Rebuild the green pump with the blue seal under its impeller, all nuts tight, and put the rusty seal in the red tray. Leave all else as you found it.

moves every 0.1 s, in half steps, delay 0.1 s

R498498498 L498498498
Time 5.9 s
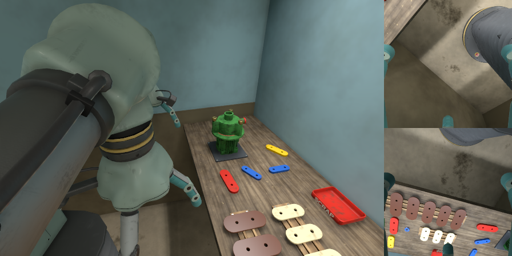C531 R480568291500600500505500600142t500418647i571541647m429541647e469528224 L467570365500600500495500400142t500582647i571459647m429459647e408513404

R498494498 L498494498
R498484498e502488502 L498484498e504486498
R496470498e502474502 L496468498e504472498
R496454498e502458502 L496452498e504456498
R496440498e498446502 L496440498e502446496
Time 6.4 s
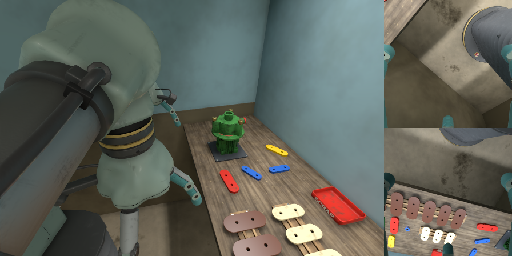C531 R481566291500600500505500600142t500418647i571541647m429541647e468526224 L467568365500600500495500400142t500582647i571459647m429459647e408511404

R496434498e496440504 L498434498e502442496
R498438498e498442504 L498436498e502442496
R498444498e500446502 L498442498e504446498
R498446498e502450502 L496446498e504448498
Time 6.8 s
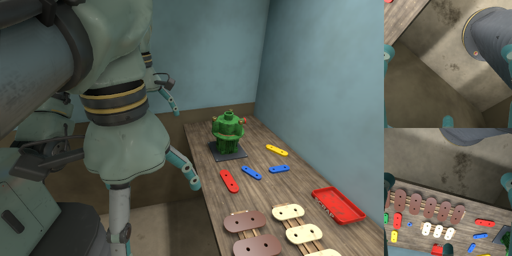C531 R480556291500600500505500600142t500418647i571541647m429541647e468517225 L467558365500600500495500400142t500582647i571459647m429459647e408502403

R496448498e502452502 L498448498e504450500
R496446498e502452502 L496448498e504450500
R496448498e502450502 L496446498e504448500
R498446498e502450502 L496446498e504448500
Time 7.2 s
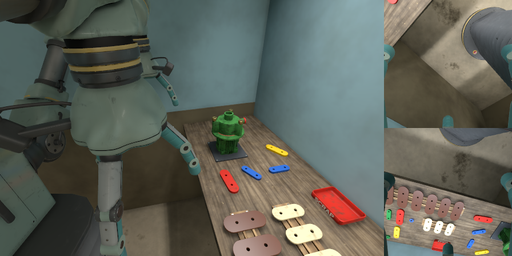C531 R480548291500600500505500600142t500418647i571541647m429541647e468508225 L467550365500600500495500400142t500582647i571459647m429459647e408493403

R498446498e502448502 L498444498e504446498
R498446498e502450502 L498446498e506448501
R496446498e502448502 L498444498e506446499
R496448498e502448500 L496446498e506448501
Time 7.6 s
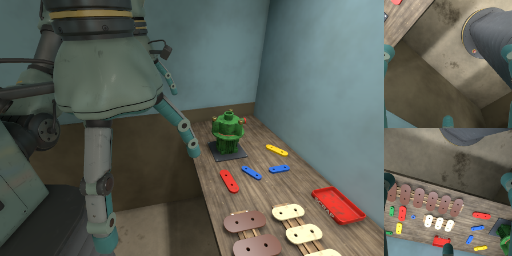C531 R480539291500600500505500600142t500418647i571541647m429541647e468499225 L467541365500600500495500400142t500582647i571459647m429459647e408485403

R496454498e506454501 L496454498e506450503
R496468498e508466499 L496468498e508462505
hold
R498494498
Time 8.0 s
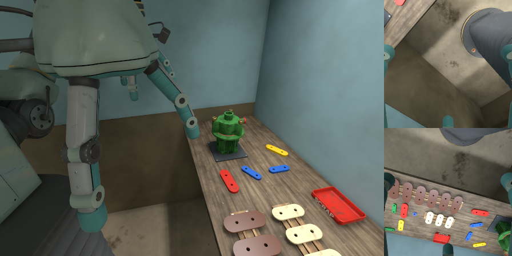C531 R480531291500600500505500600142t500418647i571541647m429541647e468491224 L467533365500600500495500400142t500582647i571459647m429459647e408476404

hold
hold
hold
L496494498
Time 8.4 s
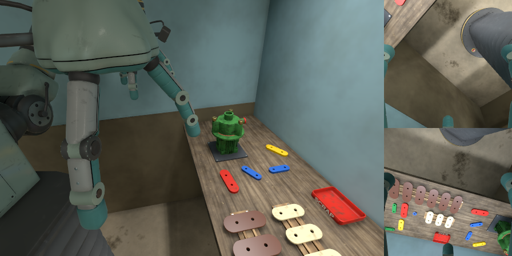C531 R481531291500600500505500600142t500418647i571541647m429541647e469491224 L467533365500600500495500400142t500582647i571459647m429459647e408476404

Rt500502500i498499500m502499500 L496494498
R501510488500502500500t500511500i491495500m509495500 L487486493
R509528475500504500500t500512500i490494500m510494500 L471476485
R521556454500508500500t500510500i491495500m509495500 L451460473
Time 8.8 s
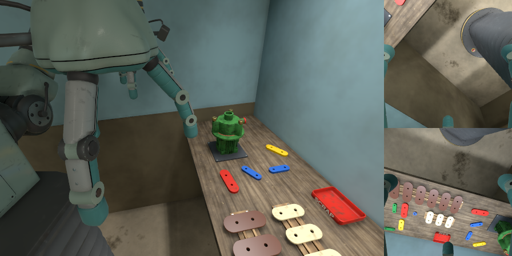C531 R481532290500600500506500600130t500427647i563536647m437536647e469492223 L465532365500600500495500400142t500582647i571459647m429459647e407475404

R531578437500512498500t500507499i491495499m509495499 L433448465
R538598424500514498500t500506500i491495500m509495500 L422440457
R541608416500516498500t500505500i491495500m509495500 L418436455e463490492
R543612414500516500500t500506500i490494500m510494500 L418436457e468494495
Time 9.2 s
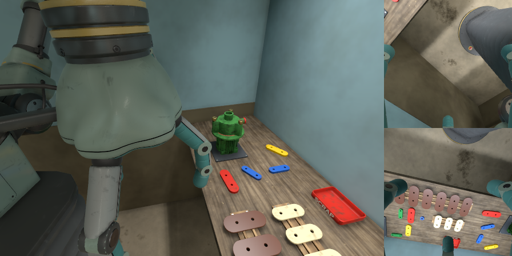C531 R486545281500600500512500599111t500435647i554531647m446531647e472499215 L456524359500600500495500400142t500582647i571459647m429459647e401473402

R543612416500516500500t500507500i490494500m510494500 L422438459e476496497
R543608420500516500500t500508500i490494500m510494500 L433448467e486498497
R538602426500514500500t500508500i490494500m510494500 L447458472e492496497
R531584437500512500500t500508500i490494500m510494500 L466474482
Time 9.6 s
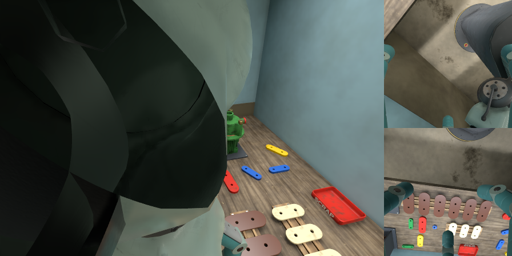C531 R494564267500600500521500598088t500443647i543525647m457525647e474513202 L444515353500600500495500400142t500582647i571459647m429459647e396472401

R523562450500510500500t500508500i490494500m510494500 L481486490
R513536469500506498500t500508500i489494500m511494500
Rt500511500i489494500m511494500
Rt500512500i489494500m511494500
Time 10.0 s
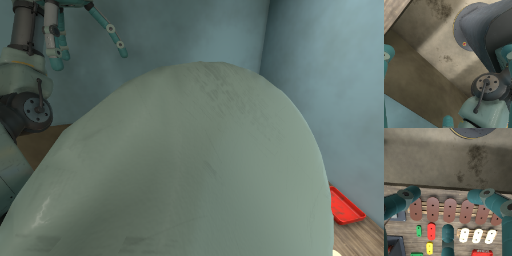C531 R499574259500600500526500597063t500453647i531518647m469518647e473521194 L441513351500600500495500400142t500582647i571459647m429459647e395472401

Rt500512500i495497500m505497500
R498496500t500512500i495497500m505497500
Rt500513500
Rt500507498i489493496m511493496 L498496498
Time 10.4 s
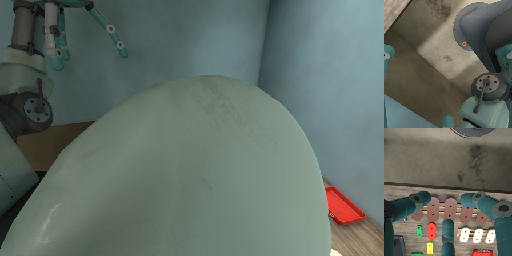C531 R499575260500600500526500597041t500468647i523513647m477513647e473522194 L441513351500600500495500400142t500582647i571459647m429459647e395472401

Rt500502500i499499500m501499500
R496496498t500502500
R496494498
hold
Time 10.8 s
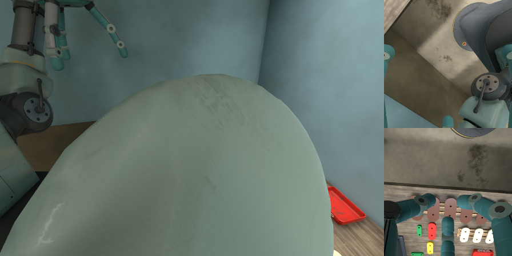C531 R499575259500600500526500597032t500474646i520511646m480511646e473522194 L441513351500600500495500400142t500582647i571459647m429459647e395472401

R496496498
hold
hold
B501501502
B505505508
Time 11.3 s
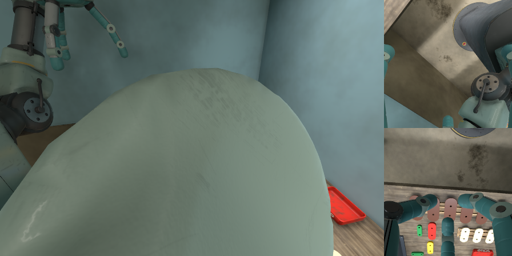C531 R499574259500600500526500597033t500475646i521512647m479512647e473522194 L441513351500600500495500400142t500582647i571459647m429459647e395472401

B512512520
B519521533
B526529545
B532537555
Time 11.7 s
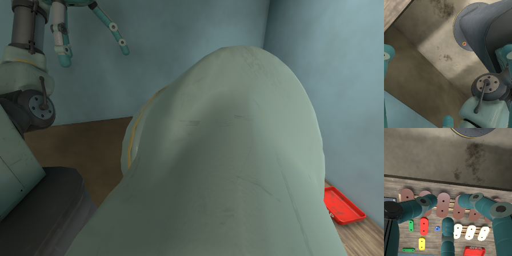C531 R505574270501600501520499598033t500475646i521512647m479512647e482522202 L442512358500600501501501400142t500582647i571459647m429459647e394472405

B537543565
B541548573
B544552579
B546555583
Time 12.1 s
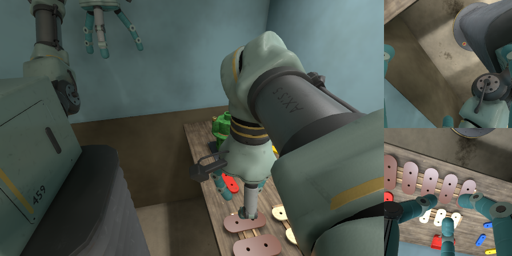C531 R522575311500600500502500600033t500475646i521512647m479512647e509522236 L444513386500600500520500402142t500582647i571459647m429459647e388472421

B547557586
B547557586
B546556584
B544554580
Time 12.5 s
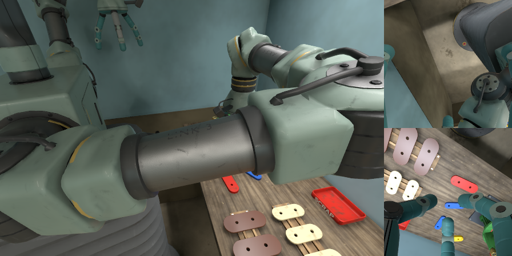C531 R531574364500600500479500598033t500475646i521512647m479512647e536522287 L438513419500600500542500409142t500582647i571459647m429459647e375472440

B541550575
B538544568
B533538559
B528531549
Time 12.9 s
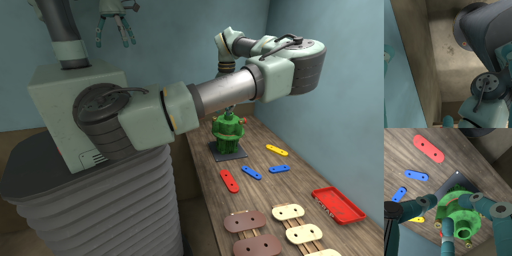C531 R528574412500600500459500591033t500475646i521512647m479512647e549522339 L426513447500600499559499419142t500582647i571459647m429459647e360472454

B521524537
B515516525
B507508512
hold
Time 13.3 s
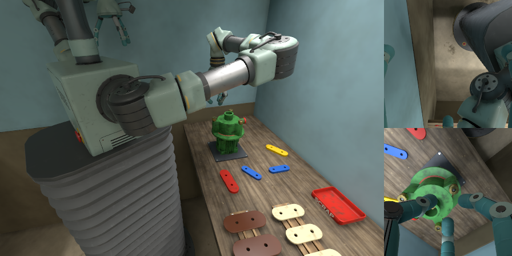C531 R524574433500600500451500587033t500475646i521512647m479512647e552522366 L418513458500600499567500426142t500582647i571459647m429459647e351471460

hold
hold
hold
hold
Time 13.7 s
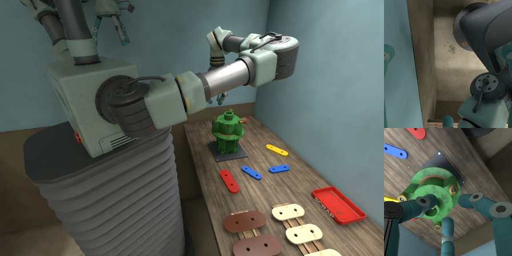C531 R524574432500600501451499587033t500475646i521512647m479512647e552522368 L419512456500600500567500426142t500582647i571459647m429459647e351471460

hold
hold
hold
hold
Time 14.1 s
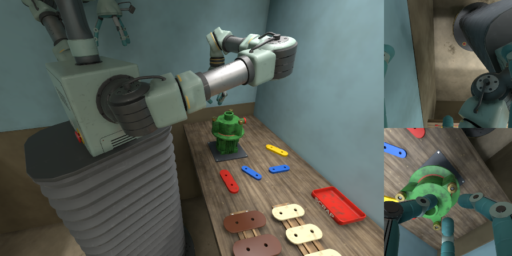C531 R524574433500600500451500587033t500475646i521512647m479512647e552522368 L419513458500600500567500426142t500582647i571459647m429459647e351472461

hold
hold
hold
Re498492500
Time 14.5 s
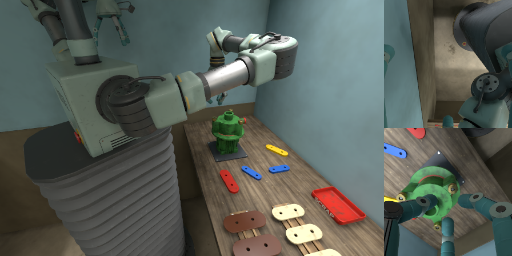C531 R524574433500600500451500587033t500475646i521512647m479512647e552522368 L419513458500600500567500426142t500582647i571459647m429459647e350472461

Re494470495
Re488448495
Re483432494
Re476424495
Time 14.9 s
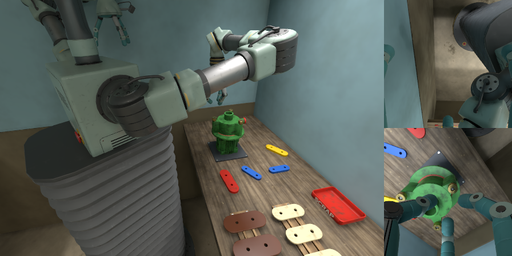C531 R524574433500600500451500587033t500475646i521512647m479512647e551518368 L419513458500600500567500426142t500582647i571459647m429459647e351472461

Re474426497
Re470426499
Re466428502
Re461426506
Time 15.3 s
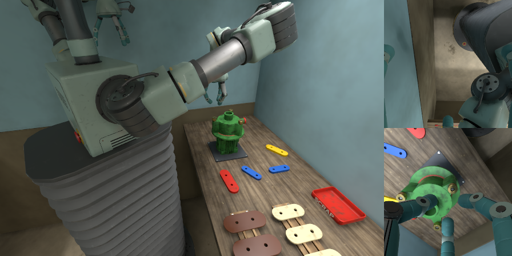C531 R524574433500600500451500587033t500475646i521512647m479512647e547505367 L418513458500600500567500426142t500582647i571459647m429459647e351472461

Re461434508
hold
hold
hold
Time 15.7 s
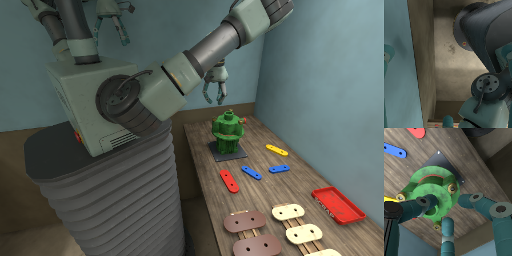C531 R524574433500600500451500587033t500475646i521512647m479512647e541494367 L418513458500600500567500426142t500582647i571459647m429459647e351472461

hold
R500488496
R498482498
R498490500
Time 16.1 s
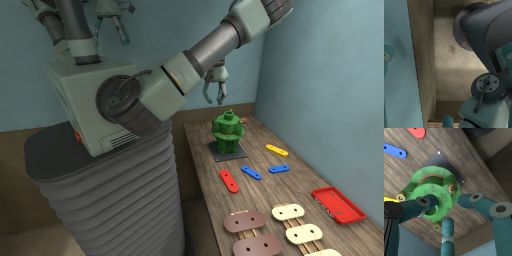C531 R524574433500600500451500587033t500475646i521512647m479512647e541494367 L419513458500600500567500426142t500582647i571459647m429459647e351472461

R496514504500498500500
R495548508500494500500
R497576512500490500500
R497592512500488500500
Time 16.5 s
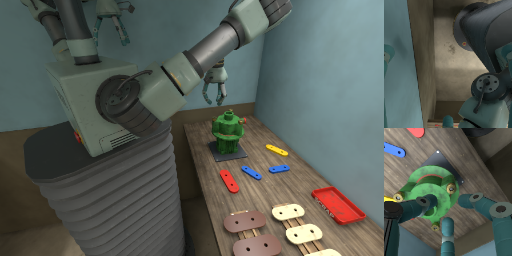C531 R523577434500600500449500586033t500475646i521512647m479512647e541494368 L418513458500600500567500426142t500582647i571459647m429459647e351472461

R497592512500488500500e510552539
R495578508
R496562504
R498546500
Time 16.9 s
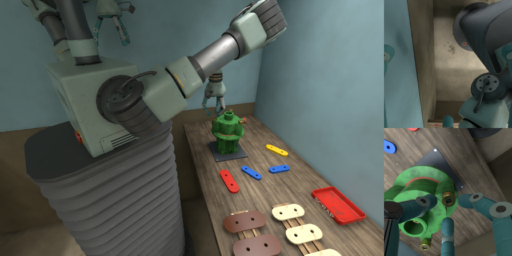C531 R523592436500600500444500583033t500475646i521512647m479512647e543503374 L419513458500600500567500426142t500582647i571459647m429459647e351472461

R498536496
R500522496
hold
hold
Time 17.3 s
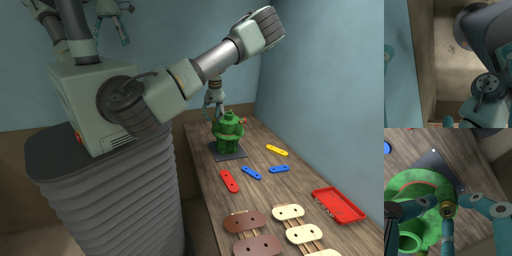C531 R523598436500600500444500583033t500475646i521512647m479512647e544507377 L418513458500600500567500426142t500582647i571459647m429459647e351472461

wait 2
R498498496500498500500t500505500i495497500m505497500
R500498496500494500500
Rt500505500i495497500m505497500
R500498498500490500500t500505500i495497499m505497499
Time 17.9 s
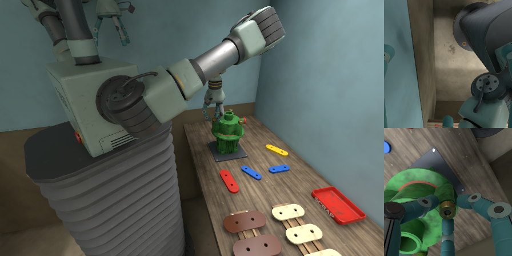C531 R523598436500600500443500582026t500479647i518510647m482510647e544507377 L418513458500600500567500426142t500582647i571459647m429459647e351472461

R498496498500478500500t500505500i495497500m505497500
R498496498500458500500t500505500i499500500m501500500
R498496498500420500500t500502499i497498498m504499498
R498498498500384500500t500506497i492495495m509496495
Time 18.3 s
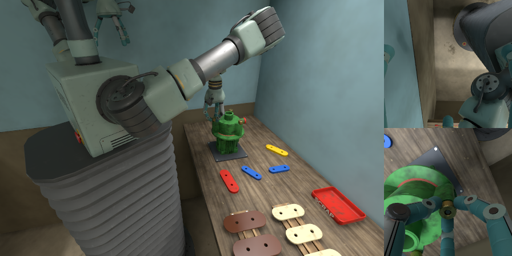C531 R523598436500600500434500575019t500482647i515509648m484508648e544507377 L419513458500600500567500426142t500582647i571459647m429459647e351472461

R498498498500358500500t500509495i488492493m514493492
R498498498500348500500m514493493
R498496498500344500500t500510495i488492493m514493493
R498496498500344500500e498496504
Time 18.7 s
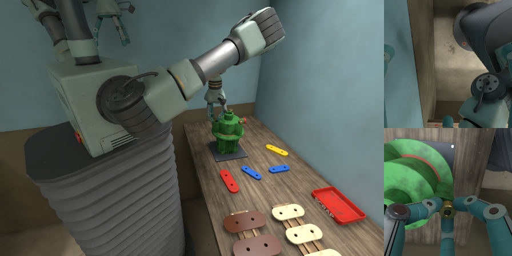C531 R523598436500600500401500514017t500483646i514508646m485507646e544507377 L419513458500600500567500426142t500582647i571459647m429459647e351472461

R498496498500344500500
R498496498500344500500
R498496498500342500500
R498496498500342500500
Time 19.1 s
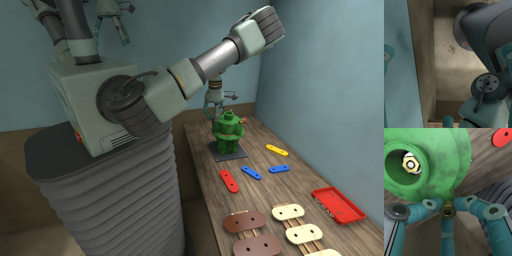C531 R523598436500600500427500432016t500483646i514508646m486507646e543507377 L419513458500600500567500426142t500582647i571459647m429459647e350472461

R498496498500342500500
R498494498500344500500
R498494498500344500500
R498494498500344500500e498496502
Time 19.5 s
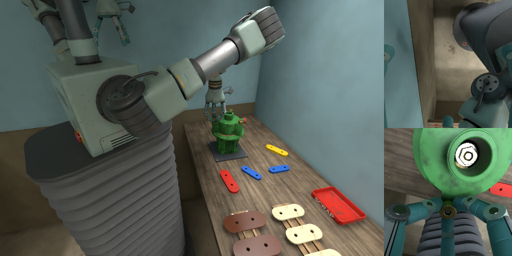C531 R523598436500600500507500400016t500484646i514508646m486507646e544507377 L419513458500600500567500426142t500582647i571459647m429459647e350472461

R498496498500344502500
R498494498500344500500
R498496498500344500500
R498494498500342500500
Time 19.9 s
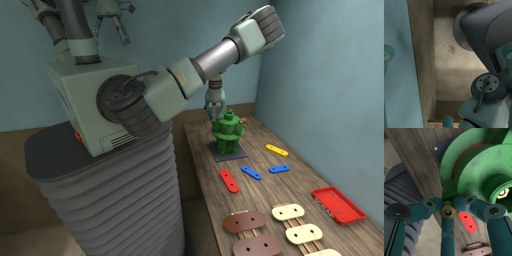C531 R523598436500600500582500443016t500484646i514508646m486508646e543507377 L419513458500600500567500426142t500582647i571459647m429459647e350472461

R498494498500342500500
R498494498500342500500
R498494496500344500500
R498494496500344500500e498498502
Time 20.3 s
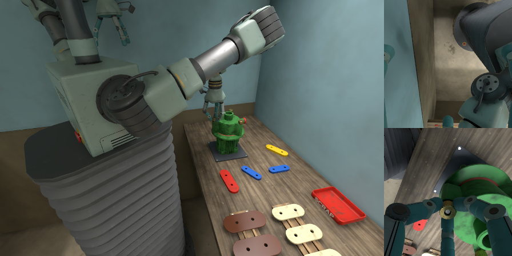C531 R523598436500600500596500529016t500484646i514508646m486508646e543507377 L419513458500600500567500426142t500582647i571459647m429459647e350472461

R498494496500344500500
R498494498500352500500
R498494498500392500500
Ri489491493m515494492
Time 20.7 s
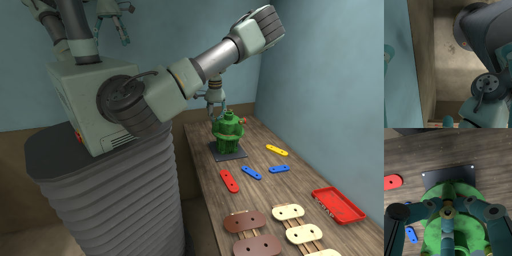C531 R523598436500600500539500592016t500484646i513508646m486508646e543506377 L419513458500600500567500426142t500582647i571459647m429459647e350472461

R498494496500480500500
hold
hold
hold
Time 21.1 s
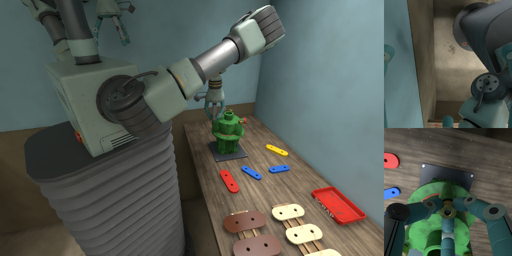C531 R523598436500600500514500599016t500484646i514508646m486508646e543507377 L419513458500600500567500426142t500582647i571459647m429459647e350472461

R498494498500504500500t500505498i494496497m507496497
R498496498500514500500t500501500i499500500m501500500
R498496498500554500500t500498500i501501500m499501500
R498496496500600500500t500497500i502501500m498501500
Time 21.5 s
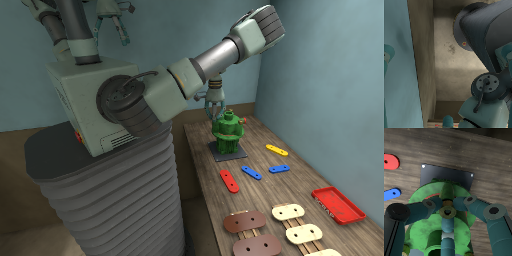C531 R523598436500600500518500598018t500483647i515508647m485509647e543506377 L419513458500600500567500426142t500582647i571459647m429459647e350472461

R498496496500636500500t500497499i503502499m497501499e500500500
R500498496500650500500
R500498498500654500500i502501500
R500498498500654500500t500499500m499501500
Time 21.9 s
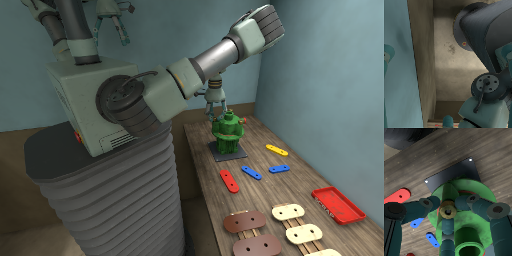C531 R523597436500600500579500561025t500480646i517510646m482510646e543506377 L418513458500600500567500426142t500582647i571459647m429459647e350472461

R500498498502654500500i501501500m499501500e500500502
R500498496502654500500i501501500
R500498496502654500500
R498498496500656500500t500499501
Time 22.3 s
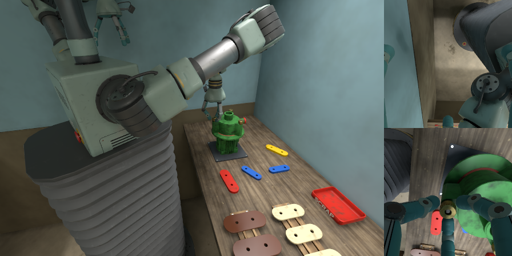C531 R523597436500600500598500478027t500479646i518511646m481511646e543506377 L419513458500600500567500426142t500582647i571459647m429459647e350472461

R498498496500656500500
R498498498500656500500e498500504
R500498498500654500500
R500498498500654500500
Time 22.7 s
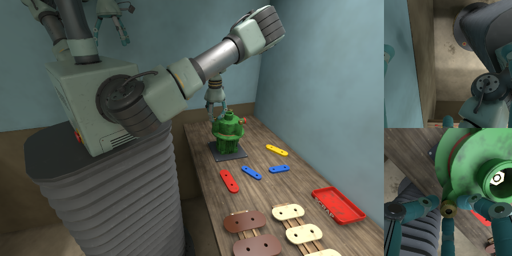C531 R523598436500600500545500410028t500478647i519511646m481511646e544507377 L419513458500600500567500426142t500582647i571459647m429459647e350472461

R500498496500654500500
R498498496500654500500
R498498496500654500500
R498496498500654500500e498498504
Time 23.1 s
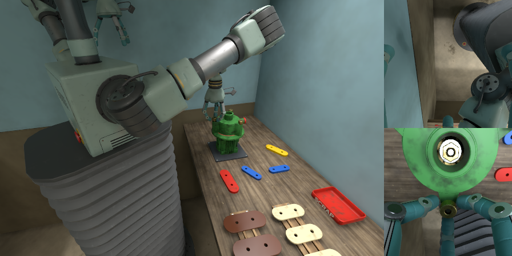C531 R523598436500600500460500409028t500478647i519511646m481511646e544507377 L418513458500600500567500426142t500582647i571459647m429459647e350472461

R500496498500654500500
R500496498500654500500
R500498496500656500500
R498498496500656500500
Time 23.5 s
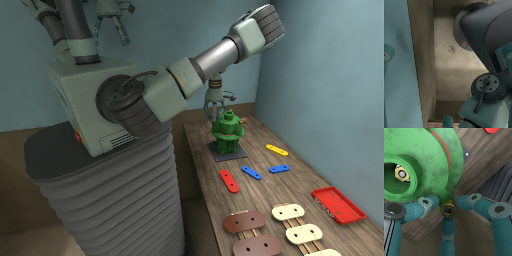C531 R523597436500600500404500473028t500478647i519511646m481511646e543506377 L418513458500600500567500426142t500582647i571459647m429459647e350472461

R498498496500654500500
R498498498500654500500e498500504
R500498498500654500500
R500498498500646500500
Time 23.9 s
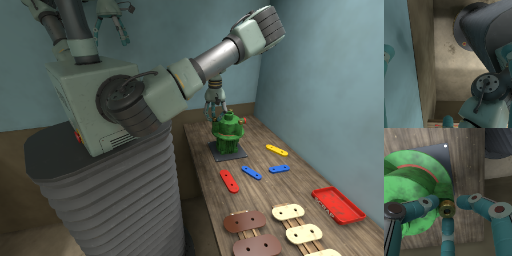C531 R523598436500600500418500557028t500478647i519511646m481511646e544507377 L419513458500600500567500426142t500582647i571459647m429459647e350472461

R500498496500606500500
R498498496500558500500
hold
hold
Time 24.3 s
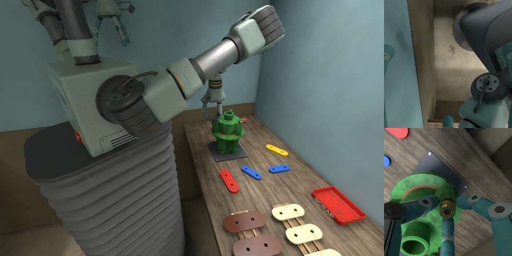C531 R523598436500600500462500593028t500478647i519511646m481511646e543507377 L418513458500600500567500426142t500582647i571459647m429459647e351472461

hold
R500498498500498500500t500505500i497499501m503498501
R500498498500496500500t500506500i497498501m504498501
R500498498500494500500t500506500i496498500m504498500
R500498496500490500500i495497500m506497500
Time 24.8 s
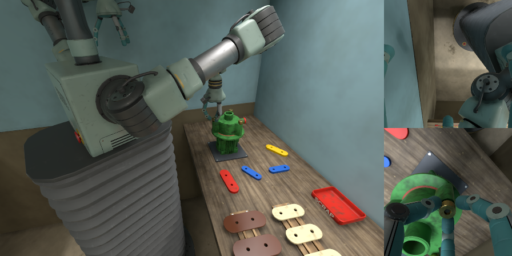C531 R523598436500600500462500592022t500482647i517510647m483510647e543507377 L418513458500600500567500426142t500582647i571459647m429459647e351472461

R498498498502478500500t500500499i495497499m506497499
R498498498502458500500i495497500m501499499
R498498498500422500500t500505498i496498498m505497497
R500498496500388500500t500510497i493496496m509496495
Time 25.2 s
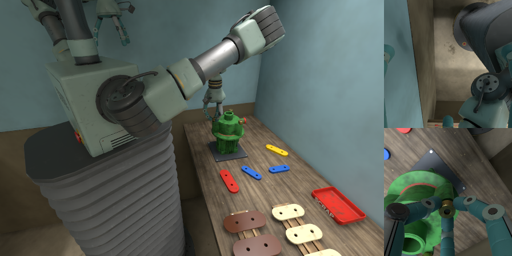C531 R523598436500600500448500586019t500481647i514508647m484508648e544507377 L418513458500600500567500426142t500582647i571459647m429459647e351472461

R500496496500364500500t500511496i492494494m512495494
R500496498502354500500t500508497i494495496m510496496
R498496498500350500500t500508497i493494496m510495496
R498496498500350500500t500509496i492493495m511495494e498496502
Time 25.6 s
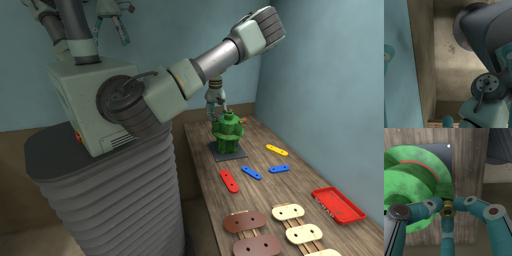C531 R523598436500600500404500527017t500484647i514509647m485508647e544507376 L419513458500600500567500426142t500582647i571459647m429459647e351472461

R498496498500350500500t500510496i490493494m512494494
R498496498502350500500i490493494
R498496498502350500500
R498496498502350500500
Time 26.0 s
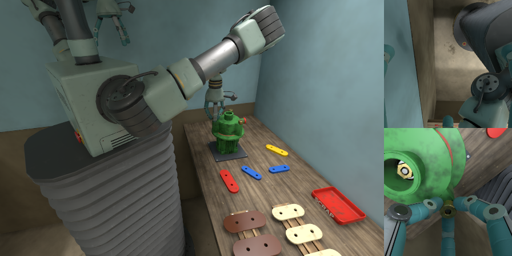C531 R523598436500600500423500437016t500484647i514508647m486508647e544507377 L419513458500600500567500426142t500582647i571459647m429459647e350472461

R498496498500350500500
R498496498500350500500
R498496498500350500500e495496506
R498496498500350500500
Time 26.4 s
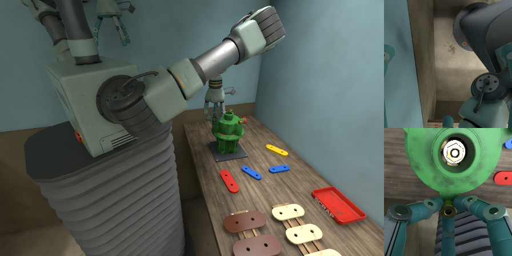C531 R523597436500600500486500401016t500484647i514508647m486509647e544507377 L419513458500600500567500426142t500582647i571459647m429459647e350472461

R498496496500350500500
R498496496500350500500
R498496496502350500500
R498496496502350500500
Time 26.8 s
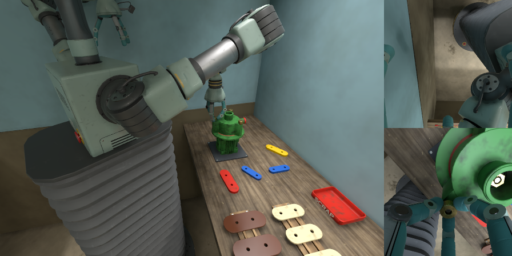C531 R523597436500600500566500425016t500484647i514509647m486509647e543506377 L418513458500600500567500426142t500582647i571459647m429459647e350472461

R498496498502350500500
R498496498500350500500
R500496498500350500500
R500496498500350500500e495496506
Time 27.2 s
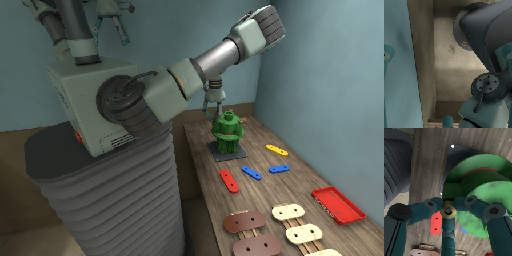C531 R523597436500600500600500500016t500485647i514509647m486509647e544507376 L419513458500600500567500426142t500582647i571459647m429459647e350472461

R500496498500350500500
R498496498500350498500
R498496498500350500500
R498496498500358500500
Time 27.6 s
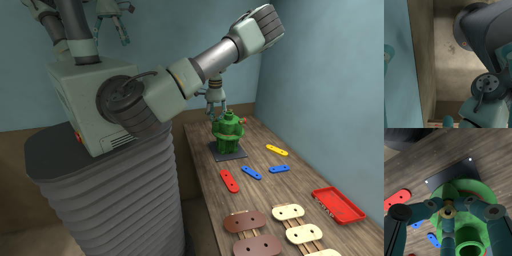C531 R523597436500600500565500576016t500484647i514509646m486509647e543506377 L418513458500600500567500426142t500582647i571459647m429459647e350472461

R498496498500396500500
hold
hold
Rt500507497i493494496m508495496
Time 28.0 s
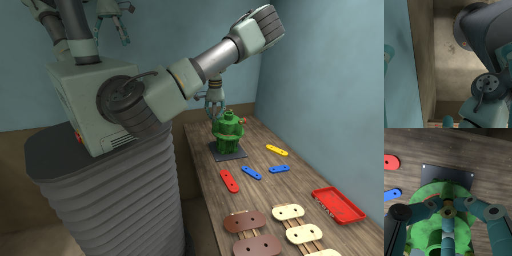C531 R523597436500600500515500599016t500484647i514509646m486509647e543506377 L419513458500600500567500426142t500582647i571459647m429459647e351472461

Rm509494495
Rt500508496i491493495m510494494
Rt500504498i496496497m505497497
R498496498500504500500t500501500i500501500m501500500
R498496498500532500500t500499500i501501500m499501500
R500496498500578500500t500498500i502502500m498502500
R500498498502622500500t500496500i503502500m497502500
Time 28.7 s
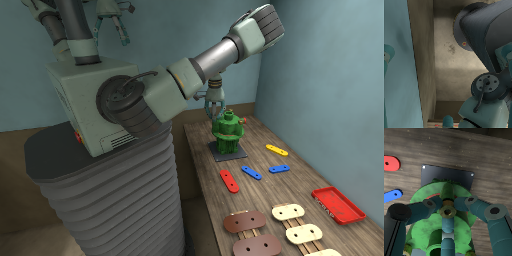C531 R523597436500600500523500597020t500482648i515509647m484510647e543506377 L419513458500600500567500426142t500582647i571459647m429459647e350472461

R500498496502646500500t500495499i505502500m496502499e500500500
R500500496502652500500i503501500
R500498496500654500500t500498499m499500499
R498498496500654500500
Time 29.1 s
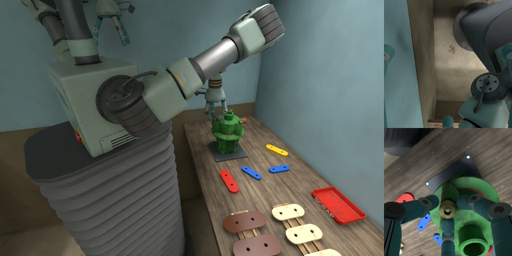C531 R523597436500600500586500551029t500477647i519511646m481511646e543506377 L418513458500600500567500426142t500582647i571459647m429459647e351472461

R498498496500654500500t500501500
R498498496500654500500
R500498498500654500500e500500502
R500498498502656500500
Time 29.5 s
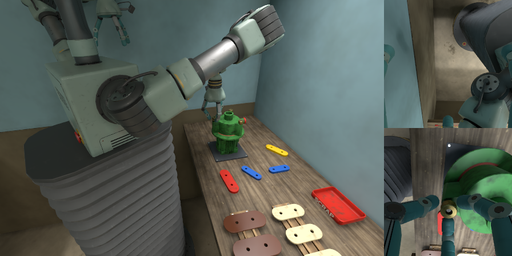C531 R523597436500600500594500467028t500478647i519511646m481511646e543506377 L418513458500600500567500426142t500582647i571459647m429459647e351472461

R500498498502654500500
R498498496500654500500
R498498496500654500500
R500496496500656500500e498500504
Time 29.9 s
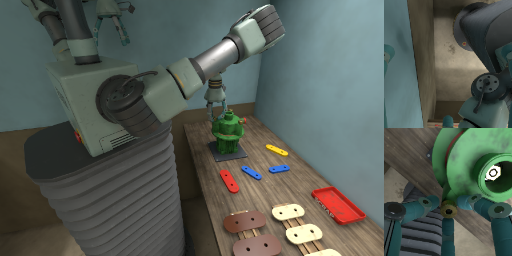C531 R523597436500600500534500406028t500478647i519511646m481511646e543506377 L418513458500600500567500426142t500582647i571459647m429459647e350472461

R500498498500654500500
R500496498500654500500
R498498498500654500500
R498498496500654500500
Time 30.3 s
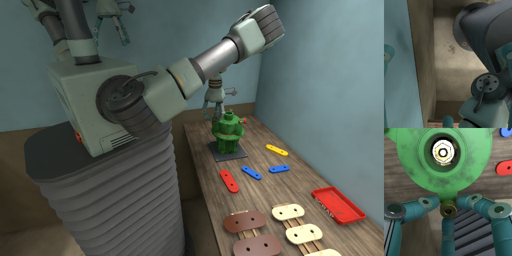C531 R523597436500600500449500414028t500478647i519511646m481511646e543506377 L418513458500600500567500426142t500582647i571459647m429459647e351472461

R498498496500654500500
R500498496500654500500e498498502
R500498498500656500500
R500498498500656500500
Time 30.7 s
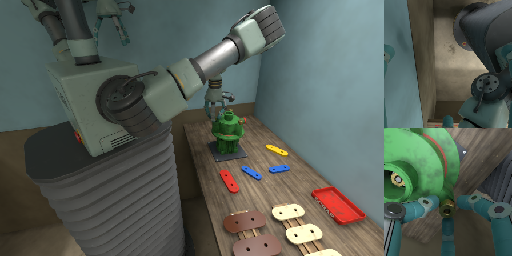C531 R523597436500600500401500484028t500478647i519511646m481511646e544507377 L419513458500600500567500426142t500582647i571459647m429459647e351472461

R498498498500656500500
R498498496500654500500
R500498496500654500500
R500498496500628500500
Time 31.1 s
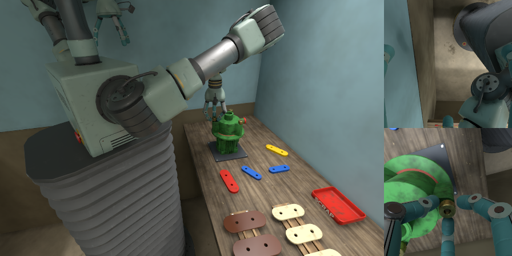C531 R523597436500600500425500567028t500478647i519511646m481511646e543506377 L418513458500600500567500426142t500582647i571459647m429459647e351472461

R500496498500582500500
hold
hold
hold
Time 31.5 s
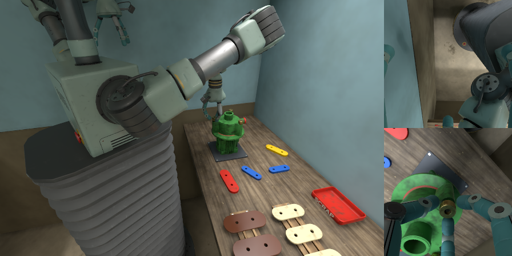C531 R523597436500600500464500593028t500478647i519511646m481511646e543507377 L419513458500600500567500426142t500582647i571459647m429459647e351472461

hold
R498498496500496500500t500505500i496497500m504498500
R498498496500494500500
R498498496500494500500t500505500
R500498498500490500500i496498500m504498500
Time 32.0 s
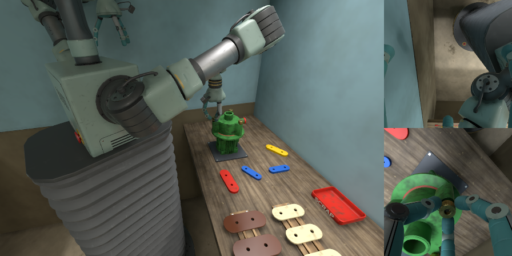C531 R523597436500600500462500592021t500482647i516509647m484510646e543507377 L418513458500600500567500426142t500582647i571459647m429459647e351472461

R500498498502478500500t500499500i496498500m501499500
R500498498502460500500t500501500i499500500
R500498498502424500500t500505498i496497498m504498498
R500498496500388500500t500509496i492495495m509496496e495496508
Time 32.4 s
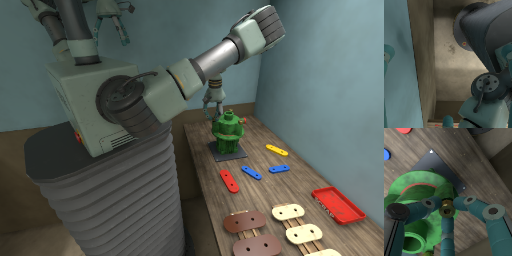C531 R523597436500600500449500586020t500482647i514509647m484509647e544507376 L418513458500600500567500426142t500582647i571459647m429459647e351472461

R500498496500362500500i493495495m508496496
R498498498500352498500t500507497i494495496
R498498498500350500500t500507497i493494496
R498498498500350500500t500508497i492494496m508495496
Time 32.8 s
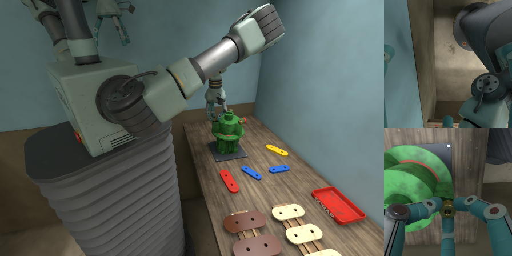C531 R523597436500600500404500528017t500483646i514508646m485509646e543506377 L419513458500600500567500426142t500582647i571459647m429459647e351472461

R498498498500350500500t500509496i490493495m509495495
R498498498500350500500
R498498498500350500500
R498498498500350500500
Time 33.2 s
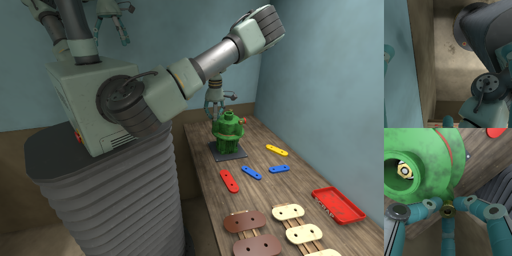C531 R523597436500600500416500446017t500483646i514508646m486508646e543506377 L419513458500600500567500426142t500582647i571459647m429459647e351472461

R498498498500350500500t500509496
R498498498502350500500e498498502
R498498498502350500500
R498498498500350500500
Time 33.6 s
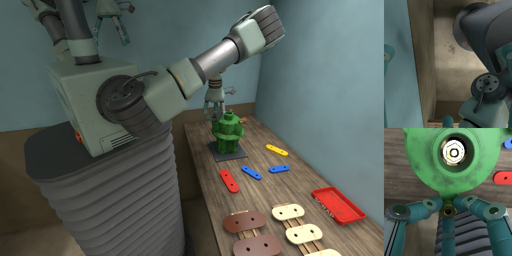C531 R523597436500600500486500401017t500484646i514508646m486509646e543507377 L419513458500600500567500426142t500582647i571459647m429459647e351472461

R498498498500350500500
R498498498500350500500
R498498498500350500500
R498498496500350500500
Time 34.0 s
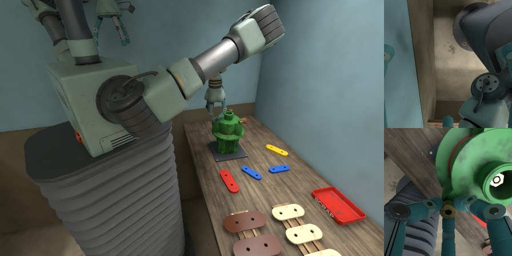C531 R523597436500600500565500424017t500484646i514508646m486509646e543506377 L419513458500600500567500426142t500582647i571459647m429459647e351472461

R498498496500350500500
R498498496500350500500i490492494m508493496
R498498498500350500500
R498498498500350500500e498498504
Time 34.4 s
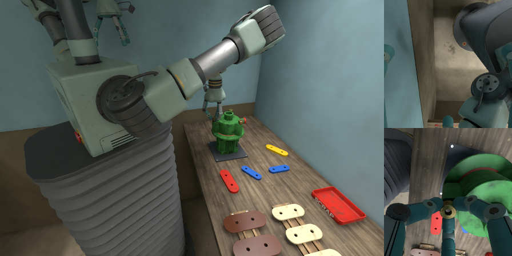C531 R523597436500600500600500500017t500484646i514508646m486509646e543506376 L419513458500600500567500426142t500582647i571459647m429459647e350472461

R498498496500350500500
R498498496500350500500
R498498496500350500500
R498498496500358500500
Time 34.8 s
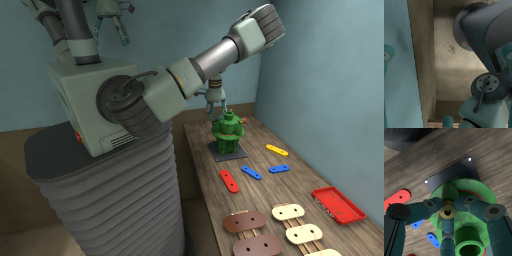C531 R523597436500600500566500575017t500484646i514508646m485509646e543506377 L418513458500600500567500426142t500582647i571459647m429459647e350472461

R498498498500396500500
Rm510494495
hold
hold
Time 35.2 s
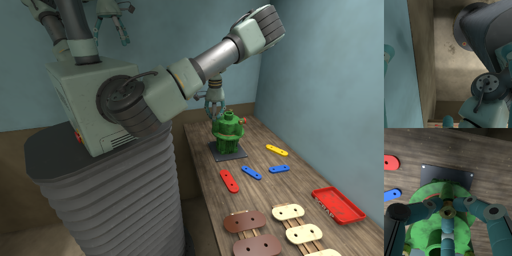C531 R523597436500600500516500599017t500484646i513508646m485508646e543506377 L419513458500600500567500426142t500582647i571459647m429459647e350472461

hold
R500498496500504500500t500506497i493494496m508496496
R500498496500514500500t500502499i498498499m503499499
R500498496500554500500t500499500i501500500m499500500
R498498498500600500500t500498500i502501500m498501500e498500504
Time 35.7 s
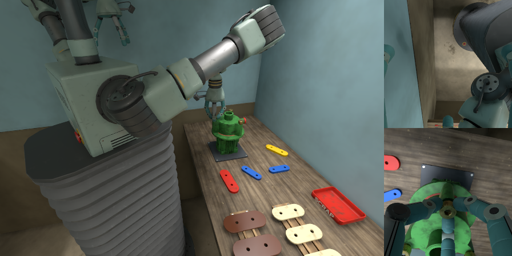C531 R523597436500600500519500598018t500483646i514508646m485509646e543506377 L419513458500600500567500426142t500582647i571459647m429459647e350472461

R498498498500636500500t500497500i502502500m496501500
R500498498500650500500t500497500i502502500
R500498496500654500500
R500498496500654500500t500498500i502501500
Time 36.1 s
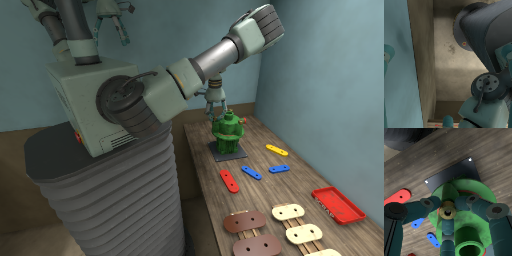C531 R523597436500600500580500560024t500480646i517510646m482510646e543506377 L418513458500600500567500426142t500582647i571459647m429459647e351472461

R498498496500654500500e500500502
R498498498500654500500
R500498498500654498500i501501500
R500498498500654498500
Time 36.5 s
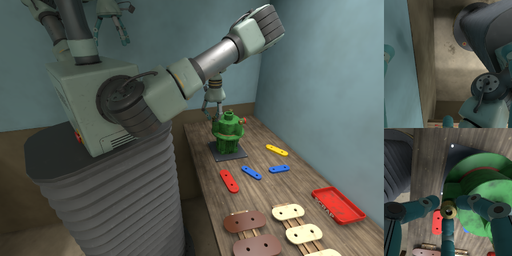C531 R523597436500600500597500477027t500479646i518511646m481510646e543506377 L419513458500600500567500426142t500582647i571459647m429459647e351472461

R500498496500654500500
R498498496502654500500
R498498496502654500500e500500500
R498498498500654500500
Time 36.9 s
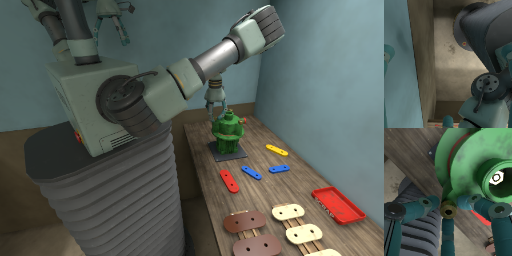C531 R523597436500600500544500410027t500478646i519511646m481510646e544507377 L418513458500600500567500426142t500582647i571459647m429459647e351472461

R500496498500656500500
R500496498500656500500
R500498496500654500500
R498498496500654500500
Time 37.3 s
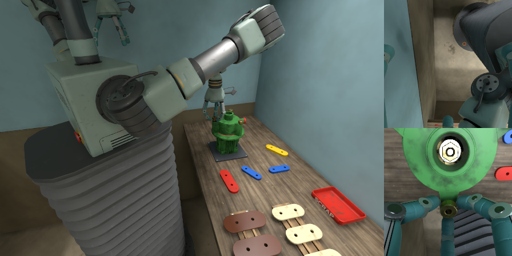C531 R523597436500600500458500409027t500478646i519511646m481510646e543506377 L418513458500600500567500426142t500582647i571459647m429459647e351472461

R498498496500654500500e498500504
R498498498500654500500
R500498498500654500500
R500498498500654500500
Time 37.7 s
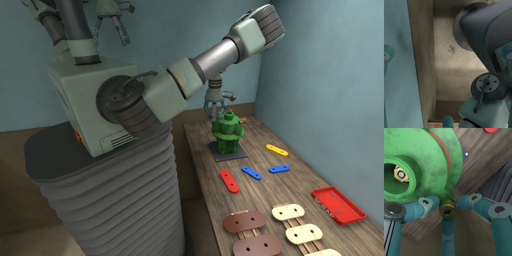C531 R523597436500600500403500474027t500478646i519511646m481510646e543506377 L419513458500600500567500426142t500582647i571459647m429459647e351472461

R500498496500654500500
R500498496500654500500e500500504
R500498496500654500500
R498496498500646500500
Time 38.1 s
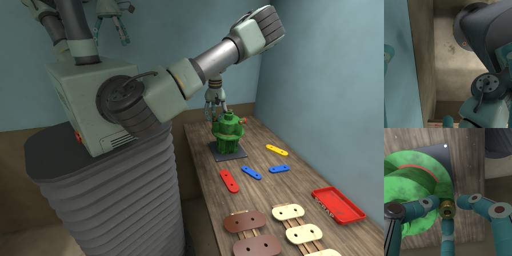C531 R523597436500600500418500558027t500478646i519511646m481510646e543507377 L419513458500600500567500426142t500582647i571459647m429459647e351472461

R498498498500606500500
R498498498500558500500
hold
hold
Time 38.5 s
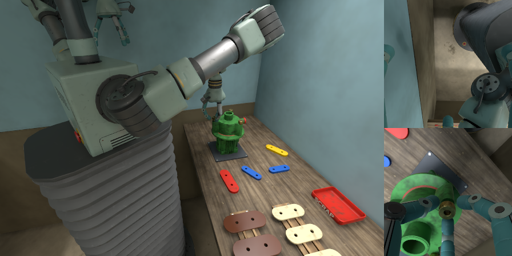C531 R523597436500600500463500593027t500478646i519511646m481510646e543506377 L418513458500600500567500426142t500582647i571459647m429459647e350472461

hold
R500498496500498500500t500504500i497498500m503499500
R500498496500496500500t500505500m504498500
R500498496500494500500i497498500
R498498498502490500500t500505500i496497500m504498500
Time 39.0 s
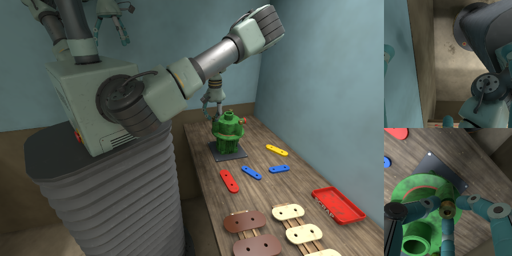C531 R523597436500600500463500593023t500481646i517510646m483510646e543506377 L418513458500600500567500426142t500582647i571459647m429459647e350472461

R498496498502478500500t500499500m500500501
R498496498500460500500t500499500i496497500
R500498498500422500500t500504498i497498498m505498498
R500498498500388500500t500509496i494496496m509495495
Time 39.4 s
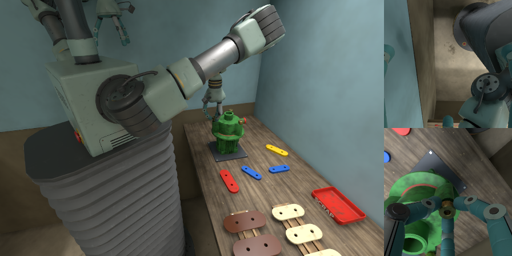C531 R523597436500600500453500588020t500481647i514509647m483509647e544506377 L419513458500600500567500426142t500582647i571459647m429459647e350472461

R500498496500362500500t500508497i496497497m507496496
R500496496500354500500i495496497
R500496498500350500500t500508497i494495497m507496497e496496504
R498496498500350500500i493494496m508495496
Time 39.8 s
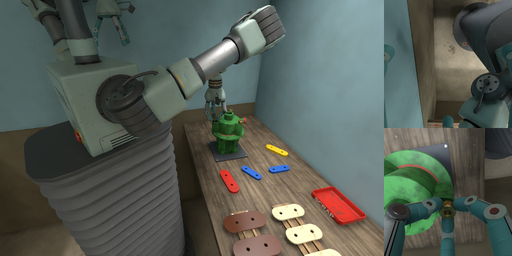C531 R523597436500600500407500538017t500483646i514509646m485508646e544507377 L419513458500600500567500426142t500582647i571459647m429459647e350472461

R498496498502350500500t500509496i492493495m510494495
R498496498502350500500i491492495
R498496498500350500500
R498496498500350500500
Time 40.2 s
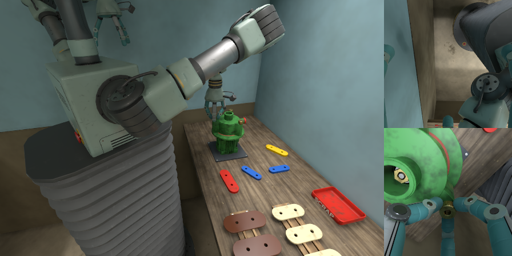C531 R523597436500600500411500455017t500484646i514509646m486508646e543506376 L419513458500600500567500426142t500582647i571459647m429459647e351472461

R498496498500350500500
R498496498500350500500
R498496498500350500500e498498504
R498496498500350500500
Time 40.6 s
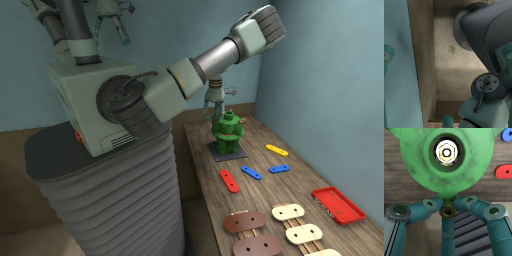C531 R523597436500600500475500403017t500484646i514508646m486508646e544507376 L419513458500600500567500426142t500582647i571459647m429459647e350472461

R498496498500350500500
R498496498500350500500
R498496496500350500500
R498496496500350500500
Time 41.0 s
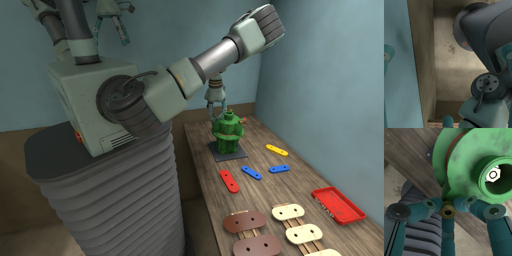C531 R523597436500600500557500418017t500484646i514508646m486508646e543506377 L419513458500600500567500426142t500582647i571459647m429459647e350472461

R498496496500348500500t500509496m508494496
R498496496500348500500
R498496496500350500500e498498502
R498496496500350502500i492492495
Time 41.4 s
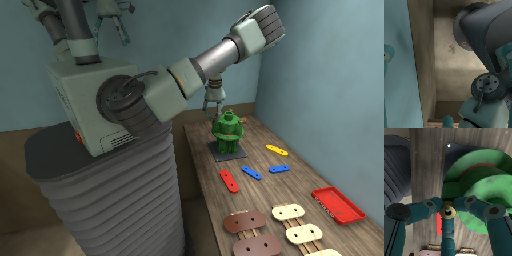C531 R523597436500600500599499490017t500484646i514508646m485508646e543506377 L419513458500600500567500426142t500582647i571459647m429459647e350472461

R498496496500350500500
R498496496500350500500
R498496496500350500500
R498496496500358500500
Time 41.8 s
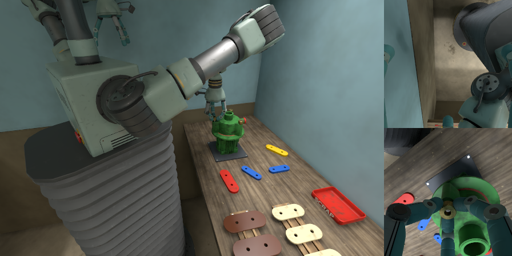C531 R523597436500600500573500568017t500484646i514509646m485508646e543506376 L418513458500600500567500426142t500582647i571459647m429459647e350472461

R500496496500398500500
R500496498500444500500
hold
hold
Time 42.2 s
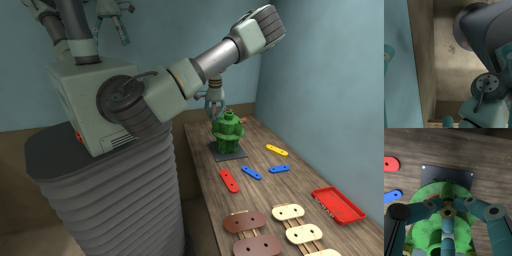C531 R523597436500600500517500599017t500484646i514508646m485508646e544506376 L419513458500600500567500426142t500582647i571459647m429459647e350472461

Ri492491495
hold
Rt500505498i496495497m504497498
R498498496500504500500t500501500i500501500m500500501
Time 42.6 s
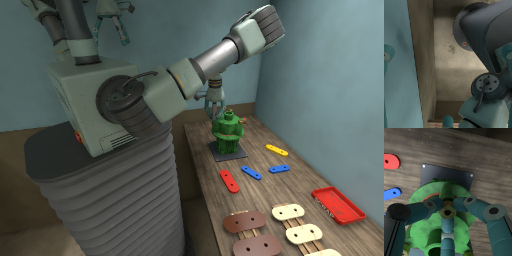C531 R523597436500600500515500599017t500484646i514508646m485508646e543506377 L418513458500600500567500426142t500582647i571459647m429459647e350472461

R498498496500530500500t500499500i501501500m499501500
R498498496500574500500t500497500i502502500m498501500e498496502
R500498496500616500500t500496499i503502499m497502499
R500498498500638500500i503501500
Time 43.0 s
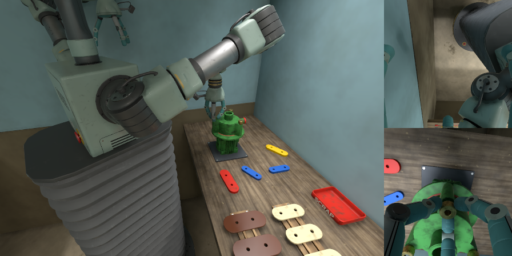C531 R523597436500600500529500596021t500482647i515509646m484510647e543506377 L418513458500600500567500426142t500582647i571459647m429459647e351472461

R500498496500644500500t500498500i502501500
R498498496500646500500
R498498496500646500500i501500500
R498498498500646500500
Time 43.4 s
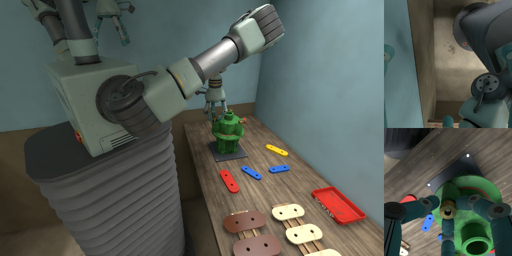C531 R523597436500600500589500546026t500479647i517511646m481511646e543506377 L418513458500600500567500426142t500582647i571459647m429459647e351472461

R500498498502646500500e498498502
R500496498502646498500i501500500
R500496496500648498500
R498496496500646500500
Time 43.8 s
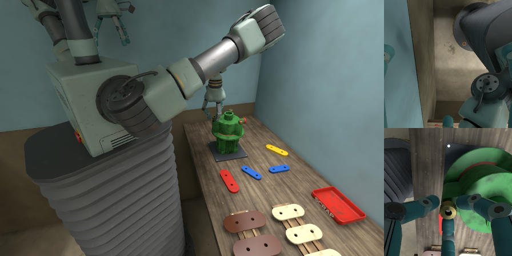C531 R523597436500600500590500456027t500479647i518511646m481511646e543505377 L419513458500600500567500426142t500582647i571459647m429459647e351472461

R498498496500646500500
R500498498500646500500
R500498496500646500500
R500498498500648500500
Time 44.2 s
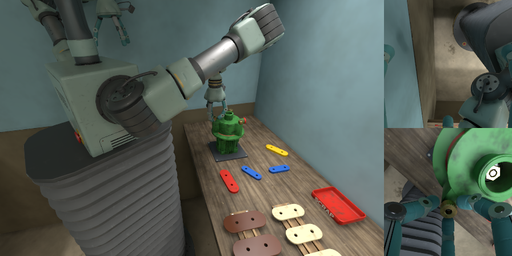C531 R523597436500600500537500407027t500479647i519511646m481511646e543506377 L418513458500600500567500426142t500582647i571459647m429459647e351472461

R498498496500646500500
R498498498500646500500e498498504
R498498498500646500500
R500498498500646500500
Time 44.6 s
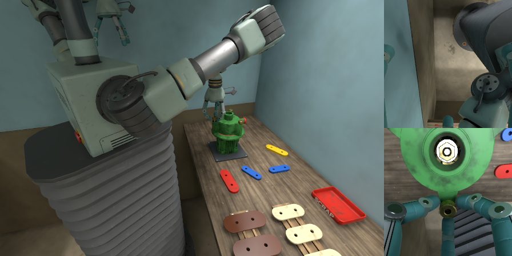C531 R523597436500600500456500410027t500479647i519511646m481511646e543506377 L419513458500600500567500426142t500582647i571459647m429459647e351472461

R498498496500648500500
R500498496500646500500
R500498496500622500500
R500498496500576500500
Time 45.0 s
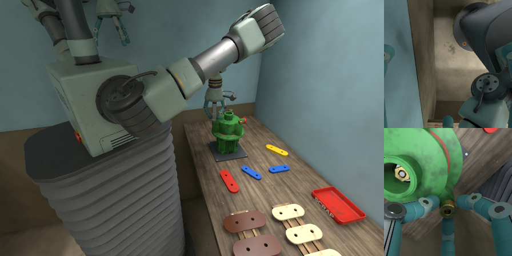C531 R523597436500600500404500473027t500479647i519511646m481511646e543506377 L418513458500600500567500426142t500582647i571459647m429459647e351472461

R498498498500534500500
hold
hold
hold
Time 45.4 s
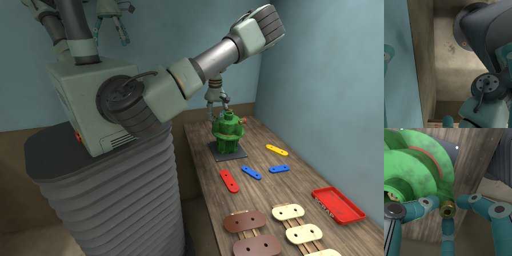C531 R523597436500600500400500506027t500479647i519511646m481511646e543506377 L419513458500600500567500426142t500582647i571459647m429459647e351472461

R500498496500498500500t500504500i497499500m503498500
R500498496500496500500t500505500i497498500m504498500
R500498496500494500500t500505500m504498500
R500496498500490500500t500501500i497498500m504498500
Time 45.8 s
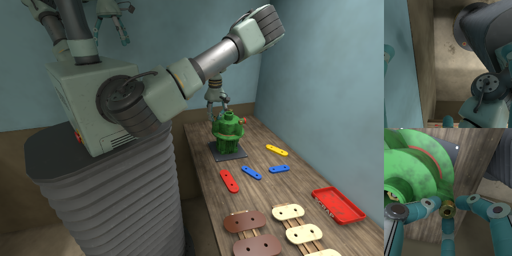C531 R523597436500600500400500505022t500482647i517510646m484510646e543506377 L418513458500600500567500426142t500582647i571459647m429459647e351472461

R498496498502478500500i497498500m504498500
R498496498502460500500i497498501m500499500
R498498496502422500500t500503499i499499500m502499499
R500498496500386498500t500507497i495497497m506497497
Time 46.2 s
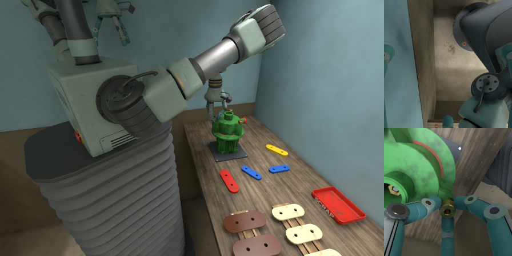C531 R523597436500600500400500491020t500481647i515509647m485508647e543506376 L418513458500600500567500426142t500582647i571459647m429459647e351472461

R500498496500360498500i496497497m506498497
R500498498500352500500t500506498m506498497e495496506
R498496498500348500500i496496498
R498496498500348500500i495496497m507497497
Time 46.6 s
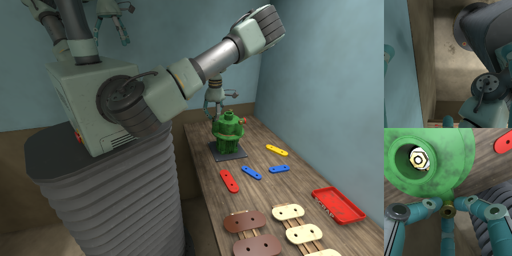C531 R523597436500600500435500424018t500483647i514509646m486508646e543506376 L419513458500600500567500426142t500582647i571459647m429459647e351472461

R498496496500348500500t500506498i494495497
R498498496500348500500m507496497
R500498498500348500500
R498498498500348500500m507497497
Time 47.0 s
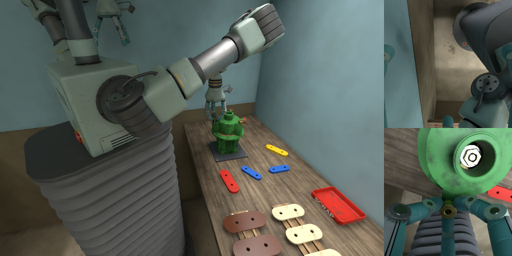C531 R523597436500600500515500401017t500483647i515509646m486508646e543506377 L419513458500600500567500426142t500582647i571459647m429459647e350472461

R498496498500348500500
R498496496500348500500
R500496496500348500500
R500496498500348500500e498498502
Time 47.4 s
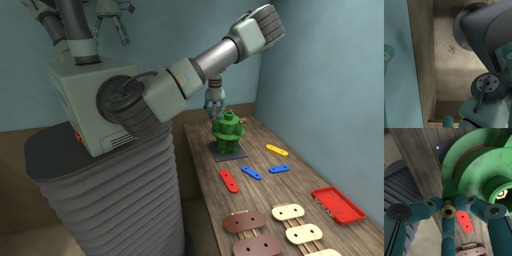C531 R523597436500600500585500448017t500484647i515509646m486509646e543506377 L419513458500600500567500426142t500582647i571459647m429459647e350472461

R500496498500348500500i494494496
R498496498500348500500
R498496498500348500500
R498494498500348500500
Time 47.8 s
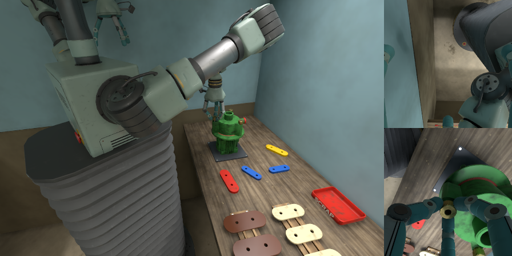C531 R523597436500600500595500531017t500484647i514509646m486509647e543506377 L418513458500600500567500426142t500582647i571459647m429459647e350472461

R500494498500348500500
R500494496500356500500
R500496496500396500500
R498496496500442500500
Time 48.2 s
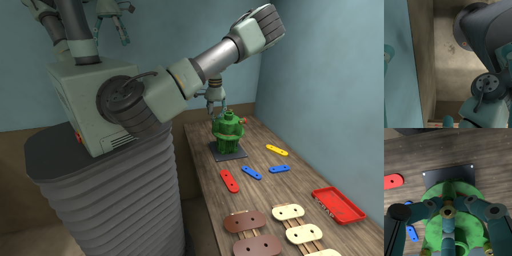C531 R523596436500600500540500592017t500484647i515508646m486509647e543506376 L419513458500600500567500426142t500582647i571459647m429459647e351472461

hold
Rt500504498i496497498m505497498
R500498498
hold
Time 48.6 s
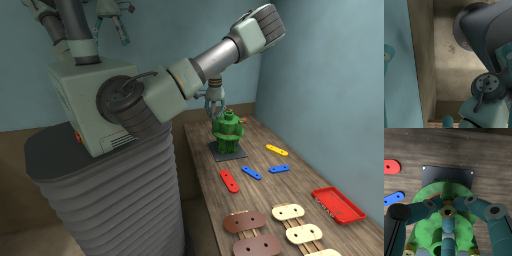C531 R523596436500600500524500597018t500483647i515508646m486509647e543506376 L419513458500600500567500426142t500582647i571459647m429459647e351472461

R500488498
R498470498
R494450503500510500500e488470499
R485438512500526500500e479464506
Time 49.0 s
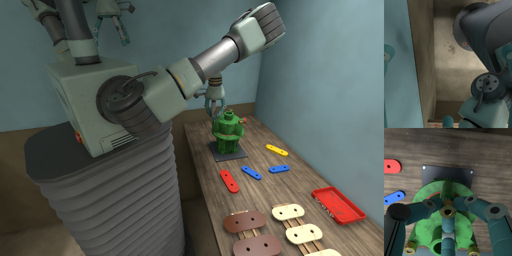C531 R523594436500600500524500597018t500483647i515508646m486509647e543505376 L419513458500600500567500426142t500582647i571459647m429459647e351472461

R468444533500554500500e469468529
R450460557500584500500t500505497i494496497m506497497e460482558
R436492574500610500500t500505498i495497498m505497498e453502581
R433528579500626500500e454522592
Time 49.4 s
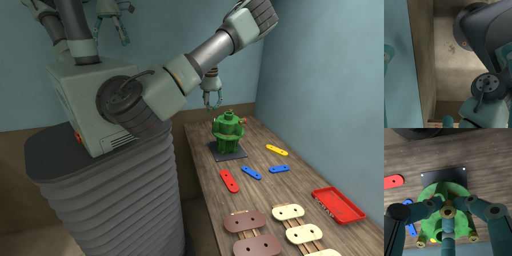C531 R517586442500600500554500584018t500483647i515508646m486509647e539500379 L418513458500600500567500426142t500582647i571459647m429459647e351472461

R440562570500636500500i494496497m506496497e460542588
R452582555502640500500t500506498i493496497m507496497e469556579
R463592540502644500500e477562566
R473598529502644500500
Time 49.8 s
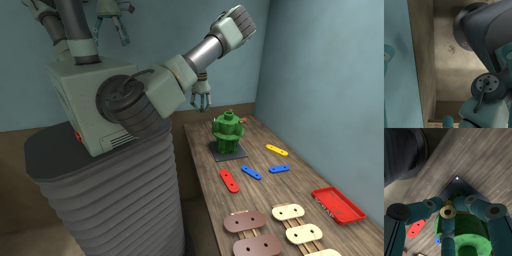C531 R508596454500600499597500523017t500483647i515508646m486509647e531505394 L418513458500600500567500426142t500582647i571459647m429459647e351472461

R478602522502644500500
R482606516502642498500
R485612512502642498500
R489616511502642500500
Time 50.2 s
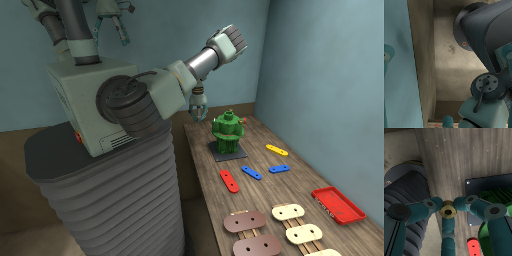C531 R504613458500600499583500445017t500484647i515509646m486509647e528516402 L419513458500600500567500426142t500582647i571459647m429459647e351472461

R491618507502636500500
R494618503500624500500
R496604500500602500500
R498586498500572500500e497580512
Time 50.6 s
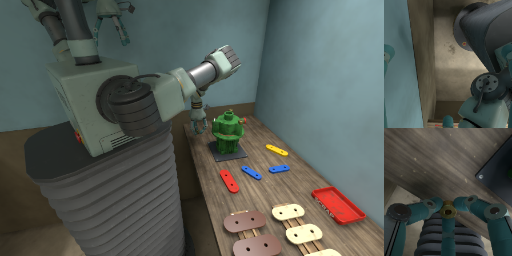C531 R502633460500600500523500403017t500484647i515509646m486509647e527530408 L418513458500600500567500426142t500582647i571459647m429459647e351472461

R498562498502544498500e500568502
R500544496t500505498i494496497m506497497e502552498
R500528498t500504498i495496497m505497497e498536502
Re498520502
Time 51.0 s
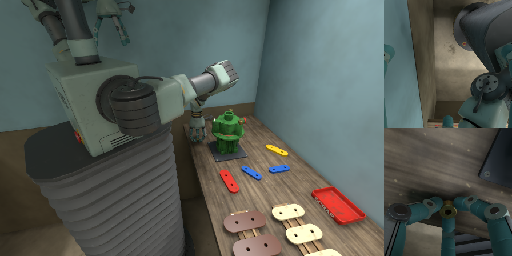C531 R502644460500600500497500400017t500484647i515509646m486509647e526542409 L418513458500600500567500426142t500582647i571459647m429459647e351472461

R500504498500500500500m505497498
hold
hold
Rm506497497
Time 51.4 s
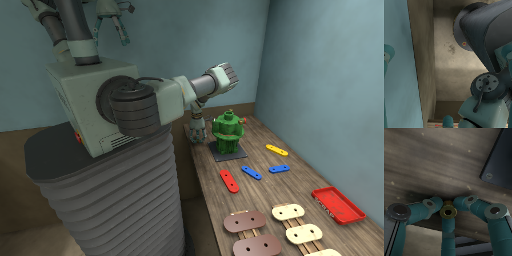C531 R502646460500600500496500400018t500483647i515508646m486509647e526544409 L418513458500600500567500426142t500582647i571459647m429459647e351472460

Ri496497498m505497498
Rt500501499i498499499m502499499
R498498496500498500500t500499500i501500500m499500500
Rt500498500i502501500m498501500
R498496498500500500500t500497500i503502500m497502500
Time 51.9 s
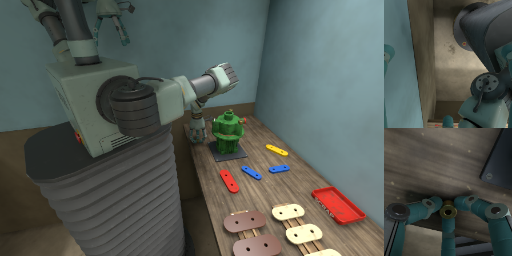C531 R502646460500600500497500400020t500482647i516509646m485509647e526544409 L418513458500600500567500426142t500582647i571459647m429459647e351472460

R500496498t500496500i504502500m496502500
R500492498500500500500t500494500i504503500m495503500
R500478498
R500456496500502500500m497501500
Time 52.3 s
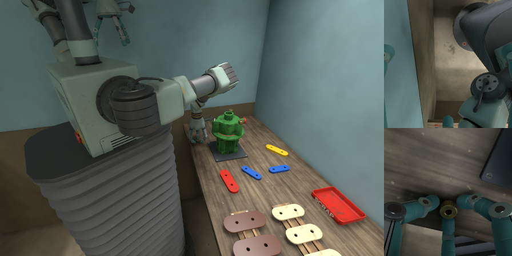C531 R502645460500600500497500400029t500477647i520511646m481512647e526544409 L418513458500600500567500426142t500582647i571459647m429459647e351472460

R500426496502518500500
R503402494502540500500
R507376493500570500500
R513358487500596500500
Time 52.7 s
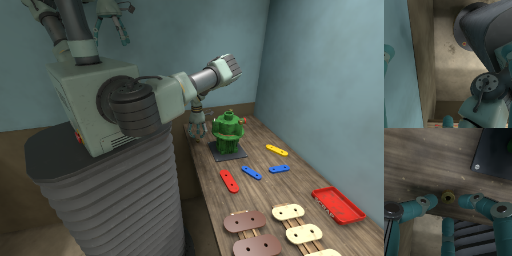C531 R503634460500600500484500401033t500475647i521512646m479512647e528537407 L418513458500600500567500426142t500582647i571459647m429459647e351472460

R524346480500620500500e518394460
R533344471500634500500e520390448
R548352461500642502500e523396436
R559362454500646502500e526408426
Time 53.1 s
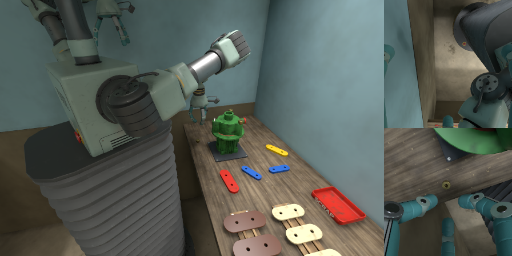C531 R507609457501600500426501432033t500475647i521512646m479512647e531520401 L418513458500600500567500426142t500582647i571459647m429459647e351472461

R575378442500650502500
R587394435500650500500
R603416423498650500500
R614438416498648500500
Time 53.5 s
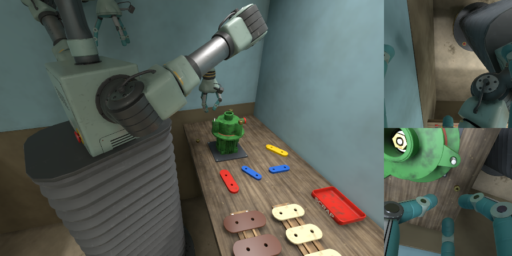C531 R519589448500600501401500511033t500475647i521512646m479512647e537505387 L418513458500600500567500426142t500582647i571459647m429459647e351471461

R623466409500644502500
R625490407500636500500
R618520412500620500500
R601542424498600500500
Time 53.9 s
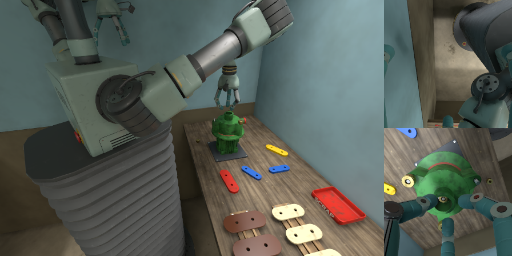C531 R540584434500600500440500580033t500475647i521512646m479512647e544501370 L418513458500600500567500426142t500582647i571459647m429459647e351472461

R570556447500570500500e535550457
R540560468500544500500e526552479
R516554486500522498500e519546496
R502544496
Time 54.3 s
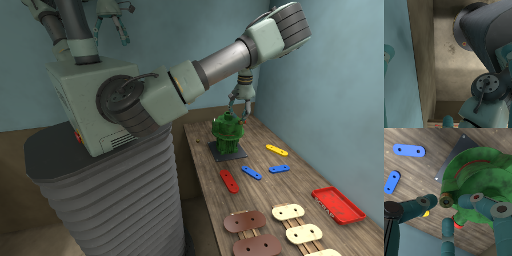C531 R552593426499600500477500597033t500475647i521512646m479512647e550507360 L419513458500600500567500426142t500582647i571459647m429459647e350472461

R498526498
R498512498500500500500
R498502498
hold
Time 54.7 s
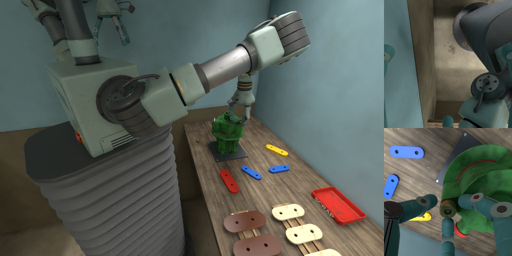C531 R552598426500600500479500598033t500475647i521512646m479512647e551511361 L419513458500600500567500426142t500582647i571459647m429459647e350472461

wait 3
R498498498500498500500t500505500i497498500m504498500
R498498498500496500500
R498498498500494500500t500505500i497498500m504498500
R500498498500490500500t500505500i497498500m505497500
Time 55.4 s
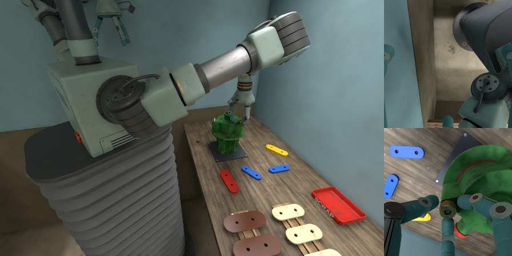C531 R552598426500600500478500598028t500479647i519511646m481511647e551511361 L419513458500600500567500426142t500582647i571459647m429459647e351472461

R500496498500478500500t500505500i497498500
R500496498500458500500t500505500i497498501m504497500
R498496498500420500500t500500499i496498501m501500500
R498498500500384500500t500499499i496497500
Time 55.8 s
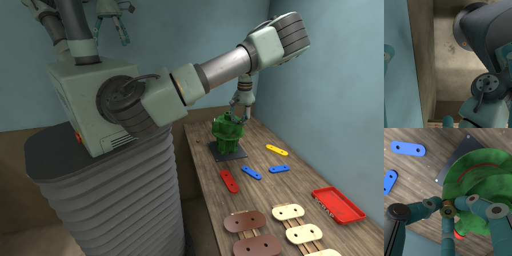C531 R552598426500600500468500595020t500483647i516509647m485509647e551511361 L419513458500600500567500426142t500582647i571459647m429459647e351472461

R498498500500358500500t500504498i497498498m504498498
R498498498500348500500t500510497i493495495m510495495
R498498498502344500500t500514495i489492493m514492493
R498498498502344500500t500514494i487490492m514491492
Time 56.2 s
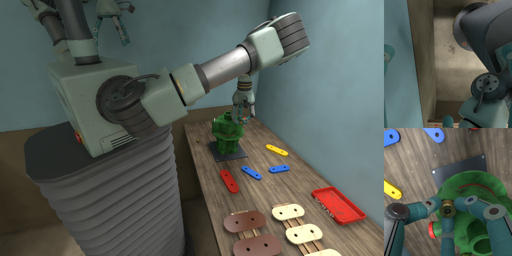C531 R552598426500600499414500550018t500483647i514509647m486508647e551511361 L419513458500600500567500426142t500582647i571459647m429459647e351472461

R498498498500344500500e498496504
R498496498500344500500
R498496498500344500500
R498496498500344500500
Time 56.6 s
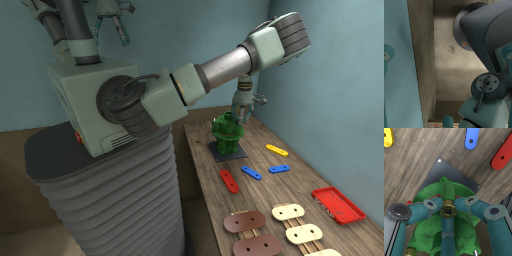C531 R552598426500600500407500464016t500484647i514509646m486508646e551511361 L419513458500600500567500426142t500582647i571459647m429459647e351472461

R498496498500344500500
R498496498500342500500
R498496498500342500500i488489493
R500496498502342500500
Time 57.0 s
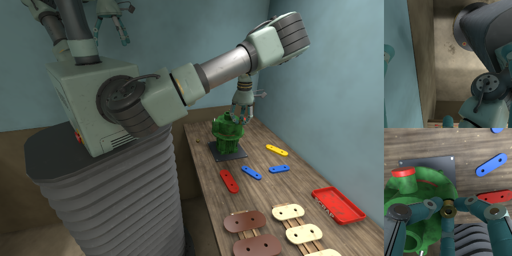C531 R552598426500600500469500405016t500484647i514510646m486508646e551511361 L419513458500600500567500426142t500582647i571459647m429459647e350472461

R500496498502344500500e500500504
R500496498500344500500
R500496498500344500500
R500498500500344500500
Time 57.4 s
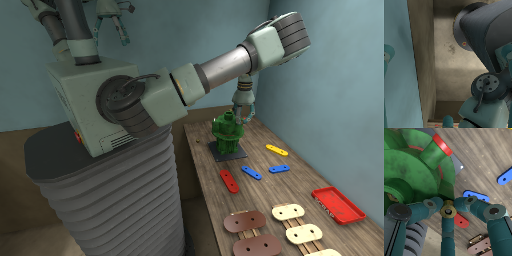C531 R552598426500600500555500416016t500484647i514509647m486508646e551511361 L419513458500600500567500426142t500582647i571459647m429459647e351472461

R498498500500344500500
R498496500502344500500
R498496498502344500500i489489492
R498496498500344500500e498498504
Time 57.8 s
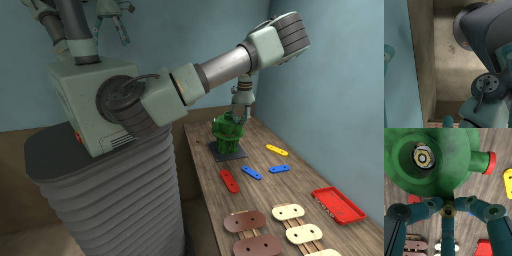C531 R552598426500600500599500490016t500484647i514509646m486508646e551511361 L419513458500600500567500426142t500582647i571459647m429459647e351472461

R498496500500342500500
R498496500500350500500
R498496500500392500500
hold
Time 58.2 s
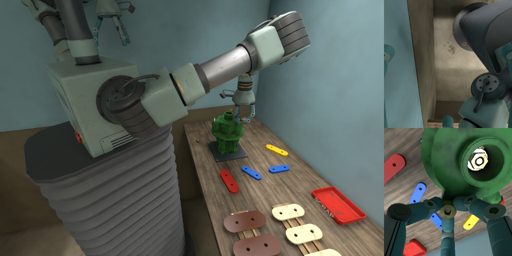C531 R552598426500600500571500571016t500484647i514508646m486508646e551511361 L419513458500600500567500426142t500582647i571459647m429459647e351472461

hold
R498496498500496500500
hold
Rm512490493
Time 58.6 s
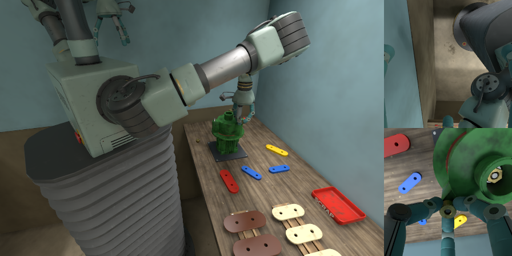C531 R552598426500600500551500586016t500484647i514508646m486508646e551511361 L419513458500600500567500426142t500582647i571459647m429459647e351472461

hold
R498498500502502500500t500506498i494495497m506495497
R498498500502506500500t500501500i499500500m500501500
R498498498500532500500t500499500i501501500m499501500
R498498498500578500500t500498500i503501500m498501500
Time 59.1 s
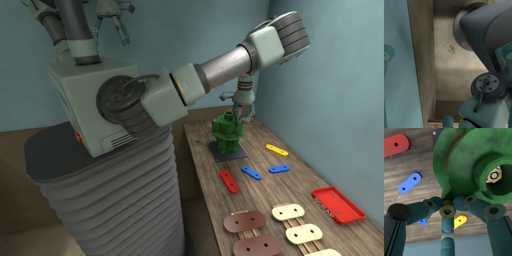C531 R552598426500600500551500586018t500483647i514508647m486508647e551511361 L419513458500600500567500426142t500582647i571459647m429459647e351472461

R498498498500620500500t500497499i504502499m497501499e499500506
R498498498500646500500t500496500m497502500
R498498498500652500500i502501500
R498498498500654500500t500498499m498501500
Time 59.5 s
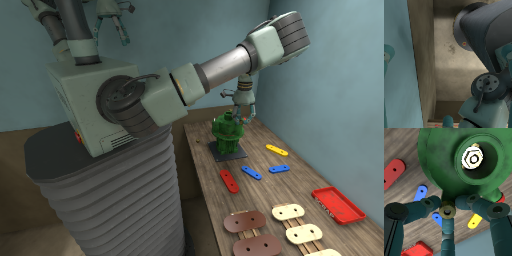C531 R552598426500600500588500547024t500480647i518510646m483510646e551511361 L419513458500600500567500426142t500582647i571459647m429459647e351472461

R498498498500654500500
R498496498500656500500
R500498498500656500500e498498504
R500498498500656500500i500501500
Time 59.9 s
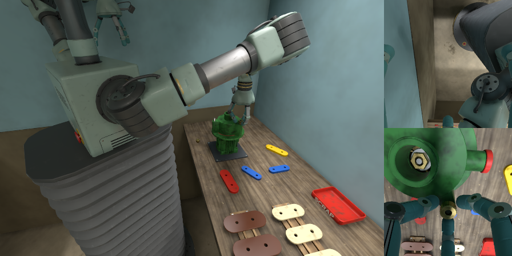C531 R552598426500600500592500462028t500478646i519510646m481511646e551511361 L419513458500600500567500426142t500582647i571459647m429459647e350472461

R500498496500654500500
R498496498500654500500
R498496496500654500500
R498498498500654500500
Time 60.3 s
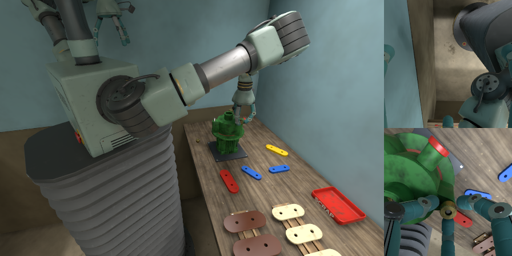C531 R552598426500600500529500404028t500478646i519511646m481511646e551511361 L419513458500600500567500426142t500582647i571459647m429459647e351472461

R498498498500654500500
R498498498500654500500
R498498498500656500500e499500506
R498498498500656500500
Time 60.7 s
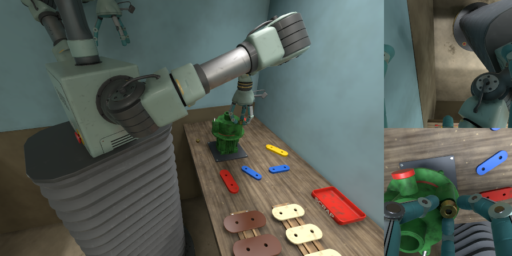C531 R552598426500600500445500417028t500478646i519511646m481511646e551511361 L419513458500600500567500426142t500582647i571459647m429459647e351472461

R498498498500656500500
R498496498500654500500
R498498498500654500500
R498498498500654500500e499502506
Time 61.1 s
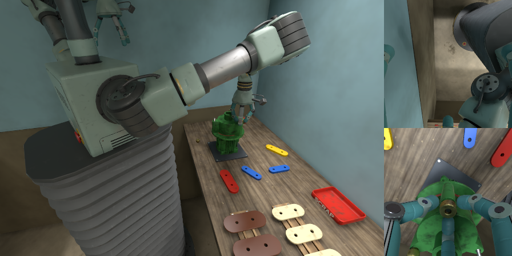C531 R552598426500600500400500490028t500478646i519511646m481511646e551511361 L419513458500600500567500426142t500582647i571459647m429459647e350472461

R500498498500654500500
R498498498500654500500
R498496498500654500500
R498498498500656500500e500502504
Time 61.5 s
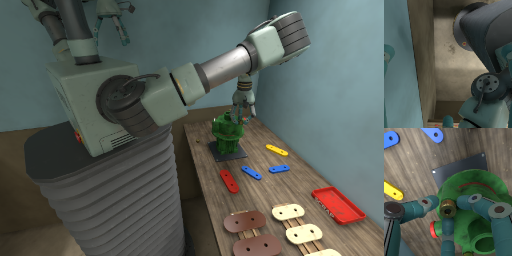C531 R552598426500600500429500570028t500478646i519511646m481511646e551511361 L419513458500600500567500426142t500582647i571459647m429459647e351472461

R498498496500630500500
R500498496500582500500
hold
hold
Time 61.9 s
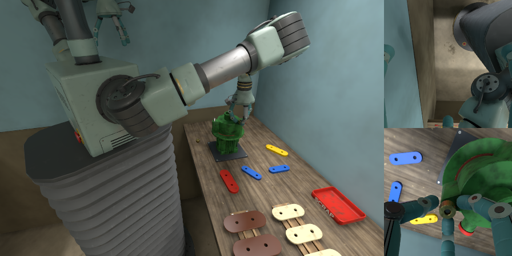C531 R552598426500600500497500600028t500478646i519511646m481511646e551511361 L419513458500600500567500426142t500582647i571459647m429459647e350472461

hold
hold
R498498498502498500500t500504500i496497500m504498500
R498498498500496500500
R498498498500494500500m504498500
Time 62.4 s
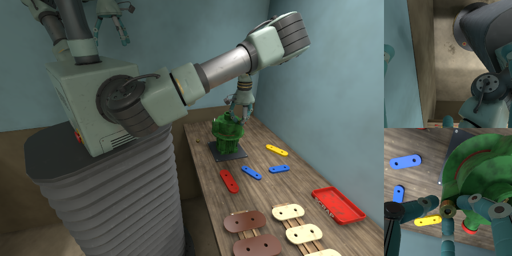C531 R552598426500600500501500600027t500478646i518511646m482511646e551511361 L419513458500600500567500426142t500582647i571459647m429459647e350472461

R498498498500490500500t500504500i496497500m504498500
R498498498500478500500i496498500m504498500
R498498498500460500500t500499500i499499499m501499499
R498498498500422500500t500503498i495497497m505497497
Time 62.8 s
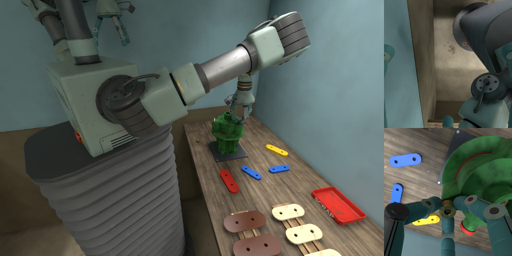C531 R552598426500600500496500600019t500482647i515509647m485509647e551511361 L419513458500600500567500426142t500582647i571459647m429459647e350472461

R498498498500388500500t500506497i491494495m510495495
R498498498500362500500t500508496i490493494m512495494
R498496498500354500500
R498496498500350500500i491493495e497498506
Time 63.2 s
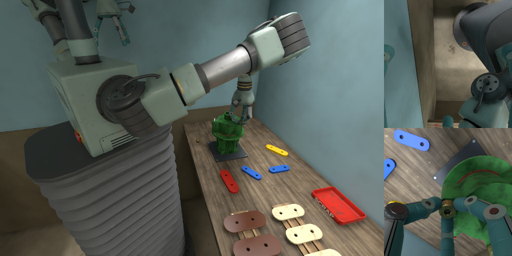C531 R552598426500600500445500583018t500482646i514509646m485507646e551511361 L419513458500600500567500426142t500582647i571459647m429459647e350472461

R498496498500350500500
R500496498500350500500i492492495m510496495
R500496498500350500500
R500496498500350500500
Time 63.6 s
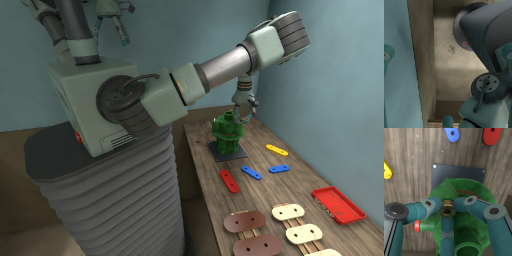C531 R552598426500600500401500514017t500482646i513509646m486507646e551511361 L419513458500600500567500426142t500582647i571459647m429459647e350472461

R500496498502348500500
R500496498502348500500
R500496498502348500500e498496504
R500496500500350500500
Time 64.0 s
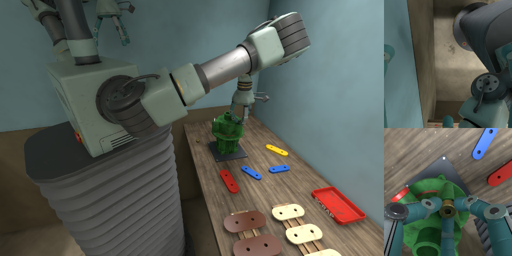C531 R552598426500600500425500434017t500483645i514509646m486508646e551511361 L419513458500600500567500426142t500582647i571459647m429459647e351472461

R498496500500350498500
R498496500500350498500
R498496500502350500500
R498496500500350500500
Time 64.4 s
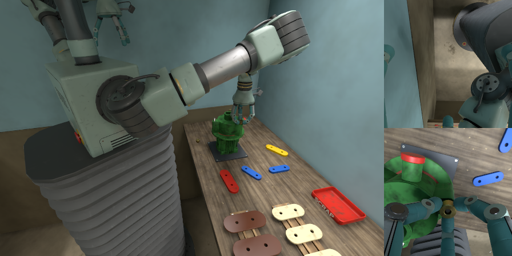C531 R552598426500600500501500400017t500483645i514509646m486508646e551510361 L419513458500600500567500426142t500582647i571459647m429459647e351472461

R498496500500350500500i491491494m510496495
R498496500500348500500
R498496500500348500500
R498496500500350500500
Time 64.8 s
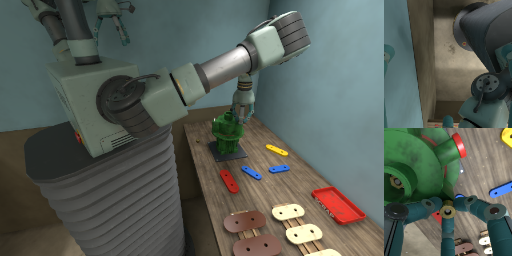C531 R552598426500600500576500435017t500483645i514508646m486508646e551511361 L419513458500600500567500426142t500582647i571459647m429459647e351472461

R496496500500350500500
R496496500500350500500e497496506
R496496500500350500500
R496496498500350500500
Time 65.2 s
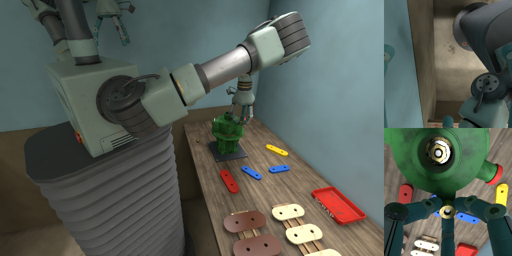C531 R552598426500600500599500515017t500483645i514508646m486508646e551511361 L419513458500600500567500426142t500582647i571459647m429459647e351472461

R496496498500356500500
R498496498500396500500
hold
R498496498
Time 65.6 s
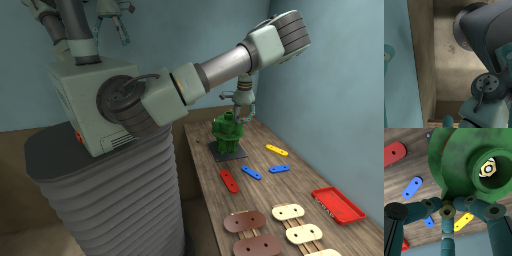C531 R552597426500600500557500582017t500483645i514508646m486508646e551510361 L419513458500600500567500426142t500582647i571459647m429459647e350472461

R496496498500496500500
hold
hold
R498496498500504500500t500504499i496496498m506498498
R498496498500514500500t500499500i500500501m501500500
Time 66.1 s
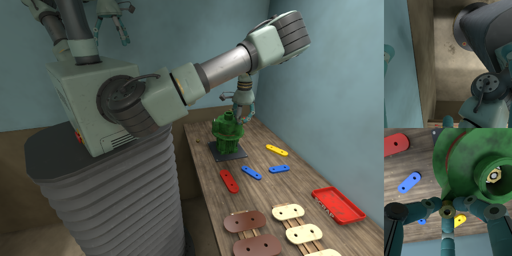C531 R552597426500600500550500586017t500483645i514508646m486508646e551510361 L419513458500600500567500426142t500582647i571459647m429459647e350472461

R498496498500556500500t500498500i501501500m499501500
R498496498500600500500t500497500i502501500m498501500
R498498498500636500500
R498498498500650500500t500500499e500500504
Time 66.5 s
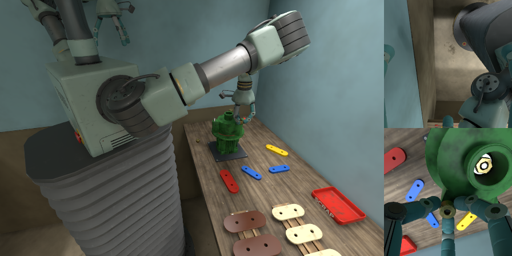C531 R552597426500600500577500564022t500480646i515509646m484510647e551511361 L419513458500600500567500426142t500582647i571459647m429459647e350472461

R498498498500654500500t500501500
R498498498500654500500
R500498498502654500500
R498498498502654500500m500500499
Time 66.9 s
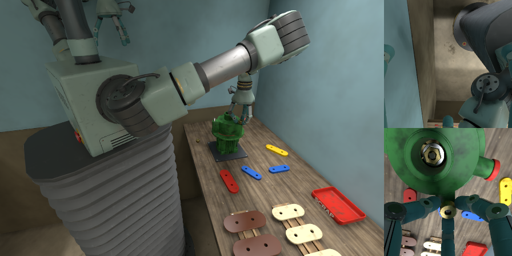C531 R552597426500600499599500483023t500480646i516509646m483510647e551510361 L419513458500600500567500426142t500582647i571459647m429459647e350472461

R498498496500654500500e498498502
R498498498500654500500
R498498498500654500500
R500496498500654500500
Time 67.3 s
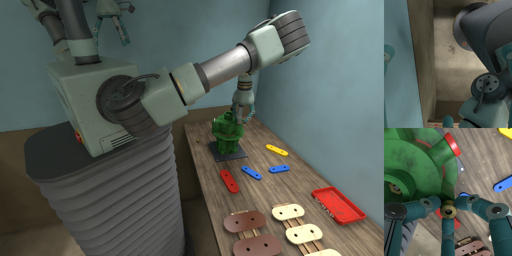C531 R552597426500600500550500413023t500480646i517509646m483510646e551510361 L419513458500600500567500426142t500582647i571459647m429459647e350472461

R498496498500654500500
R498498496500654500500
R498498498500654500500
R498498498500654500500e499500506
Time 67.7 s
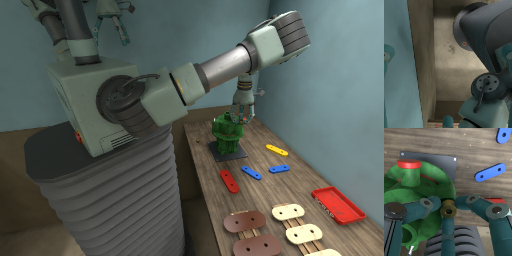C531 R552597426500600500465500406023t500480646i517510646m483510646e551511361 L419513458500600500567500426142t500582647i571459647m429459647e350472461

R500498498500656500500
R498498498500656500500
R498498498500654500500t500499500i501501500m498501501
R498498498500654500500
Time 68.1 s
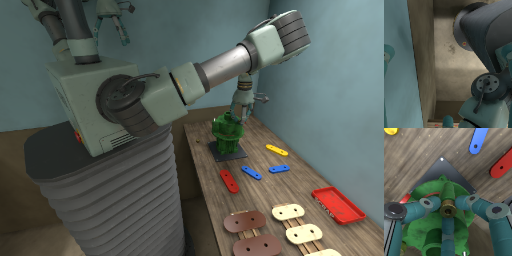C531 R552597426500600500405500468023t500480646i517510646m483510646e551510361 L419513458500600500567500426142t500582647i571459647m429459647e350472461

R500498498500654500500i502501500
R500498498500654500500t500499500e497500506
R498498498500654500500t500499501
R498496498500654500500t500499501
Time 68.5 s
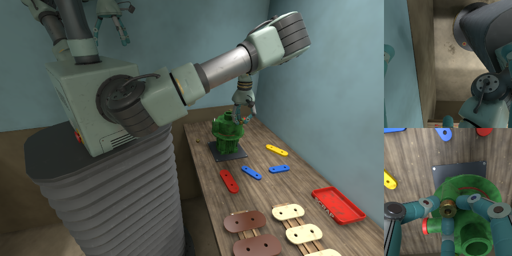C531 R552597426500600500415500552026t500479646i518511646m482511646e551511361 L419513458500600500567500426142t500582647i571459647m429459647e350472461

R498496498500654500500
R498496498500646500500
R498498498500606500500
R500498498500558500500
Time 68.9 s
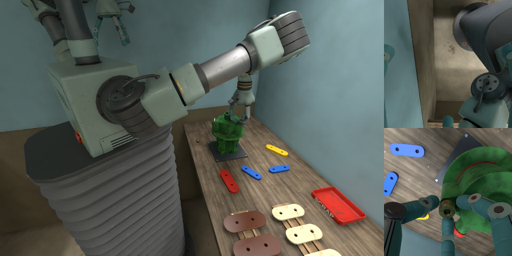C531 R552597426500600500484500599027t500478647i519511647m482511646e551511361 L419513458500600500567500426142t500582647i571459647m429459647e351472461

hold
hold
hold
R498498498500498500500t500505500i497498500m503498500
R498498498500496500500i496498500m504498500
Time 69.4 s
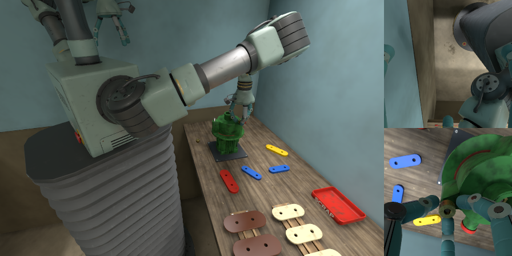C531 R552597426500600500500500600027t500478647i519511647m482511646e551511361 L419513458500600500567500426142t500582647i571459647m429459647e351472461

R498498498500494500500t500506500i496498500m504498500
R498498498500490500500t500501500i496498500m504498500
R498496498500478500500t500500499i496497500m501500500
R498498498500460500500t500504498i497498498m503498498
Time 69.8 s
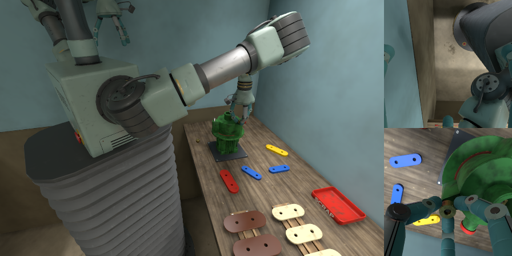C531 R552597426500600500497500600020t500482647i515509647m485509647e551511361 L419513458500600500567500426142t500582647i571459647m429459647e351472461

R498498498500422500500t500508497i494496496m507496496
R498498496502388500500t500509497i493496496m508495496
R498496498502362500500
R498496498502354500500i494495497e498494504
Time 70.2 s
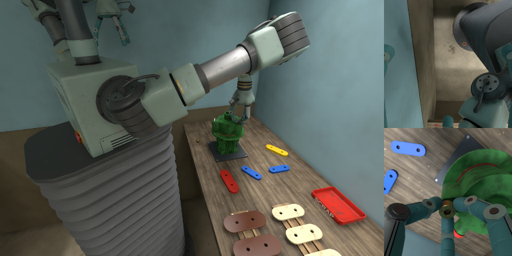C531 R552597426500600500462500592017t500483647i513509646m485508646e551511361 L419513458500600500567500426142t500582647i571459647m429459647e351472461

R498496498500350500500t500508497i493494496m509495496
R498496498500350500500t500509496i492493495m510495495
R498496498500350500500i491492495m511494494
R498496498500350500500
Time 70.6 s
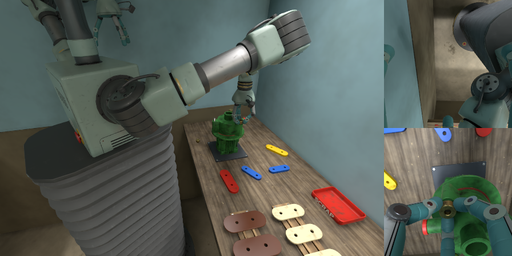C531 R552597426500600500406500533017t500484647i513509646m485508646e551510361 L419513458500600500567500426142t500582647i571459647m429459647e351472461

R498496498500350500500t500510496
R498496498500350500500
R498496500502350500500
R498496500502350500500
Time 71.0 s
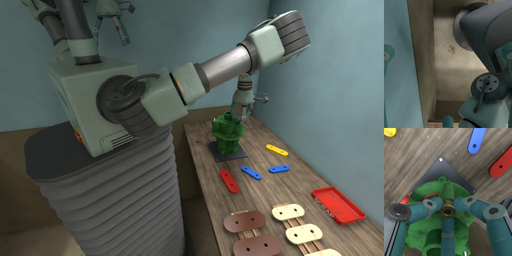C531 R552597426500600500413499450017t500484647i513508646m486508646e551511361 L419513458500600500567500426142t500582647i571459647m429459647e350472461

R498496498502350500500
R498496498500350500500
R496496498500350500500e497496506
R496496498500350500500
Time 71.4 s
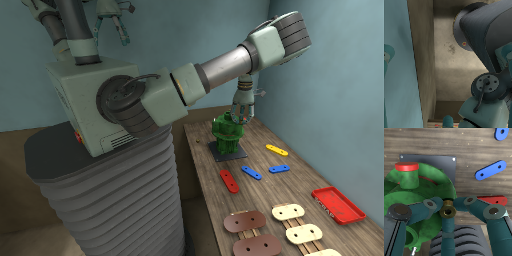C531 R552597426500600500480500402017t500484647i514508646m486508646e551511360 L419513458500600500567500426142t500582647i571459647m429459647e350472461

R496496498500350500500
R498496498500350500500
R498496498500350500500
R498496498500350500500
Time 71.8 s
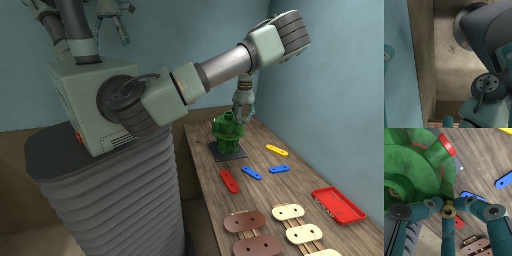C531 R552597426500600500561500421017t500484647i514509646m486508646e551510361 L419513458500600500567500426142t500582647i571459647m429459647e350472461

R498496498502350500500
R498496498500350500500
R498496498500350500500
R498496498500350500500e497496506
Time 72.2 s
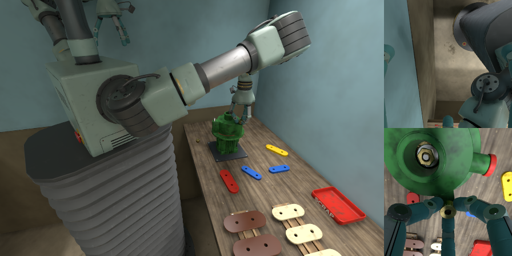C531 R552597426500600500600500494017t500484647i514509646m486508646e551511361 L419513458500600500567500426142t500582647i571459647m429459647e350472461

R498496498500350500500t500509496i491491494
R498496498500358500500
R498496498500398500500
R498496498500444500500
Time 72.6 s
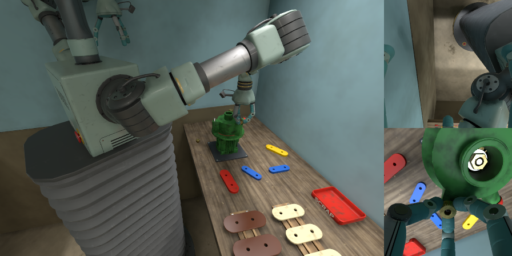C531 R552597426500600500570500571016t500484647i514508646m486508646e551510361 L419513458500600500567500426142t500582647i571459647m429459647e350472461

hold
hold
hold
hold
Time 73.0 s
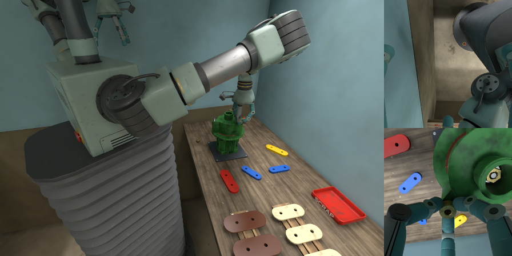C531 R552597426500600500551500586016t500484647i514508646m486508646e551510361 L419513458500600500567500426142t500582647i571459647m429459647e350472461

hold
hold
R496496498
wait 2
R498496498500504500500t500507497i493494496m508495496
R498496498500514500500t500502499i498498499m503498499
R498496498500554500500t500499500i501500500m499500500
R496496498500600500500t500498500i502501500m498501500
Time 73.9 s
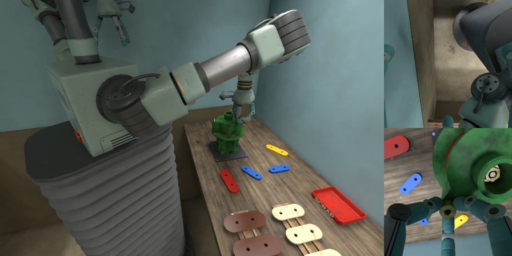C531 R552597426500600500554500584018t500483647i514509646m485509647e551510361 L419513458500600500567500426142t500582647i571459647m429459647e350472461

R498496498500636500500t500497500i503502500m497501500
R498498498500650500500t500496500i503502500m497501500e498500504
R500498498500654500500
R498498498500654498500t500497500
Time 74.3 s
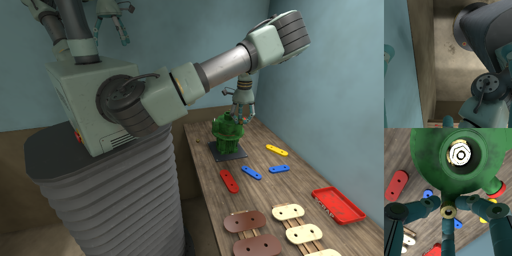C531 R552597426500600500597501526025t500479647i517510647m482511647e551510361 L419513458500600500567500426142t500582647i571459647m429459647e350472461

R498496498500654498500
R498498498500654500500i501500500
R498498498502654500500
R500498496500654500500t500501500
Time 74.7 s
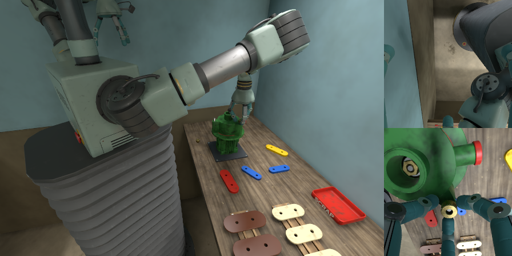C531 R552597426500600500582500442028t500477647i518511647m481511647e551510361 L419513458500600500567500426142t500582647i571459647m429459647e351472461

R500498498500654500500e500500504
R498498498500654500500
R498498498500654500500
R498498498500654500500
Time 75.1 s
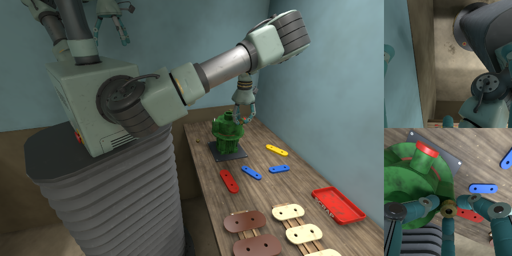C531 R552597426500600500507500400028t500478647i519511647m481511647e551510361 L419513458500600500567500426142t500582647i571459647m429459647e351472461

R498498498500654500500
R498498498500656500500
R498496498500654500500e497498506
R498498496500654500500
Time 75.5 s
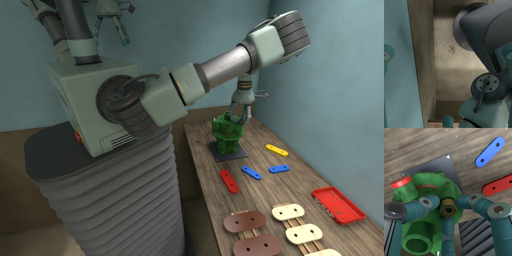C531 R552597426500600500428500431028t500478647i519511647m481511647e551511361 L419513458500600500567500426142t500582647i571459647m429459647e350472461

R500496498500654500500
R498498498500654500500
R500498498500654500500
R498498498500654500500
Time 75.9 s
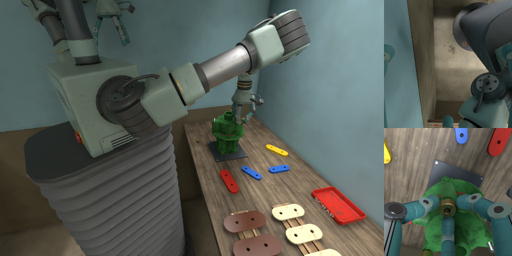C531 R552597426500600500401500512028t500478647i519511647m481511647e551510361 L419513458500600500567500426142t500582647i571459647m429459647e351472461

R498498498500654500500
R498496498500656500500e499500506
R498498498500656500500
R498498498500646500500
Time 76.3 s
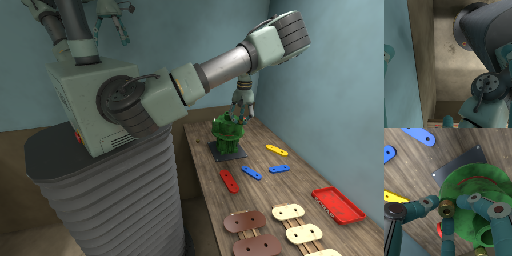C531 R552597426500600500446500584028t500478647i519511647m481511647e551511361 L419513458500600500567500426142t500582647i571459647m429459647e351472461

R500498498500604500500
R500498498500558500500
hold
hold
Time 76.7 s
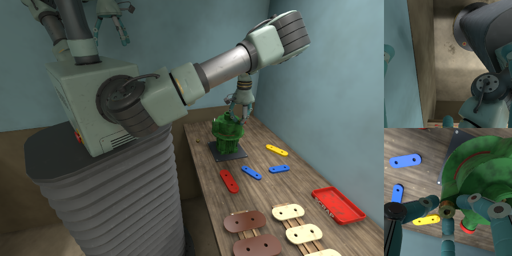C531 R552597426500600500500500600028t500478647i519511647m481511647e551510361 L419513458500600500567500426142t500582647i571459647m429459647e350472461

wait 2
R498498498500496500500t500506500i495498500m505497500
R498498498500494500500
R498498496500494500500t500506500i495497500
R498496498500490500500t500501499i495497500m505497500
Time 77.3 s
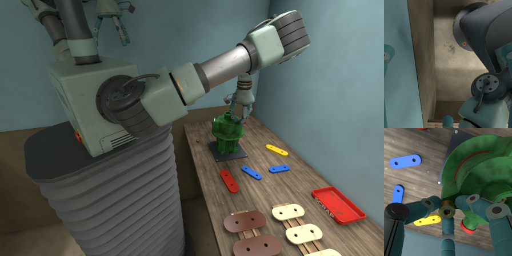C531 R552597426500600500500500600021t500482647i516510647m484510647e551511361 L419513458500600500567500426142t500582647i571459647m429459647e351472461

R498496498500478500500i495497500m501499499
R498498498500460500500t500505498i497498498m505497498
R498498498500422500500t500509497i493496496m509495495
R498498496500388500500t500511496i491494494m512494494
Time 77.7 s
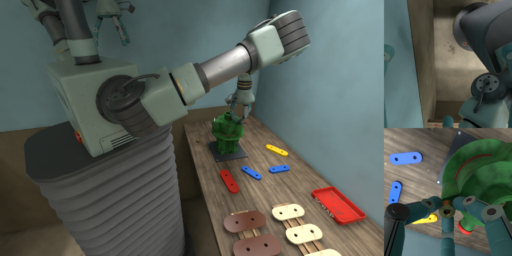C531 R552597426500600500489500599018t500482647i513508648m484508648e551510361 L419513458500600500567500426142t500582647i571459647m429459647e351472461

R498498498500362500500t500509497i493495496m510495495
R498498498500354500500e498498504
R498498498500350500500i493494496m510495495
R498496500500350500500t500509496i492493495m511494495
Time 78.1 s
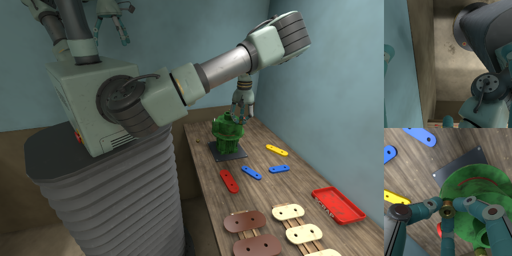C531 R552597426500600500428500570017t500484647i513508647m485508647e551511361 L419513458500600500567500426142t500582647i571459647m429459647e351472461

R498498500500350500500t500510495i490493494m512494494
R498498500500350500500t500511495i490493494m513494494
R498498500500350500500m512494494
R496498500500348500500
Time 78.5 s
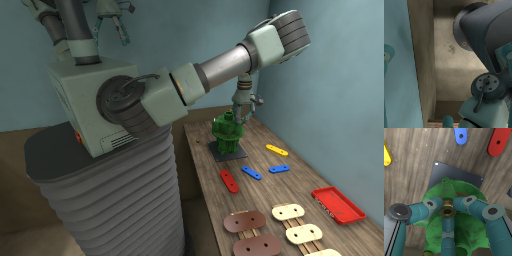C531 R552597426500600500400500492016t500484647i513508647m486509647e551510361 L419513458500600500567500426142t500582647i571459647m429459647e351472461

R496498498500348500500m511493494
R496498498500350500500e500500504
R496498498500350502500
R496498498500350502500
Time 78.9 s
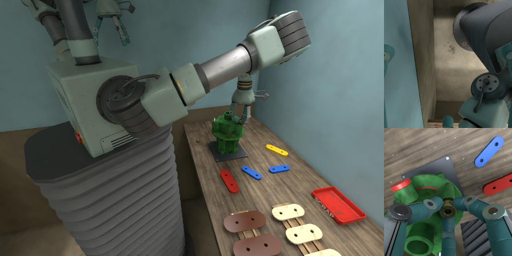C531 R552597426501600500442500419016t500484647i514508647m486509647e551511361 L419513458500600500567500426142t500582647i571459647m429459647e351472461

R496498498500350500500
R496498498500350500500
R496498498500350500500
R496498498500348500500
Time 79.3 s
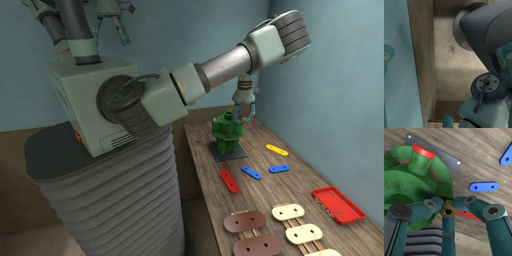C531 R552597426500600500523500403016t500484647i514508647m486509647e551510361 L419513458500600500567500426142t500582647i571459647m429459647e350472461

R496498498500348500500e497498506
R496498498500350500500
R498498498500350500500
R498498498500350500500t500509496i488492493m510492494
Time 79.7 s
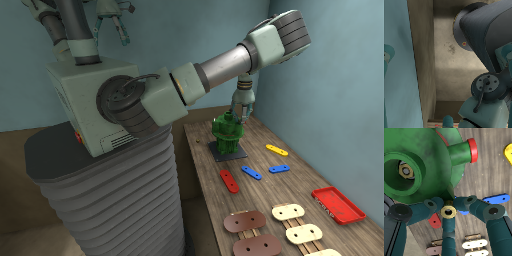C531 R552597426500600500589500454016t500485647i514508647m486509647e551510361 L419513458500600500567500426142t500582647i571459647m429459647e350472461

R498498498500350500500
R498498498500350500500
R498498498500350500500
R498498498500358500500
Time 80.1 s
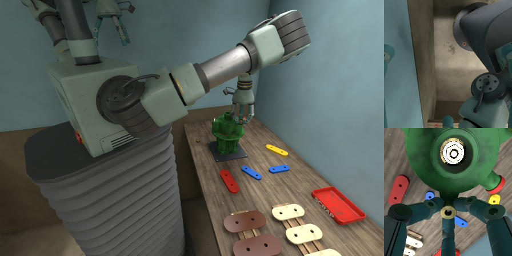C531 R552597426500600500593500537016t500485647i513509646m485509647e551510361 L419513458500600500567500426142t500582647i571459647m429459647e350472461

R498498498500396500500
hold
Rt500506498i493494496m509495496
hold
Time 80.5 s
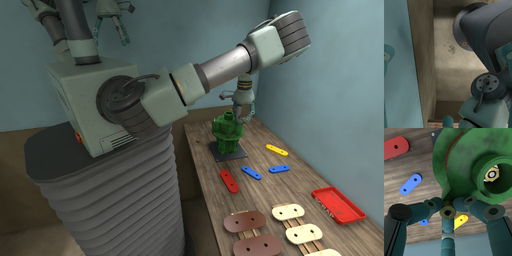C531 R552597426500600500551500586016t500485647i513509646m485509647e551511361 L419513458500600500567500426142t500582647i571459647m429459647e350472461

Rt500507497
Ri492493496m510494495
Rt500504499i496497498m505497498
R498498498500504500500t500499500i499500500m501500500
R498498498500530500500t500498500i501501500m499501500
R498498498500574500500t500497500i503501500m498501500e497496506
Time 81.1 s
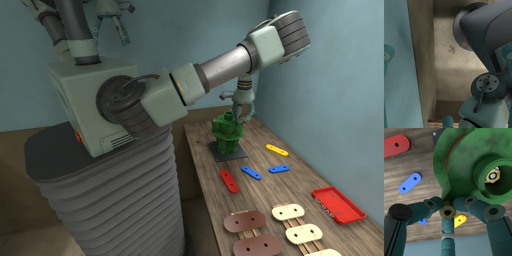C531 R552597426500600500551500586019t500483648i514509647m484509648e551511361 L419513458500600500567500426142t500582647i571459647m429459647e351472461

R498500498500614500500t500496500i504502500m497502500
R498498498500636500500t500495500i505502500m496502500
R498498498500644500500t500497499i503501500m497501499
R498498498500646500500m499500499
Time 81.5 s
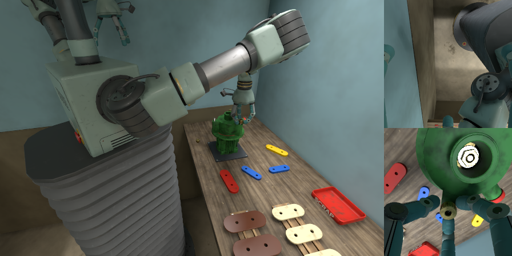C531 R552597426500600500591500541027t500478648i518511647m481512648e551510361 L419513458500600500567500426142t500582647i571459647m429459647e351472461

R500498498500646500500
R500496498500646500500
R500496498500644498500
R498496496500644498500e500500504
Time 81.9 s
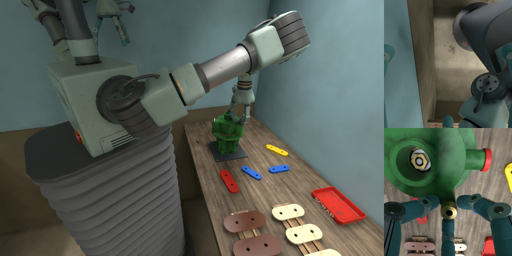C531 R552597426499600500592500460028t500478647i519511647m481511647e551511361 L419513458500600500567500426142t500582647i571459647m429459647e351472461

R498498496500644500500
R498498498500646500500
R498498498500646500500e497498506
R498498498500646500500
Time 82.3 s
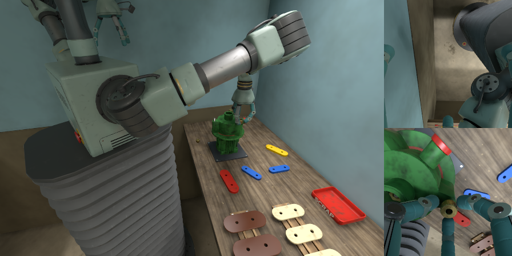C531 R552597426500600500533500405028t500478647i519511647m481511647e551511361 L419513458500600500567500426142t500582647i571459647m429459647e350472461

R500498498500646500500
R498498498500646500500
R498498498500646500500
R498498498500644500500
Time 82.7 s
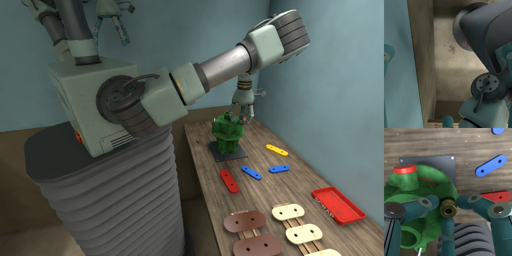C531 R552597426500600500452500412028t500478647i519511647m481511647e551510361 L419513458500600500567500426142t500582647i571459647m429459647e351472461

R498496498500644500500
R500496498500644500500e500500504
R500498498500646500500
R500498498500646500500
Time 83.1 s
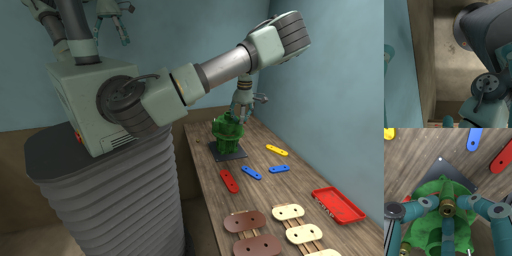C531 R552597426500600500403500476028t500478647i519511647m481511647e551511361 L419513458500600500567500426142t500582647i571459647m429459647e351472461

R498498498500620500500
R498498498500576500500
hold
hold
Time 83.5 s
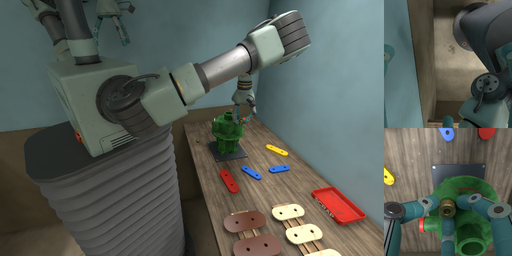C531 R552597426500600500407500538028t500478647i519511647m481511647e551510361 L419513458500600500567500426142t500582647i571459647m429459647e350472461

hold
hold
R498496498500498500500t500505500i496497500m504497500
R498496498500496500500
R498496498500494500500t500505500i495497500m504497500
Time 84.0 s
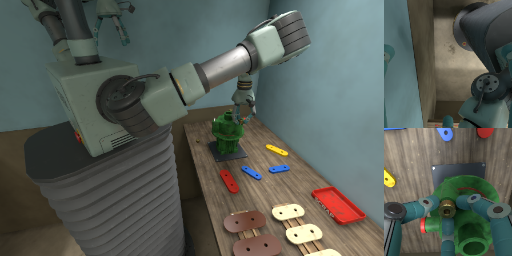C531 R552597426500600500408500539025t500480647i517510647m482510647e551511361 L419513458500600500567500426142t500582647i571459647m429459647e351472461

R498498498500490500500t500500499i495497500m505497500
R498498498500478500500i495497500m505498500
R498498498500460500500t500503499i498499499m502499499
R500498498500422498500t500507498i494496496m505497497
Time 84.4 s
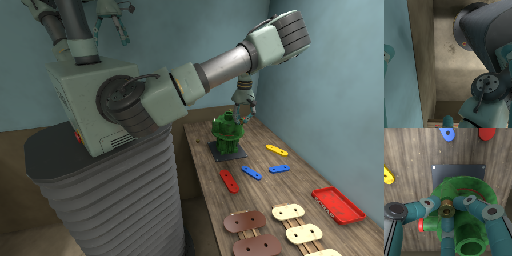C531 R551597426500600500405500531019t500480646i514508648m485508648e551510361 L419513458500600500567500426142t500582647i571459647m429459647e351472461

R500498498500388498500t500509498i493495496m506497496
R500498498500362500500i493494496
R500498498500352500500t500506498e498498504
R500498498500350500500
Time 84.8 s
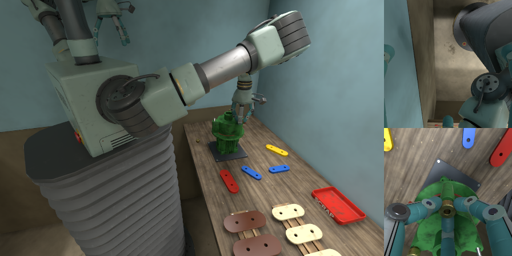C531 R552597426500600500404500471017t500483647i513509647m486508646e551511361 L419513458500600500567500426142t500582647i571459647m429459647e351472461

R498496498500350500500i494493496
R498496500500350500500
R498498500500348500500
R498498500500348500500
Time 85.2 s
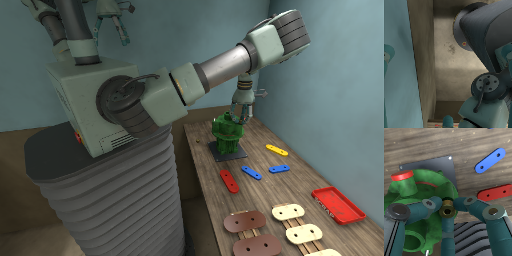C531 R552597426500600500459500409017t500483647i514509647m486508646e551510361 L419513458500600500567500426142t500582647i571459647m429459647e351472461

R498496498502348500500
R498496498500350500500
R498496500500350500500e500500504
R496496500500350500500
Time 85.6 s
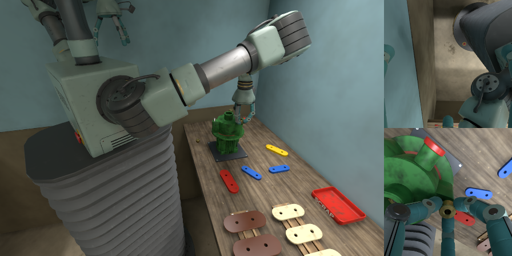C531 R552597426500600500543500410017t500483647i514509647m486508646e551511360 L419513458500600500567500426142t500582647i571459647m429459647e351472461

R496496498500348500500
R496496498500348500500
R496496498500348500500
R496496498500350500500
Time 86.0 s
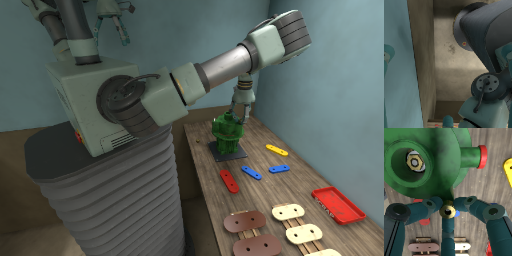C531 R552597426500600500597500474017t500483647i514509647m485508646e551510360 L419513458500600500567500426142t500582647i571459647m429459647e350472461

R496494498500350500500e497498506
R498494498500350500500
R498494498500356500500
R498496498500396500500
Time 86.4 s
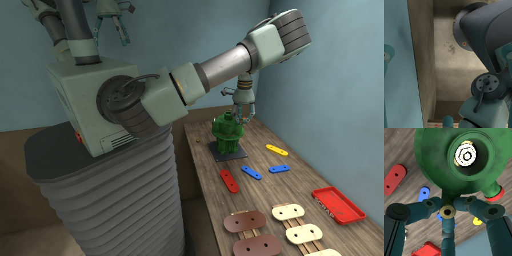C531 R552596426500600500583500556017t500483647i514508647m486509646e551510360 L419513458500600500567500426142t500582647i571459647m429459647e350472461

hold
hold
Rt500504498i496495497m504497498
hold
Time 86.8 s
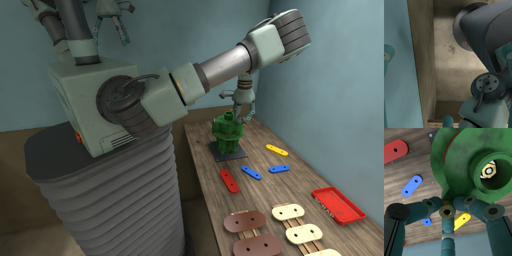C531 R552596426500600500559500581017t500483647i514508647m486509646e551510360 L419513458500600500567500426142t500582647i571459647m429459647e350472461

R498496498500500500500
hold
hold
R498478498
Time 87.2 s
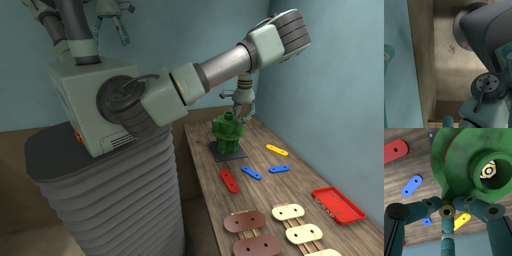C531 R552596426500600500558500581018t500482647i514508646m485508646e551510360 L419513458500600500567500426142t500582647i571459647m429459647e350472461

R496460498500502500500
R489438507500512500500
R476432520500528500500
R450438549500552500500
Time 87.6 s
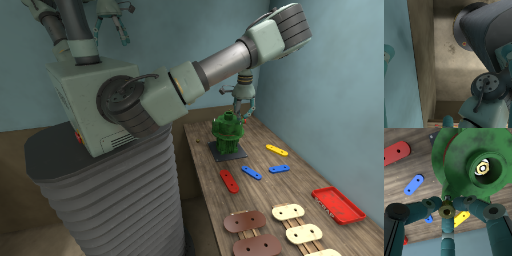C531 R551590427500600500561500579018t500482647i514508646m485508646e550507360 L419513458500600500567500426142t500582647i571459647m429459647e350472461

R426454574500572500500
R405480596500592500500e457484604
R396502605500606500500i495495497m505497497
R392526607500620500500t500505498i494495497m506496497
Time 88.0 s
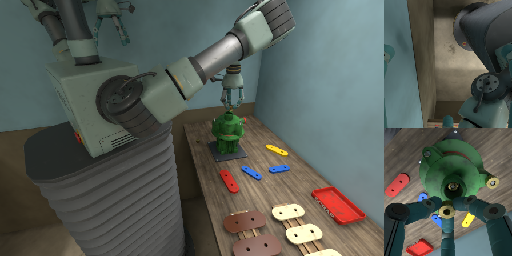C531 R539583439500600500588500548018t500482647i514508646m485508646e545502369 L419513458500600500567500426142t500582647i571459647m429459647e351472461

R394542605500628500500t500506498i494494497
R397558599500634500500
R403568596502636500500
R408582589502638500500
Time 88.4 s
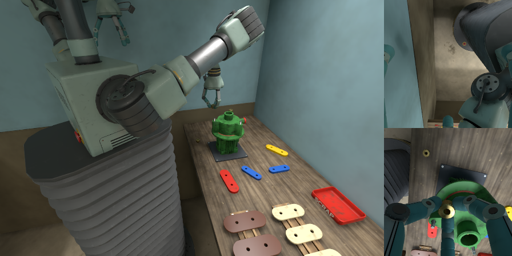C531 R521591456500600499598500478018t500482647i514507647m486508646e535505389 L418513458500600500567500426142t500582647i571459647m429459647e350472461

R415594583502638500500
R423608576502636500500
R432620567502632498500
R444630556502624498500
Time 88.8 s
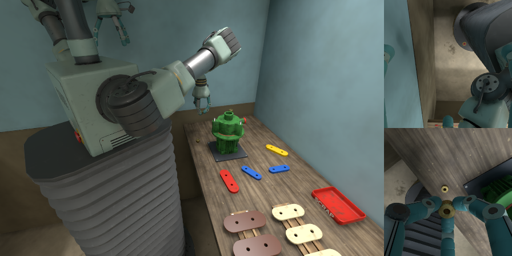C531 R507607471500600499554500416017t500482647i514507647m486508646e525517406 L418513458500600500567500426142t500582647i571459647m429459647e351472461

R453636543500616498500e448624555
R467636531502602500500e460636536
R476628520502588500500e467632525
R487606509502564500500e475608511
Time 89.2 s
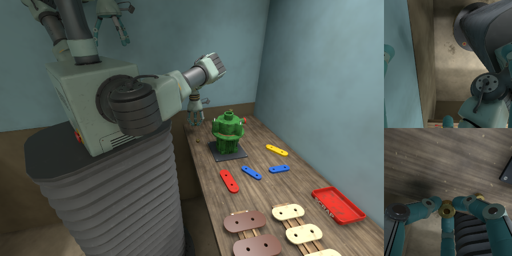C531 R499630478500600499492499400017t500482647i514507647m486508646e516537416 L418513458500600500567500426142t500582647i571459647m429459647e351472461

R494580501502542498500e481588504
R498554498502522498500
R500538496t500505498i495497498m503497499
R500520496500502500500
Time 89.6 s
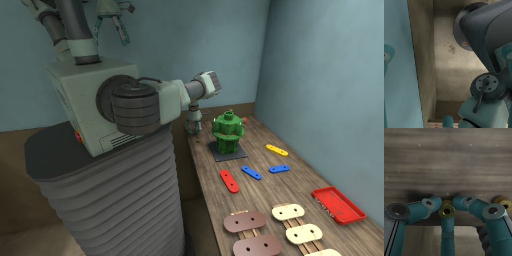C531 R498644479500600500467500405018t500482647i514507647m486508646e513552417 L419513458500600500567500426142t500582647i571459647m429459647e351471461

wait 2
Rt500505498i495495497m505497498
Rt500506497m506496497
Ri494494496
Rt500503499i497497499m503498499
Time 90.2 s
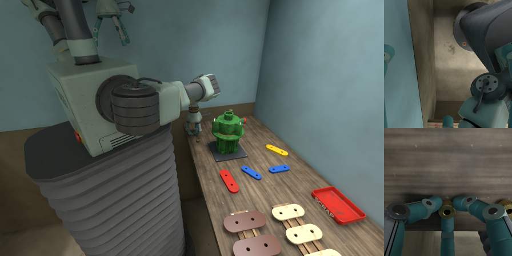C531 R498646479500600500467500405017t500483647i514508647m485508647e512555417 L418513458500600500567500426142t500582647i571459647m429459647e351471461

R500500496500498500500t500500501i500500501m500500501
Rt500498500i502501500m498501500
R500498496500500500500t500497500i502501500m497501500
Rt500496499i504502499m496502499
Rt500493500i507504500m494504500
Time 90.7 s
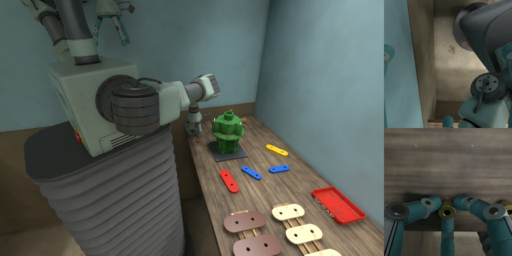C531 R498646479500600500468500405021t500481647i515509647m484508647e512555417 L418513458500600500567500426142t500582647i571459647m429459647e351471461

R500486498502498500500m496503500
R500470498t500498500i504502500
R500446498500508500500
R502426496500524500500
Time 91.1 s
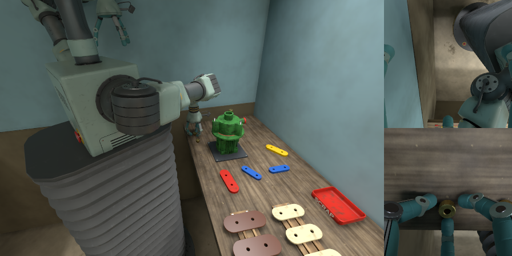C531 R498644479500600500468500405033t500474647i521512647m479512647e513554417 L418513458500600500567500426142t500582647i571459647m429459647e351472461

R507404493500550500500
R515384488500578500500
R528372481500606500500
R541368476500626500500
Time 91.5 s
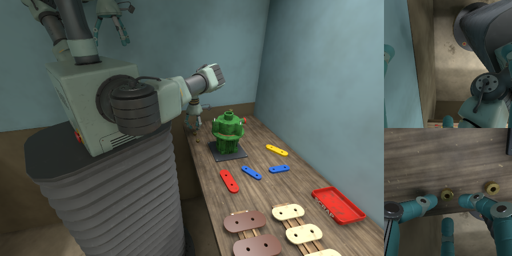C531 R499631479500600500448500415033t500475647i521512647m479512647e517544416 L418513458500600500567500426142t500582647i571459647m429459647e351471461

R552376469500636500500
R560384464500640502500
R571396459500642502500
R579406458500642500500
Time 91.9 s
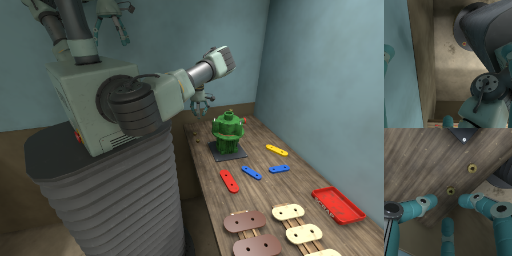C531 R507610475500600500404500472033t500475647i521512647m479512647e524529410 L418513458500600500567500426142t500582647i571459647m429459647e351471461

R588416453498642500500
R594424450500642500500
R603434443500640500500
R611446440500636500500
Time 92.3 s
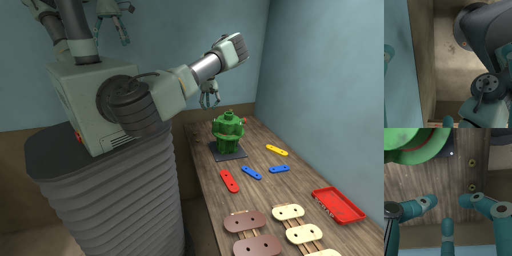C531 R521596468500600500414500551033t500475647i521512647m479512647e532520400 L418513458500600500567500426142t500582647i571459647m429459647e351472461

R611464440500622500500
R603488445500602500500
R579514456500576500500
R549534471500548500500
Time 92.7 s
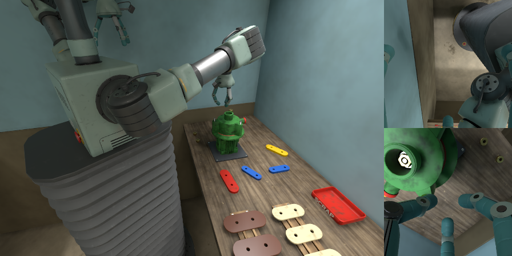C531 R540589459500600500469500595033t500475647i521512647m479512647e540516390 L419513458500600500567500426142t500582647i571459647m429459647e351472461

R522544486500526500500
R505544494
R500532498500504500500
R498518496
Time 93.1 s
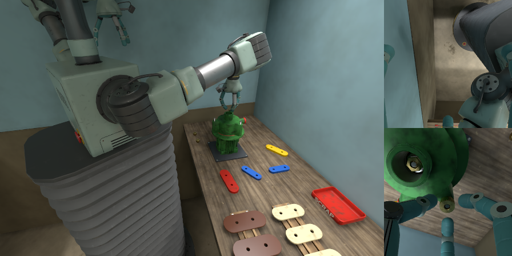C531 R546595456500600500491500600033t500475647i521512647m479512647e543521387 L419513458500600500567500426142t500582647i571459647m429459647e350472461

hold
hold
hold
hold
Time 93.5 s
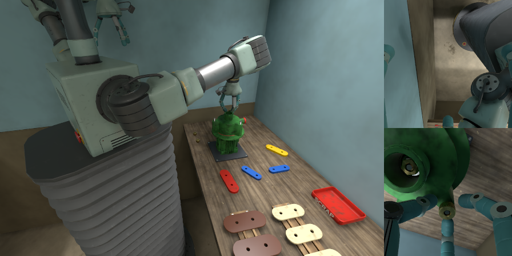C531 R546598456500600500492500600033t500475647i521512647m479512647e543522387 L418513458500600500567500426142t500582647i571459647m429459647e350472461

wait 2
R500498498500498500500t500505500i496498500m505498500
R500498498500496500500
R498498496500494500500t500505500i496498500m505498500
R498498496500490500500t500505500i496498500m505497500
R498498496500478500500t500505500i496498500m505497500
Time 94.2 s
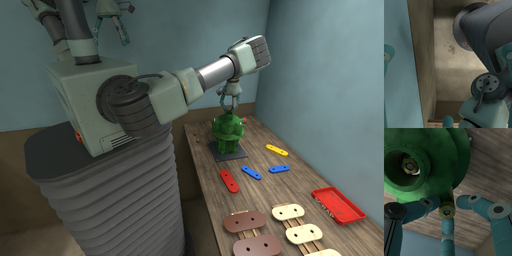C531 R546598456500600500490500599025t500480647i518510647m483510647e543522387 L418513458500600500567500426142t500582647i571459647m429459647e350472461

R500496496500460500500t500505500i496497500m501500500
R498496498500420500500t500500499i496497500m500500499
R500498498500384500500t500499499i495497500
R500498498502356500500t500505498i497498498m507496497
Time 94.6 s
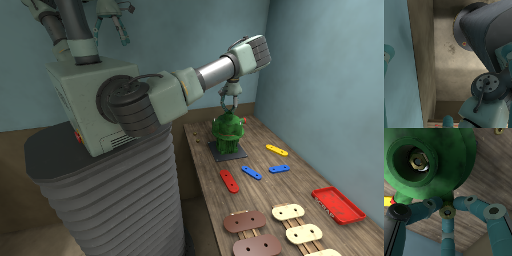C531 R546598456500600500470500595020t500483647i514508647m483510648e543522387 L418513458500600500567500426142t500582647i571459647m429459647e350472461

R502498498502348500500t500510496i493496495m511493495
R502498496502344500500t500514494i489492492m515491493
R500496498500344500500t500514494i488491492
R500496498500344498500
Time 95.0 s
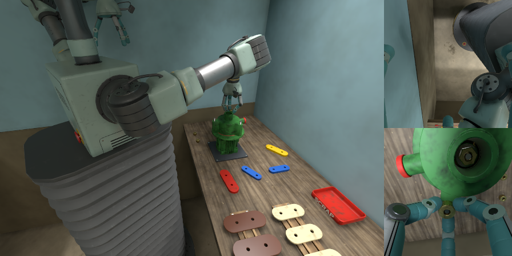C531 R546598456500600500409500542017t500483647i513508646m486509646e543522387 L418513458500600500567500426142t500582647i571459647m429459647e350472461

R498496498500344498500m512490493
R498496498500342500500
R498496498500342500500
R498496500500342500500
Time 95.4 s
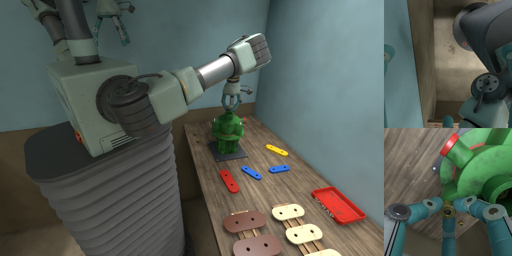C531 R546598456500600500410500456016t500484647i513508646m486509646e542521388 L419513458500600500567500426142t500582647i571459647m429459647e351472461

R498496498500344500500
R498496498500344500500
R498496498500344500500
R498496498500344500500
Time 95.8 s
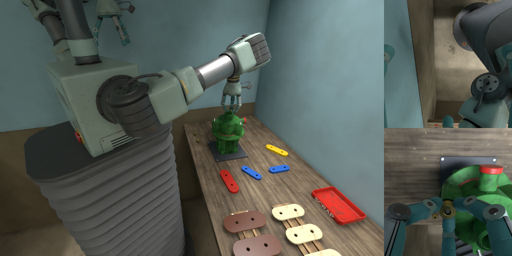C531 R547598456500600500478500402016t500484647i513508646m486509646e542521388 L419513458500600500567500426142t500582647i571459647m429459647e350472461

R498496498500342500500i488490492m511489493
R496496498500342500500
R496496498500342500500
R496496498500344500500
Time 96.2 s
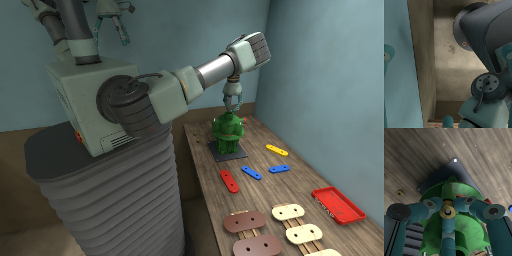C531 R547598456500600500563500422016t500484647i513508646m486509647e542520388 L419513458500600500567500426142t500582647i571459647m429459647e350472461

R496496498500344500500
R496496498500344500500
R498496498500344500500
R498496498500344500500
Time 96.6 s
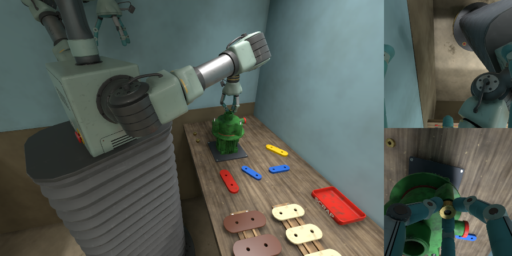C531 R546598456500600500600500500016t500484647i513508646m486509647e542520388 L419513458500600500567500426142t500582647i571459647m429459647e350472461

R498496496500352500500
R498496496500392500500
Ri489489492
R498496496500480500500
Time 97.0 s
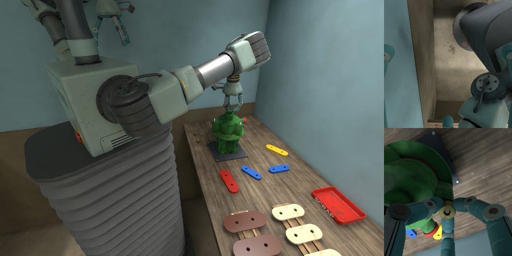C531 R546598456500600500567500574016t500484647i513508646m486508647e542520388 L418513458500600500567500426142t500582647i571459647m429459647e350472461

hold
hold
hold
R498496496500504500500t500506497i494494496m506495497
R498496496500514500500t500499500i499500500m501500500
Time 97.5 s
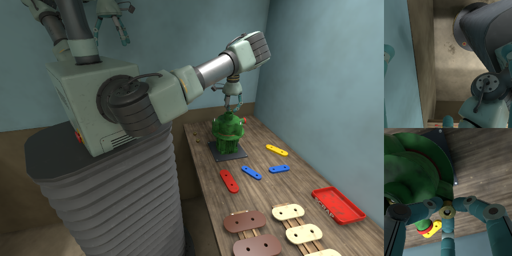C531 R546598456500600500561500580016t500484647i513508646m486508647e542520388 L419513458500600500567500426142t500582647i571459647m429459647e350472461

R498496496500554500500t500498500i501501500m499501500
R498498496500600500500t500498500i502501500m497501500
R498498496500636500500t500497500i503502500m496501500
R500498496500650500500t500497500i503502500
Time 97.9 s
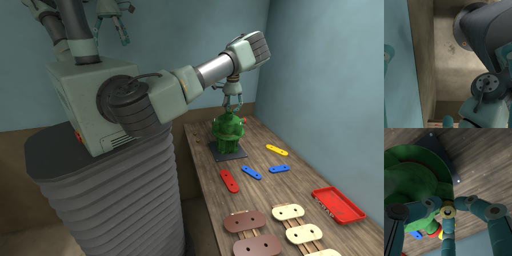C531 R546598456500600500584500555021t500481647i515509646m484510647e542520388 L418513458500600500567500426142t500582647i571459647m429459647e350472461

R500498498502654500500t500497500
R500498498502654500500
R500498496502654500500i501500500
R498498496500654500500i501500500e497502506
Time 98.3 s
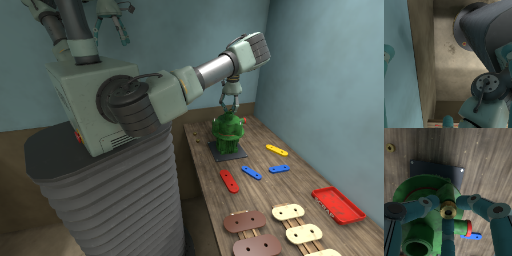C531 R546598456500600500596500471027t500478647i518511647m481511647e542521388 L419513458500600500567500426142t500582647i571459647m429459647e350472461

R498498496500654500500
R498498498500654500500
R500498496500654500500
R500498496500654500500
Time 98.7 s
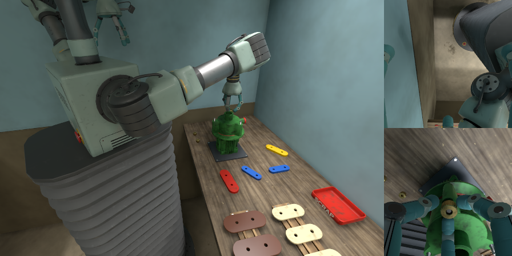C531 R546598456500600500539500408028t500478647i518511647m481511647e542520388 L418513458500600500567500426142t500582647i571459647m429459647e350472461

R500498496500656500500
R500498496500656500500
R498496496500656500500
R498496496500654500500
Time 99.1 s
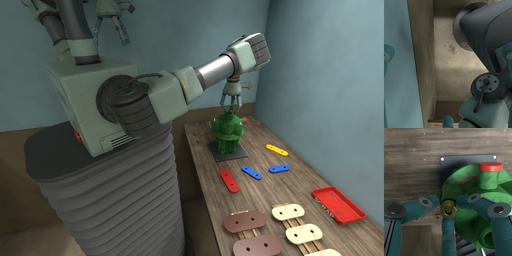C531 R546598456500600500453500412028t500478647i519511647m481511647e542521388 L419513458500600500567500426142t500582647i571459647m429459647e350472461

R498496498500654500500
R498498498500654500500e495498506
R500498498500654500500
R500498496500654500500
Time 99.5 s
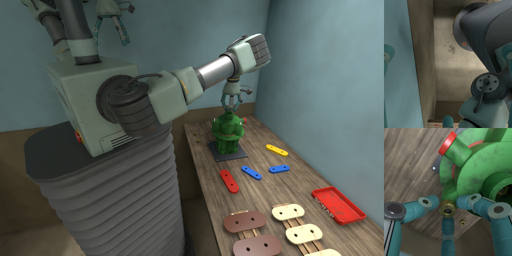C531 R546598456500600500402500480028t500478647i519511647m481511647e542521388 L418513458500600500567500426142t500582647i571459647m429459647e350472461

R498498496500654500500
R498498496500654500500
R498498496500654500500
R500498496500654500500
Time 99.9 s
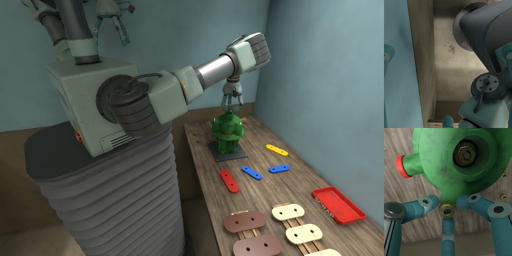C531 R546598456500600500422500563028t500478647i519511647m481511647e542521388 L418513458500600500567500426142t500582647i571459647m429459647e350472461

R500498496500654500500
R500496498500646500500
R498496498500606500500
R498496496500558500500
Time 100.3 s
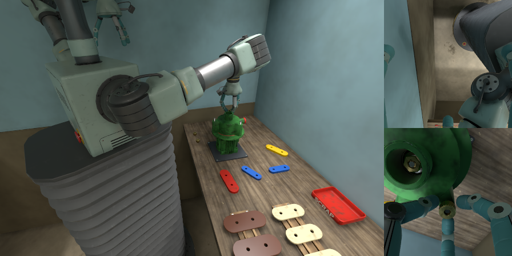C531 R546598456500600500496500600028t500478647i519511647m481511647e542522388 L418513458500600500567500426142t500582647i571459647m429459647e350472461

R498498496
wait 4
R500498496
hold
hold
R500498496t500506500i496498500m505497500
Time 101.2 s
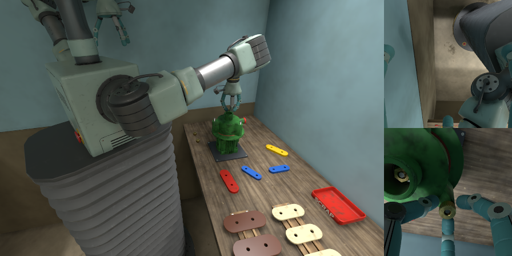C531 R546598456500600500512500599028t500478647i519511647m481511647e543522388 L418513458500600500567500426142t500582647i571459647m429459647e350472461

R500498496500496500500
R500498496500494500500t500506499i496498500m506497499
R498498496500490500500t500504500i496497500m506497499
R498498498500478500500t500502499i499499499m503498498
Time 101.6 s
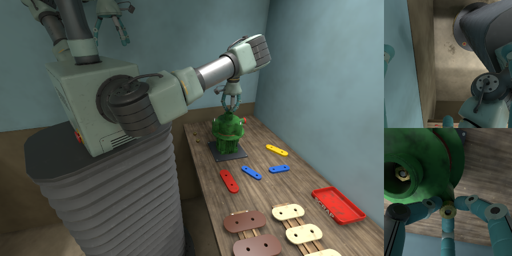C531 R546598456500600500510500599019t500483647i516509647m485509647e543522388 L418513458500600500567500426142t500582647i571459647m429459647e350472461

R498498498502460500500t500505498i494497497m507496497
R498498498502422500500t500508496i491494495m511494494
R500498496502388500500t500510495i489493494m513493493
R500496496500362500500
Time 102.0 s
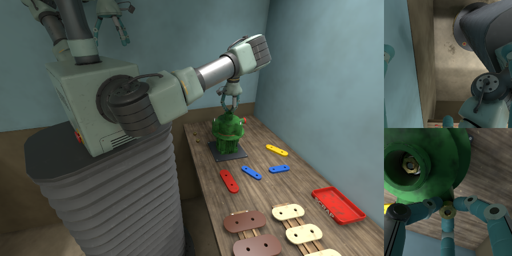C531 R546598456500600500483500598017t500483647i514508646m485508647e543522387 L419513458500600500567500426142t500582647i571459647m429459647e350472461

R500496496500354500500i490494495
R498496496500352498500
R498496496500350500500
R498496496500350500500
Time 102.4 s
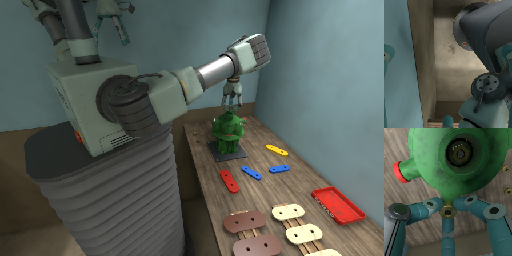C531 R546598456500600500416500554017t500484646i514508646m486508647e543521387 L418513458500600500567500426142t500582647i571459647m429459647e350472461

R498496498500350500500
R498496498500350500500
R498496496502350500500
R498496496500350500500
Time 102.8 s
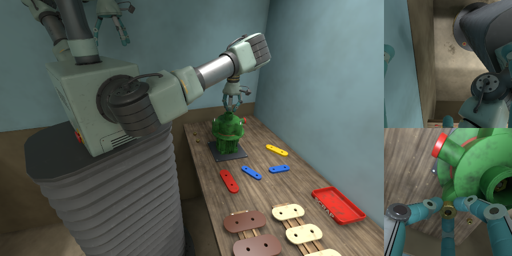C531 R546598456500600500404500472017t500484646i514508646m486508647e542521388 L419513458500600500567500426142t500582647i571459647m429459647e350472461

R498496496500350500500
R498496496500350500500
R498496496500350500500
R498496496502350500500
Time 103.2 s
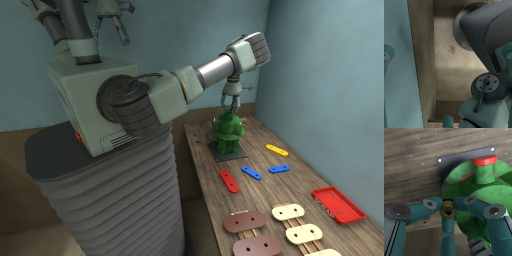C531 R546598456500600499458499409017t500484646i514508646m486508647e542521388 L419513458500600500567500426142t500582647i571459647m429459647e350472461

R498496496502350500500
R498496496500350500500
R500496496500350500500
R500496496500350500500
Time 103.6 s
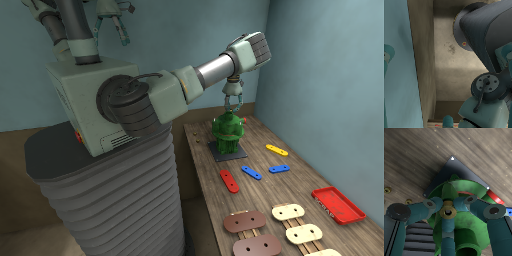C531 R546598456500600500541500409017t500484646i514508646m486508647e542520388 L419513458500600500567500426142t500582647i571459647m429459647e350472461

R500496496500350500500
R498496496500350500500
R498496496500350500500
R498496496500350500500
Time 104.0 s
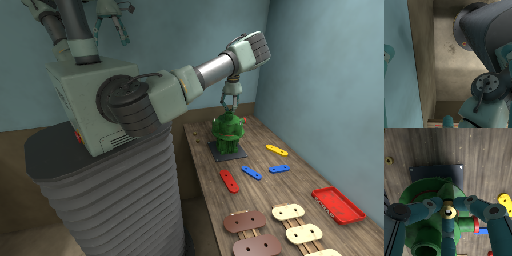C531 R546598456500600500596500471017t500484646i514508646m486508647e542520388 L418513458500600500567500426142t500582647i571459647m429459647e350472461

R498496496500350500500
R498496496500350500500
R500496496500358500500
R500496498500398500500
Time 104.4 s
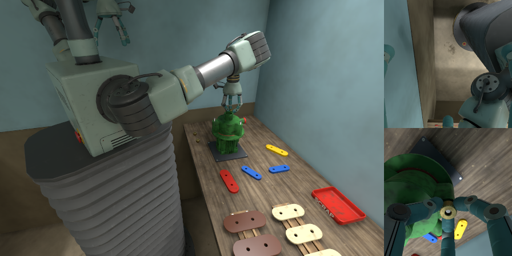C531 R546598456500600500585500553017t500484646i514508646m486508647e542520388 L419513458500600500567500426142t500582647i571459647m429459647e350472461

R500496498500444500500
Rt500507497i492494495m509494495
Rt500506497i493495496m508495496
hold
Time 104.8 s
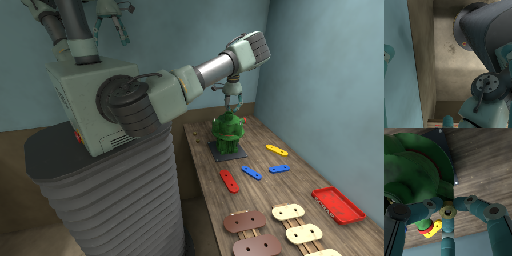C531 R546598456500600500561500579017t500484646i514508646m486508647e542520388 L418513458500600500567500426142t500582647i571459647m429459647e350472461

R498496496
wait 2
R498496496500504500500t500503499i496498498m504498498
R498496496500514500500t500499500i500499500m500499500
R498496496500554500500t500498500i501501500m499501500
R498496496500600500500t500497500i502501500m498501500
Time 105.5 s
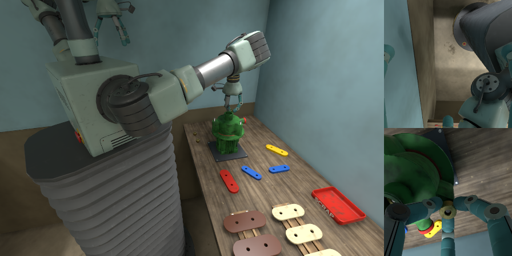C531 R546598456500600500563500578018t500483647i515508646m485509647e542520388 L419513458500600500567500426142t500582647i571459647m429459647e350472461

R498498496502636500500t500496500i503502500m497502500
R500498496502650500500t500497500
R500498496502652500500m497501500
R500498498500654500500
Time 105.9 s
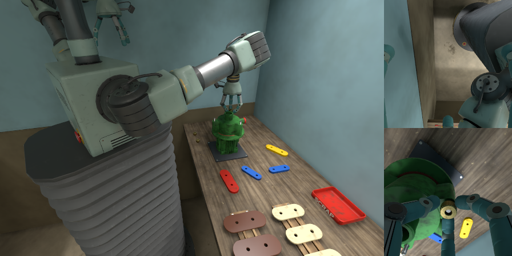C531 R546597456500600500597500524025t500479647i518510646m483510647e542520388 L418513458500600500567500426142t500582647i571459647m429459647e350472461

R500498498500654500500
R498498498500654500500i500501500
R498498496500654500500e497502506
R498498496500654500500
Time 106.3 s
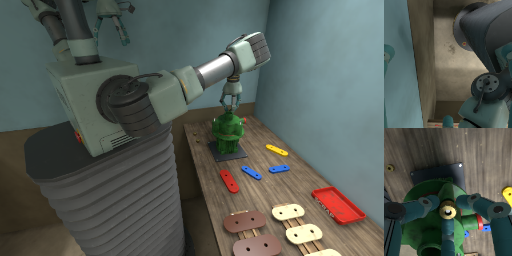C531 R546597456500600500581500441027t500478647i519510647m481511647e542521388 L419513458500600500567500426142t500582647i571459647m429459647e350472461

R500498496500654500500
R500496496500654500500
R500496496500654500500
R500498496500654500500
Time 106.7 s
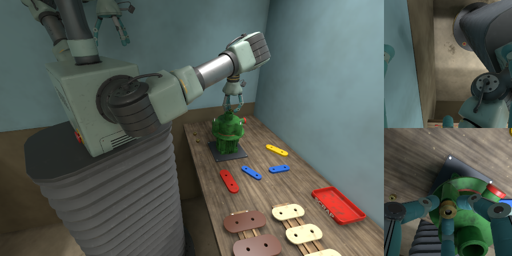C531 R546598456500600500506500400028t500478647i518511647m481511647e542520388 L418513458500600500567500426142t500582647i571459647m429459647e350472461

R498498496500654498500
R498498496500654498500
R498498496500654500500
R498498498502656500500
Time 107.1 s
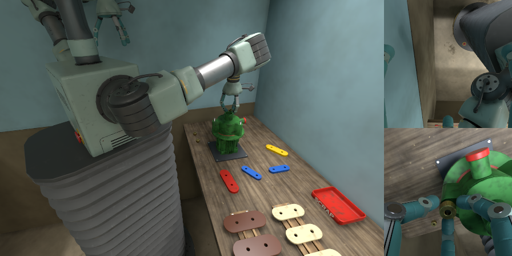C531 R546598456500600500427500432028t500478647i518511647m481511647e542521388 L419513458500600500567500426142t500582647i571459647m429459647e350472461

R500498498500656500500
R500496498500654500500
R500496496500654500500e497502506
R498498496500654500500
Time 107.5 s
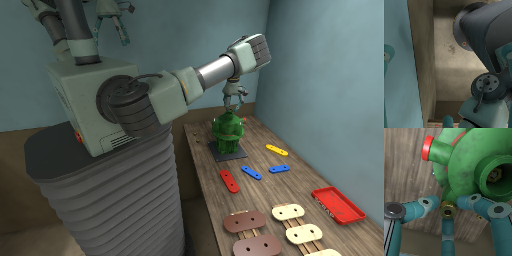C531 R546598456500600500401500513028t500478647i518511647m481511647e542522388 L418513458500600500567500426142t500582647i571459647m429459647e350472461

R498498496500654500500
R498498496500654500500
R500498496500654500500
R500498496500646500500
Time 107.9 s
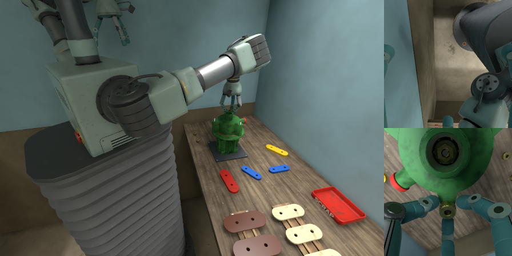C531 R546598456500600500447500585028t500478647i518511647m481511647e543522387 L418513458500600500567500426142t500582647i571459647m429459647e350472461

R500498496500606500500
hold
hold
R498496498502504500500
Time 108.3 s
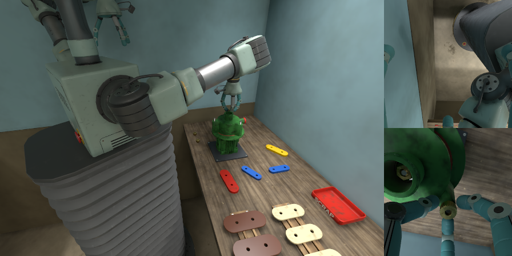C531 R546598456500600499511501599028t500478647i518511647m481511647e543522387 L419513458500600500567500426142t500582647i571459647m429459647e350472461

hold
hold
hold
R500498496500498500500t500505500i496497500m506497499
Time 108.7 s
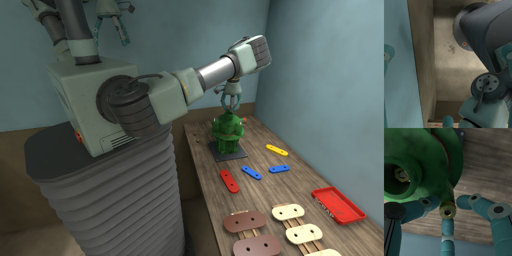C531 R546597456500600500513500599028t500478647i518511647m481511647e543522387 L418513458500600500567500426142t500582647i571459647m429459647e350472461

R500498496500496500500
R500498496500494500500t500505500i496497500
R498498496500490500500t500505500i495497500m504498500
R498498496500478500500t500502499i497498499m503498499
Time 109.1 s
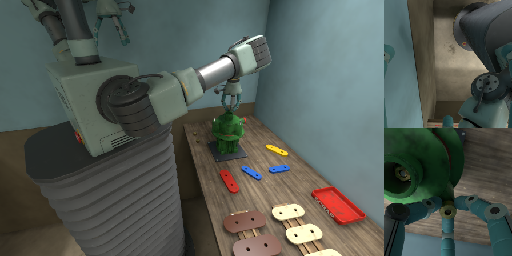C531 R546598456500600500511500599019t500482647i516509647m485509647e543522387 L418513458500600500567500426142t500582647i571459647m429459647e350472461

R498498498500458500500t500505497i493496496m507496496
R498498498500422500500t500508495i489493493m512494493
R498498498500388500500
R498496496500364500500
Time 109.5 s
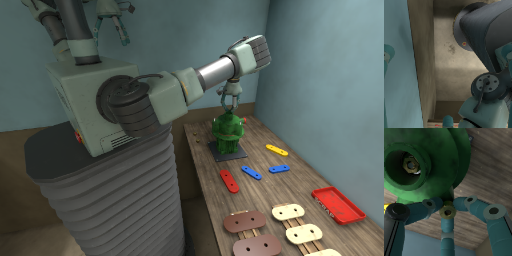C531 R546598456500600500483500598017t500483646i514508646m485508646e543522387 L419513458500600500567500426142t500582647i571459647m429459647e350472461

R498496496500354500500
R498496496500350500500
R498496496502350500500
R500496496502350500500
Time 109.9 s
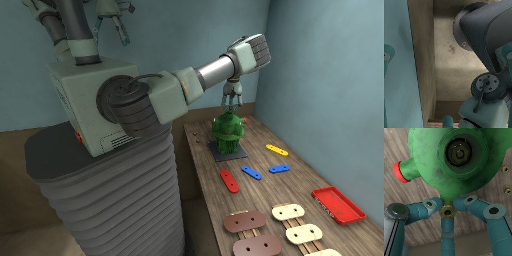C531 R546598456500600499416500554017t500483646i514508646m486508646e542522388 L419513458500600500567500426142t500582647i571459647m429459647e350472461

R500496496502350500500
R500496496500350500500
R498496498500350498500
R498496498500350498500
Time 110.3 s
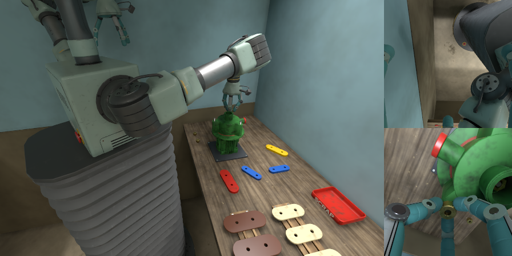C531 R546598456500600500404500472017t500483646i514508646m486508646e543521387 L418513458500600500567500426142t500582647i571459647m429459647e350472461

R498496498500350500500
R498496496500350500500
R498496496500350500500
R498496496502350500500
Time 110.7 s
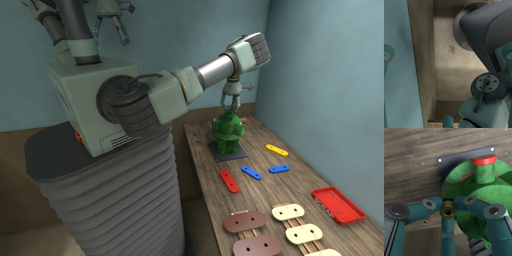C531 R546598456500600500458500409017t500483646i514508646m486508646e542521388 L419513458500600500567500426142t500582647i571459647m429459647e350472461

R498496498500350500500
R500496498500350500500
R498496498500350500500
R498496496500350500500
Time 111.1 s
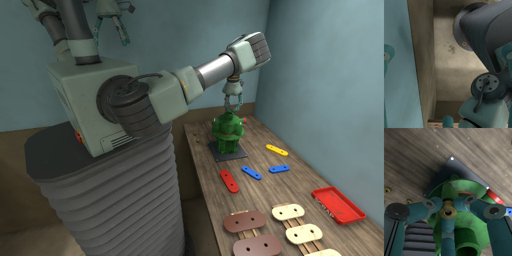C531 R546598456500600500541500409017t500483646i514508646m486508646e542520388 L419513458500600500567500426142t500582647i571459647m429459647e350472461

R498496496500350500500
R498496496500350500500
R498496498500350500500
R498496498500350500500
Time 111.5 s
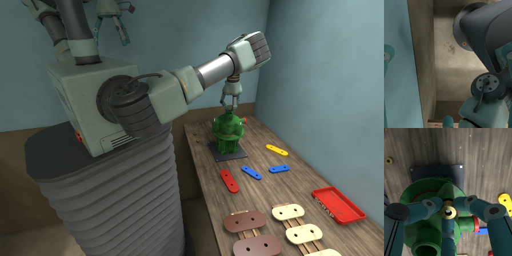C531 R546598456500600500596500471017t500484646i514508646m486508646e542520388 L419513458500600500567500426142t500582647i571459647m429459647e350472461

R498496498500350500500
R498496496500350500500
R498496496500356500500
R498496496500396500500
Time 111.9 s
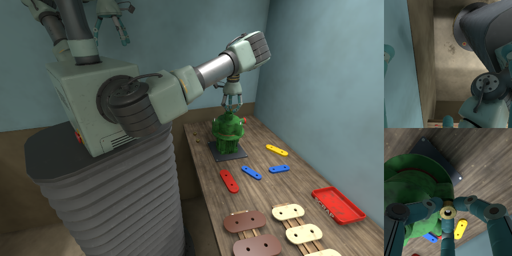C531 R546597456500600500585500553017t500484646i514508646m486508646e542520388 L419513458500600500567500426142t500582647i571459647m429459647e350472461

hold
hold
R498496498500496500500
hold
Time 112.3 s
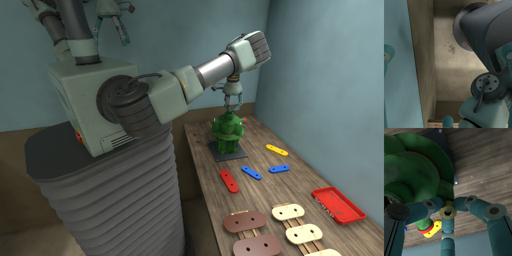C531 R546597456500600500561500579017t500484646i514508646m486508646e542520388 L419513458500600500567500426142t500582647i571459647m429459647e350472461

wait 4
R498494498
hold
hold
R498494498500504500500t500504499i495496498m506497498
R498494498500514500500t500501500i499500500m501500500
R498494498500556500500t500499500i501501500m499501500
R498496496500600500500t500497499i502502499m498501499
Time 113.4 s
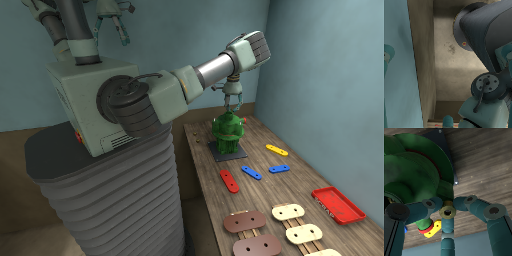C531 R546597456500600500563500578018t500483646i515508647m485508647e542520388 L419513458500600500567500426142t500582647i571459647m429459647e350472461

R498498496502636500500i503502499m498501499
R498498496502650500500
R500498496502652500500m499500500
R500498496500654500500
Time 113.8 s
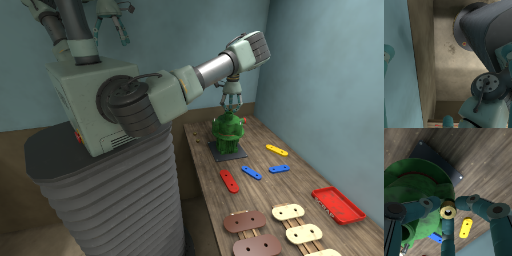C531 R546597456500600500597500524024t500480646i517510646m483510646e542520388 L418513458500600500567500426142t500582647i571459647m429459647e350472461

R500498496500654500500e497502506
R498498496500654500500
R498498496500654500500t500499501i501500501m499501500
R498498496500654500500
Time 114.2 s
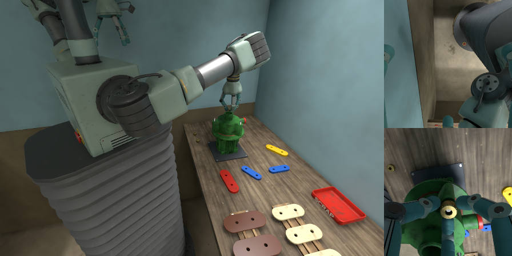C531 R546597456500600500581500441025t500480645i518511646m482510646e542520388 L419513458500600500567500426142t500582647i571459647m429459647e350472461

R500498496500654500500t500499501
R500498496500654500500
R500498496500654500500t500499500
R498498496500656500500
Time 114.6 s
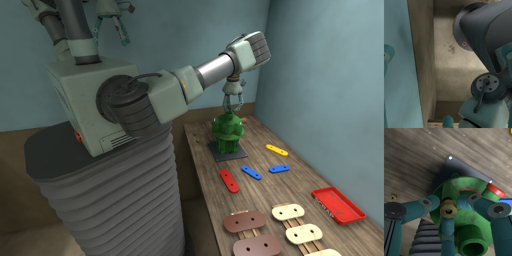C531 R546597456500600500506500400027t500479647i519511647m481511646e542520388 L418513458500600500567500426142t500582647i571459647m429459647e350472461

R498498498500656500500
R498498498500654500500e495498506
R498498498500654500500
R500496496500654500500
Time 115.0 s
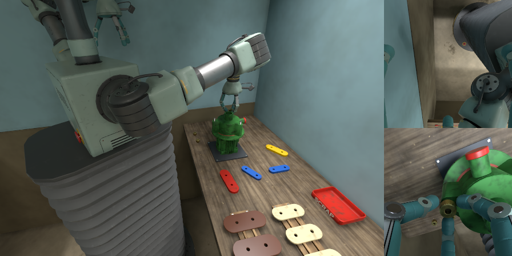C531 R546597456500600500427500432028t500478646i519511647m481511646e542521388 L418513458500600500567500426142t500582647i571459647m429459647e350472461

R500496496500654500500
R500496496500654500500
R498498496500654500500
R498498496500654500500
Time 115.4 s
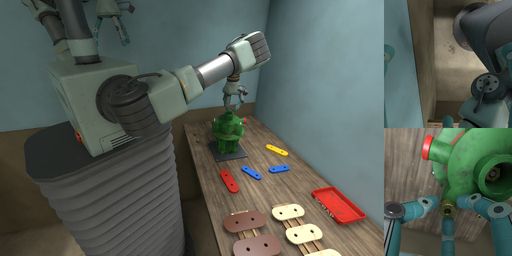C531 R546597456500600500401500513028t500478646i519511647m481511646e542520388 L418513458500600500567500426142t500582647i571459647m429459647e350472461

R498498496500654500500
R500498498500654500500
R500498498500654500500
R500498498500646500500
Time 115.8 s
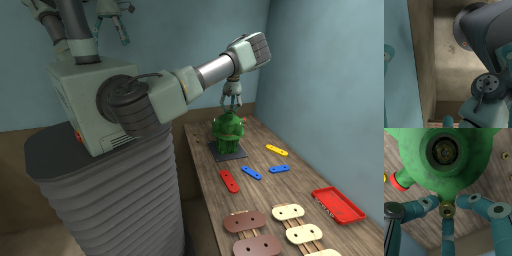C531 R546597456500600500447500585028t500478646i519511647m481511646e542521387 L418513458500600500567500426142t500582647i571459647m429459647e350472461

R498498496500606500500
R498498496500558500500
hold
hold
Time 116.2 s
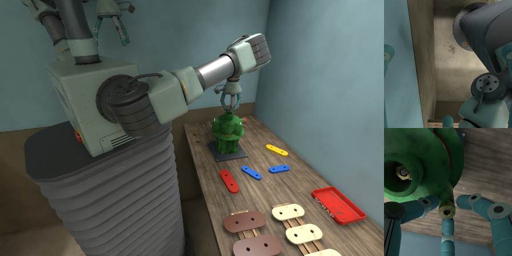C531 R546597456500600500511500599028t500478646i519511647m481511646e542521387 L418513458500600500567500426142t500582647i571459647m429459647e350472461

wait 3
R500498496
hold
hold
R500498496500498500500t500505500i495497500m504498500
R500498496500496500500
R500498496500494500500i495497500
R500496496500492500500t500505500i495497499m504498500
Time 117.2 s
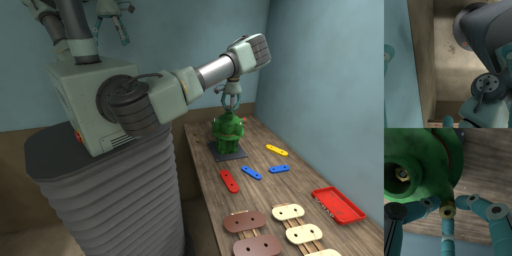C531 R546597456500600500512500599022t500481647i516509647m483510646e543521387 L418513458500600500567500426142t500582647i571459647m429459647e350472461

R500496496500480500500t500501499i497498498m502499499
R500496496500460500500t500504498i493496496m506497497
R500498496502422500500t500507496i489494494m510494495
R500498496502388500500t500509496i488493493m511494494
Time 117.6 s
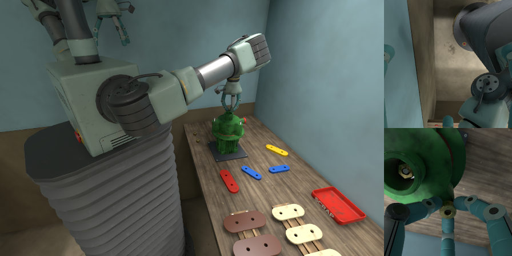C531 R546597456500600500502500600019t500482646i515509647m485509646e542521388 L418513458500600500567500426142t500582647i571459647m429459647e350472461

R500496496502362500500i489493494
R500496496500354498500t500506497i491494495m508496496
R500496496500350498500t500507497i490493495m509495496
R500496498500350498500i490492494m510495495
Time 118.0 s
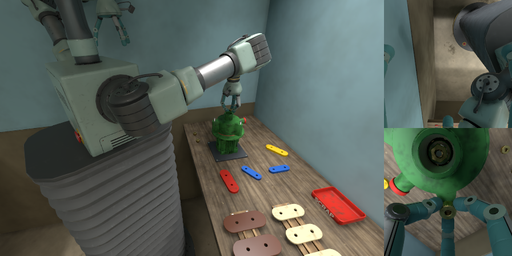C531 R546597456500600500437500578017t500483646i514509646m485508646e543521387 L418513458500600500567500426142t500582647i571459647m429459647e350472461

R500496498500350500500
R500496498500350500500
R500496496500350500500
R498496496500350500500
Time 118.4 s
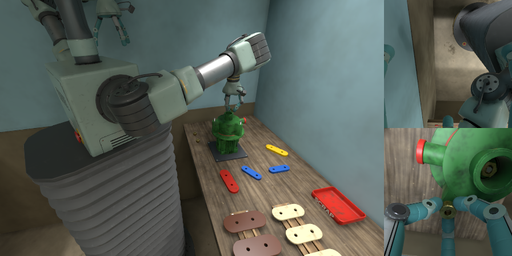C531 R546597456500600500400500504017t500483646i514508646m486509646e542521388 L418513458500600500567500426142t500582647i571459647m429459647e350472461

R498496496500350500500
R498496498500350500500
R498496498500350500500
R498496498500350500500
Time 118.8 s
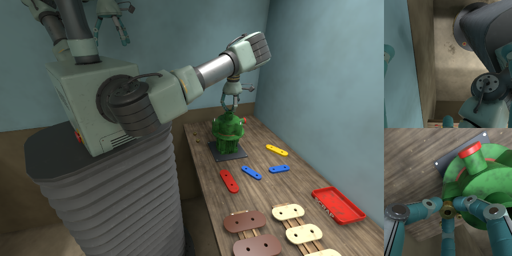C531 R546597456500600500431500427017t500483646i514508646m486509646e542520388 L419513458500600500567500426142t500582647i571459647m429459647e350472461

R498496496500350500500
R498496496500350500500
R498496496500350500500
R498496498500350500500
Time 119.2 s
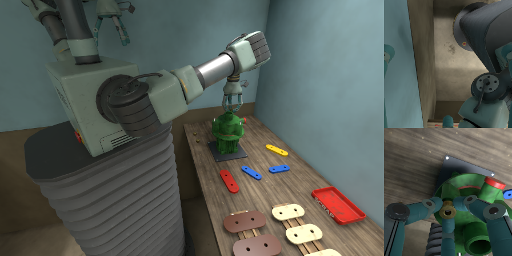C531 R547597456500600500510500400017t500483646i514508646m486509646e542520388 L419513458500600500567500426142t500582647i571459647m429459647e350472461

R498496496500350500500
R498496496500350500500
R498496496500350502500
R498496496500350502500
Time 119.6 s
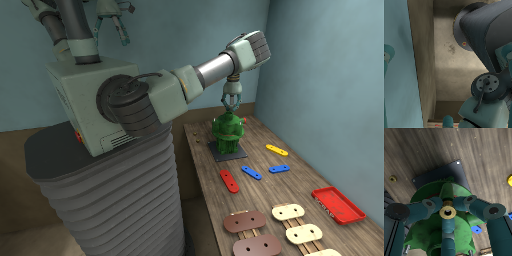C531 R547597456501600500582499442017t500483646i514508646m486509646e542520388 L419513458500600500567500426142t500582647i571459647m429459647e350472461

R498496496500350500500
R498496496502350500500
R498496496500350500500
R498496496500358500500
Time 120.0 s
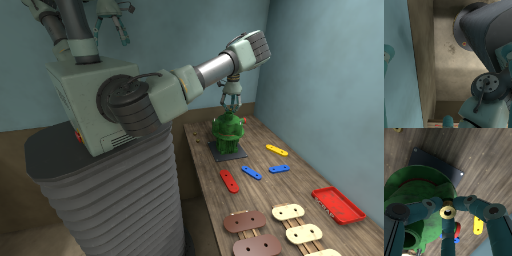C531 R546597456500600500597500524017t500483646i514508646m486509646e542520388 L419513458500600500567500426142t500582647i571459647m429459647e350472461

R498496496500398500500i489494495m509494495
R500496496500444500500
hold
Rt500505498i493495496m506496497
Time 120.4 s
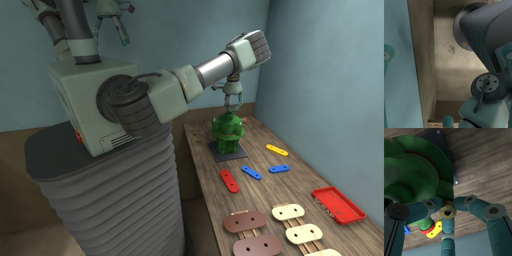C531 R546597456500600500563500578017t500483646i514508647m486508646e542519388 L418513458500600500567500426142t500582647i571459647m429459647e350472461

hold
R498496496500500500500
R498496496500502500500t500503499i496498498m503498499
R498496496500504500500t500501500i499500500m501500500
R498496496500532500500t500498500i501501500m499501500
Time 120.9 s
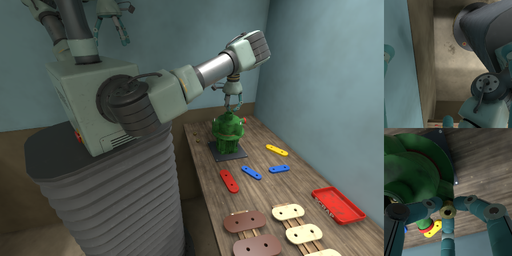C531 R546597456500600500562500579018t500483646i515508647m485509646e542520388 L418513458500600500567500426142t500582647i571459647m429459647e350472461

R500496496500576500500t500497500i502501500m498501500
R500498496500616500500t500496500i502501500m497501500
R500498498502640500500t500498500
R498498498502646500500m499500500
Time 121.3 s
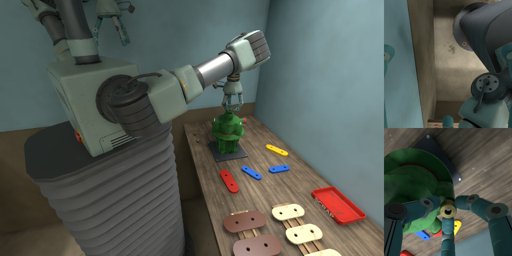C531 R547597456500600499589500546024t500479647i517510647m483510646e542520388 L418513458500600500567500426142t500582647i571459647m429459647e350472461

R498498498500650500500i502501500m499500500
R498498496500650500500t500499500
R500498496500650500500m499501500
R500498496500648500500
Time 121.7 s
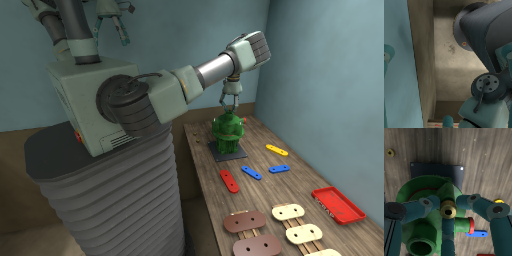C531 R546597456500600500593500463026t500479646i519510647m482510647e542520388 L419513458500600500567500426142t500582647i571459647m429459647e350472461

R500498496500648500500e495498506
R500498496500650500500
R498496496500650500500
R498496498500650500500
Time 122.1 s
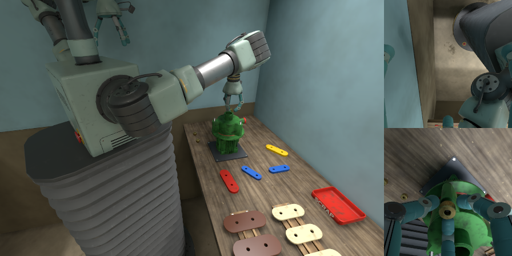C531 R547597456500600500534500406028t500478647i519511647m481511647e542520388 L419513458500600500567500426142t500582647i571459647m429459647e350472461

R498496496500650500500
R500498496500650500500
R498498496500650500500
R498498498500648500500
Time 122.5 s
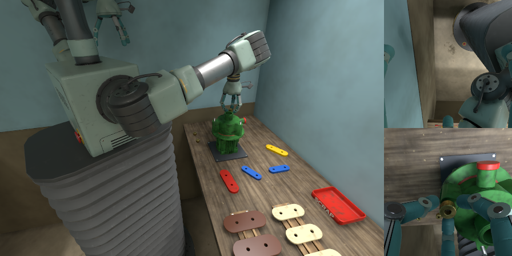C531 R547597456500600500451500413028t500478647i519511647m481511647e542520388 L418513458500600500567500426142t500582647i571459647m429459647e350472461

R498498498500648500500
R498498498500648500500
R500498496500650500500
R500498496500624500500
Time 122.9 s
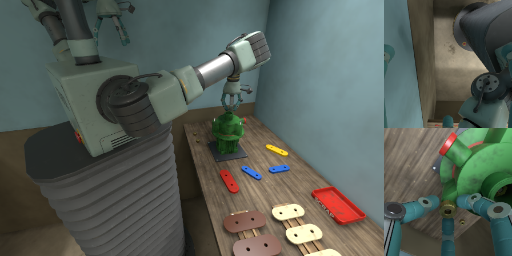C531 R546597456500600500402500479028t500478647i519511647m481511647e542520388 L418513458500600500567500426142t500582647i571459647m429459647e350472461

R500498496500580500500
hold
hold
hold
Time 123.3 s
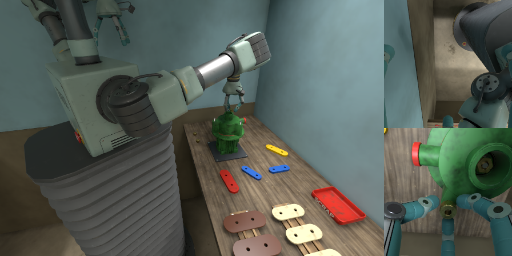C531 R546597456500600500403500524028t500478647i519511647m481511647e542520388 L418513458500600500567500426142t500582647i571459647m429459647e350472461

hold
R498496496500498500500t500505500i495497499m504497500
R498496496500496500500
R498496496500494500500t500505500i495497500m504497500
R500498496500490500500t500505500i496498500m505498500
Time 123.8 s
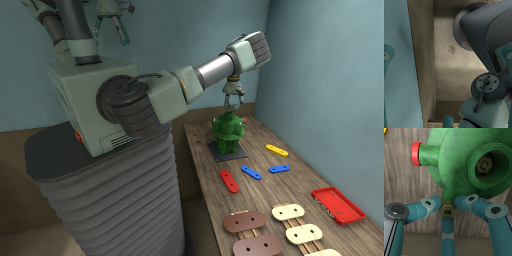C531 R546597456500600500403500523020t500482647i516509647m484509647e542520388 L418513458500600500567500426142t500582647i571459647m429459647e350472461

R500498496500478500500t500501499i499500499m502499499
R500498498500458500500t500504498i495497497m506497497
R498498498500420500500t500505497i493495496m508496496
R498498498500384500500
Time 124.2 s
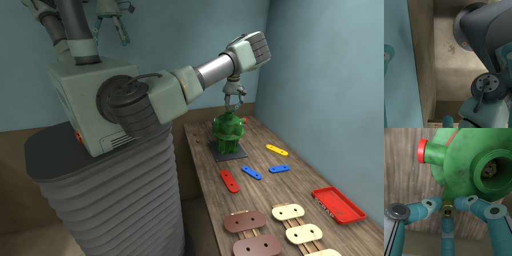C531 R546597456500600500400500508018t500483647i515509646m485508647e542520388 L418513458500600500567500426142t500582647i571459647m429459647e350472461

R498496496502358500500m507497497
R498496496502348500500
R498496496502344500500
R498496498500344500500
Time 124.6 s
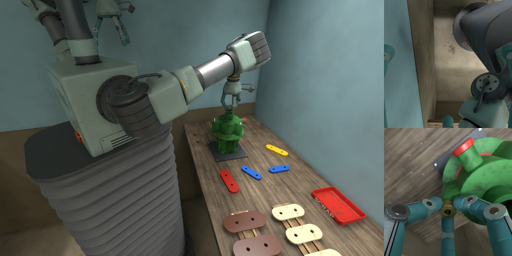C531 R546597456500600500423500436017t500483646i514508646m486508646e542520387 L419513458500600500567500426142t500582647i571459647m429459647e350472461

R498496498500344500500
R498496498500344500500
R498496496502344500500
R498496496502344500500
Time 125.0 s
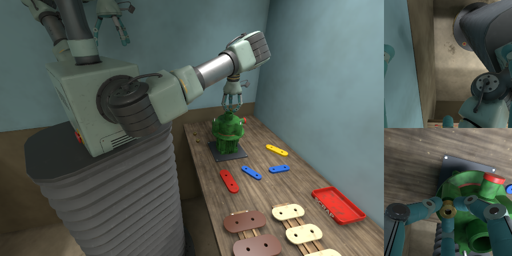C531 R546597456500600500501500400018t500483646i514508646m486508646e542520388 L419513458500600500567500426142t500582647i571459647m429459647e350472461

R498496496502344500500
R498496498500344500500
R498496498500344500500
R498496498500344500500
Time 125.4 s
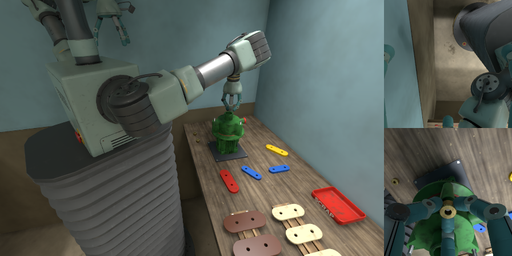C531 R546597456500600500579500438018t500483646i514508646m486508646e542520387 L419513458500600500567500426142t500582647i571459647m429459647e350472461

R498496496500344500500
R498496496500344500500
R498494496500344500500
R498494498500352500500
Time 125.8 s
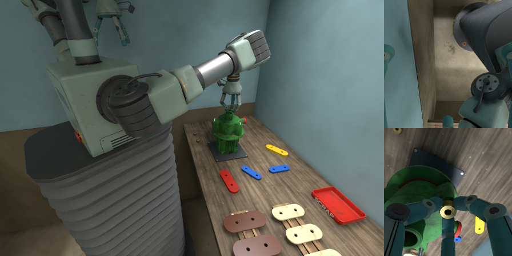C531 R546597456500600500598500522017t500483646i515508646m486509646e542519388 L418513458500600500567500426142t500582647i571459647m429459647e350472461

R498494498502392500500
hold
R500496496
R500498496500496500500
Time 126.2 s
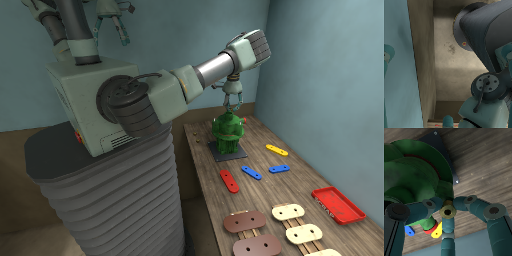C531 R546596456500600500569500572017t500483646i515508646m486509647e542519387 L419513458500600500567500426142t500582647i571459647m429459647e350472461

hold
Rm506496497
hold
R498488496
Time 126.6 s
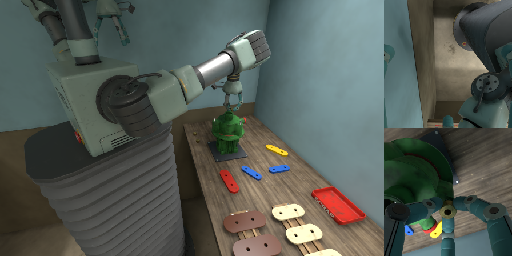C531 R546596456500600500569500573017t500483646i515508646m486508646e542519388 L418513458500600500567500426142t500582647i571459647m429459647e350472461

R498470496
R499450492500504500500
R498434482500510500500
R499434454500522500500
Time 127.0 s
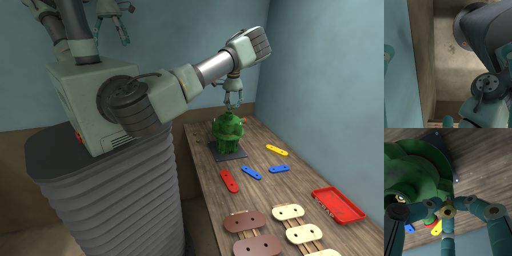C531 R546592456500600500570500572017t500483646i515508646m486508646e541517387 L419513458500600500567500426142t500582647i571459647m429459647e350472461

R499442419500532500500
R499464383500544500500
R497490361500554500500
R496516353500562502500
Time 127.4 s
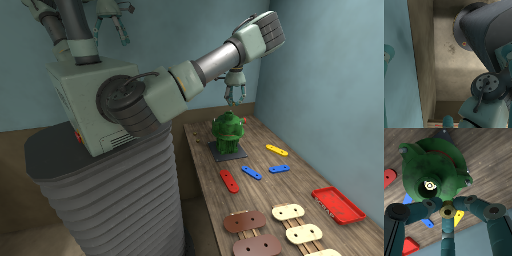C531 R546583443500600500582500558017t500483646i515508646m486508646e545509376 L418513458500600500567500426142t500582647i571459647m429459647e350472461

R496536355500568502500
R495554361500570502500m505495497e531518383
R494568367500574500500e526528390
R493582375500574500500e523544400
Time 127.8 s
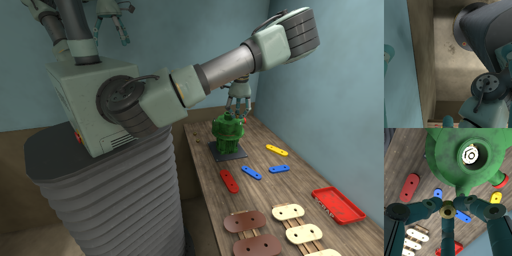C531 R546590419500600500597500523017t500483646i515508646m485508646e552509354 L419513458500600500567500426142t500582647i571459647m429459647e350472461

R494592385500576500500
R495606397498574502500
R496616407498574502500
R496626421498570500500
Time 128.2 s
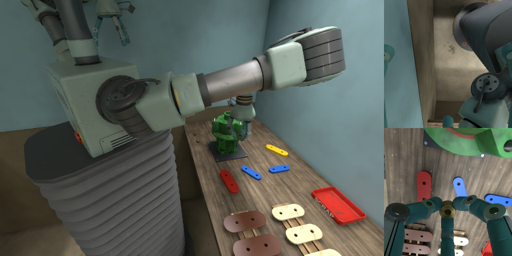C531 R546606401500600500598500480017t500483646i514508646m485508646e556517338 L419513458500600500567500426142t500582647i571459647m429459647e351472461

R497632435500566500500e512598459
R497634451500560500500e509606473
R498630466500552500500e504604484
R498614480500540498500
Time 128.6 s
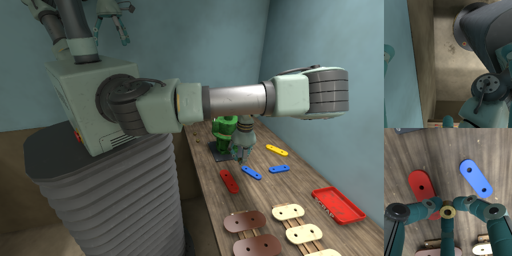C531 R546628390499600500584500446017t500483646i514508646m485507646e558533330 L419513458500600500567500426142t500582647i571459647m429459647e351471461

R497590490500528498500
R498560498502516498500
R498542500
R498526498m506497497
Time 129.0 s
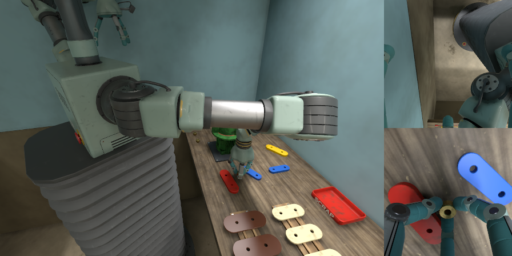C531 R546643389500600500574500433017t500483646i514508646m485507646e558545330 L419513458500600500567500426142t500582647i571459647m429459647e351472461

R498512498500500500500
hold
R498498500
hold
hold
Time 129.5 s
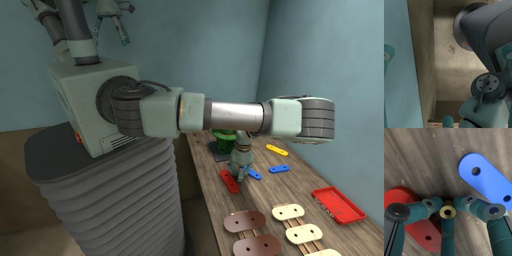C531 R546646388500600500574500433017t500483646i514508646m485508646e558548331 L419513458500600500567500426142t500582647i571459647m429459647e351472461

hold
hold
R498500500
R498500502
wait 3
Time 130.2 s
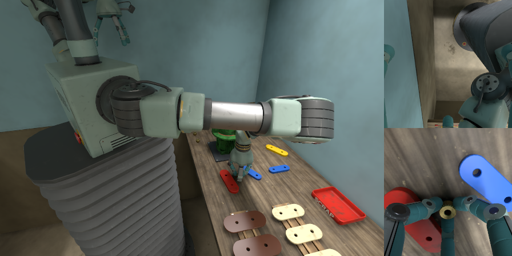C531 R546646389500600500574500433017t500483646i514508646m485508646e558548331 L419513458500600500567500426142t500582647i571459647m429459647e351472461

Rt500503499i495497497m504497498
R498498498500498500500t500501499i498499499m502499499
Rt500499500i501500500m499500500
R498498498500500500500t500498500i502501500m498501500
Rt500497500i503502500m497502500
R500496498500500500500t500496500i504502500m496502500
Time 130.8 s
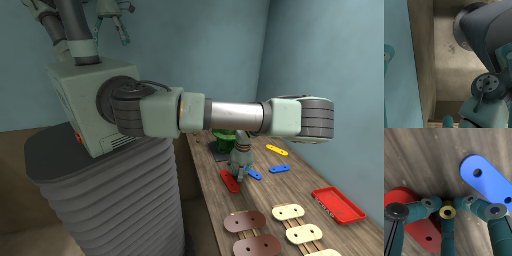C531 R545646389500600500575500433020t500481646i516508646m484508646e558548331 L419513458500600500567500426142t500582647i571459647m429459647e351472461

R500480500t500488500i510506500m490506500
R498460500t500485500i514508500m487508500
R498434500500506500500
R498412502500514500500i507505500m493505500
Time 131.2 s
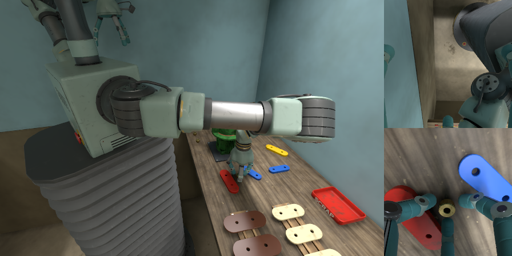C531 R546644389500600500575500433040t500471647i524513646m476513646e558547331 L419513458500600500567500426142t500582647i571459647m429459647e351472461

R499388508500528500500
R496370516500538500500t500499500
R495360528500548500500e498428502
R494358538500556500500
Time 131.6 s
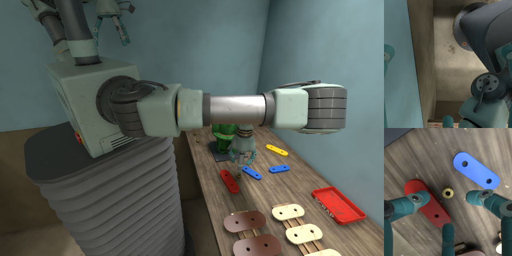C531 R546627390500600500566500425055t500464646i531518646m469518646e558538328 L419513457500600500567500426142t500582647i571459647m429459647e351472461

R492360553500560500500
R493366568500564500500
R491376584500564500500
R489386597500564500500
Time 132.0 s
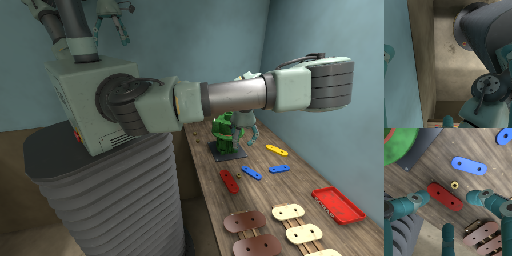C531 R545604398500600500537500407056t500464646i531518646m469518646e558527331 L419513458500600500567500426142t500582647i571459647m429459647e351471461

R488402611500564500500
R487420621500562500500
R486446631500560500500
R486472633500554500500
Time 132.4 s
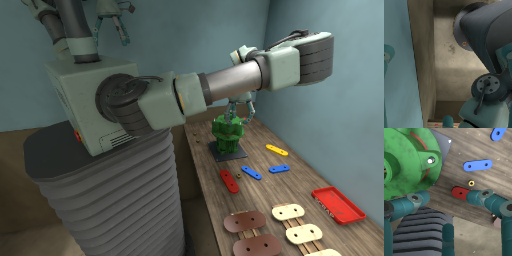C531 R543587415500600500501500400056t500464646i531518646m469518646e556518347 L419513458500600500567500426142t500582647i571459647m429459647e350471461

R487510619500546500500
R490538593500536500500
R494556556502524500500
R497558526502514500500
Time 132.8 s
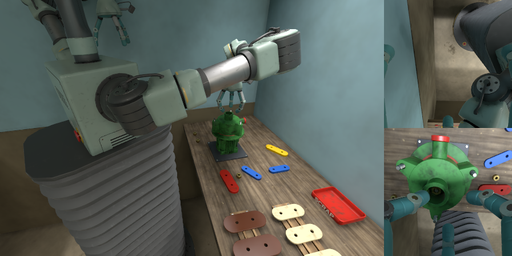C531 R541586436500600499473499404056t500464646i531518646m469518646e552519367 L418513458500600500567500426142t500582647i571459647m429459647e350471461

R500550504
R500540498
R500524496
R500512498500500498500
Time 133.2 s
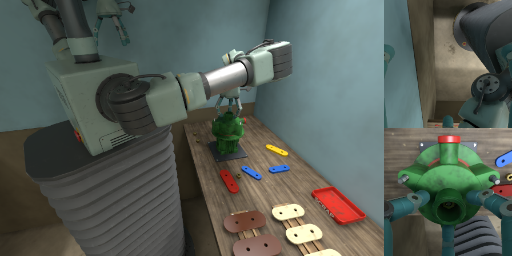C531 R540595440499600500467500406056t500464646i531518646m469518646e552525371 L419513458500600500567500426142t500582647i571459647m429459647e350471461

hold
hold
hold
hold
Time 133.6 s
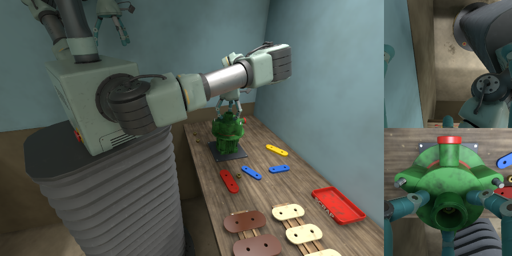C531 R540597440500600500467500406056t500464646i531518646m469518646e552526371 L418513458500600500567500426142t500582647i571459647m429459647e350471461

hold
R498498496
R499496494
hold
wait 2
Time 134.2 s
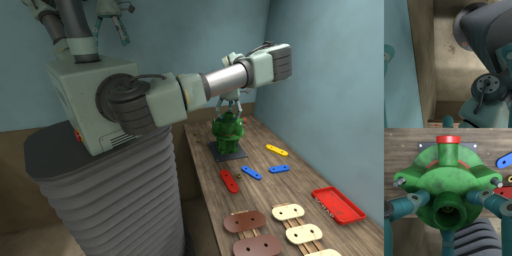C531 R540597439500600500467500406056t500464646i531518646m469518646e552526371 L419513458500600500567500426142t500582647i571459647m429459647e350471461

hold
R500498498500502500500t500505500i496498500m504497500
hold
R500498498500504500500i496498500
R498498496500504500500t500505500i496498500m504498500
Rt500505500i496498500m504498500
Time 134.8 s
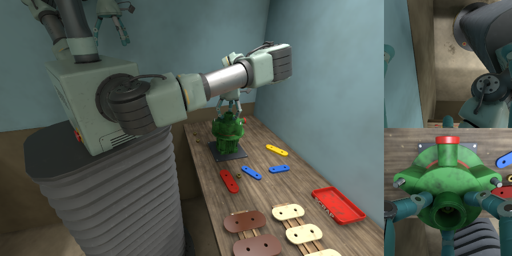C531 R540597439500600500466500406047t500469646i527516646m473516646e552526371 L419513458500600500567500426142t500582647i571459647m429459647e350471461

Ri496498500m504498500
Rt500499500i496497500m504498500
Rt500499500m504498500
Rt500507498i494496498m507496498
R500498498t500520492i479488489m521488489
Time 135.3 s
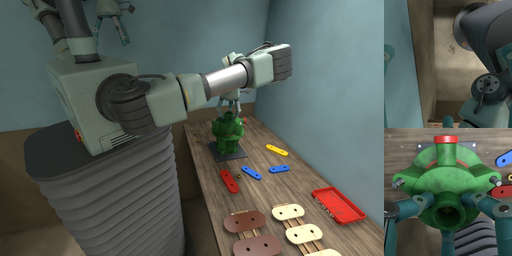C531 R540597439500600500465500406039t500471647i523513647m477513647e552526371 L418513458500600500567500426142t500582647i571459647m429459647e350471461

R500488498t500531485i467481478m533481477
R500470498t500532482i465479474m536479473
R498448498t500531483
R498428498502500500500
R496420498i467479475m534477474
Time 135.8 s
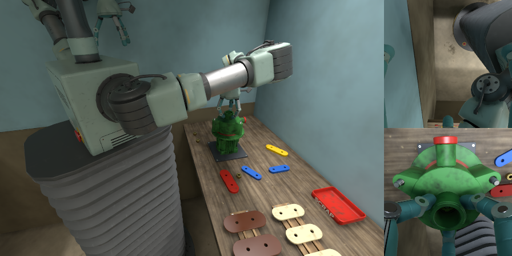C531 R541595439500600499464499407035t500474646i521513646m479514646e552524371 L419513458500600500567500426142t500582647i571459647m429459647e350471461

R498414498
R498416498
R498418498
R503420490500498500500
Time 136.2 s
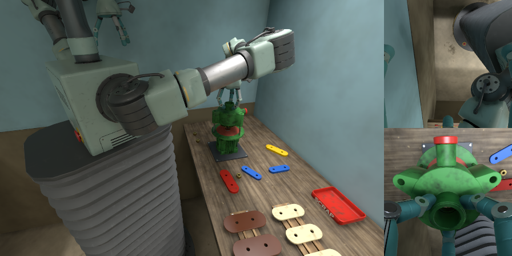C531 R540582439500600500464500407035t500474646i521513646m478514646e551517370 L419513458500600500567500426142t500582647i571459647m429459647e350471461

R511420477500496500500
R526426446500492500500
R544442412500490500500
R561464382500486500500
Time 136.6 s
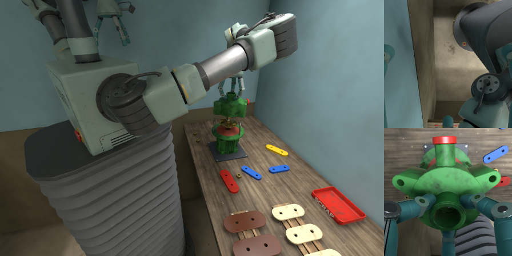C531 R542570437500600500466500406035t500474646i521513646m478514646e549510366 L419513458500600500567500426142t500582647i571459647m429459647e350471461

R571488365500482500500
R574510359500480500500
R573530363500478500500
R569544367500478500500
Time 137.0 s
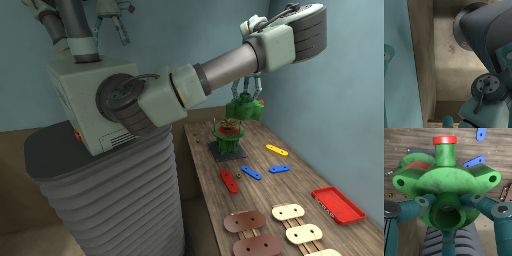C531 R553568417500600500475500403035t500474646i521513646m478514646e553508346 L419513458500600500567500426142t500582647i571459647m429459647e350471461

R566556374500476498500m534476474
R561568378500476498500
R559580386500476498500
R554594393500478500500
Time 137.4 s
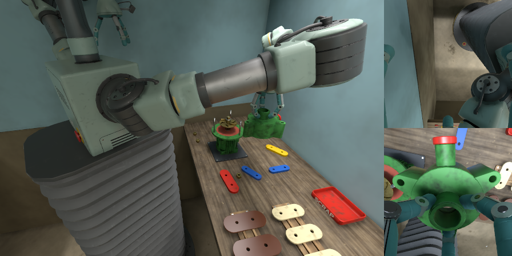C531 R566577396500600500488500401035t500474646i521513646m478513646e555515326 L419513458500600500567500426142t500582647i571459647m429459647e350471461

R549606403498478500500
R541616416498480500500
R536626429500480498500
R526630444500482498500
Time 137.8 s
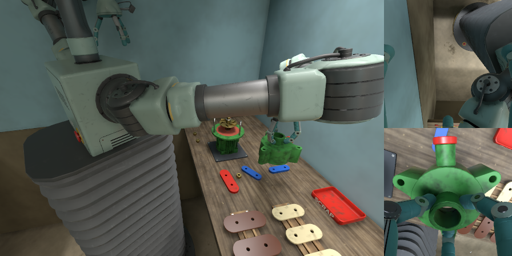C531 R575595379499600500501500400035t500474646i521513646m478513646e554525313 L419513457500600500567500426142t500582647i571459647m429459647e350471461

R518632460500482498500e503556494
R509618475500486498500e507548511
R503594488500490500500e508536519
R498564496
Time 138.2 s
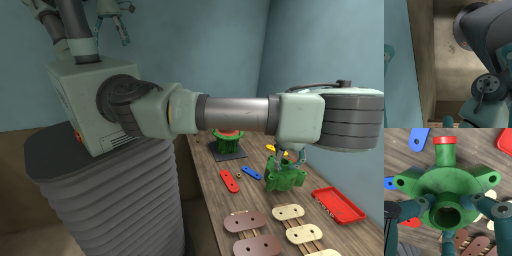C531 R579618371500600500511500401035t500474646i521513646m478513646e554535310 L419513457500600500567500426142t500582647i571459647m429459647e350472461

R498540500m533475474
R496524500
hold
hold
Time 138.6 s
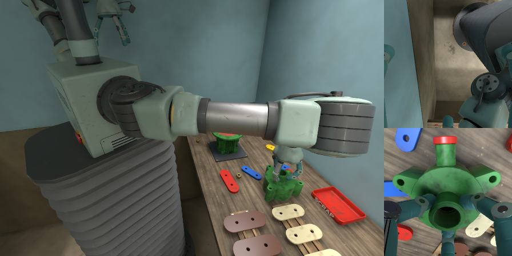C531 R580629370499600500513500401035t500474646i521513646m478512646e555539312 L419513457500600500567500426142t500582647i571459647m429459647e351472461

hold
hold
R496498500500498500500t500524489i474483484m528481482
Rt500508497i491494496m510493496
Rt500499500i501500500m499500500
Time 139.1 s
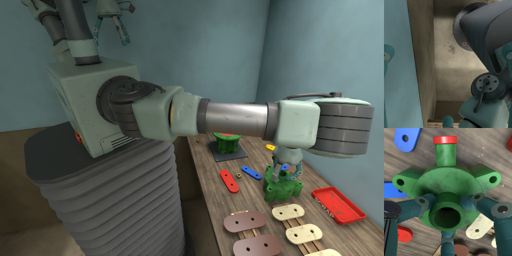C531 R580629370499600500513500401035t500474646i521513645m477512646e555540312 L419513457500600500567500426142t500582647i571459647m429459647e351472461

Rt500498500i502501500m498501500
R498498500t500497500i502501500m497501500
Rt500497500i503502500m497501500
Rt500493500i507503500m494504500
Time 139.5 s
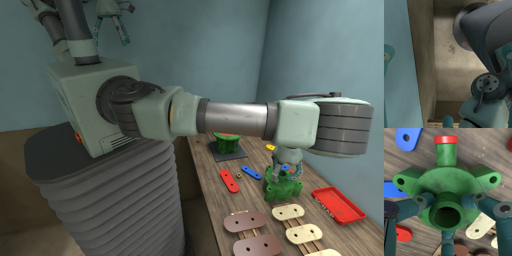C531 R579629370500600500514500401041t500471646i523514646m475514646e555540312 L419513457500600500567500426142t500582647i571459647m429459647e351472461

R498494500t500496500
R496478500500502498500t500497500m497503500
R496458500i502501501
R496436500500508498500
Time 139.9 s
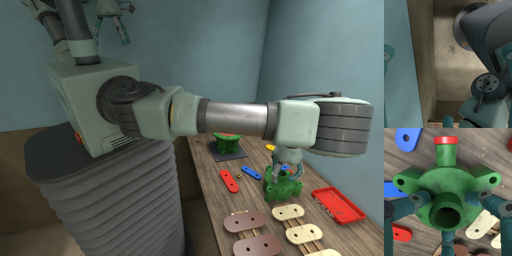C531 R579629371499600500514500401053t500465646i529517646m470517646e555540312 L419513457500600500567500426142t500582647i571459647m429459647e351472461

R496424504500520500500
R488408521500546500500
R475398542500574502500
R460396568500604500500
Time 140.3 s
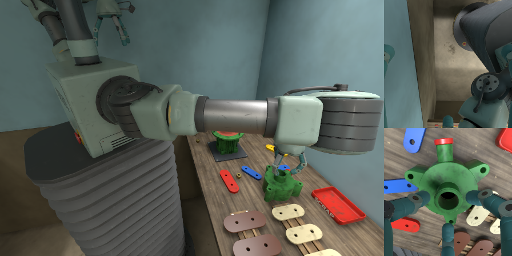C531 R579618371500600500504500400054t500465646i530518647m470517646e554535309 L419513457500600500567500426142t500582647i571459647m429459647e351472461

R450402587500624500500
R445414599500636500500e516466572
R443426602500640502500e517470584
R441438602500642502500
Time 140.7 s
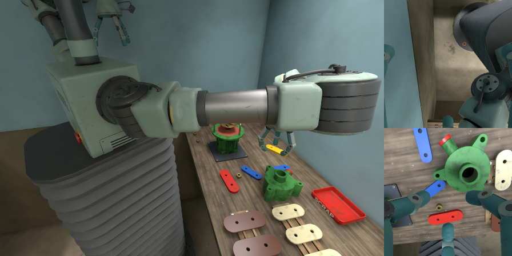C531 R571600386500600500435500424054t500465646i530518647m470517646e556528320 L419513458500600500567500426142t500582647i571459647m429459647e351472461

R441446602500642502500
R441454602500644500500
R438456606500646500500
R436462610500648500500
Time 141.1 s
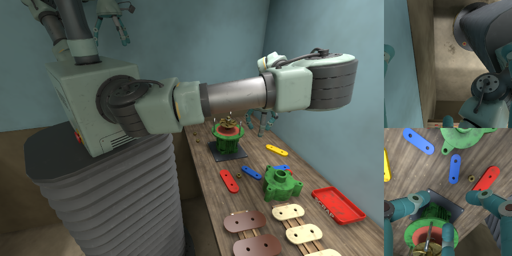C531 R562592401500600500401500484054t500465646i530518647m470517646e557526331 L419513458500600500567500426142t500582647i571459647m429459647e351472461

R433464617500650500500
R432472623500646500500
R428480627500642500500
R433496615502622500500
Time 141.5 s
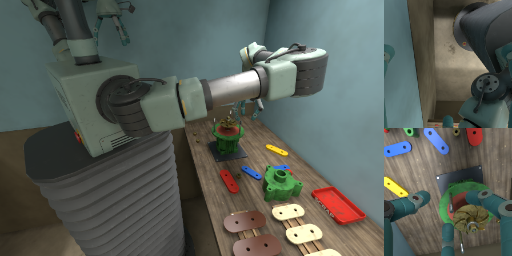C531 R552587420500600500423500563054t500465646i530518647m470517646e557526350 L419513458500600500567500426142t500582647i571459647m429459647e351472461

R441512598502598500500
R461526566502566500500
R478534534502538500500
R493530509500518500500
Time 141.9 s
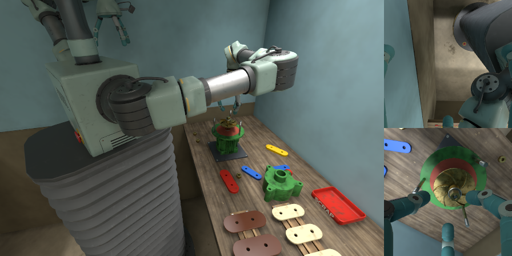C531 R541588438500600500473500596054t500465646i530518647m470517646e553530368 L418513458500600500567500426142t500582647i571459647m429459647e350472461

hold
hold
hold
hold
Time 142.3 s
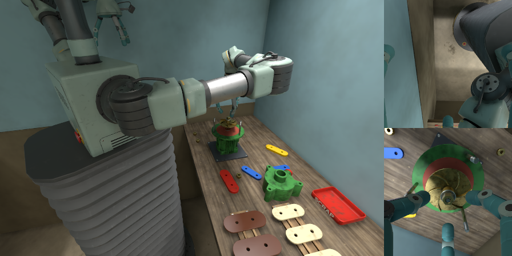C531 R540592439500600499481500598054t500465646i530518647m470517646e553533370 L419513458500600500567500426142t500582647i571459647m429459647e350472461

R500512498t500505500i495497500m504498500
R500526498502500500500t500509500
R500538498t500504500i495497500m504498500
R498538498t500504500i495497500m504498500
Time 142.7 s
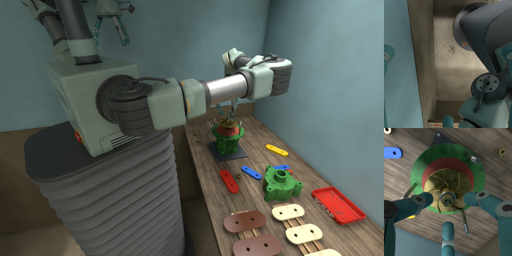C531 R540594440500600500481500598045t500471646i526515647m473516646e553534370 L418513458500600500567500426142t500582647i571459647m429459647e350472461

R498526498t500503500m504498500
Rt500501500i499499500m501499500
Rt500507498i490494496m509494497
Rt500501500i499499500m502499500
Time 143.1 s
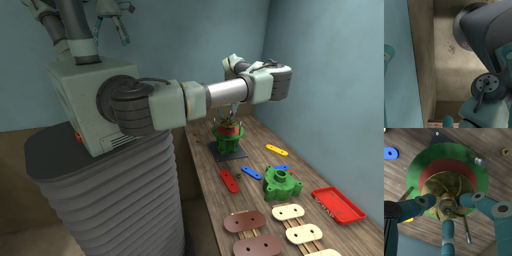C531 R540599440500600500481500598038t500473646i523513647m476514646e553538370 L419513458500600500567500426142t500582647i571459647m429459647e350472461

Rt500507498i491495496m509495497
Rt500498501i504502501m498501501
Rt500503501i498499501m502499501
R498498496500498500500
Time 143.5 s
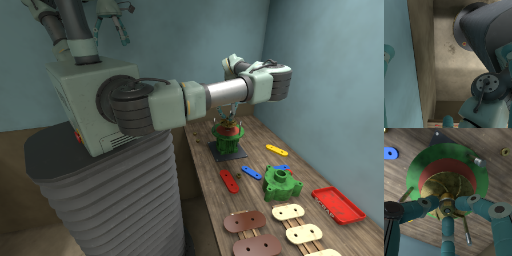C531 R540599440500600500481500598027t500477646i518510645m481511645e553538370 L419513458500600500567500426142t500582647i571459647m429459647e350472461

R498498498500494500500t500504501m502499501
Rt500505500i496498500m503498500
R500496498500484500500t500505500i496498500m504498500
R500496498500472500500t500505500i496498500m504498500
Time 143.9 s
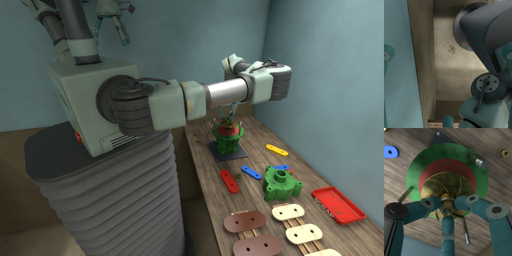C531 R540599440500600500478500598022t500482647i516509646m483510646e553538370 L419513458500600500567500426142t500582647i571459647m429459647e350472461

R500496496500440500500t500505500i496498500m504498500
R498498498500402500500t500501500i496498500m504498500
R498498498500368498500i500499500m504497500
R498498498500352498500t500505497i496496497m505498497
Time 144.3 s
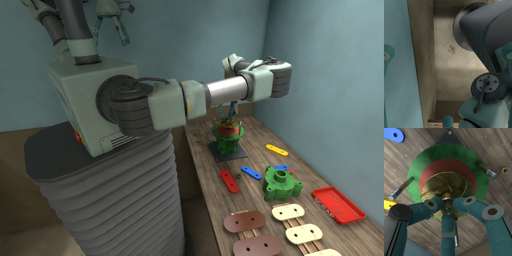C531 R540599439500600500444500583016t500484647i513509647m486508647e553536370 L419513458500600500567500426142t500582647i571459647m429459647e350472461

R500498498500346500500t500510495i491493494m510496494
R500498496500344500500t500514494i487491492m513494492
R498496498500344500500
R498496498502344500500t500512495
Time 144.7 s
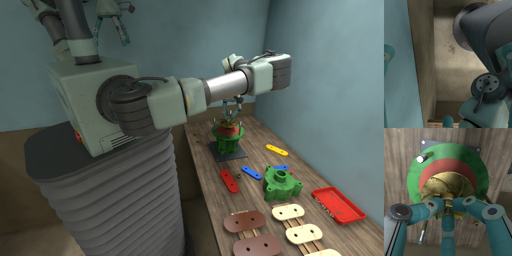C531 R541599439500600500401500511013t500486646i512507646m488508646e553532371 L419513458500600500567500426142t500582647i571459647m429459647e350472461

R498496498500344500500t500511495
R498496498500344500500m512493493
R498496498500344500500
R498496498500344500500
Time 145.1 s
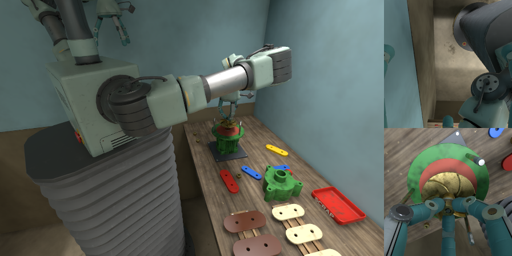C531 R541599440500600500429500429013t500486647i512507646m488508646e552528371 L419513458500600500567500426142t500582647i571459647m429459647e350472461

R498496498500344500500
R498496496500344500500
R498496498500344500500
R498496496500344500500
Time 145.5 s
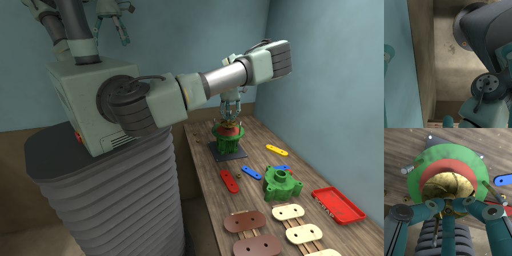C531 R540599440500600500510500401012t500486647i512507646m488508646e551524371 L419513458500600500567500426142t500582647i571459647m429459647e350472461

R498496498500344500500
R498496496500344500500
R498496498500344500500
R498496496500344500500i487491492m511492493
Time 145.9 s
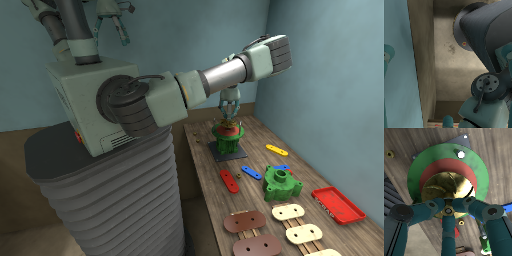C531 R540599440500600500584500445012t500486647i512507646m488508646e550521372 L419513458500600500567500426142t500582647i571459647m429459647e350472461

R500496498500344500500
R500496498500344500500
R500496498500344500500
R498496498500344500500
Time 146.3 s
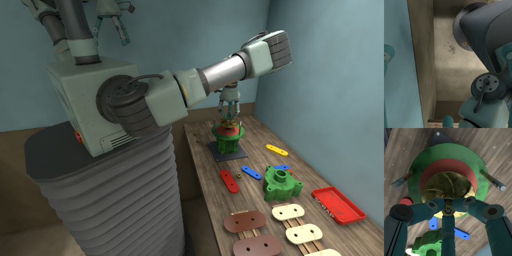C531 R540599439500600500595500531012t500486647i512507646m488508646e550519372 L419513458500600500567500426142t500582647i571459647m429459647e350472461

R498496498500370500500
R498496498500418500500
hold
hold
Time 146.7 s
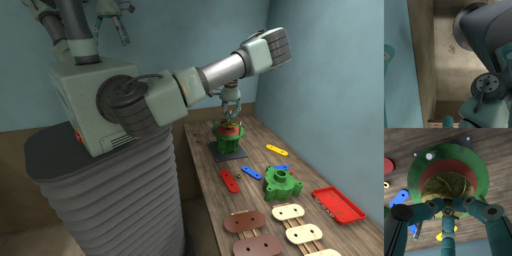C531 R540599439500600500555500583012t500486647i512507646m488508646e549518373 L419513458500600500567500426142t500582647i571459647m429459647e350472461

hold
hold
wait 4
R498496500500502500500t500506498i494496497m506496497
R498496500500512500500t500501500i499500500m501500500
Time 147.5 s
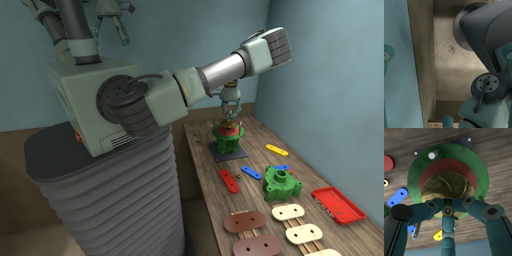C531 R540598439500600500554500584012t500486647i512507646m488508646e549518373 L419513458500600500567500426142t500582647i571459647m429459647e350472461

R498496498500552500500t500499500i501501500m499501500
R498496498502594500500t500498500i503501500m498501500
R498498498500628500500t500496499i504502499m497501499
R498498498500640500500t500494499i505503500m495502500
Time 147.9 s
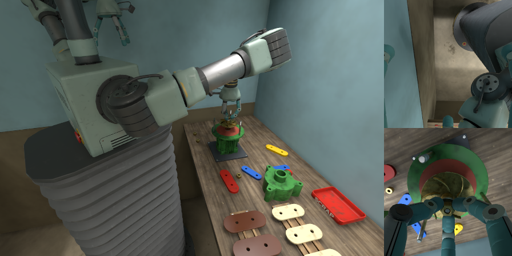C531 R540598440500600500571500570016t500484647i513508646m486509646e549518373 L419513458500600500567500426142t500582647i571459647m429459647e350472461

R498498496500644500500
R500498496500646500500
R500498496500646500500m499500500
R500498496500646500500
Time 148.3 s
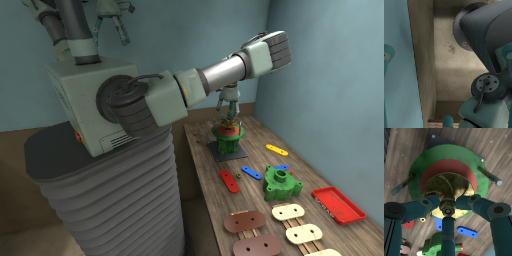C531 R540598440500600500600500497027t500479646i518511646m481511646e550520372 L419513458500600500567500426142t500582647i571459647m429459647e350472461

R500498498500644500500
R498498498500646500500
R498498498500646500500
R498498498500646500500
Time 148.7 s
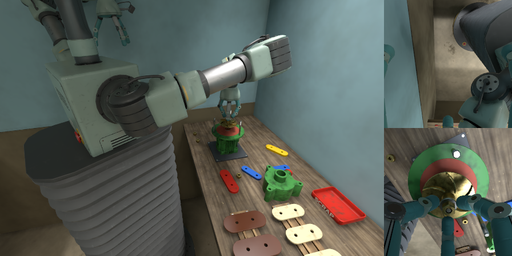C531 R540598440500600500565500424027t500478646i518511646m481511646e551522372 L419513458500600500567500426142t500582647i571459647m429459647e350472461

R500498496500644500500
R500498496500644500500
R500498496500644498500
R498496498500646500500
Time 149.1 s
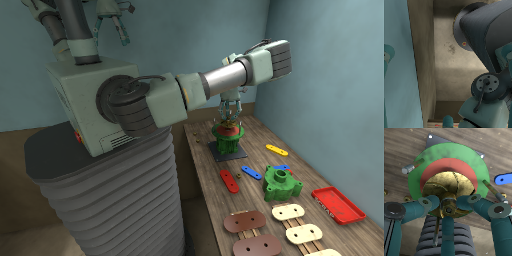C531 R540598440500600500488500401027t500478646i518511646m481511646e551525371 L419513458500600500567500426142t500582647i571459647m429459647e350472461

R498496498500646500500
R498498498500646500500
R498498498500644500500
R498498498500644500500
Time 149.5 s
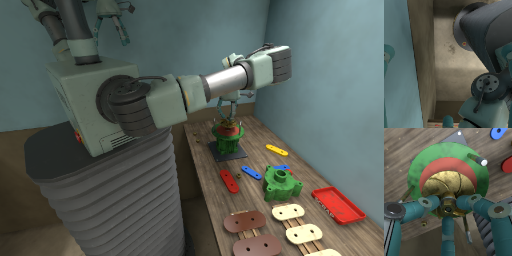C531 R540598440500600500418500442027t500478646i518511646m481511646e552527371 L419513458500600500567500426142t500582647i571459647m429459647e350472461

R498498498500644500500
R500498496500646500500
R500498496500646500500
R500498496500646500500
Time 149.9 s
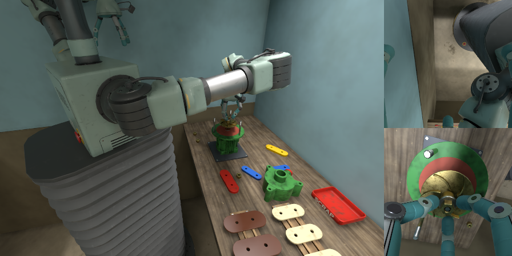C531 R540598440500600500402500521027t500478646i518511646m481511646e553531371 L419513458500600500567500426142t500582647i571459647m429459647e350472461

R498498498500644500500
R498498498500636500500e500516504
R498498498500598500500
R500498498500554500500
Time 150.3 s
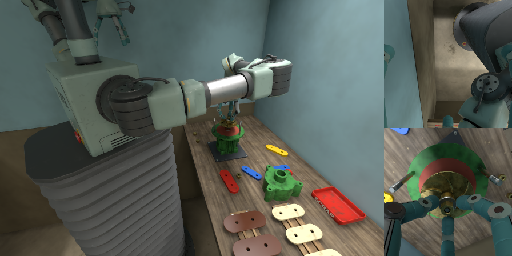C531 R540598440500600500449500586027t500478646i518511646m481511646e553535370 L419513458500600500567500426142t500582647i571459647m429459647e350472461

hold
R500496498
hold
hold
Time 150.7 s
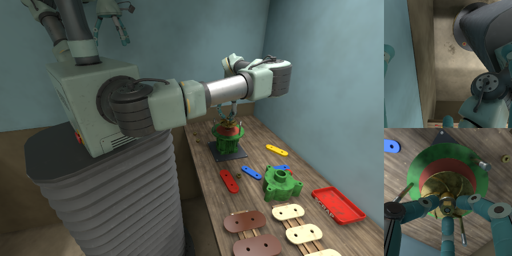C531 R540598440500600500470500595027t500478646i518511646m481511646e553535370 L419513458500600500567500426142t500582647i571459647m429459647e351472461

R498498498500498500500t500504500i497498500m504498500
R498498498500496500500
R498498498500494500500t500504500i497498500
R500498498500490500500t500504500i497498500m504498500
R500496496502478500500t500504500i497498500m504498500
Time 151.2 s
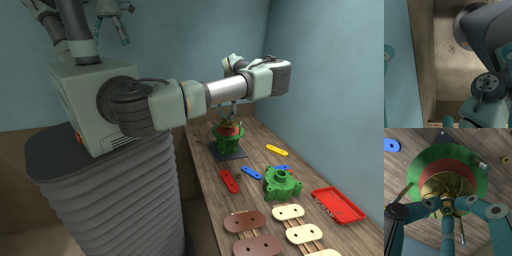C531 R540598440500600500468500595020t500482646i515509646m485509646e553535370 L419513458500600500567500426142t500582647i571459647m429459647e351472461

R500496496502460500500t500505500i497498500m504498500
R498496496502422500500t500499500i496498500m504498500
R498498498500386500500t500501500i500499500m501499500
R498498498500360498500t500504498i496497498m505497497
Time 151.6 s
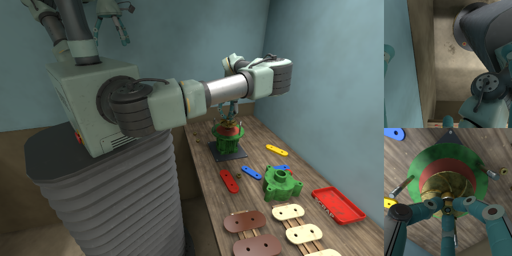C531 R540598440500600500443499582015t500484647i513508647m487507647e553534370 L419513458500600500567500426142t500582647i571459647m429459647e351472461

R498498498500350498500t500509496i493495495m510495494
R498498498500348500500t500511495i490493494m512494493
R498498498500346500500m511495494
R498496498500346500500
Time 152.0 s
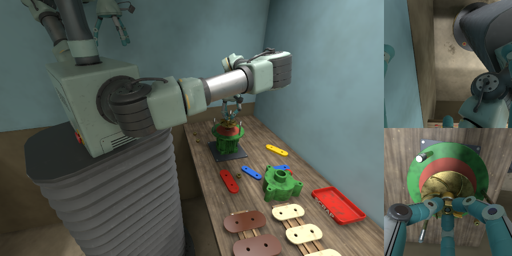C531 R540598440500600500401500512013t500485647i512507646m488507646e553530370 L419513458500600500567500426142t500582647i571459647m429459647e351472461

R498496498500346500500t500509496
R498496498500346500500
R498496498500348500500
R498496498502346500500
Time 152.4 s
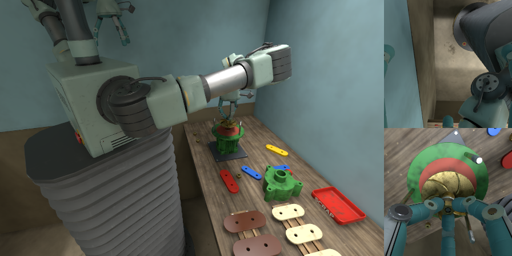C531 R540598440500600500427500431013t500485646i512507646m488507646e552526371 L419513458500600500567500426142t500582647i571459647m429459647e351472461

R498496498502346500500
R498496498502346500500
R498496498500348498500
R498496498500348498500
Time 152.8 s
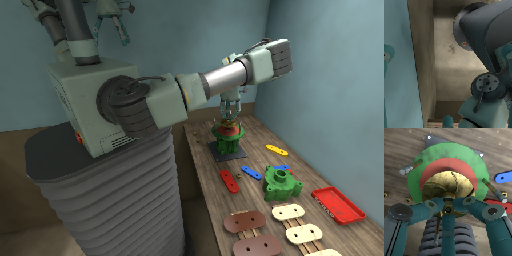C531 R540598439500600500506500400013t500486646i513507646m488507646e551524371 L419513458500600500567500426142t500582647i571459647m429459647e351472461

R498496498500346500500
R498496498500346500500
R498496498500346500500
R498496498500346500500
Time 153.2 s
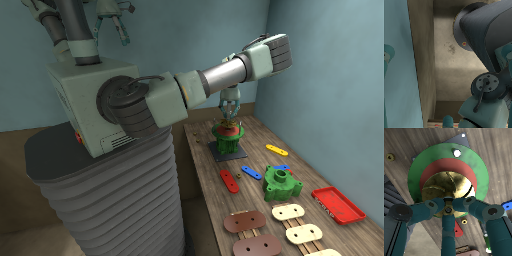C531 R540598439500600500580500440013t500486646i512508646m488508646e550521372 L419513458500600500567500426142t500582647i571459647m429459647e351472461

R498496500500346500500
R498496500500346500500
R498496500500348500500
R498496500500348500500
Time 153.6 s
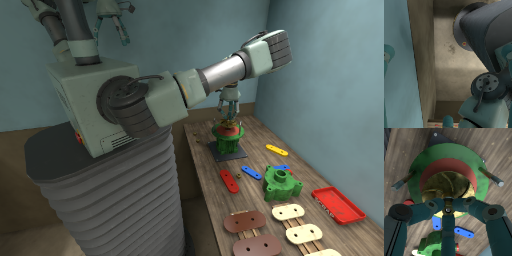C531 R540598439500600500597500524013t500486646i512508646m488507646e550519372 L419513458500600500567500426142t500582647i571459647m429459647e351472461

R498496498500354500500
R498496498500394500500
hold
hold
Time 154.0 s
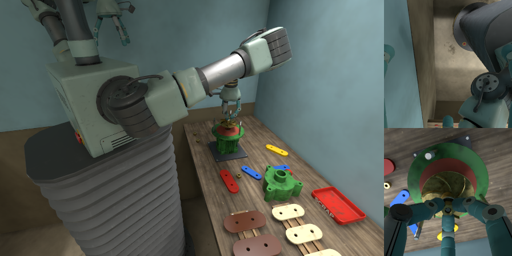C531 R540598439500600500555500584013t500486646i512508646m488507646e549517373 L419513458500600500567500426142t500582647i571459647m429459647e351472461

hold
hold
R496496500500502500500t500506497i492495496m508495496
R496496500500514500500t500502499i497498499m503498499
R498496498500556500500t500499500i501500500m499500500
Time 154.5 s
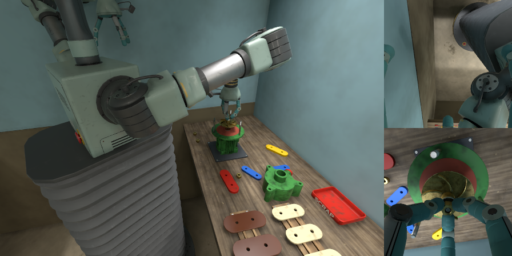C531 R540598439500600500552500585013t500486646i512508646m488507646e549517373 L419513458500600500567500426142t500582647i571459647m429459647e350472461

R498498498502602500500t500498500i502501500m499501500
R498498498500638500500t500497500i503502500m498501499
R498498498500652500500t500496500i504503500m497502499
R498498496500656500500t500495500i504502500m495502499
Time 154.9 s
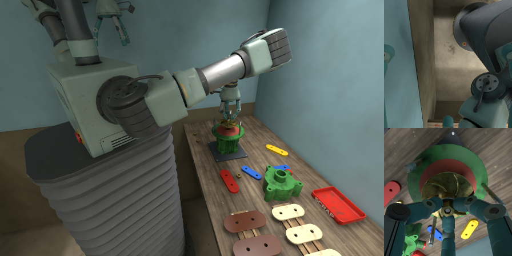C531 R540598440500600500589500545019t500483647i514509646m485510647e549518372 L418513458500600500567500426142t500582647i571459647m429459647e350472461

R498498496502656500500
R500498496502656500500t500498500i502501500m497501500
R500498496500656500500m499500501
R500498498500656500500
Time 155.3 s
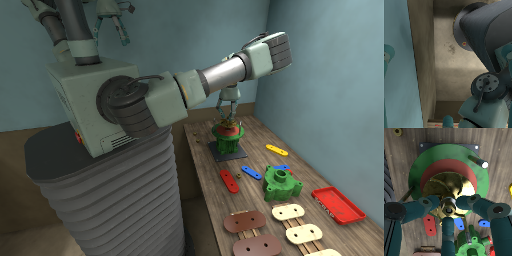C531 R540598440500600500591500459027t500478647i518511646m481511646e550520372 L419513458500600500567500426142t500582647i571459647m429459647e351472461

R500498498500656500500
R498498498500656500500
R498498496500656500500
R498496496500656500500
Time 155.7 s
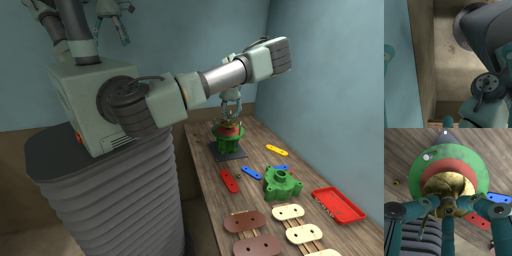C531 R540598440500600500526500403027t500478647i518511646m481511647e551522372 L419513458500600500567500426142t500582647i571459647m429459647e351472461

R500496496500656500500
R500498498500656500500
R498498498500656500500
R498498498500656500500
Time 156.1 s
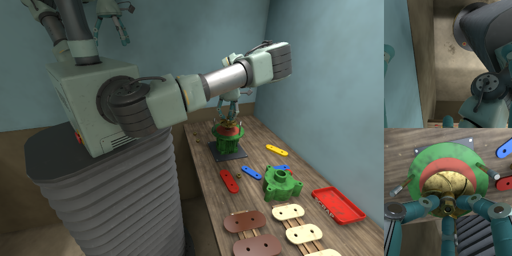C531 R540598440500600500441500419027t500478647i518511646m481511647e552525371 L419513458500600500567500426142t500582647i571459647m429459647e351472461

R498498498500656500500
R500498498500656500500
R500498498500656500500
R500498496500656500500
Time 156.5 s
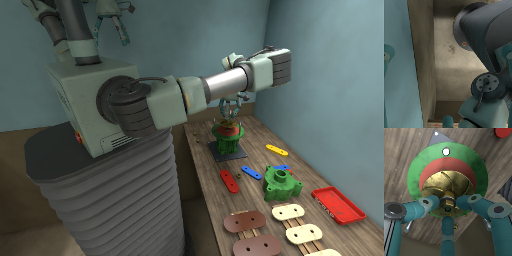C531 R540598440500600500400500495027t500478647i518511646m481511647e552529371 L419513458500600500567500426142t500582647i571459647m429459647e351472461

R498498496500656500500
R498498498500656500500
R498498498500648500500
R500498498500608500500
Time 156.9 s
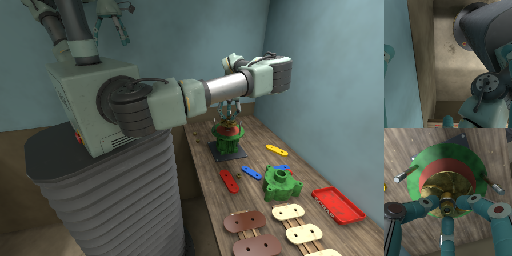C531 R540598440500600500433500575027t500478647i518511646m481511647e553533370 L419513458500600500567500426142t500582647i571459647m429459647e351472461

hold
R498496498500520500500
R498496498
hold
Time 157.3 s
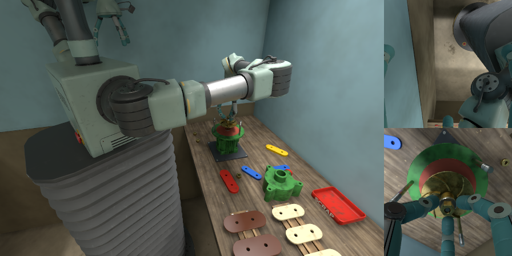C531 R540598440500600500465500594027t500478647i518511646m481511647e553535370 L419513458500600500567500426142t500582647i571459647m429459647e351472461

hold
R500498498500498500500t500505500i497498501m505497500
R500498498500496500500
R500498498500494500500t500505500i496497500m505497500
R498498496500490500500t500505500i495497500m505497500
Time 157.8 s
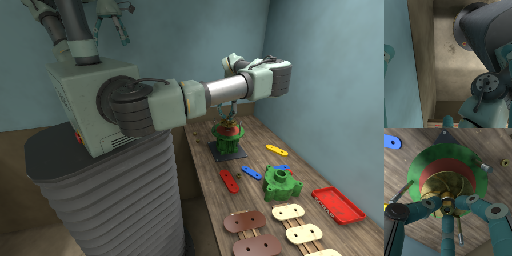C531 R540598440500600500464500593020t500483647i516510647m485509647e553535370 L419513458500600500567500426142t500582647i571459647m429459647e351472461

R498498496502478500500t500505500i495497500m505497500
R498498496502458500500t500500499i495497500m506497500
R498498498500422500500t500502499i498499499m503499499
R498498498500386500500t500505498i495496497m507496496
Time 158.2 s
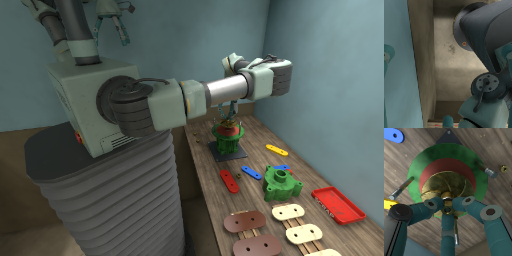C531 R540598440500600501450499587014t500484647i512508648m487507648e553535370 L419513458500600500567500426142t500582647i571459647m429459647e351472461

R498498498500362500500t500510496i491494494m511494493
R498498498500352500500t500511495i488493493m514493492
R498496498500350498500m513494493
R498496498500348498500
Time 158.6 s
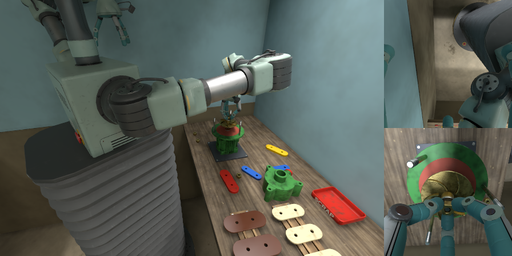C531 R540598440500600500404500528012t500485647i512507647m488506647e553531370 L419513458500600500567500426142t500582647i571459647m429459647e351472461

R498496498502348500500
R498496498500348500500
R498496498500348500500
R498496498500348500500
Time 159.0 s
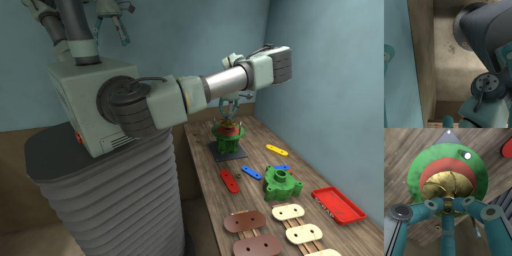C531 R540598439500600500416500445012t500485647i512507647m488507647e552527371 L419513458500600500567500426142t500582647i571459647m429459647e351472461

R498496498500348500500
R498496498500348500500
R498496498500348500500
R498496498500348500500i489492493m512493493
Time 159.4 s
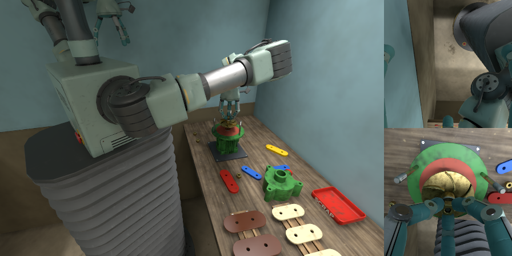C531 R540598439500600500487500401012t500486647i512507647m488507647e551524371 L419513458500600500567500426142t500582647i571459647m429459647e351472461

R498496498500350500500
R498496498502350500500
R498496498502348500500
R498496498500348500500
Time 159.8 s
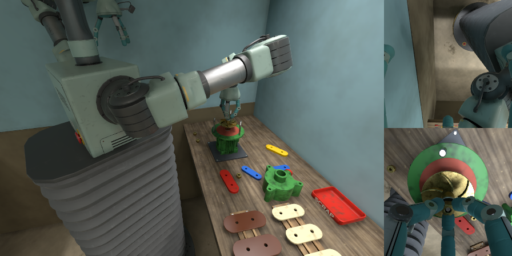C531 R540598439500600500567500426012t500486646i512507647m488507647e550521372 L419513458500600500567500426142t500582647i571459647m429459647e350472461

R498496498500348500500
R498496500500348500500
R498496498500348500500
R498496498500348500500
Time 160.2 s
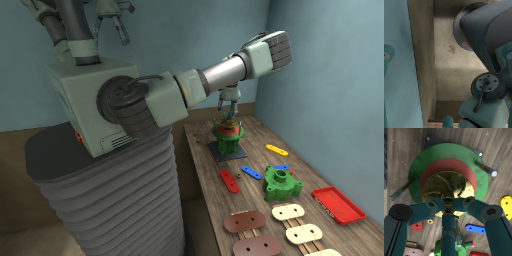C531 R540598439500600500600500503012t500486646i512507647m488507647e550519372 L419513458500600500567500426142t500582647i571459647m429459647e350472461

R498496498500348500500
R498496498500356500500
R498496498500396500500
hold
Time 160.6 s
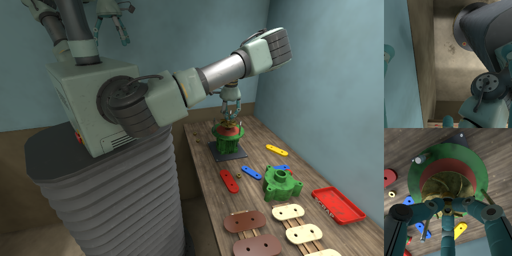C531 R540598439500600500564500577012t500486646i512507647m488507647e549518372 L419513458500600500567500426142t500582647i571459647m429459647e350472461

Rt500508497i490493495m511493494
Rt500506498i492494496m509494495
hold
Rt500507497
Rt500504499i496497498m505497498
R496498498500504500500t500500499i499500500m501500500
R498498498500532500500t500499500i501501500m499501500
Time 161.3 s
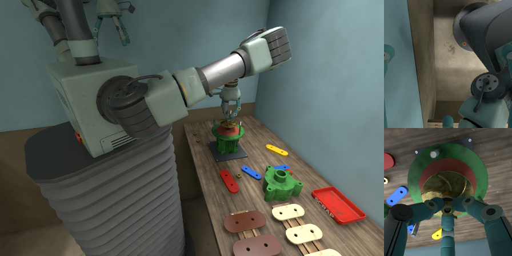C531 R540598440500600500552500586013t500485647i512507647m487507647e549517373 L419513458500600500567500426142t500582647i571459647m429459647e350472461

R498498498500578500500t500497500i503501500m498501500
R498498498500622500500t500496500i504502499m497501499
R498498496502646500500t500494500i506503500m494503499
R500498496502654500500
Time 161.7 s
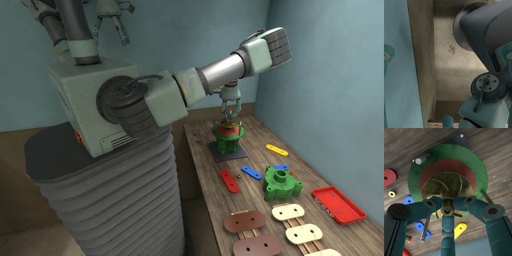C531 R540598440500600500577500564019t500482647i514508647m485509648e549518373 L418513458500600500567500426142t500582647i571459647m429459647e350472461

R500498496500654500500m496502499
R500498498500654500500m499500500
R500498498500654500500m501500500
R498498498500654500500t500501499i500500499
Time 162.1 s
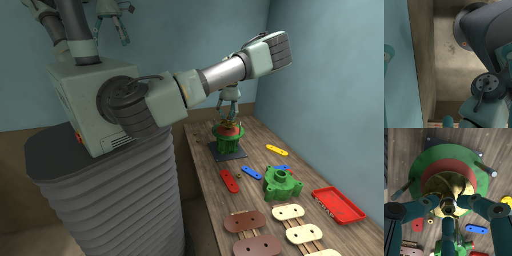C531 R540598440500600500598500482029t500478647i519511647m480511647e550520372 L419513458500600500567500426142t500582647i571459647m429459647e351472461

R498496496500654500500
R498496496500656500500
R498498496500656500500
R500498498500656500500e502508500
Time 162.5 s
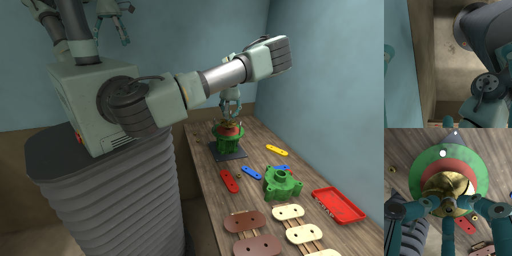C531 R540598440500600500548500412027t500479646i519511646m481511647e551522372 L419513458500600500567500426142t500582647i571459647m429459647e351472461

R500498498500654500500
R500496498500654500500
R498498498500654500500
R498498496500654500500
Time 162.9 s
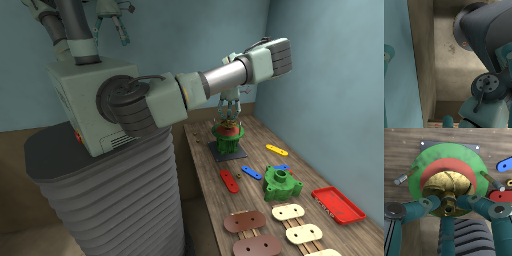C531 R540598440500600500463500407027t500479646i519511646m481511647e551523371 L419513458500600500567500426142t500582647i571459647m429459647e350472461

R498498498500654500500
R498498498500654500500
R498498498500654500500
R500498496500656500500
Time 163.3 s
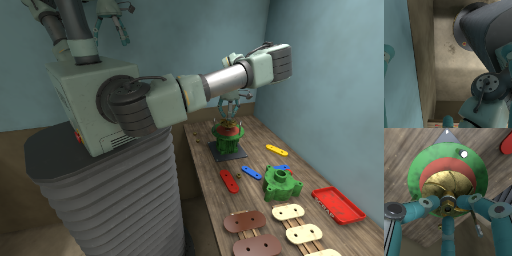C531 R540598440500600500405500470027t500479646i519511646m481511647e552527371 L419513458500600500567500426142t500582647i571459647m429459647e350472461

R500496498500656500500
R498498496500656500500
R498498498500654500500
R498498498500628500500
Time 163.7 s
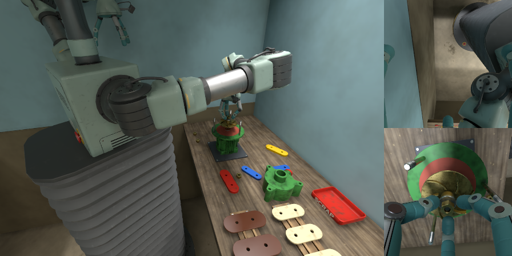C531 R540598440500600500416500555027t500479646i519511646m481511647e553530370 L419513458500600500567500426142t500582647i571459647m429459647e350472461

R500498498500580500500
R500498498500536500500
hold
hold
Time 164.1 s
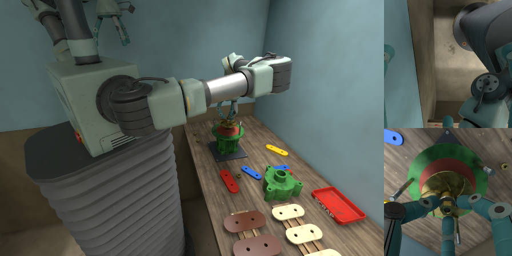C531 R540598440500600500459500591027t500479646i519511646m481511647e553533370 L419513458500600500567500426142t500582647i571459647m429459647e350472461

hold
R498496498500496500500t500503500i497498500m504497499
Rt500504500i496498500m505497499
R500496496500494500500t500504500m504497500
R500498496500490500500t500504500i496498500m504498500
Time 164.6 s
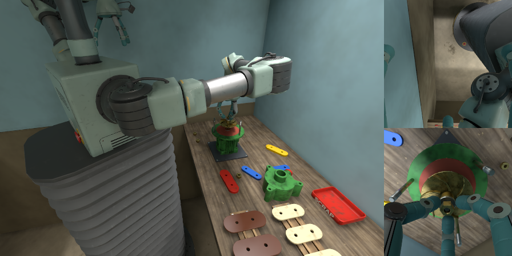C531 R540598440500600500459500591022t500481646i517510646m484509646e553533370 L419513458500600500567500426142t500582647i571459647m429459647e350472461

R500498496502478500500t500504500i496498500m503498500
R498498498502458500500t500504500i496498500m504498500
R498498498500422500500t500499500i496497500m499500500
R498498498500388500500t500501499i499499499m502499499
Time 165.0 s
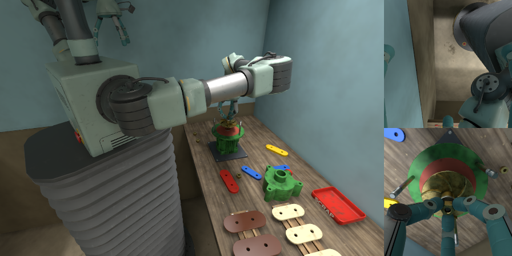C531 R540598440500600500449500586015t500485647i513508647m487508647e553533370 L419513458500600500567500426142t500582647i571459647m429459647e350472461

R498498498500364500500t500505498i495496497m507497497
R500498498500354500500t500509496i492495495m512495494
R500496498500350500500t500510496i491494495m512494494
R498496498500348500500
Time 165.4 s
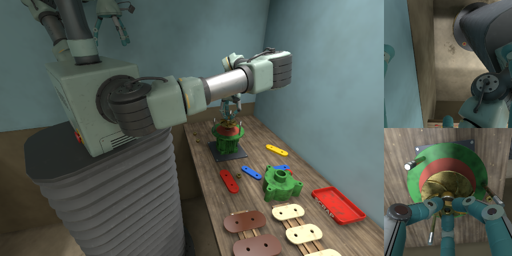C531 R540598440500600500406500534013t500485647i512507646m487507647e552530370 L419513458500600500567500426142t500582647i571459647m429459647e350472461

R498496498502348500500i490494494
R498496498502350500500
R498496498502350500500
R498496498500350498500
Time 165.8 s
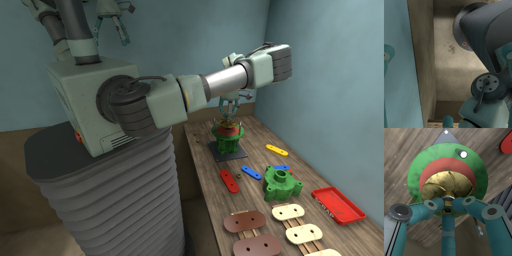C531 R540598439499600500413500451013t500485646i512507646m488507646e552526371 L419513458500600500567500426142t500582647i571459647m429459647e350472461

R498496498500350498500
R498496498500350498500
R498496498500350500500
R498496498500348500500
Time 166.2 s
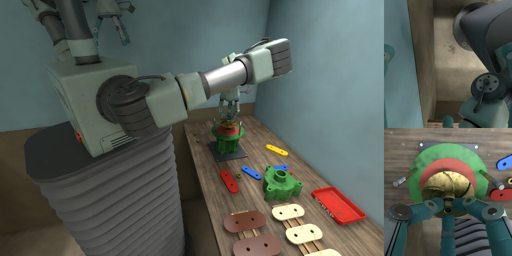C531 R540598439500600500480500402013t500486646i512507646m488507646e551523371 L419513458500600500567500426142t500582647i571459647m429459647e350472461

R498496498500348500500m509492494
R498496498500348500500
R498496498500350500500
R498496498500350500500
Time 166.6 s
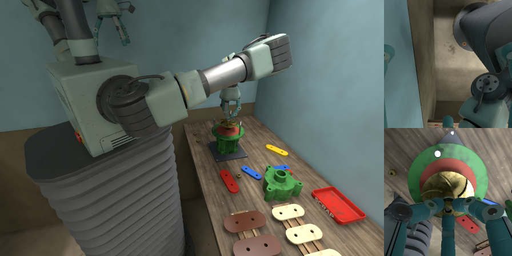C531 R540598439500600500562500421013t500486646i512508646m488507646e550520372 L419513458500600500567500426142t500582647i571459647m429459647e350472461

R498496498500350500500
R498496498500350500500
R498496498500350500500
R498496498500350500500
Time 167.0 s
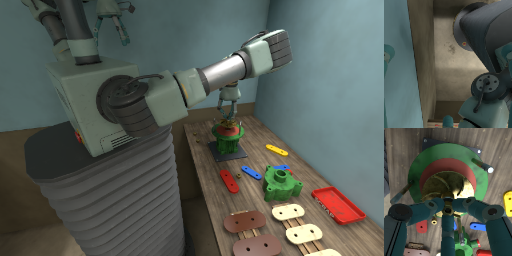C531 R540598439500600500600500495013t500486646i512508646m487507646e550519372 L419513458500600500567500426142t500582647i571459647m429459647e350472461

R498496498500348500500
R498496498500356500500
R498496498500396500500
Ri491493495m511493494
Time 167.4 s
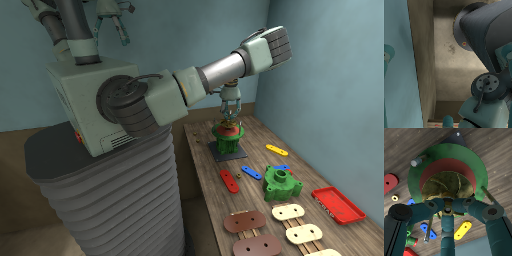C531 R540598440500600500569500572013t500486646i512508646m487507646e549517373 L419513458500600500567500426142t500582647i571459647m429459647e350472461

hold
hold
hold
R498496498500504500500t500506497i494495496m508495495
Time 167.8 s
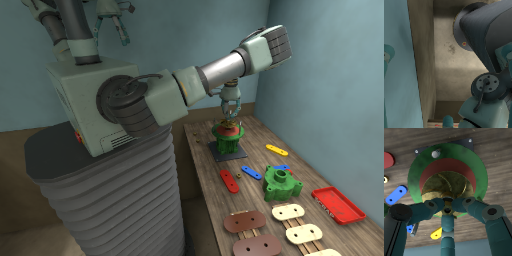C531 R540598440500600500550500587013t500486646i512507646m487507646e549517373 L419513458500600500567500426142t500582647i571459647m429459647e350472461

R498496498500514500500t500502499i498498499m503498499
R498496498500556500500t500499500i501500500m499500500
R498496496500602500500t500498500i502501500m498501500
R498498496500638500500t500497500i503502500m497501500
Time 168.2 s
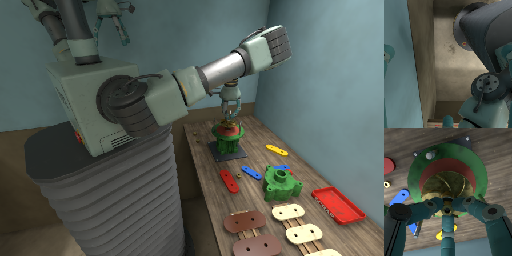C531 R540597440500600500563500578015t500484647i513507646m486508647e549517373 L419513458500600500567500426142t500582647i571459647m429459647e350472461

R498498496500652500500t500496500i504503500m496502500
R498498498500656500500t500496500i504503500m496502500
R500498498502656500500t500497500
R500498498502656500500
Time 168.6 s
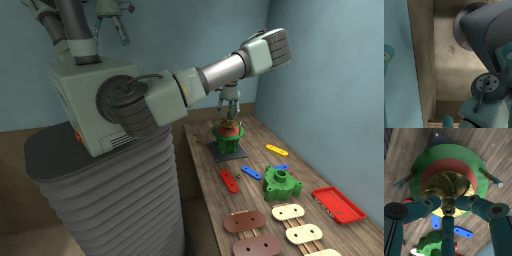C531 R540597440500600500600500504024t500480647i517510646m482510647e549518372 L418513458500600500567500426142t500582647i571459647m429459647e350472461

R500498496500656500500
R498498496500656500500
R498496496500656500500
R500498498500656500500
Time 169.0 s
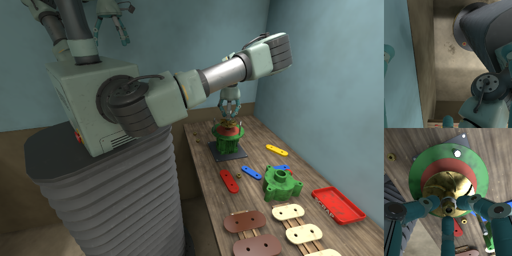C531 R540597440500600500566500425027t500479647i518511646m481511647e550520372 L419513458500600500567500426142t500582647i571459647m429459647e350472461

R500498498500658500500
R500498498500658500500
R498498496500658500500
R498498496500656500500
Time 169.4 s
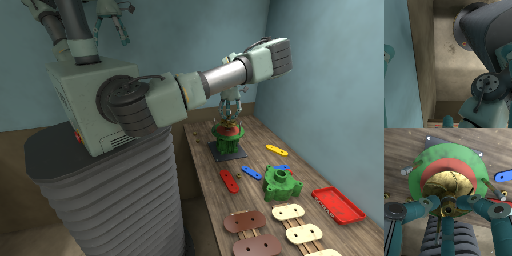C531 R540597440500600500471500404027t500479647i518511646m481511647e551524371 L419513458500600500567500426142t500582647i571459647m429459647e350472461

R498498496500656500500
R498498498500656500500
R498496498500656500500
R498498498500656500500
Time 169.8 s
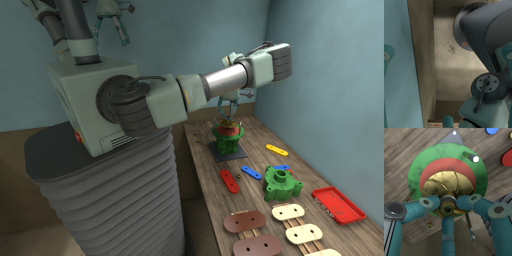C531 R540597439500600500412500452027t500479647i518511646m481511647e552526371 L419513458500600500567500426142t500582647i571459647m429459647e350472461

R500498498500656500500
R500498498500658500500
R500498498500658500500
R498498496500658500500
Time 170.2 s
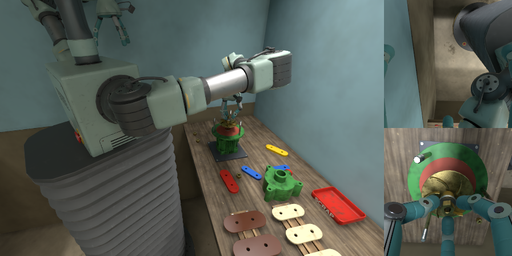C531 R540597440500600500408500539027t500479647i518511646m481511647e552530371 L419513458500600500567500426142t500582647i571459647m429459647e350472461

R498498498500648500500
R498498498500606500500
R500498498500558500500
hold
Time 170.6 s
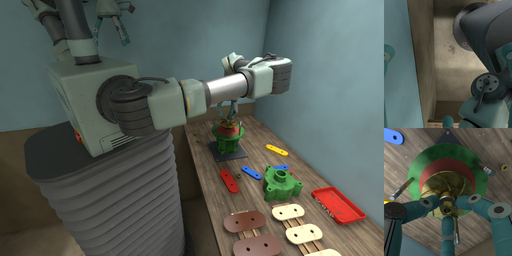C531 R540597440500600500460500592027t500479647i518511646m481511647e553534370 L419513458500600500567500426142t500582647i571459647m429459647e350472461

hold
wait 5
R498498496
Re500496500
hold
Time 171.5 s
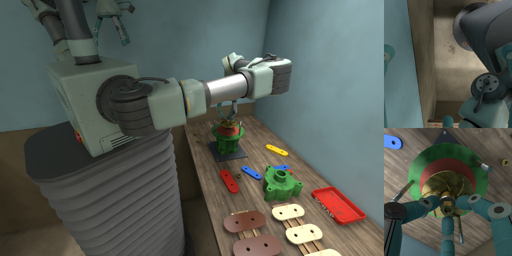C531 R540598440500600500464500593027t500479647i518511646m481511647e553534370 L419513458500600500567500426142t500582647i571459647m429459647e350472461

hold
hold
R500498498500498500500t500504500i497498501m504498500
R500498498500496500500t500505500m505497500
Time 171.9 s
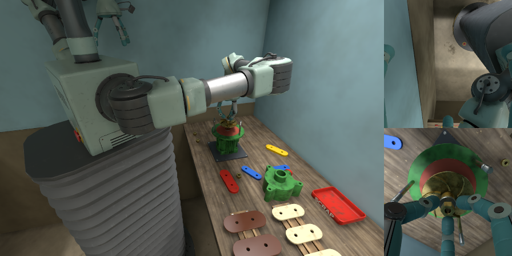C531 R540598439500600500464500593027t500479647i518511646m481511647e553534370 L419513458500600500567500426142t500582647i571459647m429459647e350471461

R500496498500494500500t500505500i496497500
R498498498500490500500t500505500i495497500m505497500
R498496498502478500500t500505500i495497500m505497500
R498498498502460500500t500501500i495497500m505497500
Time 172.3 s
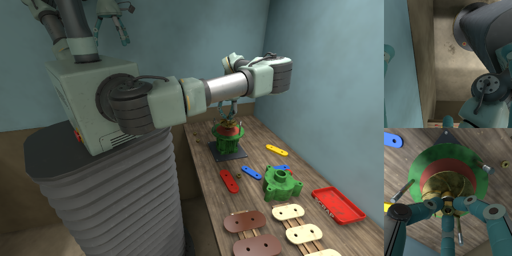C531 R540598439500600500460500592015t500485647i514508647m486508647e553533370 L419513458500600500567500426142t500582647i571459647m429459647e350471461

R498498498502422500500t500502498i497498498m503498498
R498498498500388500500t500506497i494496496m508497495
R498498498500362500500t500507497i493495496m509497495
R500498498500352500500i494495496
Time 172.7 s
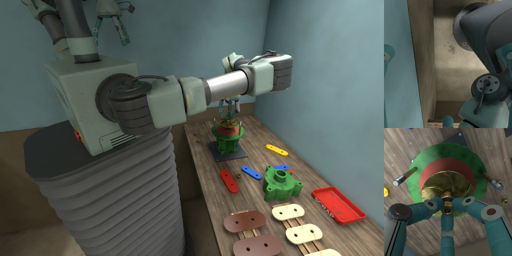C531 R540598439500600500424500565013t500485647i512507647m487506647e553532370 L419513458500600500567500426142t500582647i571459647m429459647e350471461

R498496498500350500500m508497496
R498496498500350498500
R498496498500350498500
R498496498500350500500
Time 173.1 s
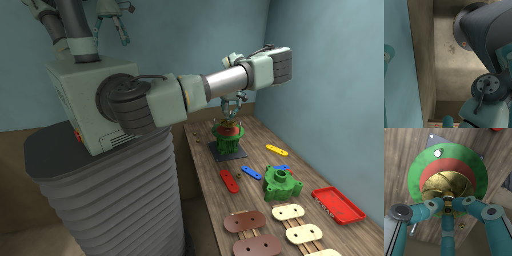C531 R540598439500600500401500486013t500485647i513507647m488507647e552528371 L419513458500600500567500426142t500582647i571459647m429459647e350471461

R498496498500350500500
R498496498500350500500
R498498498502348500500
R498498498500348500500
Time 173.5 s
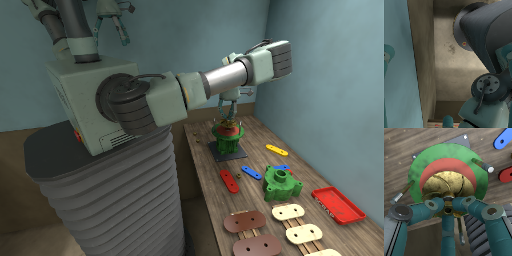C531 R540598439500600500446500416013t500486647i513507647m488507647e552524371 L419513458500600500567500426142t500582647i571459647m429459647e350471461

R498496496500348500500
R498496498500350500500
R500496498500350500500i493496496m506495496
R500496498500350500500
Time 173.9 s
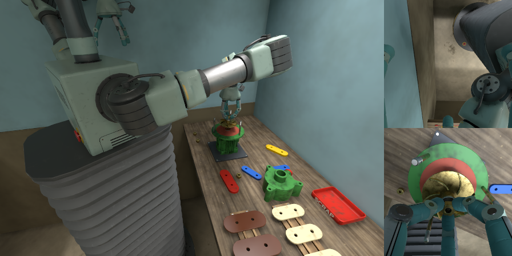C531 R540598439500600500528500404013t500486647i513507647m488507647e551521372 L419513458500600500567500426142t500582647i571459647m429459647e350471461

R500496498502350500500
R498496496500350500500
R498496496500350500500
R498496498500348500500
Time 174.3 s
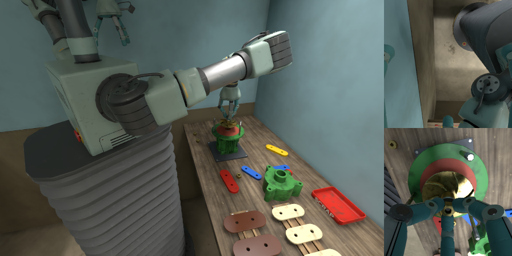C531 R540598440500600500591500459013t500486647i512508646m487507647e550519372 L419513458500600500567500426142t500582647i571459647m429459647e350471461

R498496498500350500500
R498494498500350500500
R498496496500350500500
R498496496500356500500
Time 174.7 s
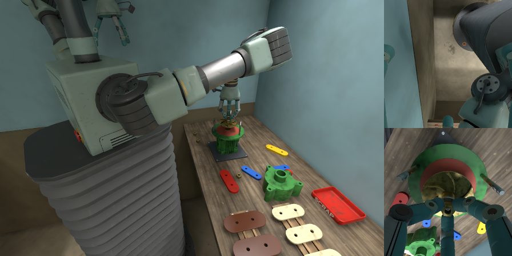C531 R540597440500600500591500542013t500486647i512508646m487507646e550517372 L419513458500600500567500426142t500582647i571459647m429459647e350471461

R500496498500396500500
hold
hold
R498498496500496500500i494495497m508496497
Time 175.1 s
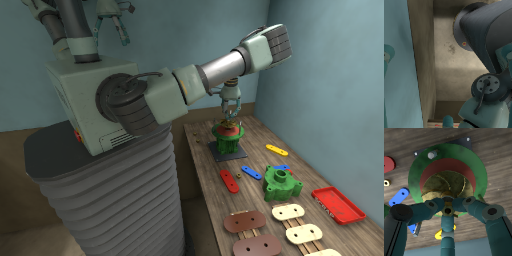C531 R540597440500600500555500584013t500486647i512508646m487507646e549516373 L419513458500600500567500426142t500582647i571459647m429459647e350471461

hold
hold
hold
R498478498
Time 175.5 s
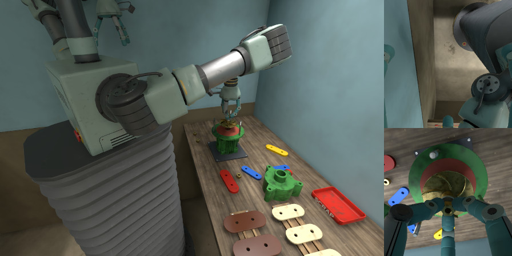C531 R540597439500600500554500584013t500486647i513507647m488507647e549516373 L419513458500600500567500426142t500582647i571459647m429459647e350471461

R496462502500502500500
R484456516502506500500
R468470535500512500500
R447498565500520500500
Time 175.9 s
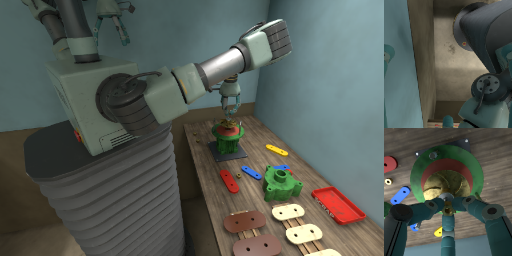C531 R539592441500600500555500583013t500486647i513507647m488507647e548514373 L419513458500600500567500426142t500582647i571459647m429459647e350471461

R428528589500530500500
R417560602500538500500
R414582603500544500500i492497496m506495496
R421600594502548500500
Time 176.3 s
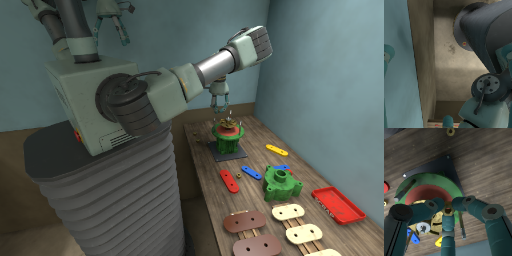C531 R528597455500600500569500573013t500486647i513507646m488507647e542517386 L419513458500600500567500426142t500582647i571459647m429459647e350471461

R431614583502550500500
R443628566502550500500
R452638555502548498500
R464644538502544498500t500506497i494496497
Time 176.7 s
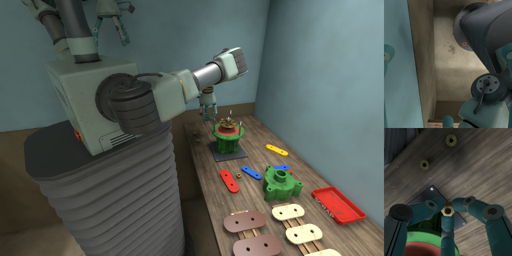C531 R516617469500600499586501550013t500486647i512507646m487507647e532531403 L418513458500600500567500426142t500582647i571459647m429459647e350471461

R475640527502538498500
R487618513502528500500
R493590505502518500500
R498560500
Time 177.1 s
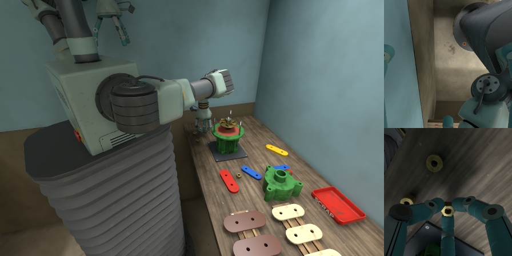C531 R512639474500600500595500531013t500486646i512507646m487507647e524549410 L418513458500600500567500426142t500582647i571459647m429459647e350471461

R498542496
R500524496
hold
hold
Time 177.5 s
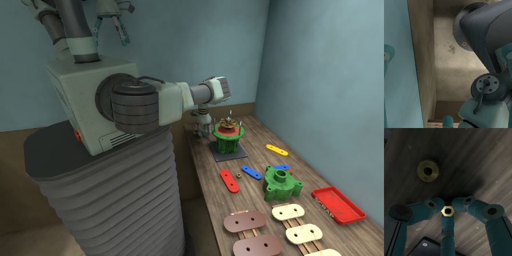C531 R512646474500600500596500529013t500486646i512507646m487507646e521556411 L418513458500600500567500426142t500582647i571459647m429459647e350471461

hold
hold
R500504496500498500500t500503499i496498499m504498499
Rt500501500i500500501m501500500
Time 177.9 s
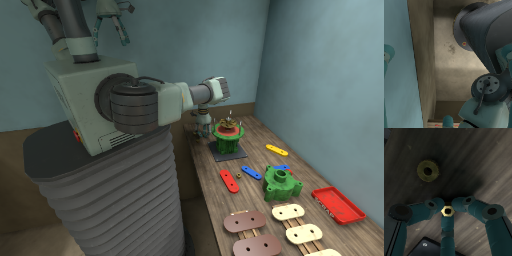C531 R512646474500600500596500529013t500486646i512507646m487507646e521556411 L418513458500600500567500426142t500582647i571459647m429459647e351471461

Rt500498500i501501500m499501500
R500504496500500500500t500497500i503502500m497502500
Rt500496500i504502500m496502500
R498500496500498500500t500491500i508505500m492505500
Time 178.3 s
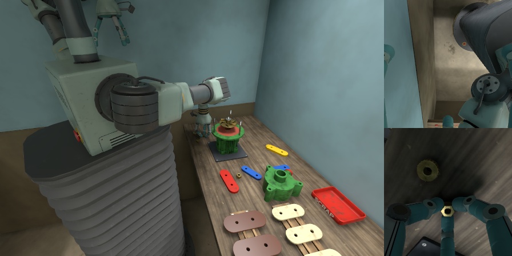C531 R512646474500600500596500529015t500484646i513508646m486507646e521556411 L418513458500600500567500426142t500582647i571459647m429459647e351471461

R498486496t500488501i510506501m490506501
R498464496t500487501i511507501m490507501
R501432494500506500500t500492501i507504501
R503404492500516500500t500500501i501501500m499501500
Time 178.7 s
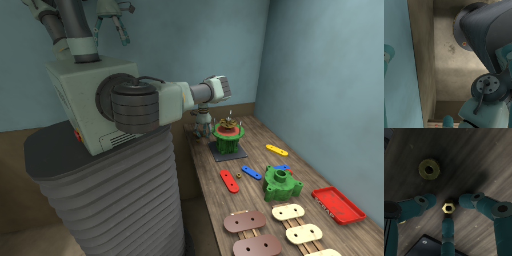C531 R512644474500600500595500530038t500472646i523513646m477513646e522555411 L419513458500600500567500426142t500582647i571459647m429459647e351471461

R508380483500530500500t500503500i498499500m502499500
R517364476500538500500
R528358463500546500500
R538360450500552500500
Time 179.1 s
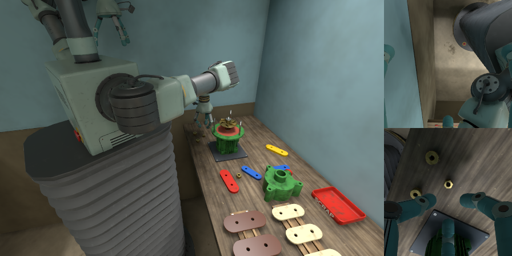C531 R514625472500600500599500514036t500474647i523513646m478513646e527542408 L418513458500600500567500426142t500582647i571459647m429459647e350471461

R545368436500556502500
R554376425500558502500
R564390414500556502500
R573404405498554500500
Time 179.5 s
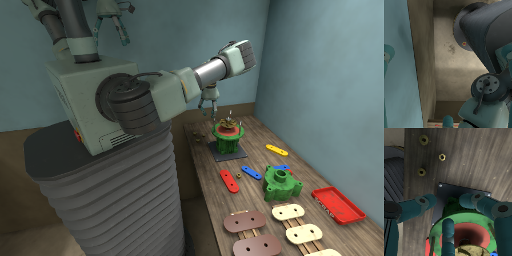C531 R522603462500600501598500482036t500474647i522513646m478513646e536526397 L419513458500600500567500426142t500582647i571459647m429459647e350471461

R577426398498550500500
R579448398498546500500
R570482411500536500500
R554510429500528500500
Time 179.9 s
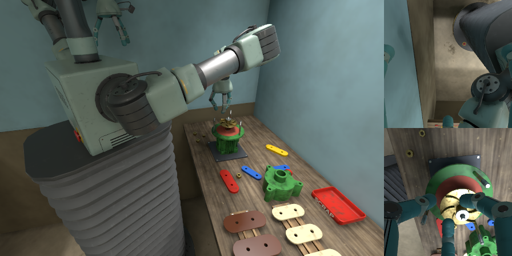C531 R535591446500600500589500455036t500474647i522513646m478513646e545516381 L418513458500600500567500426142t500582647i571459647m429459647e350471461

R531534457
R515544477498508500500
R503546492
R500540498
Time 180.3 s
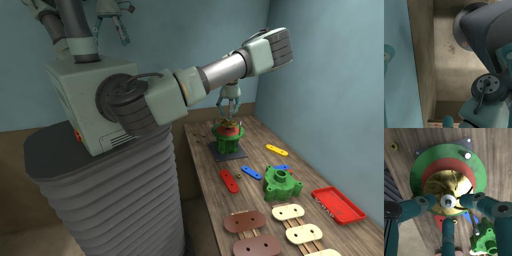C531 R540596439500600500585500447036t500474647i522513646m478513646e550518372 L419513458500600500567500426142t500582647i571459647m429459647e350471461

R498526498500500500500
hold
hold
hold
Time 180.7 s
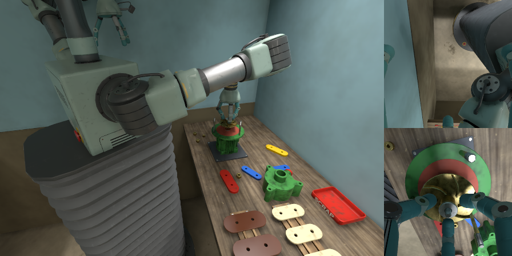C531 R540601439500600500585500447036t500474647i522513646m478513646e550521373 L419513458500600500567500426142t500582647i571459647m429459647e350471461

hold
hold
R498498498500502500500t500505500i496498500m504498500
hold
Rt500505500i496497500m504498500
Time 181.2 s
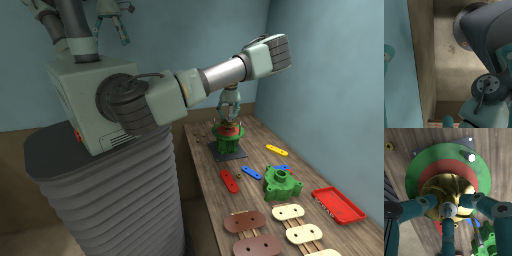C531 R540601439500600500584500446032t500476647i521512647m479512646e550521373 L419513458500600500567500426142t500582647i571459647m429459647e350471461

Rt500505500i496497500m504497500
Rt500505500i496497500m504497500
Rt500505500i496498500m504497500
R500498498t500501499i498499499m501499499
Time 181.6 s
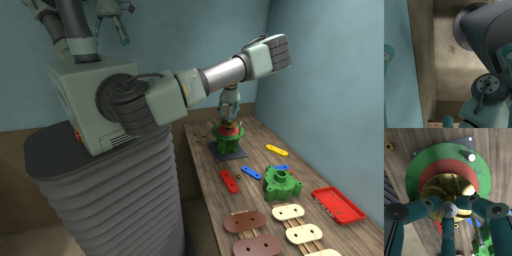C531 R540601439500600500584500446023t500482647i517510647m483510647e550521373 L419513458500600500567500426142t500582647i571459647m429459647e350471461

Rt500504498i494497497m505497497
R500488498m506497497
R498470498
R498452498
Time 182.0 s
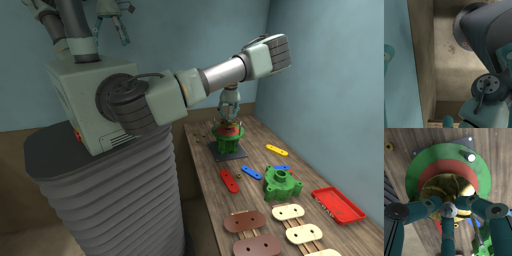C531 R540601439500600500584500446021t500482647i516509646m484509646e550521373 L419513458500600500567500426142t500582647i571459647m429459647e350471461

R498442498m505498498
R489448509500496500500
R473464529500492500500
R454490555500482500500
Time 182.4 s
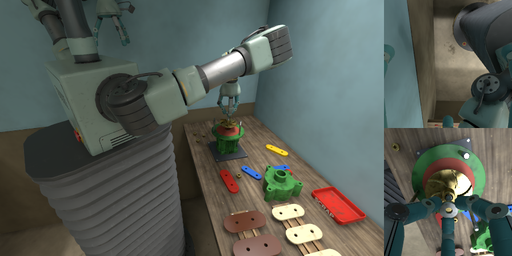C531 R540592440500600500585500447021t500482646i516509646m484509646e549516372 L418513458500600500567500426142t500582647i571459647m429459647e350471461

R435518579500472500500
R423544594500462500500
R417564600502456500500
R419582596502452500500
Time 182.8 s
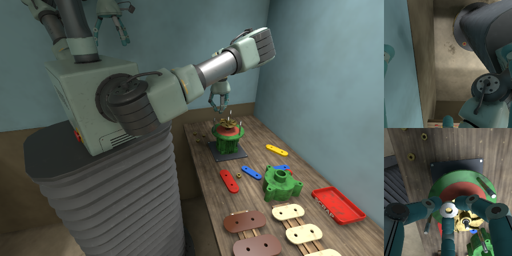C531 R529596453500600499592500461021t500482646i516509646m484509646e544518384 L419513458500600500567500426142t500582647i571459647m429459647e350471461

R426594589502448500500
R436608576502448500500
R447620565502450500500
R459628548502456500500
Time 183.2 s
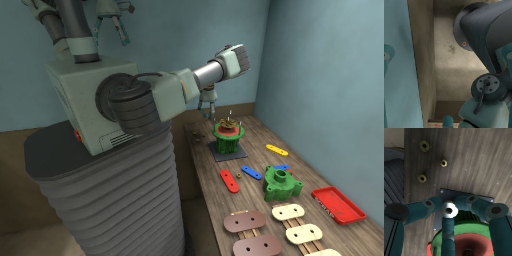C531 R517612468500600500599500489021t500482646i516509646m484509646e534529401 L418513458500600500567500426142t500582647i571459647m429459647e350471461

R470626533502462498500
R482610518502472498500
R491582507
R498552500500492500500
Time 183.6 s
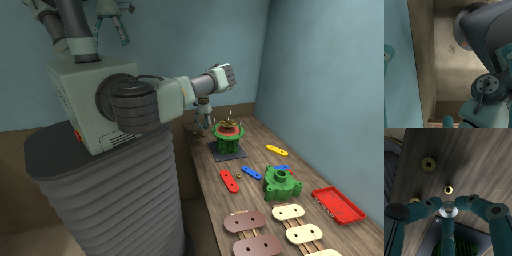C531 R512632474500600500599500510021t500482646i516509646m484509646e525544410 L418513458500600500567500426142t500582647i571459647m429459647e350471461

hold
R498508496
hold
hold
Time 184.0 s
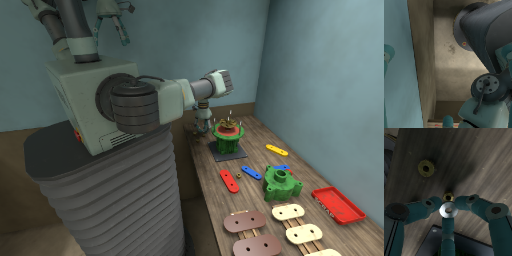C531 R512638474500600500599500513021t500482646i516509646m484509646e523550411 L418513458500600500567500426142t500582647i571459647m429459647e350471461

R498506496
R498516496i495496497
R498524496
R498528496
R498528496
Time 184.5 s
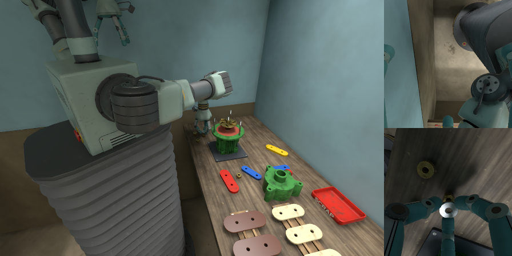C531 R512640474500600500599500512021t500482647i516509646m484510646e523551411 L418513458500600500567500426142t500582647i571459647m429459647e350471461

R500526496
hold
hold
R500498498
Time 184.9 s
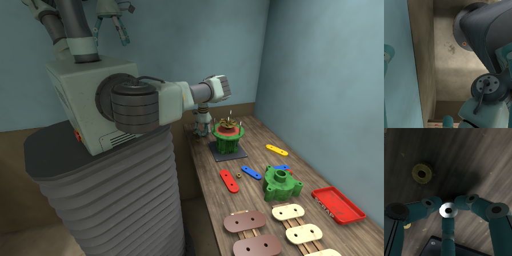C531 R512645474500600500599500512021t500482647i516509646m484510646e521555411 L418513458500600500567500426142t500582647i571459647m429459647e350471461

hold
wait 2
Rt500502499i498499499m502499499
R498498498502498500500t500499500i499500500m501500500
Rt500498500i501501500m499501500
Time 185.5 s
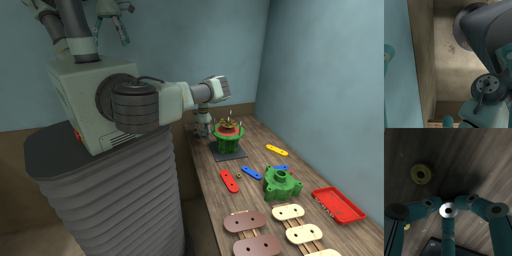C531 R512645474500600500599500512021t500482647i517509646m484510646e521555411 L418513458500600500567500426142t500582647i571459647m429459647e350471461

R498496496500500500500t500497500i502501500m497501500
R500496496500500500500t500496500i504502500m496502500
R500494496t500495500i505503500m495503500
R500478498i503502500m497502500
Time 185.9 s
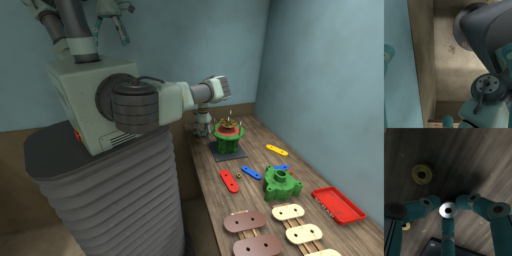C531 R512645474500600500599500513027t500479647i519510646m482511646e521555411 L418513458500600500567500426142t500582647i571459647m429459647e350471461

R500456496m498501500
R503422494500506500500t500499500
R505396488500514500500i500501500
R512372481500526500500
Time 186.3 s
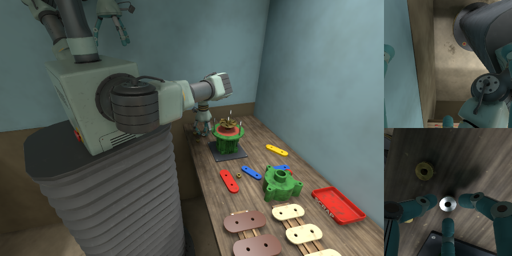C531 R512640474500600500599500513034t500475647i522512646m478513646e523551411 L418513458500600500567500426142t500582647i571459647m429459647e350471461

R519358470500532500500
R533356455500538500500
R542358442500542500500
R554370427500544500500
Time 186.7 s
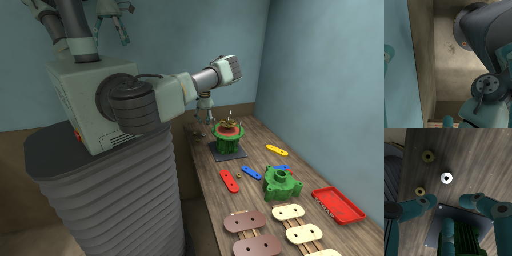C531 R515618471500600501600500496034t500475647i522513646m478513646e530535405 L418513458500600500567500426142t500582647i571459647m429459647e350471461

R563380416500544500500
R573398405500542502500
R578416396498540502500
R580444394498536502500
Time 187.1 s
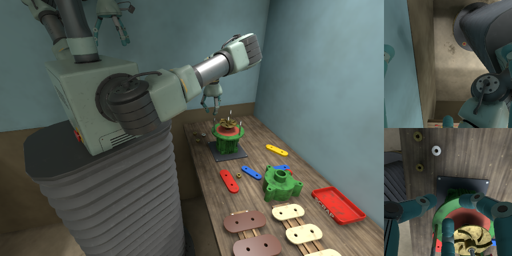C531 R525598458500600501596500472034t500475647i522513646m478513646e540520391 L418513458500600500567500426142t500582647i571459647m429459647e350471461

R577470398498530500500
R559506422500524500500
R538530448500516500500
R517548474
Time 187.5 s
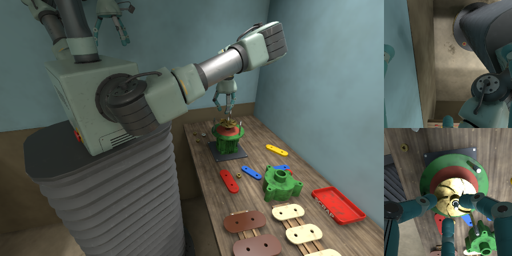C531 R538591442500600501589500454034t500475647i522513646m478513646e548515374 L419513458500600500567500426142t500582647i571459647m429459647e350471461

R507552489
R500548496
R498542498
R498526498
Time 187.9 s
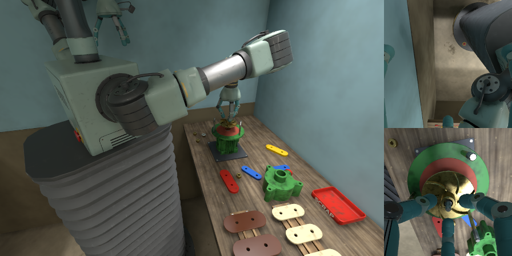C531 R540599439500600500587500451034t500475647i522513646m478513646e550520372 L419513458500600500567500426142t500582647i571459647m429459647e350471461

R498512498
hold
hold
hold
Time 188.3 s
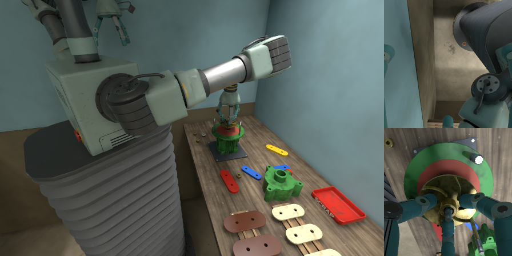C531 R540603439500600500587500451034t500475647i522513646m478513646e550522373 L419513458500600500567500426142t500582647i571459647m429459647e350471461

R500498498500514500500t500504500i497498500m503498500
R500498498500526500500t500505500i496497500m504498500
R500498498500538500500t500505500m504498500
R498496496500538500500t500505500i496497500m504498500
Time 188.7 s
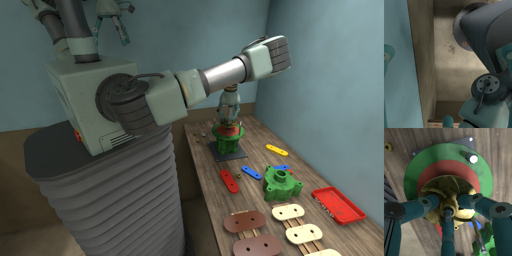C531 R540603440500600500581500441027t500479647i519511647m481511647e551522373 L419513458500600500567500426142t500582647i571459647m429459647e350471461

R498496496500528500500t500505500i496497500m504498500
Rt500505500i496498500m504497500
Rt500500499i495498500m504497500
Rt500499500i495497500m504497500
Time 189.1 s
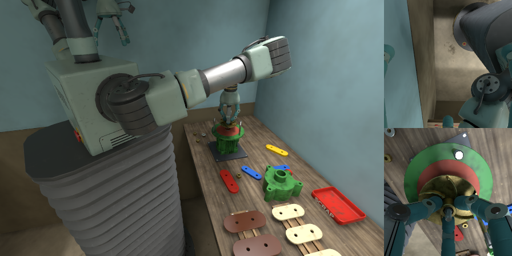C531 R540603439500600500573500432020t500483647i516509647m485509647e551522373 L419513458500600500567500426142t500582647i571459647m429459647e350471461

Rt500502499i498499499m501499499
Rt500508498i492496496m507496496
R498490498t500513495i486493492m513493492
R498472498t500514493i483490489m517491490
R498452498
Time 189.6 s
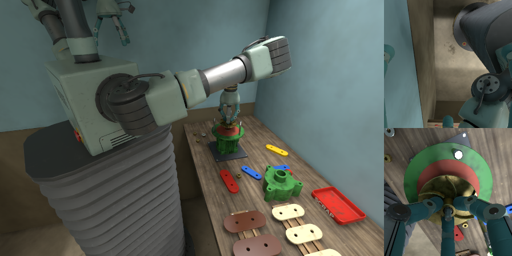C531 R540603439500600500573500432017t500484647i514508647m486508646e551522373 L419513458500600500567500426142t500582647i571459647m429459647e350471461

R498436496i484491490
R503430494t500512494i485491491m516490491
R509430491500502500500
R530434479500504500500
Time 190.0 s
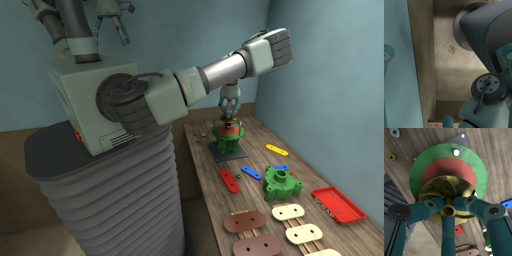C531 R540595439500600500573500432016t500485646i514508646m486509646e550517371 L419513458500600500567500426142t500582647i571459647m429459647e350471461

R560440462500506500500
R591456443500510500500
R612476430500512500500
R619508424500514500500i484492491
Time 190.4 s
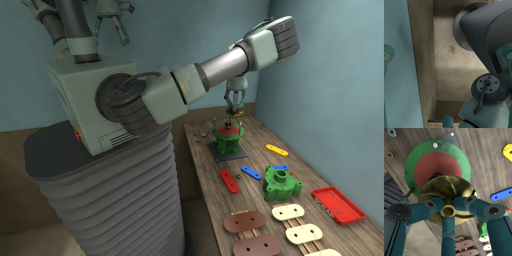C531 R548585435500600500571500430015t500485646i514508646m486509646e550512365 L418513458500600500567500426142t500582647i571459647m429459647e350471461

R617542426500514500500
R602576435500516500500
R584602447500516498500
R563622459500516498500
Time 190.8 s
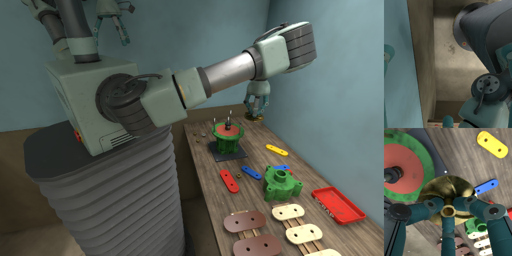C531 R568590424499600500565501424016t500485646i514508646m486509646e554516356 L419513458500600500567500426142t500582647i571459647m429459647e350471461

R545636471500514498500
R528642479500514500500
R515646488500512500500
R507642493
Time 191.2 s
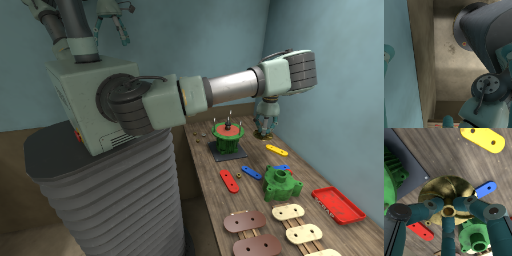C531 R577612418500600500558500419016t500485646i514508646m486509646e557530354 L419513458500600500567500426142t500582647i571459647m429459647e350471461

R500632496500504498500
R498610498
R498582498
R498556500i484493491
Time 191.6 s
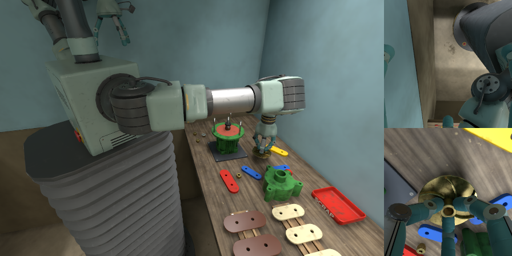C531 R579635417500600500555500417016t500485646i514508646m486509646e557545357 L419513458500600500567500426142t500582647i571459647m429459647e350471461

R498538500
R498524500
hold
hold
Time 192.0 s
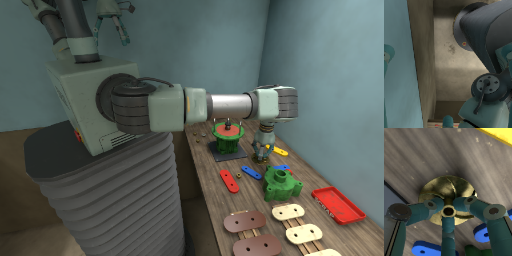C531 R579644417500600500555500417016t500485646i514508646m486508646e556551359 L419513458500600500567500426142t500582647i571459647m429459647e350471461

hold
R498498498t500509495i488495494m512493493
R498498498500498500500t500503499i496498498m504498498
Rt500499500i501500500m499500500
R498498498500500500500t500498500i502501500m498501500
Rt500497500i503501500m497502500
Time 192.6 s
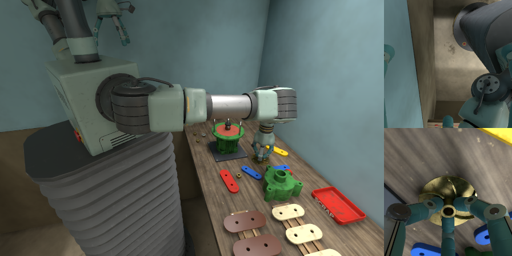C531 R579644417500600500556500417018t500484646i514509646m485509646e556551360 L419513458500600500567500426142t500582647i571459647m429459647e350471461

R498496498500500500500t500496500i503502500m496502500
R498480498t500488500i510506500m490506500
R498458498t500487500i511506500m489506500
R498426500t500491500i507504500m492504500
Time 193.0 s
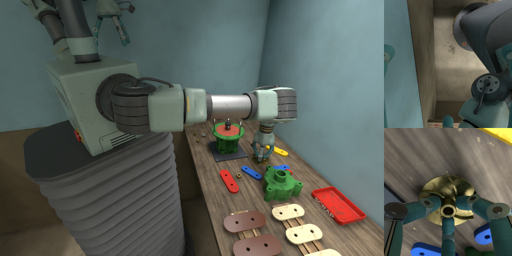C531 R579644417500600500556500417027t500479646i518511646m481511646e556551360 L419513458500600500567500426142t500582647i571459647m429459647e350471461

R496400500t500498500i502501500m498501500
R492374501
R485358504
R477350510
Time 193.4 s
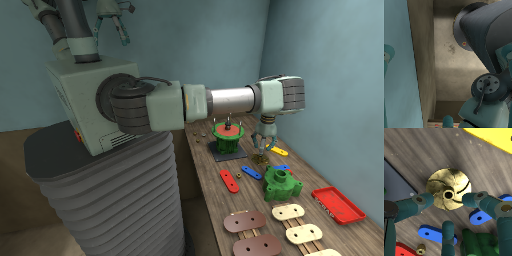C531 R578630418500600500556500417043t500471646i525515646m475515646e557542357 L419513458500600500567500426142t500582647i571459647m429459647e350471461

R468350515
R455354523
R442362532
R423378544
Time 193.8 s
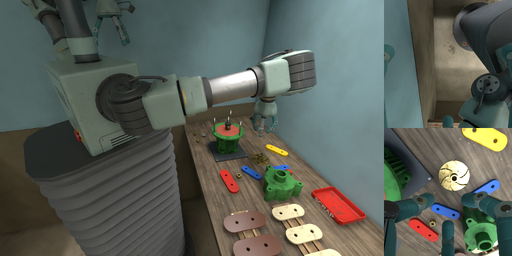C531 R574606420500600500556500417042t500471646i525515646m475515646e557527354 L419513458500600500567500426142t500582647i571459647m429459647e350471461

R406400554
R388436564
R380470569
R384508568
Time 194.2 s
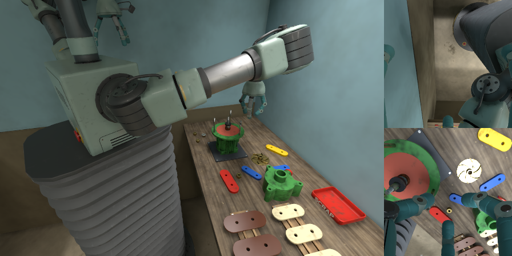C531 R560588428500600500556500417042t500471646i525515646m475514646e553515359 L419513458500600500567500426142t500582647i571459647m429459647e350471461

R399536559
R429556541
R460564520
R485566504
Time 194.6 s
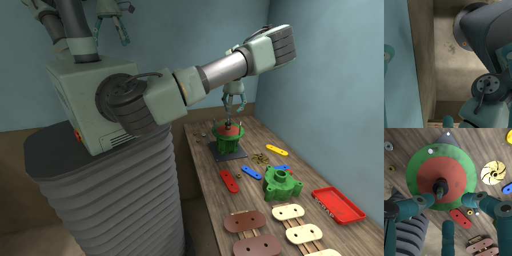C531 R542592439500600499556499417042t500471646i525514646m475514646e550517370 L418513458500600500567500426142t500582647i571459647m429459647e350471461

R496568498
R498562496502498500500
R500552498
R500532498
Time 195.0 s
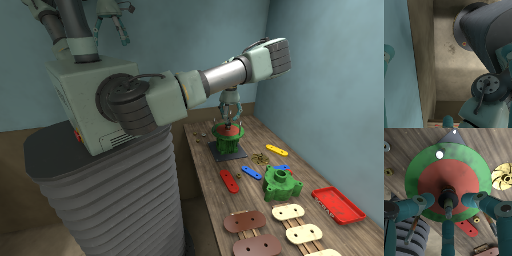C531 R540603439500600500556500417042t500471646i525514646m475514646e551524373 L419513458500600500567500426142t500582647i571459647m429459647e350471461

R500514498
hold
hold
R498496496500502500500t500503500i497498500m503498500
Rt500504500i496498500
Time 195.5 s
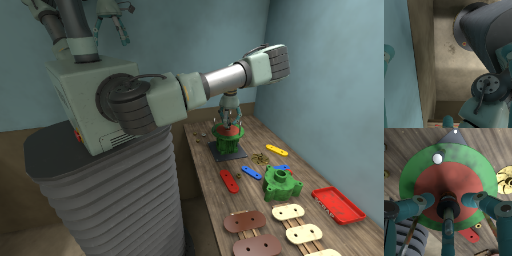C531 R540608440500600500557500418042t500471646i525514646m475514646e551527373 L418513458500600500567500426142t500582647i571459647m429459647e350471461

R500498498500504500500t500504500i496498500m503498500
R500498498t500504500i496498500m503498500
Rt500504500i496498500m503498500
Rt500504500i496497500m503498500
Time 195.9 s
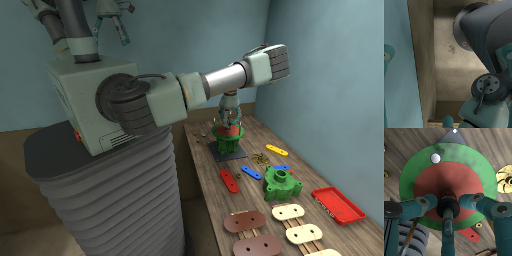C531 R540608440500600500555500417033t500476646i521512646m478512646e551527373 L419513458500600500567500426142t500582647i571459647m429459647e350471461

Rt500504500i496497500m504498500
Rt500501499i498498499m502499499
R498488498t500503498i495497497m505497497
R498470498
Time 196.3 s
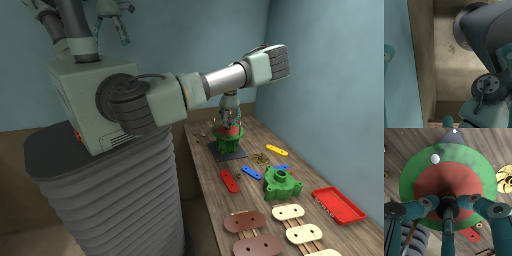C531 R540608440500600500555500416029t500478647i519511647m480512647e551527373 L419513458500600500567500426142t500582647i571459647m429459647e350471461

R498448498
R498434498m503498499
R498428496
R500428496
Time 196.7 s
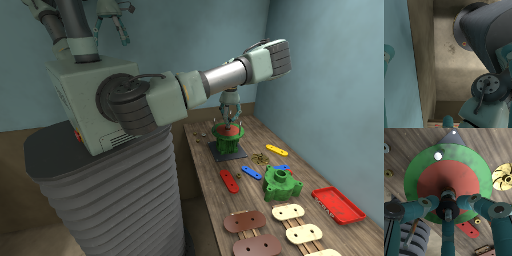C531 R540601440500600500555500416028t500478646i518511646m481511646e551523372 L419513458500600500567500426142t500582647i571459647m429459647e350471461

R518432486
R543440470
R576454450
R604476433
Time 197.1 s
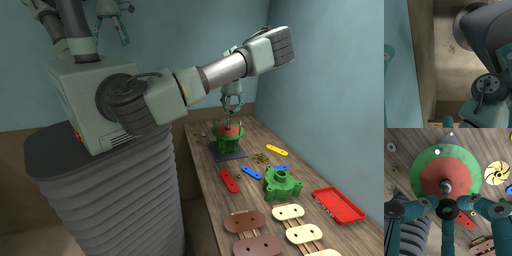C531 R543590438500600500555500416028t500478646i518511646m480511646e550516369 L418513458500600500567500426142t500582647i571459647m429459647e350471461

R621506423
R623540421
R612574428
R595604438
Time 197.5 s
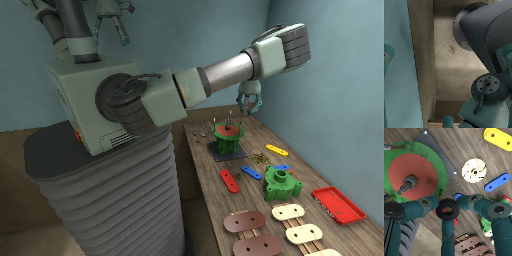C531 R561589427500600500555500416028t500478646i518511646m480511646e554517358 L419513458500600500567500426142t500582647i571459647m429459647e350471461

R574626452
R554640464
R537644476
R522642484
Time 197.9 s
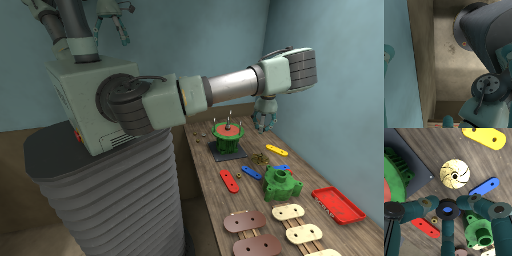C531 R576609419499600500555500416028t500478646i518511646m480511646e557529354 L419513458500600500567500426142t500582647i571459647m429459647e350471461

R511624491
R503596494
R500558498
R498528498
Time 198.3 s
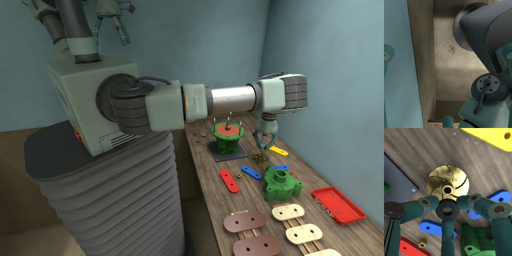C531 R579631417500600500555500416028t500478646i518511646m480511646e557543356 L419513458500600500567500426142t500582647i571459647m429459647e350471461

hold
hold
R498496498500502500500
hold
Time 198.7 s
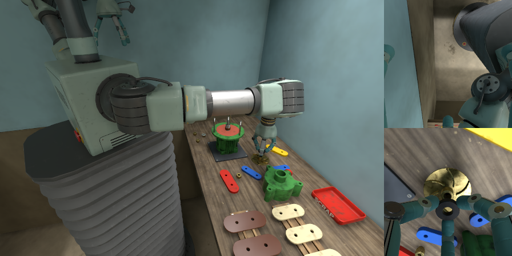C531 R579635417500600500555500417028t500478646i518511646m480511646e557545357 L419513458500600500567500426142t500582647i571459647m429459647e350471461

hold
hold
hold
Ri495499498m504497498
R498496500
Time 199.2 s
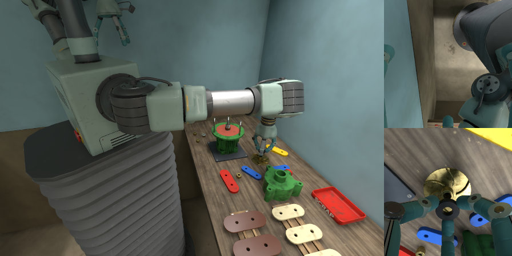C531 R579634417500600500554500416028t500478646i518511646m480511646e557545357 L419513458500600500567500426142t500582647i571459647m429459647e350471461

hold
hold
R498508500t500502499i498498499m503498499
R498518502
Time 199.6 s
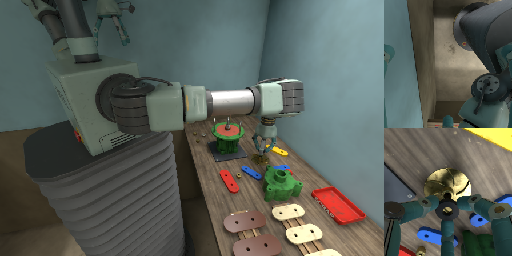C531 R579634417500600500554500416028t500478646i518511646m480511646e557545357 L419513458500600500567500426142t500582647i571459647m429459647e350471461

R498528502m503499499
R498530502
R498530500
R498528498
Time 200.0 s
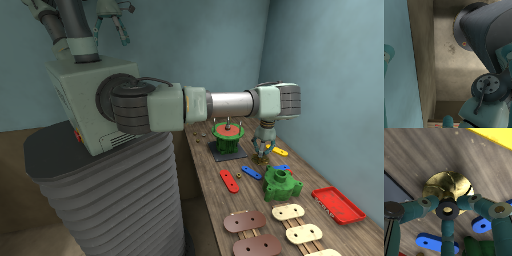C531 R579639418500600500554500416028t500478646i518511646m480511646e556548358 L419513458500600500567500426142t500582647i571459647m429459647e350471461

hold
R498508498
hold
hold
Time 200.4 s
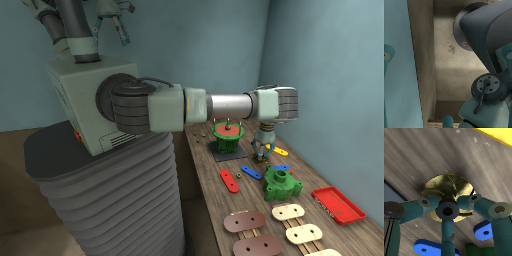C531 R579642418500600500554500416028t500478646i518511646m480511646e556551359 L419513458500600500567500426142t500582647i571459647m429459647e350471461

hold
R500498498500498500500t500501500i499499500m502499500
Rt500500501i499500500m501500500
Rt500498500i501501500m499501500
R498496498t500497500i502502500m497501500
Rt500496500i503502500m497502500
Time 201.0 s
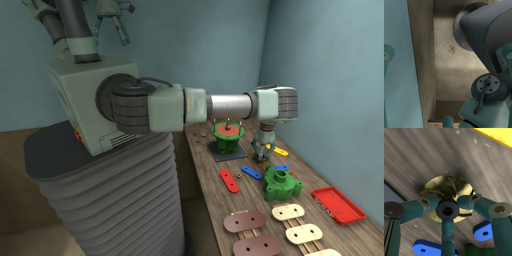C531 R579642418500600500555500416030t500477646i519511646m480511646e556551359 L419513458500600500567500426142t500582647i571459647m429459647e350471461

R498494498i504502500
R498478498t500498500m498501500
R498458498t500498500i503501500m498501500
R496426500
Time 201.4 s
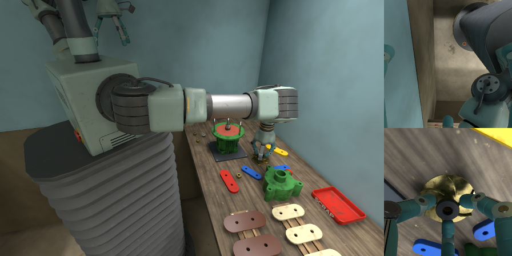C531 R579642418500600500555500417037t500473646i522513646m477513646e556550359 L419513458500600500567500426142t500582647i571459647m429459647e350471461

R494402499
R487376505
R481360508
R468352517
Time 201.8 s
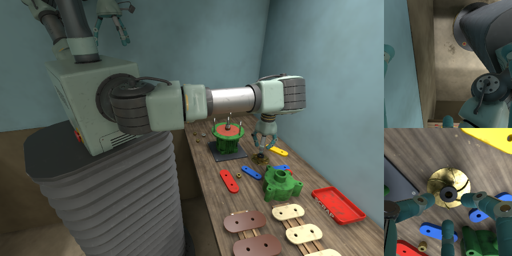C531 R578628418500600500555500417040t500472646i524514646m475514646e557541356 L419513458500600500567500426142t500582647i571459647m429459647e350471461

R455354523500498500500
R438362534
R425374542e479416526
R408392552e476428538
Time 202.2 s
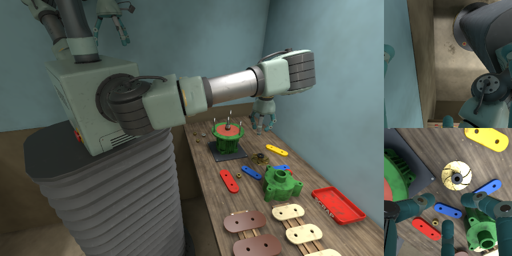C531 R572604421500600500556500417040t500472646i524514646m475514646e556526355 L419513458500600500567500426142t500582647i571459647m429459647e350471461

R393414559
R380446568
R380476569
R397516559
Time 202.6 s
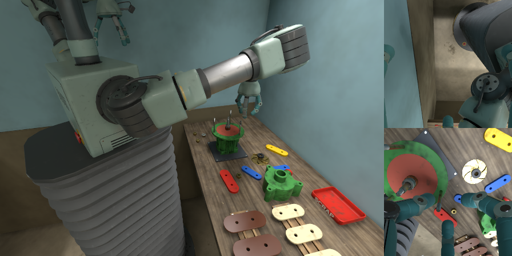C531 R556589431500600500556500417040t500472646i524514646m475514646e552516361 L419513458500600500567500426142t500582647i571459647m429459647e351472461

R421544544
R455564523
R479570510
R496572500
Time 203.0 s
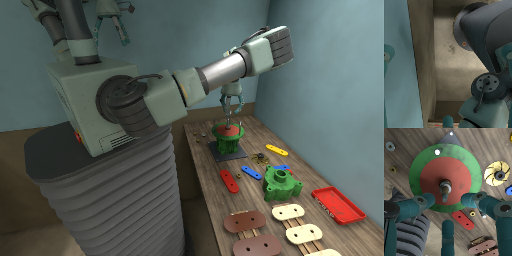C531 R541594439500600500556499417040t500472646i524514646m475514646e550518371 L418513458500600500567500426142t500582647i571459647m429459647e351472461

R498570496
R500562496
R498550496
R500532498
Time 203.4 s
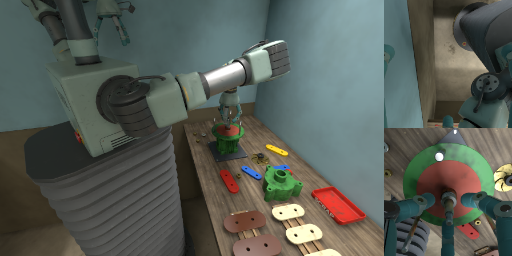C531 R540606440500600500556500417040t500472646i524514646m475514646e551525373 L419513458500600500567500426142t500582647i571459647m429459647e350472461

hold
hold
hold
hold
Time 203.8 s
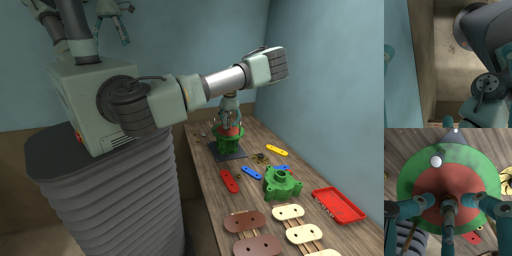C531 R540610440500600500556500417040t500472646i524514646m475514646e551528374 L419513458500600500567500426142t500582647i571459647m429459647e350472461

hold
hold
R500498496
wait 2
R498498496500502500500t500504500i496498500m504498500
R498498498500504500500
Rt500504500
R500498498500504500500t500504500i496498500m504498500
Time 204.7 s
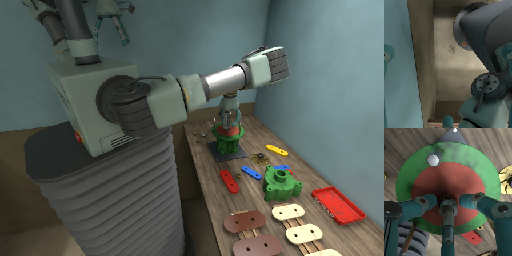C531 R540610439500600500555500416034t500475646i521512646m478512646e551528373 L419513458500600500567500426142t500582647i571459647m429459647e350472461

R500496498500504500500t500504500i496498500m504498500
Rt500504500
R498496496502504500500t500504500i496498500m504498500
Rt500504500i496498500m504498500
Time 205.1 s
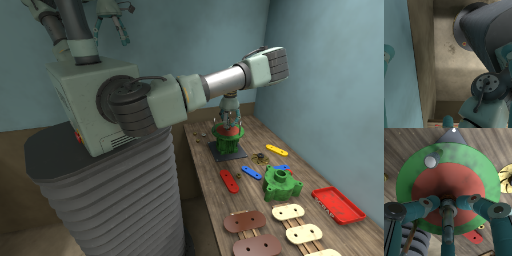C531 R540610440500600500553500415025t500480646i518510646m482510646e551528374 L419513458500600500567500426142t500582647i571459647m429459647e350472461

Rt500504500i496498500
R500498498500500500500t500502500i499499500m504498500
Rt500502499i497498498m503498498
Rt500504498i495496497m505497497
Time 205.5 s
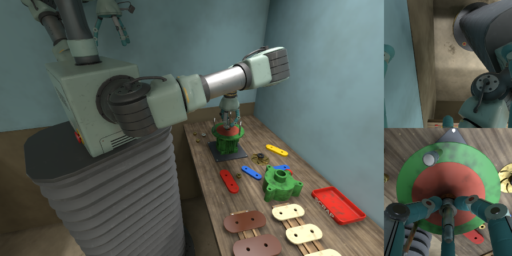C531 R540610439500600500552500415021t500482647i516510647m484509647e551528373 L419513458500600500567500426142t500582647i571459647m429459647e350472461

hold
Ri495497498
hold
R498494498
R498480498
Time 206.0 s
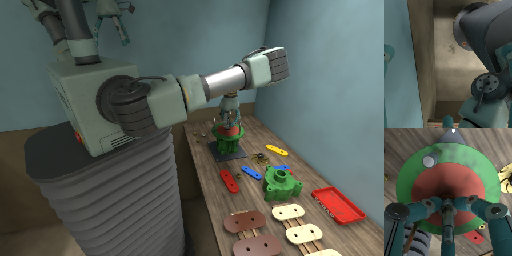C531 R540610440500600500552500415019t500482646i515509646m485509646e551528373 L419513458500600500567500426142t500582647i571459647m429459647e350472461

R498460498
R498442498
R498432496
R498428496
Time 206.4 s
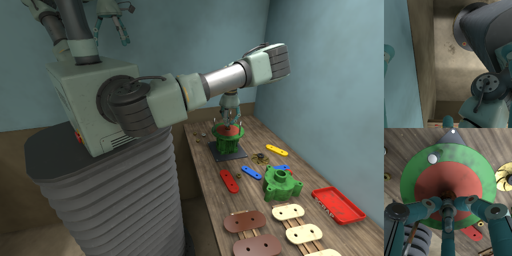C531 R540605440500600500552500415019t500483646i515509646m485509646e551525373 L419513458500600500567500426142t500582647i571459647m429459647e350472461

R498428496
R493432489500496500500
R484442478500494500500
R465464454500488500500
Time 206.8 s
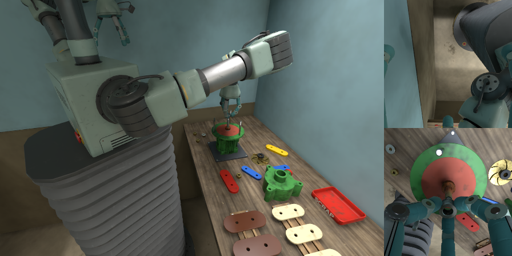C531 R540594439500600500553500415019t500482646i515509646m485509646e550518371 L418513458500600500567500426142t500582647i571459647m429459647e350472461

R445492430500482500500
R428526408500474500500
R419552397500466500500
R419576395500462500500
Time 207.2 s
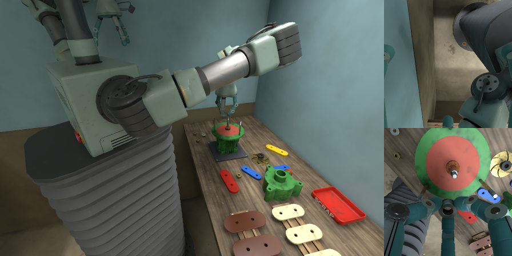C531 R533591430500600500560500420019t500482646i515509646m485509646e552515364 L418513458500600500567500426142t500582647i571459647m429459647e350472461

R422592399498460500500
R429608410498462502500
R438618423500462502500
R452632441500466502500
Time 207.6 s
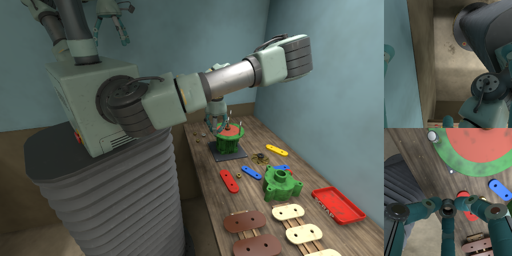C531 R520605413501600500576499435019t500482646i515509646m485509646e555522357 L419513458500600500567500426142t500582647i571459647m429459647e351472461

R464640458500472500500
R480640476500482500500
R489630487e495590526
R499604494e494572517
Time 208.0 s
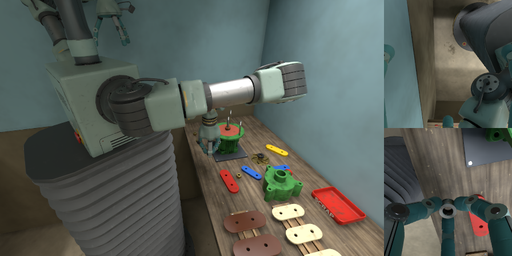C531 R514628405500600500586500449019t500482646i515509646m485509646e556538359 L419513458500600500567500426142t500582647i571459647m429459647e351472461

R498578498e495554513
R500552498
R498536498
R498520498
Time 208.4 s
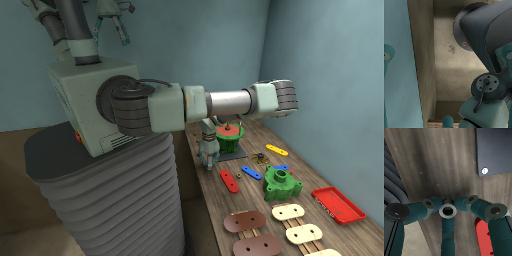C531 R513644405500600500587500450019t500482646i515509646m485509646e556548362 L419513458500600500567500426142t500582647i571459647m429459647e351472461

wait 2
R500502498
hold
Rm503497499
Rt500502499i498498499m502498499
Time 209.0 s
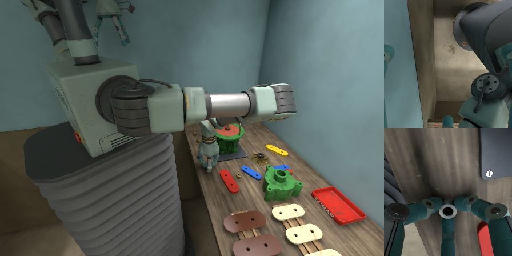C531 R513646405500600500587500450019t500483646i515509646m484509646e555550362 L419513458500600500567500426142t500582647i571459647m429459647e351472461

R500502498500498500500t500501500i500500501m501500500
Rt500498500i501501500m499501500
Rt500497500i503502500m497502500
Rt500495500i504502500m496502500
Rt500492500i508504500m493504500
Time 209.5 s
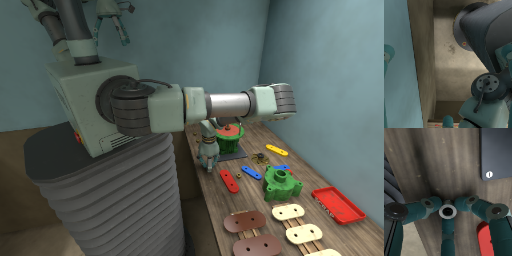C531 R513646405500600500587500451021t500481646i515510646m483510646e555550362 L418513458500600500567500426142t500582647i571459647m429459647e351472461

R498490498t500490501i509504501m492505501
R498474498t500490501i510504501m491505501
R500448498t500493501i507503501
R502420500t500499501i501501501m499501501
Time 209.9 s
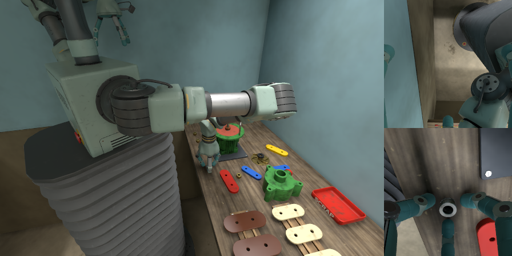C531 R513644405500600500587500451041t500471646i524514646m475514646e555550362 L419513458500600500567500426142t500582647i571459647m429459647e351472461

R506396505t500502500i498499500m502499500
R509374511t500503500
R518362522m502499500
R527358533
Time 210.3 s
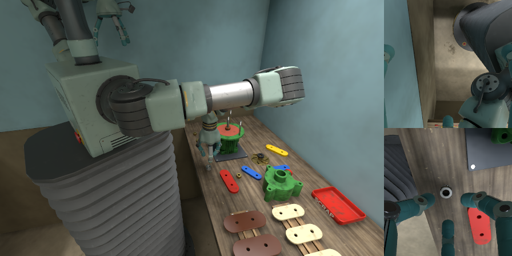C531 R515628406500600501587500451040t500472647i524514646m476514646e556539360 L419513458500600500567500426142t500582647i571459647m429459647e351472461

R537362544500502500500
R546368555
R553376566
R560386577500502500500
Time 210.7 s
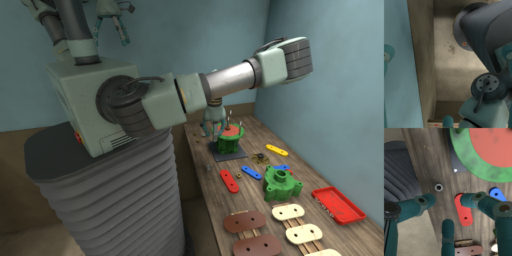C531 R521605414500600501587500450038t500473646i524514646m477514647e555522357 L419513458500600500567500426142t500582647i571459647m429459647e351472461

R569404586
R576424595500502500500
R576456593
R566490582500502500500
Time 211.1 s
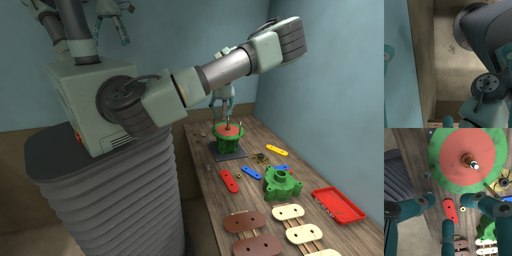C531 R532590429500600500586500450038t500473646i524514646m477514647e551513362 L419513458500600500567500426142t500582647i571459647m429459647e351472461

R548526559
R529554533
R515568514
R506574501
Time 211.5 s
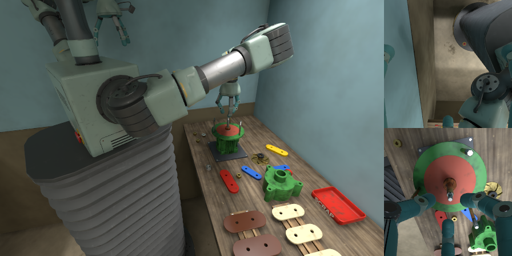C531 R540594439499600500586500449038t500473646i524514646m477514647e549515371 L419513458500600500567500426142t500582647i571459647m429459647e351472461

R500572498
R498572498
R498566498
R498558498
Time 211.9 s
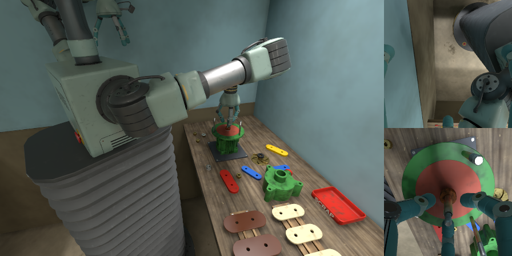C531 R540606439500600500586500449038t500473646i524514646m477514647e550523373 L419513458500600500567500426142t500582647i571459647m429459647e350472461

R500540498
R500522498
hold
hold
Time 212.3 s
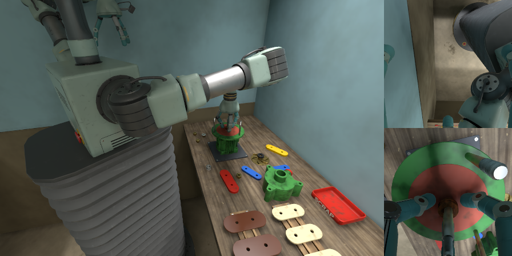C531 R540613439500600500586500449038t500473646i524514646m477514647e551529374 L419513458500600500567500426142t500582647i571459647m429459647e350472461

hold
R498496496500502500500t500504500i497498500m503498500
Rt500505500i496498500m504498500
Rt500505500i496498500m504497500
Rt500505500i496498500m504497500
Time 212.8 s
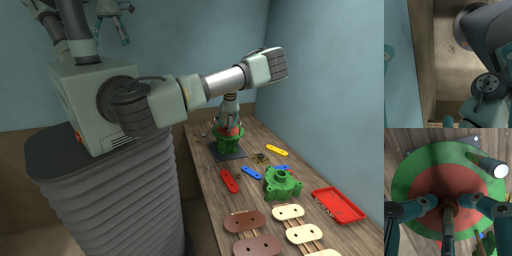C531 R540613439500600500586500448032t500477646i521512646m479512647e551529374 L419513458500600500567500426142t500582647i571459647m429459647e350472461

Rt500505500i496498500m504497500
Rt500505500i496498500m504498500
Rt500499500i500499500m505498500
R500498498t500502499i497498499m503498499
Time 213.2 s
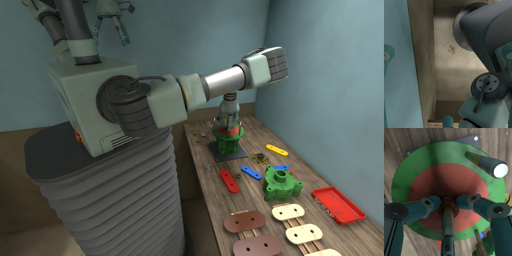C531 R540613439500600500586500448025t500481647i518511647m482510647e551529374 L419513458500600500567500426142t500582647i571459647m429459647e350472461

R500488498t500505498i494496497m506497497
R500472498t500505498i494498497m504498497
R498450498i495498498m503498498
R498436498
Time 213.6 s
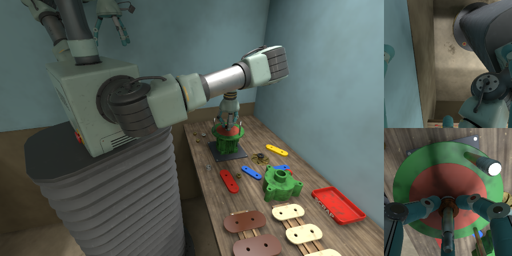C531 R540611439500600500586500448024t500481647i518510646m483510647e551528374 L419513458500600500567500426142t500582647i571459647m429459647e350472461

R498430496i497498499
R498428496t500503499
R498430496500502500500
R500430496
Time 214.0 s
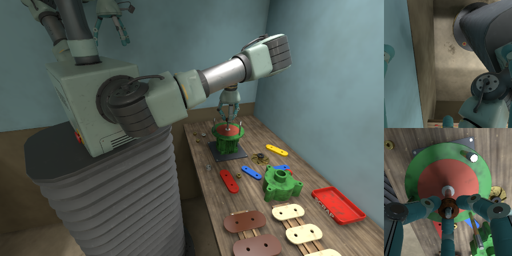C531 R540600439500600500586500448024t500481647i518511647m483510647e550521372 L418513458500600500567500426142t500582647i571459647m429459647e350472461

R507436487500508500500
R522448468500516498500
R541464440500530498500
R560480410500546496500
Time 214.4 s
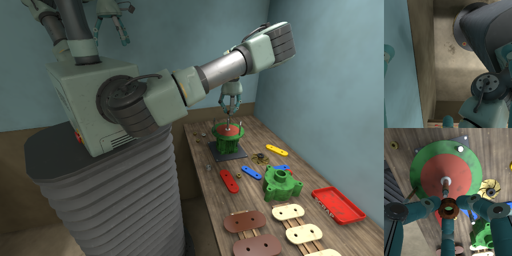C531 R542590437500600500583500444024t500481647i518511647m483510647e550515370 L418513458500600500567500426142t500582647i571459647m429459647e351472461

R576494390500560496500
R586504377503572494500i496497498e522502386
R590512373503580494500
R590518373505586492500m504497498
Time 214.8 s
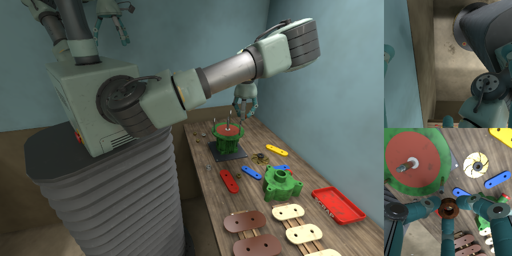C531 R555590420503600500559499419024t500481647i518510647m483510647e554514353 L419513458500600500567500426142t500582647i571459647m429459647e350472461

R590522377505590492500t500504498
R588526377505592492500i495497498m505497498
R590530379507596493500
R590534379507598493500
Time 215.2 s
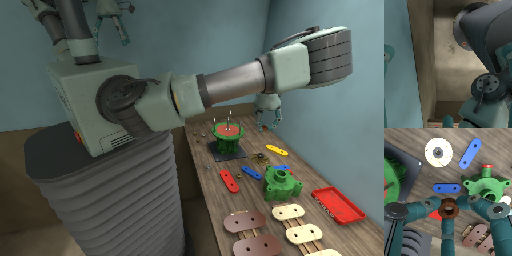C531 R571593400507600501511500401024t500481646i518510646m483509646e556517333 L419513458500600500567500426142t500582647i571459647m429459647e350472461

R591538381509598493500
R591540383511598493500
R591542385511596491500
R591546387513596491500
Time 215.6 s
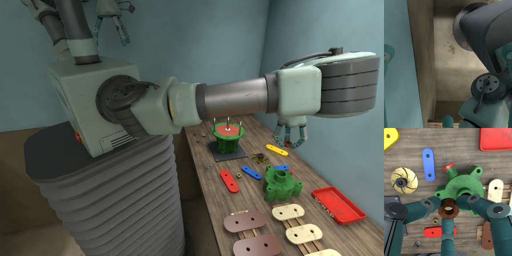C531 R587600380511599501456506410023t500481646i518510646m483509646e555524317 L419513457500600500567500426142t500582647i571459647m429459647e351472461

R592552391513592491500
R594558393513588493500e492542465
R593566401513582493500e498542484
R592574409513576493500e502544498
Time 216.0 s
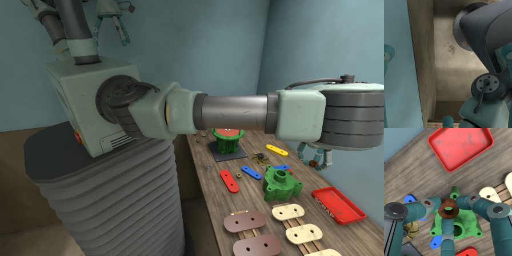C531 R603610362516599501417514446023t500481646i518510646m483509646e553532307 L419513457500600500567500426142t500582647i571459647m429459647e351472461

R584580427511566493500e508546517
R574580448509552495500
R553568472507536495500
R532554487504520496500
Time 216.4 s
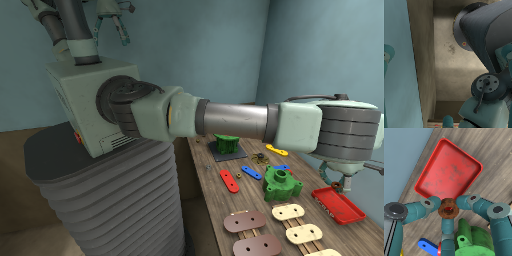C531 R617623351518598501404518480023t500481646i518510646m483509646e554539309 L419513457500600500567500426142t500582647i571459647m429459647e351472461

R512536497502510496500
hold
R496504502
hold
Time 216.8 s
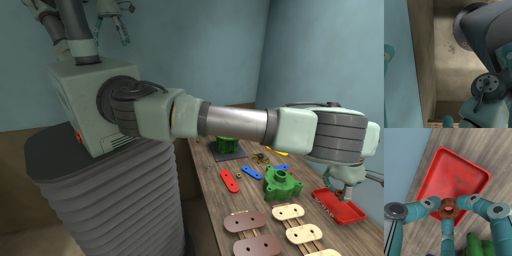C531 R621630350520598501403520487023t500481646i518510646m483509646e555544312 L419513457500600500567500426142t500582647i571459647m429459647e351472461

hold
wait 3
R496496502
R496494504
hold
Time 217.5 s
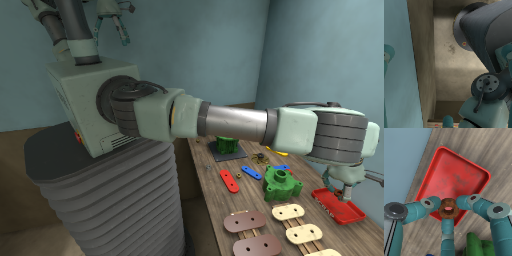C531 R620630350520598501403520487023t500481646i518510646m483509646e555544312 L419513457500600500567500426142t500582647i571459647m429459647e351472461

hold
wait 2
R504508498
R513522495
R517536494
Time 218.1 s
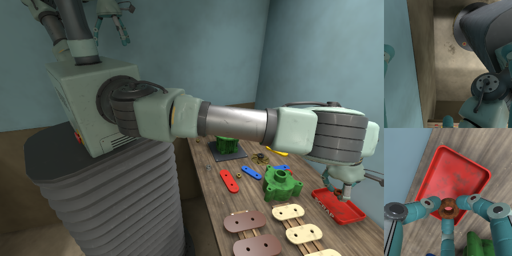C531 R620630350520598501403520487023t500481646i518510646m483509646e555544313 L419513457500600500567500426142t500582647i571459647m429459647e351472461

R515542494
R509546495
R502548498
R498544498
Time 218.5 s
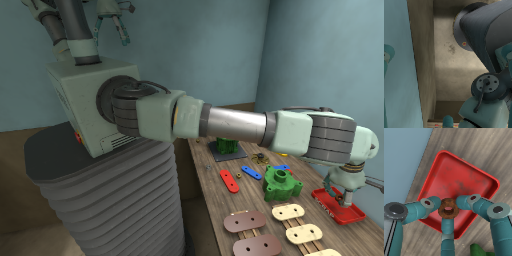C531 R623637350520598501403520487023t500481646i518510646m483509646e556549317 L419513457500600500567500426142t500582647i571459647m429459647e351472461

R498538500
R498524500
hold
hold
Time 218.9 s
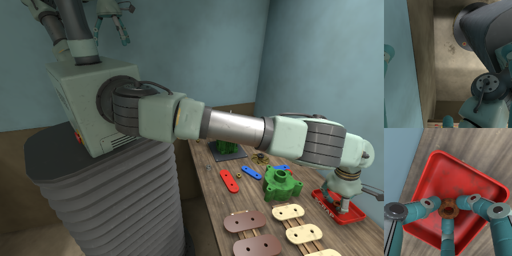C531 R624644349520598501403520487023t500481646i518510646m483509646e556554320 L419513457500600500567500426142t500582647i571459647m429459647e351472461

hold
hold
R496498500500498500500t500503499i496497498m503498499
Rt500501500i499499500m501499500
Rt500499500i501500500m499500500
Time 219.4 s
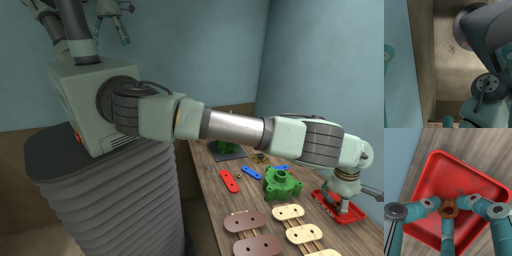C531 R624644349520598501403520487023t500481646i518510646m483509646e556554320 L419513457500600500567500426142t500582647i571459647m429459647e351472461

Rt500498500i502501500m498502500
Rt500497499i503502500m497502500
R498494500t500496499i504503500m496503500
R496480500t500495500i506504501m494504501
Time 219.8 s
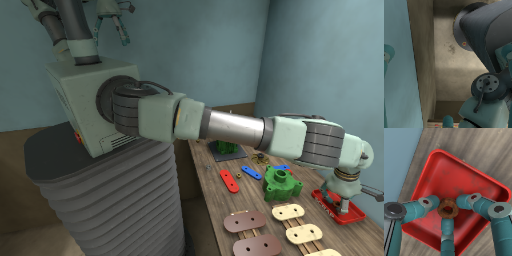C531 R623644349520598501403520486027t500478647i519510646m482509646e556554320 L419513457500600500567500426142t500582647i571459647m429459647e351472461

R494458497i506505501m493505501
R483430492500498502500i502502500m496503500
R470408483500498504500m499501500
R452392465499496506500
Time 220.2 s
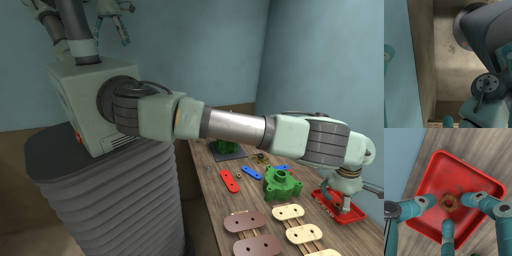C531 R623640349520598501403520486039t500473646i525514647m476514647e556551317 L419513457500600500567500426142t500582647i571459647m429459647e351472461

R440388443499496508500
R431402416499496510500
R429422396499496510500
R429452378499496510500
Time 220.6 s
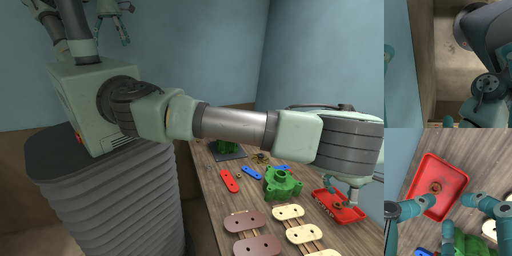C531 R615622341516599501403516484039t500473647i524514646m476514646e551540301 L419513457500600500567500426142t500582647i571459647m429459647e351472461

R432474370499494512500
R436496364499494512500
R440510363499494512500
R444526363499494512500
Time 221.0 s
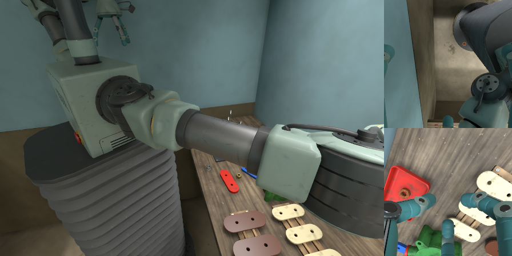C531 R604617320510599501402510481039t500473647i524514646m476514646e540540283 L419513457500600500567500426142t500582647i571459647m429459647e351472461

R446540365499496510500
R450552368499496510500
R453562374499496508500
R461570391497496508500
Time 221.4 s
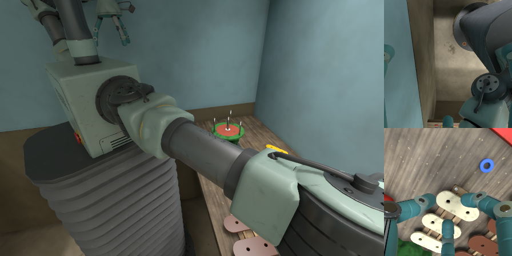C531 R595623298504600501403504478039t500473647i524514646m476514646e530544272 L419513457500600500567500426142t500582647i571459647m429459647e351472461

R471574414497496506500
R482566448
R491552473
R495530491500500500500
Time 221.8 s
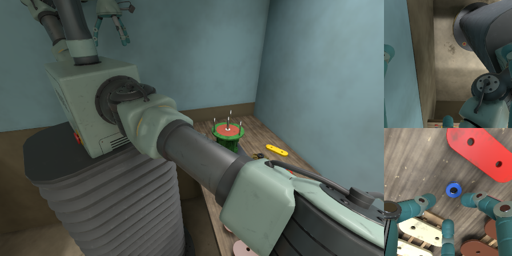C531 R590635282500600500403500476039t500473647i524514646m476514646e528545270 L419513457500600500567500426142t500582647i571459647m429459647e351472461

hold
hold
hold
R496510498
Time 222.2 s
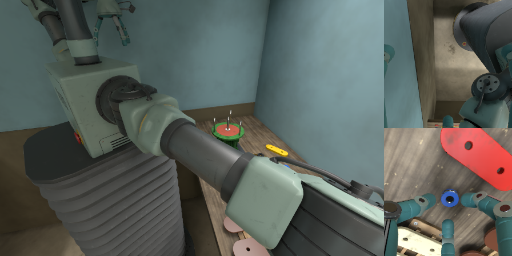C531 R590639280500600500403500476039t500473647i524514646m476514646e530545272 L419513457500600500567500426142t500582647i571459647m429459647e351472461

R495524493
R495534493
R496534498
R498524500
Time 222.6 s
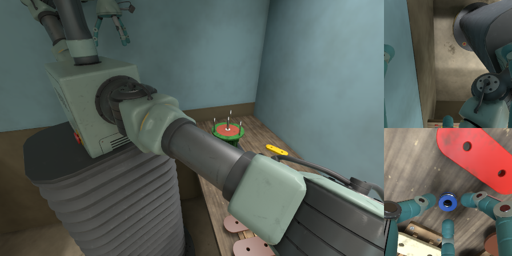C531 R590643280500600500403500476039t500473647i524514646m476514646e531545273 L419513457500600500567500426142t500582647i571459647m429459647e351472461

hold
hold
Ri499499500
hold
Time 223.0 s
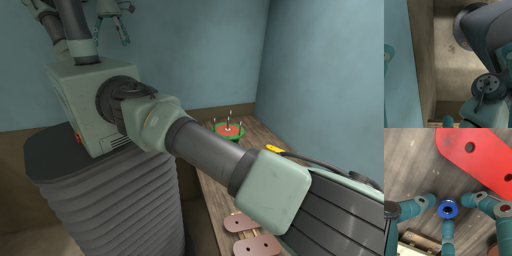C531 R590646280500600500403500476039t500473646i524514646m477514646e533546275 L419513458500600500567500426142t500582647i571459647m429459647e351472461

hold
R496500500500502500500t500505500i496498500m504498500
hold
hold
R496500500t500505500i496498500m504498500
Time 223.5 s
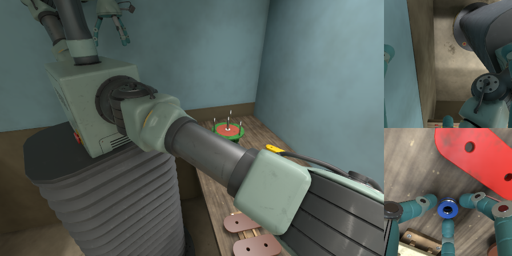C531 R590646280500600500403500476033t500476647i522512646m478513646e533546275 L419513457500600500567500426142t500582647i571459647m429459647e351472461

Rt500505500m504498500
Rt500505500i497498500m504498500
R496500500t500505500i496498500m504497500
Rt500502499i498499499m502498499
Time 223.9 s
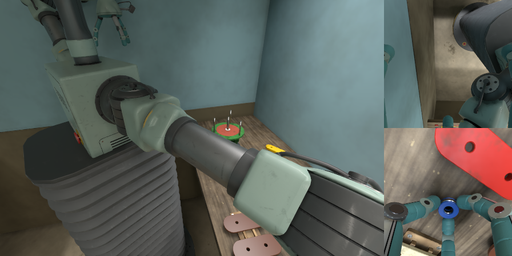C531 R590646280500600500403500477026t500480647i519511647m482511647e533546275 L419513457500600500567500426142t500582647i571459647m429459647e351472461

R496490502t500505497i495497497m505496497
R496472504
R489448523500494500500t500504498i495497498
R482426552500488500500m505497498
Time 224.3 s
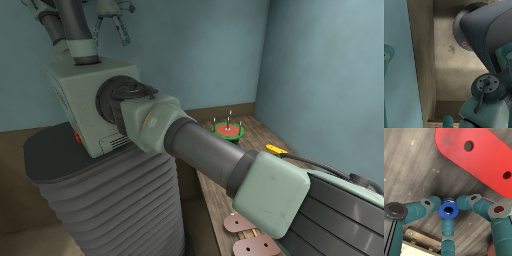C531 R590644280500600500403500477024t500481646i518510646m482510646e532545274 L419513457500600500567500426142t500582647i571459647m429459647e351472461

R471416585500480500500
R466414609500474500500
R462418625500470500500
R462424633500468500500
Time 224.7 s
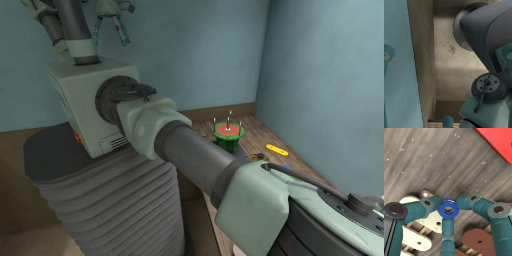C531 R585631294500600500406500466024t500481646i518510646m482510646e526544269 L419513457500600500567500426142t500582647i571459647m429459647e351472461

R459430636500466500500
R457436638500464500500
R455438640500462500500
R455440640500462500500
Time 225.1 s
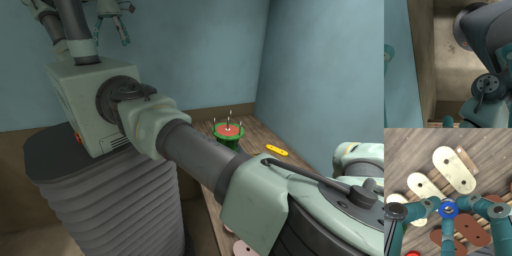C531 R578620316500600500415500448024t500481646i518510646m482510646e527543270 L419513457500600500567500426142t500582647i571459647m429459647e351472461

R456442642500460502500
R456444642500458502500
R456446642500458502500
R456448642502456500500m506498498
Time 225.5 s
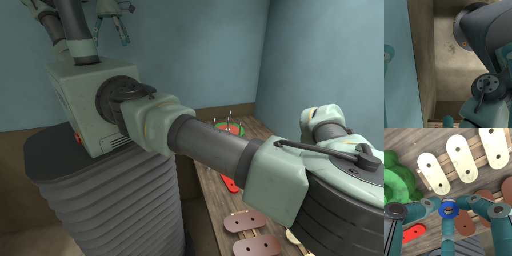C531 R571611339500600500429500430024t500481646i518510646m482510646e535542278 L419513457500600500567500426142t500582647i571459647m429459647e351472461

R456450642502458500500
R454450644502456500500
R454452644500458500500e566476620
R454454644500456500500e560468629
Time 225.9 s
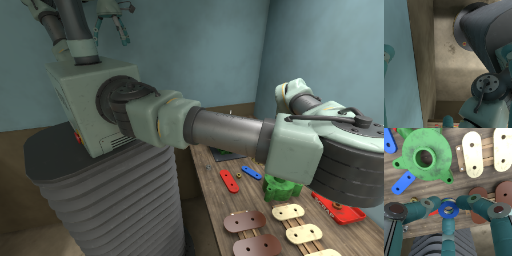C531 R564603363500600500449500414024t500481646i518510646m483511646e546540292 L419513457500600500567500426142t500582647i571459647m429459647e351472461

R456456644500458500500
R456456644500458500500
R456458646502460500500
R454460646502462500500
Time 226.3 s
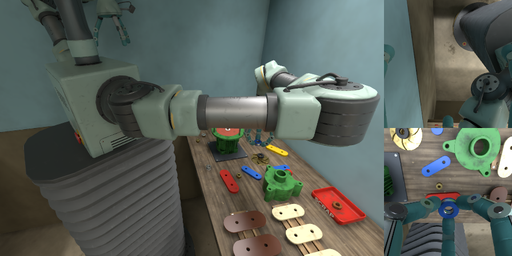C531 R557596387500600499471499404024t500481646i518510646m483511646e555534314 L419513458500600500567500426142t500582647i571459647m429459647e351472461

R454464646502462500500
R454468646500464500500
R454472648500466500500
R456478648500468500500
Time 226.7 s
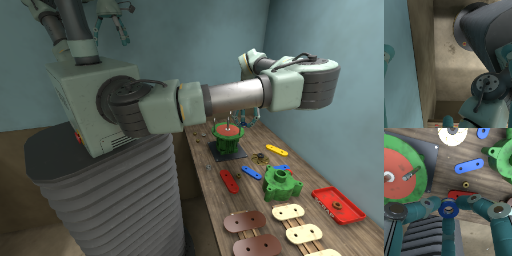C531 R549591412500600499492499400024t500481646i518510646m483511646e558530339 L419513458500600500567500426142t500582647i571459647m429459647e351472461

R457488640502472500500
R460502624502476500500
R470518593502482500500
R482530556502488500500
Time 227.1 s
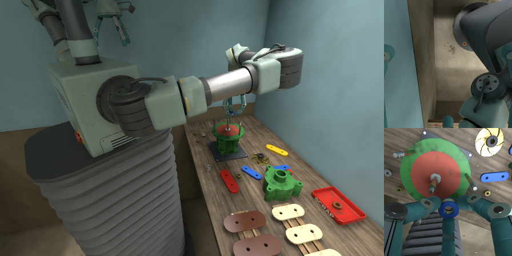C531 R542589435500600499508499400024t500481646i518510646m483511646e555528363 L419513458500600500567500426142t500582647i571459647m429459647e351472461

R491530523
hold
hold
hold
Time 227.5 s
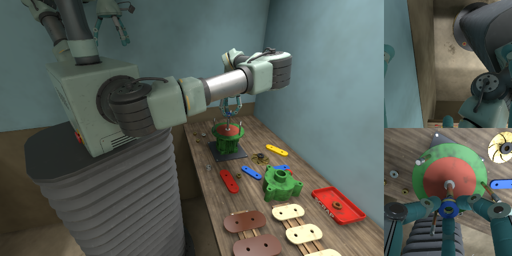C531 R540594440500600500512500401024t500481646i518510646m483511646e552530371 L419513458500600500567500426142t500582647i571459647m429459647e350472461

hold
hold
hold
R500498496
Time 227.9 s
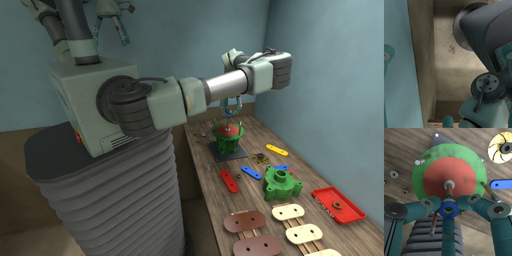C531 R540594440500600500512500401024t500481646i518510646m483511646e553531371 L418513458500600500567500426142t500582647i571459647m429459647e350472461

R503500494
hold
hold
hold
R498506496
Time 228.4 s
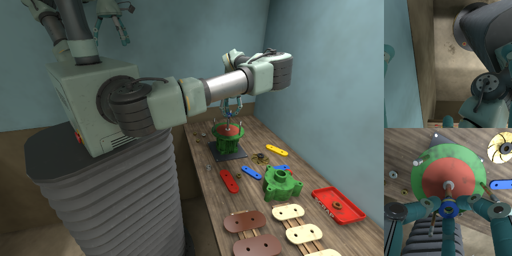C531 R540594440500600500512500401024t500481646i518510646m483511646e553531370 L419513458500600500567500426142t500582647i571459647m429459647e350472461

R498514498
R498526498m505496498
R500532498
R500536498
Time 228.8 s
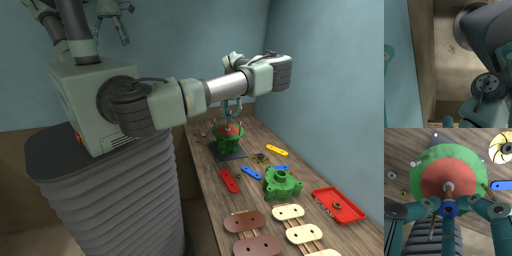C531 R540597440500600500512500401024t500481646i518510646m483510646e553532370 L419513458500600500567500426142t500582647i571459647m429459647e350472461

R500538496
R498546496
R498554498
R498558498
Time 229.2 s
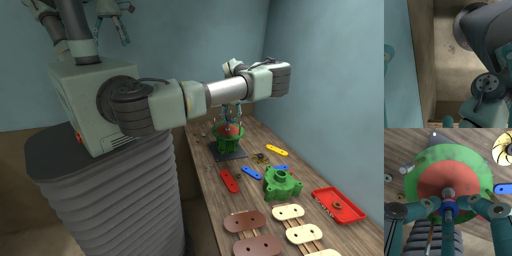C531 R540604440500600500512500401024t500481646i518510646m482510646e553536370 L419513458500600500567500426142t500582647i571459647m429459647e350472461

R500552498
R500534498
R500516498
hold
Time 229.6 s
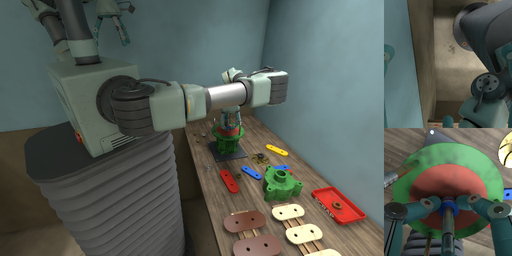C531 R541613440500600500512500401024t500481646i518510646m482510646e553542371 L419513458500600500567500426142t500582647i571459647m429459647e351472461

hold
hold
R498498496500498500500t500501500i497499499m503499499
Rt500501500i499500500m501500500
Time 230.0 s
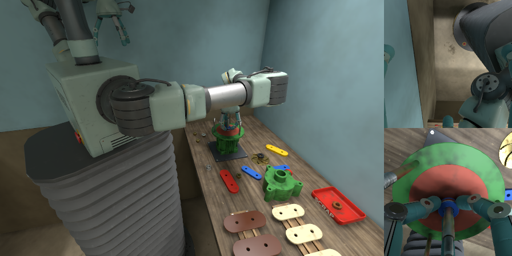C531 R540613440500600500512500401024t500481646i518510646m482510646e553543371 L418513458500600500567500426142t500582647i571459647m429459647e351472461

Rt500499500i501501500m499501500
R500496498t500497500i503501500m497501500
Rt500496500i504502500m496502500
R500494498t500495500i504502500m496502500
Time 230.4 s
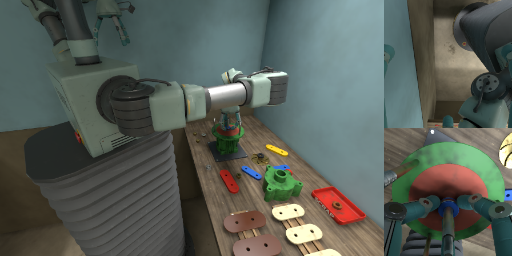C531 R540613440500600500513500401029t500478647i519511646m481511647e553542371 L419513458500600500567500426142t500582647i571459647m429459647e350472461

R498478498t500496500
R498460498t500497500
R498442498m499501500
R498434498
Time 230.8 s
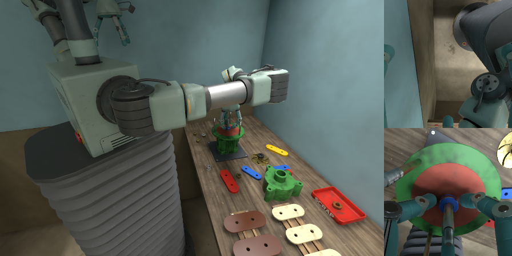C531 R540608440500600500513500401037t500473647i523513646m477513647e553539371 L419513458500600500567500426142t500582647i571459647m429459647e350472461

R498430496
R498428496
R497428494
R489430487500502500500
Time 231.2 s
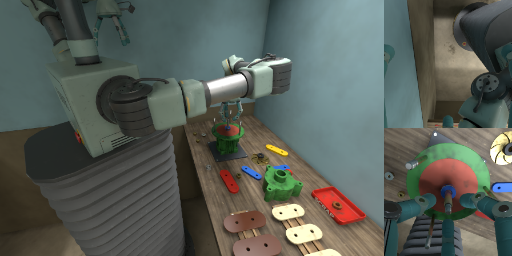C531 R540598440500600500513500401037t500473647i523513646m477514647e553534370 L419513458500600500567500426142t500582647i571459647m429459647e351472461

R472444463500506500500
R452464439500510500500
R431496412500516500500
R421526397500520500500
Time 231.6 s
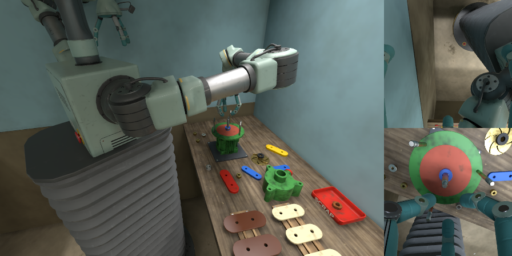C531 R536590434500600500509500400037t500473647i523513646m477514647e554528366 L419513458500600500567500426142t500582647i571459647m429459647e351472461

R417560392500524500500
R422582399500526500500e515576451
R431602412500528500500e510590461
R440616423500528502500
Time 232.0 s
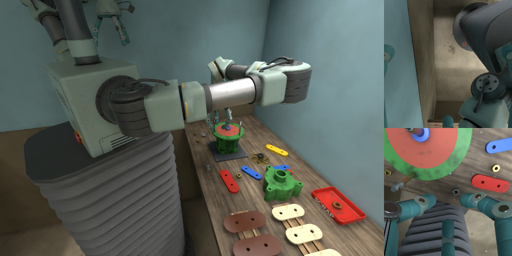C531 R523600417501600501496501400037t500473647i523513646m477514647e557534356 L418513458500600500567500426142t500582647i571459647m429459647e351472461

R450630438500528502500
R461636452500526502500
R473634467500522500500
R482624478500518500500
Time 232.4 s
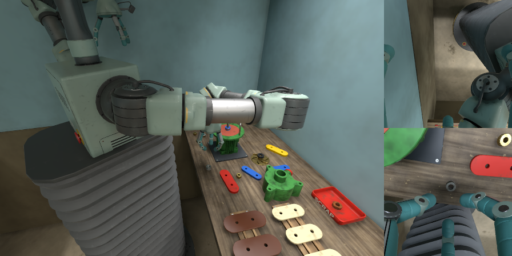C531 R515621407500600500480500402037t500473647i523513646m477514647e557551351 L419513458500600500567500426142t500582647i571459647m429459647e351472461

R491598487
R495570493500506500500
R498538498
hold
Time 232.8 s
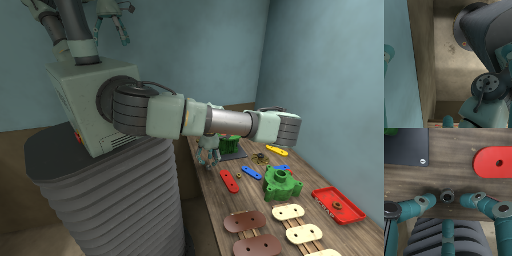C531 R513637405500600500474500404037t500473647i523513646m477514647e555564350 L419513458500600500567500426142t500582647i571459647m429459647e351472461

hold
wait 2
R498512498
R498526498
R498538498
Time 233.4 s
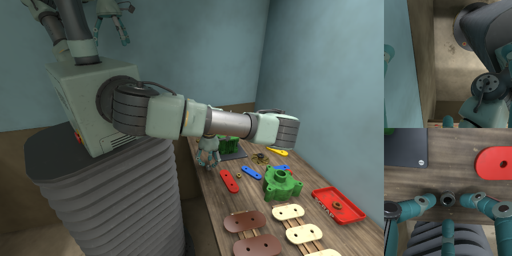C531 R513640405500600500474500404037t500473647i523513646m477514647e555565350 L419513458500600500567500426142t500582647i571459647m429459647e351472461

R500538500
R500526500
R500514498
hold
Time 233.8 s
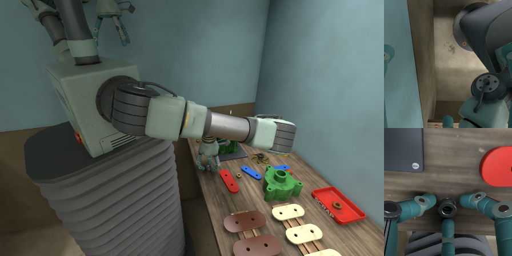C531 R513646405500600500474500404037t500473647i523513646m477514647e554569350 L419513458500600500567500426142t500582647i571459647m429459647e351472461

hold
Rt500505500i496498500m504497500
R500500498500502500500
R500500498500504500500t500505500
Rt500505500i496498500m504498500
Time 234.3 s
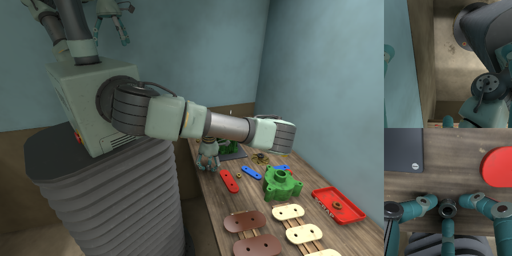C531 R513646405500600500474500404032t500477647i521512646m479512647e553570350 L418513458500600500567500426142t500582647i571459647m429459647e351472461

R498500498500504498500t500505500i496498500m504498500
Rt500505500i496498500m504498500
Rt500505500i496497500m504498500
Rt500505500i496497500m504497500
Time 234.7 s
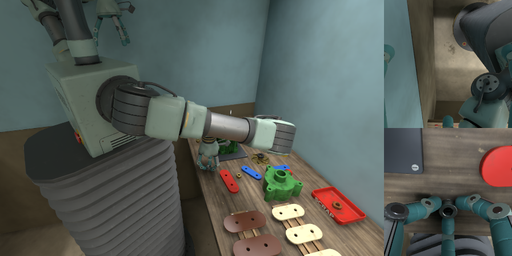C531 R513646405500600500472500404022t500482647i517510646m483510646e553570350 L419513458500600500567500426142t500582647i571459647m429459647e351472461

R500500496t500501499i499499499m502499499
Rt500504498i494497497m506496497
R500488496
R500464498500498500500t500504498
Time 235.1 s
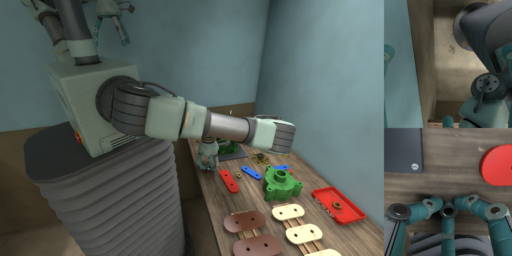C531 R513646405500600500471500404020t500483647i516509646m484510647e553570350 L418513458500600500567500426142t500582647i571459647m429459647e351472461

R502428500500494500500i495498498m505497498
R504390504500488500500
R509364511500484500500
R514350520500480500500
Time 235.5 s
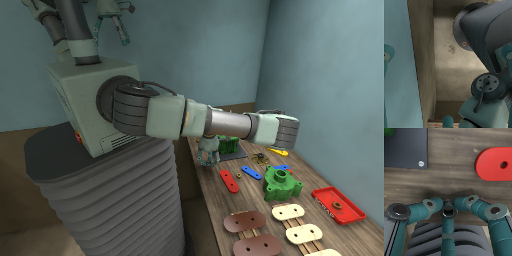C531 R514637405500600500474500403019t500484646i515509646m484509646e555564350 L419513458500600500567500426142t500582647i571459647m429459647e351472461

R525348531500476500500
R535350544498474500500
R548360559498472500500
R558372575500472500500
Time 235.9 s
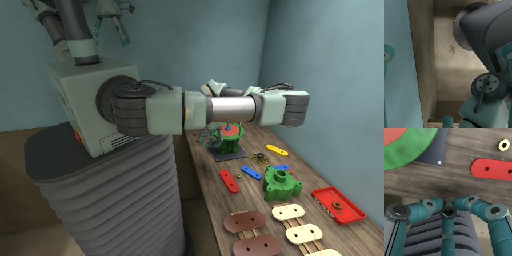C531 R517613410501600500486500401019t500484646i515509646m484509647e558547353 L419513458500600500567500426142t500582647i571459647m429459647e351472461

R569390588500472502500
R580412599500474500500
R583442604500478500500
R580474599500482500500
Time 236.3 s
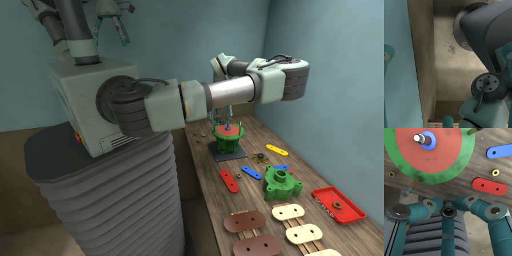C531 R528593424500600500502500400019t500484646i515509646m484509646e556532359 L419513458500600500567500426142t500582647i571459647m429459647e351472461

R564502579500486500500
R541522549
R520526520502494498500
R506518505502498498500
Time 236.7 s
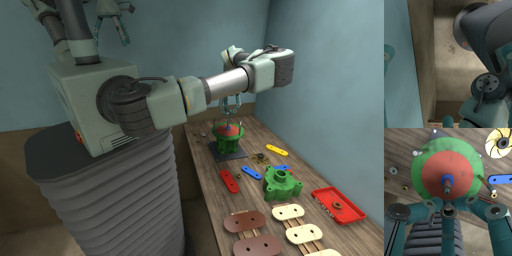C531 R539591439499600499511499401019t500484646i515509646m484509646e553529370 L419513458500600500567500426142t500582647i571459647m429459647e351472461

hold
hold
Rm506497497
hold
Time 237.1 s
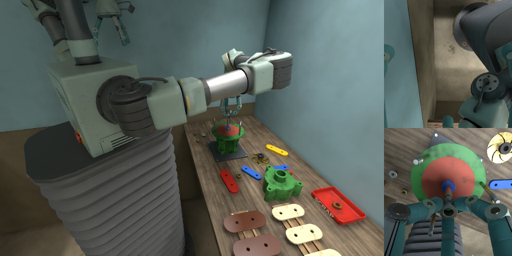C531 R540594440500600500512500401019t500484646i515509646m484509646e553530370 L418513458500600500567500426142t500582647i571459647m429459647e350472461

hold
R500502498
R502508498
R502522498
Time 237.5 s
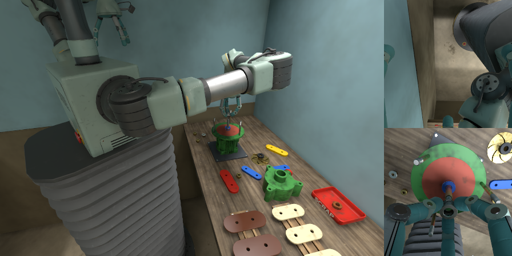C531 R540594440500600500512500401019t500484646i515509646m484509646e553531370 L419513458500600500567500426142t500582647i571459647m429459647e351472461

R502532498
R500534498
R500532498
R498536496
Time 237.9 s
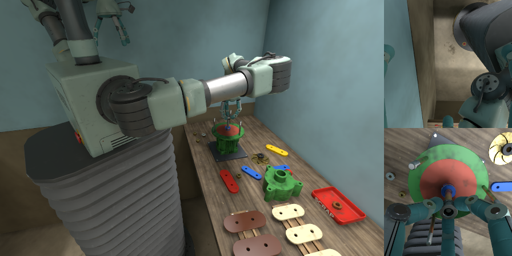C531 R541599440500600500512500401019t500484646i515509646m484509646e553533371 L419513458500600500567500426142t500582647i571459647m429459647e350472461

R498544496
R498550496
R500548498
R500532498
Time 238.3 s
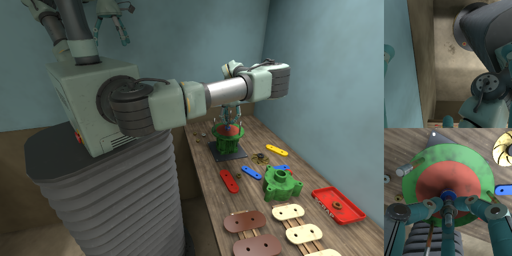C531 R541606440500600500512500401019t500484646i515509646m484509646e553538371 L419513458500600500567500426142t500582647i571459647m429459647e350472461

hold
hold
hold
R498498498500498500500t500502499i498499499m503499499
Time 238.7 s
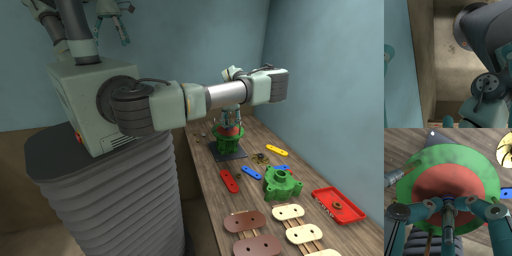C531 R541610440500600500512500401019t500484646i515509646m484509646e553541371 L418513458500600500567500426142t500582647i571459647m429459647e350472461

Rt500501500i499500500m501500500
Rt500498500i501501500m499501500
Rt500497500i502501500m497501500
Rt500496500i504502500m496502500
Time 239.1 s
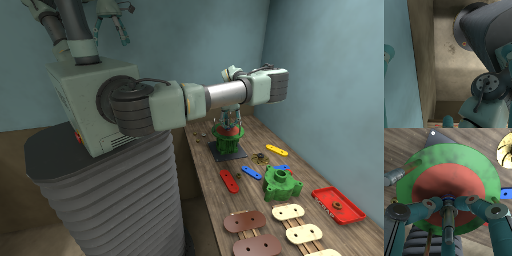C531 R541610440500600500513500401021t500483646i516510647m483510646e553541371 L419513458500600500567500426142t500582647i571459647m429459647e351472461

R500494498t500491500i507504500m493504500
R500480498t500491500i507504500
R500460498
R498444496
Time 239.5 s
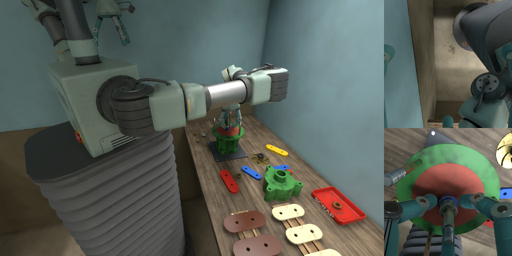C531 R541609440500600500513500401037t500474646i522513646m477514646e553540371 L419513458500600500567500426142t500582647i571459647m429459647e351472461

R498436496i502501500
R498432496t500499500
R500430496
R511428491
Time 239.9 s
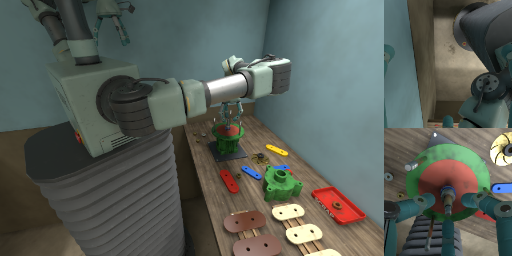C531 R541599440500600500513500401041t500472646i525515646m476514646e553534371 L419513458500600500567500426142t500582647i571459647m429459647e351472461

R526428481
R561438460
R589454441
R610488427
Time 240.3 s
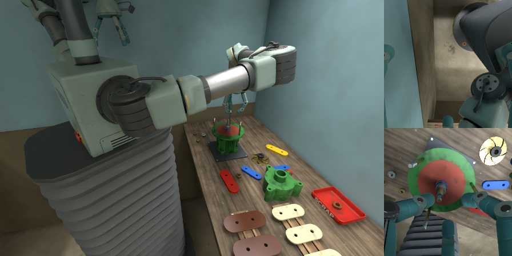C531 R546588437500600500513500401041t500471646i525515646m476514646e553527368 L418513458500600500567500426142t500582647i571459647m429459647e350472461

R617518424
R610556429
R599582438
R580608448
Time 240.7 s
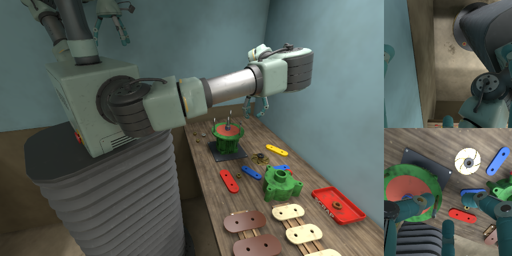C531 R565592425500600500513500401041t500471646i525515646m476514646e556527356 L419513458500600500567500426142t500582647i571459647m429459647e351472461

R565622459
R548632469
R533638477
R520634484
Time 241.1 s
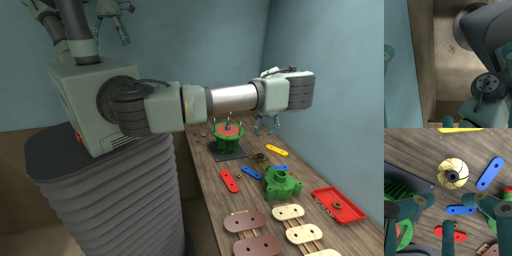C531 R576612419500600500513500401041t500471646i525515646m476514646e558538352 L419513458500600500567500426142t500582647i571459647m429459647e351472461

R511622489
R505594494
R500566498
R498534500
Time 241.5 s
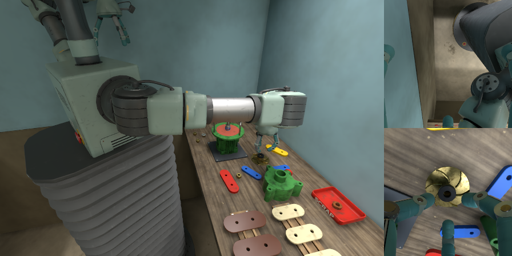C531 R579632417500600499513499401041t500471646i525515646m476514646e557551353 L419513458500600500567500426142t500582647i571459647m429459647e350472461

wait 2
R498498498
hold
L498498498
R498504498
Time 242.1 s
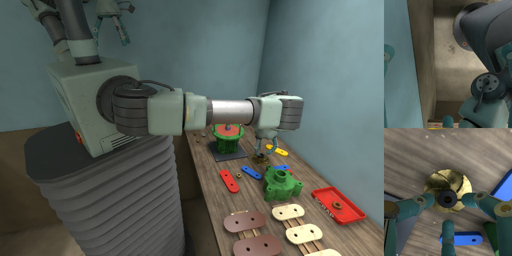C531 R579635417500600500513500401041t500471646i525515646m476514646e557554354 L419513458500600500567500426142t500582647i571459647m429459647e350472461

R500518500
R500530500
R498536500
R498530500
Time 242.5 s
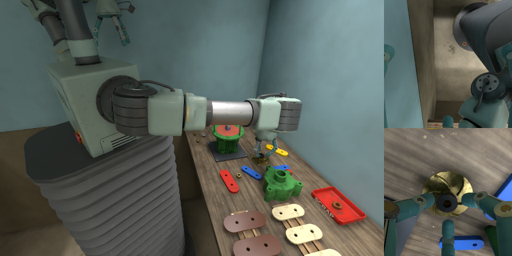C531 R579639417500600500513500401041t500471646i525515646m476514646e556555355 L419513458500600500567500426142t500582647i571459647m429459647e350472461

hold
R498506498
hold
hold
Rt500504500i496497500m504497500
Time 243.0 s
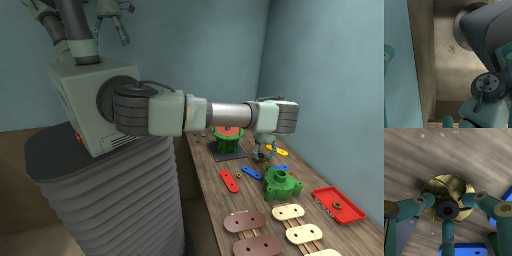C531 R579642418500600500513500401041t500471646i525515646m476514646e556558356 L419513458500600500567500426142t500582647i571459647m429459647e350472461

R498496498500502500500
Rt500504500
Rt500504500i496498500m504498500
Rt500504500i496498500m504498500
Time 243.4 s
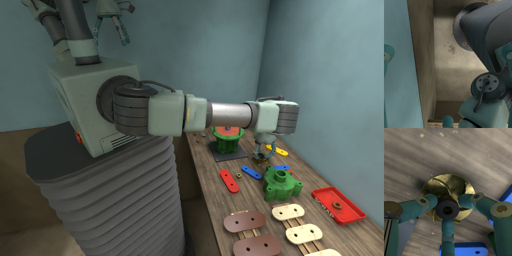C531 R579642417500600500512500401033t500476646i521512646m479512646e556558356 L419513458500600500567500426142t500582647i571459647m429459647e350472461

Rt500504500i496498500m504498500
Rt500501500i499499500m501499500
Rt500503498i495497497m505497497
R500488498t500504498i494497497m506497497
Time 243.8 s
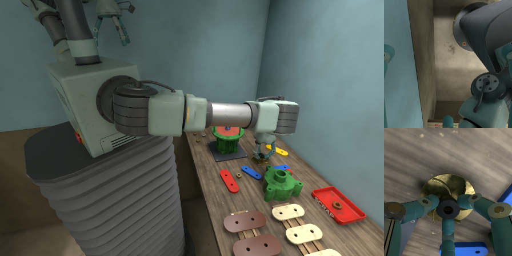C531 R579642417500600500512500401029t500477647i520511647m481511647e556558356 L419513458500600500567500426142t500582647i571459647m429459647e350472461

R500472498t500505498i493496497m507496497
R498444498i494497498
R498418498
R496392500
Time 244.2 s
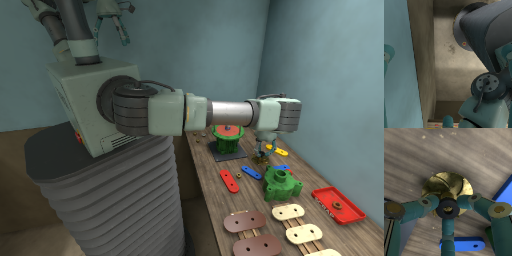C531 R579637417500600500512500401027t500478646i519511646m482511646e556556355 L419513458500600500567500426142t500582647i571459647m429459647e350472461

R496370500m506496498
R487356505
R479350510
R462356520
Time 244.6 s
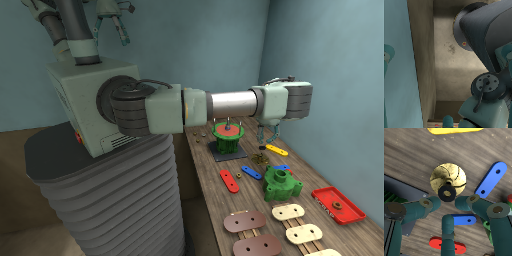C531 R578616418500600500512500401019t500481645i515509645m486508645e558544352 L419513458500600500567500426142t500582647i571459647m429459647e350472461

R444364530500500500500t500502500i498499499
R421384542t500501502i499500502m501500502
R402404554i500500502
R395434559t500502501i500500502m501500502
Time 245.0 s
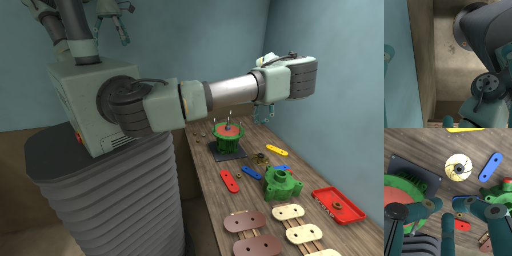C531 R569595423501600500512500401015t500483646i513508645m487507646e557531353 L419513458500600500567500426142t500582647i571459647m429459647e350472461

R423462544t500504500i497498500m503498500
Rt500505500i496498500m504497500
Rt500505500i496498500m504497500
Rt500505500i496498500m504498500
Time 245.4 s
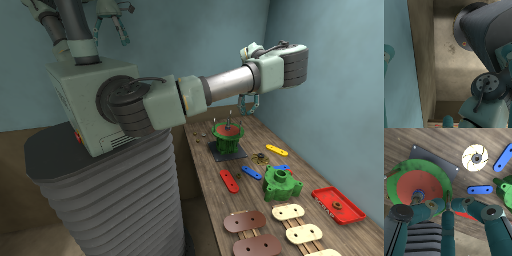C531 R557588430501600500512500401009t500487647i511506646m490505647e555526359 L418513458500600500567500426142t500582647i571459647m429459647e351472461

R500498496t500505500i496498500m505498500
Rt500498500i502501500m498501500
R498488498t500487500i510506500m488507500
R500478496t500481500i516509500m482510500
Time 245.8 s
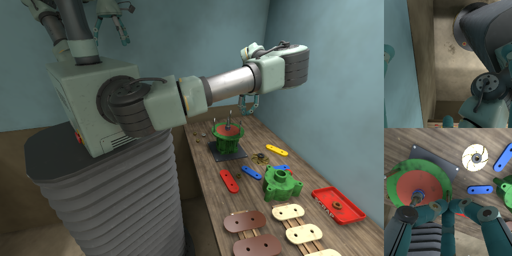C531 R557589430500600500512500401004t500490647i509505646m492504647e555526359 L419513458500600500567500426142t500582647i571459647m429459647e351472461

R513486489m485509500
R530508479
R550548467t500497500i504502500
R565578459
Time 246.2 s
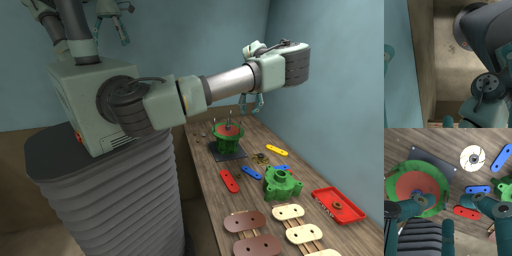C531 R560588428500600500512500401039t500472647i523514647m476514647e555525358 L418513458500600500567500426142t500582647i571459647m429459647e350472461

R571606453
R571620453
R563632459
R554638466
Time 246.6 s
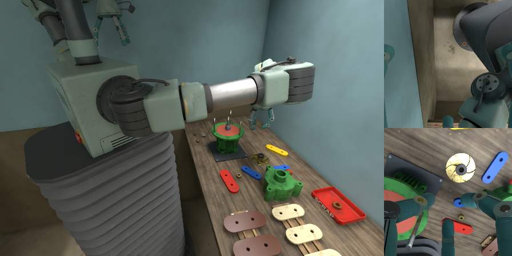C531 R571605422500600500512500401040t500472647i524514647m476514647e557534354 L419513458500600500567500426142t500582647i571459647m429459647e350472461

R539636474
R526626481
R513602489
R505574494
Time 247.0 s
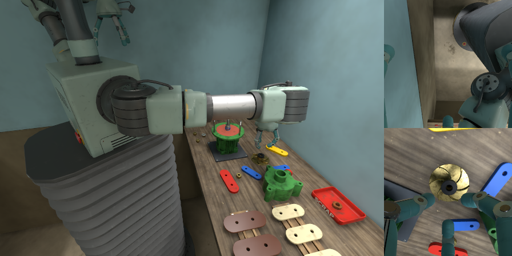C531 R578628417500600500512500401040t500472647i524514647m476514647e558547353 L419513458500600500567500426142t500582647i571459647m429459647e350472461

R500542498
hold
hold
hold
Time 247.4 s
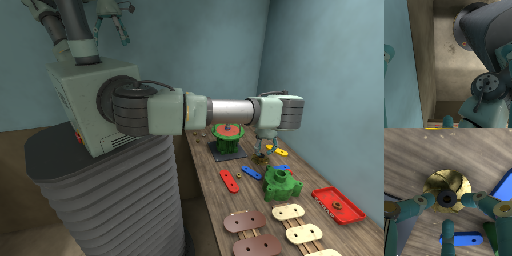C531 R579635417500600500512500401040t500472647i524514647m476514647e557553354 L419513458500600500567500426142t500582647i571459647m429459647e350472461

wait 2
R500512500
R500524500
R500536502
R498534500
R498524500
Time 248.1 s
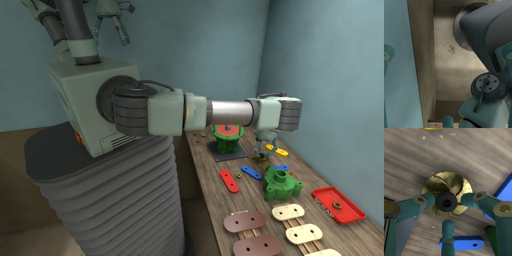C531 R579639417500600500512500401040t500472647i524514647m476514647e556555355 L419513458500600500567500426142t500582647i571459647m429459647e350472461

hold
hold
hold
hold
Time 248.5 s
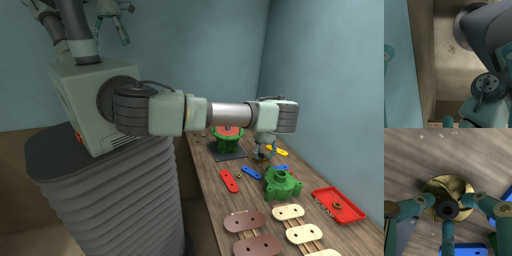C531 R579642418500600500512500401040t500472647i524514647m476514647e556558356 L419513458500600500567500426142t500582647i571459647m429459647e350472461

hold
R500496498500502500500t500505500i496498500m505497500
hold
Rt500505500i496498500
R498498500t500505500i496497500m505497500
Rt500505500i496497500m505497500
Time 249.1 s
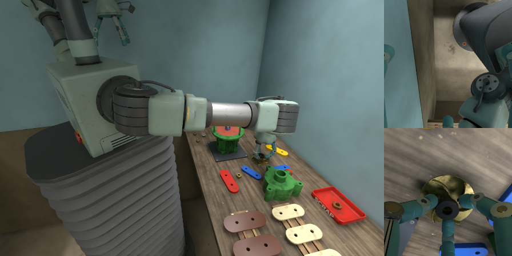C531 R579642418500600500511500401032t500476647i521512647m480512647e556558356 L419513458500600500567500426142t500582647i571459647m429459647e350472461

Rt500503500i496497500m502499500
Rt500503499i497498499m504498498
R498498498t500505497i494497497m506496496
R498488498t500504498i495498497m506496497
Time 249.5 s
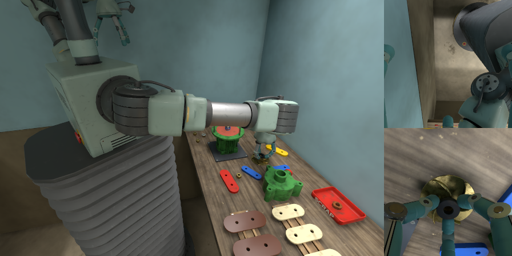C531 R579642418500600500511500401028t500478647i519511647m481511647e556558356 L419513458500600500567500426142t500582647i571459647m429459647e350472461

R498472498i496498498m504497498
R498444498
R498418498
R498390498
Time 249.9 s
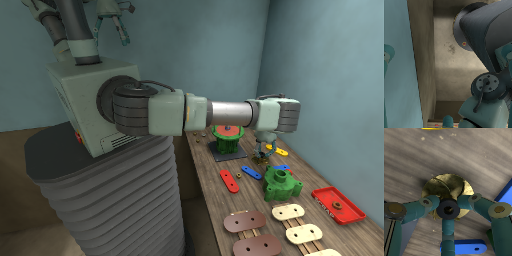C531 R579639418500600500511500401027t500479647i519511646m482511647e556555355 L419513458500600500567500426142t500582647i571459647m429459647e350472461

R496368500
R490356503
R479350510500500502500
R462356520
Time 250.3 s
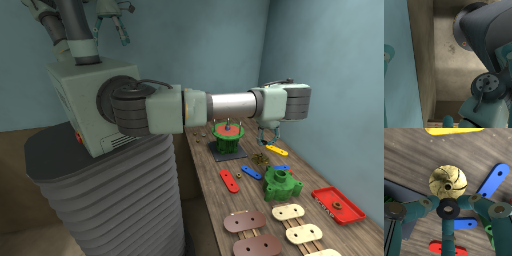C531 R579619418500600500511500401027t500479647i519511646m482511647e558544352 L419513458500600500567500426142t500582647i571459647m429459647e350472461

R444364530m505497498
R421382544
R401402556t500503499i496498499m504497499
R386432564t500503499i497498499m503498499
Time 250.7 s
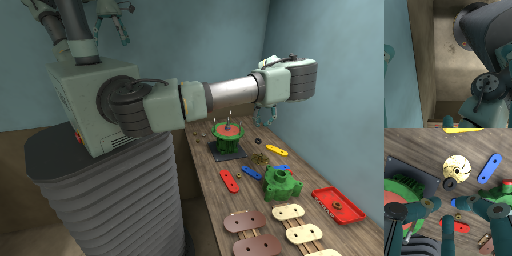C531 R571597422500600500511500401020t500482646i516509645m485509645e557530353 L419513458500600500567500426142t500582647i571459647m429459647e350472461

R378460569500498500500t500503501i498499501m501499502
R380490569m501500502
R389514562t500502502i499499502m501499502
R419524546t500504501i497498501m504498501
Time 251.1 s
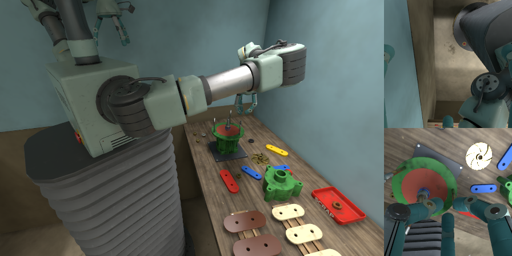C531 R552588433500600500512500401015t500485646i514508646m487507646e554525363 L419513458500600500567500426142t500582647i571459647m429459647e351472461

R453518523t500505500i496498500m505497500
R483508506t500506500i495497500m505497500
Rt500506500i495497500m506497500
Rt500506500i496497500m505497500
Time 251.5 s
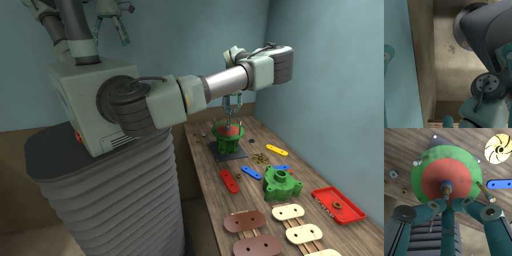C531 R541591439500600500512500401006t500490647i511506647m491505647e552527369 L418513458500600500567500426142t500582647i571459647m429459647e351472461

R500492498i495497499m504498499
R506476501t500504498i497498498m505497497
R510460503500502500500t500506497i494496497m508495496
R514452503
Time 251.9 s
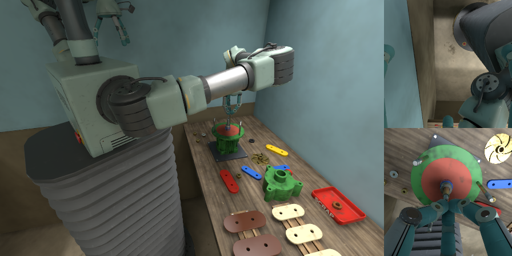C531 R542591439500600500512500401000t500493648i508504647m494504648e552527370 L419513458500600500567500426142t500582647i571459647m429459647e350472461

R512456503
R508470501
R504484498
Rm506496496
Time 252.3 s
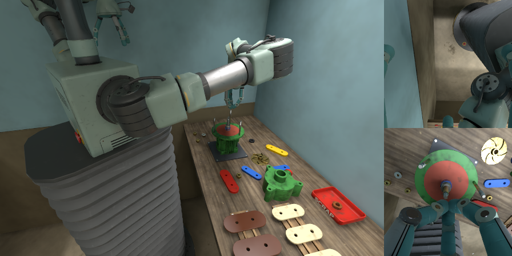C531 R544584440500600500511500401000t500493648i507504647m494504648e551522370 L418513458500600500567500426142t500582647i571459647m429459647e350472461

Rt500505497
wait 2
Rt500498500i500501500m500500499
Rt500481506i519511506m481511506
Rt500449506i541524506m457525505
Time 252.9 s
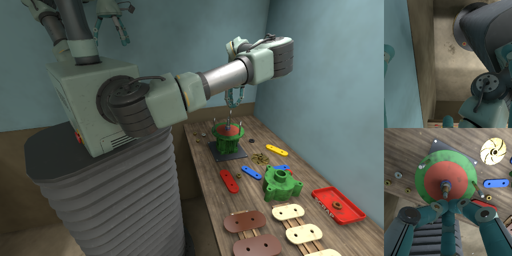C531 R544584440500600500511500401001t500492647i508504647m493504648e551522370 L419513458500600500567500426142t500582647i571459647m429459647e350472461

Rt500440502i555532501m440535500
Rt500451496m453527496
Rt500470494i528516494m472516494
Rt500483494i515509494m488507494
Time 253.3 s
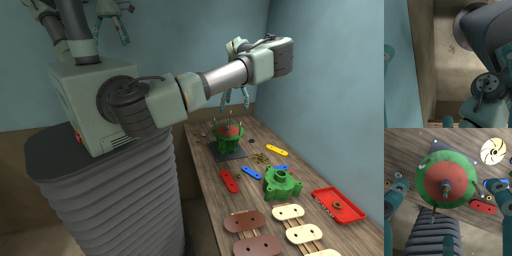C531 R544584440500600500511500401125t500430651i560535651m437537651e551522370 L419513458500600500567500426142t500582647i571459647m429459647e350472461

Rt500490496
Rt500498498i503502498m498501498
R510498501t500515500i494496499m507496499
R527498509i490494500m510494500
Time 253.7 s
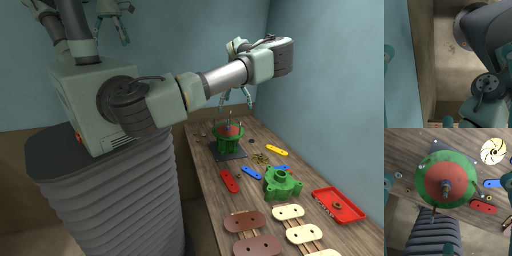C531 R544584440500600500511500401142t500419647i569540647m431541647e551522370 L418513458500600500567500426142t500582647i571459647m429459647e350472461

R546498517t500513500i491494500
R560498525t500506499i491495499m509495499
R560498525t500504499i491495499m509494499
R554496520t500503500i491495500m509494500
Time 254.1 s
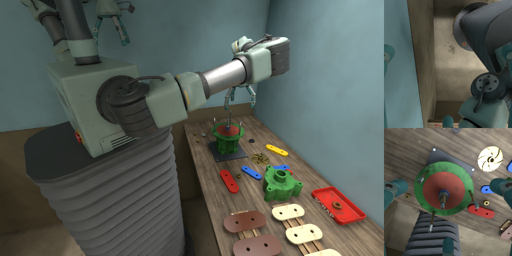C531 R551584444499600500511500401115t500435647i557533647m443533647e550522372 L419513458500600500567500426142t500582647i571459647m429459647e350472461

R535496512t500505500i489494500m510494500
R518496504t500507500i489494500m511494500
Rt500508500i490494500m510494500
R500498498t500508500i490494497m510494498
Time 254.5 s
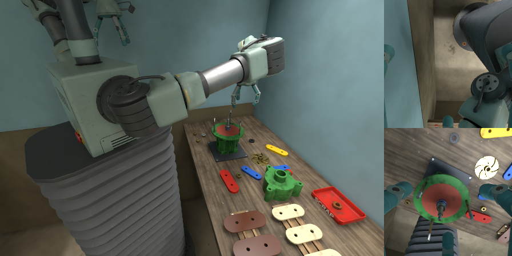C531 R557583446499600500511500401092t500442647i545526646m455526647e549522376 L419513458500600500567500426142t500582647i571459647m429459647e350472461

Rt500508500i490494493m510494493
Rt500508500i490494490m510494490
Rt500508500i489493489m511494488
R501498492500502500500t500512493i496498494m504498494 B500500502
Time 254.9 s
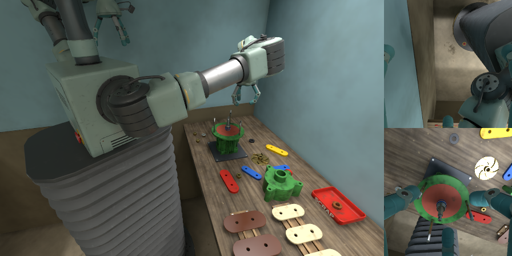C531 R558583446500600500511500401066t500452647i532518639m468518639e549522376 L418513458500600500567500426142t500582647i571459647m429459647e350472461

R503498486t500512490i496498496m504498496 B500500505
R508496479500504500500t500512487i498499498m503499498 B500500508
R511496473500506500500t500509494i499499499m501499499 B500500511
R516496467500508500500t500503502i496498498m504498498 B500500514
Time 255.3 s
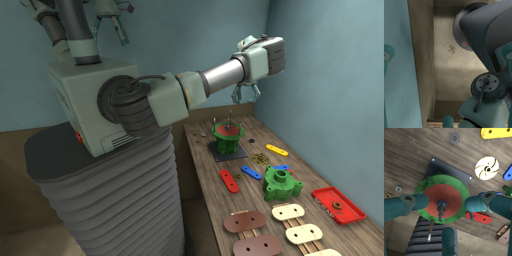C531 R557584447500600500511500401048t500467635i527516633m473516633e549522376 L417513458500600500568500427142t500582647i571459647m429459647e349472460

R516498460500508500500t500496503i499499500m501499500 B500500517
R521498456500508500500t500500498 B500500520
R523498450500510500500t500503494 B500500522
R524498446500510500500t500502497i498499499m502499499 B500500523
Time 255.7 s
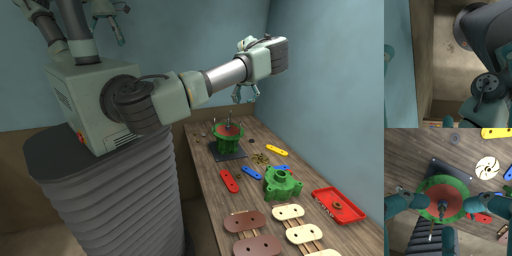C531 R557584447500600500512500401045t500467636i526514633m475515633e552522376 L413513457500600500571500430142t500582647i571459647m429459647e346472456

R526496444500512500500t500502499i496498498m504498498 B500500524
R526496442500512500500t500499500i499500499m501499499 B500500525
R526496442500512500500t500502499i497499499m502498499 B500500525
R526498442500510500500t500501499i502502501m497501501 B500500524
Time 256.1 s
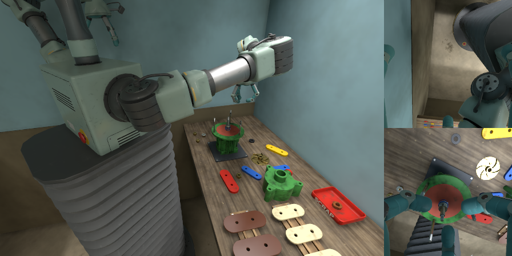C531 R557583448500600500512500401040t500469633i523513631m477513631e555522377 L408513456500600500576500435142t500582647i571459647m429459647e340472451

R526498444500510500500 B500500524
R526500446500510500500i503501501 B500500523
R523498452500510500500 B500500521
R521498456500510500500 B500500518
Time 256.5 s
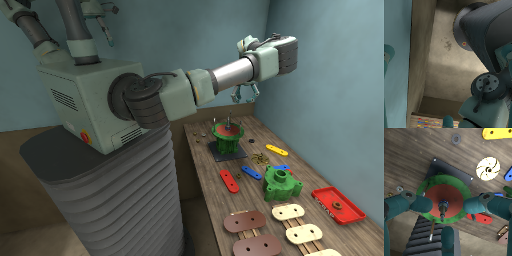C531 R557583448500600500512500401043t500470632i525515632m475514632e558522377 L402513455500600500580500440142t500582647i571459647m429459647e335472445

R516496462500508500500 B500500516
R514498467500506500500 B500500513
R511498473500504500500 B500500510
R508498481500504500500 B500500507
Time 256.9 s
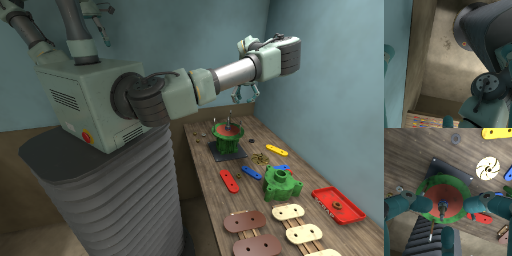C531 R557583447500600500512500401043t500470632i525514632m474514632e560523377 L399513454500600500582500443142t500582647i571459647m429459647e332472441

hold
hold
hold
hold
R508504501
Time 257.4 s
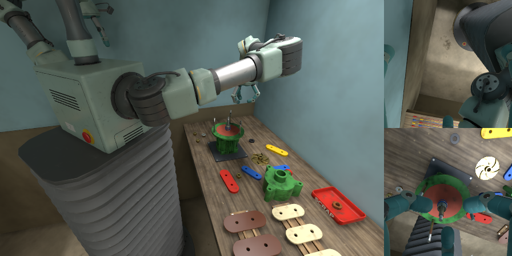C531 R557584447500600500511500401043t500470632i525514632m474514632e560523376 L398513454500600500583500444142t500582647i571459647m429459647e331472440

R519514506
R541538514
R556564522
R568592525
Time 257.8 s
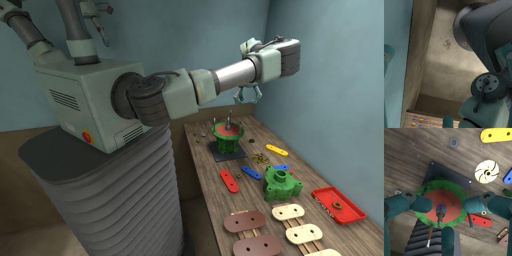C531 R561587448500600500511500401043t500470632i525514632m474514632e560524377 L398513454500600500583500444142t500582647i571459647m429459647e331472440

R571612528
R566624525
R560632523
R546638517
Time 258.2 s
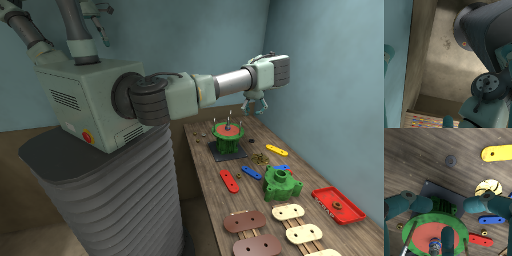C531 R573606453499600500511500401043t500470632i525514632m474514632e559534384 L398513454500600500583500444142t500582647i571459647m429459647e331472440

R537640512
R525632509
R516620504
R506592501
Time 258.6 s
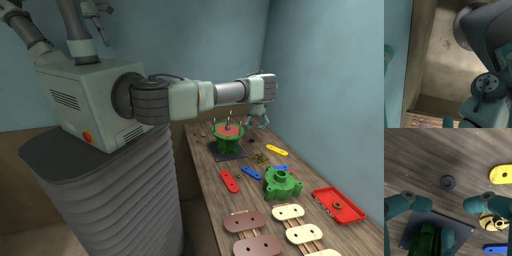C531 R579629456499600500511500401043t500470632i525514632m474514632e555549392 L398513454500600500583500444142t500582647i571459647m429459647e331472440

R502566498
R498534498
R498514498500500498500
hold
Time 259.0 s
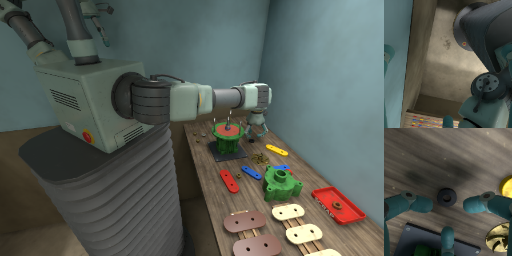C531 R580640456499600500511500401043t500470632i525514632m474514632e552558395 L398513454500600500583500444142t500582647i571459647m429459647e331472440

R498496498
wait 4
R498496498
R496496500
hold
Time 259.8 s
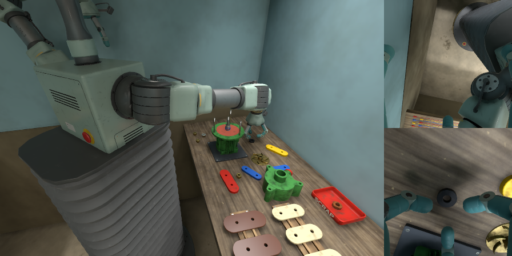C531 R580640456500600500511500401043t500470632i525514632m474514632e552558395 L398513454500600500583500444142t500582647i571459647m429459647e331472440

hold
R498496498
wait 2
R500506498
R502516498
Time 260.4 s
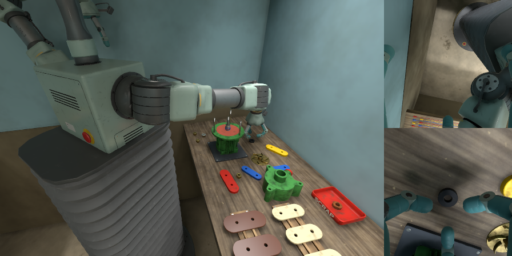C531 R580640457500600500511500401043t500470632i525514632m474514632e552558395 L398513454500600500583500444142t500582647i571459647m429459647e331472440

R500524498
R500526498
R498526498
R498526498
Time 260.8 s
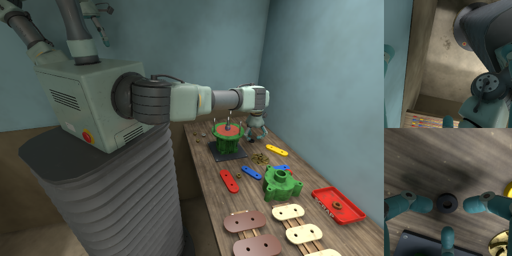C531 R580644457500600500511500401043t500470632i525514632m474514632e551560397 L398513454500600500583500444142t500582647i571459647m429459647e331472440

R498524498
R498522498
R496516498
hold
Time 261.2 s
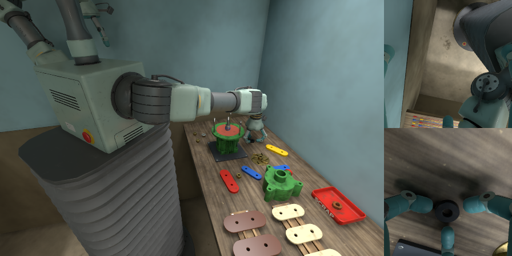C531 R580649457500600500511500401043t500470632i525514632m474514632e548564399 L398513454500600500583500444142t500582647i571459647m429459647e331472440

hold
hold
Rt500505500i497498500m504498500
Rt500506500i496498500
Ri496498500m504498500
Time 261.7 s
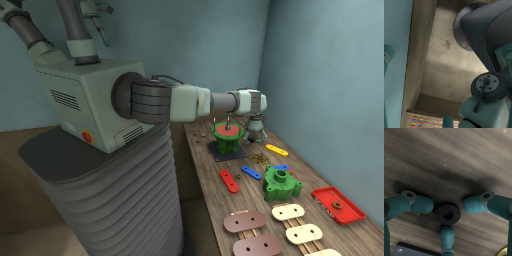C531 R580650457500600500511500401040t500473632i524514632m476514632e548565399 L398513454500600500583500444142t500582647i571459647m429459647e331472440

Rt500504500i496498500m504498500
Ri496498500m504498500
Rt500502500i496498500m504498500
Rt500503500i496498500m504498500
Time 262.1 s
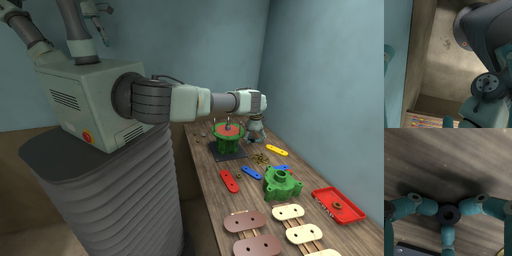C531 R580650457500600500511500401029t500478633i520511633m480511633e548565399 L398513454500600500583500444142t500582647i571459647m429459647e331472440

Rt500499500i499500500m501500500
Rt500501499i497498498m503498498
Rt500502498i496498497m504498497
Rt500504498i495497497m505497497
R498494498
R498490498t500503499
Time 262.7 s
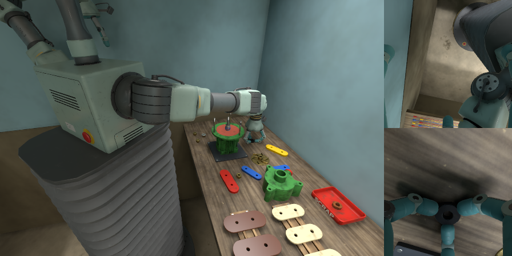C531 R580650457500600500511500401027t500478632i519510632m481510632e548565399 L398513454500600500583500444142t500582647i571459647m429459647e331472440

R498484496
R498480496
R498476496
R498474498
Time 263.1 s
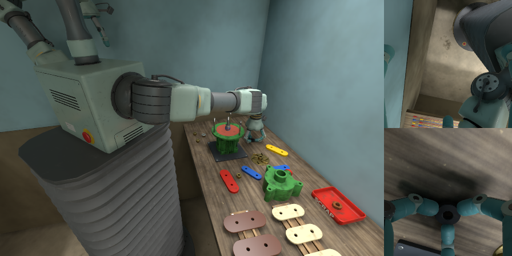C531 R580648457500600500511500401027t500478632i519510632m481510632e549563398 L398513454500600500583500444142t500582647i571459647m429459647e331472440

hold
hold
hold
hold
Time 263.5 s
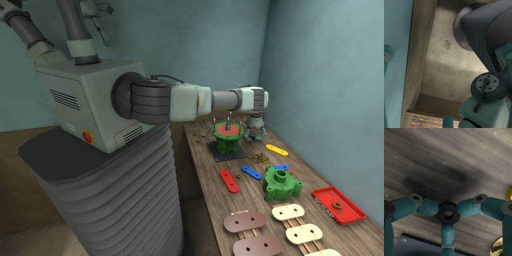C531 R580645457500600500511500401027t500478632i519510632m481510632e550562398 L398513454500600500583500444142t500582647i571459647m429459647e331472440

R498480498
R498464498
R496442498
R494428495
R492412495
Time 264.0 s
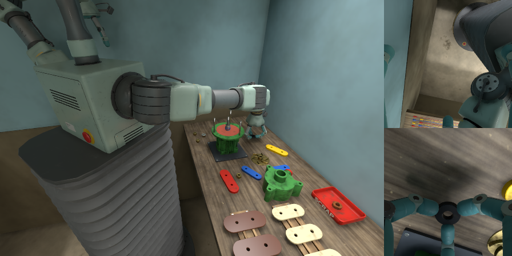C531 R580641457500600500511500401027t500478632i519510632m481510632e551559396 L398513454500600500583500444142t500582647i571459647m429459647e331472440

R489400493
R483388490
R477382487
R469380485
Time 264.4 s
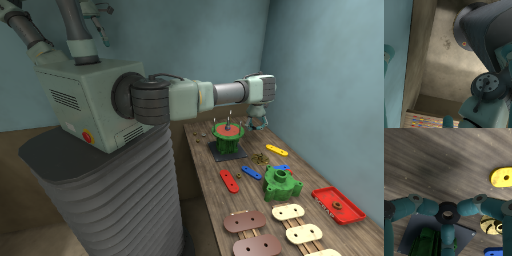C531 R579626456500600500511500401027t500478632i519510632m481510632e556549392 L398513454500600500583500444142t500582647i571459647m429459647e331472440

R460382482
R448388478
R439394473
R425406468
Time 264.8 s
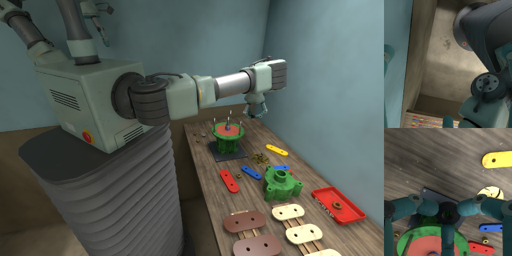C531 R573607454501600500511500401027t500478632i519510632m481510632e559536385 L398513454500600500583500444142t500582647i571459647m429459647e331472440

R416418463500498502500
R406438458
R400456457
R402480457
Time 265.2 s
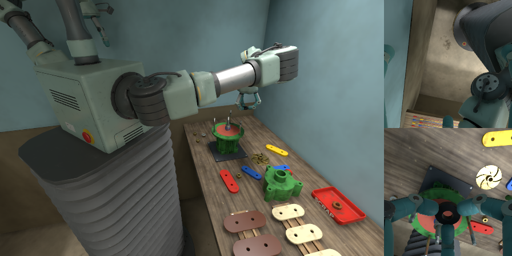C531 R560593448500600500512500401027t500478632i519510632m481510632e561527377 L398513454500600500583500444142t500582647i571459647m429459647e331472440

R408500460
R423518466
R441532473
R464536484
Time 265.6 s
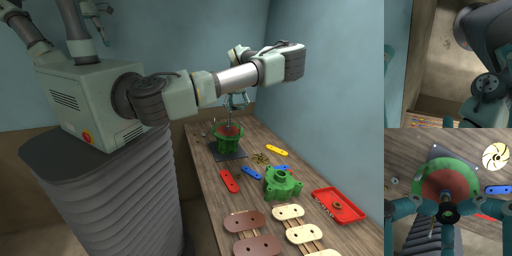C531 R545591441500600500512500401027t500478632i519510632m481510632e562527373 L398513454500600500583500444142t500582647i571459647m429459647e331472440

R481534492
R492522497
hold
hold
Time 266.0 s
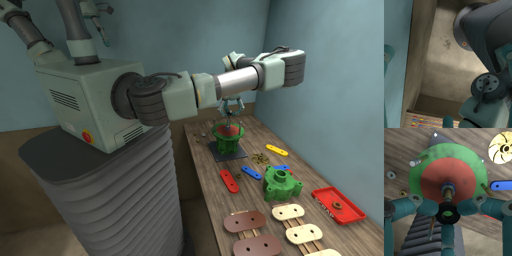C531 R540597439500600500512500401027t500478632i519510632m481510632e562530373 L398513454500600500583500444142t500582647i571459647m429459647e331472440

hold
R500504498
R500510496
R500516496
R500518498
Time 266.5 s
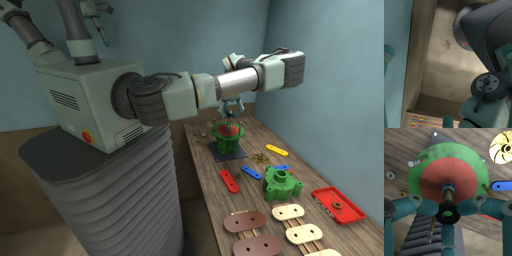C531 R540598439500600500512500401027t500478632i519510632m481510632e562531373 L398513454500600500583500444142t500582647i571459647m429459647e331472440

R500518498
R500518498
R498518498
R498518498
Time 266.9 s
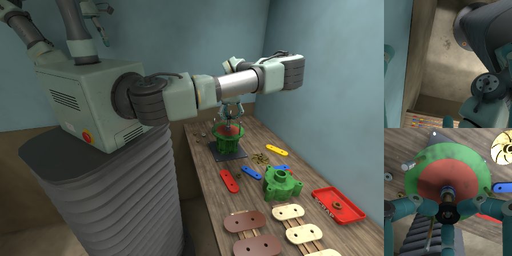C531 R540602439500600500512500401027t500478632i519510632m481510632e563533373 L398513454500600500583500444142t500582647i571459647m429459647e331472440

hold
hold
hold
R498498498
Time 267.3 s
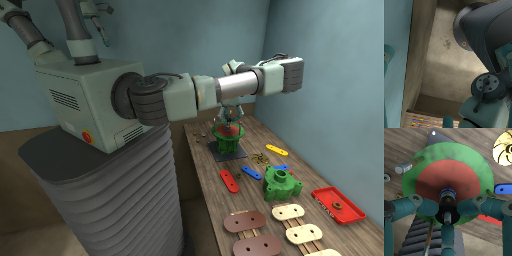C531 R540604439500600500512500401027t500478632i519510632m481510632e563534373 L398513454500600500583500444142t500582647i571459647m429459647e331472440

hold
hold
hold
R500504498
R500514498
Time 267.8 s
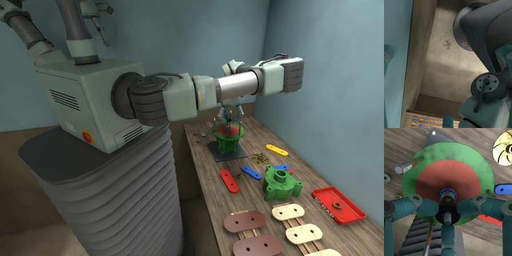C531 R540604439500600500512500401027t500478632i519510632m481510632e563534373 L398513454500600500583500444142t500582647i571459647m429459647e331472440

R500526498
R498532498
R498526498
hold
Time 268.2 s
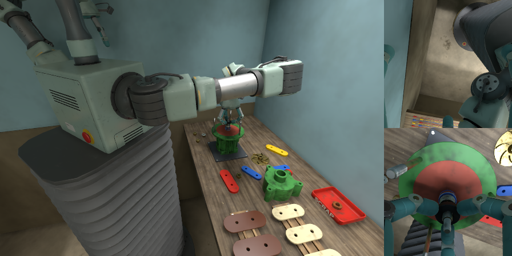C531 R540608439500600500512500401027t500478632i519510632m481510632e563536373 L398513454500600500583500444142t500582647i571459647m429459647e331472440

hold
hold
R498498498
hold
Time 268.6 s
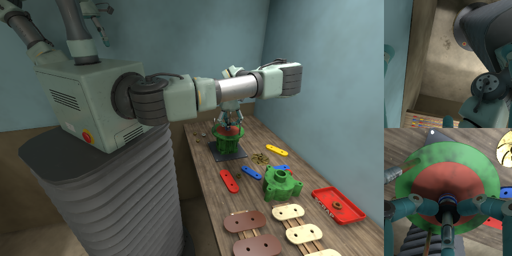C531 R540610439500600500512500401027t500478632i519510632m481510632e563538374 L398513454500600500583500444142t500582647i571459647m429459647e331472440

hold
hold
hold
R500500500
hold
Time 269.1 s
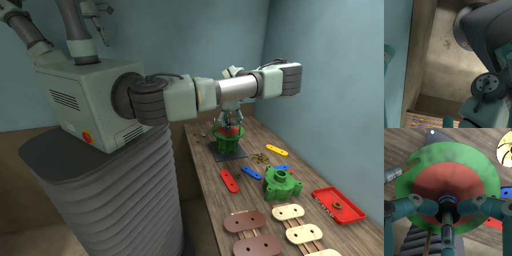C531 R540610439500600500512500401027t500478632i519510632m481510632e563538374 L398513454500600500583500444142t500582647i571459647m429459647e331472440

hold
R498498498t500503498m504496498
hold
hold
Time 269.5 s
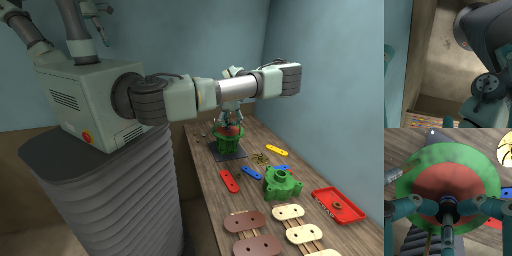C531 R540610439500600500512500401027t500478632i519510632m481510632e563538374 L398513454500600500583500444142t500582647i571459647m429459647e331472440

hold
R500498498500498498500t500502499i498499499m503499499
Rt500501500i499500500m501500500
Rt500499500i501501500m499501500
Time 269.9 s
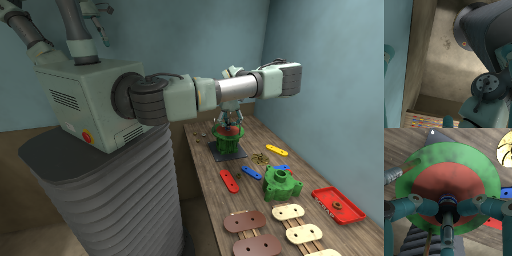C531 R540610439500600500513500401027t500478632i519510632m481510632e563538374 L398513454500600500583500444142t500582647i571459647m429459647e331472440

R498498498500500500500t500497500i502501500m498501500
Rt500496500i503502500m497502500
R498494498t500495500i505503500m495503500
R498480498
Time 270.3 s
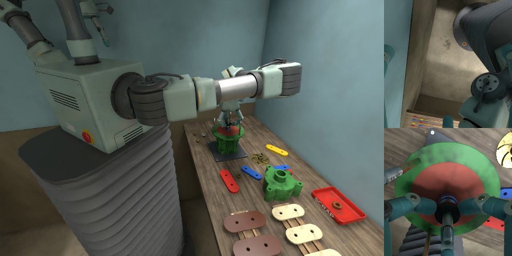C531 R540610439500600500513500401033t500475632i521512632m479511632e563538374 L398513454500600500583500444142t500582647i571459647m429459647e331472440

R498462498
R498446498500498500500m499501500
R498436498m500501500
R498432498
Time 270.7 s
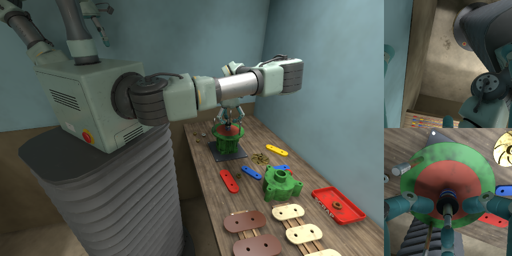C531 R540605439500600500513500401041t500472632i525514632m475514633e563535373 L398513454500600500583500444142t500582647i571459647m429459647e331472440

R500430498
R500432498
R500434500
R498440500
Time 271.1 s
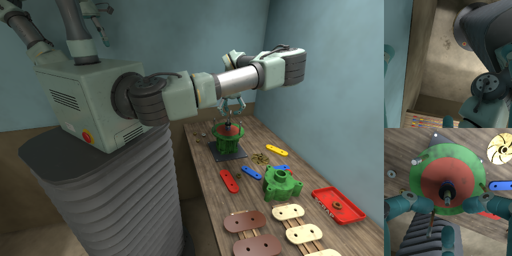C531 R541594439500600500514500401041t500472632i525514632m476514633e562529373 L398513454500600500583500444142t500582647i571459647m429459647e331472440

R498448500
R498466498
hold
hold
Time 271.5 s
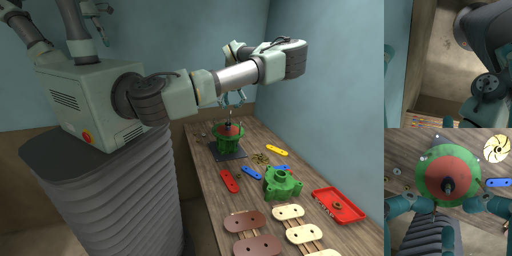C531 R540586439500600500514500401041t500472632i525514632m476514633e561524372 L398513454500600500583500444142t500582647i571459647m429459647e331472440

hold
Rt500499501i500500501
Rt500494506i506503506m494503506
Rt500478514i520512514m480512514
Rt500462515i531518515m468518515
Rt500458509i536521509m464521509
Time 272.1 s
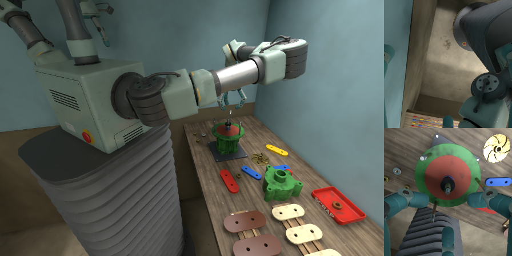C531 R540586439500600500514500401067t500459643i536521643m464521643e561524372 L398513454500600500583500444142t500582647i571459647m429459647e331472440

Rt500468501i529517501m471517501
Rt500482498
hold
hold
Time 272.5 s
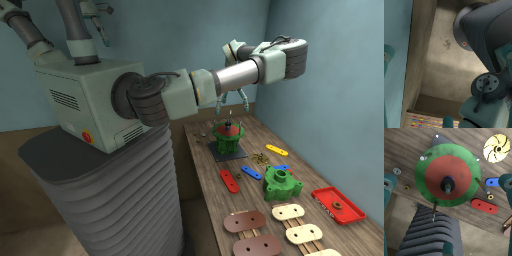C531 R540586439500600500514500401142t500420647i569540647m431540647e561524372 L398513454500600500583500444142t500582647i571459647m429459647e331472440

R505496494t500505500i497498500m503498500
R511496491t500515500i490494500m510494500
R517496488t500513500
R522498484t500509499i491495499m509495499
R528502479t500505499i491495499m509495499
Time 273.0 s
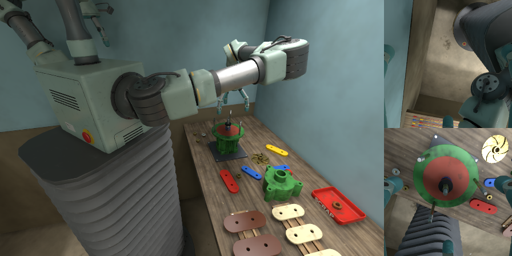C531 R542586439500600500514500401126t500431647i562536647m438536647e562524371 L398513454500600500583500444142t500582647i571459647m429459647e331472440

R537508474t500504500i491495500m509495500
R543512470t500505500i490494500m510494500
R548514469t500506500i489494500m511494500
R550520467t500507500i490494500m510494500
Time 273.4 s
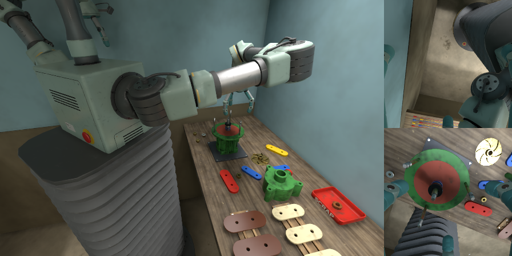C531 R548587435500600500514500401106t500436647i552530647m448530647e563525366 L398513454500600500583500444142t500582647i571459647m429459647e331472440

R554526468t500508500i490494500m510494500
R554530466t500508500i490494500m510494500
R554532466t500508500i490494500m510494500
R552536465t500508500i490494500m510494500
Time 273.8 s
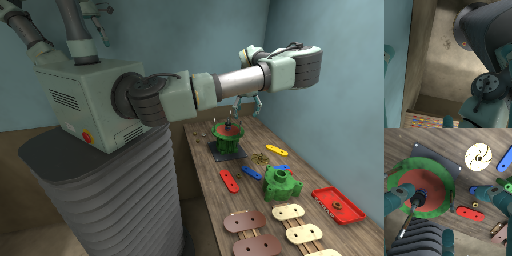C531 R556591430500600500514500401082t500446647i540523647m460523647e564527360 L398513454500600500583500444142t500582647i571459647m429459647e331472440

R548542467t500510500i490494500m510494500
R548544469t500512500i489494500m511494500
R545546471t500512500i494497500m506497500
R541550474t500512500i495497500m505497500
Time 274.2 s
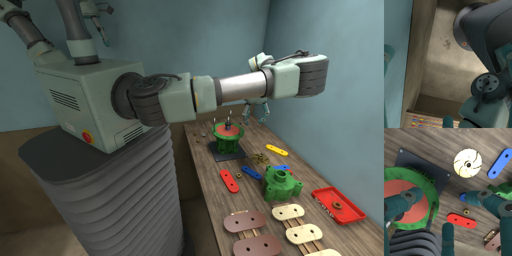C531 R565598425500600500514500401056t500457647i528516647m472516647e565531355 L398513454500600500583500444142t500582647i571459647m429459647e331472440

R537554476t500512500i497498500m503498500
R533558477t500502499i496498499m504498499
R532560479t500504498i491495497m509495497
R526562483t500501500i499500500m501500500
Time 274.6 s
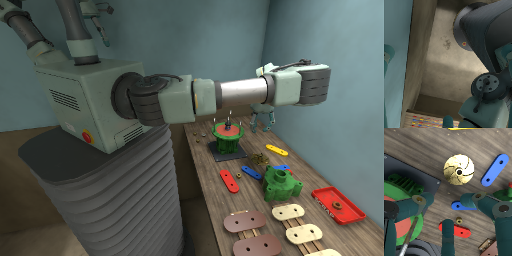C531 R572607421500600500514500401039t500470647i523513647m477513647e566536352 L398513454500600500583500444142t500582647i571459647m429459647e331472440

R522564484t500506500i497498499m503498499
R518566486t500506499i497498499m503498499
R517566488t500500501i502501501m497501501
R511562491t500500501i504502502
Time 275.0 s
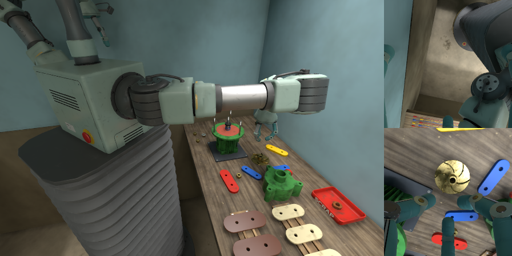C531 R577618419500600500514500401030t500474646i519511645m481511645e566541351 L398513454500600500583500444142t500582647i571459647m429459647e331472440

R507558495i505503502
R502554496
R502552496m499501500
R500542496
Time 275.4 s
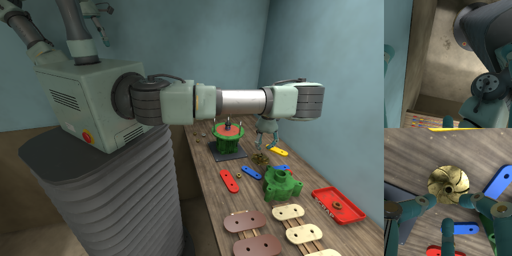C531 R579629418500600500514500401035t500474647i522513647m478512646e565546352 L398513454500600500583500444142t500582647i571459647m429459647e331472440

R500530498
R498522498
R498518500
hold
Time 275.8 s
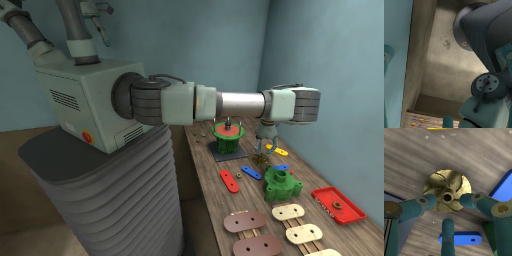C531 R579635417500600500514500401036t500474647i523513647m478513646e565549354 L398513454500600500583500444142t500582647i571459647m429459647e331472440

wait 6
R498496500
hold
hold
R498500500500520500500
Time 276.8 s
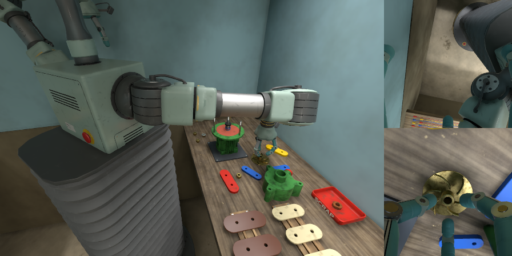C531 R579637417500600500514500401036t500474647i523513647m478513646e565550354 L398513454500600500583500444142t500582647i571459647m429459647e331472440

R498504500500540500500
R498512498500562500500
R496522498500566500500
R496532498500552500500
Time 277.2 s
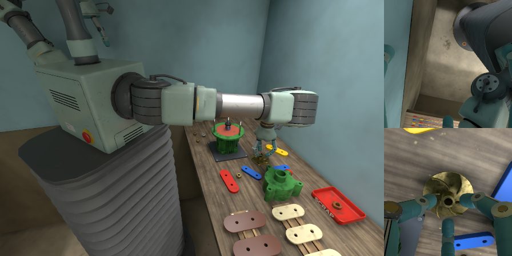C531 R579638417500600500491500400036t500474647i523513647m478513646e565551354 L398513454500600500583500444142t500582647i571459647m429459647e331472440

R498536500
R498528498
R498514498
hold
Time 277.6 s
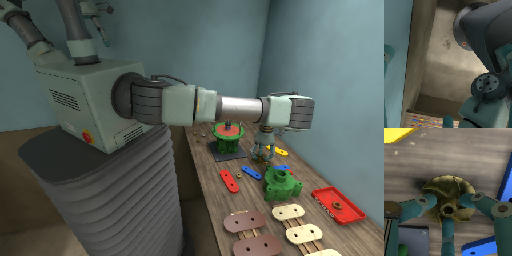C531 R579644417500600500474500404036t500474647i523513647m478513646e564555355 L398513454500600500583500444142t500582647i571459647m429459647e331472440

hold
R498496498500514498500t500505500i496497500m503498500
R498496500500528498500i495497500m504498500
R498496500500538500500t500505500m504498500
R498498500500540500500t500505500i495497500m504498500
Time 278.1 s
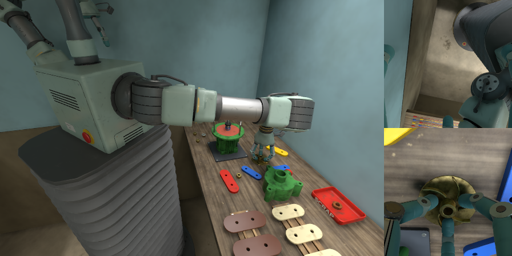C531 R579644417500600500468500405030t500478647i520511647m479512646e564555355 L398513454500600500583500444142t500582647i571459647m429459647e331472440

R498498500502528500500t500505500i495497500m504498500
R498498498t500505500i495497500m504497500
Rt500505500i499500499m504497500
R498498498500502500500t500501500m504497500
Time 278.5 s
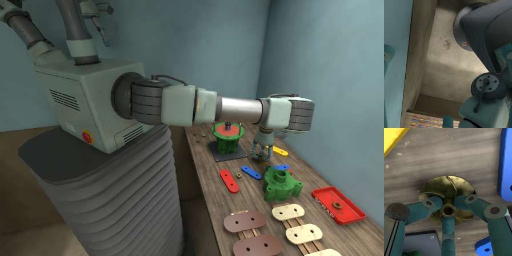C531 R579644417500600500451500413020t500483647i516509647m484510647e564556354 L398513454500600500583500444142t500582647i571459647m429459647e331472440

Rt500503499i495497498m503498499
Rt500508496i489493495m508495495
Rt500513494i483490492m514492492
R498486500t500514492i483490490m516491490
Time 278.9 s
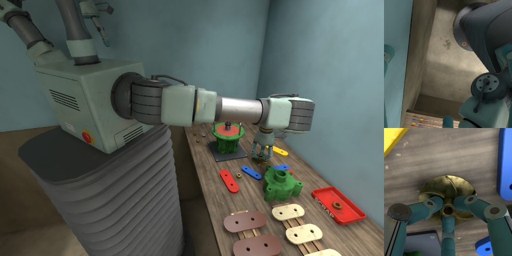C531 R579644417500600500451500413018t500484647i514508647m485509647e564556354 L398513454500600500583500444142t500582647i571459647m429459647e331472440

R498466500t500514493i484490491
R498432500m515491491
R498396500
R498364500e508432485
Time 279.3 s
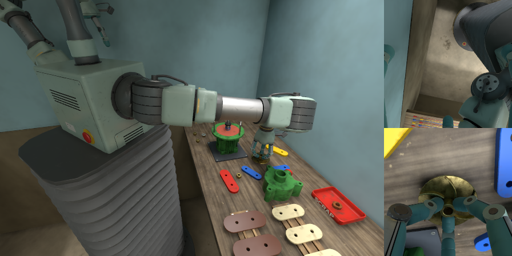C531 R579641417500600500451500413016t500485646i513508646m486509646e565554353 L398513454500600500583500444142t500582647i571459647m429459647e331472440

R498346498e506426483
R494340499500494500500e503422486 Le504498502
R490340503500486500500
R472346515500472500500
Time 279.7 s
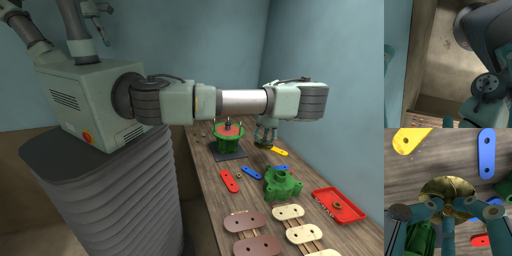C531 R579618417500600500451501413016t500485646i513508646m486509646e566543349 L398513454500600500583500444142t500582647i571459647m429459647e331472440

R451354527498462500500
R423374544498452500500
R399398558498448500500
R380430568500446500500
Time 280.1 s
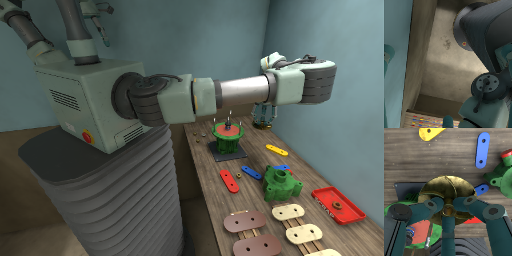C531 R573594421500600500468501405016t500485646i513508646m486509646e565531351 L398513454500600500583500444142t500582647i571459647m429459647e331472440

R369460574500448500500
R371490573500452500500
R384514568500460500500
R410530551500470502500
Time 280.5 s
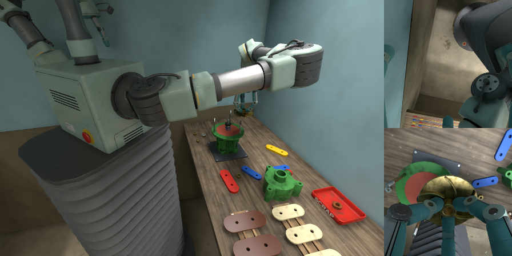C531 R552585433501600500498500400016t500485646i513508646m486509646e564525363 L398513454500600500583500444142t500582647i571459647m429459647e331472440

R442536532500482502500
R472530513
Ri485489491m514490491
hold
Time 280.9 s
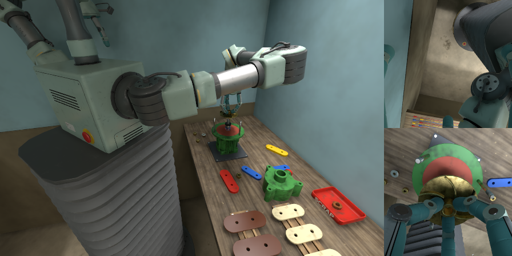C531 R540591440500600500512499401016t500485646i513508646m486509646e562528373 L398513454500600500583500444142t500582647i571459647m429459647e331472440

hold
hold
hold
R500502498
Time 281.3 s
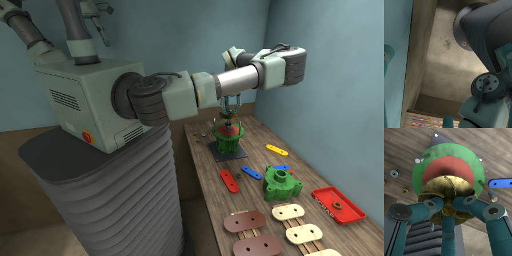C531 R540592439500600500512500401016t500485647i514508646m486508646e562528373 L398513454500600500583500444142t500582647i571459647m429459647e331472440

R500508498
R500522498
R500532498
R500534498
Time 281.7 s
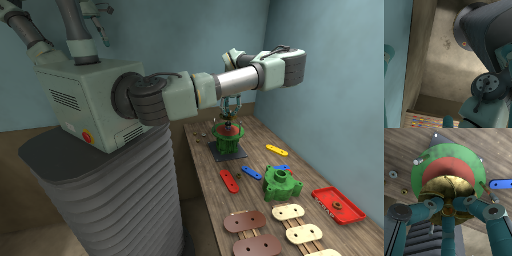C531 R540594440500600500512500401016t500485647i514508646m486508646e562529373 L398513454500600500583500444142t500582647i571459647m429459647e331472440

R498528498
R498528498
R498530498
R498524498
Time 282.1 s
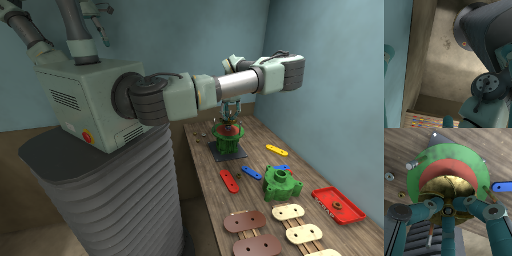C531 R540600440500600500512500401016t500485647i514508646m486508646e563533373 L398513454500600500583500444142t500582647i571459647m429459647e331472440

hold
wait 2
Ri486489491m514489491
hold
R498498498
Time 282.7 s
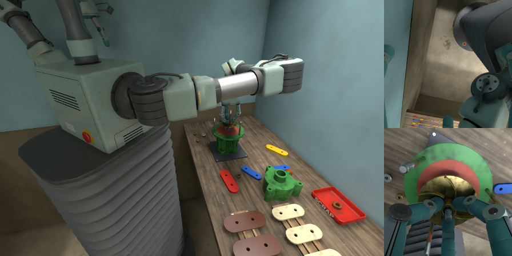C531 R540603440500600500512500401016t500485647i514508646m486508646e563535373 L398513454500600500583500444142t500582647i571459647m429459647e331472440

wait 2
R500500498500498500500t500507497i493494496m507494496
Rt500499500i499500500m501500500
Rt500498500i501501500m499501500
Rt500497500i503501500m498502500
Rt500497500i503502500m497502500
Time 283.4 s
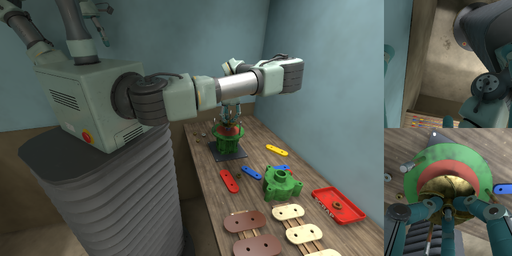C531 R540603439500600500513500401018t500483647i514508647m485509646e563535373 L398513454500600500583500444142t500582647i571459647m429459647e331472440

R498496498t500491500i507504500m493504500
R498480496500498500500t500491500i508505500m492504500
R498460498t500491500i508505500
R498440500t500498500i503502500m498501500
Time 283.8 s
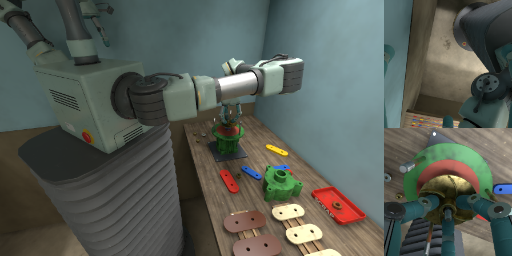C531 R540603439500600500513500401031t500476647i520511646m480512646e563535373 L398513454500600500583500444142t500582647i571459647m429459647e331472440

R493430505t500501500
R477436524500502500500i499499500
R456452550
R435484579500504500500
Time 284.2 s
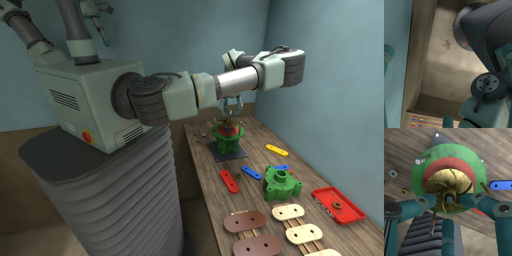C531 R540593440500600500513500401037t500474647i523513646m477513646e562529374 L398513454500600500583500444142t500582647i571459647m429459647e331472440

R419516600500506500500
R414550607
R414574603502508500500
R424596590502506500500
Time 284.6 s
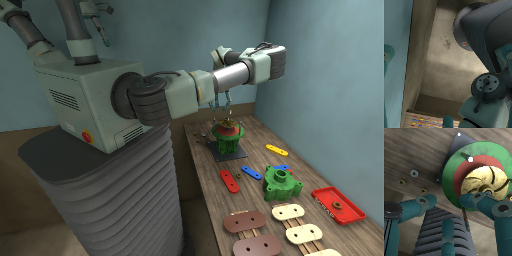C531 R528593455500600500511500401036t500474647i522513646m477513646e556529391 L398513454500600500583500444142t500582647i571459647m429459647e331472440

R435614579502508500500
R449630563
R461638548502506498500
R472638531502506498500
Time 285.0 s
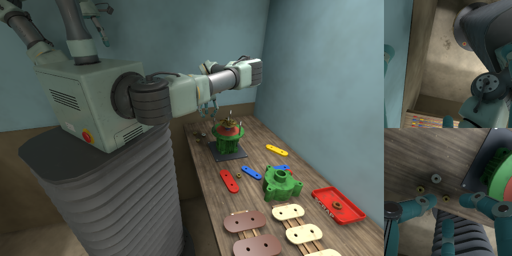C531 R516611470500600500507500400036t500474647i522513646m477513646e546541407 L398513454500600500583500444142t500582647i571459647m429459647e331472440

R482630518
R491604507502504500500
R498574502
R500538498
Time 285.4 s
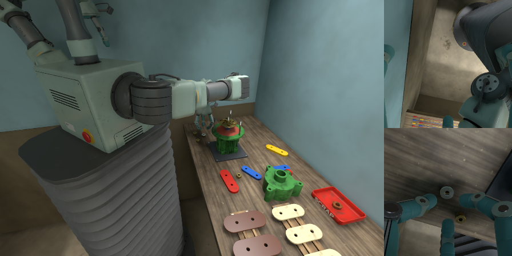C531 R512633474500600500504500400036t500474647i522513646m477513646e540556412 L398513454500600500583500444142t500582647i571459647m429459647e331472440

hold
hold
hold
hold
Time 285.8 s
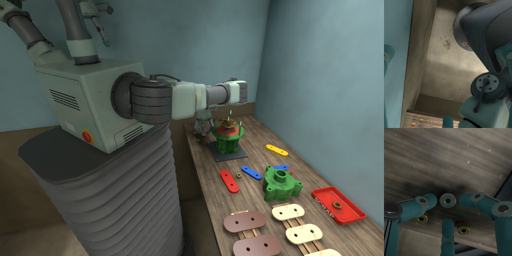C531 R512639474500600500503500400036t500474647i522513646m477513646e539559412 L398513454500600500583500444142t500582647i571459647m429459647e331472440

hold
hold
R502496496
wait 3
R498510498
R498522498
R498534498
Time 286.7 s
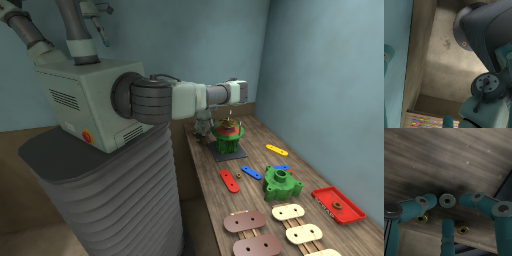C531 R512639474500600500503500400036t500474647i522513646m477513646e539559412 L398513454500600500583500444142t500582647i571459647m429459647e331472440

R500532496
R500524496
hold
R498502498500500500500
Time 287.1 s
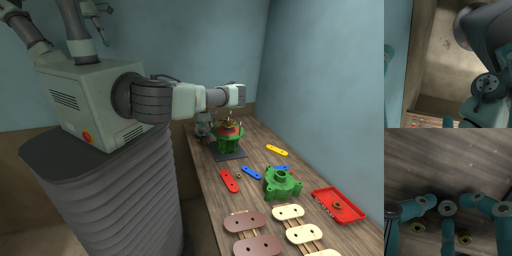C531 R512644474500600500503500400036t500474647i522513646m477513646e538563412 L398513454500600500583500444142t500582647i571459647m429459647e331472440

hold
hold
hold
Rt500505500i496498500m503498500
R500496498500502500500
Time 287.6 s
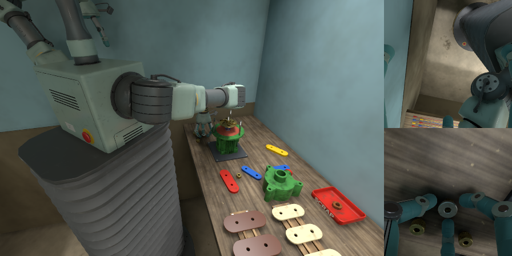C531 R512645474500600500503500400036t500474647i522513646m477513646e538563412 L398513454500600500583500444142t500582647i571459647m429459647e331472440

Rt500505500
Rt500505500i496498500m503498500
Rt500505500m503498500
Rt500505500i496498500m503498500
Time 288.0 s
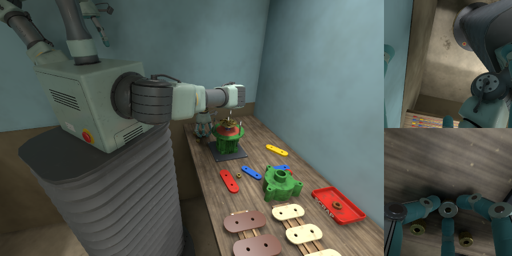C531 R512645474500600500503500400026t500480647i519511646m480511646e538563412 L398513454500600500583500444142t500582647i571459647m429459647e331472440

Rt500505500i496498500m503498500
Rt500502499i498499499m502499499
Rt500504497i495497497m506497497
R500496496
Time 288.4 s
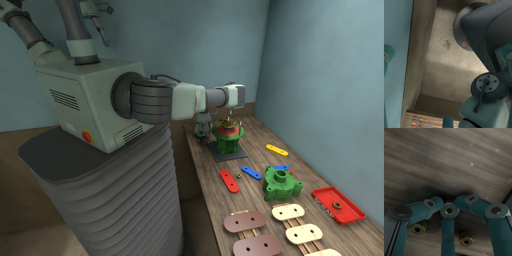C531 R512645474500600500502500400022t500484647i516510647m482510647e538563412 L398513454500600500583500444142t500582647i571459647m429459647e331472440

R500492496m505497498
R500488496t500503499
R500482498
R500478498
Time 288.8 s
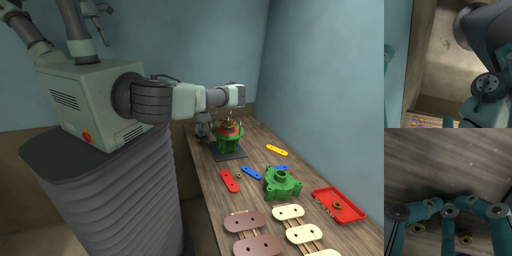C531 R512644474500600500502500400021t500484646i516509646m482510646e538563412 L398513454500600500583500444142t500582647i571459647m429459647e331472440

R500478498
hold
R500492496
hold
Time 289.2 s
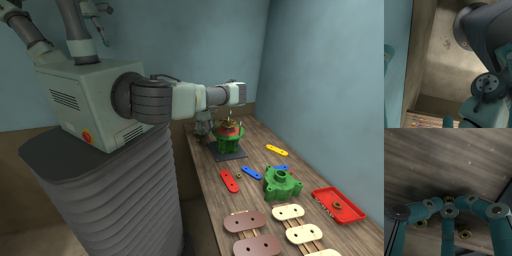C531 R512641474500600500503500400021t500484646i516509646m482510646e538561412 L398513454500600500583500444142t500582647i571459647m429459647e331472440

hold
R500476498
R502452496
R507414491500498500500
R514388481
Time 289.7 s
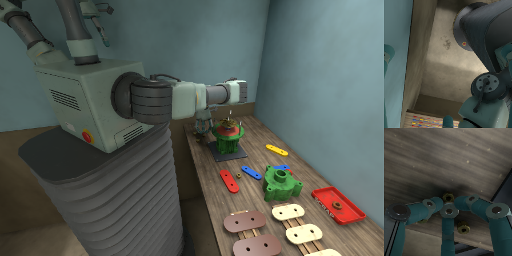C531 R512637474500600500502500400021t500484646i516509646m482510646e539559412 L398513454500600500583500444142t500582647i571459647m429459647e331472440

R524370466500496500500
R533364453500494500500
R545368436500492500500i496499499
R556374428500492500500
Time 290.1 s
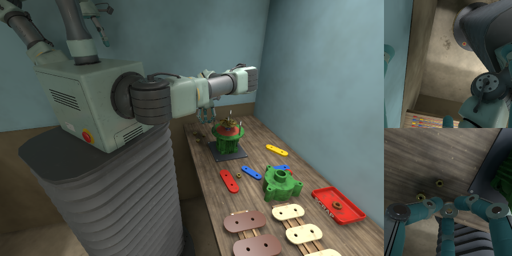C531 R516616469501600500505500400021t500484646i516509646m482510646e545546408 L398513454500600500583500444142t500582647i571459647m429459647e331472440

R566386415500494502500
R570396409498494502500
R575414400498494502500
R577430398498494500500
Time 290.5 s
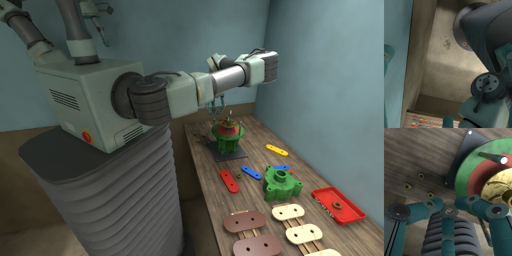C531 R527598456500600501509501400021t500484646i516510646m482510646e555533394 L398513454500600500583500444142t500582647i571459647m429459647e331472440

R573460405
R559488422500496500500
R538514450
R521526474
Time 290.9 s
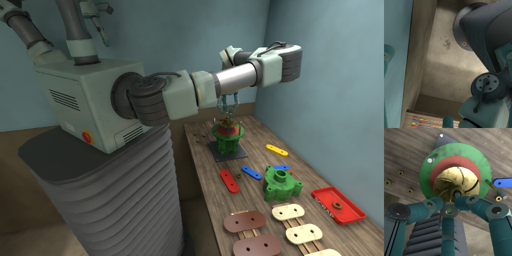C531 R539592441500600500512500401021t500484646i516510646m482510646e561527376 L398513454500600500583500444142t500582647i571459647m429459647e331472440

R507524491
hold
hold
hold
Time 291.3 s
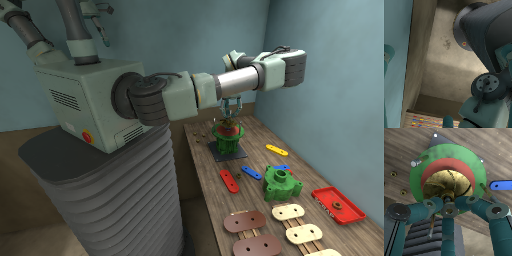C531 R541595439500600500512500401021t500484646i516510646m482510646e562530372 L398513454500600500583500444142t500582647i571459647m429459647e331472440

hold
hold
hold
R498498500
hold
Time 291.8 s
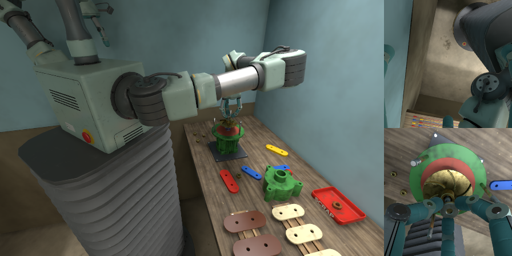C531 R541595439500600500512500401021t500484646i516510646m482510646e562530373 L398513454500600500583500444142t500582647i571459647m429459647e331472440

hold
hold
R498502500
R500506502
R500512502
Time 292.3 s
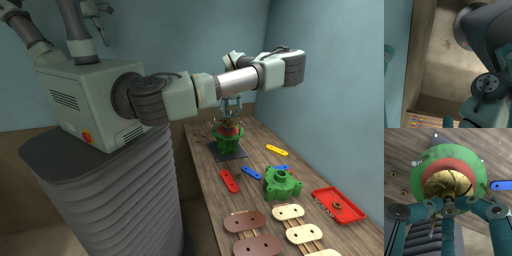C531 R540596440500600500512500401021t500484646i516510646m482510646e562530373 L398513454500600500583500444142t500582647i571459647m429459647e331472440

R500512500i495498498
hold
R498504498
hold
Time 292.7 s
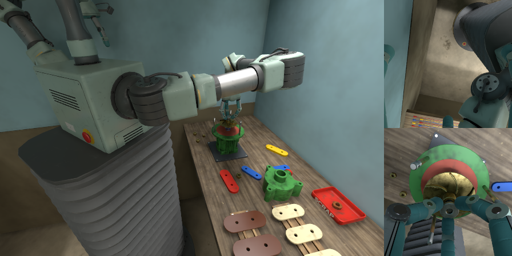C531 R540598440500600500512500401021t500484646i516510646m482510646e562531373 L398513454500600500583500444142t500582647i571459647m429459647e331472440

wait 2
R498500498
R498504498
R498510498
R498516498
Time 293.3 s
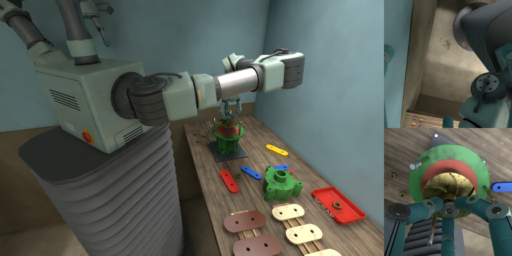C531 R540598440500600500512500401021t500484646i516510646m482510646e562531373 L398513454500600500583500444142t500582647i571459647m429459647e331472440

R498514498
hold
hold
hold
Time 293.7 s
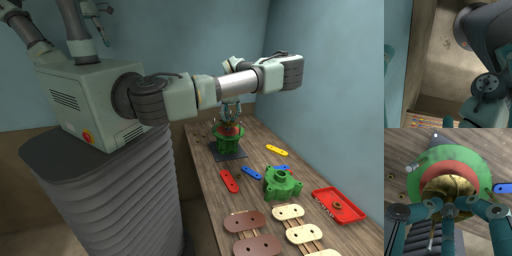C531 R540601440500600500512500401021t500484646i516510646m482510646e562533374 L398513454500600500583500444142t500582647i571459647m429459647e331472440

R500498498500498500500t500502499i497498498m504498498
Rt500501500i499499500m501499500
Rt500499500i501500500m499500500
R498496498t500498500i502502500m498501500
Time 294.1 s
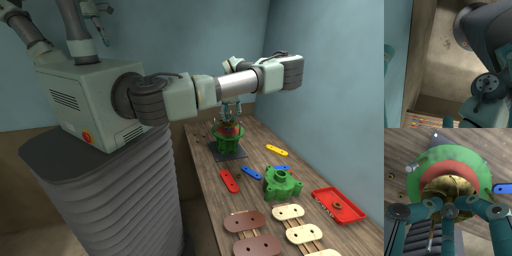C531 R541601440500600500513500401022t500483647i517510646m482510646e562533374 L398513454500600500583500444142t500582647i571459647m429459647e331472440

Rt500497500i503502500m497502500
R498494498t500496500i504503500m496502500
R498478498t500493500m497502500
R498460500500498500500i503501500m499501500
R494446503500492500500
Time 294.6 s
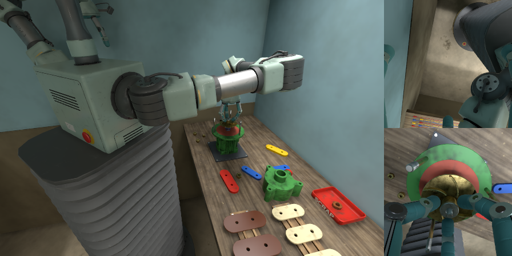C531 R540600440500600500513500401031t500479647i520512646m478512646e562532374 L398513454500600500583500444142t500582647i571459647m429459647e331472440

R487446513500484500500i501500500
R468462535500466500500
R449480561500444500500
R430508585500416498500
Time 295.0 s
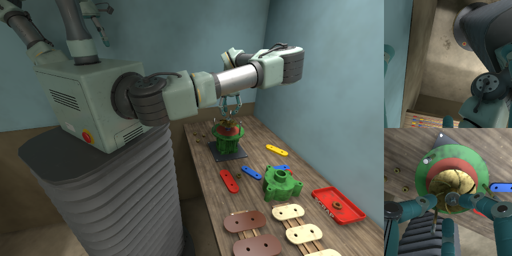C531 R539592442500600500521500402034t500475646i522512646m478513646e561528375 L398513454500600500583500444142t500582647i571459647m429459647e331472440

R419532600500392498500
R415558601500372500500
R419578596500362500500
R429596583500358500500
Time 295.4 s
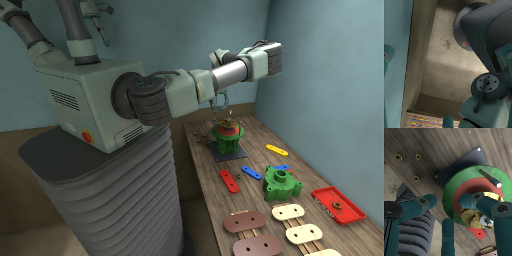C531 R526596457500600500569500428034t500475646i522512646m478513646e554527393 L398513454500600500583500444142t500582647i571459647m429459647e331472440

R440610570502356500500
R452626555502360500500
R463634542502368500500
R475632527502388500500
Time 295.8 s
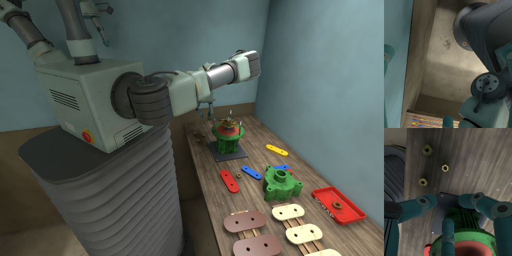C531 R515614470500600499600500500034t500475646i522512646m478513646e544535409 L398513454500600500583500444142t500582647i571459647m429459647e331472440

R486618515502410500500
R493592505502442500500
R498564500500468500500
R500534498
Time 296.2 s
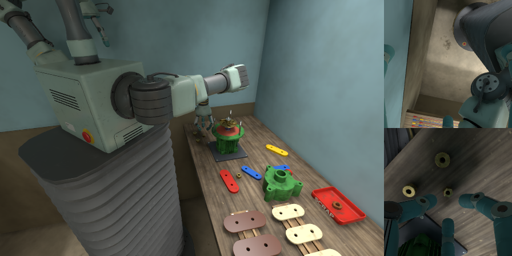C531 R512635474500600500584500554034t500475646i522512646m478513646e539548415 L398513454500600500583500444142t500582647i571459647m429459647e331472440

R500514496500496500500
hold
hold
hold
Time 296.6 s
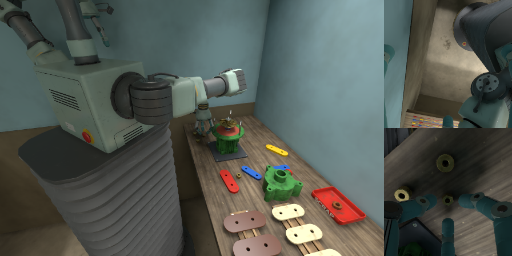C531 R512639474500600500581500559034t500475646i522512646m478513646e538551416 L398513454500600500583500444142t500582647i571459647m429459647e331472440

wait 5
R502500496502516500500
R502504496502534500500
R502514496500550500500
R500522498500554500500
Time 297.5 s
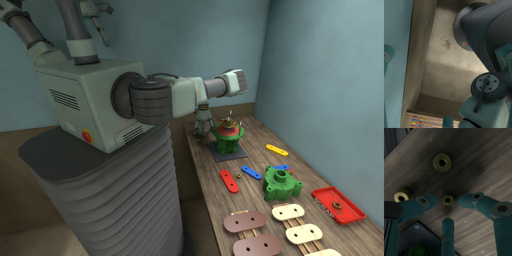C531 R512640474500600500587500550034t500475646i522512646m478513646e538551415 L398513454500600500583500444142t500582647i571459647m429459647e331472440

R500532498500540500500
R500534498
R500524496
hold
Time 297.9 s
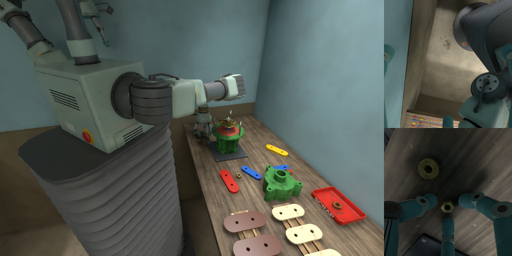C531 R512645474500600500595500530034t500475646i522512646m478513646e537555415 L398513454500600500583500444142t500582647i571459647m429459647e331472440

hold
R500500498500502500500t500504500i497498500m503498500
Ri496498500m504498500
R500500498500504500500t500505500
R500500496500504500500t500505500i496498500m504498500
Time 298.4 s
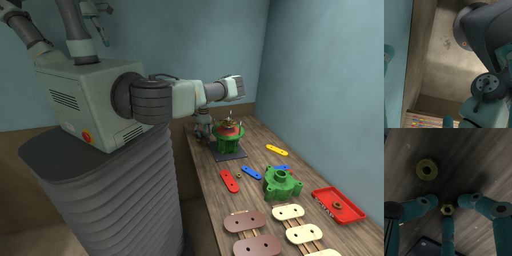C531 R512646474500600500596500529030t500477646i520511646m480512646e537556415 L398513454500600500583500444142t500582647i571459647m429459647e331472440

R500500496500504500500i496498500m504498500
R500500496500504500500t500505500m504498500
Rt500505500i496498500m504498500
Ri496498500m504498500
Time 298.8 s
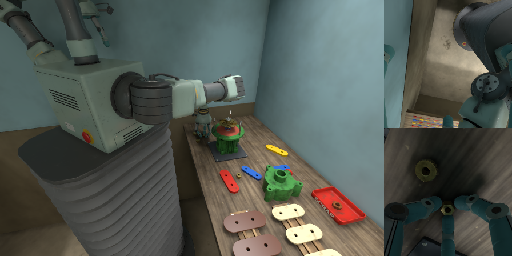C531 R512646474500600500596500527021t500482646i516509646m484509646e537556415 L398513454500600500583500444142t500582647i571459647m429459647e331472440

Rt500505500i496498500m504498500
Rt500503500i496498500m502499500
Rt500502498i497498498m503498498
Rt500505497i493496496m507495496
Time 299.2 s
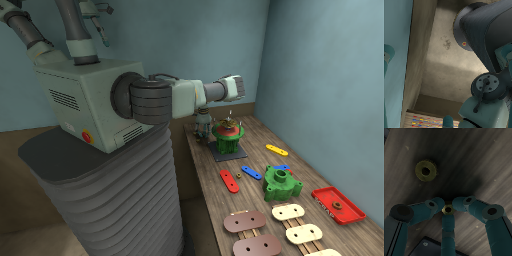C531 R512646474500600500596500527014t500486647i513508647m486508647e537556415 L398513454500600500583500444142t500582647i571459647m429459647e331472440

R502490496500496500500
R500468496500486500500i494497497m506496497
R503438494502462500500
R505404490502432500500m506497497
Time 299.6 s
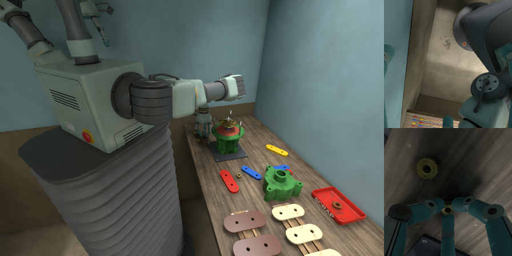C531 R512644474500600500595500530013t500486646i512507646m487507646e537556415 L398513454500600500583500444142t500582647i571459647m429459647e331472440

R512378481500404500500
R521360470500386500500
R531354455500386500500
R545356440500398500500
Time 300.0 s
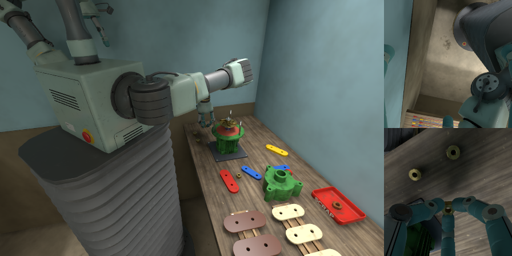C531 R514624472500600501567499575013t500486646i512507646m487508646e541541413 L398513454500600500583500444142t500582647i571459647m429459647e331472440

R554364427498422500500
R566376415498448500500
R573390403498478500500
R582406394500508500500
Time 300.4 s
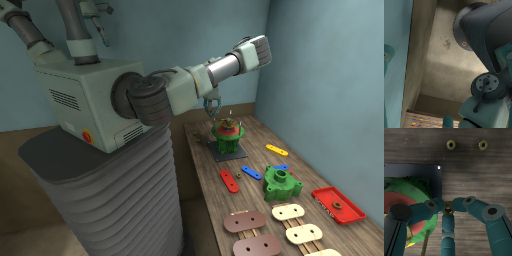C531 R524602460500600501529499596013t500486646i512507646m487508646e549523400 L398513454500600500583500444142t500582647i571459647m429459647e331472440

R580430394500528500500
R575458401500542500500
R557486424498540500500
R535510452498530500500
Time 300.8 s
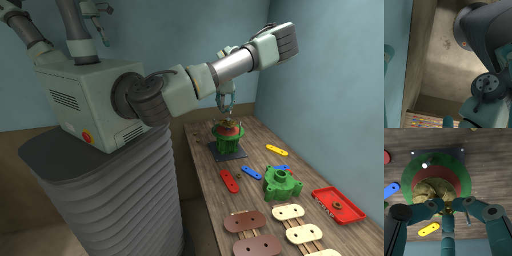C531 R537592444500600501542499591013t500486646i512507646m487508646e557515380 L398513454500600500583500444142t500582647i571459647m429459647e331472440

R516518478498518500500
R505514492
R500504498
hold
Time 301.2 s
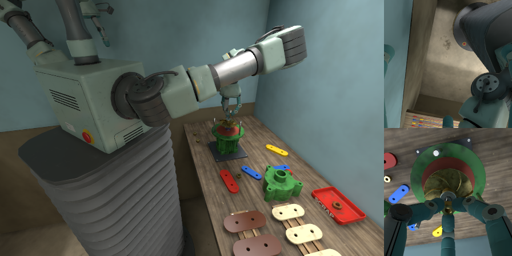C531 R541594439500600500552500585013t500486646i512507646m487508646e559517374 L398513454500600500583500444142t500582647i571459647m429459647e331472440

hold
hold
R498502498
R496506498
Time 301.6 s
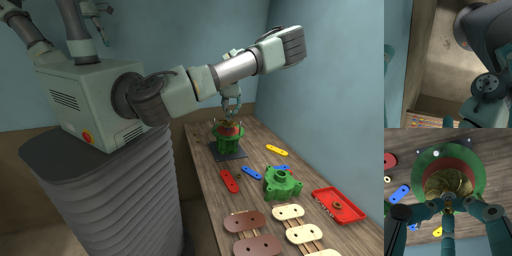C531 R541594439500600500552500585013t500486646i512507646m487508646e559517374 L398513454500600500583500444142t500582647i571459647m429459647e331472440

R496514498
R496516498
R498514498
hold
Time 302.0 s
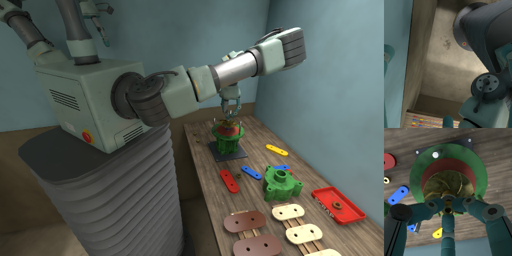C531 R540596439500600500552500585013t500486646i512507646m487508646e560518374 L398513454500600500583500444142t500582647i571459647m429459647e331472440

R498500498
hold
hold
R498498498500546500500
R498498498500594500500
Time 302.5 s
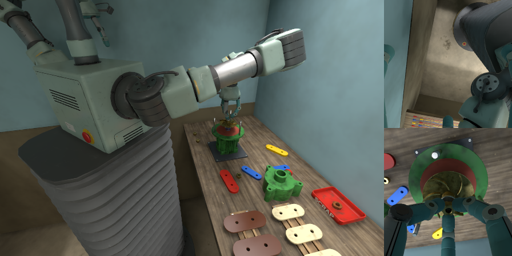C531 R540597439500600500552500585013t500486646i512508646m487508646e560519374 L398513454500600500583500444142t500582647i571459647m429459647e331472440

R498498498500634500500
R498500498500646500500
R498500498502648500500
R498500496502648500500
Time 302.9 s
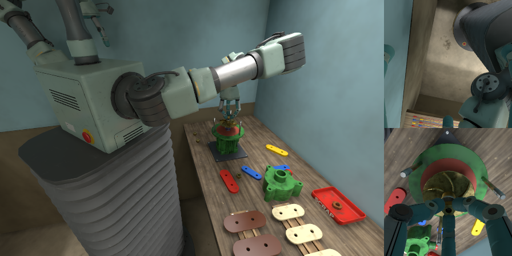C531 R540597439500600500595500531013t500487646i513507646m487509646e560521374 L398513454500600500583500444142t500582647i571459647m429459647e331472440

R498498496502648500500
R498498496500648502500
R498500498500648502500
R498500498500648500500t500504498m504495497
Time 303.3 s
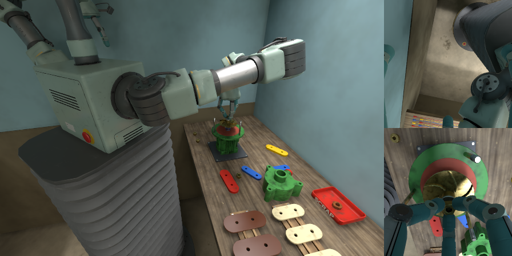C531 R540597439500600500586500449013t500487646i514507646m488509646e561524373 L398513454500600500583500444142t500582647i571459647m429459647e331472440

R498500496500648500500
R498500496500648500500
R498500496500648500500
R498500496500648500500
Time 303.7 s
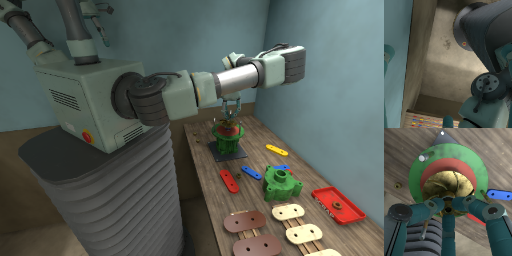C531 R540597439500600500519500402013t500486646i514507646m488508645e562528373 L398513454500600500583500444142t500582647i571459647m429459647e331472440

R498500496500650500500i492498496m503496498
R498500496500650502500
R498500498500648502500
R496500498500648502500i494499498m504497498
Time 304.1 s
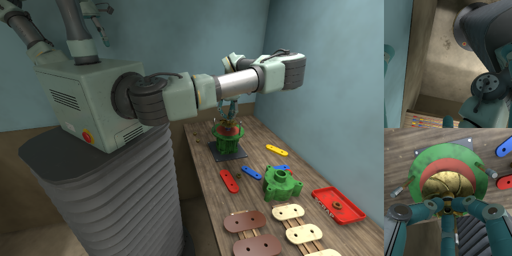C531 R540597439500600500439500421013t500485646i513506645m487507646e563532372 L398513454500600500583500444142t500582647i571459647m429459647e331472440

R496500498500648500500
R496500498500648500500
R496500498500648500500
R498500498500648500500
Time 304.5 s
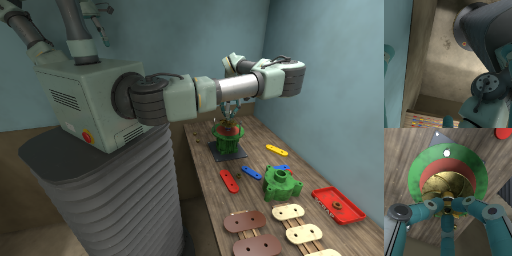C531 R540597439500600500400500493013t500485646i512507646m487507646e563536372 L398513454500600500583500444142t500582647i571459647m429459647e331472440

R498500498500648500500
R498500498500648502500
R498500498500648502500
R498500498500640500500
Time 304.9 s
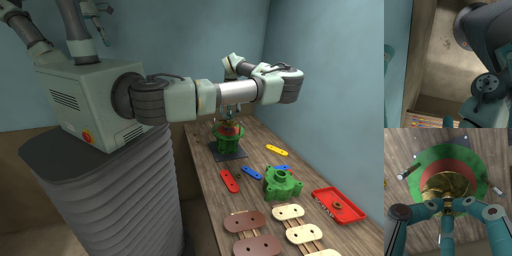C531 R540597439500600500429500570013t500486646i512507646m486507646e563541372 L398513454500600500583500444142t500582647i571459647m429459647e331472440

R498500498500602500500i495497497m506497497
hold
hold
R498500498500504500500
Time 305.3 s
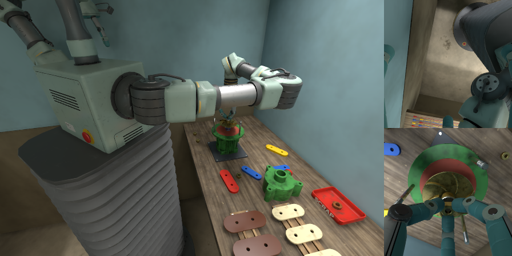C531 R540598439500600500476500597013t500486646i512507646m487508646e563545373 L398513454500600500583500444142t500582647i571459647m429459647e331472440

hold
hold
hold
R498500498500496500500t500502499i497498499m503498499
R498500498500484500500t500499500i499500500m501500500
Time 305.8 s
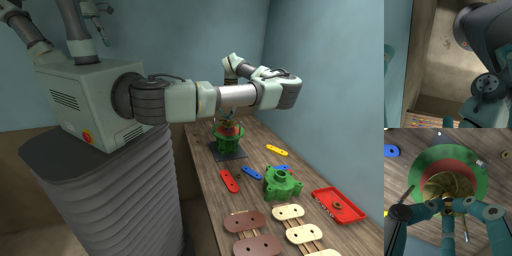C531 R540598439500600500477500597013t500486646i512507645m487508646e563546373 L398513454500600500583500444142t500582647i571459647m429459647e331472440

R498500498500444500500t500498500i501501500m499501500
R498500498500400500500t500497500i503501500m498501500
R500498500500364500500t500496500i504502500m497502500
R500496500500352500500
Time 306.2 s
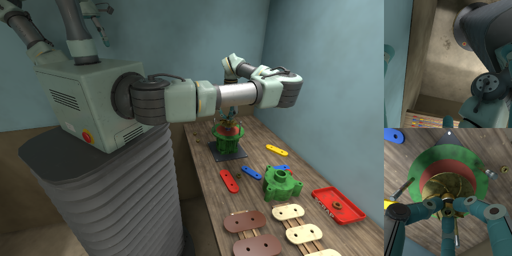C531 R540598439500600500446500584018t500484646i514509646m484509646e563544373 L398513454500600500583500444142t500582647i571459647m429459647e331472440

R500496500500348500500m498502500
R498496500500348500500t500498500m499500500
R498496500500346500500i502501500m499500500
R500496498502346500500t500498500
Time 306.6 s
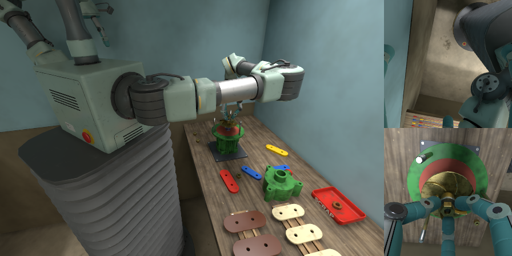C531 R540598439500600500401500513024t500480646i516510646m482510646e563539373 L398513454500600500583500444142t500582647i571459647m429459647e331472440

R500498498502346500500
R500498498502348500500i501500501
R498498498500348498500t500499501
R498496498500348498500
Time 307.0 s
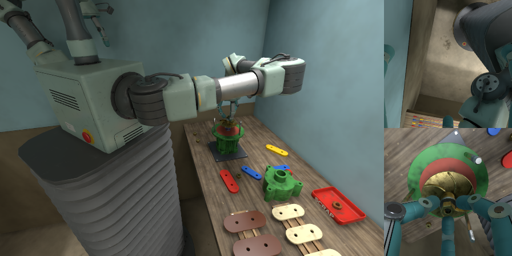C531 R540598439500600500427500432026t500479646i518511646m482510646e563535372 L398513454500600500583500444142t500582647i571459647m429459647e331472440

R498496498500348498500
R498498498500348500500
R498498498500346500500
R498498498500346500500
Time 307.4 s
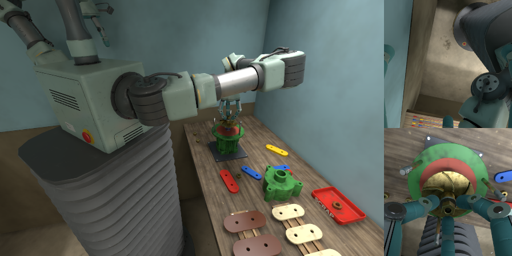C531 R540598439500600500504500400027t500478647i518511647m482510646e562530373 L398513454500600500583500444142t500582647i571459647m429459647e331472440

R500496498500346500500
R500498498500348500500
R500496498500348500500
R498498498500348500500
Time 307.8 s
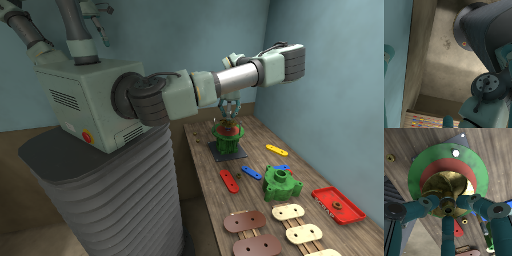C531 R540598439500600500580500440027t500478647i518511647m482510646e562527373 L398513454500600500583500444142t500582647i571459647m429459647e331472440

R498496498500346500500
R498498498500346500500
R498496498500346500500
R498498498500356500500
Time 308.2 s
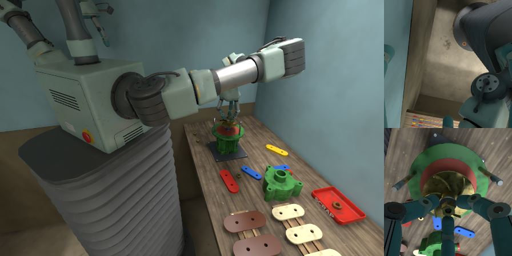C531 R540598439500600500597500522027t500478647i518511647m482510646e561524374 L398513454500600500583500444142t500582647i571459647m429459647e331472440

R498498498500396500500
R500498498
hold
R500498498500496500500
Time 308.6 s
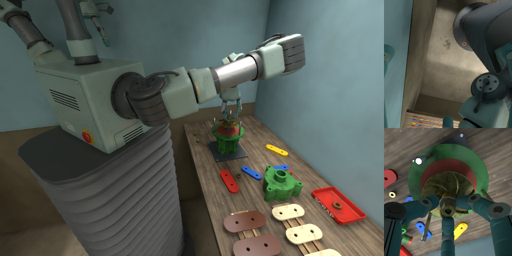C531 R540598439500600500570500571027t500478647i518511647m482510646e560521374 L398513454500600500583500444142t500582647i571459647m429459647e331472440

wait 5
R498498500
hold
hold
hold
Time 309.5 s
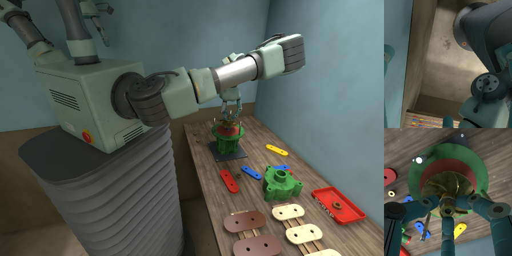C531 R540598439500600500570500572027t500478647i518511647m482510646e560521374 L398513454500600500583500444142t500582647i571459647m429459647e331472440

hold
R498498498502502500500t500506500i495497500m504498501
R498498498502504500500
R498498498500506500500t500506500i495497500m504498500
R498496498500510500500t500506500i495497500m505497500
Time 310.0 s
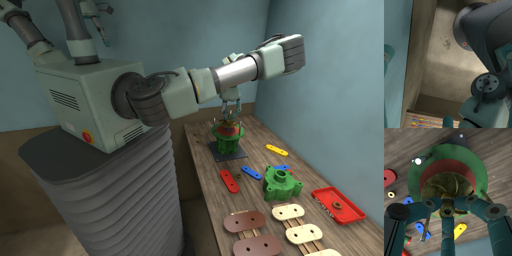C531 R540598440500600500571500571018t500483647i515508647m485509647e561522374 L398513454500600500583500444142t500582647i571459647m429459647e331472440

R498496498500522500500t500506500i495497500m506497500e497496506
R498496498500540500500t500501499i497498499m501499499
R498498498500576500500t500504497i495497497m505496496
R498498498500612500500t500508496i491495494m509493494
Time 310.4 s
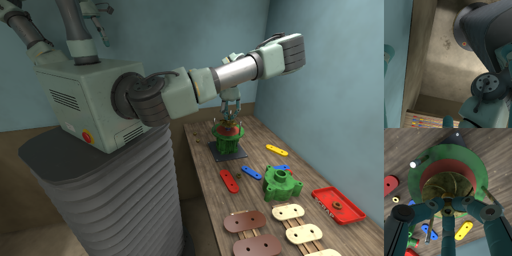C531 R540598440500600500580500560014t500485648i513507648m486509648e560521374 L398513454500600500583500444142t500582647i571459647m429459647e331472440

R498498498500636500500t500507497i491496495
R498496498500646500500
R498496498500648500500t500507497i490496495m509493495
R498496498500650500500t500508496i489495494m510492494
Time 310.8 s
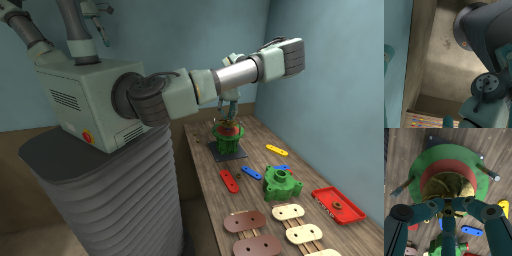C531 R540598440500600500599500489013t500486647i512507647m487508647e561523374 L398513454500600500583500444142t500582647i571459647m429459647e331472440

R498496498500650500500t500509495i488494493m511492493
R498496496500648500500t500509496
R498496498500648500500
R496496498500648500500i488495494
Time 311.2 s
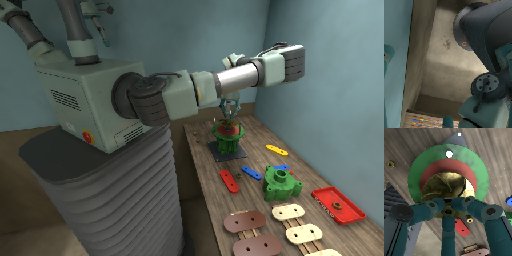C531 R540598440500600500557500418012t500487647i512506647m488508646e562527373 L398513454500600500583500444142t500582647i571459647m429459647e331472440

R496496498500650500500
R496496498500650500500
R496496498500650500500
R496496498500648500500
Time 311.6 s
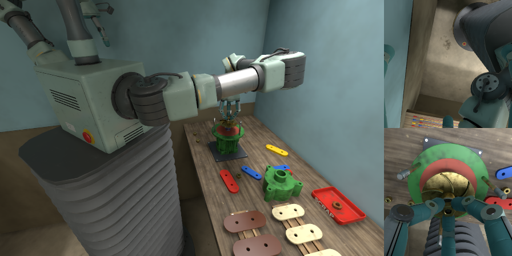C531 R541598440500600500476500403012t500486647i513506647m488508646e562531373 L398513454500600500583500444142t500582647i571459647m429459647e331472440

R496496498500648500500
R496496498500648500500i487496493m510492494
R496496498500648500500
R496496500500648500500
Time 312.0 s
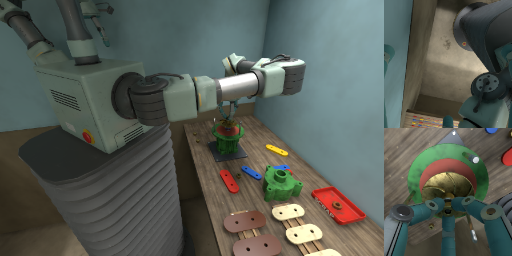C531 R541598439500600500411500454012t500486647i512506647m487508646e563535373 L398513454500600500583500444142t500582647i571459647m429459647e331472440

R496496500500648500500e499522506
R496496500500648500500
R496496500500650500500
R496496500500650500500
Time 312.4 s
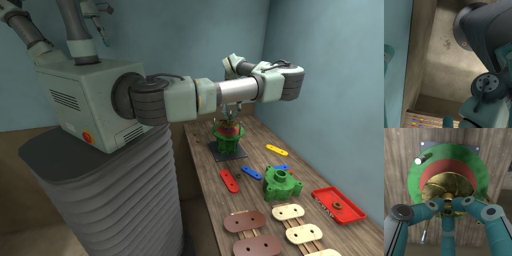C531 R540598439500600500407500536012t500486647i512507646m487508646e563539373 L398513454500600500583500444142t500582647i571459647m429459647e331472440

R498496500502650500500
R498494500502640500500
R498494500502600500500
R498496500500556500500
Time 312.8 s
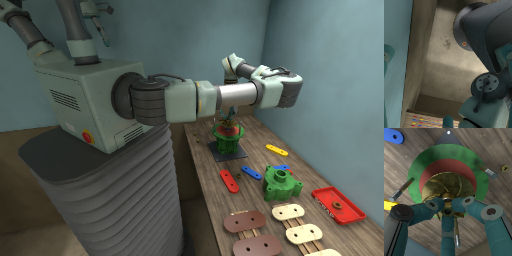C531 R540598439500600500464500593012t500486647i512507646m487507647e563544373 L398513454500600500583500444142t500582647i571459647m429459647e331472440

hold
hold
hold
R498494500500496500500t500507497i492496496m508495496
R498494500500484500500t500502499i497499499m503498499
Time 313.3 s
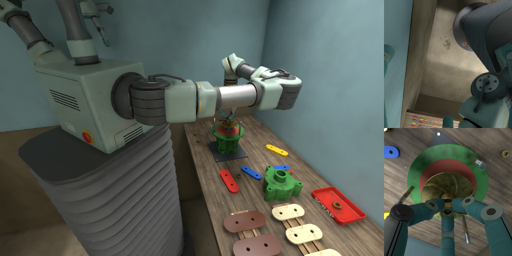C531 R540598439500600500479500598012t500486647i511507646m487507647e563546373 L398513454500600500583500444142t500582647i571459647m429459647e331472440

R498494500500444500500t500499500i501500500m499500500
R498496500500400500500t500498500i502501500m498501500
R498496498500366500500t500497500i503502500m498502500
R500498498500352500500t500497499i504502499m497503499
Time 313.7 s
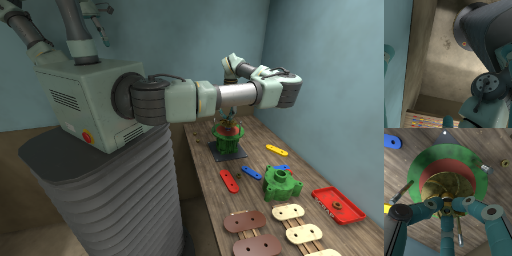C531 R540598440500600500455500589016t500484648i513507647m485507647e563544373 L398513454500600500583500444142t500582647i571459647m429459647e331472440

R500498498500348500500t500495499i505503500m496503500
R498498498500346500500m497502500
R498498498500346500500
R498498498500346500500t500499500
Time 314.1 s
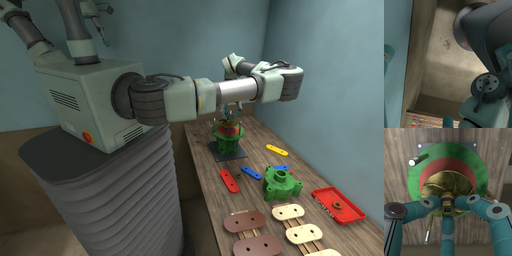C531 R540598440500600500403500525026t500479647i517510646m482510647e563539373 L398513454500600500583500444142t500582647i571459647m429459647e331472440

R498498498500346500500t500501500
R498496498500348500500t500501500
R498496498502348500500
R500498498502346500500
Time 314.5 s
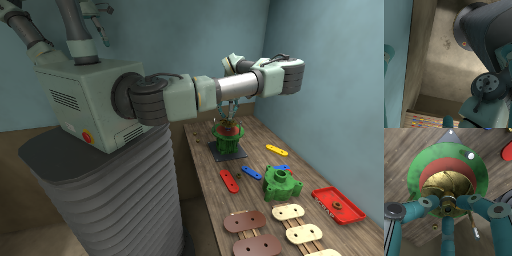C531 R540598440500600500419500441027t500478647i518511647m481511647e563534373 L398513454500600500583500444142t500582647i571459647m429459647e331472440

R500498498500346500500
R500498498500346498500
R498496498500348498500
R498496498500346500500
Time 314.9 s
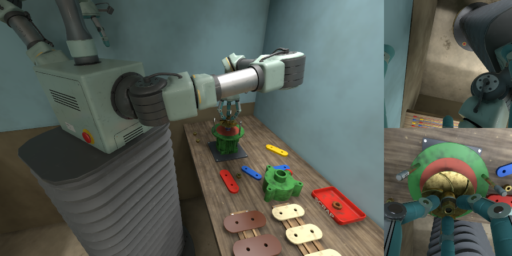C531 R540598440500600500493500400027t500479647i518511647m481511647e562530373 L398513454500600500583500444142t500582647i571459647m429459647e331472440

R498496498500346500500
R498498498500346500500
R498498498500348500500
R498498498500348500500
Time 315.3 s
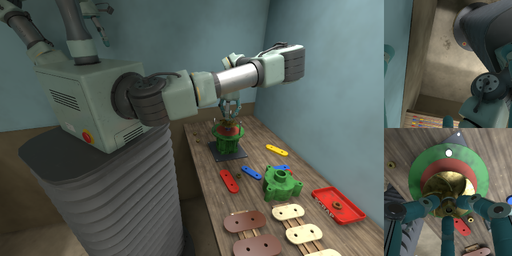C531 R540598440500600500572500431027t500479647i518511647m481511647e562527373 L398513454500600500583500444142t500582647i571459647m429459647e331472440

R500498498500346500500
R500498498500346500500e493476507
R498496498500346500500
R498496498500356500500
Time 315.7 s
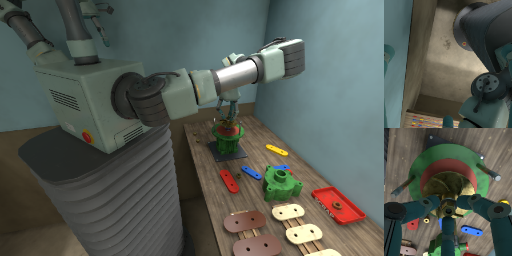C531 R540598440500600500599500511027t500479647i518511647m481511647e561523374 L398513454500600500583500444142t500582647i571459647m429459647e331472440

R498496498500396500500
R500498498500442500500
hold
hold
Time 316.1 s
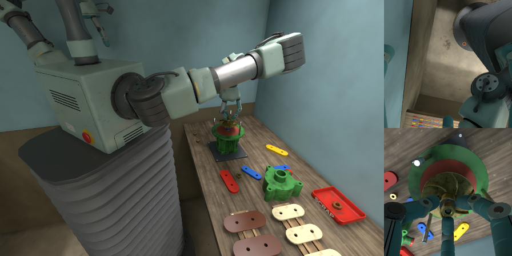C531 R540598439500600500571500570027t500479647i518511647m481511647e560521374 L398513454500600500583500444142t500582647i571459647m429459647e331472440

hold
hold
R498498498500504500500t500505500i496497500m505497500
hold
R498498498500506500500t500505500i496497500m505497500
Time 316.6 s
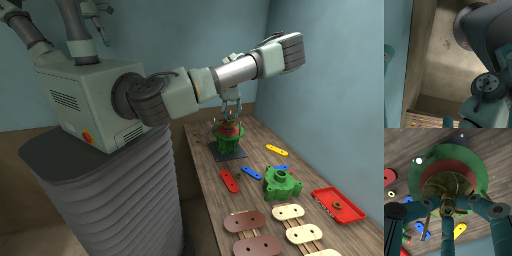C531 R540598439500600500570500571023t500481647i517510647m483510647e560521374 L398513454500600500583500444142t500582647i571459647m429459647e331472440

R498498498500510500500t500505500i495498500m505497500
R498496498500522500500t500505500i495498500m505497500
R498496498500542500500t500505500i495498500m501500499
R498498498500576500500t500502498i497498498m505497497
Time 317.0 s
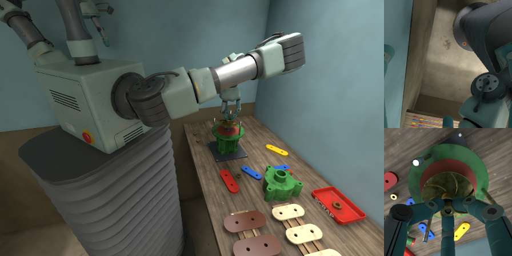C531 R540598439500600500578500563014t500486648i513507648m486508648e560521374 L398513454500600500583500444142t500582647i571459647m429459647e331472440

R498498498502612500500t500505497i493496496m509494495
R500498498500636500500t500506496i492495494m511493494
R498498498500646500500i492496495m509493495
R498498498500648500500t500507497i490496495m510493495
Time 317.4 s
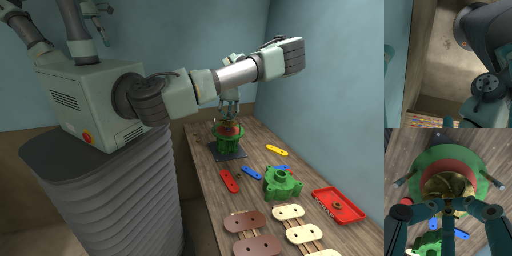C531 R540598439500600500600500510013t500486646i513506647m488508647e561523374 L398513454500600500583500444142t500582647i571459647m429459647e331472440

R498496498500648500500t500508496m510493494
R498496498500648500500i488495494m511492494
R498496498500648500500
R498498498500650500500t500508496
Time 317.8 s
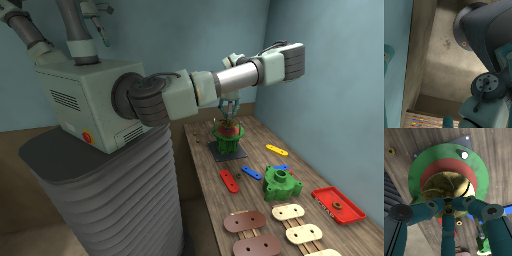C531 R540598440500600500573500432012t500486646i513507646m488508647e562526373 L398513454500600500583500444142t500582647i571459647m429459647e331472440

R498496498500650500500
R498496498500650500500
R498496498500648500500
R496496498500648500500
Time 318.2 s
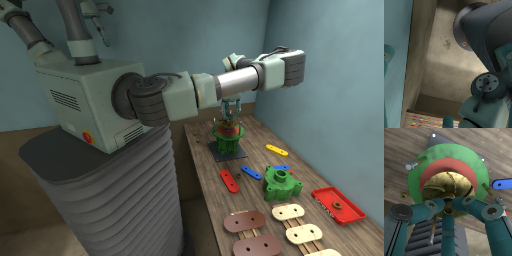C531 R540598440500600500497500400012t500486646i513507646m488507647e562530373 L398513454500600500583500444142t500582647i571459647m429459647e331472440

R496496498500648500500
R496498498500648500500e502520502
R496498498500648500500
R496496498500648500500
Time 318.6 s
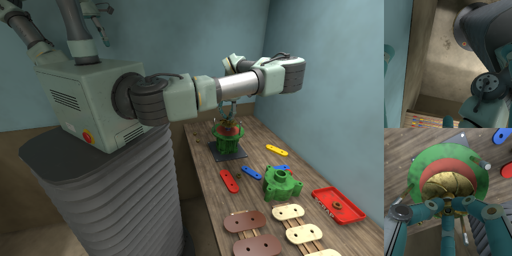C531 R540598439500600500423500436012t500486646i513506646m488507647e563534373 L398513454500600500583500444142t500582647i571459647m429459647e331472440

R496498498500650500500
R498496500500650500500
R498498500500650500500
R498498500500648500500
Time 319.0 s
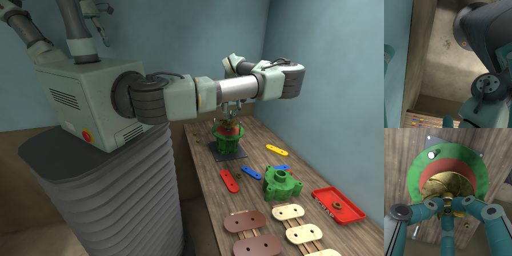C531 R540598439500600500401500516012t500486646i512506646m487507647e563538372 L398513454500600500583500444142t500582647i571459647m429459647e331471440

R498496498500648500500
R498496498500648500500
R498498498500642500500
R498498500500602500500
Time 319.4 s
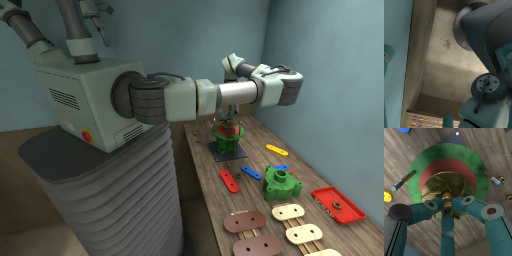C531 R540598439500600500446500584012t500486646i512506646m487507647e563543373 L398513454500600500583500444142t500582647i571459647m429459647e331471440

R498496498500556500500
Rt500506497i492498496m507494496
R498496498
hold
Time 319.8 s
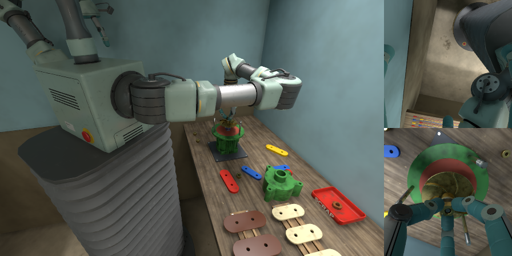C531 R540598439500600500478500598013t500486646i512507646m487507647e563546373 L398513454500600500583500444142t500582647i571459647m429459647e331471440

hold
R498496498502496500500t500503499i496499498m504497498
R498496498502486500500t500501500i501500500m501500500
R498496498500446500500t500498500i501501500m499501500
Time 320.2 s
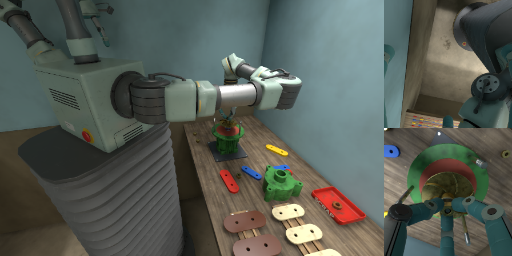C531 R540598439500600500477500597013t500485647i512507646m486506647e563546373 L398513454500600500583500444142t500582647i571459647m429459647e331471440

R498498500500400500500t500497500i502501500m498502500
R498498500500364500500t500496500i503502500m497502500
R498498500500350500500t500495500i505502500m495503500
R498498498500348500500t500495499i504502500m496503499
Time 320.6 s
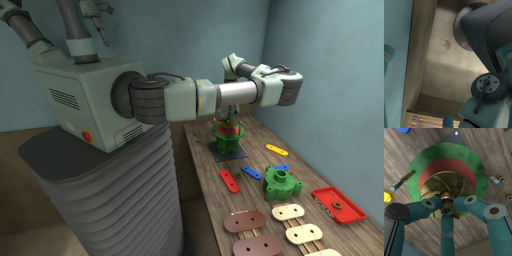C531 R540598440500600500430500571020t500481647i515509646m484508647e563543373 L398513454500600500583500444142t500582647i571459647m429459647e331471440

R498498498500348498500t500498500m498502499
R498498498500348498500
R500496498500346498500
R498496498500346500500
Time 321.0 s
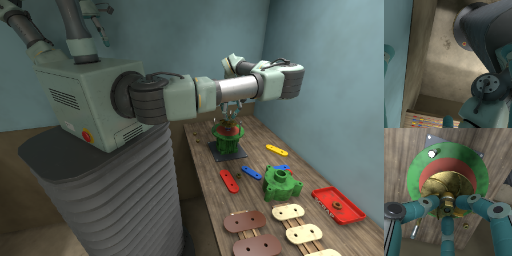C531 R540598440500600500400500493027t500478647i518510646m481510647e563538373 L398513454500600500583500444142t500582647i571459647m429459647e331471440

R500498498500346500500
R498498498500346500500
R498498498500346500500
R498496498500346500500
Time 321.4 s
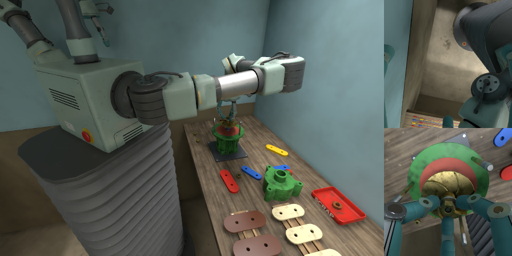C531 R540598440500600500442500418027t500479647i518510646m481510647e563534373 L398513454500600500583500444142t500582647i571459647m429459647e331471440

R498496498500348500500
R500496498500348500500
R500498498500348498500
R500498498500346500500
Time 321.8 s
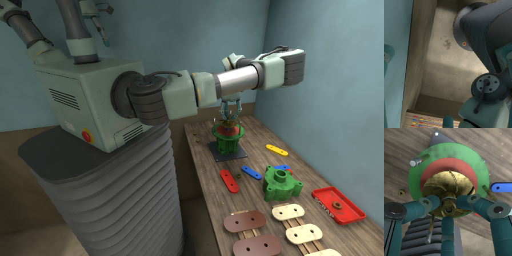C531 R540598440500600500525500403027t500479647i518510646m481510647e562529373 L398513454500600500583500444142t500582647i571459647m429459647e331471440

R498498498500346500500
R498496498500346500500
R498498498500348500500
R498498498500346500500
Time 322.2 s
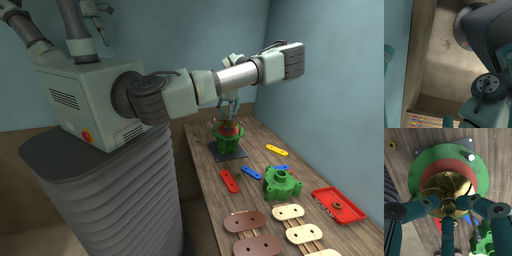C531 R540598439500600500591500458027t500479647i518510646m481510647e562526374 L398513454500600500583500444142t500582647i571459647m429459647e331471440

R498498498500346500500
R500496498500346500500
R500496498500356500500
R500498498500396500500
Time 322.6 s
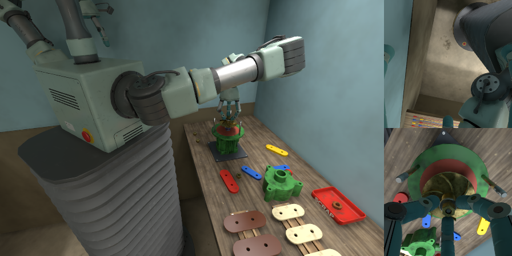C531 R540598440500600500590500543027t500479647i518510646m481510647e561523374 L398513454500600500583500444142t500582647i571459647m429459647e331471440

R498498498500444500500
hold
R498498498500496500500
hold
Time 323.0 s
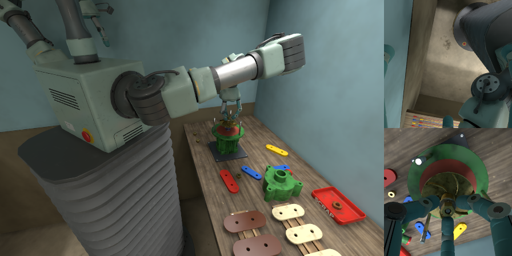C531 R540598440500600500570500571027t500479647i518510646m481510647e560521374 L398513454500600500583500444142t500582647i571459647m429459647e331471440

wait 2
R498498498500502500500t500505500i496498500m504498500
R498498498500504500500
R498498498500506500500t500506500i496498500m504498500
R500496498502510500500t500506500i496498500m505498500
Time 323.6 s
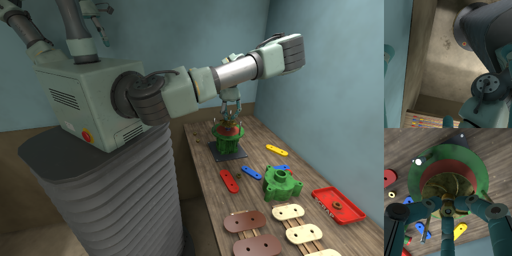C531 R540598439500600500571500570020t500483647i515509647m484509647e560521374 L398513454500600500583500444142t500582647i571459647m429459647e331471440

R500496498502522500500t500505500i496498500m505498500e498496502
R500496498500540500500i496498500m501500500
R500498498500576500500i499499499m502499499
R498498500500612500500t500506497i494497497m506496497
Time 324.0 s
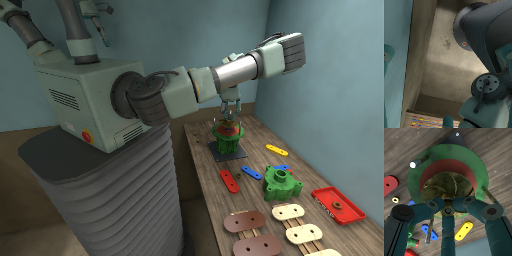C531 R540598439500600500580500560015t500486648i513507647m486509647e560521374 L398513454500600500583500444142t500582647i571459647m429459647e331472440

R500498498500636500500t500508496i491496495m509494495
R500498498500646500500m509493495
R500498498500648500500t500508496i490495495m510493495
R500498498500648500500t500509495i489494494m510493494
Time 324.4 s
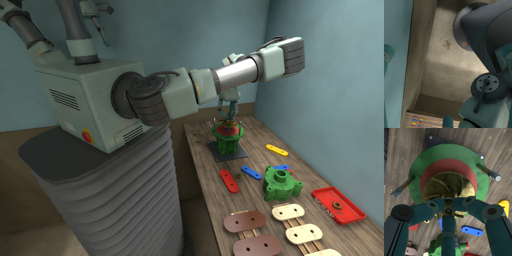C531 R540598440500600500599500489013t500487647i513507647m487508647e561523374 L398513454500600500583500444142t500582647i571459647m429459647e331472440

R498498498500648500500
R498498498500648500500m510493494
R498498498500650500500
R498496496500650500500i488495494
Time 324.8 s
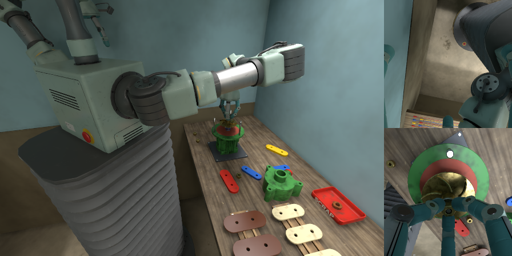C531 R540598440500600500558500418012t500487647i513507646m487508646e562527374 L398513454500600500583500444142t500582647i571459647m429459647e331472440

R498496496500648500500
R498496496500648500500
R496498498500648500500
R496498498500648500500
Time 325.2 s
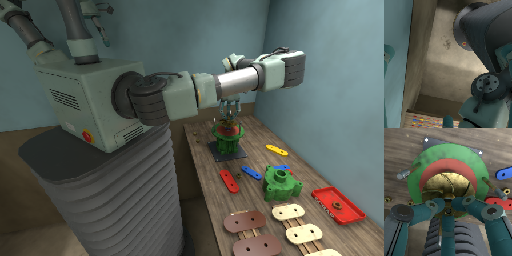C531 R541598440500600500477500403012t500487647i513507646m487508646e562530373 L398513454500600500583500444142t500582647i571459647m429459647e331472440

R496498498500648500500
R496496498500648500500
R496496498500648500500
R496498498500648500500
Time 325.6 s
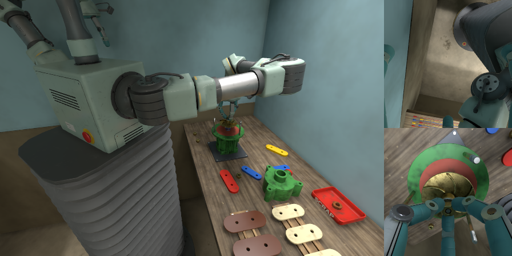C531 R541598439500600500412500453012t500487647i512507646m487507646e563535373 L398513454500600500583500444142t500582647i571459647m429459647e331472440

R496498500500648500500
R496498500500648500500e500522504
R496498500500648500500
R496496500500648500500
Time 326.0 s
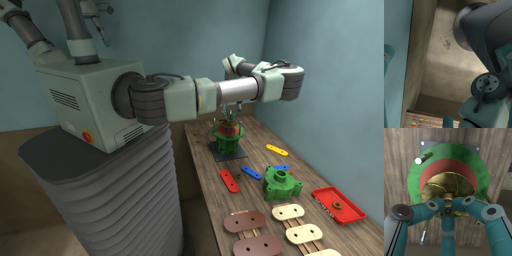C531 R541599439500600500406500535012t500486647i512507646m487507646e563539373 L398513454500600500583500444142t500582647i571459647m429459647e331472440

R496498500502648500500
R498498500502642500500
R498498500500602500500
R498496500500556500500
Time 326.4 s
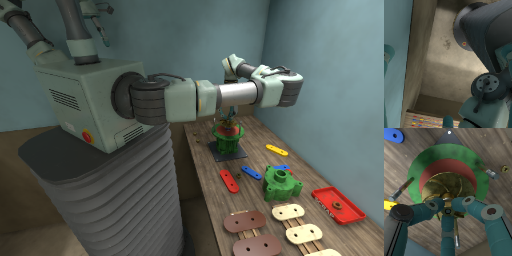C531 R540599439500600500463500593012t500486647i512507646m487507646e563544373 L398513454500600500583500444142t500582647i571459647m429459647e331472440

hold
hold
hold
R498498500500496500500t500507497i492496496m507495496
R498498500500486500500t500503499i497499499m502498499
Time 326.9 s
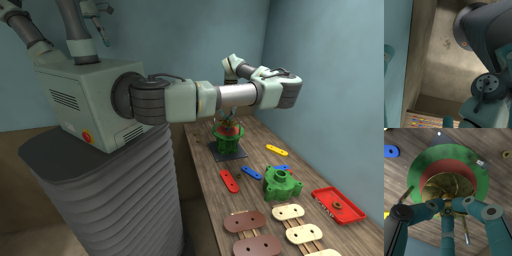C531 R540599439500600500477500597012t500486647i512507646m487507646e563545373 L398513454500600500583500444142t500582647i571459647m429459647e331472440

R498496500500444500500t500499500i501500500m499500500
R498498500500400500500t500498500i502501500m498501500
R500498500500364500500t500497500i503502500m498502500
R500498498500350500500t500496500i504502500m497503500
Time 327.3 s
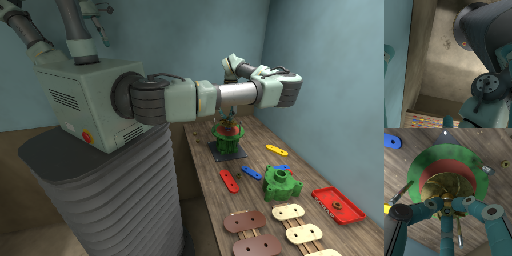C531 R540598439500600500454500589016t500484647i513507647m485507647e563544373 L398513454500600500583500444142t500582647i571459647m429459647e331472440

R500498498500346500500t500495499i505503500m496504500
R498498498500346500500t500495499m498502500
R498498498500346500500t500498499
R498496498502346500500
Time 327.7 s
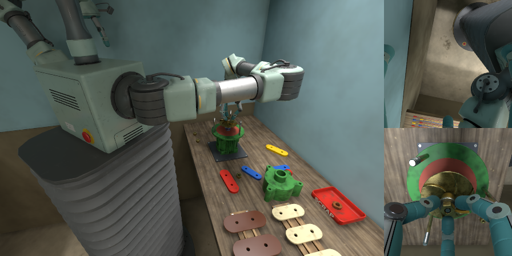C531 R540599440500600500403500523026t500479647i518510646m481510647e563539373 L398513454500600500583500444142t500582647i571459647m429459647e331472440

R498496498500346500500t500501500
R498496498500346500500
R498498498500346500500
R500498498500346500500
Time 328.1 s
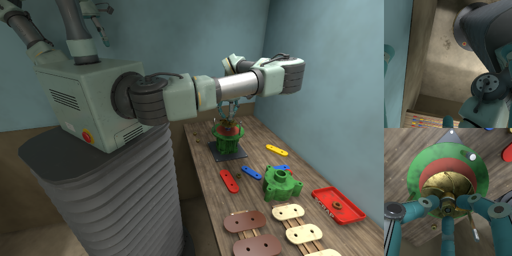C531 R540598440500600500420500440027t500479646i519511646m481510647e563534373 L398513454500600500583500444142t500582647i571459647m429459647e331472440

R500498498500346500500
R498496498502346500500
R498496498502346500500
R498498498500346500500
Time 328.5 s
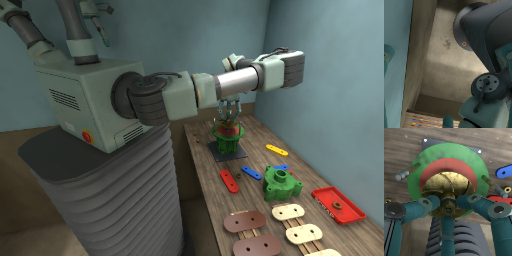C531 R540599440500600500495500400027t500479646i519511646m482510647e562530373 L398513454500600500583500444142t500582647i571459647m429459647e331472440

R500498498500346498500
R498498498500346498500
R498496498500348500500
R498498498500346500500
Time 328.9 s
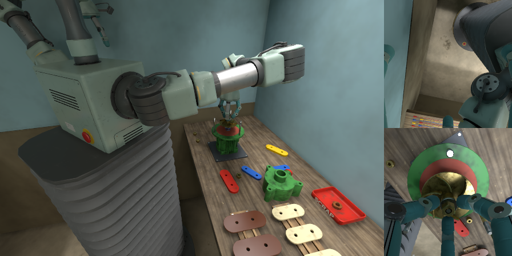C531 R540599440500600500574500433027t500479646i519511646m482510647e562526374 L398513454500600500583500444142t500582647i571459647m429459647e331472440

R498496498500346500500
R500498498500346500500
R498496498500346500500
R500498498500354500500
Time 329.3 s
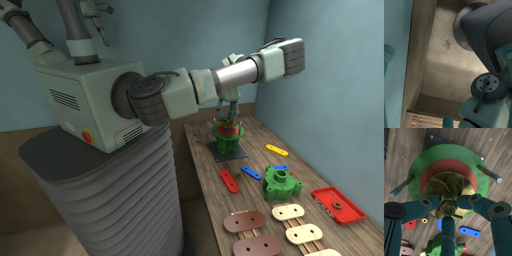C531 R540598439500600500599500514027t500479646i519511646m482510647e561523374 L398513454500600500583500444142t500582647i571459647m429459647e331472440

R498498498500396500500
R500498498500442500500
R498498498
hold
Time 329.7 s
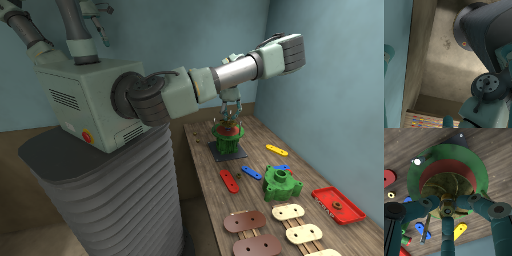C531 R540599440500600500569500572027t500479646i519511646m482510647e560521374 L398513454500600500583500444142t500582647i571459647m429459647e331472440

hold
R498498498500504500500t500504500i497498500m504498500
R498498498500506500500i496498500
R498498498500508500500t500505500i496498500m505498500
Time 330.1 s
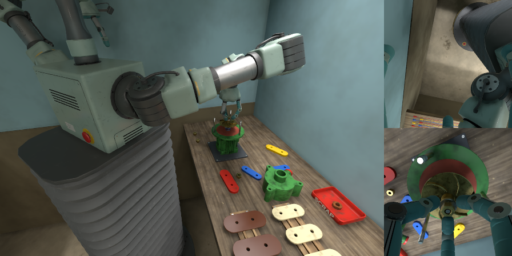C531 R540599440500600500568500573024t500480646i518510647m483510647e560521374 L398513454500600500583500444142t500582647i571459647m429459647e331472440

R500498498500510500500t500505500i496498500m505497500
R500498498500522500500t500505500i496498500m505497500
R500498498500540500500t500505500i496497500m500500499e497498506
R498498498500576500500t500499500i496497500m499500499
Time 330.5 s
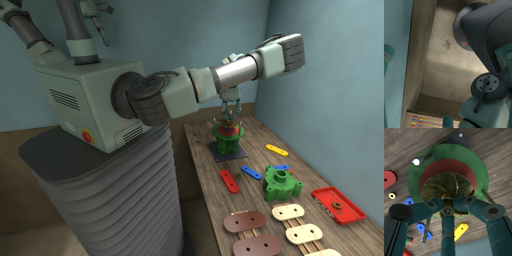C531 R540598439500600500574500567015t500485647i513508647m487508648e560521374 L398513454500600500583500444142t500582647i571459647m429459647e331472440

R498498498500610500500t500503498i497498498m505496497
R498498498500636500500t500507496i492496495m511493495
R500498498500646500500t500509496i490496494m513491494
R498498498500650500500t500509496i488495494m513491494
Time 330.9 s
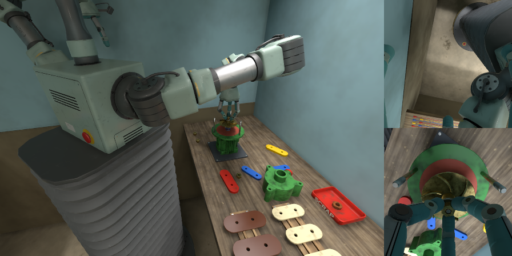C531 R540599440500600500599500513013t500486646i513506646m487508647e561522374 L398513454500600500583500444142t500582647i571459647m429459647e331472440

R498496498500650500500t500510495i487495493m513491493
R498496498502650500500t500511495i485494492m514490492
R498498498500650500500
R498498498500650500500
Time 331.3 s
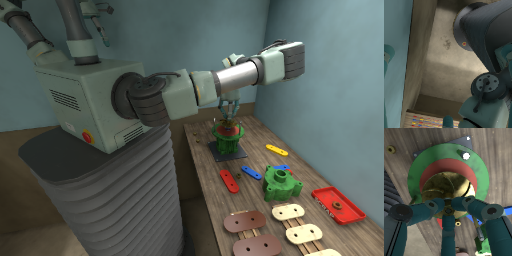C531 R540599440500600500575500434012t500486646i513506646m488508647e561525374 L398513454500600500583500444142t500582647i571459647m429459647e331472440

R498498498500650500500t500509495i487496493m512491493
R498498498500650500500t500508496i488497494m510492494
R498496498500650500500t500509495i487496493m512491493
R496498498500650500500t500510495i486495492m513490492
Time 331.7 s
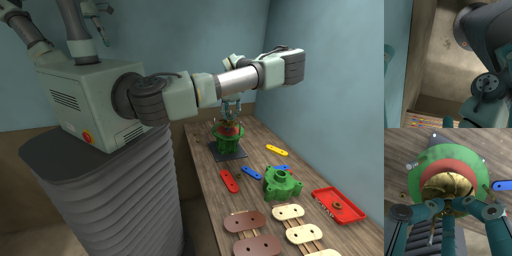C531 R540599440500600500499500400013t500486646i513506646m488508647e562529373 L398513454500600500583500444142t500582647i571459647m429459647e331472440

R496496498500648500500t500511495i485495492m514490492
R496496498500648500500
R496496498500648500500
R498496498500650500500
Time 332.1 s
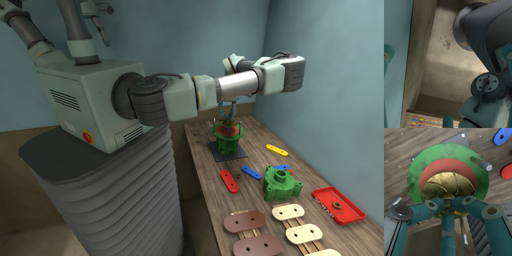C531 R540599439500600500424500435012t500486646i513506646m488507647e563533373 L398513454500600500583500444142t500582647i571459647m429459647e331472440

R496496500500650500500
R496496500500650500500
R498496500500650500500t500508496i489498495m509493495
R498496500500650500500t500510495i487497494m511493494
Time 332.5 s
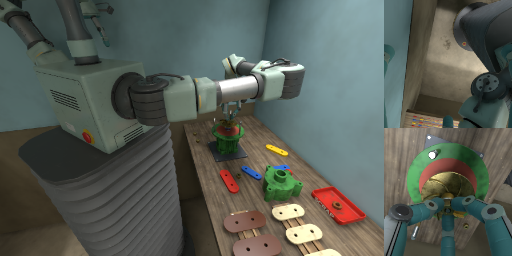C531 R540599439500600500401500514012t500486647i513506646m488507647e563538373 L398513454500600500583500444142t500582647i571459647m429459647e331472440

R498498498500650500500t500509496i489498495m509493495e500522502
R498498498500650500500m509492495
R496498498500642500500i487498494m510490494
R496498500500602500500t500511495i485497493m511489493
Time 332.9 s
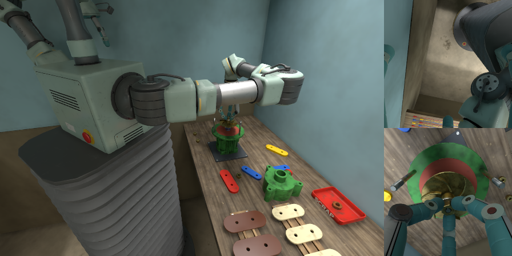C531 R541599439500600500446500584013t500485647i514505646m489509647e563542372 L398513454500600500583500444142t500582647i571459647m429459647e331472440

R496498500500556500500t500512494i483498492m511486492
Ri483501492m511483491
Ri484502493m511482491
Ri484502493m511481491
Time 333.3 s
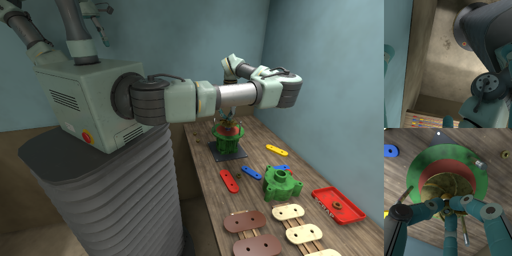C531 R540598439500600501477500597013t500486647i512504646m489512647e563545373 L398513454500600500583500444142t500582647i571459647m429459647e331472440

hold
Ri492494496m510481491
Rt500510496i495495497m510489493
Rt500503499i498498499m503495498
R500498496500498500500t500499500i500501500m499500500
Rt500498500i502501500m498501500
R500498498500500500500t500497500i503502500m497502500
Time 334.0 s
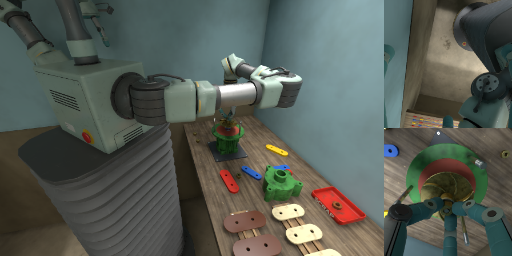C531 R540598440500600500477500597014t500484647i508511645m489511648e563545373 L398513454500600500583500444142t500582647i571459647m429459647e331472440

Rt500496500i504502500m496502500
R500494498500500500500t500489499i513504500m488504499
R498478498t500484499i519506501m483506499
R500462496500498500500m486505499
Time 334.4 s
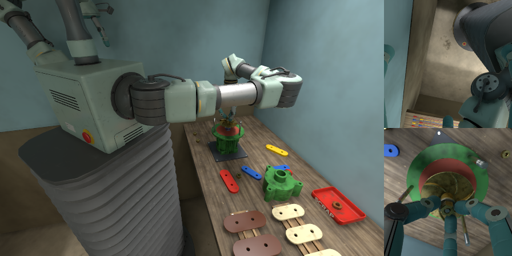C531 R540599440500600500477500597025t500479647i513513645m484514647e563544373 L398513454500600500583500444142t500582647i571459647m429459647e331472440

R506452483500494500500t500492500i511503501m491503500
R516452464500488500500
R534464431500478500500
R551478403500470500500
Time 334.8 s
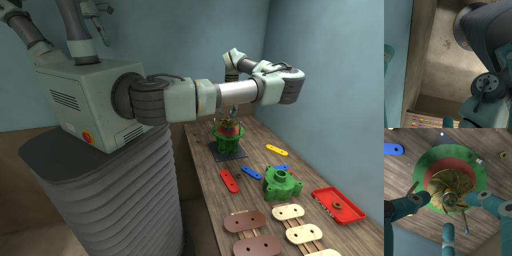C531 R541592438500600500474500597053t500465647i529517646m470518647e563541371 L398513454500600500583500444142t500582647i571459647m429459647e331472440

R563494380500462500500
R566506370500456500500
R569516369500452500500
R568524371498448500500
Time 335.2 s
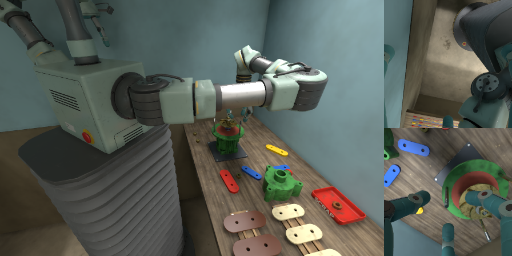C531 R551590421500600501456499590054t500465647i530517646m470518647e566538352 L398513454500600500583500444142t500582647i571459647m429459647e331472440

R566530372498446500500
R566536372498444500500
R564542374500446500500
R564548374500448500500
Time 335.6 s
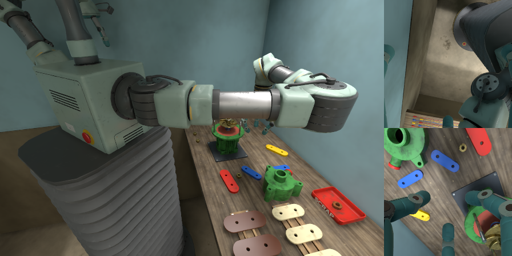C531 R563595400500600500431500572054t500465647i530517646m470518647e563539329 L398513454500600500583500444142t500582647i571459647m429459647e331472440

R563558380500450498500
R561566386500454498500
R548576407500460498500
R536578427500470500500
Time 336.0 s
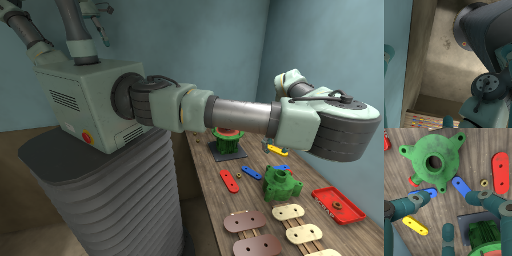C531 R574605380500600501413499549054t500465647i530517646m470518647e557541311 L398513453500600500583500444142t500582647i571459647m429459647e331472440

R519568458498480498500
R508552479
R501530494500496498500
R498512500500498500500
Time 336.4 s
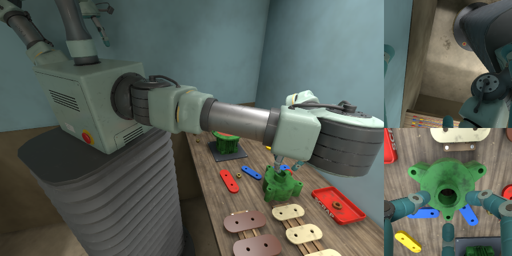C531 R579617370500600500407500537054t500465647i530517646m470518647e554542306 L398513454500600500583500444142t500582647i571459647m429459647e332472440

hold
hold
hold
hold
hold
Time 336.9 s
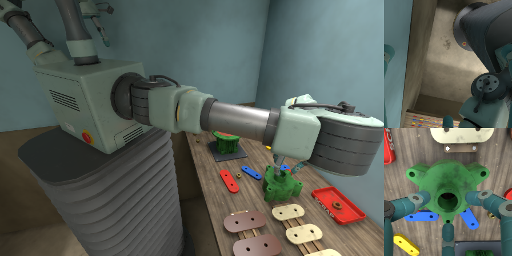C531 R579619370500600500407500536054t500465647i530517646m470518647e554543306 L398513454500600500583500444142t500582647i571459647m429459647e332472440

R498496502
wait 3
R496510502
R496524502500498500500
R496538502
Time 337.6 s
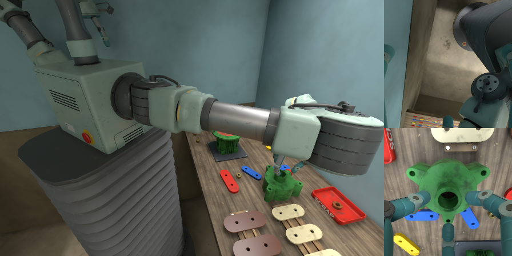C531 R579619370500600500407500536054t500465647i530517646m470518647e555543307 L398513454500600500583500444142t500582647i571459647m429459647e332472440

R496540500
R496540500
R496534500
R498522500
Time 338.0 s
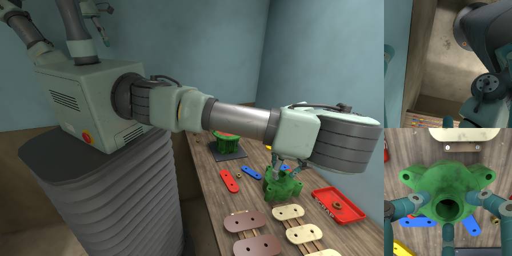C531 R579626371500600500406500535054t500465647i530517646m470518647e555544308 L398513454500600500583500444142t500582647i571459647m429459647e332472440

R498510498
hold
hold
hold
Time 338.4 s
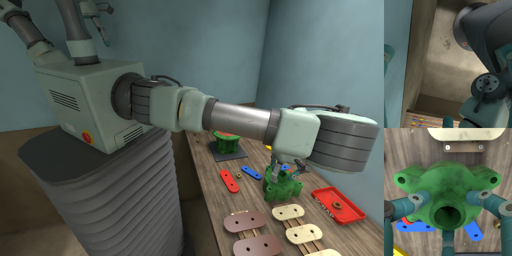C531 R579629371500600500406500535054t500465647i530517646m470518647e556545309 L398513454500600500583500444142t500582647i571459647m429459647e332472440

hold
Rt500505500i496498500m504497500
R498496500500502498500
R498496500500504498500t500505500i496498500m505497500
Rt500505500i496498500m505497500
R496498500500504500500t500505500i497498500m505497500
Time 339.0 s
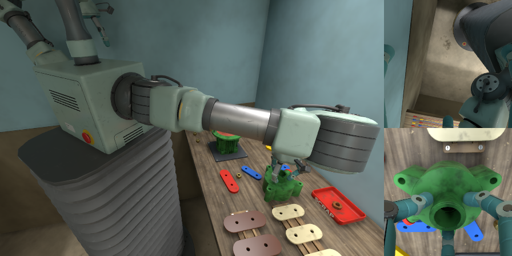C531 R579629371500600500407500536045t500470647i526516646m473515647e556545309 L398513454500600500583500444142t500582647i571459647m429459647e332472440

Rt500505500i496497500m505497500
Rt500499500m501500500
Rt500502499i499499500m502499499
Rt500514494i485492493m517490492
Rt500526488i473485484m530483482
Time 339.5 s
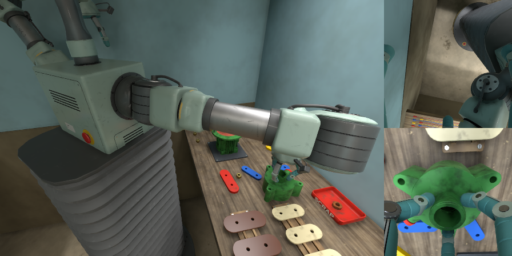C531 R579629371500600500407500537040t500472647i524514647m476514647e556545309 L398513454500600500583500444142t500582647i571459647m429459647e332472440

R498496500t500529485i469482479m534480477
R498492500t500529485i469481479m535480476
R496474500t500531483i466479476m537478473
R496448502500502500500i467479476
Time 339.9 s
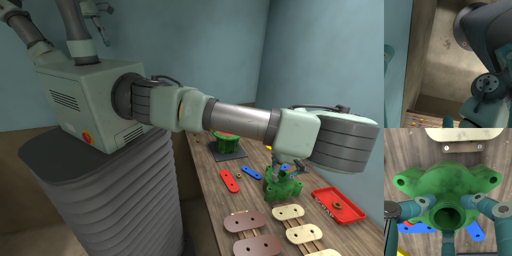C531 R579629371500600500407500537035t500474646i521513645m478513646e556545309 L398513454500600500583500444142t500582647i571459647m429459647e332472440

R493408507500506500500m536477473
R490376515502510498500
R483350528500514498500
R476344540500516500500
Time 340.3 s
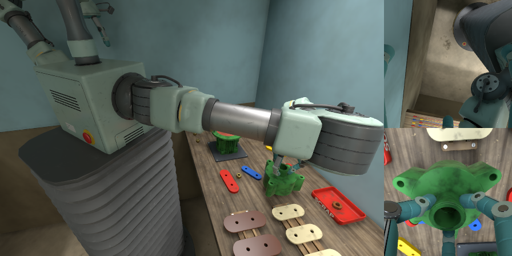C531 R579619371500600500408500540035t500474646i522512645m479514646e555543307 L399513454500600500583500444142t500582647i571459647m429459647e331472440

R466348557500518500500
R460360570500520500500e528476555 Le502498502
R453370583500522500500
R448378593500522500500i465481476m535476473
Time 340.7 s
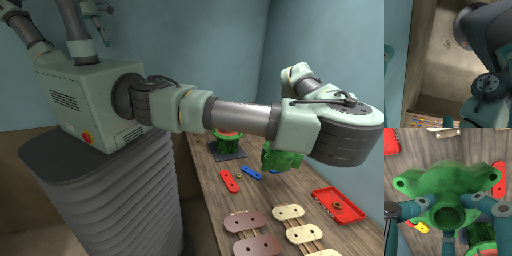C531 R574595379500600500413500549035t500474646i522512645m479513646e557540311 L398513454500600500583500444142t500582647i571459647m429459647e331472440

R441390600500522500500
R436402608500522500500
R433414615500524500500
R431426621500524500500
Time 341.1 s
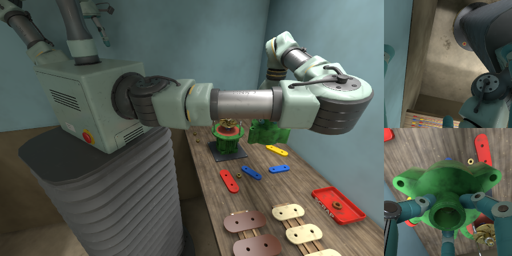C531 R565577395500600500420500560035t500474646i522512645m478513646e562534327 L399513454500600500583500444142t500582647i571459647m429459647e331472440

R428438625502522500500
R426450629502520500500
R426466631502520500500
R426484631500518500500
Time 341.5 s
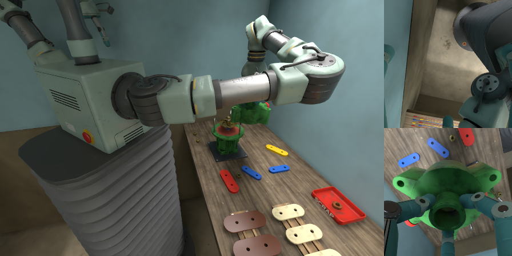C531 R554567416500600500428500570035t500474646i522512645m478513646e565529349 L398513454500600500583500444142t500582647i571459647m429459647e331472440

R433508615500516500500
R444530594500512498500
R464540558502508498500
R481540528e497530528
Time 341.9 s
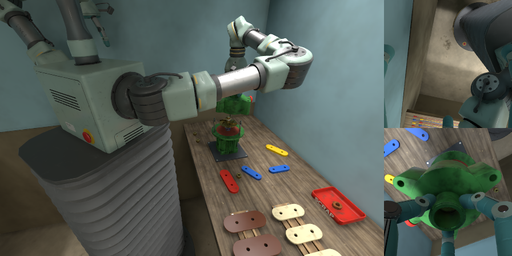C531 R542568436500600499435500576035t500474646i521512645m478513646e562529372 L398513454500600500583500444142t500582647i571459647m429459647e331472440

R493524505502502500500e499516510
Re500504502
R498498496
hold
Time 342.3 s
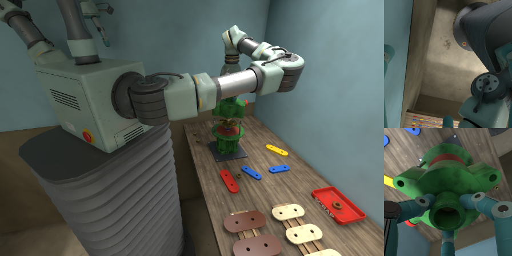C531 R540574440500600500437500578035t500474646i521512645m478513646e562533375 L398513454500600500583500444142t500582647i571459647m429459647e331472440

hold
hold
hold
hold
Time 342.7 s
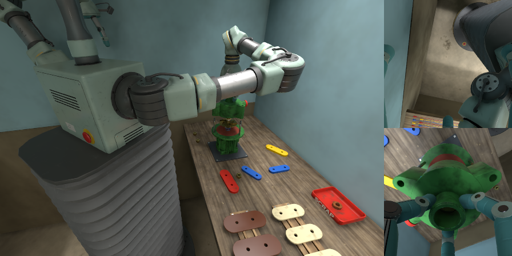C531 R540574440500600500437500578035t500474646i521512645m478513646e562533375 L398513454500600500583500444142t500582647i571459647m429459647e331472440

R499492494
Rm535476473
hold
hold
hold
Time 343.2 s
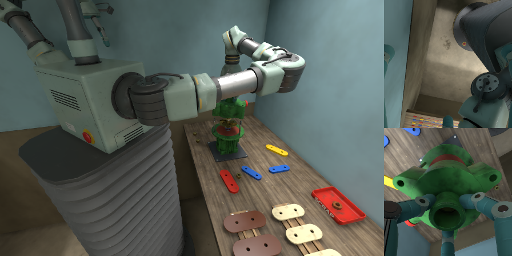C531 R540574439500600500437500578035t500474646i521512645m478512646e562533375 L398513454500600500583500444142t500582647i571459647m429459647e331472440

R498498500500506496500
R498502500502510496500
R496510500
R496516498502506498500
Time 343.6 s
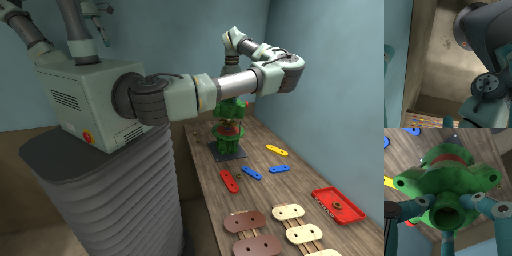C531 R540575440501600501440500580035t500474646i521512645m478512646e562533375 L398513454500600500583500444142t500582647i571459647m429459647e331472440

R496518498500502498500
R498518498
R498510498
hold
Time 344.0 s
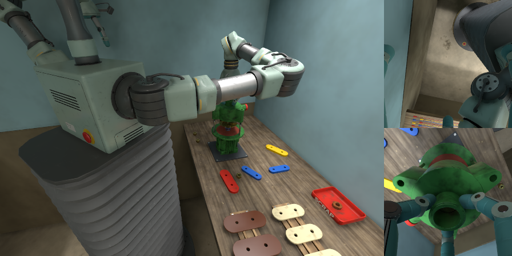C531 R540579440502600501441501580035t500474646i521512645m478512646e562536375 L398513454500600500583500444142t500582647i571459647m429459647e331472440

hold
hold
R498508498
R498526498
R498544498
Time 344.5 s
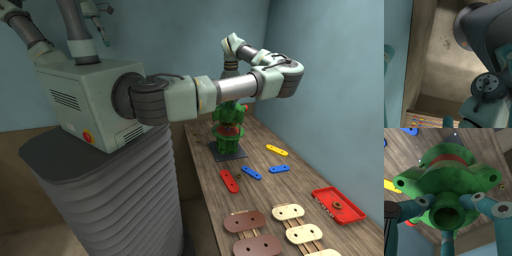C531 R540580440502600501441501580035t500474646i521512645m478512646e562537375 L398513454500600500583500444142t500582647i571459647m429459647e331472440

R498550500
R498552498
R498552498
R498546498
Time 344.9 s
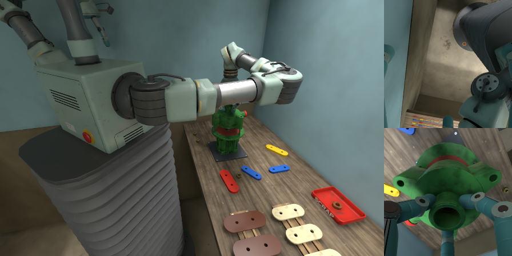C531 R540589440502600501441501580035t500474646i521512645m478512646e563542374 L398513454500600500583500444142t500582647i571459647m429459647e331472440

R498538498
R498522498
hold
hold
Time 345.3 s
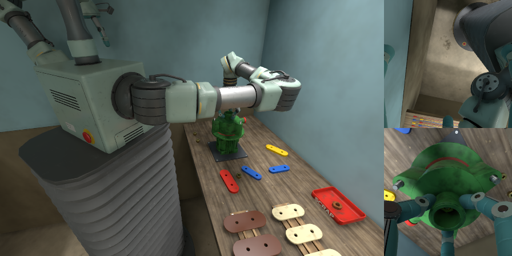C531 R540597440502600501441501580035t500474646i521512645m478512646e562548373 L398513454500600500583500444142t500582647i571459647m429459647e331472440

hold
Re500490504
Re500478504
Re502460502
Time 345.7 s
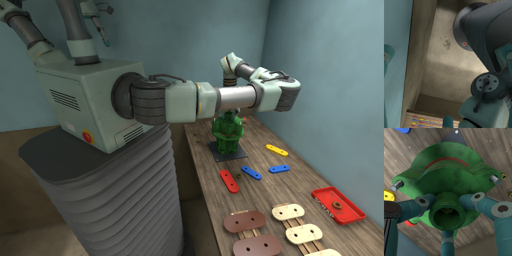C531 R540597440502600501441501580035t500474646i521512645m478512646e562548373 L398513454500600500583500444142t500582647i571459647m429459647e331472440

Re502448502
Re502444504
Re498442504
Re499440506
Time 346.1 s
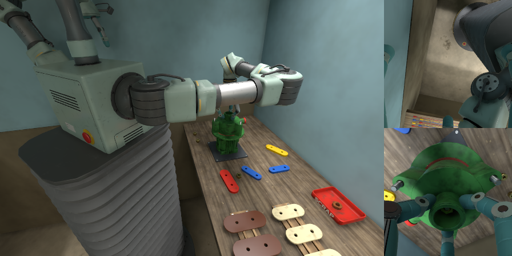C531 R540597440502600501441501581035t500474646i521512645m478512646e563543373 L398513454500600500583500444142t500582647i571459647m429459647e331472440

Re499440506
Re499440506
Re499440506
Re499440506
Re499440506
Re499440506
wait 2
R498500498500498500500t500520491i478487488m523484486
Rt500503499i496497499m504497499
Rt500499500i501500500m499500500
Rt500498500i502501500m498501500
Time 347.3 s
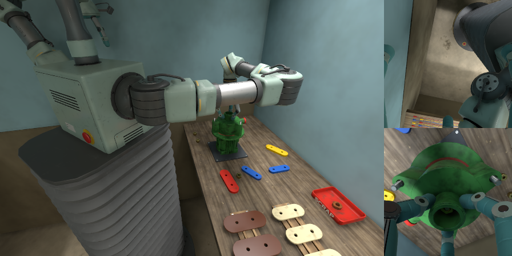C531 R540597440502600501440501580037t500473646i522513646m477513647e563543373 L398513454500600500583500444142t500582647i571459647m429459647e331472440

Rt500497500i503502500m498501500
Rt500495500i505503500m494503500
Rt500493500i506504501m494504500
R498492498t500496500
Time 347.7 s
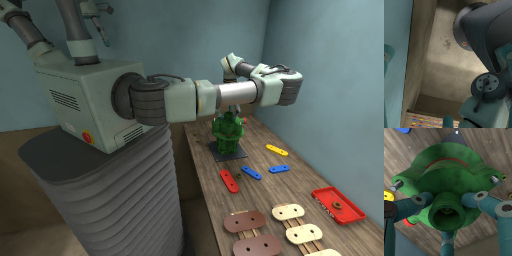C531 R540598440502600501440501580046t500468646i526515646m473515647e563543373 L398513454500600500583500444142t500582647i571459647m429459647e331472440

R498476498m498502500
R498456498
R498440496500496500500i501500500
R499432488500486500500
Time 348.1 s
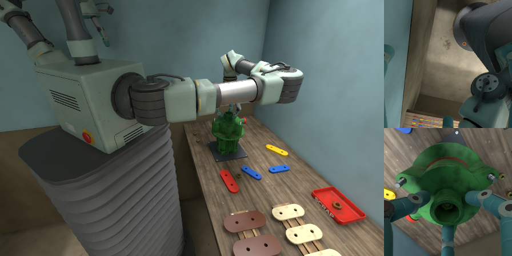C531 R540594440502600501440501580054t500465646i529517647m470517647e563541373 L398513454500600500583500444142t500582647i571459647m429459647e331472440

R503436458498464500500
R506448424498440500500
R508472384498410500500
R511500362498388500500
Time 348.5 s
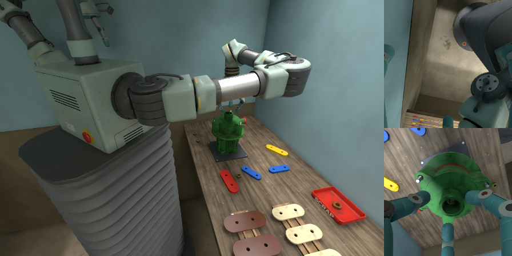C531 R541584433502600500424502565054t500465646i530517647m470517647e564534369 L398513454500600500583500444142t500582647i571459647m429459647e331472440

R512530354498368502500
R511556360496360502500
R511576377496354502500
R510594392496352500500
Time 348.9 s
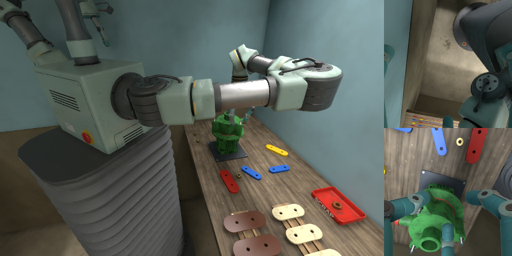C531 R543589409501600501400501497054t500465646i530517647m470517647e565534346 L398513453500600500583500444142t500582647i571459647m429459647e331472440

R508610408498352500500
R504624422498354500500
R503634436498358502500
R501640452498364500500e493534475
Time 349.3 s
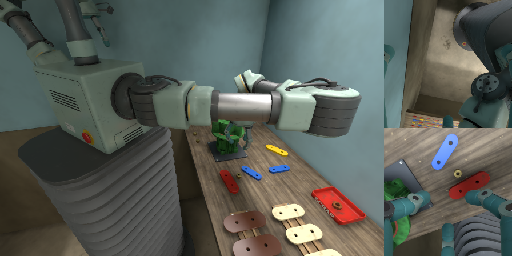C531 R545608394501600500435501424054t500465646i530517647m470517647e563540328 L398513454500600500583500444142t500582647i571459647m429459647e331472440

R501636468500382500500e498528498
R500624480500406500500e502528514
R499596490500438500500
R499570494500464500500
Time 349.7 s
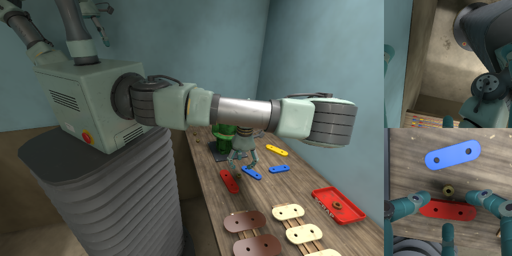C531 R546631389500600500496500400054t500465646i530517647m470517647e562545325 L398513454500600500583500444142t500582647i571459647m429459647e332472440

R498538498
hold
hold
hold
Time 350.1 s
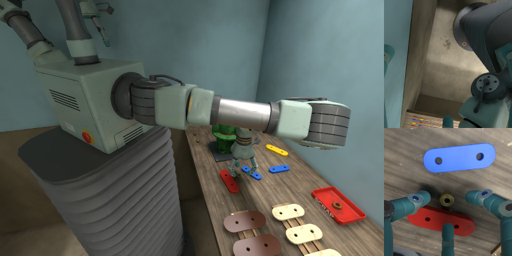C531 R546638388500600500506500400054t500465646i530517647m470517647e562548328 L398513454500600500583500444142t500582647i571459647m429459647e331472440

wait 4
R500498502
hold
hold
hold
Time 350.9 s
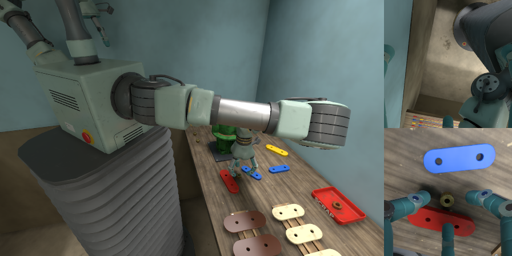C531 R546638389500600500506500400054t500465646i530517647m470517647e562548328 L398513454500600500583500444142t500582647i571459647m429459647e331472440

hold
R496512498t500504500i496498500m505497500
R494526497
R494540497t500504500i496498500
R496540500t500504500i496498500m505497500
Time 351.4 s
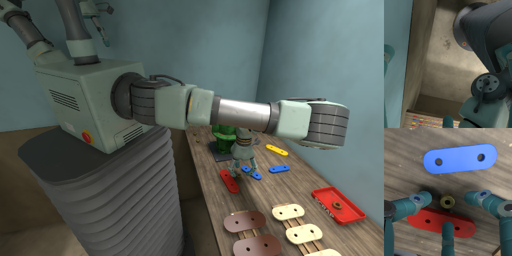C531 R546640389500600500506500400048t500468646i528516647m473516647e563549328 L398513454500600500583500444142t500582647i571459647m429459647e331472440

R498528500t500504500i496498500
Rt500500501i499500500m501500500
Rt500508498i490494496m508495497
Rt500517494i479488490m518489491
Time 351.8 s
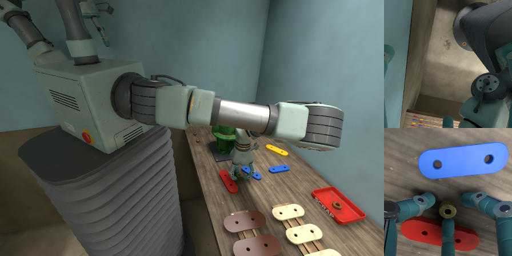C531 R546645389500600500506500400038t500472647i524514647m479513646e563552330 L398513454500600500583500444142t500582647i571459647m429459647e331472440

Rt500522490i474485486m524486486
Rt500495502i506503503m492504503
Rt500491503i511506505m488507505
Rt500490504i513507506m486508506
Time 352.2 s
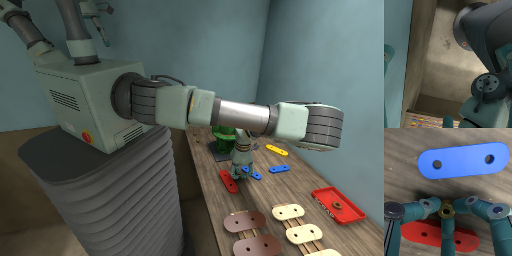C531 R545646389500600500506500400017t500481644i513508642m487507642e563552330 L398513454500600500583500444142t500582647i571459647m429459647e331472440

Rt500496502i507504503m493504503
Rt500505500i496498500m504498500
R498498498500502500500t500507499
R498498498500504500500t500507499i494496499m506496499
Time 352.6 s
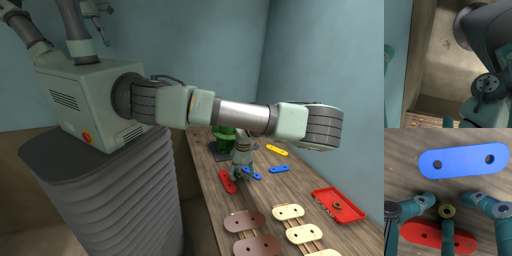C531 R545645389500600500506500400038t500473647i524514648m476513648e563552330 L398513454500600500583500444142t500582647i571459647m429459647e331472440

Rt500506500i495497500m505497500
R498496500500504500500t500505500i495497500m505497500
Rt500505500i495497500m505498500
Rt500505500i495497500m505497500
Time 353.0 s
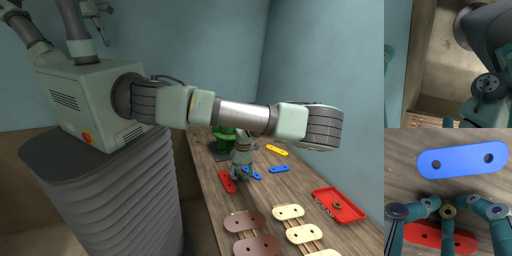C531 R545645389500600500504500400022t500482647i517510647m483509647e563552330 L398513454500600500583500444142t500582647i571459647m429459647e331472440

Rt500502500i497498499m503499499
Rt500504497i493496496m507496496
Rt500505497i492495495m508495495
hold
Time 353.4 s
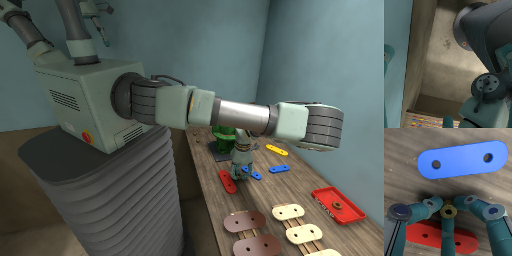C531 R545645389500600500504500400018t500483647i515509647m485508647e563552330 L398513454500600500583500444142t500582647i571459647m429459647e331472440

R498482498500494500500i493496496m507497496
R498462500500486500500m507497497
R500430502500462500500
R499402508500438500500
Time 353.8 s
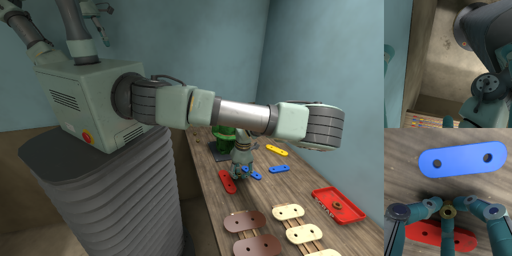C531 R545643389500600500506500400017t500483647i514508646m485508646e563551330 L398513454500600500583500444142t500582647i571459647m429459647e331472440

R498378518500408500500
R499364530500388500500
R499360544500376500500e508438523 Le502500500
R500360556500370500500
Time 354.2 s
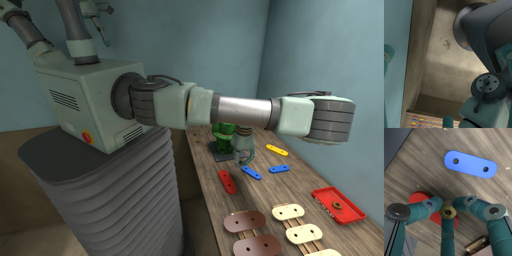C531 R546626391500600500548500412017t500483647i514508646m485508647e563544327 L398513454500600500583500444142t500582647i571459647m429459647e331472440

R500366570500370500500
R499372582498370500500
R500382597498376500500
R501390607500382500500
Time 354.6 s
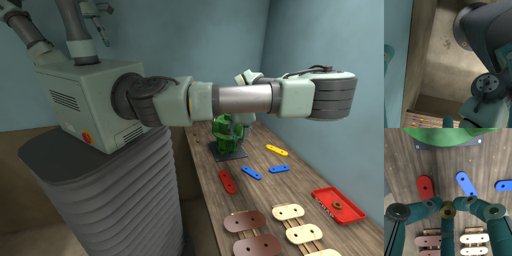C531 R546604402500600500595500468017t500483647i514508646m485508647e564533335 L398513454500600500583500444142t500582647i571459647m429459647e332472440

R501404617500392500500
R501414623500400500500
R500430631500412500500
R501444639500424500500
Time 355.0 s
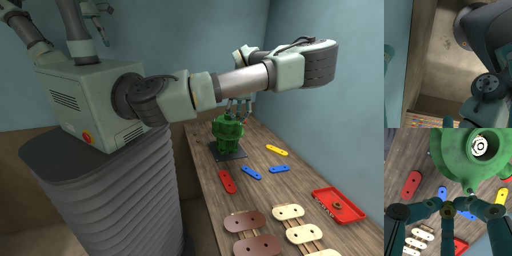C531 R546587421500600499595500531017t500483647i514508646m485508647e564521353 L398513454500600500583500444142t500582647i571459647m429459647e331472440

R501470641502436500500t500506497i494496497
R501496641502448500500
R501530617502462500500
R500556589502474498500
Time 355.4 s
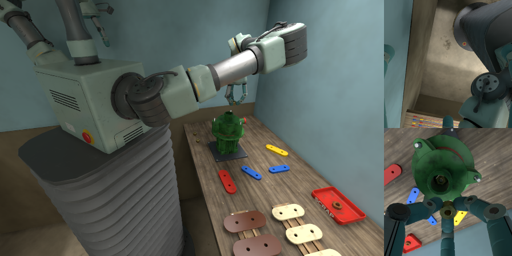C531 R546581444500600499576501565017t500484646i514508646m485508647e559515375 L398513454500600500583500444142t500582647i571459647m429459647e331472440

R501564550
R500556522
R502536504
R500516498500500500500
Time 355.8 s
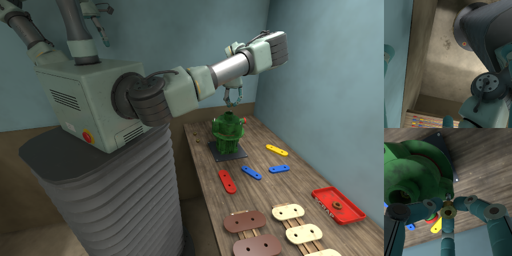C531 R546590456500600500568500574017t500484646i514508646m485508647e556521387 L398513454500600500583500444142t500582647i571459647m429459647e331472440

hold
hold
hold
hold
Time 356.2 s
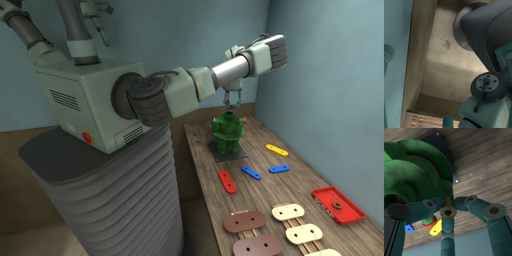C531 R546593456500600499568500574017t500484646i514508646m485508647e556522388 L398513454500600500583500444142t500582647i571459647m429459647e331472440

hold
hold
R501498494
hold
hold
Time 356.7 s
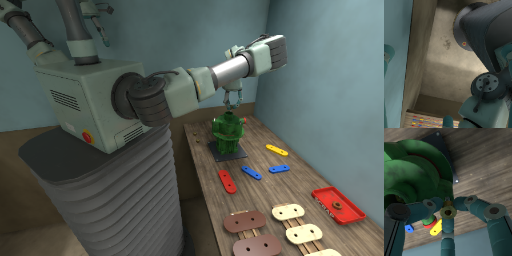C531 R546593456500600499568500574017t500484646i514508646m485508647e556522388 L398513454500600500583500444142t500582647i571459647m429459647e331472440

hold
R498502498
R498508498
R498518498
R498522496t500505498m507495496
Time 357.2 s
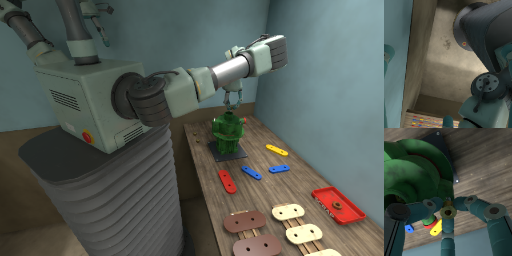C531 R546593456500600499568500574017t500484646i514508646m485508647e556523387 L398513454500600500583500444142t500582647i571459647m429459647e331472440

R498518496
hold
hold
hold
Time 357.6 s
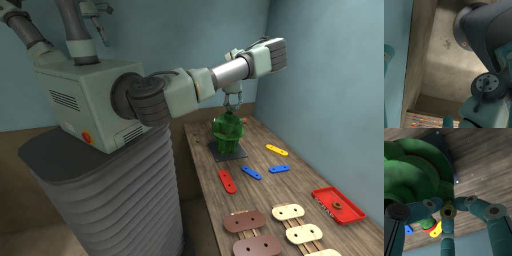C531 R546596456500600500568500574017t500484646i514509646m485508646e556524387 L398513454500600500583500444142t500582647i571459647m429459647e331472440

hold
hold
R496496498502546500500
R498496498500594500500
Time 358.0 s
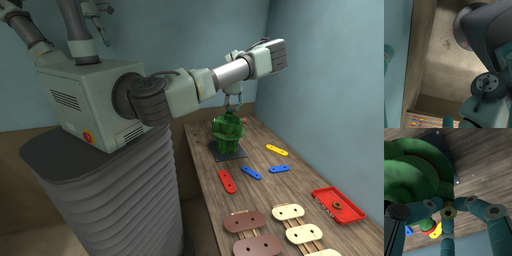C531 R546597456500600499568500574017t500484646i514509646m485508647e556525387 L398513454500600500583500444142t500582647i571459647m429459647e331472440

R498496498500634500500
R498496498500646500500
R496496498500648498500
R496496498500648498500
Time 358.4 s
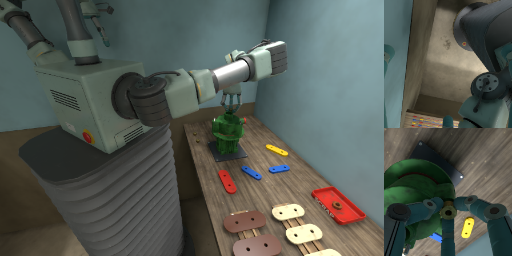C531 R546597456500600500598500522017t500484646i515509646m485509647e557526387 L398513454500600500583500444142t500582647i571459647m429459647e331472440

R496496498500648500500
R498496498500648500500
R498496498500648500500
R498496496500648500500
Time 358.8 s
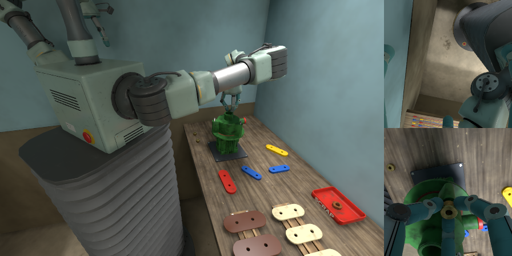C531 R546597456500600500581500442017t500484646i515508647m486509646e557529387 L398513454500600500583500444142t500582647i571459647m429459647e331472440

R498496496500650500500
R496496496500650500500
R498496498500648500500
R498496498500648498500i492497497m505495497
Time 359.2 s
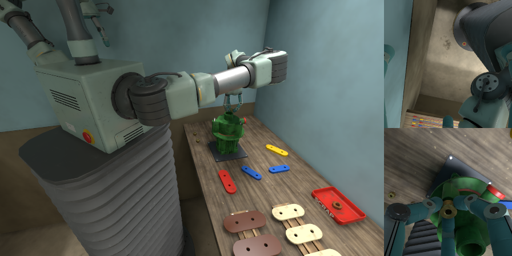C531 R546597456500600500510500400017t500483646i516508647m486508646e558532387 L398513454500600500583500444142t500582647i571459647m429459647e331472440

R498496498500648498500
R496496498500648498500
R496496498500648500500
R496496498502648500500
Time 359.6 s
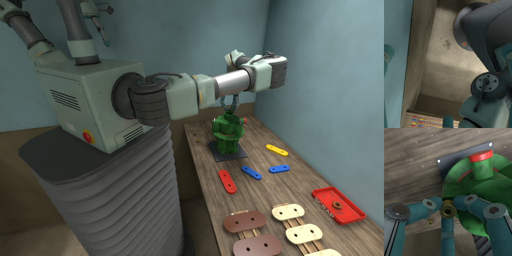C531 R546597456501600500432500426017t500483647i515507647m486507646e558536387 L398513454500600500583500444142t500582647i571459647m429459647e331472440

R498496496500648500500
R498496496500648500500
R498496498500648500500
R496496498500650500500
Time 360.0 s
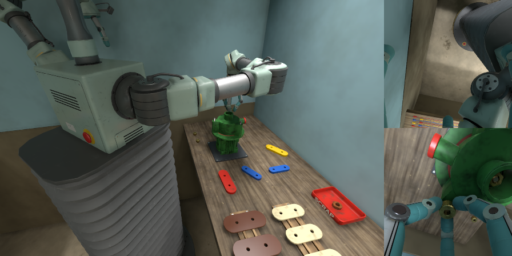C531 R546597456500600500400500502017t500483647i514508647m485507646e558540387 L398513454500600500583500444142t500582647i571459647m429459647e331472440

R496496498500650500500
R496496498500648500500
R498496498502648500500
R498496496502640500500
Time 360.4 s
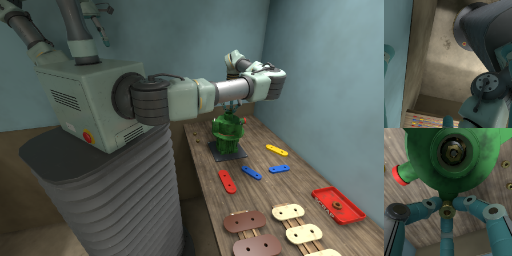C531 R546597456500600499436500576017t500483647i514508646m484507646e558544387 L398513454500600500583500444142t500582647i571459647m429459647e331472440

R496494496500602500500
R496496496500556500500
hold
R498496498
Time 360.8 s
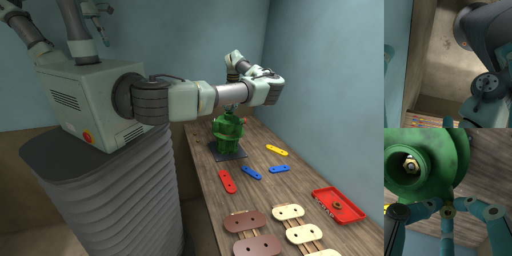C531 R546597456500600500495500600017t500484646i514509647m484508647e558548387 L398513454500600500583500444142t500582647i571459647m429459647e331472440

Ri495496497m508496496
hold
R496496498500496500500t500503499i498498499m504498499
R496496498500494500500t500501500i499500500m499500500
R496496498500468500500t500498500i501501500m498501500
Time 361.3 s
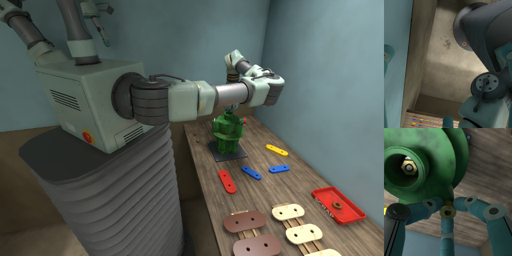C531 R546597456500600500496500600018t500483646i514509647m484508647e558548387 L398513454500600500583500444142t500582647i571459647m429459647e331472440

R498496498500424500500t500497500i502501500m498501500
R500496498500384500500t500496500i504502500m497502500
R502496500500362500500t500497500
R502498498500354500500i503502500
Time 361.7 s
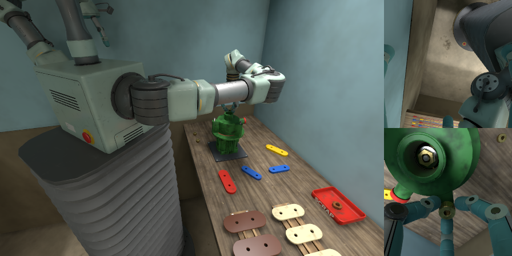C531 R546597456500600500454500589025t500480647i516510647m481509647e558546387 L398513454500600500583500444142t500582647i571459647m429459647e331472440

R500498498500352500500t500499500i502501500m500501500
R500498498500352500500
R500496498500352500500i501500500
R500496498500352500500
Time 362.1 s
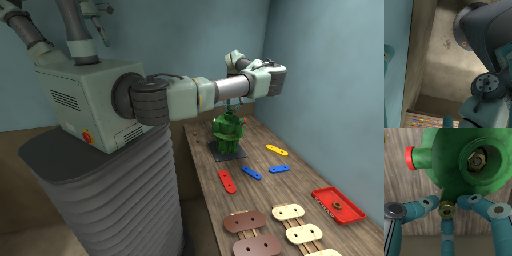C531 R546597456500600500403500525028t500479647i519512647m480511647e558541387 L398513454500600500583500444142t500582647i571459647m429459647e331472440

R498496498500352500500
R498498498500354500500
R498498498500354500500
R500498498500352500500
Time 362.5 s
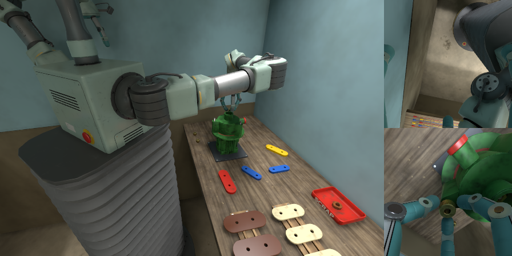C531 R546597456500600500417500445028t500479647i519511647m480511647e558536387 L398513454500600500583500444142t500582647i571459647m429459647e331472440

R500496498500352500500
R498496498500352500500
R498496498500352500500
R498498498500352502500
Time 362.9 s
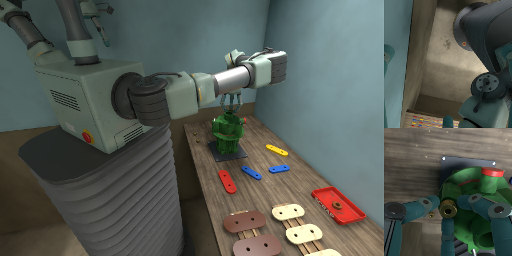C531 R546597456501600500486500401028t500479647i519511647m480511647e558532387 L398513454500600500583500444142t500582647i571459647m429459647e331472440

R500498498500352502500
R500498498500352500500
R500498498500352500500
R498496498500352500500
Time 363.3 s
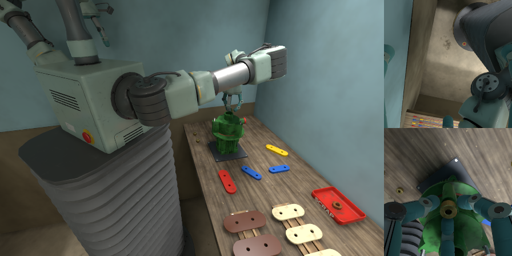C531 R546597456500600500565500424028t500479647i519511647m480511647e557529387 L398513454500600500583500444142t500582647i571459647m429459647e331472440

R498496498500352500500
R498496498500352500500
R498498498500352500500
R498498498500354500500
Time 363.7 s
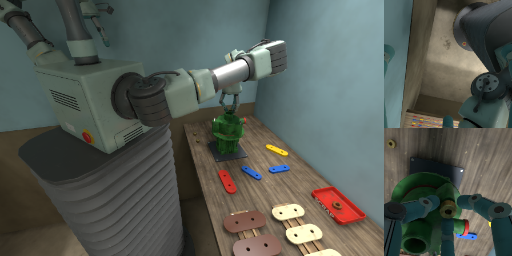C531 R546597456500600500600500498028t500479647i519511647m480511647e557526387 L398513454500600500583500444142t500582647i571459647m429459647e331472440

R500498498500354500500
R500496498500378500500
R500498498500422500500
hold
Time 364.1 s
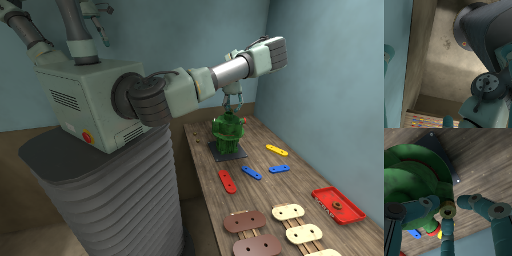C531 R546597456501600500572500569028t500479647i519511647m480511647e556523388 L398513454500600500583500444142t500582647i571459647m429459647e331472440

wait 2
R498498496500500500500
hold
Rt500504500i496497500m505498500
R498496498500502500500t500505500i495497500m506497500
R500496498500504500500t500505500i495497500
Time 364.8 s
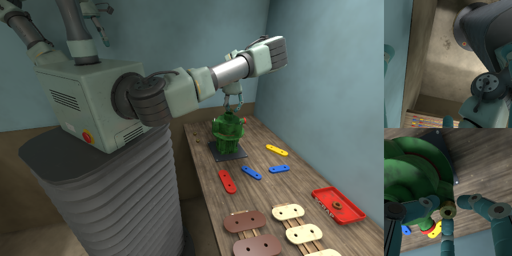C531 R546597456500600500566500575027t500479647i519511647m481510647e556523388 L398513454500600500583500444142t500582647i571459647m429459647e331472440

R500496498500506500500t500505500i495497500m506497499
R498498498500510500500t500501499i498499499m504498498
R498498498500522500500t500505497i494496496m507496496
R498498498500542500500t500508496i490494494m511494494
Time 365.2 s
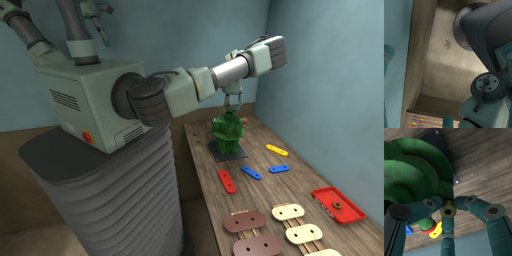C531 R546597456500600500568500573019t500483647i515509648m484509648e556523388 L398513454500600500583500444142t500582647i571459647m429459647e331472440

R498498498500580500500t500509496i488493493m513493493
R498496498500616500500i488494494
R498496498500640500500i488495494m511492493
R498496498500652500500m511491494
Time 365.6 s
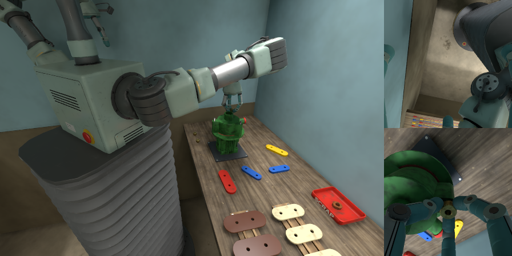C531 R546597456500600500590500543017t500484646i515507646m486509647e556524388 L398513454500600500583500444142t500582647i571459647m429459647e331472440

R498496498502654500500m510491494
R498496498502656498500e504524502
R498496498500656498500
R498496498500656500500
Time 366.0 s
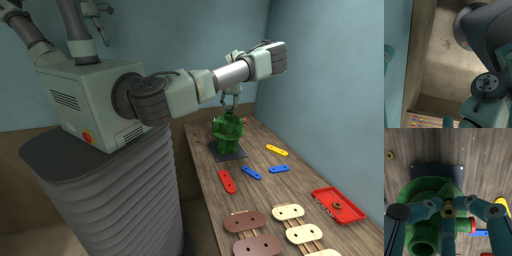C531 R546597456500600500591500459017t500484646i515507646m486509647e557527387 L398513454500600500583500444142t500582647i571459647m429459647e331472440

R498496498500656500500
R498496498500654500500i487496494m510491494
R498496498500654500500
R498496498500656500500
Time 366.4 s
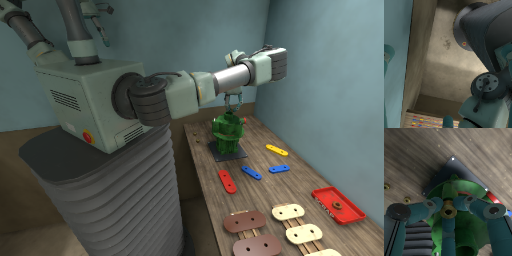C531 R546597456500600500526500403017t500484646i515508646m486509647e557530387 L398513454500600500583500444142t500582647i571459647m429459647e331472440

R498496498500656498500
R496496498500656498500
R496496498500656498500
R496496498502656500500
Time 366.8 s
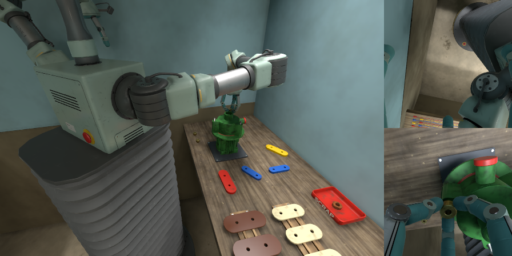C531 R546597456500600500441500419017t500484646i515508646m486508647e558534387 L398513454500600500583500444142t500582647i571459647m429459647e331472440

R498496498502656500500
R498496498500654500500
R498496498500654500500
R498496498500654500500e497536508 Le506498505
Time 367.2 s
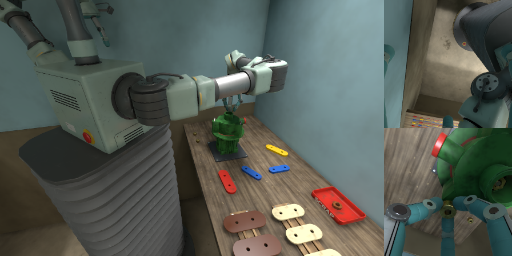C531 R546597456500600500400500495017t500484646i514508646m486508647e558538386 L398513454500600500583500444142t500582647i571459647m429459647e331472440

R498496498500656500500
R498498498500656500500
R498496498500656500500
R498496498500648500500
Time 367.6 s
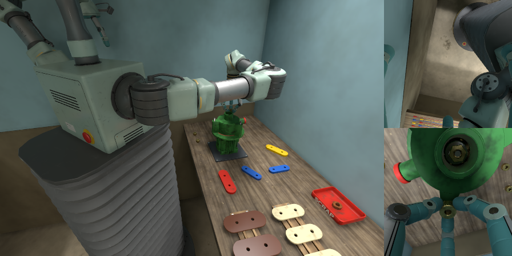C531 R546597456500600500433500574017t500484646i514508646m486508647e558544387 L398513454500600500583500444142t500582647i571459647m429459647e331472440

R498496498500606500500
R498496498500558500500
R498496498
hold
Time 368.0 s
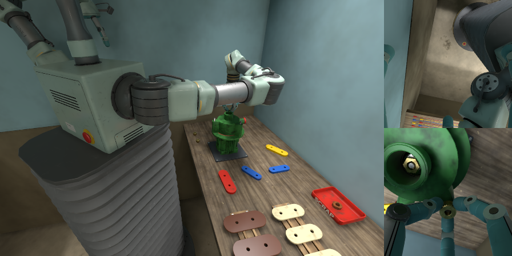C531 R546597456500600499494501600017t500484646i514508646m485508647e558548387 L398513454500600500583500444142t500582647i571459647m429459647e331472440

hold
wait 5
R498496498500498500500t500504498i494498497m505496497
R496496498500486500500t500501500i499500500m501500500
R498496498500448500500t500498500i501501500m499501500
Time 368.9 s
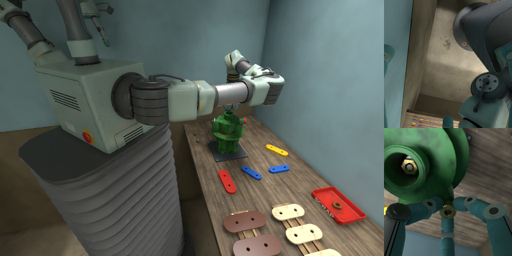C531 R546597456500600499495501600017t500484646i514508646m485508647e558548387 L398513454500600500583500444142t500582647i571459647m429459647e331472440

R498496498502404500500t500497500i502501500m498501500
R498496498502370500500t500496500i504502500m498502500
R498498498500356500500
R498498498500354500500t500498500m498502500
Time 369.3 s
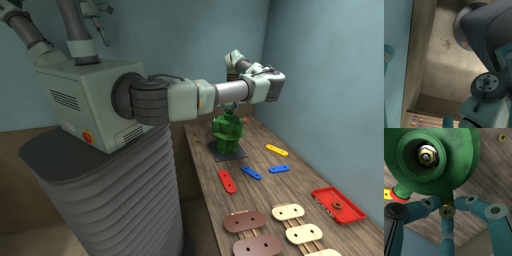C531 R546597456500600500454500589023t500480647i516509646m483509647e558545387 L398513454500600500583500444142t500582647i571459647m429459647e331472440

R500498498500354500500
R500496498500354500500
R500496498500352500500
R498498498500352500500
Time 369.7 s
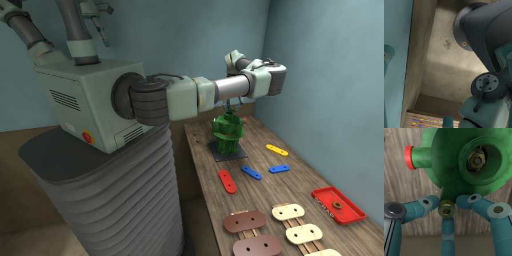C531 R546597456500600500403500525027t500479647i518511647m481511647e558540387 L398513454500600500583500444142t500582647i571459647m429459647e331472440

R498498498500352500500
R498498498500352500500
R500496498500352500500
R498496498500352500500
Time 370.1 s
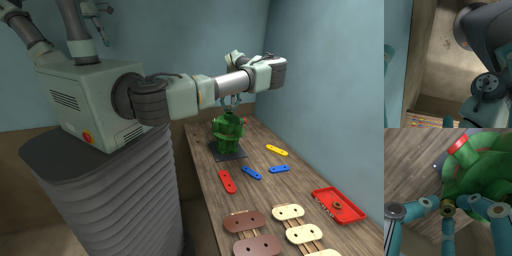C531 R546597456500600500417500445027t500479647i518511647m481511647e558535387 L398513454500600500583500444142t500582647i571459647m429459647e331472440

R500496498500354500500
R498498498500354500500
R500498498500354500500
R498498498500352500500
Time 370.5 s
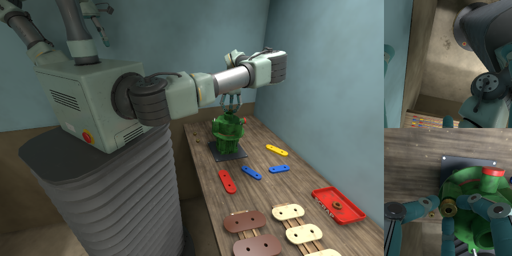C531 R546597456500600500486500401027t500479647i518511647m481511647e558531387 L398513454500600500583500444142t500582647i571459647m429459647e331472440

R500496498500352500500
R498498498500352502500
R500496498500352502500
R498498498500352500500
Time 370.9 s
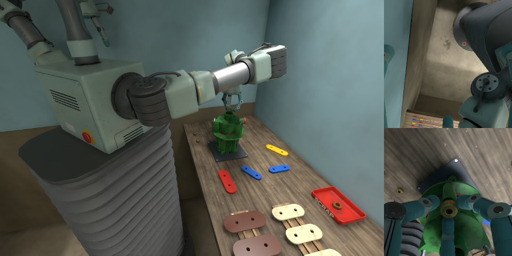C531 R546597456500600500565499424027t500479647i518511647m481511647e557528387 L398513454500600500583500444142t500582647i571459647m429459647e331472440

R498498498500354500500
R498498498500354500500
R498498496500354500500
R500496498500352500500
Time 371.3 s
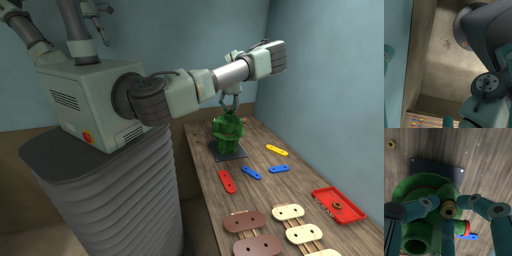C531 R546597456500600500600500497027t500479647i518511647m481511647e556525388 L398513454500600500583500444142t500582647i571459647m429459647e331472440

R500496498500360500500
R500496498500398500500
hold
hold
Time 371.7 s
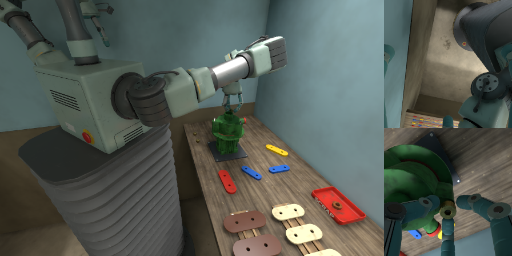C531 R546597456500600500573500569027t500479647i518511647m481511647e556523388 L398513454500600500583500444142t500582647i571459647m429459647e331472440

R498498498500496500500
hold
hold
hold
hold
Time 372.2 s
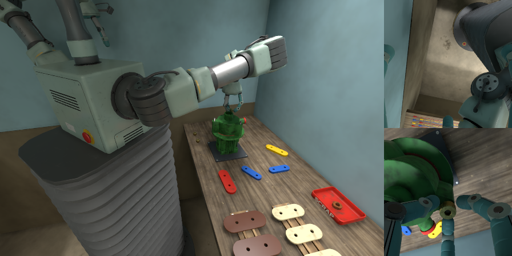C531 R546597456500600500567500575027t500479647i518511647m481511647e556523388 L398513454500600500583500444142t500582647i571459647m429459647e331472440

hold
R500498496
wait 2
R500498498500502500500t500505500i495497500m506497499
R498498498500504500500
R498498498500508500500t500505500
R498498498500510500500t500505500i495497500m500499500
R498498498500522500500t500502499i496498498m503497498
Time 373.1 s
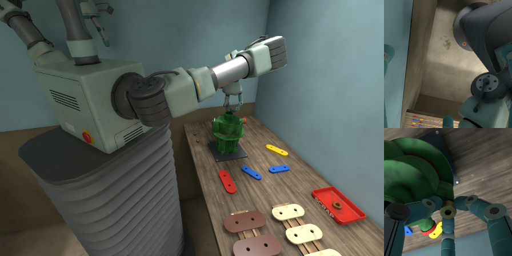C531 R546597456500600500568500573020t500483647i515509647m484510647e556523388 L398513454500600500583500444142t500582647i571459647m429459647e331472440

R498498498500540500500t500505497i492496496m508495496
R500498498500580500500t500506497i492495495m510494495
R500498498500616500500i492496496m509494496
R500498496500642500500
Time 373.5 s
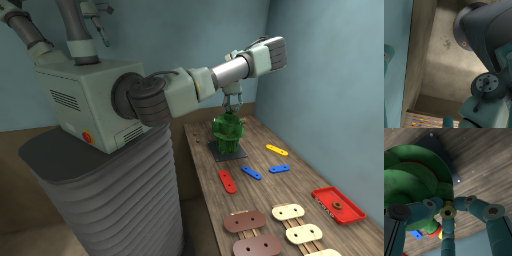C531 R546597456500600500581500558018t500484646i514508647m485509647e556524388 L398513454500600500583500444142t500582647i571459647m429459647e331472440

R500498496500652500500
R498498496502654500500t500506497i491496496m509494496
R498498498500656498500t500507496i489495494m509493495
R498498498500654498500t500508496i488495494m510493494e504528498
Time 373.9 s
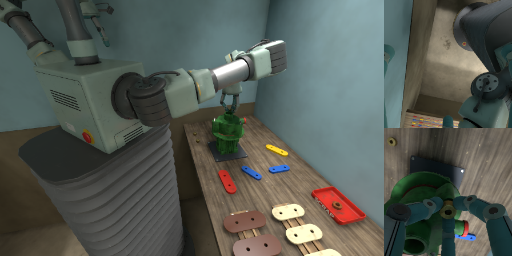C531 R546597456500600500598500479017t500484647i514508647m486509646e557526387 L398513454500600500583500444142t500582647i571459647m429459647e331472440

R498498498500656500500
R498496498502654500500
R498496496500656500500m510493495
R498498498500656500500
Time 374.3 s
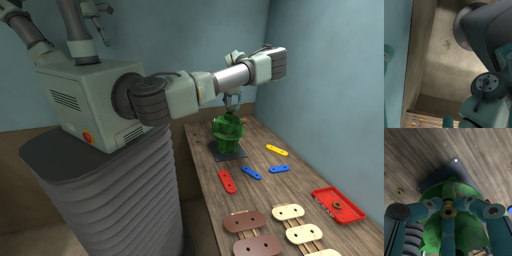C531 R546597456500600500546500411017t500484646i514508647m486509646e557530387 L398513454500600500583500444142t500582647i571459647m429459647e331472440

R498496498500656500500
R498498498500656500500
R498498498500654500500
R498498498500654500500
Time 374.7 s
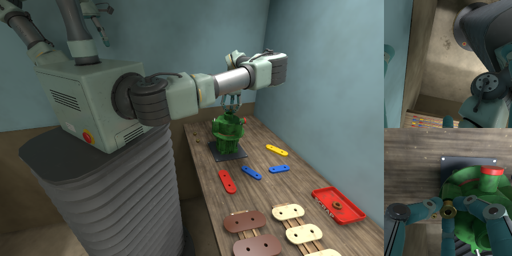C531 R547597456500600500460500408017t500484646i514508647m486508646e558534387 L398513454500600500583500444142t500582647i571459647m429459647e331472440

R498496498500654500500
R498496498500656498500
R498498498500656498500
R498498498500656500500
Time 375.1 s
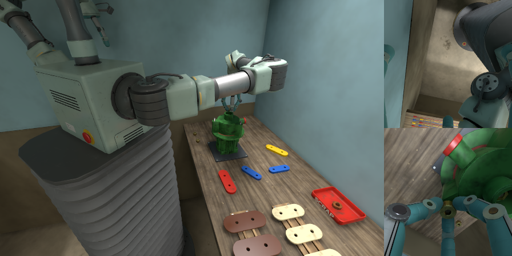C531 R547597456500600500404500473017t500484646i514508647m486508646e558538386 L398513454500600500583500444142t500582647i571459647m429459647e331472440

R498498498500656500500
R498496498500656500500
R498498498500654500500
R498498498500654500500
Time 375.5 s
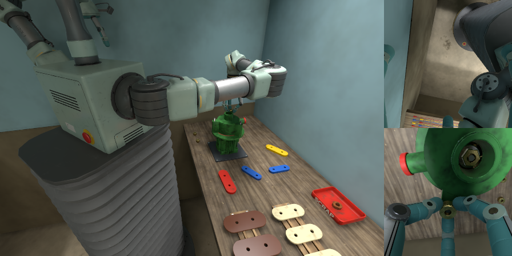C531 R546597456500600500418500558017t500484646i514508647m485508646e558542387 L398513454500600500583500444142t500582647i571459647m429459647e331472440

R498498498500646500500
R498498498500606500500
R498496498500558500500
Rt500506497i490496495m509495495
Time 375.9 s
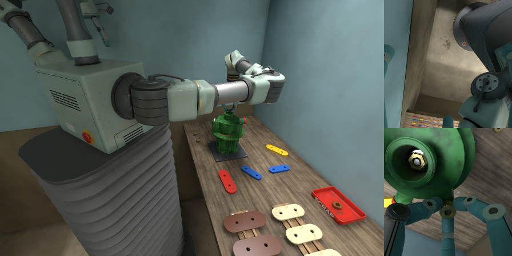C531 R546598456500600500487500599017t500484646i514508646m485508646e558547387 L398513454500600500583500444142t500582647i571459647m429459647e331472440

Rt500505498i492497496m507496496
hold
hold
R500498498500498500500t500503499i496498498m504498498
R500498498500486500500t500500499i500499500m501500500
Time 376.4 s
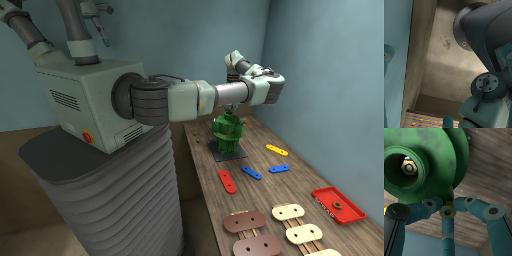C531 R546598456500600500495500600017t500483646i514508646m485509646e558547387 L398513454500600500583500444142t500582647i571459647m429459647e331472440

R500498498500448500500t500499500i501501500m499501500
R498496498500404500500t500497500i502501500m498501500
R500496498500370500500t500496500i503502500m497502500
R498498498500356500500t500497500
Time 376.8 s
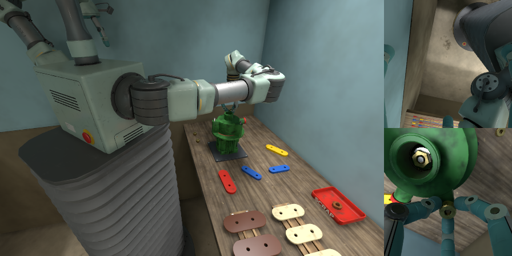C531 R546598456500600499463501593022t500481646i515509647m483510646e558546387 L398513454500600500583500444142t500582647i571459647m429459647e331472440

R500498498500352500500i503501500
R498498498500352500500i502501500
R498496498500352500500t500499500
R498496498500352500500
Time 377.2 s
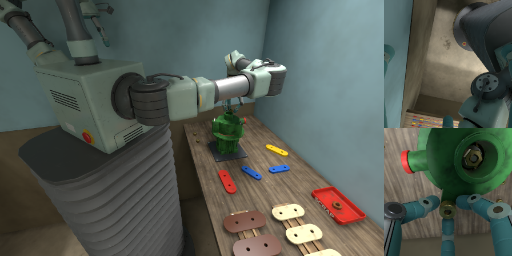C531 R546598456500600499406501535027t500479646i518511647m481511647e558541387 L398513454500600500583500444142t500582647i571459647m429459647e331472440

R498498498500352500500
R500498498500352500500
R500498498500354502500
R500496498500354502500
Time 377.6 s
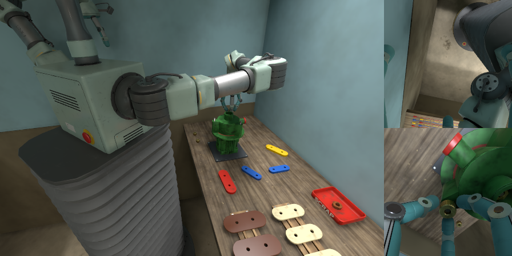C531 R546598456500600500417500444028t500478646i519511647m481511647e558535387 L398513454500600500583500444142t500582647i571459647m429459647e331472440

R498496498500352500500
R498496498500352500500
R498498496500352500500
R498498496500352500500
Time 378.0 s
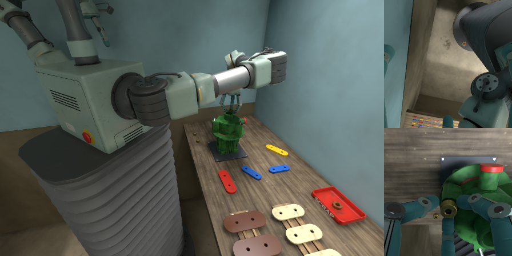C531 R546597456500600500476500403028t500478646i519511647m481511647e558532387 L398513454500600500583500444142t500582647i571459647m429459647e331472440

R500498498500352500500
R498496498500352500500
R500498498500352500500
R498498498500352500500
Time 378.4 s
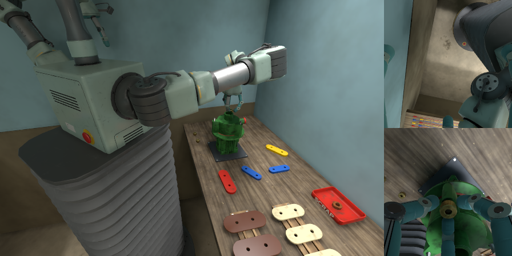C531 R546597456501600500557499418028t500478646i519511647m481511647e557529387 L398513454500600500583500444142t500582647i571459647m429459647e331472440

R498498498500352500500
R498496498500352500500
R500496498500352500500
R498498498500352502500
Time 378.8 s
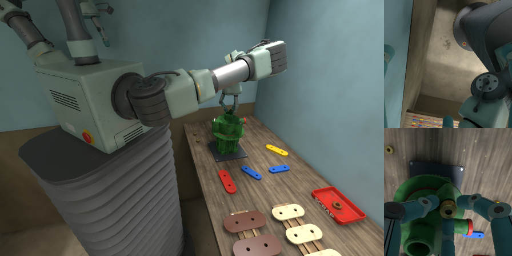C531 R546597456501600500599499488028t500478646i519511647m481511647e557526387 L398513454500600500583500444142t500582647i571459647m429459647e331472440

R500498498500352500500
R498498498500360500500
R500498498500400500500
R498498498498446500500
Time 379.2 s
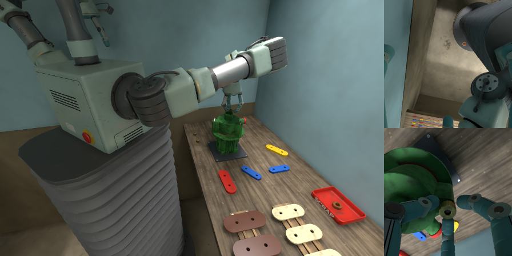C531 R546598456500600500576500565028t500478646i519511647m481511647e556524388 L398513454500600500583500444142t500582647i571459647m429459647e331472440

R500496498500482500500
hold
hold
hold
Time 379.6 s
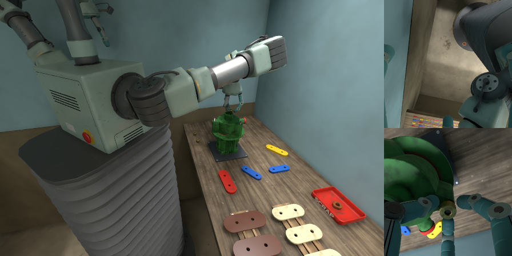C531 R546597456500600500566500576028t500478646i519511647m481511647e556523388 L398513454500600500583500444142t500582647i571459647m429459647e331472440

R498498498500502500500t500504500i495497500m504497500
R498498498500504500500
R498498498500506500500t500504500m504497500
R500498498500510500500t500504500i495497500m505498500
R498498496500522500500t500504500i499499499m501500499
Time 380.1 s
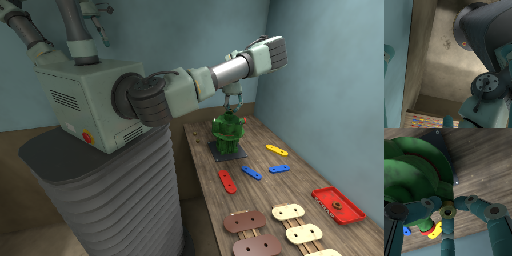C531 R546597456500600500567500574020t500482646i515509647m484509647e556523388 L398513454500600500583500444142t500582647i571459647m429459647e331472440

R498498496500542500500t500501500i498499499m503499499
R498498496500580500500t500503498i493497496m506496496
R500498498500616500500t500506496i488494494m510493494
R500498498500642500500t500505497i490496495m508493496
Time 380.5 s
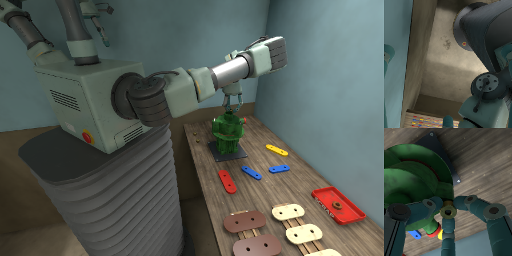C531 R546597456500600500581500559019t500483647i515508647m485510647e556523388 L398513454500600500583500444142t500582647i571459647m429459647e331472440

R498498498500652500500
R498496498500654500500t500505498i490496495m508494496
R498496496500656500500t500507497i489496495m510494495e504524502
R498496498500656500500i487495494m511493494
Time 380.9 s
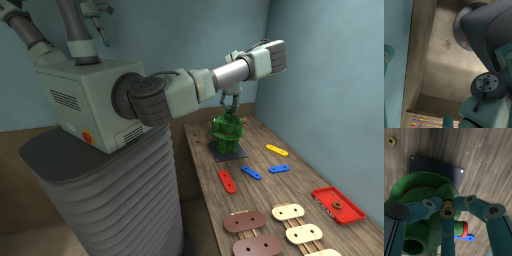C531 R546598456500600500598500481017t500483646i514507646m485508646e556526388 L398513454500600500583500444142t500582647i571459647m429459647e331472440

R498496498500656498500
R498496498500656498500m510493495
R498496498500656498500
R498496498502656500500
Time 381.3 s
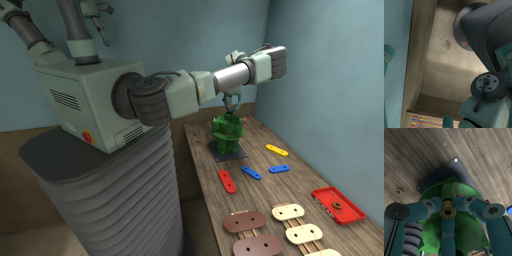C531 R547598456500600499547499412017t500484646i514507646m486508646e557529387 L398513454500600500583500444142t500582647i571459647m429459647e331472440

R498498498502656500500
R498496498502656500500
R496498498500656500500
R498498498500656500500
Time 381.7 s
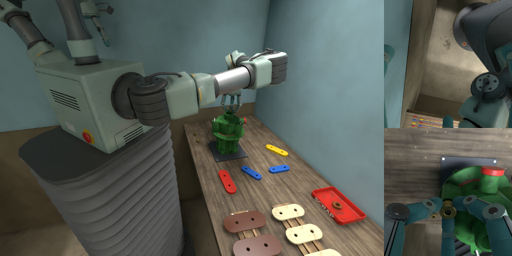C531 R547598456500600500461500408017t500484646i514507646m486508646e558533386 L398513454500600500583500444142t500582647i571459647m429459647e331472440

R498498498500654500500
R498496498500654500500i487497494m509492494
R498496498500656500500
R498498498500656500500
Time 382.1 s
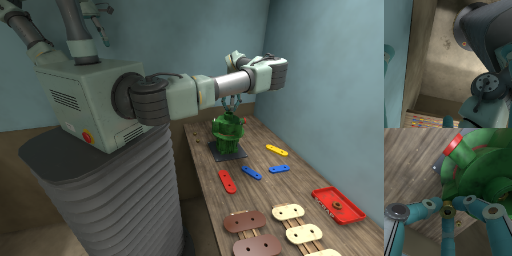C531 R546598456500600500404500472017t500483646i514507646m486508646e558537386 L398513454500600500583500444142t500582647i571459647m429459647e331472440

R498498500500656500500
R498496500500656500500
R498496500500656500500e495540510
R500496498500656500500
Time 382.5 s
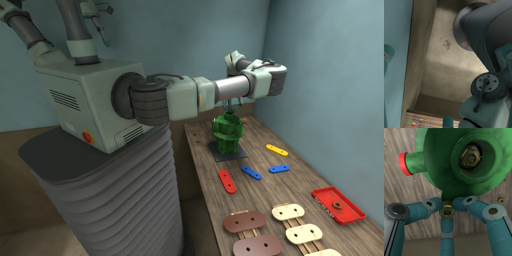C531 R546598456500600500418500557017t500483646i513508646m485507646e558541387 L398513454500600500583500444142t500582647i571459647m429459647e331472440

R500498498500648500500t500508497i489495495m511494495
R500498498500606500500
R500498498500558500500
hold
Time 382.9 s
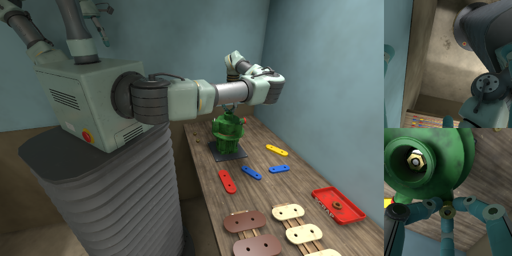C531 R546598456500600500487500599017t500484646i513508646m485508646e558548387 L398513454500600500583500444142t500582647i571459647m429459647e331472440

hold
hold
R498498498500496500500t500506497i491496496m508495496
R498496498500486500500t500502499i497499499m503498499
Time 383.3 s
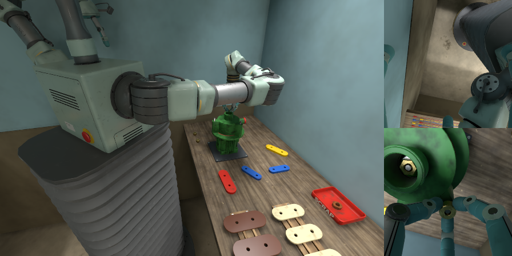C531 R546598456500600500495500600017t500484646i514508647m485508646e558548387 L398513454500600500583500444142t500582647i571459647m429459647e331472440

R498496498500444500500t500499500i501500500m499500500
R500498498500400500500t500498500i502501500m498501500
R500498496500364500500t500497500i503502500m498502500
R500498496500350500500t500497500i503502500m498502500
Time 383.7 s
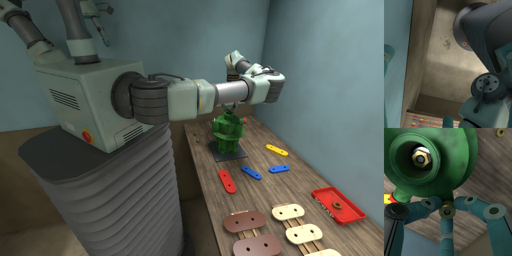C531 R546598456500600500462500592021t500481646i515509647m483508647e558546387 L398513454500600500583500444142t500582647i571459647m429459647e331472440

R498496498500346500500m498502500
R498496498500344500500i503501500
R498496498500344500500t500499500
R498498498500344500500
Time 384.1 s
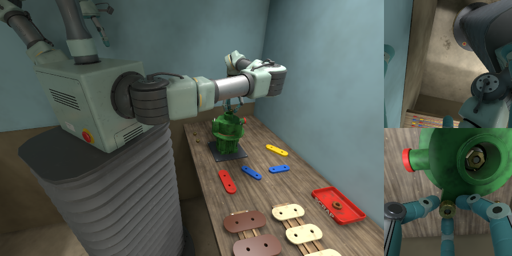C531 R546598456500600500405500530026t500479646i518510647m481510647e558541387 L398513454500600500583500444142t500582647i571459647m429459647e331472440

R500498498500346500500m500501500
R500498498500346500500
R500498498500346500500
R498496498500344500500
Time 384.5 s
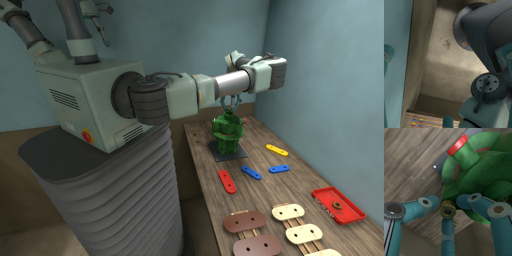C531 R546598456500600500416500445028t500478646i519511647m481511647e558536387 L398513454500600500583500444142t500582647i571459647m429459647e331472440

R498496498500344500500
R498496498500344500500
R498498498500346500500
R500498498500346500500
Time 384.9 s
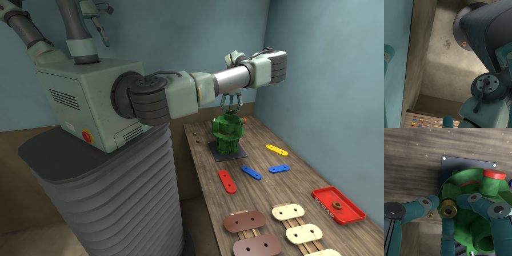C531 R546598456501600500490500400028t500478646i519511647m481511647e558532387 L398513454500600500583500444142t500582647i571459647m429459647e331472440

R498498496500346502500
R500496498500344502500
R498496498500344500500
R500496498500344500500
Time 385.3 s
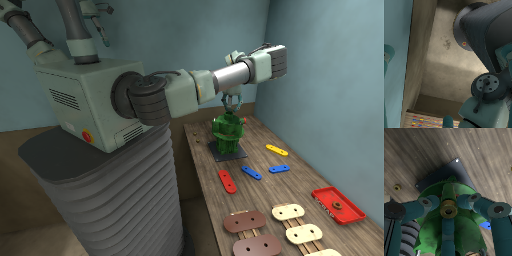C531 R546598456500600500571500429028t500478646i519511647m481511647e557528387 L398513454500600500583500444142t500582647i571459647m429459647e331472440

R498498498500346500500
R500498498500354500500
R498498498500394500500
hold
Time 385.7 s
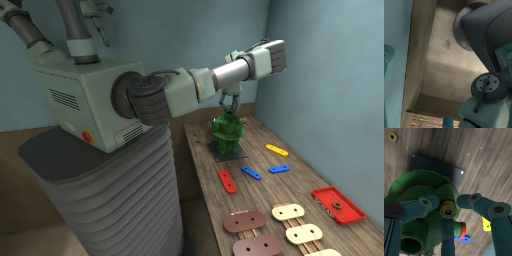C531 R546598456500600500600500508028t500478646i519511647m481511647e556525388 L398513454500600500583500444142t500582647i571459647m429459647e331472440

R498498498500480500500
hold
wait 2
R500496498500502500500t500505500i495497500m505497500
R500496498500506500500
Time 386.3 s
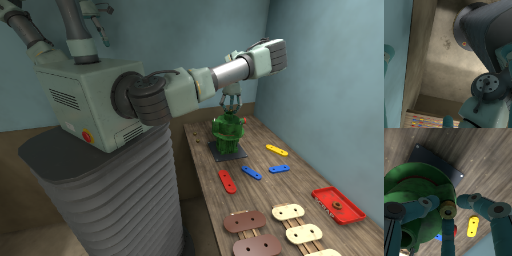C531 R546598456500600500597500524028t500478646i519511647m481511647e556525388 L398513454500600500583500444142t500582647i571459647m429459647e331472440

Rt500505500i495497500
R498498498500510500500t500505500i494497499
R498498496500522500500t500502499i496498498m504498498
R498498496500542500500t500506497i491496495m509495495
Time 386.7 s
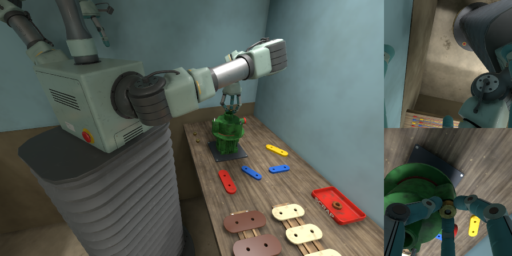C531 R546598456500600500598500521019t500483647i515508647m484509647e556525388 L398513454500600500583500444142t500582647i571459647m429459647e331472440

R498498496500578500500t500507496i489494494m512493494
R498498498500612500500m510493495
R498498498500636500500i489495495
R498496498502646500500
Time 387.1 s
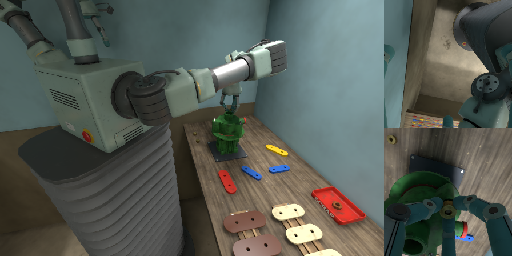C531 R546598456500600499599500484017t500484646i515507647m486509646e557526388 L398513454500600500583500444142t500582647i571459647m429459647e331472440

R498496498502650498500i488496494m509492495
R498496498500650498500t500508496i487495493m510491494
R498498498500650500500t500509496i485494492m512491493
R498496498500650500500
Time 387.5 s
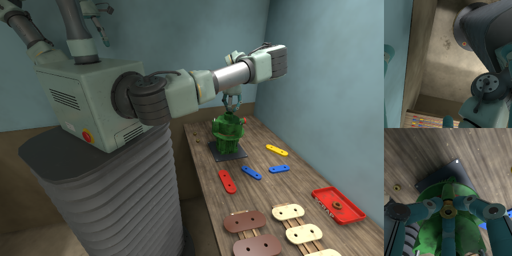C531 R546598456500600500554500416017t500484646i515507647m486509646e557528387 L398513454500600500583500444142t500582647i571459647m429459647e331472440

R498496498500650500500
R498496498500650500500e502530502
R498496498500650500500m512491493
R498496498500652500500
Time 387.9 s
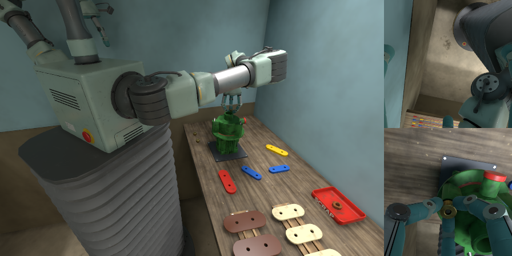C531 R546598456500600499472500404016t500484646i514507646m486509646e558532387 L398513454500600500583500444142t500582647i571459647m429459647e331472440

R498496498500650498500
R498496498500650498500
R498496498500650498500
R498496498502650500500
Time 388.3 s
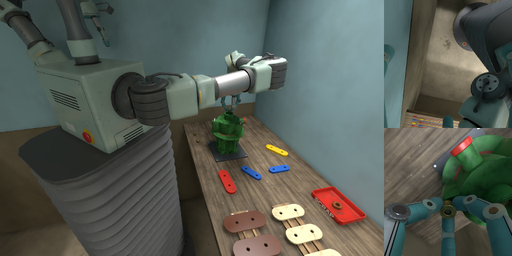C531 R546598456500600500409500458016t500484646i514507646m486508646e558536387 L398513454500600500583500444142t500582647i571459647m429459647e331472440

R498496498502650500500
R498496498500650500500
R498496498500650500500t500508496i487496494m510492494
R498496498500650500500t500507497i489497496m508493496
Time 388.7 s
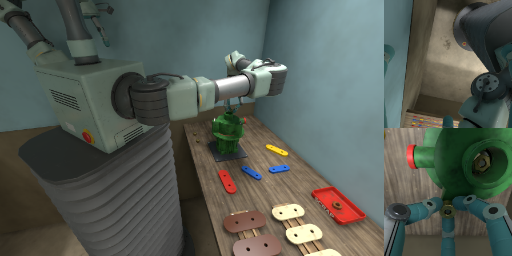C531 R546598456500600500409500541016t500484646i514507646m486508646e558541386 L398513454500600500583500444142t500582647i571459647m429459647e331472440

R498496498500650500500
R498496498500644500500i489497495m508493495
R498496498500604500500
hold
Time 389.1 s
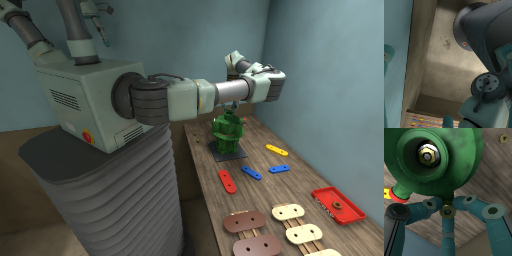C531 R546598456500600500471500596017t500484646i514507647m486509647e558546387 L398513454500600500583500444142t500582647i571459647m429459647e331472440

hold
R498496498500504500500
Rt500508496i488496494m510491494
Rt500509495i487496493m511490493
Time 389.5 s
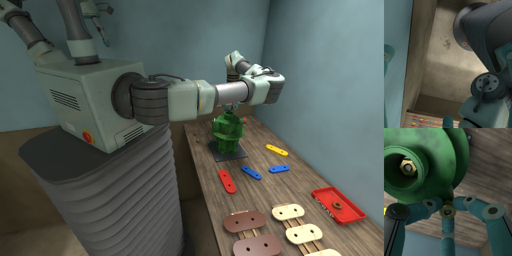C531 R546598456500600500495500600017t500484646i514507647m486509647e558547387 L398513454500600500583500444142t500582647i571459647m429459647e331472440

Rt500505498i493498497m506495497
R498496498500498500500t500500501i500500501m500501500
Rt500498500i502501500m499501500
Rt500497500i502501500m498502500
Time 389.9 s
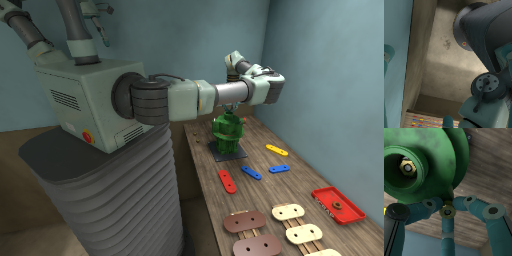C531 R546598456500600500496500600018t500483647i515507647m485509647e558547387 L398513454500600500583500444142t500582647i571459647m429459647e331472440

R500496498t500496499i503502499m497502499
R500496498i503502500m497502500
R500486498t500498500i504502500
R498470498i502502500
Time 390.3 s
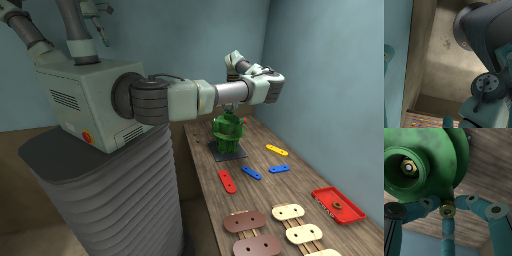C531 R546598456500600499495501600025t500479646i517509647m482511646e558547387 L398513454500600500583500444142t500582647i571459647m429459647e331472440

R492450501500490500500m499500500
R479438508500474500500t500499500
R451438521500448500500
R417450539500420500500
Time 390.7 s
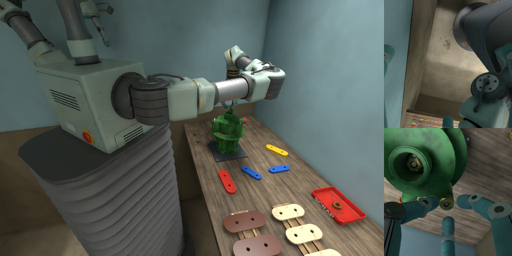C531 R545592457500600500490500600028t500478646i519511647m481511647e558542388 L398513454500600500583500444142t500582647i571459647m429459647e331472440

R390474552500392500500
R377498561500372500500
R377524559500362500500
R383544556500356500500
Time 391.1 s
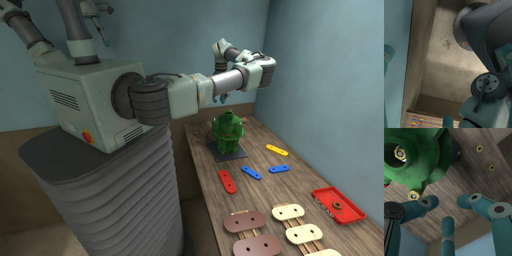C531 R530586464500600500441501580029t500477646i519511647m481511647e552536398 L398513454500600500583500444142t500582647i571459647m429459647e331472440

R396562549500356500500
R407578542500354502500
R420594536500356502500
R432608531500356502500
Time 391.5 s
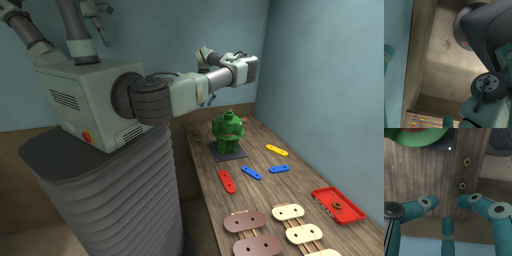C531 R512595473501600499401501511029t500477646i519511647m481511647e543537411 L398513454500600500583500444142t500582647i571459647m429459647e331472440

R443620524502356502500
R456632519502358502500
R468634513502370500500
R481628508502390500500
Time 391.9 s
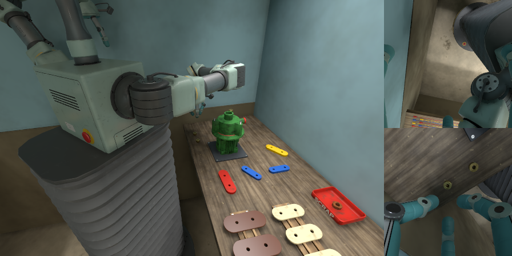C531 R501615478500600499425500434029t500477646i519511647m481511647e536546418 L398513454500600500583500444142t500582647i571459647m429459647e331472440

R490606503502420500500
R496580498502450500500
R498550496500474500500
R500524496
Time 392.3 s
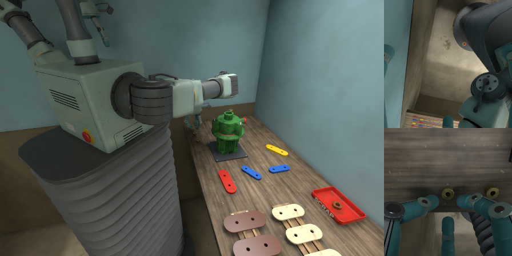C531 R498634479500600499469500405029t500477646i519511647m481511647e531556420 L398513454500600500583500444142t500582647i571459647m429459647e331472440

hold
hold
hold
hold
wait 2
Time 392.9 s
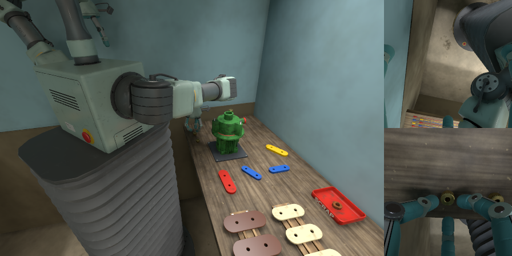C531 R498638479500600499473499404029t500477646i519511647m481511647e531558420 L398513454500600500583500444142t500582647i571459647m429459647e331472440

R502496496
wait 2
R500514498
R502530498
R500542498
R500542498502500500500
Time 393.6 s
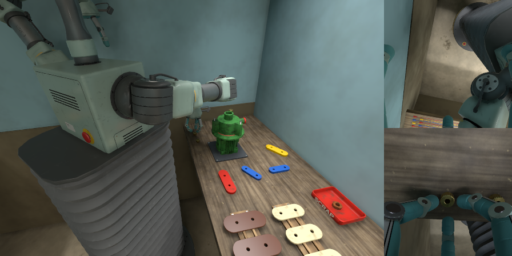C531 R499639479500600499473499404029t500477646i519511647m481511647e530559420 L398513454500600500583500444142t500582647i571459647m429459647e331472440

R498528498
hold
hold
hold
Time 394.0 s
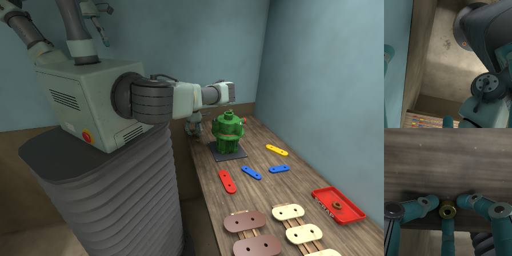C531 R499645479500600500473500404029t500477646i519511647m481511647e529563420 L398513454500600500583500444142t500582647i571459647m429459647e331472440

R500498496500502500500t500503500i496498500m504498500e498510500
Rt500504500m505497500
Rt500504500i495498500
R500496498500502500500t500504501i495497500m505497500
Rt500504501i495497500m505497500
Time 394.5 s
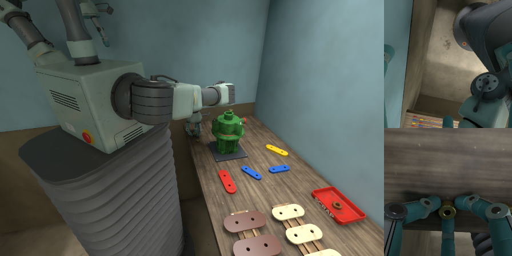C531 R499646479500600500472500404021t500481646i516509647m484509647e529564420 L398513454500600500583500444142t500582647i571459647m429459647e331472440

Rt500499500i498498500m501499500
Rt500503498i495497497m505497497
Rt500506496i492496495m508495495
R500488496500496500500t500506497i494497496m507496496
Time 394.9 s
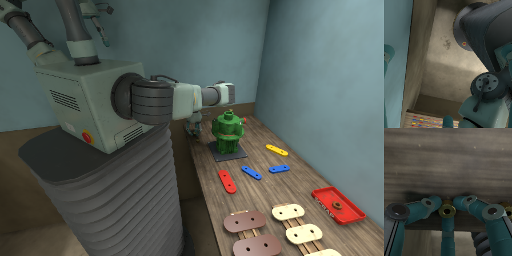C531 R499645479500600500471500404019t500481647i514508647m485508648e529564420 L398513454500600500583500444142t500582647i571459647m429459647e331472440

R500468496500490500500t500504498i496498497m505497497
R503436494500474500500i496498498
R507406493500450500500
R514382483500424500500
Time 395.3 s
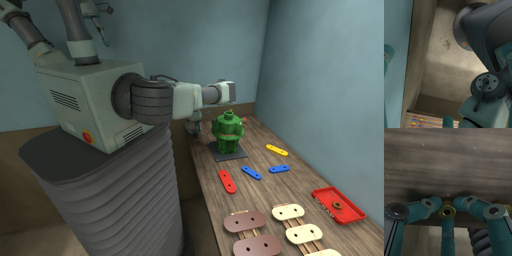C531 R499642479500600500476500403018t500482646i514508646m486508647e530561420 L398513454500600500583500444142t500582647i571459647m429459647e331472440

R523366474500400500500
R534360461500386500500
R546362451500376500500t500505498i494497497m506497497
R555370440498372500500i494496497m507496497
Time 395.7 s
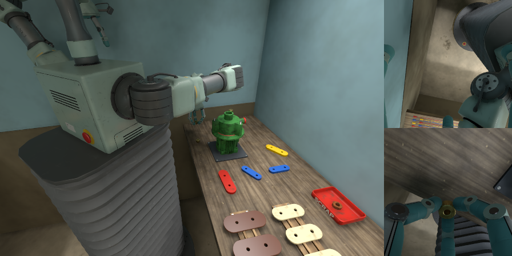C531 R502621476501600500526500403018t500482646i514508646m486508647e537544417 L398513454500600500583500444142t500582647i571459647m429459647e331472440

R564378430498368500500i493496497
R573388421498368502500
R580400414498368502500
R587412407498372502500t500506498
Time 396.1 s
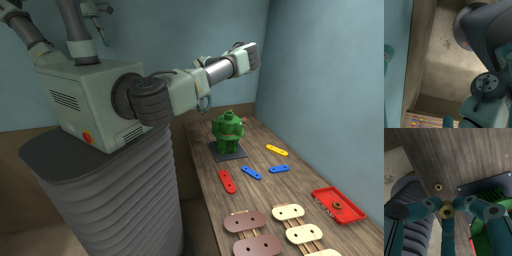C531 R512601466501600500584500446017t500482646i514508646m486508647e545526406 L398513454500600500583500444142t500582647i571459647m429459647e331472440

R591424401500378500500
R596436398500384500500
R600448394500392500500
R600464392498400500500
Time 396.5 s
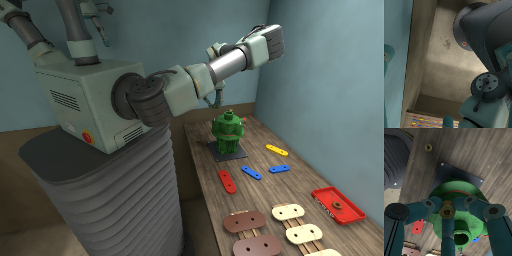C531 R527588451500600501599500514017t500482646i514508646m486508647e554515387 L398513454500600500583500444142t500582647i571459647m429459647e331472440

R602482390498412500500
R594504397498426500500
R582528414500440500500
R557544438500456498500
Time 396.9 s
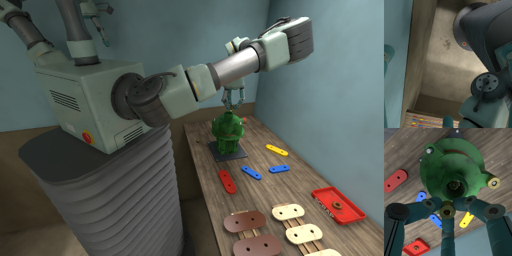C531 R544584434500600500578500562017t500483646i514508646m486508647e560513366 L398513454500600500583500444142t500582647i571459647m429459647e331472440

R532548465500474498500
R512538483498486498500
hold
R498506498
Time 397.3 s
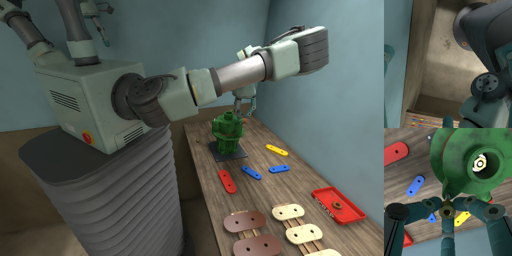C531 R552591426500600500565500576017t500483646i514508646m486508647e562518357 L398513454500600500583500444142t500582647i571459647m429459647e331472440

hold
hold
hold
hold
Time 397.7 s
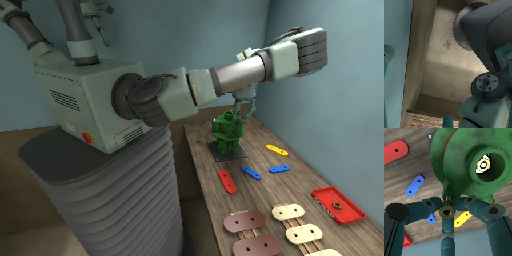C531 R552592426500600500564500577017t500483646i514508646m486508647e562518358 L398513454500600500583500444142t500582647i571459647m429459647e331472440

hold
R498498502
hold
hold
hold
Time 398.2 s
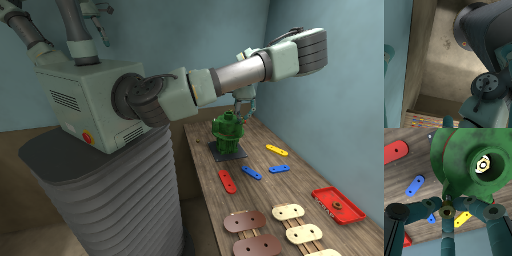C531 R552592426500600500564500577017t500483646i514508646m486508647e562518358 L398513454500600500583500444142t500582647i571459647m429459647e331472440

hold
R496500498
R496504500
R496510500
R498514500
R498518498
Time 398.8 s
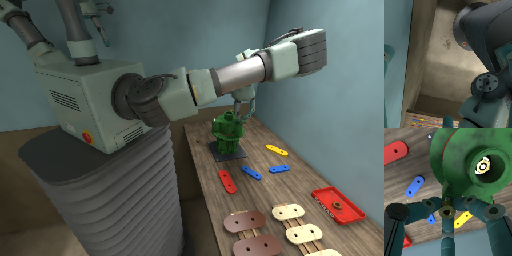C531 R552593426500600500564500577017t500483646i514508646m486508647e563518358 L398513454500600500583500444142t500582647i571459647m429459647e331472440

R498518498
R498514498
hold
hold
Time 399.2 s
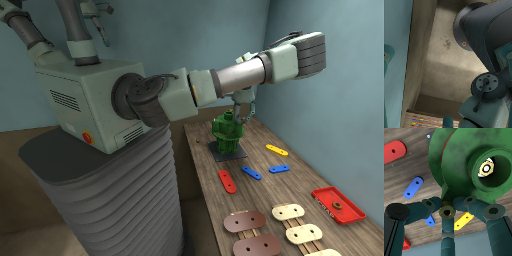C531 R552597426500600500564500577017t500483646i513508646m486508647e563520359 L398513454500600500583500444142t500582647i571459647m429459647e331472440

hold
R496498498500548500500
R498498498502594500500
R498498498502634500500
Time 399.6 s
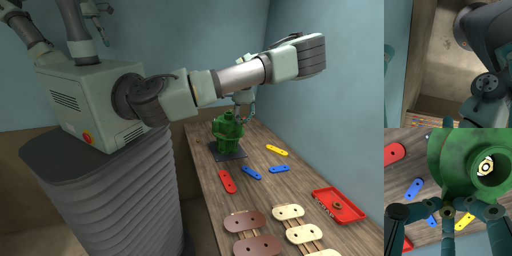C531 R552597426500600500572500570017t500483646i513508646m486509647e563520359 L398513454500600500583500444142t500582647i571459647m429459647e331472440

R498496498502646500500
R496498500500648500500i494496497m507494496
R496498500500648500500
R496498500500648500500
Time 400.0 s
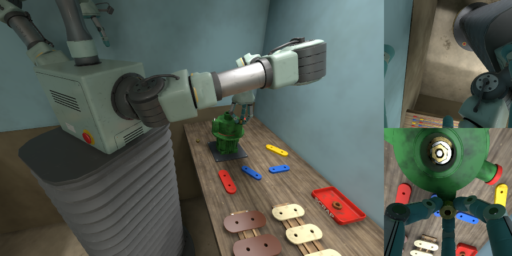C531 R552597426500600500600500495017t500483646i514508647m486509647e564523358 L398513454500600500583500444142t500582647i571459647m429459647e331472440

R496496500500648500500
R496496500500648500500e502510504
R496496500500648500500
R498496500502648500500
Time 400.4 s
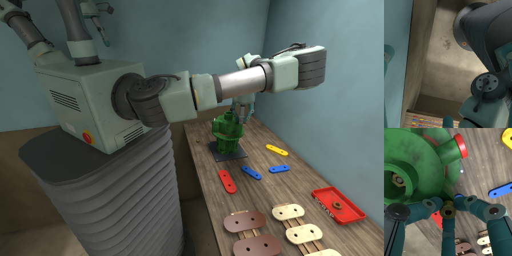C531 R552597426500600500563500422017t500483646i514508647m486509647e564526358 L398513454500600500583500444142t500582647i571459647m429459647e331472440

R498496500502648500500
R498496500500648500500
R496496500500648500500i492497497
R498498500500650500500
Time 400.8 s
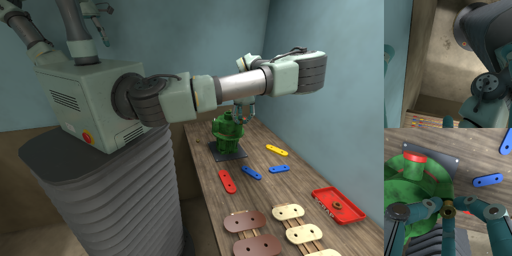C531 R552597426500600500483500401017t500483646i514508647m486509647e565529357 L398513454500600500583500444142t500582647i571459647m429459647e331472440

R498496500500650498500
R498496500500648500500
R496496500500648500500
R498496500500648500500
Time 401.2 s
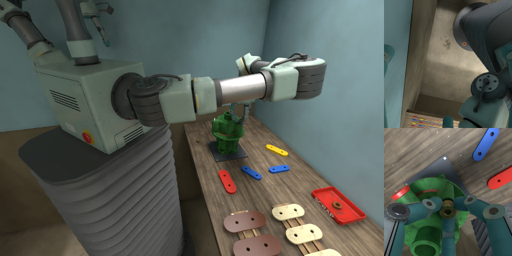C531 R552597426500600500415500447017t500483646i514509647m486509647e565532357 L398513454500600500583500444142t500582647i571459647m429459647e331472440

R498496500500648500500e502518502
R498496500500648500500
R498496500500648500500
R498498500500648500500
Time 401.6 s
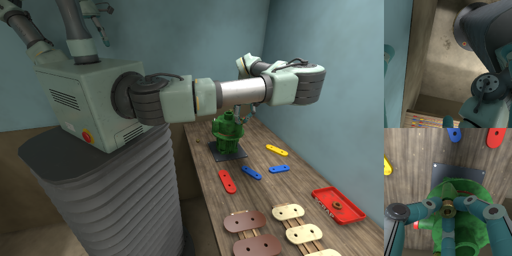C531 R552597426500600500404500529017t500483646i514508647m486508647e565536357 L398513454500600500583500444142t500582647i571459647m429459647e331472440

R498496500500648500500
R498496500500648500500
R498496500500642500500e502518504
R498496498500602500500
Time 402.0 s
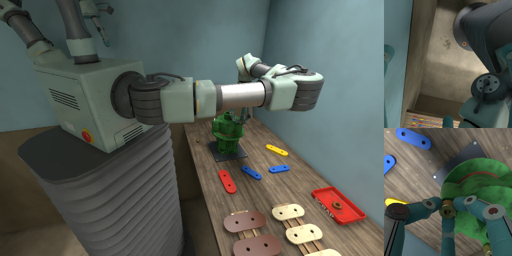C531 R552597426500600500458500591017t500483647i514508647m486508647e565540357 L398513454500600500583500444142t500582647i571459647m429459647e331471440

R498496498500556498500
hold
hold
hold
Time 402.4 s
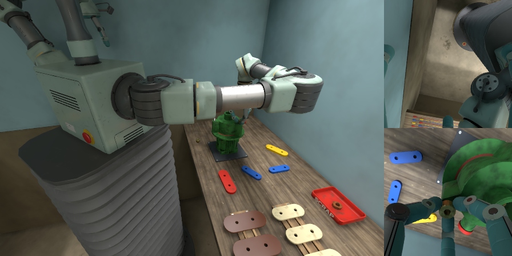C531 R552597426500600500491500600017t500483647i514508647m486508647e565541357 L398513454500600500583500444142t500582647i571459647m429459647e331472440

R498496498500496500500t500504498i495498498m505496498
R498496498500486500500t500501499i498499499m502499499
R498496498500446500500t500499500i501500500m499500500
R498496498500402500500t500498500i502501500m498501500
R498498498500368500500t500497500i503502500m497502500
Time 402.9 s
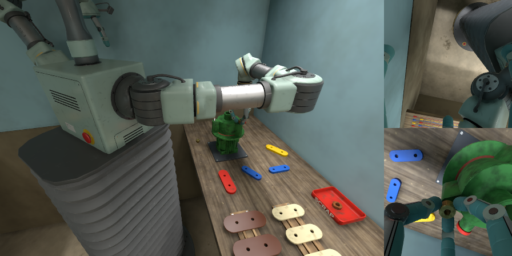C531 R552597426500600500483500599019t500482647i514509647m485508647e565541357 L398513454500600500583500444142t500582647i571459647m429459647e331472440

R496498498500354500500t500496500i503502500
R498498498500352500500t500498500i504502500m497502500
R498498498500350500500
R498498498500350500500
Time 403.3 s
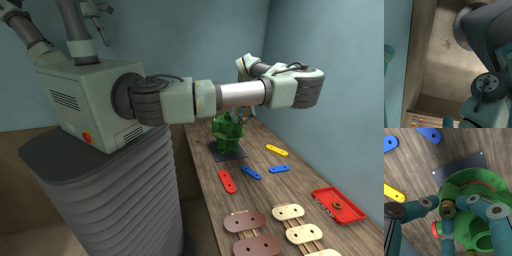C531 R552597426500600500419500558026t500478647i518511647m482510647e565538357 L398513454500600500583500444142t500582647i571459647m429459647e331472440

R498498500500350500500
R498496500500350500500e497470508
R498496500500350500500
R498496498500350498500
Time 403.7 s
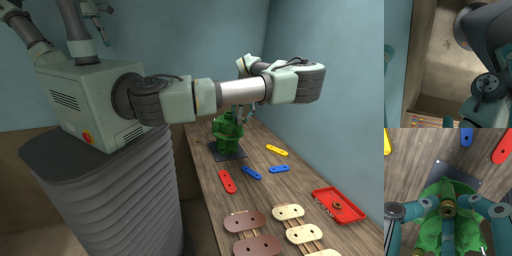C531 R552597426500600500403500477029t500478647i519512647m481511647e565534357 L398513454500600500583500444142t500582647i571459647m429459647e331472440

R498498498500350498500
R498498498500350500500i500499499
R498498500500350500500
R498498498500350500500
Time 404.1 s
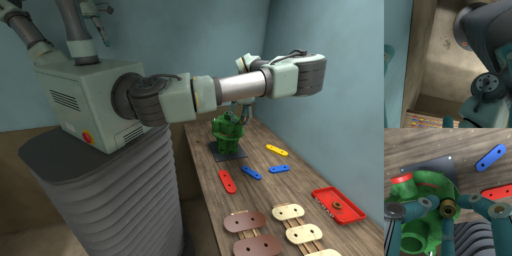C531 R552597426500600500454500411029t500478647i519511647m481511647e565530357 L398513454500600500583500444142t500582647i571459647m429459647e331472440

R498496498500350500500
R498496498500350500500
R498496498500350500500
R498498500500352500500
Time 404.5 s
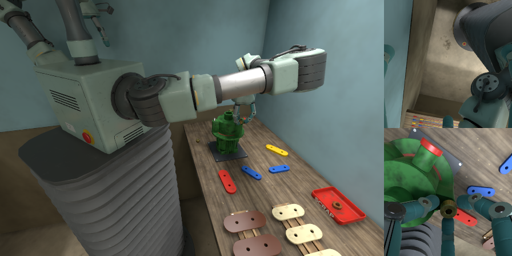C531 R552597426500600500537500407028t500478647i519511646m481511647e564527357 L398513454500600500583500444142t500582647i571459647m429459647e331472440

R498498498500352500500
R498498498500350500500
R498496498500350500500e495478506
R498498498500350500500
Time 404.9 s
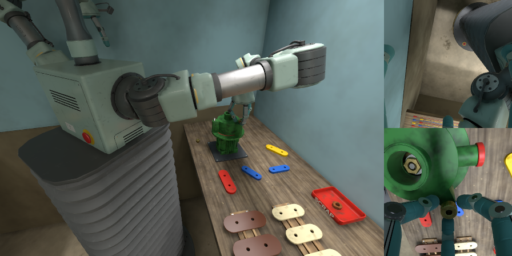C531 R552597426500600500594500466028t500478647i519511646m481511647e564525358 L398513454500600500583500444142t500582647i571459647m429459647e331472440

R498496500500350500500
R498498500500350500500
R498498500500358500500
R500498498500398500500
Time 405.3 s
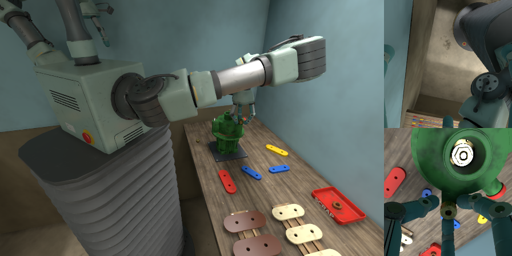C531 R552597426500600500587500549028t500478647i519511646m481511647e563522358 L398513454500600500583500444142t500582647i571459647m429459647e331472440

R500496498500444500500
hold
hold
R498498498
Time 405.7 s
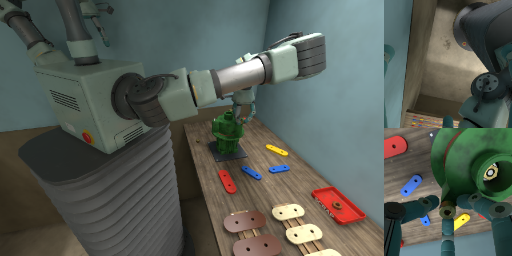C531 R552597426500600500556500583028t500478647i519511646m481511647e563520359 L398513454500600500583500444142t500582647i571459647m429459647e331472440

hold
Rt500505500i496498500m506497499
R498498498500504500500
R498498498500506500500t500505500
R498498498500508500500t500505500i496498500m501500500
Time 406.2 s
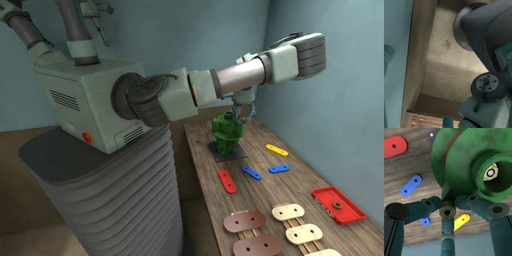C531 R552597426500600500557500582021t500482647i517509646m484509647e563520359 L398513454500600500583500444142t500582647i571459647m429459647e331472440

R498498498500514500500t500500499
R498498500500528500500t500499499i496498500
R498498500500558500500t500504498i497499498m505496497
R498498498500594500500t500508497i493496496m509494496
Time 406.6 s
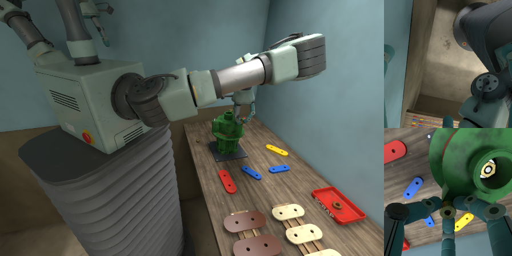C531 R552597426500600500565500576020t500482646i515508647m484510647e563521359 L398513454500600500583500444142t500582647i571459647m429459647e331472440

R498498498500624500500t500507498i494497497m508494496
R498496498500638498500t500507498i493497497m508493496
R498496498500644498500e502508502
R498498498500646498500t500507497i491497496m508492496
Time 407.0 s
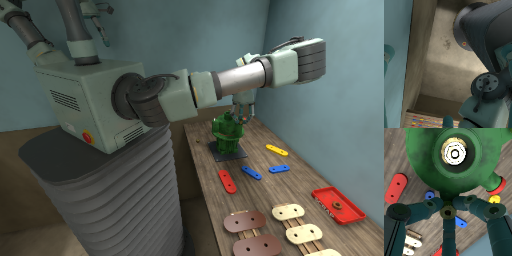C531 R552597426500600500598500518017t500484646i515507646m486510646e564523358 L398513454500600500583500444142t500582647i571459647m429459647e331472440

R498498498502646500500t500508496i490496495m509492495
R498498498502646500500t500509496i489496494m510491494
R498498498502646500500
R498498498500646500500
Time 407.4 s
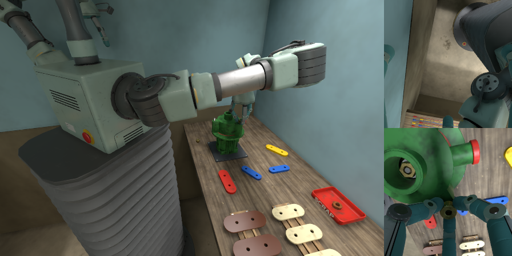C531 R552597426500600500580500440017t500485646i515507646m486510646e564525358 L398513454500600500583500444142t500582647i571459647m429459647e331472440

R496496498500646500500i489496495
R496496498500646500500
R496498498500646500500
R496498498500646500500
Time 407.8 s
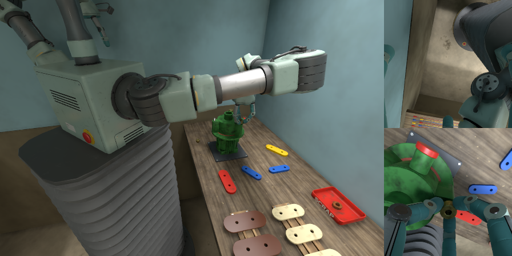C531 R552597426500600500509500400017t500485646i515507646m487510646e565528357 L398513454500600500583500444142t500582647i571459647m429459647e331472440

R496498498500646500500e502514502
R496496498500646500500
R496496498500646500500i488497495m509491495
R496498500500644500500
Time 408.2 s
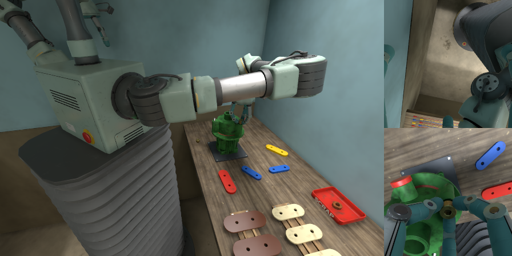C531 R552597426500600500432500427017t500484647i515507646m486510646e565531357 L398513454500600500583500444142t500582647i571459647m429459647e331472440

R496498500500644500500
R496498500500646500500
R496498500500646500500
R496498500500646500500
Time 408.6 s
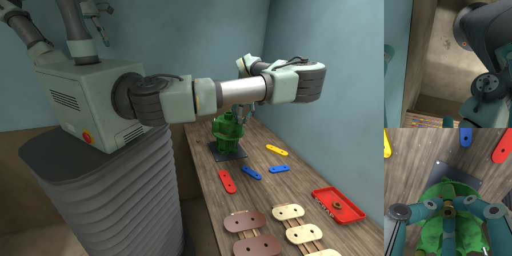C531 R552597426500600500400500501017t500484647i514507646m486510646e565534357 L398513454500600500583500444142t500582647i571459647m429459647e331472440

R496498500500646500500
R496498500500646500500e499516506
R498498500500646500500
R498498500502644500500
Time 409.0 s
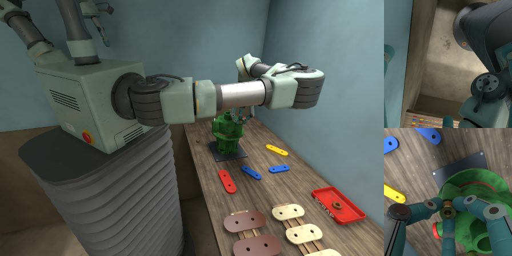C531 R552597426500600500433500574017t500484647i514507646m486510647e565538357 L398513454500600500583500444142t500582647i571459647m429459647e331472440

R498496500502620500500t501510495i489498495m510492494
R498498500500576500500
R498498500500534500500
hold
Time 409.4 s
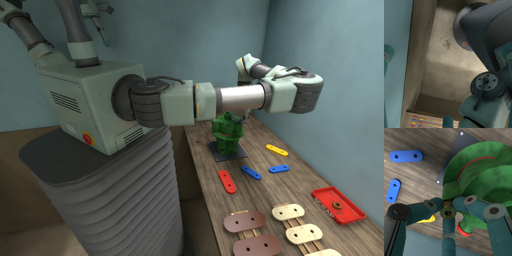C531 R552597426500600500490500599017t500485646i514508646m486510647e565541357 L398513454500600500583500444142t500582647i571459647m429459647e332473440

hold
hold
R498496500500496500500t501507497i492498497m508494496
R498496500500486500500t500502499i497499499m503498499
R498496500500446500500t500499500i501500500m499500500
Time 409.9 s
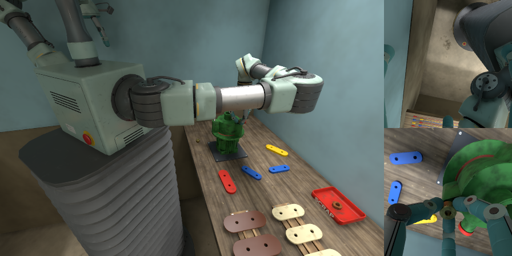C531 R552597426500600500491500600017t500485646i514508646m485510647e565541357 L398513454500600500583500444142t500582647i571459647m429459647e332473440

R498498500500402500500t500498500i502501500m498501500
R498498500500368500500t500497500i503502500m497502500
R500498500500354500500t500497500i503502500
R498498498500352500500
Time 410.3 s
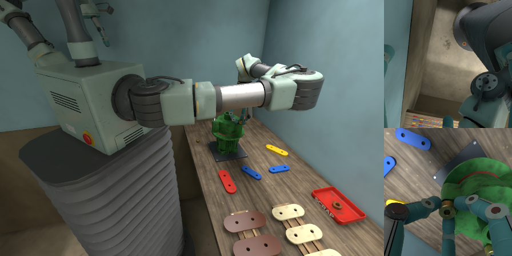C531 R552597426500600500441500581023t500481647i516509646m483511647e565539357 L398513454500600500583500444142t500582647i571459647m429459647e332473440

R498498498500350500500
R498496498500350500500t500499500
R498496498500350500500m499500500
R498496498500350500500i501500500
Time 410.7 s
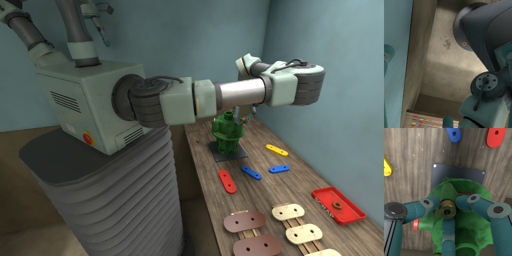C531 R552597426500600500400500509026t500479647i518510646m482512647e565536357 L398513454500600500583500444142t500582647i571459647m429459647e332473440

R498498498500350500500m499499499e498476504
R498498500500350500500
R498498500500350500500t500499500i501501500m500499500
R498498500500350500500
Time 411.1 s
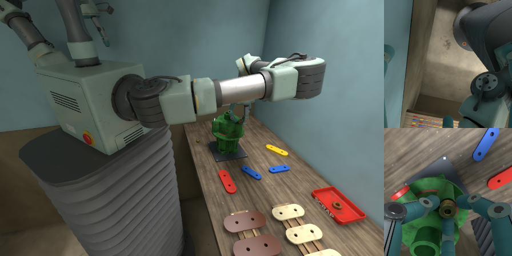C531 R552597426500600500428500431027t500479647i519510646m481511646e565532357 L398513454500600500583500444142t500582647i571459647m429459647e332473440

R498496498500350500500
R498498498500350500500
R498496498500350500500
R498498498500350500500
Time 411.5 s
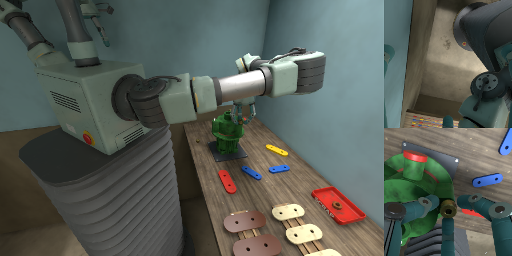C531 R552597426500600500505500400028t500478647i519511646m481511647e565529357 L398513454500600500583500444142t500582647i571459647m429459647e332473440

R498496498500350500500e495476506
R498498498500350500500
R498496498500350500500
R498498498500350500500
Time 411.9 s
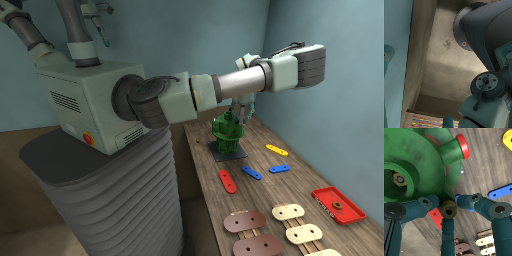C531 R552597426500600500579500439028t500478647i519511646m481511647e564526358 L398513454500600500583500444142t500582647i571459647m429459647e332473440

R498496500500350500500
R498498498500350500500
R500496500500350500500
R500498498500350500500
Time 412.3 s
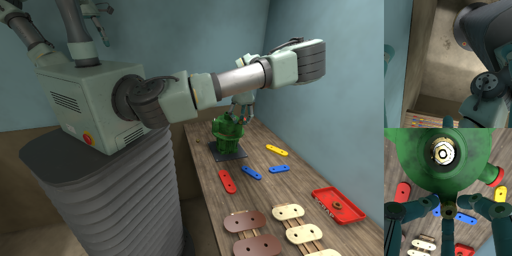C531 R552597426500600500598500520028t500478647i519511646m481511647e563523358 L398513454500600500583500444142t500582647i571459647m429459647e332473440

R498498500500358500500
R498498498500398500500
R498498498500444500500
hold
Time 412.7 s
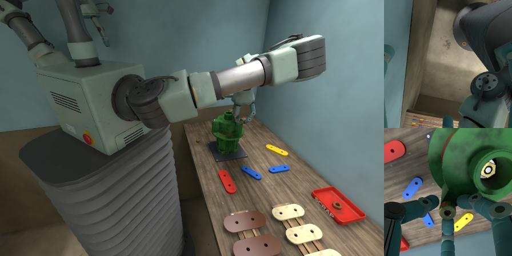C531 R552597426500600500560500580028t500478647i519511646m481511647e563521358 L398513454500600500583500444142t500582647i571459647m429459647e332473440

hold
hold
R498496498500504500500t500505500i497498500m504498500
R498496498500506500500t500506500i496498500m505497500
R498496500500506500500i496498500m505497500
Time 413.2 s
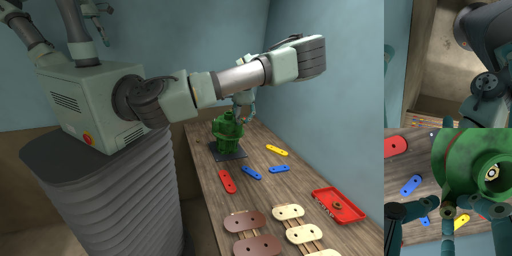C531 R552597426500600500557500582025t500480647i518511646m482510647e563521358 L398513454500600500583500444142t500582647i571459647m429459647e332473440

R498498500500508500500t500506500i496498500m505497500
R498498500500520500500t500501499i496498500m501500499
R498498498500540500500i496497500
R498498500500578500500t500505498i497498498m506496497
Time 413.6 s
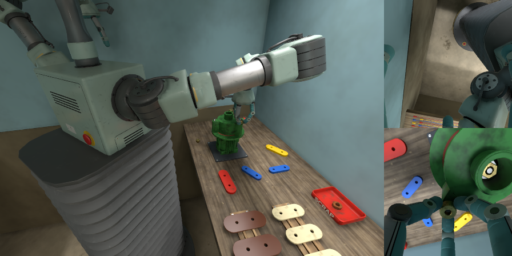C531 R552597426500600500563500578019t500483647i515509647m484510648e563521358 L398513454500600500583500444142t500582647i571459647m429459647e332473440

R498498498500610500500t500509497i494497496m510493495e502508502
R498498498500634500500i492497496m511492495
R498498498500642500500m510492495
R498498498500646500500i491497496m510491495
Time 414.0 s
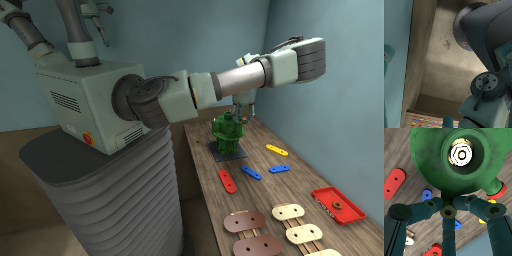C531 R552597426500600500596500528017t500484647i515507646m486510647e563523358 L398513454500600500583500444142t500582647i571459647m429459647e332473440

R498498498500646500500t500508496i489497495m510490494
R498498498500646500500t500509496i488496494m511490494
R498498498500646500500t500510496m512489493
R498498498500646500500i488496494e502512502
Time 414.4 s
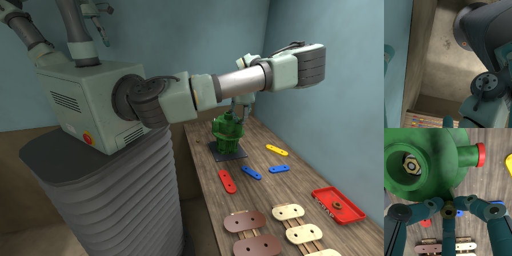C531 R552597426500600500585500448017t500485647i515508646m486510647e564525358 L398513454500600500583500444142t500582647i571459647m429459647e332473440

R498498498500646500500m511489494
R498498498500646500500
R498498498500646500500
R496498498500646500500
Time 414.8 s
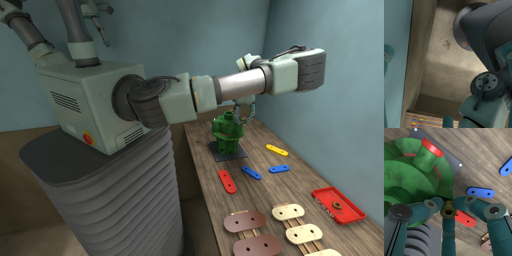C531 R552597426500600500519500402017t500485647i515508646m486509647e564528357 L398513454500600500583500444142t500582647i571459647m429459647e332473440

R496498498500646500500
R496498498500646500500i487497494m511489493
R496498498500646500500
R496498498500646500500
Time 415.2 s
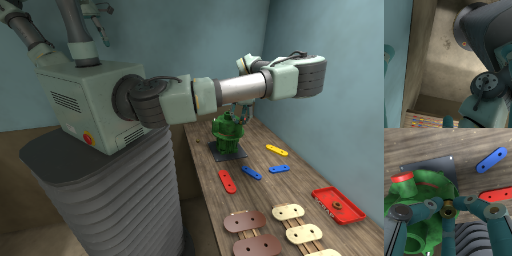C531 R552597426500600500440500420016t500484647i515508646m486509647e565531357 L398513454500600500583500444142t500582647i571459647m429459647e332473440

R496498500500644500500e502516504
R496498500500644500500
R496498500500646500500
R496498500500646500500
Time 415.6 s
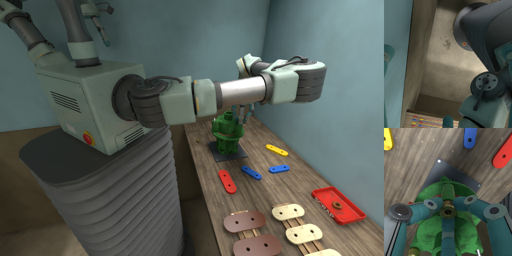C531 R552597426500600500401500490016t500484647i514508646m486508647e565534357 L398513454500600500583500444142t500582647i571459647m429459647e332473440

R496498500500646500500
R498498500500646500500
R498498500500646500500
R498498500500646500500e501520506
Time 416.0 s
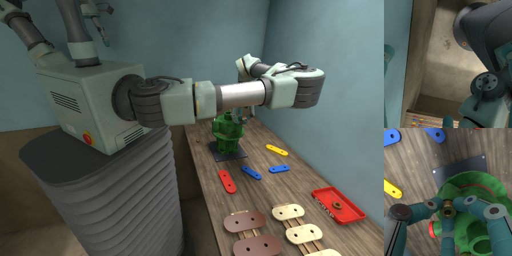C531 R552597426500600500426500567016t500484647i514508646m486508647e565538357 L398513454500600500583500444142t500582647i571459647m429459647e332473440

R498498500500638500500
R498498500500600500500
hold
Rt500508496i492499497m507491495
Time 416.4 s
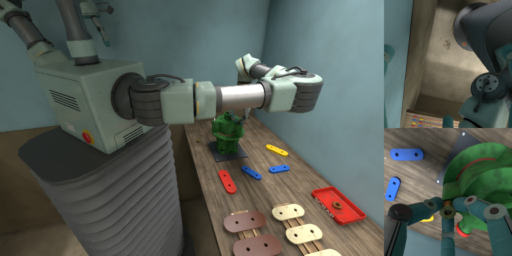C531 R552597426500600500488501599016t500484647i514508646m485508647e565541357 L398513454500600500583500444142t500582647i571459647m429459647e331472440

hold
Rm508491495
hold
Rt500504499i496499499m505496498
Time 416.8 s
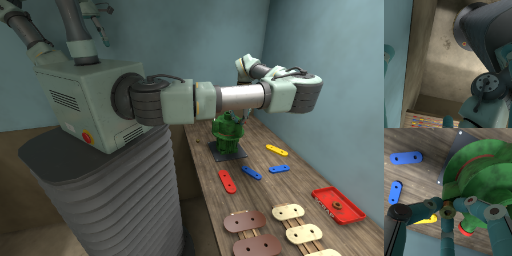C531 R552597426500600500491501600017t500484647i513509646m485508647e565541357 L398513454500600500583500444142t500582647i571459647m429459647e331472440

R498498500502496500500t500501500i500499500m501500500
R498498500502468500500t500499500i502500500m499501500
R498498498500424500500t500498500i503501500m497501500
R500498498500382500500t500497499i504502499m497502499
R500498498500360500500t500495499i505503500m496503499
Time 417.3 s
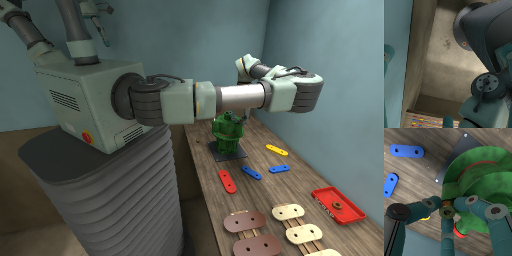C531 R552598426500600500468500595022t500481648i515510646m483509648e565541357 L398513454500600500583500444142t500582647i571459647m429459647e331472440

R498498500500352500500t500496499i503501500m498502499
R498498498500350500500t500498500
R496498498500350500500
R498496498500350500500m501500500e497472506
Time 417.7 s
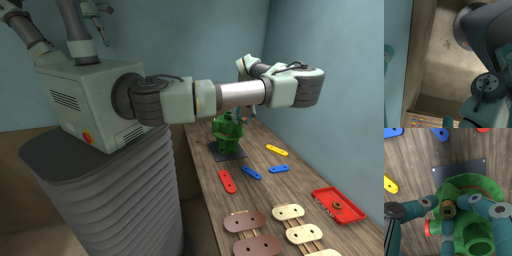C531 R552598426500600500408500540029t500477647i519511646m480511647e565538357 L398513454500600500583500444142t500582647i571459647m429459647e331472440

R498496498500350500500
R498496500500350498500
R498496500500350500500
R498498500500350500500
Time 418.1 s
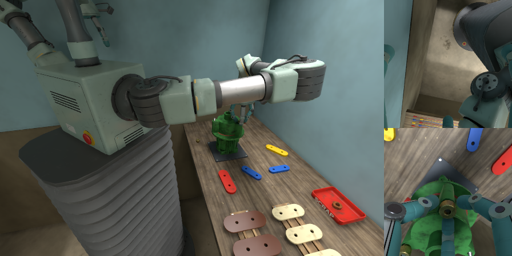C531 R552598426500600500410500457028t500478647i519511646m481511647e565533357 L398513454500600500583500444142t500582647i571459647m429459647e332473440

R498498498500350500500
R498498498500350500500
R498496498500350500500
R498498498500350500500
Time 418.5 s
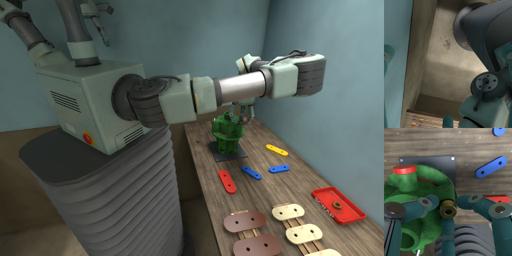C531 R552598426500600500473500404028t500478647i519511646m481511647e565530357 L398513454500600500583500444142t500582647i571459647m429459647e332472440

R498498498500350500500e495476508
R498498498500350500500
R498496500500350500500
R498496498500350500500
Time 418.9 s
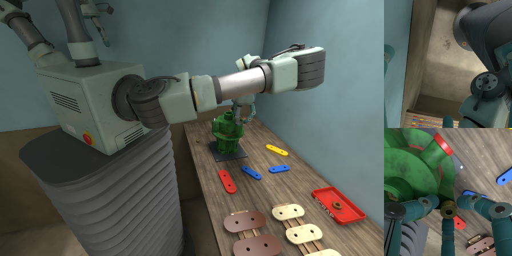C531 R552598426500600499556500417028t500478647i519511646m481511647e564527358 L398513454500600500583500444142t500582647i571459647m429459647e332473440

R498496498500350500500
R498498498500350500500
R498498498500350500500
R500498500500350500500
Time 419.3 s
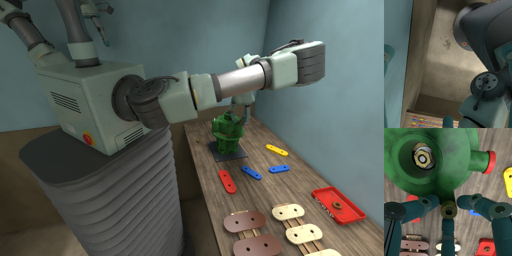C531 R552598426500600500599500487028t500478647i519511646m481511647e564524358 L398513454500600500583500444142t500582647i571459647m429459647e332473440

R500496500500350500500
R498498500500350500500
R498496498500376500500
R498498498500422500500
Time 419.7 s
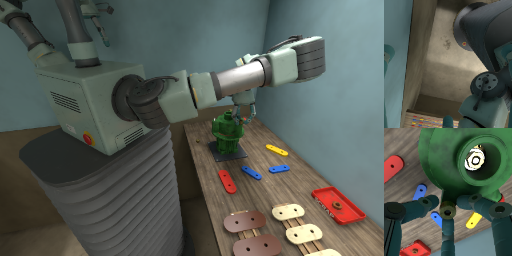C531 R552598426500600500574500567028t500478647i519511646m481511647e563522359 L398513454500600500583500444142t500582647i571459647m429459647e332473440

R498498498500466500500
R498498498
hold
hold
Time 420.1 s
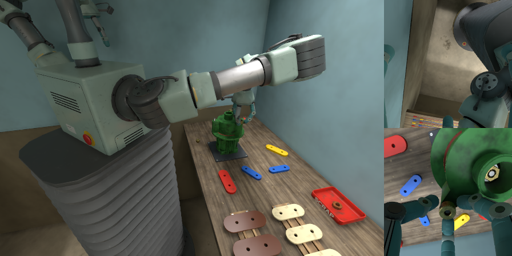C531 R552598426500600500556500583028t500478647i519511646m481511647e563521359 L398513454500600500583500444142t500582647i571459647m429459647e332473440

R498498498500502500500t500505500i498498501m503498500
R498498498500504500500t500506500i497498501m504497500
R498498498500506500500t500506499i496498500m504497500
R498496498500510500500t500506500i495497500m504497500
R498496498500522500500t500501500i495497500m501500500
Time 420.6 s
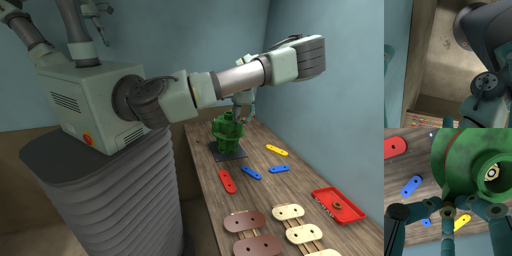C531 R552598426500600500558500581020t500483647i516509647m484509647e563521358 L398513454500600500583500444142t500582647i571459647m429459647e332473440

R498498500500540500500i495497500e500498504
R498498500500576500500t500504498i496498498m505497498
R500498498500610500500t500508496i493497495m509493495
R500498498500634500500t500509496i493497495
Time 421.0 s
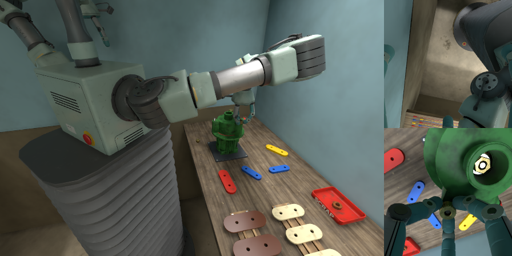C531 R552597426500600500578500563018t500483647i514507647m484510647e563521359 L398513454500600500583500444142t500582647i571459647m429459647e332473440

R500498498500642500500
R498498498500644500500i491497496m508492496
R498496498500646500500t500509496i490497496m509492495
R498496498500646500500i489496495m510491494
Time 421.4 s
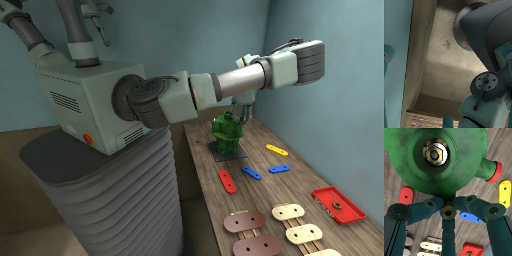C531 R552598426500600500599500487017t500484647i514507646m485509647e563524358 L398513454500600500583500444142t500582647i571459647m429459647e332473440

R498496498500646498500t500510496m511491494
R498498498500646498500e502510502
R498498498500646498500
R498498498502646500500m510491494
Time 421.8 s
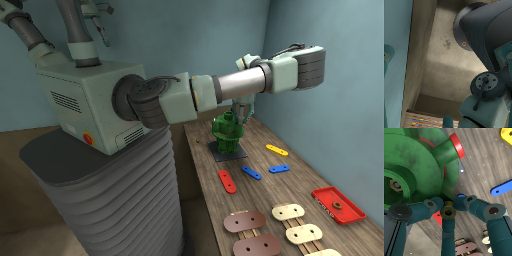C531 R552598426500600500557499418017t500485647i514508646m485509647e564527358 L398513454500600500583500444142t500582647i571459647m429459647e332473440

R496496498502646500500
R496496498500646500500
R496498498500646500500
R496498498500646500500
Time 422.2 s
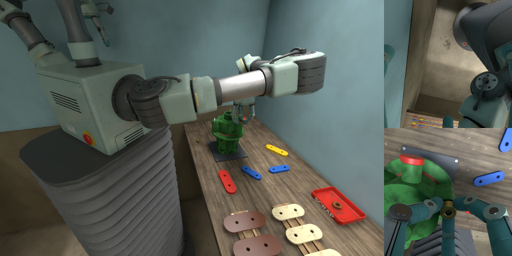C531 R552598426500600500478500402017t500484647i514508646m485509647e565529357 L398513454500600500583500444142t500582647i571459647m429459647e332473440

R496498498500646500500
R496496498500644500500
R496496500500644500500
R496498500500646500500e502518504
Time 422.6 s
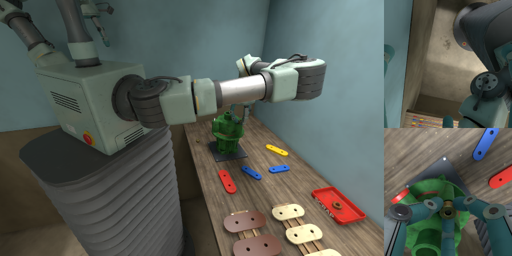C531 R552598426500600500413500450017t500484647i514508646m485509647e565533357 L398513454500600500583500444142t500582647i571459647m429459647e332473440

R496498500500646500500
R496498500500646500500
R496496500500646500500
R496498500500646500500
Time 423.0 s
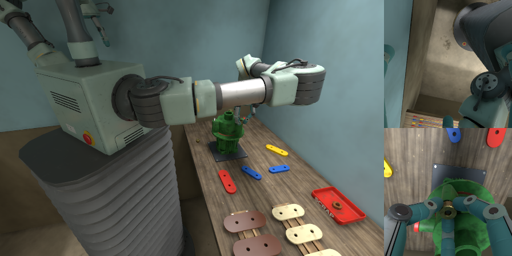C531 R552598426500600500405500531017t500484647i514508646m485508647e565536357 L398513454500600500583500444142t500582647i571459647m429459647e332473440

R498498500500646500500
R498498500500644500500e499516506
R498498500500638500500
R498496500500600500500
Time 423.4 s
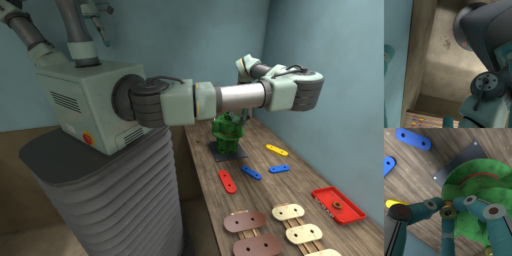C531 R552598426500600500459500591017t500484647i514508646m485508647e565540357 L398513454500600500583500444142t500582647i571459647m429459647e332473440

R498496500
Rt500510495i489496495m510491494
hold
R498496500502500498500
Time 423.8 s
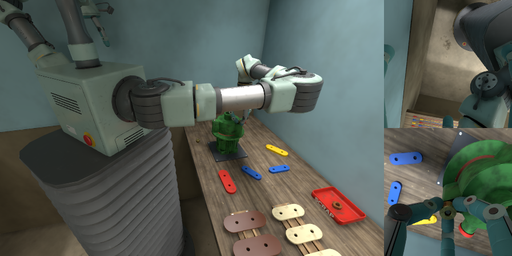C531 R552598426500600499491501600017t500484647i513508646m485508647e565541357 L398513454500600500583500444142t500582647i571459647m429459647e332473439

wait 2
R500498500500500500500
hold
Ri490495495
hold
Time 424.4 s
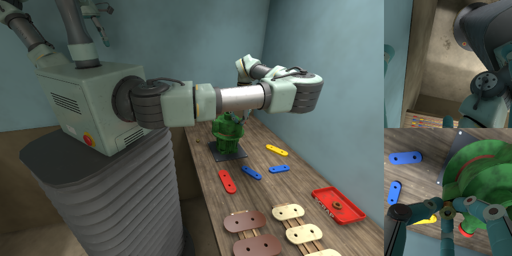C531 R552598426500600500491500600016t500484647i513508646m484508647e565541357 L398513454500600500583500444142t500582647i571459647m429459647e332473439

R500496500500498500500t500505498i495497498m506496498
R500496500500496500500t500501500i499500500m501500500
R500496500500470500500t500499500i501501500m499501500
R500498500500426500500t500497500i502502500m498501500
R498498498500386500500t500496499i503502499m496502499
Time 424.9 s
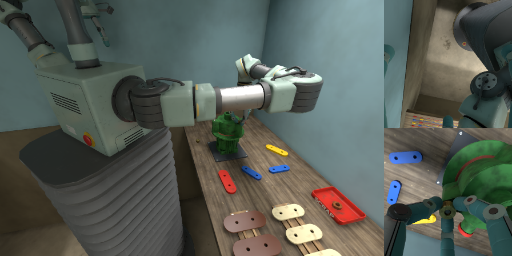C531 R552598426500600500488500599019t500483648i514509647m484508647e565541357 L398513454500600500583500444142t500582647i571459647m429459647e332473439

R498498498500364500500t500496499i504502499
R496498498500358500500t500497499i503501500m498502500
R498498498500356500500
R498496498500354500500
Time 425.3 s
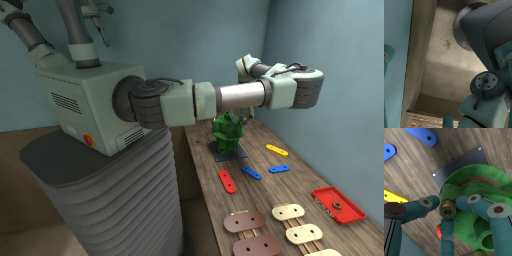C531 R552598426500600500427500569027t500478647i518511646m480510646e565538357 L398513454500600500583500444142t500582647i571459647m429459647e332473439

R498496498500354500500i501500500
R498498498500356500500
R498498498500356500500e498474504
R498498498500356500500
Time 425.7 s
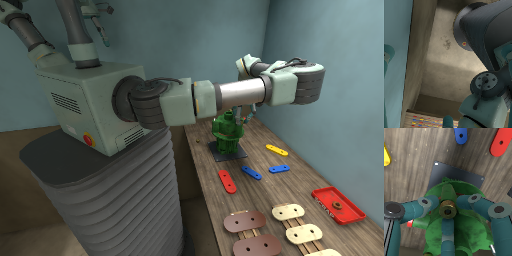C531 R552598426500600500400500492029t500478646i519511646m480511647e565535357 L398513454500600500583500444142t500582647i571459647m429459647e332473439

R498496498500356500500
R498498498500356500500
R498498500500356500500
R498498500500354500500
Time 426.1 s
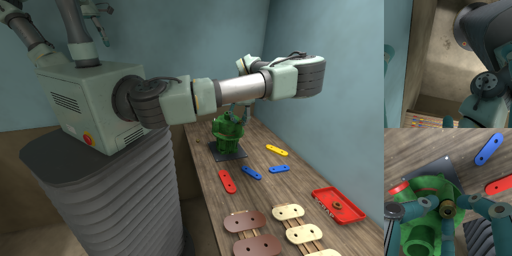C531 R552598426500600500438500422029t500478646i519511646m480511647e565531357 L398513454500600500583500444142t500582647i571459647m429459647e332473440

R498496500500354500500
R498496498500356500500
R498496498500356500500
R498498498500356500500
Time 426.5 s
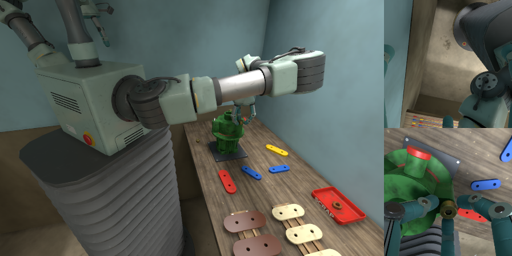C531 R552598426500600500516500401029t500478646i519511646m480511647e564528358 L398513454500600500583500444142t500582647i571459647m429459647e332473440

R498498498500356500500e498482504
R498498498500356500500
R498498498500356500500
R498498500500354500500
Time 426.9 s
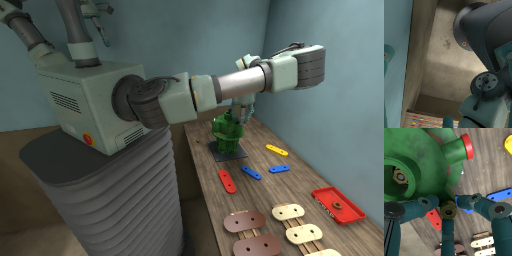C531 R552598426500600500583500444029t500478646i519511646m480511647e564526358 L398513454500600500583500444142t500582647i571459647m429459647e332473440

R498498498500354500500
R498496500500380500500
R500496498500424500500
hold
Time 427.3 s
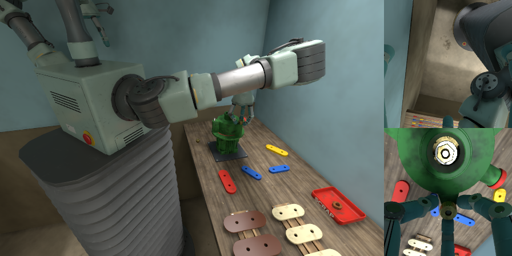C531 R552598426500600500598500522029t500478646i519511646m480511647e563523358 L398513454500600500583500444142t500582647i571459647m429459647e332473440

hold
hold
hold
R498498500500502500500t500504500i496498500m505498500
R498498500500504500500
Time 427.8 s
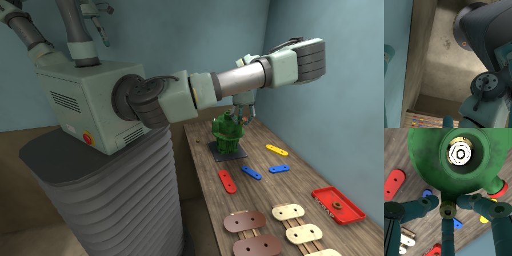C531 R552598426500600500593500536029t500478646i519511646m480511647e563523358 L398513454500600500583500444142t500582647i571459647m429459647e332473440

R498498498500506500500t500504500i496498500m505497500
R498496498500510500500t500504500i496498500m505497499
R498496498500522500500t500504500i496498500m501500499
R498498498500542500500t500501500i499499500m502498499e500498504
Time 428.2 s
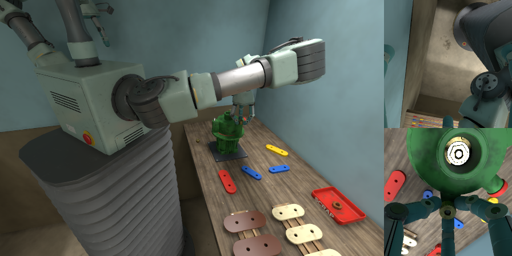C531 R552598426500600500594500533020t500482646i515509647m485509647e563523358 L398513454500600500583500444142t500582647i571459647m429459647e332473440

R498498498500578500500t500504497i494496496m508495496
R498498498500614500500t500507496i490495494m512492494
R496498500500640500500m510493495
R496496500502650500500
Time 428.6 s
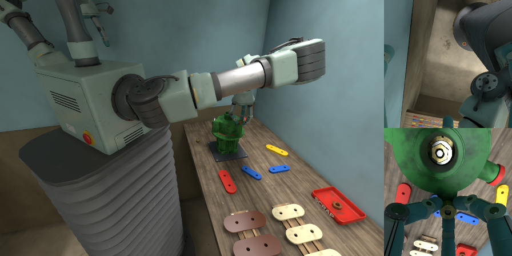C531 R552598426500600500600500497017t500483646i515507646m486509647e564523358 L398513454500600500583500444142t500582647i571459647m429459647e332472440

R496496500502652498500i489496494m510492494
R498496500500652498500t500508497i488495494m512491493
R498496500500652500500t500509496i486494493m513491492
R498496500500654500500i486495493m513491493
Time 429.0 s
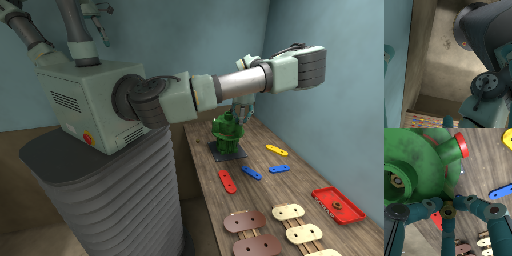C531 R552598426500600500563500422017t500484646i515507646m486509646e564527358 L398513454500600500583500444142t500582647i571459647m429459647e332473440

R498496500502654500500e502514500
R498496500500654500500
R498496498500652500500
R498496498500652500500
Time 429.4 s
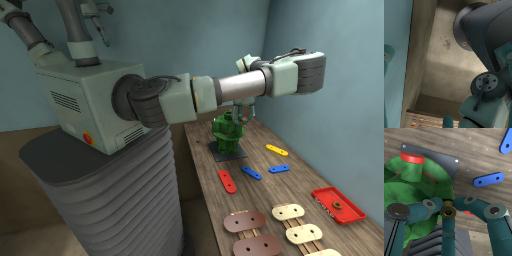C531 R552598426500600500481500402016t500484646i514508646m487509646e565529357 L398513454500600500583500444142t500582647i571459647m429459647e332472440

R496496500500652498500
R496496500500652500500
R496496500500652500500
R498496498500654500500
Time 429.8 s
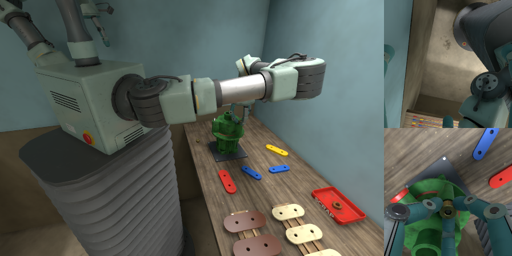C531 R552598426500600500413500451016t500484646i515507646m487508646e565533357 L398513454500600500583500444142t500582647i571459647m429459647e332472440

R498496498500654500500
R498494498500654500500t500505498i489498496m507493496e500514504
R496496498500652500500 Le504500502
R498496500500652500500t500506497i488498495m508492495
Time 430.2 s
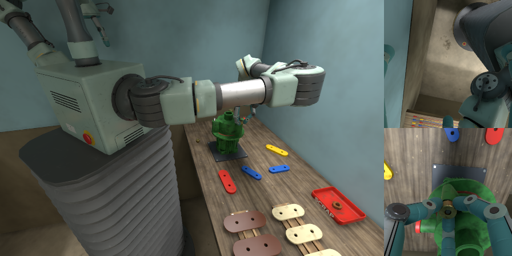C531 R552598426500600500407500536017t500484646i515507646m487508647e565537357 L398513454500600500583500444142t500582647i571459647m429459647e332473440

R498494500500652500500i489498495m508493495
R498496500500646500500
R498496498500606500500
hold
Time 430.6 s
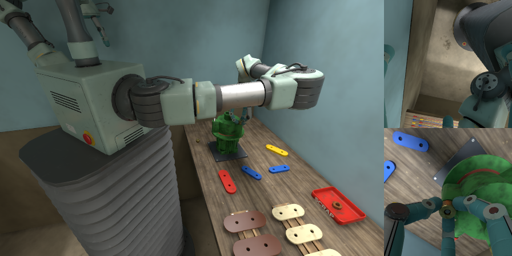C531 R552598426500600500466500594017t500483646i514507646m487509647e565539357 L398513454500600500583500444142t500582647i571459647m429459647e332473440

R498496498500520500500t500508496i487500494m509488494
Rt500509496i486499494m510486493
Ri486498493m510486492
Rt500510495i488496494m510485492
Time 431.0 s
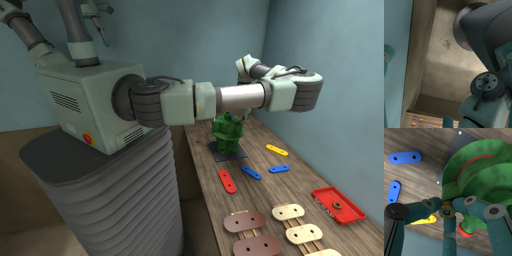C531 R552598426500600500491500600016t500483646i513508645m488510647e565540357 L398513454500600500583500444142t500582647i571459647m429459647e332473440

Rm509485492
Rt500507497i491497496m507489495
Rt500502499i497499499m503496499
R498496498500498500500t500499500i501500500m499500500
Rt500498500i502501500m498501500
R498496498500500500500t500497500i502502500m497501500
Rt500497500i502502500
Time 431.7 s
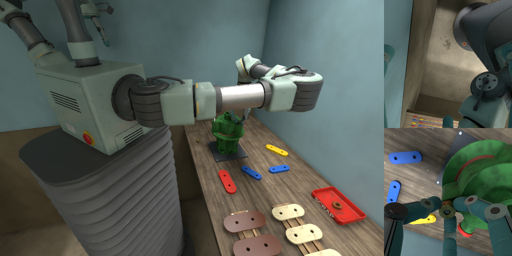C531 R552598426500600500490500599021t500481646i515509646m486512647e565540357 L398513454500600500583500444142t500582647i571459647m429459647e332473440

R498494498500500500500t500499500
R498480498m497501499
R498460500500496500500t500499500i502501500m497500499
R491440505500484498500i503501500
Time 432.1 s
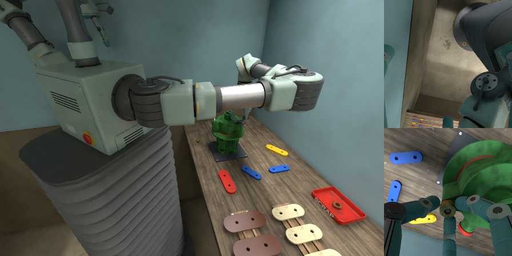C531 R552597426500600500490500600025t500479646i516511646m484512647e565540357 L398513454500600500583500444142t500582647i571459647m429459647e332473440

R478428514500466498500m498499500
R450430533500440500500i502500501
R422442552500414500500
R398466569500390500500
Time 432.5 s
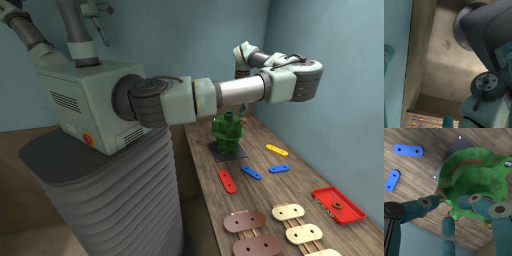C531 R548586429500600500469500595028t500478646i519511646m481512646e565534360 L398513454500600500583500444142t500582647i571459647m429459647e332473440

R387490578500374500500
R387516578500366500500
R391534575500362500500
R400552568500362500500
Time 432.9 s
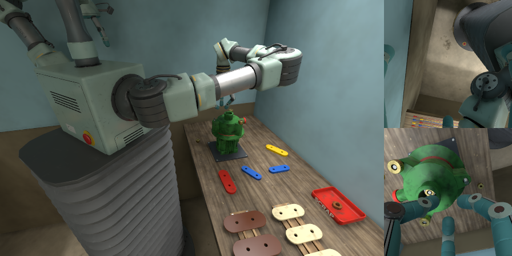C531 R530585442500600500415500552028t500478646i519511647m481511646e561529376 L398513454500600500583500444142t500582647i571459647m429459647e332473440

R409566563500360500500
R418580555500360500500
R426592550500360502500
R435604543500362502500
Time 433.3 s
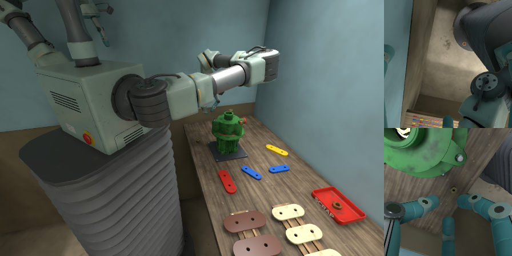C531 R514596452501600499403501475028t500478646i519511647m481511646e555531393 L398513454500600500583500444142t500582647i571459647m429459647e332473440

R444616538502362502500
R455626529502366500500
R465632522502372500500
R476626514502390500500
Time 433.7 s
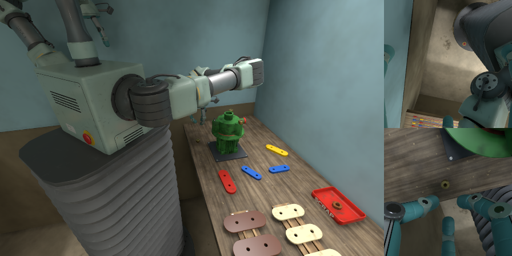C531 R505616459500600499450500414028t500478646i519511647m481511646e548539404 L398513454500600500583500444142t500582647i571459647m429459647e332473440

R485614506502412500500
R494588501502442500500
R498564498500468500500
R500534496
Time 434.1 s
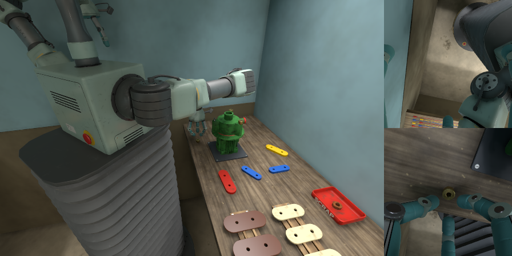C531 R502634460500600500496500400028t500478646i519511647m481511646e544549409 L398513454500600500583500444142t500582647i571459647m429459647e332473440

hold
hold
R500498498502500500500
hold
hold
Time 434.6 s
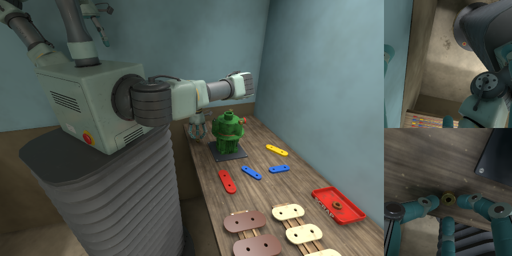C531 R502638460500600500499500400028t500478646i519511647m481511646e543552410 L398513454500600500583500444142t500582647i571459647m429459647e332473440

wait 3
R500498496
hold
hold
R503514494
R503528494
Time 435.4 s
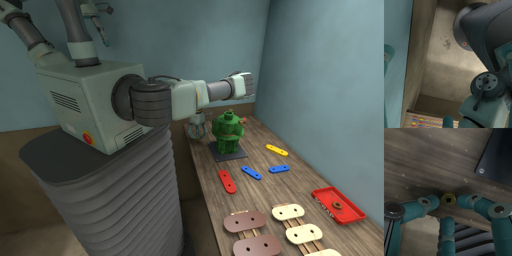C531 R502638460500600500499500400028t500478646i519511647m481511646e543552409 L398513454500600500583500444142t500582647i571459647m429459647e332473440

R503542494
R500540496
R500528496
hold
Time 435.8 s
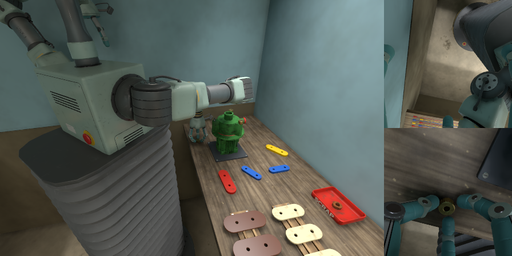C531 R503644460500600500499500400028t500478646i519511647m481511646e543556409 L398513454500600500583500444142t500582647i571459647m429459647e332473440

R500502498
hold
hold
Rt500504501i495497500m503497501
R500498498500502500500
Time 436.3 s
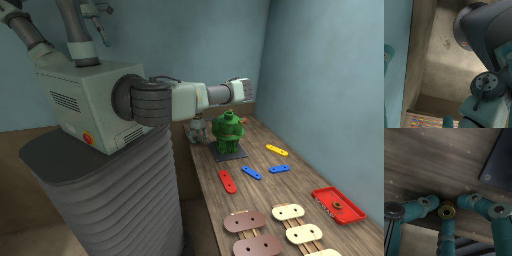C531 R503646460500600500499500400028t500478646i519511647m481511646e543558409 L398513454500600500583500444142t500582647i571459647m429459647e332473440

Rt500504500i495497500m504497500
Rt500506500i495497500m506497500
Rt500506500i495497500m502499500
Rt500501499i498499499m503499499
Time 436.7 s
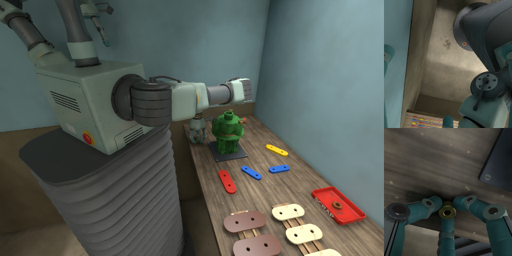C531 R503646460500600500498500400019t500483647i514508647m484509648e543558409 L398513454500600500583500444142t500582647i571459647m429459647e332473440

Rt500504497i493496496m507496496
Rt500505497i492495495m510494495
R500488498500494500500t500504498i495497497m506496497
R498470498500486500500
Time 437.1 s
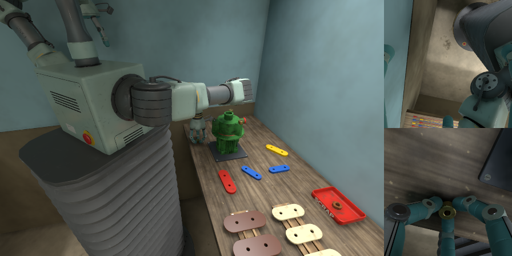C531 R503646460500600500498500400017t500483647i513508647m485508647e543558409 L398513454500600500583500444142t500582647i571459647m429459647e332473440

R500446496500460500500
R500426496500426500500
R503412494500394500500
R503408492500372500500
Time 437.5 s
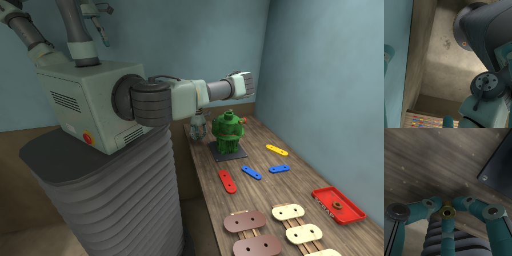C531 R503637460500600500524500403018t500483647i514508647m485508647e543552409 L398513454500600500583500444142t500582647i571459647m429459647e332473440

R507406491500364500500t500505498i494497497m506496497
R509408489500362500500i493496497m507496496
R510408485500360500500t500506498m508496496
R512410483500360500500
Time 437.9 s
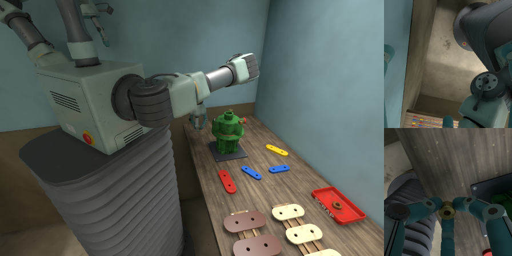C531 R504622459500600500585500447017t500483647i513508647m485508647e544537409 L398513454500600500583500444142t500582647i571459647m429459647e332473440

R516408478498360500500
R519406474498360500500i493496496
R526402467498360500500
R533400457500360500500
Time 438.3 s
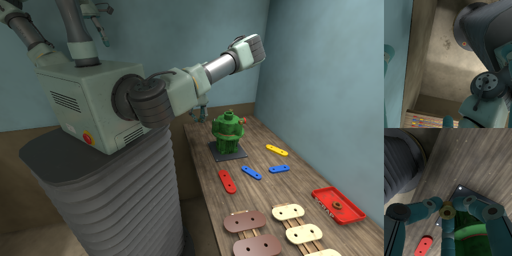C531 R506607455500600500597500524017t500483647i513508647m485509647e545522405 L398513454500600500583500444142t500582647i571459647m429459647e332473440

R546402443500366500500
R560408426500374500500
R565432419498396500500
R565464419498422500500
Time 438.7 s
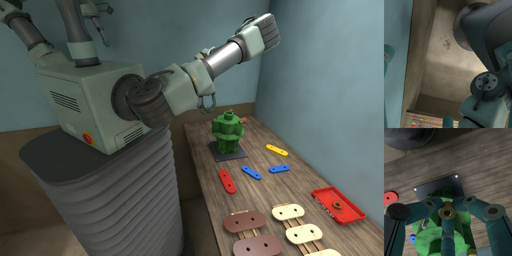C531 R514592446500600501554499584017t500483647i513508646m485509647e549510392 L398513454500600500583500444142t500582647i571459647m429459647e332473440

R551498435498450500500
R533518459
R514524481500488500500
R503516494
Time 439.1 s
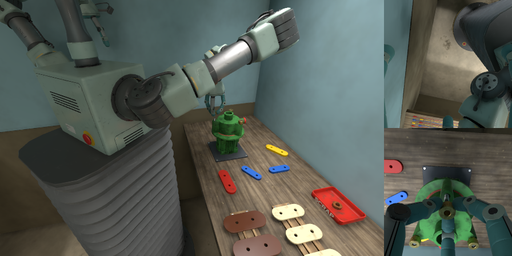C531 R523591436500600500528500596017t500483647i513508646m485509647e554508378 L398513454500600500583500444142t500582647i571459647m429459647e332473440

hold
hold
Rt500506497m507495496
hold
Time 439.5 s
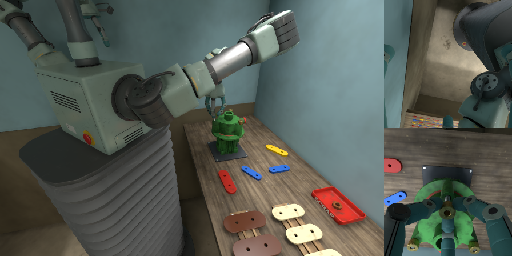C531 R523593436500600500527500596017t500483647i513508646m485509647e555509378 L398513454500600500583500444142t500582647i571459647m429459647e332473440

hold
R498500498
R498504500
R498510498
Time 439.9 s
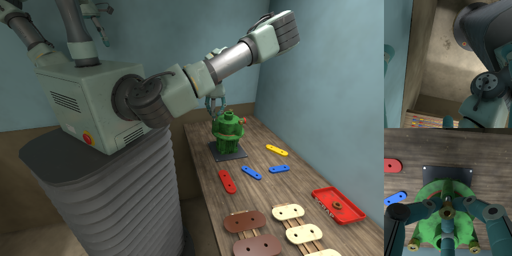C531 R523593436500600500527500596017t500483647i513508646m485508647e555509378 L398513454500600500583500444142t500582647i571459647m429459647e332473440

R498514498
R500518498
R500520498
hold
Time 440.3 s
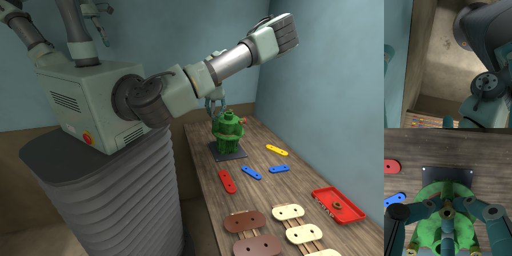C531 R523595436500600500527500596017t500483647i513508646m485508647e555511379 L398513454500600500583500444142t500582647i571459647m429459647e332473440

R498508498
R498500498
hold
hold
R498498498500546500500
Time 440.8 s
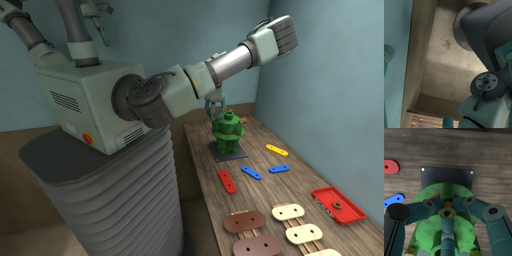C531 R523597436500600500527500596017t500483646i513508646m485508647e556512380 L398513454500600500583500444142t500582647i571459647m429459647e332473440

R498498498500594500500e500504504
R498498498500634500500
R498498498500644500500
R498498498500646500500
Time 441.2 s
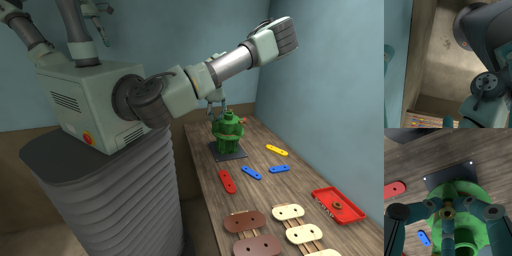C531 R523597436500600500570500571017t500484646i513508646m485509647e556512380 L398513454500600500583500444142t500582647i571459647m429459647e332473440

R498498496500648500500
R498498496500648500500
R498498496502648500500
R498498498502648500500
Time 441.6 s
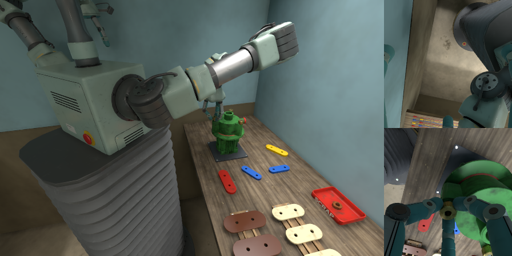C531 R523597436500600500600500495017t500484646i514508646m485509647e557515379 L398513454500600500583500444142t500582647i571459647m429459647e332473440

R498496498500648500500
R498498498500648500500e504516502
R496498498500648500500
R496498498500648500500
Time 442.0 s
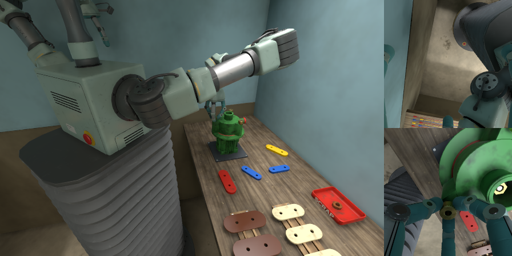C531 R523597436500600500563500422017t500484646i514508646m486509646e558518379 L398513454500600500583500444142t500582647i571459647m429459647e332473440

R496496498500648500500t500505498i492497497m506494497
R498496498500648500500
R496496498500648500500
R496498498502648500500
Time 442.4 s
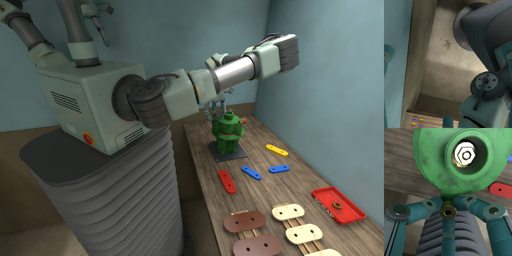C531 R523597436500600500484500401017t500483646i515508647m486509646e559521378 L398513454500600500583500444142t500582647i571459647m429459647e332473440

R496498498502648500500e504520500
R496498498500648500500
R498496500500648500500i491498496m505494497
R498496500500648500500
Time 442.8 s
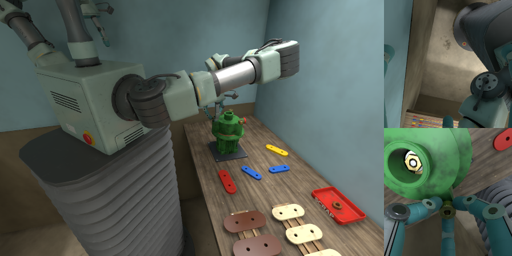C531 R523597436500600500415500447017t500483647i514507647m486508646e560525378 L398513454500600500583500444142t500582647i571459647m429459647e332473440

R498496500500648500500
R498496500500648500500
R498498500500648500500
R498498500500648500500
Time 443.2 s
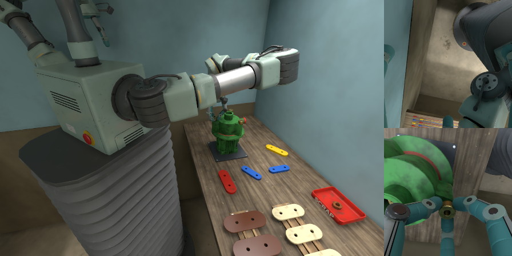C531 R523597436500600500404500528017t500483647i513508646m485508647e561530378 L398513454500600500583500444142t500582647i571459647m429459647e332473440

R498496498500640500500e502522500
R498496498500600500500
R498496498500554500500
Ri493496497m507496497
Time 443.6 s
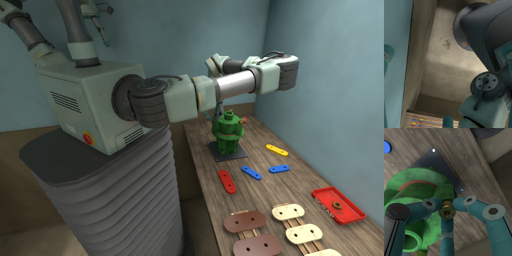C531 R523597436500600500446500584017t500483647i513508646m485508647e561534378 L398513454500600500583500444142t500582647i571459647m429459647e332473440

hold
hold
R500498498500496500500t500505498i495497498m505497498
R500498498500486500500t500502499i498499499m502499499
R500498498500446500500t500499500i501500500m499500500
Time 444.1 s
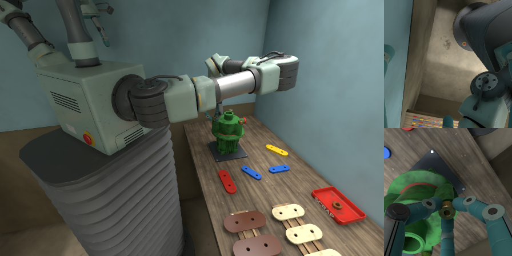C531 R523597436500600500449500586017t500483647i513508647m485508647e561534378 L398513454500600500583500444142t500582647i571459647m429459647e332473440

R498496498500402500500t500498500i502501500m498501500
R500498498500368500500t500496500i503501500m497502500
R500498498502354500500t500496500i503502500m497502500
R500498498500350500500
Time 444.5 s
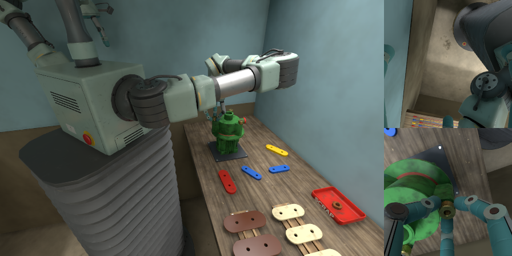C531 R523597436500600500418500557022t500480647i515509647m482509647e561532378 L398513454500600500583500444142t500582647i571459647m429459647e332473440

R500496498502350500500t500499500i503502500m499501500
R498498498500350500500
R498498498500350500500e493470505
R498498498500350500500i501500500
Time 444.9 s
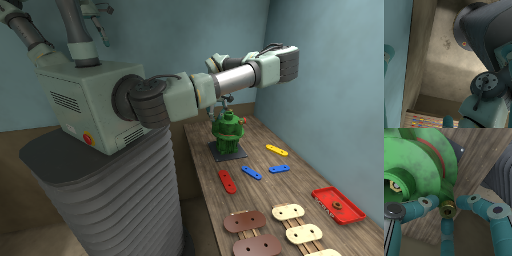C531 R523597436500600500403500475028t500478647i518511647m480510647e560528378 L398513454500600500583500444142t500582647i571459647m429459647e332473440

R500496498500350500500
R500498496500350500500
R500498498500350500500
R498498498500348500500
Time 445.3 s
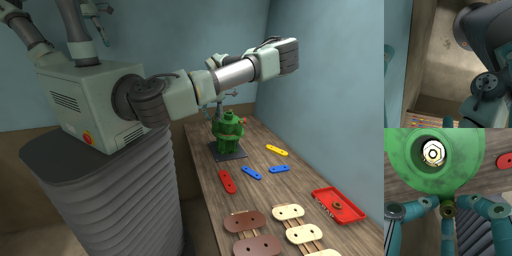C531 R523597436500600500455500411028t500478647i519511647m481510647e559523378 L398513454500600500583500444142t500582647i571459647m429459647e332473440

R498496498500348500500
R498496498502348500500
R498498496500350500500e491476505
R500498498500350500500
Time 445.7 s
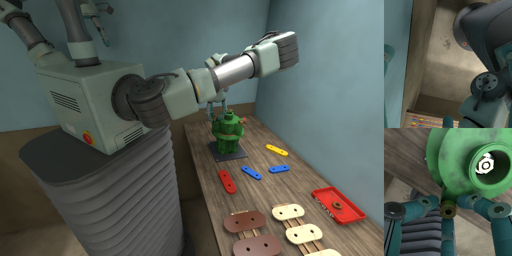C531 R523597436500600500539499408028t500478647i519511647m481510647e558520379 L398513454500600500583500444142t500582647i571459647m429459647e332473440

R500498498500350500500
R500496498500350500500
R498498498500350500500
R498498498500350500500
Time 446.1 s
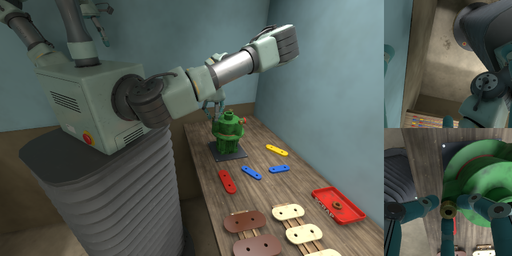C531 R523597436500600500595500469028t500478647i519511647m481510647e557516379 L398513454500600500583500444142t500582647i571459647m429459647e332473440

R498498498500350500500
R500498498500350500500
R500496498500350500500
R500498498500350500500e491482507
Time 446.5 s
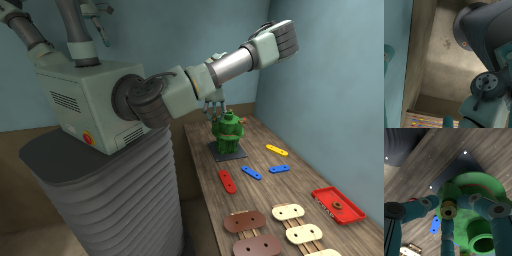C531 R523597436500600500586500552028t500478647i519511647m481510647e556514379 L398513454500600500583500444142t500582647i571459647m429459647e332473440

R500498498500358500500
R500498498500396500500
hold
R498498498500480500500
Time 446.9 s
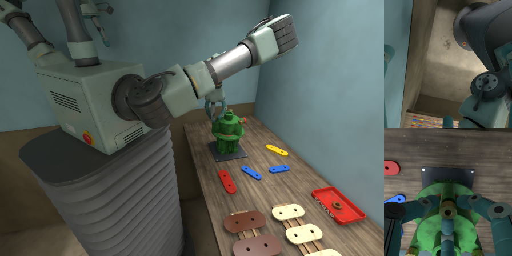C531 R523597436500600500522500597028t500478647i519511647m481510647e555511380 L398513454500600500583500444142t500582647i571459647m429459647e332473440

hold
hold
hold
R498498498500502500500t500506500i495497500m506498500
R500498498500506500500
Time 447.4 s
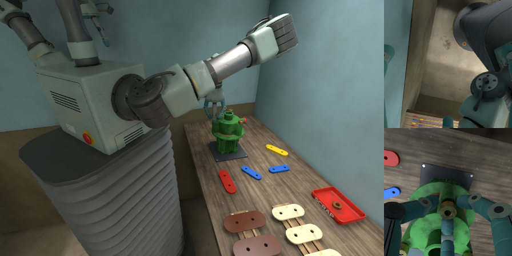C531 R523597436500600500514500599028t500478647i519511647m481510647e555511380 L398513454500600500583500444142t500582647i571459647m429459647e332473440

Ri495497500m506497500
R500496498500510500500t500506500i495497500m501499499
R498498498500522500500t500502499i497498499m504498498
R498498498500542500500t500505497i493496496m508495496
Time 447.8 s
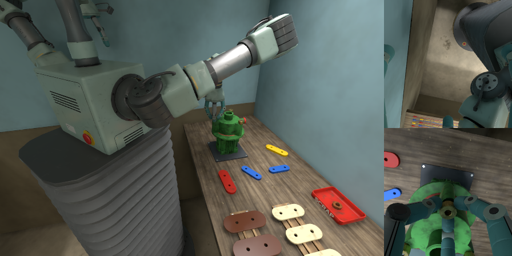C531 R523597436500600500516500599019t500483647i515509648m485509648e555511380 L398513454500600500583500444142t500582647i571459647m429459647e332473440

R500498498500576500500t500507496i491495495m511493495
R500498498500610500500i491496495m510493495
R498496498500634500500
R498496498500644500500m508493495
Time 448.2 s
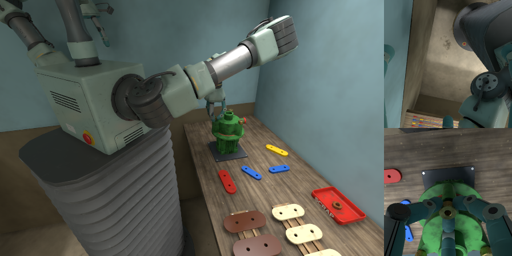C531 R523597436500600500550500587017t500483647i515507647m486509647e556512380 L398513454500600500583500444142t500582647i571459647m429459647e332473440

R498496498500646500500i490497495m509493495
R498498498500646500500t500508497i489497495m510492495e504512498
R498496498500646500500t500508496i488496494m511491494
R498496498500646498500t500509496i487496494
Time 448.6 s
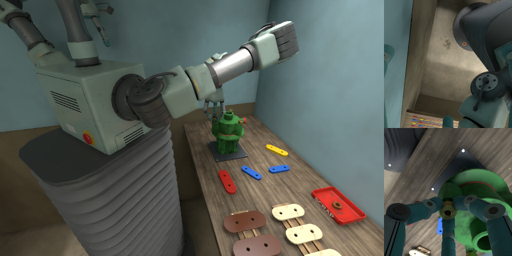C531 R523597436500600500598500522017t500484647i515507647m486509647e557515379 L398513454500600500583500444142t500582647i571459647m429459647e332473440

R498496496500646498500
R498498498500646498500
R498496496502646500500
R498498498502646500500
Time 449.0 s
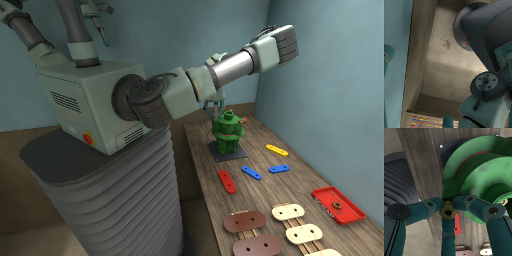C531 R523597436500600500582499443017t500484646i515508647m486509647e557517379 L398513454500600500583500444142t500582647i571459647m429459647e332473440

R498496496502646500500
R498498498500648500500
R498496498500648500500e504516500
R498498498500648500500
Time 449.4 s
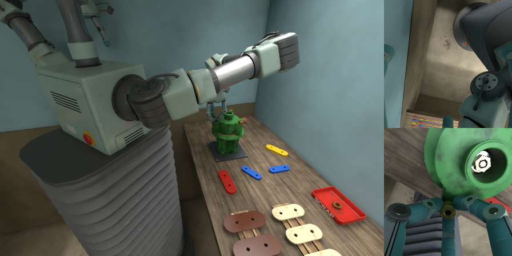C531 R523597436500600500513500401017t500484647i514508647m486509647e559521378 L398513454500600500583500444142t500582647i571459647m429459647e332473440

R498496498500646500500
R498498498500646500500
R498496498500646500500
R498498498500646500500
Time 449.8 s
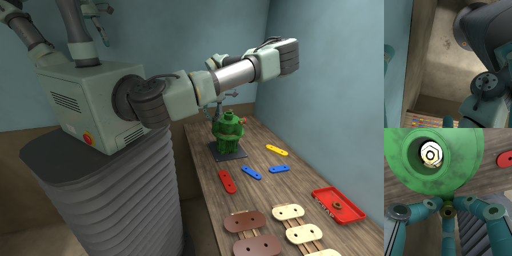C531 R523597436500600500435500424017t500484647i514508647m486509647e560524378 L398513454500600500583500444142t500582647i571459647m429459647e332473440

R498496498500646500500
R498498498500646500500e504522500
R498498498500646500500
R498498498500646500500
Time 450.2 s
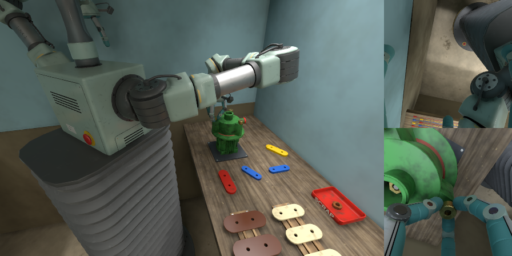C531 R523597436500600500400500498017t500484647i514508647m486509647e561529378 L398513454500600500583500444142t500582647i571459647m429459647e332473440

R498498498500646500500
R498498498500640500500
R498498498500600500500i487497494m510490494
R498496498500556500500
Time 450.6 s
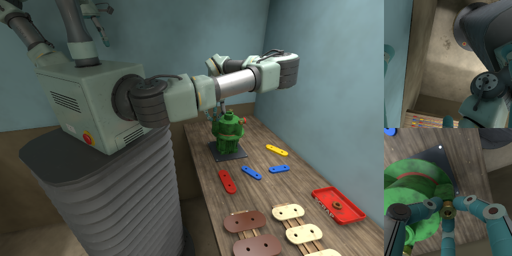C531 R523598436500600500431500572017t500484647i514508647m486509647e561533377 L398513454500600500583500444142t500582647i571459647m429459647e332473440

hold
hold
hold
hold
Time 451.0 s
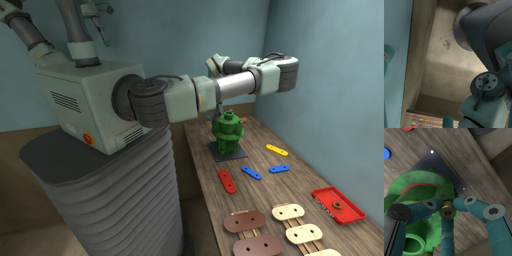C531 R523598436500600500450500587017t500484647i513509647m485508647e561535377 L398513454500600500583500444142t500582647i571459647m429459647e332473440

Ri488495494m512492493
hold
R498496500
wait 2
R498496498500496500500t500507497i492496496m509494496
R498496498500486500500t500502499i497499499m503498499
R498496498500446500500t500499500i501500500m499500500
R498496498500402500500t500498500i502501500m498501500
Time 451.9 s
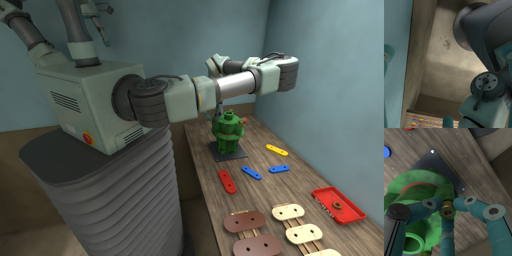C531 R523597436500600500447500585018t500483647i514509647m485509648e561534378 L398513454500600500583500444142t500582647i571459647m429459647e332473440

R498498498500366500500t500497500i503502500m497502500e496470504
R498498498500354500500t500496500i504502500m497503500
R498498498500350500500i503502500
R498498498500350500500
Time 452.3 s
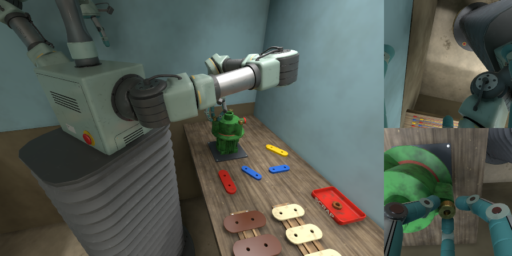C531 R523597436500600500404500529026t500479647i517511647m482510648e561530378 L398513454500600500583500444142t500582647i571459647m429459647e332473440

R498498498500350500500i501500500m499500499
R500498498502350500500m500500499
R500498498500350500500
R500496498500348500500i501500500e494472503
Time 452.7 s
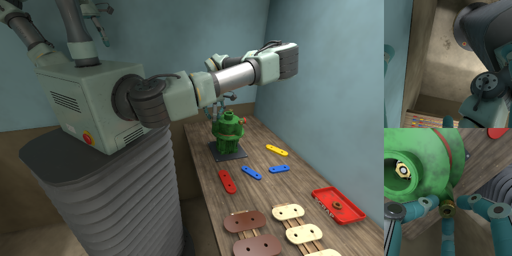C531 R523597436500600500416500446028t500478647i518511647m481511647e560526378 L398513454500600500583500444142t500582647i571459647m429459647e332473440

R500496498500348500500
R498496498500350500500
R498498498500350500500
R498498498500350500500
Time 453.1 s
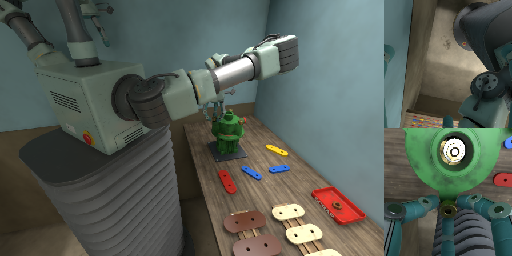C531 R523597436500600500486500401028t500478647i519511647m481511647e559522378 L398513454500600500583500444142t500582647i571459647m429459647e332473440

R500498498500350500500
R500498498500350500500e491476505
R500498498500350500500
R498498498500348500500
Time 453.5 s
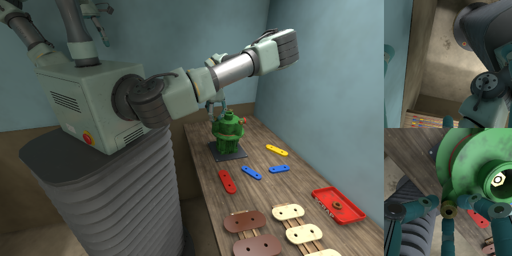C531 R523597436500600500566500425029t500478647i519511647m481511647e558519379 L398513454500600500583500444142t500582647i571459647m429459647e332473440

R498496498500348500500
R498498498500348500500
R500496498500350500500
R500498498500350500500
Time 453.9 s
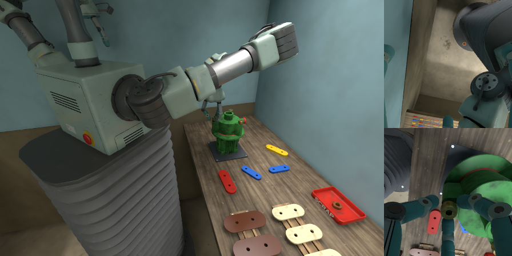C531 R523597436500600500600500501029t500478647i519511647m481511647e557515379 L398513454500600500583500444142t500582647i571459647m429459647e332473440

R500498498500350500500
R498498498500350500500
R498498498500350500500
R498498498500358500500e491482507
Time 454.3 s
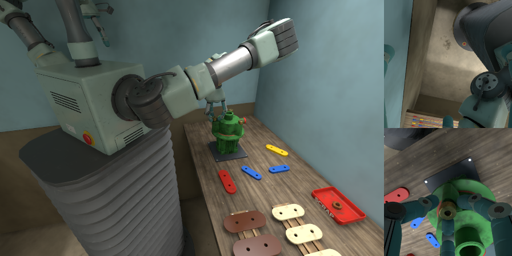C531 R523597436500600500565500576029t500478647i519511647m481511647e556513380 L398513454500600500583500444142t500582647i571459647m429459647e332473440

R500498498500396500500
hold
R500496498500480500500
hold
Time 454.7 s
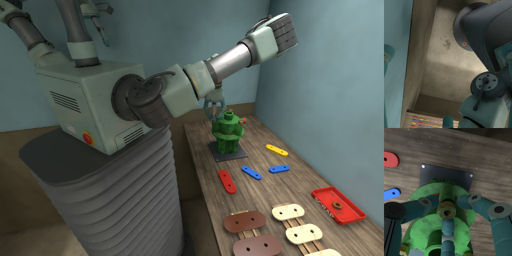C531 R523597436500600500514500599029t500478647i519511647m481511647e555511380 L398513454500600500583500444142t500582647i571459647m429459647e332473440

hold
hold
R498498498500504500500t500506500i495497500m504497500
R498498498500506500500
R498498498500506500500t500506500m505497500
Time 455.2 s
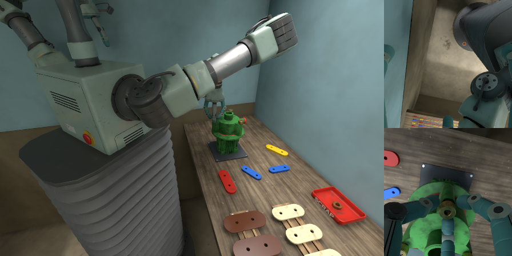C531 R523597436500600500514500599024t500480647i517510647m482510647e555510380 L398513454500600500583500444142t500582647i571459647m429459647e332473440

R500498498500508500500t500506500i495497500m505498500
R500498498500522500500t500501499i495497499m501500499
R500498498500540500500t500503499i499499499m502499499
R498500498500576500500t500506497i495497497m506496497
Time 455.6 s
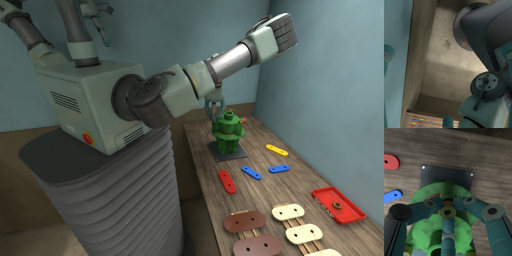C531 R523597436500600500522500598019t500483648i514508648m484510647e555511380 L398513454500600500583500444142t500582647i571459647m429459647e332473440

R498500498500610500500t500509496i491496495m510493495
R498498498500634500500
R500498498500644500500m508493496
R500498498500646500500t500508496i490495495m509492495
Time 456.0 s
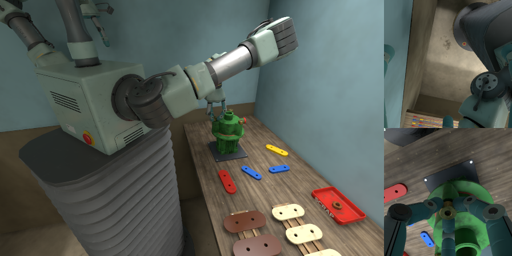C531 R523597436500600500573500568017t500484647i514508647m485510647e556512380 L398513454500600500583500444142t500582647i571459647m429459647e332473440

R498498498500646500500t500509496i489494494m510492494
R498498498500646500500t500510496i488494494m512491494
R498498496500646500500e504512500
R498498496500646500500m511491494
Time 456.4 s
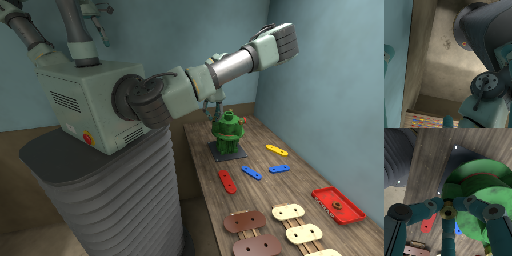C531 R523597436500600500600500491016t500485647i514508647m485509647e557516379 L398513454500600500583500444142t500582647i571459647m429459647e332473440

R498498496500646498500
R498498496500648498500
R498498496500648500500
R496498496500646500500
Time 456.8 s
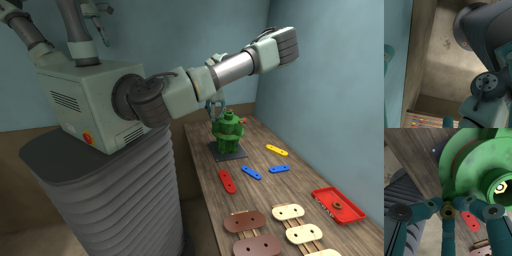C531 R523597436500600500560500420016t500485647i514508647m486509647e558518379 L398513454500600500583500444142t500582647i571459647m429459647e332473440

R496498498500646500500
R496498498500646500500
R496498498500646500500
R496498498500646500500e504520500
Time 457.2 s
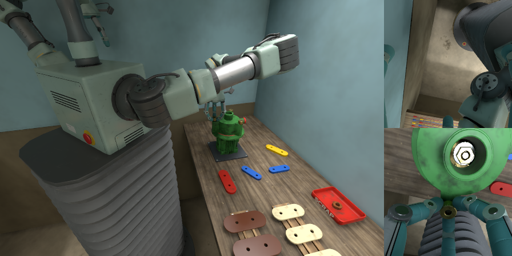C531 R523597436500600500481500402016t500484647i514507647m486509647e559521378 L398513454500600500583500444142t500582647i571459647m429459647e332473440

R496498498500646500500i487495493m510491494
R496498498500646500500
R496498498500646500500
R496498498500646500500
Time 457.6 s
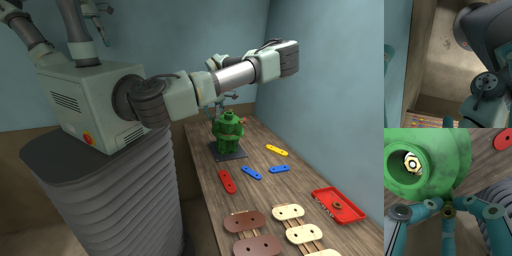C531 R523598436500600500415500448016t500484647i514507646m486508647e560525378 L398513454500600500583500444142t500582647i571459647m429459647e332473440

R496498500500648500500
R496498500500648500500
R498498500500646500500e502524504
R498498500500646500500
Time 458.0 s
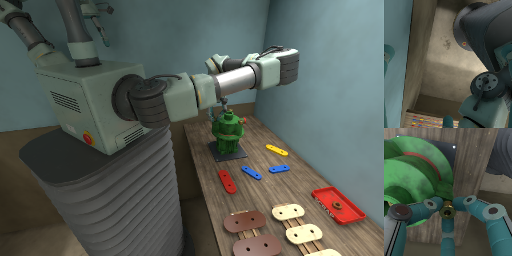C531 R523598436500600500404500529016t500484647i513507646m485508647e561530378 L398513454500600500583500444142t500582647i571459647m429459647e332473440

R498498500500638500500
R498498500502600500500
R498498500502556500500
hold
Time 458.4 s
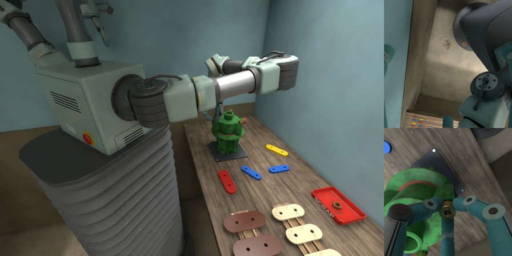C531 R523598436500600500446500584016t500484647i513508646m485508647e561534378 L398513454500600500583500444142t500582647i571459647m429459647e332473440

R498498500500504500500
hold
hold
R498498498500496500500t500506498i494498498m505496498
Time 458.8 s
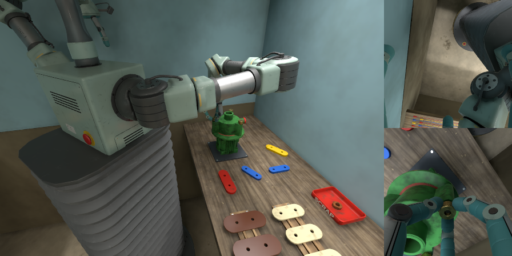C531 R523598436500600500450500587016t500484647i513508646m485508647e561534378 L398513454500600500583500444142t500582647i571459647m429459647e332473440

R498498498500486500500t500501500i500500501m501500500
R498498498500446500500t500498500i501501500m499501500
R498498500500402500500t500497500i502501500m498501500
R498498500500366500500t500496499i503502499m497502499
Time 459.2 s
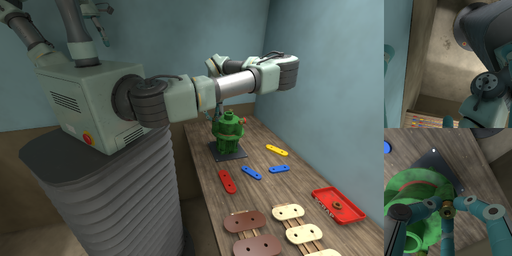C531 R523598436500600500438500578020t500482648i514509647m484509647e561534378 L398513454500600500583500444142t500582647i571459647m429459647e332473440

R500498498500352500500t500495499i505502499m496503499e496468502
R500496498500350500500i504502500m498502500
R500498496500350500500t500499499m499501500
R498498498500350500500
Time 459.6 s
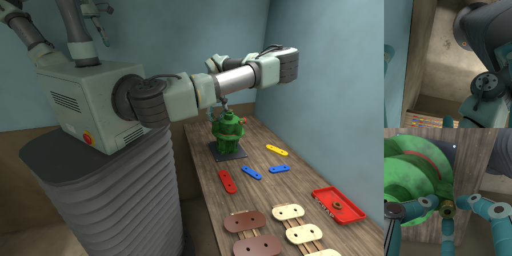C531 R523598436500600500400500507029t500477647i518511646m480511647e561529378 L398513454500600500583500444142t500582647i571459647m429459647e332473440

R498498498500348500500t500501500
R498498498500348500500
R500496498500348500500
R500498498500350500500e494472503
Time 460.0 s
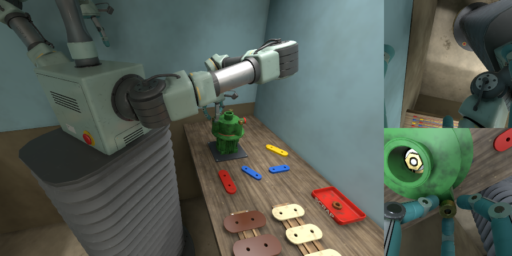C531 R523598436500600500430500429028t500478647i519511646m481511647e560525378 L398513454500600500583500444142t500582647i571459647m429459647e332473440

R500496498500350500500
R498498498500350500500
R498498498500350500500
R498498498500350500500
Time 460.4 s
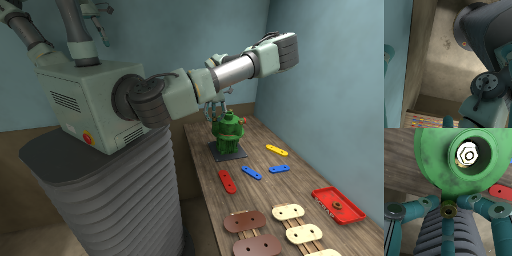C531 R523598436500600500508500400028t500478647i519511646m481511647e559521379 L398513454500600500583500444142t500582647i571459647m429459647e332473440

R500496498500348500500
R500496498500348500500
R500498498500348500500
R498498498500350500500
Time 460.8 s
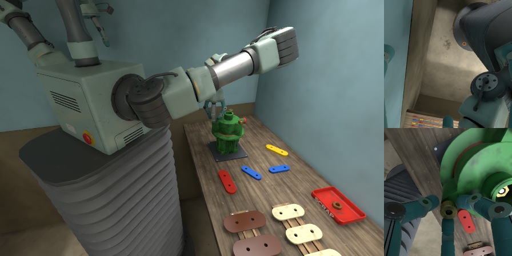C531 R523598436500600500581499441028t500478647i519511646m481511647e558518379 L398513454500600500583500444142t500582647i571459647m429459647e332473440

R498498498500350500500e491480505
R498498498500350500500
R500498498500348500500
R500498498500348500500
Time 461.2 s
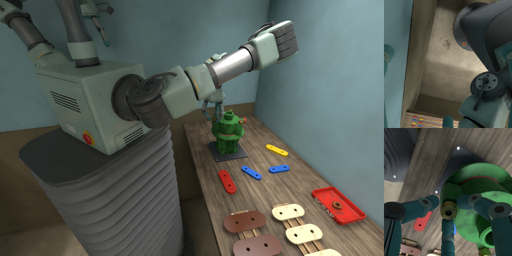C531 R523598436500600500597500523028t500478647i519511646m481511647e556514380 L398513454500600500583500444142t500582647i571459647m429459647e332473440

R500496498500350500500
R498496498500350500500
R498498498500358500500
R498498498498396500500
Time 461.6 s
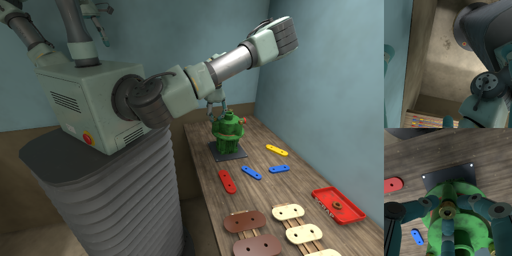C531 R523598436500600500546500589028t500478647i519511646m481511647e556512380 L398513454500600500583500444142t500582647i571459647m429459647e332473440

R500498498
R500498498500480500500
hold
hold
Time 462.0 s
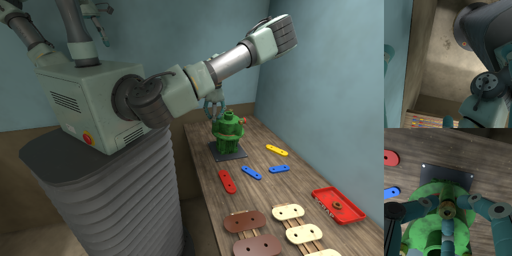C531 R523598436500600500513500599028t500478647i519511646m481511647e555511380 L398513454500600500583500444142t500582647i571459647m429459647e332473440

hold
hold
R498498498500504500500t500505500i497498500m504498500
R498498498500506500500i496498500
R498496498500506500500t500505500i496498500m504498500
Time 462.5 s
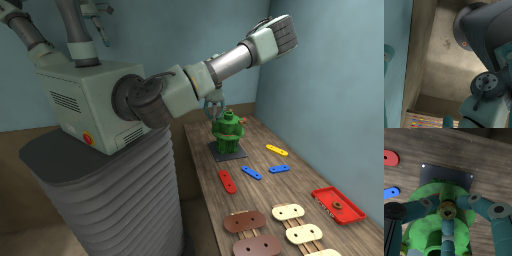C531 R523598436500600500513500599025t500480647i518510647m482510647e555511380 L398513454500600500583500444142t500582647i571459647m429459647e332473440

R500496498500508500500t500505500i496497500m505497500
R500496498500520500500t500501500i496497500m501500500
R500498498500540500500i496497500
R498498498500578500500t500504498i496498498m504497498e500502504
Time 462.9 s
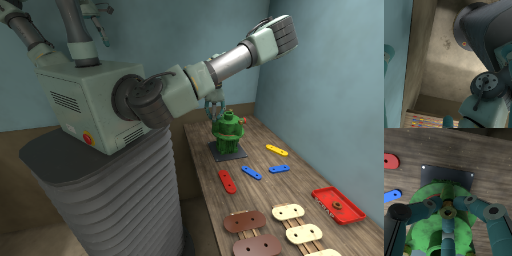C531 R523598436500600500520500598020t500483648i515508647m484510648e555511380 L398513454500600500583500444142t500582647i571459647m429459647e332473440

R500498498500610500500t500508496i492497495m509493495
R500498498500634500500t500509496
R500498498500644500500t500507497i492498496
R500498498500646500500t500507497i491498496m509492495
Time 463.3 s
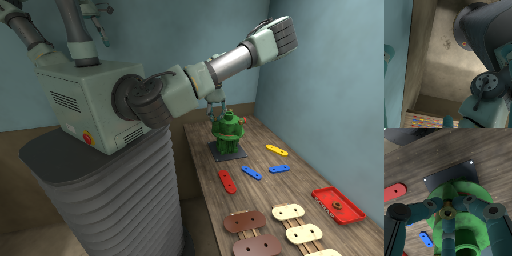C531 R523598436500600500573500569017t500484646i514507646m485510647e556512380 L398513454500600500583500444142t500582647i571459647m429459647e332473440

R500498498500648500500t500508497i490497496m510492495
R500498496500648498500t500509496i488497495m511491494
R498498496500648498500
R498498496500646500500i488497494e504514498
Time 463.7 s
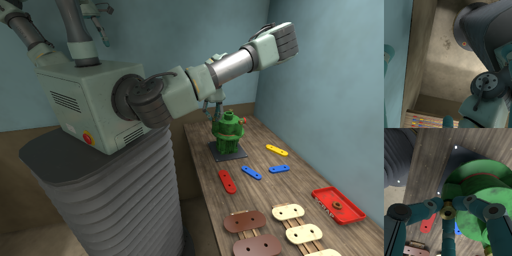C531 R523598437500600500600500492017t500484647i514507646m485510647e557515379 L398513454500600500583500444142t500582647i571459647m429459647e332473440

R498498496502646500500m510491494
R498498496502646500500i487497494
R498498496500646500500
R498498496500646500500
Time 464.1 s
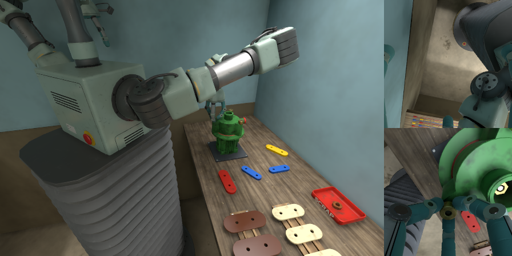C531 R523598437500600500561500421017t500485646i514507646m485510647e558518379 L398513454500600500583500444142t500582647i571459647m429459647e332473440

R496498496500648500500
R496498496500648500500
R496498498500648500500
R496498498500646500500e504522504
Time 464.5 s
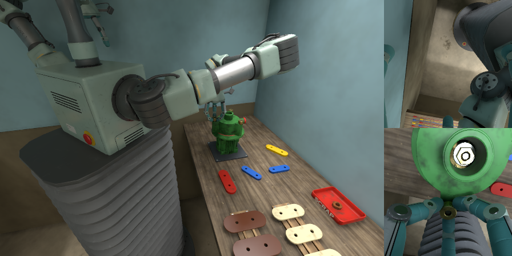C531 R523598436500600500481500402017t500484646i514507646m485509647e559521378 L398513454500600500583500444142t500582647i571459647m429459647e332473440

R496498498500646500500
R496498498500646500500
R496498498500646500500
R496498500500646500500e504524502
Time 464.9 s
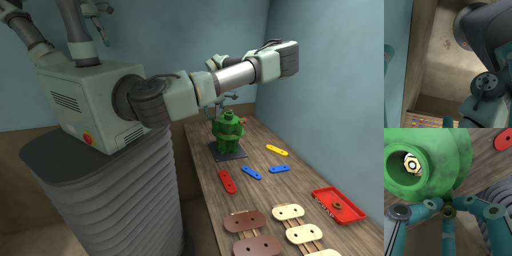C531 R523598436500600500415500448017t500484646i514507646m485509647e560525378 L398513454500600500583500444142t500582647i571459647m429459647e332473440

R496498500500646500500
R496498500502646500500
R498498500502648500500i487498494m510490494
R498498500502648500500
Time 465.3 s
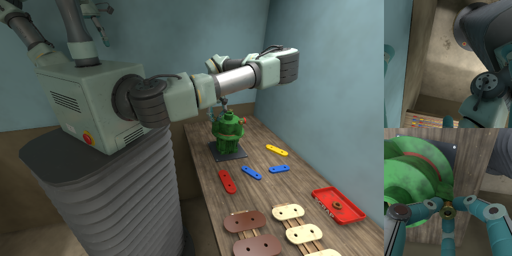C531 R523598436500600500404500528017t500484646i514507646m485509647e561529378 L398513454500600500583500444142t500582647i571459647m429459647e332473440

R498498500500640500500e502522502
R498498500500600500500
R500496500500554500500
hold
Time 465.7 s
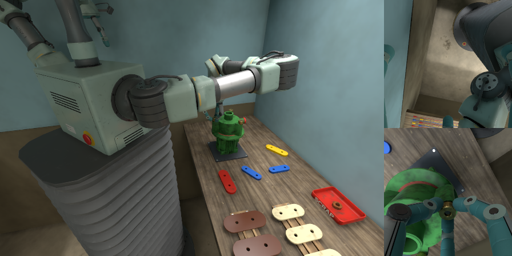C531 R523598436500600500447500585017t500484647i513508646m485508647e561533378 L398513454500600500583500444142t500582647i571459647m429459647e332473440

hold
hold
R500498500500496500500t500507497i492497496m508493495
R500498500500486500500t500502499i497499499m503498499
R500498500500446500500t500499500i501500500m499500500
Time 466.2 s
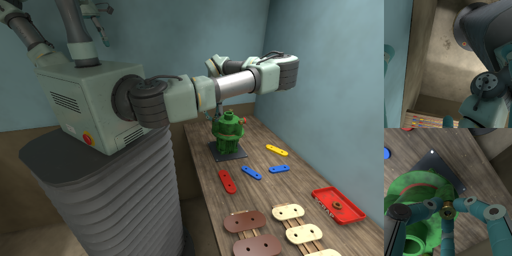C531 R523598436500600500450500587017t500484647i513509646m485508647e561534378 L398513454500600500583500444142t500582647i571459647m429459647e332473440

R500498500500400500500t500498500i502501500m498501500
R500498500500366500500t500497500i503502500m497502500
R498498498500352500500t500497500i503502500m497502500
R498498496500350500500
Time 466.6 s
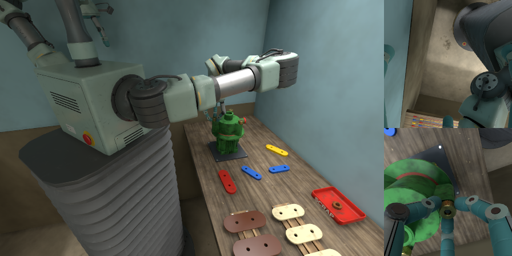C531 R523598436500600500418500557022t500481647i515510646m483509647e561531378 L398513454500600500583500444142t500582647i571459647m429459647e332473440

R498496496500350500500t500498500
R498496496500350500500e493472505
R498496498500350500500
R498498498500350500500
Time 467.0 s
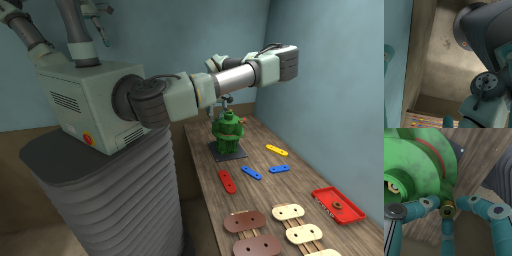C531 R523598436500600500403500476027t500479647i517511646m481511647e560527378 L398513454500600500583500444142t500582647i571459647m429459647e332473440

R500498498500350500500i501500500
R500498498500350500500
R500498498500350500500
R498498498500350500500e491474507
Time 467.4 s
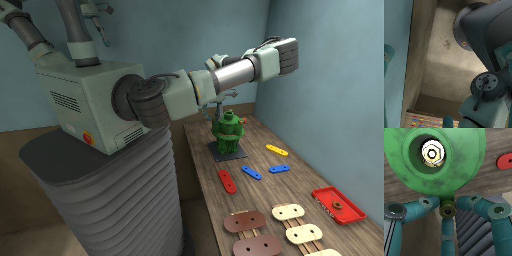C531 R523598436500600500455500411027t500479647i518511646m480511647e559523378 L398513454500600500583500444142t500582647i571459647m429459647e332473440

R498498498500348500500
R498498498500348500500
R500498498500350500500
R500498498500350500500
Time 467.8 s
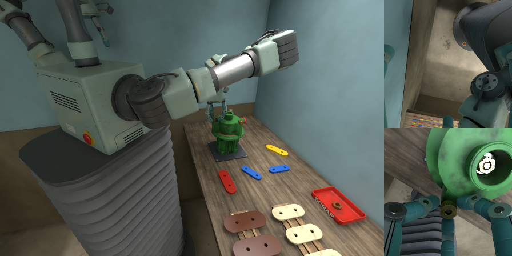C531 R523598436500600500539500408028t500479647i518511646m480511647e558519379 L398513454500600500583500444142t500582647i571459647m429459647e332473440

R500496498500350500500
R498496498500348500500
R498498498500350500500
R498498498500350500500
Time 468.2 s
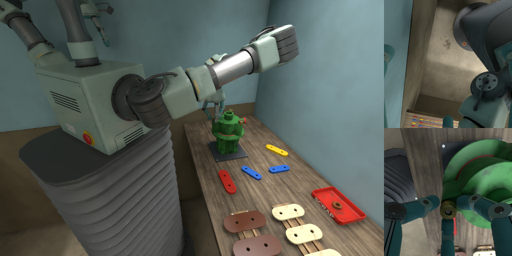C531 R523598436500600500595500469028t500479647i518511646m480511647e557516379 L398513454500600500583500444142t500582647i571459647m429459647e332473440

R500498498500358500500e491482507
R500498498500396500500
hold
hold
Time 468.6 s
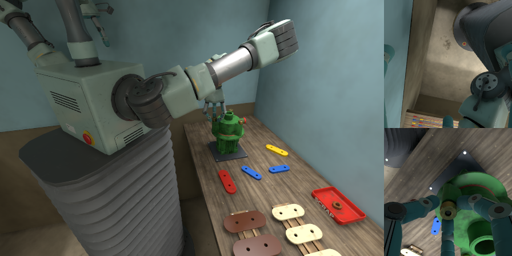C531 R523598436500600500586500551028t500479647i518511646m480511647e556513380 L398513454500600500583500444142t500582647i571459647m429459647e332473440

R498498498500496500500
hold
hold
R500498498500502500500t500506500i496497500m505498500
R500498498500506500500
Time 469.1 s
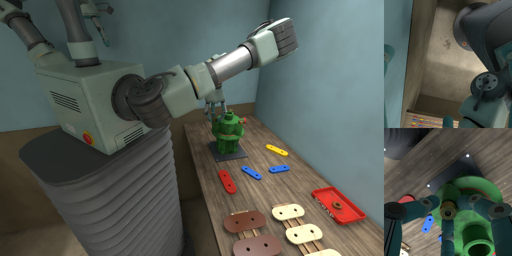C531 R523598436500600500584500554028t500479647i518511646m480511647e556513380 L398513454500600500583500444142t500582647i571459647m429459647e332473440

Rt500506500m505497500
R498496498500510500500t500501500i496497500m505497500
R500496498500522500500t500502499i499499500m503498499
R500498498500540500500t500506497i494496497m508496496
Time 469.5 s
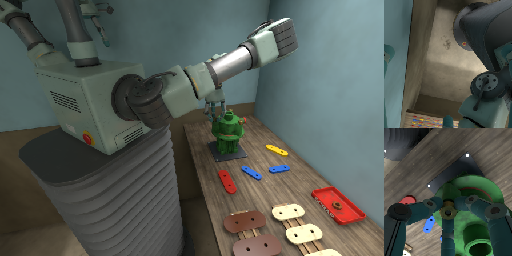C531 R523598436500600500586500552019t500483647i515509647m484509648e556513380 L398513454500600500583500444142t500582647i571459647m429459647e332473440

R498498498500576500500t500511495i489494494m512493493
R498498498500608500500t500513494i486493492m514491491
R498496498500634500500
R500496498500642500500
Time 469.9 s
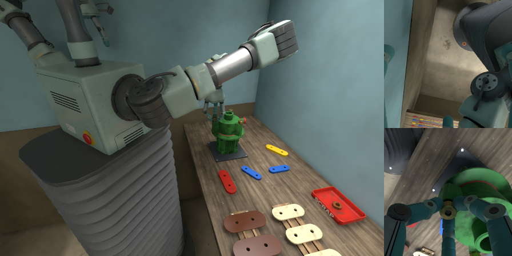C531 R523598436500600500598500519016t500485647i515508646m486509647e556514380 L398513454500600500583500444142t500582647i571459647m429459647e332473440

R498496498500646500500t500511495m512490493
R498496498500646498500e506514497
R498496498500646498500
R498496498500646498500
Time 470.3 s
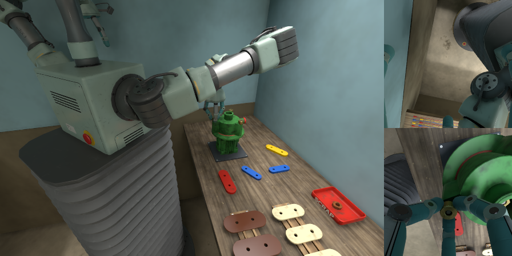C531 R523598436500600500581500441016t500485647i515508646m486509647e558518379 L398513454500600500583500444142t500582647i571459647m429459647e332473440

R498496498500646500500
R498496496502646500500
R498496496502644500500i486494493m511490493e504518498
R498496496500644500500
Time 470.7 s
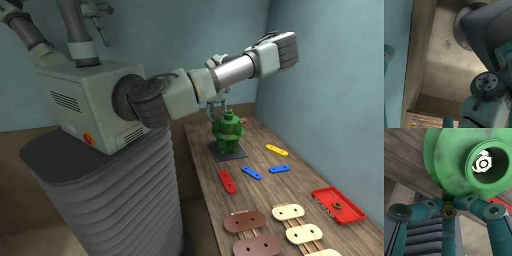C531 R523598436500600500511500401016t500485647i515508646m486509647e559521379 L398513454500600500583500444142t500582647i571459647m429459647e332473440

R498496498500646500500
R498496498500646500500
R496496498500646500500
R498496498500644500500
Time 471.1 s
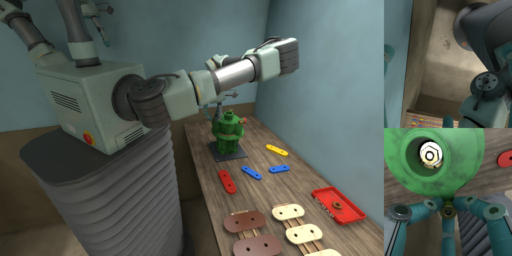C531 R523598436500600500434500425016t500484647i514508646m486508647e560524378 L398513454500600500583500444142t500582647i571459647m429459647e332473440

R498496498500646500500e504520500
R498496498500646500500i486495493m511490493
R496496498500646500500
R498496498500646500500
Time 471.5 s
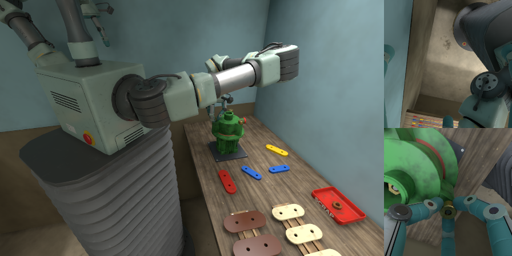C531 R523598436500600500400500508016t500484647i514508646m486509647e561529378 L398513454500600500583500444142t500582647i571459647m429459647e332473440

R498496498500646500500
R498496498500638500500
R498496498502600500500
Ri485497493m510487493
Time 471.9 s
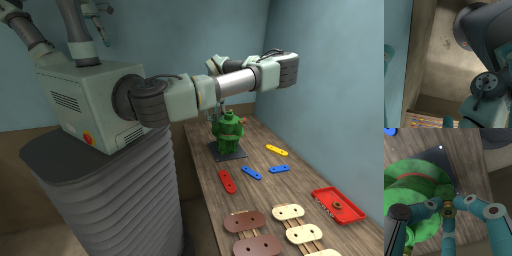C531 R523598436500600500431501572016t500484647i515507646m487510647e561533378 L398513454500600500583500444142t500582647i571459647m429459647e332473440

Ri484498493m509486493
R498496500500504500500
R498496500t501511494i484500492m508484492
hold
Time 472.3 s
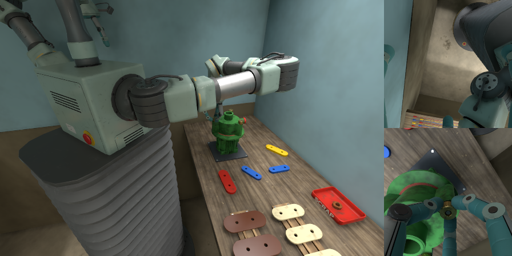C531 R523598436500600500449500586016t500484647i515505646m487511647e561534377 L398513454500600500583500444142t500582647i571459647m429459647e332473440

Rt500506498i492499497m505493497
Rt500500501i500500501m501500500
Rt500499500i502501500m499501500
Rt500498499i502502500m498501500
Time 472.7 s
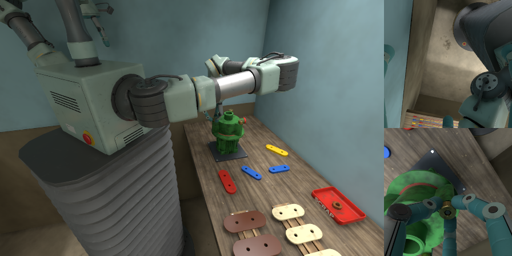C531 R523598436500600500449500586019t500483648i516505647m487512647e561534378 L398513454500600500583500444142t500582647i571459647m429459647e332473440

R498496498t500497499i503503500m496502500
R498496498500498500500t500492499i506505500m493503500
R498486498t500485500i513509500m486506500
R498468498t500483500i514511500m484506500
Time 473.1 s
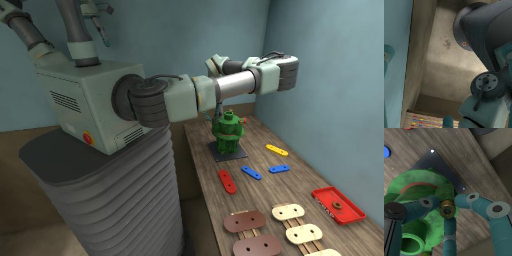C531 R523598436500600500449500586029t500477647i520509646m482514647e561534378 L398513454500600500583500444142t500582647i571459647m429459647e332473440

R497444494500494500500
R492422485500482500500e495446491
R480406466500462500500
R462398438500438500500
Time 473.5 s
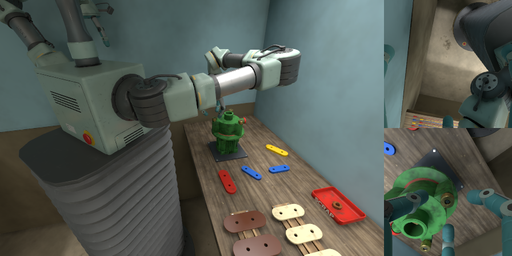C531 R522589435500600500444500583059t500462647i532518646m468519647e561530377 L398513454500600500583500444142t500582647i571459647m429459647e332473440

R451406416500426500500
R444422403500424500500
R449446410500438500500
R460472427498456500500
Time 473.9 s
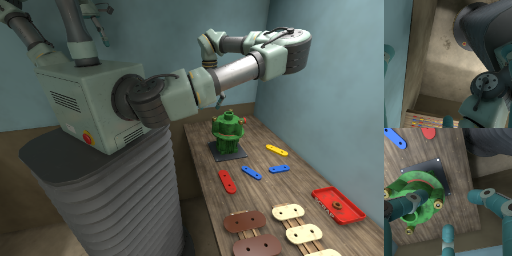C531 R515574422501600501416500555060t500462647i533519646m467519647e561519370 L398513454500600500583500444142t500582647i571459647m429459647e332473440

R473490453498474500500
hold
hold
hold
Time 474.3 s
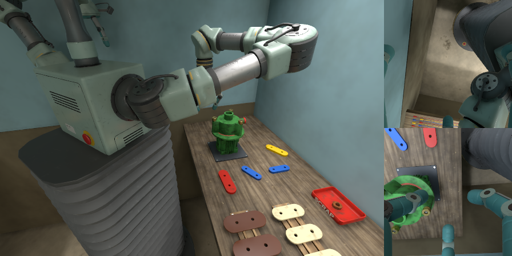C531 R511572415501600500409501541060t500462647i533519646m467519647e561516366 L398513454500600500583500444142t500582647i571459647m429459647e332473440

hold
R498498496
hold
hold
hold
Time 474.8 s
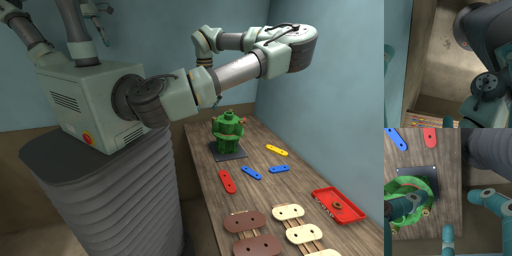C531 R510572414501600500409501541060t500462647i533519646m467519647e561517366 L398513454500600500583500444142t500582647i571459647m429459647e332473440

hold
hold
hold
hold
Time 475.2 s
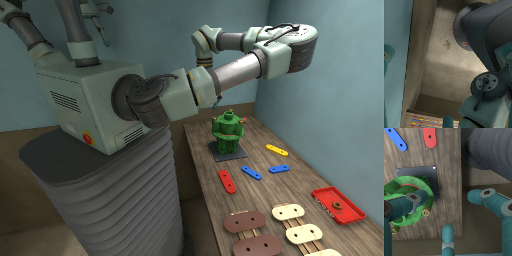C531 R511572414500600500409501541060t500462647i533519646m467519647e561517366 L398513454500600500583500444142t500582647i571459647m429459647e332473440

hold
hold
hold
hold
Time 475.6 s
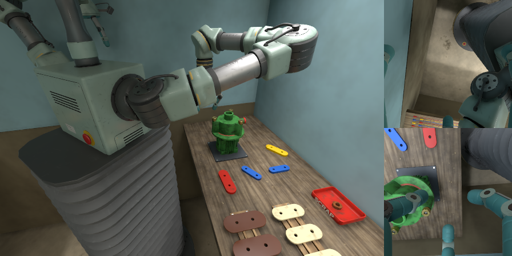C531 R511572414500600500409501541060t500462647i533519646m467519647e561517366 L398513454500600500583500444142t500582647i571459647m429459647e332473440

done
